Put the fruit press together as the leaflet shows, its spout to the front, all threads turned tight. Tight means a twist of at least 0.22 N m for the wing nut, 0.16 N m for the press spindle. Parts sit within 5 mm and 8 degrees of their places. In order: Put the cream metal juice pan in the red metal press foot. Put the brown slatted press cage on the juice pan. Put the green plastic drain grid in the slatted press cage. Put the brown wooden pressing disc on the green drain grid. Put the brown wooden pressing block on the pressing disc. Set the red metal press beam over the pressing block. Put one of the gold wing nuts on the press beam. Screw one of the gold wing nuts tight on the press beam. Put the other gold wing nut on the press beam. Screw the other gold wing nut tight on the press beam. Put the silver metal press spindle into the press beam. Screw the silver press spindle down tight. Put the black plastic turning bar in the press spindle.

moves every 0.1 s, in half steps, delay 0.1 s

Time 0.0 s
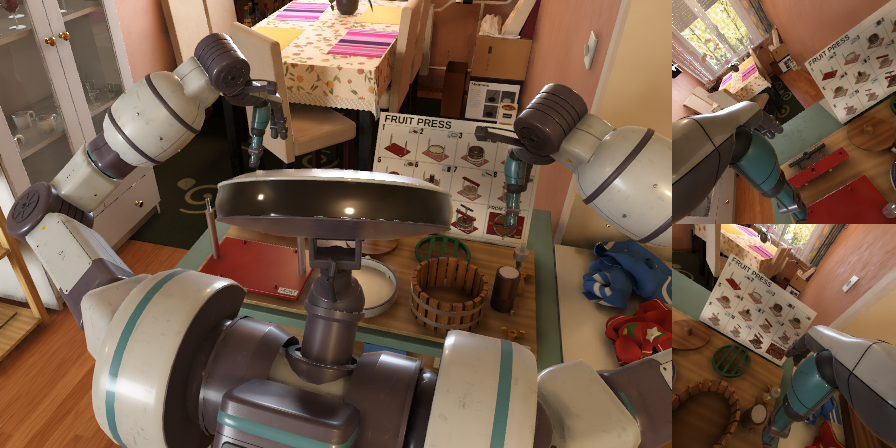C535 R585639470500600500532499595119t521486652i530630654m506630655e656631373 L460635522500600500469500405119t522514652i530370654m506370654e362643459

hold
B498502500
B494507498
B487514496
B480521495
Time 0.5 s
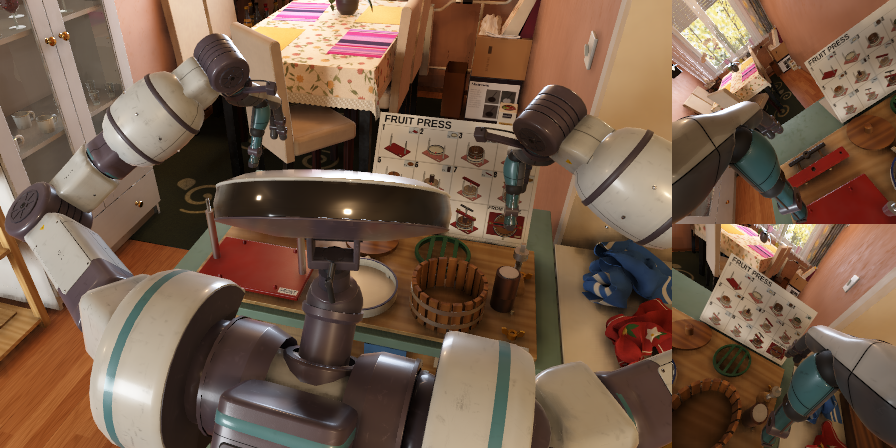C535 R584640469500600500532500595119t521486652i530630654m506630655e655631372 L459635522500600500469500405119t522514652i530370654m506370654e361643459

B475528494
B471532493
B468535492
B467536491
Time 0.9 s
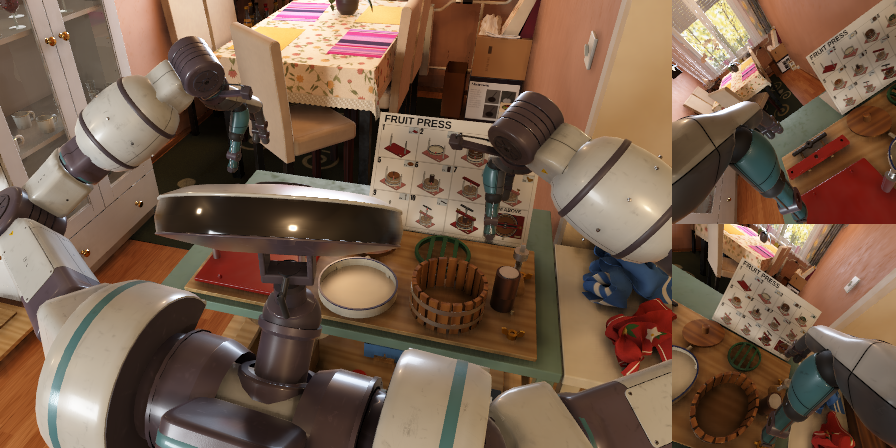C535 R572639460500600500534500594119t521486652i530630654m506630655e643631364 L447635516500600500467500406119t522514652i530370654m506370654e351643455

B468536491
B470533492
B473530493
B477525494
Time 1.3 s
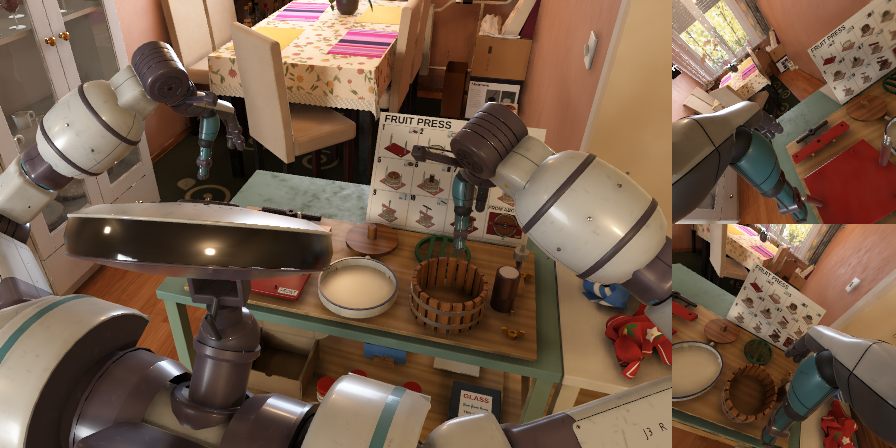C535 R557639450501600501536499593119t521486652i530630654m506630655e626631352 L434635508501600500465500406119t522514652i530370654m506370654e336643450

B483519495
B490511497
hold
hold
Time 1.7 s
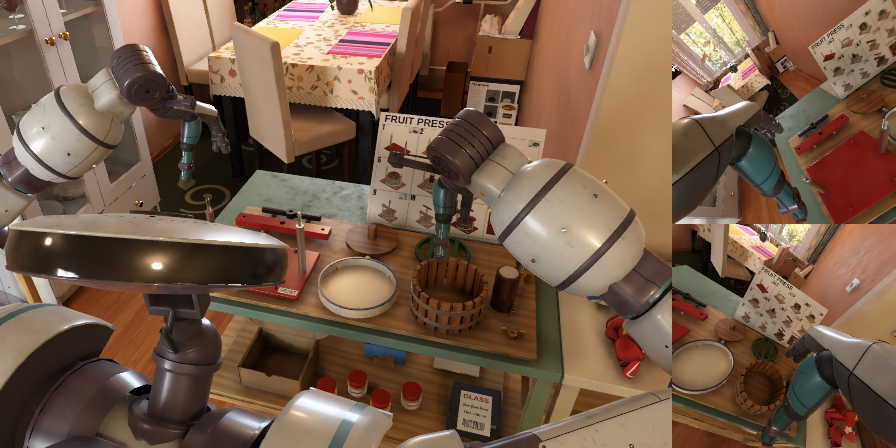C535 R549639445501600501537499593119t521486652i530630654m506630655e616631345 L427635505501600500463500407119t522514652i530370654m506370654e327643448

hold
hold
hold
hold
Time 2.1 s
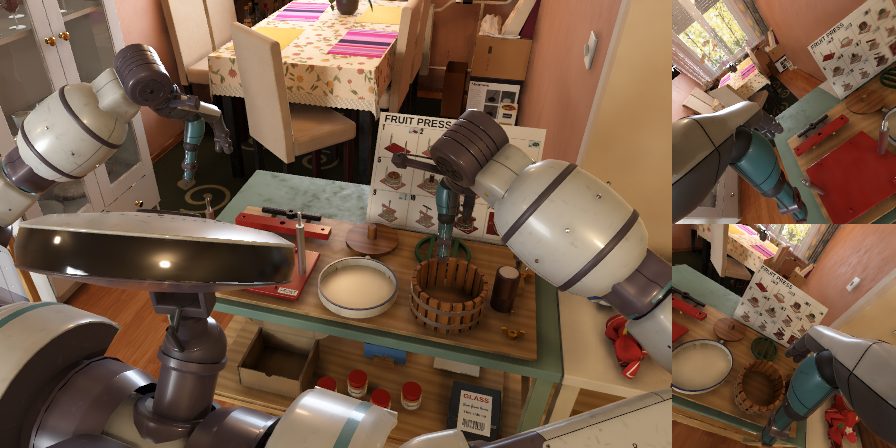C535 R551640446500600500537500593119t521486652i530630654m506630655e616631345 L428635506500600500463500407119t522514652i530370654m506370654e328643448

hold
hold
hold
R497500499
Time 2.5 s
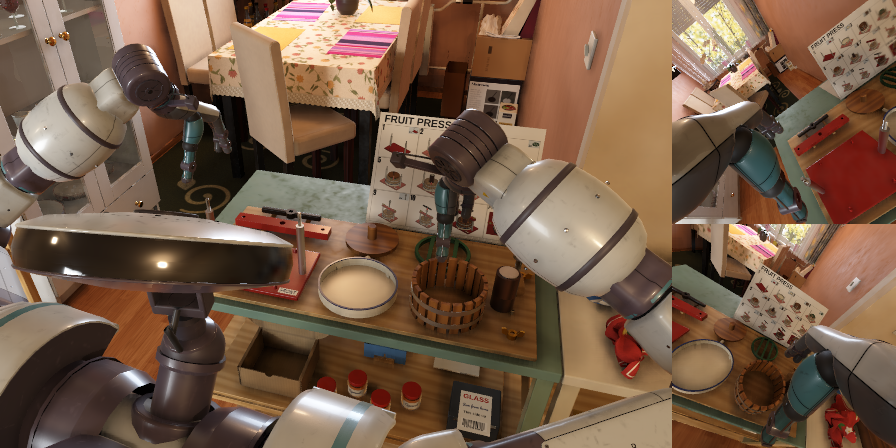C535 R550640446500600500537499593119t521486652i530630654m506630655e616631345 L428635506500600500463500407119t522514652i530370654m506370654e327643448

R493502499500500504500
R488504502500500509500
R483506502502500512500e500500496
R476506502502500515500e502498492
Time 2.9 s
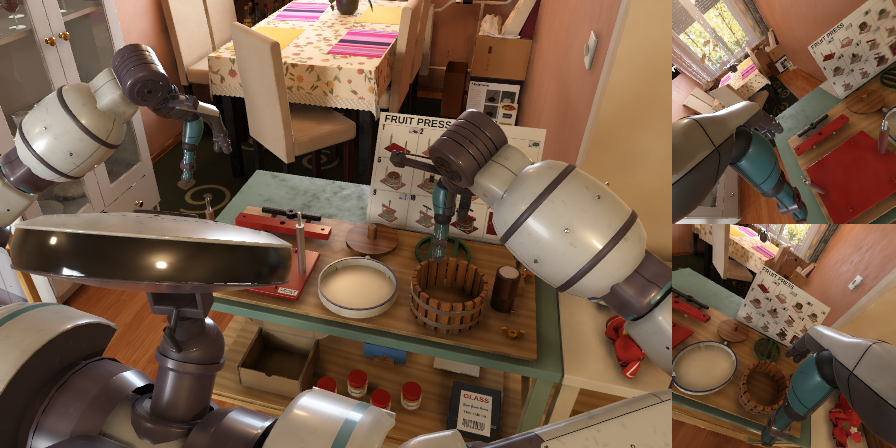C535 R548640446496600501537501593119t521486652i530630654m506630655e616632345 L428635506500600500463500407119t522514652i530370654m506370654e327643448

R468506500502500520500e503498489
R461508499501500527500e503506489
R456508499501500531500e504508486
R452506499501502536500e502506487
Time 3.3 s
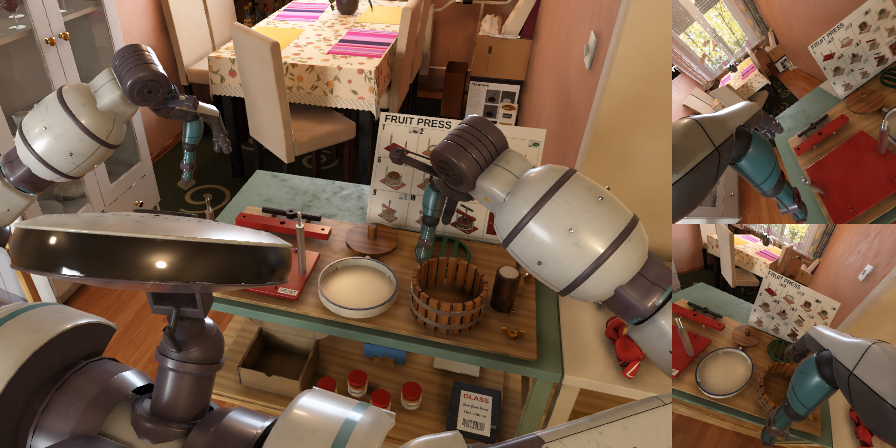C535 R541642446481598502536505593119t521486652i530630654m506630655e616632344 L428635506500600500463500407119t522514652i530370654m506370654e327643448

R446502498499502539500e505504484
R440498494499504544500e505508481
R437492494498506549500e506510478
R433488491494508556500e505510479
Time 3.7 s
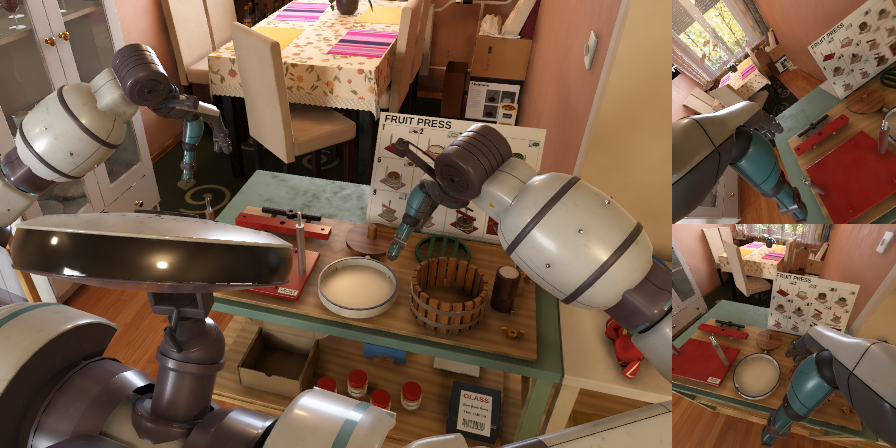C535 R528641446455589502535516592119t521486652i530630654m506630655e617633341 L428635506500600500463500407119t522514652i530370654m506370654e327643448

R432482489492508559500e505508477
R434474488489510563500e506510474
R437464489487514567500e506512474
R442454491482516571500e504510475
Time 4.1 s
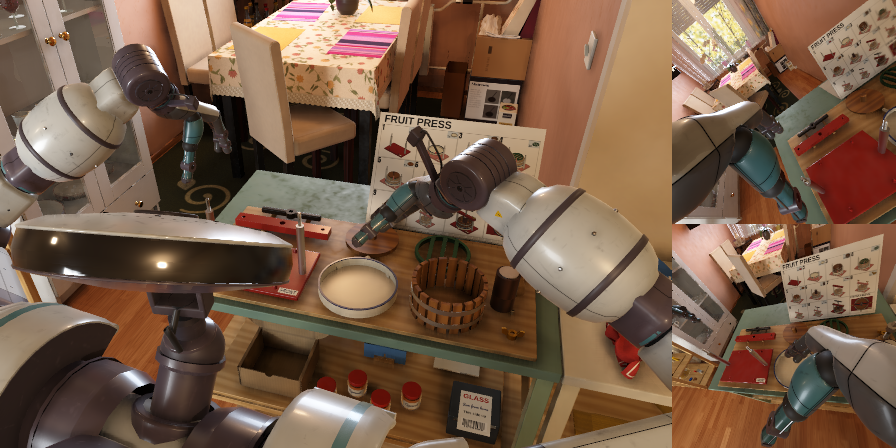C535 R512636443423564501531535588119t521486652i530630654m506630655e618634337 L428635506500600500463500407119t522514652i530370654m506370654e327643448

R450444493478518576500e506506469
R461436496476520580500e504510470
R475432500472522582500e505510468
R489428506467522585500e505512468
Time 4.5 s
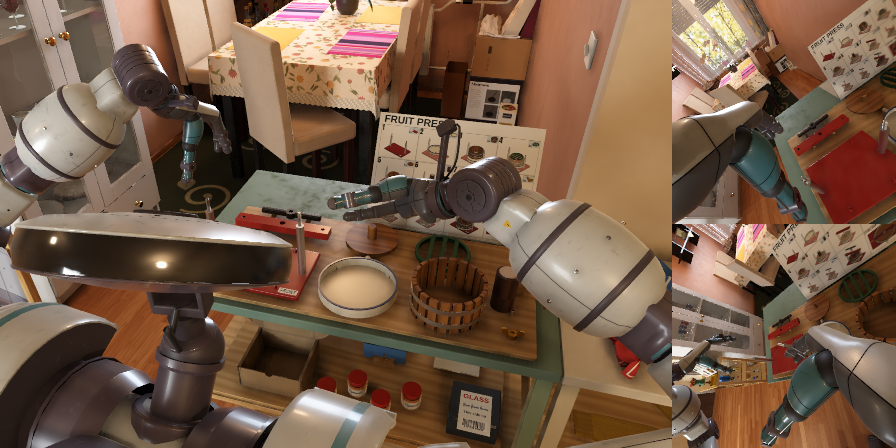C535 R502622442402516507516561578119t521486652i530630654m506630654e618636332 L428635506500600500463500407119t522514652i530370654m506370654e327643448

R505424513464522588500e505512468
R522426520461524590500e503510469
R542434527457526592500e505510463
R560442533456526593500e501510470
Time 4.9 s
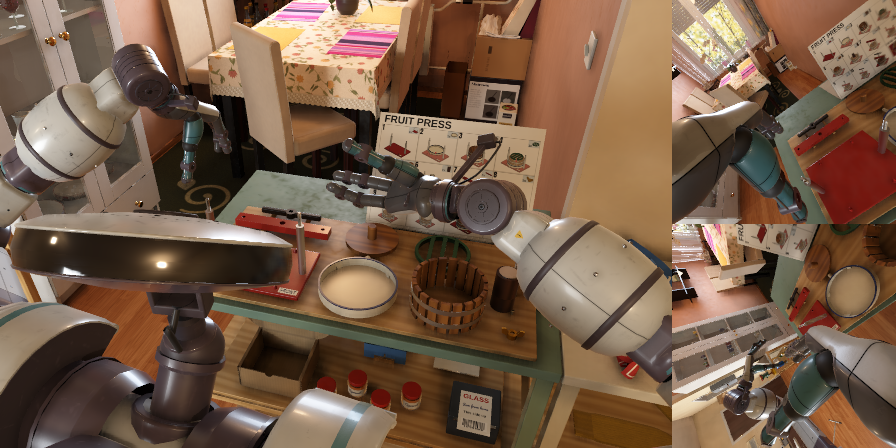C535 R504605446412461526482579559119t521486652i530630654m506630654e619637326 L428635506500600500463500407119t522514652i530370654m506370654e327643448

R576454538454526594500e502506467
R589468542453528597500e504510466
R601484542453528597500
R609504540452528600500
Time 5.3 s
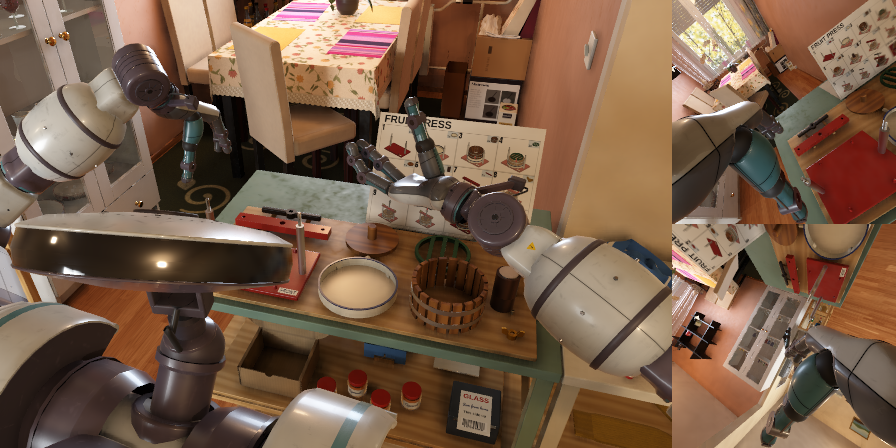C535 R522594455458429557440569541119t521486652i530630654m506630654e620639320 L428635506500600500463500407119t522514652i530370654m506370654e327643448

R610516537452528600500
R602528535453526601500
R585534530454522603500
R565542526456520607500e501494513
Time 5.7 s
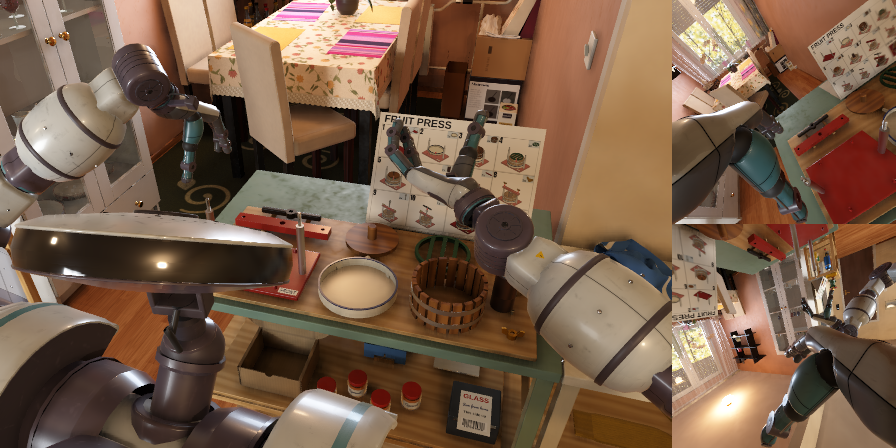C535 R546598464518445581412527538119t521486652i530630654m506630654e620639315 L428635505500600500463500407119t522514652i530370654m506370654e327643448

R539542522458518606500e499484528
R511538517459514600500e497478540
R488534511462512596500e496478550
R468532504464512591500e497472552
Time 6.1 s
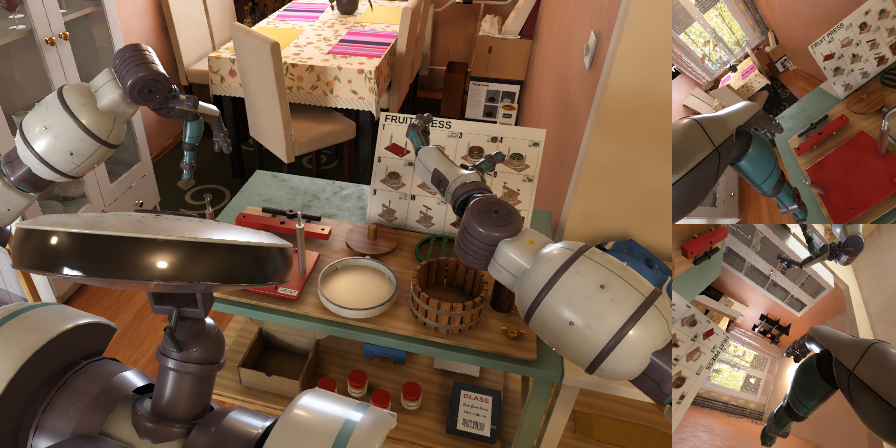C535 R554609469550497587416474547119t521486652i530630654m506630654e620637320 L428635506500600500463500407119t522514652i530370654m506370654e327643448

R455532497464512584500e493468557
R447534491464512579500e490466556
R443532484463514573500e492470552
R442532477463516566500e490468551
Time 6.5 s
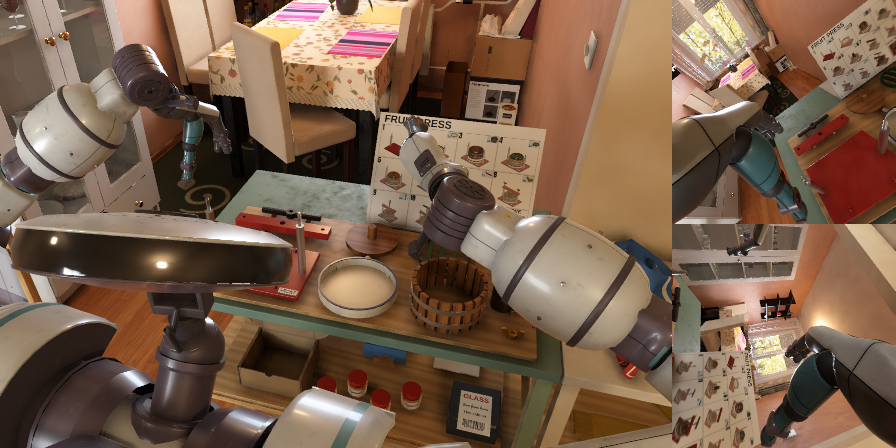C535 R545618468543548577446445564119t521486652i530630654m506630654e618632331 L428635506500600500463500407119t522514652i530370654m506370654e327643448

R442532470464518559500e488464548
R444530465465522552500e488458545
R448528460466522546500e485460543
R451526456465522540500e486462540 Le500498500
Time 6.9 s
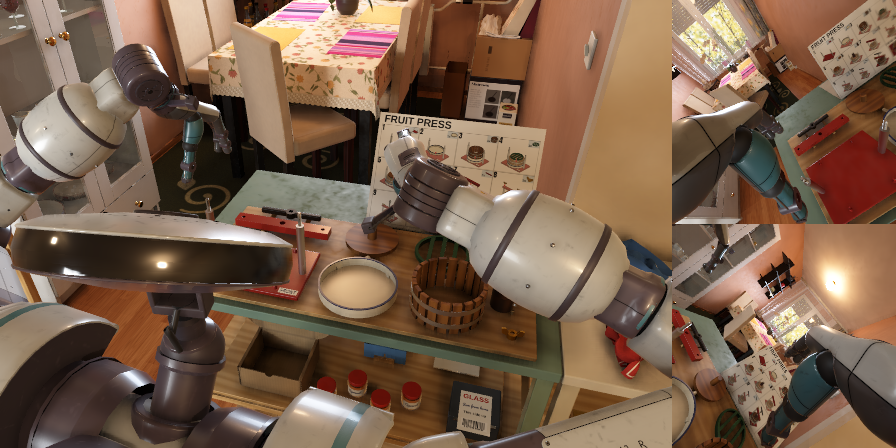C535 R532626460525579556479448583119t521486652i530630654m506630654e616625341 L428635506500600500463500407119t522514652i530370654m506370654e327643448

R457524455467524535500e485464538
R460522453470524528500e484462534
R466518455472524524500e486464528
R470514455474522519500e487466526
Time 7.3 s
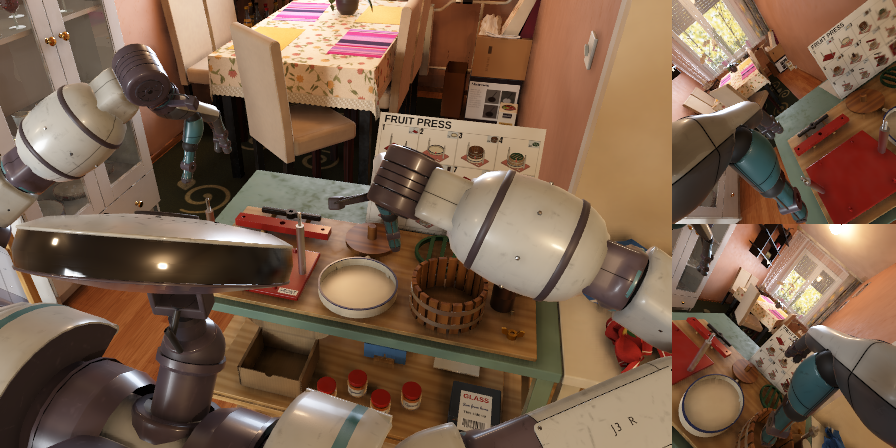C535 R523632450512593534504465594119t521486652i530630654m506630654e613618348 L428635506500600500463500407119t522514652i530370654m506370654e327643448

R476514456476522515500e485472527
R478510460479520512500e484470525
R482508464482518508500
R486506467482514505500
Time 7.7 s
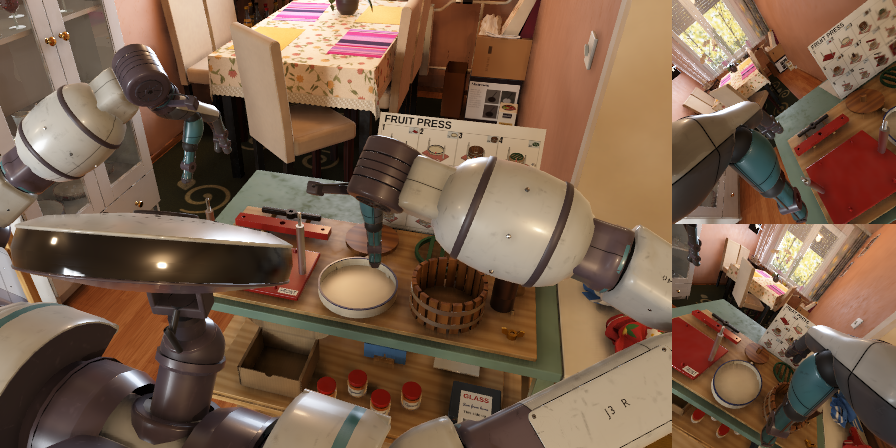C535 R518635440505598518522481596119t521486652i530630654m506630654e611612352 L428635506500600500463500407119t522514652i530370654m506370654e327643448

R490506469486512503500
R492504477489512504500
R495502482492510502500
R496502489494506501500e493484504
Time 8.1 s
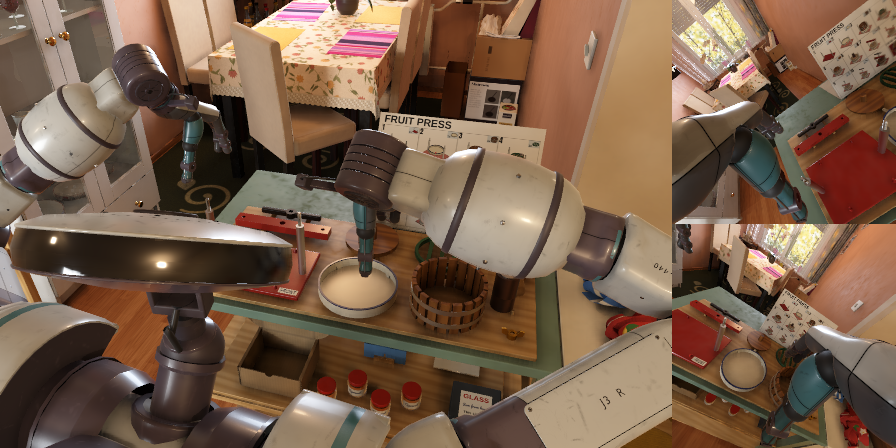C535 R515636434502600509531491594119t521486652i530630654m506630654e609608356 L428635506500600500463500407119t522514652i530370654m506370654e327643448

R498500492e494488501
R498500496
hold
hold
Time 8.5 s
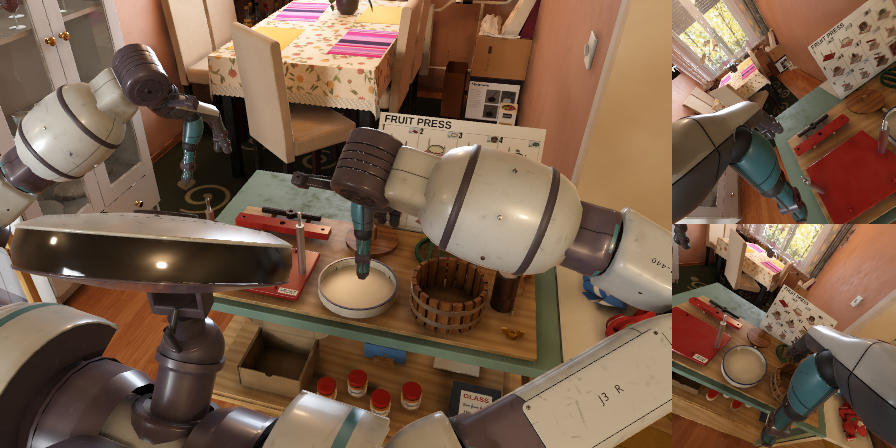C535 R515636433502600507533493594119t521486652i530630654m506630654e608607356 L428635506500600500463500407119t522514652i530370654m506370654e327643448

hold
R493518508500506500500t500503501i500497501m500497500 L477498495
R486538519504510498500t500506501i500494501m500493500 L450494489
R474560531505514497500t500509501i500491501m500491500 L421490482500502500500
R467570536506516494500t500510500i500491500m500490500e471512571 L406490479
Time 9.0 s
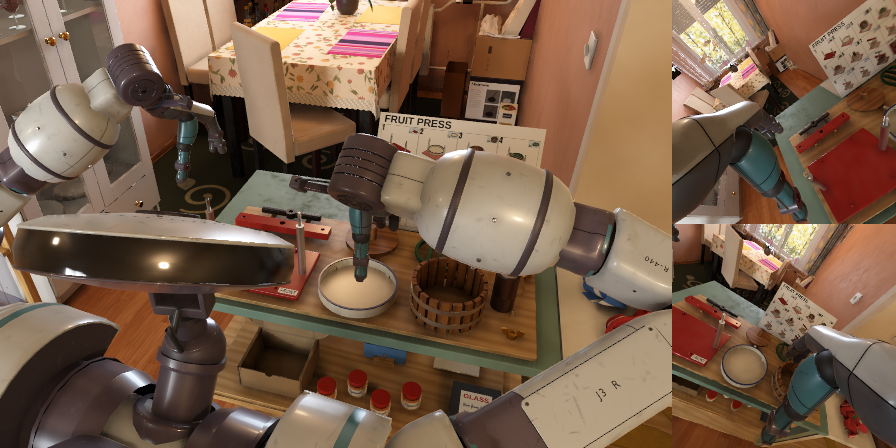C535 R514640435503600507536492593117t522490653i530626655m506627654e607608359 L424634504500600500463500407119t522514652i530370654m506370654e323642445

R466580542506518494500t500510500i500491500m500490500e464514579 L395488476499502498500
R465582544507520496500t500510500i500490500m500489500e457516583 L392486475499502498500
R463586545509520495500t500510500i500490500m500489500e447496582 L392486475
R465586544509520495500t500511500i500489500m500489500e441486579 L392486475498502501500
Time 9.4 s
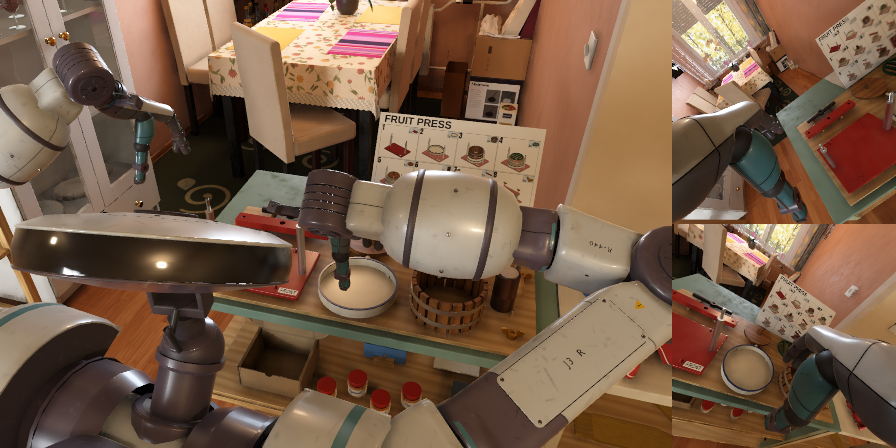C535 R507656443506599511547487587090t522503653i530613655m506613654e600611375 L403632500501600500462500408119t522514652i530370654m506370654e308639429

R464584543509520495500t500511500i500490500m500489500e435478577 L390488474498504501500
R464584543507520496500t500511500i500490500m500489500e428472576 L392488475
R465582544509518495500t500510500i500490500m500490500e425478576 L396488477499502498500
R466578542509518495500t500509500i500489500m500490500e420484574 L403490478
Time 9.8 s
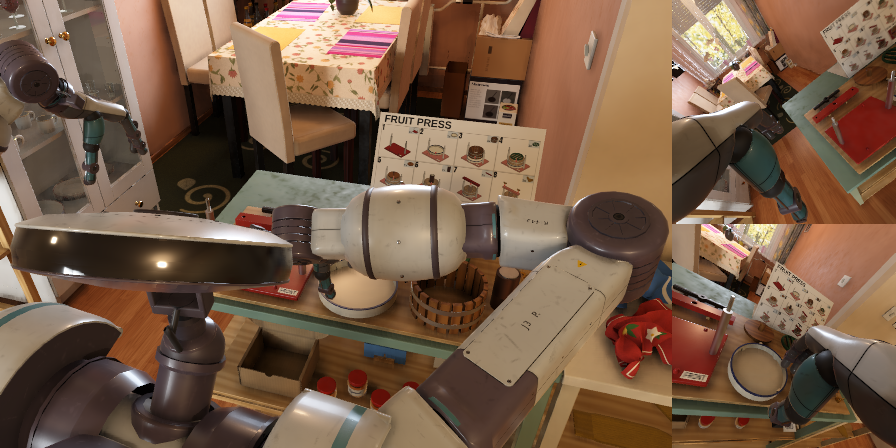C535 R500673452511598515559482579063t522516653i530599655m506599655e587607391 L381629495500600500460500408119t522514652i530370654m506370654e294632408

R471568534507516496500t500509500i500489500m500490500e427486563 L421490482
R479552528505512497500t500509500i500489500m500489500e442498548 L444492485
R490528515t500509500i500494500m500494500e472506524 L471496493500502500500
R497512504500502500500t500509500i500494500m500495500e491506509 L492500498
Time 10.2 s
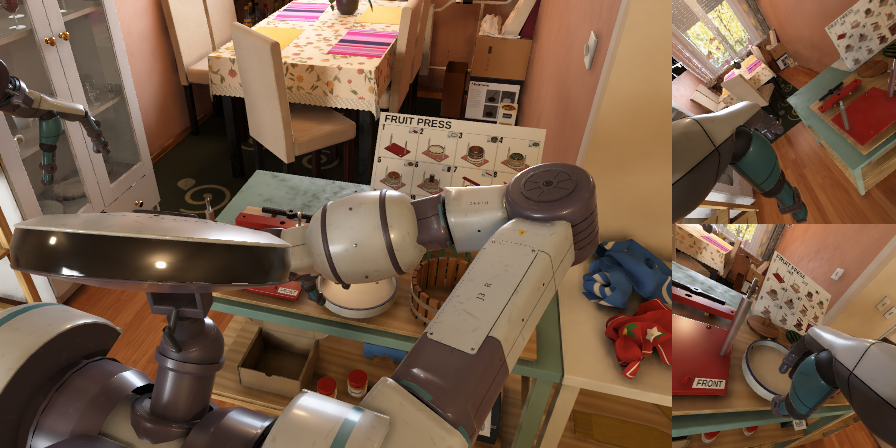C535 R494687460516597518567476570037t522528653i530585655m506586655e573605404 L364627491501600500459500409119t522514652i530370654m506370654e288627391

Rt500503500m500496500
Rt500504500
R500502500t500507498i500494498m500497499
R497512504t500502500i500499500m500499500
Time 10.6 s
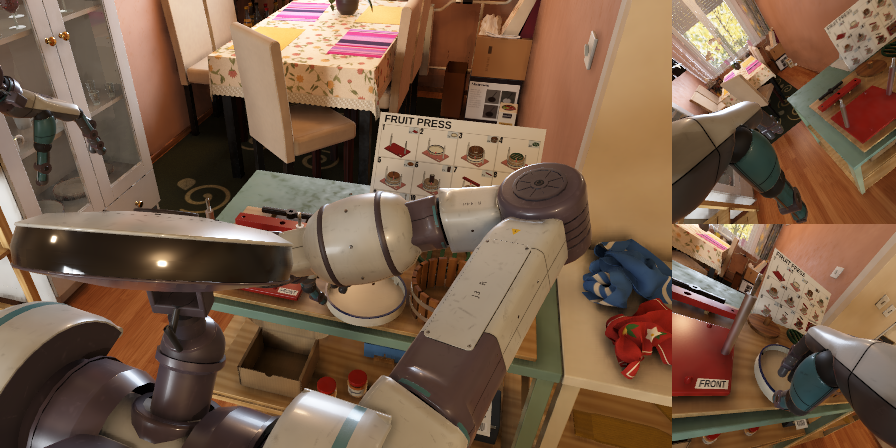C535 R494689461516597518568476570025t522535653i530580655m506580655e572605405 L363627490501600500458500409119t522514652i530370654m506370654e287626390

R497524506502502499500i500501500
R497534506
R499536503e492518511
R500534500
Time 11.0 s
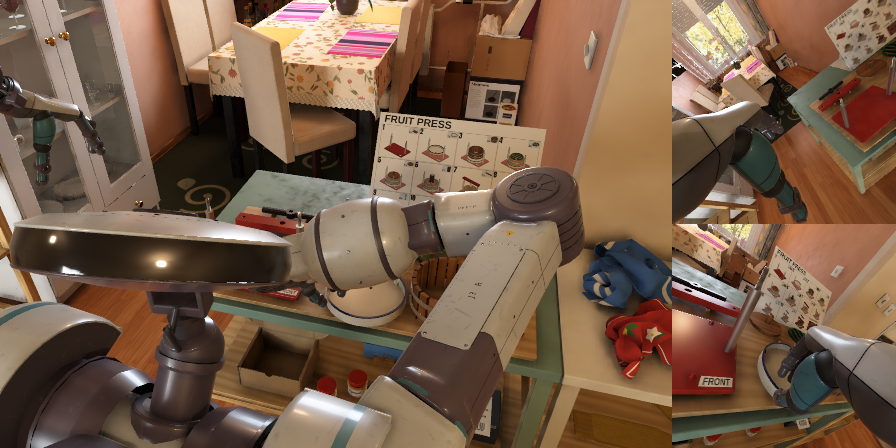C535 R494693462516597518568475569021t522537653i530579655m506579655e571608407 L363627491501600500459500409119t522514652i530370654m506370654e287626390

R499524498
R500514500
hold
hold
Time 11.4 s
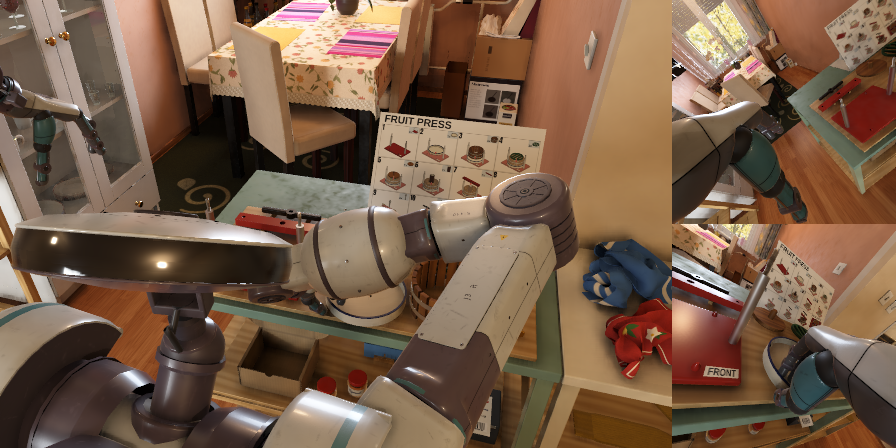C535 R493698462516597518568475569021t522537653i530579655m506579655e570611408 L363627490501600500459500409119t522514652i530370654m506370654e287627390

hold
Rt500502500i500499500m500498500
Rt500505500i500495500m500495500
Rm500495500
Rt500505500i500495500m500495500
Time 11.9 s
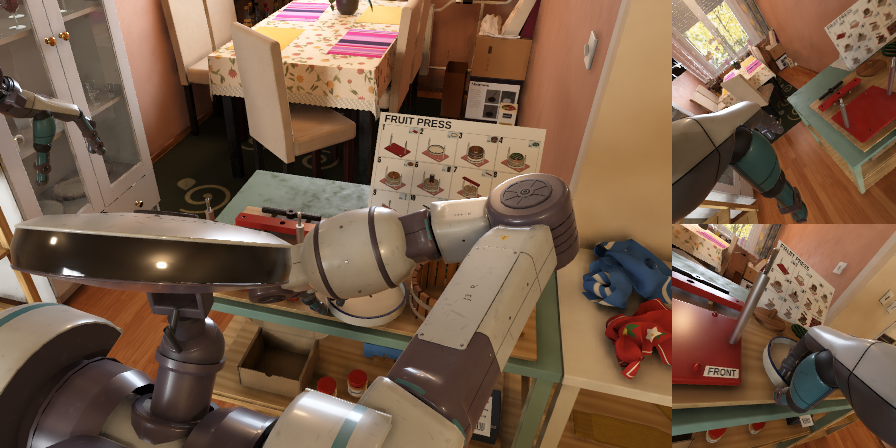C535 R493698462516597518568476569015t522540653i530576655m506575655e570611408 L363627490501600500459500409119t522514652i530370654m506370654e287627390

Rt500504500i500495500m500495500
Rt500504500i500499500m500495500
Rt499504500m500495500
Rt499504500m500495500
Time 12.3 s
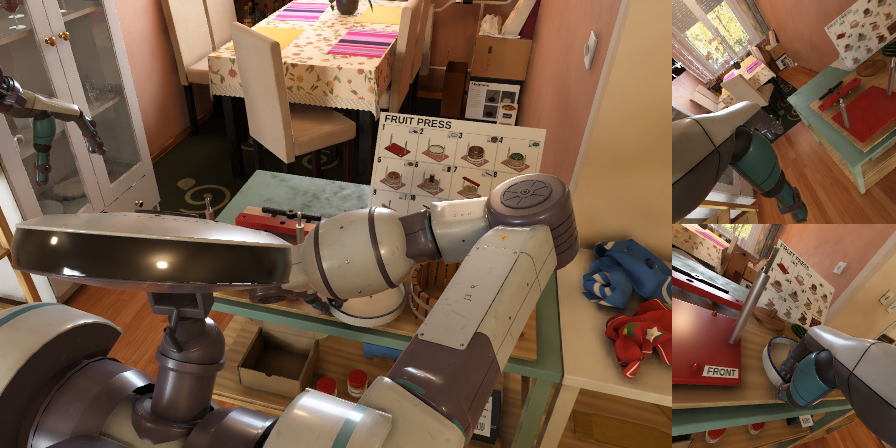C535 R494698462516597518568476569005t522545653i530573655m506569655e570612408 L363627491501600500459500409119t522514652i530370654m506370654e287627390

Rt500501500i500498500m500500499
Rt501507497i500493498m500499498
R500500500t501515494i500488496m500497497
Rt501517493i500488495m500496498
R500498500t501517494i500487495m500496499
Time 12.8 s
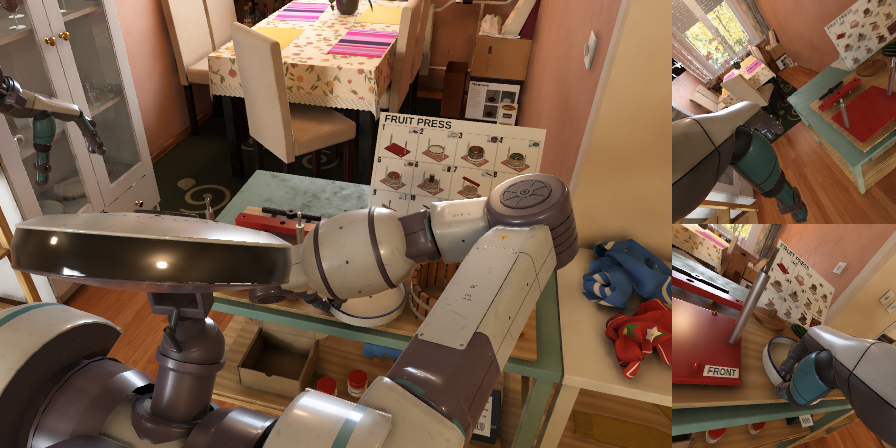C535 R494698462516597518568475569000t522548652i530572655m506566653e570612408 L363627491501600500459500409119t522514652i530370654m506370654e287627390

R499492498504498495500
R500484496509496491500t501514495i499490496
R500476491517492486500t501510496i499492497m500496498
R503470489520490482500t501511496e478468505
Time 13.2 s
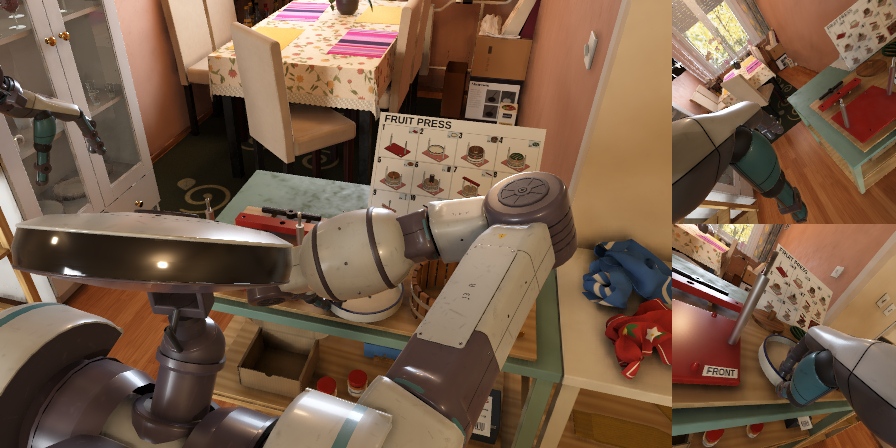C535 R494697461519596521567472569000t522549652i530570654m506566654e569611409 L363627491501600499459500409119t522514652i530370654m506370654e287627390

R510470485519480485500t501514495i500490496m501495497e496460489
R519476480513472491500t501516494i500488496m501494497e531458465
R527484478506464494500e556466444
R532492480504462498500m500491495e567470431
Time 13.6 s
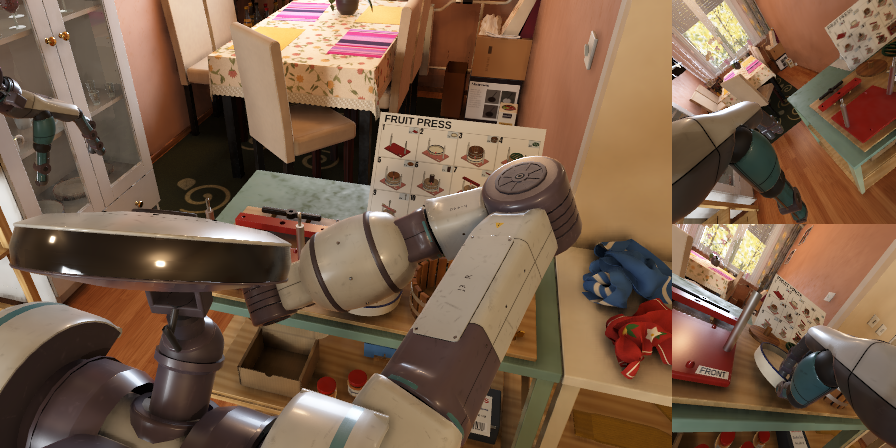C535 R496691459524590535554457573000t522549652i530571654m506568654e570603406 L363628491501600499459500409119t522514652i530370654m506370654e287626390

R532496483502462499500e580482421
R532498483501462502500e588506410
R531498485501462502500e601532398
R533498486501462502500e605546385
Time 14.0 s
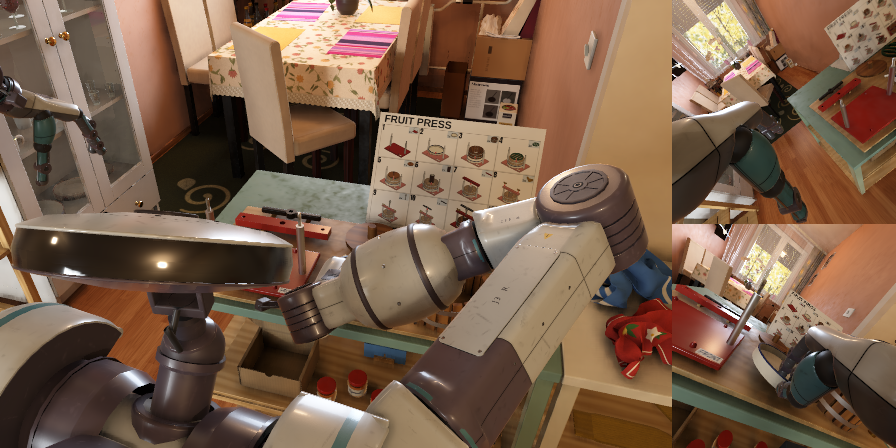C535 R502691456515590541532456584000t522549652i530571654m505568654e585600391 L363627491501600500458500409119t522514652i530370654m506370654e287626390

R535498490501460502500e600554376 Le503498501
R535498492501460502500e589558371
R535496497503460501500e579556370
R535500497503462501500e567558374
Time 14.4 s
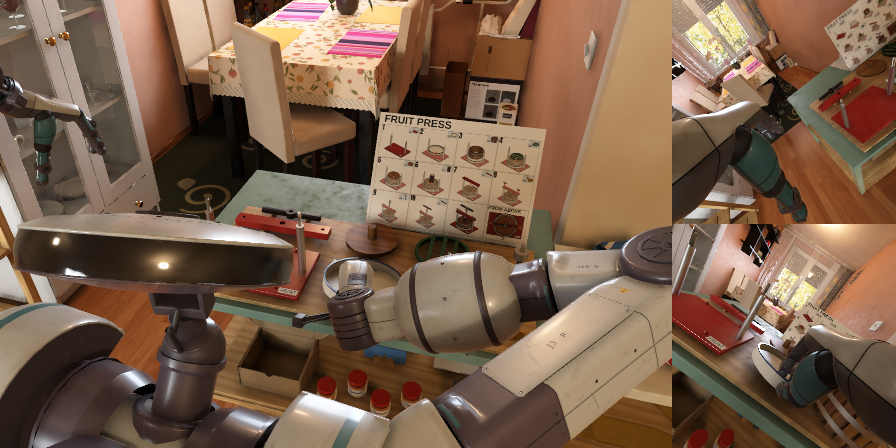C535 R508690454504590543508457590000t522549652i530571654m505568654e604609368 L363627491501600500458500409119t522514652i530370654m506370654e287626390

R537500500504462503500m502490494e552552380
R536500503502460504500e540534391 Le501500502
R537496505502460504500e527520405
R534498504501460502500e520518420 Le500506504
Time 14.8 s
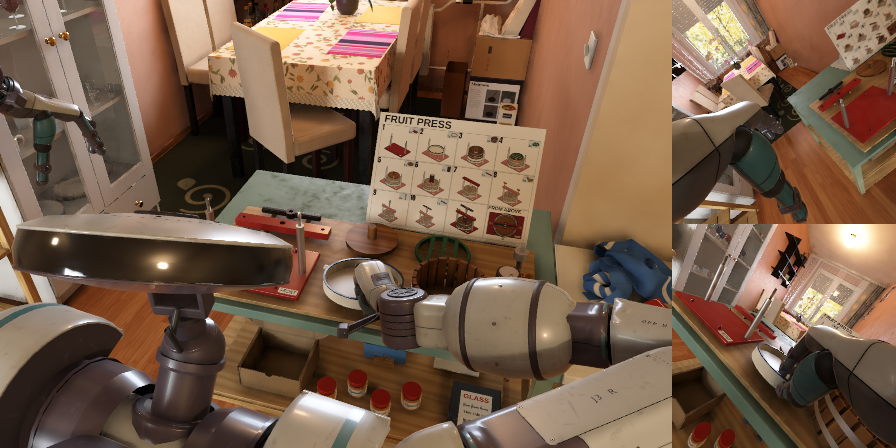C535 R514691453493590543484456588000t522549652i530571655m506568654e614618345 L363627491501600500458500409119t522514652i530370654m506370654e287626389

R533502507501462502500e512512443
R532506512502462504500e506498462
R528508514502466504500
R525514512502470504500t501514495m500489494
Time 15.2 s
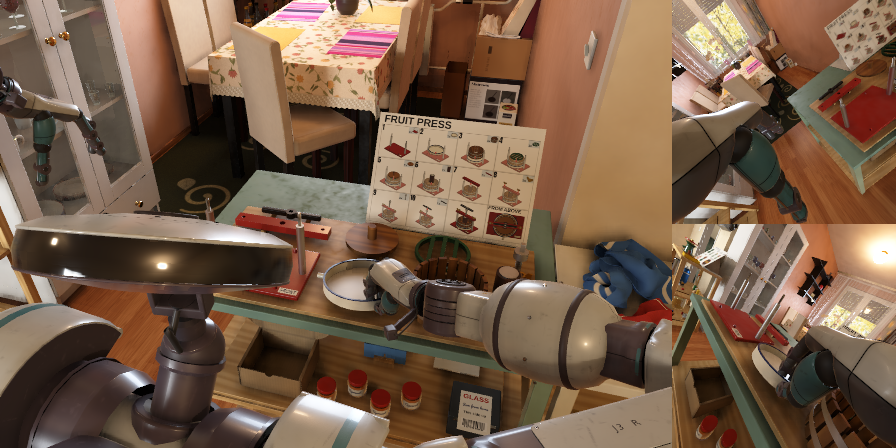C535 R520691454481590539460456581000t522549652i531571655m507568654e617619333 L363627490501600500459500409119t522514652i530370654m506370654e288627390

R516518509501480502500
R510522506500488500500
R506524503
R503522501501498502500
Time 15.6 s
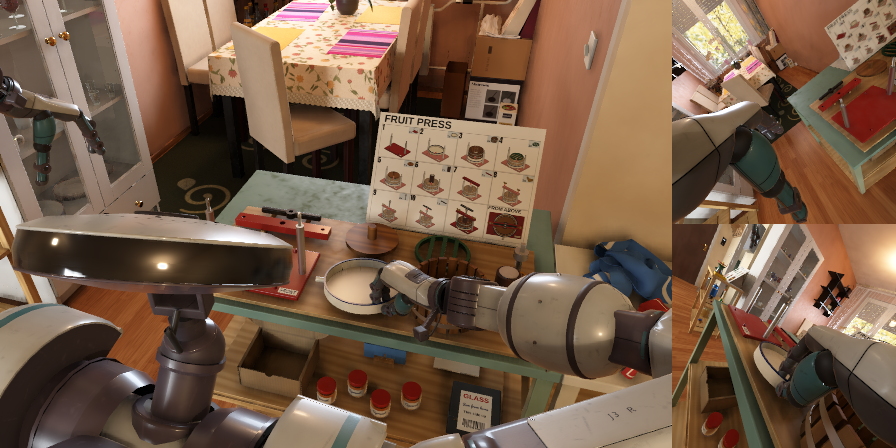C535 R523695456475590536448456573000t522549652i530570654m506567654e616614335 L363627491501600500459500409119t522514652i530370654m506370654e288627390

R500512500
R502504499
hold
hold
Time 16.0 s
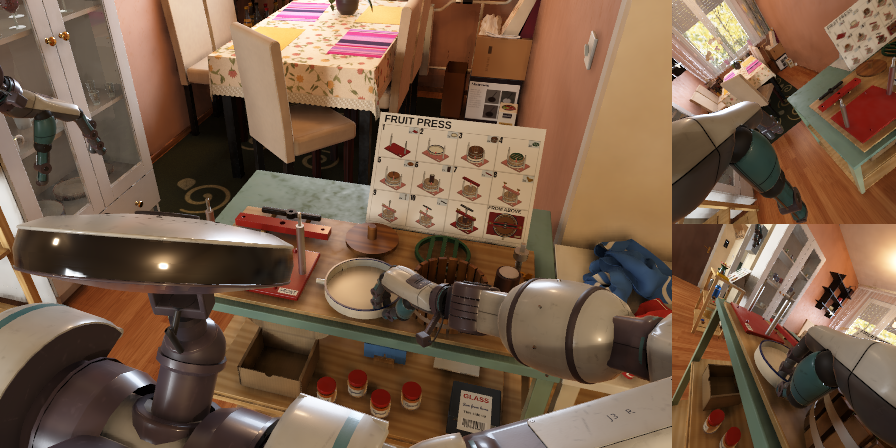C535 R524698456474589536448455573000t522549652i530570654m506567653e616616335 L363627491501600500459500409119t522514652i530370654m506370654e288627390

R500500500t501511496i499492496m500493496
Rt500504499i500497499m500497499
Rt500499500i500501500m500501500
R500500500500500500500
Rt500499500
Rt500499500i500501500m500500499
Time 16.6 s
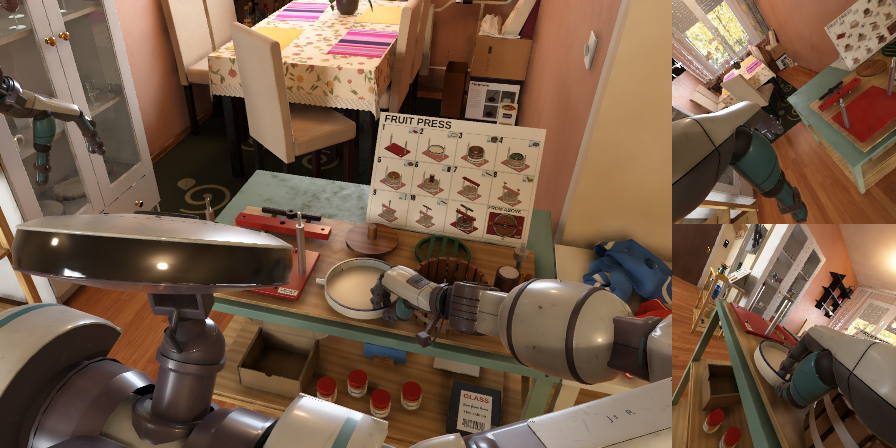C535 R524698456474589536448455573002t521548652i530572655m506569654e616617335 L363627490501600500459500409119t522514652i530370654m506370654e288627390

R500500500t500496500i500503500m500503500
Rt500491501i500507500m500509500
Rt500487501i500507500m500510500
Rt500486501i500504500
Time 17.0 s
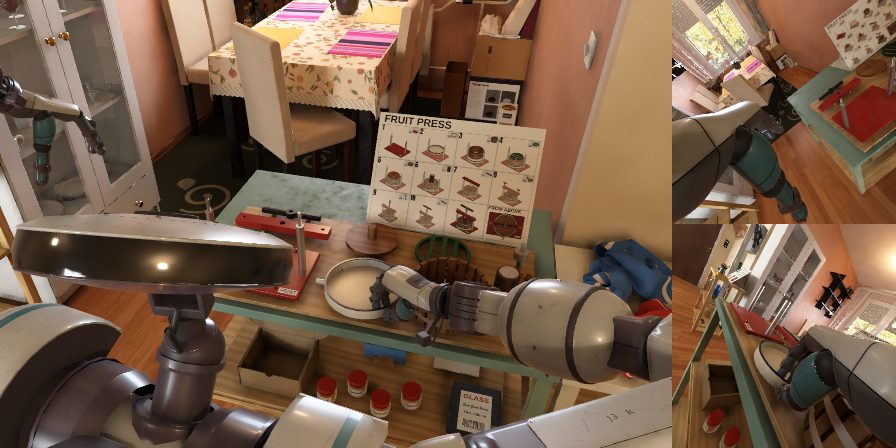C535 R524698456474589536448455573011t522545652i530577654m506575654e616616335 L363627490501600500459500409119t522514652i530370654m506370654e288627390

Rt500486502m500502501
Rt500487502
Rt500488503
Rt500488503
R500502500t499488503
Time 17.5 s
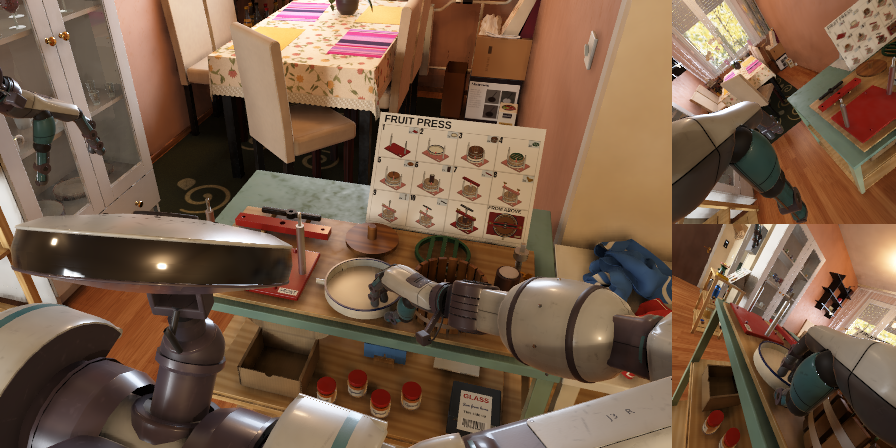C535 R524698456474589536448455573020t522539652i530579654m506579654e616616335 L363627490501600500459500409119t522514652i530370654m506370654e288627390

R500486500500502500500t499487503
R498468501500506500500
R490458503498516501500
R481456506496526502500t500506499
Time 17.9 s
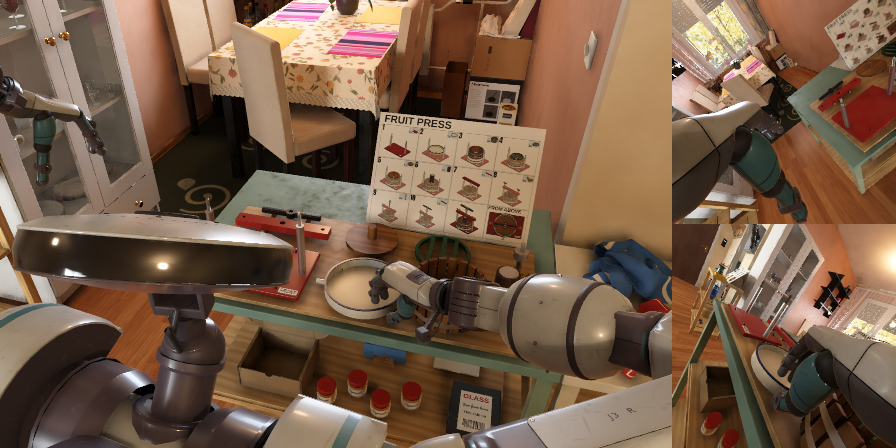C535 R524694456474589537449455574031t521528655i530579654m506579654e616614334 L363627491501600499458500409119t522514652i530370654m506370654e288627390

R477466508494534501500t501509498e506538506
R478474510496538500500t501509499
R477484508496538500500
R475488509498538501500t500502500
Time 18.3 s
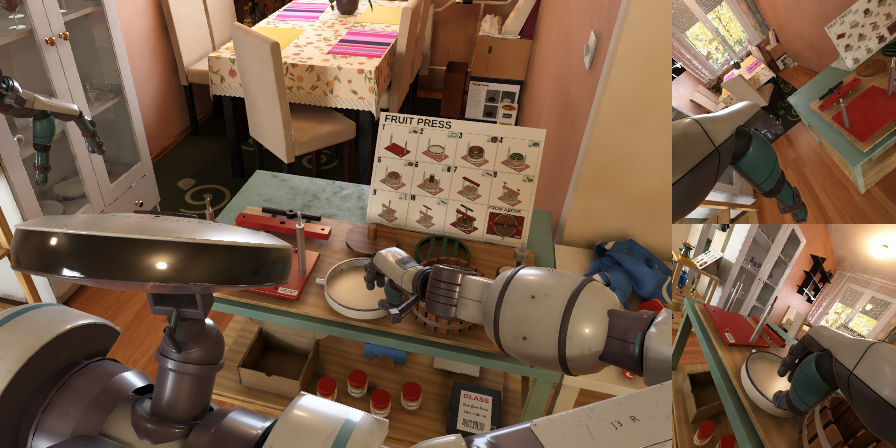C535 R520687458482591538467458585024t522535653i530579654m506579654e616619336 L363627490501600500459500409119t522514652i530370654m506370654e288627390

R474492510498538501500
R475496512496538502500
R475498512496538500500e475494583
R475500512496538500500e470488590 Le500498500
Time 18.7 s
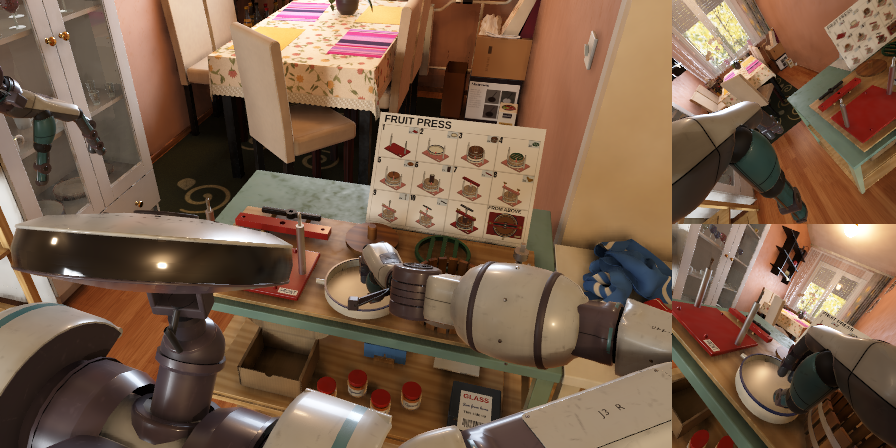C535 R515685460490591539492460591022t522537653i530579654m506579654e614622347 L363627490501600499459500409119t522514652i530370654m506370654e288627390

R474502510496538500500e461490595
R475502512496538500500e457490595 Le499490494
R475506512495538498500e450492601
R475500514496538500500e446490596 Le497490495
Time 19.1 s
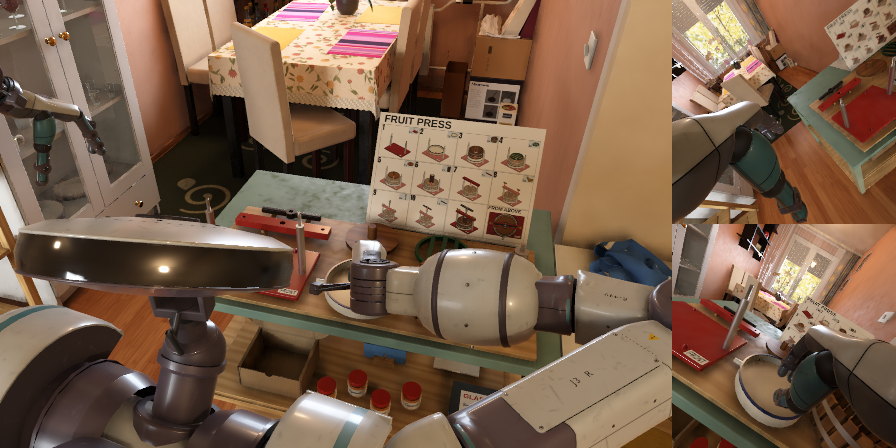C535 R511686462499593537517464591022t522537653i530579654m506579654e608621364 L363628490501600499458500409119t522514652i530370654m506370654e288628391

R474510510495538498500e443496595
R474500515497538499500e437488592 Le499486494
R475508512495538498500e428482593
R475508512493538499500e430486584 Le501508502
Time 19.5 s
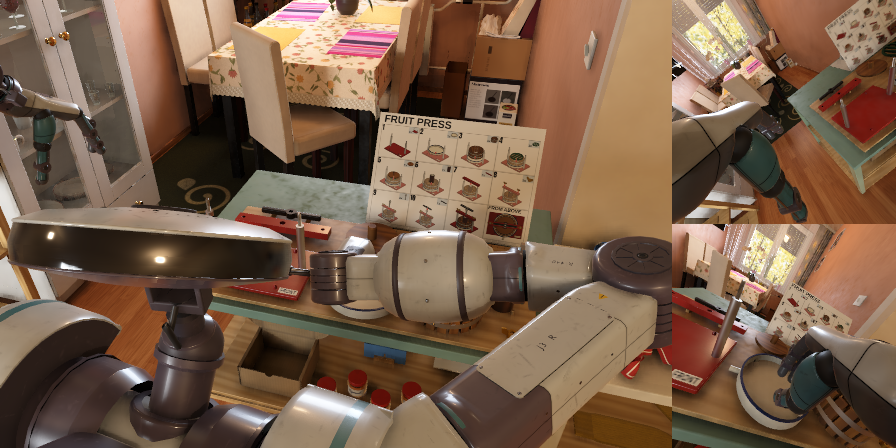C535 R506686464507594534541466584022t522537653i530579654m506579654e597619383 L363627490501600500459500409119t522514652i530370654m506370654e287625390

R475500516495538498500e432494579
R476510511493538499500e433508574
R475500516496538500500e428486567
R475504512496538500500e425472562
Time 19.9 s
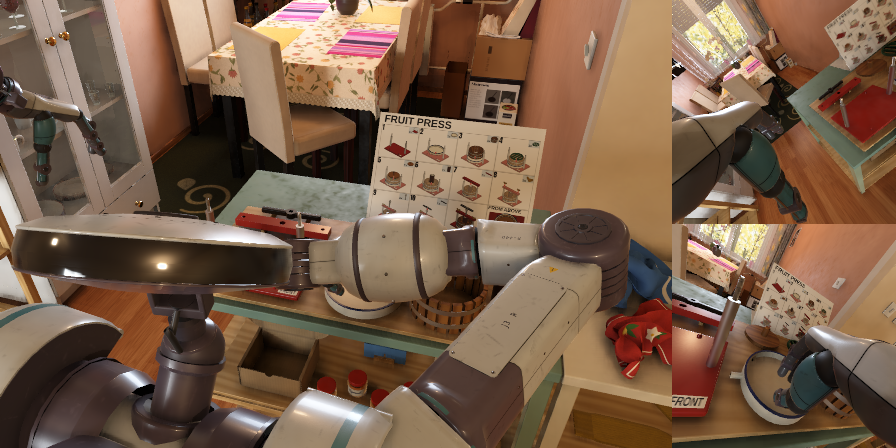C535 R502687467514595527563470572022t522537653i530579654m506579654e584619398 L363627491501600499459500409119t522514652i530370654m506370654e288627390

R475500514496538500500e420460558 Le498498496
R475506514493538499500e420464553
R475502516494538501500e422462545 Le499492494
R475506514494538501500e426470541
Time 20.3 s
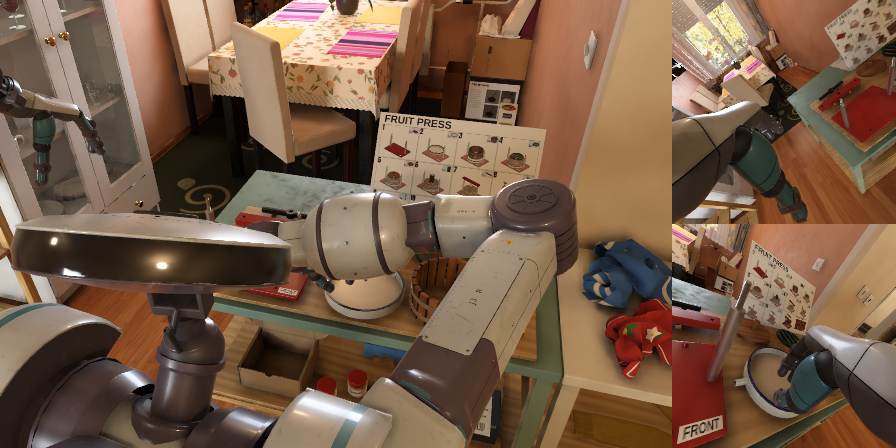C535 R498688469519596519580473553022t522537653i530579654m506579654e569612409 L363627491501600500459500409119t522514652i530370654m506370654e287626390

R479502512496538500500e428470535
R478500514496536500500e428464531 Le499500498
R481502511496530500500e439466522
R486502508496524500500e451472515
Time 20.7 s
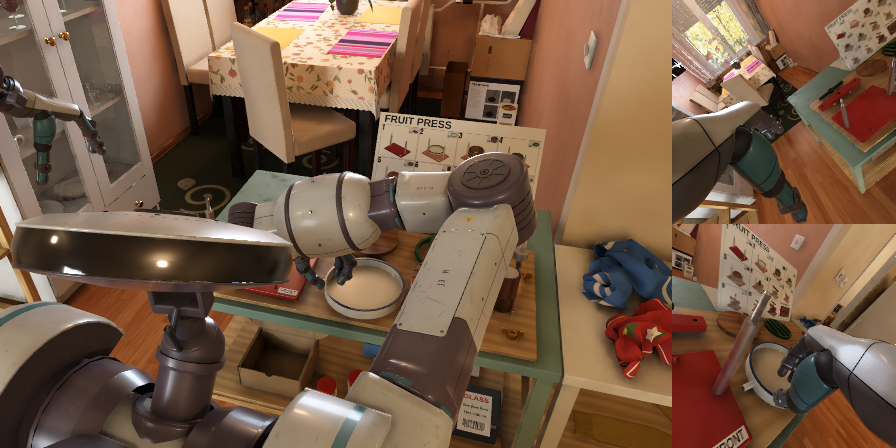C535 R493689471522597510592476531022t522537653i530579654m506579654e555606417 L363627491501600499459500409119t522514652i530370654m506370654e287626389

R493498504e470480508
R498500501e488490502
R500500500500500500500
hold
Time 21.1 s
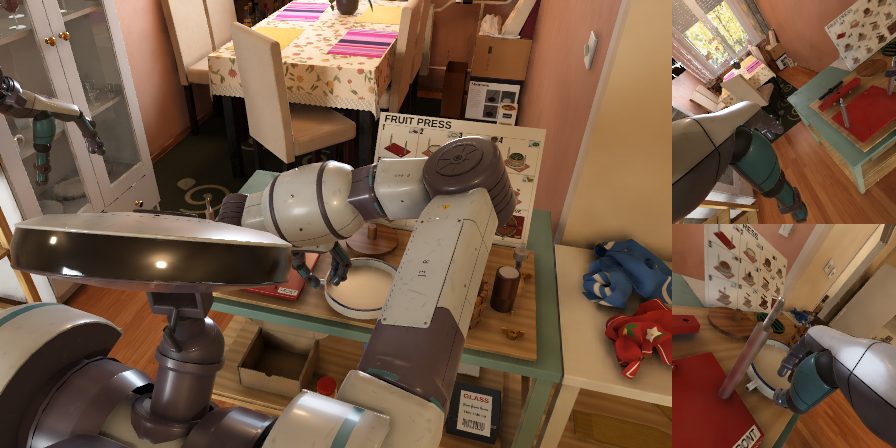C535 R491689472523597506595476521022t522537653i530579654m506579654e548602419 L363627491501600499459500409119t522514652i530370654m506370654e287626390

R498504501
R498520501500502500500e484492504
R499536503e473482506
R499540503e479494507
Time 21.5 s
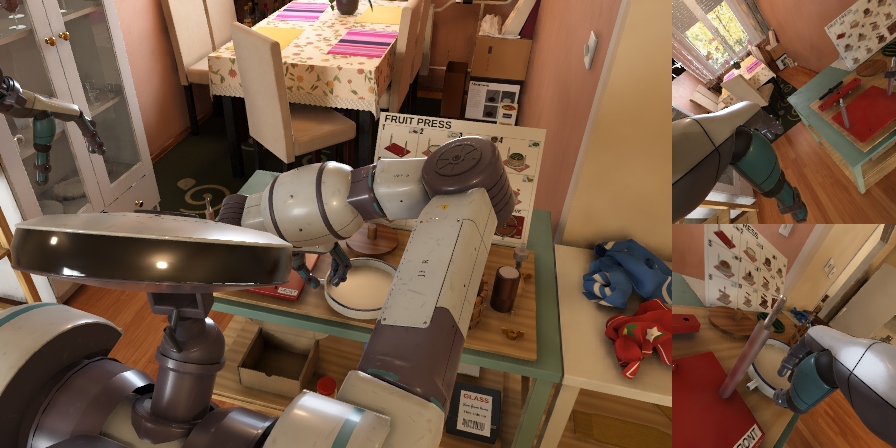C535 R491691472523597506595476520022t522537653i530579654m506579654e547601419 L363627491501600500459500409119t522514652i530370654m506370654e287626390

R500536500e489512509
R500522500
R503508501500500500500
hold
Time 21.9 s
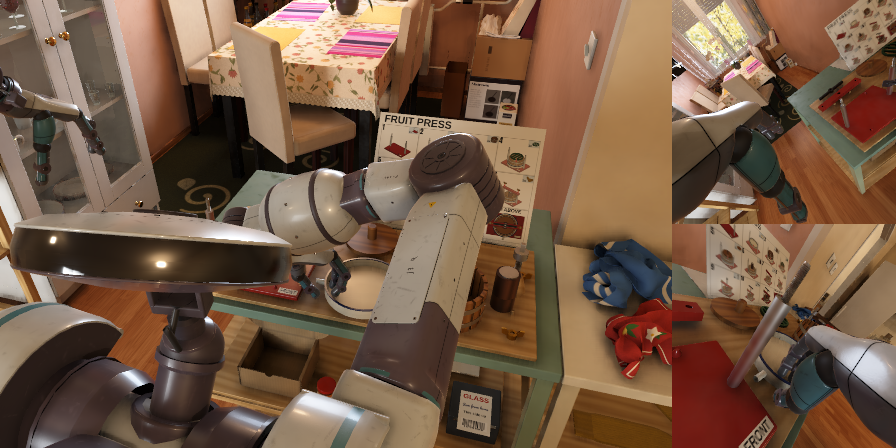C535 R491698472523597506595476520022t522537653i530579654m506579654e544602421 L363627491501600500459500409119t522514652i530370654m506370654e287626389

hold
Rt500502500i499499500m500498500
Rt500505500i499495500m500495500
Rt500505500m500495500
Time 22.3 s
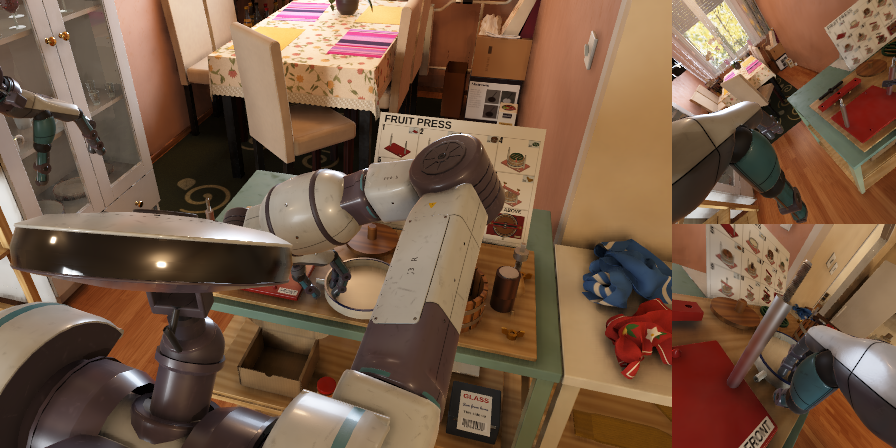C535 R491698472523597506595476520020t522538653i530579655m506578655e544602421 L363627491501600500459500409119t522514652i530370654m506370654e287626389

Rt500505500i500495500m500495500
Rt499505500i500495500m500495500
Rt499505500i500495500m500495500
Rt500505500i500495500m500499500
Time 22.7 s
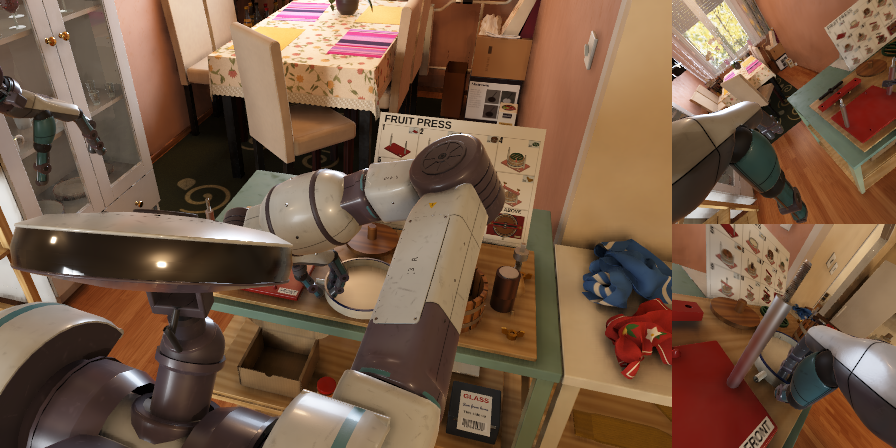C535 R491698472523597506595476520007t521544654i529572655m506572655e544602421 L363627491501600500459500409119t522514652i530370654m506370654e287626389

Rt500505500i500495500
Rt500505500i500494500
R497496499502500495500t501510496i500494497m500495498
R497492499503500489500t502519492i500487494m501491497
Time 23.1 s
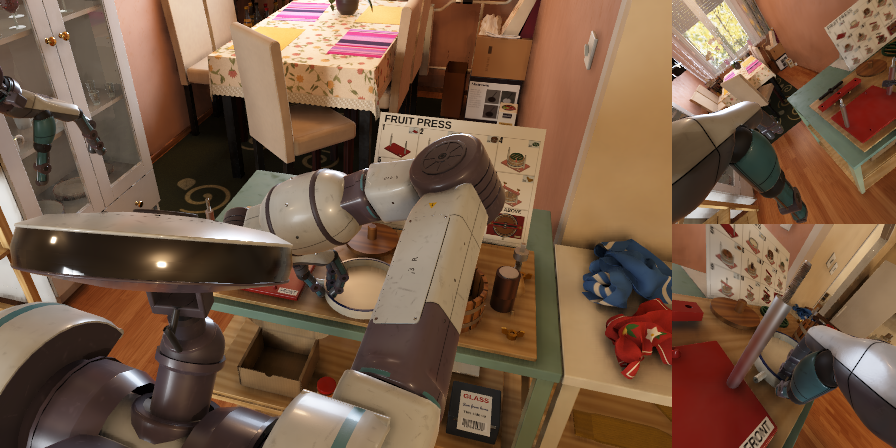C535 R491698472523597506595476520001t521548654i530568656m506571655e544602421 L363627490501600500459500409119t522514652i530370654m506370654e287626389

R495486498504500482500t503527487i499482491m501489495
R493480499504500477500t503526489i499483492m501491496
R493480499504500477500t503526489i500482492m500490495
R496480500505500479500
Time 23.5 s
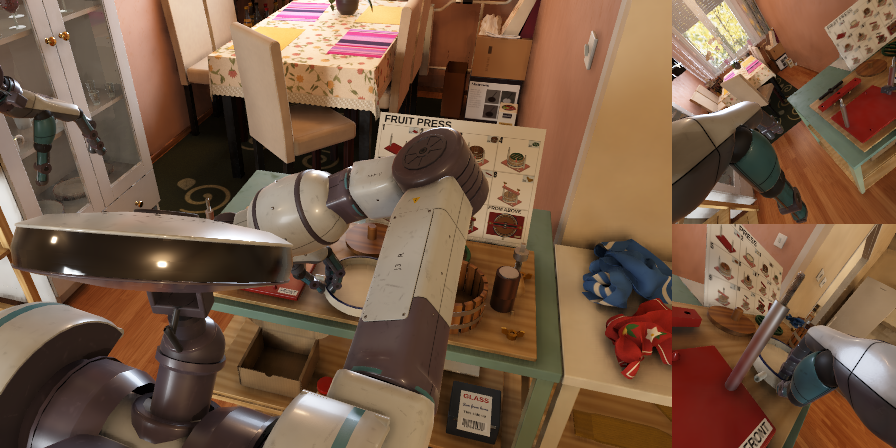C535 R491695472535593508591464519000t521550652i529568654m506570655e538600422 L363627491501600499459500409119t522514652i530370654m506370654e287626390

R497486499504500486500
hold
R502498499501502497500
hold
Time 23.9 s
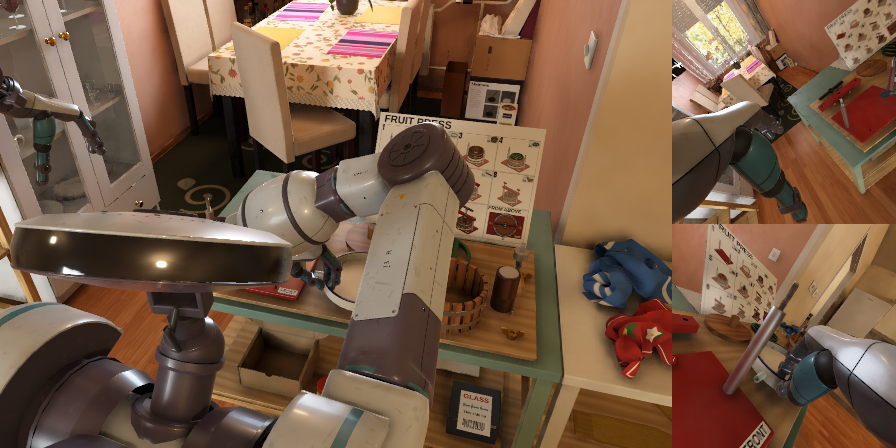C535 R490692472542590510588457518000t521550652i532568655m505570655e532599424 L363627491501600499459500409119t522514652i530370654m506370654e287626390

R500498500501500497500
R498494501t503524490i497483492
R500478500t503522491i497484493m501490495e496478493
R500454500t503520492i498485494e497460486
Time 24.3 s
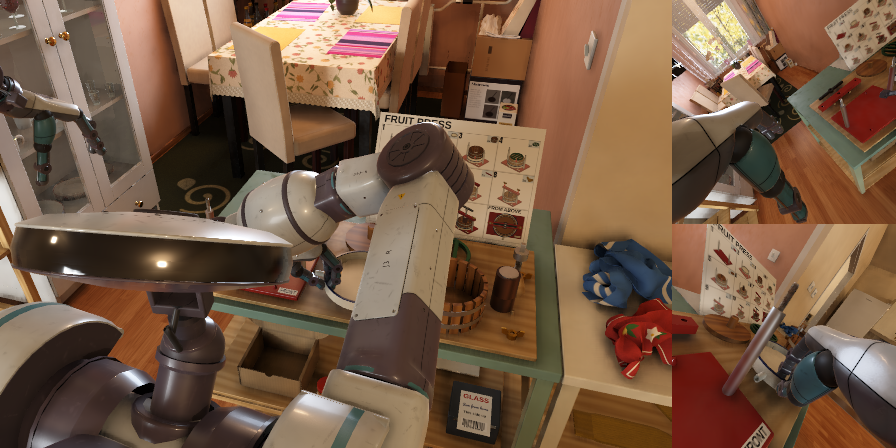C535 R491692472543590510588456518000t521550652i531568655m505570655e532599424 L363627491501600499459500409119t522514652i530370654m506370654e287626390

R499426498t503519493i499485494m501491496e499442478
R497406499501498497500t503518493e500430470
R496396500499496498500t503518494e500422463
R493392499499492498500t503517494i499485494e501426461
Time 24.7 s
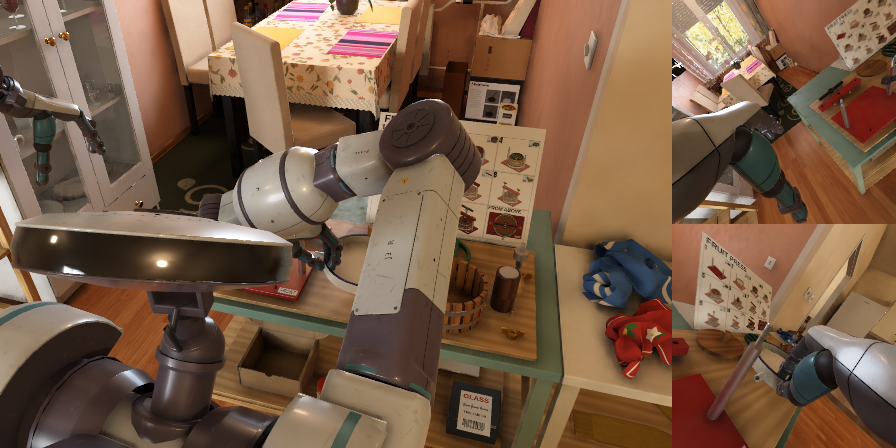C535 R490676472543590510588456519000t521550652i530569655m506570655e532588419 L363627491501600499459500409119t522514652i530370654m506370654e287626389

R488390500499488498500e505426456
R486396499501482497500e507432455
R479414500501474497500t503517494e509442458
R474436498501466497500m500491496e514454463
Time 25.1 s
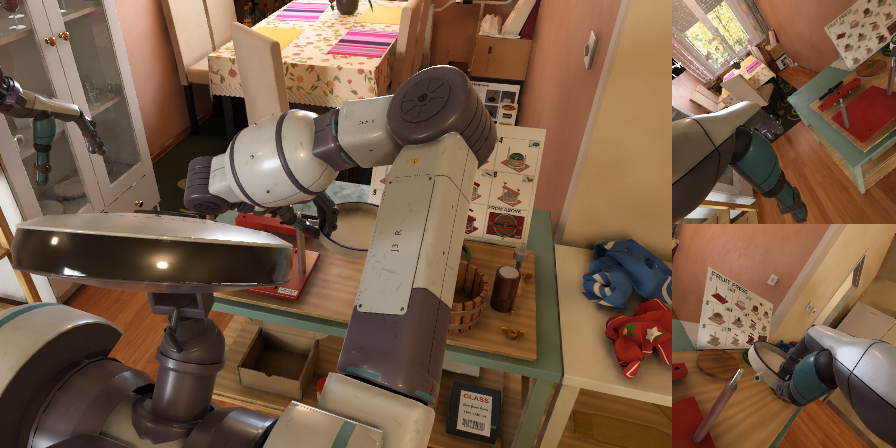C535 R488655472542590514585456528000t521550653i530569655m506570655e533573411 L363627491501600499459500409119t522514652i530370654m506370654e287626390

R470458499502462499500e517464468
R470474499500462500500e519474473
R470484500500462500500
R472490499502462499500e535506490
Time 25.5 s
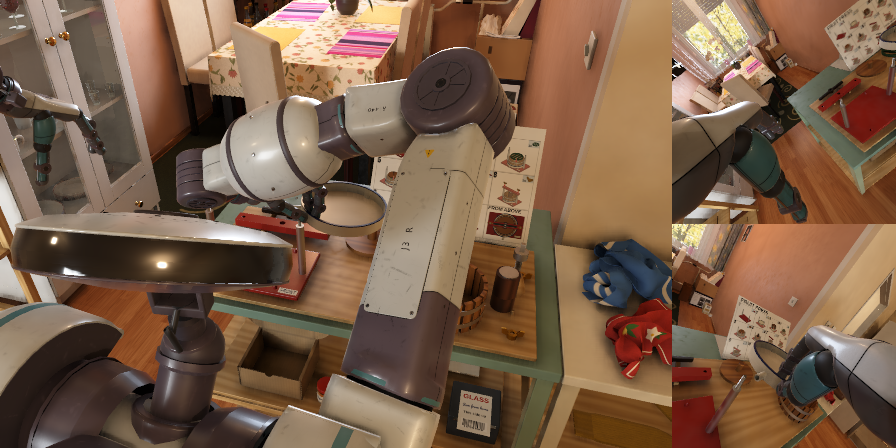C535 R481647473537590524575456550000t521550653i530569655m506570656e536566404 L363627491501600499458500409119t522514652i530370654m506370654e287626390

R472494499502462499500e545524498
R472498499500462500500e546524497
R470500500500462500500e547528499
R470498500502462499500e555542504
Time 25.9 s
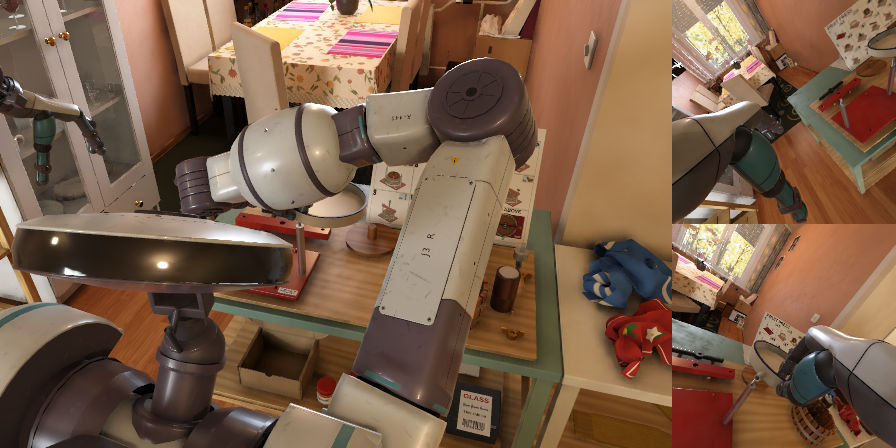C535 R475646473529590533559456568000t521550653i530569655m506570656e544568403 L363627491501600499458500409119t522514652i530370654m506370654e287626390

R470500500503462501500e558554507
R473500501501462502500e557554503
R473502501501462502500e553542496
R473502501503462501500e553546496
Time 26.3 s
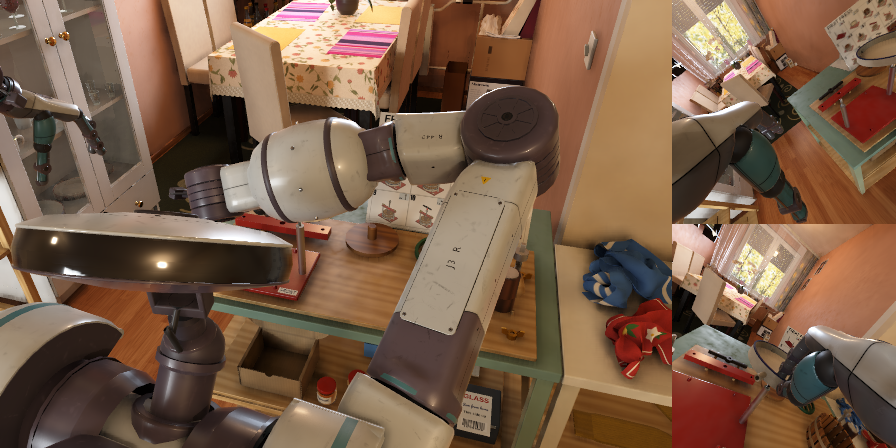C535 R469646473519590539538456581000t521550653i530569655m506570656e555577403 L363627491501600499459500409119t522514652i530370654m506370654e287626390

R472500499503462501500t503516494m501491495e554554498
R473500501501462502500
R471500502501460502500
R473502501501460502500
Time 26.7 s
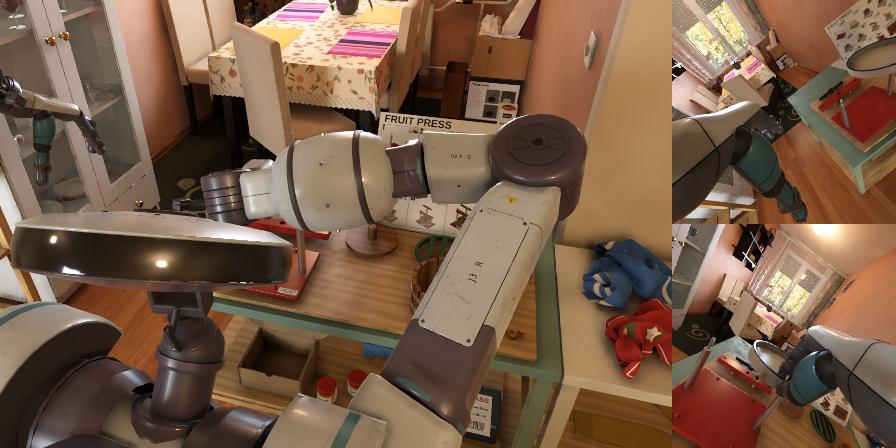C535 R462646474508590543515456588000t522550653i530569655m506570655e564586402 L363627491501600500459500409119t522514652i530370654m506370654e287626389

R473500501501462502500e536524482
R474502503501466502500e535524485
R479502503501470502500e529520486
R485502502501478502500e524516489
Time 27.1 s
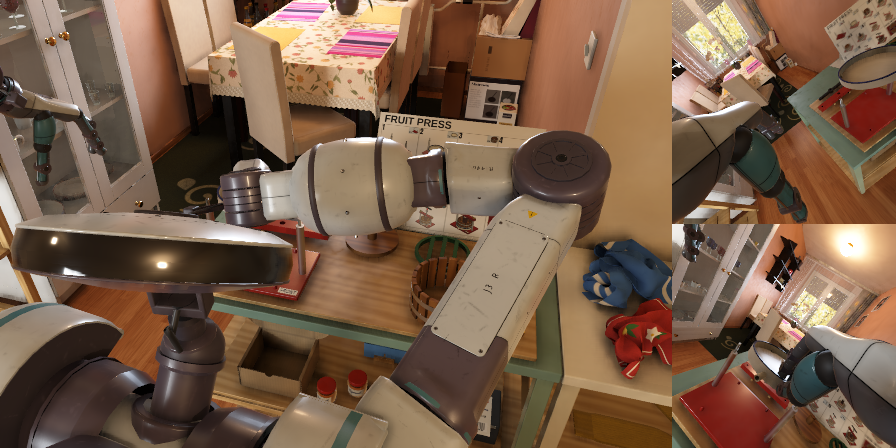C535 R456646474498590544492456589000t522549653i530569655m506570655e571591399 L363627490501600500459500409119t522514652i530370654m506370654e287626390

R492500502502488504500e512508493
hold
hold
hold
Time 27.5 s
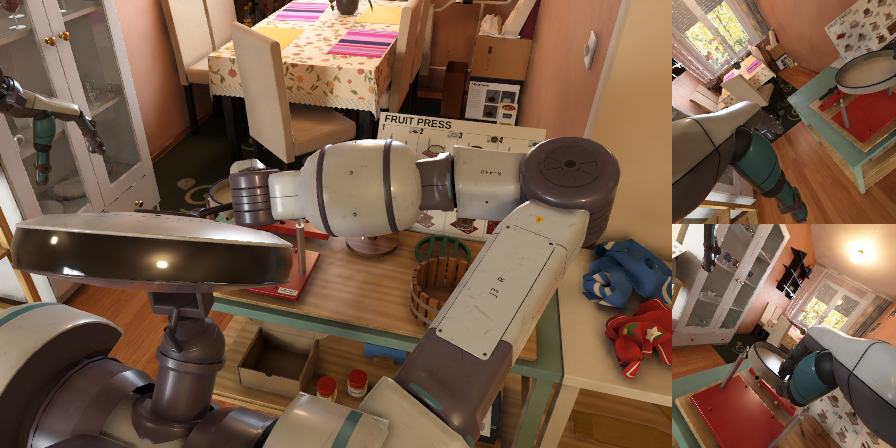C535 R455646474494590544486456589000t522549653i530569655m506570655e574592398 L363627491501600500459500409119t522514652i530370654m506370654e287626390

R501510497507500501500
R499522494512500500500
R496534493512500500500
R497540495512502500500e498530517
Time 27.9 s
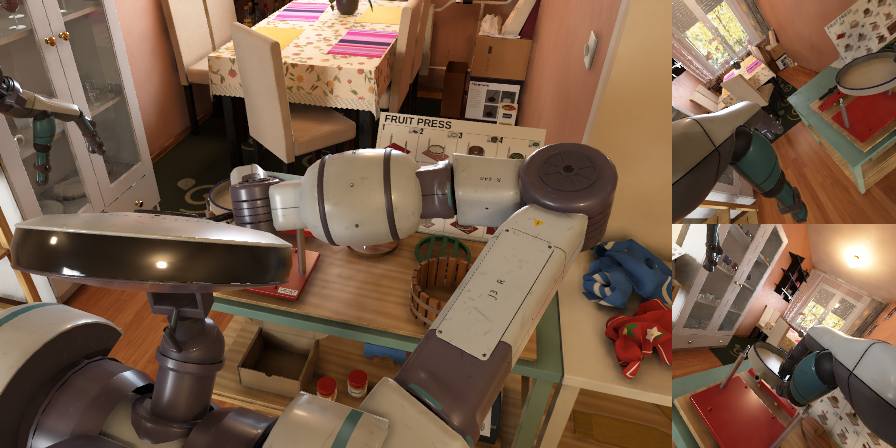C535 R454649474493588548486452587000t522549653i530569655m506570655e574595399 L363627491501600500459500409119t522514652i530370654m506370654e287626390

R499558498e495540521
R499576498t504515495m500490495e499552523
R500590500e496560525
R500596500e496564525
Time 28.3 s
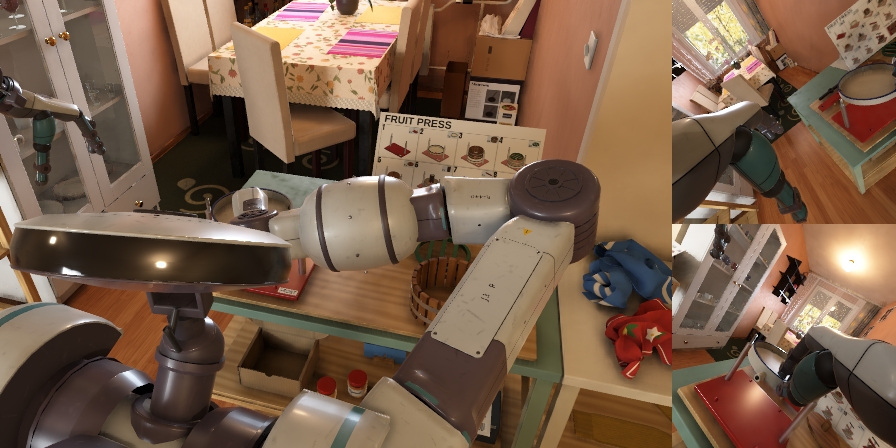C535 R454662474493586551486449585000t522549653i530569655m506570655e574603403 L363627491501600500459500409119t522514652i530370654m506370654e287626390

R499592498e498564522
R499580498e496556518
R501560497
R500544500
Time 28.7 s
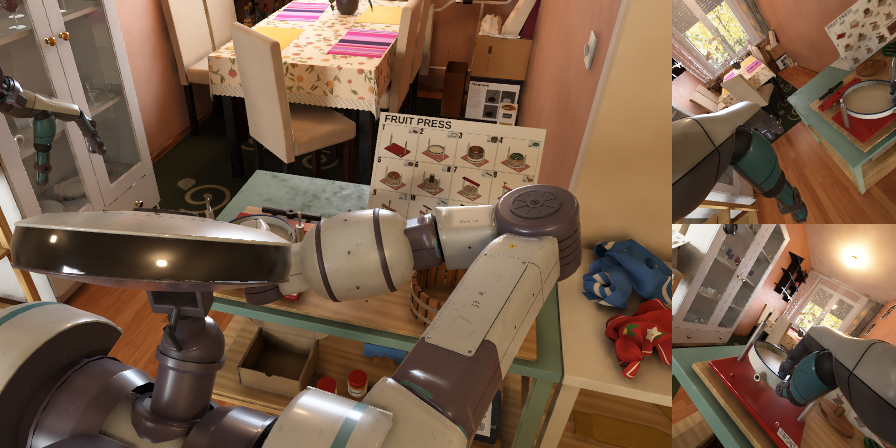C535 R454680474494586551486449585000t522549653i530569655m506569655e573615407 L363627491501600499459500409119t522514652i530370654m506370654e287626389

R500530500
R499522498
R499508498
hold
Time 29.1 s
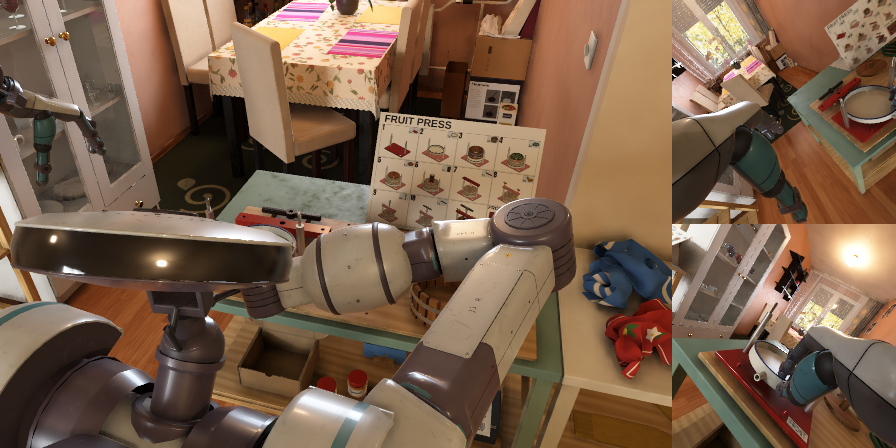C535 R454687474494586551486449585000t522549653i530569655m506569655e573622409 L363627491501600499459500409119t522514652i530370654m506370654e287626389

hold
R502508499506498499500e504502500
R504518498509494500500
R504522498509494500500
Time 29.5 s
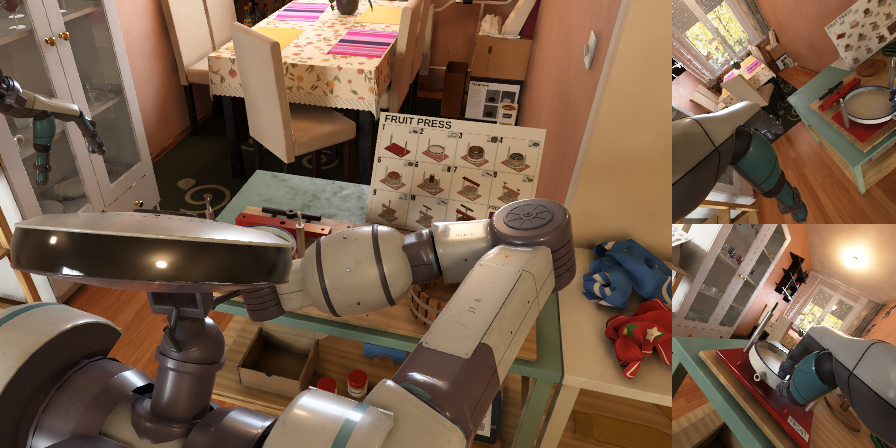C535 R454688474493585552485447584000t522549653i530569655m506569655e573622409 L363627490501600500459500409119t522514652i530370654m506370654e287626389

R502520499508496498500
R501520497506498499500
R499522498e499516503
R500520500
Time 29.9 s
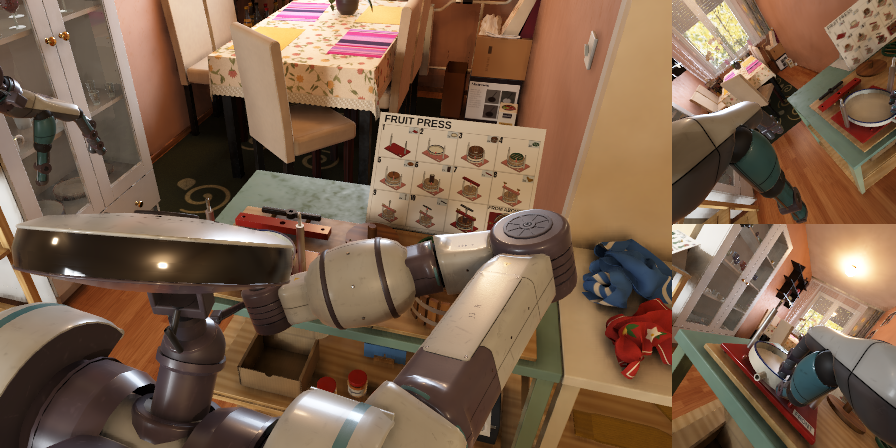C535 R455692473493583555483445581000t522549653i530569655m506569655e574627409 L363627491501600500459500409119t522514652i530370654m506370654e287626390

R500514500
R500510500
hold
R500506500
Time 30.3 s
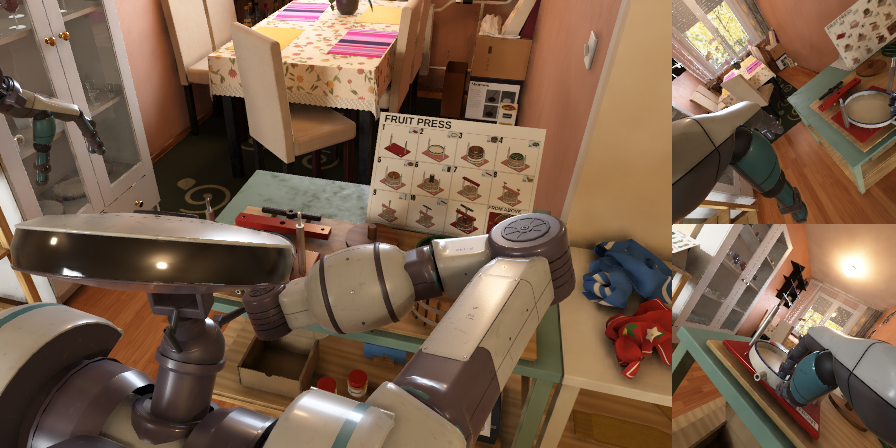C535 R455694474493583556483444581000t522549653i530569655m506569655e573629409 L363627490501600500459500409119t522514652i530370654m506370654e287626390

hold
hold
R500506500497500499500
R502504499492500498500
R502502499490500499500
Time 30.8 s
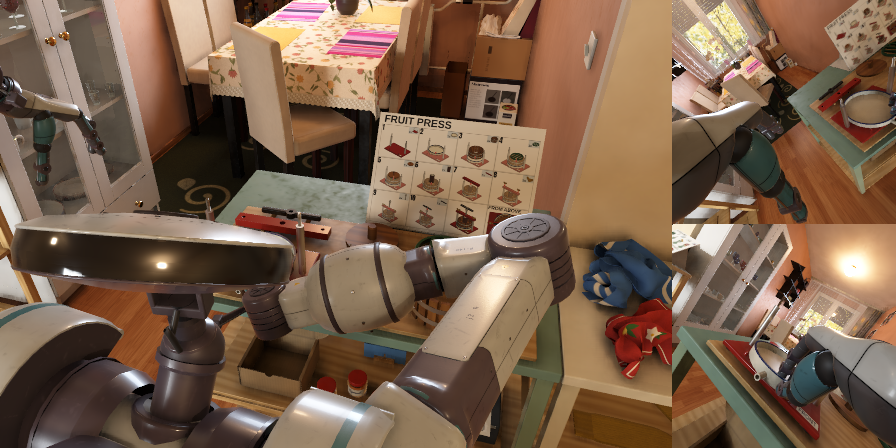C535 R455694474493583555483445581000t522550653i530569655m506569655e573629409 L363627490501600500459500409119t522514652i530370654m506370654e287626390

R502502499492500498500t503514496
hold
hold
hold
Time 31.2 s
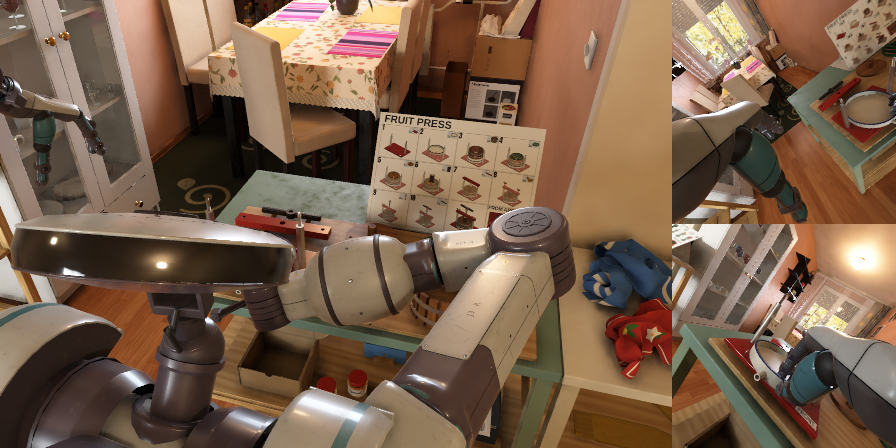C535 R455694473494586550482449584000t522550653i530569655m506569655e573626409 L363627490501600500459500409119t522514652i530370654m506370654e287626390

R500506500498500501500t501507498i499492497m500495497
Rt500500499i500499500m500499500
Rt500499500i500501500m500501500
hold
Rt500499500i500500499m500501499
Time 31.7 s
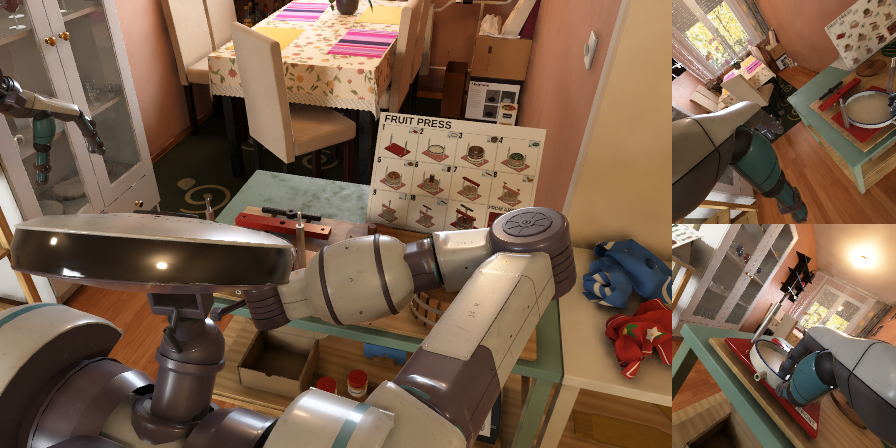C535 R455694473494586550482450585002t522548653i530571655m505571656e573626409 L363627490501600500459500409119t522514652i530370654m506370654e287626390

Rt500499500i500500499
Rt500494500i500504499m500504499
R500502500t500488500i500508499m500508499
Rt500483501i500512500m500510500
Rt500481500i500509500m500508500
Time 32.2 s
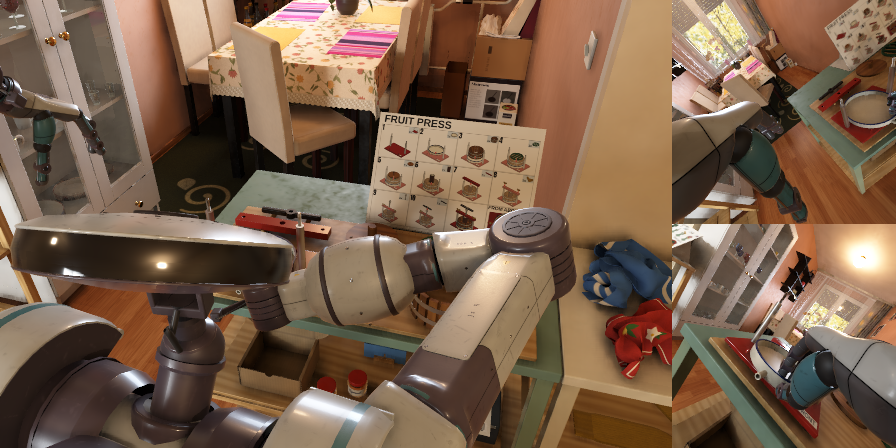C535 R455695473494586550482450585010t522545652i530575654m505576654e573626409 L363627490501600500459500409119t522514652i530370654m506370654e287626390

Rt500493500i500504500
Rt500500501
Rt500503501i500499501
hold
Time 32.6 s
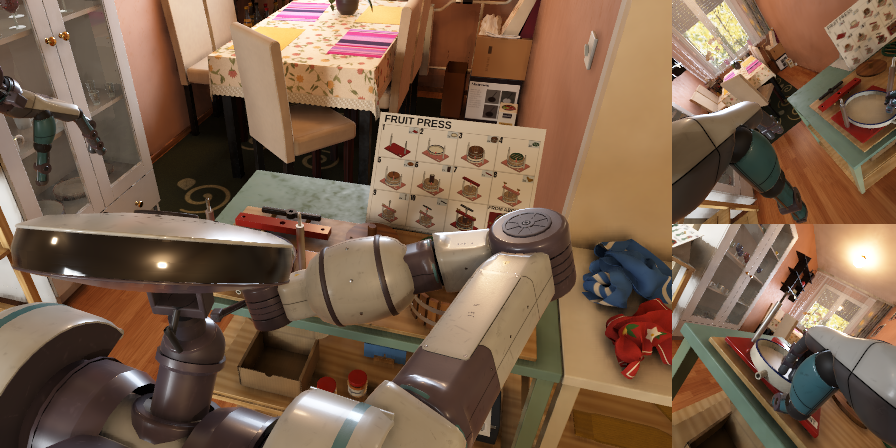C535 R455695473494587550482450585033t522530653i530584654m505584654e573626409 L363627491501600500459500409119t522514652i530370654m506370654e287626390

R500488500e497484499
R502466499e502466495
R515442494499502498500e515454482
R539430488497508499500e532446466
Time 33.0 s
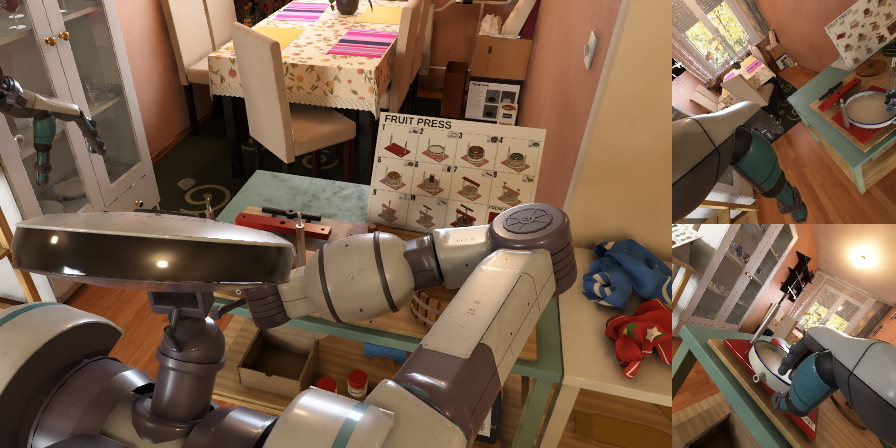C535 R455692473494587550482450585031t522532654i530583655m505584654e573623409 L363627491501600499459500409119t522514652i530370654m506370654e287626390

R567436481494514501500e544450451
R591460475492520502500e562464438
R607480470492522502500e566482429
R611492469490524503500e567488426 Le499496498
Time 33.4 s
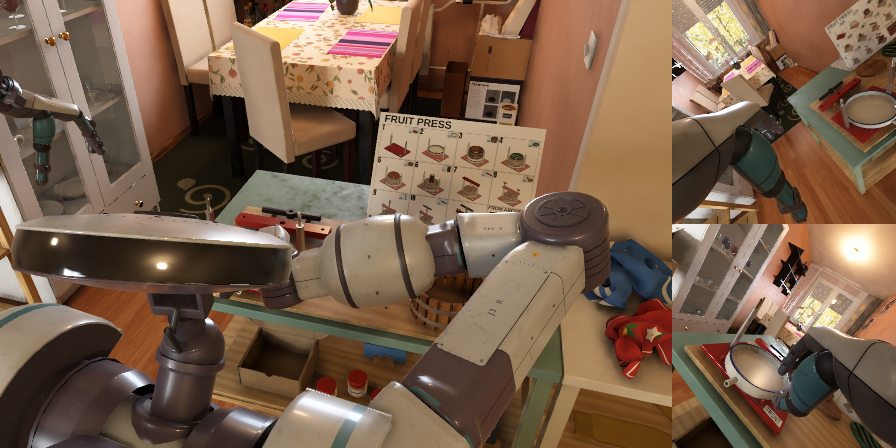C535 R467680469497588547490453588031t522532654i530583655m505584654e582614399 L363627491501600500459500409119t522514652i530370654m506370654e287626390

R609494470490524503500e563488424 Le500500500
R609496470490524503500e558490420
R611496469492524502500e558496415
R611494469491524500500e556494412
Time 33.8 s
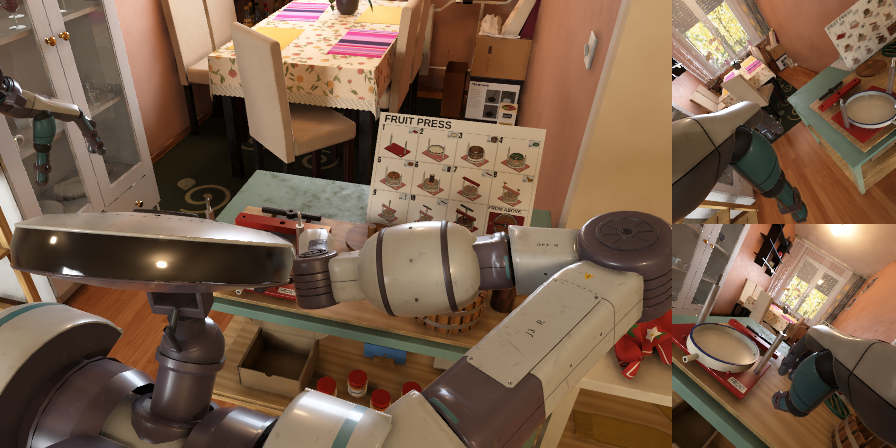C535 R490679463502591542506458591031t522532654i530583655m505584654e595612383 L363627490501600500459500409119t522514652i530370654m506370654e287626389

R611496469489524501500e549494411
R611496469489526501500e548498409
R609492470490526503500e543502408
R609494470490524503500e539506405
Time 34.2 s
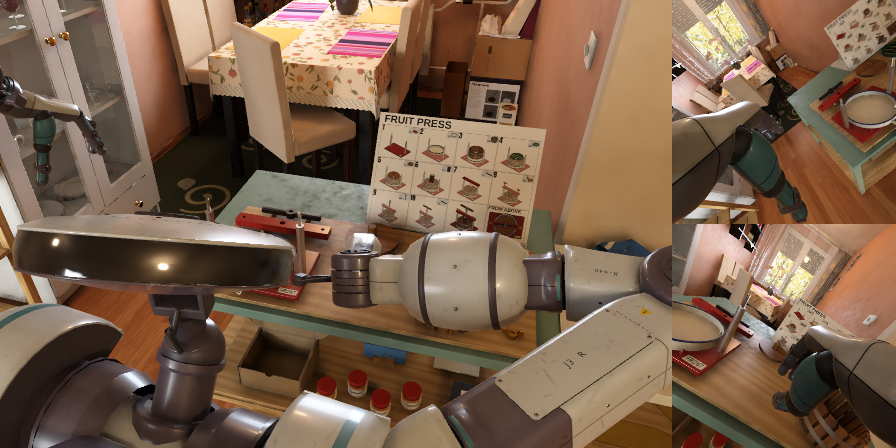C535 R513678456507593535522464591031t522532654i530583655m505584654e606612364 L363627491501600500458500409119t522514652i530370654m506370654e287626390

R609496470491524500500e536506407
R610494471491524500500e529504408
R597496474492522502500e523510418
R581496478492518502500e516510434
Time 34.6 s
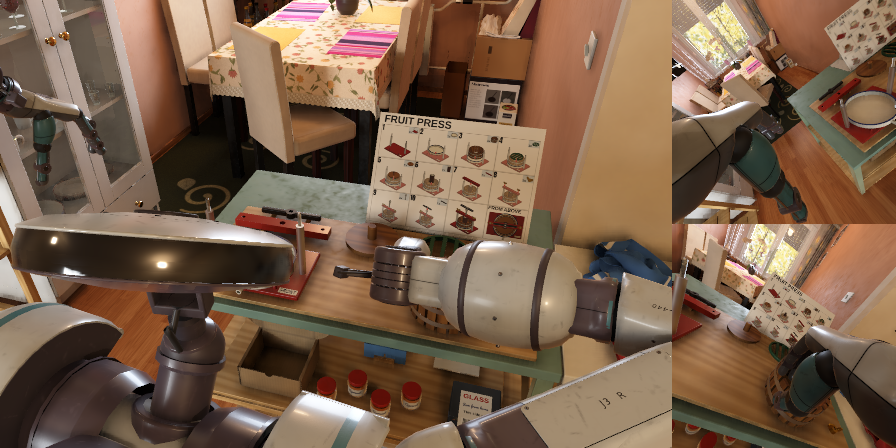C535 R536677449510595528538470588031t522532654i530583655m505584654e614613344 L363627491501600500459500409119t522514652i530370654m506370654e287626389

R553498484494512501500e509506458
R527498494e505500479
hold
hold
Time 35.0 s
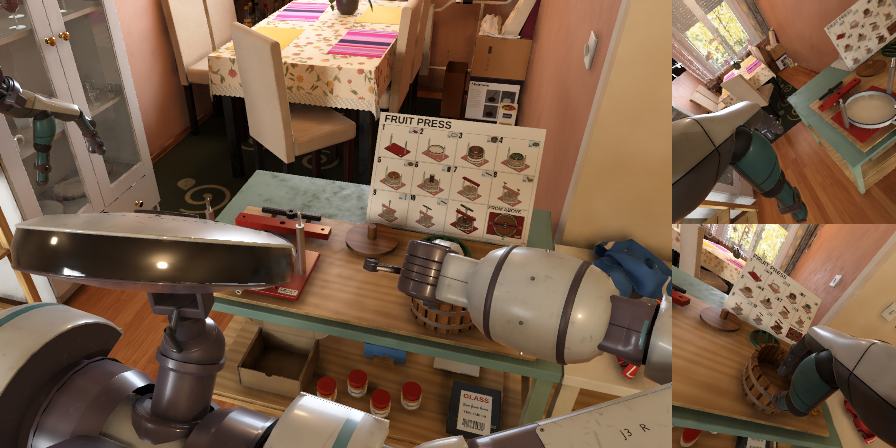C535 R548676445511597524546474585031t522532654i530583655m505584654e616615333 L363627490501600500459500409119t522514652i530370654m506370654e287626390

hold
R505512502501500497500
R510524501
R510534501
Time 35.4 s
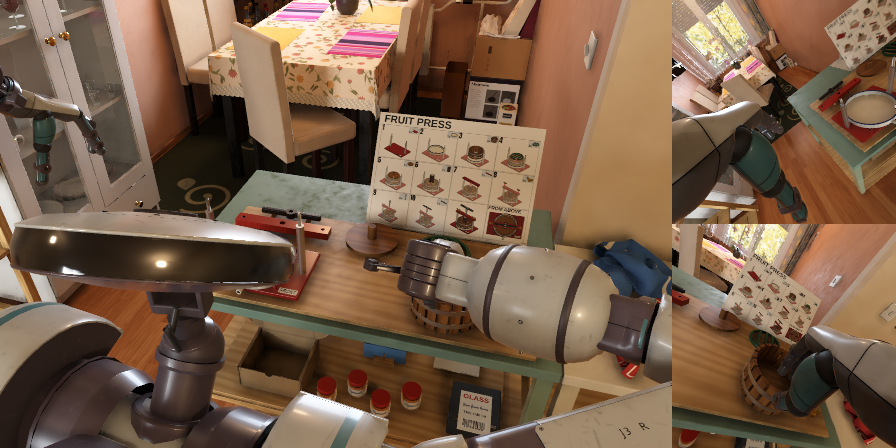C535 R548677446512596524546474585031t522532654i530583655m505584654e616615334 L363627490501600500459500409119t522514652i530370654m506370654e287626390

R505536502
R500538500
R497536499e499508510
R499532498
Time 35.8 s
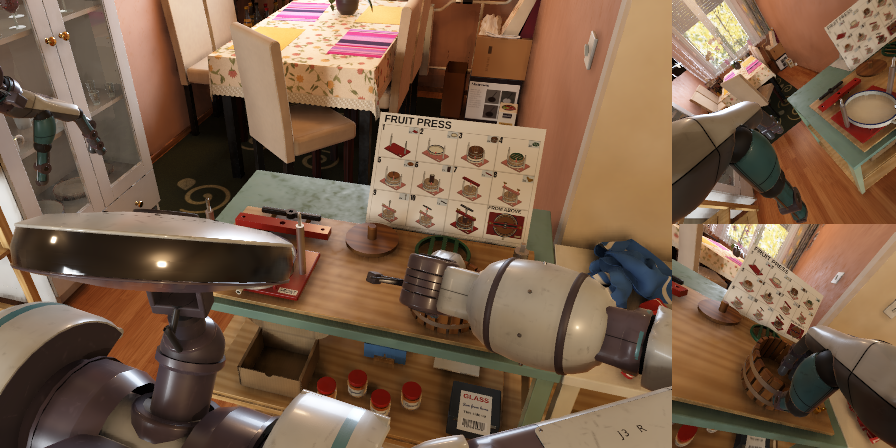C535 R549684446512596524546473585031t522532654i530583655m505584654e617619334 L363627491501600500459500409119t522514652i530370654m506370654e287626390

R500526500
R500516500
hold
hold
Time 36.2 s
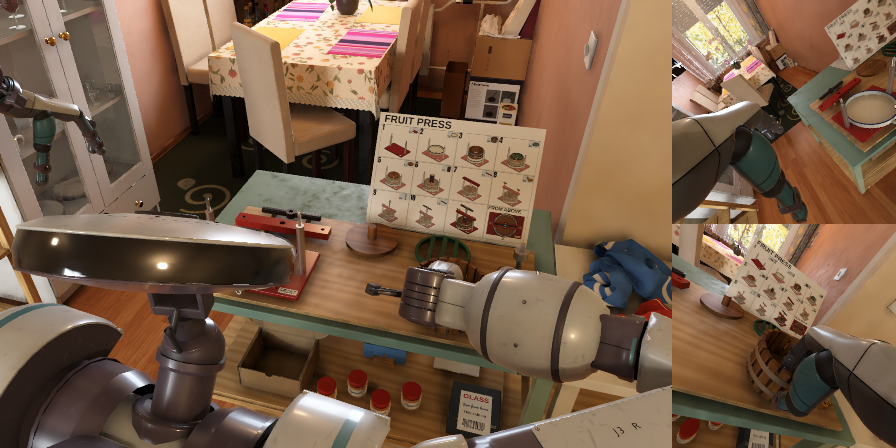C535 R549689446512596524546473585031t522532654i530583655m505584654e617621335 L363627491501600499459500409119t522514652i530370654m506370654e288627390

hold
Rt500504500i500495500m500497500
Rt500506500i500493500m500495500
Ri500493499
Rt499505499i500493499m500495500
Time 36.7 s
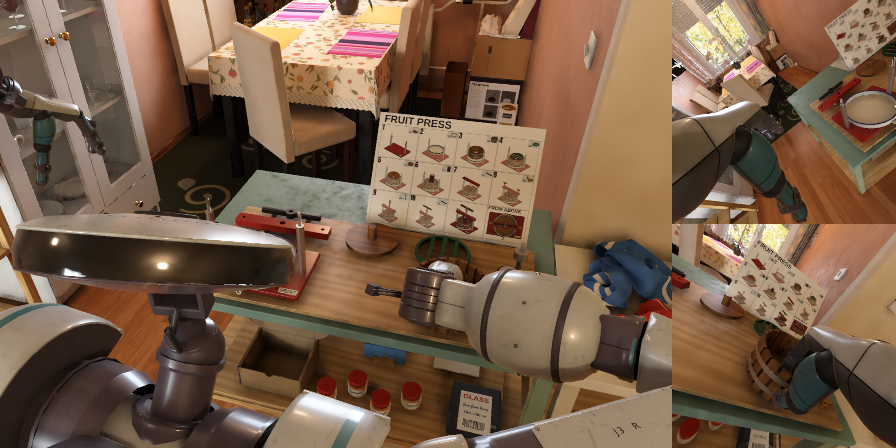C535 R549689446512596524546473585022t522537654i530577655m505580654e617621335 L363627491501600499459500409119t522514652i530370654m506370654e288627390

Rt499505500i500494500m500495500
Rt500504500m500495500
Rt500504500i500495500m500495500
Rt500505500i500500499m500495500
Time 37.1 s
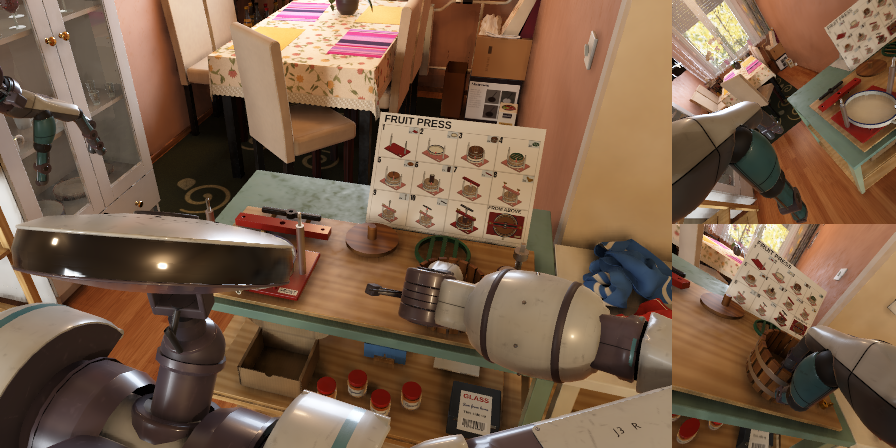C535 R549689446512596524546473585011t521542653i530572655m505575655e617621335 L363627491501600499459500409119t522514652i530370654m506370654e288627390

Rt500502500m501500500
Rt501509497i499492497m501497498
Rt502519493i499484495m501493496
Rt503526489i499480492m500490495
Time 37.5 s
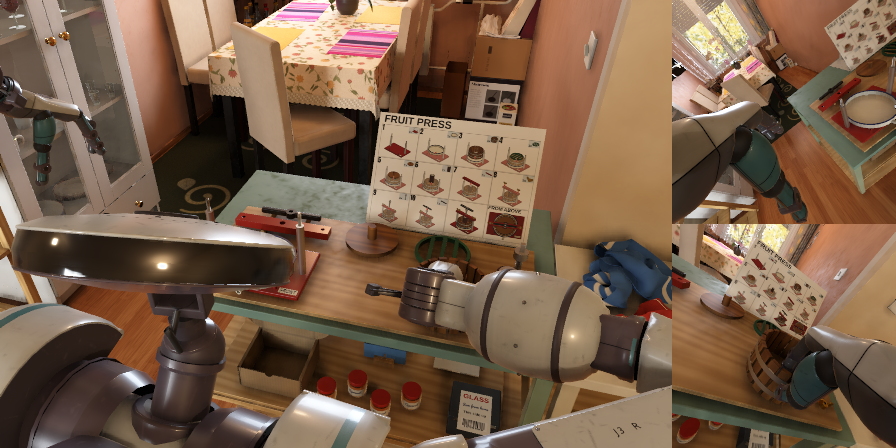C535 R549689446512596524546473585007t521544653i530570654m506573654e617621335 L363627491501600500459500409119t522514652i530370654m506370654e288627390

R500494500504500498500i499481493m500491496
R499482498511500494500t503526490
R498460496514500492500
R498436496516502491500e502486487
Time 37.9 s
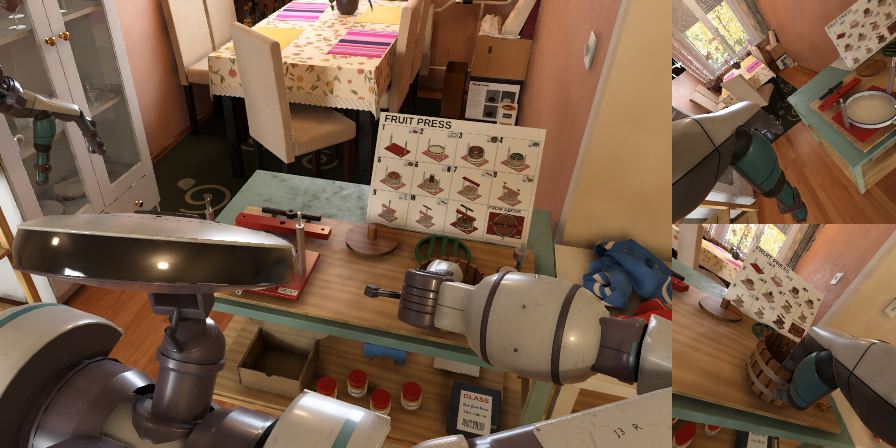C535 R549687446514595528545469584006t520545653i528570655m506573654e617621335 L363627491501600499459500409119t522514652i530370654m506370654e288627390

R496414497512502493500e499468487
R496394500e498454483
R482392505e493462504
R457402513e485468543
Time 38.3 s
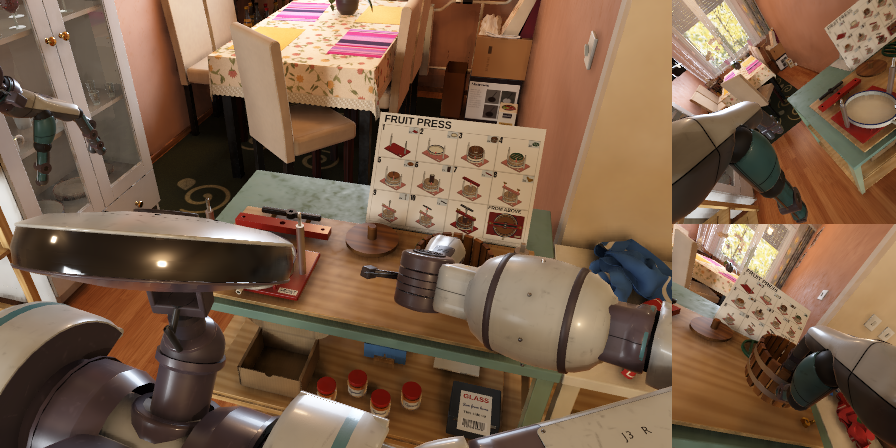C535 R549669446517593534544462581006t520545653i528570655m506573654e617616332 L363627491501600499459500409119t522514652i530370654m506370654e287626389

R428422524e476458580
R408442532e461444606
R398456534e449442618
R393460534e441446620
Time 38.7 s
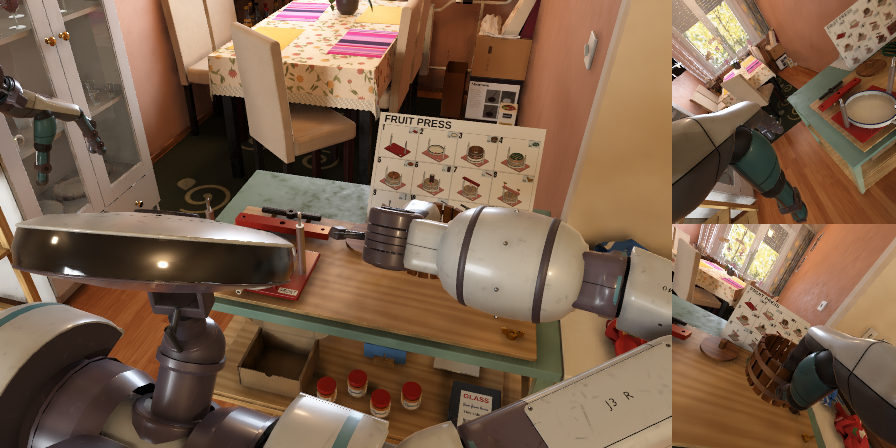C535 R534654451517593533545463581006t520545653i528570655m506573654e612607346 L363627491501600499459500409119t522514652i530370654m506370654e287626390

R395460533e433448615
R397458532e427448607
R397460532e422448598
R394460531e416450592
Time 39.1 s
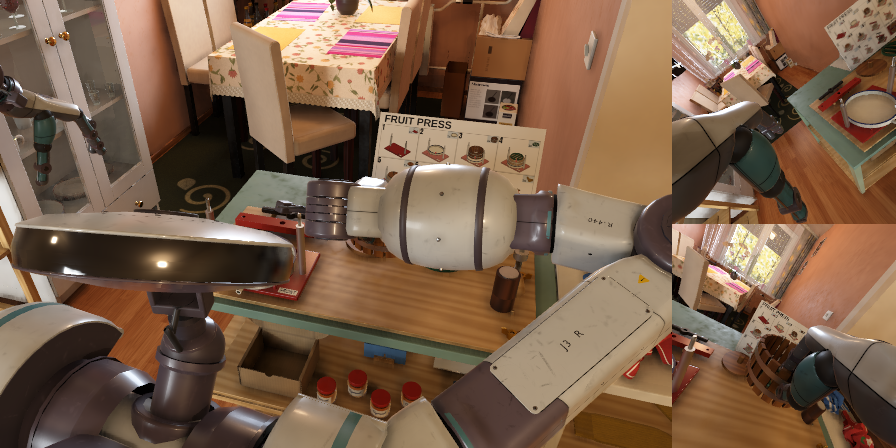C535 R512646457517593533545463581006t520545653i528570655m506572654e599596369 L363627491501600499459500409119t522514652i530370654m506370654e287626390

R394462531504498498500e415456586
R395462533i501480491e409462583
R395470533e406464577
R393482534e400472576
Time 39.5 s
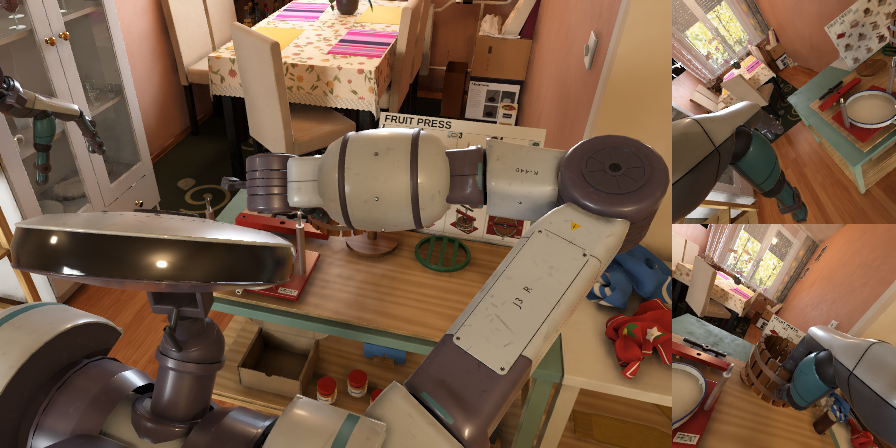C535 R490639464518592534544462581006t521545653i530570655m506573654e581587387 L363627491501600499459500409119t522514652i530370654m506370654e287626390

R391490535e398480572
R389496534e396486569
R389498534e393490564
R390498533e392492557
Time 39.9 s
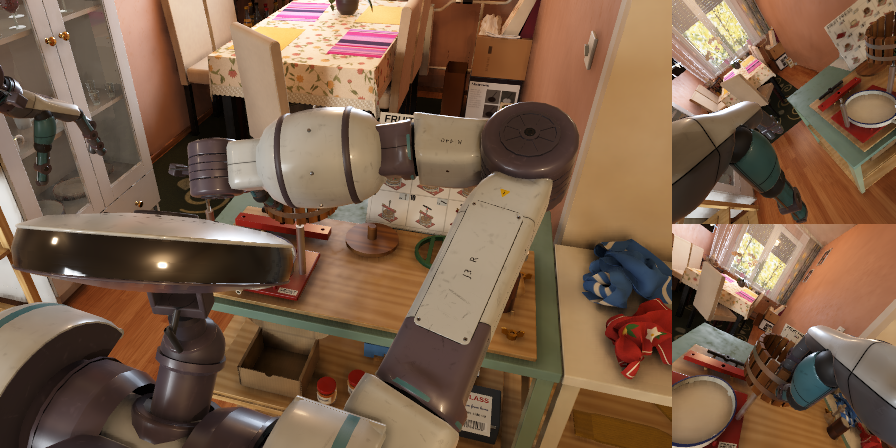C535 R468638472518593533544462581006t521545653i531569655m506573654e560582403 L363627491501600499459500409119t522514652i530370654m506370654e288626390

R394508531e397500553
R400528530e400512551
R421558526e420528546
R451588515t505525490i498481492e447546541
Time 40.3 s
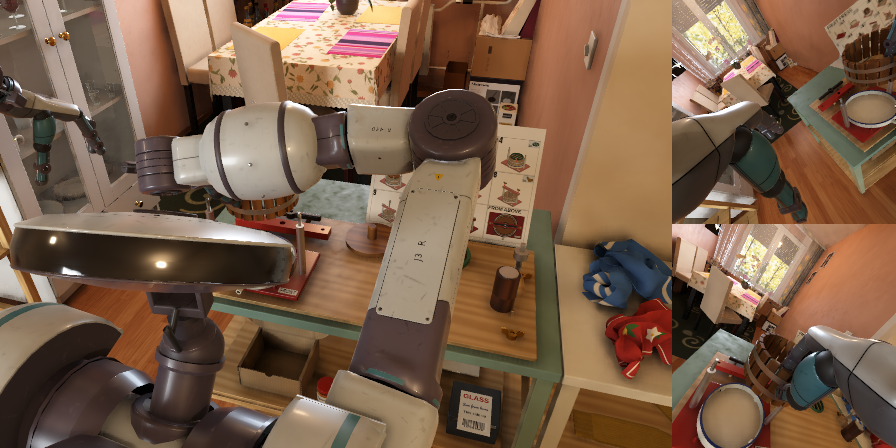C535 R446641478518593533544462581006t521545653i531569655m506573654e539583414 L363627490501600499459500409119t522514652i530370654m506370654e287626390

R481604506e470552533
R496606500e483554528
R499592498e489546522
R501574497e497550520
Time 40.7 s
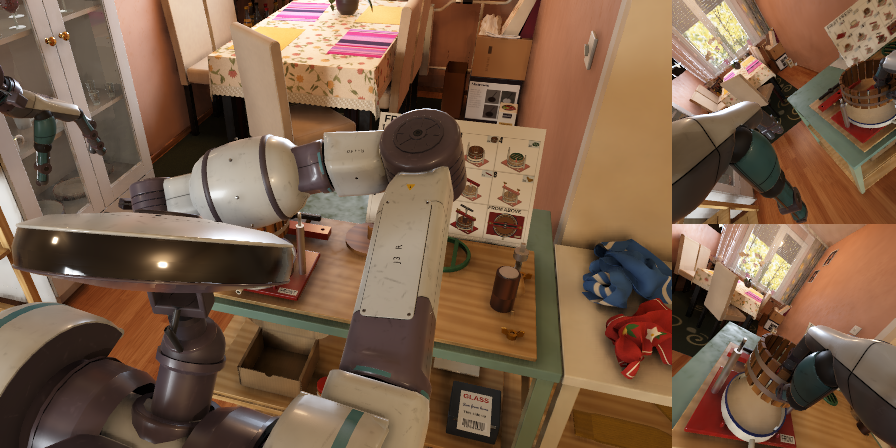C535 R442662480518592534544462581006t521545653i529570655m506573654e531592422 L363627491501600499458500409119t522514652i530370654m506370654e287626390

R500544500e502544515
R500520500e502524508
hold
R501496497
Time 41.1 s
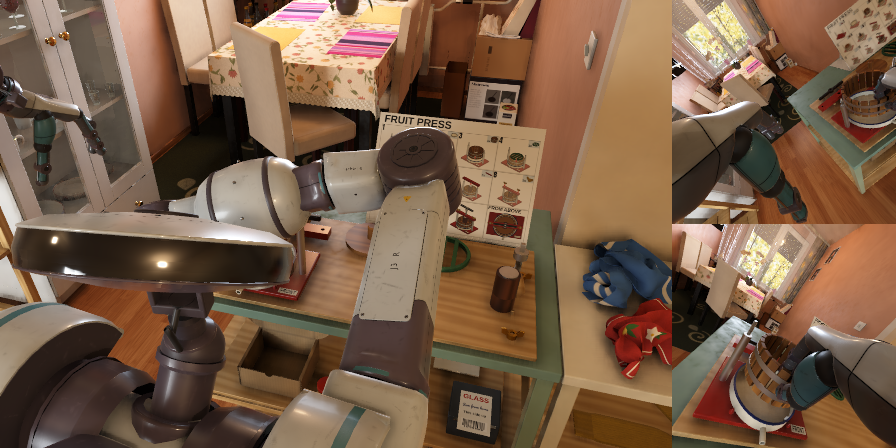C535 R442671480517592534544462581006t521545652i529570655m506572654e531601425 L363627491501600499459500409119t522514652i530370654m506370654e287626390

hold
hold
R500510500500502500500
R499522498503504501500e502542512
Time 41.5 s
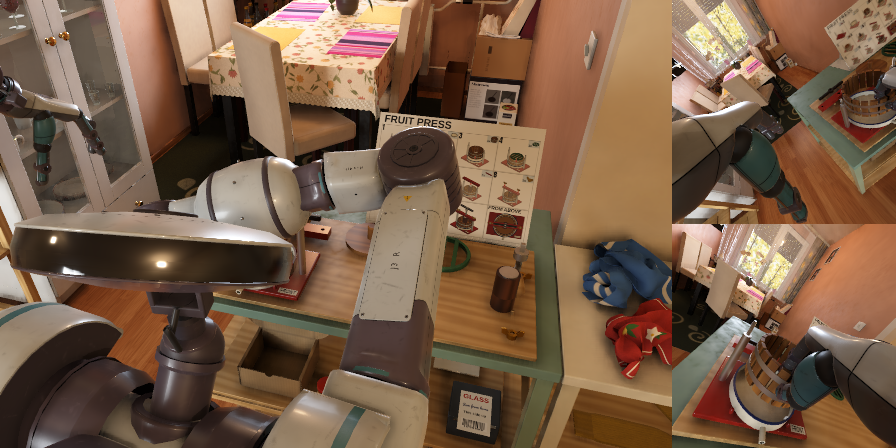C535 R442671480517592534544462581006t521545652i529570655m506572654e531601425 L363627491501600499459500409119t522514652i530370654m506370654e287626390

R501530497503504501500e504560516
R501532497504504503500e503556514
R502528499e500542509
R499526498e502540508
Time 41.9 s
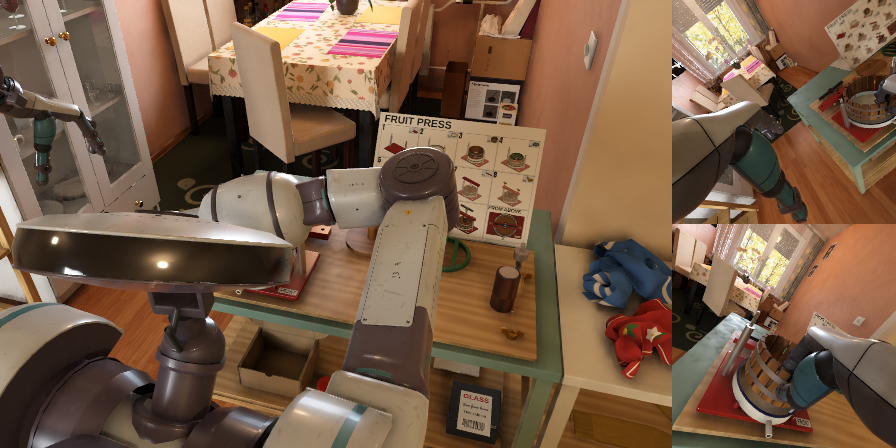C535 R442677480517592534547462580006t521545652i529570655m506572654e532610427 L363627491501600499458500409119t522514652i530370654m506370654e287626390

R499524498e504540507
R499526498e499542507
R500524500e500528504
R500520500e499516503
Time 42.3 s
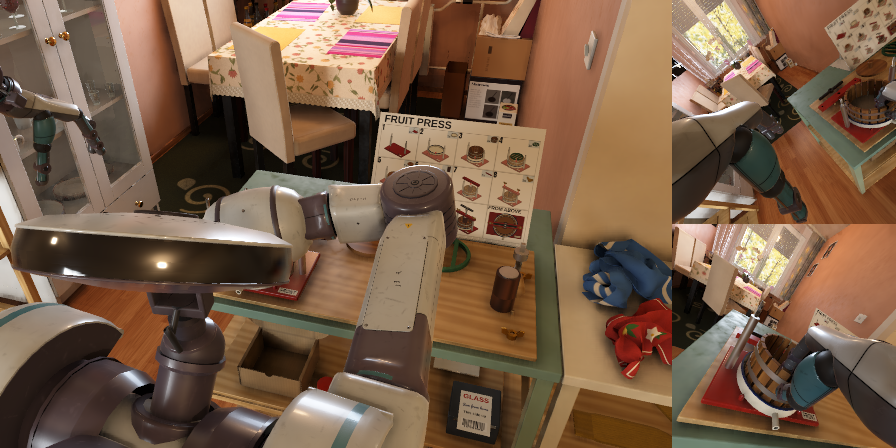C535 R442682479517592534547462580006t521545652i529570655m506572654e532619429 L363627491501600499459500409119t522514652i530370654m506370654e287626390

R499510498e498502501
R499504498
hold
hold
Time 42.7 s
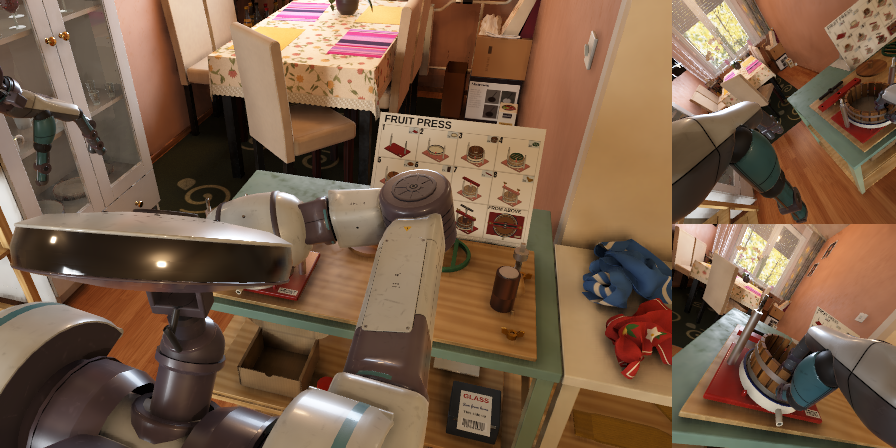C535 R442685479517592535547462579006t521545652i529570655m506572654e532621429 L363627490501600500459500409119t522514652i530370654m506370654e287626390

R500500500500500500500t503519494i500485495m500493497
Rt501506498i500495498m500498499
Rt500499500i500500499m500501500
Ri500500499
Rt500499500i500501500
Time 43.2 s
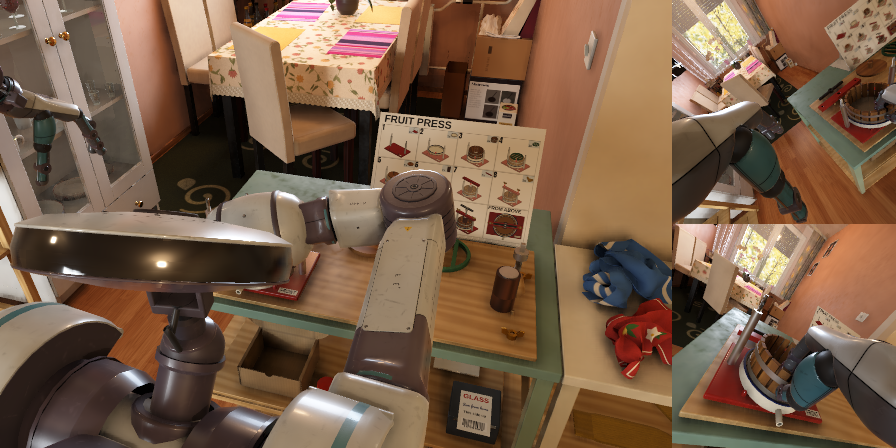C535 R442685479516593534547462580008t521544653i529571655m506574655e532621429 L363627491501600500459500409119t522514652i530370654m506370654e287626390

Rm500501500
Rt500497500i500502500m500503500
Rt501493500i500508499m500507499
Rt501491500i500509499
Rt500495500i501506500m500504500
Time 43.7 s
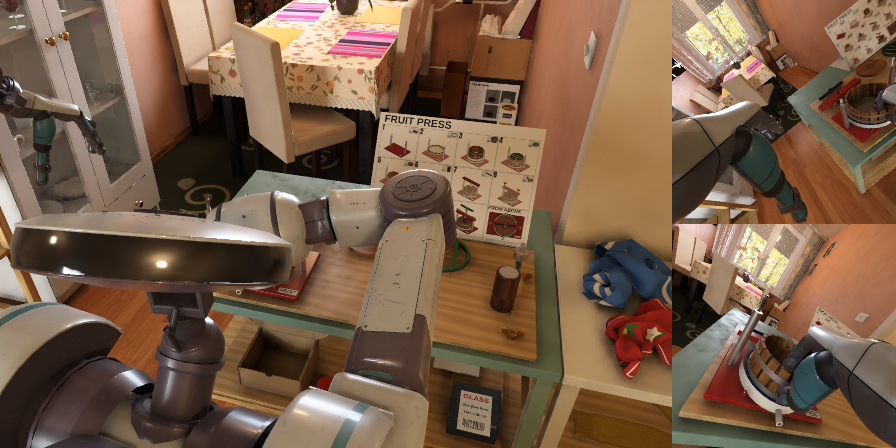C535 R442685479517592535547462580016t521540653i529575655m506578654e532621429 L363627491501600500459500409119t522514652i530370654m506370654e287626390

hold
hold
R500496500
R500484500
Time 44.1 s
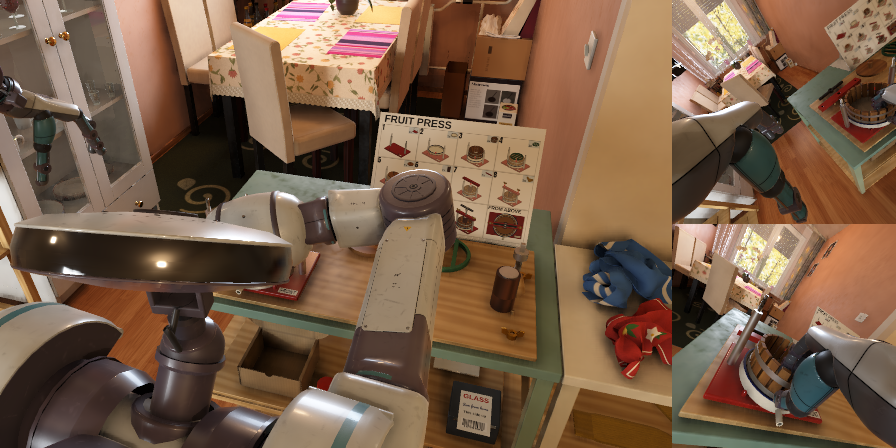C535 R442685479517592535547462579026t521535653i530581655m506582654e532621429 L363627491501600500459500409119t522514652i530370654m506370654e287626390

R500470500e503478496
R502454499e497438490
R503442501e492400482
R508438502497498499500e500396475 Le501502502
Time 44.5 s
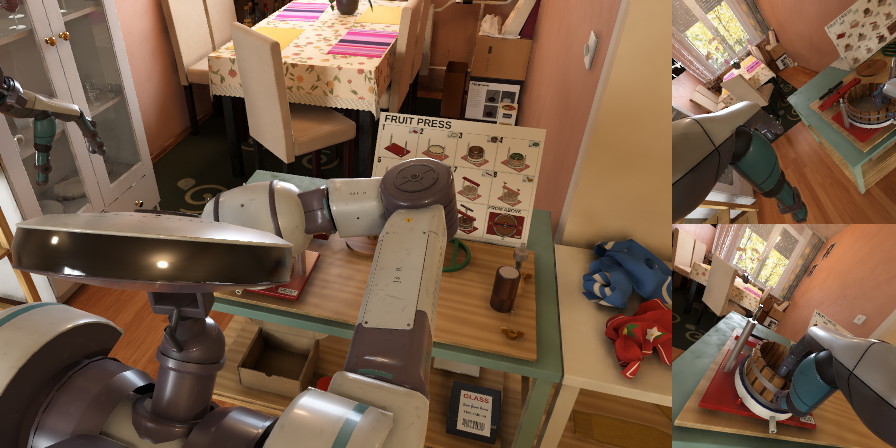C535 R442678479517592535547462579026t521535653i530581655m506582654e532615428 L363627491501600499458500409119t522514652i530370654m506370654e287626390

R513446502497494499500e516428475
R513470502
hold
R501500502
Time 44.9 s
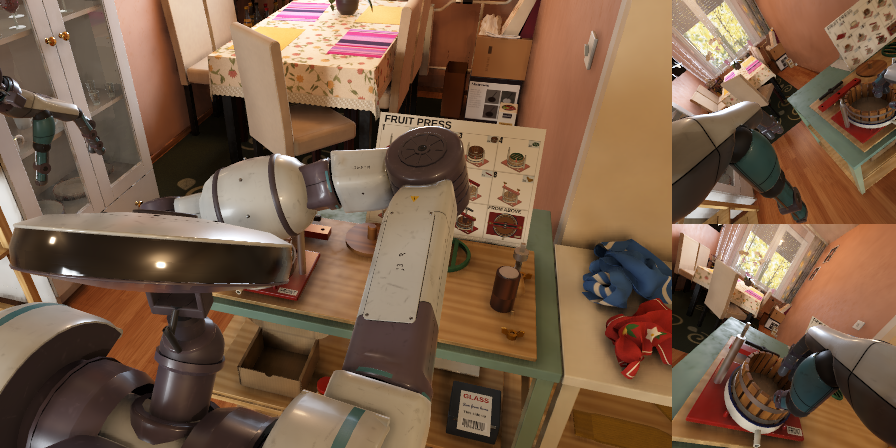C535 R444669480516593534545462581026t521535653i530581655m506582654e533600424 L363627490501600500459500409119t522514652i530370654m506370654e287626390

hold
hold
hold
Rt500499501i499502501m500499500
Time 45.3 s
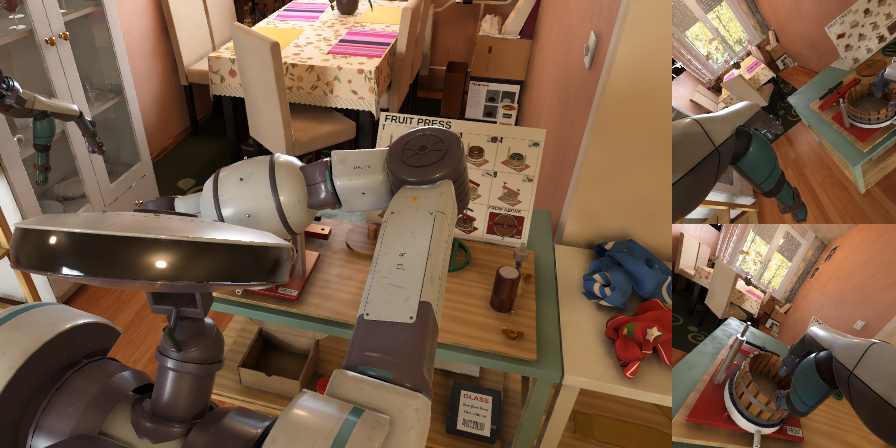C535 R444669480516593534545462581026t521535653i530581655m506582654e534600424 L363627490501600500459500409119t522514652i530370654m506370654e287626390

Rt500489503i498514503m500491495
Rt500472503i496531502m502475471
Rt501462500i494538498m503474451
Rt501464496i494531495m503486455
Ri496517496m501499472
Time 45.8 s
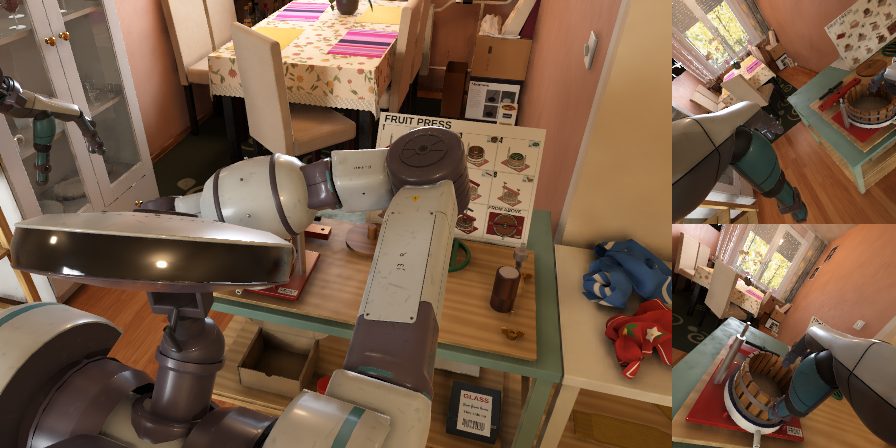C535 R444669480516593534545462581056t521508656i526612657m508556623e534600424 L363627491501600499459500409119t522514652i530370654m506370654e287626390

Rm500501488
Rm500500494
hold
R511498503497496499500t500503501i500497501m500500499
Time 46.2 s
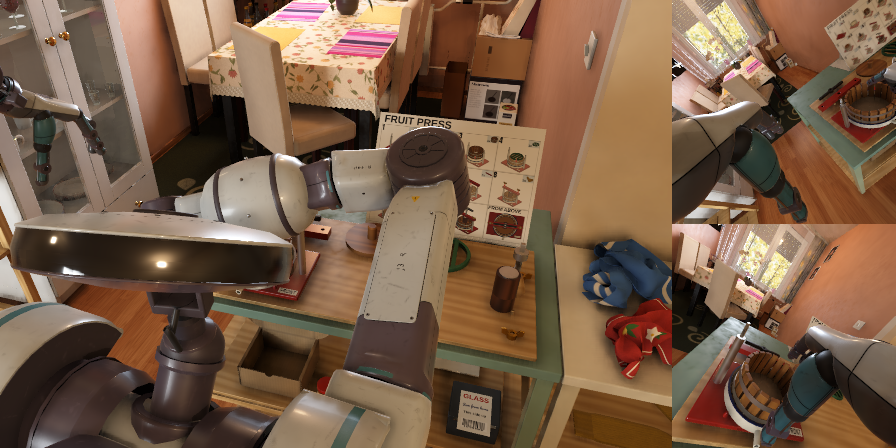C535 R444669480516593534545462581085t522486652i522630653m509554594e534600424 L363627491501600500459500409119t522514652i530370654m506370654e287626390

R532492508497488499500t500507502i500494502
R558484514495478498500t500509501i500491501e583484463
R580476517493470499500t500511501i500490501e611482445
R594472521492464498500t499510500i499490500e630486430
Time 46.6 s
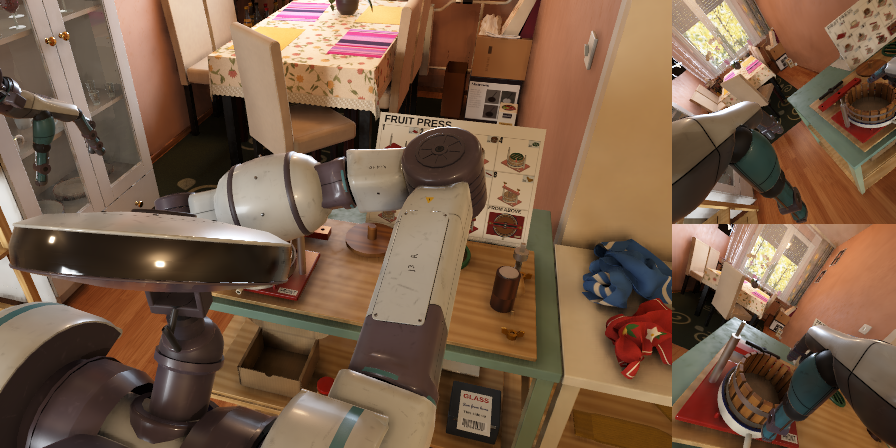C535 R449667481515593533538464585075t522493654i522623655m509554593e542599420 L363627491501600500459500409119t522514652i530370654m506370654e287626390

R598472524492462498500t499510500i499490500e633496422
R599476525490462499500t500509500i500490500e627502416
R599480525490462499500t500510500i500490500e623510412
R600492524490462499500t500509500i500490500e612520413
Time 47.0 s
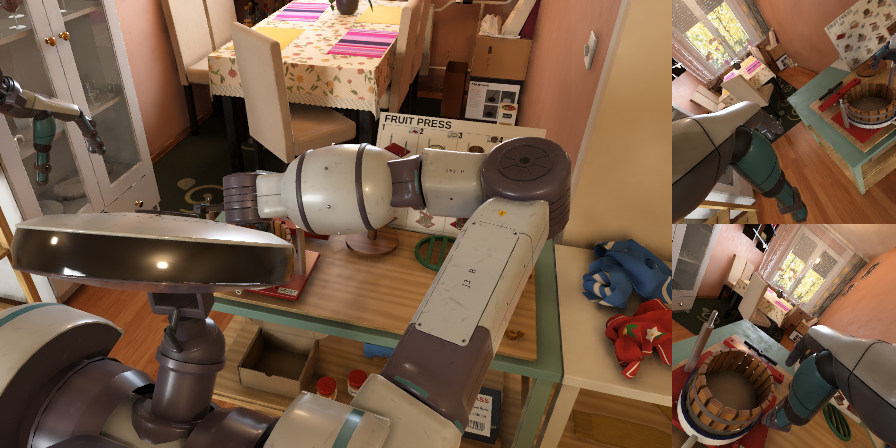C535 R468662486509595530514469594055t521506654i521609655m509554593e567597405 L363627490501600500458500409119t522514652i530370654m506370654e287626389

R600510524490460499500t500508500i500489500e602532416
R600526524491460500500t500508500i501489500e587536422
R600534524493462499500t500509500i501490500e575538429
R599536525492462498500t500509500i501490500e561530437
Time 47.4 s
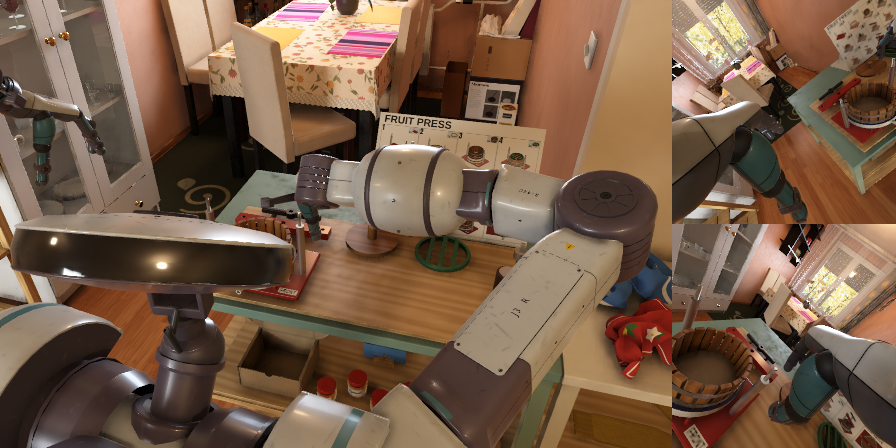C535 R488663491504597526487475596038t521517654i521595655m509554593e587602389 L363627490501600500458500409119t522514652i530370654m506370654e287626390

R599540525490462499500t500509499i501489500e548526446
R597538526490462499500t500510499i501489500e538524456
R594538526491464500500t500511500i501489500e530528467
R591536525493464499500t500510500i501494500
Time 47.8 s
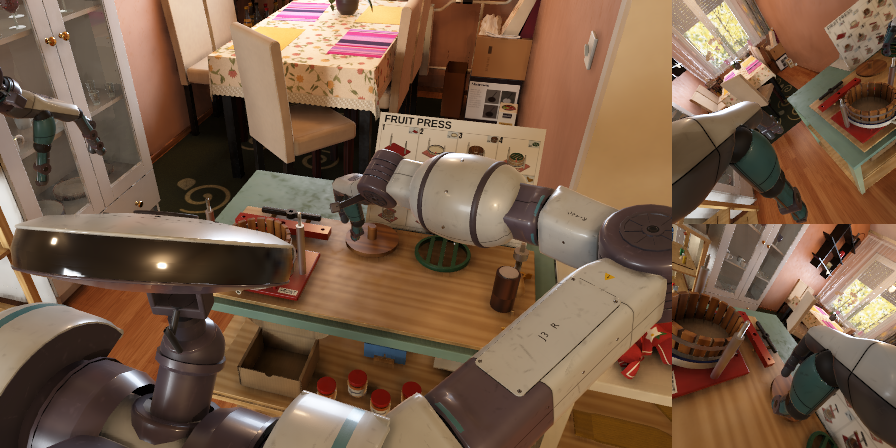C535 R508671495500598520461482590019t521528653i523582655m509554593e597607378 L363627490501600500459500409119t522514652i530370654m506370654e287626390

R590536523492466498500t500510500i501496500
R588536522492464498500t500504499i501493499m500500499
R591538525492464498500t500499500i500499500m499500500
R594540526491462496500t500501500m499500500
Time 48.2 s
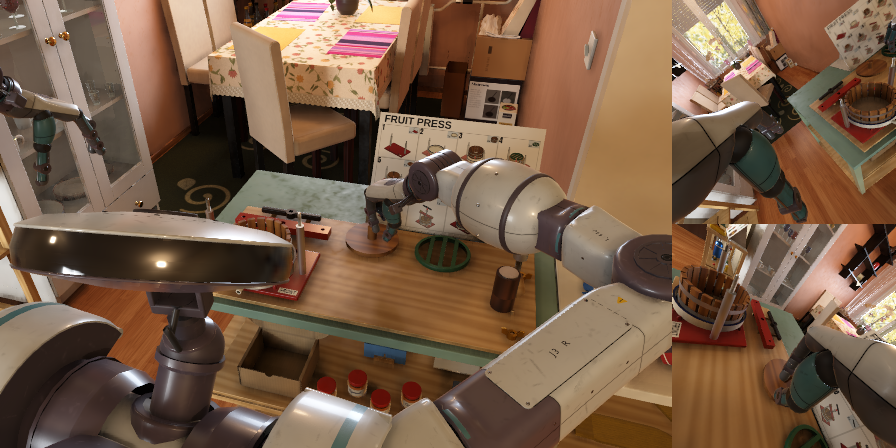C535 R526678500498599514439487579004t521540653i524573655m509554593e602617375 L363627490501600500459500409119t522514652i530370654m506370654e287626389

R595540527491462496500t500504499i500497499m500500499e490562528
R594538526491462496500t501514496i502487495m501500496e480546538
R594538526491462496500t500501500i500502500m501500500e472540545
R589534524491464496500m500500502e464532554
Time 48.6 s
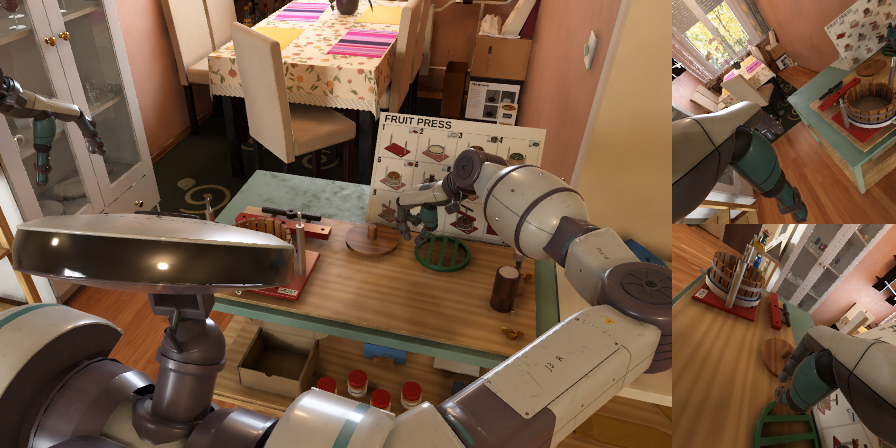C535 R546686505497600507421493560000t522544652i525567653m508554591e600630380 L363627490501600499458500409119t522514652i530370654m506370654e287626390

R575534520491470496500e461528554
R555524517494476497500t500498501e464516543
R530514509
hold
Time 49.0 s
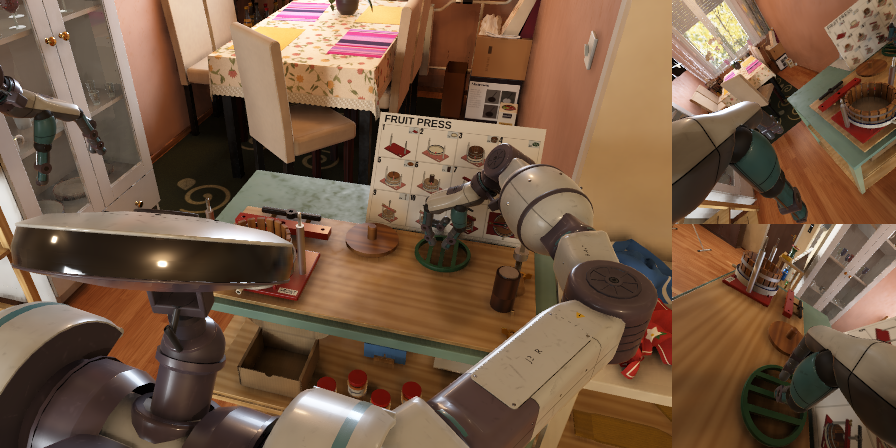C535 R562692508497600502409496542002t521542653i524574655m508554593e594636389 L363627491501600500459500409119t522514652i530370654m506370654e287626390

R500498500500500496500
hold
R501502502
R507510505498498496500
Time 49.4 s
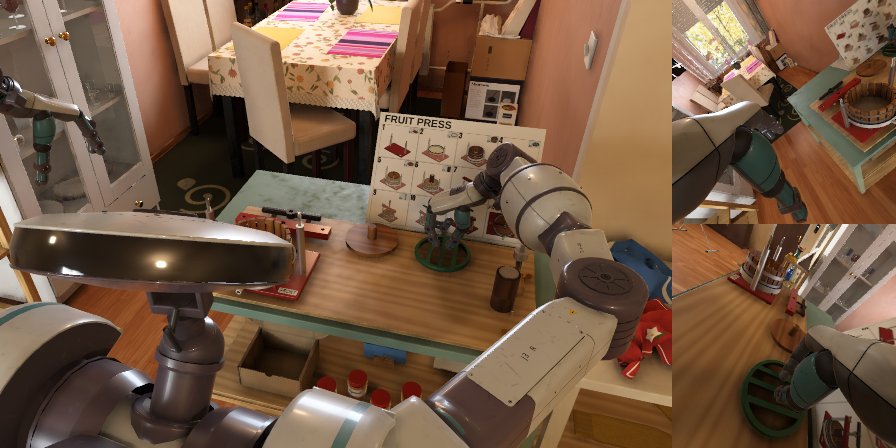C535 R563693509498600501408498540003t521541653i524574655m508554593e593636390 L363627490501600500459500409119t522514652i530370654m506370654e287626390

R510516506
R507520505
R504520503501500497500
R501520502
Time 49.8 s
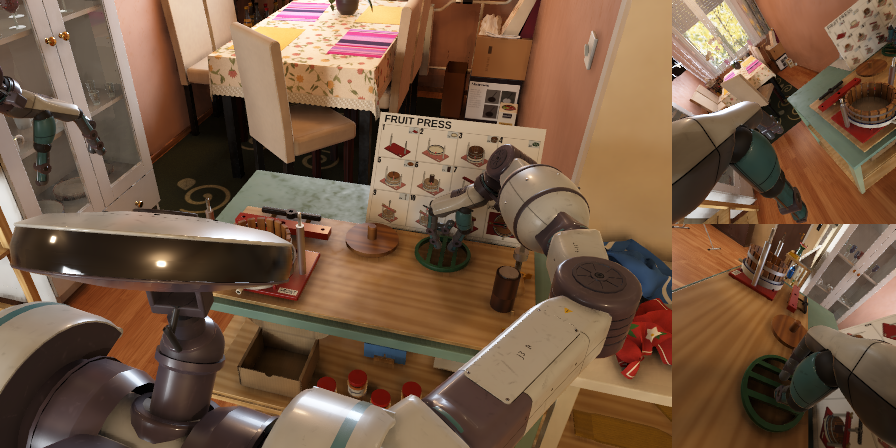C535 R565696510500600500408500539003t521541653i524574655m508554593e591637392 L363627491501600499459500409119t522514652i530370654m506370654e287626390

R500518500
R500520500
R500518500
R500514500i499503501
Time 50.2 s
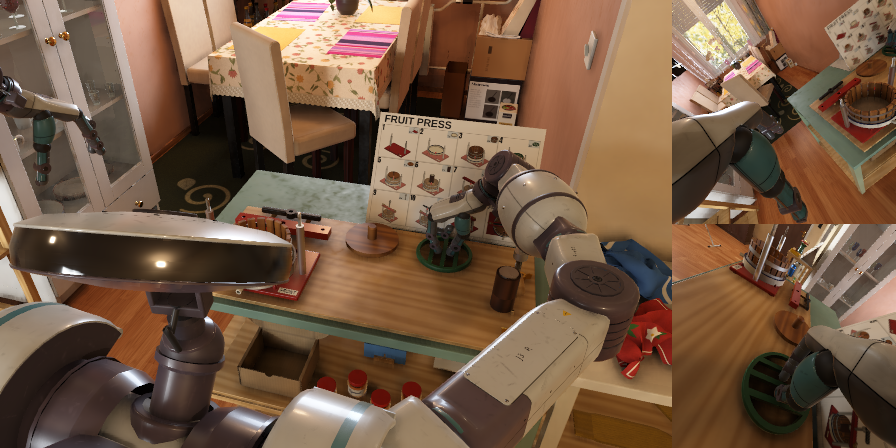C535 R565699510501600501408500539000t522544653i524572654m508554593e591639392 L363627490501600500459500409119t522514652i530370654m506370654e287626390

Rt499497501
Rt499496501i499504501
hold
Rt500497501i500502501
Rt500498501i500499501
hold
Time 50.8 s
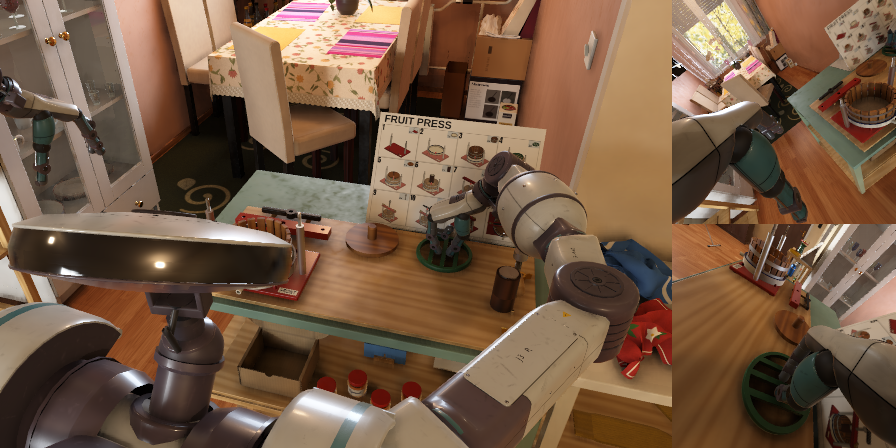C535 R565699510501600501408500539000t522544653i524571654m508554593e591640392 L363627490501600500459500409119t522514652i530370654m506370654e287626390

Rt500502500i500501500
Rt500507498i500498499m500500497
Rt501510497i501494498m500499496
Ri501492497m500500496
R503506501t501509497i501492497m500500496
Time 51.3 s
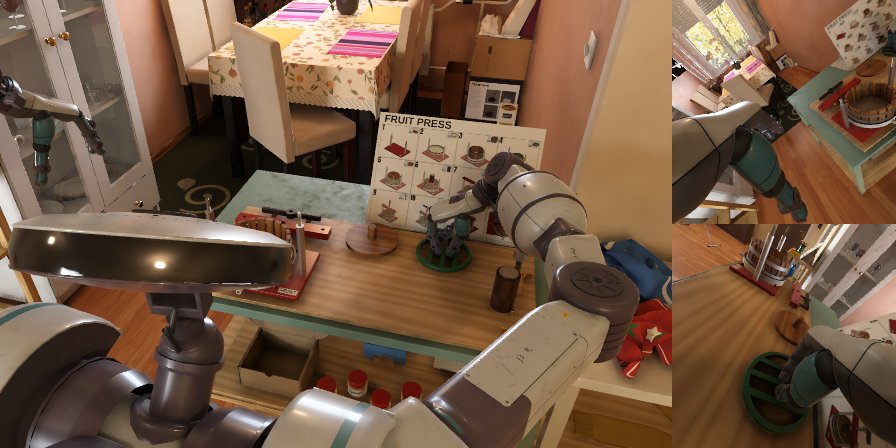C535 R565699510500600501408500539000t521545653i524571654m508554590e591640392 L363627490501600500459500409119t522514652i530370654m506370654e287626390

R503496501m500500496
R502482499m500500496
R496466500e502476499
R476446497t501508498m500500496e503466496
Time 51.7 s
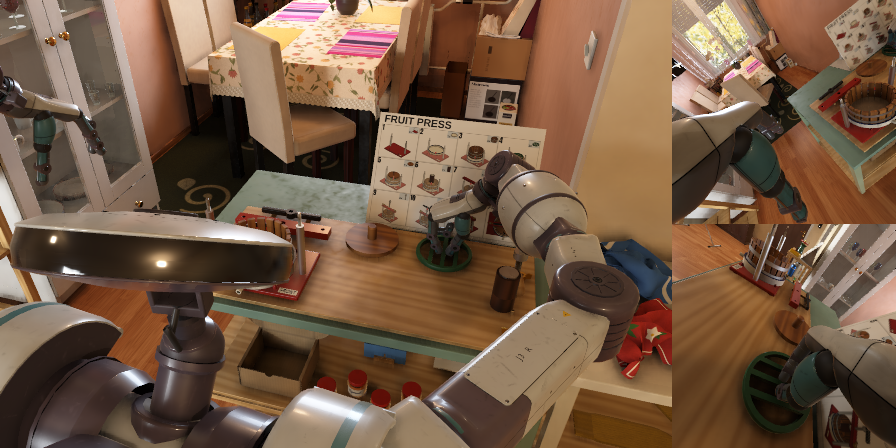C535 R565698510501600501408500539000t521546652i524571654m509554585e591639392 L363627491501600499459500409119t522514652i530370654m506370654e287626390

R451434495e503464496
R429432491m500500496e503462496
R415438490e499466503
R407442490497500499500m500501498e495466503
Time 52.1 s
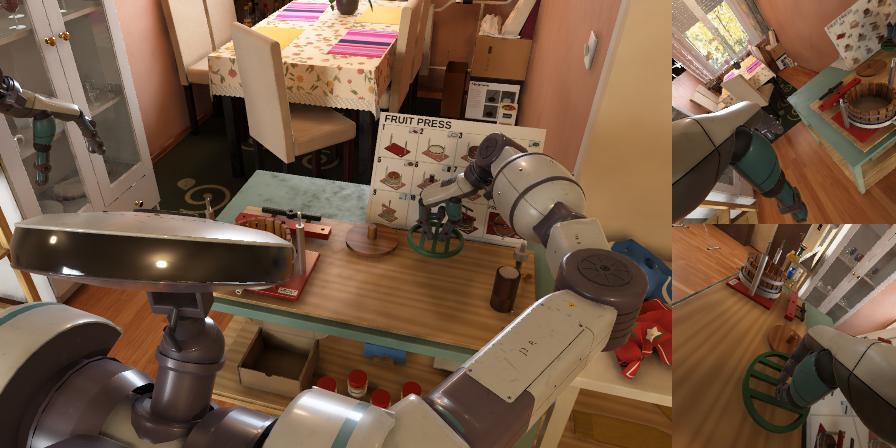C535 R556686509501600501408501539000t521545653i524571654m509554581e592632391 L363627490501600500459500409119t522514652i530370654m506370654e287626390

R405442489e490466508
R403440490e488460507
R402440488500500500500e486460508
R404442487e481462515
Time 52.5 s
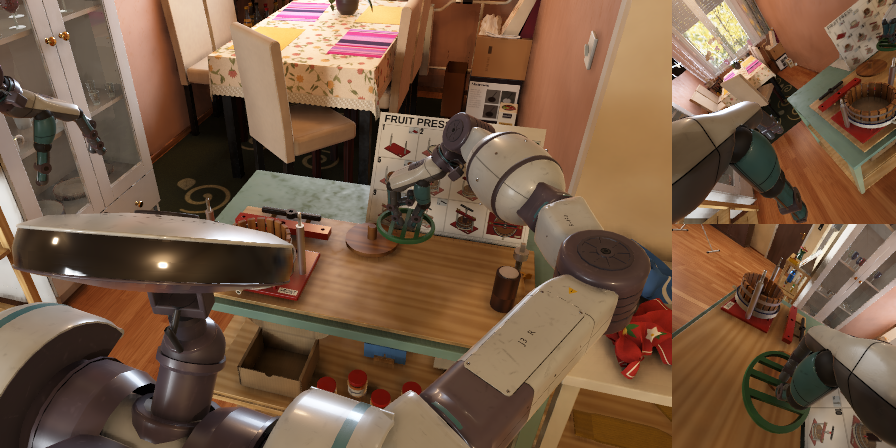C535 R537674507502600500408502539000t521545653i524571654m509555579e590624392 L363627491501600499459500409119t522514652i530370654m506370654e288626390

R405440489e480462513
R406440491e476464518
R405444489500500500500e474464519
R406440491500500500500e468456520
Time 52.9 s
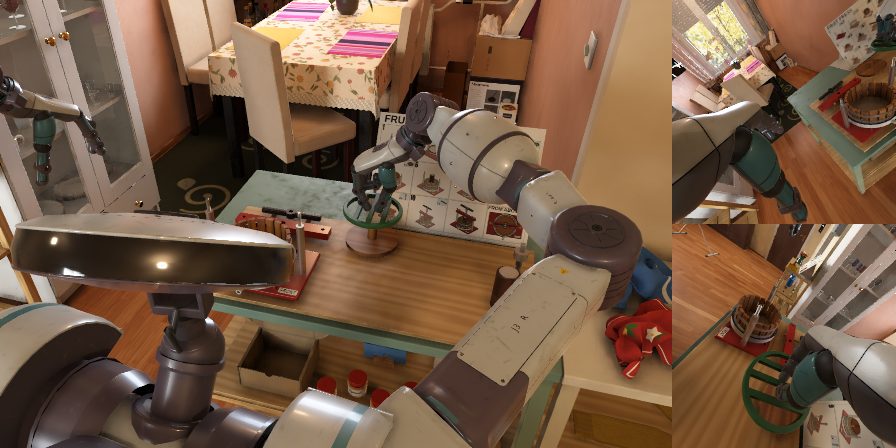C535 R517662504502600500408502539000t521545653i524571654m509555579e586616395 L363627490501600499458500409119t522514652i530370654m506370654e288626390

R402442488e464456522
R400450489e460462527
R396464486500500500500e460470527
R393480488499500498500e455474530
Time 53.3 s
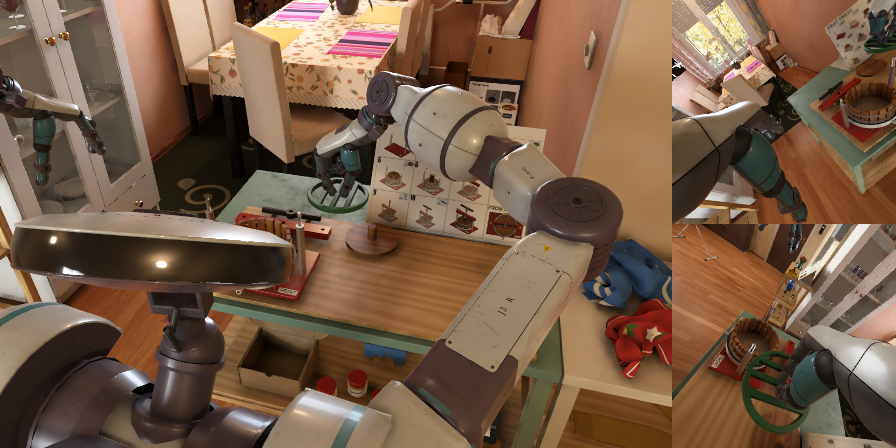C535 R497650502503600500408503539000t521545653i524571654m509555579e579607400 L363627490501600500459500409119t522514652i530370654m506370654e287626390

R390494488e453478531
R388502487e452478529
R389510486500500500500e450482530
R395524487e449492533
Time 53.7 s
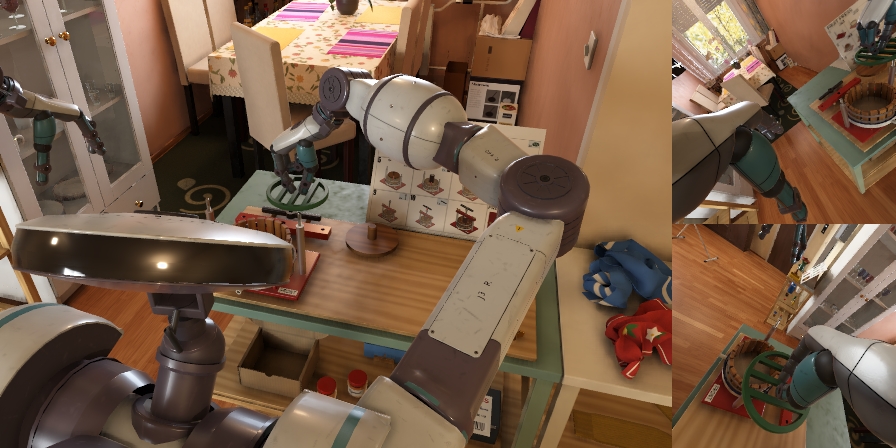C535 R474648500504600499408504539000t521545653i524571654m509555579e569602406 L363627491501600499459500409119t522514652i530370654m506370654e288626390

R406546488e454504532
R431570490
R455582493500502500500
R476578497e493528513
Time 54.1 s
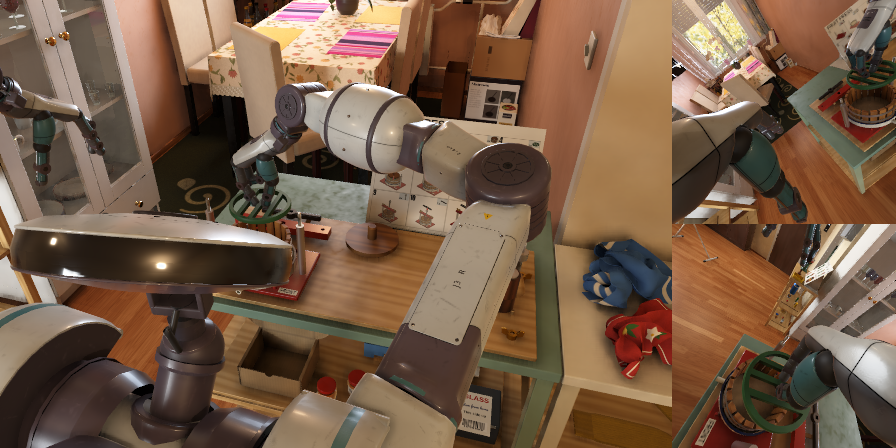C535 R455657497504600499408505539000t521545653i524571654m509555579e559602413 L363627490501600499459500409119t522514652i530370654m506370654e288627390

R486558499
R494530497
hold
R500498500
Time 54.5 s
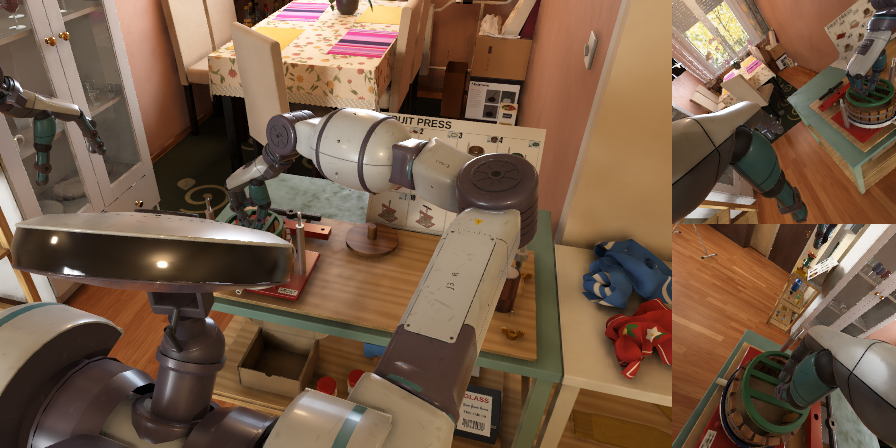C535 R451670497504600498408505540000t521545653i524571654m509555579e558607415 L363627491501600499459500409119t522514652i530370654m506370654e287626390

hold
R500502500
R503512501
R502524499502502499500
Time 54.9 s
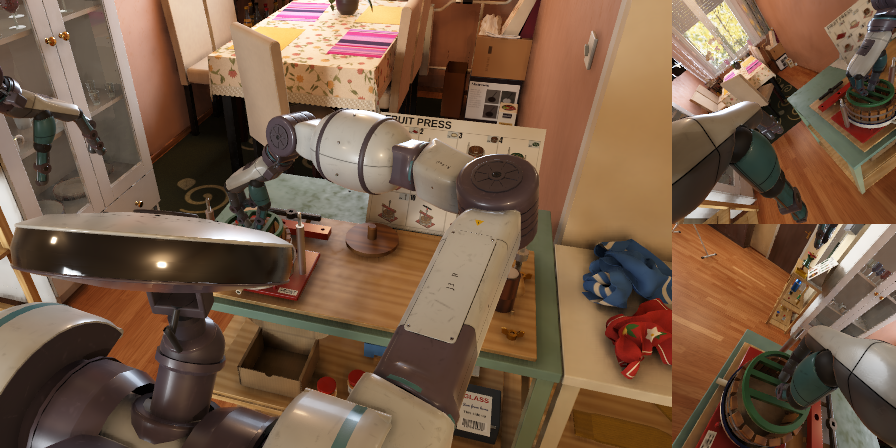C535 R451670497504600499408504540000t521545653i524571654m509555579e558607415 L363627491501600500459500409119t522514652i530370654m506370654e287626390

R502530499
R502528499
R502528499e499506503
R500530500 Le501500502
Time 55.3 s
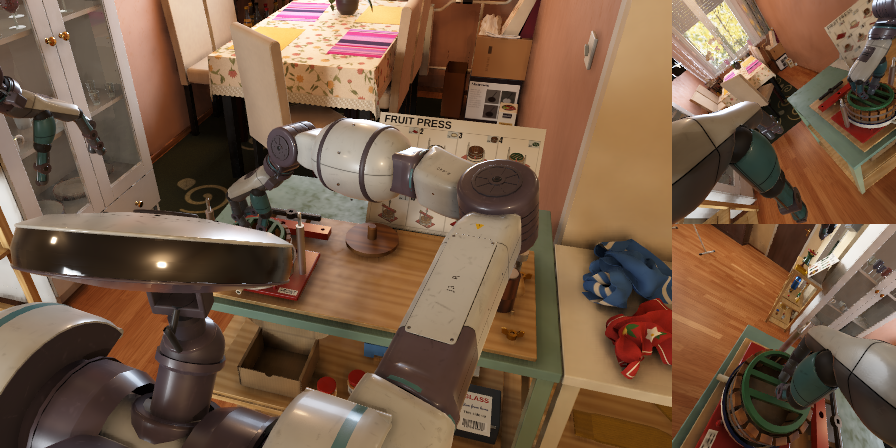C535 R451676497505600499409505541000t521545653i524571654m509555579e559610415 L363627491501600500459500409119t522514652i530370654m506370654e287626390

R499538498502500499500
R499552498
R500554500e500520504
R500554500e500522504
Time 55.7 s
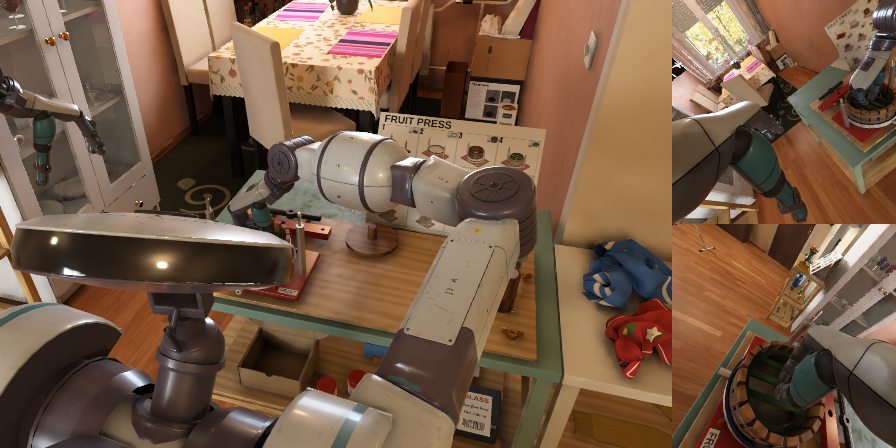C535 R451684497505600500409505541000t521545653i524571654m509555579e559613416 L363627491501600499459500409119t522514652i530370654m506370654e287626390

R500546500e500522504
R500538500e498520505
R500528500e501514502
R500520500e499510503
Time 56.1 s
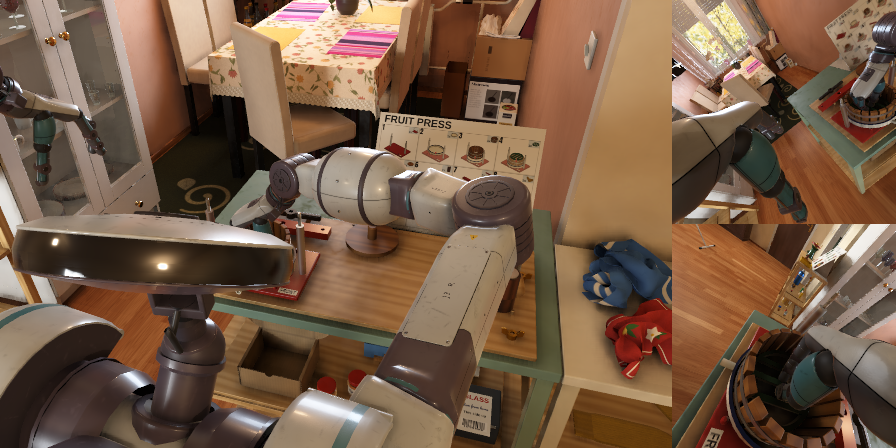C535 R451694497505600500409505541000t521545653i524571654m509555579e559617417 L363627491501600499459500409119t522514652i530370654m506370654e288627390

R502512499e500502500
hold
hold
hold
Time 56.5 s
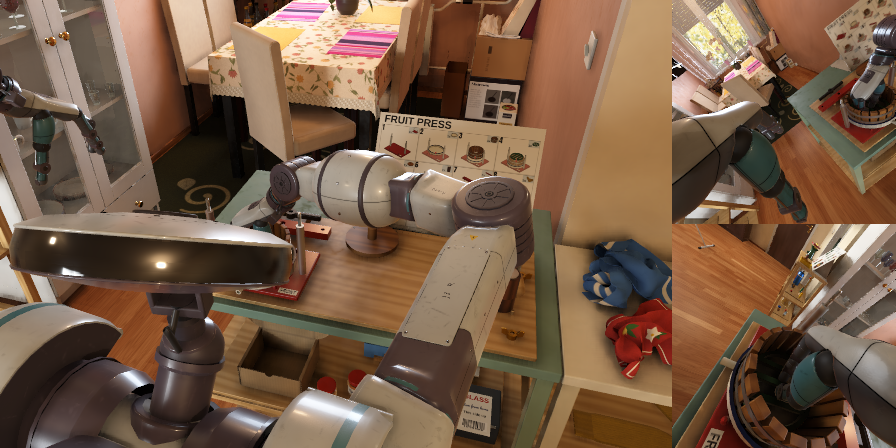C535 R451694497505600500409504541000t521545653i525570654m509555579e559618417 L363627490501600500459500409119t522514652i530370654m506370654e287626390

Rt502507498i501495499
Rt500502500i500498500
Rt500499500i500501500
hold
Rt500500499i500502500
Rt500499500
R500510500
Ri499503500
R500506500
R502490499i499504501
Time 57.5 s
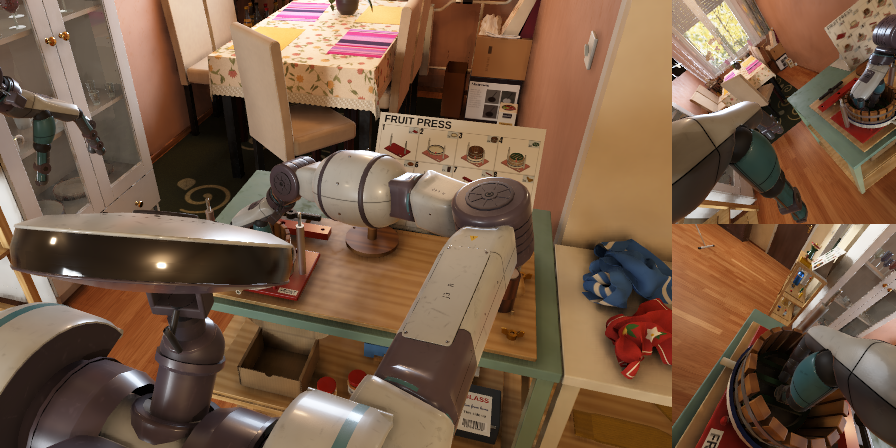C535 R451694497505600500409504541000t521543653i525570653m509555579e559618417 L363627490501600500459500409119t522514652i530370654m506370654e287626390

R503470501
R506444503500502500500i499503501e504468491
R514426504500504500500t500498500i500501501m500499506e508458486
R529418511500510500500m500499505e514456481
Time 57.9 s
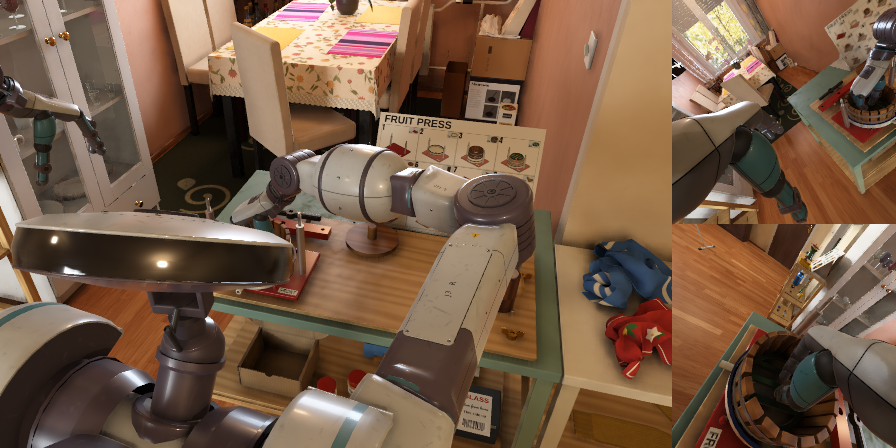C535 R452689497505600500409505541002t521543653i524574654m509555579e559615416 L363627491501600499459500409119t522514652i530370654m506370654e287626390

R546424518498514501500m500498506e523464476
R559430524501518502500i500501500m500500507e525464475
R565446526501520502500e527470474
R564466524500520500500m500502504e528478473
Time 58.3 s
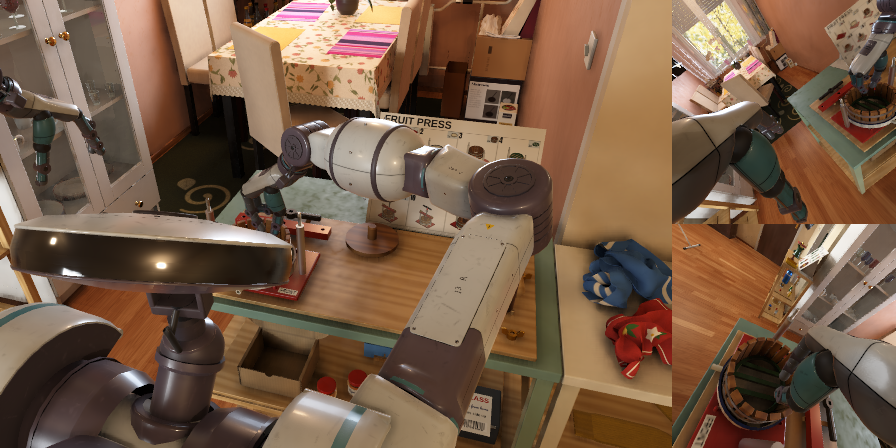C535 R460673500504600500413504549003t521541653i524575655m509553587e563607412 L363627490501600499459500409119t522514652i530370654m506370654e287626390

R556486519500516500500m500500503e523490480
R535496513500510500500m500500502
hold
Rm500500501
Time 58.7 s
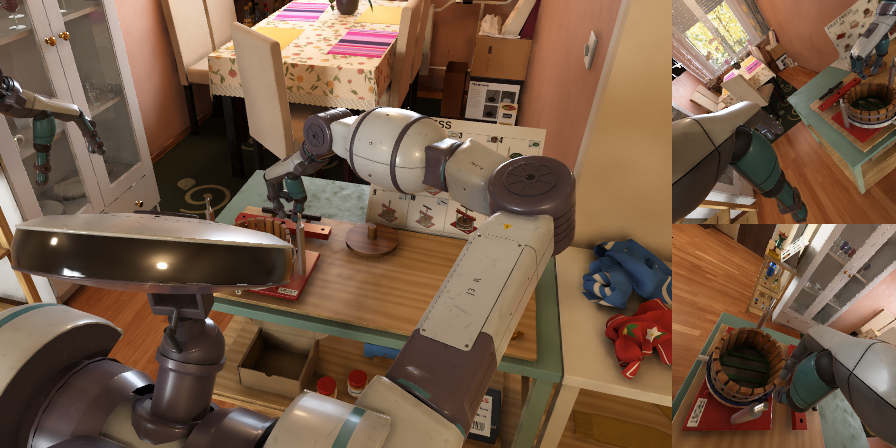C535 R471668504503600500419503559004t521541653i524576655m509554592e568604408 L363627490501600500459500409119t522514652i530370654m506370654e287626390

hold
Rt500499500i500501500
Rt500492502i500510502m499500506
Rt500476503i499527503m499504526
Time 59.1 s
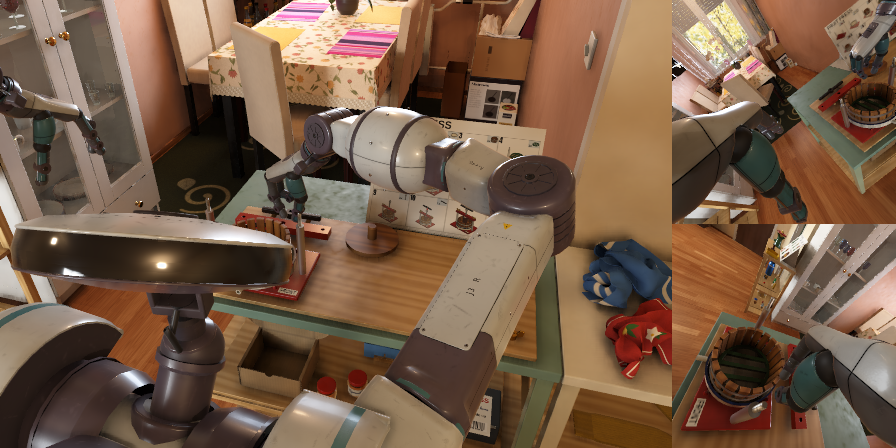C535 R471668504504600500420503559004t521541653i524576655m509554593e568604408 L363627490501600500459500409119t522514652i530370654m506370654e287626390

Rt500460502i506541501m498531552
Rt501457498i510540497m500561552
Rt501470495i507525495m501569529
Ri504511497m503539506
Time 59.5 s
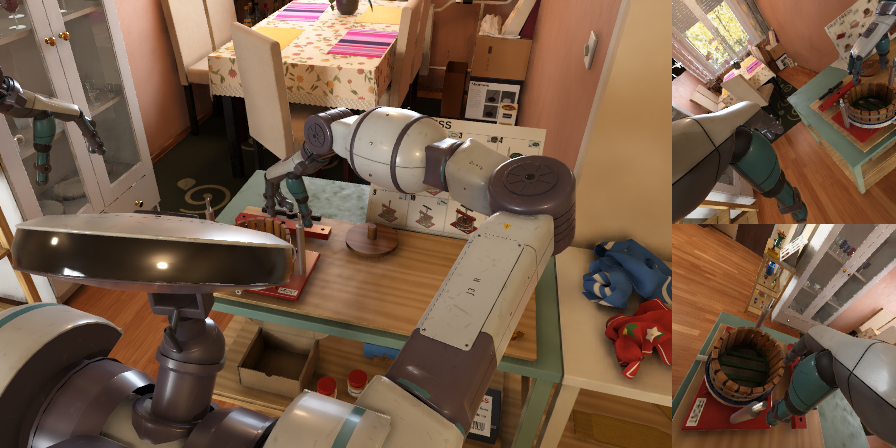C535 R471668504504600500420503559080t521501656i529619657m506585648e568604408 L363627491501600500459500409119t522514652i530370654m506370654e287626390

Ri502504499m502519499
hold
Rt500499500
hold
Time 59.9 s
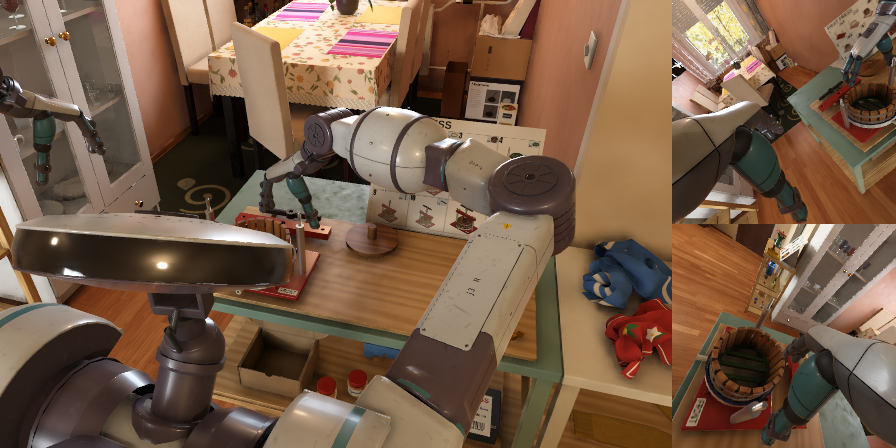C535 R471668504504600500420503559119t522487652i534630654m509629654e568604408 L363627491501600500459500409119t522514652i530370654m506370654e287626390

hold
R520506507500506500500t500509501i500496501m500496500
R544514517501514502500t500512501i500493501m500493500
R569524526501520502500t500511501i500491501m500490500e525506484
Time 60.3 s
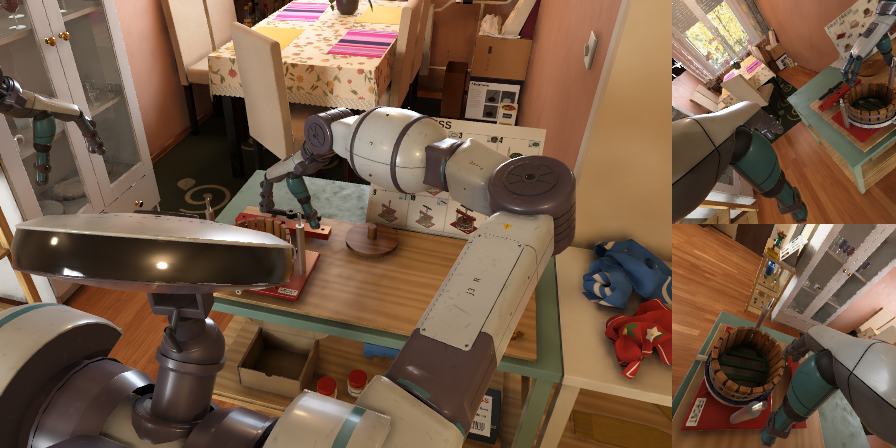C535 R472669504504600499420503560119t522489653i534629654m509629654e568604407 L363627491501600500459500409119t522514652i530370654m506370654e287626390

R583528530501524502500t500509500i500491500m500490500e530506479
R590528535501528502500t500509500i500490500m500489500e530504476
R595532535501530502500t500510500i500490500m500489500e530506476
R593530536503530501500t500510500i500490500m500489500e524506482
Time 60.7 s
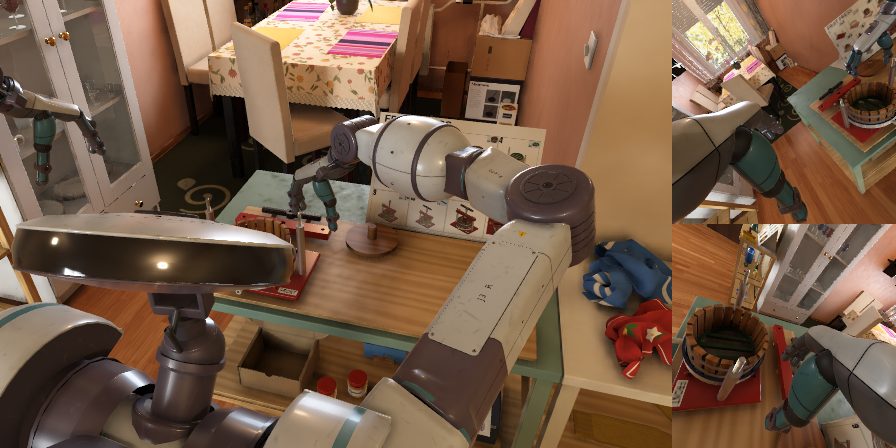C535 R488674510502600499432502573092t522503653i534615655m509616654e574606403 L363627491501600500458500409119t522514652i530370654m506370654e287626390

R595530535503528501500t500511500i500490500m500490500e523506483
R593528536503528501500t500511500i500490500m500490500
R589528533503528501500t500510500i500490500m500490500
R577526528501524502500t500509500i500489500m500489500
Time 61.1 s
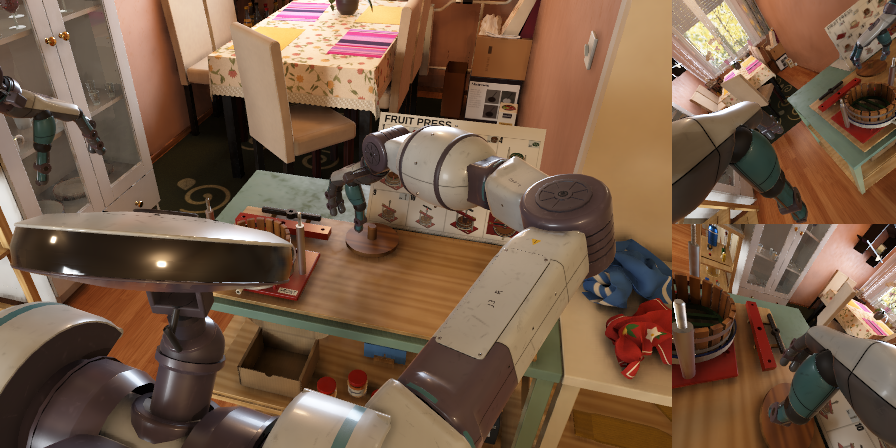C535 R508680518500600500448500585065t522516653i534602655m509602654e579607399 L363627491501600500459500409119t522514652i530370654m506370654e287626389

R558520523501518502500t500508500i500489500m500489500e508504493
R533510514502510499500t500509500i500489500m500489500e502500499
Ri500494500m500495500e501496497
Rt500503500i500496500m500497500
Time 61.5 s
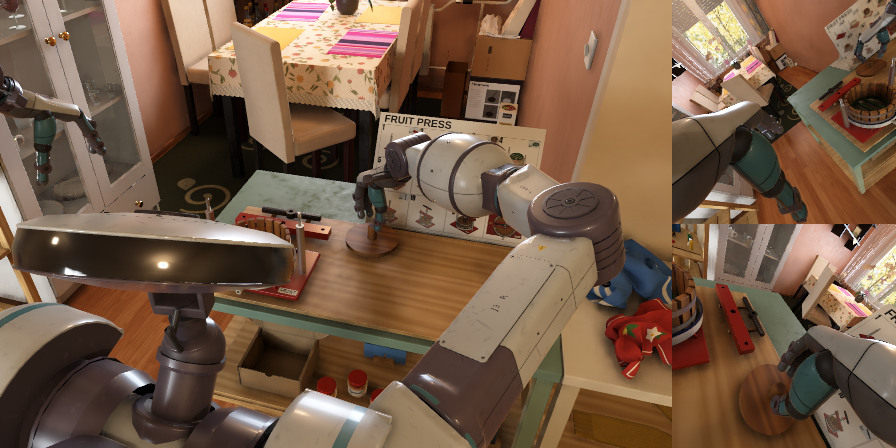C535 R520684522499600500460499592040t522527653i534588655m509588654e581609398 L363627491501600499458500409119t522514652i530370654m506370654e287626390

Rt500499500
R500504500t499500500
R505512504t500502500i500499500m500499500
R508522507t500502500
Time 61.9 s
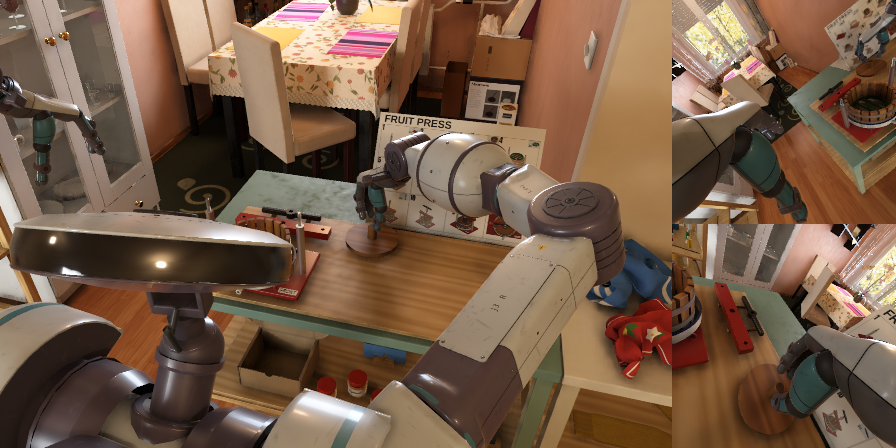C535 R520684522500600501460499592035t522530653i533584655m509585654e581609398 L363627490501600500459500409119t522514652i530370654m506370654e287626390

R506532506
R502534504
R500532500i500501500e496506502
R500526500e497502504
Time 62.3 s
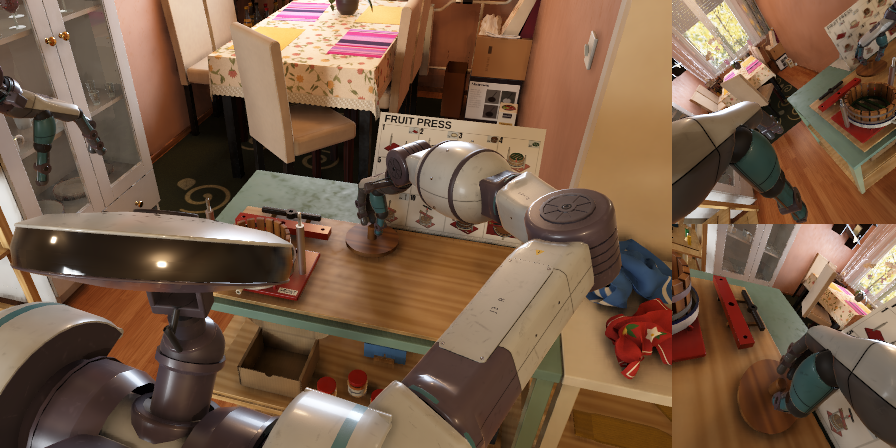C535 R521690523500600501460499592032t522531653i533584655m509584654e581613399 L363627491501600500459500409119t522514652i530370654m506370654e287626390

R499514498e499502503
Re500502500
R500500500
hold
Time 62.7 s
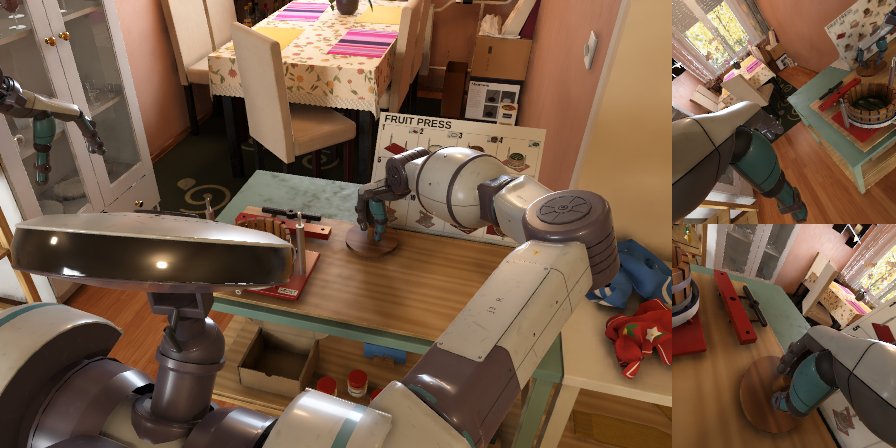C535 R521693523500600501460499592033t522531653i534585655m509584654e581613400 L363627491501600500459500409119t522514652i530370654m506370654e287626390

Rt500502500i500497500m500498500
Rt500506500i500494500m500495500
Ri500494500m500495500
Rt500505500i500493500m500495500
Rt500505500i500493500m500495500
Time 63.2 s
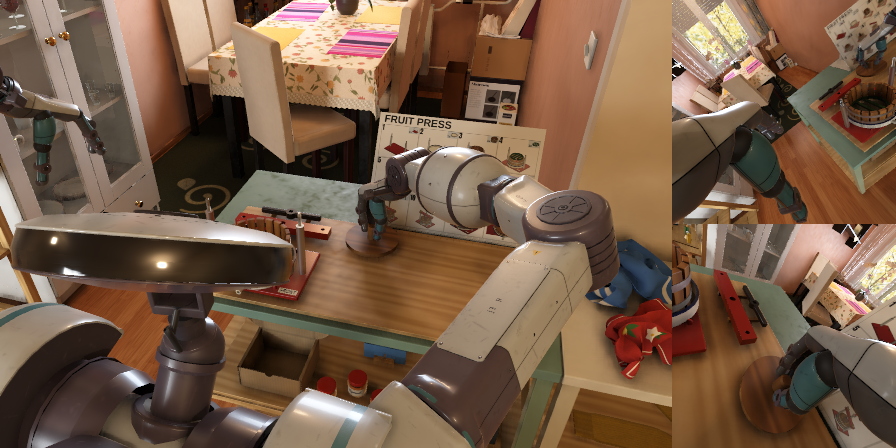C535 R521693523500600501460499592022t522537653i534579655m509579654e581613400 L363627491501600500459500409119t522514652i530370654m506370654e287626390

Rt500505500i500493499m500495500
Rt499500500i500499499m500495500
Rt500506498i499494498m500498499
Rt502518495i498489497m499494497
Rt503524492i498487496m499491495
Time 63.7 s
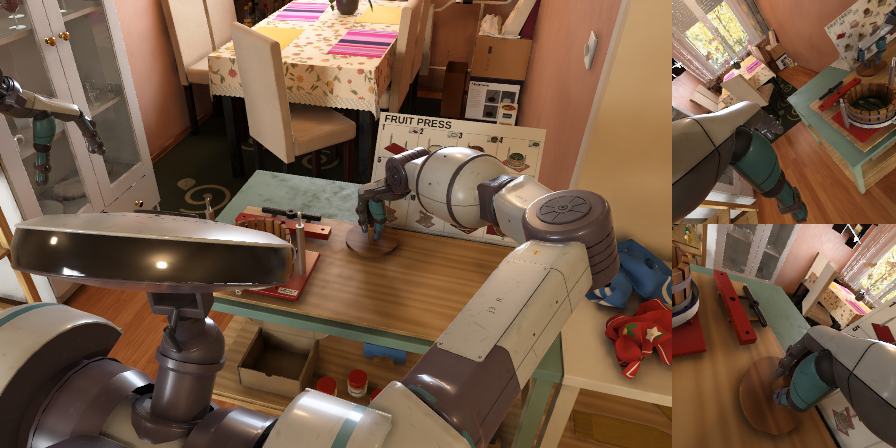C535 R521693523500600501460499592016t521538654i534575655m509575655e581613400 L363627491501600500459500409119t522514652i530370654m506370654e287626390

R500496500
R497480499i498487496
R491458496i497487496m500492497
R471436489t503523492i497486495
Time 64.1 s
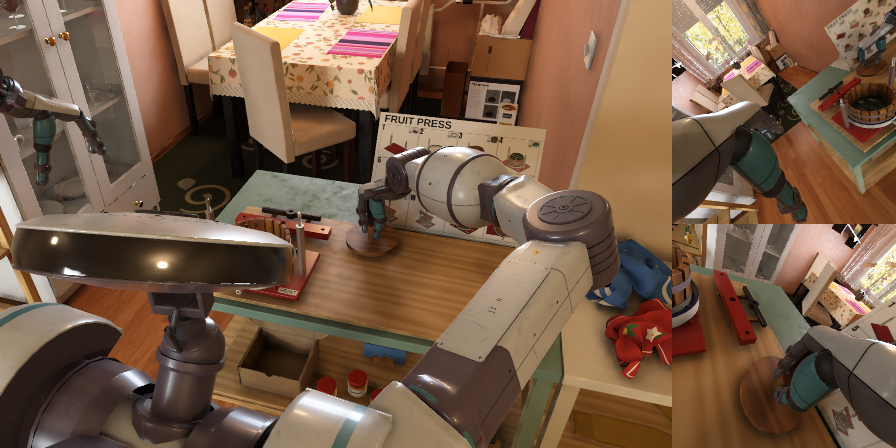C535 R521692523500600501460499592013t521541653i535574655m508574653e581613399 L363627491501600499459500409119t522514652i530370654m506370654e287626390

R453422480e486446496
R436418476t503525491i496484494m500490495e481436495 Le501502502
R431418474t504528490i496483494m499488495
R429424471t505529489i496482493m499487494
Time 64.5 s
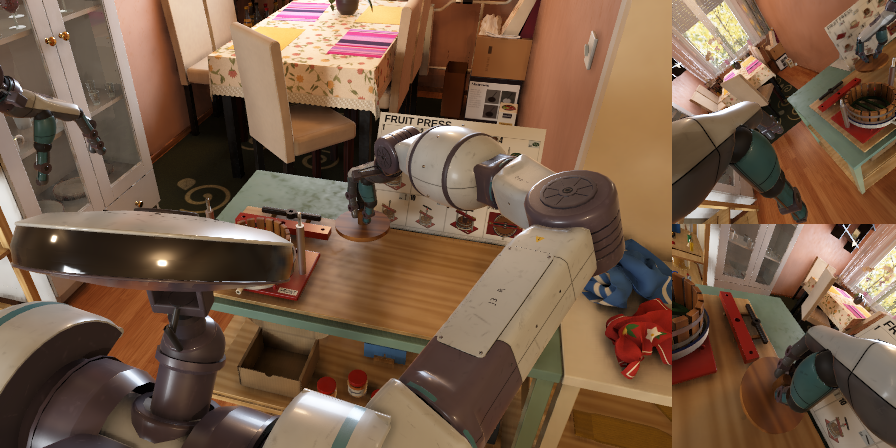C535 R513677520500600501460499592012t521541653i535574655m509574654e579603398 L363627491501600500459500409119t522514652i530370654m506370654e287626390

R430418472e475442496
R432418472e472440495
R429418471
R427420472e476466502
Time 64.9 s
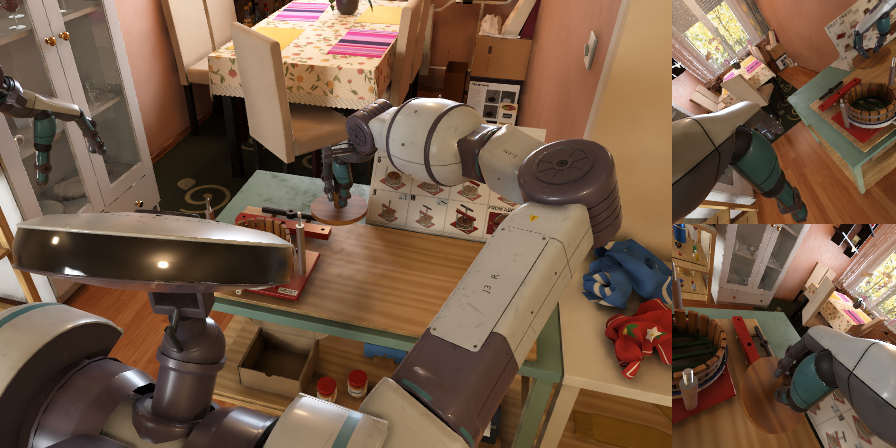C535 R498662514500600501460499592012t521541653i535574655m508573654e574591397 L363627491501600499458500409119t522514652i530370654m506370654e288626390

R427424472e481482506
R422436470e482502517
R413452466e478502519
R404476462e474512528
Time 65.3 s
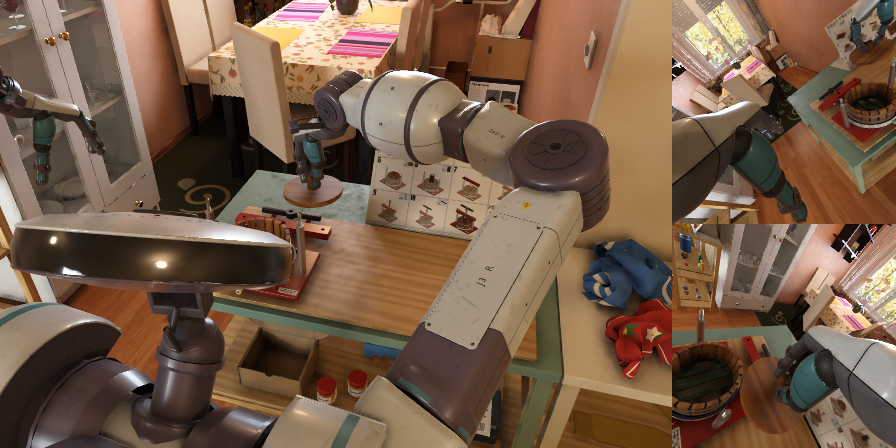C535 R483646508500600501460499592012t521541653i535574655m508573654e570586398 L363627491501600499459500409119t522514652i530370654m506370654e287626390

R401496461e467504527
R406528463
R420552467
R437574473
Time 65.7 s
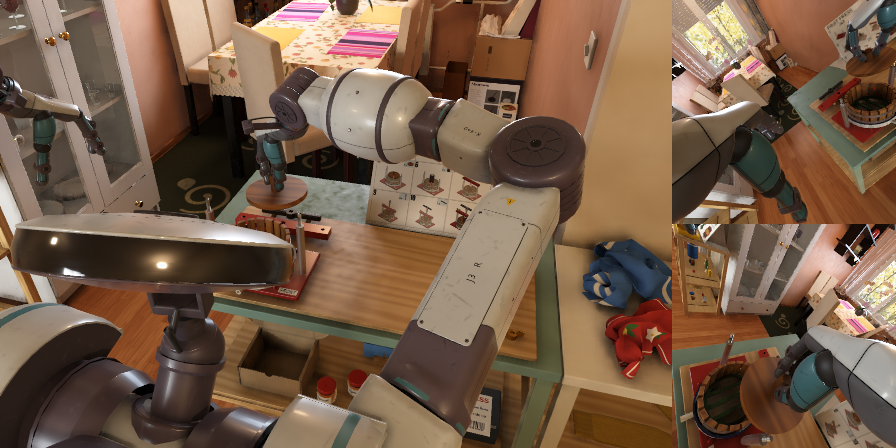C535 R463645500500600501460499592012t521541653i535574655m508573654e564587403 L363627490501600499459500409119t522514652i530370654m506370654e287627390

R453582480e477516524
R470574487
R479556491
R490532494
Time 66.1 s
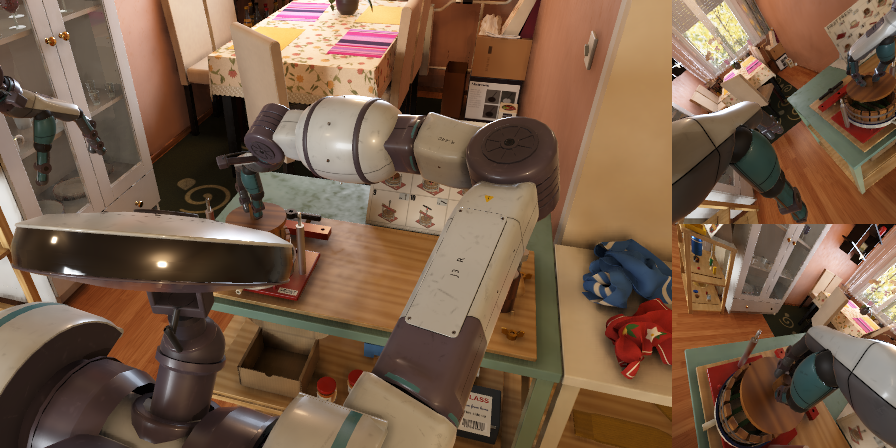C535 R452661496500600501460499592012t521541653i535574655m508573654e559590408 L363627491501600499459500409119t522514652i530370654m506370654e287626390

hold
Rt506529489i495481493m500488495
hold
R500500500
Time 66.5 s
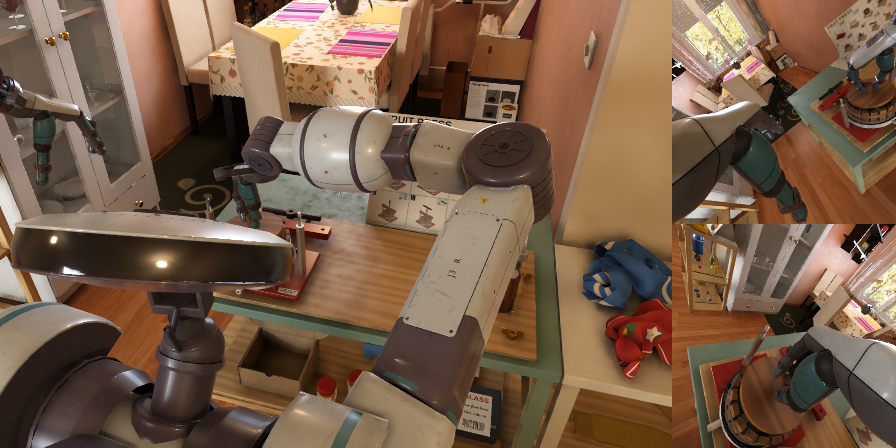C535 R451665496500600501460499592012t521541653i535574655m509573654e558592409 L363627491501600499459500409119t522514652i530370654m506370654e287626390

R503510501504500503500
R504522500506500506500
R506528499506500506500
R504526498e509512500
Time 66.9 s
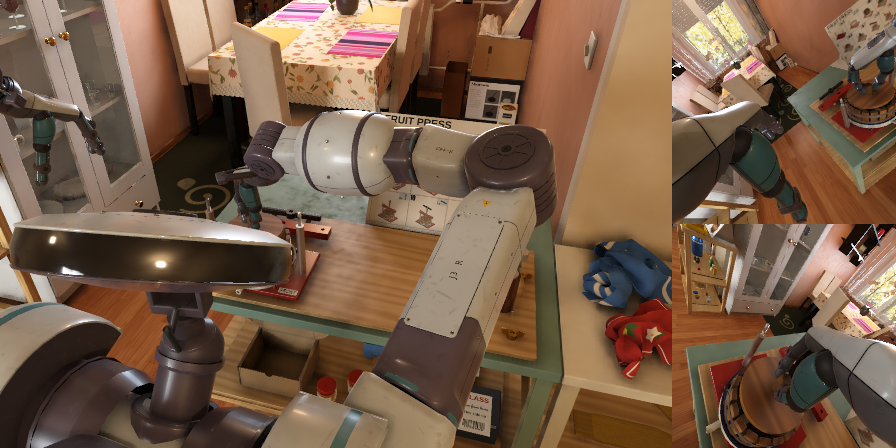C535 R451667496498600503460497592012t521541653i534574655m509573654e560594409 L363627491501600500459500409119t522514652i530370654m506370654e287626390

R500528500e501506502
R497534499
R499546498
R499552498501500502500
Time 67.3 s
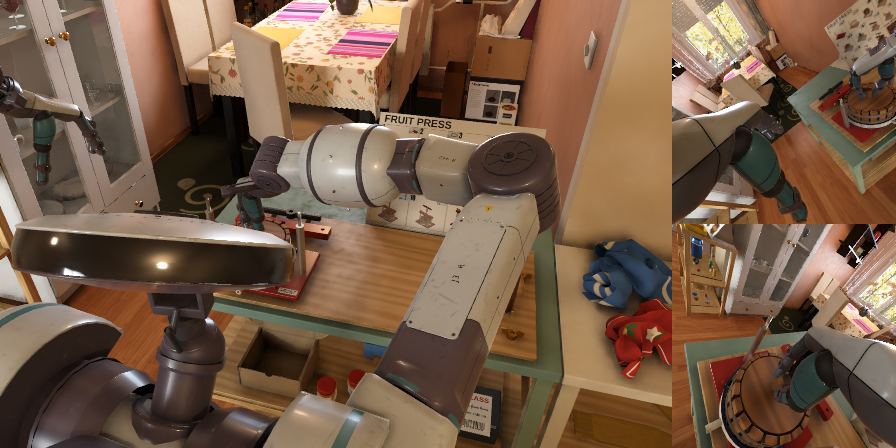C535 R452673496497600504460495591012t521541653i534574655m509573654e561597410 L363627490501600499459500409119t522514652i530370654m506370654e288627390

R502552499e500524509
R500544500
R500532500
R499522498
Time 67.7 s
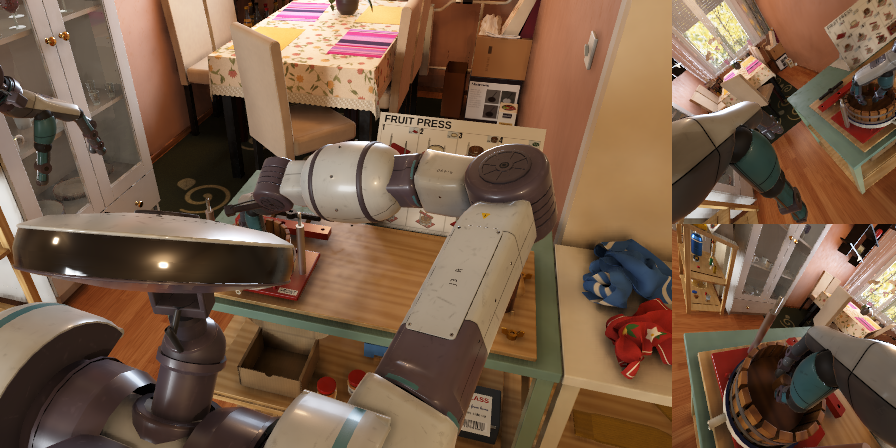C535 R452684496496600505460494591012t521541653i534574655m509573654e561602412 L363627491501600499458500409119t522514652i530370654m506370654e288626390

R500510500
hold
hold
hold
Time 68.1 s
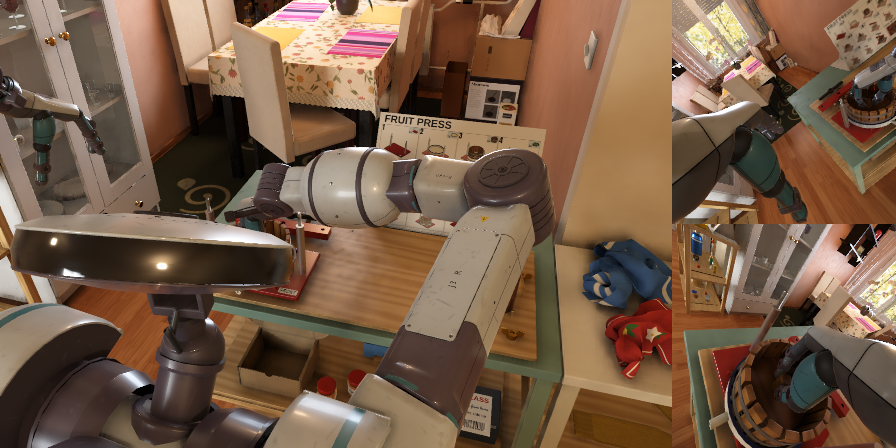C535 R451686496496600505460494591012t521541653i534574655m509573654e561603412 L363627490501600500459500409119t522514652i530370654m506370654e287626390

Rt503515496i498490497m500494498
Rt500501500i500499500m500499500
Rt500499500i500501500m500501500
hold
Rt500500499i499501500m500501500
Rt500500499m500501500
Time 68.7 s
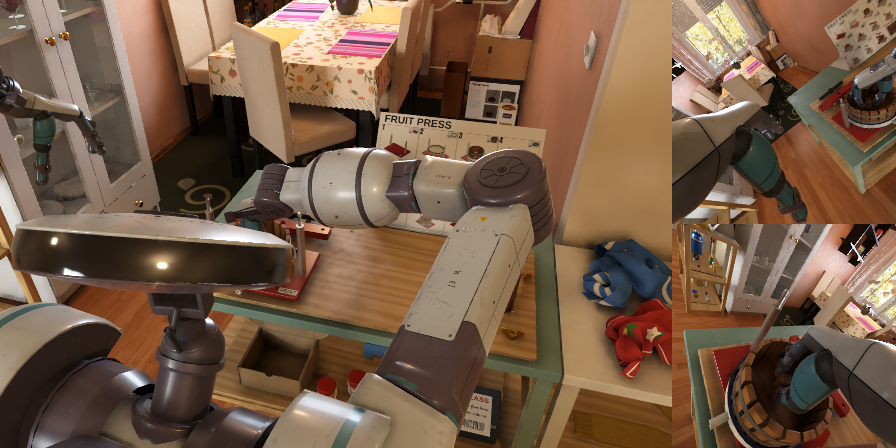C535 R451686496496600505460494591017t521539653i535576656m509575654e561604412 L363627491501600499459500409119t522514652i530370654m506370654e287626390

Rt500496500i499505500m500505500
Rt500493500i499509499m500509500
Rt500495500i499507498m500508500
Rt500498500i500502499m500503500
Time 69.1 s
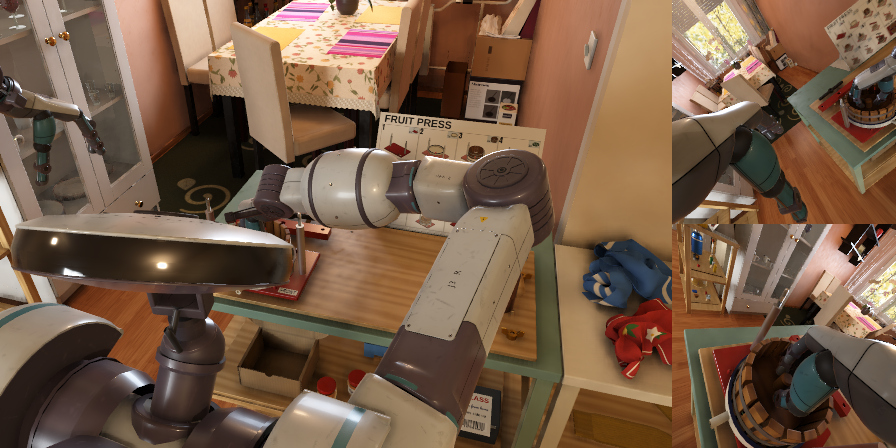C535 R451687496496600505460494591029t521534653i533583655m509582654e561604412 L363627490501600500459500409119t522514652i530370654m506370654e287626390

Rt500501500m500499500
Ri500498500
hold
Ri500499500
R500492500
R500478500
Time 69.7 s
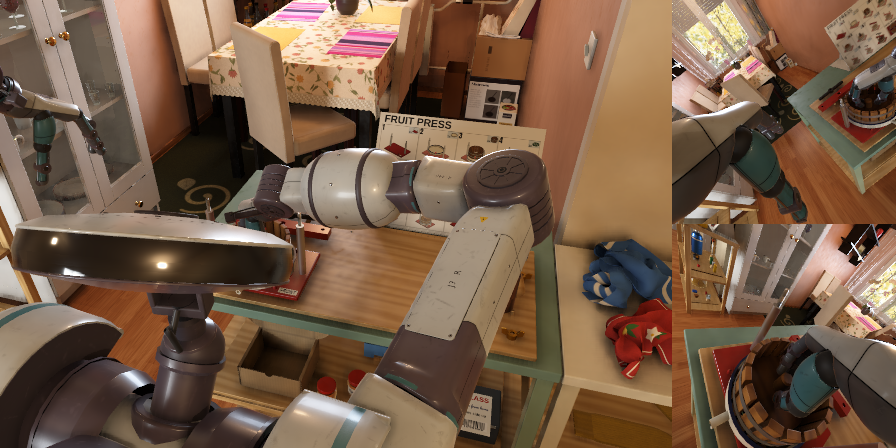C535 R451686496496600505460494591028t521534653i533582654m509582654e561604412 L363627491501600500459500409119t522514652i530370654m506370654e287626390

R502464499
R506454499e502470487
R506460499
R504478500
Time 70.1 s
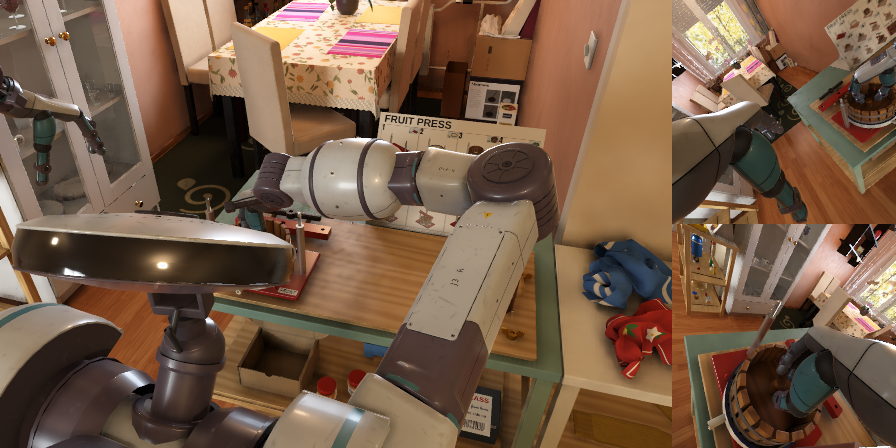C535 R452679495496600505460494591028t521534653i533582655m509582654e562600411 L363627491501600499459500409119t522514652i530370654m506370654e287627390

hold
R501500502
hold
R506488499t500496500i500504500m500504500
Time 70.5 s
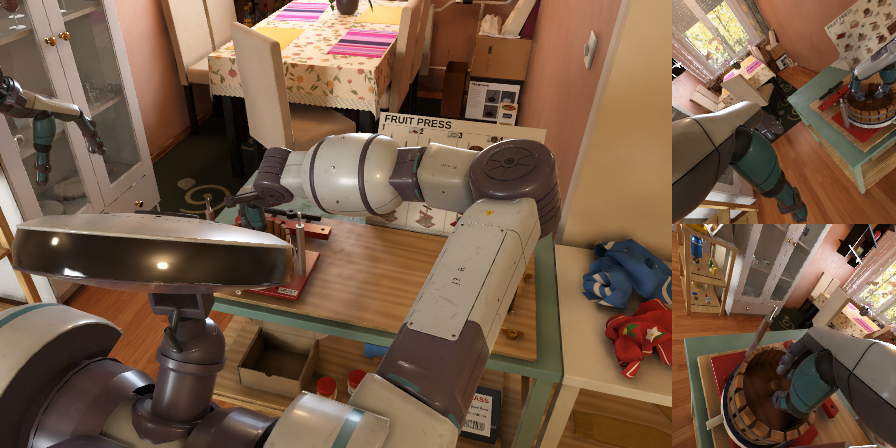C535 R452677495496600505460494591028t521534653i533582655m509582654e562599410 L363627491501600499459500409119t522514652i530370654m506370654e287627390

R516468496t500492500i500508500m500508500
R533446493t500489500i500510500m500510500
R551430488t500489500i500511500m500511500e535466460
R565420485499500498500t500492500i500508500m500508500e544460448
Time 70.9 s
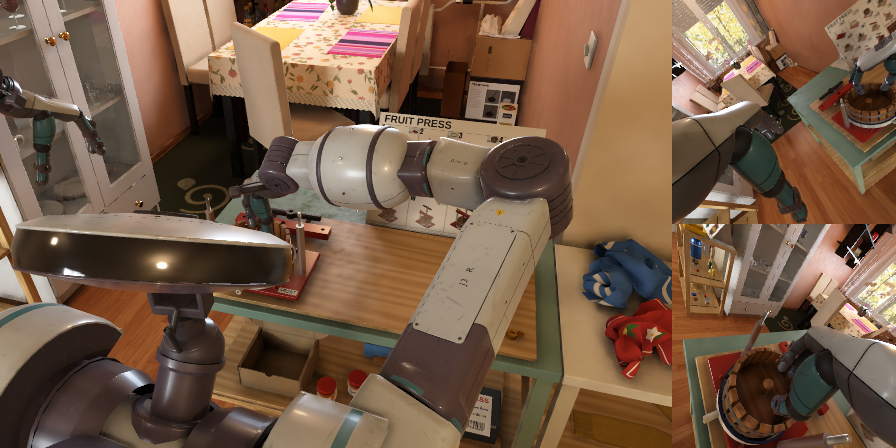C535 R457670494496600505460494591047t521525653i533592655m509592654e565596407 L363627491501600499459500409119t522514652i530370654m506370654e287627390

R574418482t500495500e550466442
R584440479497500499500e558484440
R596470479e566502438
R604496477e567516440
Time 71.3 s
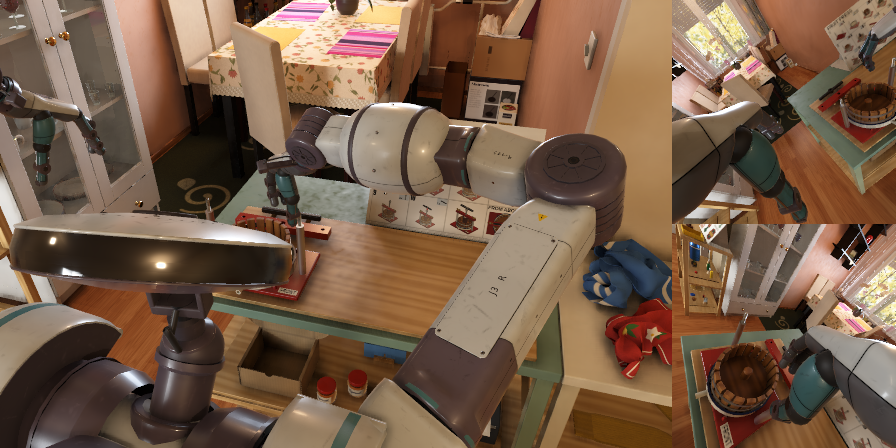C535 R473656490497600505460494591059t521518653i533598655m509598654e575590395 L363627490501600500459500409119t522514652i530370654m506370654e287626390

R609510474497500499500e570524436
R609516474e566524434
R607518475497500499500e563528433
R607518475e557530434
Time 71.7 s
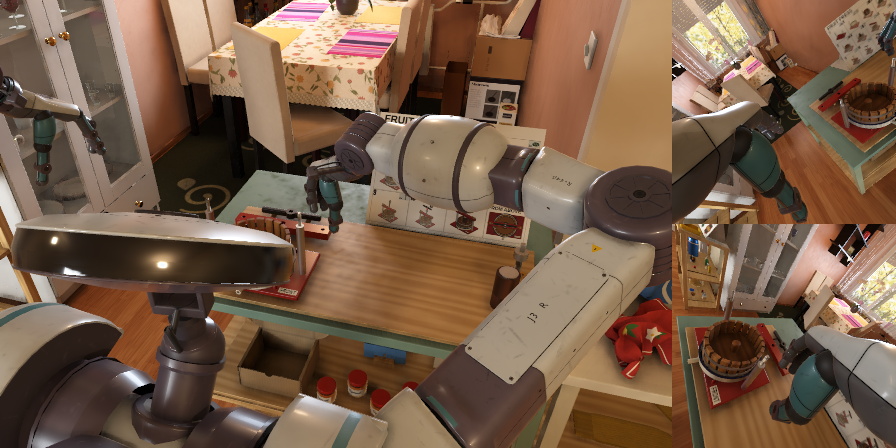C535 R495658485497600504460495591059t521518653i533598655m509598654e590594382 L363627491501600500458500409119t522514652i530370654m506370654e287626390

R608518477e553530434
R607520475496500497500e550532433
R607518475e544528435
R607518475
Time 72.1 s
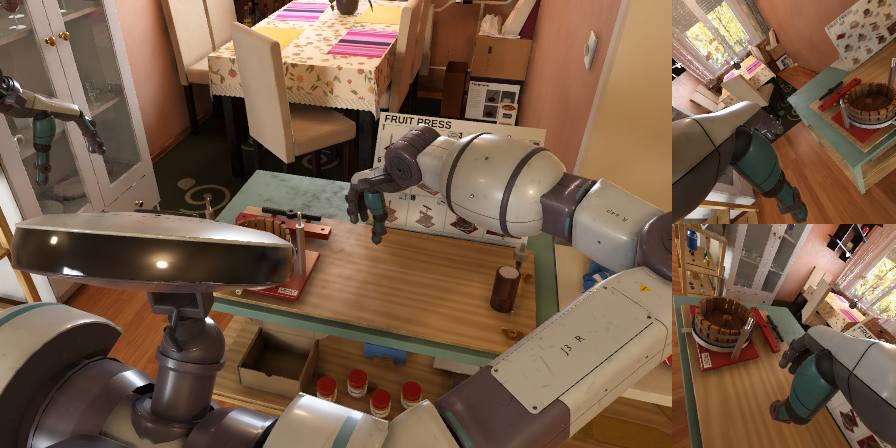C535 R518661480498600503460497591059t521518653i533598655m509598654e601601367 L363627491501600500458500409119t522514652i530370654m506370654e287626390

R607516475
R607518475e536532432
R607518475497502499500e529524436
R607516475e525524438
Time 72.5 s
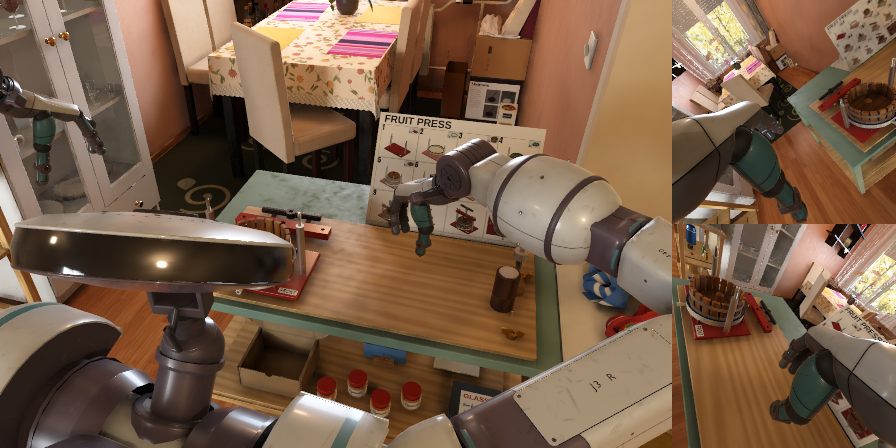C535 R540665475498600503460497592059t521518653i533598655m509598654e610608353 L363627491501600500459500409119t522514652i530370654m506370654e287626389

R607518475e523528442
R607518475499500498500
R607516475
R606518476e514524451
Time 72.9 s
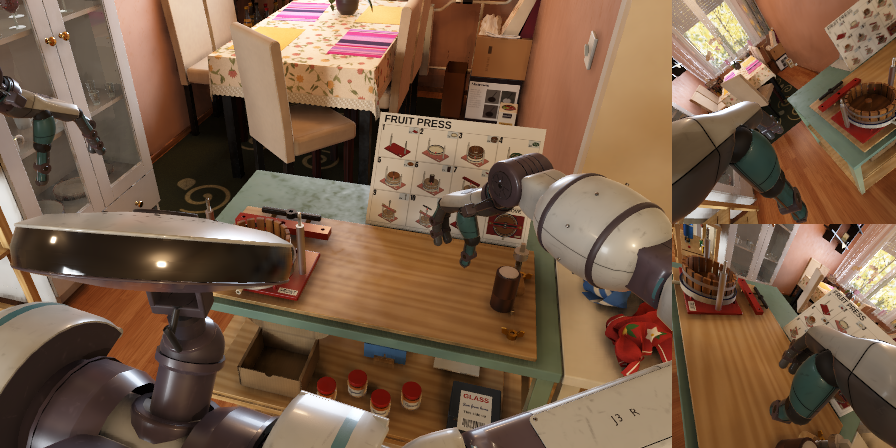C535 R562668469499600502460498592059t521518653i533598655m509598654e615614340 L363627491501600500459500409119t522514652i530370654m506370654e287626390

R606516478499500498500
R595514477496500497500
R579512481
R553510489
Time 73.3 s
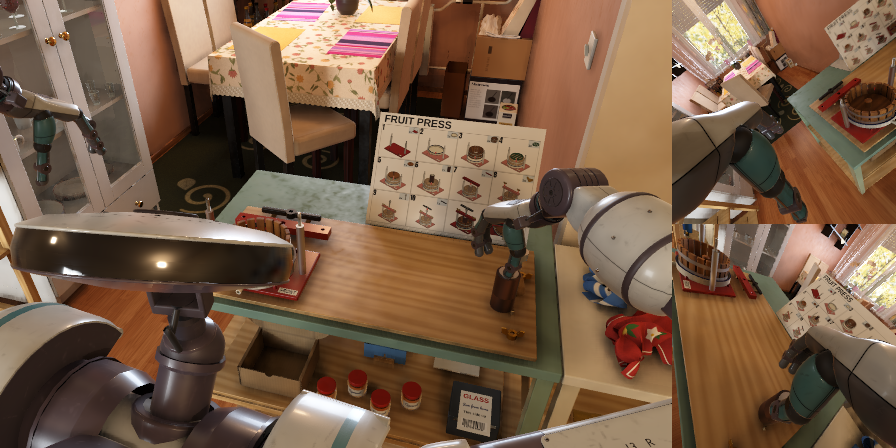C535 R583671464499600501460499592059t521518653i533598655m509598654e617619330 L363627490501600500459500409119t522514652i530370654m506370654e287626390

R525506495
hold
hold
hold
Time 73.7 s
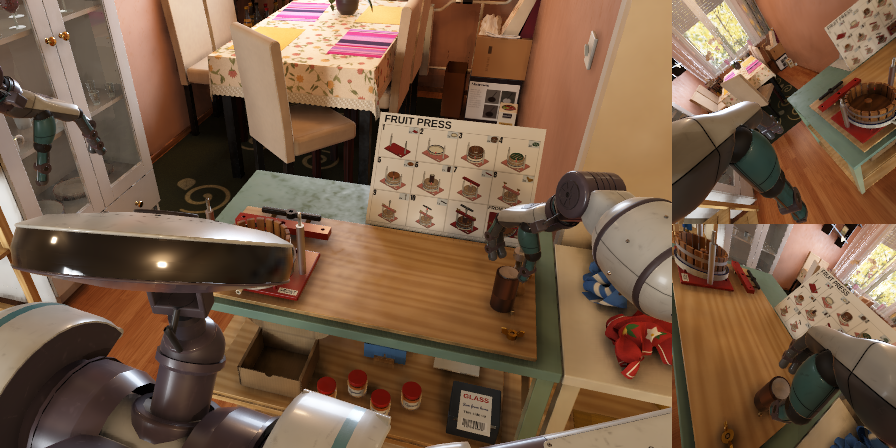C535 R588673463500600500460500592059t521518653i533598655m509598654e618621328 L363627491501600500459500409119t522514652i530370654m506370654e287626390

hold
R504512507
R508524514e498498513
R505536513
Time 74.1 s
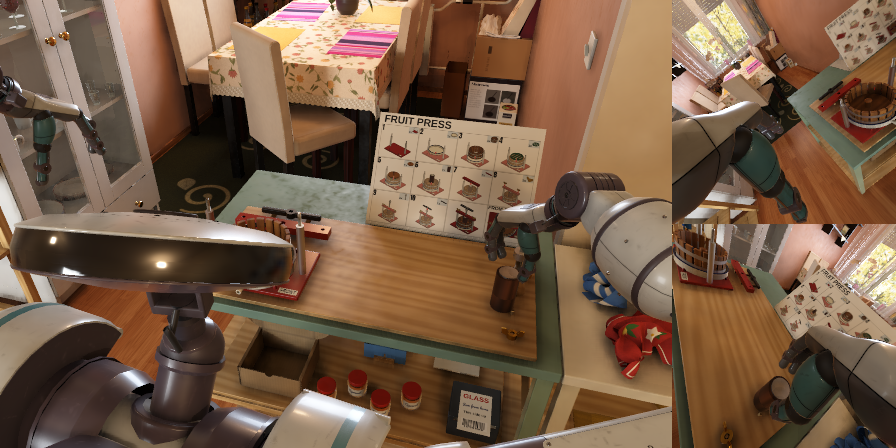C535 R588674464500600500460500592059t521518653i533598655m509598654e618621329 L363627490501600500459500409119t522514652i530370654m506370654e287626390

R503538505
R502540499
R502532499
R500518500
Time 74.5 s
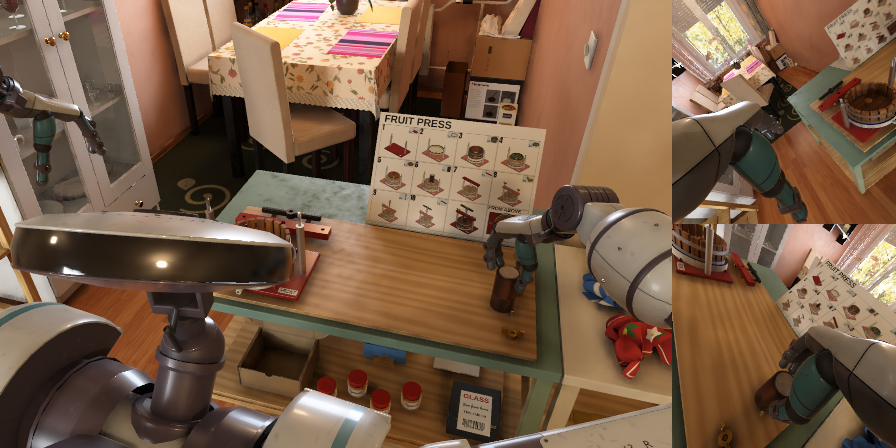C535 R589682465500600500460500592059t521518653i533598655m509598654e618622330 L363627491501600499459500409119t522514652i530370654m506370654e287626390

hold
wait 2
R500500500t500503500i500498500m500499500
Rt500507500i500495500m500495500
Rt500506500
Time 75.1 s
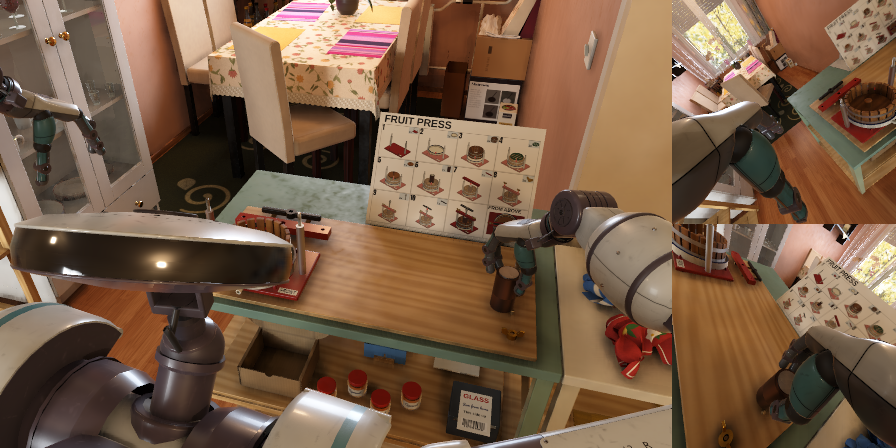C535 R589683465500600500460500592059t521519653i533597655m509598654e618623330 L363627490501600500459500409119t522514652i530370654m506370654e287626390

Rt500504500i500495500m500495500
Rt500498500i500495500m500495500
Ri500495500m500495500
Ri500495500m500495500
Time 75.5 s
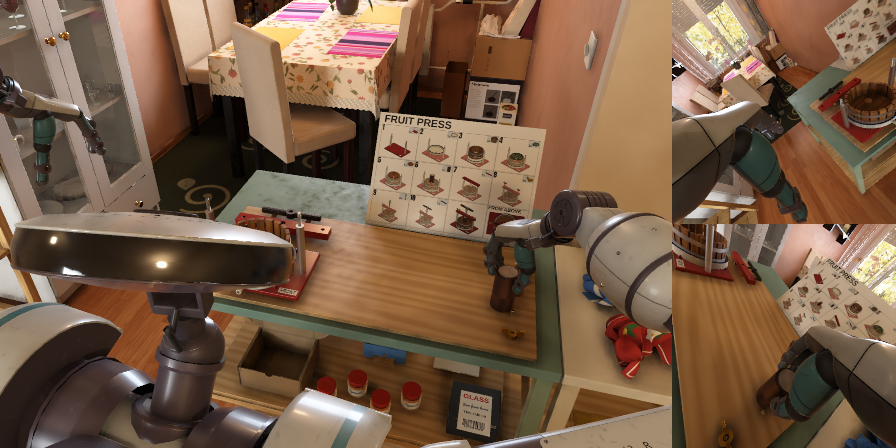C535 R589683465500600500460500592047t521523653i533591655m509591654e618623330 L363627490501600500459500409119t522514652i530370654m506370654e287626390

Ri500495500m500495500
Ri500495500m501500500
Rt501507499i500498499m500499499
Rt502520497i499494498m500494498
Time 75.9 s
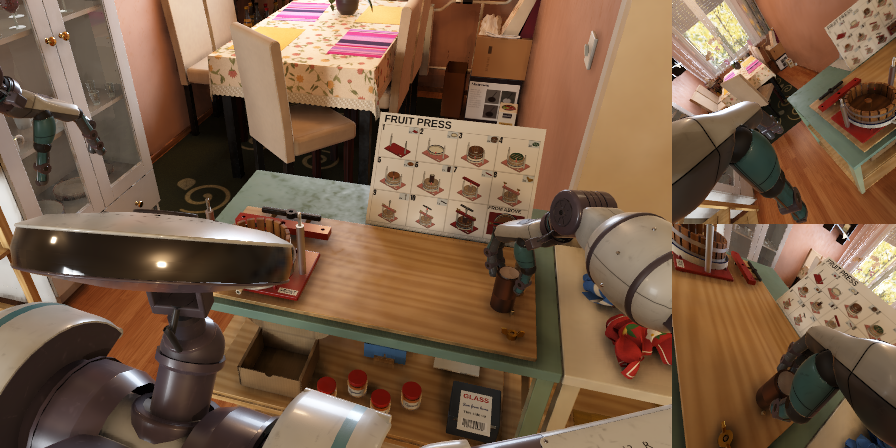C535 R589683465500600500460500592045t521520653i534585655m509587654e618623331 L363627491501600499459500409119t522514652i530370654m506370654e287626390

Rt503530494i499489497m499488496
R500498500t502530493i498486496m499486495
R500488500t502530493i498484496m499485495
R500476500m499484495
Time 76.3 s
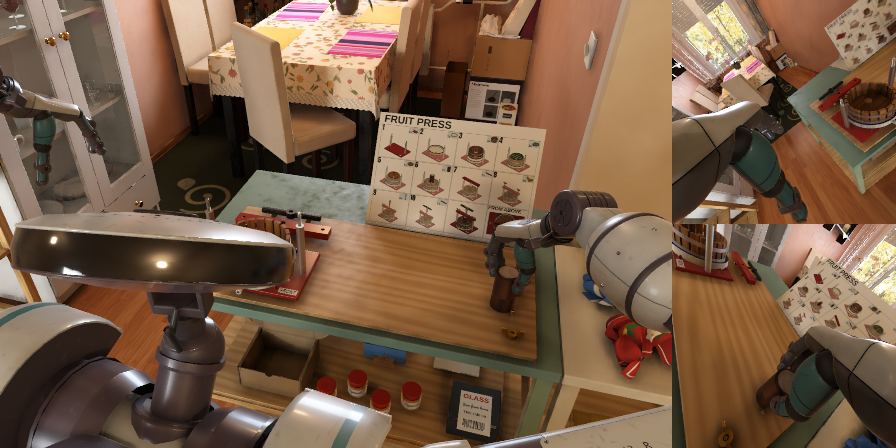C535 R589683465500600500460500592041t522525653i534586654m509587654e618623330 L363627491501600500459500409119t522514652i530370654m506370654e287626390

R500460500
R494448501m500485495e497480499
R472434507e495470507
R447430511e492464518
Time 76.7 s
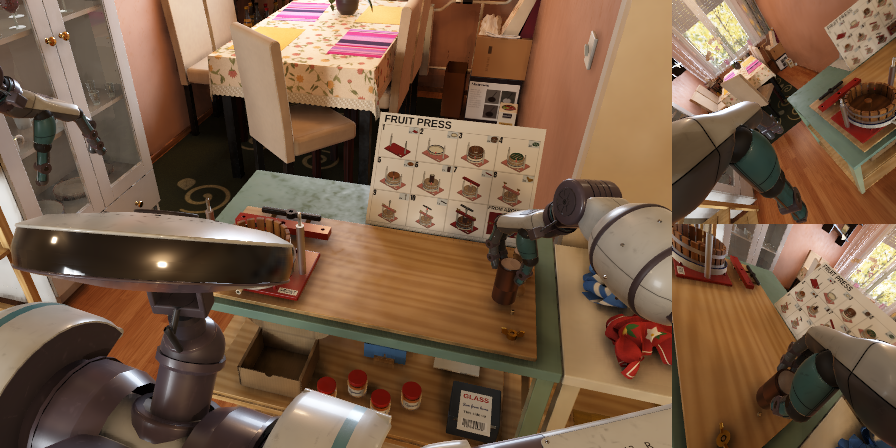C535 R588676465500600500461500592041t522524653i534585654m508586654e618621330 L363627491501600499459500409119t522514652i530370654m506370654e287626390

R423438518e490468528
R406452520e487468539
R398458522e485464543
R398464522e482464546
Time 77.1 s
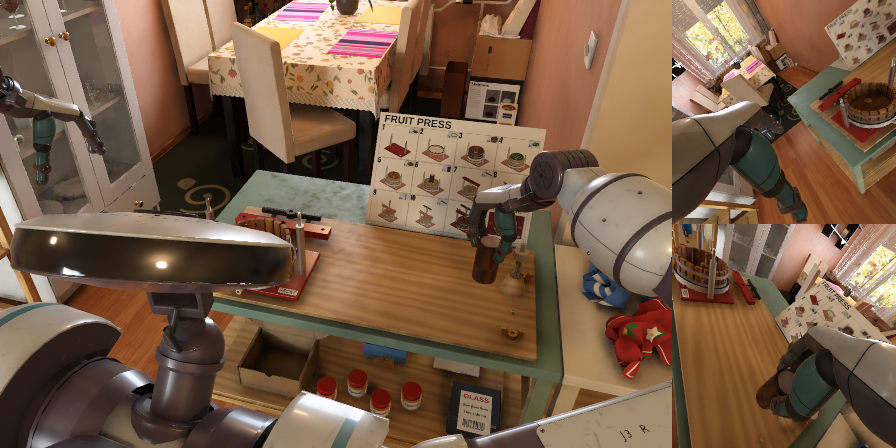C535 R574664468500600500461500592041t522524653i534585654m509586654e616615336 L363627490501600499459500409119t522514652i530370654m506370654e287626390

R398462522e480464547
R395462521e477466554
R396460523e476466552
R397464520e471468559
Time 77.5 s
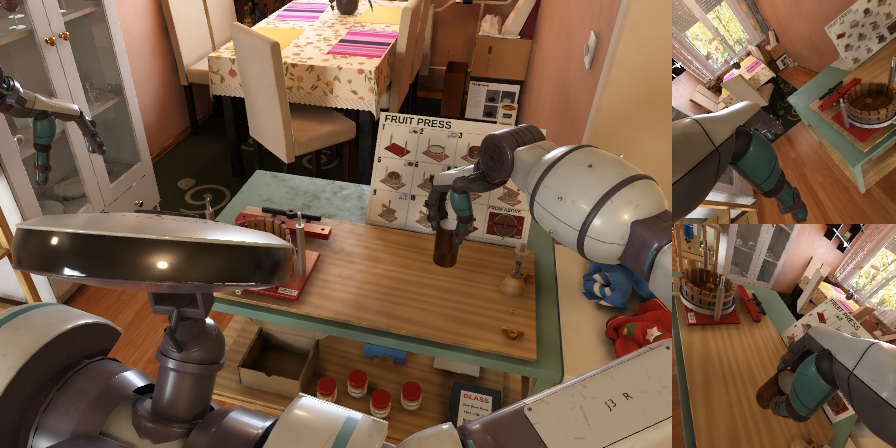C535 R553656473500600500461500592041t522524653i534585654m509586654e612607346 L363627491501600499459500409119t522514652i530370654m506370654e287626390

R398464522e474484560
R398462522t501531492
R398464522
R398462522
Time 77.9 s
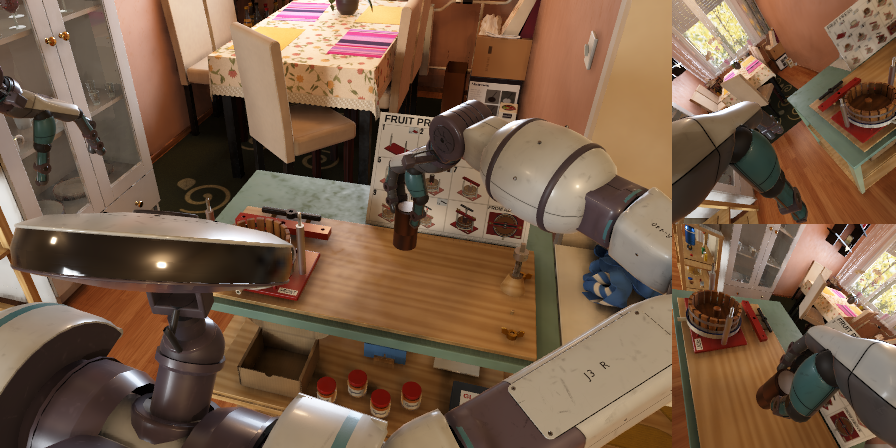C535 R532649478500600500461500592041t521524653i534585654m509586654e606602359 L363627491501600499459500409119t522514652i530370654m506370654e287626390

R396462523e453458560
R396462523e453474565
R398460522e452488570
R398464522e450486567
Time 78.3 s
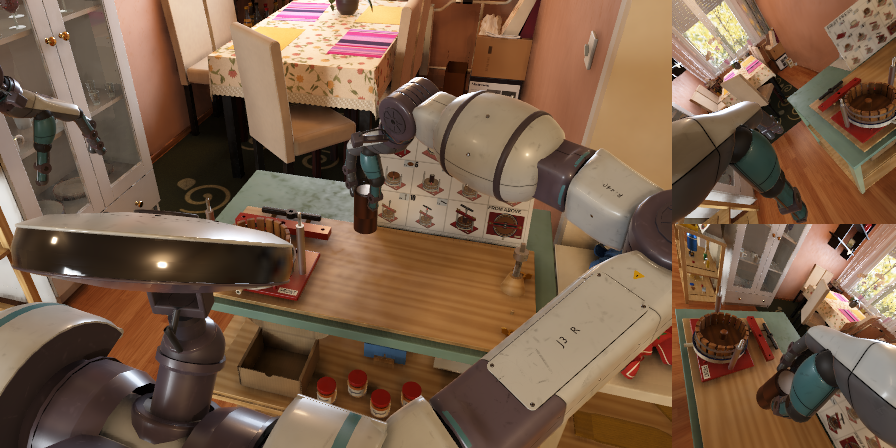C535 R510641482500600500460500592041t521524653i534585654m509586654e597595372 L363627490501600499459500409119t522514652i530370654m506370654e288626390

R398464522e442468560
R395468521e434464559
R393476521e433470557
R394488522503500501500e430476559
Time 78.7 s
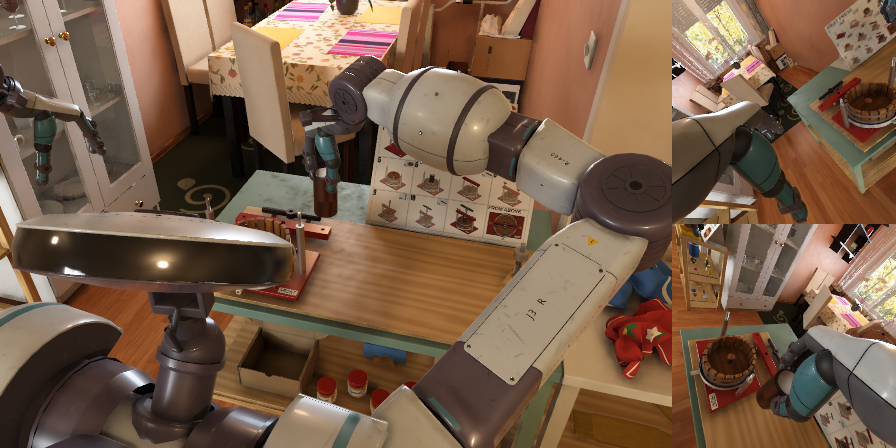C535 R489634487500600500460500592041t521524653i534585654m509586654e585590386 L363627491501600499459500409119t522514652i530370654m506370654e288626390

R398514522e433486557
R406538520e440498554
R418566518e447510550
R431582515e458520544
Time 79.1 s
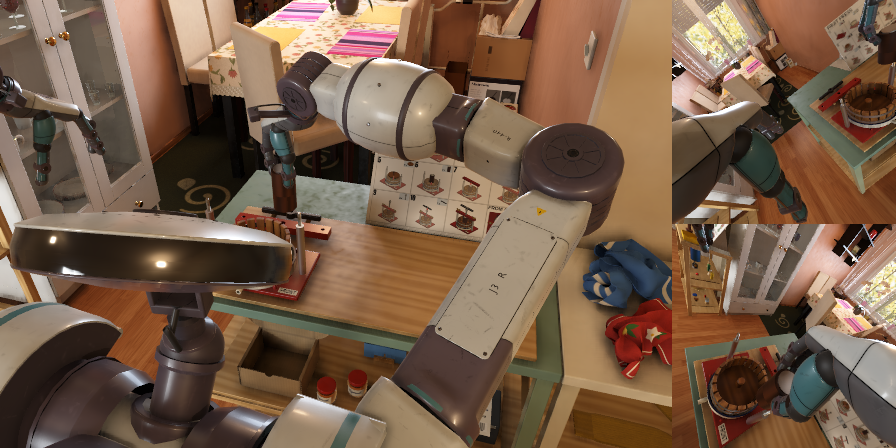C535 R468636492500600500460500592041t521524653i534585654m509586654e571587398 L363627491501600499459500409119t522514652i530370654m506370654e287626390

R441586512
R446582509
R456568508
R467550507e474514523
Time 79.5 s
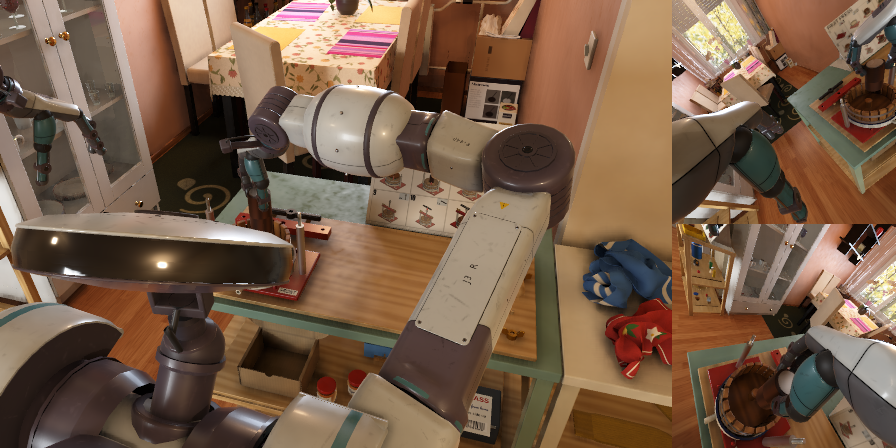C535 R454652495499600500460500592041t521524653i534585654m509586654e562592407 L363627491501600499459500409119t522514652i530370654m506370654e288626390

R483526502e485502510
Re496500502
hold
hold
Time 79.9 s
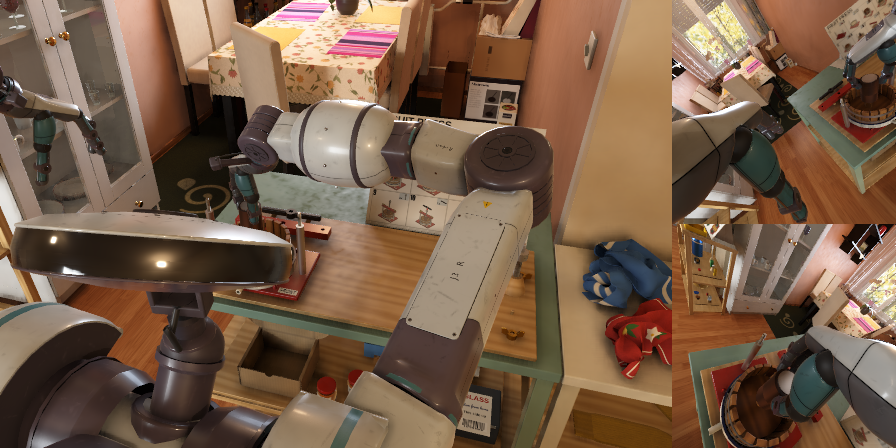C535 R450660495499600500460499592041t521524653i534585654m509586654e559594410 L363627491501600499459500409119t522514652i530370654m506370654e287626390

hold
hold
R502510504499500498500
R504520507
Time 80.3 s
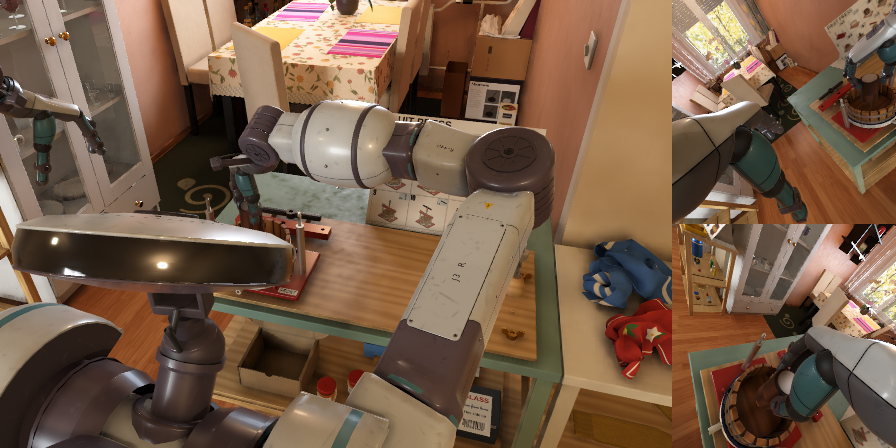C535 R450660495499600501460499592041t521524653i534585654m509586654e559594410 L363627491501600499459500409119t522514652i530370654m506370654e288627390

R504526507
R502526504
R500530500
R499536498
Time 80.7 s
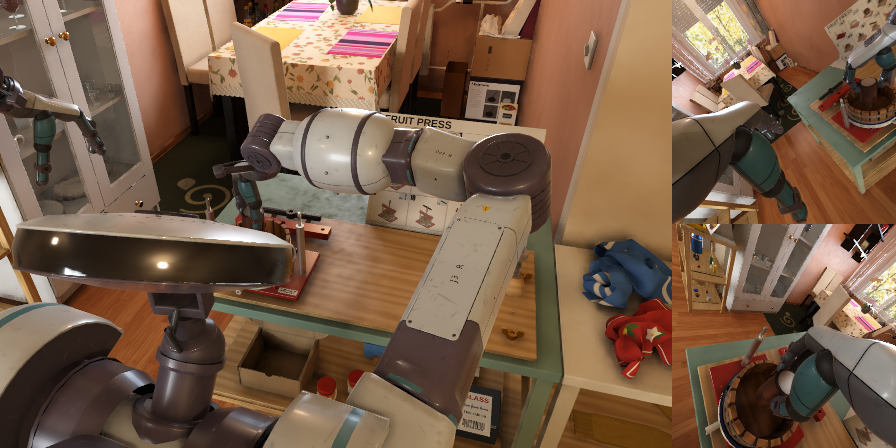C535 R451665496500600500460500592041t521524653i534585654m509586654e559597411 L363627491501600499459500409119t522514652i530370654m506370654e287627390

R500534500e497510506
R500528500
R500514500
hold
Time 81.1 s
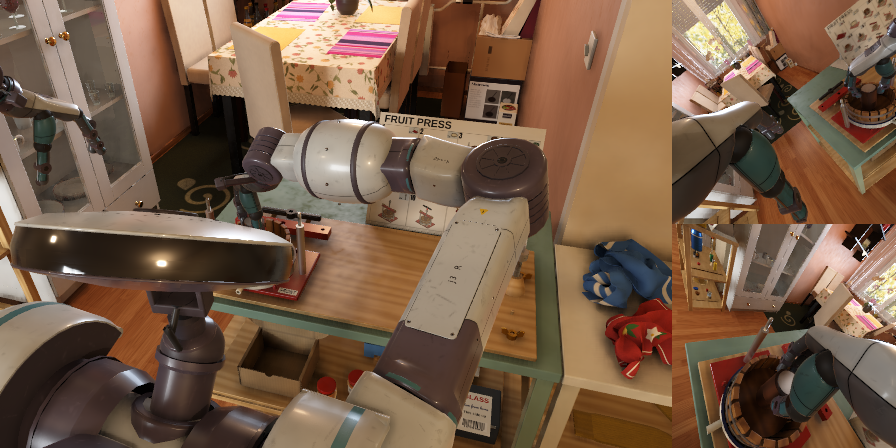C535 R451671496500600500460500592041t521524653i534585654m509586654e559599412 L363627491501600500459500409119t522514652i530370654m506370654e287626390

hold
R500500500
R500502500
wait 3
R500502500t500516497i499493498m500493498
Rt500499500i500499500m500499500
Ri500501500m500501500
hold
Rt500501500i500501500m500501500
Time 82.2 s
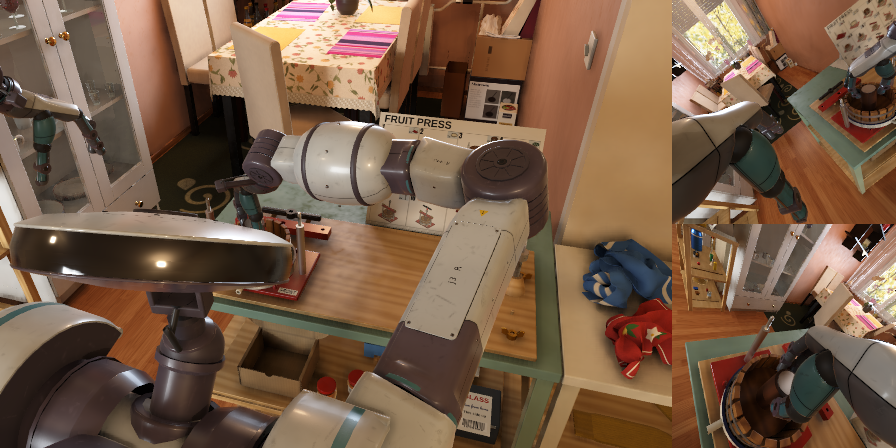C535 R451672496500600500460500592045t521522653i534586654m509587654e559600412 L363627490501600500459500409119t522514652i530370654m506370654e287626390

Rt500499500i500501500m500501500
Rt500496500i500505500m500505500
Rt501495500i500509500m500508500
Rt501498500i500507500m500506500
Rt501501500
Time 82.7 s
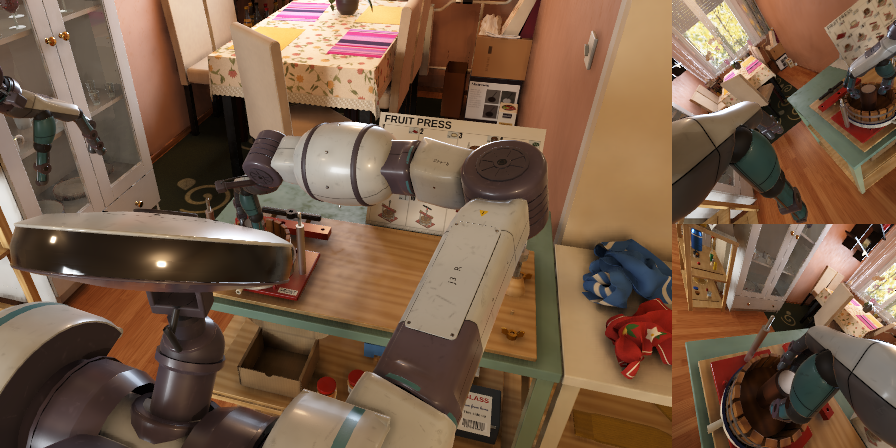C535 R451672496500600500460500592053t521519653i534592654m509593654e559600412 L363627491501600500459500409119t522514652i530370654m506370654e287626390

Rt500503500
Rt500502500
R500488500
R500470500
R503452505500502500500
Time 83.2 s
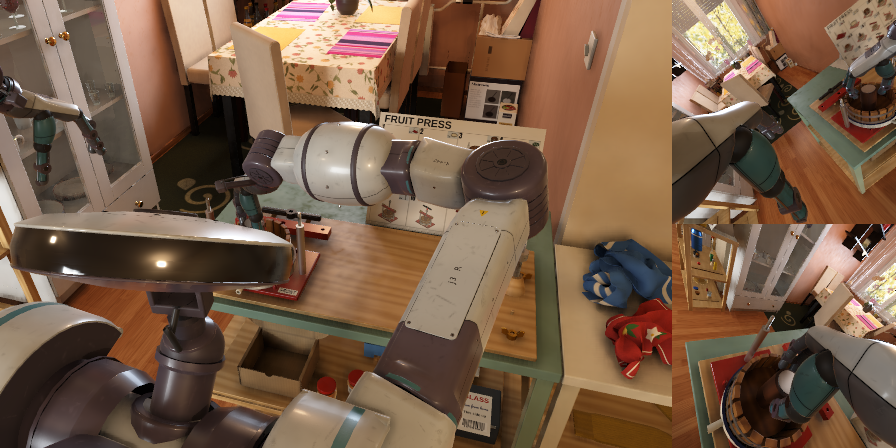C535 R451672496500600500460500592055t521520653i534595654m509596654e559600412 L363627491501600499459500409119t522514652i530370654m506370654e287626390

R506442515502508499500e489466492
R505452518502508499500
R501474511
hold
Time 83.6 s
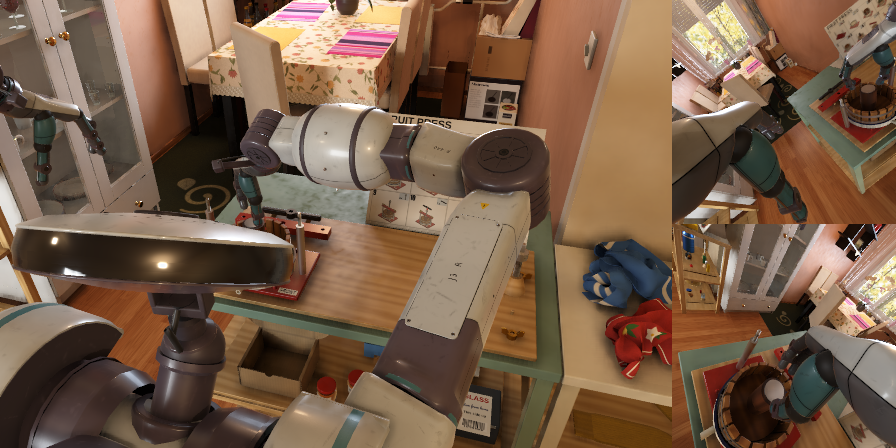C535 R451661499500600501464499593055t521520653i534595654m509596654e558595411 L363627490501600499458500409119t522514652i530370654m506370654e288626390

hold
hold
R504496511500508500500t500503500i500497500m500497500
R507494526500516500500t500505500i500495500m500495500
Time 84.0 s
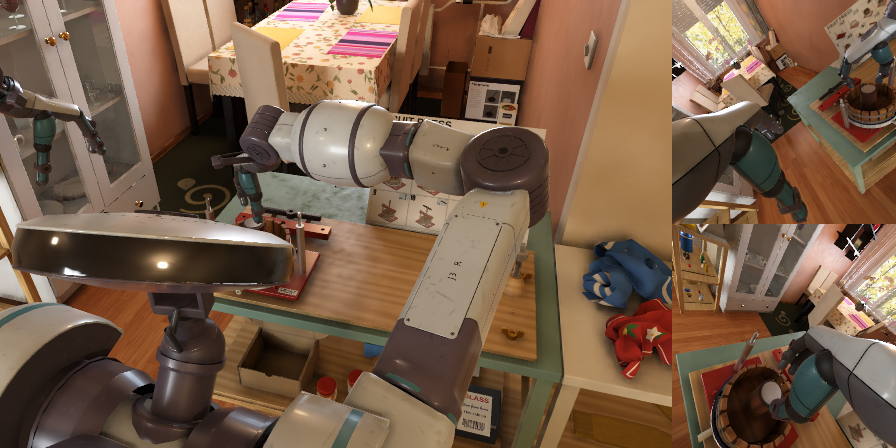C535 R452661499500600501464499593055t521520653i534595654m509596654e558594411 L363627491501600499459500409119t522514652i530370654m506370654e288626390

R513496543502524499500m500495500
R516504558503528501500t500504500i500496500m500495500e469494515
R520514565504532500500t500499500i499500500m500499500e466496517
R522524568504536500500t500507499i499496500m500497499e460504522
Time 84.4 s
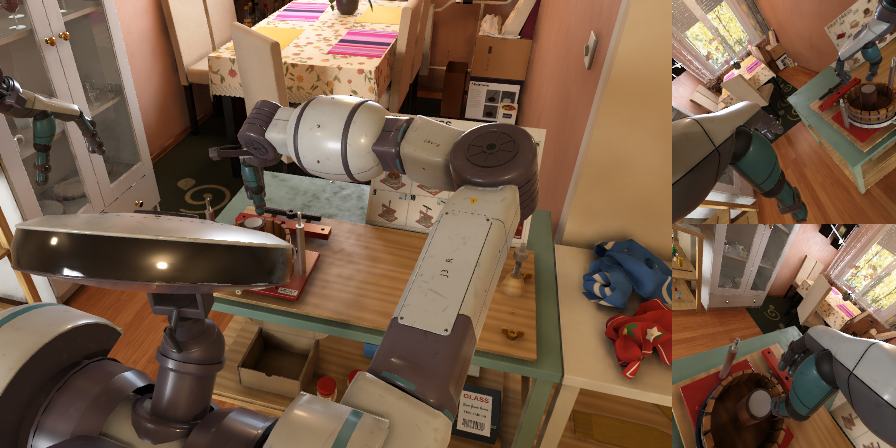C535 R454660507500600501479499598044t522525653i534590654m509590654e554594413 L363627490501600500459500409119t522514652i530370654m506370654e287626390

R522536568504536500500t499500500i500499500m500499500e457512526
R522546568504536500500t500502500m500499500
R520554569506536499500t501511498i500495499m500494499
R521566566505536497500t500500501i500499500m500501500
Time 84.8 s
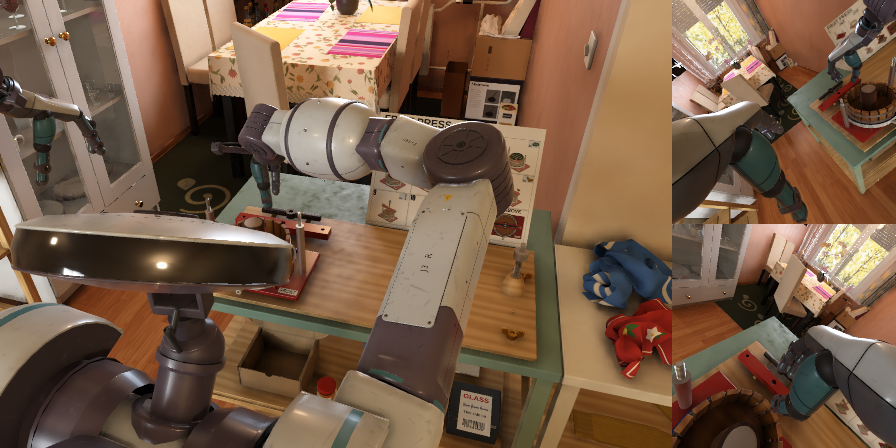C535 R458666521500600503504497600040t521527653i534588654m509588654e545596418 L363627490501600500459500409119t522514652i530370654m506370654e287626390

R517576555504530498500t500497501i500501501m500502501e453538531
R514584542504522498500i500503501m500503501e465540524
R507574526504514500500t500498500e475538521
R504562511e487532514
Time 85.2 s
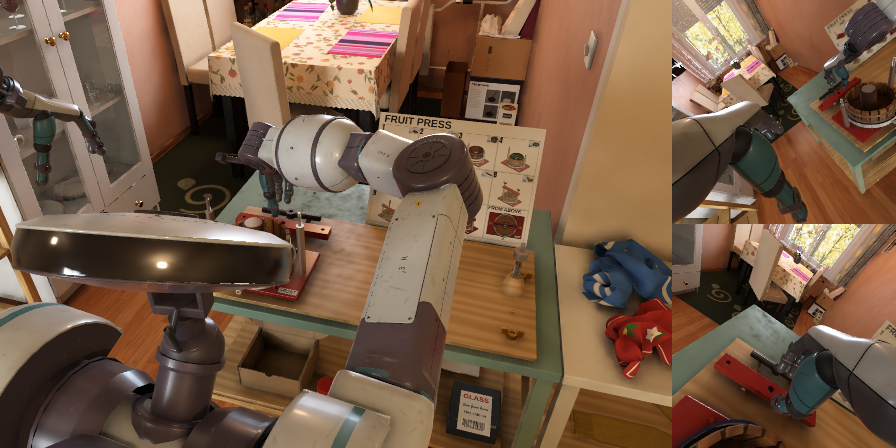C535 R462681533501600505524495597039t522528653i534588655m509588655e537604424 L363627491501600499459500409119t522514652i530370654m506370654e287626390

R502534504e495518507
R501514502
R498500501502500499500
hold
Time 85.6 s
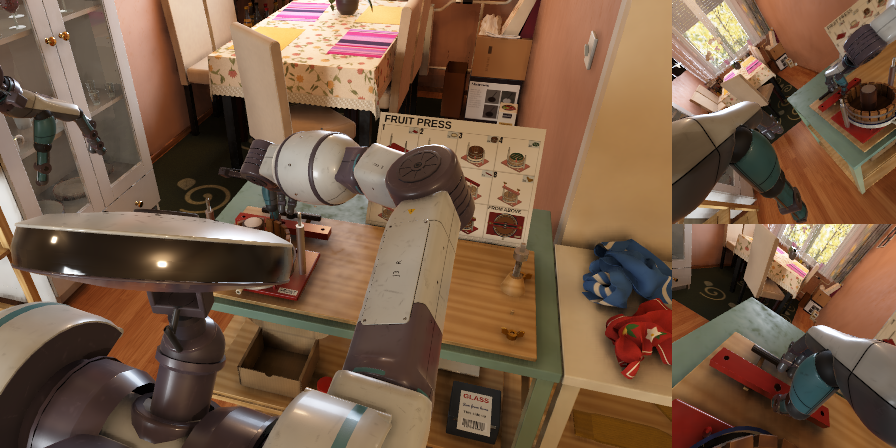C535 R463689535501600506527494596040t522528653i534588655m509588655e535609426 L363627491501600500459500409119t522514652i530370654m506370654e287626390

hold
hold
hold
R500514500
R498530501500502500500
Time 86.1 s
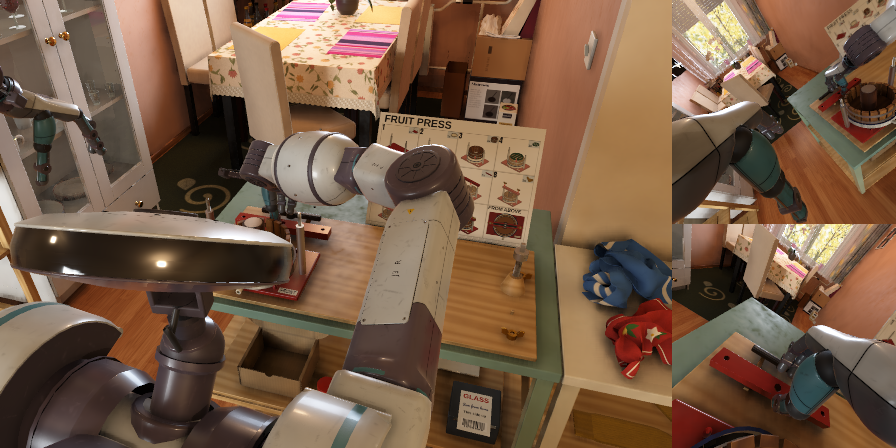C535 R463689534502600506527494596040t522528653i534588655m509588655e535609426 L363627491501600499459500409119t522514652i530370654m506370654e287626390

R497538499
R498534501
R500520500
hold
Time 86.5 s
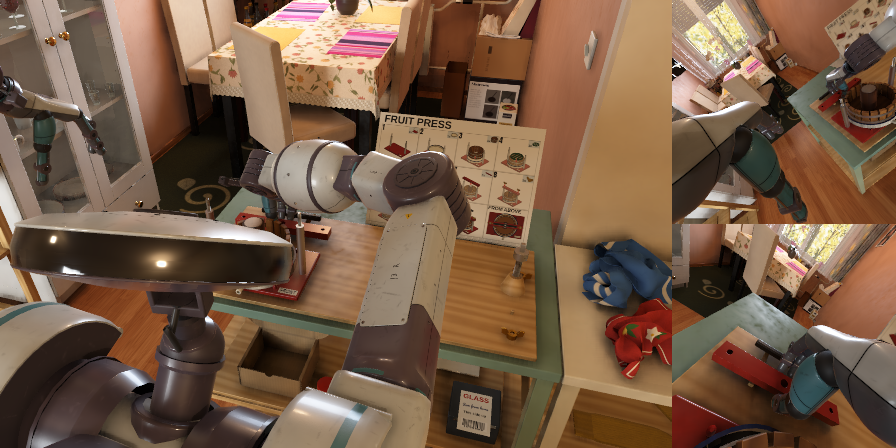C535 R462696535502600506528494596040t522528653i534588655m509588655e534613427 L363627491501600499459500409119t522514652i530370654m506370654e287626390

hold
hold
Rt500502500i500497500m500498500
Rt500506500i500494500m500495500
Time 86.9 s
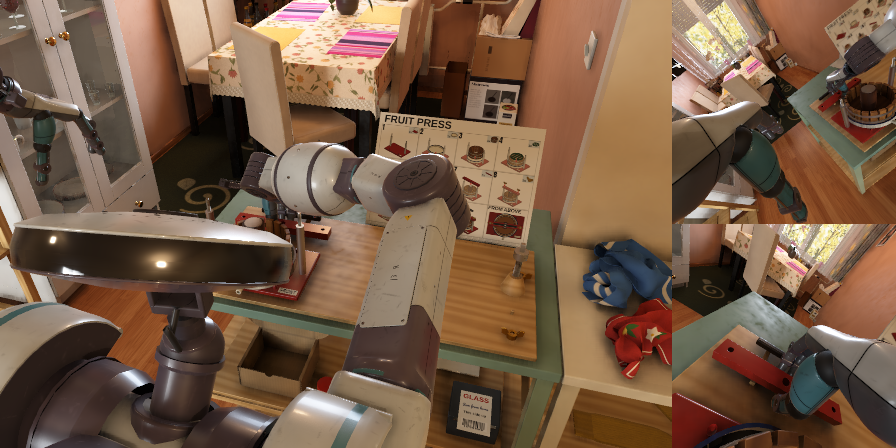C535 R462696534502600506528494596040t522528653i534588655m509588655e534613427 L363627490501600500459500409119t522514652i530370654m506370654e287626390

Ri500494500m500495500
Rt500505500i500498500m500498500
Rt500501499i500497499
Rt501511497i499492498m500494498
Rt502522494i499487497m499488496
Rt503530490i498484495m499485494
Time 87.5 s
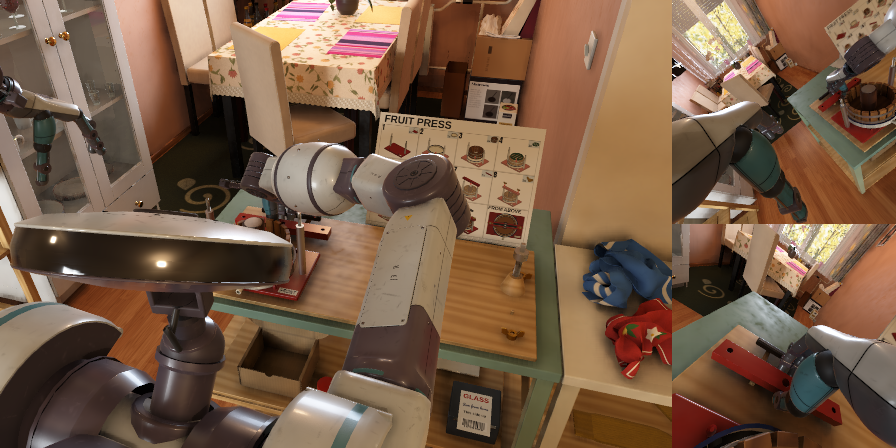C535 R462697535502600506528494596030t522533653i534583655m509584655e534613427 L363627491501600499459500409119t522514652i530370654m506370654e287626390

R500496500
R500478500i498484495m499485494e501484497
R499456498e504472491
R497426490e508458486
R496406480e513448482
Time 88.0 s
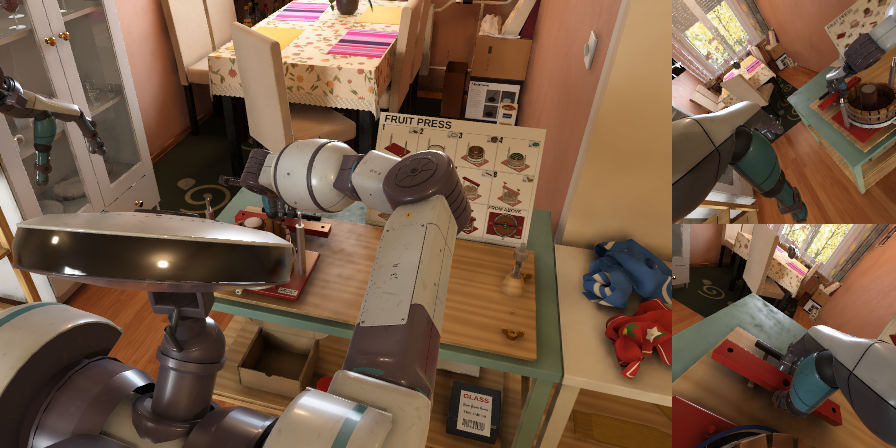C535 R462693535502600506528494596028t522534653i534582655m508583654e534611426 L363628491501600499459500409119t522514652i530370654m506370654e288626390

R491396466e512436477
R486400453e513434474
R485408444e515438473
R483410441
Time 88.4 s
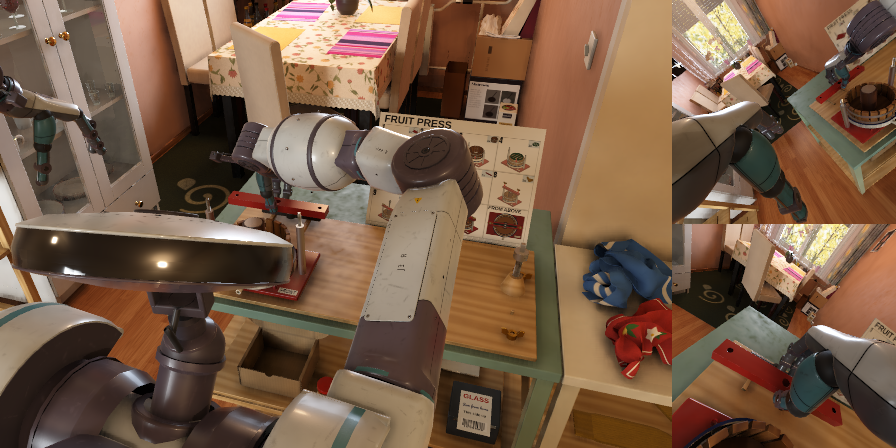C535 R460674528502600507528493596028t522534653i534582655m508583654e537599422 L363627491501600499458500409119t522514652i530370654m506370654e287626390

R482412439498500501500e525472479
R481410437e525476479
R483414436e523482483
R482418435e520488487
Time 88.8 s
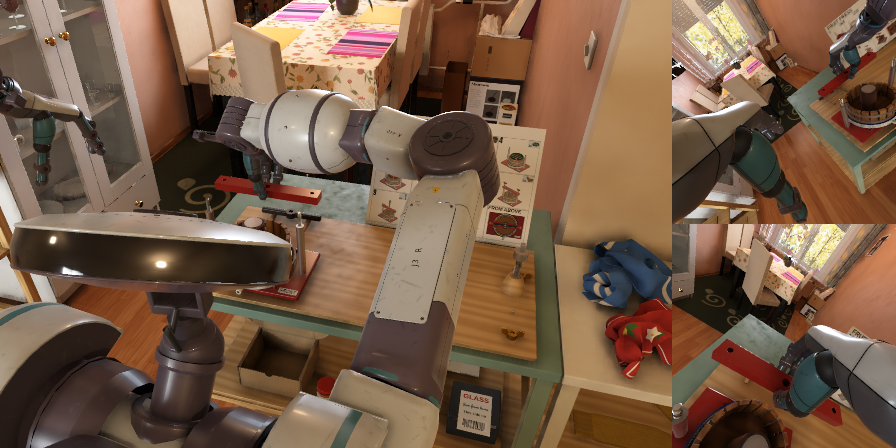C535 R457657516501600507528493596028t522534653i534582655m508583654e542591417 L363627491501600499459500409119t522514652i530370654m506370654e287626390

R480448427e518490488
R478484423e514488488
R482516439e508494493
R489530463e503504501
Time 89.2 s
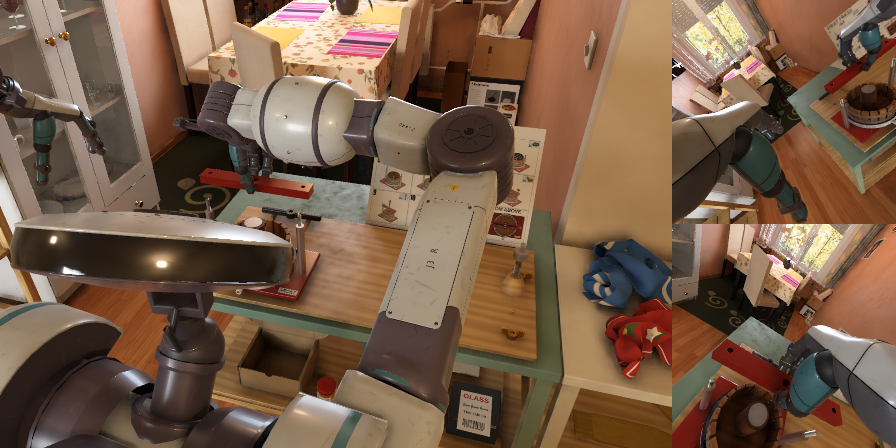C535 R453646501501600507528493596028t522534653i534582655m508583654e546588414 L363627491501600499459500409119t522514652i530370654m506370654e287626390

R496526484e500510504
Re499506503
hold
hold
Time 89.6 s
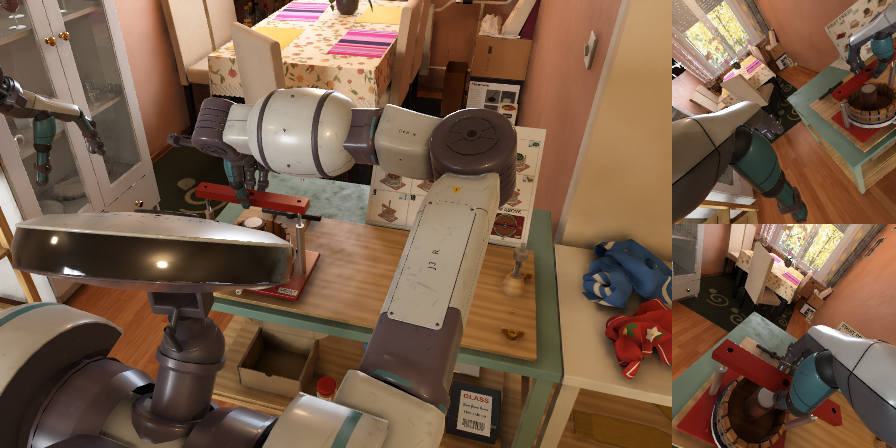C535 R451651496501600506528494596028t522534653i534582655m508583654e547589414 L363627491501600499459500409119t522514652i530370654m506370654e287626390

hold
hold
hold
R498506501497500499500
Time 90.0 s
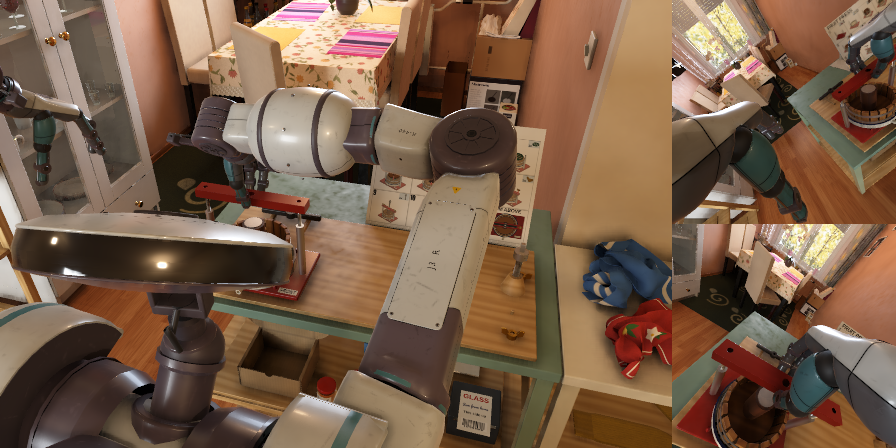C535 R451651496501600506528494596028t522534653i534582655m508583654e547589414 L363627491501600499459500409119t522514652i530370654m506370654e287626390

R496514502
R496516502
R500512500
R501508497
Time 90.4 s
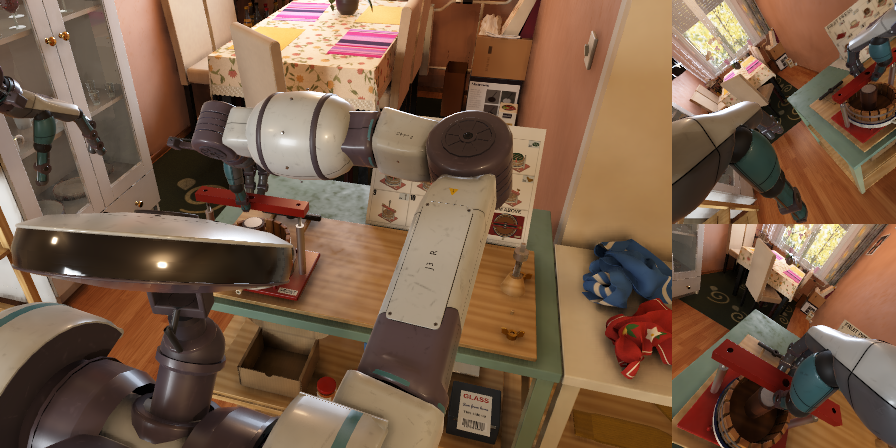C535 R451654497502600505528495596028t522534653i534582655m508583654e546591415 L363627491501600499459500409119t522514652i530370654m506370654e287626390

R501508497
R499504498
hold
hold
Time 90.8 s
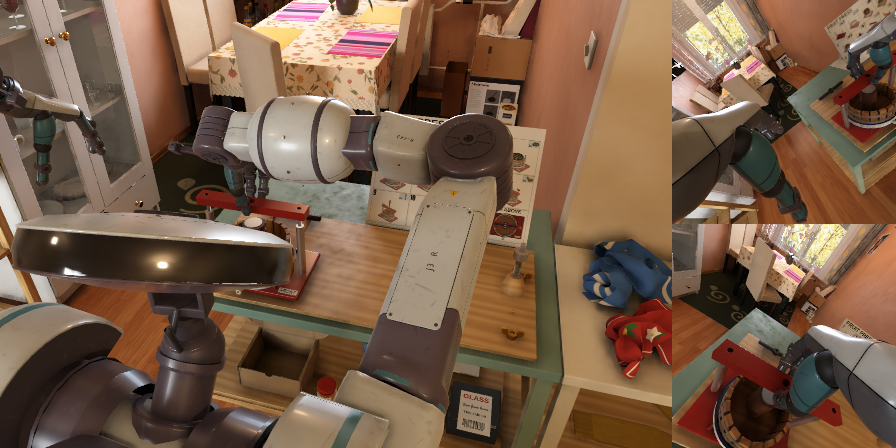C535 R451655496502600505528495596028t522534653i534582655m508583654e546592416 L363627491501600499459500409119t522514652i530370654m506370654e287626390

hold
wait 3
R500514500502502499500e496500502
R499528498e497506504
R499532498e498510505
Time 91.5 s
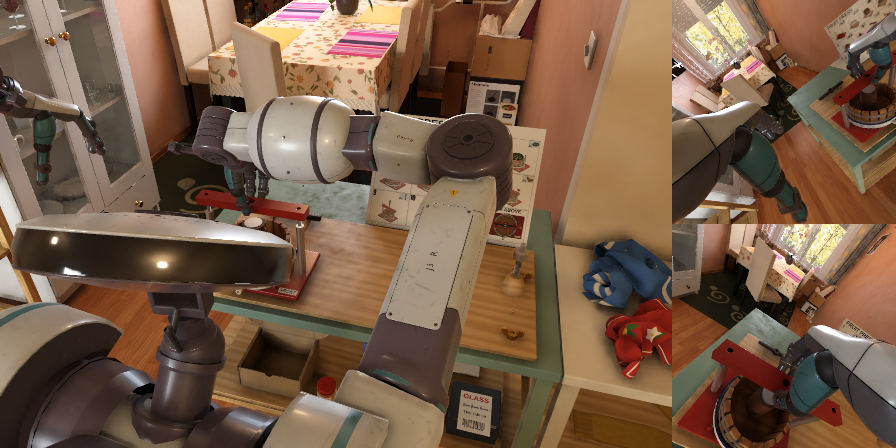C535 R451656496502600505529494596028t522534653i534582655m508583654e546592416 L363627491501600499459500409119t522514652i530370654m506370654e287626390

R500524500e502510504
Re503504501
hold
hold
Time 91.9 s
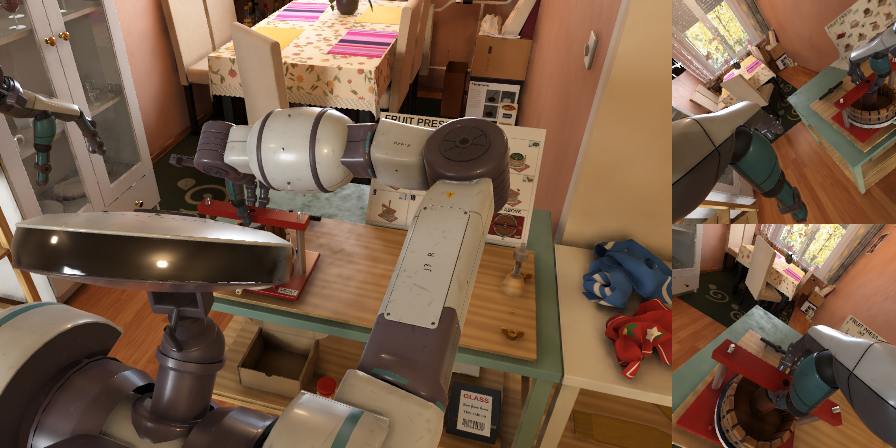C535 R451662496502600506529494596028t522534653i534582655m508583654e546594417 L363627491501600499459500409119t522514652i530370654m506370654e287626390

hold
R500502500t502522494i498488497m500489497
Rt500508498i499496499m500496499
R500500500t500499500i500501500m499500500
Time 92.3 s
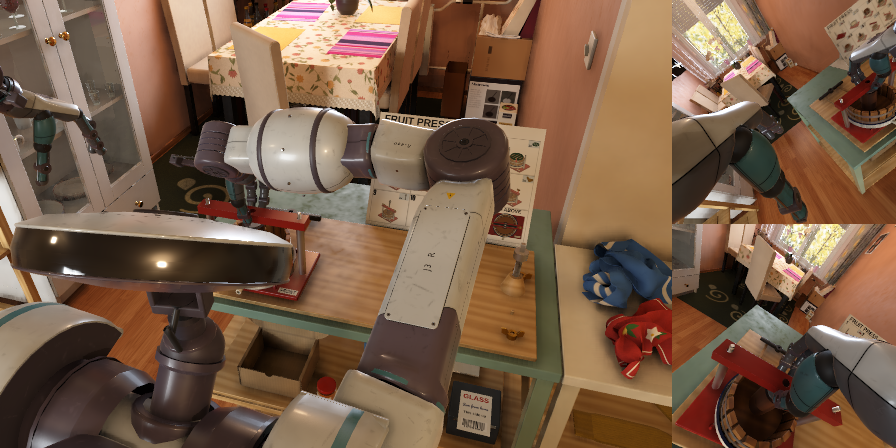C535 R451662496502600506529494595028t521534653i534582655m509583655e546594417 L363627491501600500459500409119t522514652i530370654m506370654e287626390

Rm500500499
Ri500501500m500501500
Rt501500500m500501500
Rt500498500i500503500m500503500
Rt500494500i500506500m500506500
Rt500494500i500505500m500505500
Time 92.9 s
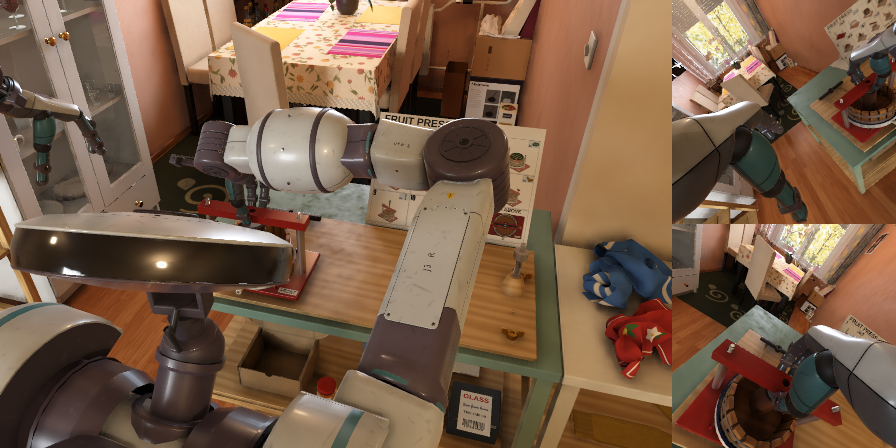C535 R451662496502600506529494595035t522531653i534586655m508586655e546594417 L363627490501600500459500409119t522514652i530370654m506370654e287626390

Rt500497500i500502500m500502500
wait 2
R500498500m501499500
R500486500
R502472499
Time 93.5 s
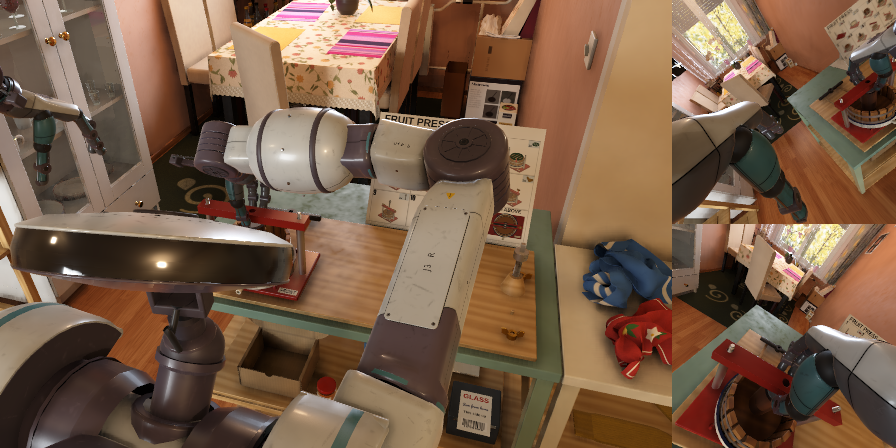C535 R451662496502600506529494595043t521526653i534590655m509590655e546594417 L363627491501600500459500409119t522514652i530370654m506370654e287626390

R505462497
R509460495e508478486
R508472498e505480488
hold
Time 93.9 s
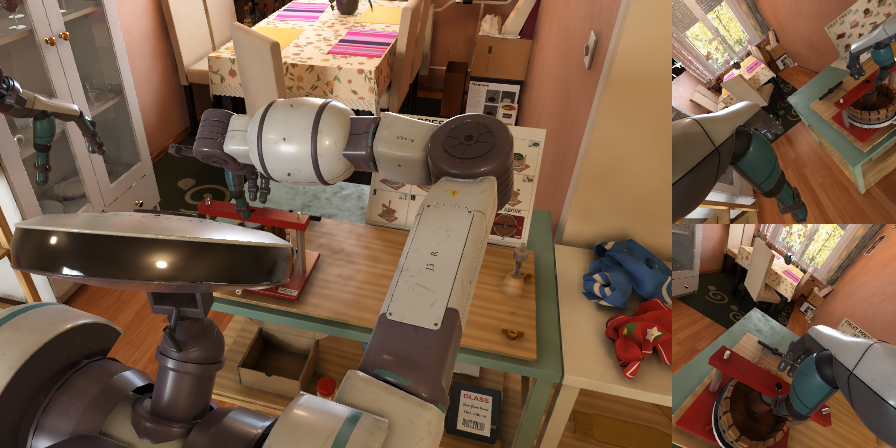C535 R452655496502600506529494595043t521526653i534590655m509589655e547591415 L363627491501600499459500409119t522514652i530370654m506370654e287626390

R500500500500500500500
hold
hold
Rt500496501i499506501m499495497
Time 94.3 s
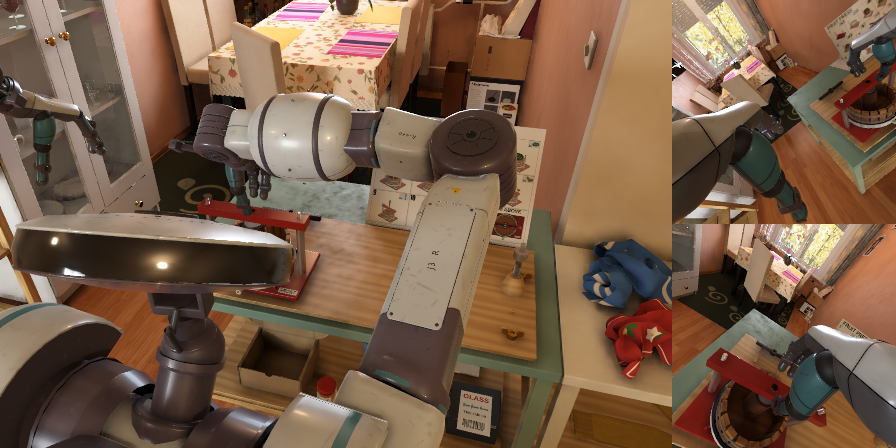C535 R452654496502600506529494595043t521526653i534590655m509589655e547590414 L363627491501600499459500409119t522514652i530370654m506370654e287627390

Rt500484502i496519502m498479484
Rt500471501i493530500m498469463
Rt500467498i491530497m500473453
Rt500476497i492520496m501489464
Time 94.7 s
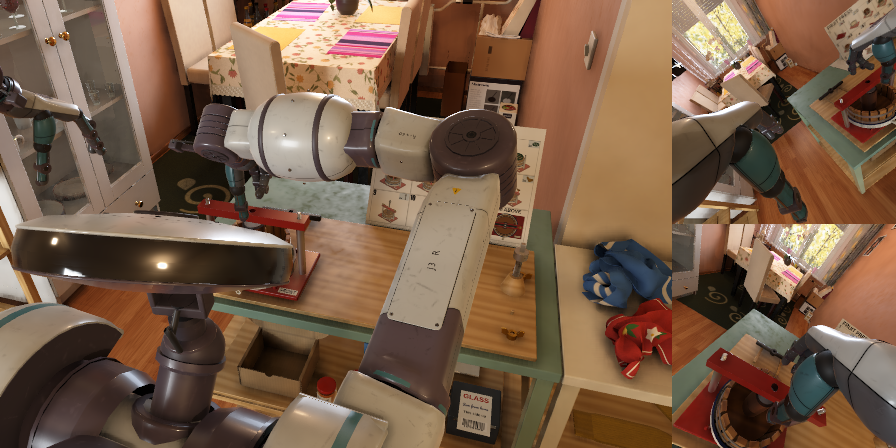C535 R452654496502600506529494595064t521504655i528616656m507560625e547590414 L363627491501600500459500409119t522514652i530370654m506370654e288627390

Rm501498478
Rm501500490
Rm500500495
R504500498t500507501i500498500
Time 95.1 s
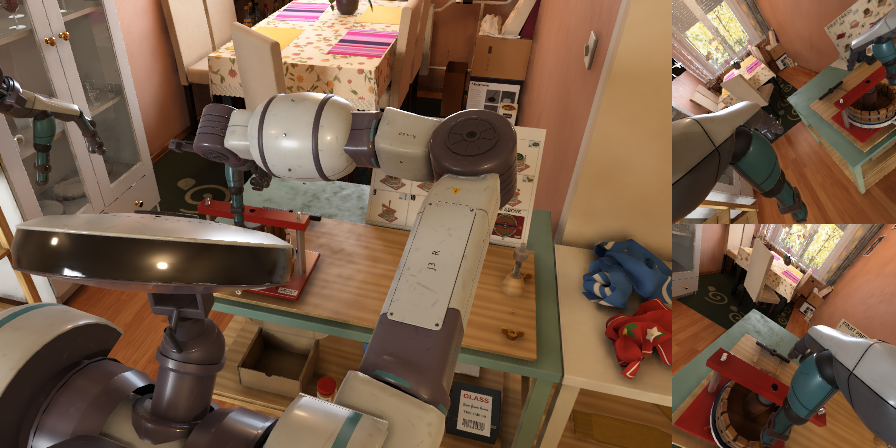C535 R452654496502600506529494595085t521487652i522630653m509554594e547590414 L363627490501600500459500409119t522514652i530370654m506370654e288627390

R525500491t500510502i500495502m500500499
R548500480500502500500t500512501i500493501
R577498469t500511500i500491501e568498462
R595498461500504500500t500511500i500490501e584496449
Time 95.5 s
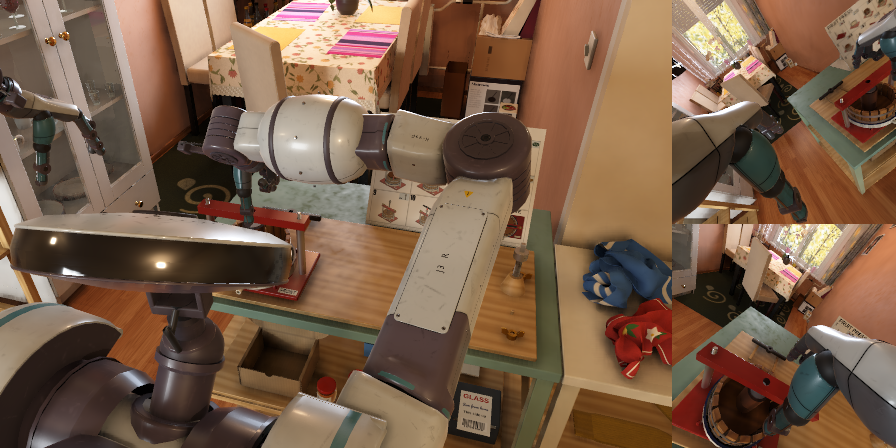C535 R459654493502600506530494595070t522499653i522622654m508555593e552590412 L363627491501600499458500409119t522514652i530370654m506370654e287627390

R605500458t500510500i500490500e591500441
R607506457500504500500t500510500i500490500e590506436
R605514458t500511500i500490500e588514435
R602524457500504500500t500511500i500490500e587522434
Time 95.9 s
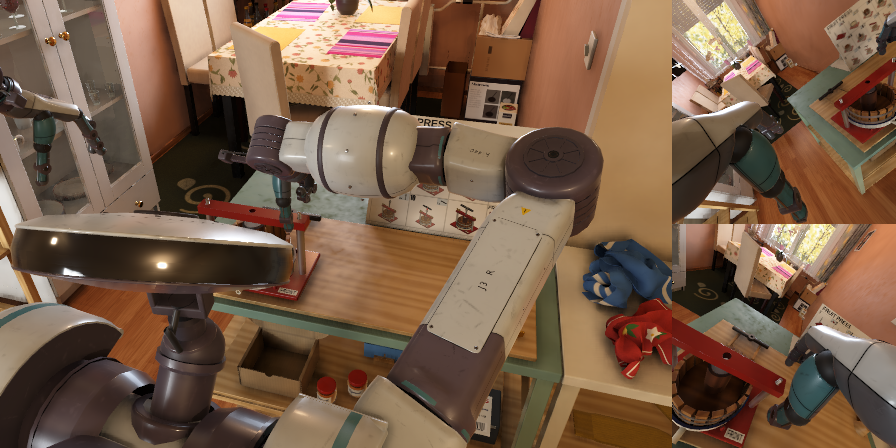C535 R480654484502600507532493594050t522512653i522609655m509555593e569590400 L363627490501600500458500409119t522514652i530370654m506370654e287626390

R602532457t500510500i500490500e583526431
R603534459499504498500t500508500i500489500e576526431
R603534459t500508500i500489500e573526425
R600534458500504500500t500508500i501489500e571532422
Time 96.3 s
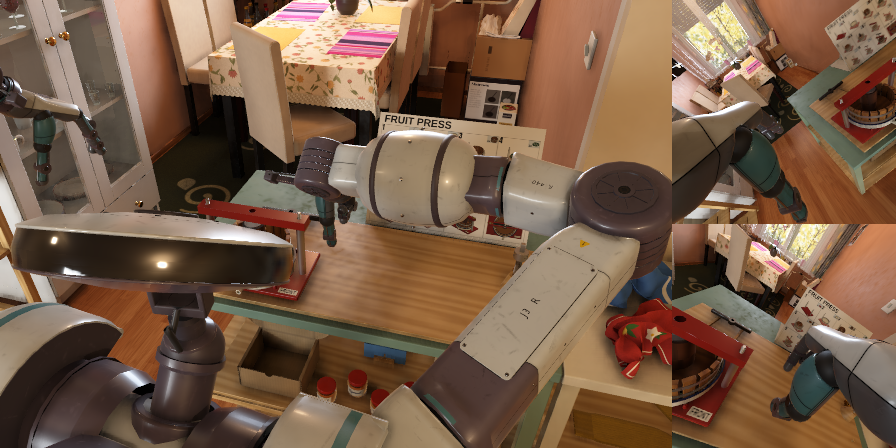C535 R501660476502600508534492594031t522524653i522595655m509555593e587595386 L363627491501600500458500409119t522514652i530370654m506370654e287626390

R600536458t500509500i501490500e570534416
R601534460500504500500t500509500i501490500e563534415
R603536459t500505499i500493499m500500499e558536411
R602534457499504498500t500499500i500499500m500499500e554536408
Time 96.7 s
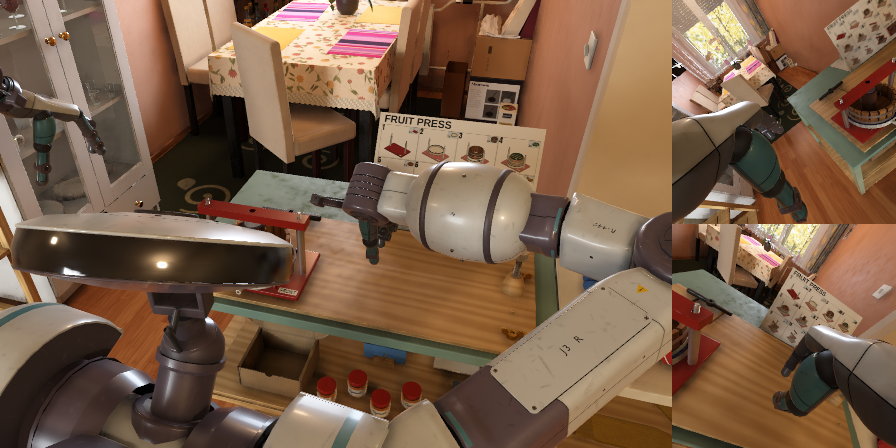C535 R522667467502600508536492593014t522534653i523582655m509554593e601602369 L363627491501600500458500409119t522514652i530370654m506370654e287626390

R600534458500504500500t500501500i500498500m500500501e549540407
R600534458500504500500t500505499i500495499m500500499e546540401
R602536457t501517495i502483495m500500497e539542401
R602536457500504500500t500501500i500500501m500501500e533540399
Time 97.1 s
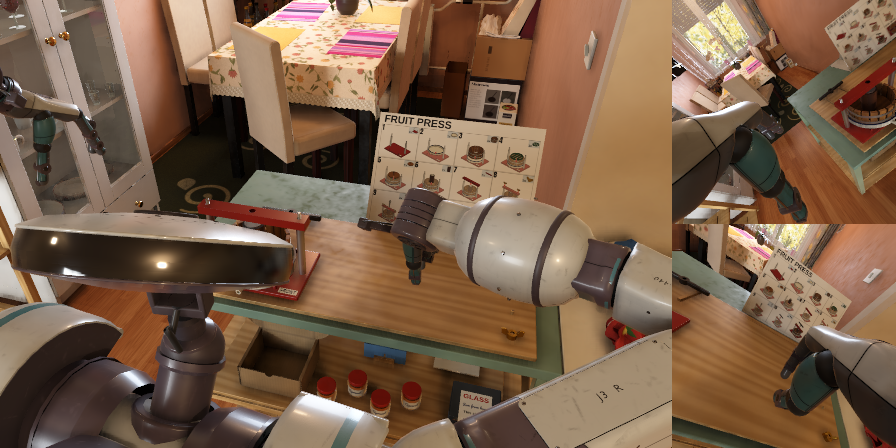C535 R543675458503600508539491592008t522538652i524577654m509554592e612610349 L363627490501600500458500409119t522514652i530370654m506370654e287626390

R600534458t500504499i500497499m500500499e527542400
R600536458500504500500t499492502i498509502m500500502e523542401
R601534460i499505501e516536402
R603534459500504500500t500495502
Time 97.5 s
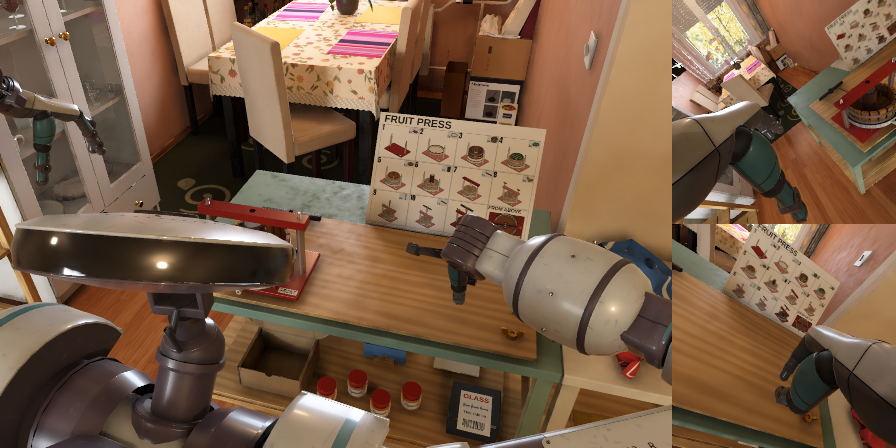C535 R564682450503600508541492591005t521540652i524576654m509554592e618619328 L363627491501600500459500409119t522514652i530370654m506370654e287626390

R600534458t500498501
R597534460500504500500i500501500
R584528465
R565522473502502499500
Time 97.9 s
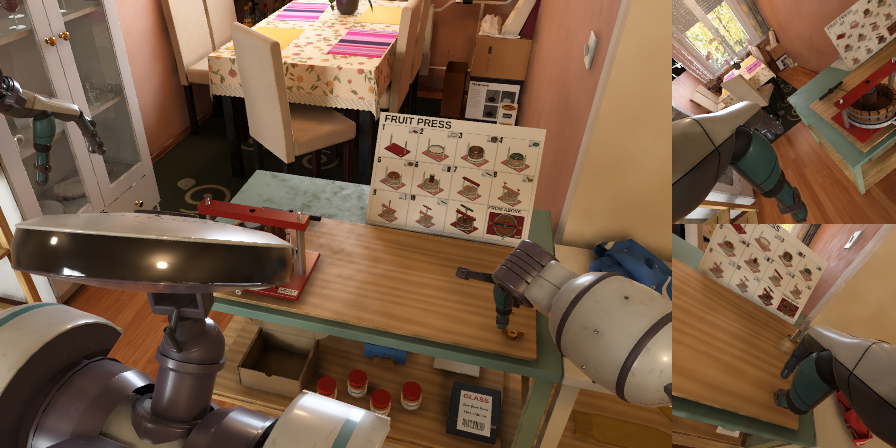C535 R585689441503600508543492590010t521536653i523579655m509554593e619627309 L363627490501600500458500409119t522514652i530370654m506370654e287626390

R535512485
hold
hold
hold
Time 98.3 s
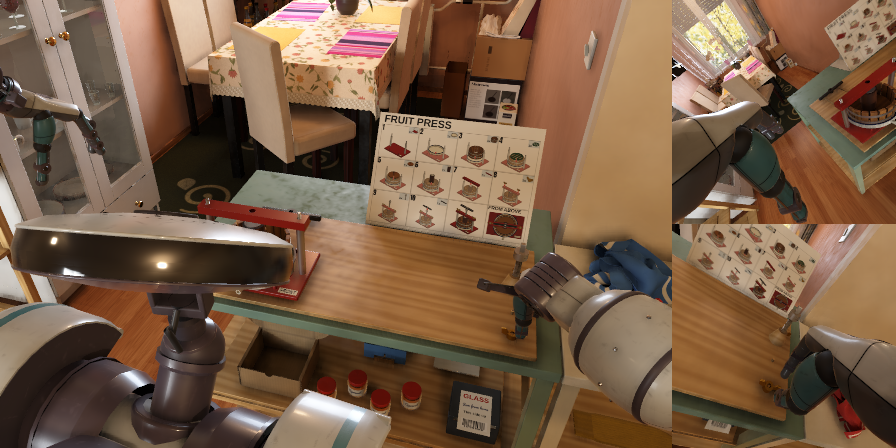C535 R591691439503600509543491590010t521536653i523579655m509554593e619630301 L363627490501600500459500409119t522514652i530370654m506370654e287626390

hold
hold
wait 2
R506514503e502496504
R510528506500498500500e502498508
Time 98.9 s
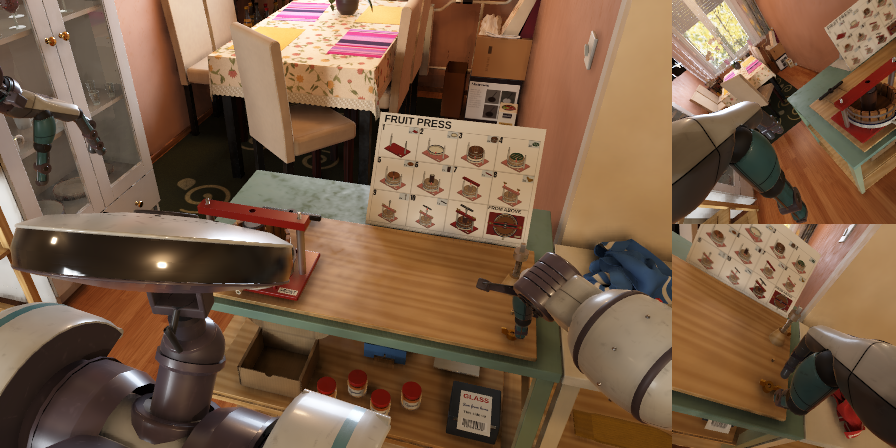C535 R591691439503600509543491590010t521536653i523579655m509554593e619630301 L363627491501600500459500409119t522514652i530370654m506370654e287626390

R508534507
R501532502
R500518500
hold
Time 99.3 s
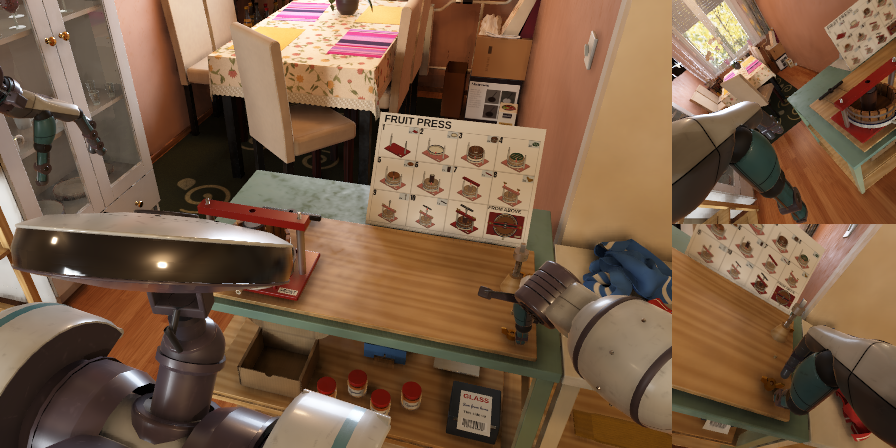C535 R592697440503600509542491590010t521536653i523579655m509554593e619630302 L363627491501600499459500409119t522514652i530370654m506370654e287626390

R500500500
hold
Rt500502500i500499500
Rt500505500i500496500
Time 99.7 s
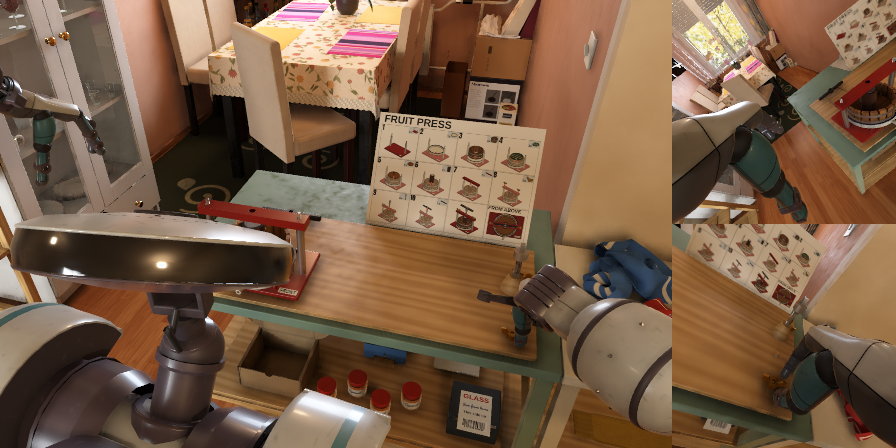C535 R592698440503600509542491590010t521536653i523579655m509554593e619631302 L363627491501600500459500409119t522514652i530370654m506370654e287626390

Rt500505500
Rt500505500i500496500
Rt500505500i500496500
Rt500504500i500496500
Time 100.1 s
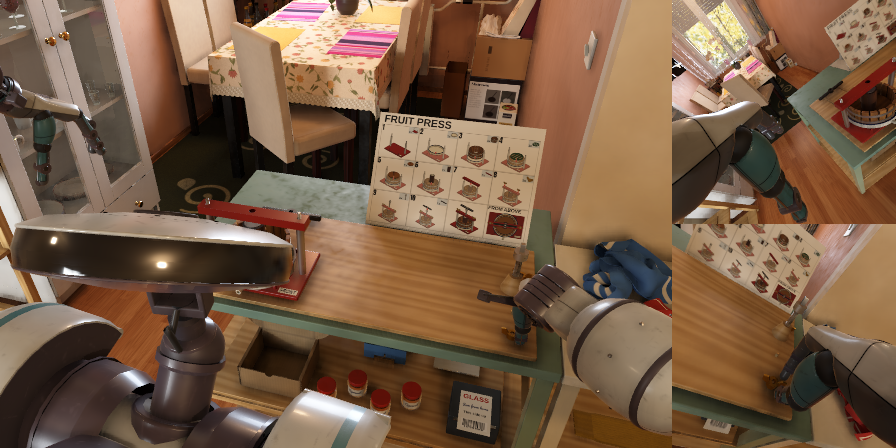C535 R592698440503600509542491590002t521542653i524575655m509554593e619631302 L363627491501600500459500409119t522514652i530370654m506370654e287626390

Rt500504500i501496500
Rt500505500i501496500
Ri501496500
Rt500505500i500496500
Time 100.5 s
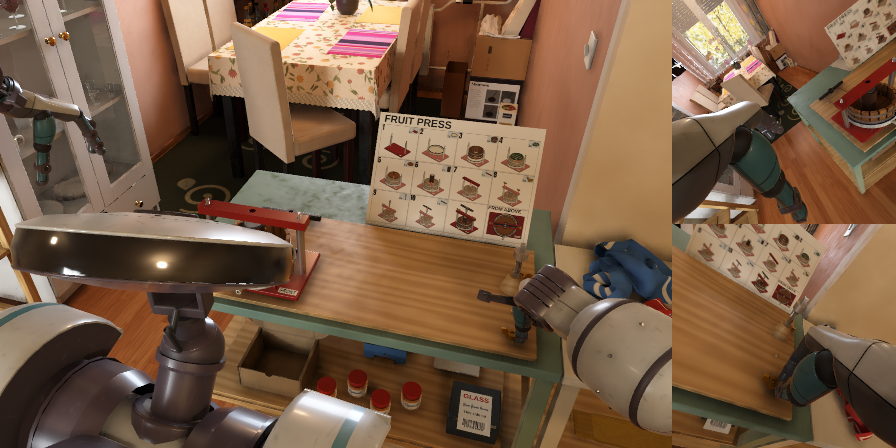C535 R592698440503600509542491590000t521547654i525570655m509554593e619631302 L363627491501600500459500409119t522514652i530370654m506370654e287626390

Rt500503499i500498499
Rt501508497i501493497m500500497
Rt501513495i502488495m500499496
Ri502487495m500499496
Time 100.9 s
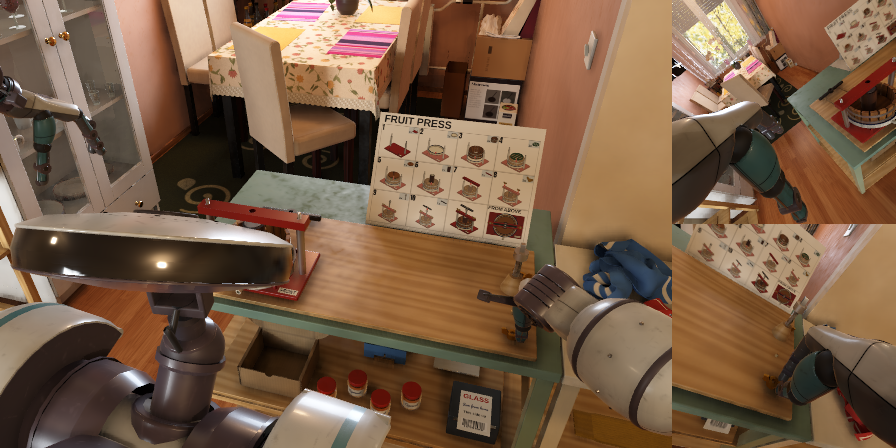C535 R592698440503600509542491590000t521549653i525569655m509554591e619631302 L363627491501600500459500409119t522514652i530370654m506370654e287626390

R500498500t501513495m500500496
R500488500t502512496m500500496
R496478502m500500496
R482470508m500500496
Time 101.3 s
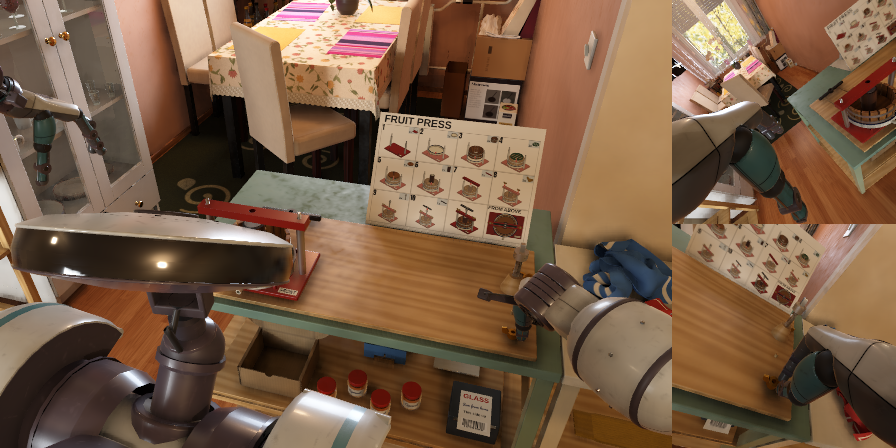C535 R592697440503600509542491590000t521550653i525568654m509554586e619631302 L363627491501600499459500409119t522514652i530370654m506370654e287626390

R462468514500502500500
R436466524m500500496e500472553
R415464533497504499500
R404460537499504498500
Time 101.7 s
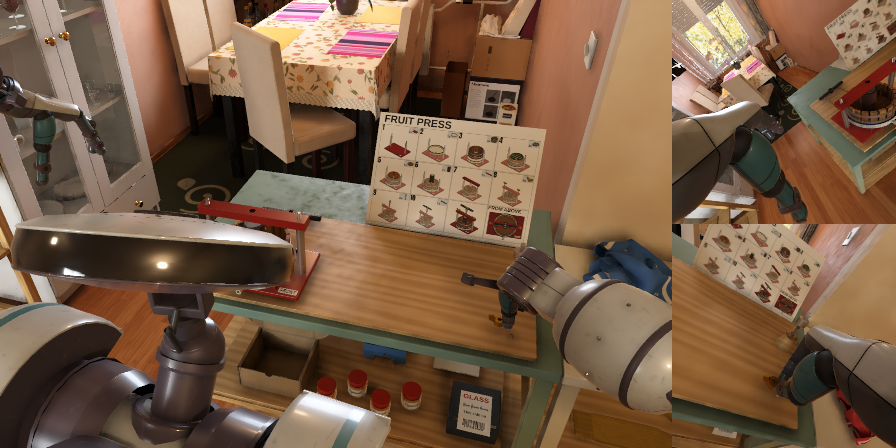C535 R583690443503600509543491590000t521550653i525568654m509554581e619628308 L363627490501600500459500409119t522514652i530370654m506370654e287626390

R400460537500506500500m500501498e491462599
R400460539e485458602
R400458539500504500500e480456605
R400458537497504499500e473454609
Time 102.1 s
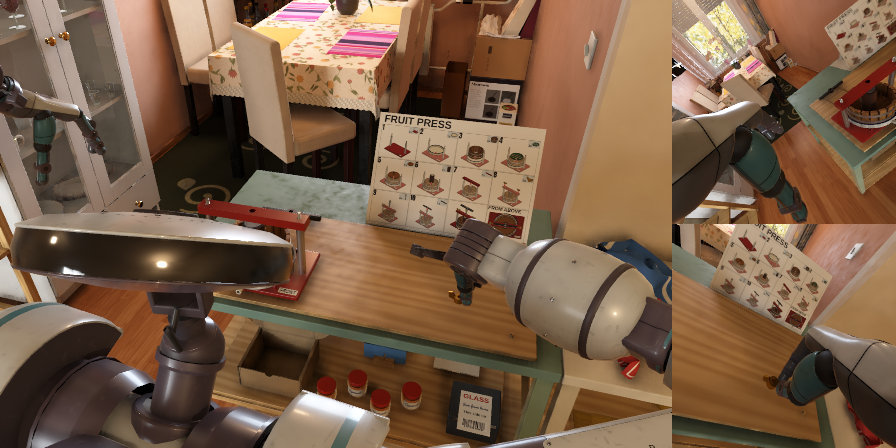C535 R562682451504600509546491588000t521550653i525568654m509555579e618620327 L363627490501600499459500409119t522514652i530370654m506370654e287626390

R400458537497504499500e468452607
R400458539500504500500e459452607
R400460539500504500500e453454606
R400456539500504500500e449452602
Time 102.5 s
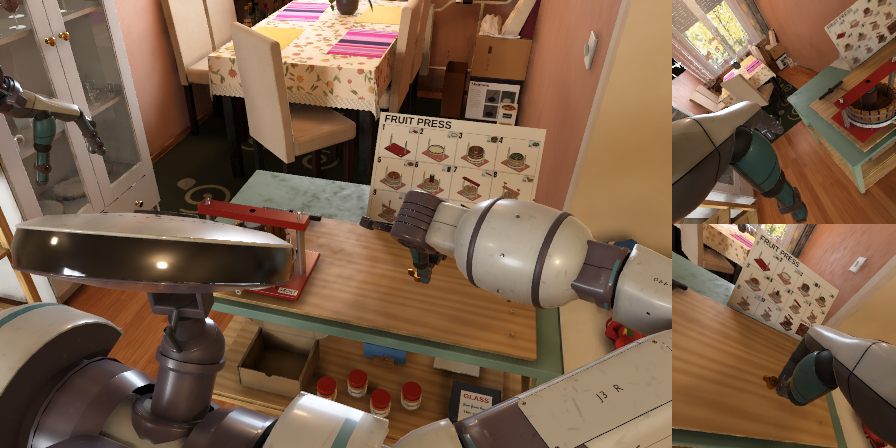C535 R542673459504600508549491586000t521550653i525568654m509555579e612610349 L363627491501600499459500409119t522514652i530370654m506370654e288627390

R400458537500504500500e443458600
R400458537500506500500e437456597
R400460537e432458592
R400458539500504500500e428460588
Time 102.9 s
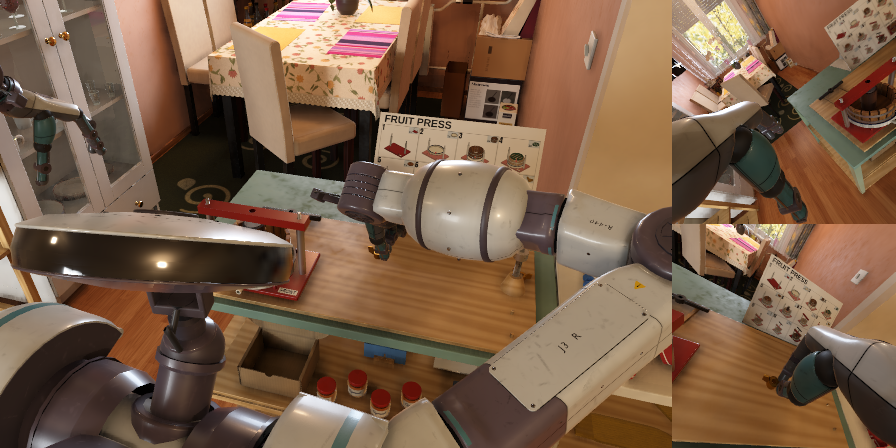C535 R521665467504600507553491585000t521550653i525568654m509555579e600601370 L363627491501600499459500409119t522514652i530370654m506370654e287626390

R400458539500504500500e421460585
R400458537500504500500e418462579
R400460537502504499500e415464574
R400460537502504499500e413470571
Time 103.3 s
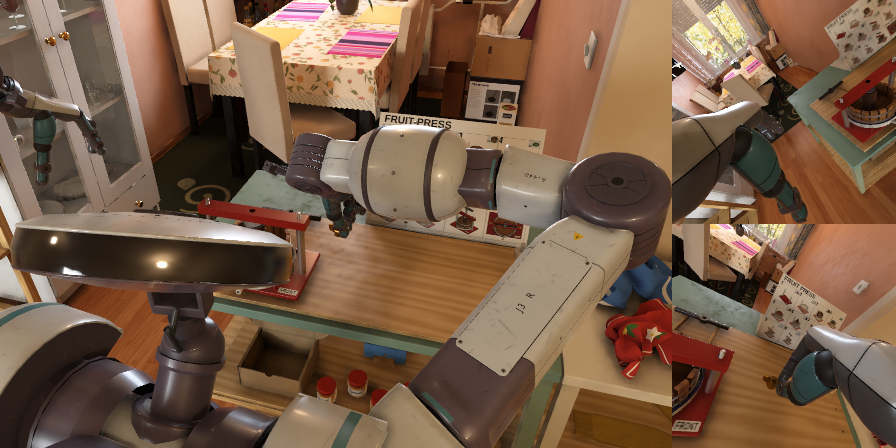C535 R500656475505600507555492583000t521550653i525568654m509555579e585593387 L363627491501600499459500409119t522514652i530370654m506370654e287626390

R400460537500506500500e411470565
R398466538500506500500e407476563
R396472539e403482560
R396480539503504501500e401486557
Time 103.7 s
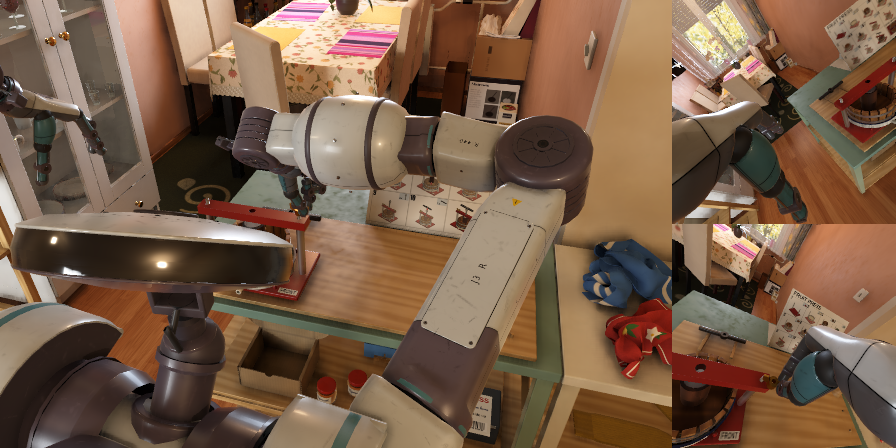C535 R479649482505600507558492581000t521550653i525568654m509555579e566587401 L363627490501600499459500409119t522514652i530370654m506370654e287626390

R394484540503504501500e397488553
R394486540502506499500e393492550
R394486540500504500500e392494544
R393484541501504502500e391502542
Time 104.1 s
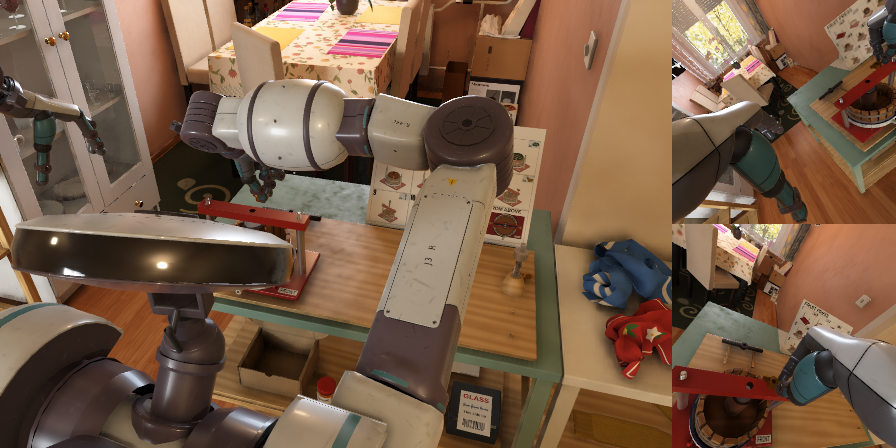C535 R458645491506600507561491579000t521550653i525568654m509555579e544584413 L363627490501600499459500409119t522514652i530370654m506370654e288626390

R394488540503504501500e395534549
R400502537503504501500
R409522534502504499500
R432534526
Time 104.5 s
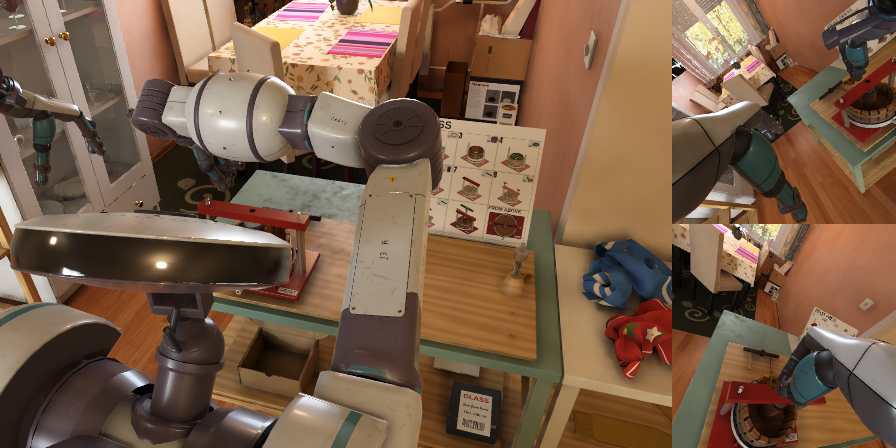C535 R436644499505600506564492577000t521550653i525568654m509555579e523589422 L363627491501600499459500409119t522514652i530370654m506370654e287626390

R458538514503502501500
R485526506
R499510503
R503500501
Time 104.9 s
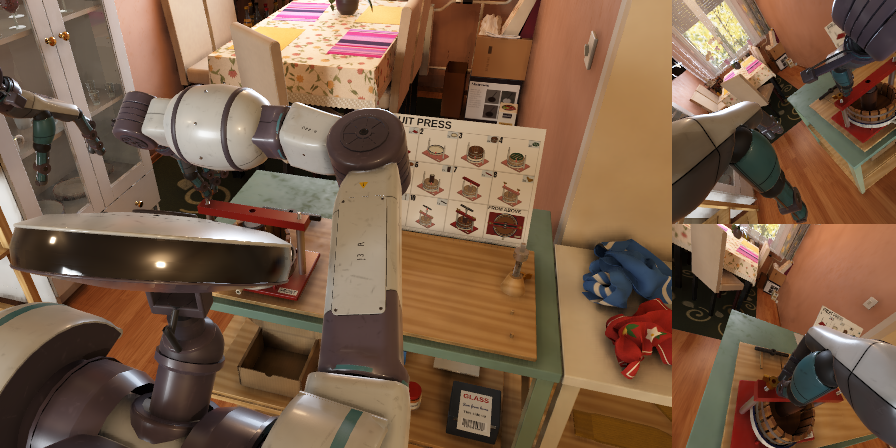C535 R428651502505600507565491576000t521550653i525568654m509555579e512594426 L363627491501600499459500409119t522514652i530370654m506370654e287626390

R500500500500500500500
hold
hold
hold
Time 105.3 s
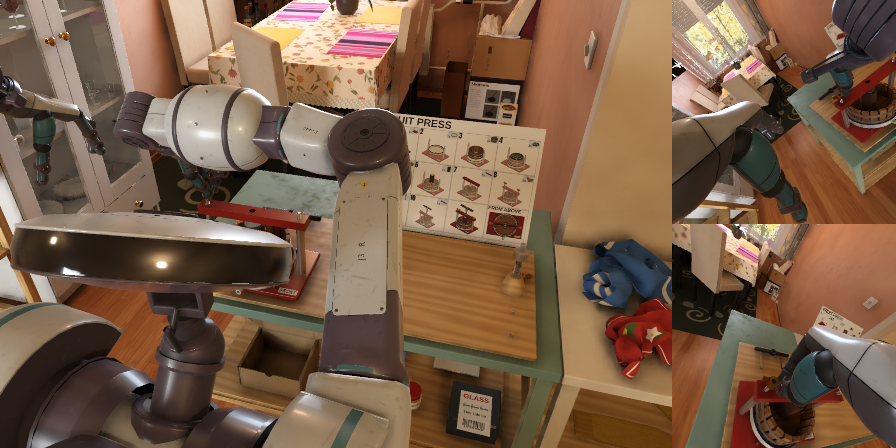C535 R428651502505600507565491576000t521550653i525568654m509555579e512594426 L363627491501600500459500409119t522514652i530370654m506370654e287626390

hold
R499502498497500504500
R498506496496500509500
R499512498
R502516499
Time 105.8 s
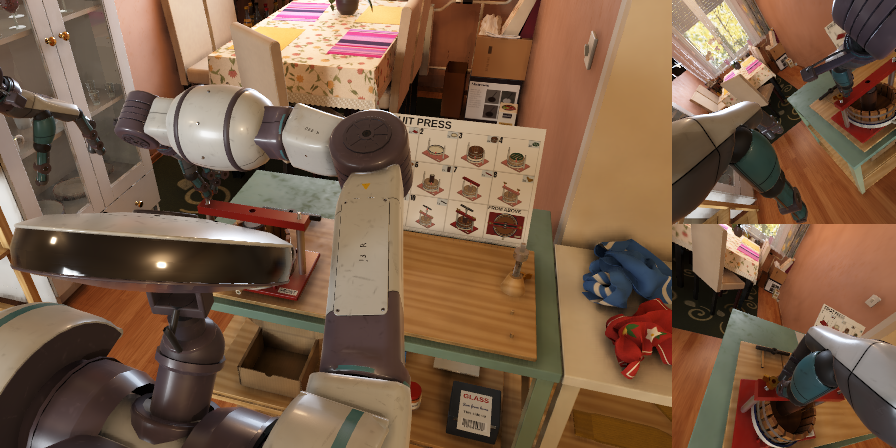C535 R428651501503600506565494576000t521550653i525568654m509555579e513595426 L363627490501600500459500409119t522514652i530370654m506370654e287626390

R500516500e496502502
R498514501
R497508499
hold
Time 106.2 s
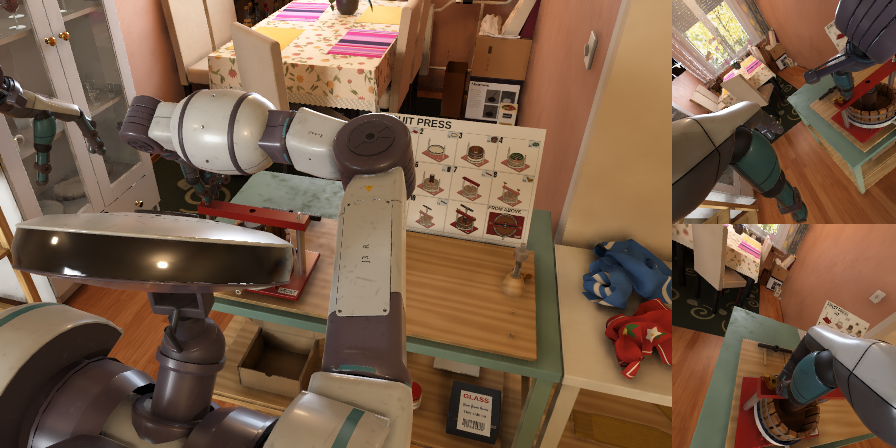C535 R428654502501600505565495576000t521550653i525568654m509555579e513596427 L363627491501600499458500409119t522514652i530370654m506370654e287626390

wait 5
Rt502506498i501494498
Rt500501500i500499500
Rt500499500i500501500
hold
Rt500499500i500500499
Rt501498500i500500499
Rt500494500i499504500m500500501
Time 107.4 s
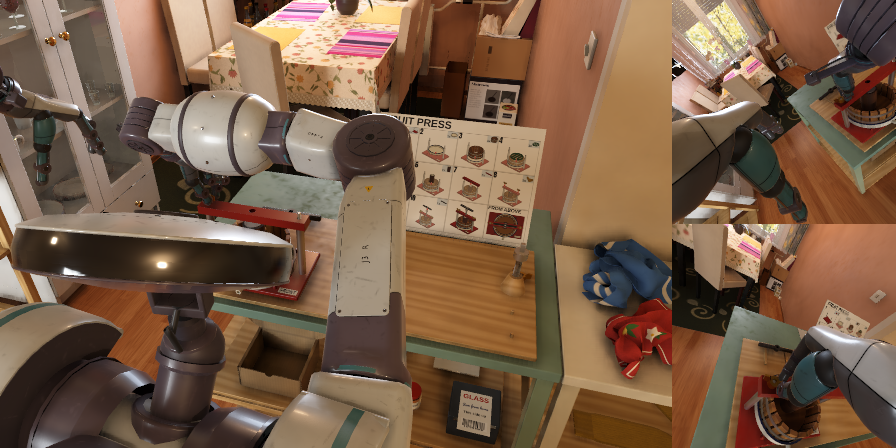C535 R428655501501600505565495576000t520548653i524571654m509555579e513596427 L363627491501600500459500409119t522514652i530370654m506370654e287626390

Rt501489500i499510500m500497504
Rt501487500i499513500m500499509
Rt501487500i499512500m500499506
Rt500489500i498510500m500500504
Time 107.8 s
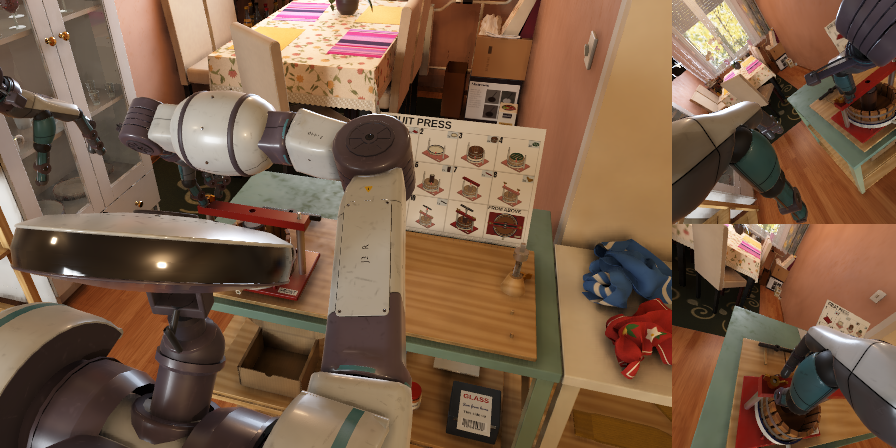C535 R428655501501600505565495576011t521536653i523583654m509553585e513596427 L363627490501600500459500409119t522514652i530370654m506370654e287626390

Ri499505500m500500503
Rm500501506
hold
R494498506501500497500
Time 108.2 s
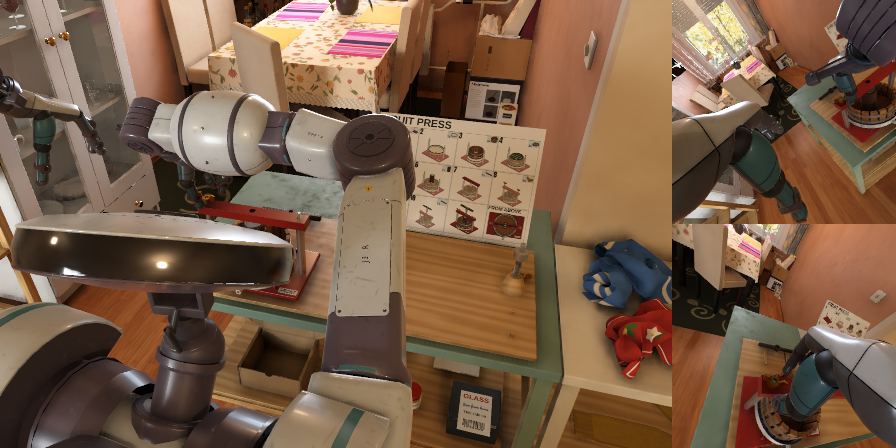C535 R428655501501600505565495576023t521528653i522589654m509553591e513596427 L363627491501600500459500409119t522514652i530370654m506370654e287626390

R482496512507500492500
R476496522511500487500
R477500529513500486500e455516509
R488502536510500490500e470530512
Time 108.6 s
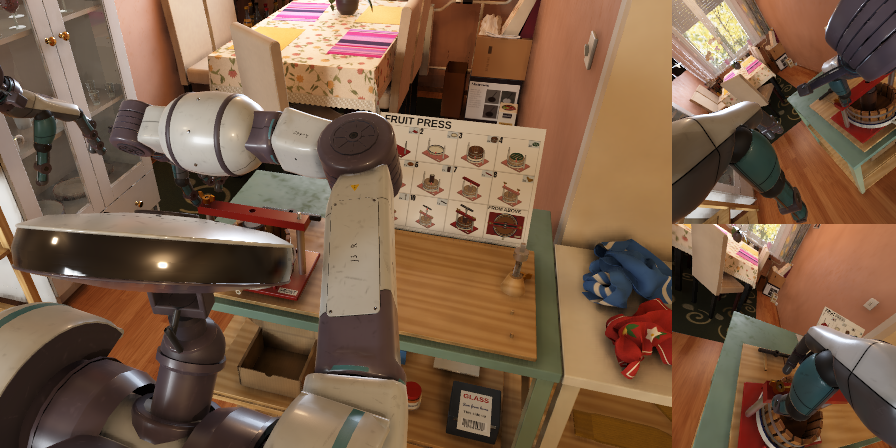C535 R425654505508599510564487575024t521527653i522589654m509554593e508596427 L363627490501600499459500409119t522514652i530370654m506370654e288626390

R497504540
R512500542
R521500534
R533500523
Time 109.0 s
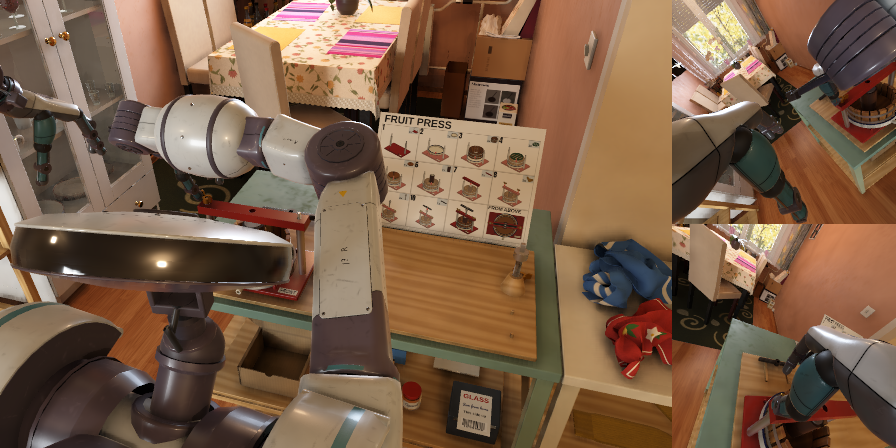C535 R425654513511599513564483575026t520525653i522589654m509554593e503600429 L363627491501600499459500409119t522514652i530370654m506370654e287626390

R540500510t501503500
R540500494e537490496
R536500478t498503500
R522500465t497502500
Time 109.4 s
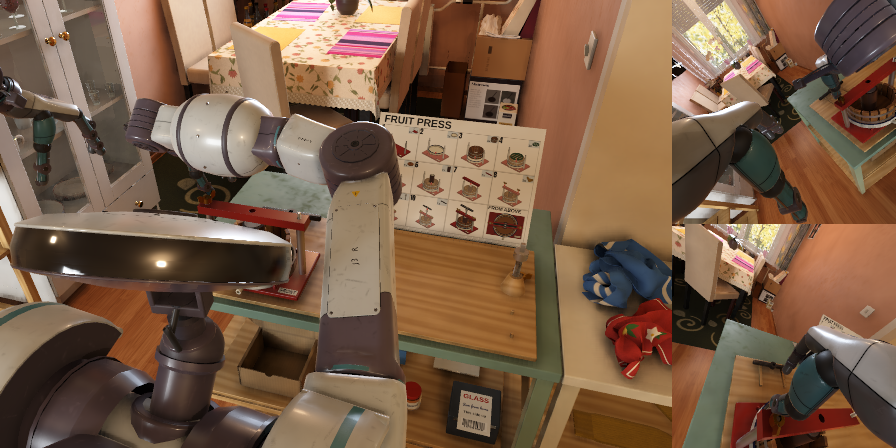C535 R432654514511598514564483575024t525527653i522589654m509554593e509600429 L363627491501600499459500409119t522514652i530370654m506370654e287626390

R508500457500496500500t495500500
R488500458499492498500t494498500
R473502467497486499500t494495500
R460502481497482499500t497494500
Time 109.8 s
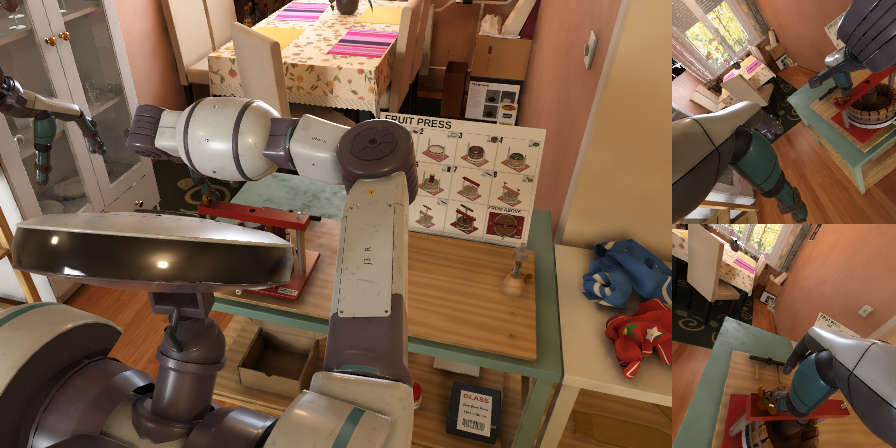C535 R433654507511598514562482577019t520532653i522589654m509554593e515599427 L363627491501600499458500409119t522514652i530370654m506370654e287626390

R455502497500482500500t499493501e480496502
R457502513500482500500t501495501
R465502528500482500500t502496501
R480502538501482502500t504498500
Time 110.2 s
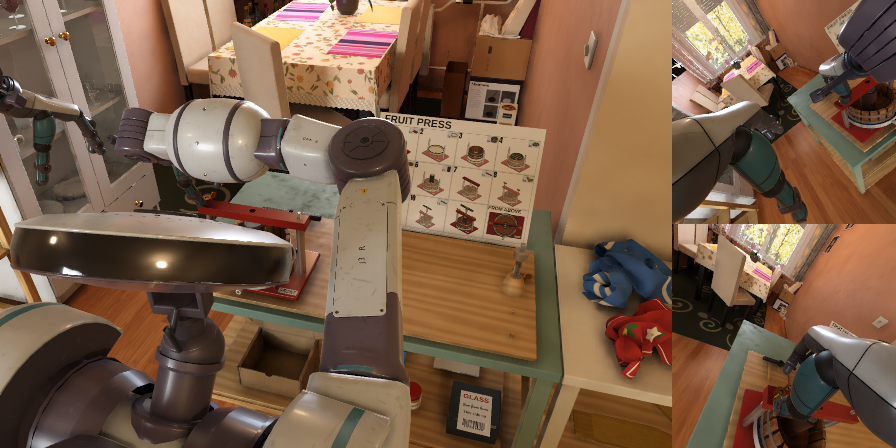C535 R425654507509598515551483584026t517525653i522589654m509554593e512598428 L363627490501600500459500409119t522514652i530370654m506370654e287626390

R496500543501482502500t505500500
R514500538501484502500t505502500e529534507
R525500529501484502500t504505500e541540507
R535502517501482502500e555524500
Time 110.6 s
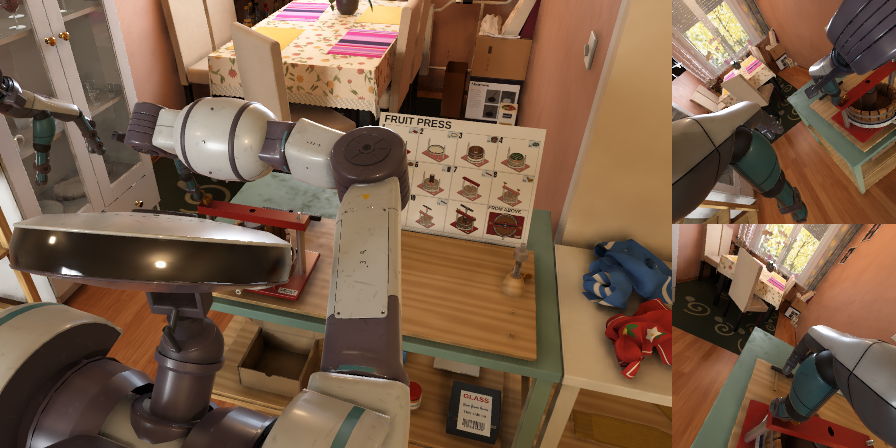C535 R424654515507599515540483590030t522521654i522589654m509554593e512602429 L363627490501600500459500409119t522514652i530370654m506370654e287626390

R539500501501482502500t500507499
R536500482501482502500t498506499
R526500468500482500500t496503499
R511500462500482500500t494500500
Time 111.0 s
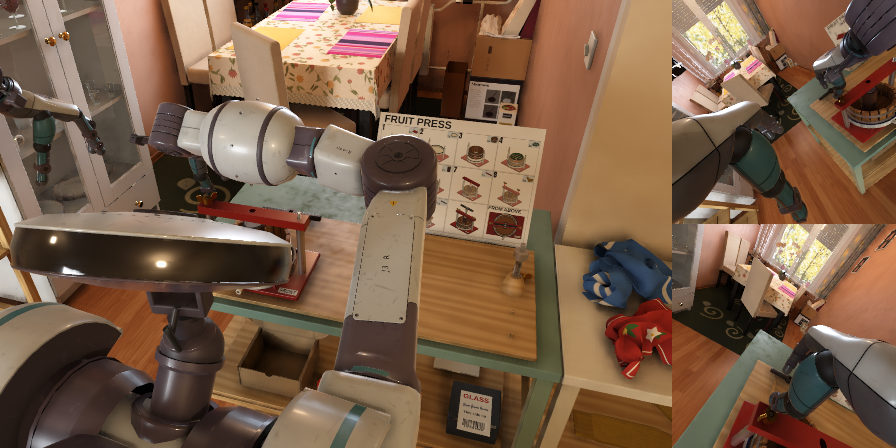C535 R431654514505598517529483594021t527530653i522589654m509554593e523605428 L363627491501600500459500409119t522514652i530370654m506370654e287626390

R494502460500482500500t493496500
R475502463500482500500t494493501
R462502473500482500500t497492501e496496500
R456500490500482500500t499493501
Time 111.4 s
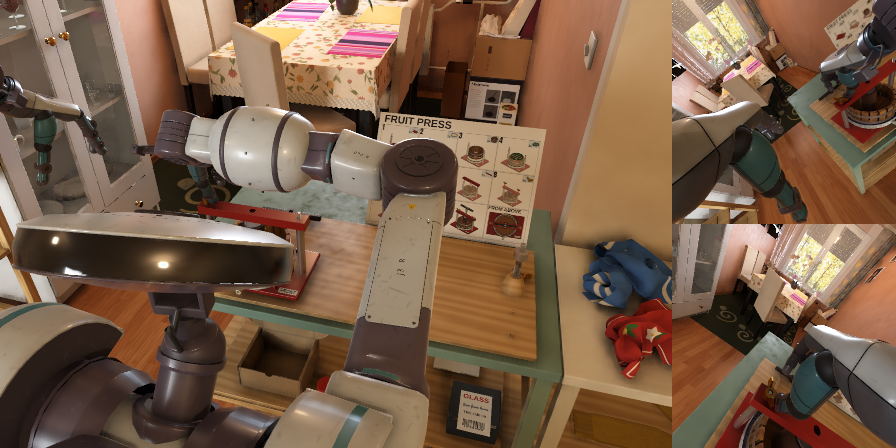C535 R429654507503598518517482597021t518530652i522589654m509554593e530606426 L363627491501600500458500409119t522514652i530370654m506370654e287626390

R455500509498482501500t501495501
R463500525498482501500t503497501
R475502534501484502500t505499500
R492502539501484502500t505502500
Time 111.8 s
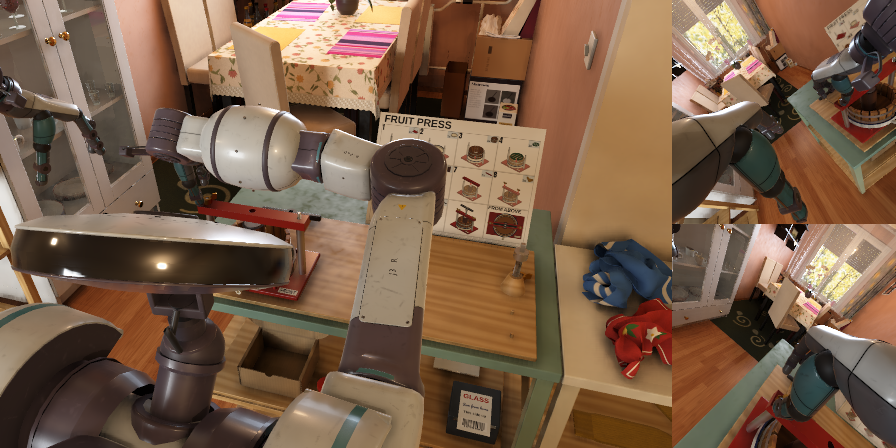C535 R420654510501599517504483598029t517522654i522589654m509554593e527607428 L363627490501600500459500409119t522514652i530370654m506370654e287627390

R508502539501482502500t504504500e512510500
R523500533501482502500t503506500
R533500518501484502500t501506500
R538500502501484502500t499506499
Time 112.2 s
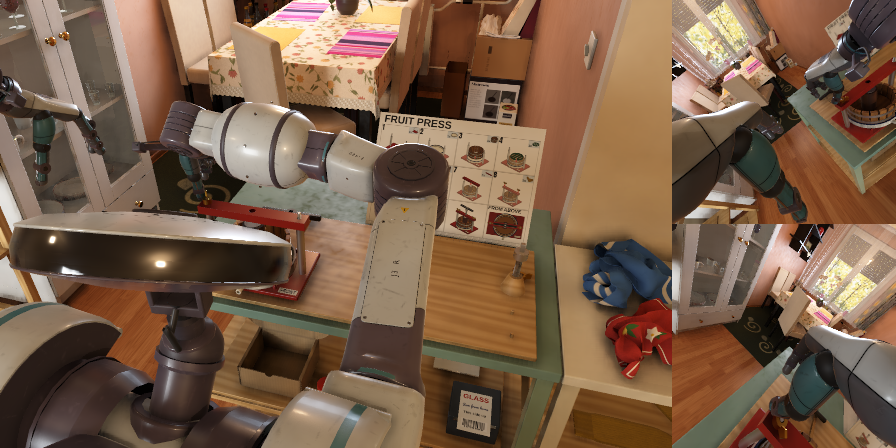C535 R422654516499599517492483598028t524524654i522589654m509554593e528609428 L363627490501600500459500409119t522514652i530370654m506370654e287626390

R539500488501482502500t497504499
R531500474500482500500t495501499
R518502463500482500500t494498500
R501502456500482500500t493493501e531500490
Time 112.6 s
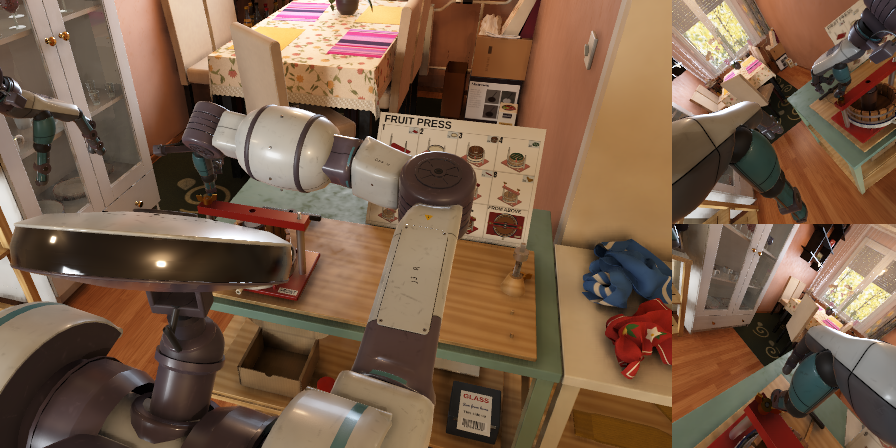C535 R427654513496598517481482597017t524535652i522589654m509554593e538611426 L363627491501600500459500409119t522514652i530370654m506370654e287626390

R482502460498482501500t495492501e515498494
R467502470498482501500t499491501
R457502485498482501500t501493501
R454502500498482501500t503495501
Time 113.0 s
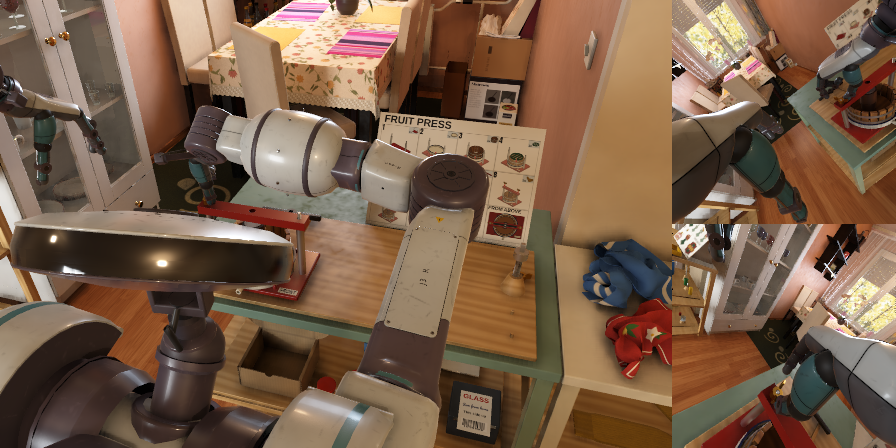C535 R424654506494598517469482593025t517526653i522589654m509554593e542612424 L363627490501600500458500409119t522514652i530370654m506370654e287626390

R460500518497482499500t505498501
R472502532499482498500t505501500
R486502537500484500500t505504500
R502502537498484501500t503506500
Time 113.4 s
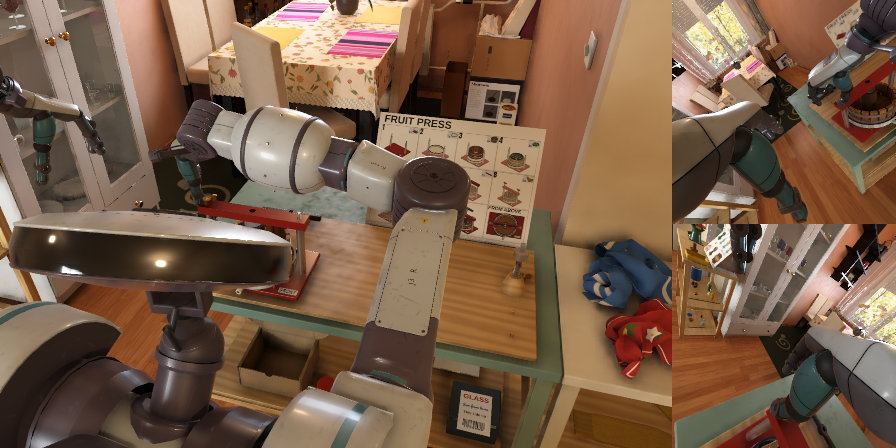C535 R416654510493599515456484589031t521520654i522589654m509554593e536614427 L363627490501600500459500409119t522514652i530370654m506370654e287626389

R518500533498482501500t501507500e509516500
R530500522500482500500t499507499e524510494
R541500507500484500500
R538500490500484500500t496503499
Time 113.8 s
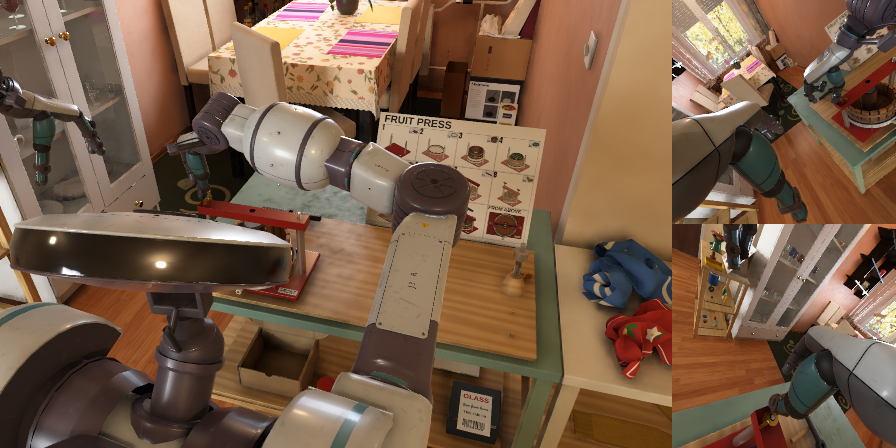C535 R419655515492599513446485583024t526528653i522589654m509554593e536617427 L363627490501600500459500409119t522514652i530370654m506370654e287626390

R535502476498482501500t495501500e544504485
R521504463497480499500t495496500e537492484
R506502458497482499500t496493501 Le500500500
R486502458497482499500t498491501
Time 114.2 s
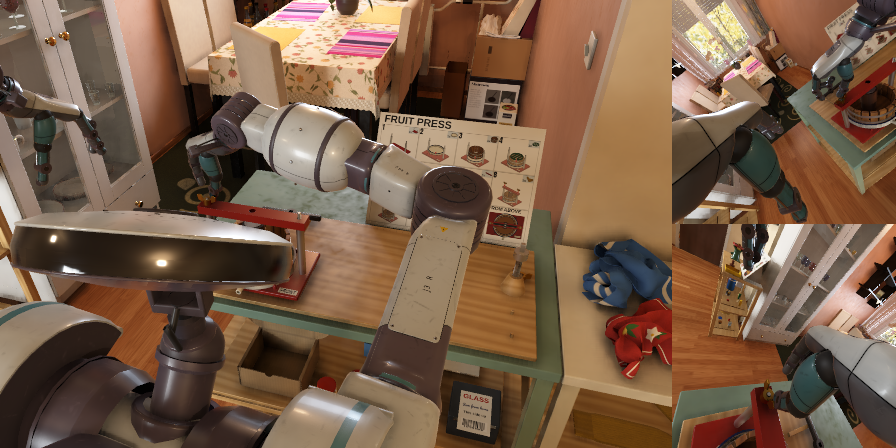C535 R425654510491599511436486576018t520533652i522589654m509554593e543617425 L363627491501600500458500409119t522514652i530370654m506370654e287626390

R469504465497482499500t501492501
R459500479499482498500t503494501
R454500496499482498500
R459500513497486499500t505501501e457506517
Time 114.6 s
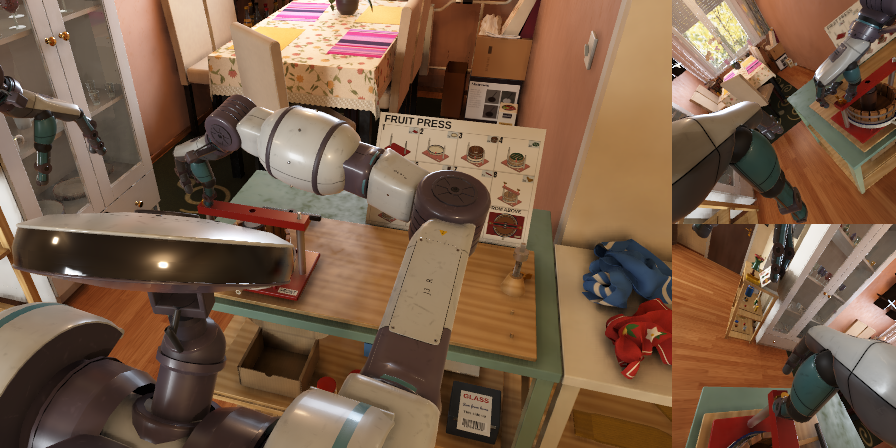C535 R419655504490599509427487567029t518522653i522589654m509554593e543619425 L363627491501600499458500409119t522514652i530370654m506370654e288626390

R469502526497492499500e456500515
R484502536t503506500
R498498538499500498500t501507499
R510502531t500507499
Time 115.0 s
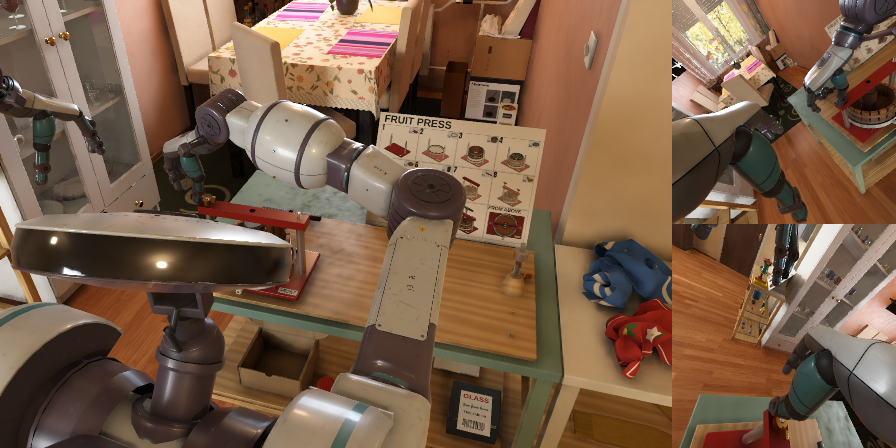C535 R413655510491599507423489563029t524523654i522589654m509554593e535620428 L363627491501600499459500409119t522514652i530370654m506370654e287626390

R518500524t499505499
R515496515t497504499
R504490507t495502499
R497478499t493500500
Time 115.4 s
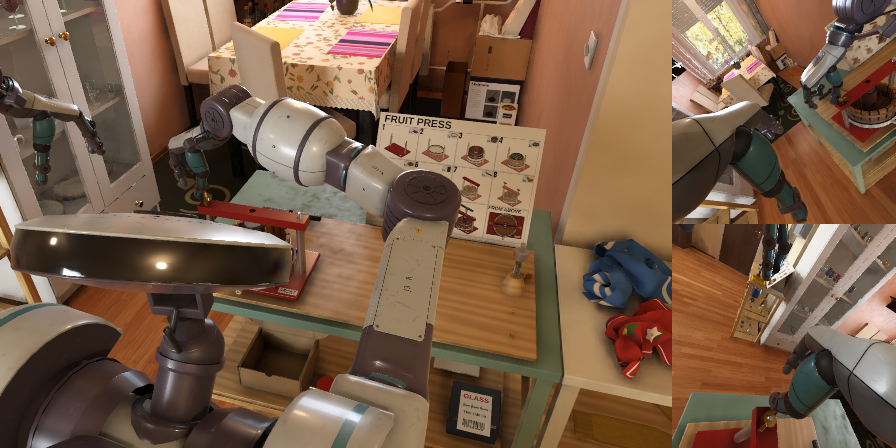C535 R415654513491599506424489564021t526530653i522589654m509554593e533621429 L363627490501600500459500409119t522514652i530370654m506370654e287626390

R496468493t494498500
R509470484499498498500t495497500
R528486473494500494500t500497500e522478490
R542500465491500489500e528480489
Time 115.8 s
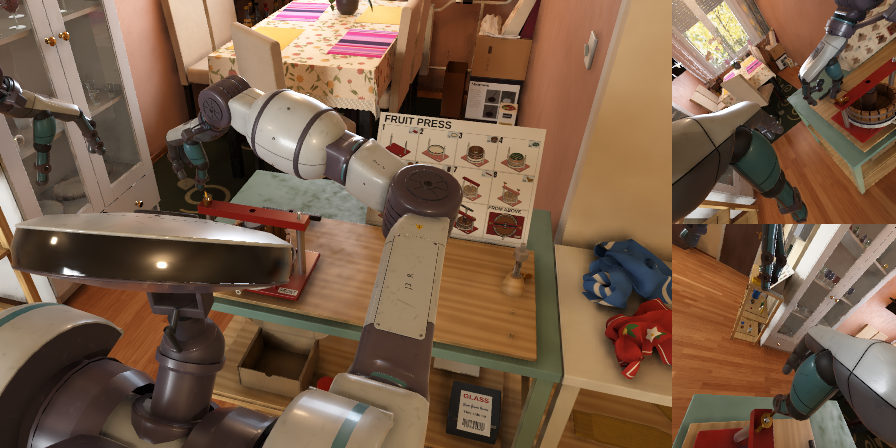C535 R416649511492600506423490563023t519528653i522589654m509554593e533619429 L363627491501600499458500409119t522514652i530370654m506370654e287626390

R546506463491500487500e531478485 Le499500498
R534506470492500490500t501500500
R517498486495500496500
hold
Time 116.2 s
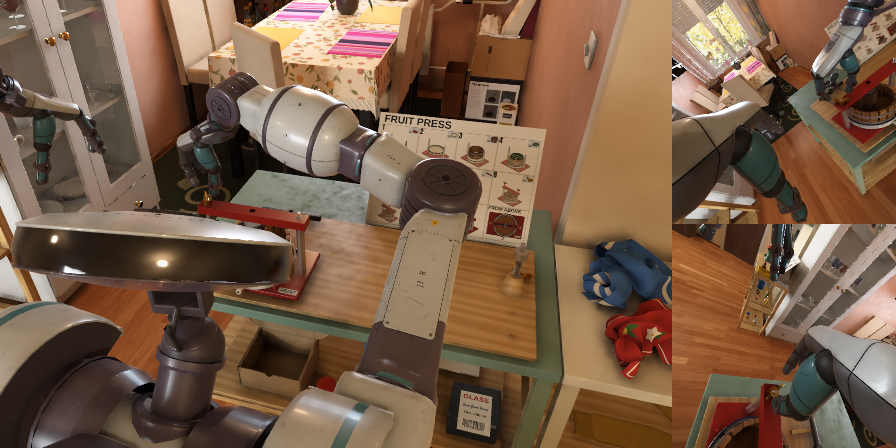C535 R425650505499600501423499564024t521527653i522589654m509554593e539614426 L363627491501600500459500409119t522514652i530370654m506370654e287626390

hold
R500500500
hold
hold
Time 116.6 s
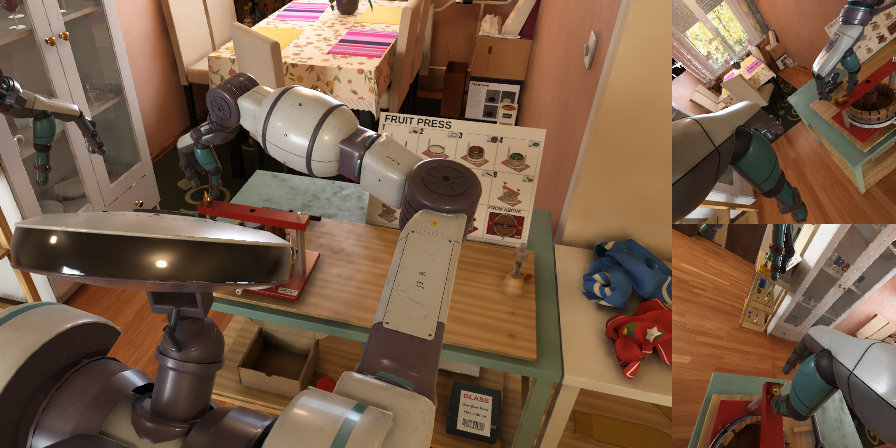C535 R425650504500600500423500564024t521527653i522589654m509554593e539615426 L363627491501600499459500409119t522514652i530370654m506370654e287626390

hold
hold
hold
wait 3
R500502500500492500500t500502500i500498500
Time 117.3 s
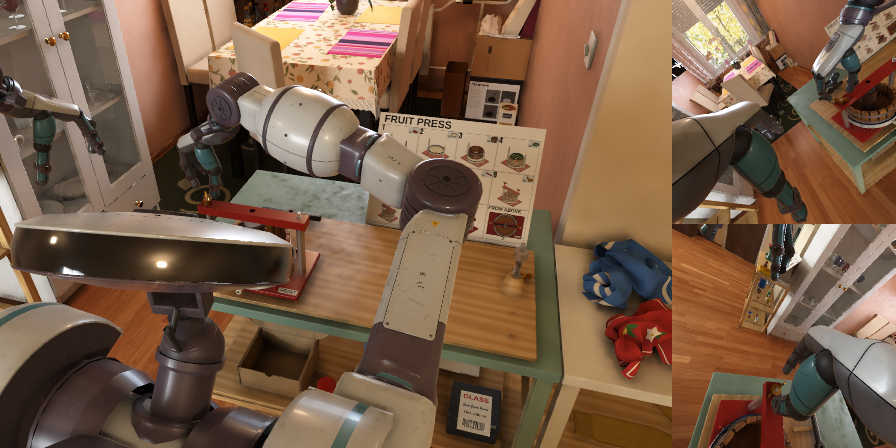C535 R425650504500600500423500564024t521527653i522589654m509554593e539615426 L363627490501600500459500409119t522514652i530370654m506370654e287626390

R500504500500484500500t500506500i500495500
R502504499500480500500t501509501i501491501
R502504499500478500500t500502500i500498500
R502510499500482500500t501514497i502486497m500500497
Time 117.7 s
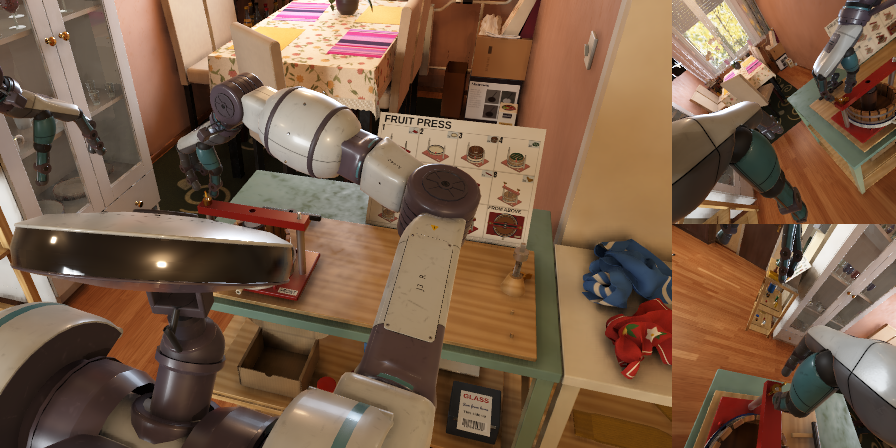C535 R425650504500600500416500555015t521534653i523583655m509554593e539617426 L363627491501600500459500409119t522514652i530370654m506370654e287626390

R500516500500488500500t500501500i500497500m500501500
R500520500t500502500i500498500m500500501
R500524500498504501500t501513496i502487496m500500499
R500518500500530500500t500498500i500501500m500500501e512480493
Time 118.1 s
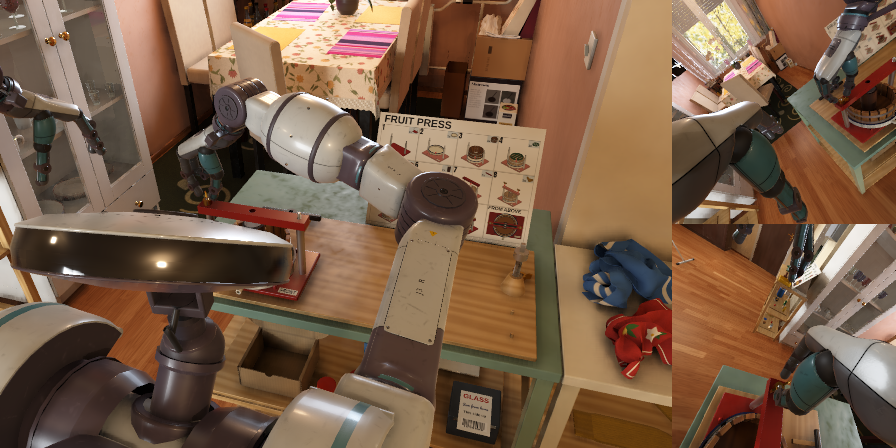C535 R425654504500600500413500549007t522538652i524578654m509554592e538621427 L363627491501600500459500409119t522514652i530370654m506370654e287626390

R500506500500558500500t501507498i501494498m500500499e514448488
R499502498499574498500t501493502i498510503m500500502 Le501500502
R499502498499578498500t502495502
R500502500502578499500t503501501i500501501m500500499
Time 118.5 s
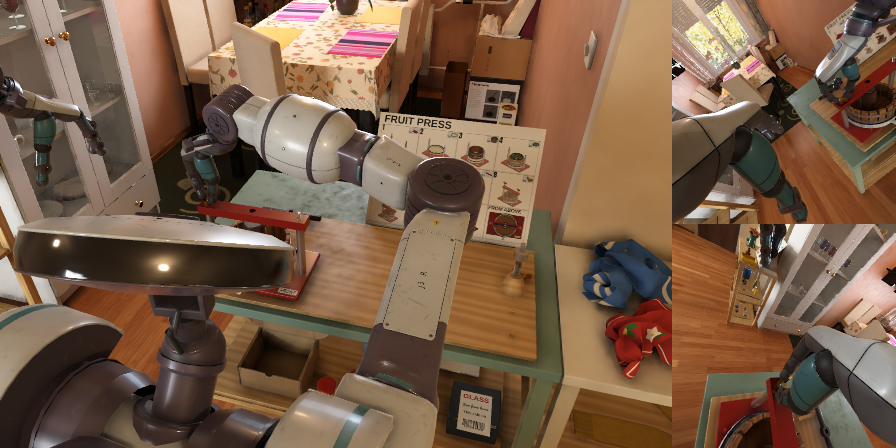C535 R425655504500600499438501579006t518539652i524576654m509554593e540614425 L363627490501600499459500409119t522514652i530370654m506370654e288627390

R500504500502580499500t504506499i501495499m500499496
R500502500502580499500t504508498i501493498e447442500
R498502501501578497500t504505499i500495499m500500496
R500500500501578497500t505504500i499497500m500500496e434486513
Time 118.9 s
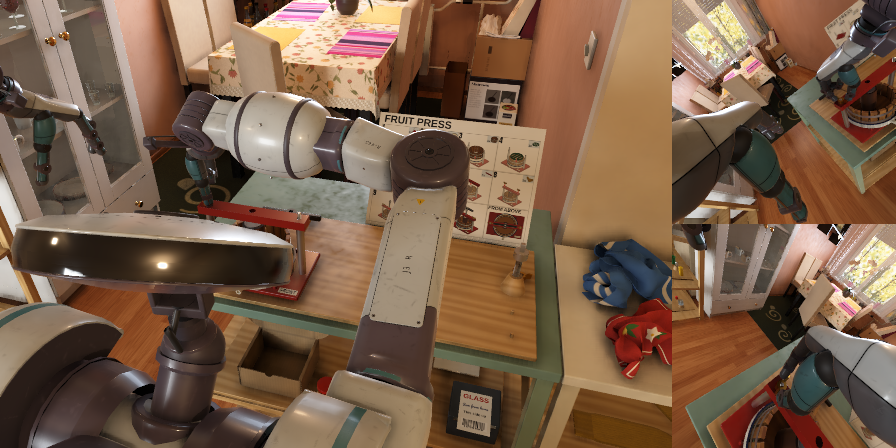C535 R425655504498600499488500599008t516537652i525578654m509553589e534602424 L363627490501600499459500409119t522514652i530370654m506370654e287626390

R501500502501576497500t506503500i499498499m500500496
R503502501501562497500i499498499m500501498
R502500499500542496500t509502500i499499499m500501500
R504500498500524496500i498500500m500500502
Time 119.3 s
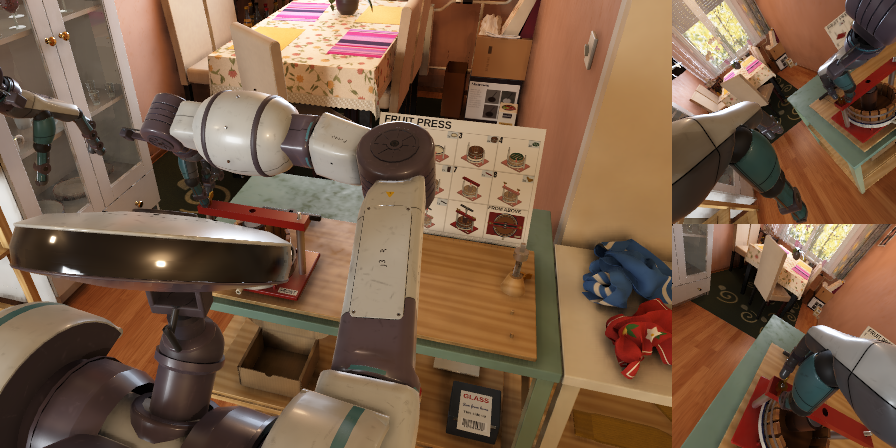C535 R424655504498600500533501594009t511536652i525578654m509554585e522599426 L363627491501600499459500409119t522514652i530370654m506370654e287626390

Rm500500503
Rt511504501i498497500m500500502
Rm500500499
Rm500500498
hold
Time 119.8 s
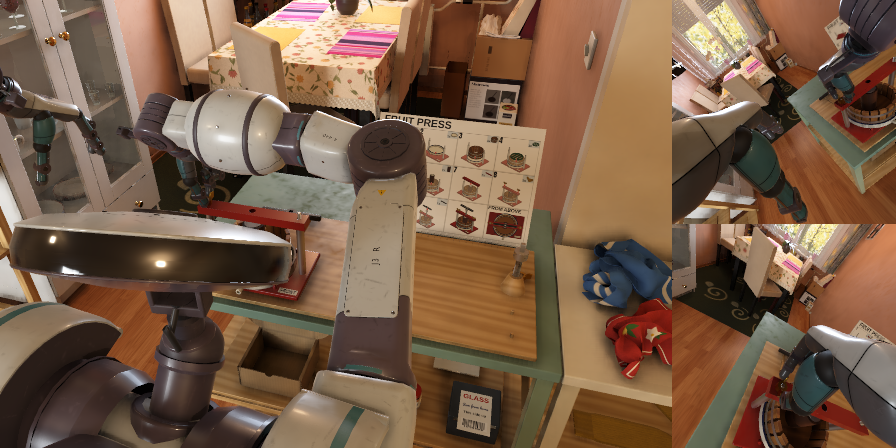C535 R424655504500600500538500592009t510537652i525578655m509554587e519599427 L363627491501600499459500409119t522514652i530370654m506370654e287626390

Ri498498499
Rt511503500i498499499m500500501
Rm500500502
Rt511502501m500500503
R506500499500502500500i499499500
R506502499500490500500t511501501i498501500m500500502
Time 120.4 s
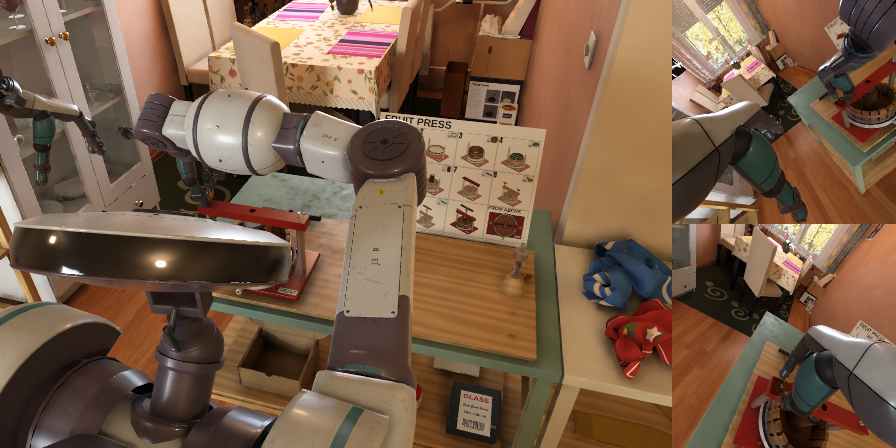C535 R424655504500600500538500593009t510536652i525578655m509554588e519599427 L363627491501600499459500409119t522514652i530370654m506370654e287626390

R506502499500474500500t511498501i498504500m500500503
R504502500500466500500t510496501i498506500m500500504
R504502500500462500500t509496501i498506500
R503502501500448500500t508496501i497507501e553522493
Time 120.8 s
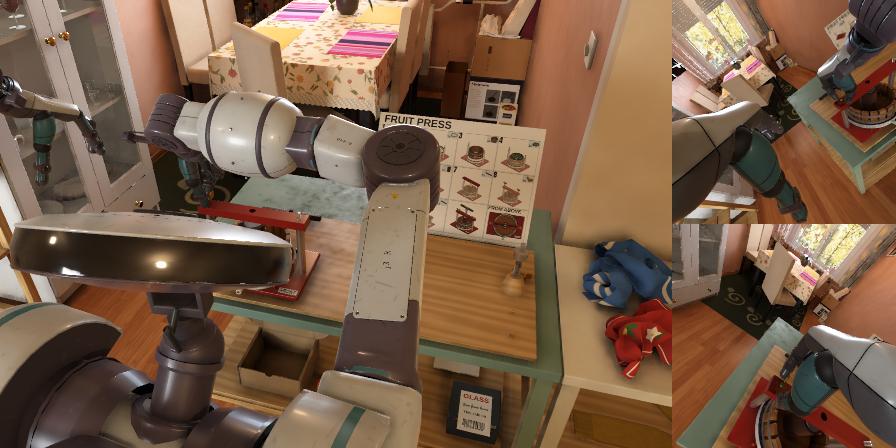C535 R425655504500600500519500598012t516534653i525580654m509554592e524600426 L363627490501600500458500409119t522514652i530370654m506370654e287626390

R503498501501438502500t507497500
R503478501501454502500t505498500
R507454501t501500500i500499500e520490491
R528438496500498504500t498501500e527470483
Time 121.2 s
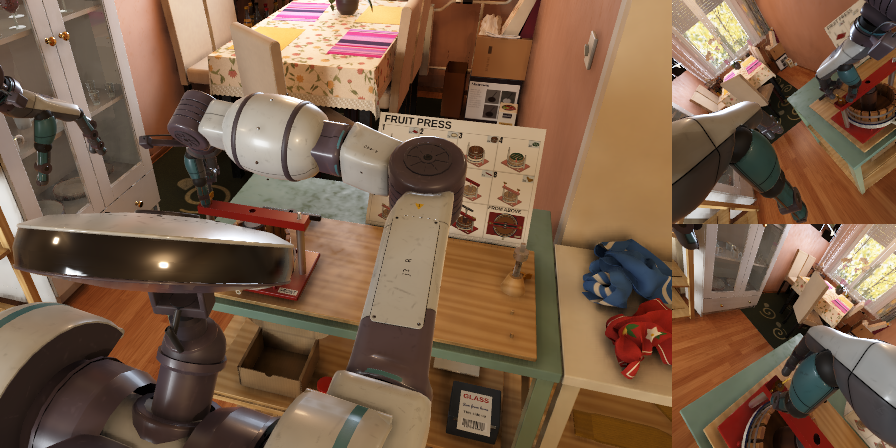C535 R426653504500600500486500599019t524531653i522585655m509554593e533605425 L363627491501600499458500409119t522514652i530370654m506370654e287626390

R556438494500502504500t497501500
R589458492501504506500
R608486488501506506500e596508463
R615508489499506507500e604516456
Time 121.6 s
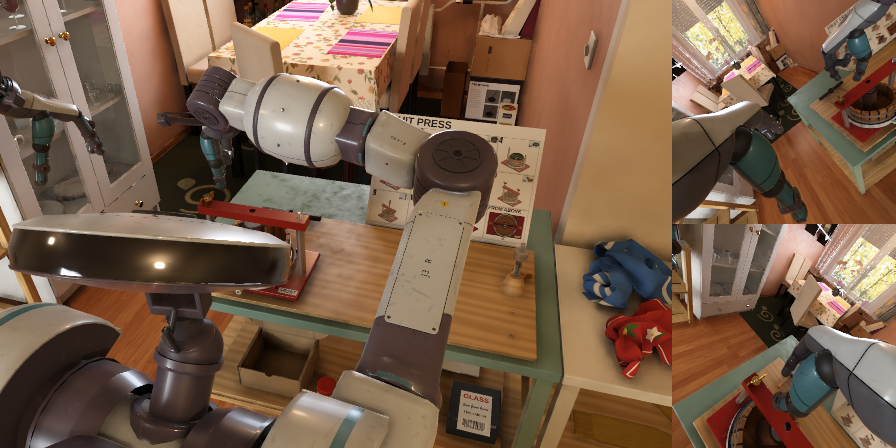C535 R438643503497600502488498599017t522532653i522584655m509554593e542600421 L363627490501600500459500409119t522514652i530370654m506370654e287626390

R613512490499506507500e598520455
R611514489501506506500e596526451
R611512489501506506500e589528451
R612516488501506506500e586526445
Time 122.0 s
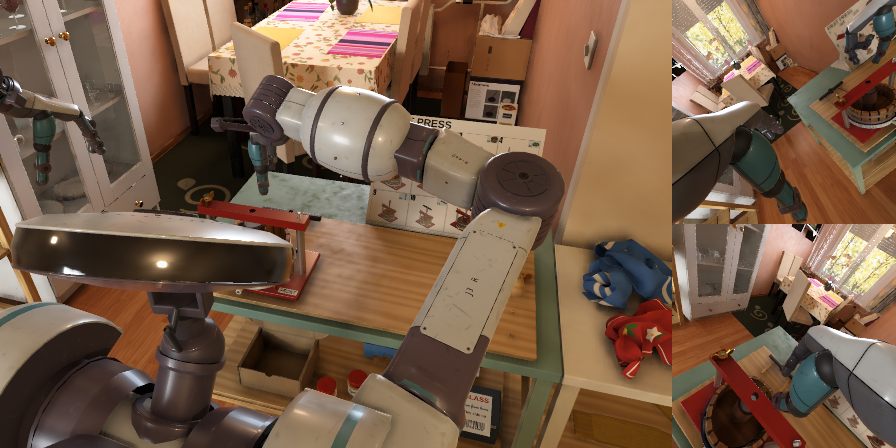C535 R461645500492600503492496600017t521532653i522584655m509554593e563604411 L363627491501600500459500409119t522514652i530370654m506370654e287626390

R613514490501506506500e585524439
R612516488499506507500
R612514488499506507500
R612514488501506506500e570528436
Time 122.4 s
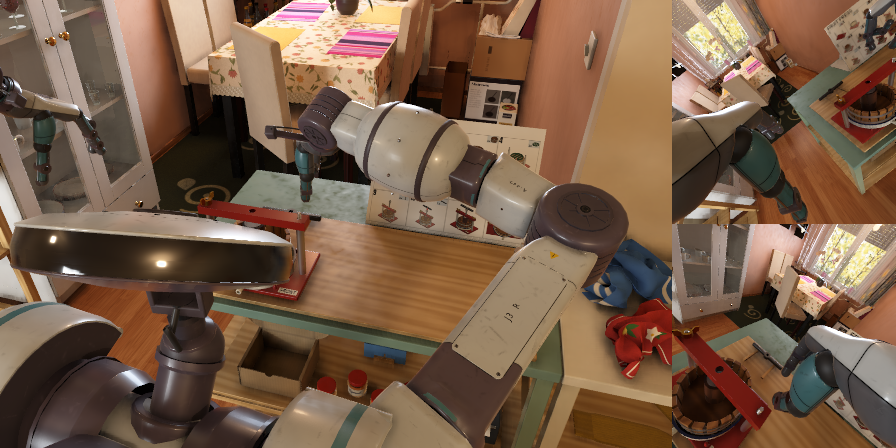C535 R484648498487599504497495600017t521532653i522584655m509554593e581610399 L363627490501600500458500409119t522514652i530370654m506370654e287626389

R611514489501506506500e565524432
R612514488500506504500e561528432
R611512489501506506500e555526433
R612514488501506506500e553526430
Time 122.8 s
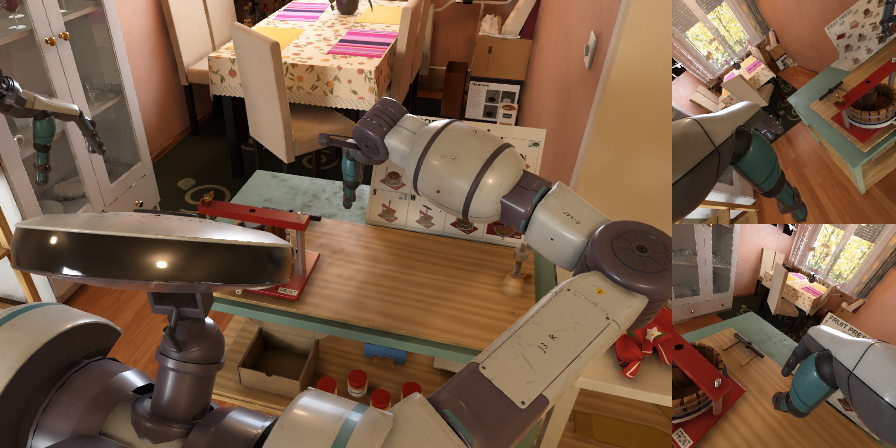C535 R507651496484598506501494600017t521532653i522584655m509554593e595617385 L363627491501600500459500409119t522514652i530370654m506370654e287626390

R612516488501506506500e548526430
R612514488501506506500e543528433
R611512489501506506500e538522433
R612516488499506507500e535524435
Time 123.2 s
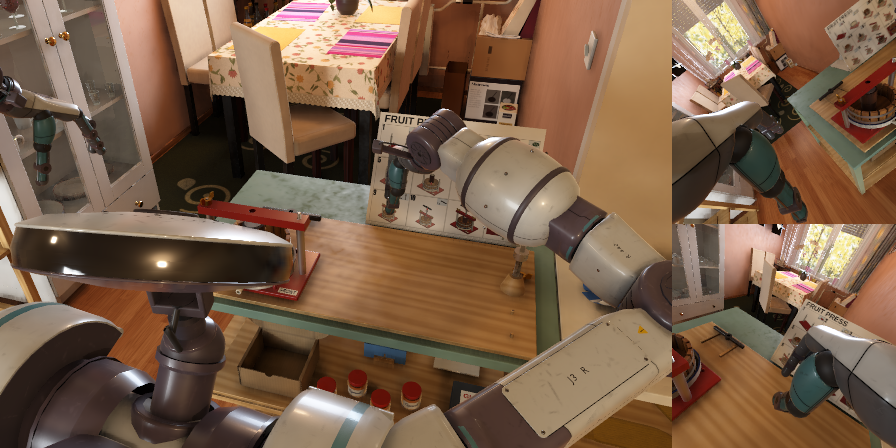C535 R530653493479597508506493600017t521532653i522584655m509554593e605622370 L363627491501600500458500409119t522514652i530370654m506370654e287626390

R612514491501506506500e531526437
R612516488501506506500e528524439
R611512489501506506500e524520441
R612512488501506506500e520516445
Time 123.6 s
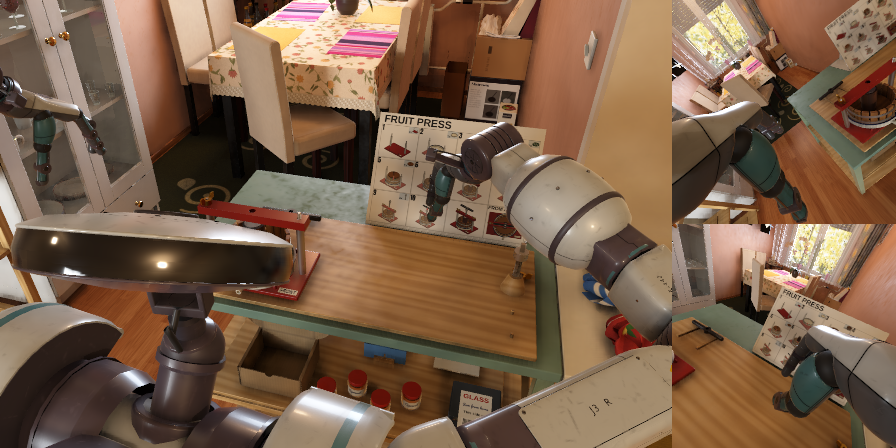C535 R553656491475596510510492599017t521532653i522584655m509554593e611627357 L363627491501600500459500409119t522514652i530370654m506370654e287626390

R611514489501506506500 Le500500500
R611516489502506508500
R612518488501506506500e513518461
R613512490503506505500e510510465
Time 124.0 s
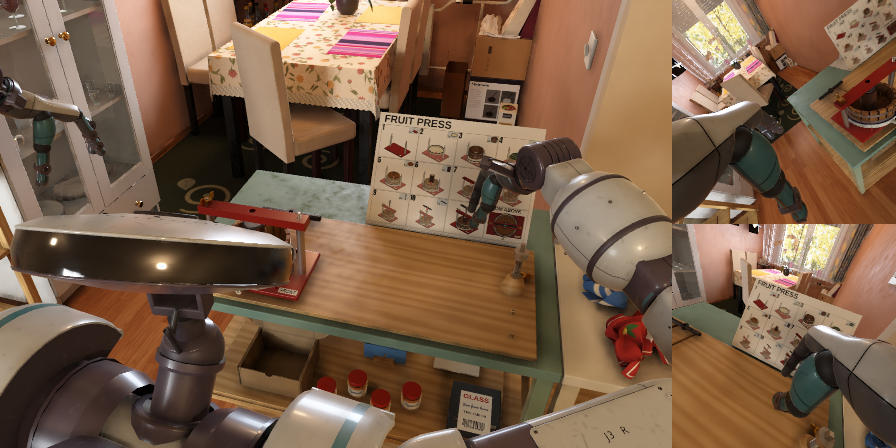C535 R576659489470595512514492599017t521532653i522584655m509554593e615632347 L363627490501600500459500409119t522514652i530370654m506370654e287626390

R611514489503508505500e508512466
R610520487501508506500e507516471
R605530488501506506500e505520477
R587556493501504506500e504526482
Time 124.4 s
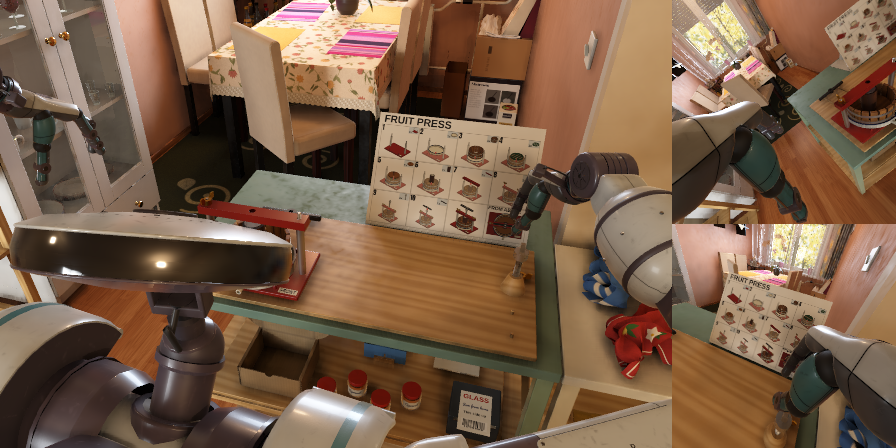C535 R599663486467593515519492598017t521532653i522584655m509554593e617634340 L363627490501600500459500409119t522514652i530370654m506370654e287626389

R566580495502504504500e503530485
R541600496e502532487
R525602495
R515590498500502500500
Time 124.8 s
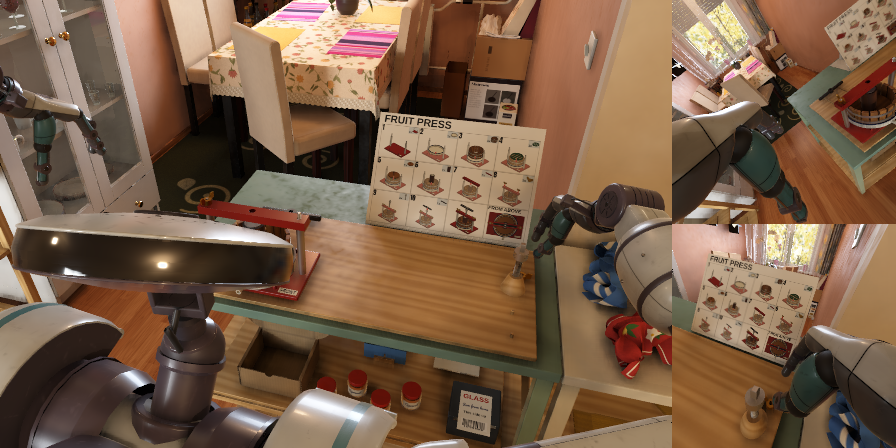C535 R611679485465592516521491597017t521532653i522584655m509554593e617640337 L363627491501600500459500409119t522514652i530370654m506370654e287626390

R511572499
R504540500
hold
hold
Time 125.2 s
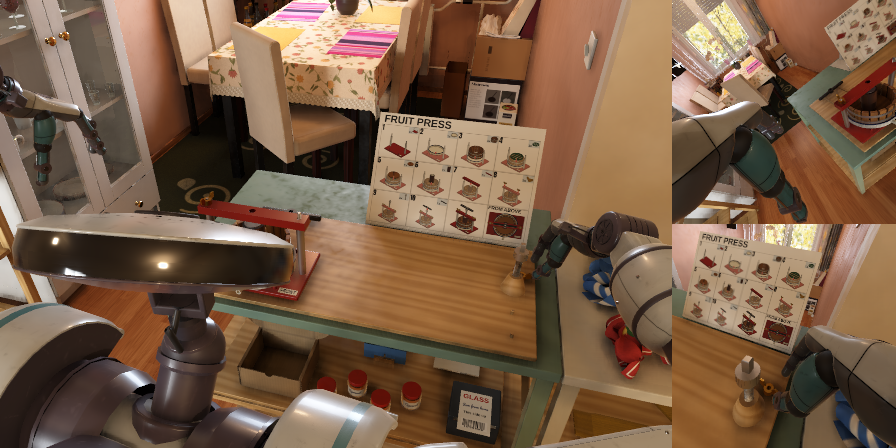C535 R613692485465592516522491597017t521532653i523584655m509554593e617646337 L363627491501600500459500409119t522514652i530370654m506370654e287626390

hold
hold
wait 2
R495516503501502502500
R490530508501504502500
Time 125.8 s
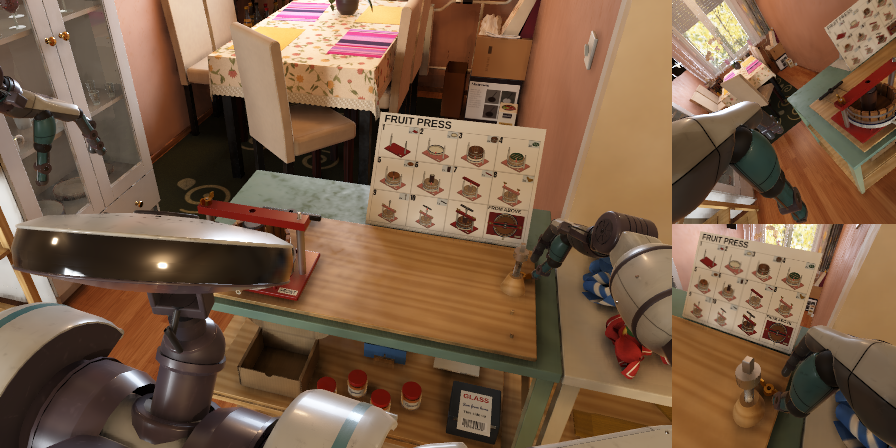C535 R613692485465592516522491597017t521532653i523584655m509554593e617646337 L363627491501600499459500409119t522514652i530370654m506370654e287626390

R488538507500504500500
R489530504
R494518501
Re500496500
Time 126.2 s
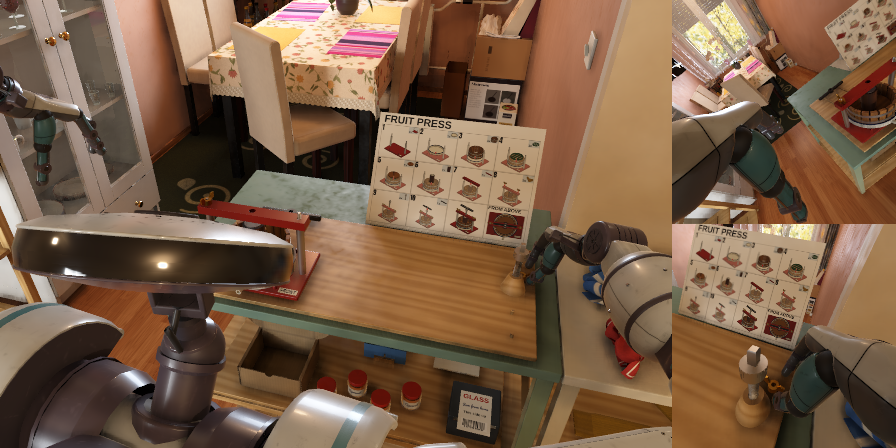C535 R611698486465592517524491597017t521532653i523584655m509554593e617648337 L363627491501600499459500409119t522514652i530370654m506370654e287626390

hold
hold
Rt500501500i501496500
Rt500505500i501493500
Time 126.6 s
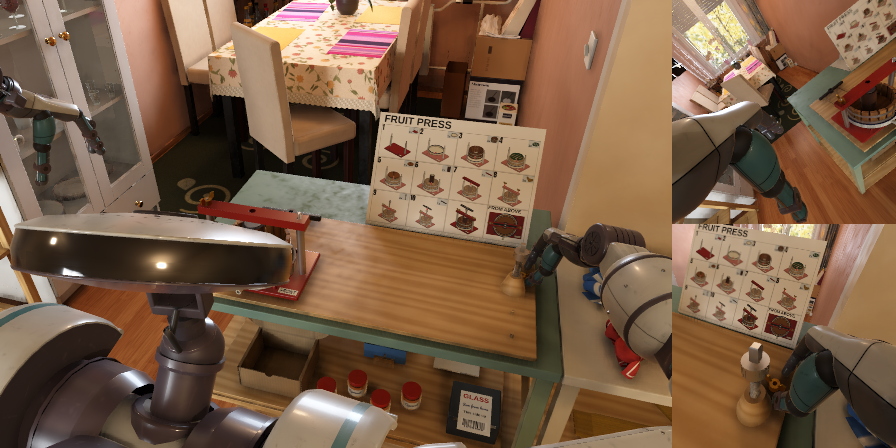C535 R611698486465592517524491597017t522532653i523584655m509554593e617647337 L363627490501600500459500409119t522514652i530370654m506370654e287626390

Ri501493500
Rt500505500i501493500
Rt499504500i500493500
Rt499504500i500493500
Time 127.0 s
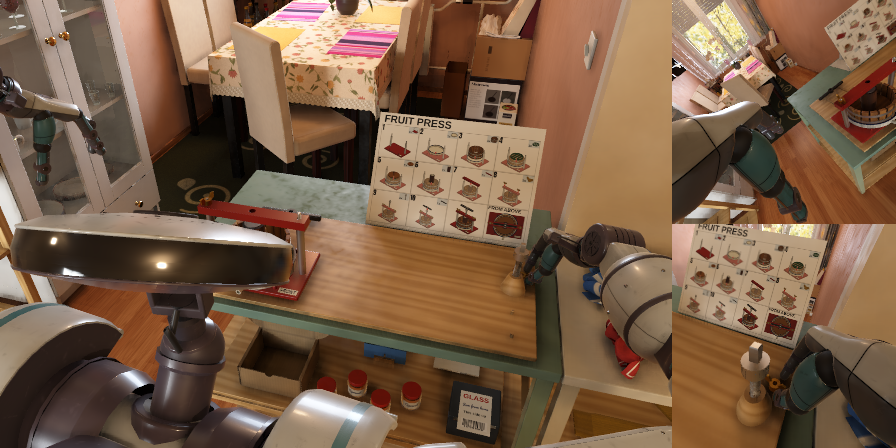C535 R611698486465592517524491597008t522537653i524576655m509554593e617647337 L363627490501600500459500409119t522514652i530370654m506370654e287626390

Rt499505500i501493500
Rt499505500i501493500
Rt500506500
Rt500501499
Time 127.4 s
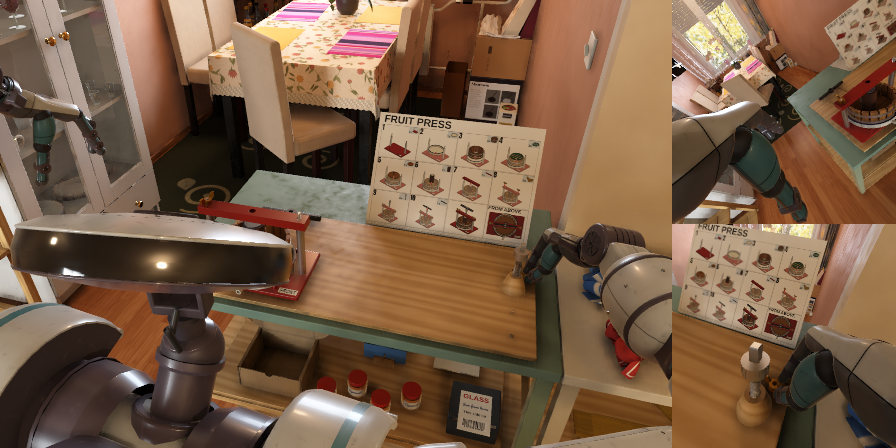C535 R611698486465592517524491597000t522541654i525568656m509554593e617647337 L363627490501600500459500409119t522514652i530370654m506370654e287626390

Rt500505498i501494498m500500499
Rt500506498i501492498m500500496
R500498500t500508498i501492497
R503488501t500506498i501494498m500500496
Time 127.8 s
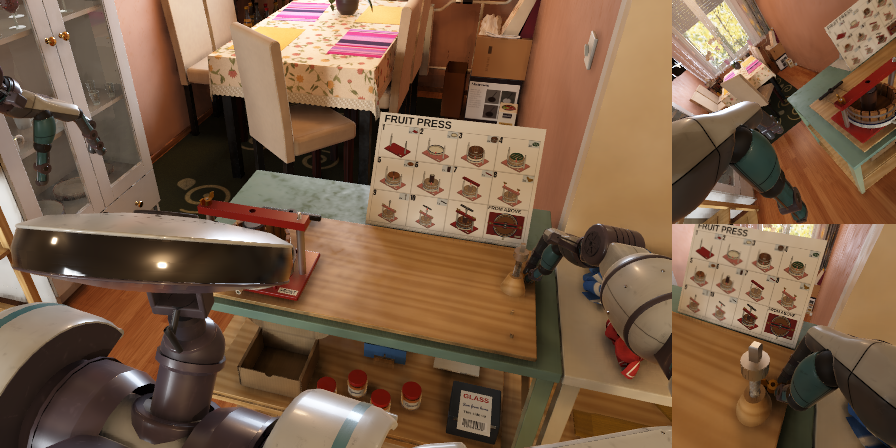C535 R611699486465592517524491597000t522544653i525564655m509554591e617647337 L363627491501600499459500409119t522514652i530370654m506370654e287626390

R508478498m500500496
R511472499t501506499m500500496
R511472496m500500496
R506482499
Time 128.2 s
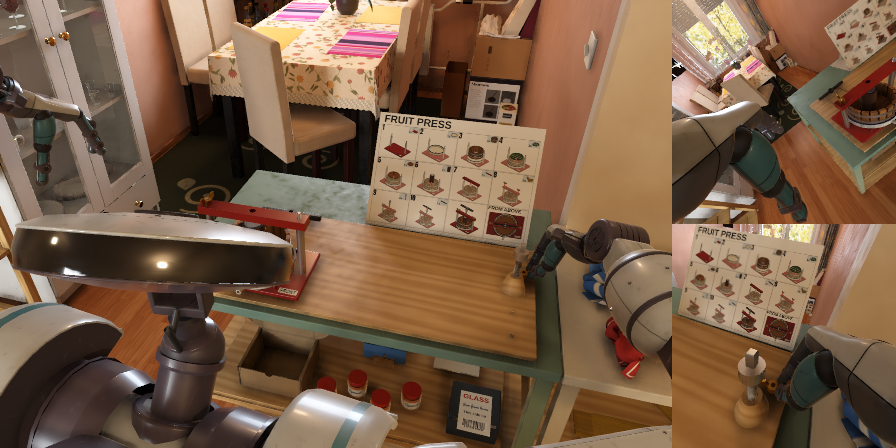C535 R612695486465592517524491597000t521544653i525564655m509554586e617647337 L363627491501600500458500409119t522514652i530370654m506370654e287626390

Rm500500496
hold
hold
Rm500501499
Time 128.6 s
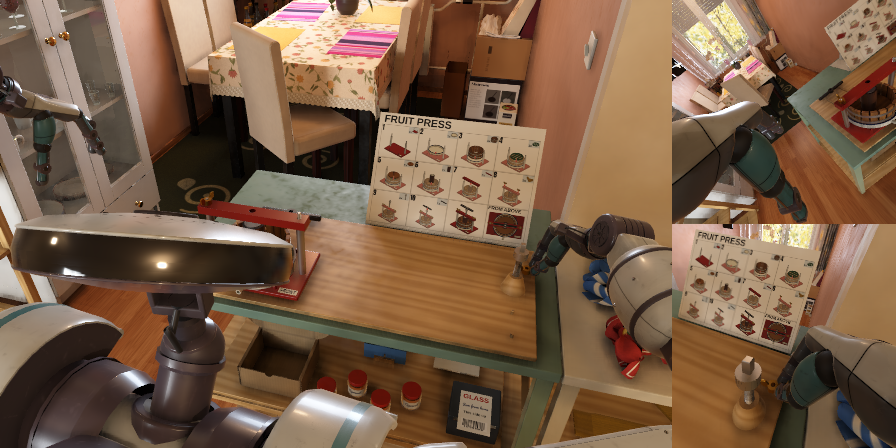C535 R613693486465592517524491597000t521545653i525565655m509554581e617646337 L363627491501600499459500409119t522514652i530370654m506370654e287626390

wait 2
R497478499
R496454500
R491424500502502499500m500500499e503470496
R484408500500504500500e502464495
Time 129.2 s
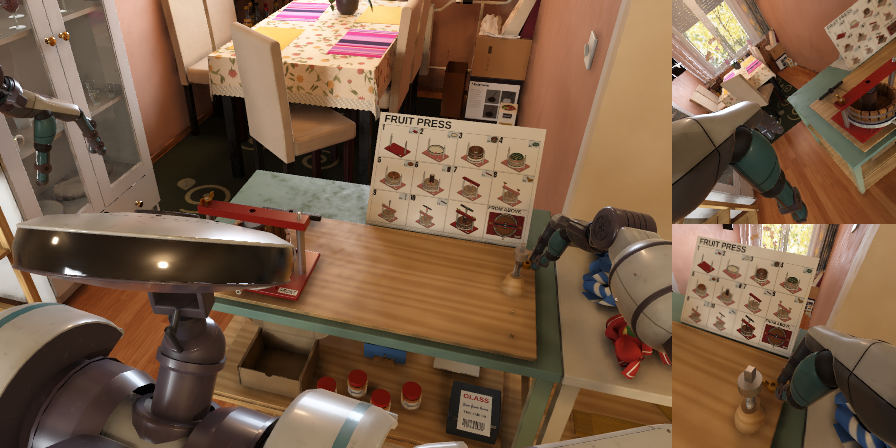C535 R612687486465592517525491597000t521545653i525565655m509555580e617645337 L363627491501600499459500409119t522514652i530370654m506370654e287626390

R470400499500504500500t502506498e502460499
R452408499500506500500t502505498
R428428499500508500500
R408448498498512501500t501507498i501493498
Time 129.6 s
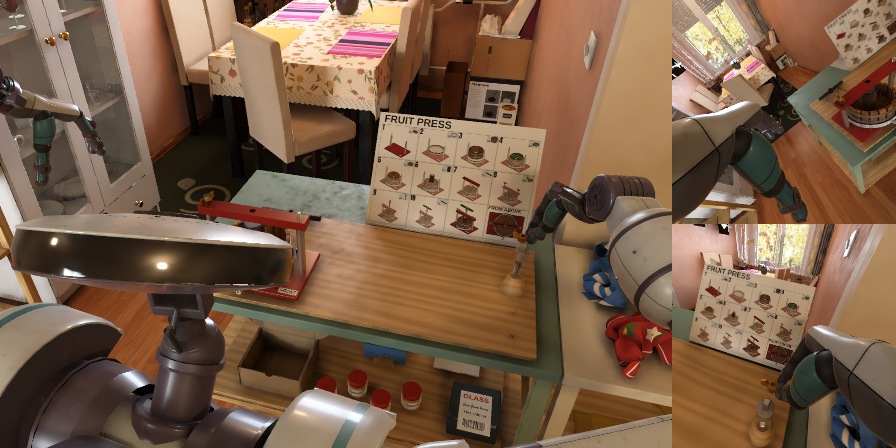C535 R605668486466592519528490595000t522545653i525564655m509555579e618637336 L363627490501600499459500409119t522514652i530370654m506370654e287626390

R396468498498512501500t501508498i501492497e498478505
R392476498500512500500t502510497i502490496e498478508
R392478498500512500500t502511497i502489496e495478516
R392478498500514500500t502513496i502488496m500501499 Le500502500
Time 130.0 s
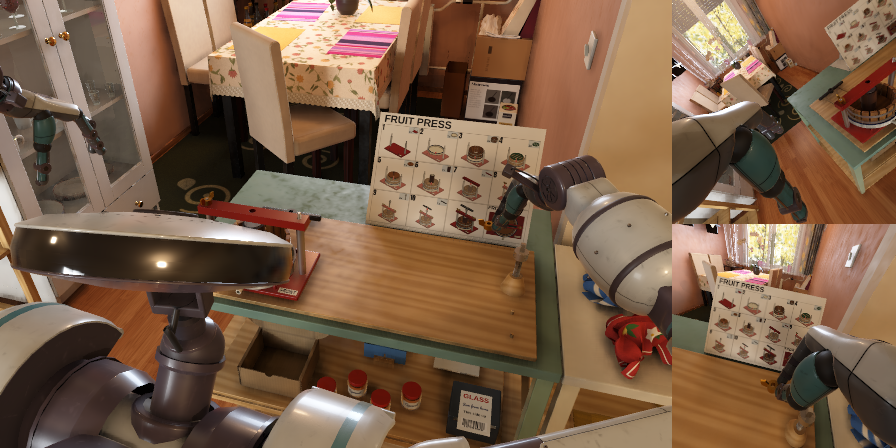C535 R583661485468592522537491593000t522545653i525564655m509555579e618633337 L363627491501600499459500409119t522514652i530370654m506370654e287626390

R393478500500514500500t502513496
R390480499498512501500i502487495e489484543
R391476501498512501500e486478549
R392478498499514498500e483476555
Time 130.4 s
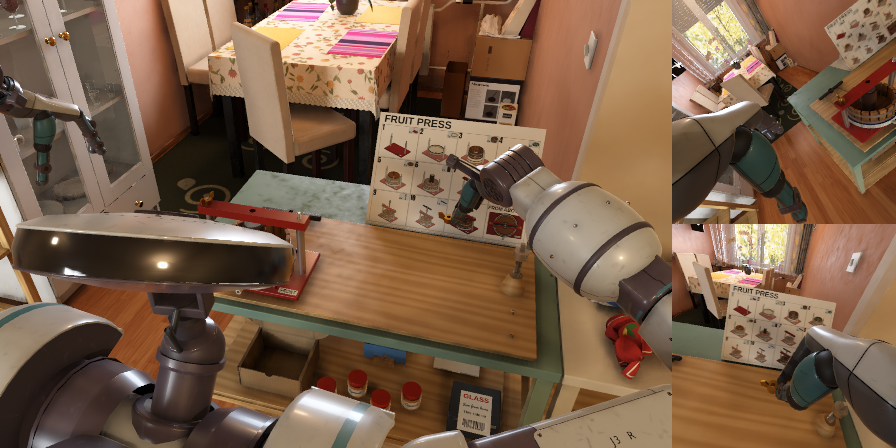C535 R561656485469592525546491589000t521545653i525563655m509556578e616630343 L363627491501600499459500409119t522514652i530370654m506370654e287626390

R392480498499514498500e479478562
R392476498500514500500e475476566
R392478498498512501500e469472572
R390478499498512501500e463470578 Le501500502
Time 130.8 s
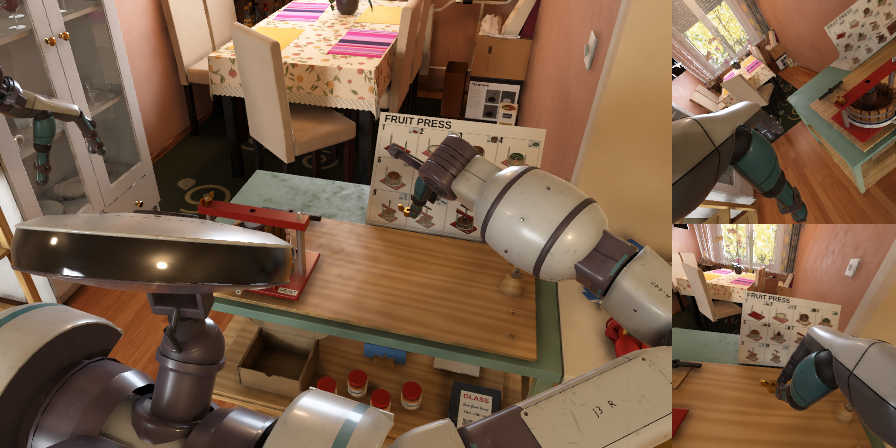C535 R539652485472592528555491583000t521545653i525564655m509556578e612625356 L363627491501600499459500409119t522514652i530370654m506370654e287626390

R390478499499512498500e457468583
R392480498499514498500e448468588
R391476501500514500500e444462586
R392478498500514500500
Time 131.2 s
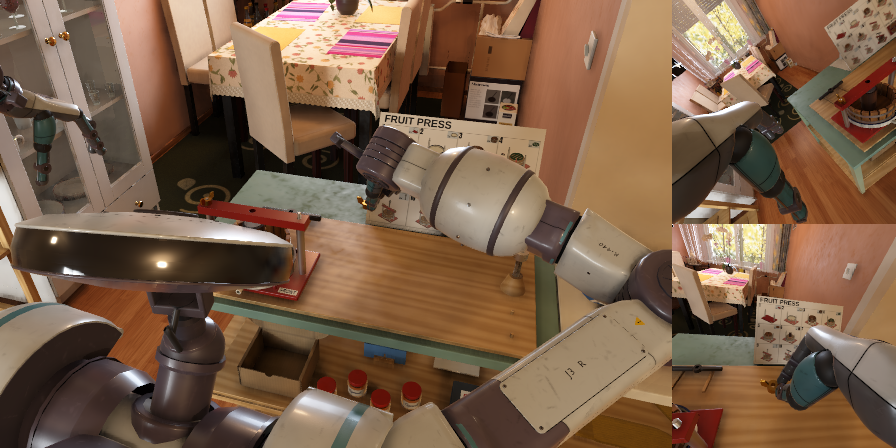C535 R516647485475592531562491578000t521545653i525564655m509556578e604619372 L363627491501600499459500409119t522514652i530370654m506370654e287626390

R392480498499514498500
R392482498499512498500e424464586
R395498501499512498500e420472583
R404516500500512500500e426482573
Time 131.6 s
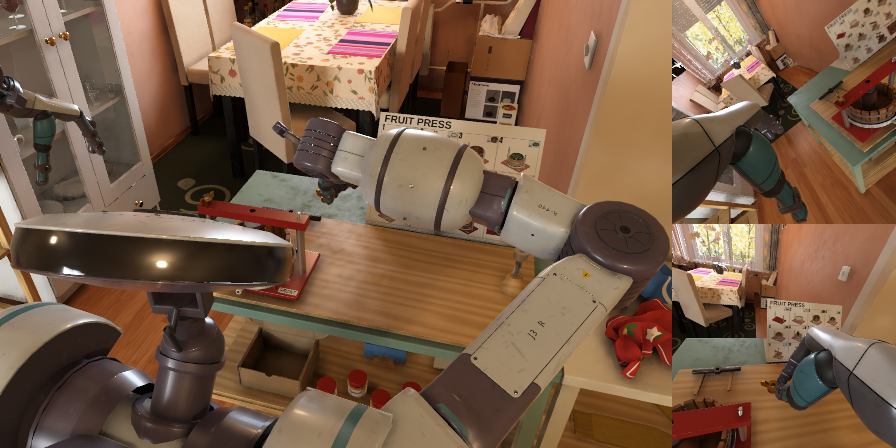C535 R494644485478592533569491572000t521545653i525564655m509556578e590612390 L363627491501600499459500409119t522514652i530370654m506370654e287626390

R431532499498508501500
R458538498500504500500
R484526500500502500500t503512496i502489496
R496510500t503507498i501494498
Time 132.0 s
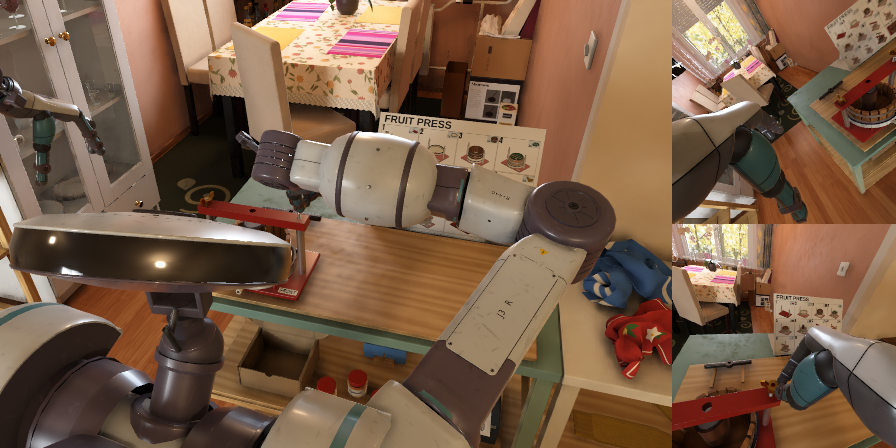C535 R481650485480592534573491568000t522545653i525564655m509556578e578611401 L363627491501600499459500409119t522514652i530370654m506370654e287626390

Rt503506498i501495498
Rt502505499i501495499
Rm500499501
hold
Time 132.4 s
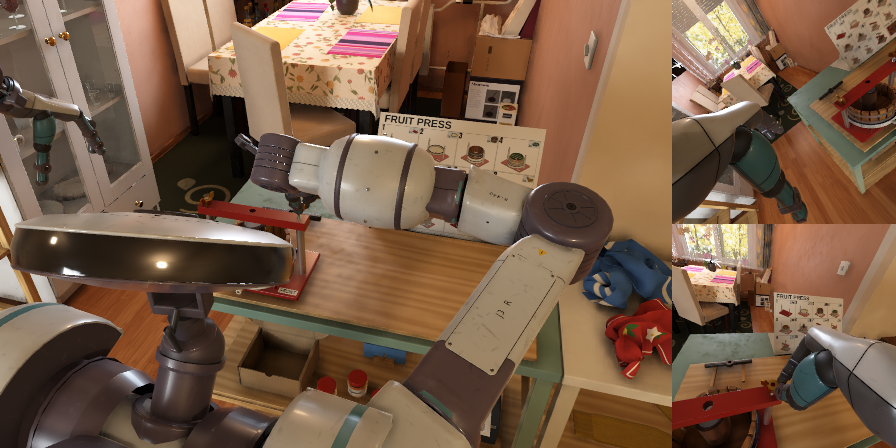C535 R481651485480592534573491568000t522545653i525565655m509556578e578612402 L363627490501600500459500409119t522514652i530370654m506370654e287626390

hold
R503504501498500505500
R506508503497502511500
R509512504497502511500
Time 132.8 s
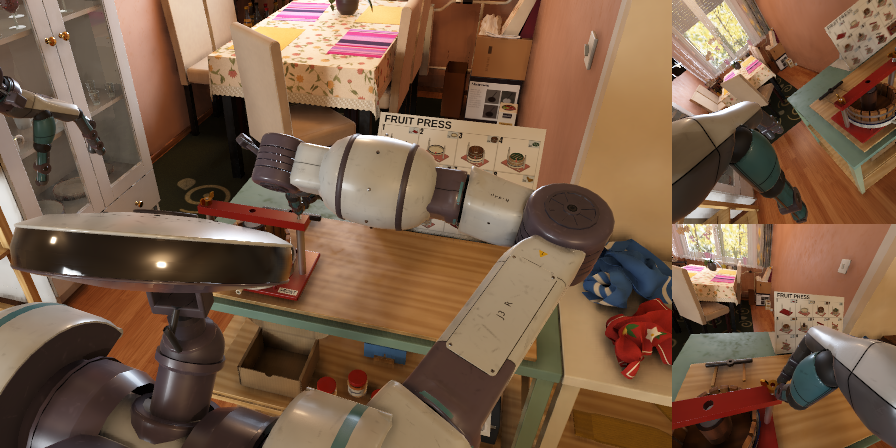C535 R481651485478592533573494568000t522544653i525564655m509555579e578612402 L363627491501600500459500409119t522514652i530370654m506370654e287626390

R507512505497500511500
R504512503
R500514500
R499514498
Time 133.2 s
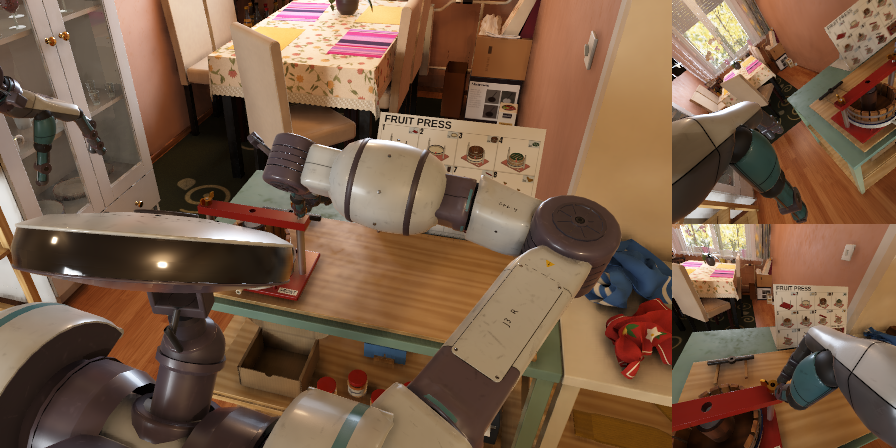C535 R482654486472591531574499568000t522544653i525564655m509555579e581616401 L363627491501600500459500409119t522514652i530370654m506370654e287626390

R500512500
R500508500
Rt502507498i501493498
Rt502509497i501492497
Rt501510497i501490496
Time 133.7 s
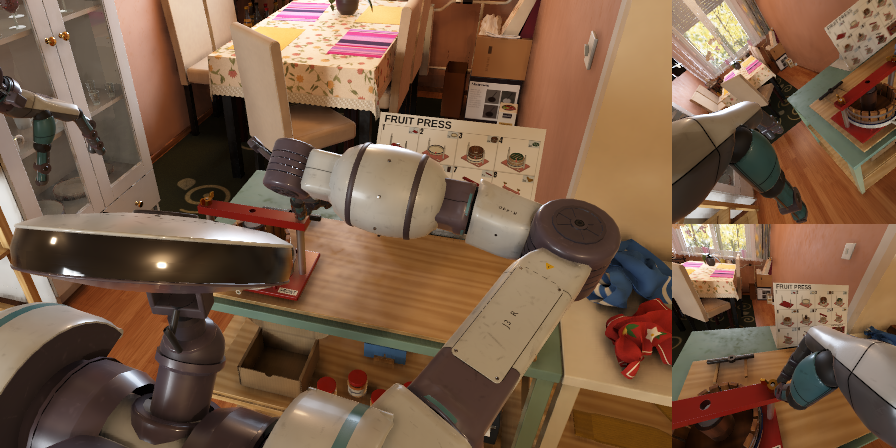C535 R482655486472591532574499567000t523545653i525564655m509555579e581618401 L363627490501600500459500409119t522514652i530370654m506370654e287626390

Rt502511497i502489496m500501499
Rt502512496i502488495
Rt502513496i502487495
hold
Rt502512496
hold
Rt502509498i502490497
Rt500503499i500497499
Rt500499500i500501500
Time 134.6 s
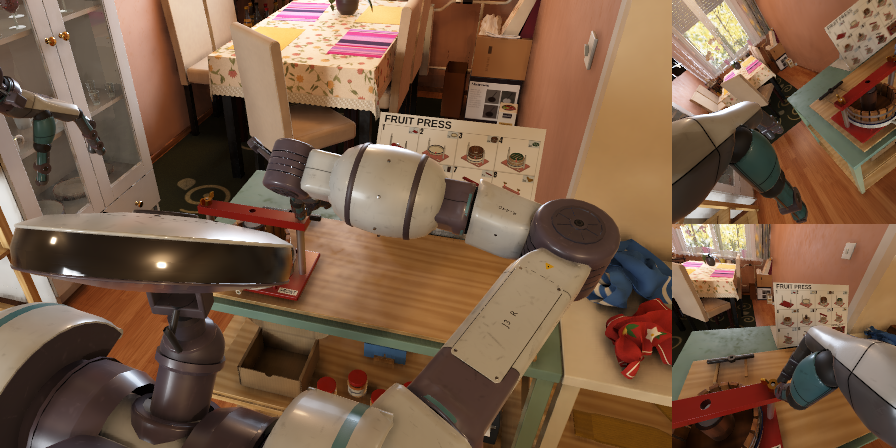C535 R482655486472591532574499568000t523545653i525565655m509556578e581618401 L363627490501600500459500409119t522514652i530370654m506370654e287626390

hold
Rt500499500i500501500
hold
Rt500497500i499503500
Rt500493500i499510499m500499504
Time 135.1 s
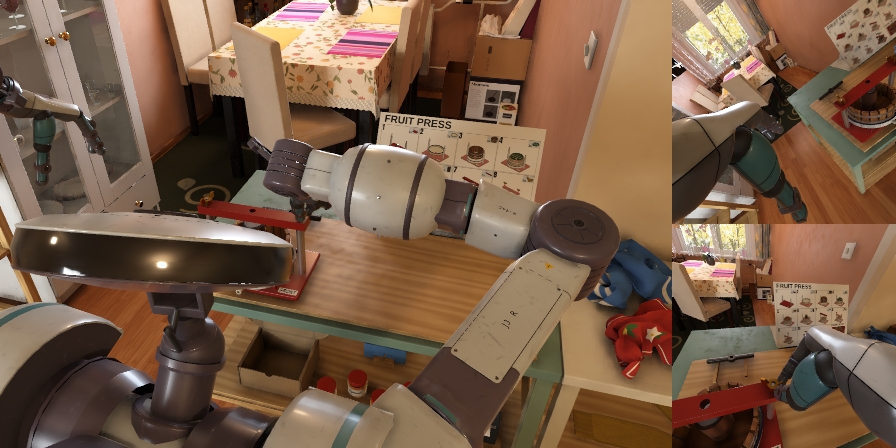C535 R482656486472591531574499568000t522543653i525566655m509556578e581618401 L363627490501600500459500409119t522514652i530370654m506370654e287626390

Rt500488500i498514499m500498509
Rt499488500i498514500m500499505
Rt499489500i498512500m500498505
Rt500492500i499509500m500498505
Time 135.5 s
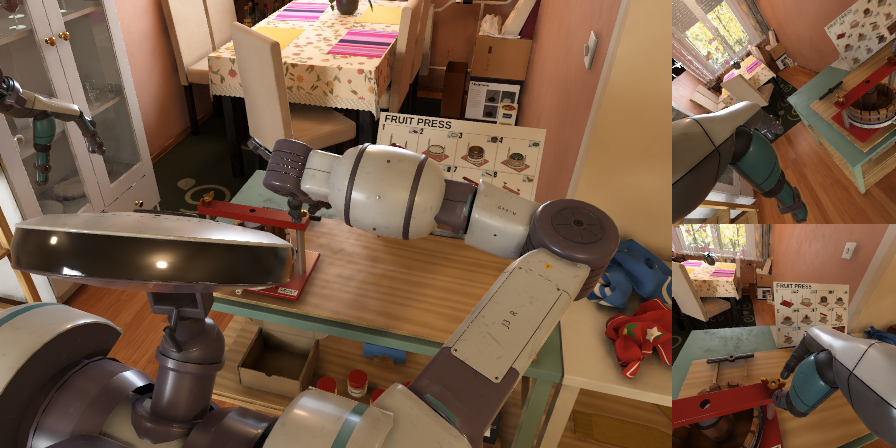C535 R482656486472591531574499568015t522532653i523580654m509554585e581618401 L363627491501600500459500409119t522514652i530370654m506370654e287626390

Rt500496500i499506500
Rt500499500m500500503
R498498501499500498500t500501500m500501502
R492496507494502489500e476472515
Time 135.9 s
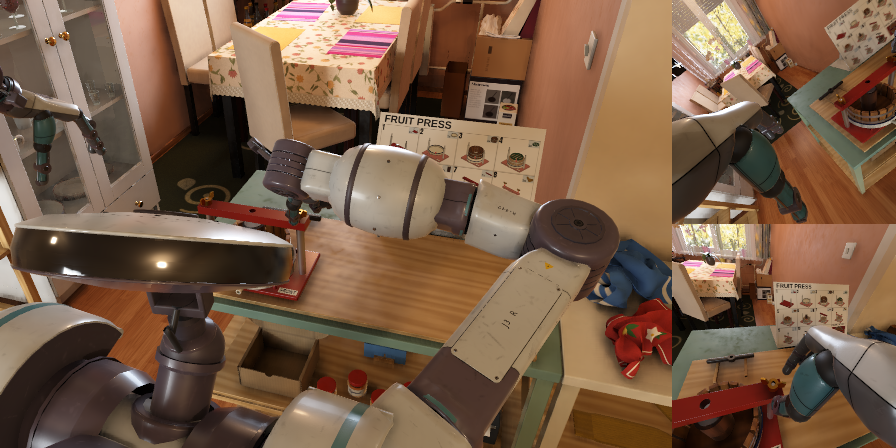C535 R482656486472591531574499568025t521525653i522589654m509553590e581618401 L363627491501600500459500409119t522514652i530370654m506370654e287626390

R485492510488502479500m499501502 Le501500502
R478488514486502471500
R478492514485502469500m500501501
R482492517486502471500e433452535
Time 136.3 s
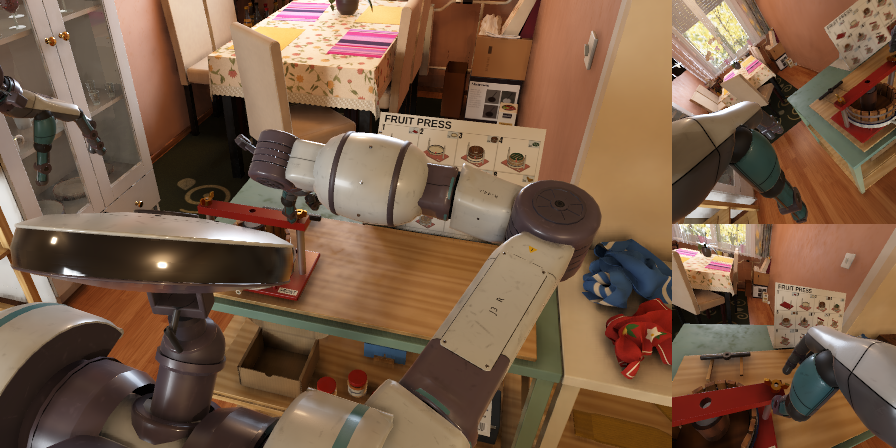C535 R481655487484595525574495567025t521526653i522589654m508554592e573612406 L363627490501600499459500409119t522514652i530370654m506370654e287626390

R486496517486502471500e430438527
R489498517486504471500e424432524
R489498522487504473500e429444521
R494500531490502482500
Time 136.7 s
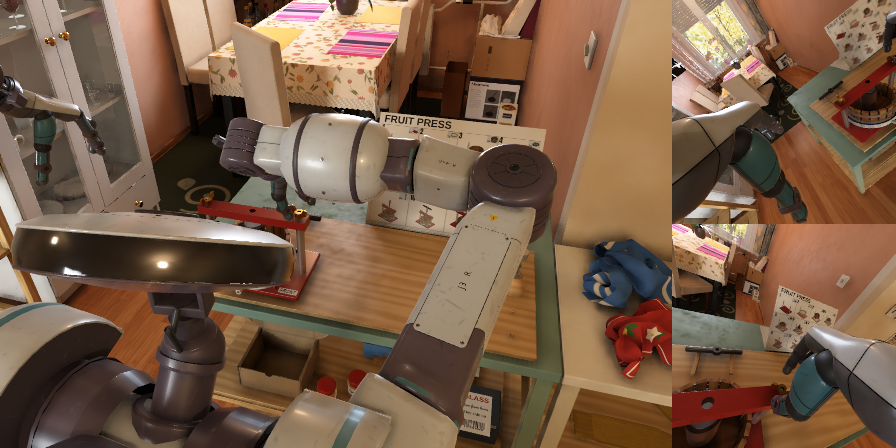C535 R479654490505599516574486566025t521526653i522590654m509554593e559600412 L363627490501600499459500409119t522514652i530370654m506370654e288626390

R502502537496500493500
R519502535
R532500528
R538500515t501503500
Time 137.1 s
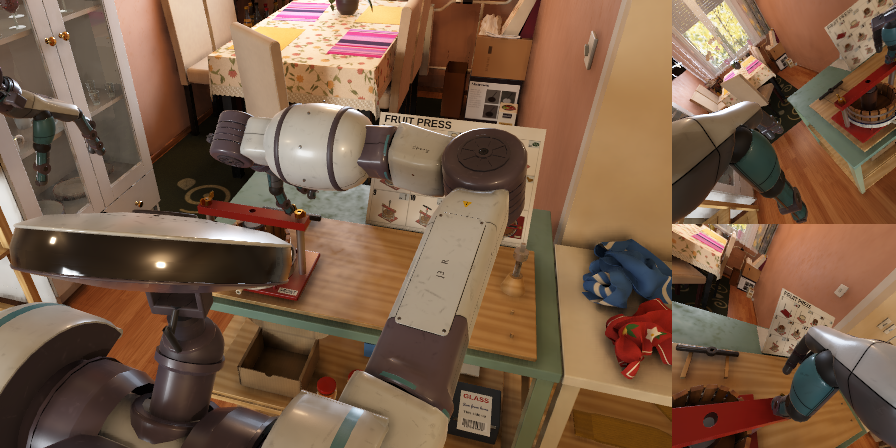C535 R479654497513599511573483567027t521525653i522590654m509554593e552597415 L363627491501600499459500409119t522514652i530370654m506370654e287626390

R539500501t500504500e532500483
R536502482t498505500e536496478
R530500467e533492477
R514500460t495501500
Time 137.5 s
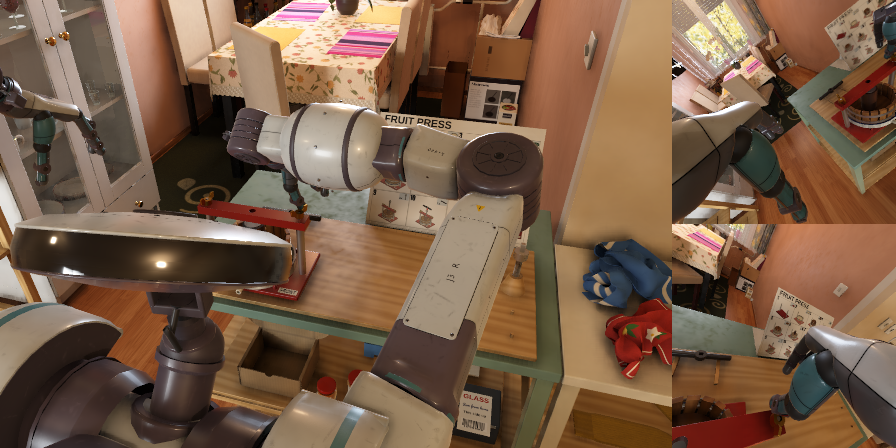C535 R486654498512599512573483566024t525527653i522590654m509554593e558597412 L363627491501600499459500409119t522514652i530370654m506370654e287626390

R497500458500496500500
R478502464500490500500t494498500
R463502475500484500500t495496500
R456500495499484498500t498494500
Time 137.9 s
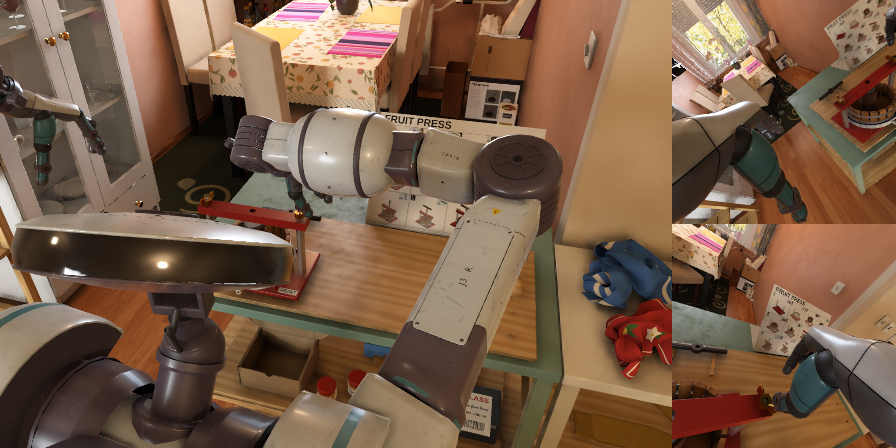C535 R487654490512599512571483568020t520532653i522590654m509554593e562597409 L363627491501600500458500409119t522514652i530370654m506370654e288626390

R455500509499484498500e479496512
R463502525500484500500t502495501e484496509
R476500536501482502500t503497501
R494500542501484502500t505498501
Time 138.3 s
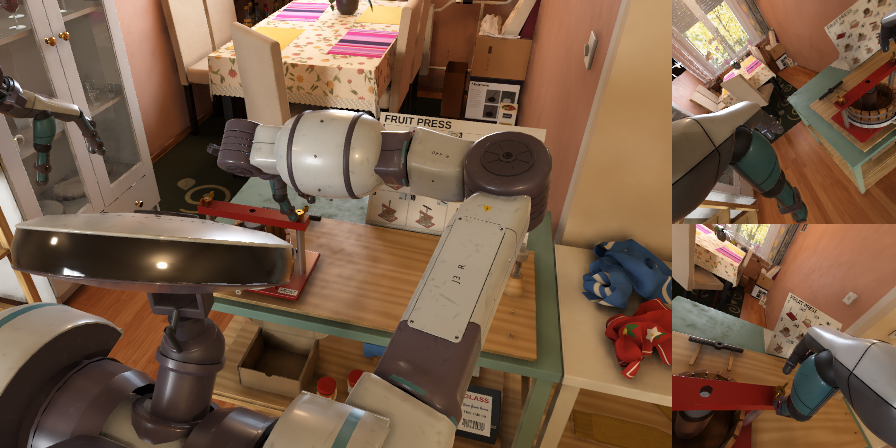C535 R478654491511598513563483576026t517526653i522590654m509554593e558596411 L363627491501600499459500409119t522514652i530370654m506370654e287626390

R509500541501484502500t505501500
R523502533501484502500t505503500e530528492
R535502522501484502500t503505499e543528483
R539502504501484502500t502506499
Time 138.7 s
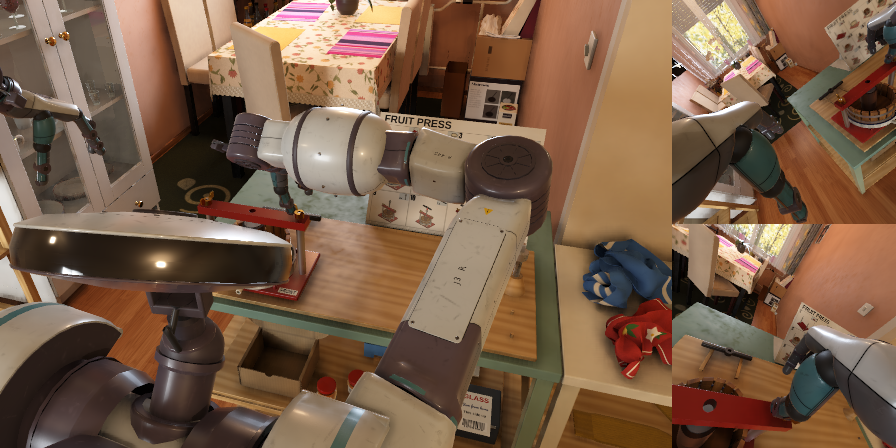C535 R479654499509599514553483583030t522522654i522590654m509554593e560599411 L363627490501600500459500409119t522514652i530370654m506370654e287626390

R536500487500482500500t499506499
R527498471502482499500
R515500462502482499500t494501500
R498502460501484502500t493498500
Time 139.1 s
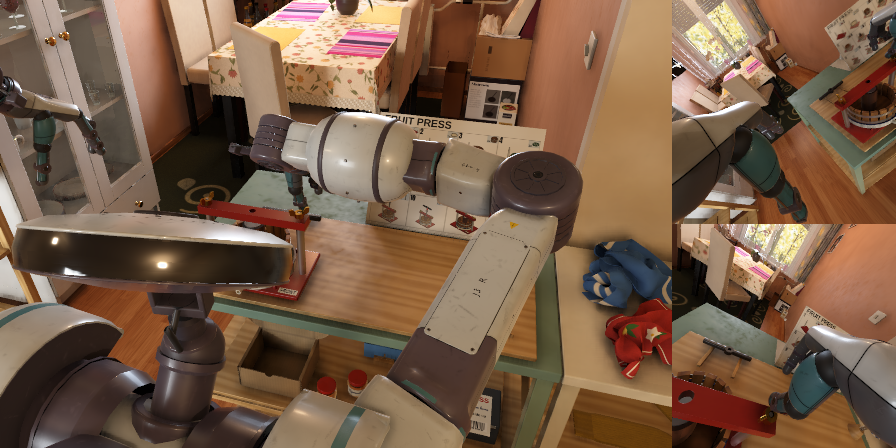C535 R485654498508598516543483589021t527530653i522590654m509554593e569602406 L363627491501600499459500409119t522514652i530370654m506370654e287627390

R483504461498482501500t492494501
R468504472498482501500t495492501e506498494
R456502486500482500500t498492501e491494505
R455500505500484500500t500494501
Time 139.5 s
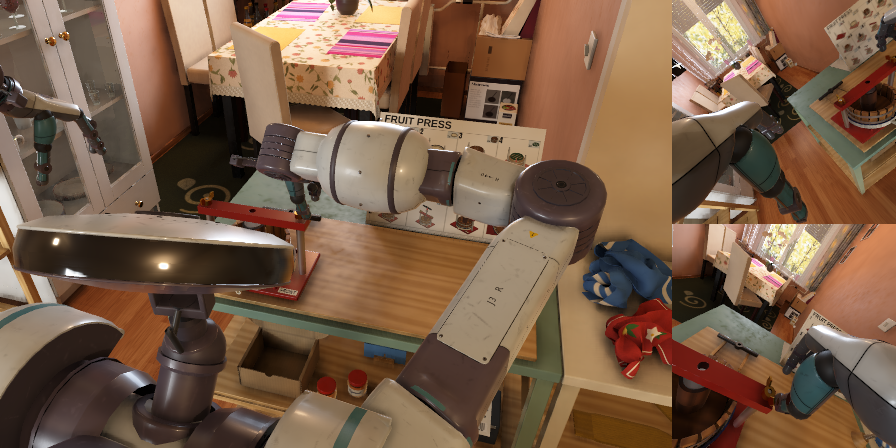C535 R483654491505598517532483593022t518530653i522590654m509554593e574603403 L363627490501600499458500409119t522514652i530370654m506370654e288627390

R459500521500484500500t502496501
R474500535499484503500t503498500
R488500541501484502500t505500500
R506500540501484502500t505503500
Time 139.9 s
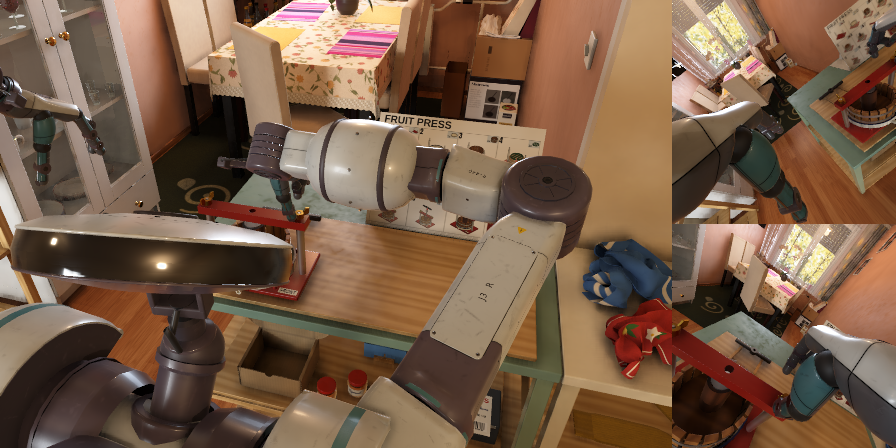C535 R474654494504599517521483596029t517522654i522590654m509554593e571604406 L363627490501600500459500409119t522514652i530370654m506370654e287627390

R518500533501484502500t504505500e519512489
R532502521501484502500t502507499e530508479
R540502506500482500500t500507499
R540502489500482500500t498506499
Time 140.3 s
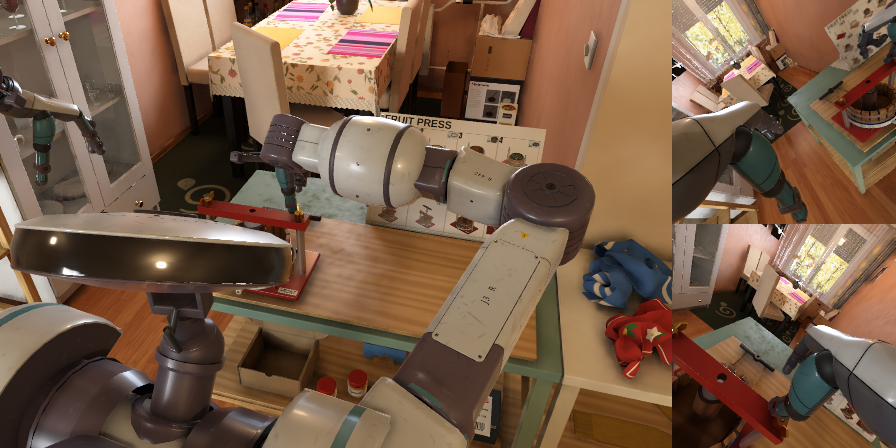C535 R476654501501599517510483598028t525523654i522590654m509554593e573606404 L363627491501600500459500409119t522514652i530370654m506370654e287626390

R532502475501484502500t496503500
R519502464501484502500t494500500
R504502457500482500500t493496501
R484502459500482500500t494493501
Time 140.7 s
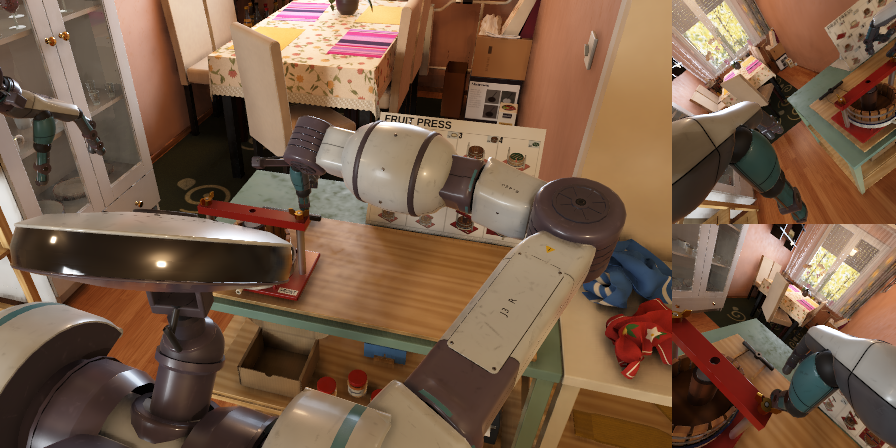C535 R482654498499598518498482598017t525535652i522590654m509554593e581608398 L363627491501600499459500409119t522514652i530370654m506370654e287626390

R468500467500482500500t497492501e504500495
R459500484498484501500t500493501e492496507
R454502500498484501500t502494500e482498517
R460500518498484501500t503496500e478500522
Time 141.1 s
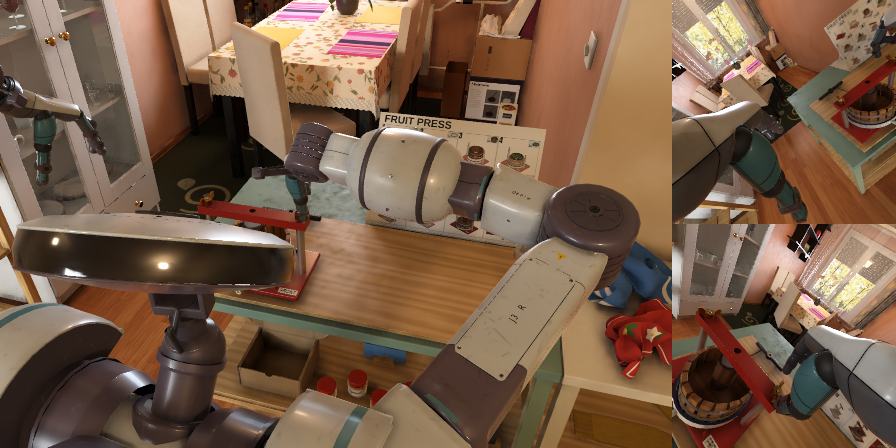C535 R477654491497598517486482597024t517527653i522590654m509554593e583609396 L363627490501600500458500409119t522514652i530370654m506370654e288626390

R469502531498482501500t505499500
R487500539498484501500t505502500
R502502540498484501500t504505500
R518500533500484500500t502506500
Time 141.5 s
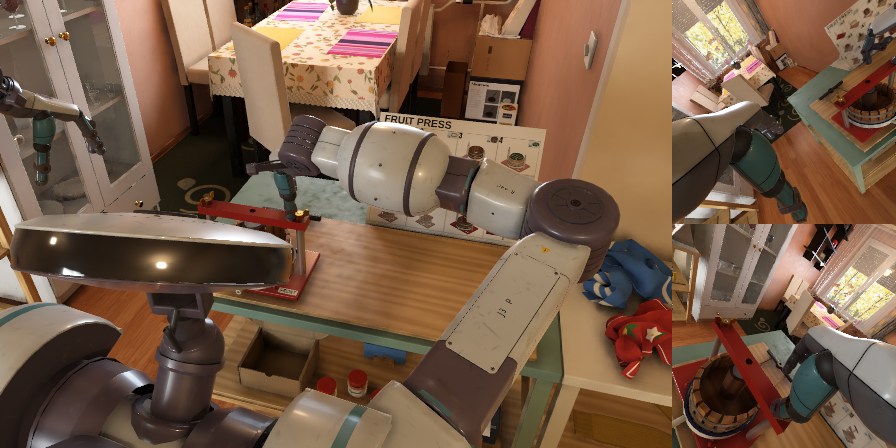C535 R471654496496599515474484595031t521521653i522590654m509554593e579610401 L363627490501600500459500409119t522514652i530370654m506370654e287626390

R531502524500484500500t500507500
R539500508500484500500t498506500
R539500492498484501500t496504499
R533502477498482501500t495502499e532506471
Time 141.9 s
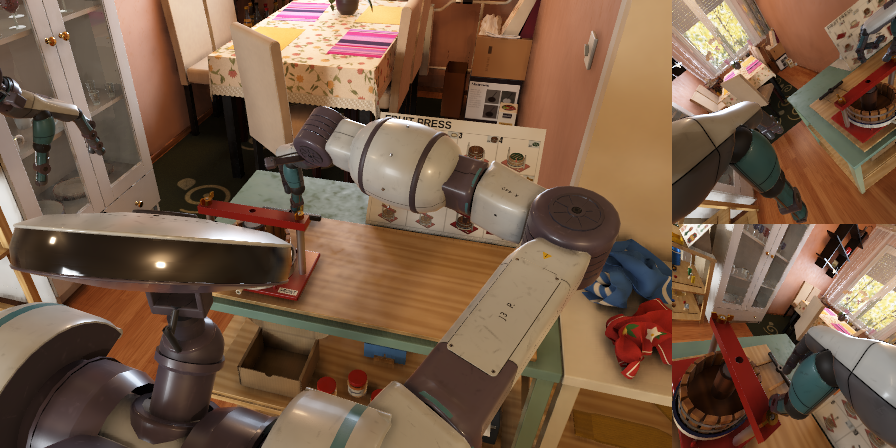C535 R475654501494599514463485592024t526528654i522590654m509554593e581613400 L363627490501600500459500409119t522514652i530370654m506370654e287626390

R524502464497482499500t494497500e533502468
R506502458499482498500t495494501
R487502457497484499500t497492501
R470502466497484499500t499493501
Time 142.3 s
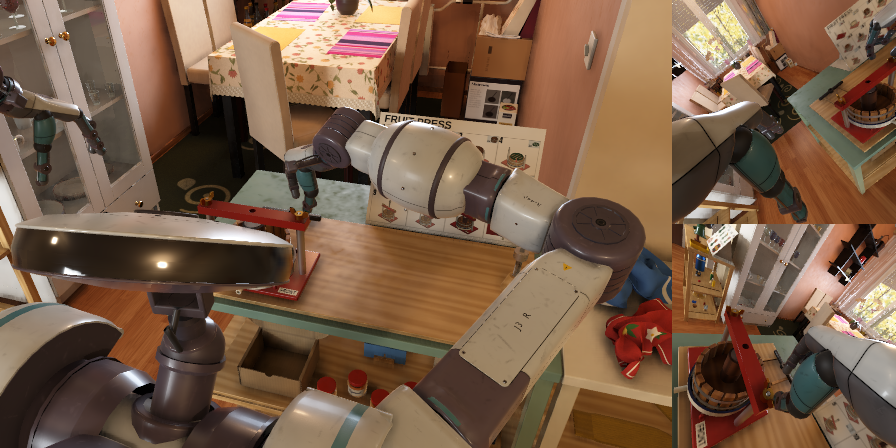C535 R479654495493599513453486587019t520532652i522590654m509554593e586614394 L363627491501600499458500409119t522514652i530370654m506370654e287626390

R460502481497484499500t501494501
R455502497497482499500t503496501
R457500513497484499500
R469500526498490501500t505502500e472498527
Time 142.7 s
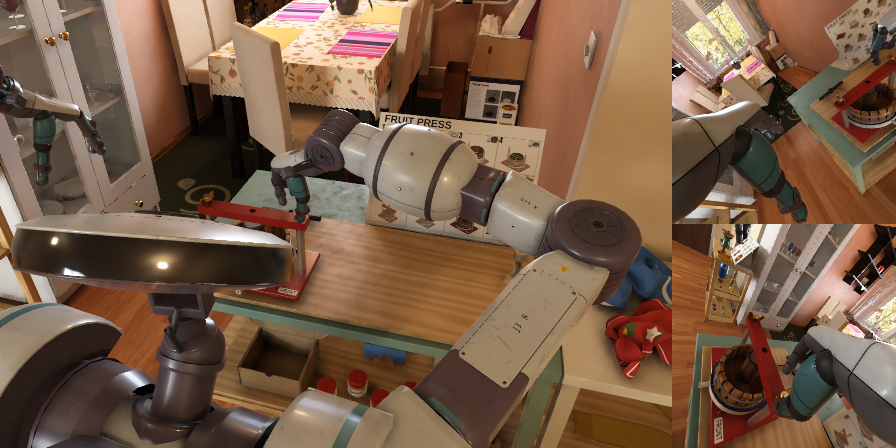C535 R472655490493599510442488581029t517523654i522590654m509554593e585615397 L363627490501600500458500409119t522514652i530370654m506370654e288626390

R484502536500494500500t504504500
R501500538500498500500t503506499
R512502534t500507499
R522500527499500498500t498507499
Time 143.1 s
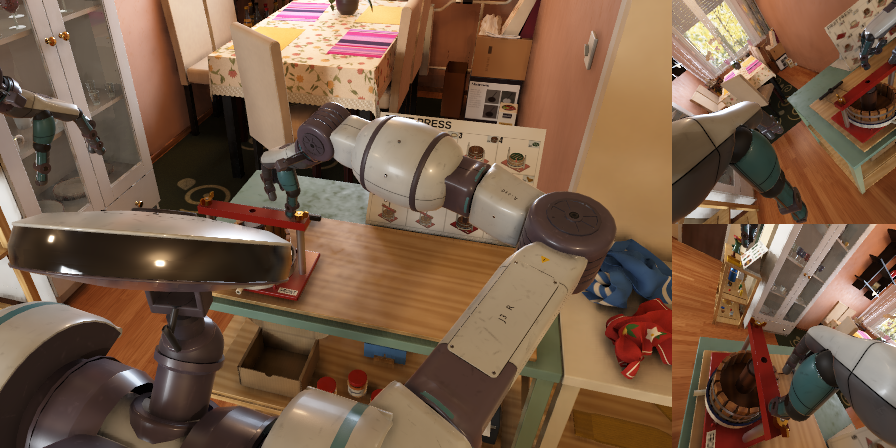C535 R468655496493599509438489578029t524522654i522590654m509554593e579616402 L363627490501600500459500409119t522514652i530370654m506370654e287626389

R523500517t497505499
R511492508
R501486502t493500500
R496474497
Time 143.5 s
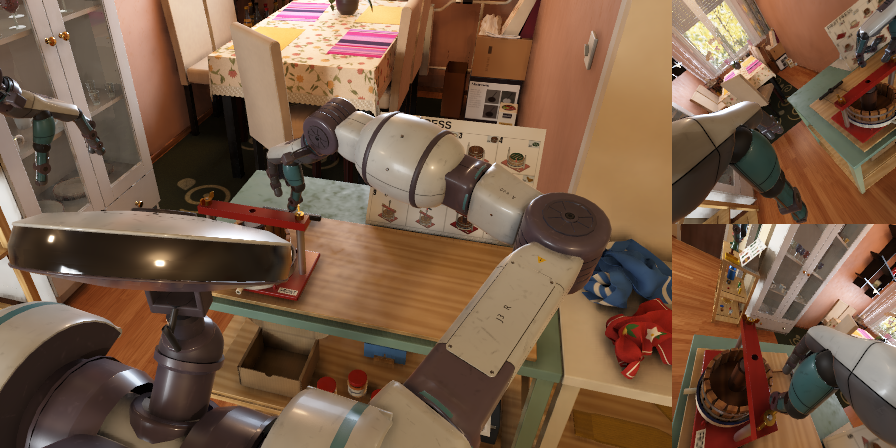C535 R471654500493599508438490578021t526530653i522590654m509554593e579616403 L363627490501600500459500409119t522514652i530370654m506370654e287626389

R498468492t495498500
R499474494t497497500
Rt501497500
hold
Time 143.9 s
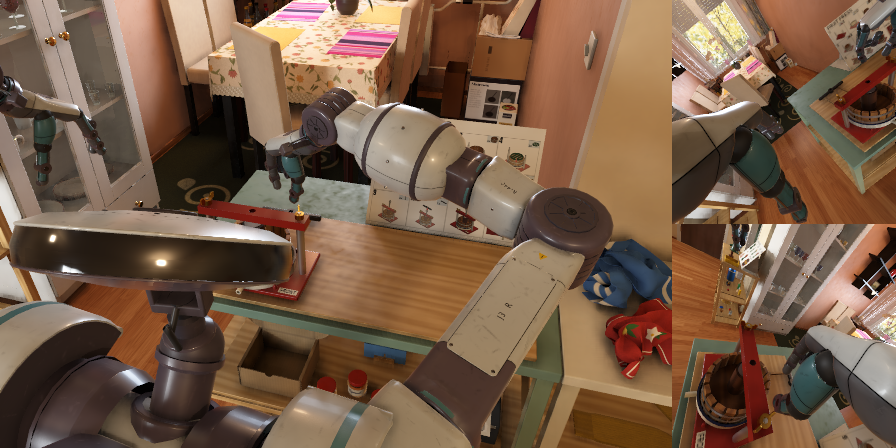C535 R470649499493599508438489578023t519529653i522590654m509554593e578614402 L363627491501600500458500409119t522514652i530370654m506370654e287626389

hold
R514502481496500497500e512490489
R529504461492500493500e520486478
R539502451488500491500e524484473
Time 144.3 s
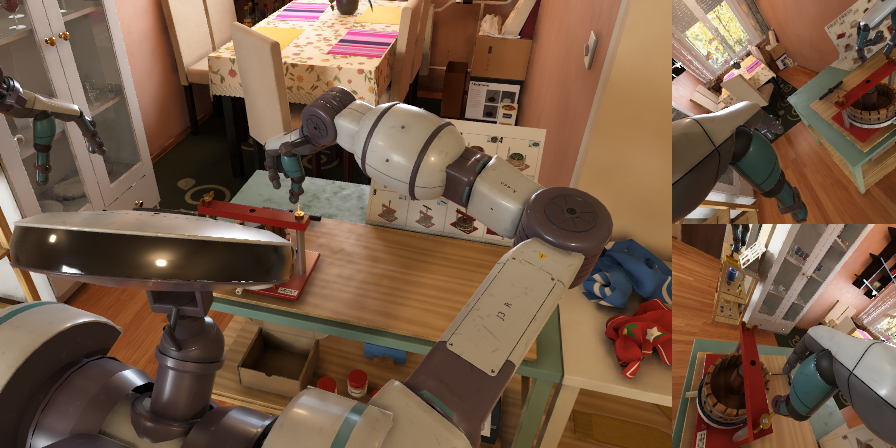C535 R471649498494600507438491578025t521527653i522590654m509554593e579613402 L363627491501600499459500409119t522514652i530370654m506370654e287626389

R535502456488500491500e518486479
R522502474e511492487
R509502491496500497500e504496495 Le502500504
hold
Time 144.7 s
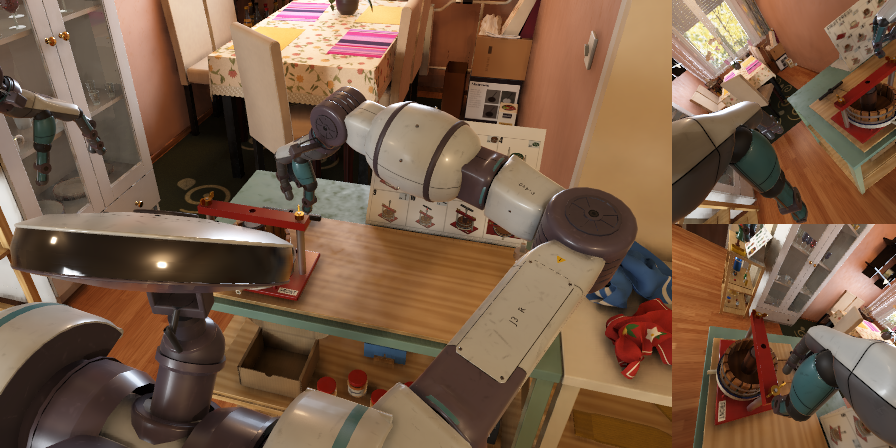C535 R478650489499600501438499578025t521527653i522590654m509554593e583611397 L363627490501600500458500409119t522514652i530370654m506370654e287626390

hold
hold
hold
hold
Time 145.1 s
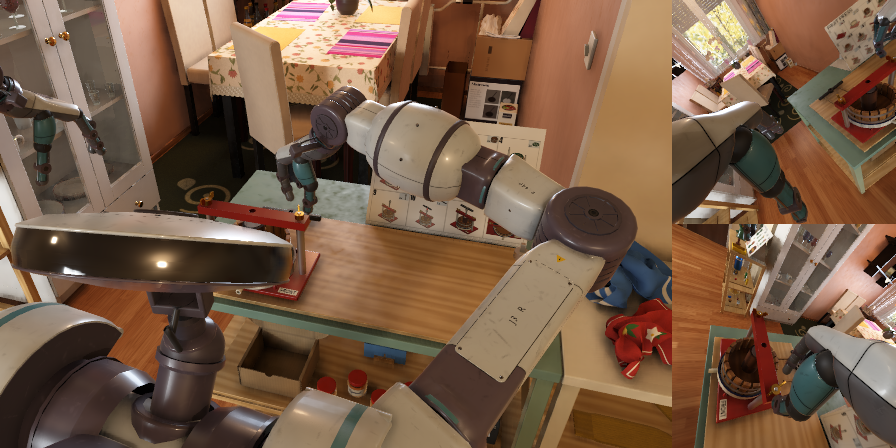C535 R478650489500600500438500578025t521527653i522590654m509554593e583611397 L363627491501600499459500409119t522514652i530370654m506370654e287626390

hold
R500504500500492500500t500501500i500499500
R499506498500482500500t501505500i501496500
R501510497500480500500t501508500i501492500
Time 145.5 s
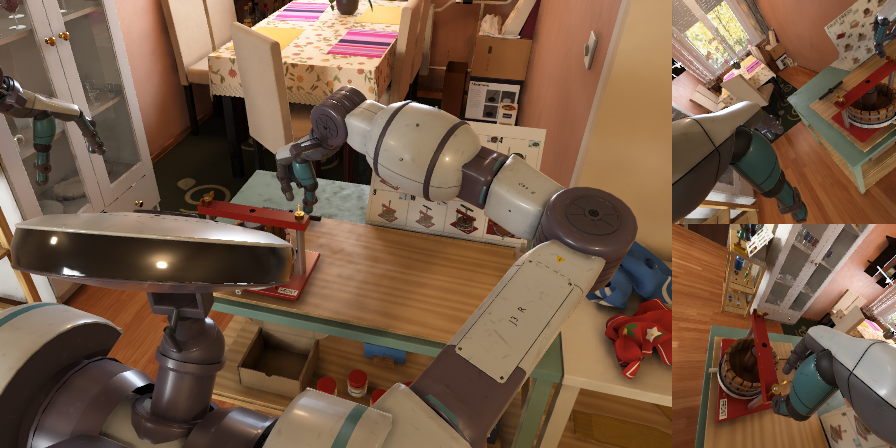C535 R478650489500600500436500577025t521527653i522589654m509554593e583611397 L363627491501600499459500409119t522514652i530370654m506370654e288626390

R501512497500482500500t501500500i500499500
R500522500t501508498i501492498m500500498
R500526500498502501500t500499500i500499500m499500500
R500520500498530501500t499502501i500498501m500500501e503480494
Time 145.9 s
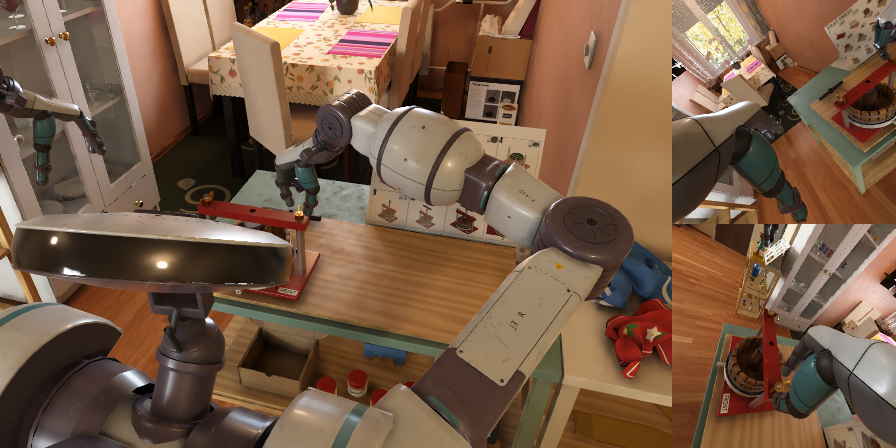C535 R478653488500600501428500569016t522532652i523583654m509554592e583616398 L363627491501600500459500409119t522514652i530370654m506370654e287626390

R500508500500556500500t499500501i500500501m500500501
R499498498502572499500t499503500i500497500
R499498498502576499500t501510498i502489498m500500499
R500498500502576499500t504523494i504477493m500500496e470442508
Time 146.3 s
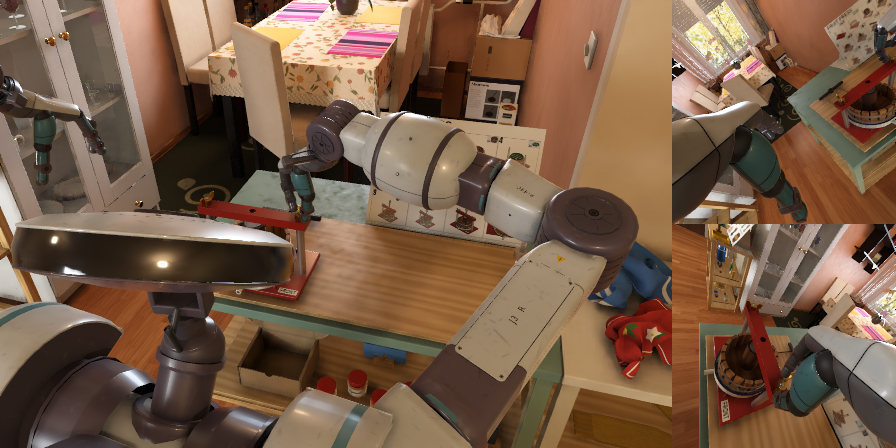C535 R478655488499600499453500588014t520534653i523582655m509554593e583609396 L363627490501600500459500409119t522514652i530370654m506370654e287626390

R498498501501576497500t506531489i505470488
R500498500501576497500t506523493i503478492m500500496
R499496498501576497500t507512497i501485495m500500496e443454529
R501498497501576497500t506500501i499496499m500500496
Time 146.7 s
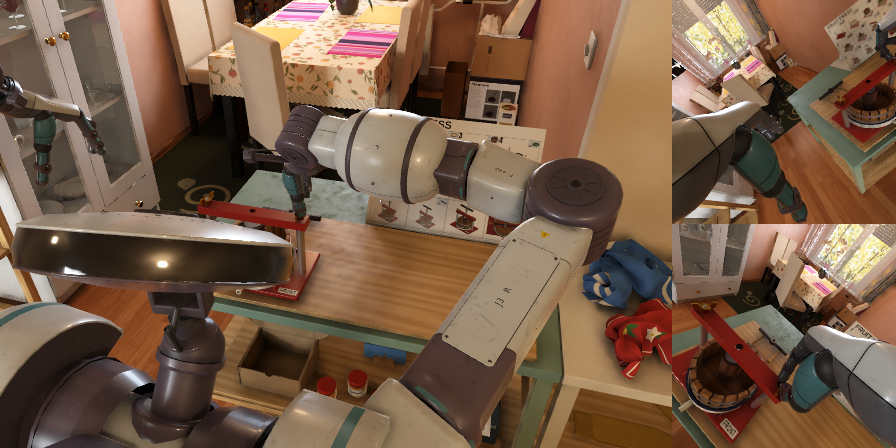C535 R478655489499600500504500600000t516551649i527568651m509554589e576600400 L363627491501600499459500409119t522514652i530370654m506370654e287626390

R503500496498574496500t507496502i498500500m500500496e433458532
R504500495498560496500t508493503i498503501m500500496
R503500494500542496500t509491503i498505501m500500496
R503500494500524496500t509489504i497507502m500501497
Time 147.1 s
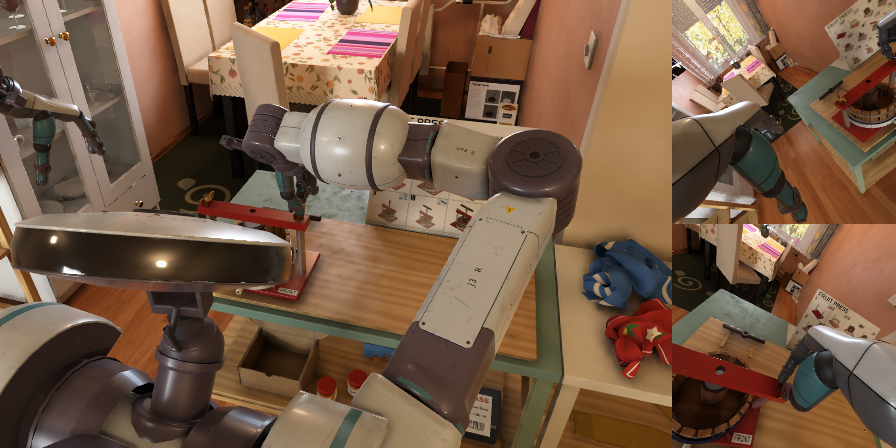C535 R477655489498600500550501587000t512552648i527567652m509554583e565593405 L363628491501600499459500409119t522514652i530370654m506370654e287626390

Rt509488504i497508502m500501500
Rt509487504i497509502m500500503
Ri497509503m500499504
Rt510486505i497510503m500499505
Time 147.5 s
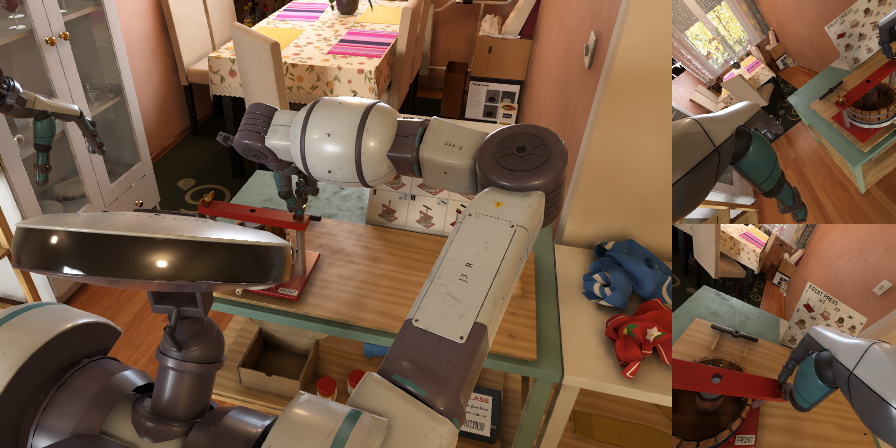C535 R477655489499600500557501582000t512552648i527567652m509555582e562592407 L363628491501600499459500409119t522514652i530370654m506370654e287626390

Rm500500504
R504500491m500500504
Ri497511503
Rm500500502
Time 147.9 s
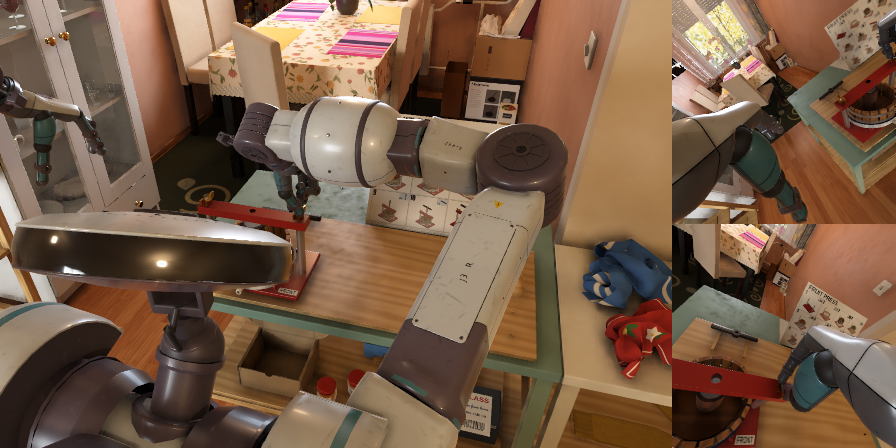C535 R477655489499600500557501582000t512551648i527567652m509554588e562592407 L363628491501600499459500409119t522514652i530370654m506370654e287626390

hold
R504500491502502499500t510485505m500500501
R504498491502490499500m500500501
R504498491501478497500m500500501
R504498491501470497500
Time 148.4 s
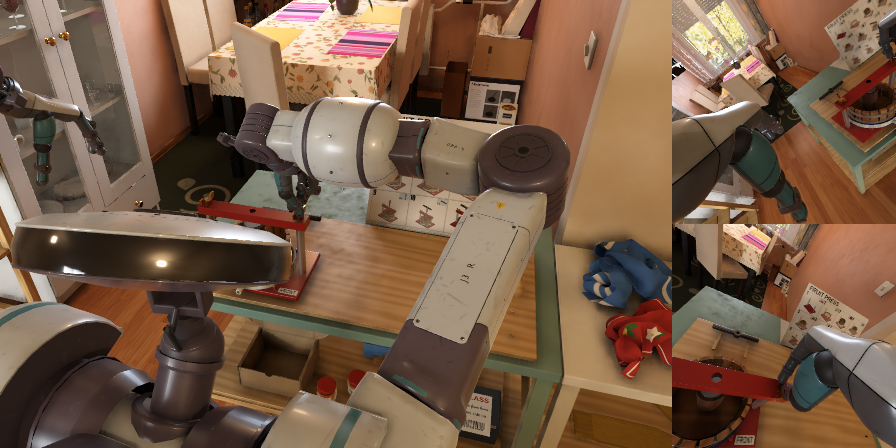C535 R477655489499600500554501584000t512551649i526567652m509554590e563592406 L363628491501600499459500409119t522514652i530370654m506370654e287626390

R505496493502468499500m500500501e529506482
R503496494502468499500e532508480
R503494494502468499500
R503494494500468500500
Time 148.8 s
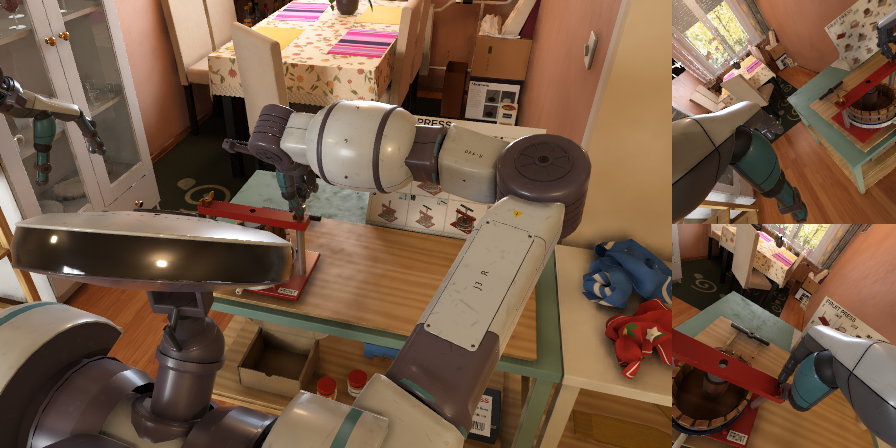C535 R478655489500600500533500594000t516550649i526569653m509554591e569594403 L363627491501600499458500409119t522514652i530370654m506370654e287626390

R502494495500470500500
R502488495500480500500e517500486
R500478496t503490502i499503500
R507470496t502495501
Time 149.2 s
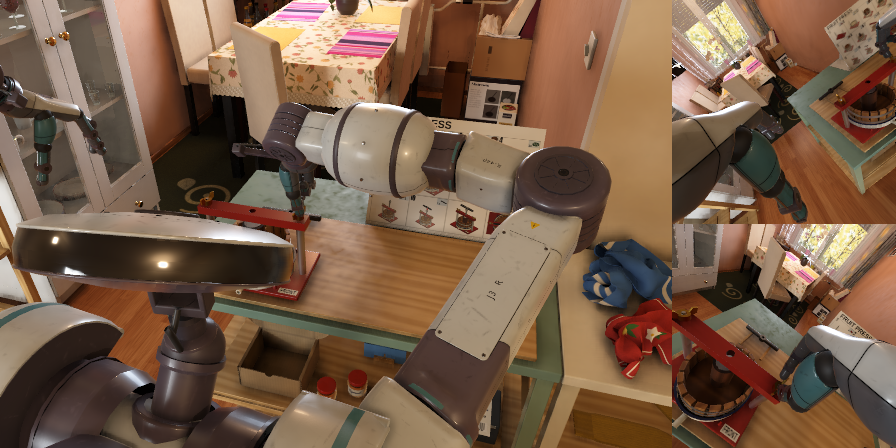C535 R478653489500600500514500599003t519543652i524578655m509554591e574597400 L363627491501600499458500409119t522514652i530370654m506370654e288626390

R513470499m500500502
R512480500498502501500t500499500i500501500
hold
R500498500
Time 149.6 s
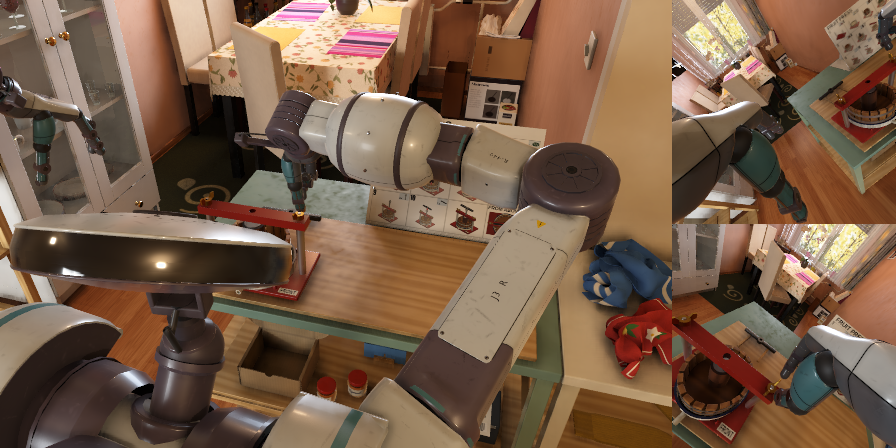C535 R480648488500600500514500599009t521537653i524579655m509554593e575595398 L363627490501600500458500409119t522514652i530370654m506370654e287626390

hold
hold
hold
Rt500498501i500503501m500500501
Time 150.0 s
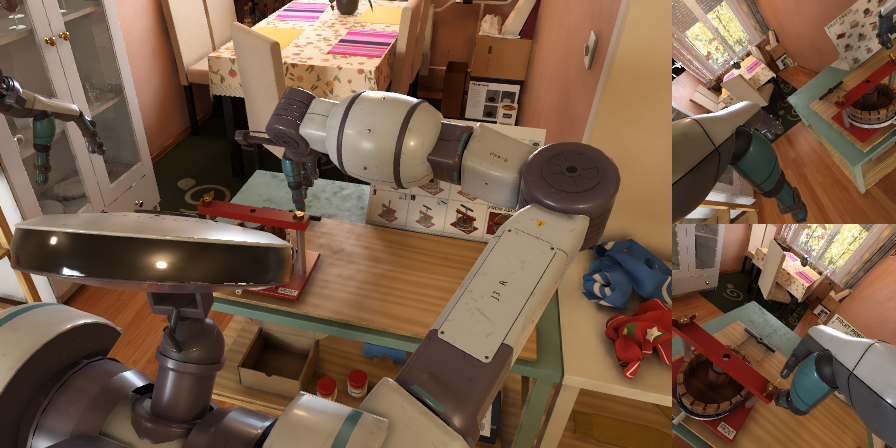C535 R480648488500600499514501599009t521537653i524579655m509554593e574595399 L363627490501600500459500409119t522514652i530370654m506370654e287626390

Rt500488503i500514503m499501511
Rt500470503i502531503m498518541
Rt500460500i506537500m497553556
Rt500463496i509532496m501569543
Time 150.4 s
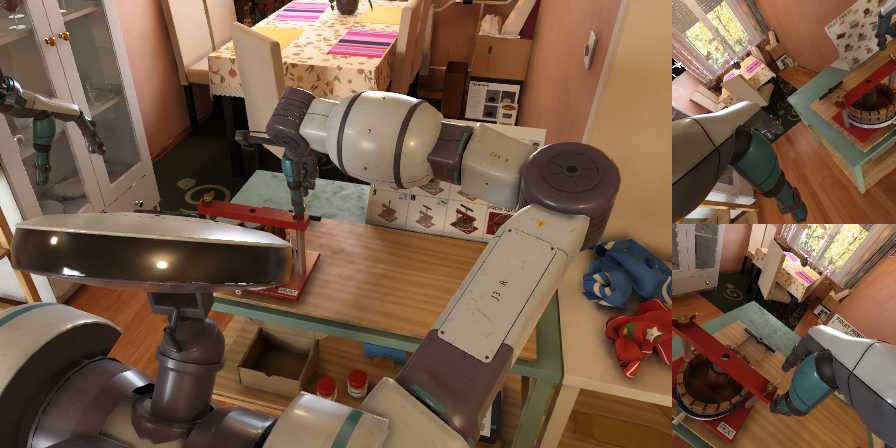C535 R480648488500600499514501599047t521516656i525604658m507563625e574595399 L363627491501600500459500409119t522514652i530370654m506370654e287626390

Ri508519496m502549517
Rm503527502
hold
hold
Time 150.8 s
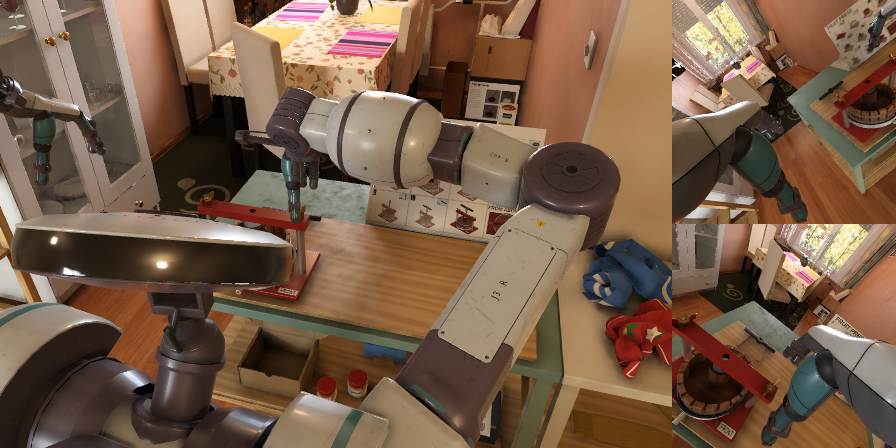C535 R480648488500600499514501599119t521487652i534629654m509627655e574595399 L363627491501600500459500409119t522514652i530370654m506370654e287626390

R526504497500504500500t501503501i500496501m500494500
R553510496500506500500t500507502i500492501m500489500e533506473
R583514493501510502500t500510501i500490500m500489500e547508458
R602514489500512500500t500511501i500495499m500490500
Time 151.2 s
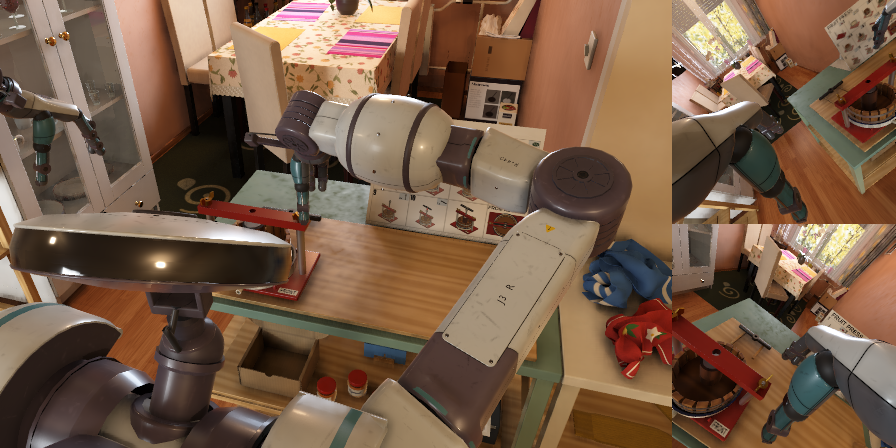C535 R487649488500600500517500599109t521491653i533620657m509621655e577595396 L363627491501600499459500409119t522514652i530370654m506370654e287626390

R612516488500514500500t500510500i500497498m500490500
R612518488500514500500t500510500i500496499m500490500e559524442
R612520491500514500500t500509500i500493500m500490500e556520439
R612518491499514498500t500509500i500491500m500489500e551518440
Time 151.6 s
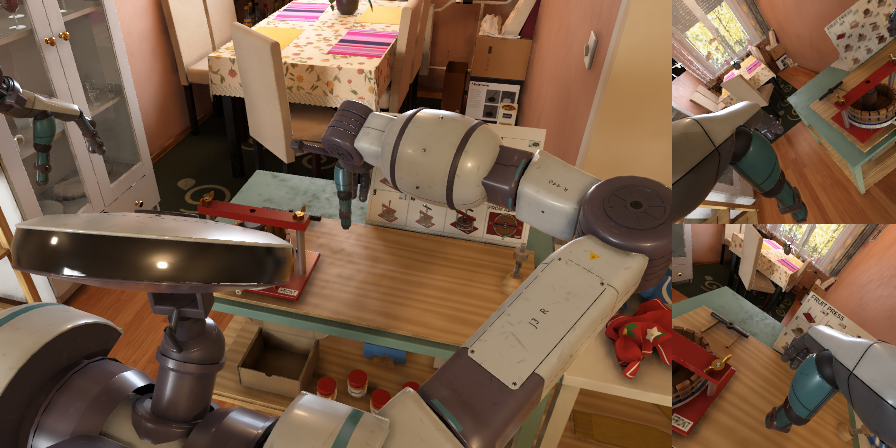C535 R509652485499600500526500596085t521505654i533613655m509608655e590599385 L363627491501600500458500409119t522514652i530370654m506370654e287626390

R613520490499514498500t500509500i500490500m500489500e548520439
R613518490500514500500t500509500i500490500m500489500e543522442
R613518490500512500500t500508500i500490500m500489500e542524440
R613518490500512500500t500509500i500490500m500495500e537522443
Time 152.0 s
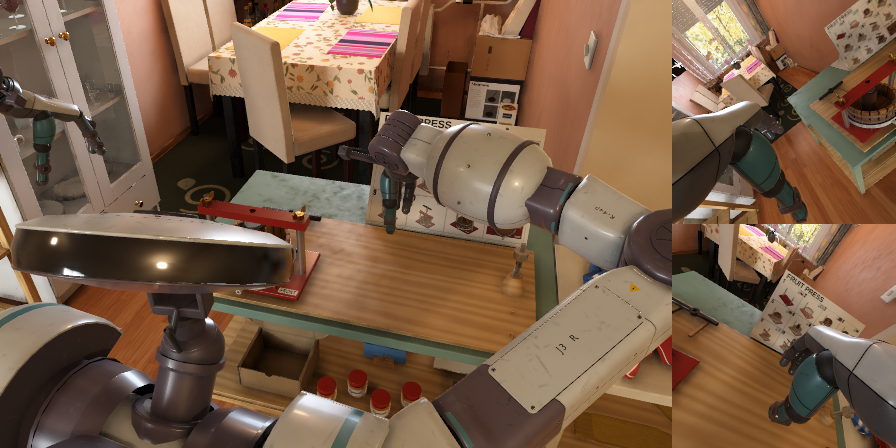C535 R533656483499600500536500593061t521516654i533601655m509594655e600604372 L363627491501600500459500409119t522514652i530370654m506370654e287626390

R613518490499514498500t500509500i500490500m500496500e534520445
R613518490499514498500t500508500i500494500e530520447
R613518490499514498500t500503500i500496500e528522448
R613518490500514500500t500502499i500497499m500499499e527522446
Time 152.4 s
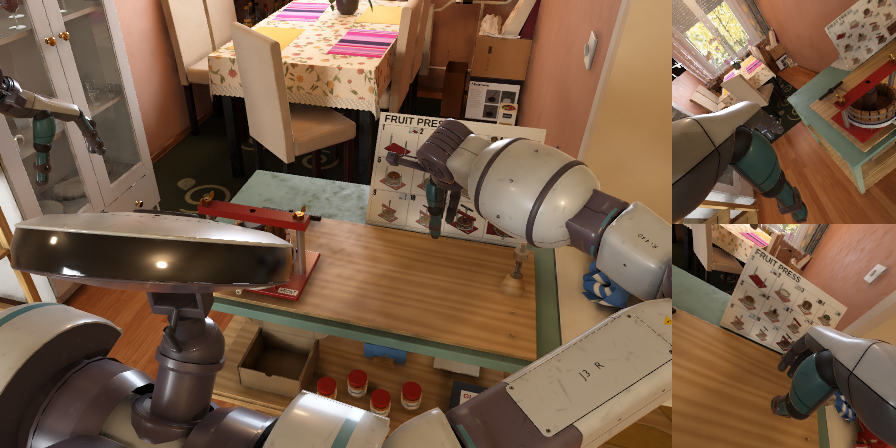C535 R556660481499600500544501590043t521526654i533590655m509588655e607608360 L363627490501600500459500409119t522514652i530370654m506370654e287626390

R613516490502514499500i500499500m500500499e523520451
R612518488502514499500e520522454
R611520489500514500500m500501500e517522461
R607518491500514500500e515518464
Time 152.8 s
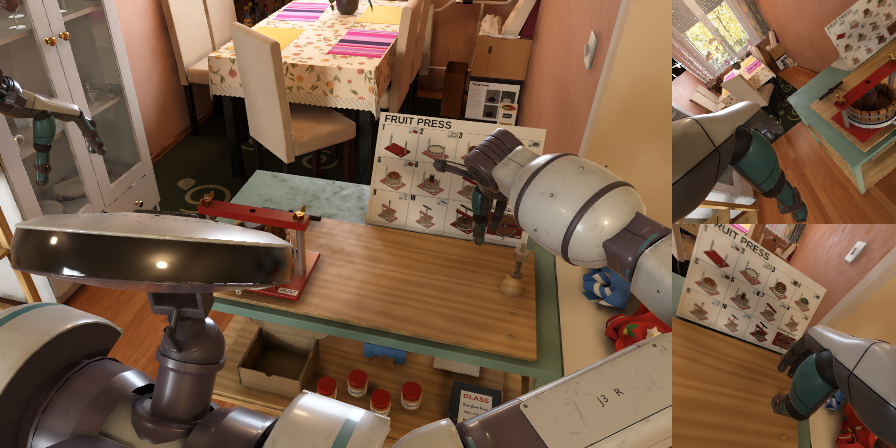C535 R580663479499600500553500585041t521527653i533589655m509588654e612613350 L363627490501600500459500409119t522514652i530370654m506370654e287626390

R592514493499512498500e511514471
R572510494501508497500e507508480 Le500502500
R539506497
R515504498
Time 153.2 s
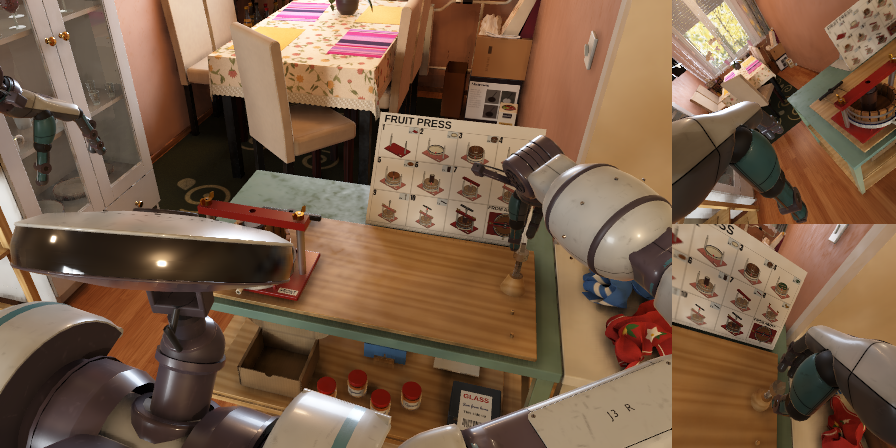C535 R597666477499600500559500581041t521527653i533589655m509588654e614616344 L363627490501600500459500409119t522514652i530370654m506370654e287626389

hold
R498500501500502500500
hold
hold
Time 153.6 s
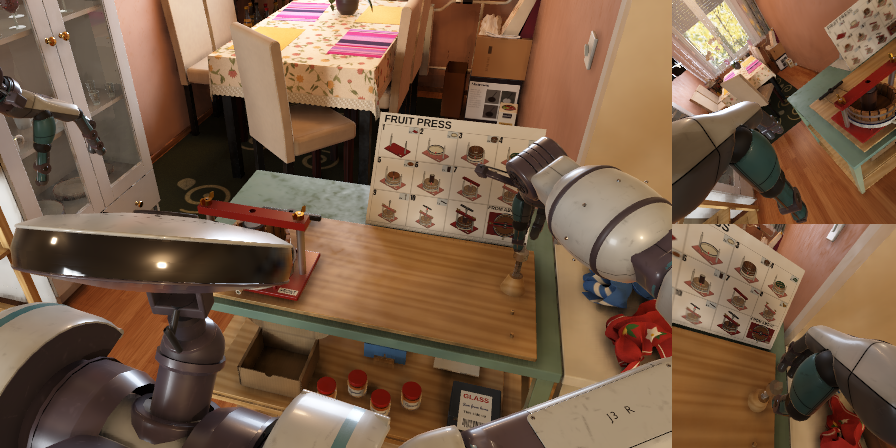C535 R598666477499600500559500580041t521527653i533589655m509588654e614616343 L363627490501600500459500409119t522514652i530370654m506370654e287626390

hold
R502512504
R506526506
R506538506
R502542504
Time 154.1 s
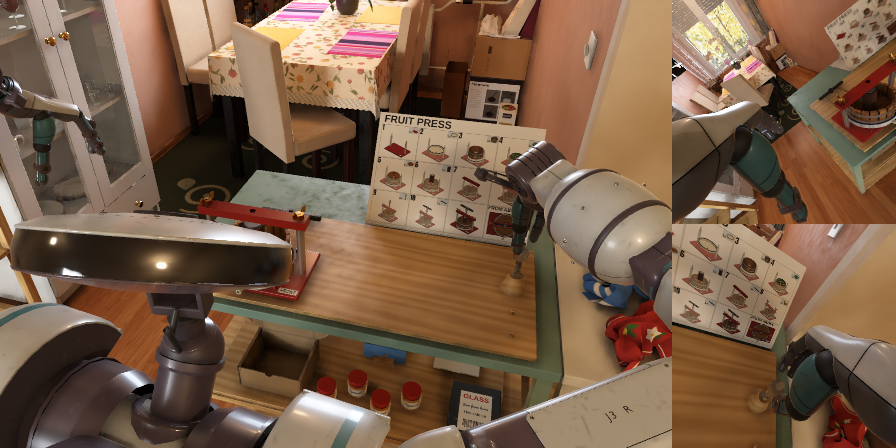C535 R598670478499600500559500580041t521527653i533589655m509588654e614617344 L363627490501600500459500409119t522514652i530370654m506370654e287626390

R500538500
R499530498e502508499
R500516500 Le500500500
R500506500
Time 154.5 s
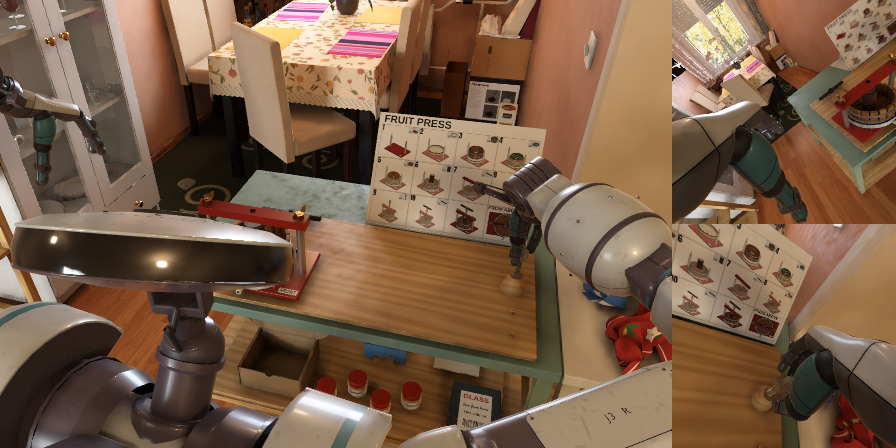C535 R599677478499600500559500580041t521527653i533589655m509588654e615620344 L363627491501600500459500409119t522514652i530370654m506370654e287626390

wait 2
R500498500
hold
Rt500502501i500495500m500498501
Rt500504501i500494500m500496501
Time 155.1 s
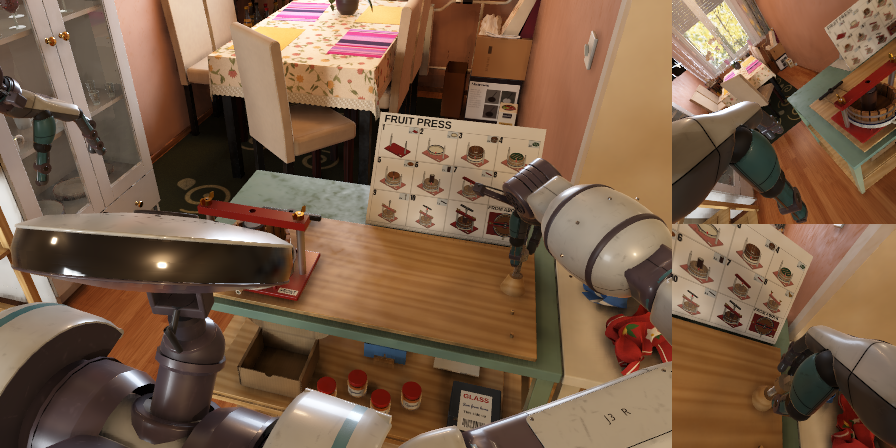C535 R599677478499600500559500580041t521527653i533589655m509588654e615620344 L363627490501600500459500409119t522514652i530370654m506370654e287626390

Rt500505500i500493499m500495500
Rt500506500i500493500m500494500
Rt500505500i500494500m500495500
Rt500504500i500495500m500495500
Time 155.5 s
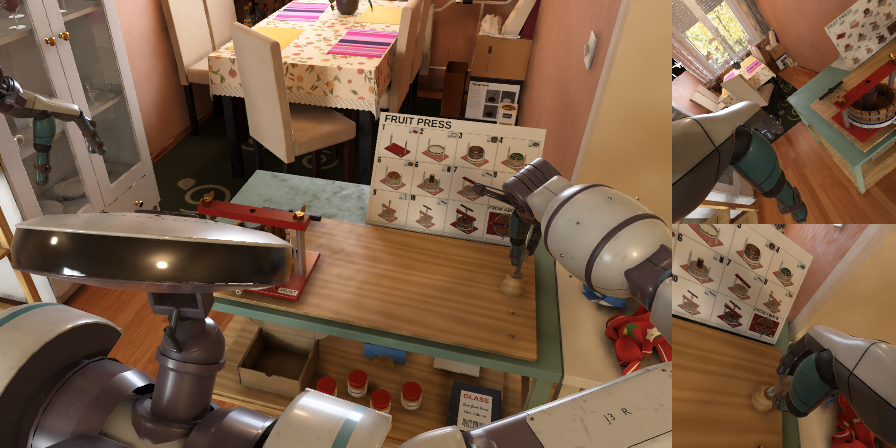C535 R599677478499600500559500580029t522532653i533580655m509583655e615620344 L363627491501600499459500409119t522514652i530370654m506370654e287626390

Rt500501500i500499500m500495500
Rm500498500
Rt501513497i499493498m500496498
Rt502522494i499489497m500492496
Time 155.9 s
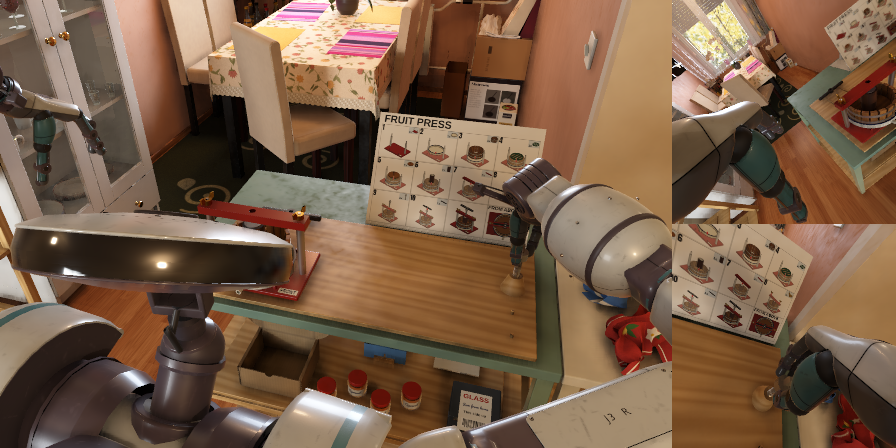C535 R599677478499600500559500580024t522534654i534578655m509579655e615620344 L363627491501600500459500409119t522514652i530370654m506370654e287626390

R500490500t502523493i499488496m499491496
R500468500t502522493i498488496m499490496e497482499
R498444501t502523493i498487496m499489496e496472500
R497430499t503526492i497486496m500487495
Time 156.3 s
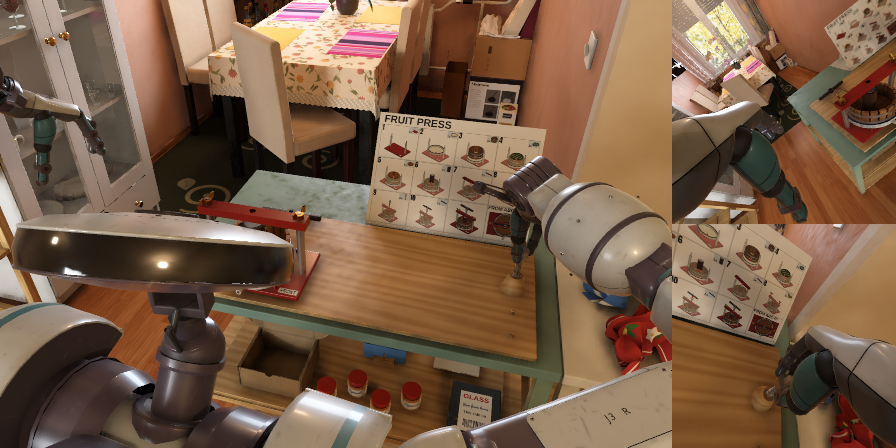C535 R599675478499600500559500580020t521537653i534576655m508578654e615619344 L363627491501600499459500409119t522514652i530370654m506370654e287626390

R479430503t504529490i497484495m500486494
R448434506t504530489i497484494
R417442512m499486494e483466535
R399454512e479464541
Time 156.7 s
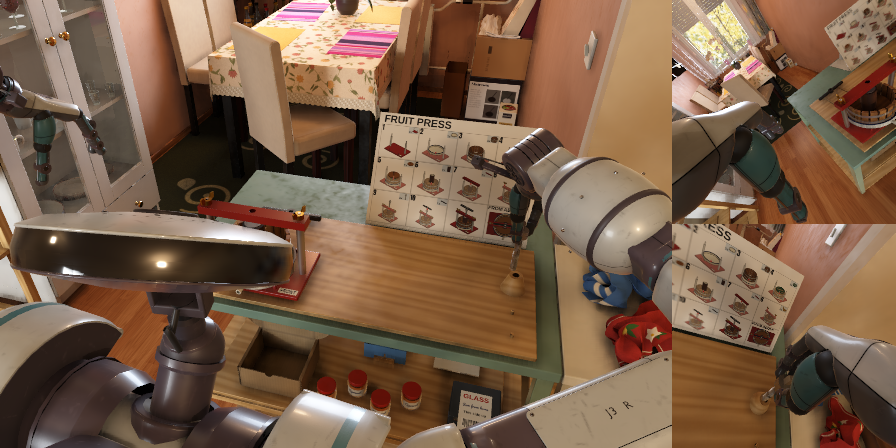C535 R594661479499600501559500580019t521537653i534576655m509578654e613614346 L363627490501600500459500409119t522514652i530370654m506370654e287626389

R391462514e476466548
R389464514e473468551
R390466513e469468556
R390464513e466466558
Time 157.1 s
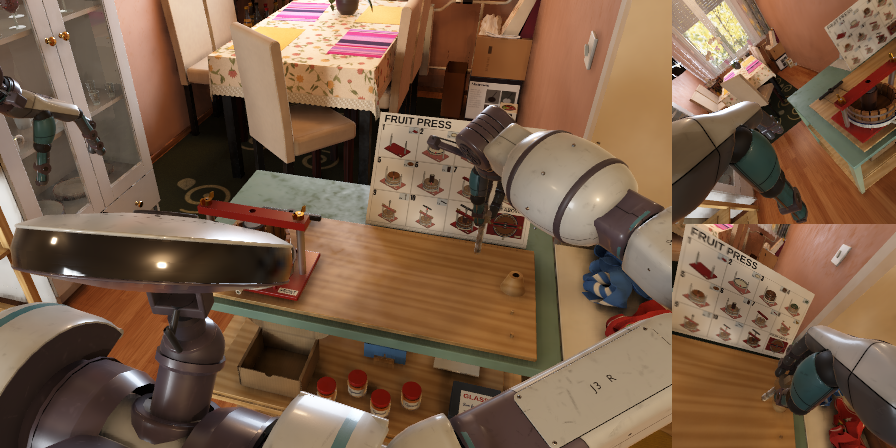C535 R572653482499600501559500580019t521537653i535576655m509578654e609607355 L363627491501600499459500409119t522514652i530370654m506370654e287626390

R390464513e463464557
R390464513e458464560
R390466513e452464563
R391466514e450464562
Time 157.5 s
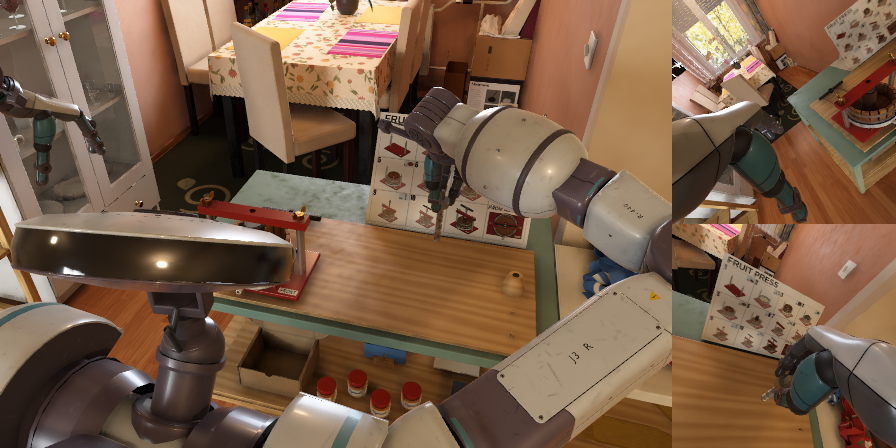C535 R550646484499600501559500580019t521537653i535576655m509578654e601600367 L363627491501600499459500409119t522514652i530370654m506370654e287626390

R390464513500500500500e444462563
R390466513e442462560
R390466513t505529490e437464560
R390464513e434466559
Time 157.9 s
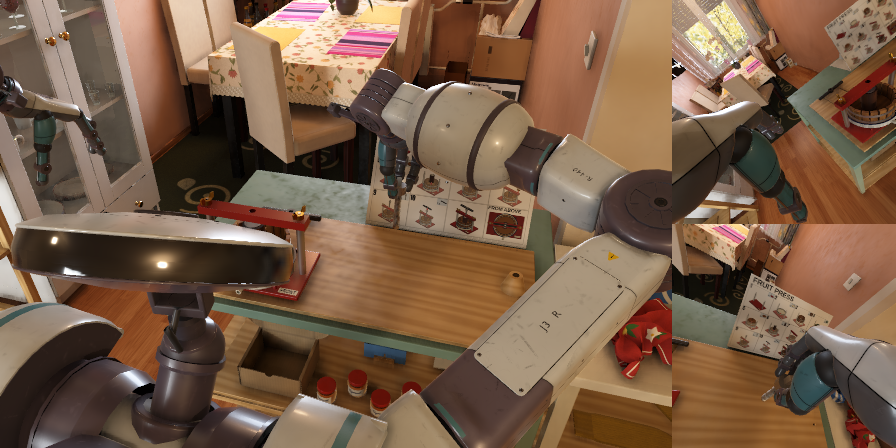C535 R527639487500600500560500580019t521538653i535576655m509578654e590593380 L363627491501600499459500409119t522514652i530370654m506370654e288626390

R390464513e430468559
R390466513500500500500e426468557
R390466513e424470553
R390466513e418466550
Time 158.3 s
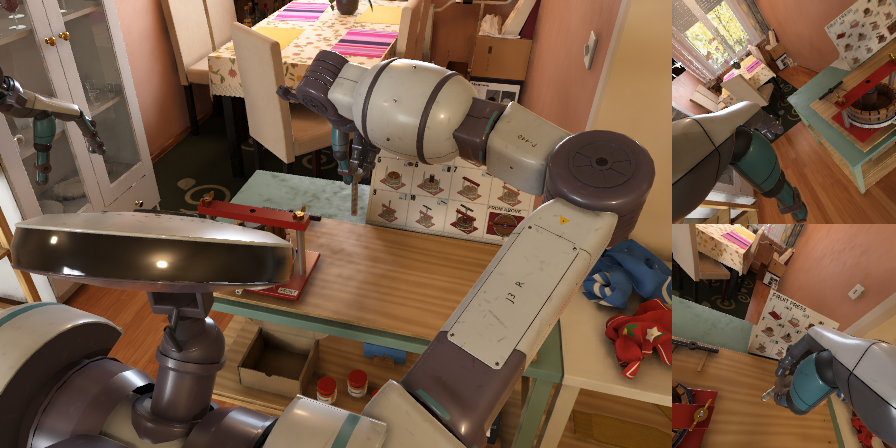C535 R505632490500600500560500580019t521537653i535576655m509578654e576586392 L363627491501600499459500409119t522514652i530370654m506370654e287626390

R390468513e418468546
R389476514e414476547
R388482512e410482548
R386486513e408484544
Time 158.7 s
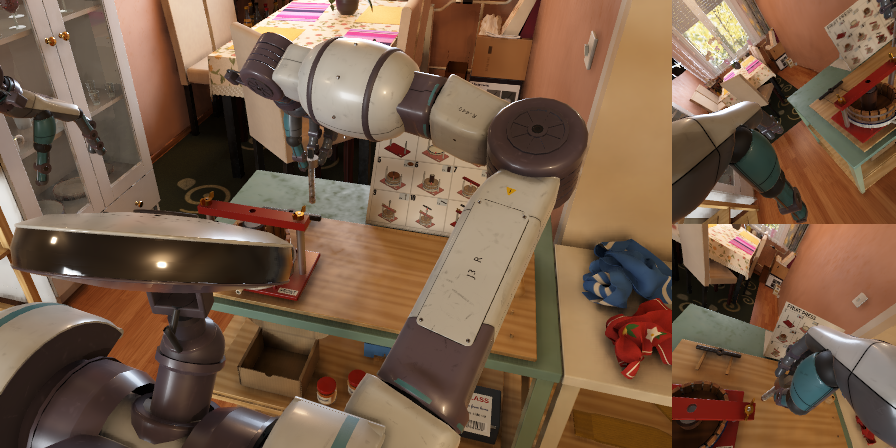C535 R482626492500600500560500580019t521537653i535576655m509578654e559580402 L363627490501600499459500409119t522514652i530370654m506370654e287626390

R389498514t506530490i496483494e409490541
R395512512e413500541
R414528509500502500500e430508534
R442538507e452510524
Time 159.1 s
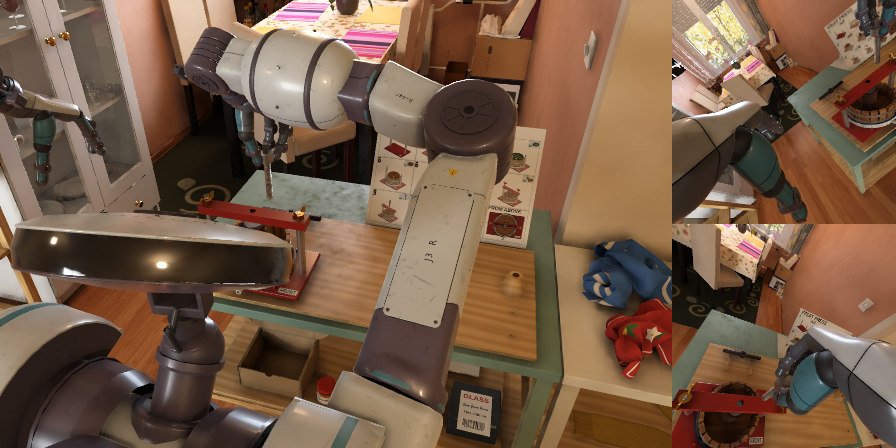C535 R459626495500600500560500580019t522537653i534576655m509578654e541578411 L363627491501600499459500409119t522514652i530370654m506370654e288626390

R470534503
R491518500
hold
hold
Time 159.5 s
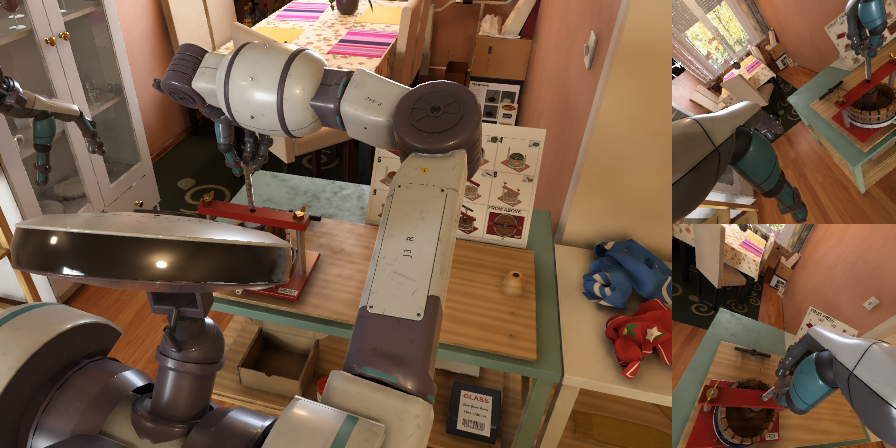C535 R451632496500600500561500580019t522537653i533576655m509578654e534580415 L363627491501600499458500409119t522514652i530370654m506370654e287626390

hold
hold
hold
hold
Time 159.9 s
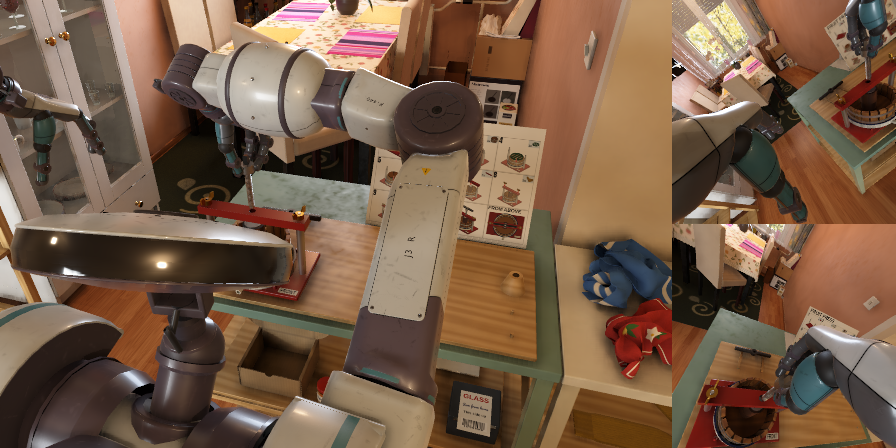C535 R451632496500600500561500580019t522537653i533576655m509578654e534580415 L363627491501600499459500409119t522514652i530370654m506370654e287626390

R500506500503502501500
R498512501503506501500
R498516501
R499512503
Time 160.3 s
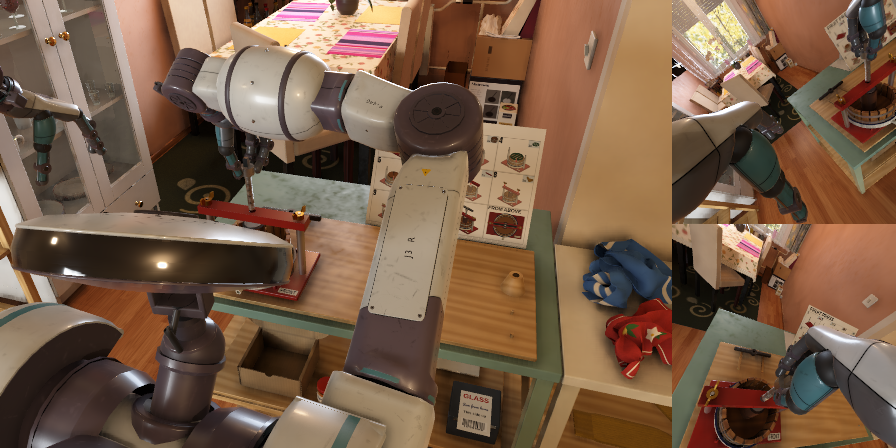C535 R450634496499600501562500578019t522537653i533576655m509578654e534580415 L363627490501600500459500409119t522514652i530370654m506370654e287626390

R501510502
R500508500
hold
hold
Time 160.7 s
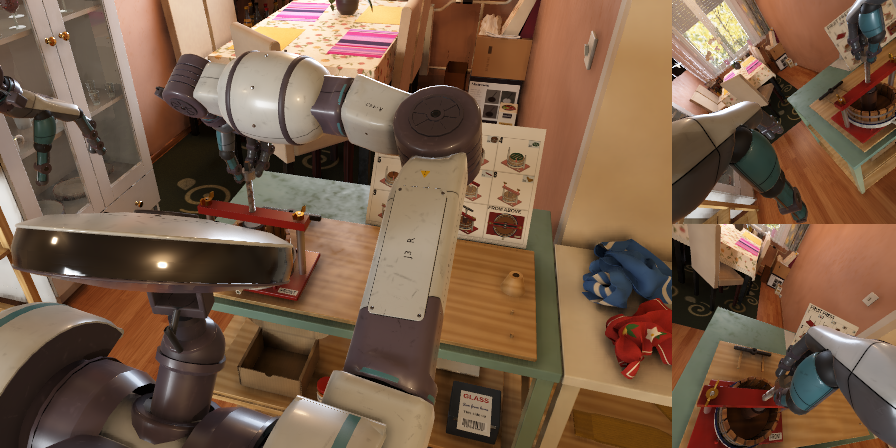C535 R451636496499600501563500578019t522537653i533576655m508578654e534582416 L363627490501600500458500409119t522514652i530370654m506370654e287626390

R498502501
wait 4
Rt502515496i499491497m500493497
Rt501500500i500499500m500499500
Rt500499500i500501500m500501500
hold
Rt500500499i499501500m500501500
Rt500499500m500501500
Rt500496500i500505500m500504500
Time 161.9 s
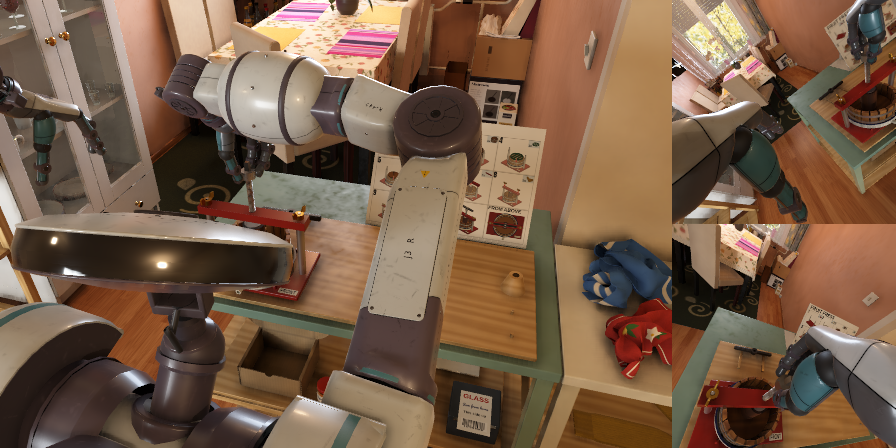C535 R451636496499600501563500578024t522535653i533578655m508580655e534582416 L363627491501600500459500409119t522514652i530370654m506370654e287626390

Rt500493500i500511499m500509499
Rt500491500i500513499m501513499
Rm501508500
Ri500504500m500502500
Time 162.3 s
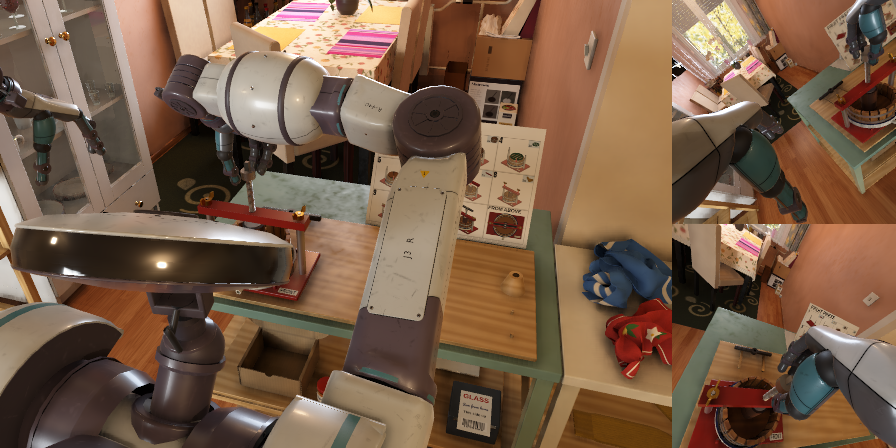C535 R450636496499600501563500578044t522527653i533590654m509592654e534582416 L363627491501600500459500409119t522514652i530370654m506370654e287626390

hold
R501500511500494500500m500499500
R501500531498482501500i500499500
R504500544496474500500
R503502539496470500500
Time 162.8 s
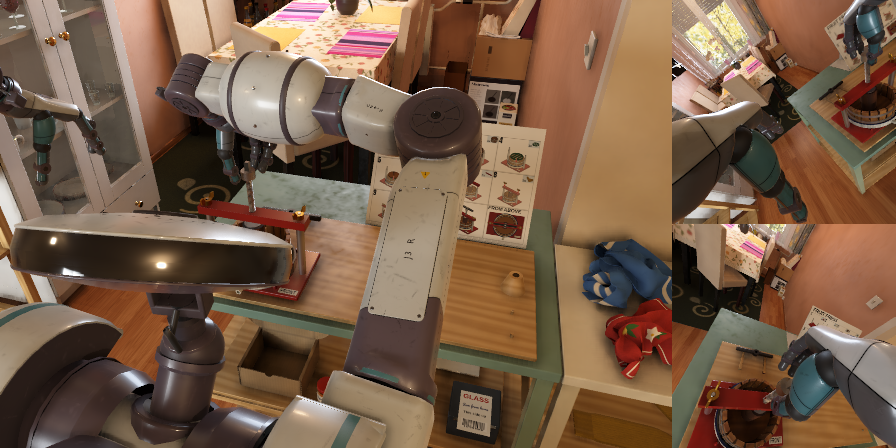C535 R450636499499600501558500581047t522525653i533592654m509592654e534583416 L363627490501600500459500409119t522514652i530370654m506370654e287626390

R503502530496470502500e515514503
R503502526498470501500t499505499
R505502522498470501500t498507499
R509504520496470502500t496508499
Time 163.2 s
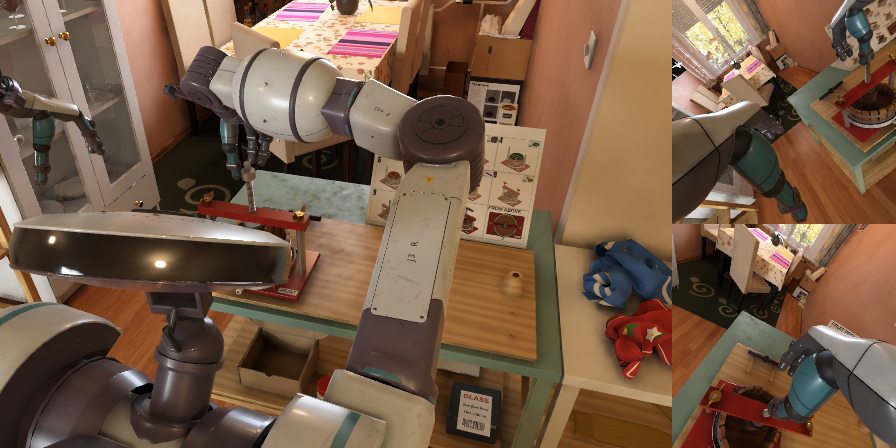C535 R450636505500600497540503592052t525519654i533591654m509592654e536586417 L363627490501600500459500409119t522514652i530370654m506370654e287626389

R514504517496470500500t494508499
R517504511496470500500t492507499
R518504504496470502500t490504499e531514494
R517504498496470502500t488499499
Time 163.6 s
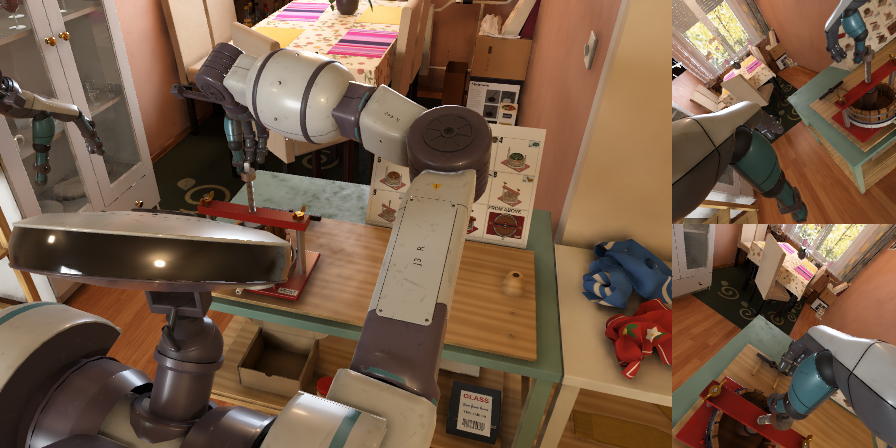C535 R451637509501600494521506598042t528529653i533591654m509592654e540590418 L362627491501600499459500409119t522514652i530370654m506370654e287626389

R515504490496468500500t488495500
R508504486496468500500t491490501
R503506480496468502500t494487502
R497504479496468502500t498486502
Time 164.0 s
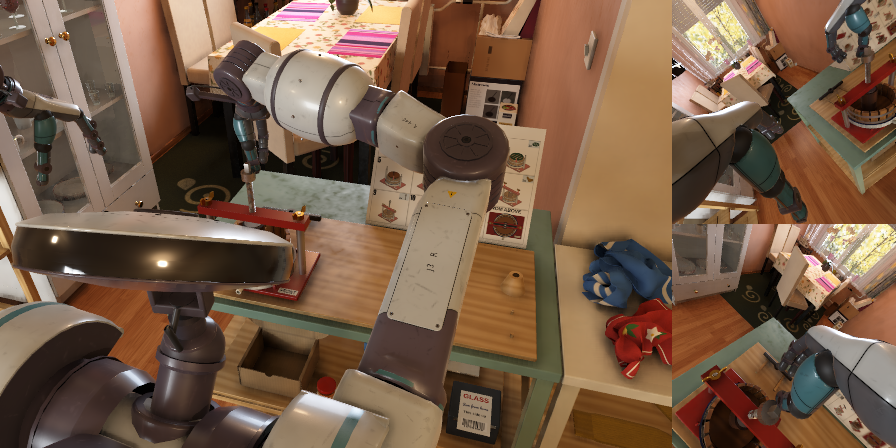C535 R454637508503600491500509600036t516535651i533591654m509592654e545593417 L363627491501600499458500409119t522514652i530370654m506370654e288626390

R492504477496470500500t502486502
R486504478496470500500t505490501
R482504480496470500500t508494501e507512501
R479504482496470500500t509499500
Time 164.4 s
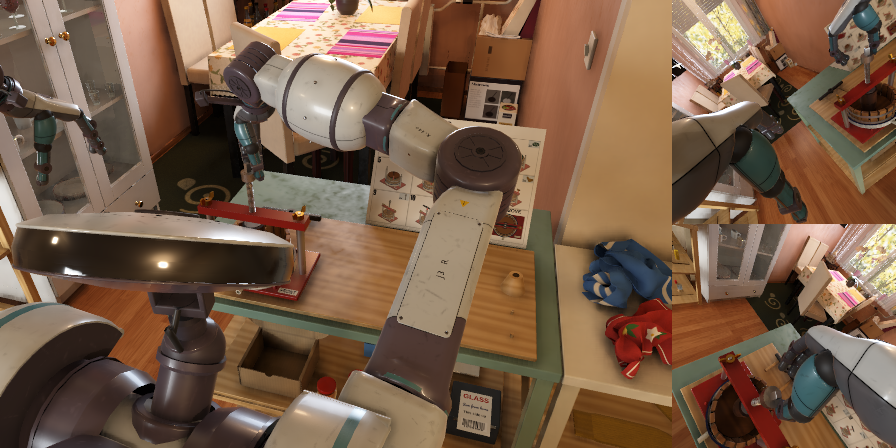C535 R453638504505599489478512597051t513520653i533591654m509592654e549598417 L363627490501600500458500409119t522514652i530370654m506370654e287626390

R476500486496472500500t509502500
R474502489494472501500t508505500
R472502495494472501500t506508500
R472504499496472500500t504510500
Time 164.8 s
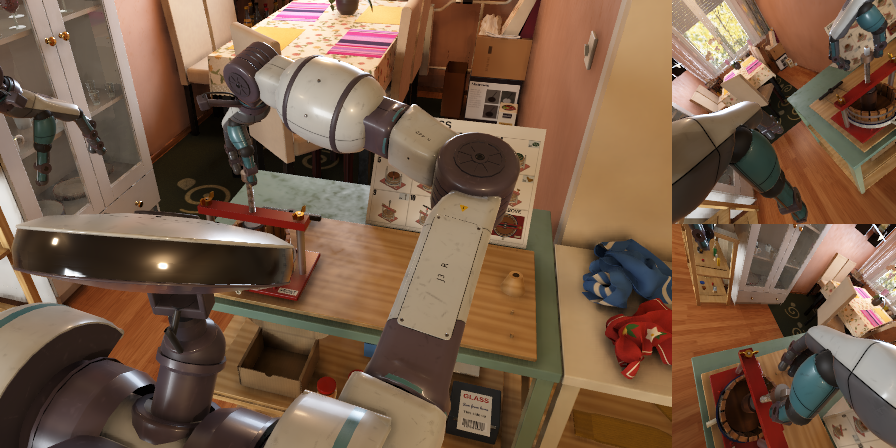C535 R449639501507599487458515590056t521515653i533591654m509592654e548601418 L363627490501600500459500409119t522514652i530370654m506370654e287626390

R475502505496478502500t502511500
R481502511498488501500t500512499
R486502517t498512499
R490502519t495511499e482494505
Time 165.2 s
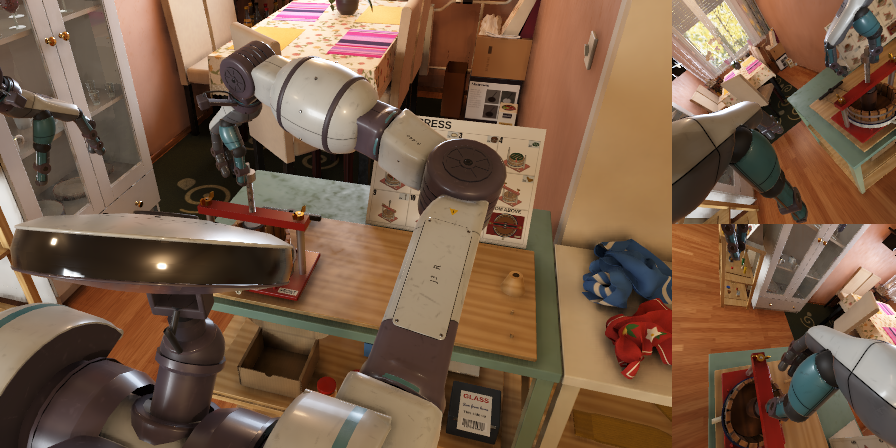C535 R444639501509599486445517582051t527520654i533591654m509592654e545604421 L363627490501600500459500409119t522514652i530370654m506370654e287626390

R498502522t494509499
R503502521t493506499
R509504520t492502499
R513504520t492499499
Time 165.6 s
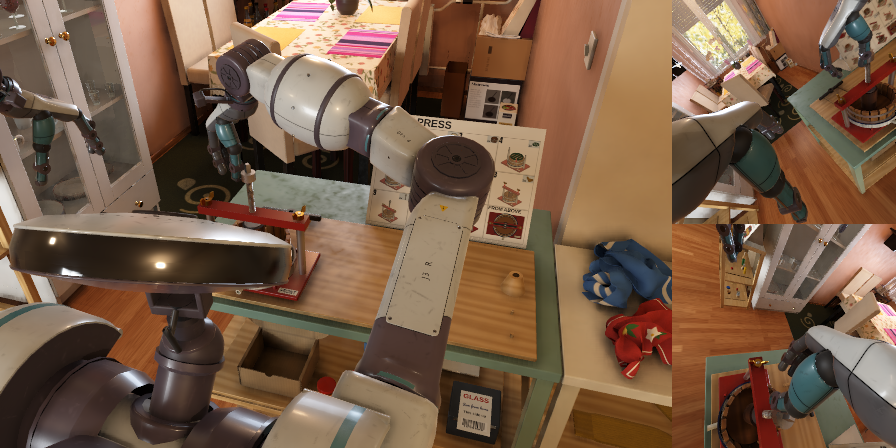C535 R442639504509599486445517582040t526531653i533591654m509592654e541603422 L363627490501600500459500409119t522514652i530370654m506370654e287626390

R518504515t492496500
R522504511t493493500
R523504505t494490501
R526504502t494487501
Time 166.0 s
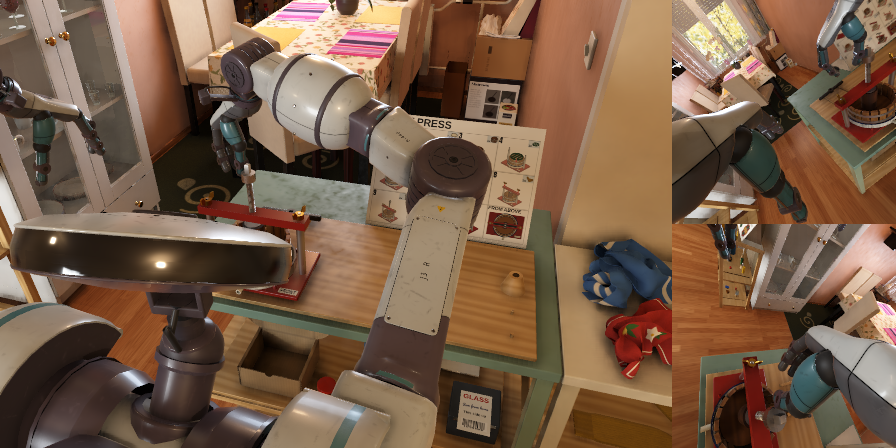C535 R444639507509599486445517582036t522535651i533591654m509592654e541604423 L363627491501600499459500409119t522514652i530370654m506370654e287626390

R523504496t496484502
R521504488t499483502
R515502482t502483502
R512500480t506487502
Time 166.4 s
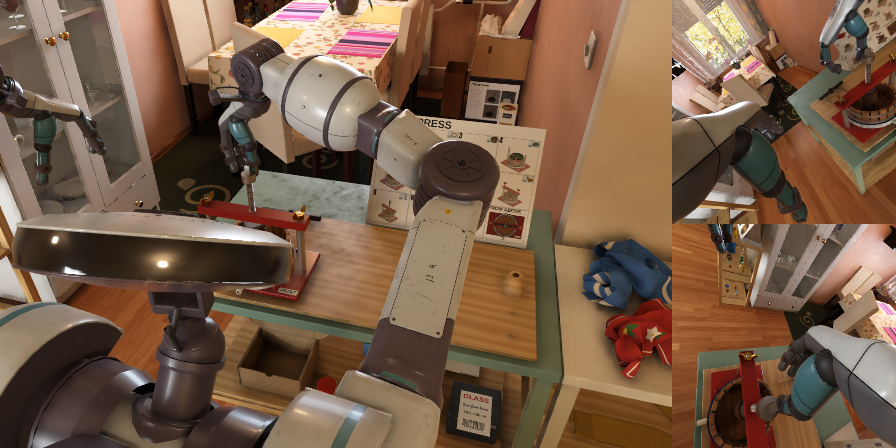C535 R448640507509599486445517582043t514528652i533591654m509592654e544605422 L363627491501600499458500409119t522514652i530370654m506370654e288626390

R505500479t508491501
R500500479t509496501
R495502482t508501501
R491500484t507505500e503490496
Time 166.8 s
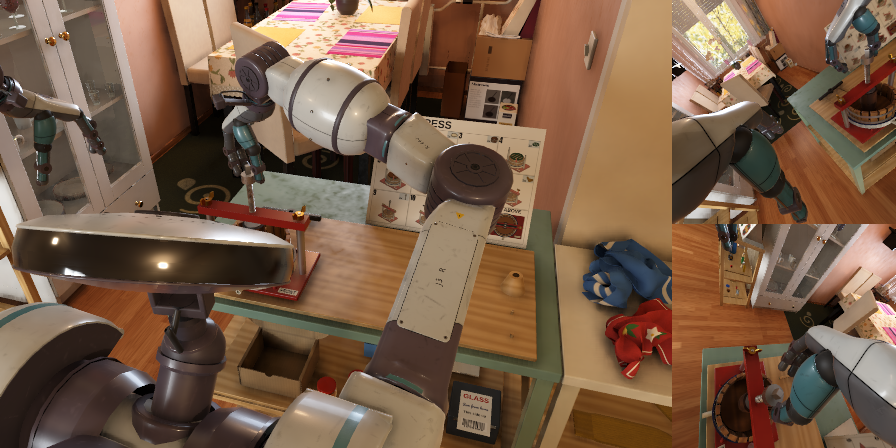C535 R450640503509599486445516582057t518514653i533591654m509592654e548606420 L363627490501600500458500409119t522514652i530370654m506370654e288626390

R488500486t505508500
R484500488t504509500
R481502495t503511500
R479502500t502511499
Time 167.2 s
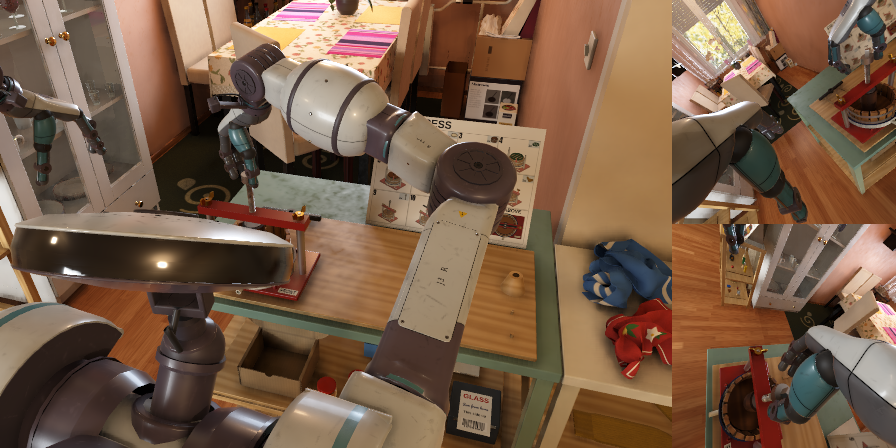C535 R448640500509599486445516582055t523516654i533591654m509592654e548604419 L363627490501600500458500409119t522514652i530370654m506370654e287626390

R480502504t501513499
R482502508t499514498
R484502513t498514498
R490502519t496512498
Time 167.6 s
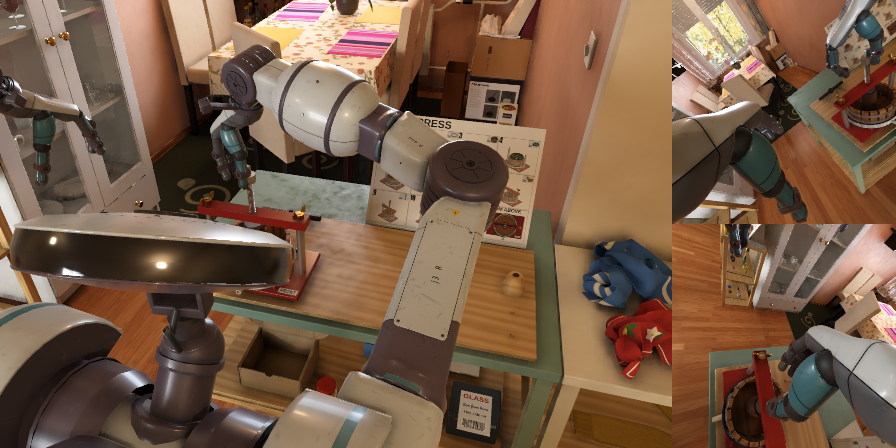C535 R444641500509599486445517582050t526521654i533591654m509592654e545604421 L363627490501600500459500409119t522514652i530370654m506370654e287626390

R494502517t495509499
Rt493505499
Rt493501500
Rt493498500
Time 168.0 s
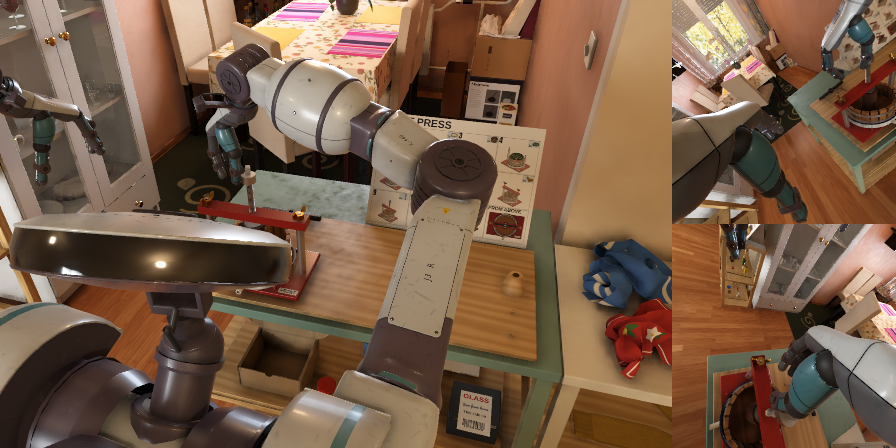C535 R442641502509599486445517582039t525532652i533591654m509592654e542605422 L363627491501600500459500409119t522514652i530370654m506370654e287626390

Rt493496500
Rt492494500
Rt492493500
Rt492492501
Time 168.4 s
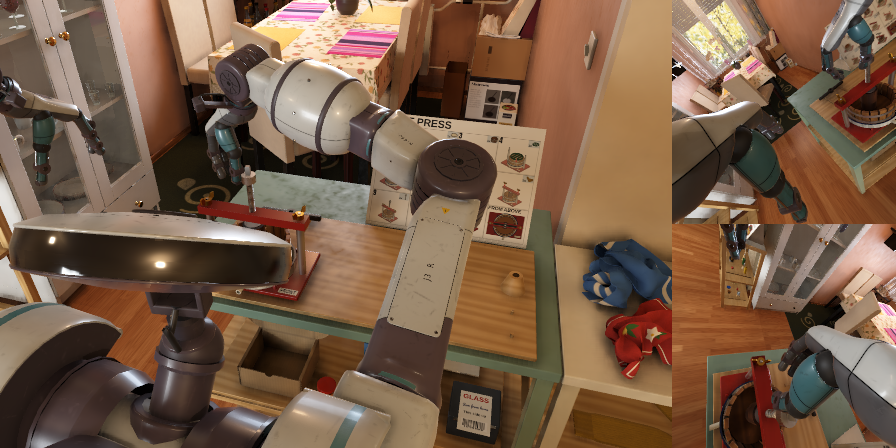C535 R441641502509599486445517582039t524532652i533591654m509592654e542605422 L363627490501600500459500409119t522514652i530370654m506370654e287626390

Rt492491501
Rt492490501
R511500503t492490500
R508498507t491489500
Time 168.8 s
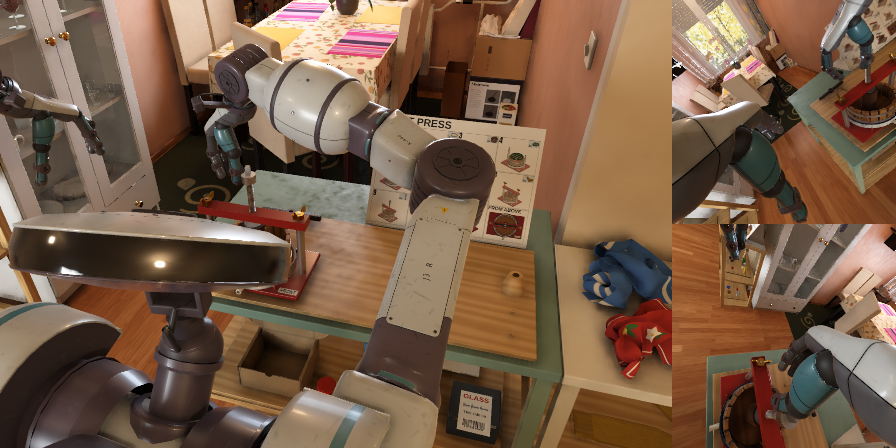C535 R441641502509599486445517582041t523530653i533591654m509592654e542604422 L363627491501600499459500409119t522514652i530370654m506370654e287626390

R504496516t491488500
R507494521t490489500
R519496522t490491499
R530498518
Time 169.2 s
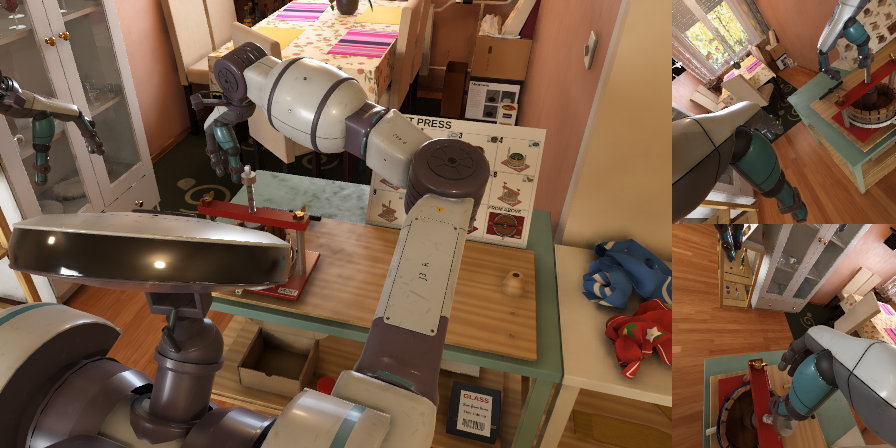C535 R440641505509599486446517582046t523524654i533591654m509592654e540605423 L363627490501600500459500409119t522514652i530370654m506370654e287626390

R536498515t489491499e513500495
R537500509t488488500e517498493
R537500500t488485500
R531502490t492482501
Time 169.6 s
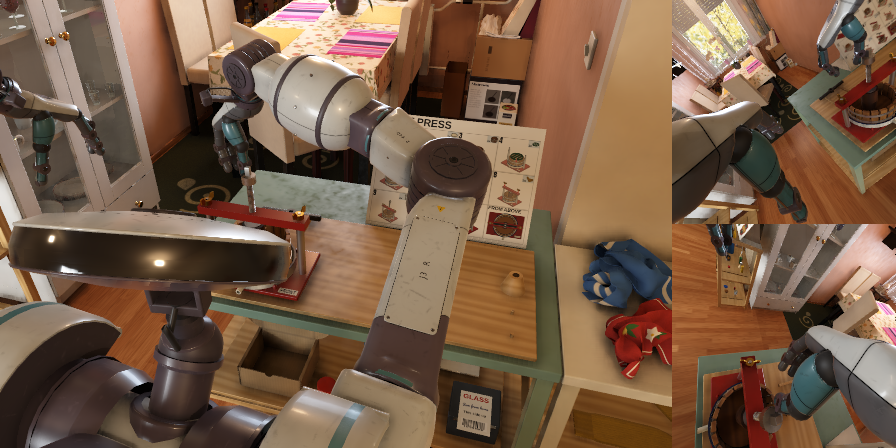C535 R445640508509599486446517582040t517531652i533591654m509592654e541604423 L363628491501600499459500409119t522514652i530370654m506370654e287626390

R523502483t498482501
R514502481t504490501
R508500482t507500501
R504500482t508509501
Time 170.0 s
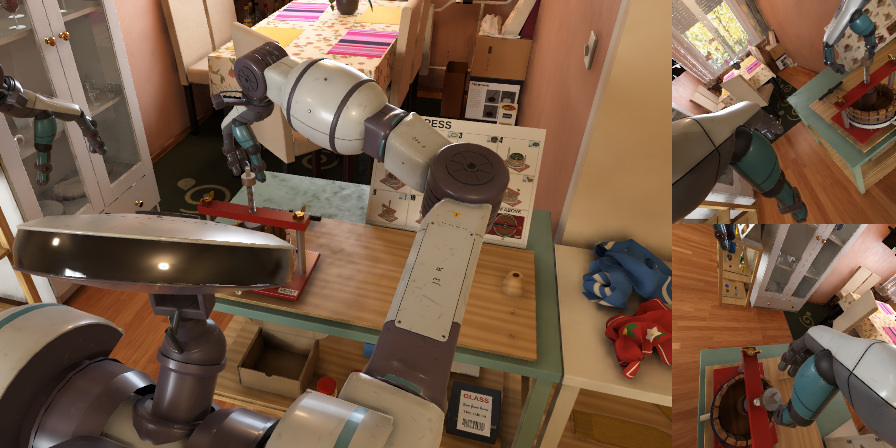C535 R449641505509599486445516582058t513513653i533591654m509592654e546605421 L363627490501600500458500409119t522514652i530370654m506370654e288626390

R499502482t508511500
R490502482t508511500
R482500485t508510500
R475500488t509511500
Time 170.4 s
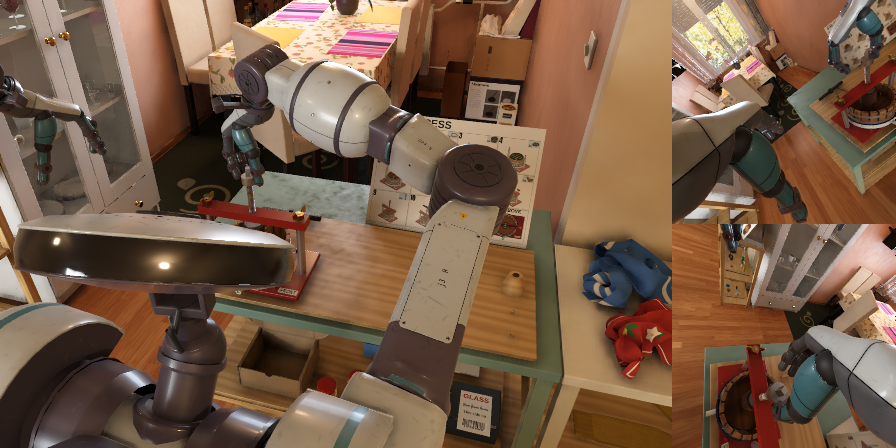C535 R450641501509599486445516582052t516519653i533591654m509592654e549605419 L364627491501600499458500409119t522514652i530370654m506370654e288626390

R472500495t510512499
R471500502t509515499
R474500510t505517498
R479500516t500515498e477494508
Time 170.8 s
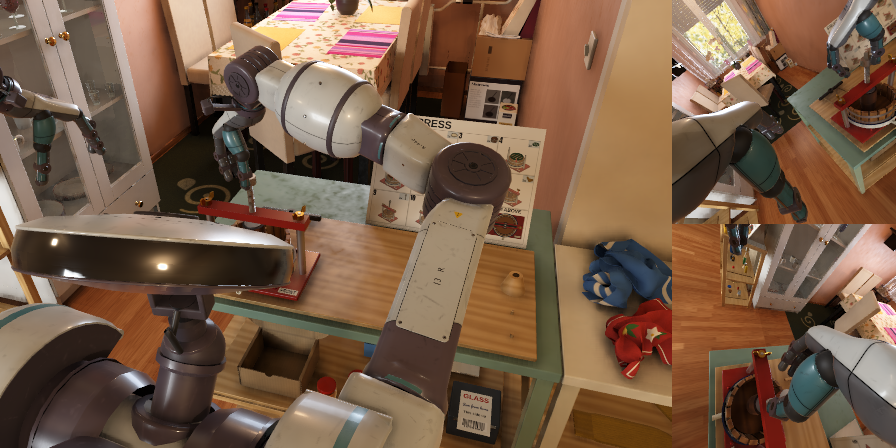C535 R445641500509599486445517582049t528522654i533591654m509592654e547605420 L363627490501600500459500409119t522514652i530370654m506370654e287626390

R488502520t497510498e481494506
R495500521t495504499
R500502521t495500500
R504502520t494497501
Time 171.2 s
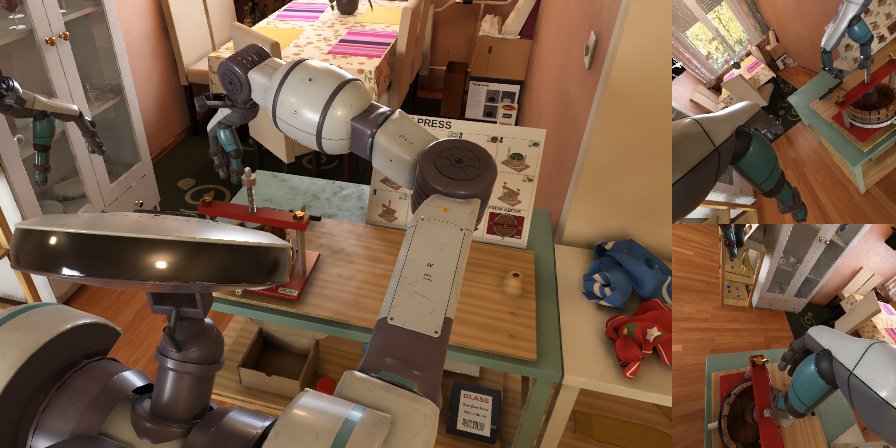C535 R442641504509599486445517582037t527534652i533591654m509592654e542604422 L363627490501600499459500409119t522514652i530370654m506370654e287626390

R511502519t494495501
R518502515t494493501
R522502511t493492501
R525502504t493490501
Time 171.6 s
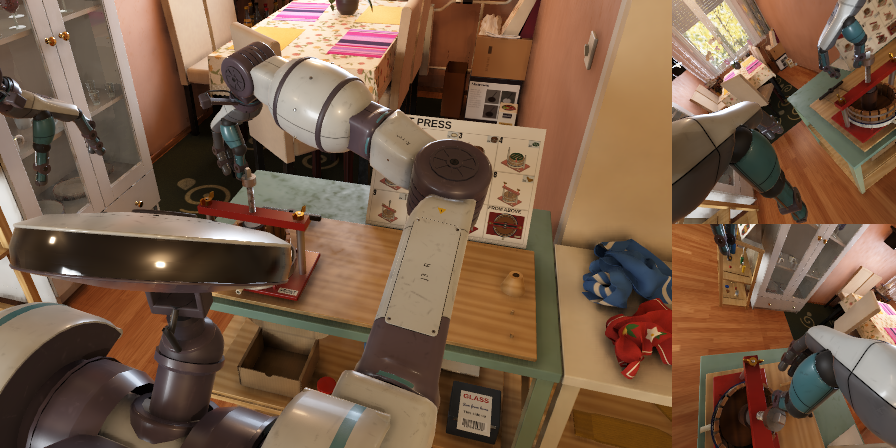C535 R444641507509599486445517582037t524534652i533591654m509592654e541605423 L363627491501600499459500409119t522514652i530370654m506370654e287626390

R526502497t493487501
R524504489t495485501
R520502482t498483502
R512502477t502483502
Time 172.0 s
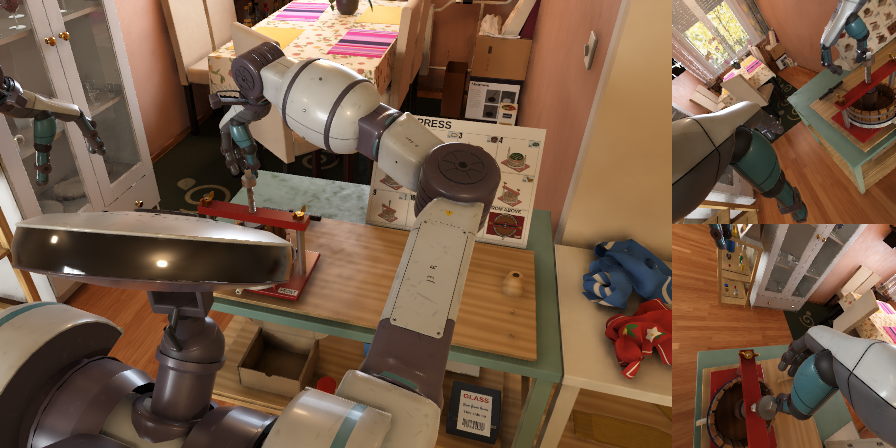C535 R449642507509599486445517582041t515530652i533591654m509592654e544606422 L363627491501600499458500409119t522514652i530370654m506370654e287626390

R504500475t505487501
R498500476t507493501e512492493
R493500479t507499501e508488493
R488502482t506503501
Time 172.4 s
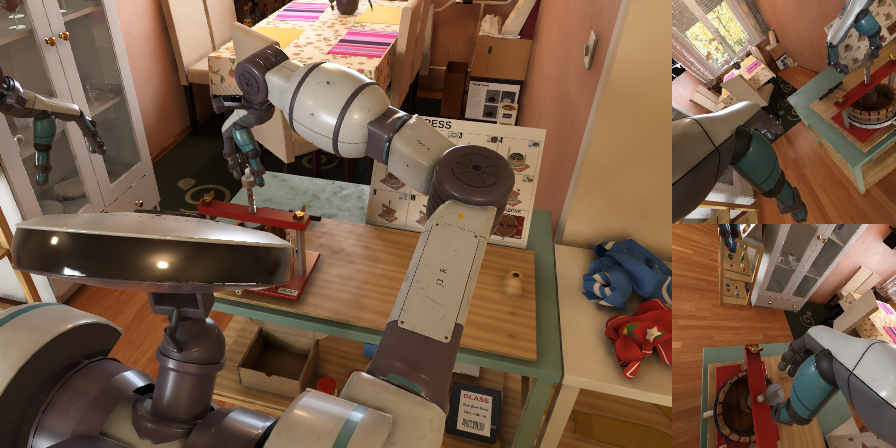C535 R450642503509599486445516582057t518514654i533591654m509592654e548606420 L363627490501600500458500409119t522514652i530370654m506370654e287626390

R483502486t505506500
R482500492t504508500
R478500498t502509499
R477500504t502511499
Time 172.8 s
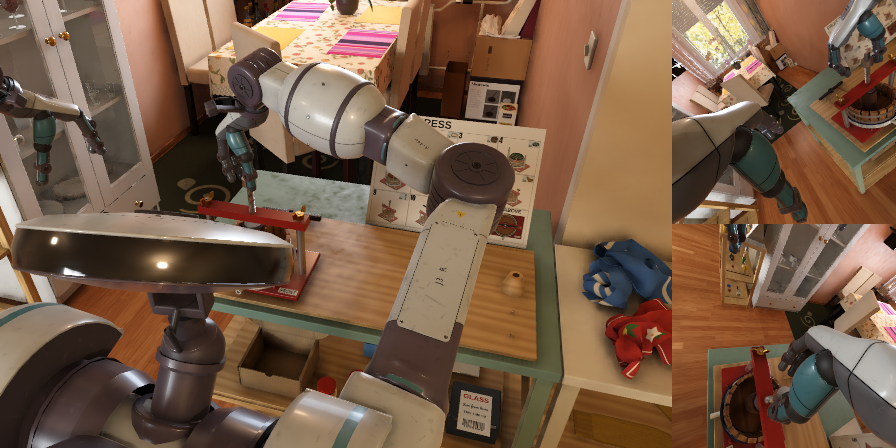C535 R447642500509599486445517582056t523515654i533591654m509592654e548605420 L363627490501600500459500409119t522514652i530370654m506370654e287626390

R478502510t501512499
R485502518t499513499
R491502521t497512499
R497502524t495510499
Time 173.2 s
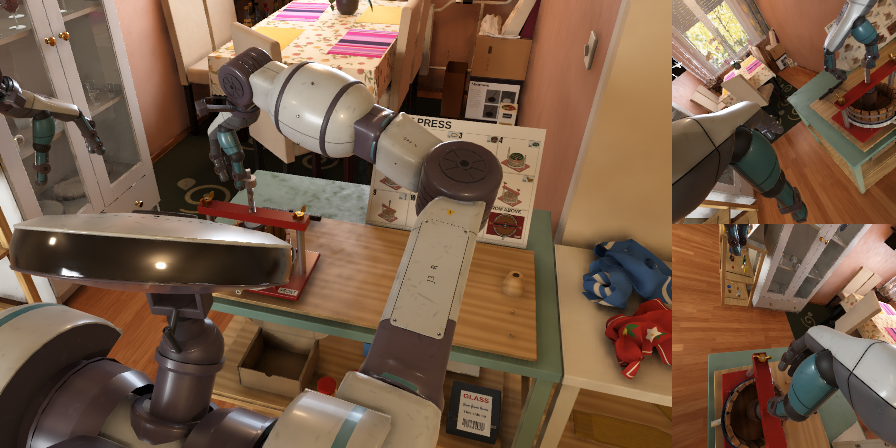C535 R442642501509599486445517582047t527524654i533591654m509592654e544605421 L363627490501600500459500409119t522514652i530370654m506370654e287626390

R505502525t494506499
R511502524t493503499
R515502519t492499499
R519502514t492496500
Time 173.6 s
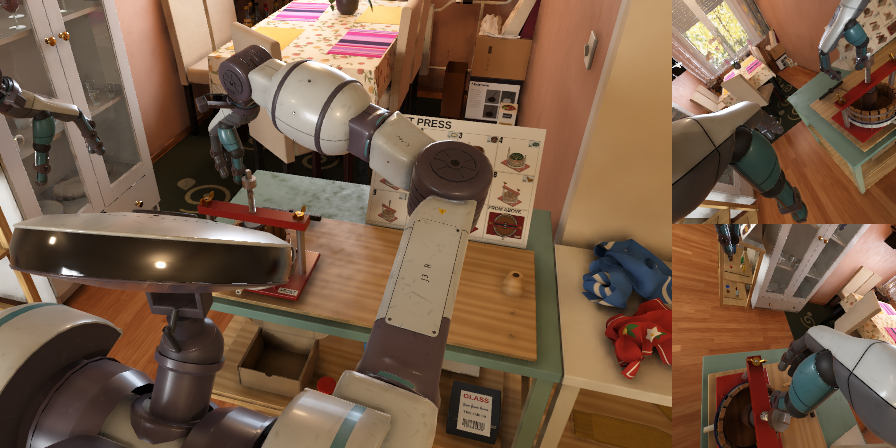C535 R443642506509599486445517582038t525533652i533591654m509592654e541606423 L363627490501600500459500409119t522514652i530370654m506370654e287626390

R524502510t493493500
R527502503t494491501
R527502494t496488501e524496489
R523502487t498486502e524496489
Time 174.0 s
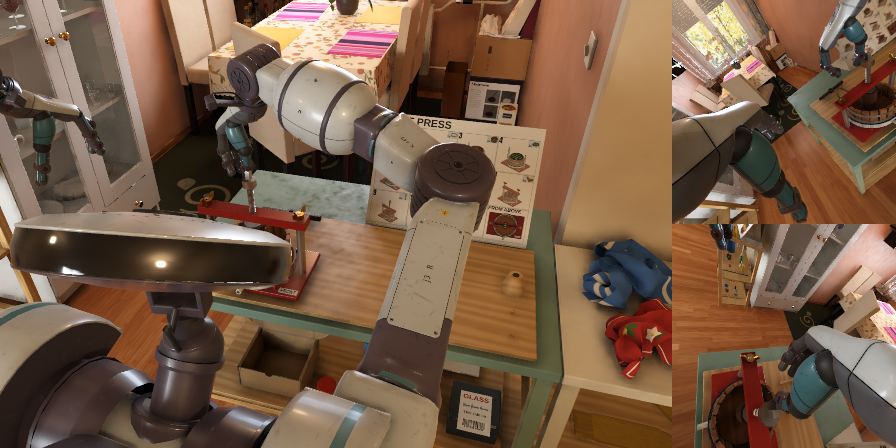C535 R446642508509599486445517582036t518535651i533591654m509592654e543606423 L363627491501600499459500409119t522514652i530370654m506370654e287626390

R520502482t501483502
R511502478t504483502
R504500475t507487502
R495500475t509492501
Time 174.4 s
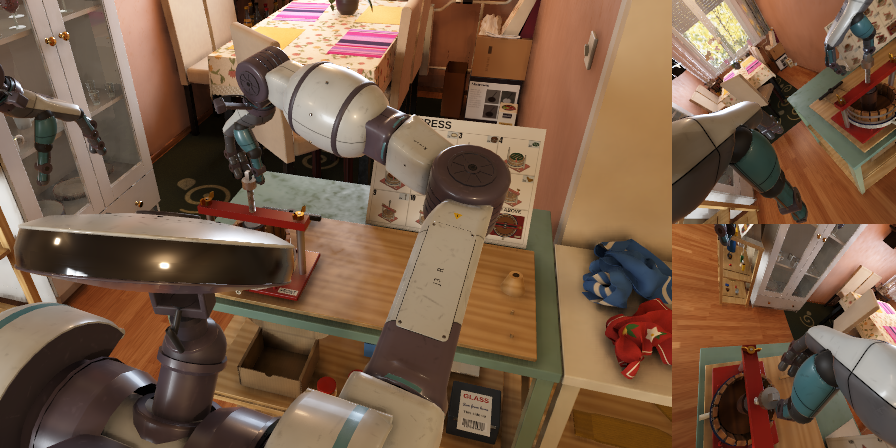C535 R450643505509599486445517582050t514521653i533591654m509592654e547606421 L363627491501600499458500409119t522514652i530370654m506370654e288627390

R490500478t509498501
R484500484t507502501
R483502489t505506500
R481502495t503508500
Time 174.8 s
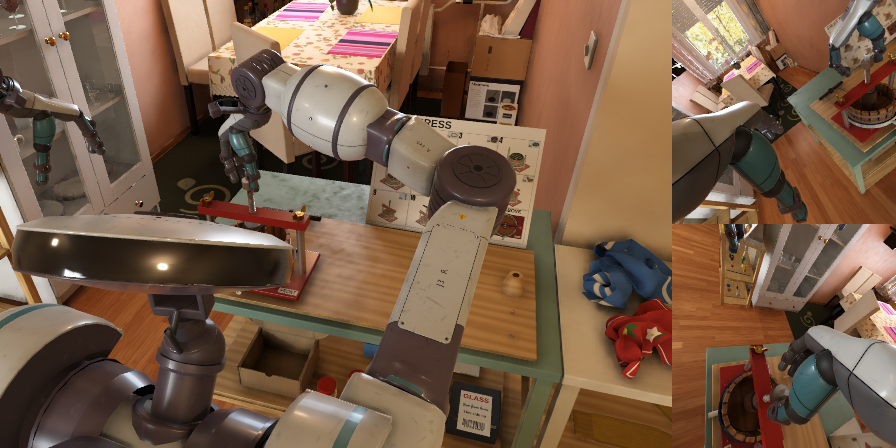C535 R448643500509599486445516582057t523514654i533591654m509592654e549606420 L363627490501600500459500409119t522514652i530370654m506370654e288627390

R479502500t501510500
R481500506t500510499
R482500512t499511499
R487502518t498511499
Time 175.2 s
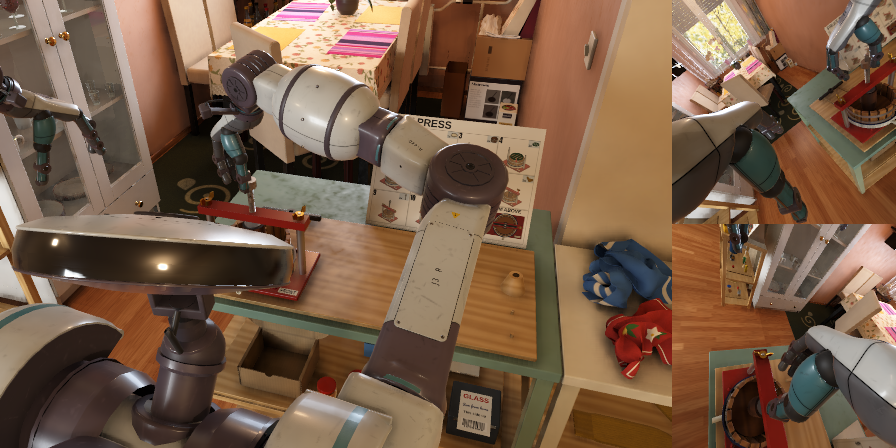C535 R444643500509599486445517582052t526519654i533591654m509592654e546606421 L363627490501600500459500409119t522514652i530370654m506370654e288627390

R492502523t496511499
R500502525t494508499e485498506
R506502524t493505499e490496503
R514502522t492502499
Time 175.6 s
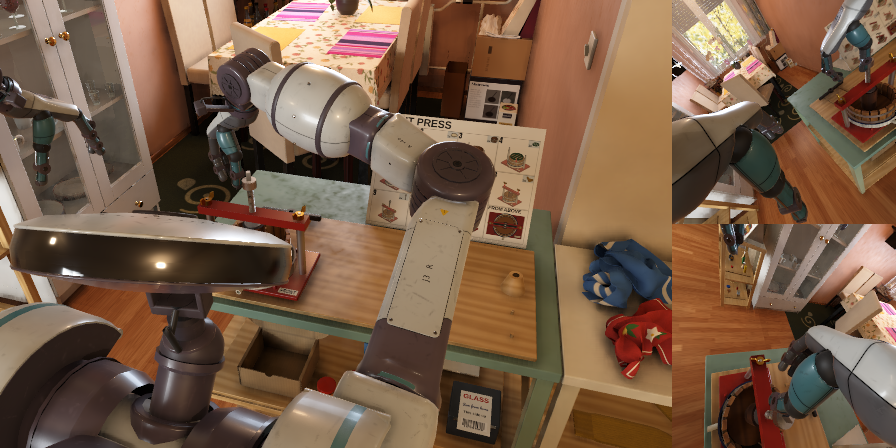C535 R442643504509599486445517582041t527530653i533591654m509592654e542606423 L363627491501600500459500409119t522514652i530370654m506370654e287626390

R520504519t492498499
R524502514t492495500
R525504509t492492501
R527502499t494489501
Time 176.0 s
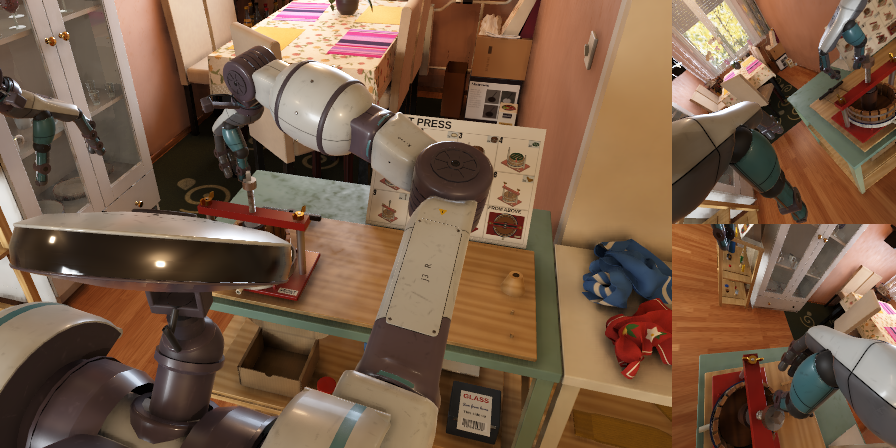C535 R444643507509599486445517582036t522535651i533591654m509592654e542606423 L363627491501600499459500409119t522514652i530370654m506370654e287626390

R527502492t494486502
R525502486t497484502
R521504479t498480502
R512504475t502479502
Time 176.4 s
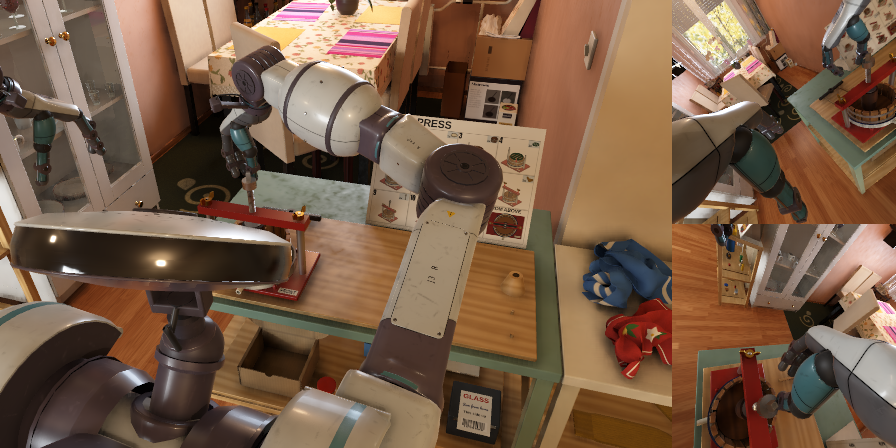C535 R449643507509599486445517582038t515533652i533591654m509592654e545606422 L363627491501600499458500409119t522514652i530370654m506370654e287626390

R503502473t506483502
R495500478t508491501
R489500481t507498501
R491500487t505503500
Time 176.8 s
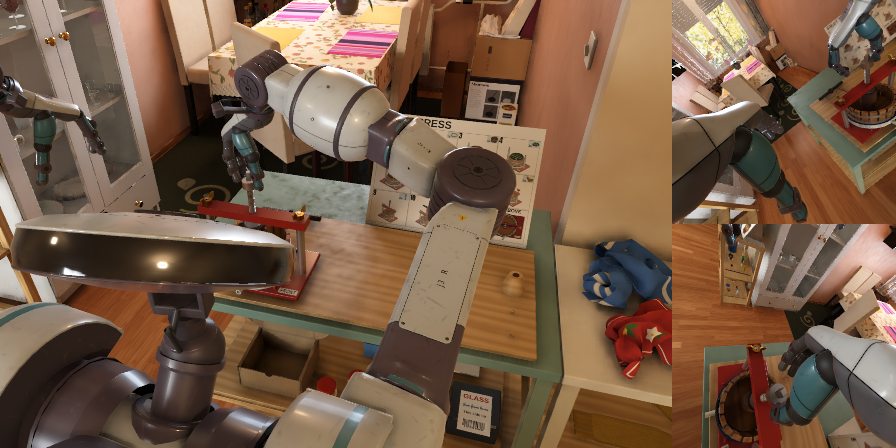C535 R449644502509599486445516582058t519513653i533591654m509592654e549607420 L363627490501600500458500409119t522514652i530370654m506370654e288626390

Rt504506500
R500500500t502507500
Rt502509500
Rt501510500
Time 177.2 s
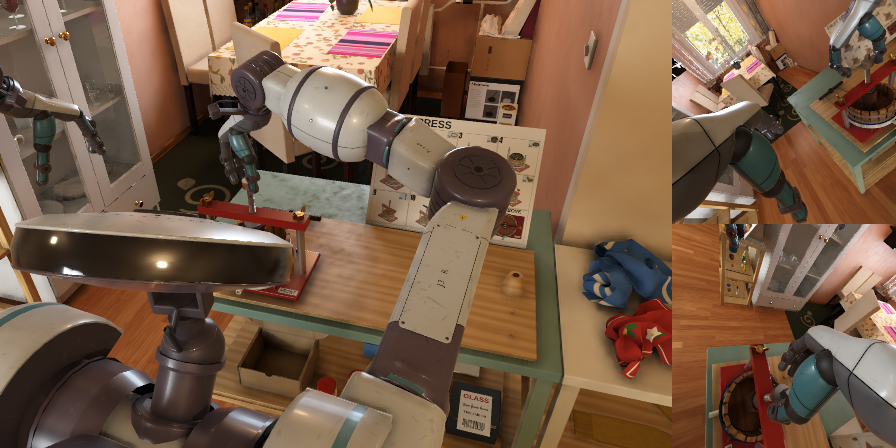C535 R448644500509599486445517582056t523515654i533591654m509592654e549607420 L363627490501600500459500409119t522514652i530370654m506370654e287626390

Rt500511500
Rt500512499
R500502500t500513499
R505502493t500514498e511490491
R510500485503500501500t500515498e521494488
R510498485508500507500t500513498e536502482
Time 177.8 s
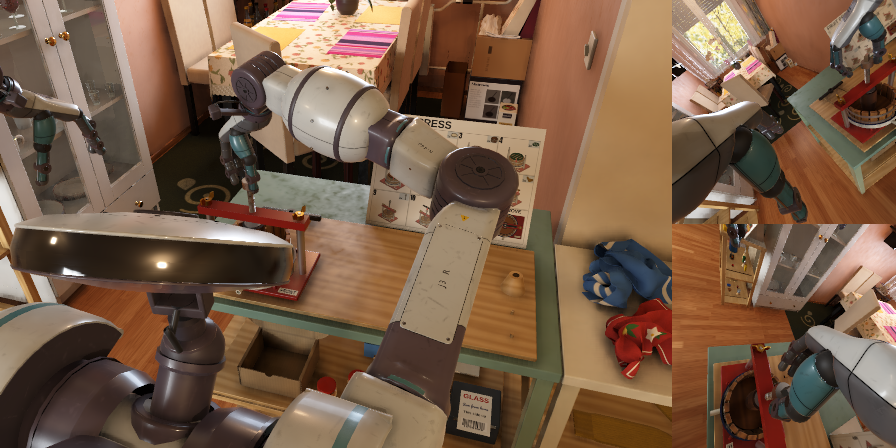C535 R449644499509599486445517582050t522521654i533591654m509592654e550606419 L363627490501600500459500409119t522514652i530370654m506370654e287626390

R509494488516500512500e546510479
R509492491519500514500
R506492490518500513500t501504500
R503498494511500508500t500502500
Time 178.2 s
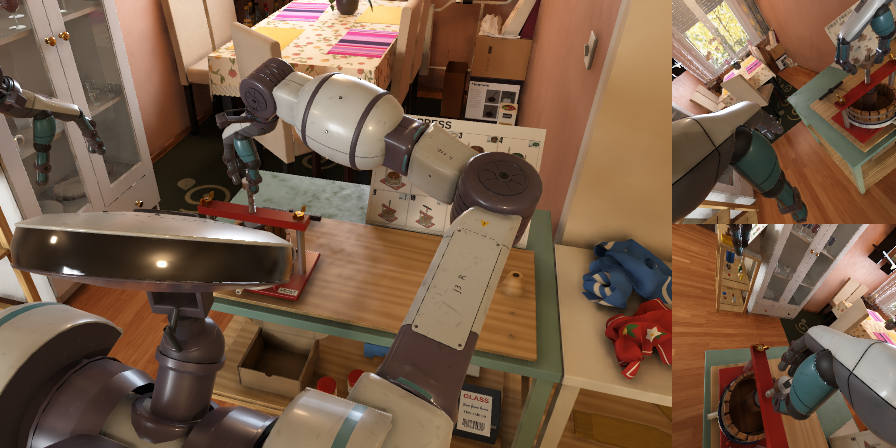C535 R451642497503600496444505583041t522530652i533591654m509592654e558607415 L363627491501600500459500409119t522514652i530370654m506370654e287626389

Rt500499500
Rt500494501
Rt500493501
hold
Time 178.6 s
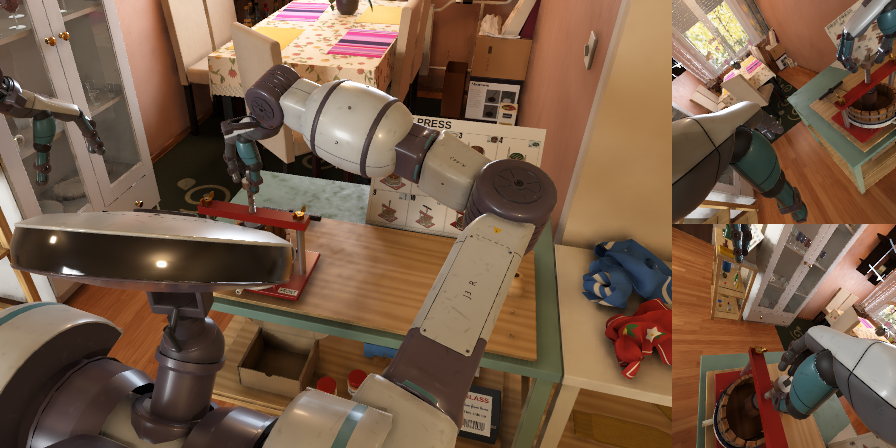C535 R451642496500600501444499583041t522530653i533591654m509592654e562609413 L363627491501600500459500409119t522514652i530370654m506370654e287626389

hold
hold
hold
Rt500503500i501498500m500498500
Rt500506500i501496500m500496500
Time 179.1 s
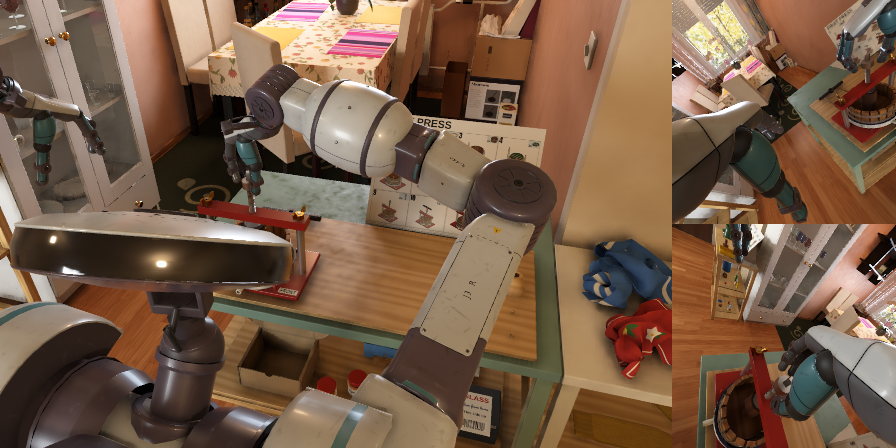C535 R451642496500600501444499583045t522525653i533591654m509591654e562609413 L363627491501600500459500409119t522514652i530370654m506370654e287626390

Ri500496500m500496500
Rt500504500i500495500m500496500
Rt499504500i500496500m500496500
Rt499504500i500496500m500496500
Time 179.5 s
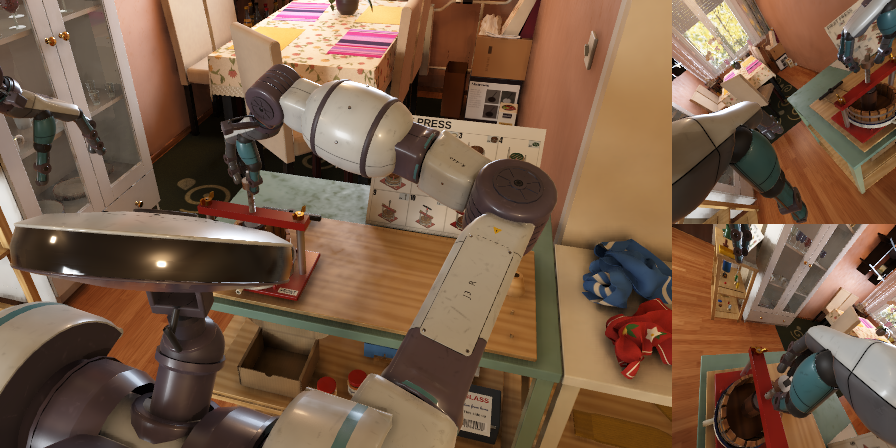C535 R451642496500600501444499583034t522532653i534585654m509586654e562609413 L363627491501600500459500409119t522514652i530370654m506370654e287626390

Rt500499500i500496500m500496500
Ri500496500m500496500
Ri500495500m500496500
Ri500495500m500496500
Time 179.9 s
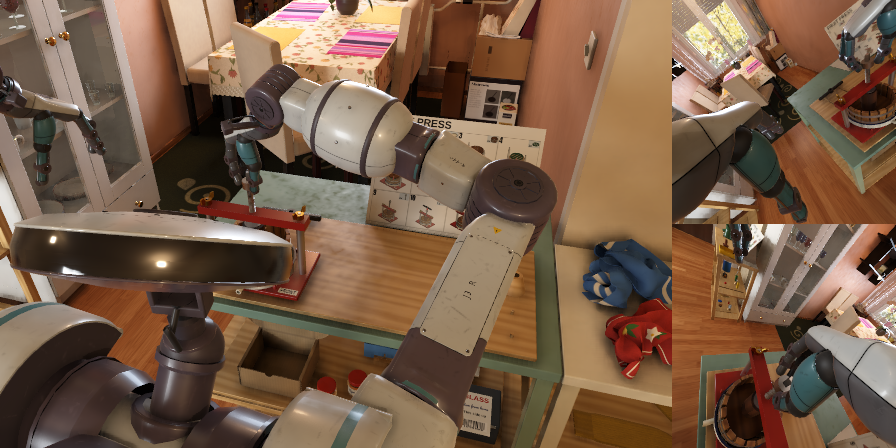C535 R451642496500600501444499583029t522531653i534580654m509581654e562609413 L363627490501600500459500409119t522514652i530370654m506370654e287626390

Ri500495500m500496500
Ri500495500m500496500
Ri500498500m500499500
Rt501511498i499496499m500496499
Rt502525493i498490496m499490495
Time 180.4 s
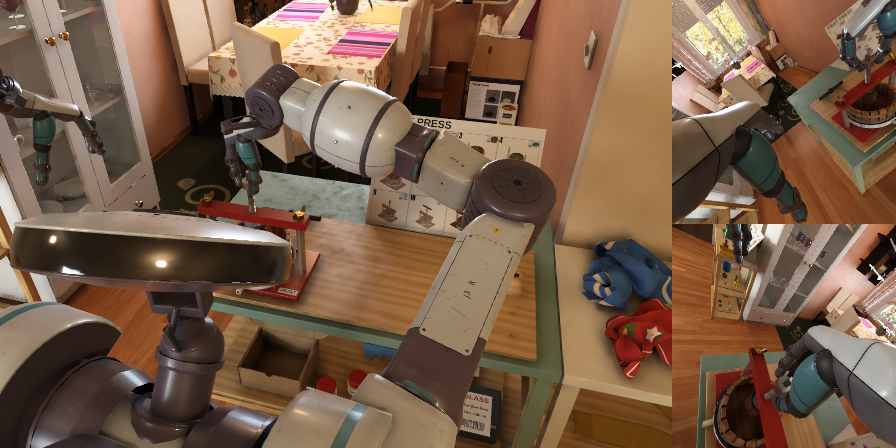C535 R451642497500600501444499583023t522532653i534575655m509577654e562609413 L363627491501600499459500409119t522514652i530370654m506370654e287626390

Rt503536487i497484493m499484492
R502500499500504500500t504535487i497483493
R504498498500516500500t504535487i497482493m499483492
R504496498500534500500
R504496498500560500500
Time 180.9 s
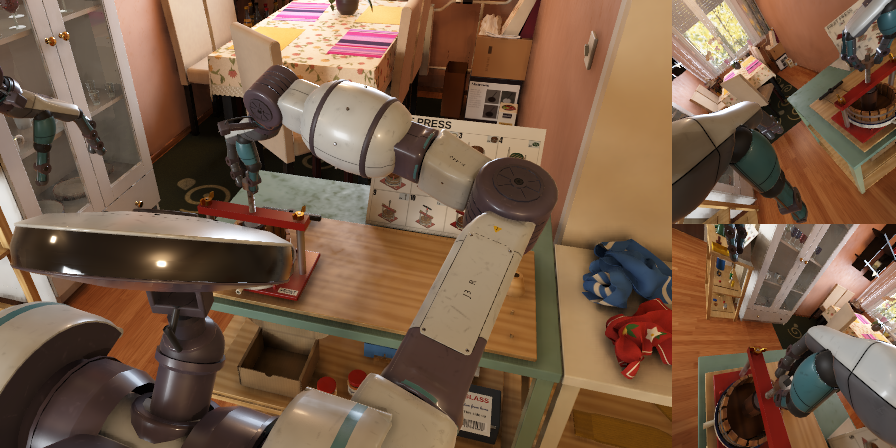C535 R451642496499600501450499587019t521536652i534574654m509577654e562608413 L363627491501600499459500409119t522514652i530370654m506370654e287626389

R504496498500578500500e463436500
R504496498499586498500
R504496498499588498500e434434509
R504496498499590498500t511533488i496484494m498480492
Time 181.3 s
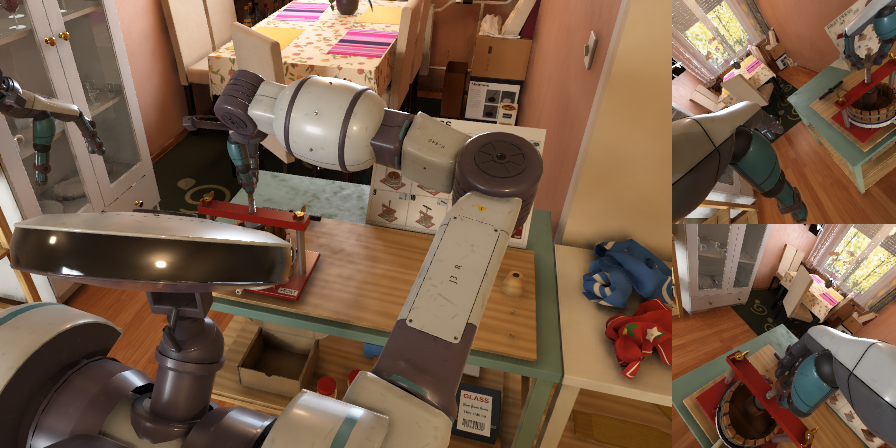C535 R451642496498600500501500600018t516537652i535572654m509578654e556598413 L363627491501600499459500409119t522514652i530370654m506370654e287626390

R505496497501590497500
R507494496498590496500t515533488m499478490e409462521
R508494498498580496500e416468517
R509494495498550496500t521531489i496488495m499476489e447482511
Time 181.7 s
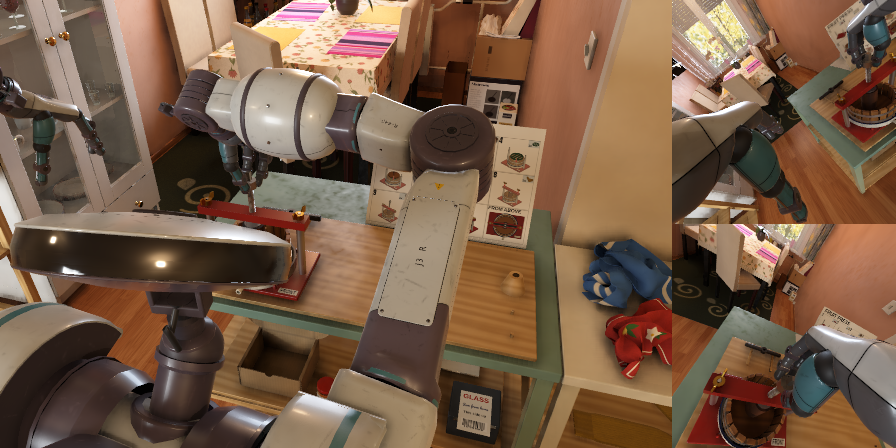C535 R450642497498600501557501582015t511539651i535569653m510581655e540589417 L362628491501600499459500409119t522514652i530370654m506370654e287626390

Rm497473488
R512494493499508498500
R514494492t505530488m497477491
hold
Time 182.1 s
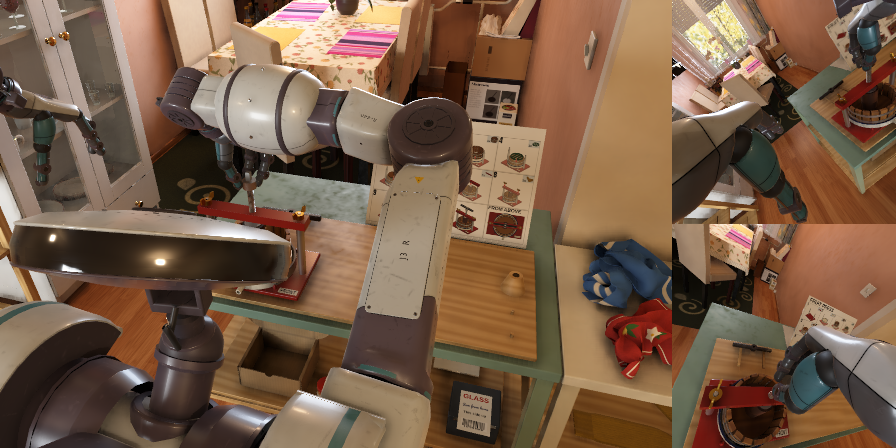C535 R450643497499600501568500573009t530545651i534566652m510581655e533587419 L363628491501600499459500409119t522514652i530370654m506370654e287626390

Rt495526489i497489495m497476490
hold
hold
Rt496523491i497490496m500479492
Rt498511496i499496498m500490497
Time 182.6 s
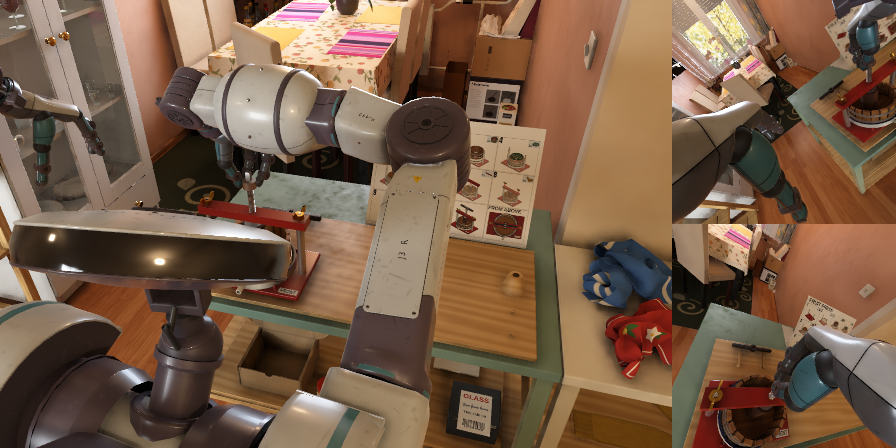C535 R449643497500600501568500573006t531547651i533565652m508581655e532587419 L362628491501600499459500409119t522514652i530370654m506370654e287626390

Rt500499500i500501500m499500500
Rm499500500
Rt499499500m500500499
Rt498499500i499500499m500499499
Rt498498500i499501499m500500499
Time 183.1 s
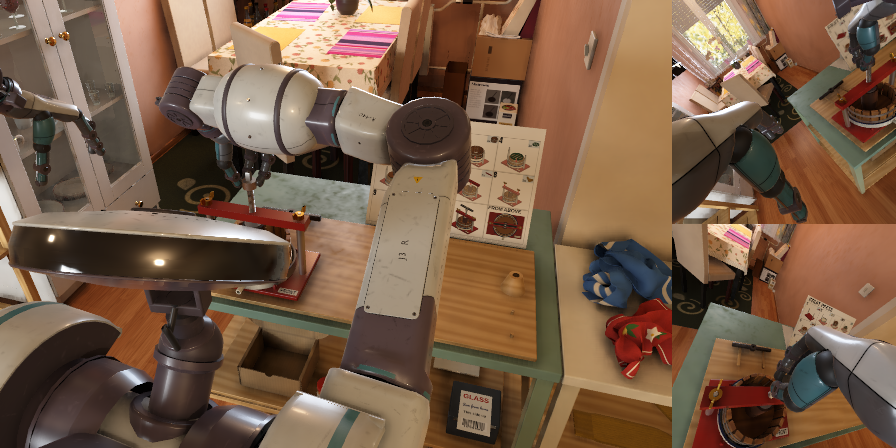C535 R449642497499600501568500573010t532546651i535568653m508584656e533587419 L362628491501600499459500409119t522514652i530370654m506370654e287626390

Rt497492501i500507500m500503499
Rt493485502i499517501m500506499
Rt489483501i499518500
Rt489486501i498515500m501502500
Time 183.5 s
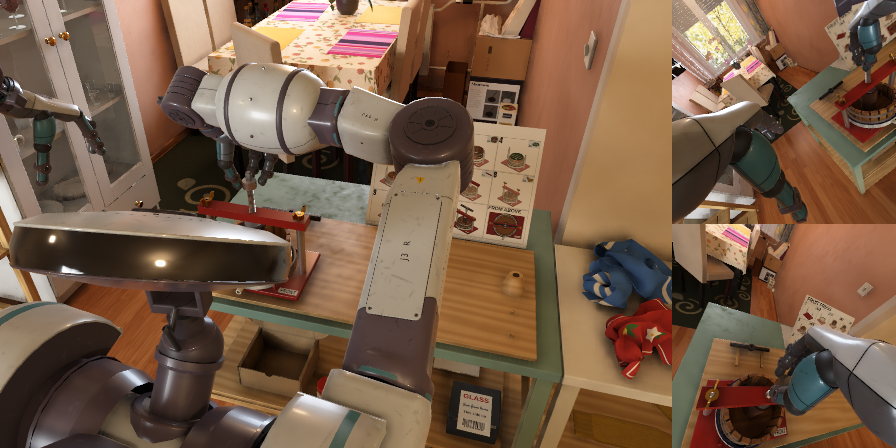C535 R451642496499600501569500572026t529536652i535578654m508588655e533587418 L363627491501600499458500409119t522514652i530370654m506370654e288626390

Rt495496501i499504501m501498500
Rt500502501i500498501m500497500
Rt502504500
Ri500498500
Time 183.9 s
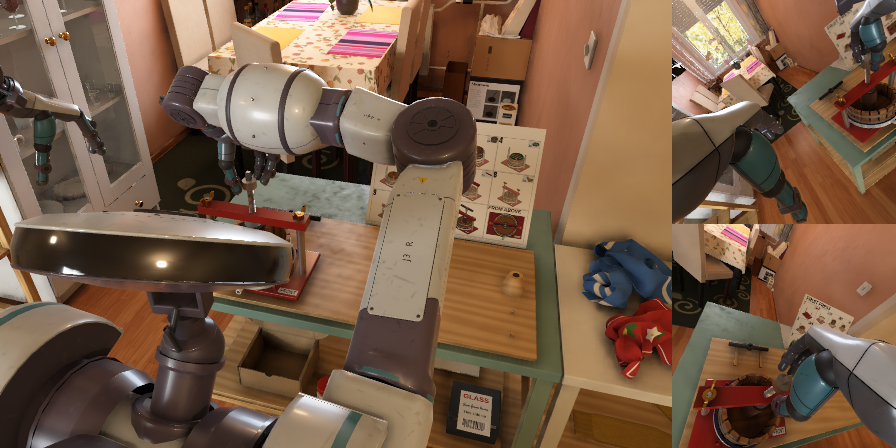C535 R451642496499600500569500572043t520526653i533590654m509589655e534587418 L363627491501600499458500409119t522514652i530370654m506370654e287626390

Ri500499500
R500498500
R498484501
R501464502
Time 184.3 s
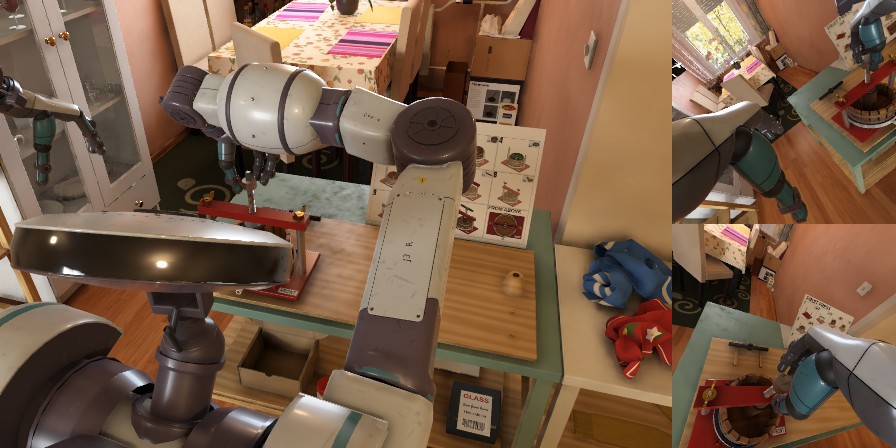C535 R451642496499600500569500572039t521529653i534588654m509588655e533587419 L363627491501600500459500409119t522514652i530370654m506370654e287626390

R504440511500496500500
R507426526501490502500e497472486
R515446551503480501500e504486491
R522488572504470503500e519514501
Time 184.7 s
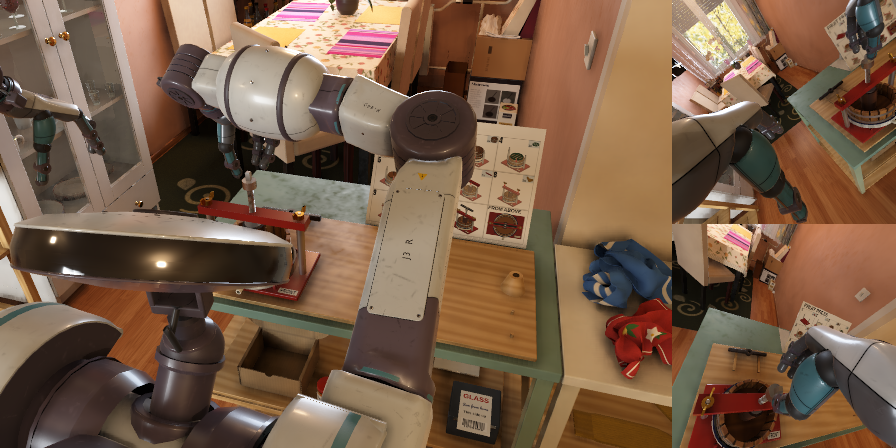C535 R452631498499600500567500574039t521529653i534587654m509588655e533583417 L363627490501600500459500409119t522514652i530370654m506370654e287626390

R524538580502468504500
R523572574502472504500
R520590565504476503500
R517594559505476502500e527560515
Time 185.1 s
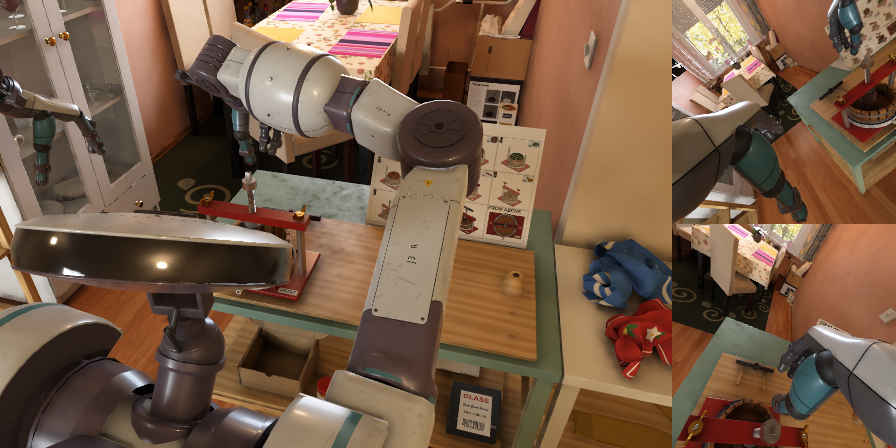C535 R456635513498600501551500586039t522528653i534587654m509588655e536590419 L363627491501600500459500409119t522514652i530370654m506370654e287626390

R517594559505476504500e524560514
R517594559505476504500
R520596560504476503500
R518596561504476503500e511570517
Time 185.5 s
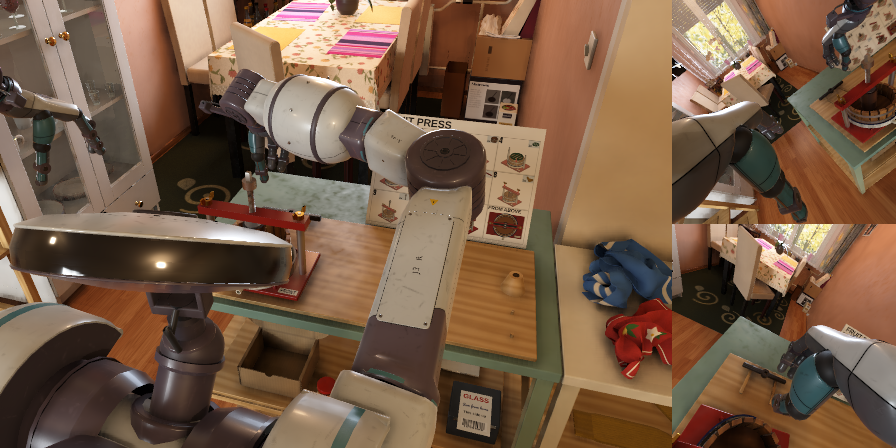C535 R460653526496600502535499594039t522528653i534587654m509588655e540602422 L363627490501600500459500409119t522514652i530370654m506370654e287626390

R517596559504476503500e509570513
R516594558505476504500e507568512
R516594558505478504500e499570514
R516592558504478503500e496568509
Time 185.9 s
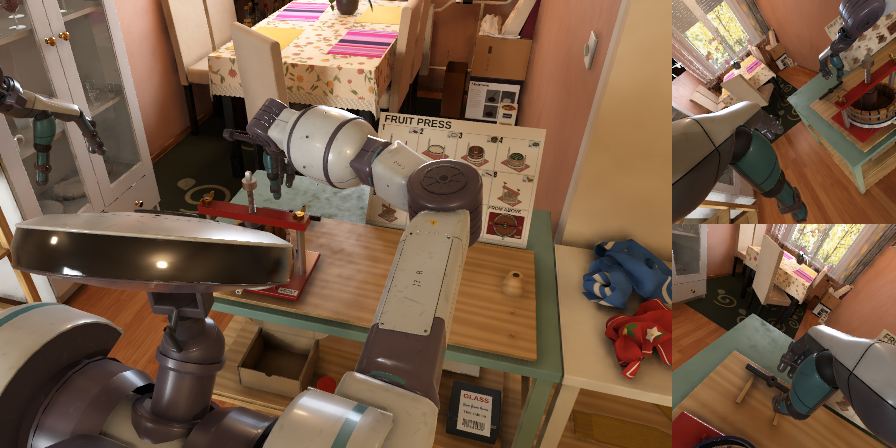C535 R464672538495600503519498598039t522528653i534587654m509588655e541616425 L363627491501600500459500409119t522514652i530370654m506370654e287626390

R514582550504480503500e491562512
R511566540504484503500
R505542522
R500518509503496501500
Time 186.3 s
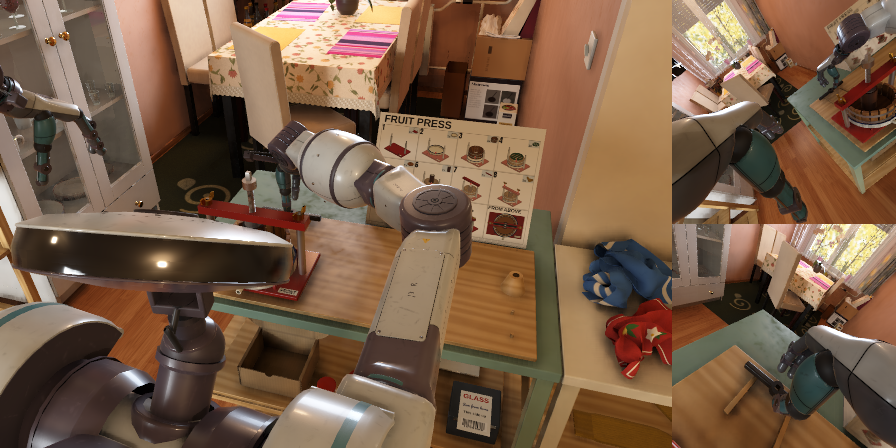C535 R467688549493600503506497600039t522528653i534587654m509588655e539628428 L363627491501600499459500409119t522514652i530370654m506370654e287626390

R498502501
hold
hold
hold
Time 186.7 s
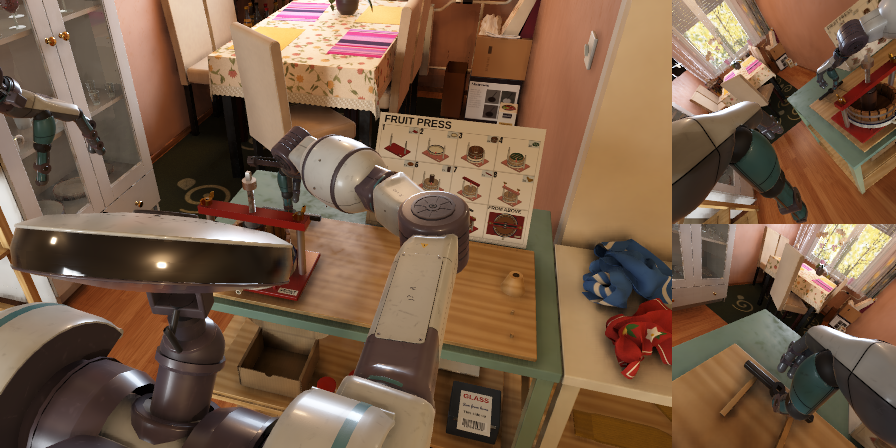C535 R467690550493600504504496600039t522528653i534587654m509588655e539630428 L363627490501600500459500409119t522514652i530370654m506370654e287626390

hold
hold
R502516499
R503530501500498500500
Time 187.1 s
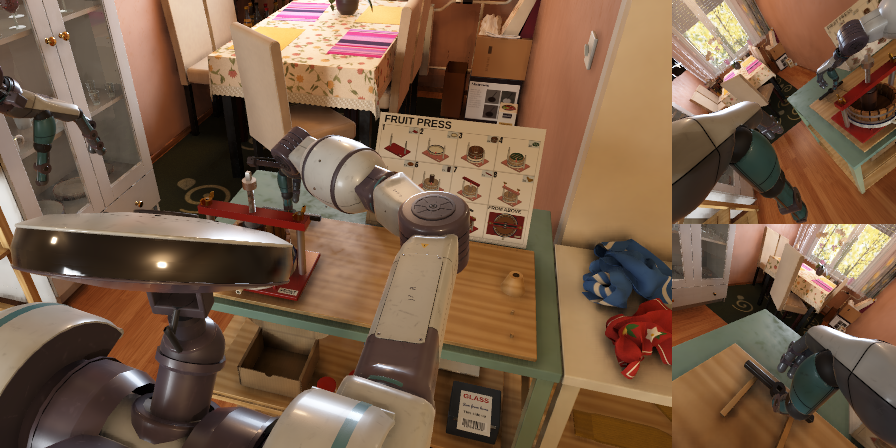C535 R467690550493600504504496600039t522528653i534587654m509588655e539630428 L363627490501600500459500409119t522514652i530370654m506370654e287626390

R503538501
R500530500
R499518498
hold
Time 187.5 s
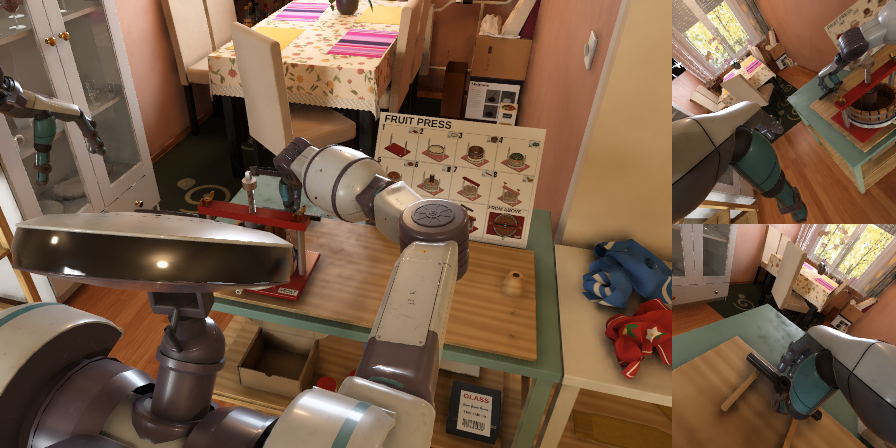C535 R467697550493600504503496600039t522528653i534587654m509588655e539634428 L363627491501600499459500409119t522514652i530370654m506370654e287626390

R500500500
hold
Rt500501500i500499500m500498499
Rt500504500i500495500m500494499
hold
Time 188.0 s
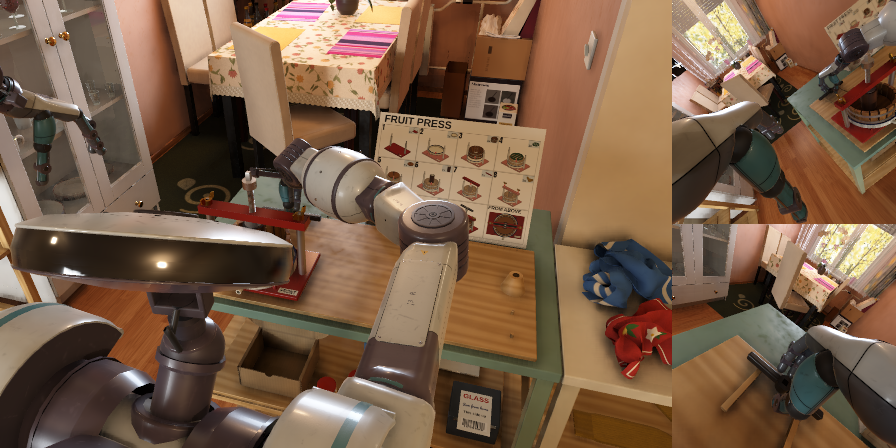C535 R467697550493600504503496600037t522529653i534587654m509586654e539635428 L363627491501600500459500409119t522514652i530370654m506370654e287626390

Rt500504500i500495500m500496500
Rt500503500i500495500m500496500
Rt500503500i500495500m500496500
Rt500503500i500495500m501496500
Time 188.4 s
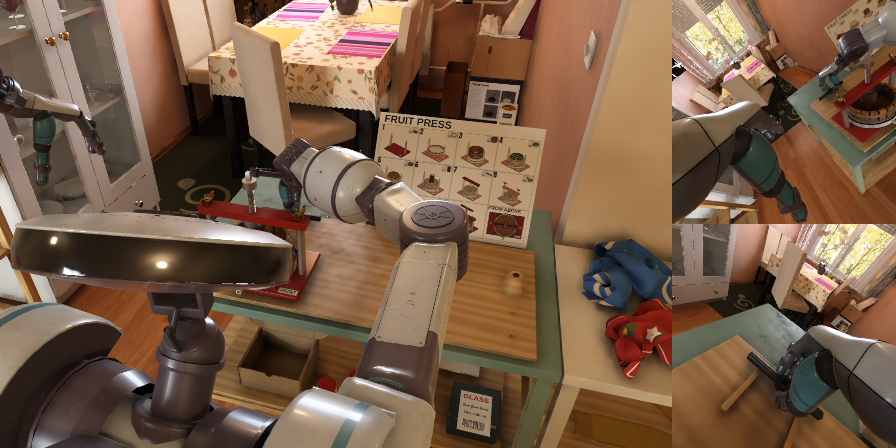C535 R467697550493600504503496600026t522534653i534580655m509580654e539635428 L363627491501600500459500409119t522514652i530370654m506370654e287626390

Rt500504500i500495500m501496500
Rt500499500i500499500m500496500
Rt500505499i499498499m499498499
Rt501518495i498493497m499494497
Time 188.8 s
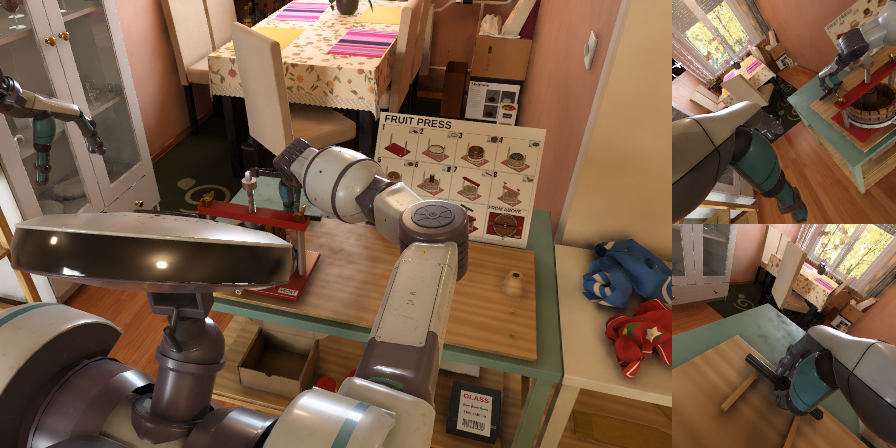C535 R467697550493600504503496600022t522534653i534577655m509576654e539635428 L363627490501600500459500409119t522514652i530370654m506370654e287626390

Rt503529491i498488496m499490495
R500496500t503529490i498486495m499488494
R499478494t503528490i498485495m499487494e505482497
R497458486e510470497
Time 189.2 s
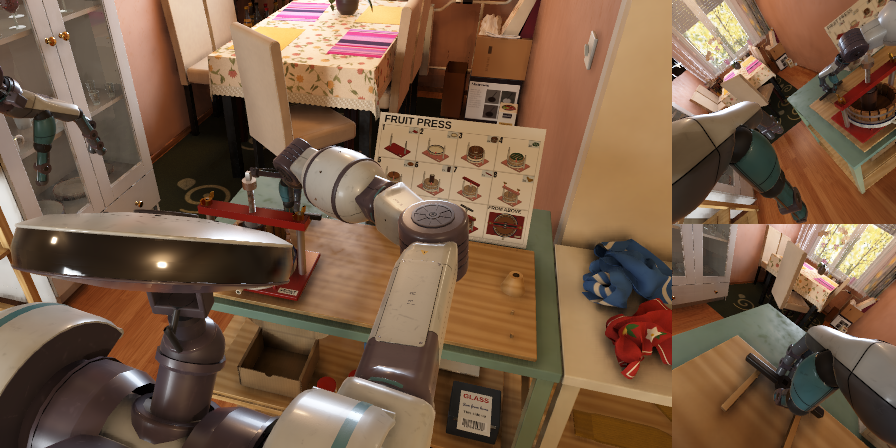C535 R467697550493600504503496600018t521538653i533576654m508576654e539635428 L363627491501600499459500409119t522514652i530370654m506370654e287626390

R492432470e520456491
R487418457e528448485
R485408449e531440481
R483408445498502501500e528442480
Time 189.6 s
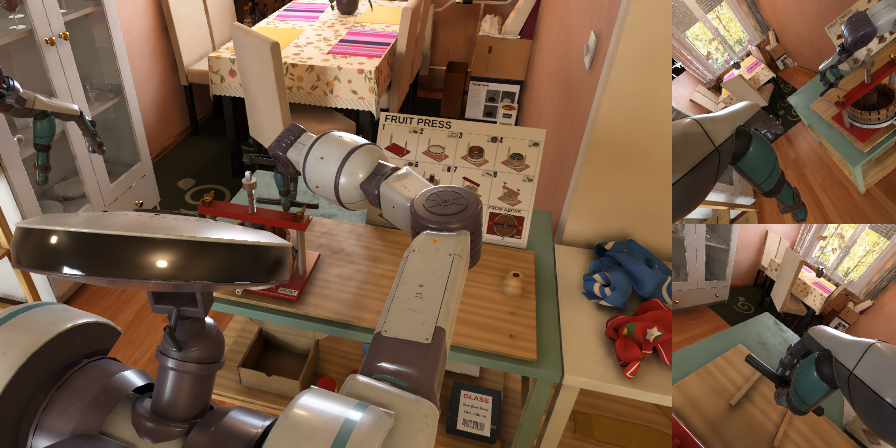C535 R465683543493600505503495600018t521538652i534576654m508576654e543626426 L363627491501600499458500409119t522514652i530370654m506370654e287626390

R485406444e523444483
R482406443e521440479
R484406442
R484404442
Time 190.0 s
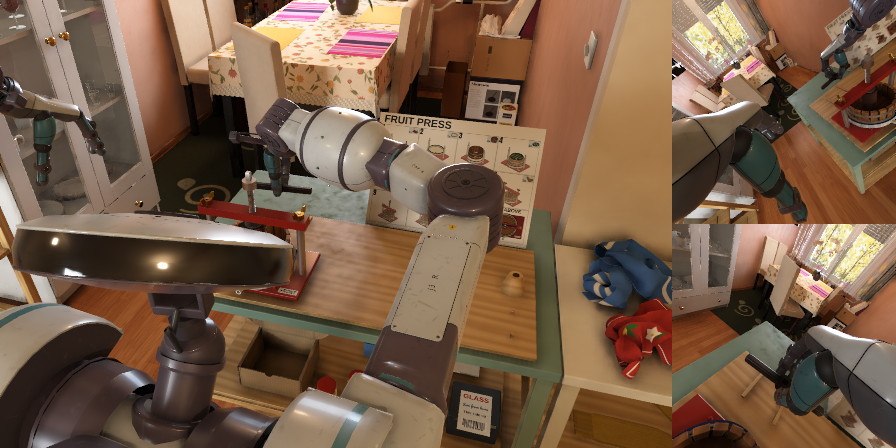C535 R462664531492600505504496600017t521538652i534576654m508576654e549615422 L363627491501600499458500409119t522514652i530370654m506370654e287627390

R484408442497502499500e508446482
R482406443e506440478
R482406443e504438477
R482406443
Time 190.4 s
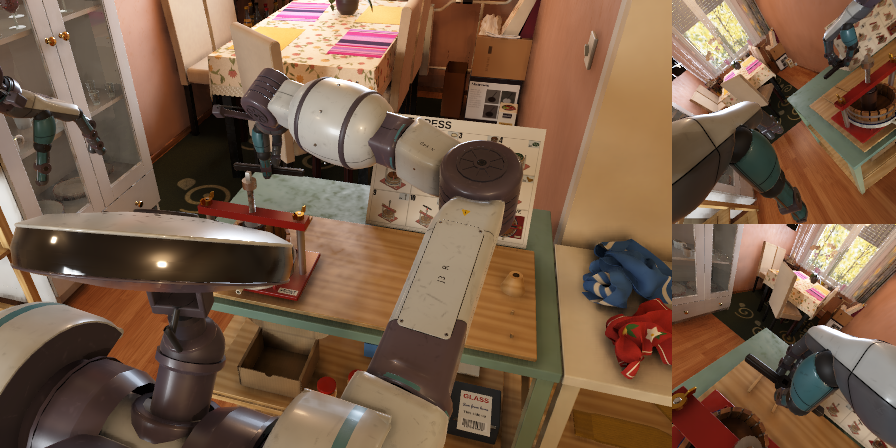C535 R458645519492600505505496600017t521538652i534576654m508576654e551603418 L363627491501600499459500409119t522514652i530370654m506370654e287626390

R482404443500502500500
R482414439
R481444428e507454476
R479478425497502499500
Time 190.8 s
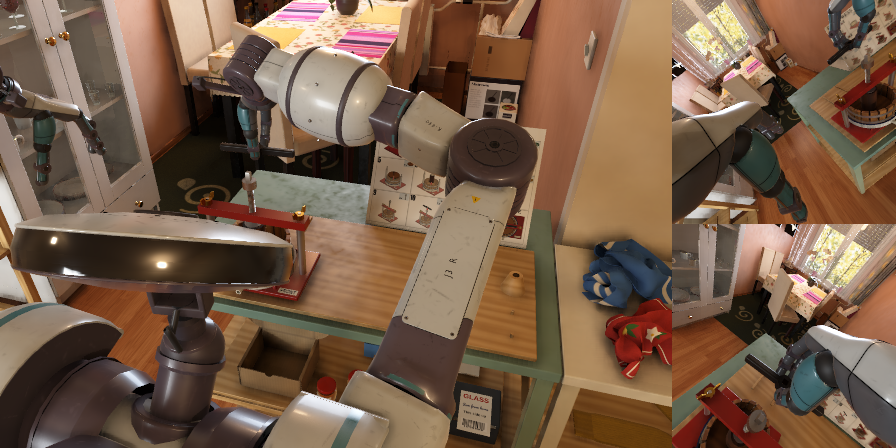C535 R454627507493600505506495600017t521538652i534576654m508576654e552592413 L363627490501600499459500409119t522514652i530370654m506370654e287626390

R482512439
R488530461
R496528484
hold
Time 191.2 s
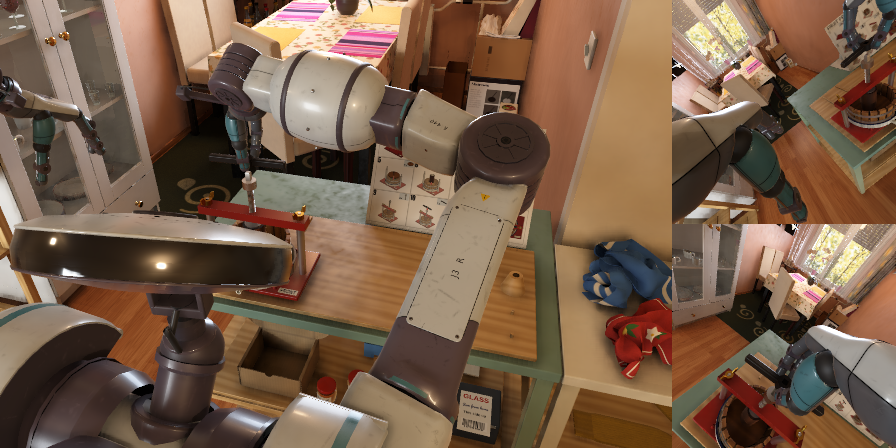C535 R451629496493600505507496600017t521538652i534576654m508576654e555589410 L363627490501600500459500409119t522514652i530370654m506370654e287626390

hold
hold
hold
hold
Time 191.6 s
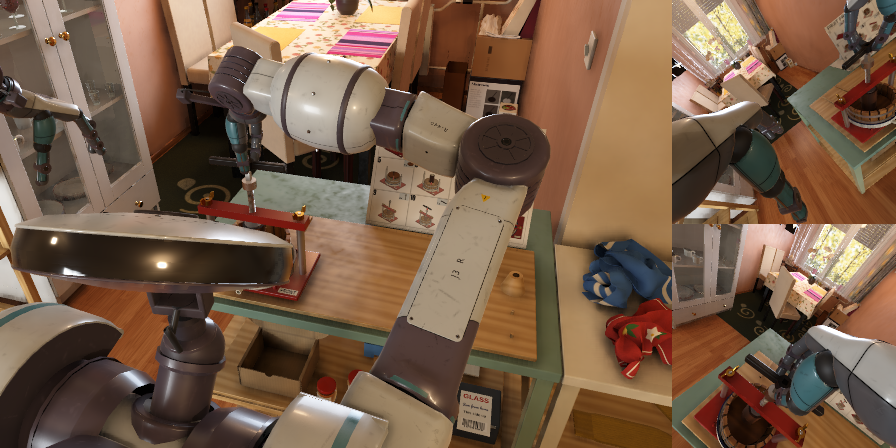C535 R451630496493600504507496600017t521538652i534576654m508576654e555590410 L363627490501600500459500409119t522514652i530370654m506370654e287626390

hold
R500506500502506499500
R497512499504512500500
R497514499504514500500
R499514498502510499500
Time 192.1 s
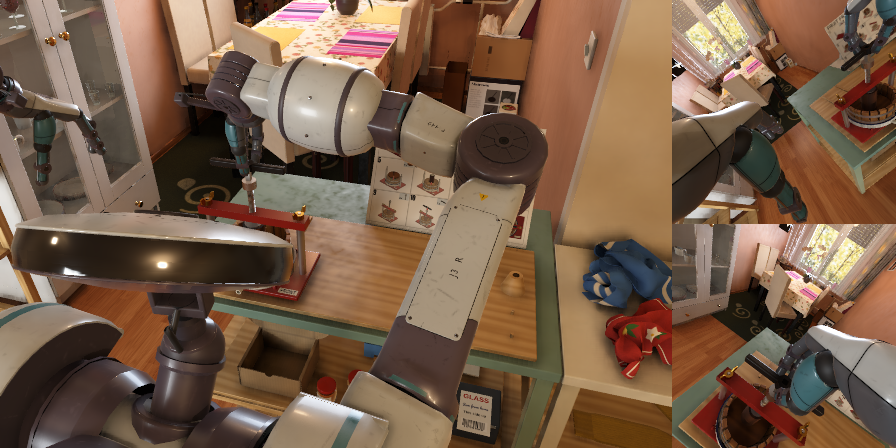C535 R451632496493600506512494599017t521538652i534576654m508576654e554589411 L363627491501600499459500409119t522514652i530370654m506370654e287626390

R500516500e496496500
R500518500
R500516500
R500516500
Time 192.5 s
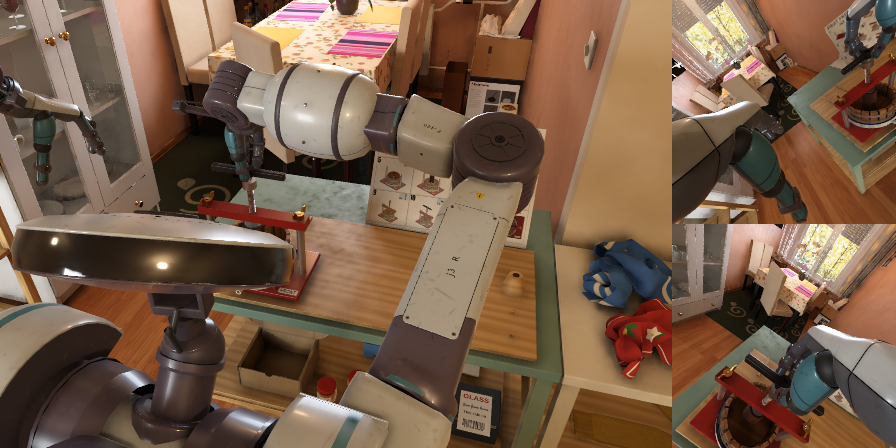C535 R451635496494600507515494599017t521538652i534576654m508576654e553589411 L363627491501600499459500409119t522514652i530370654m506370654e287626390

R500516500
R500514500
R500508500
hold
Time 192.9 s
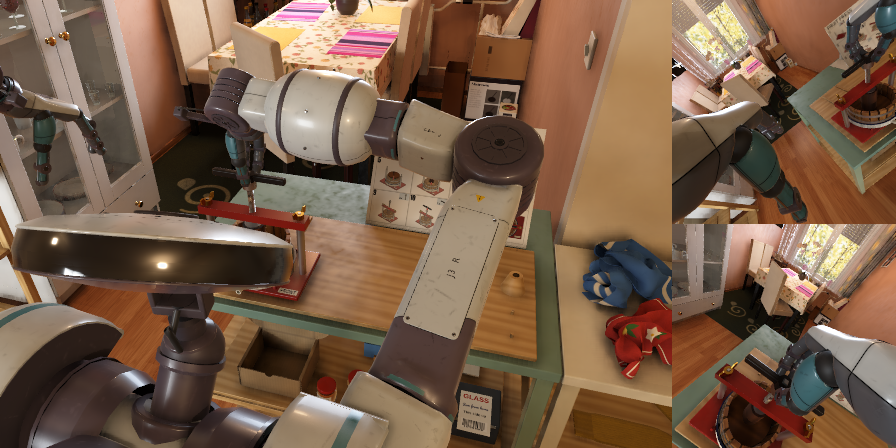C535 R451638496494600507515494599017t521538652i534576654m508576653e554591411 L363627491501600500459500409119t522514652i530370654m506370654e287626390

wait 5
Rt502514496i499492498m500493498
Rt501500500i500499500m500499500
Rt500499500i500501500m500501500
hold
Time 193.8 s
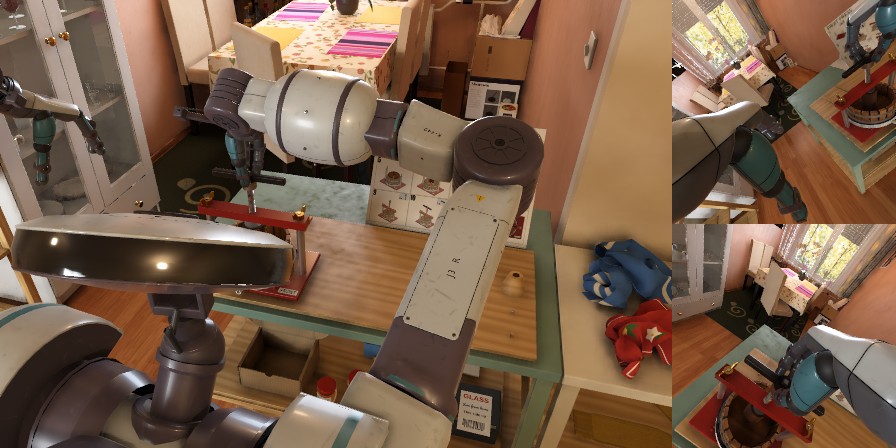C535 R451638496494600507515494599020t521536653i534577655m508577654e554591411 L363627490501600500459500409119t522514652i530370654m506370654e287626390

Ri500501500m500501500
Rt500500499i500501500m500501500
Rt500496500i500505500m500505500
Rt500491500i499511499m500511500
Rt500488501i500512500m501513501
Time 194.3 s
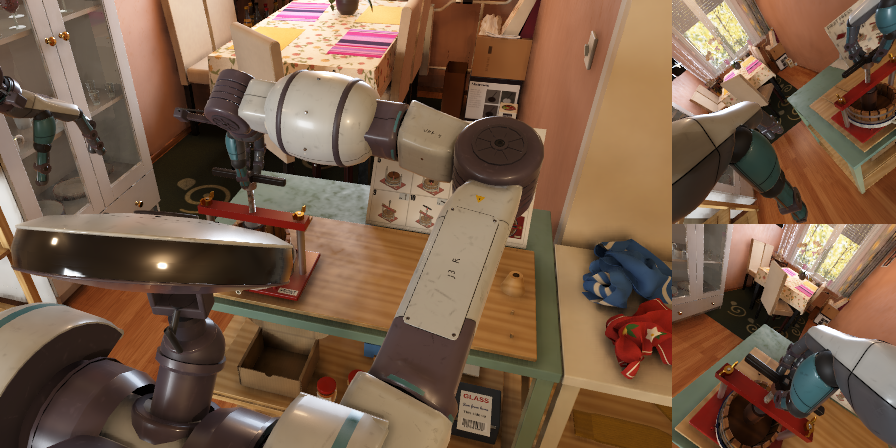C535 R451638496494600507515494599027t521534652i534581655m508581654e554591411 L363627490501600500459500409119t522514652i530370654m506370654e287626390

Rt500489501i500512501m501512501
Rt500490500i500510500m501510500
hold
Ri500503500m500503500
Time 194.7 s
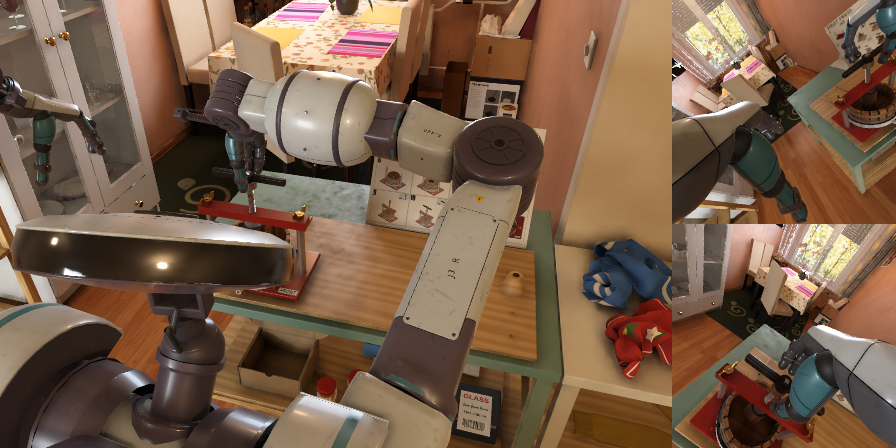C535 R451638496494600507515494599056t521520653i534596655m509596654e554591411 L363627490501600500459500409119t522514652i530370654m506370654e287626390

hold
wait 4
R502488499
R506468494
R524452482
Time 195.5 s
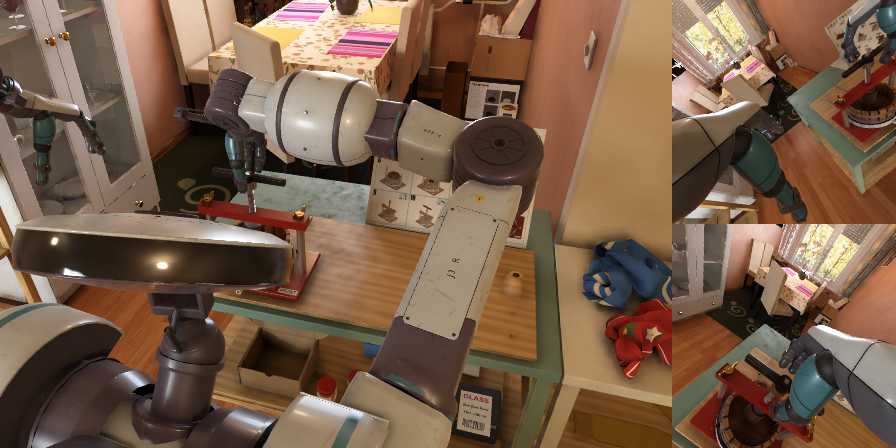C535 R451638496494600507515494599060t521518653i534598655m509598654e554591411 L363627491501600499459500409119t522514652i530370654m506370654e287626390

R550446466499500498500e540472462
R575452449496498497500e561474448
R587464438495498496500e576486440
R592480435494496497500e580498438
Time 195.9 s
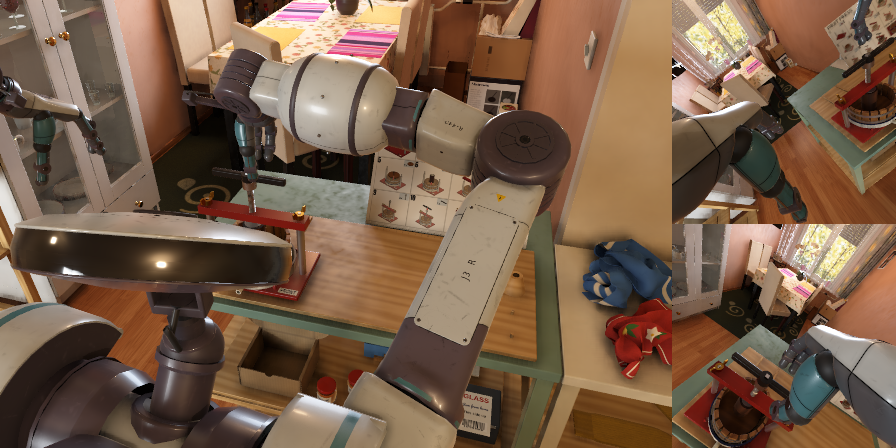C535 R460627490495600506515494599060t521518653i534598655m509598654e561586404 L363627491501600499458500409119t522514652i530370654m506370654e287626390

R592484435494496497500e580502433
R592482435494498497500e577508432
R591484434494498497500e576536444
R584484442494498497500e563538453
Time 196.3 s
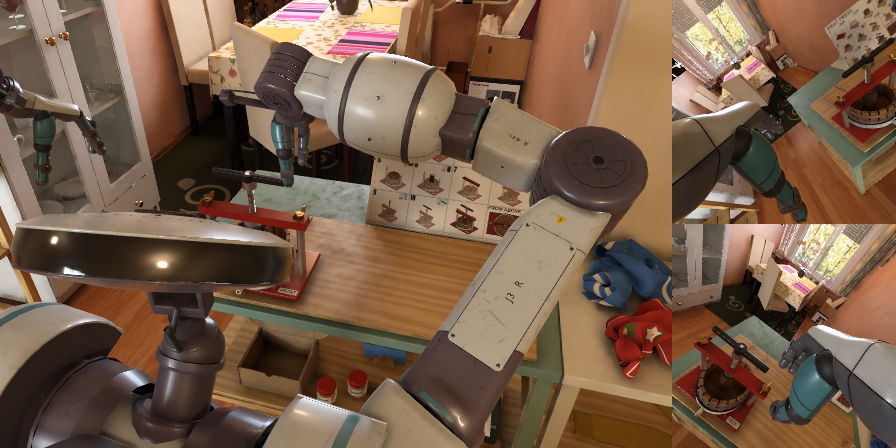C535 R479623476497600504512497599060t521518653i534598655m509598654e578587390 L363627491501600500458500409119t522514652i530370654m506370654e287626390

R571490454494498497500e553526455
R547492469e531506465
R519498485
R503498496
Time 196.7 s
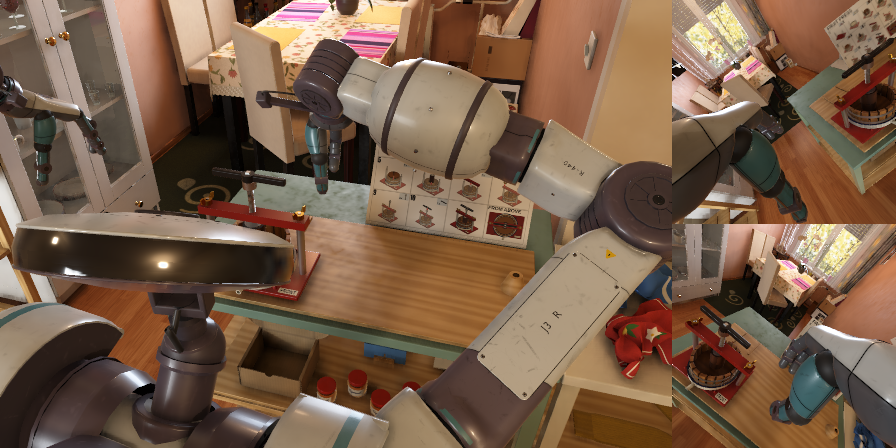C535 R494621466498600501511499599060t521518653i534598655m509598654e589592381 L363627490501600500458500409119t522514652i530370654m506370654e287626390

R498502501
R501500502499500498500
hold
R500500500
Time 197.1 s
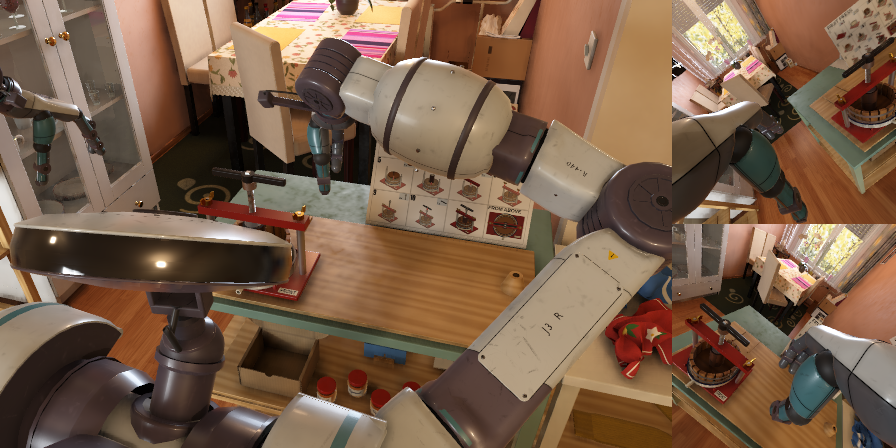C535 R494621465499600500511500599060t521518653i534598655m509598654e590592380 L363627491501600499459500409119t522514652i530370654m506370654e287626390

hold
hold
hold
hold
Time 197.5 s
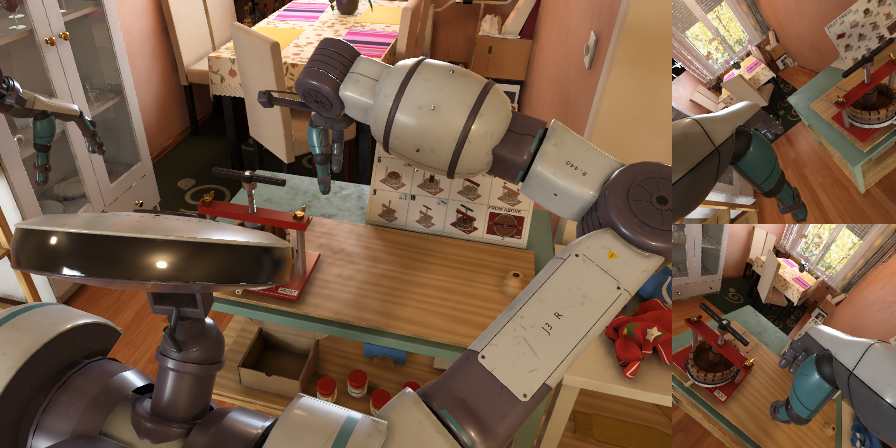C535 R494621465499600500511500599060t521518653i534598655m509598654e589592381 L363627491501600500459500409119t522514652i530370654m506370654e287626390

hold
hold
hold
hold
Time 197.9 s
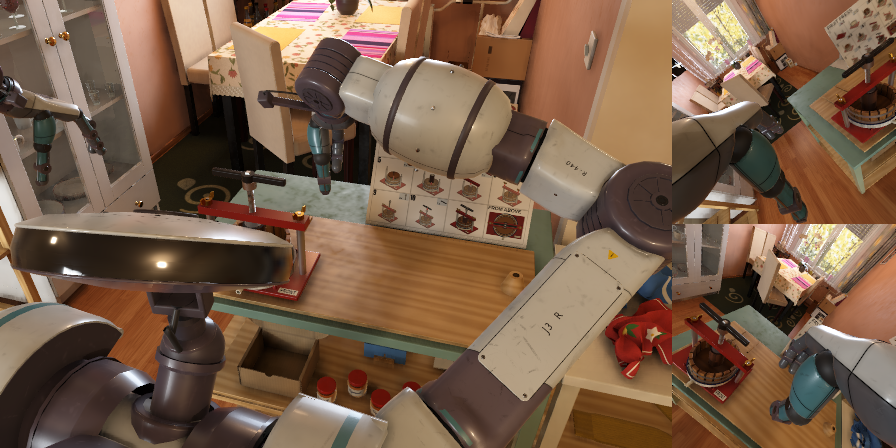C535 R494621465499600500511500599060t521518653i534598655m509598654e589592381 L363627491501600500459500409119t522514652i530370654m506370654e287626390

done
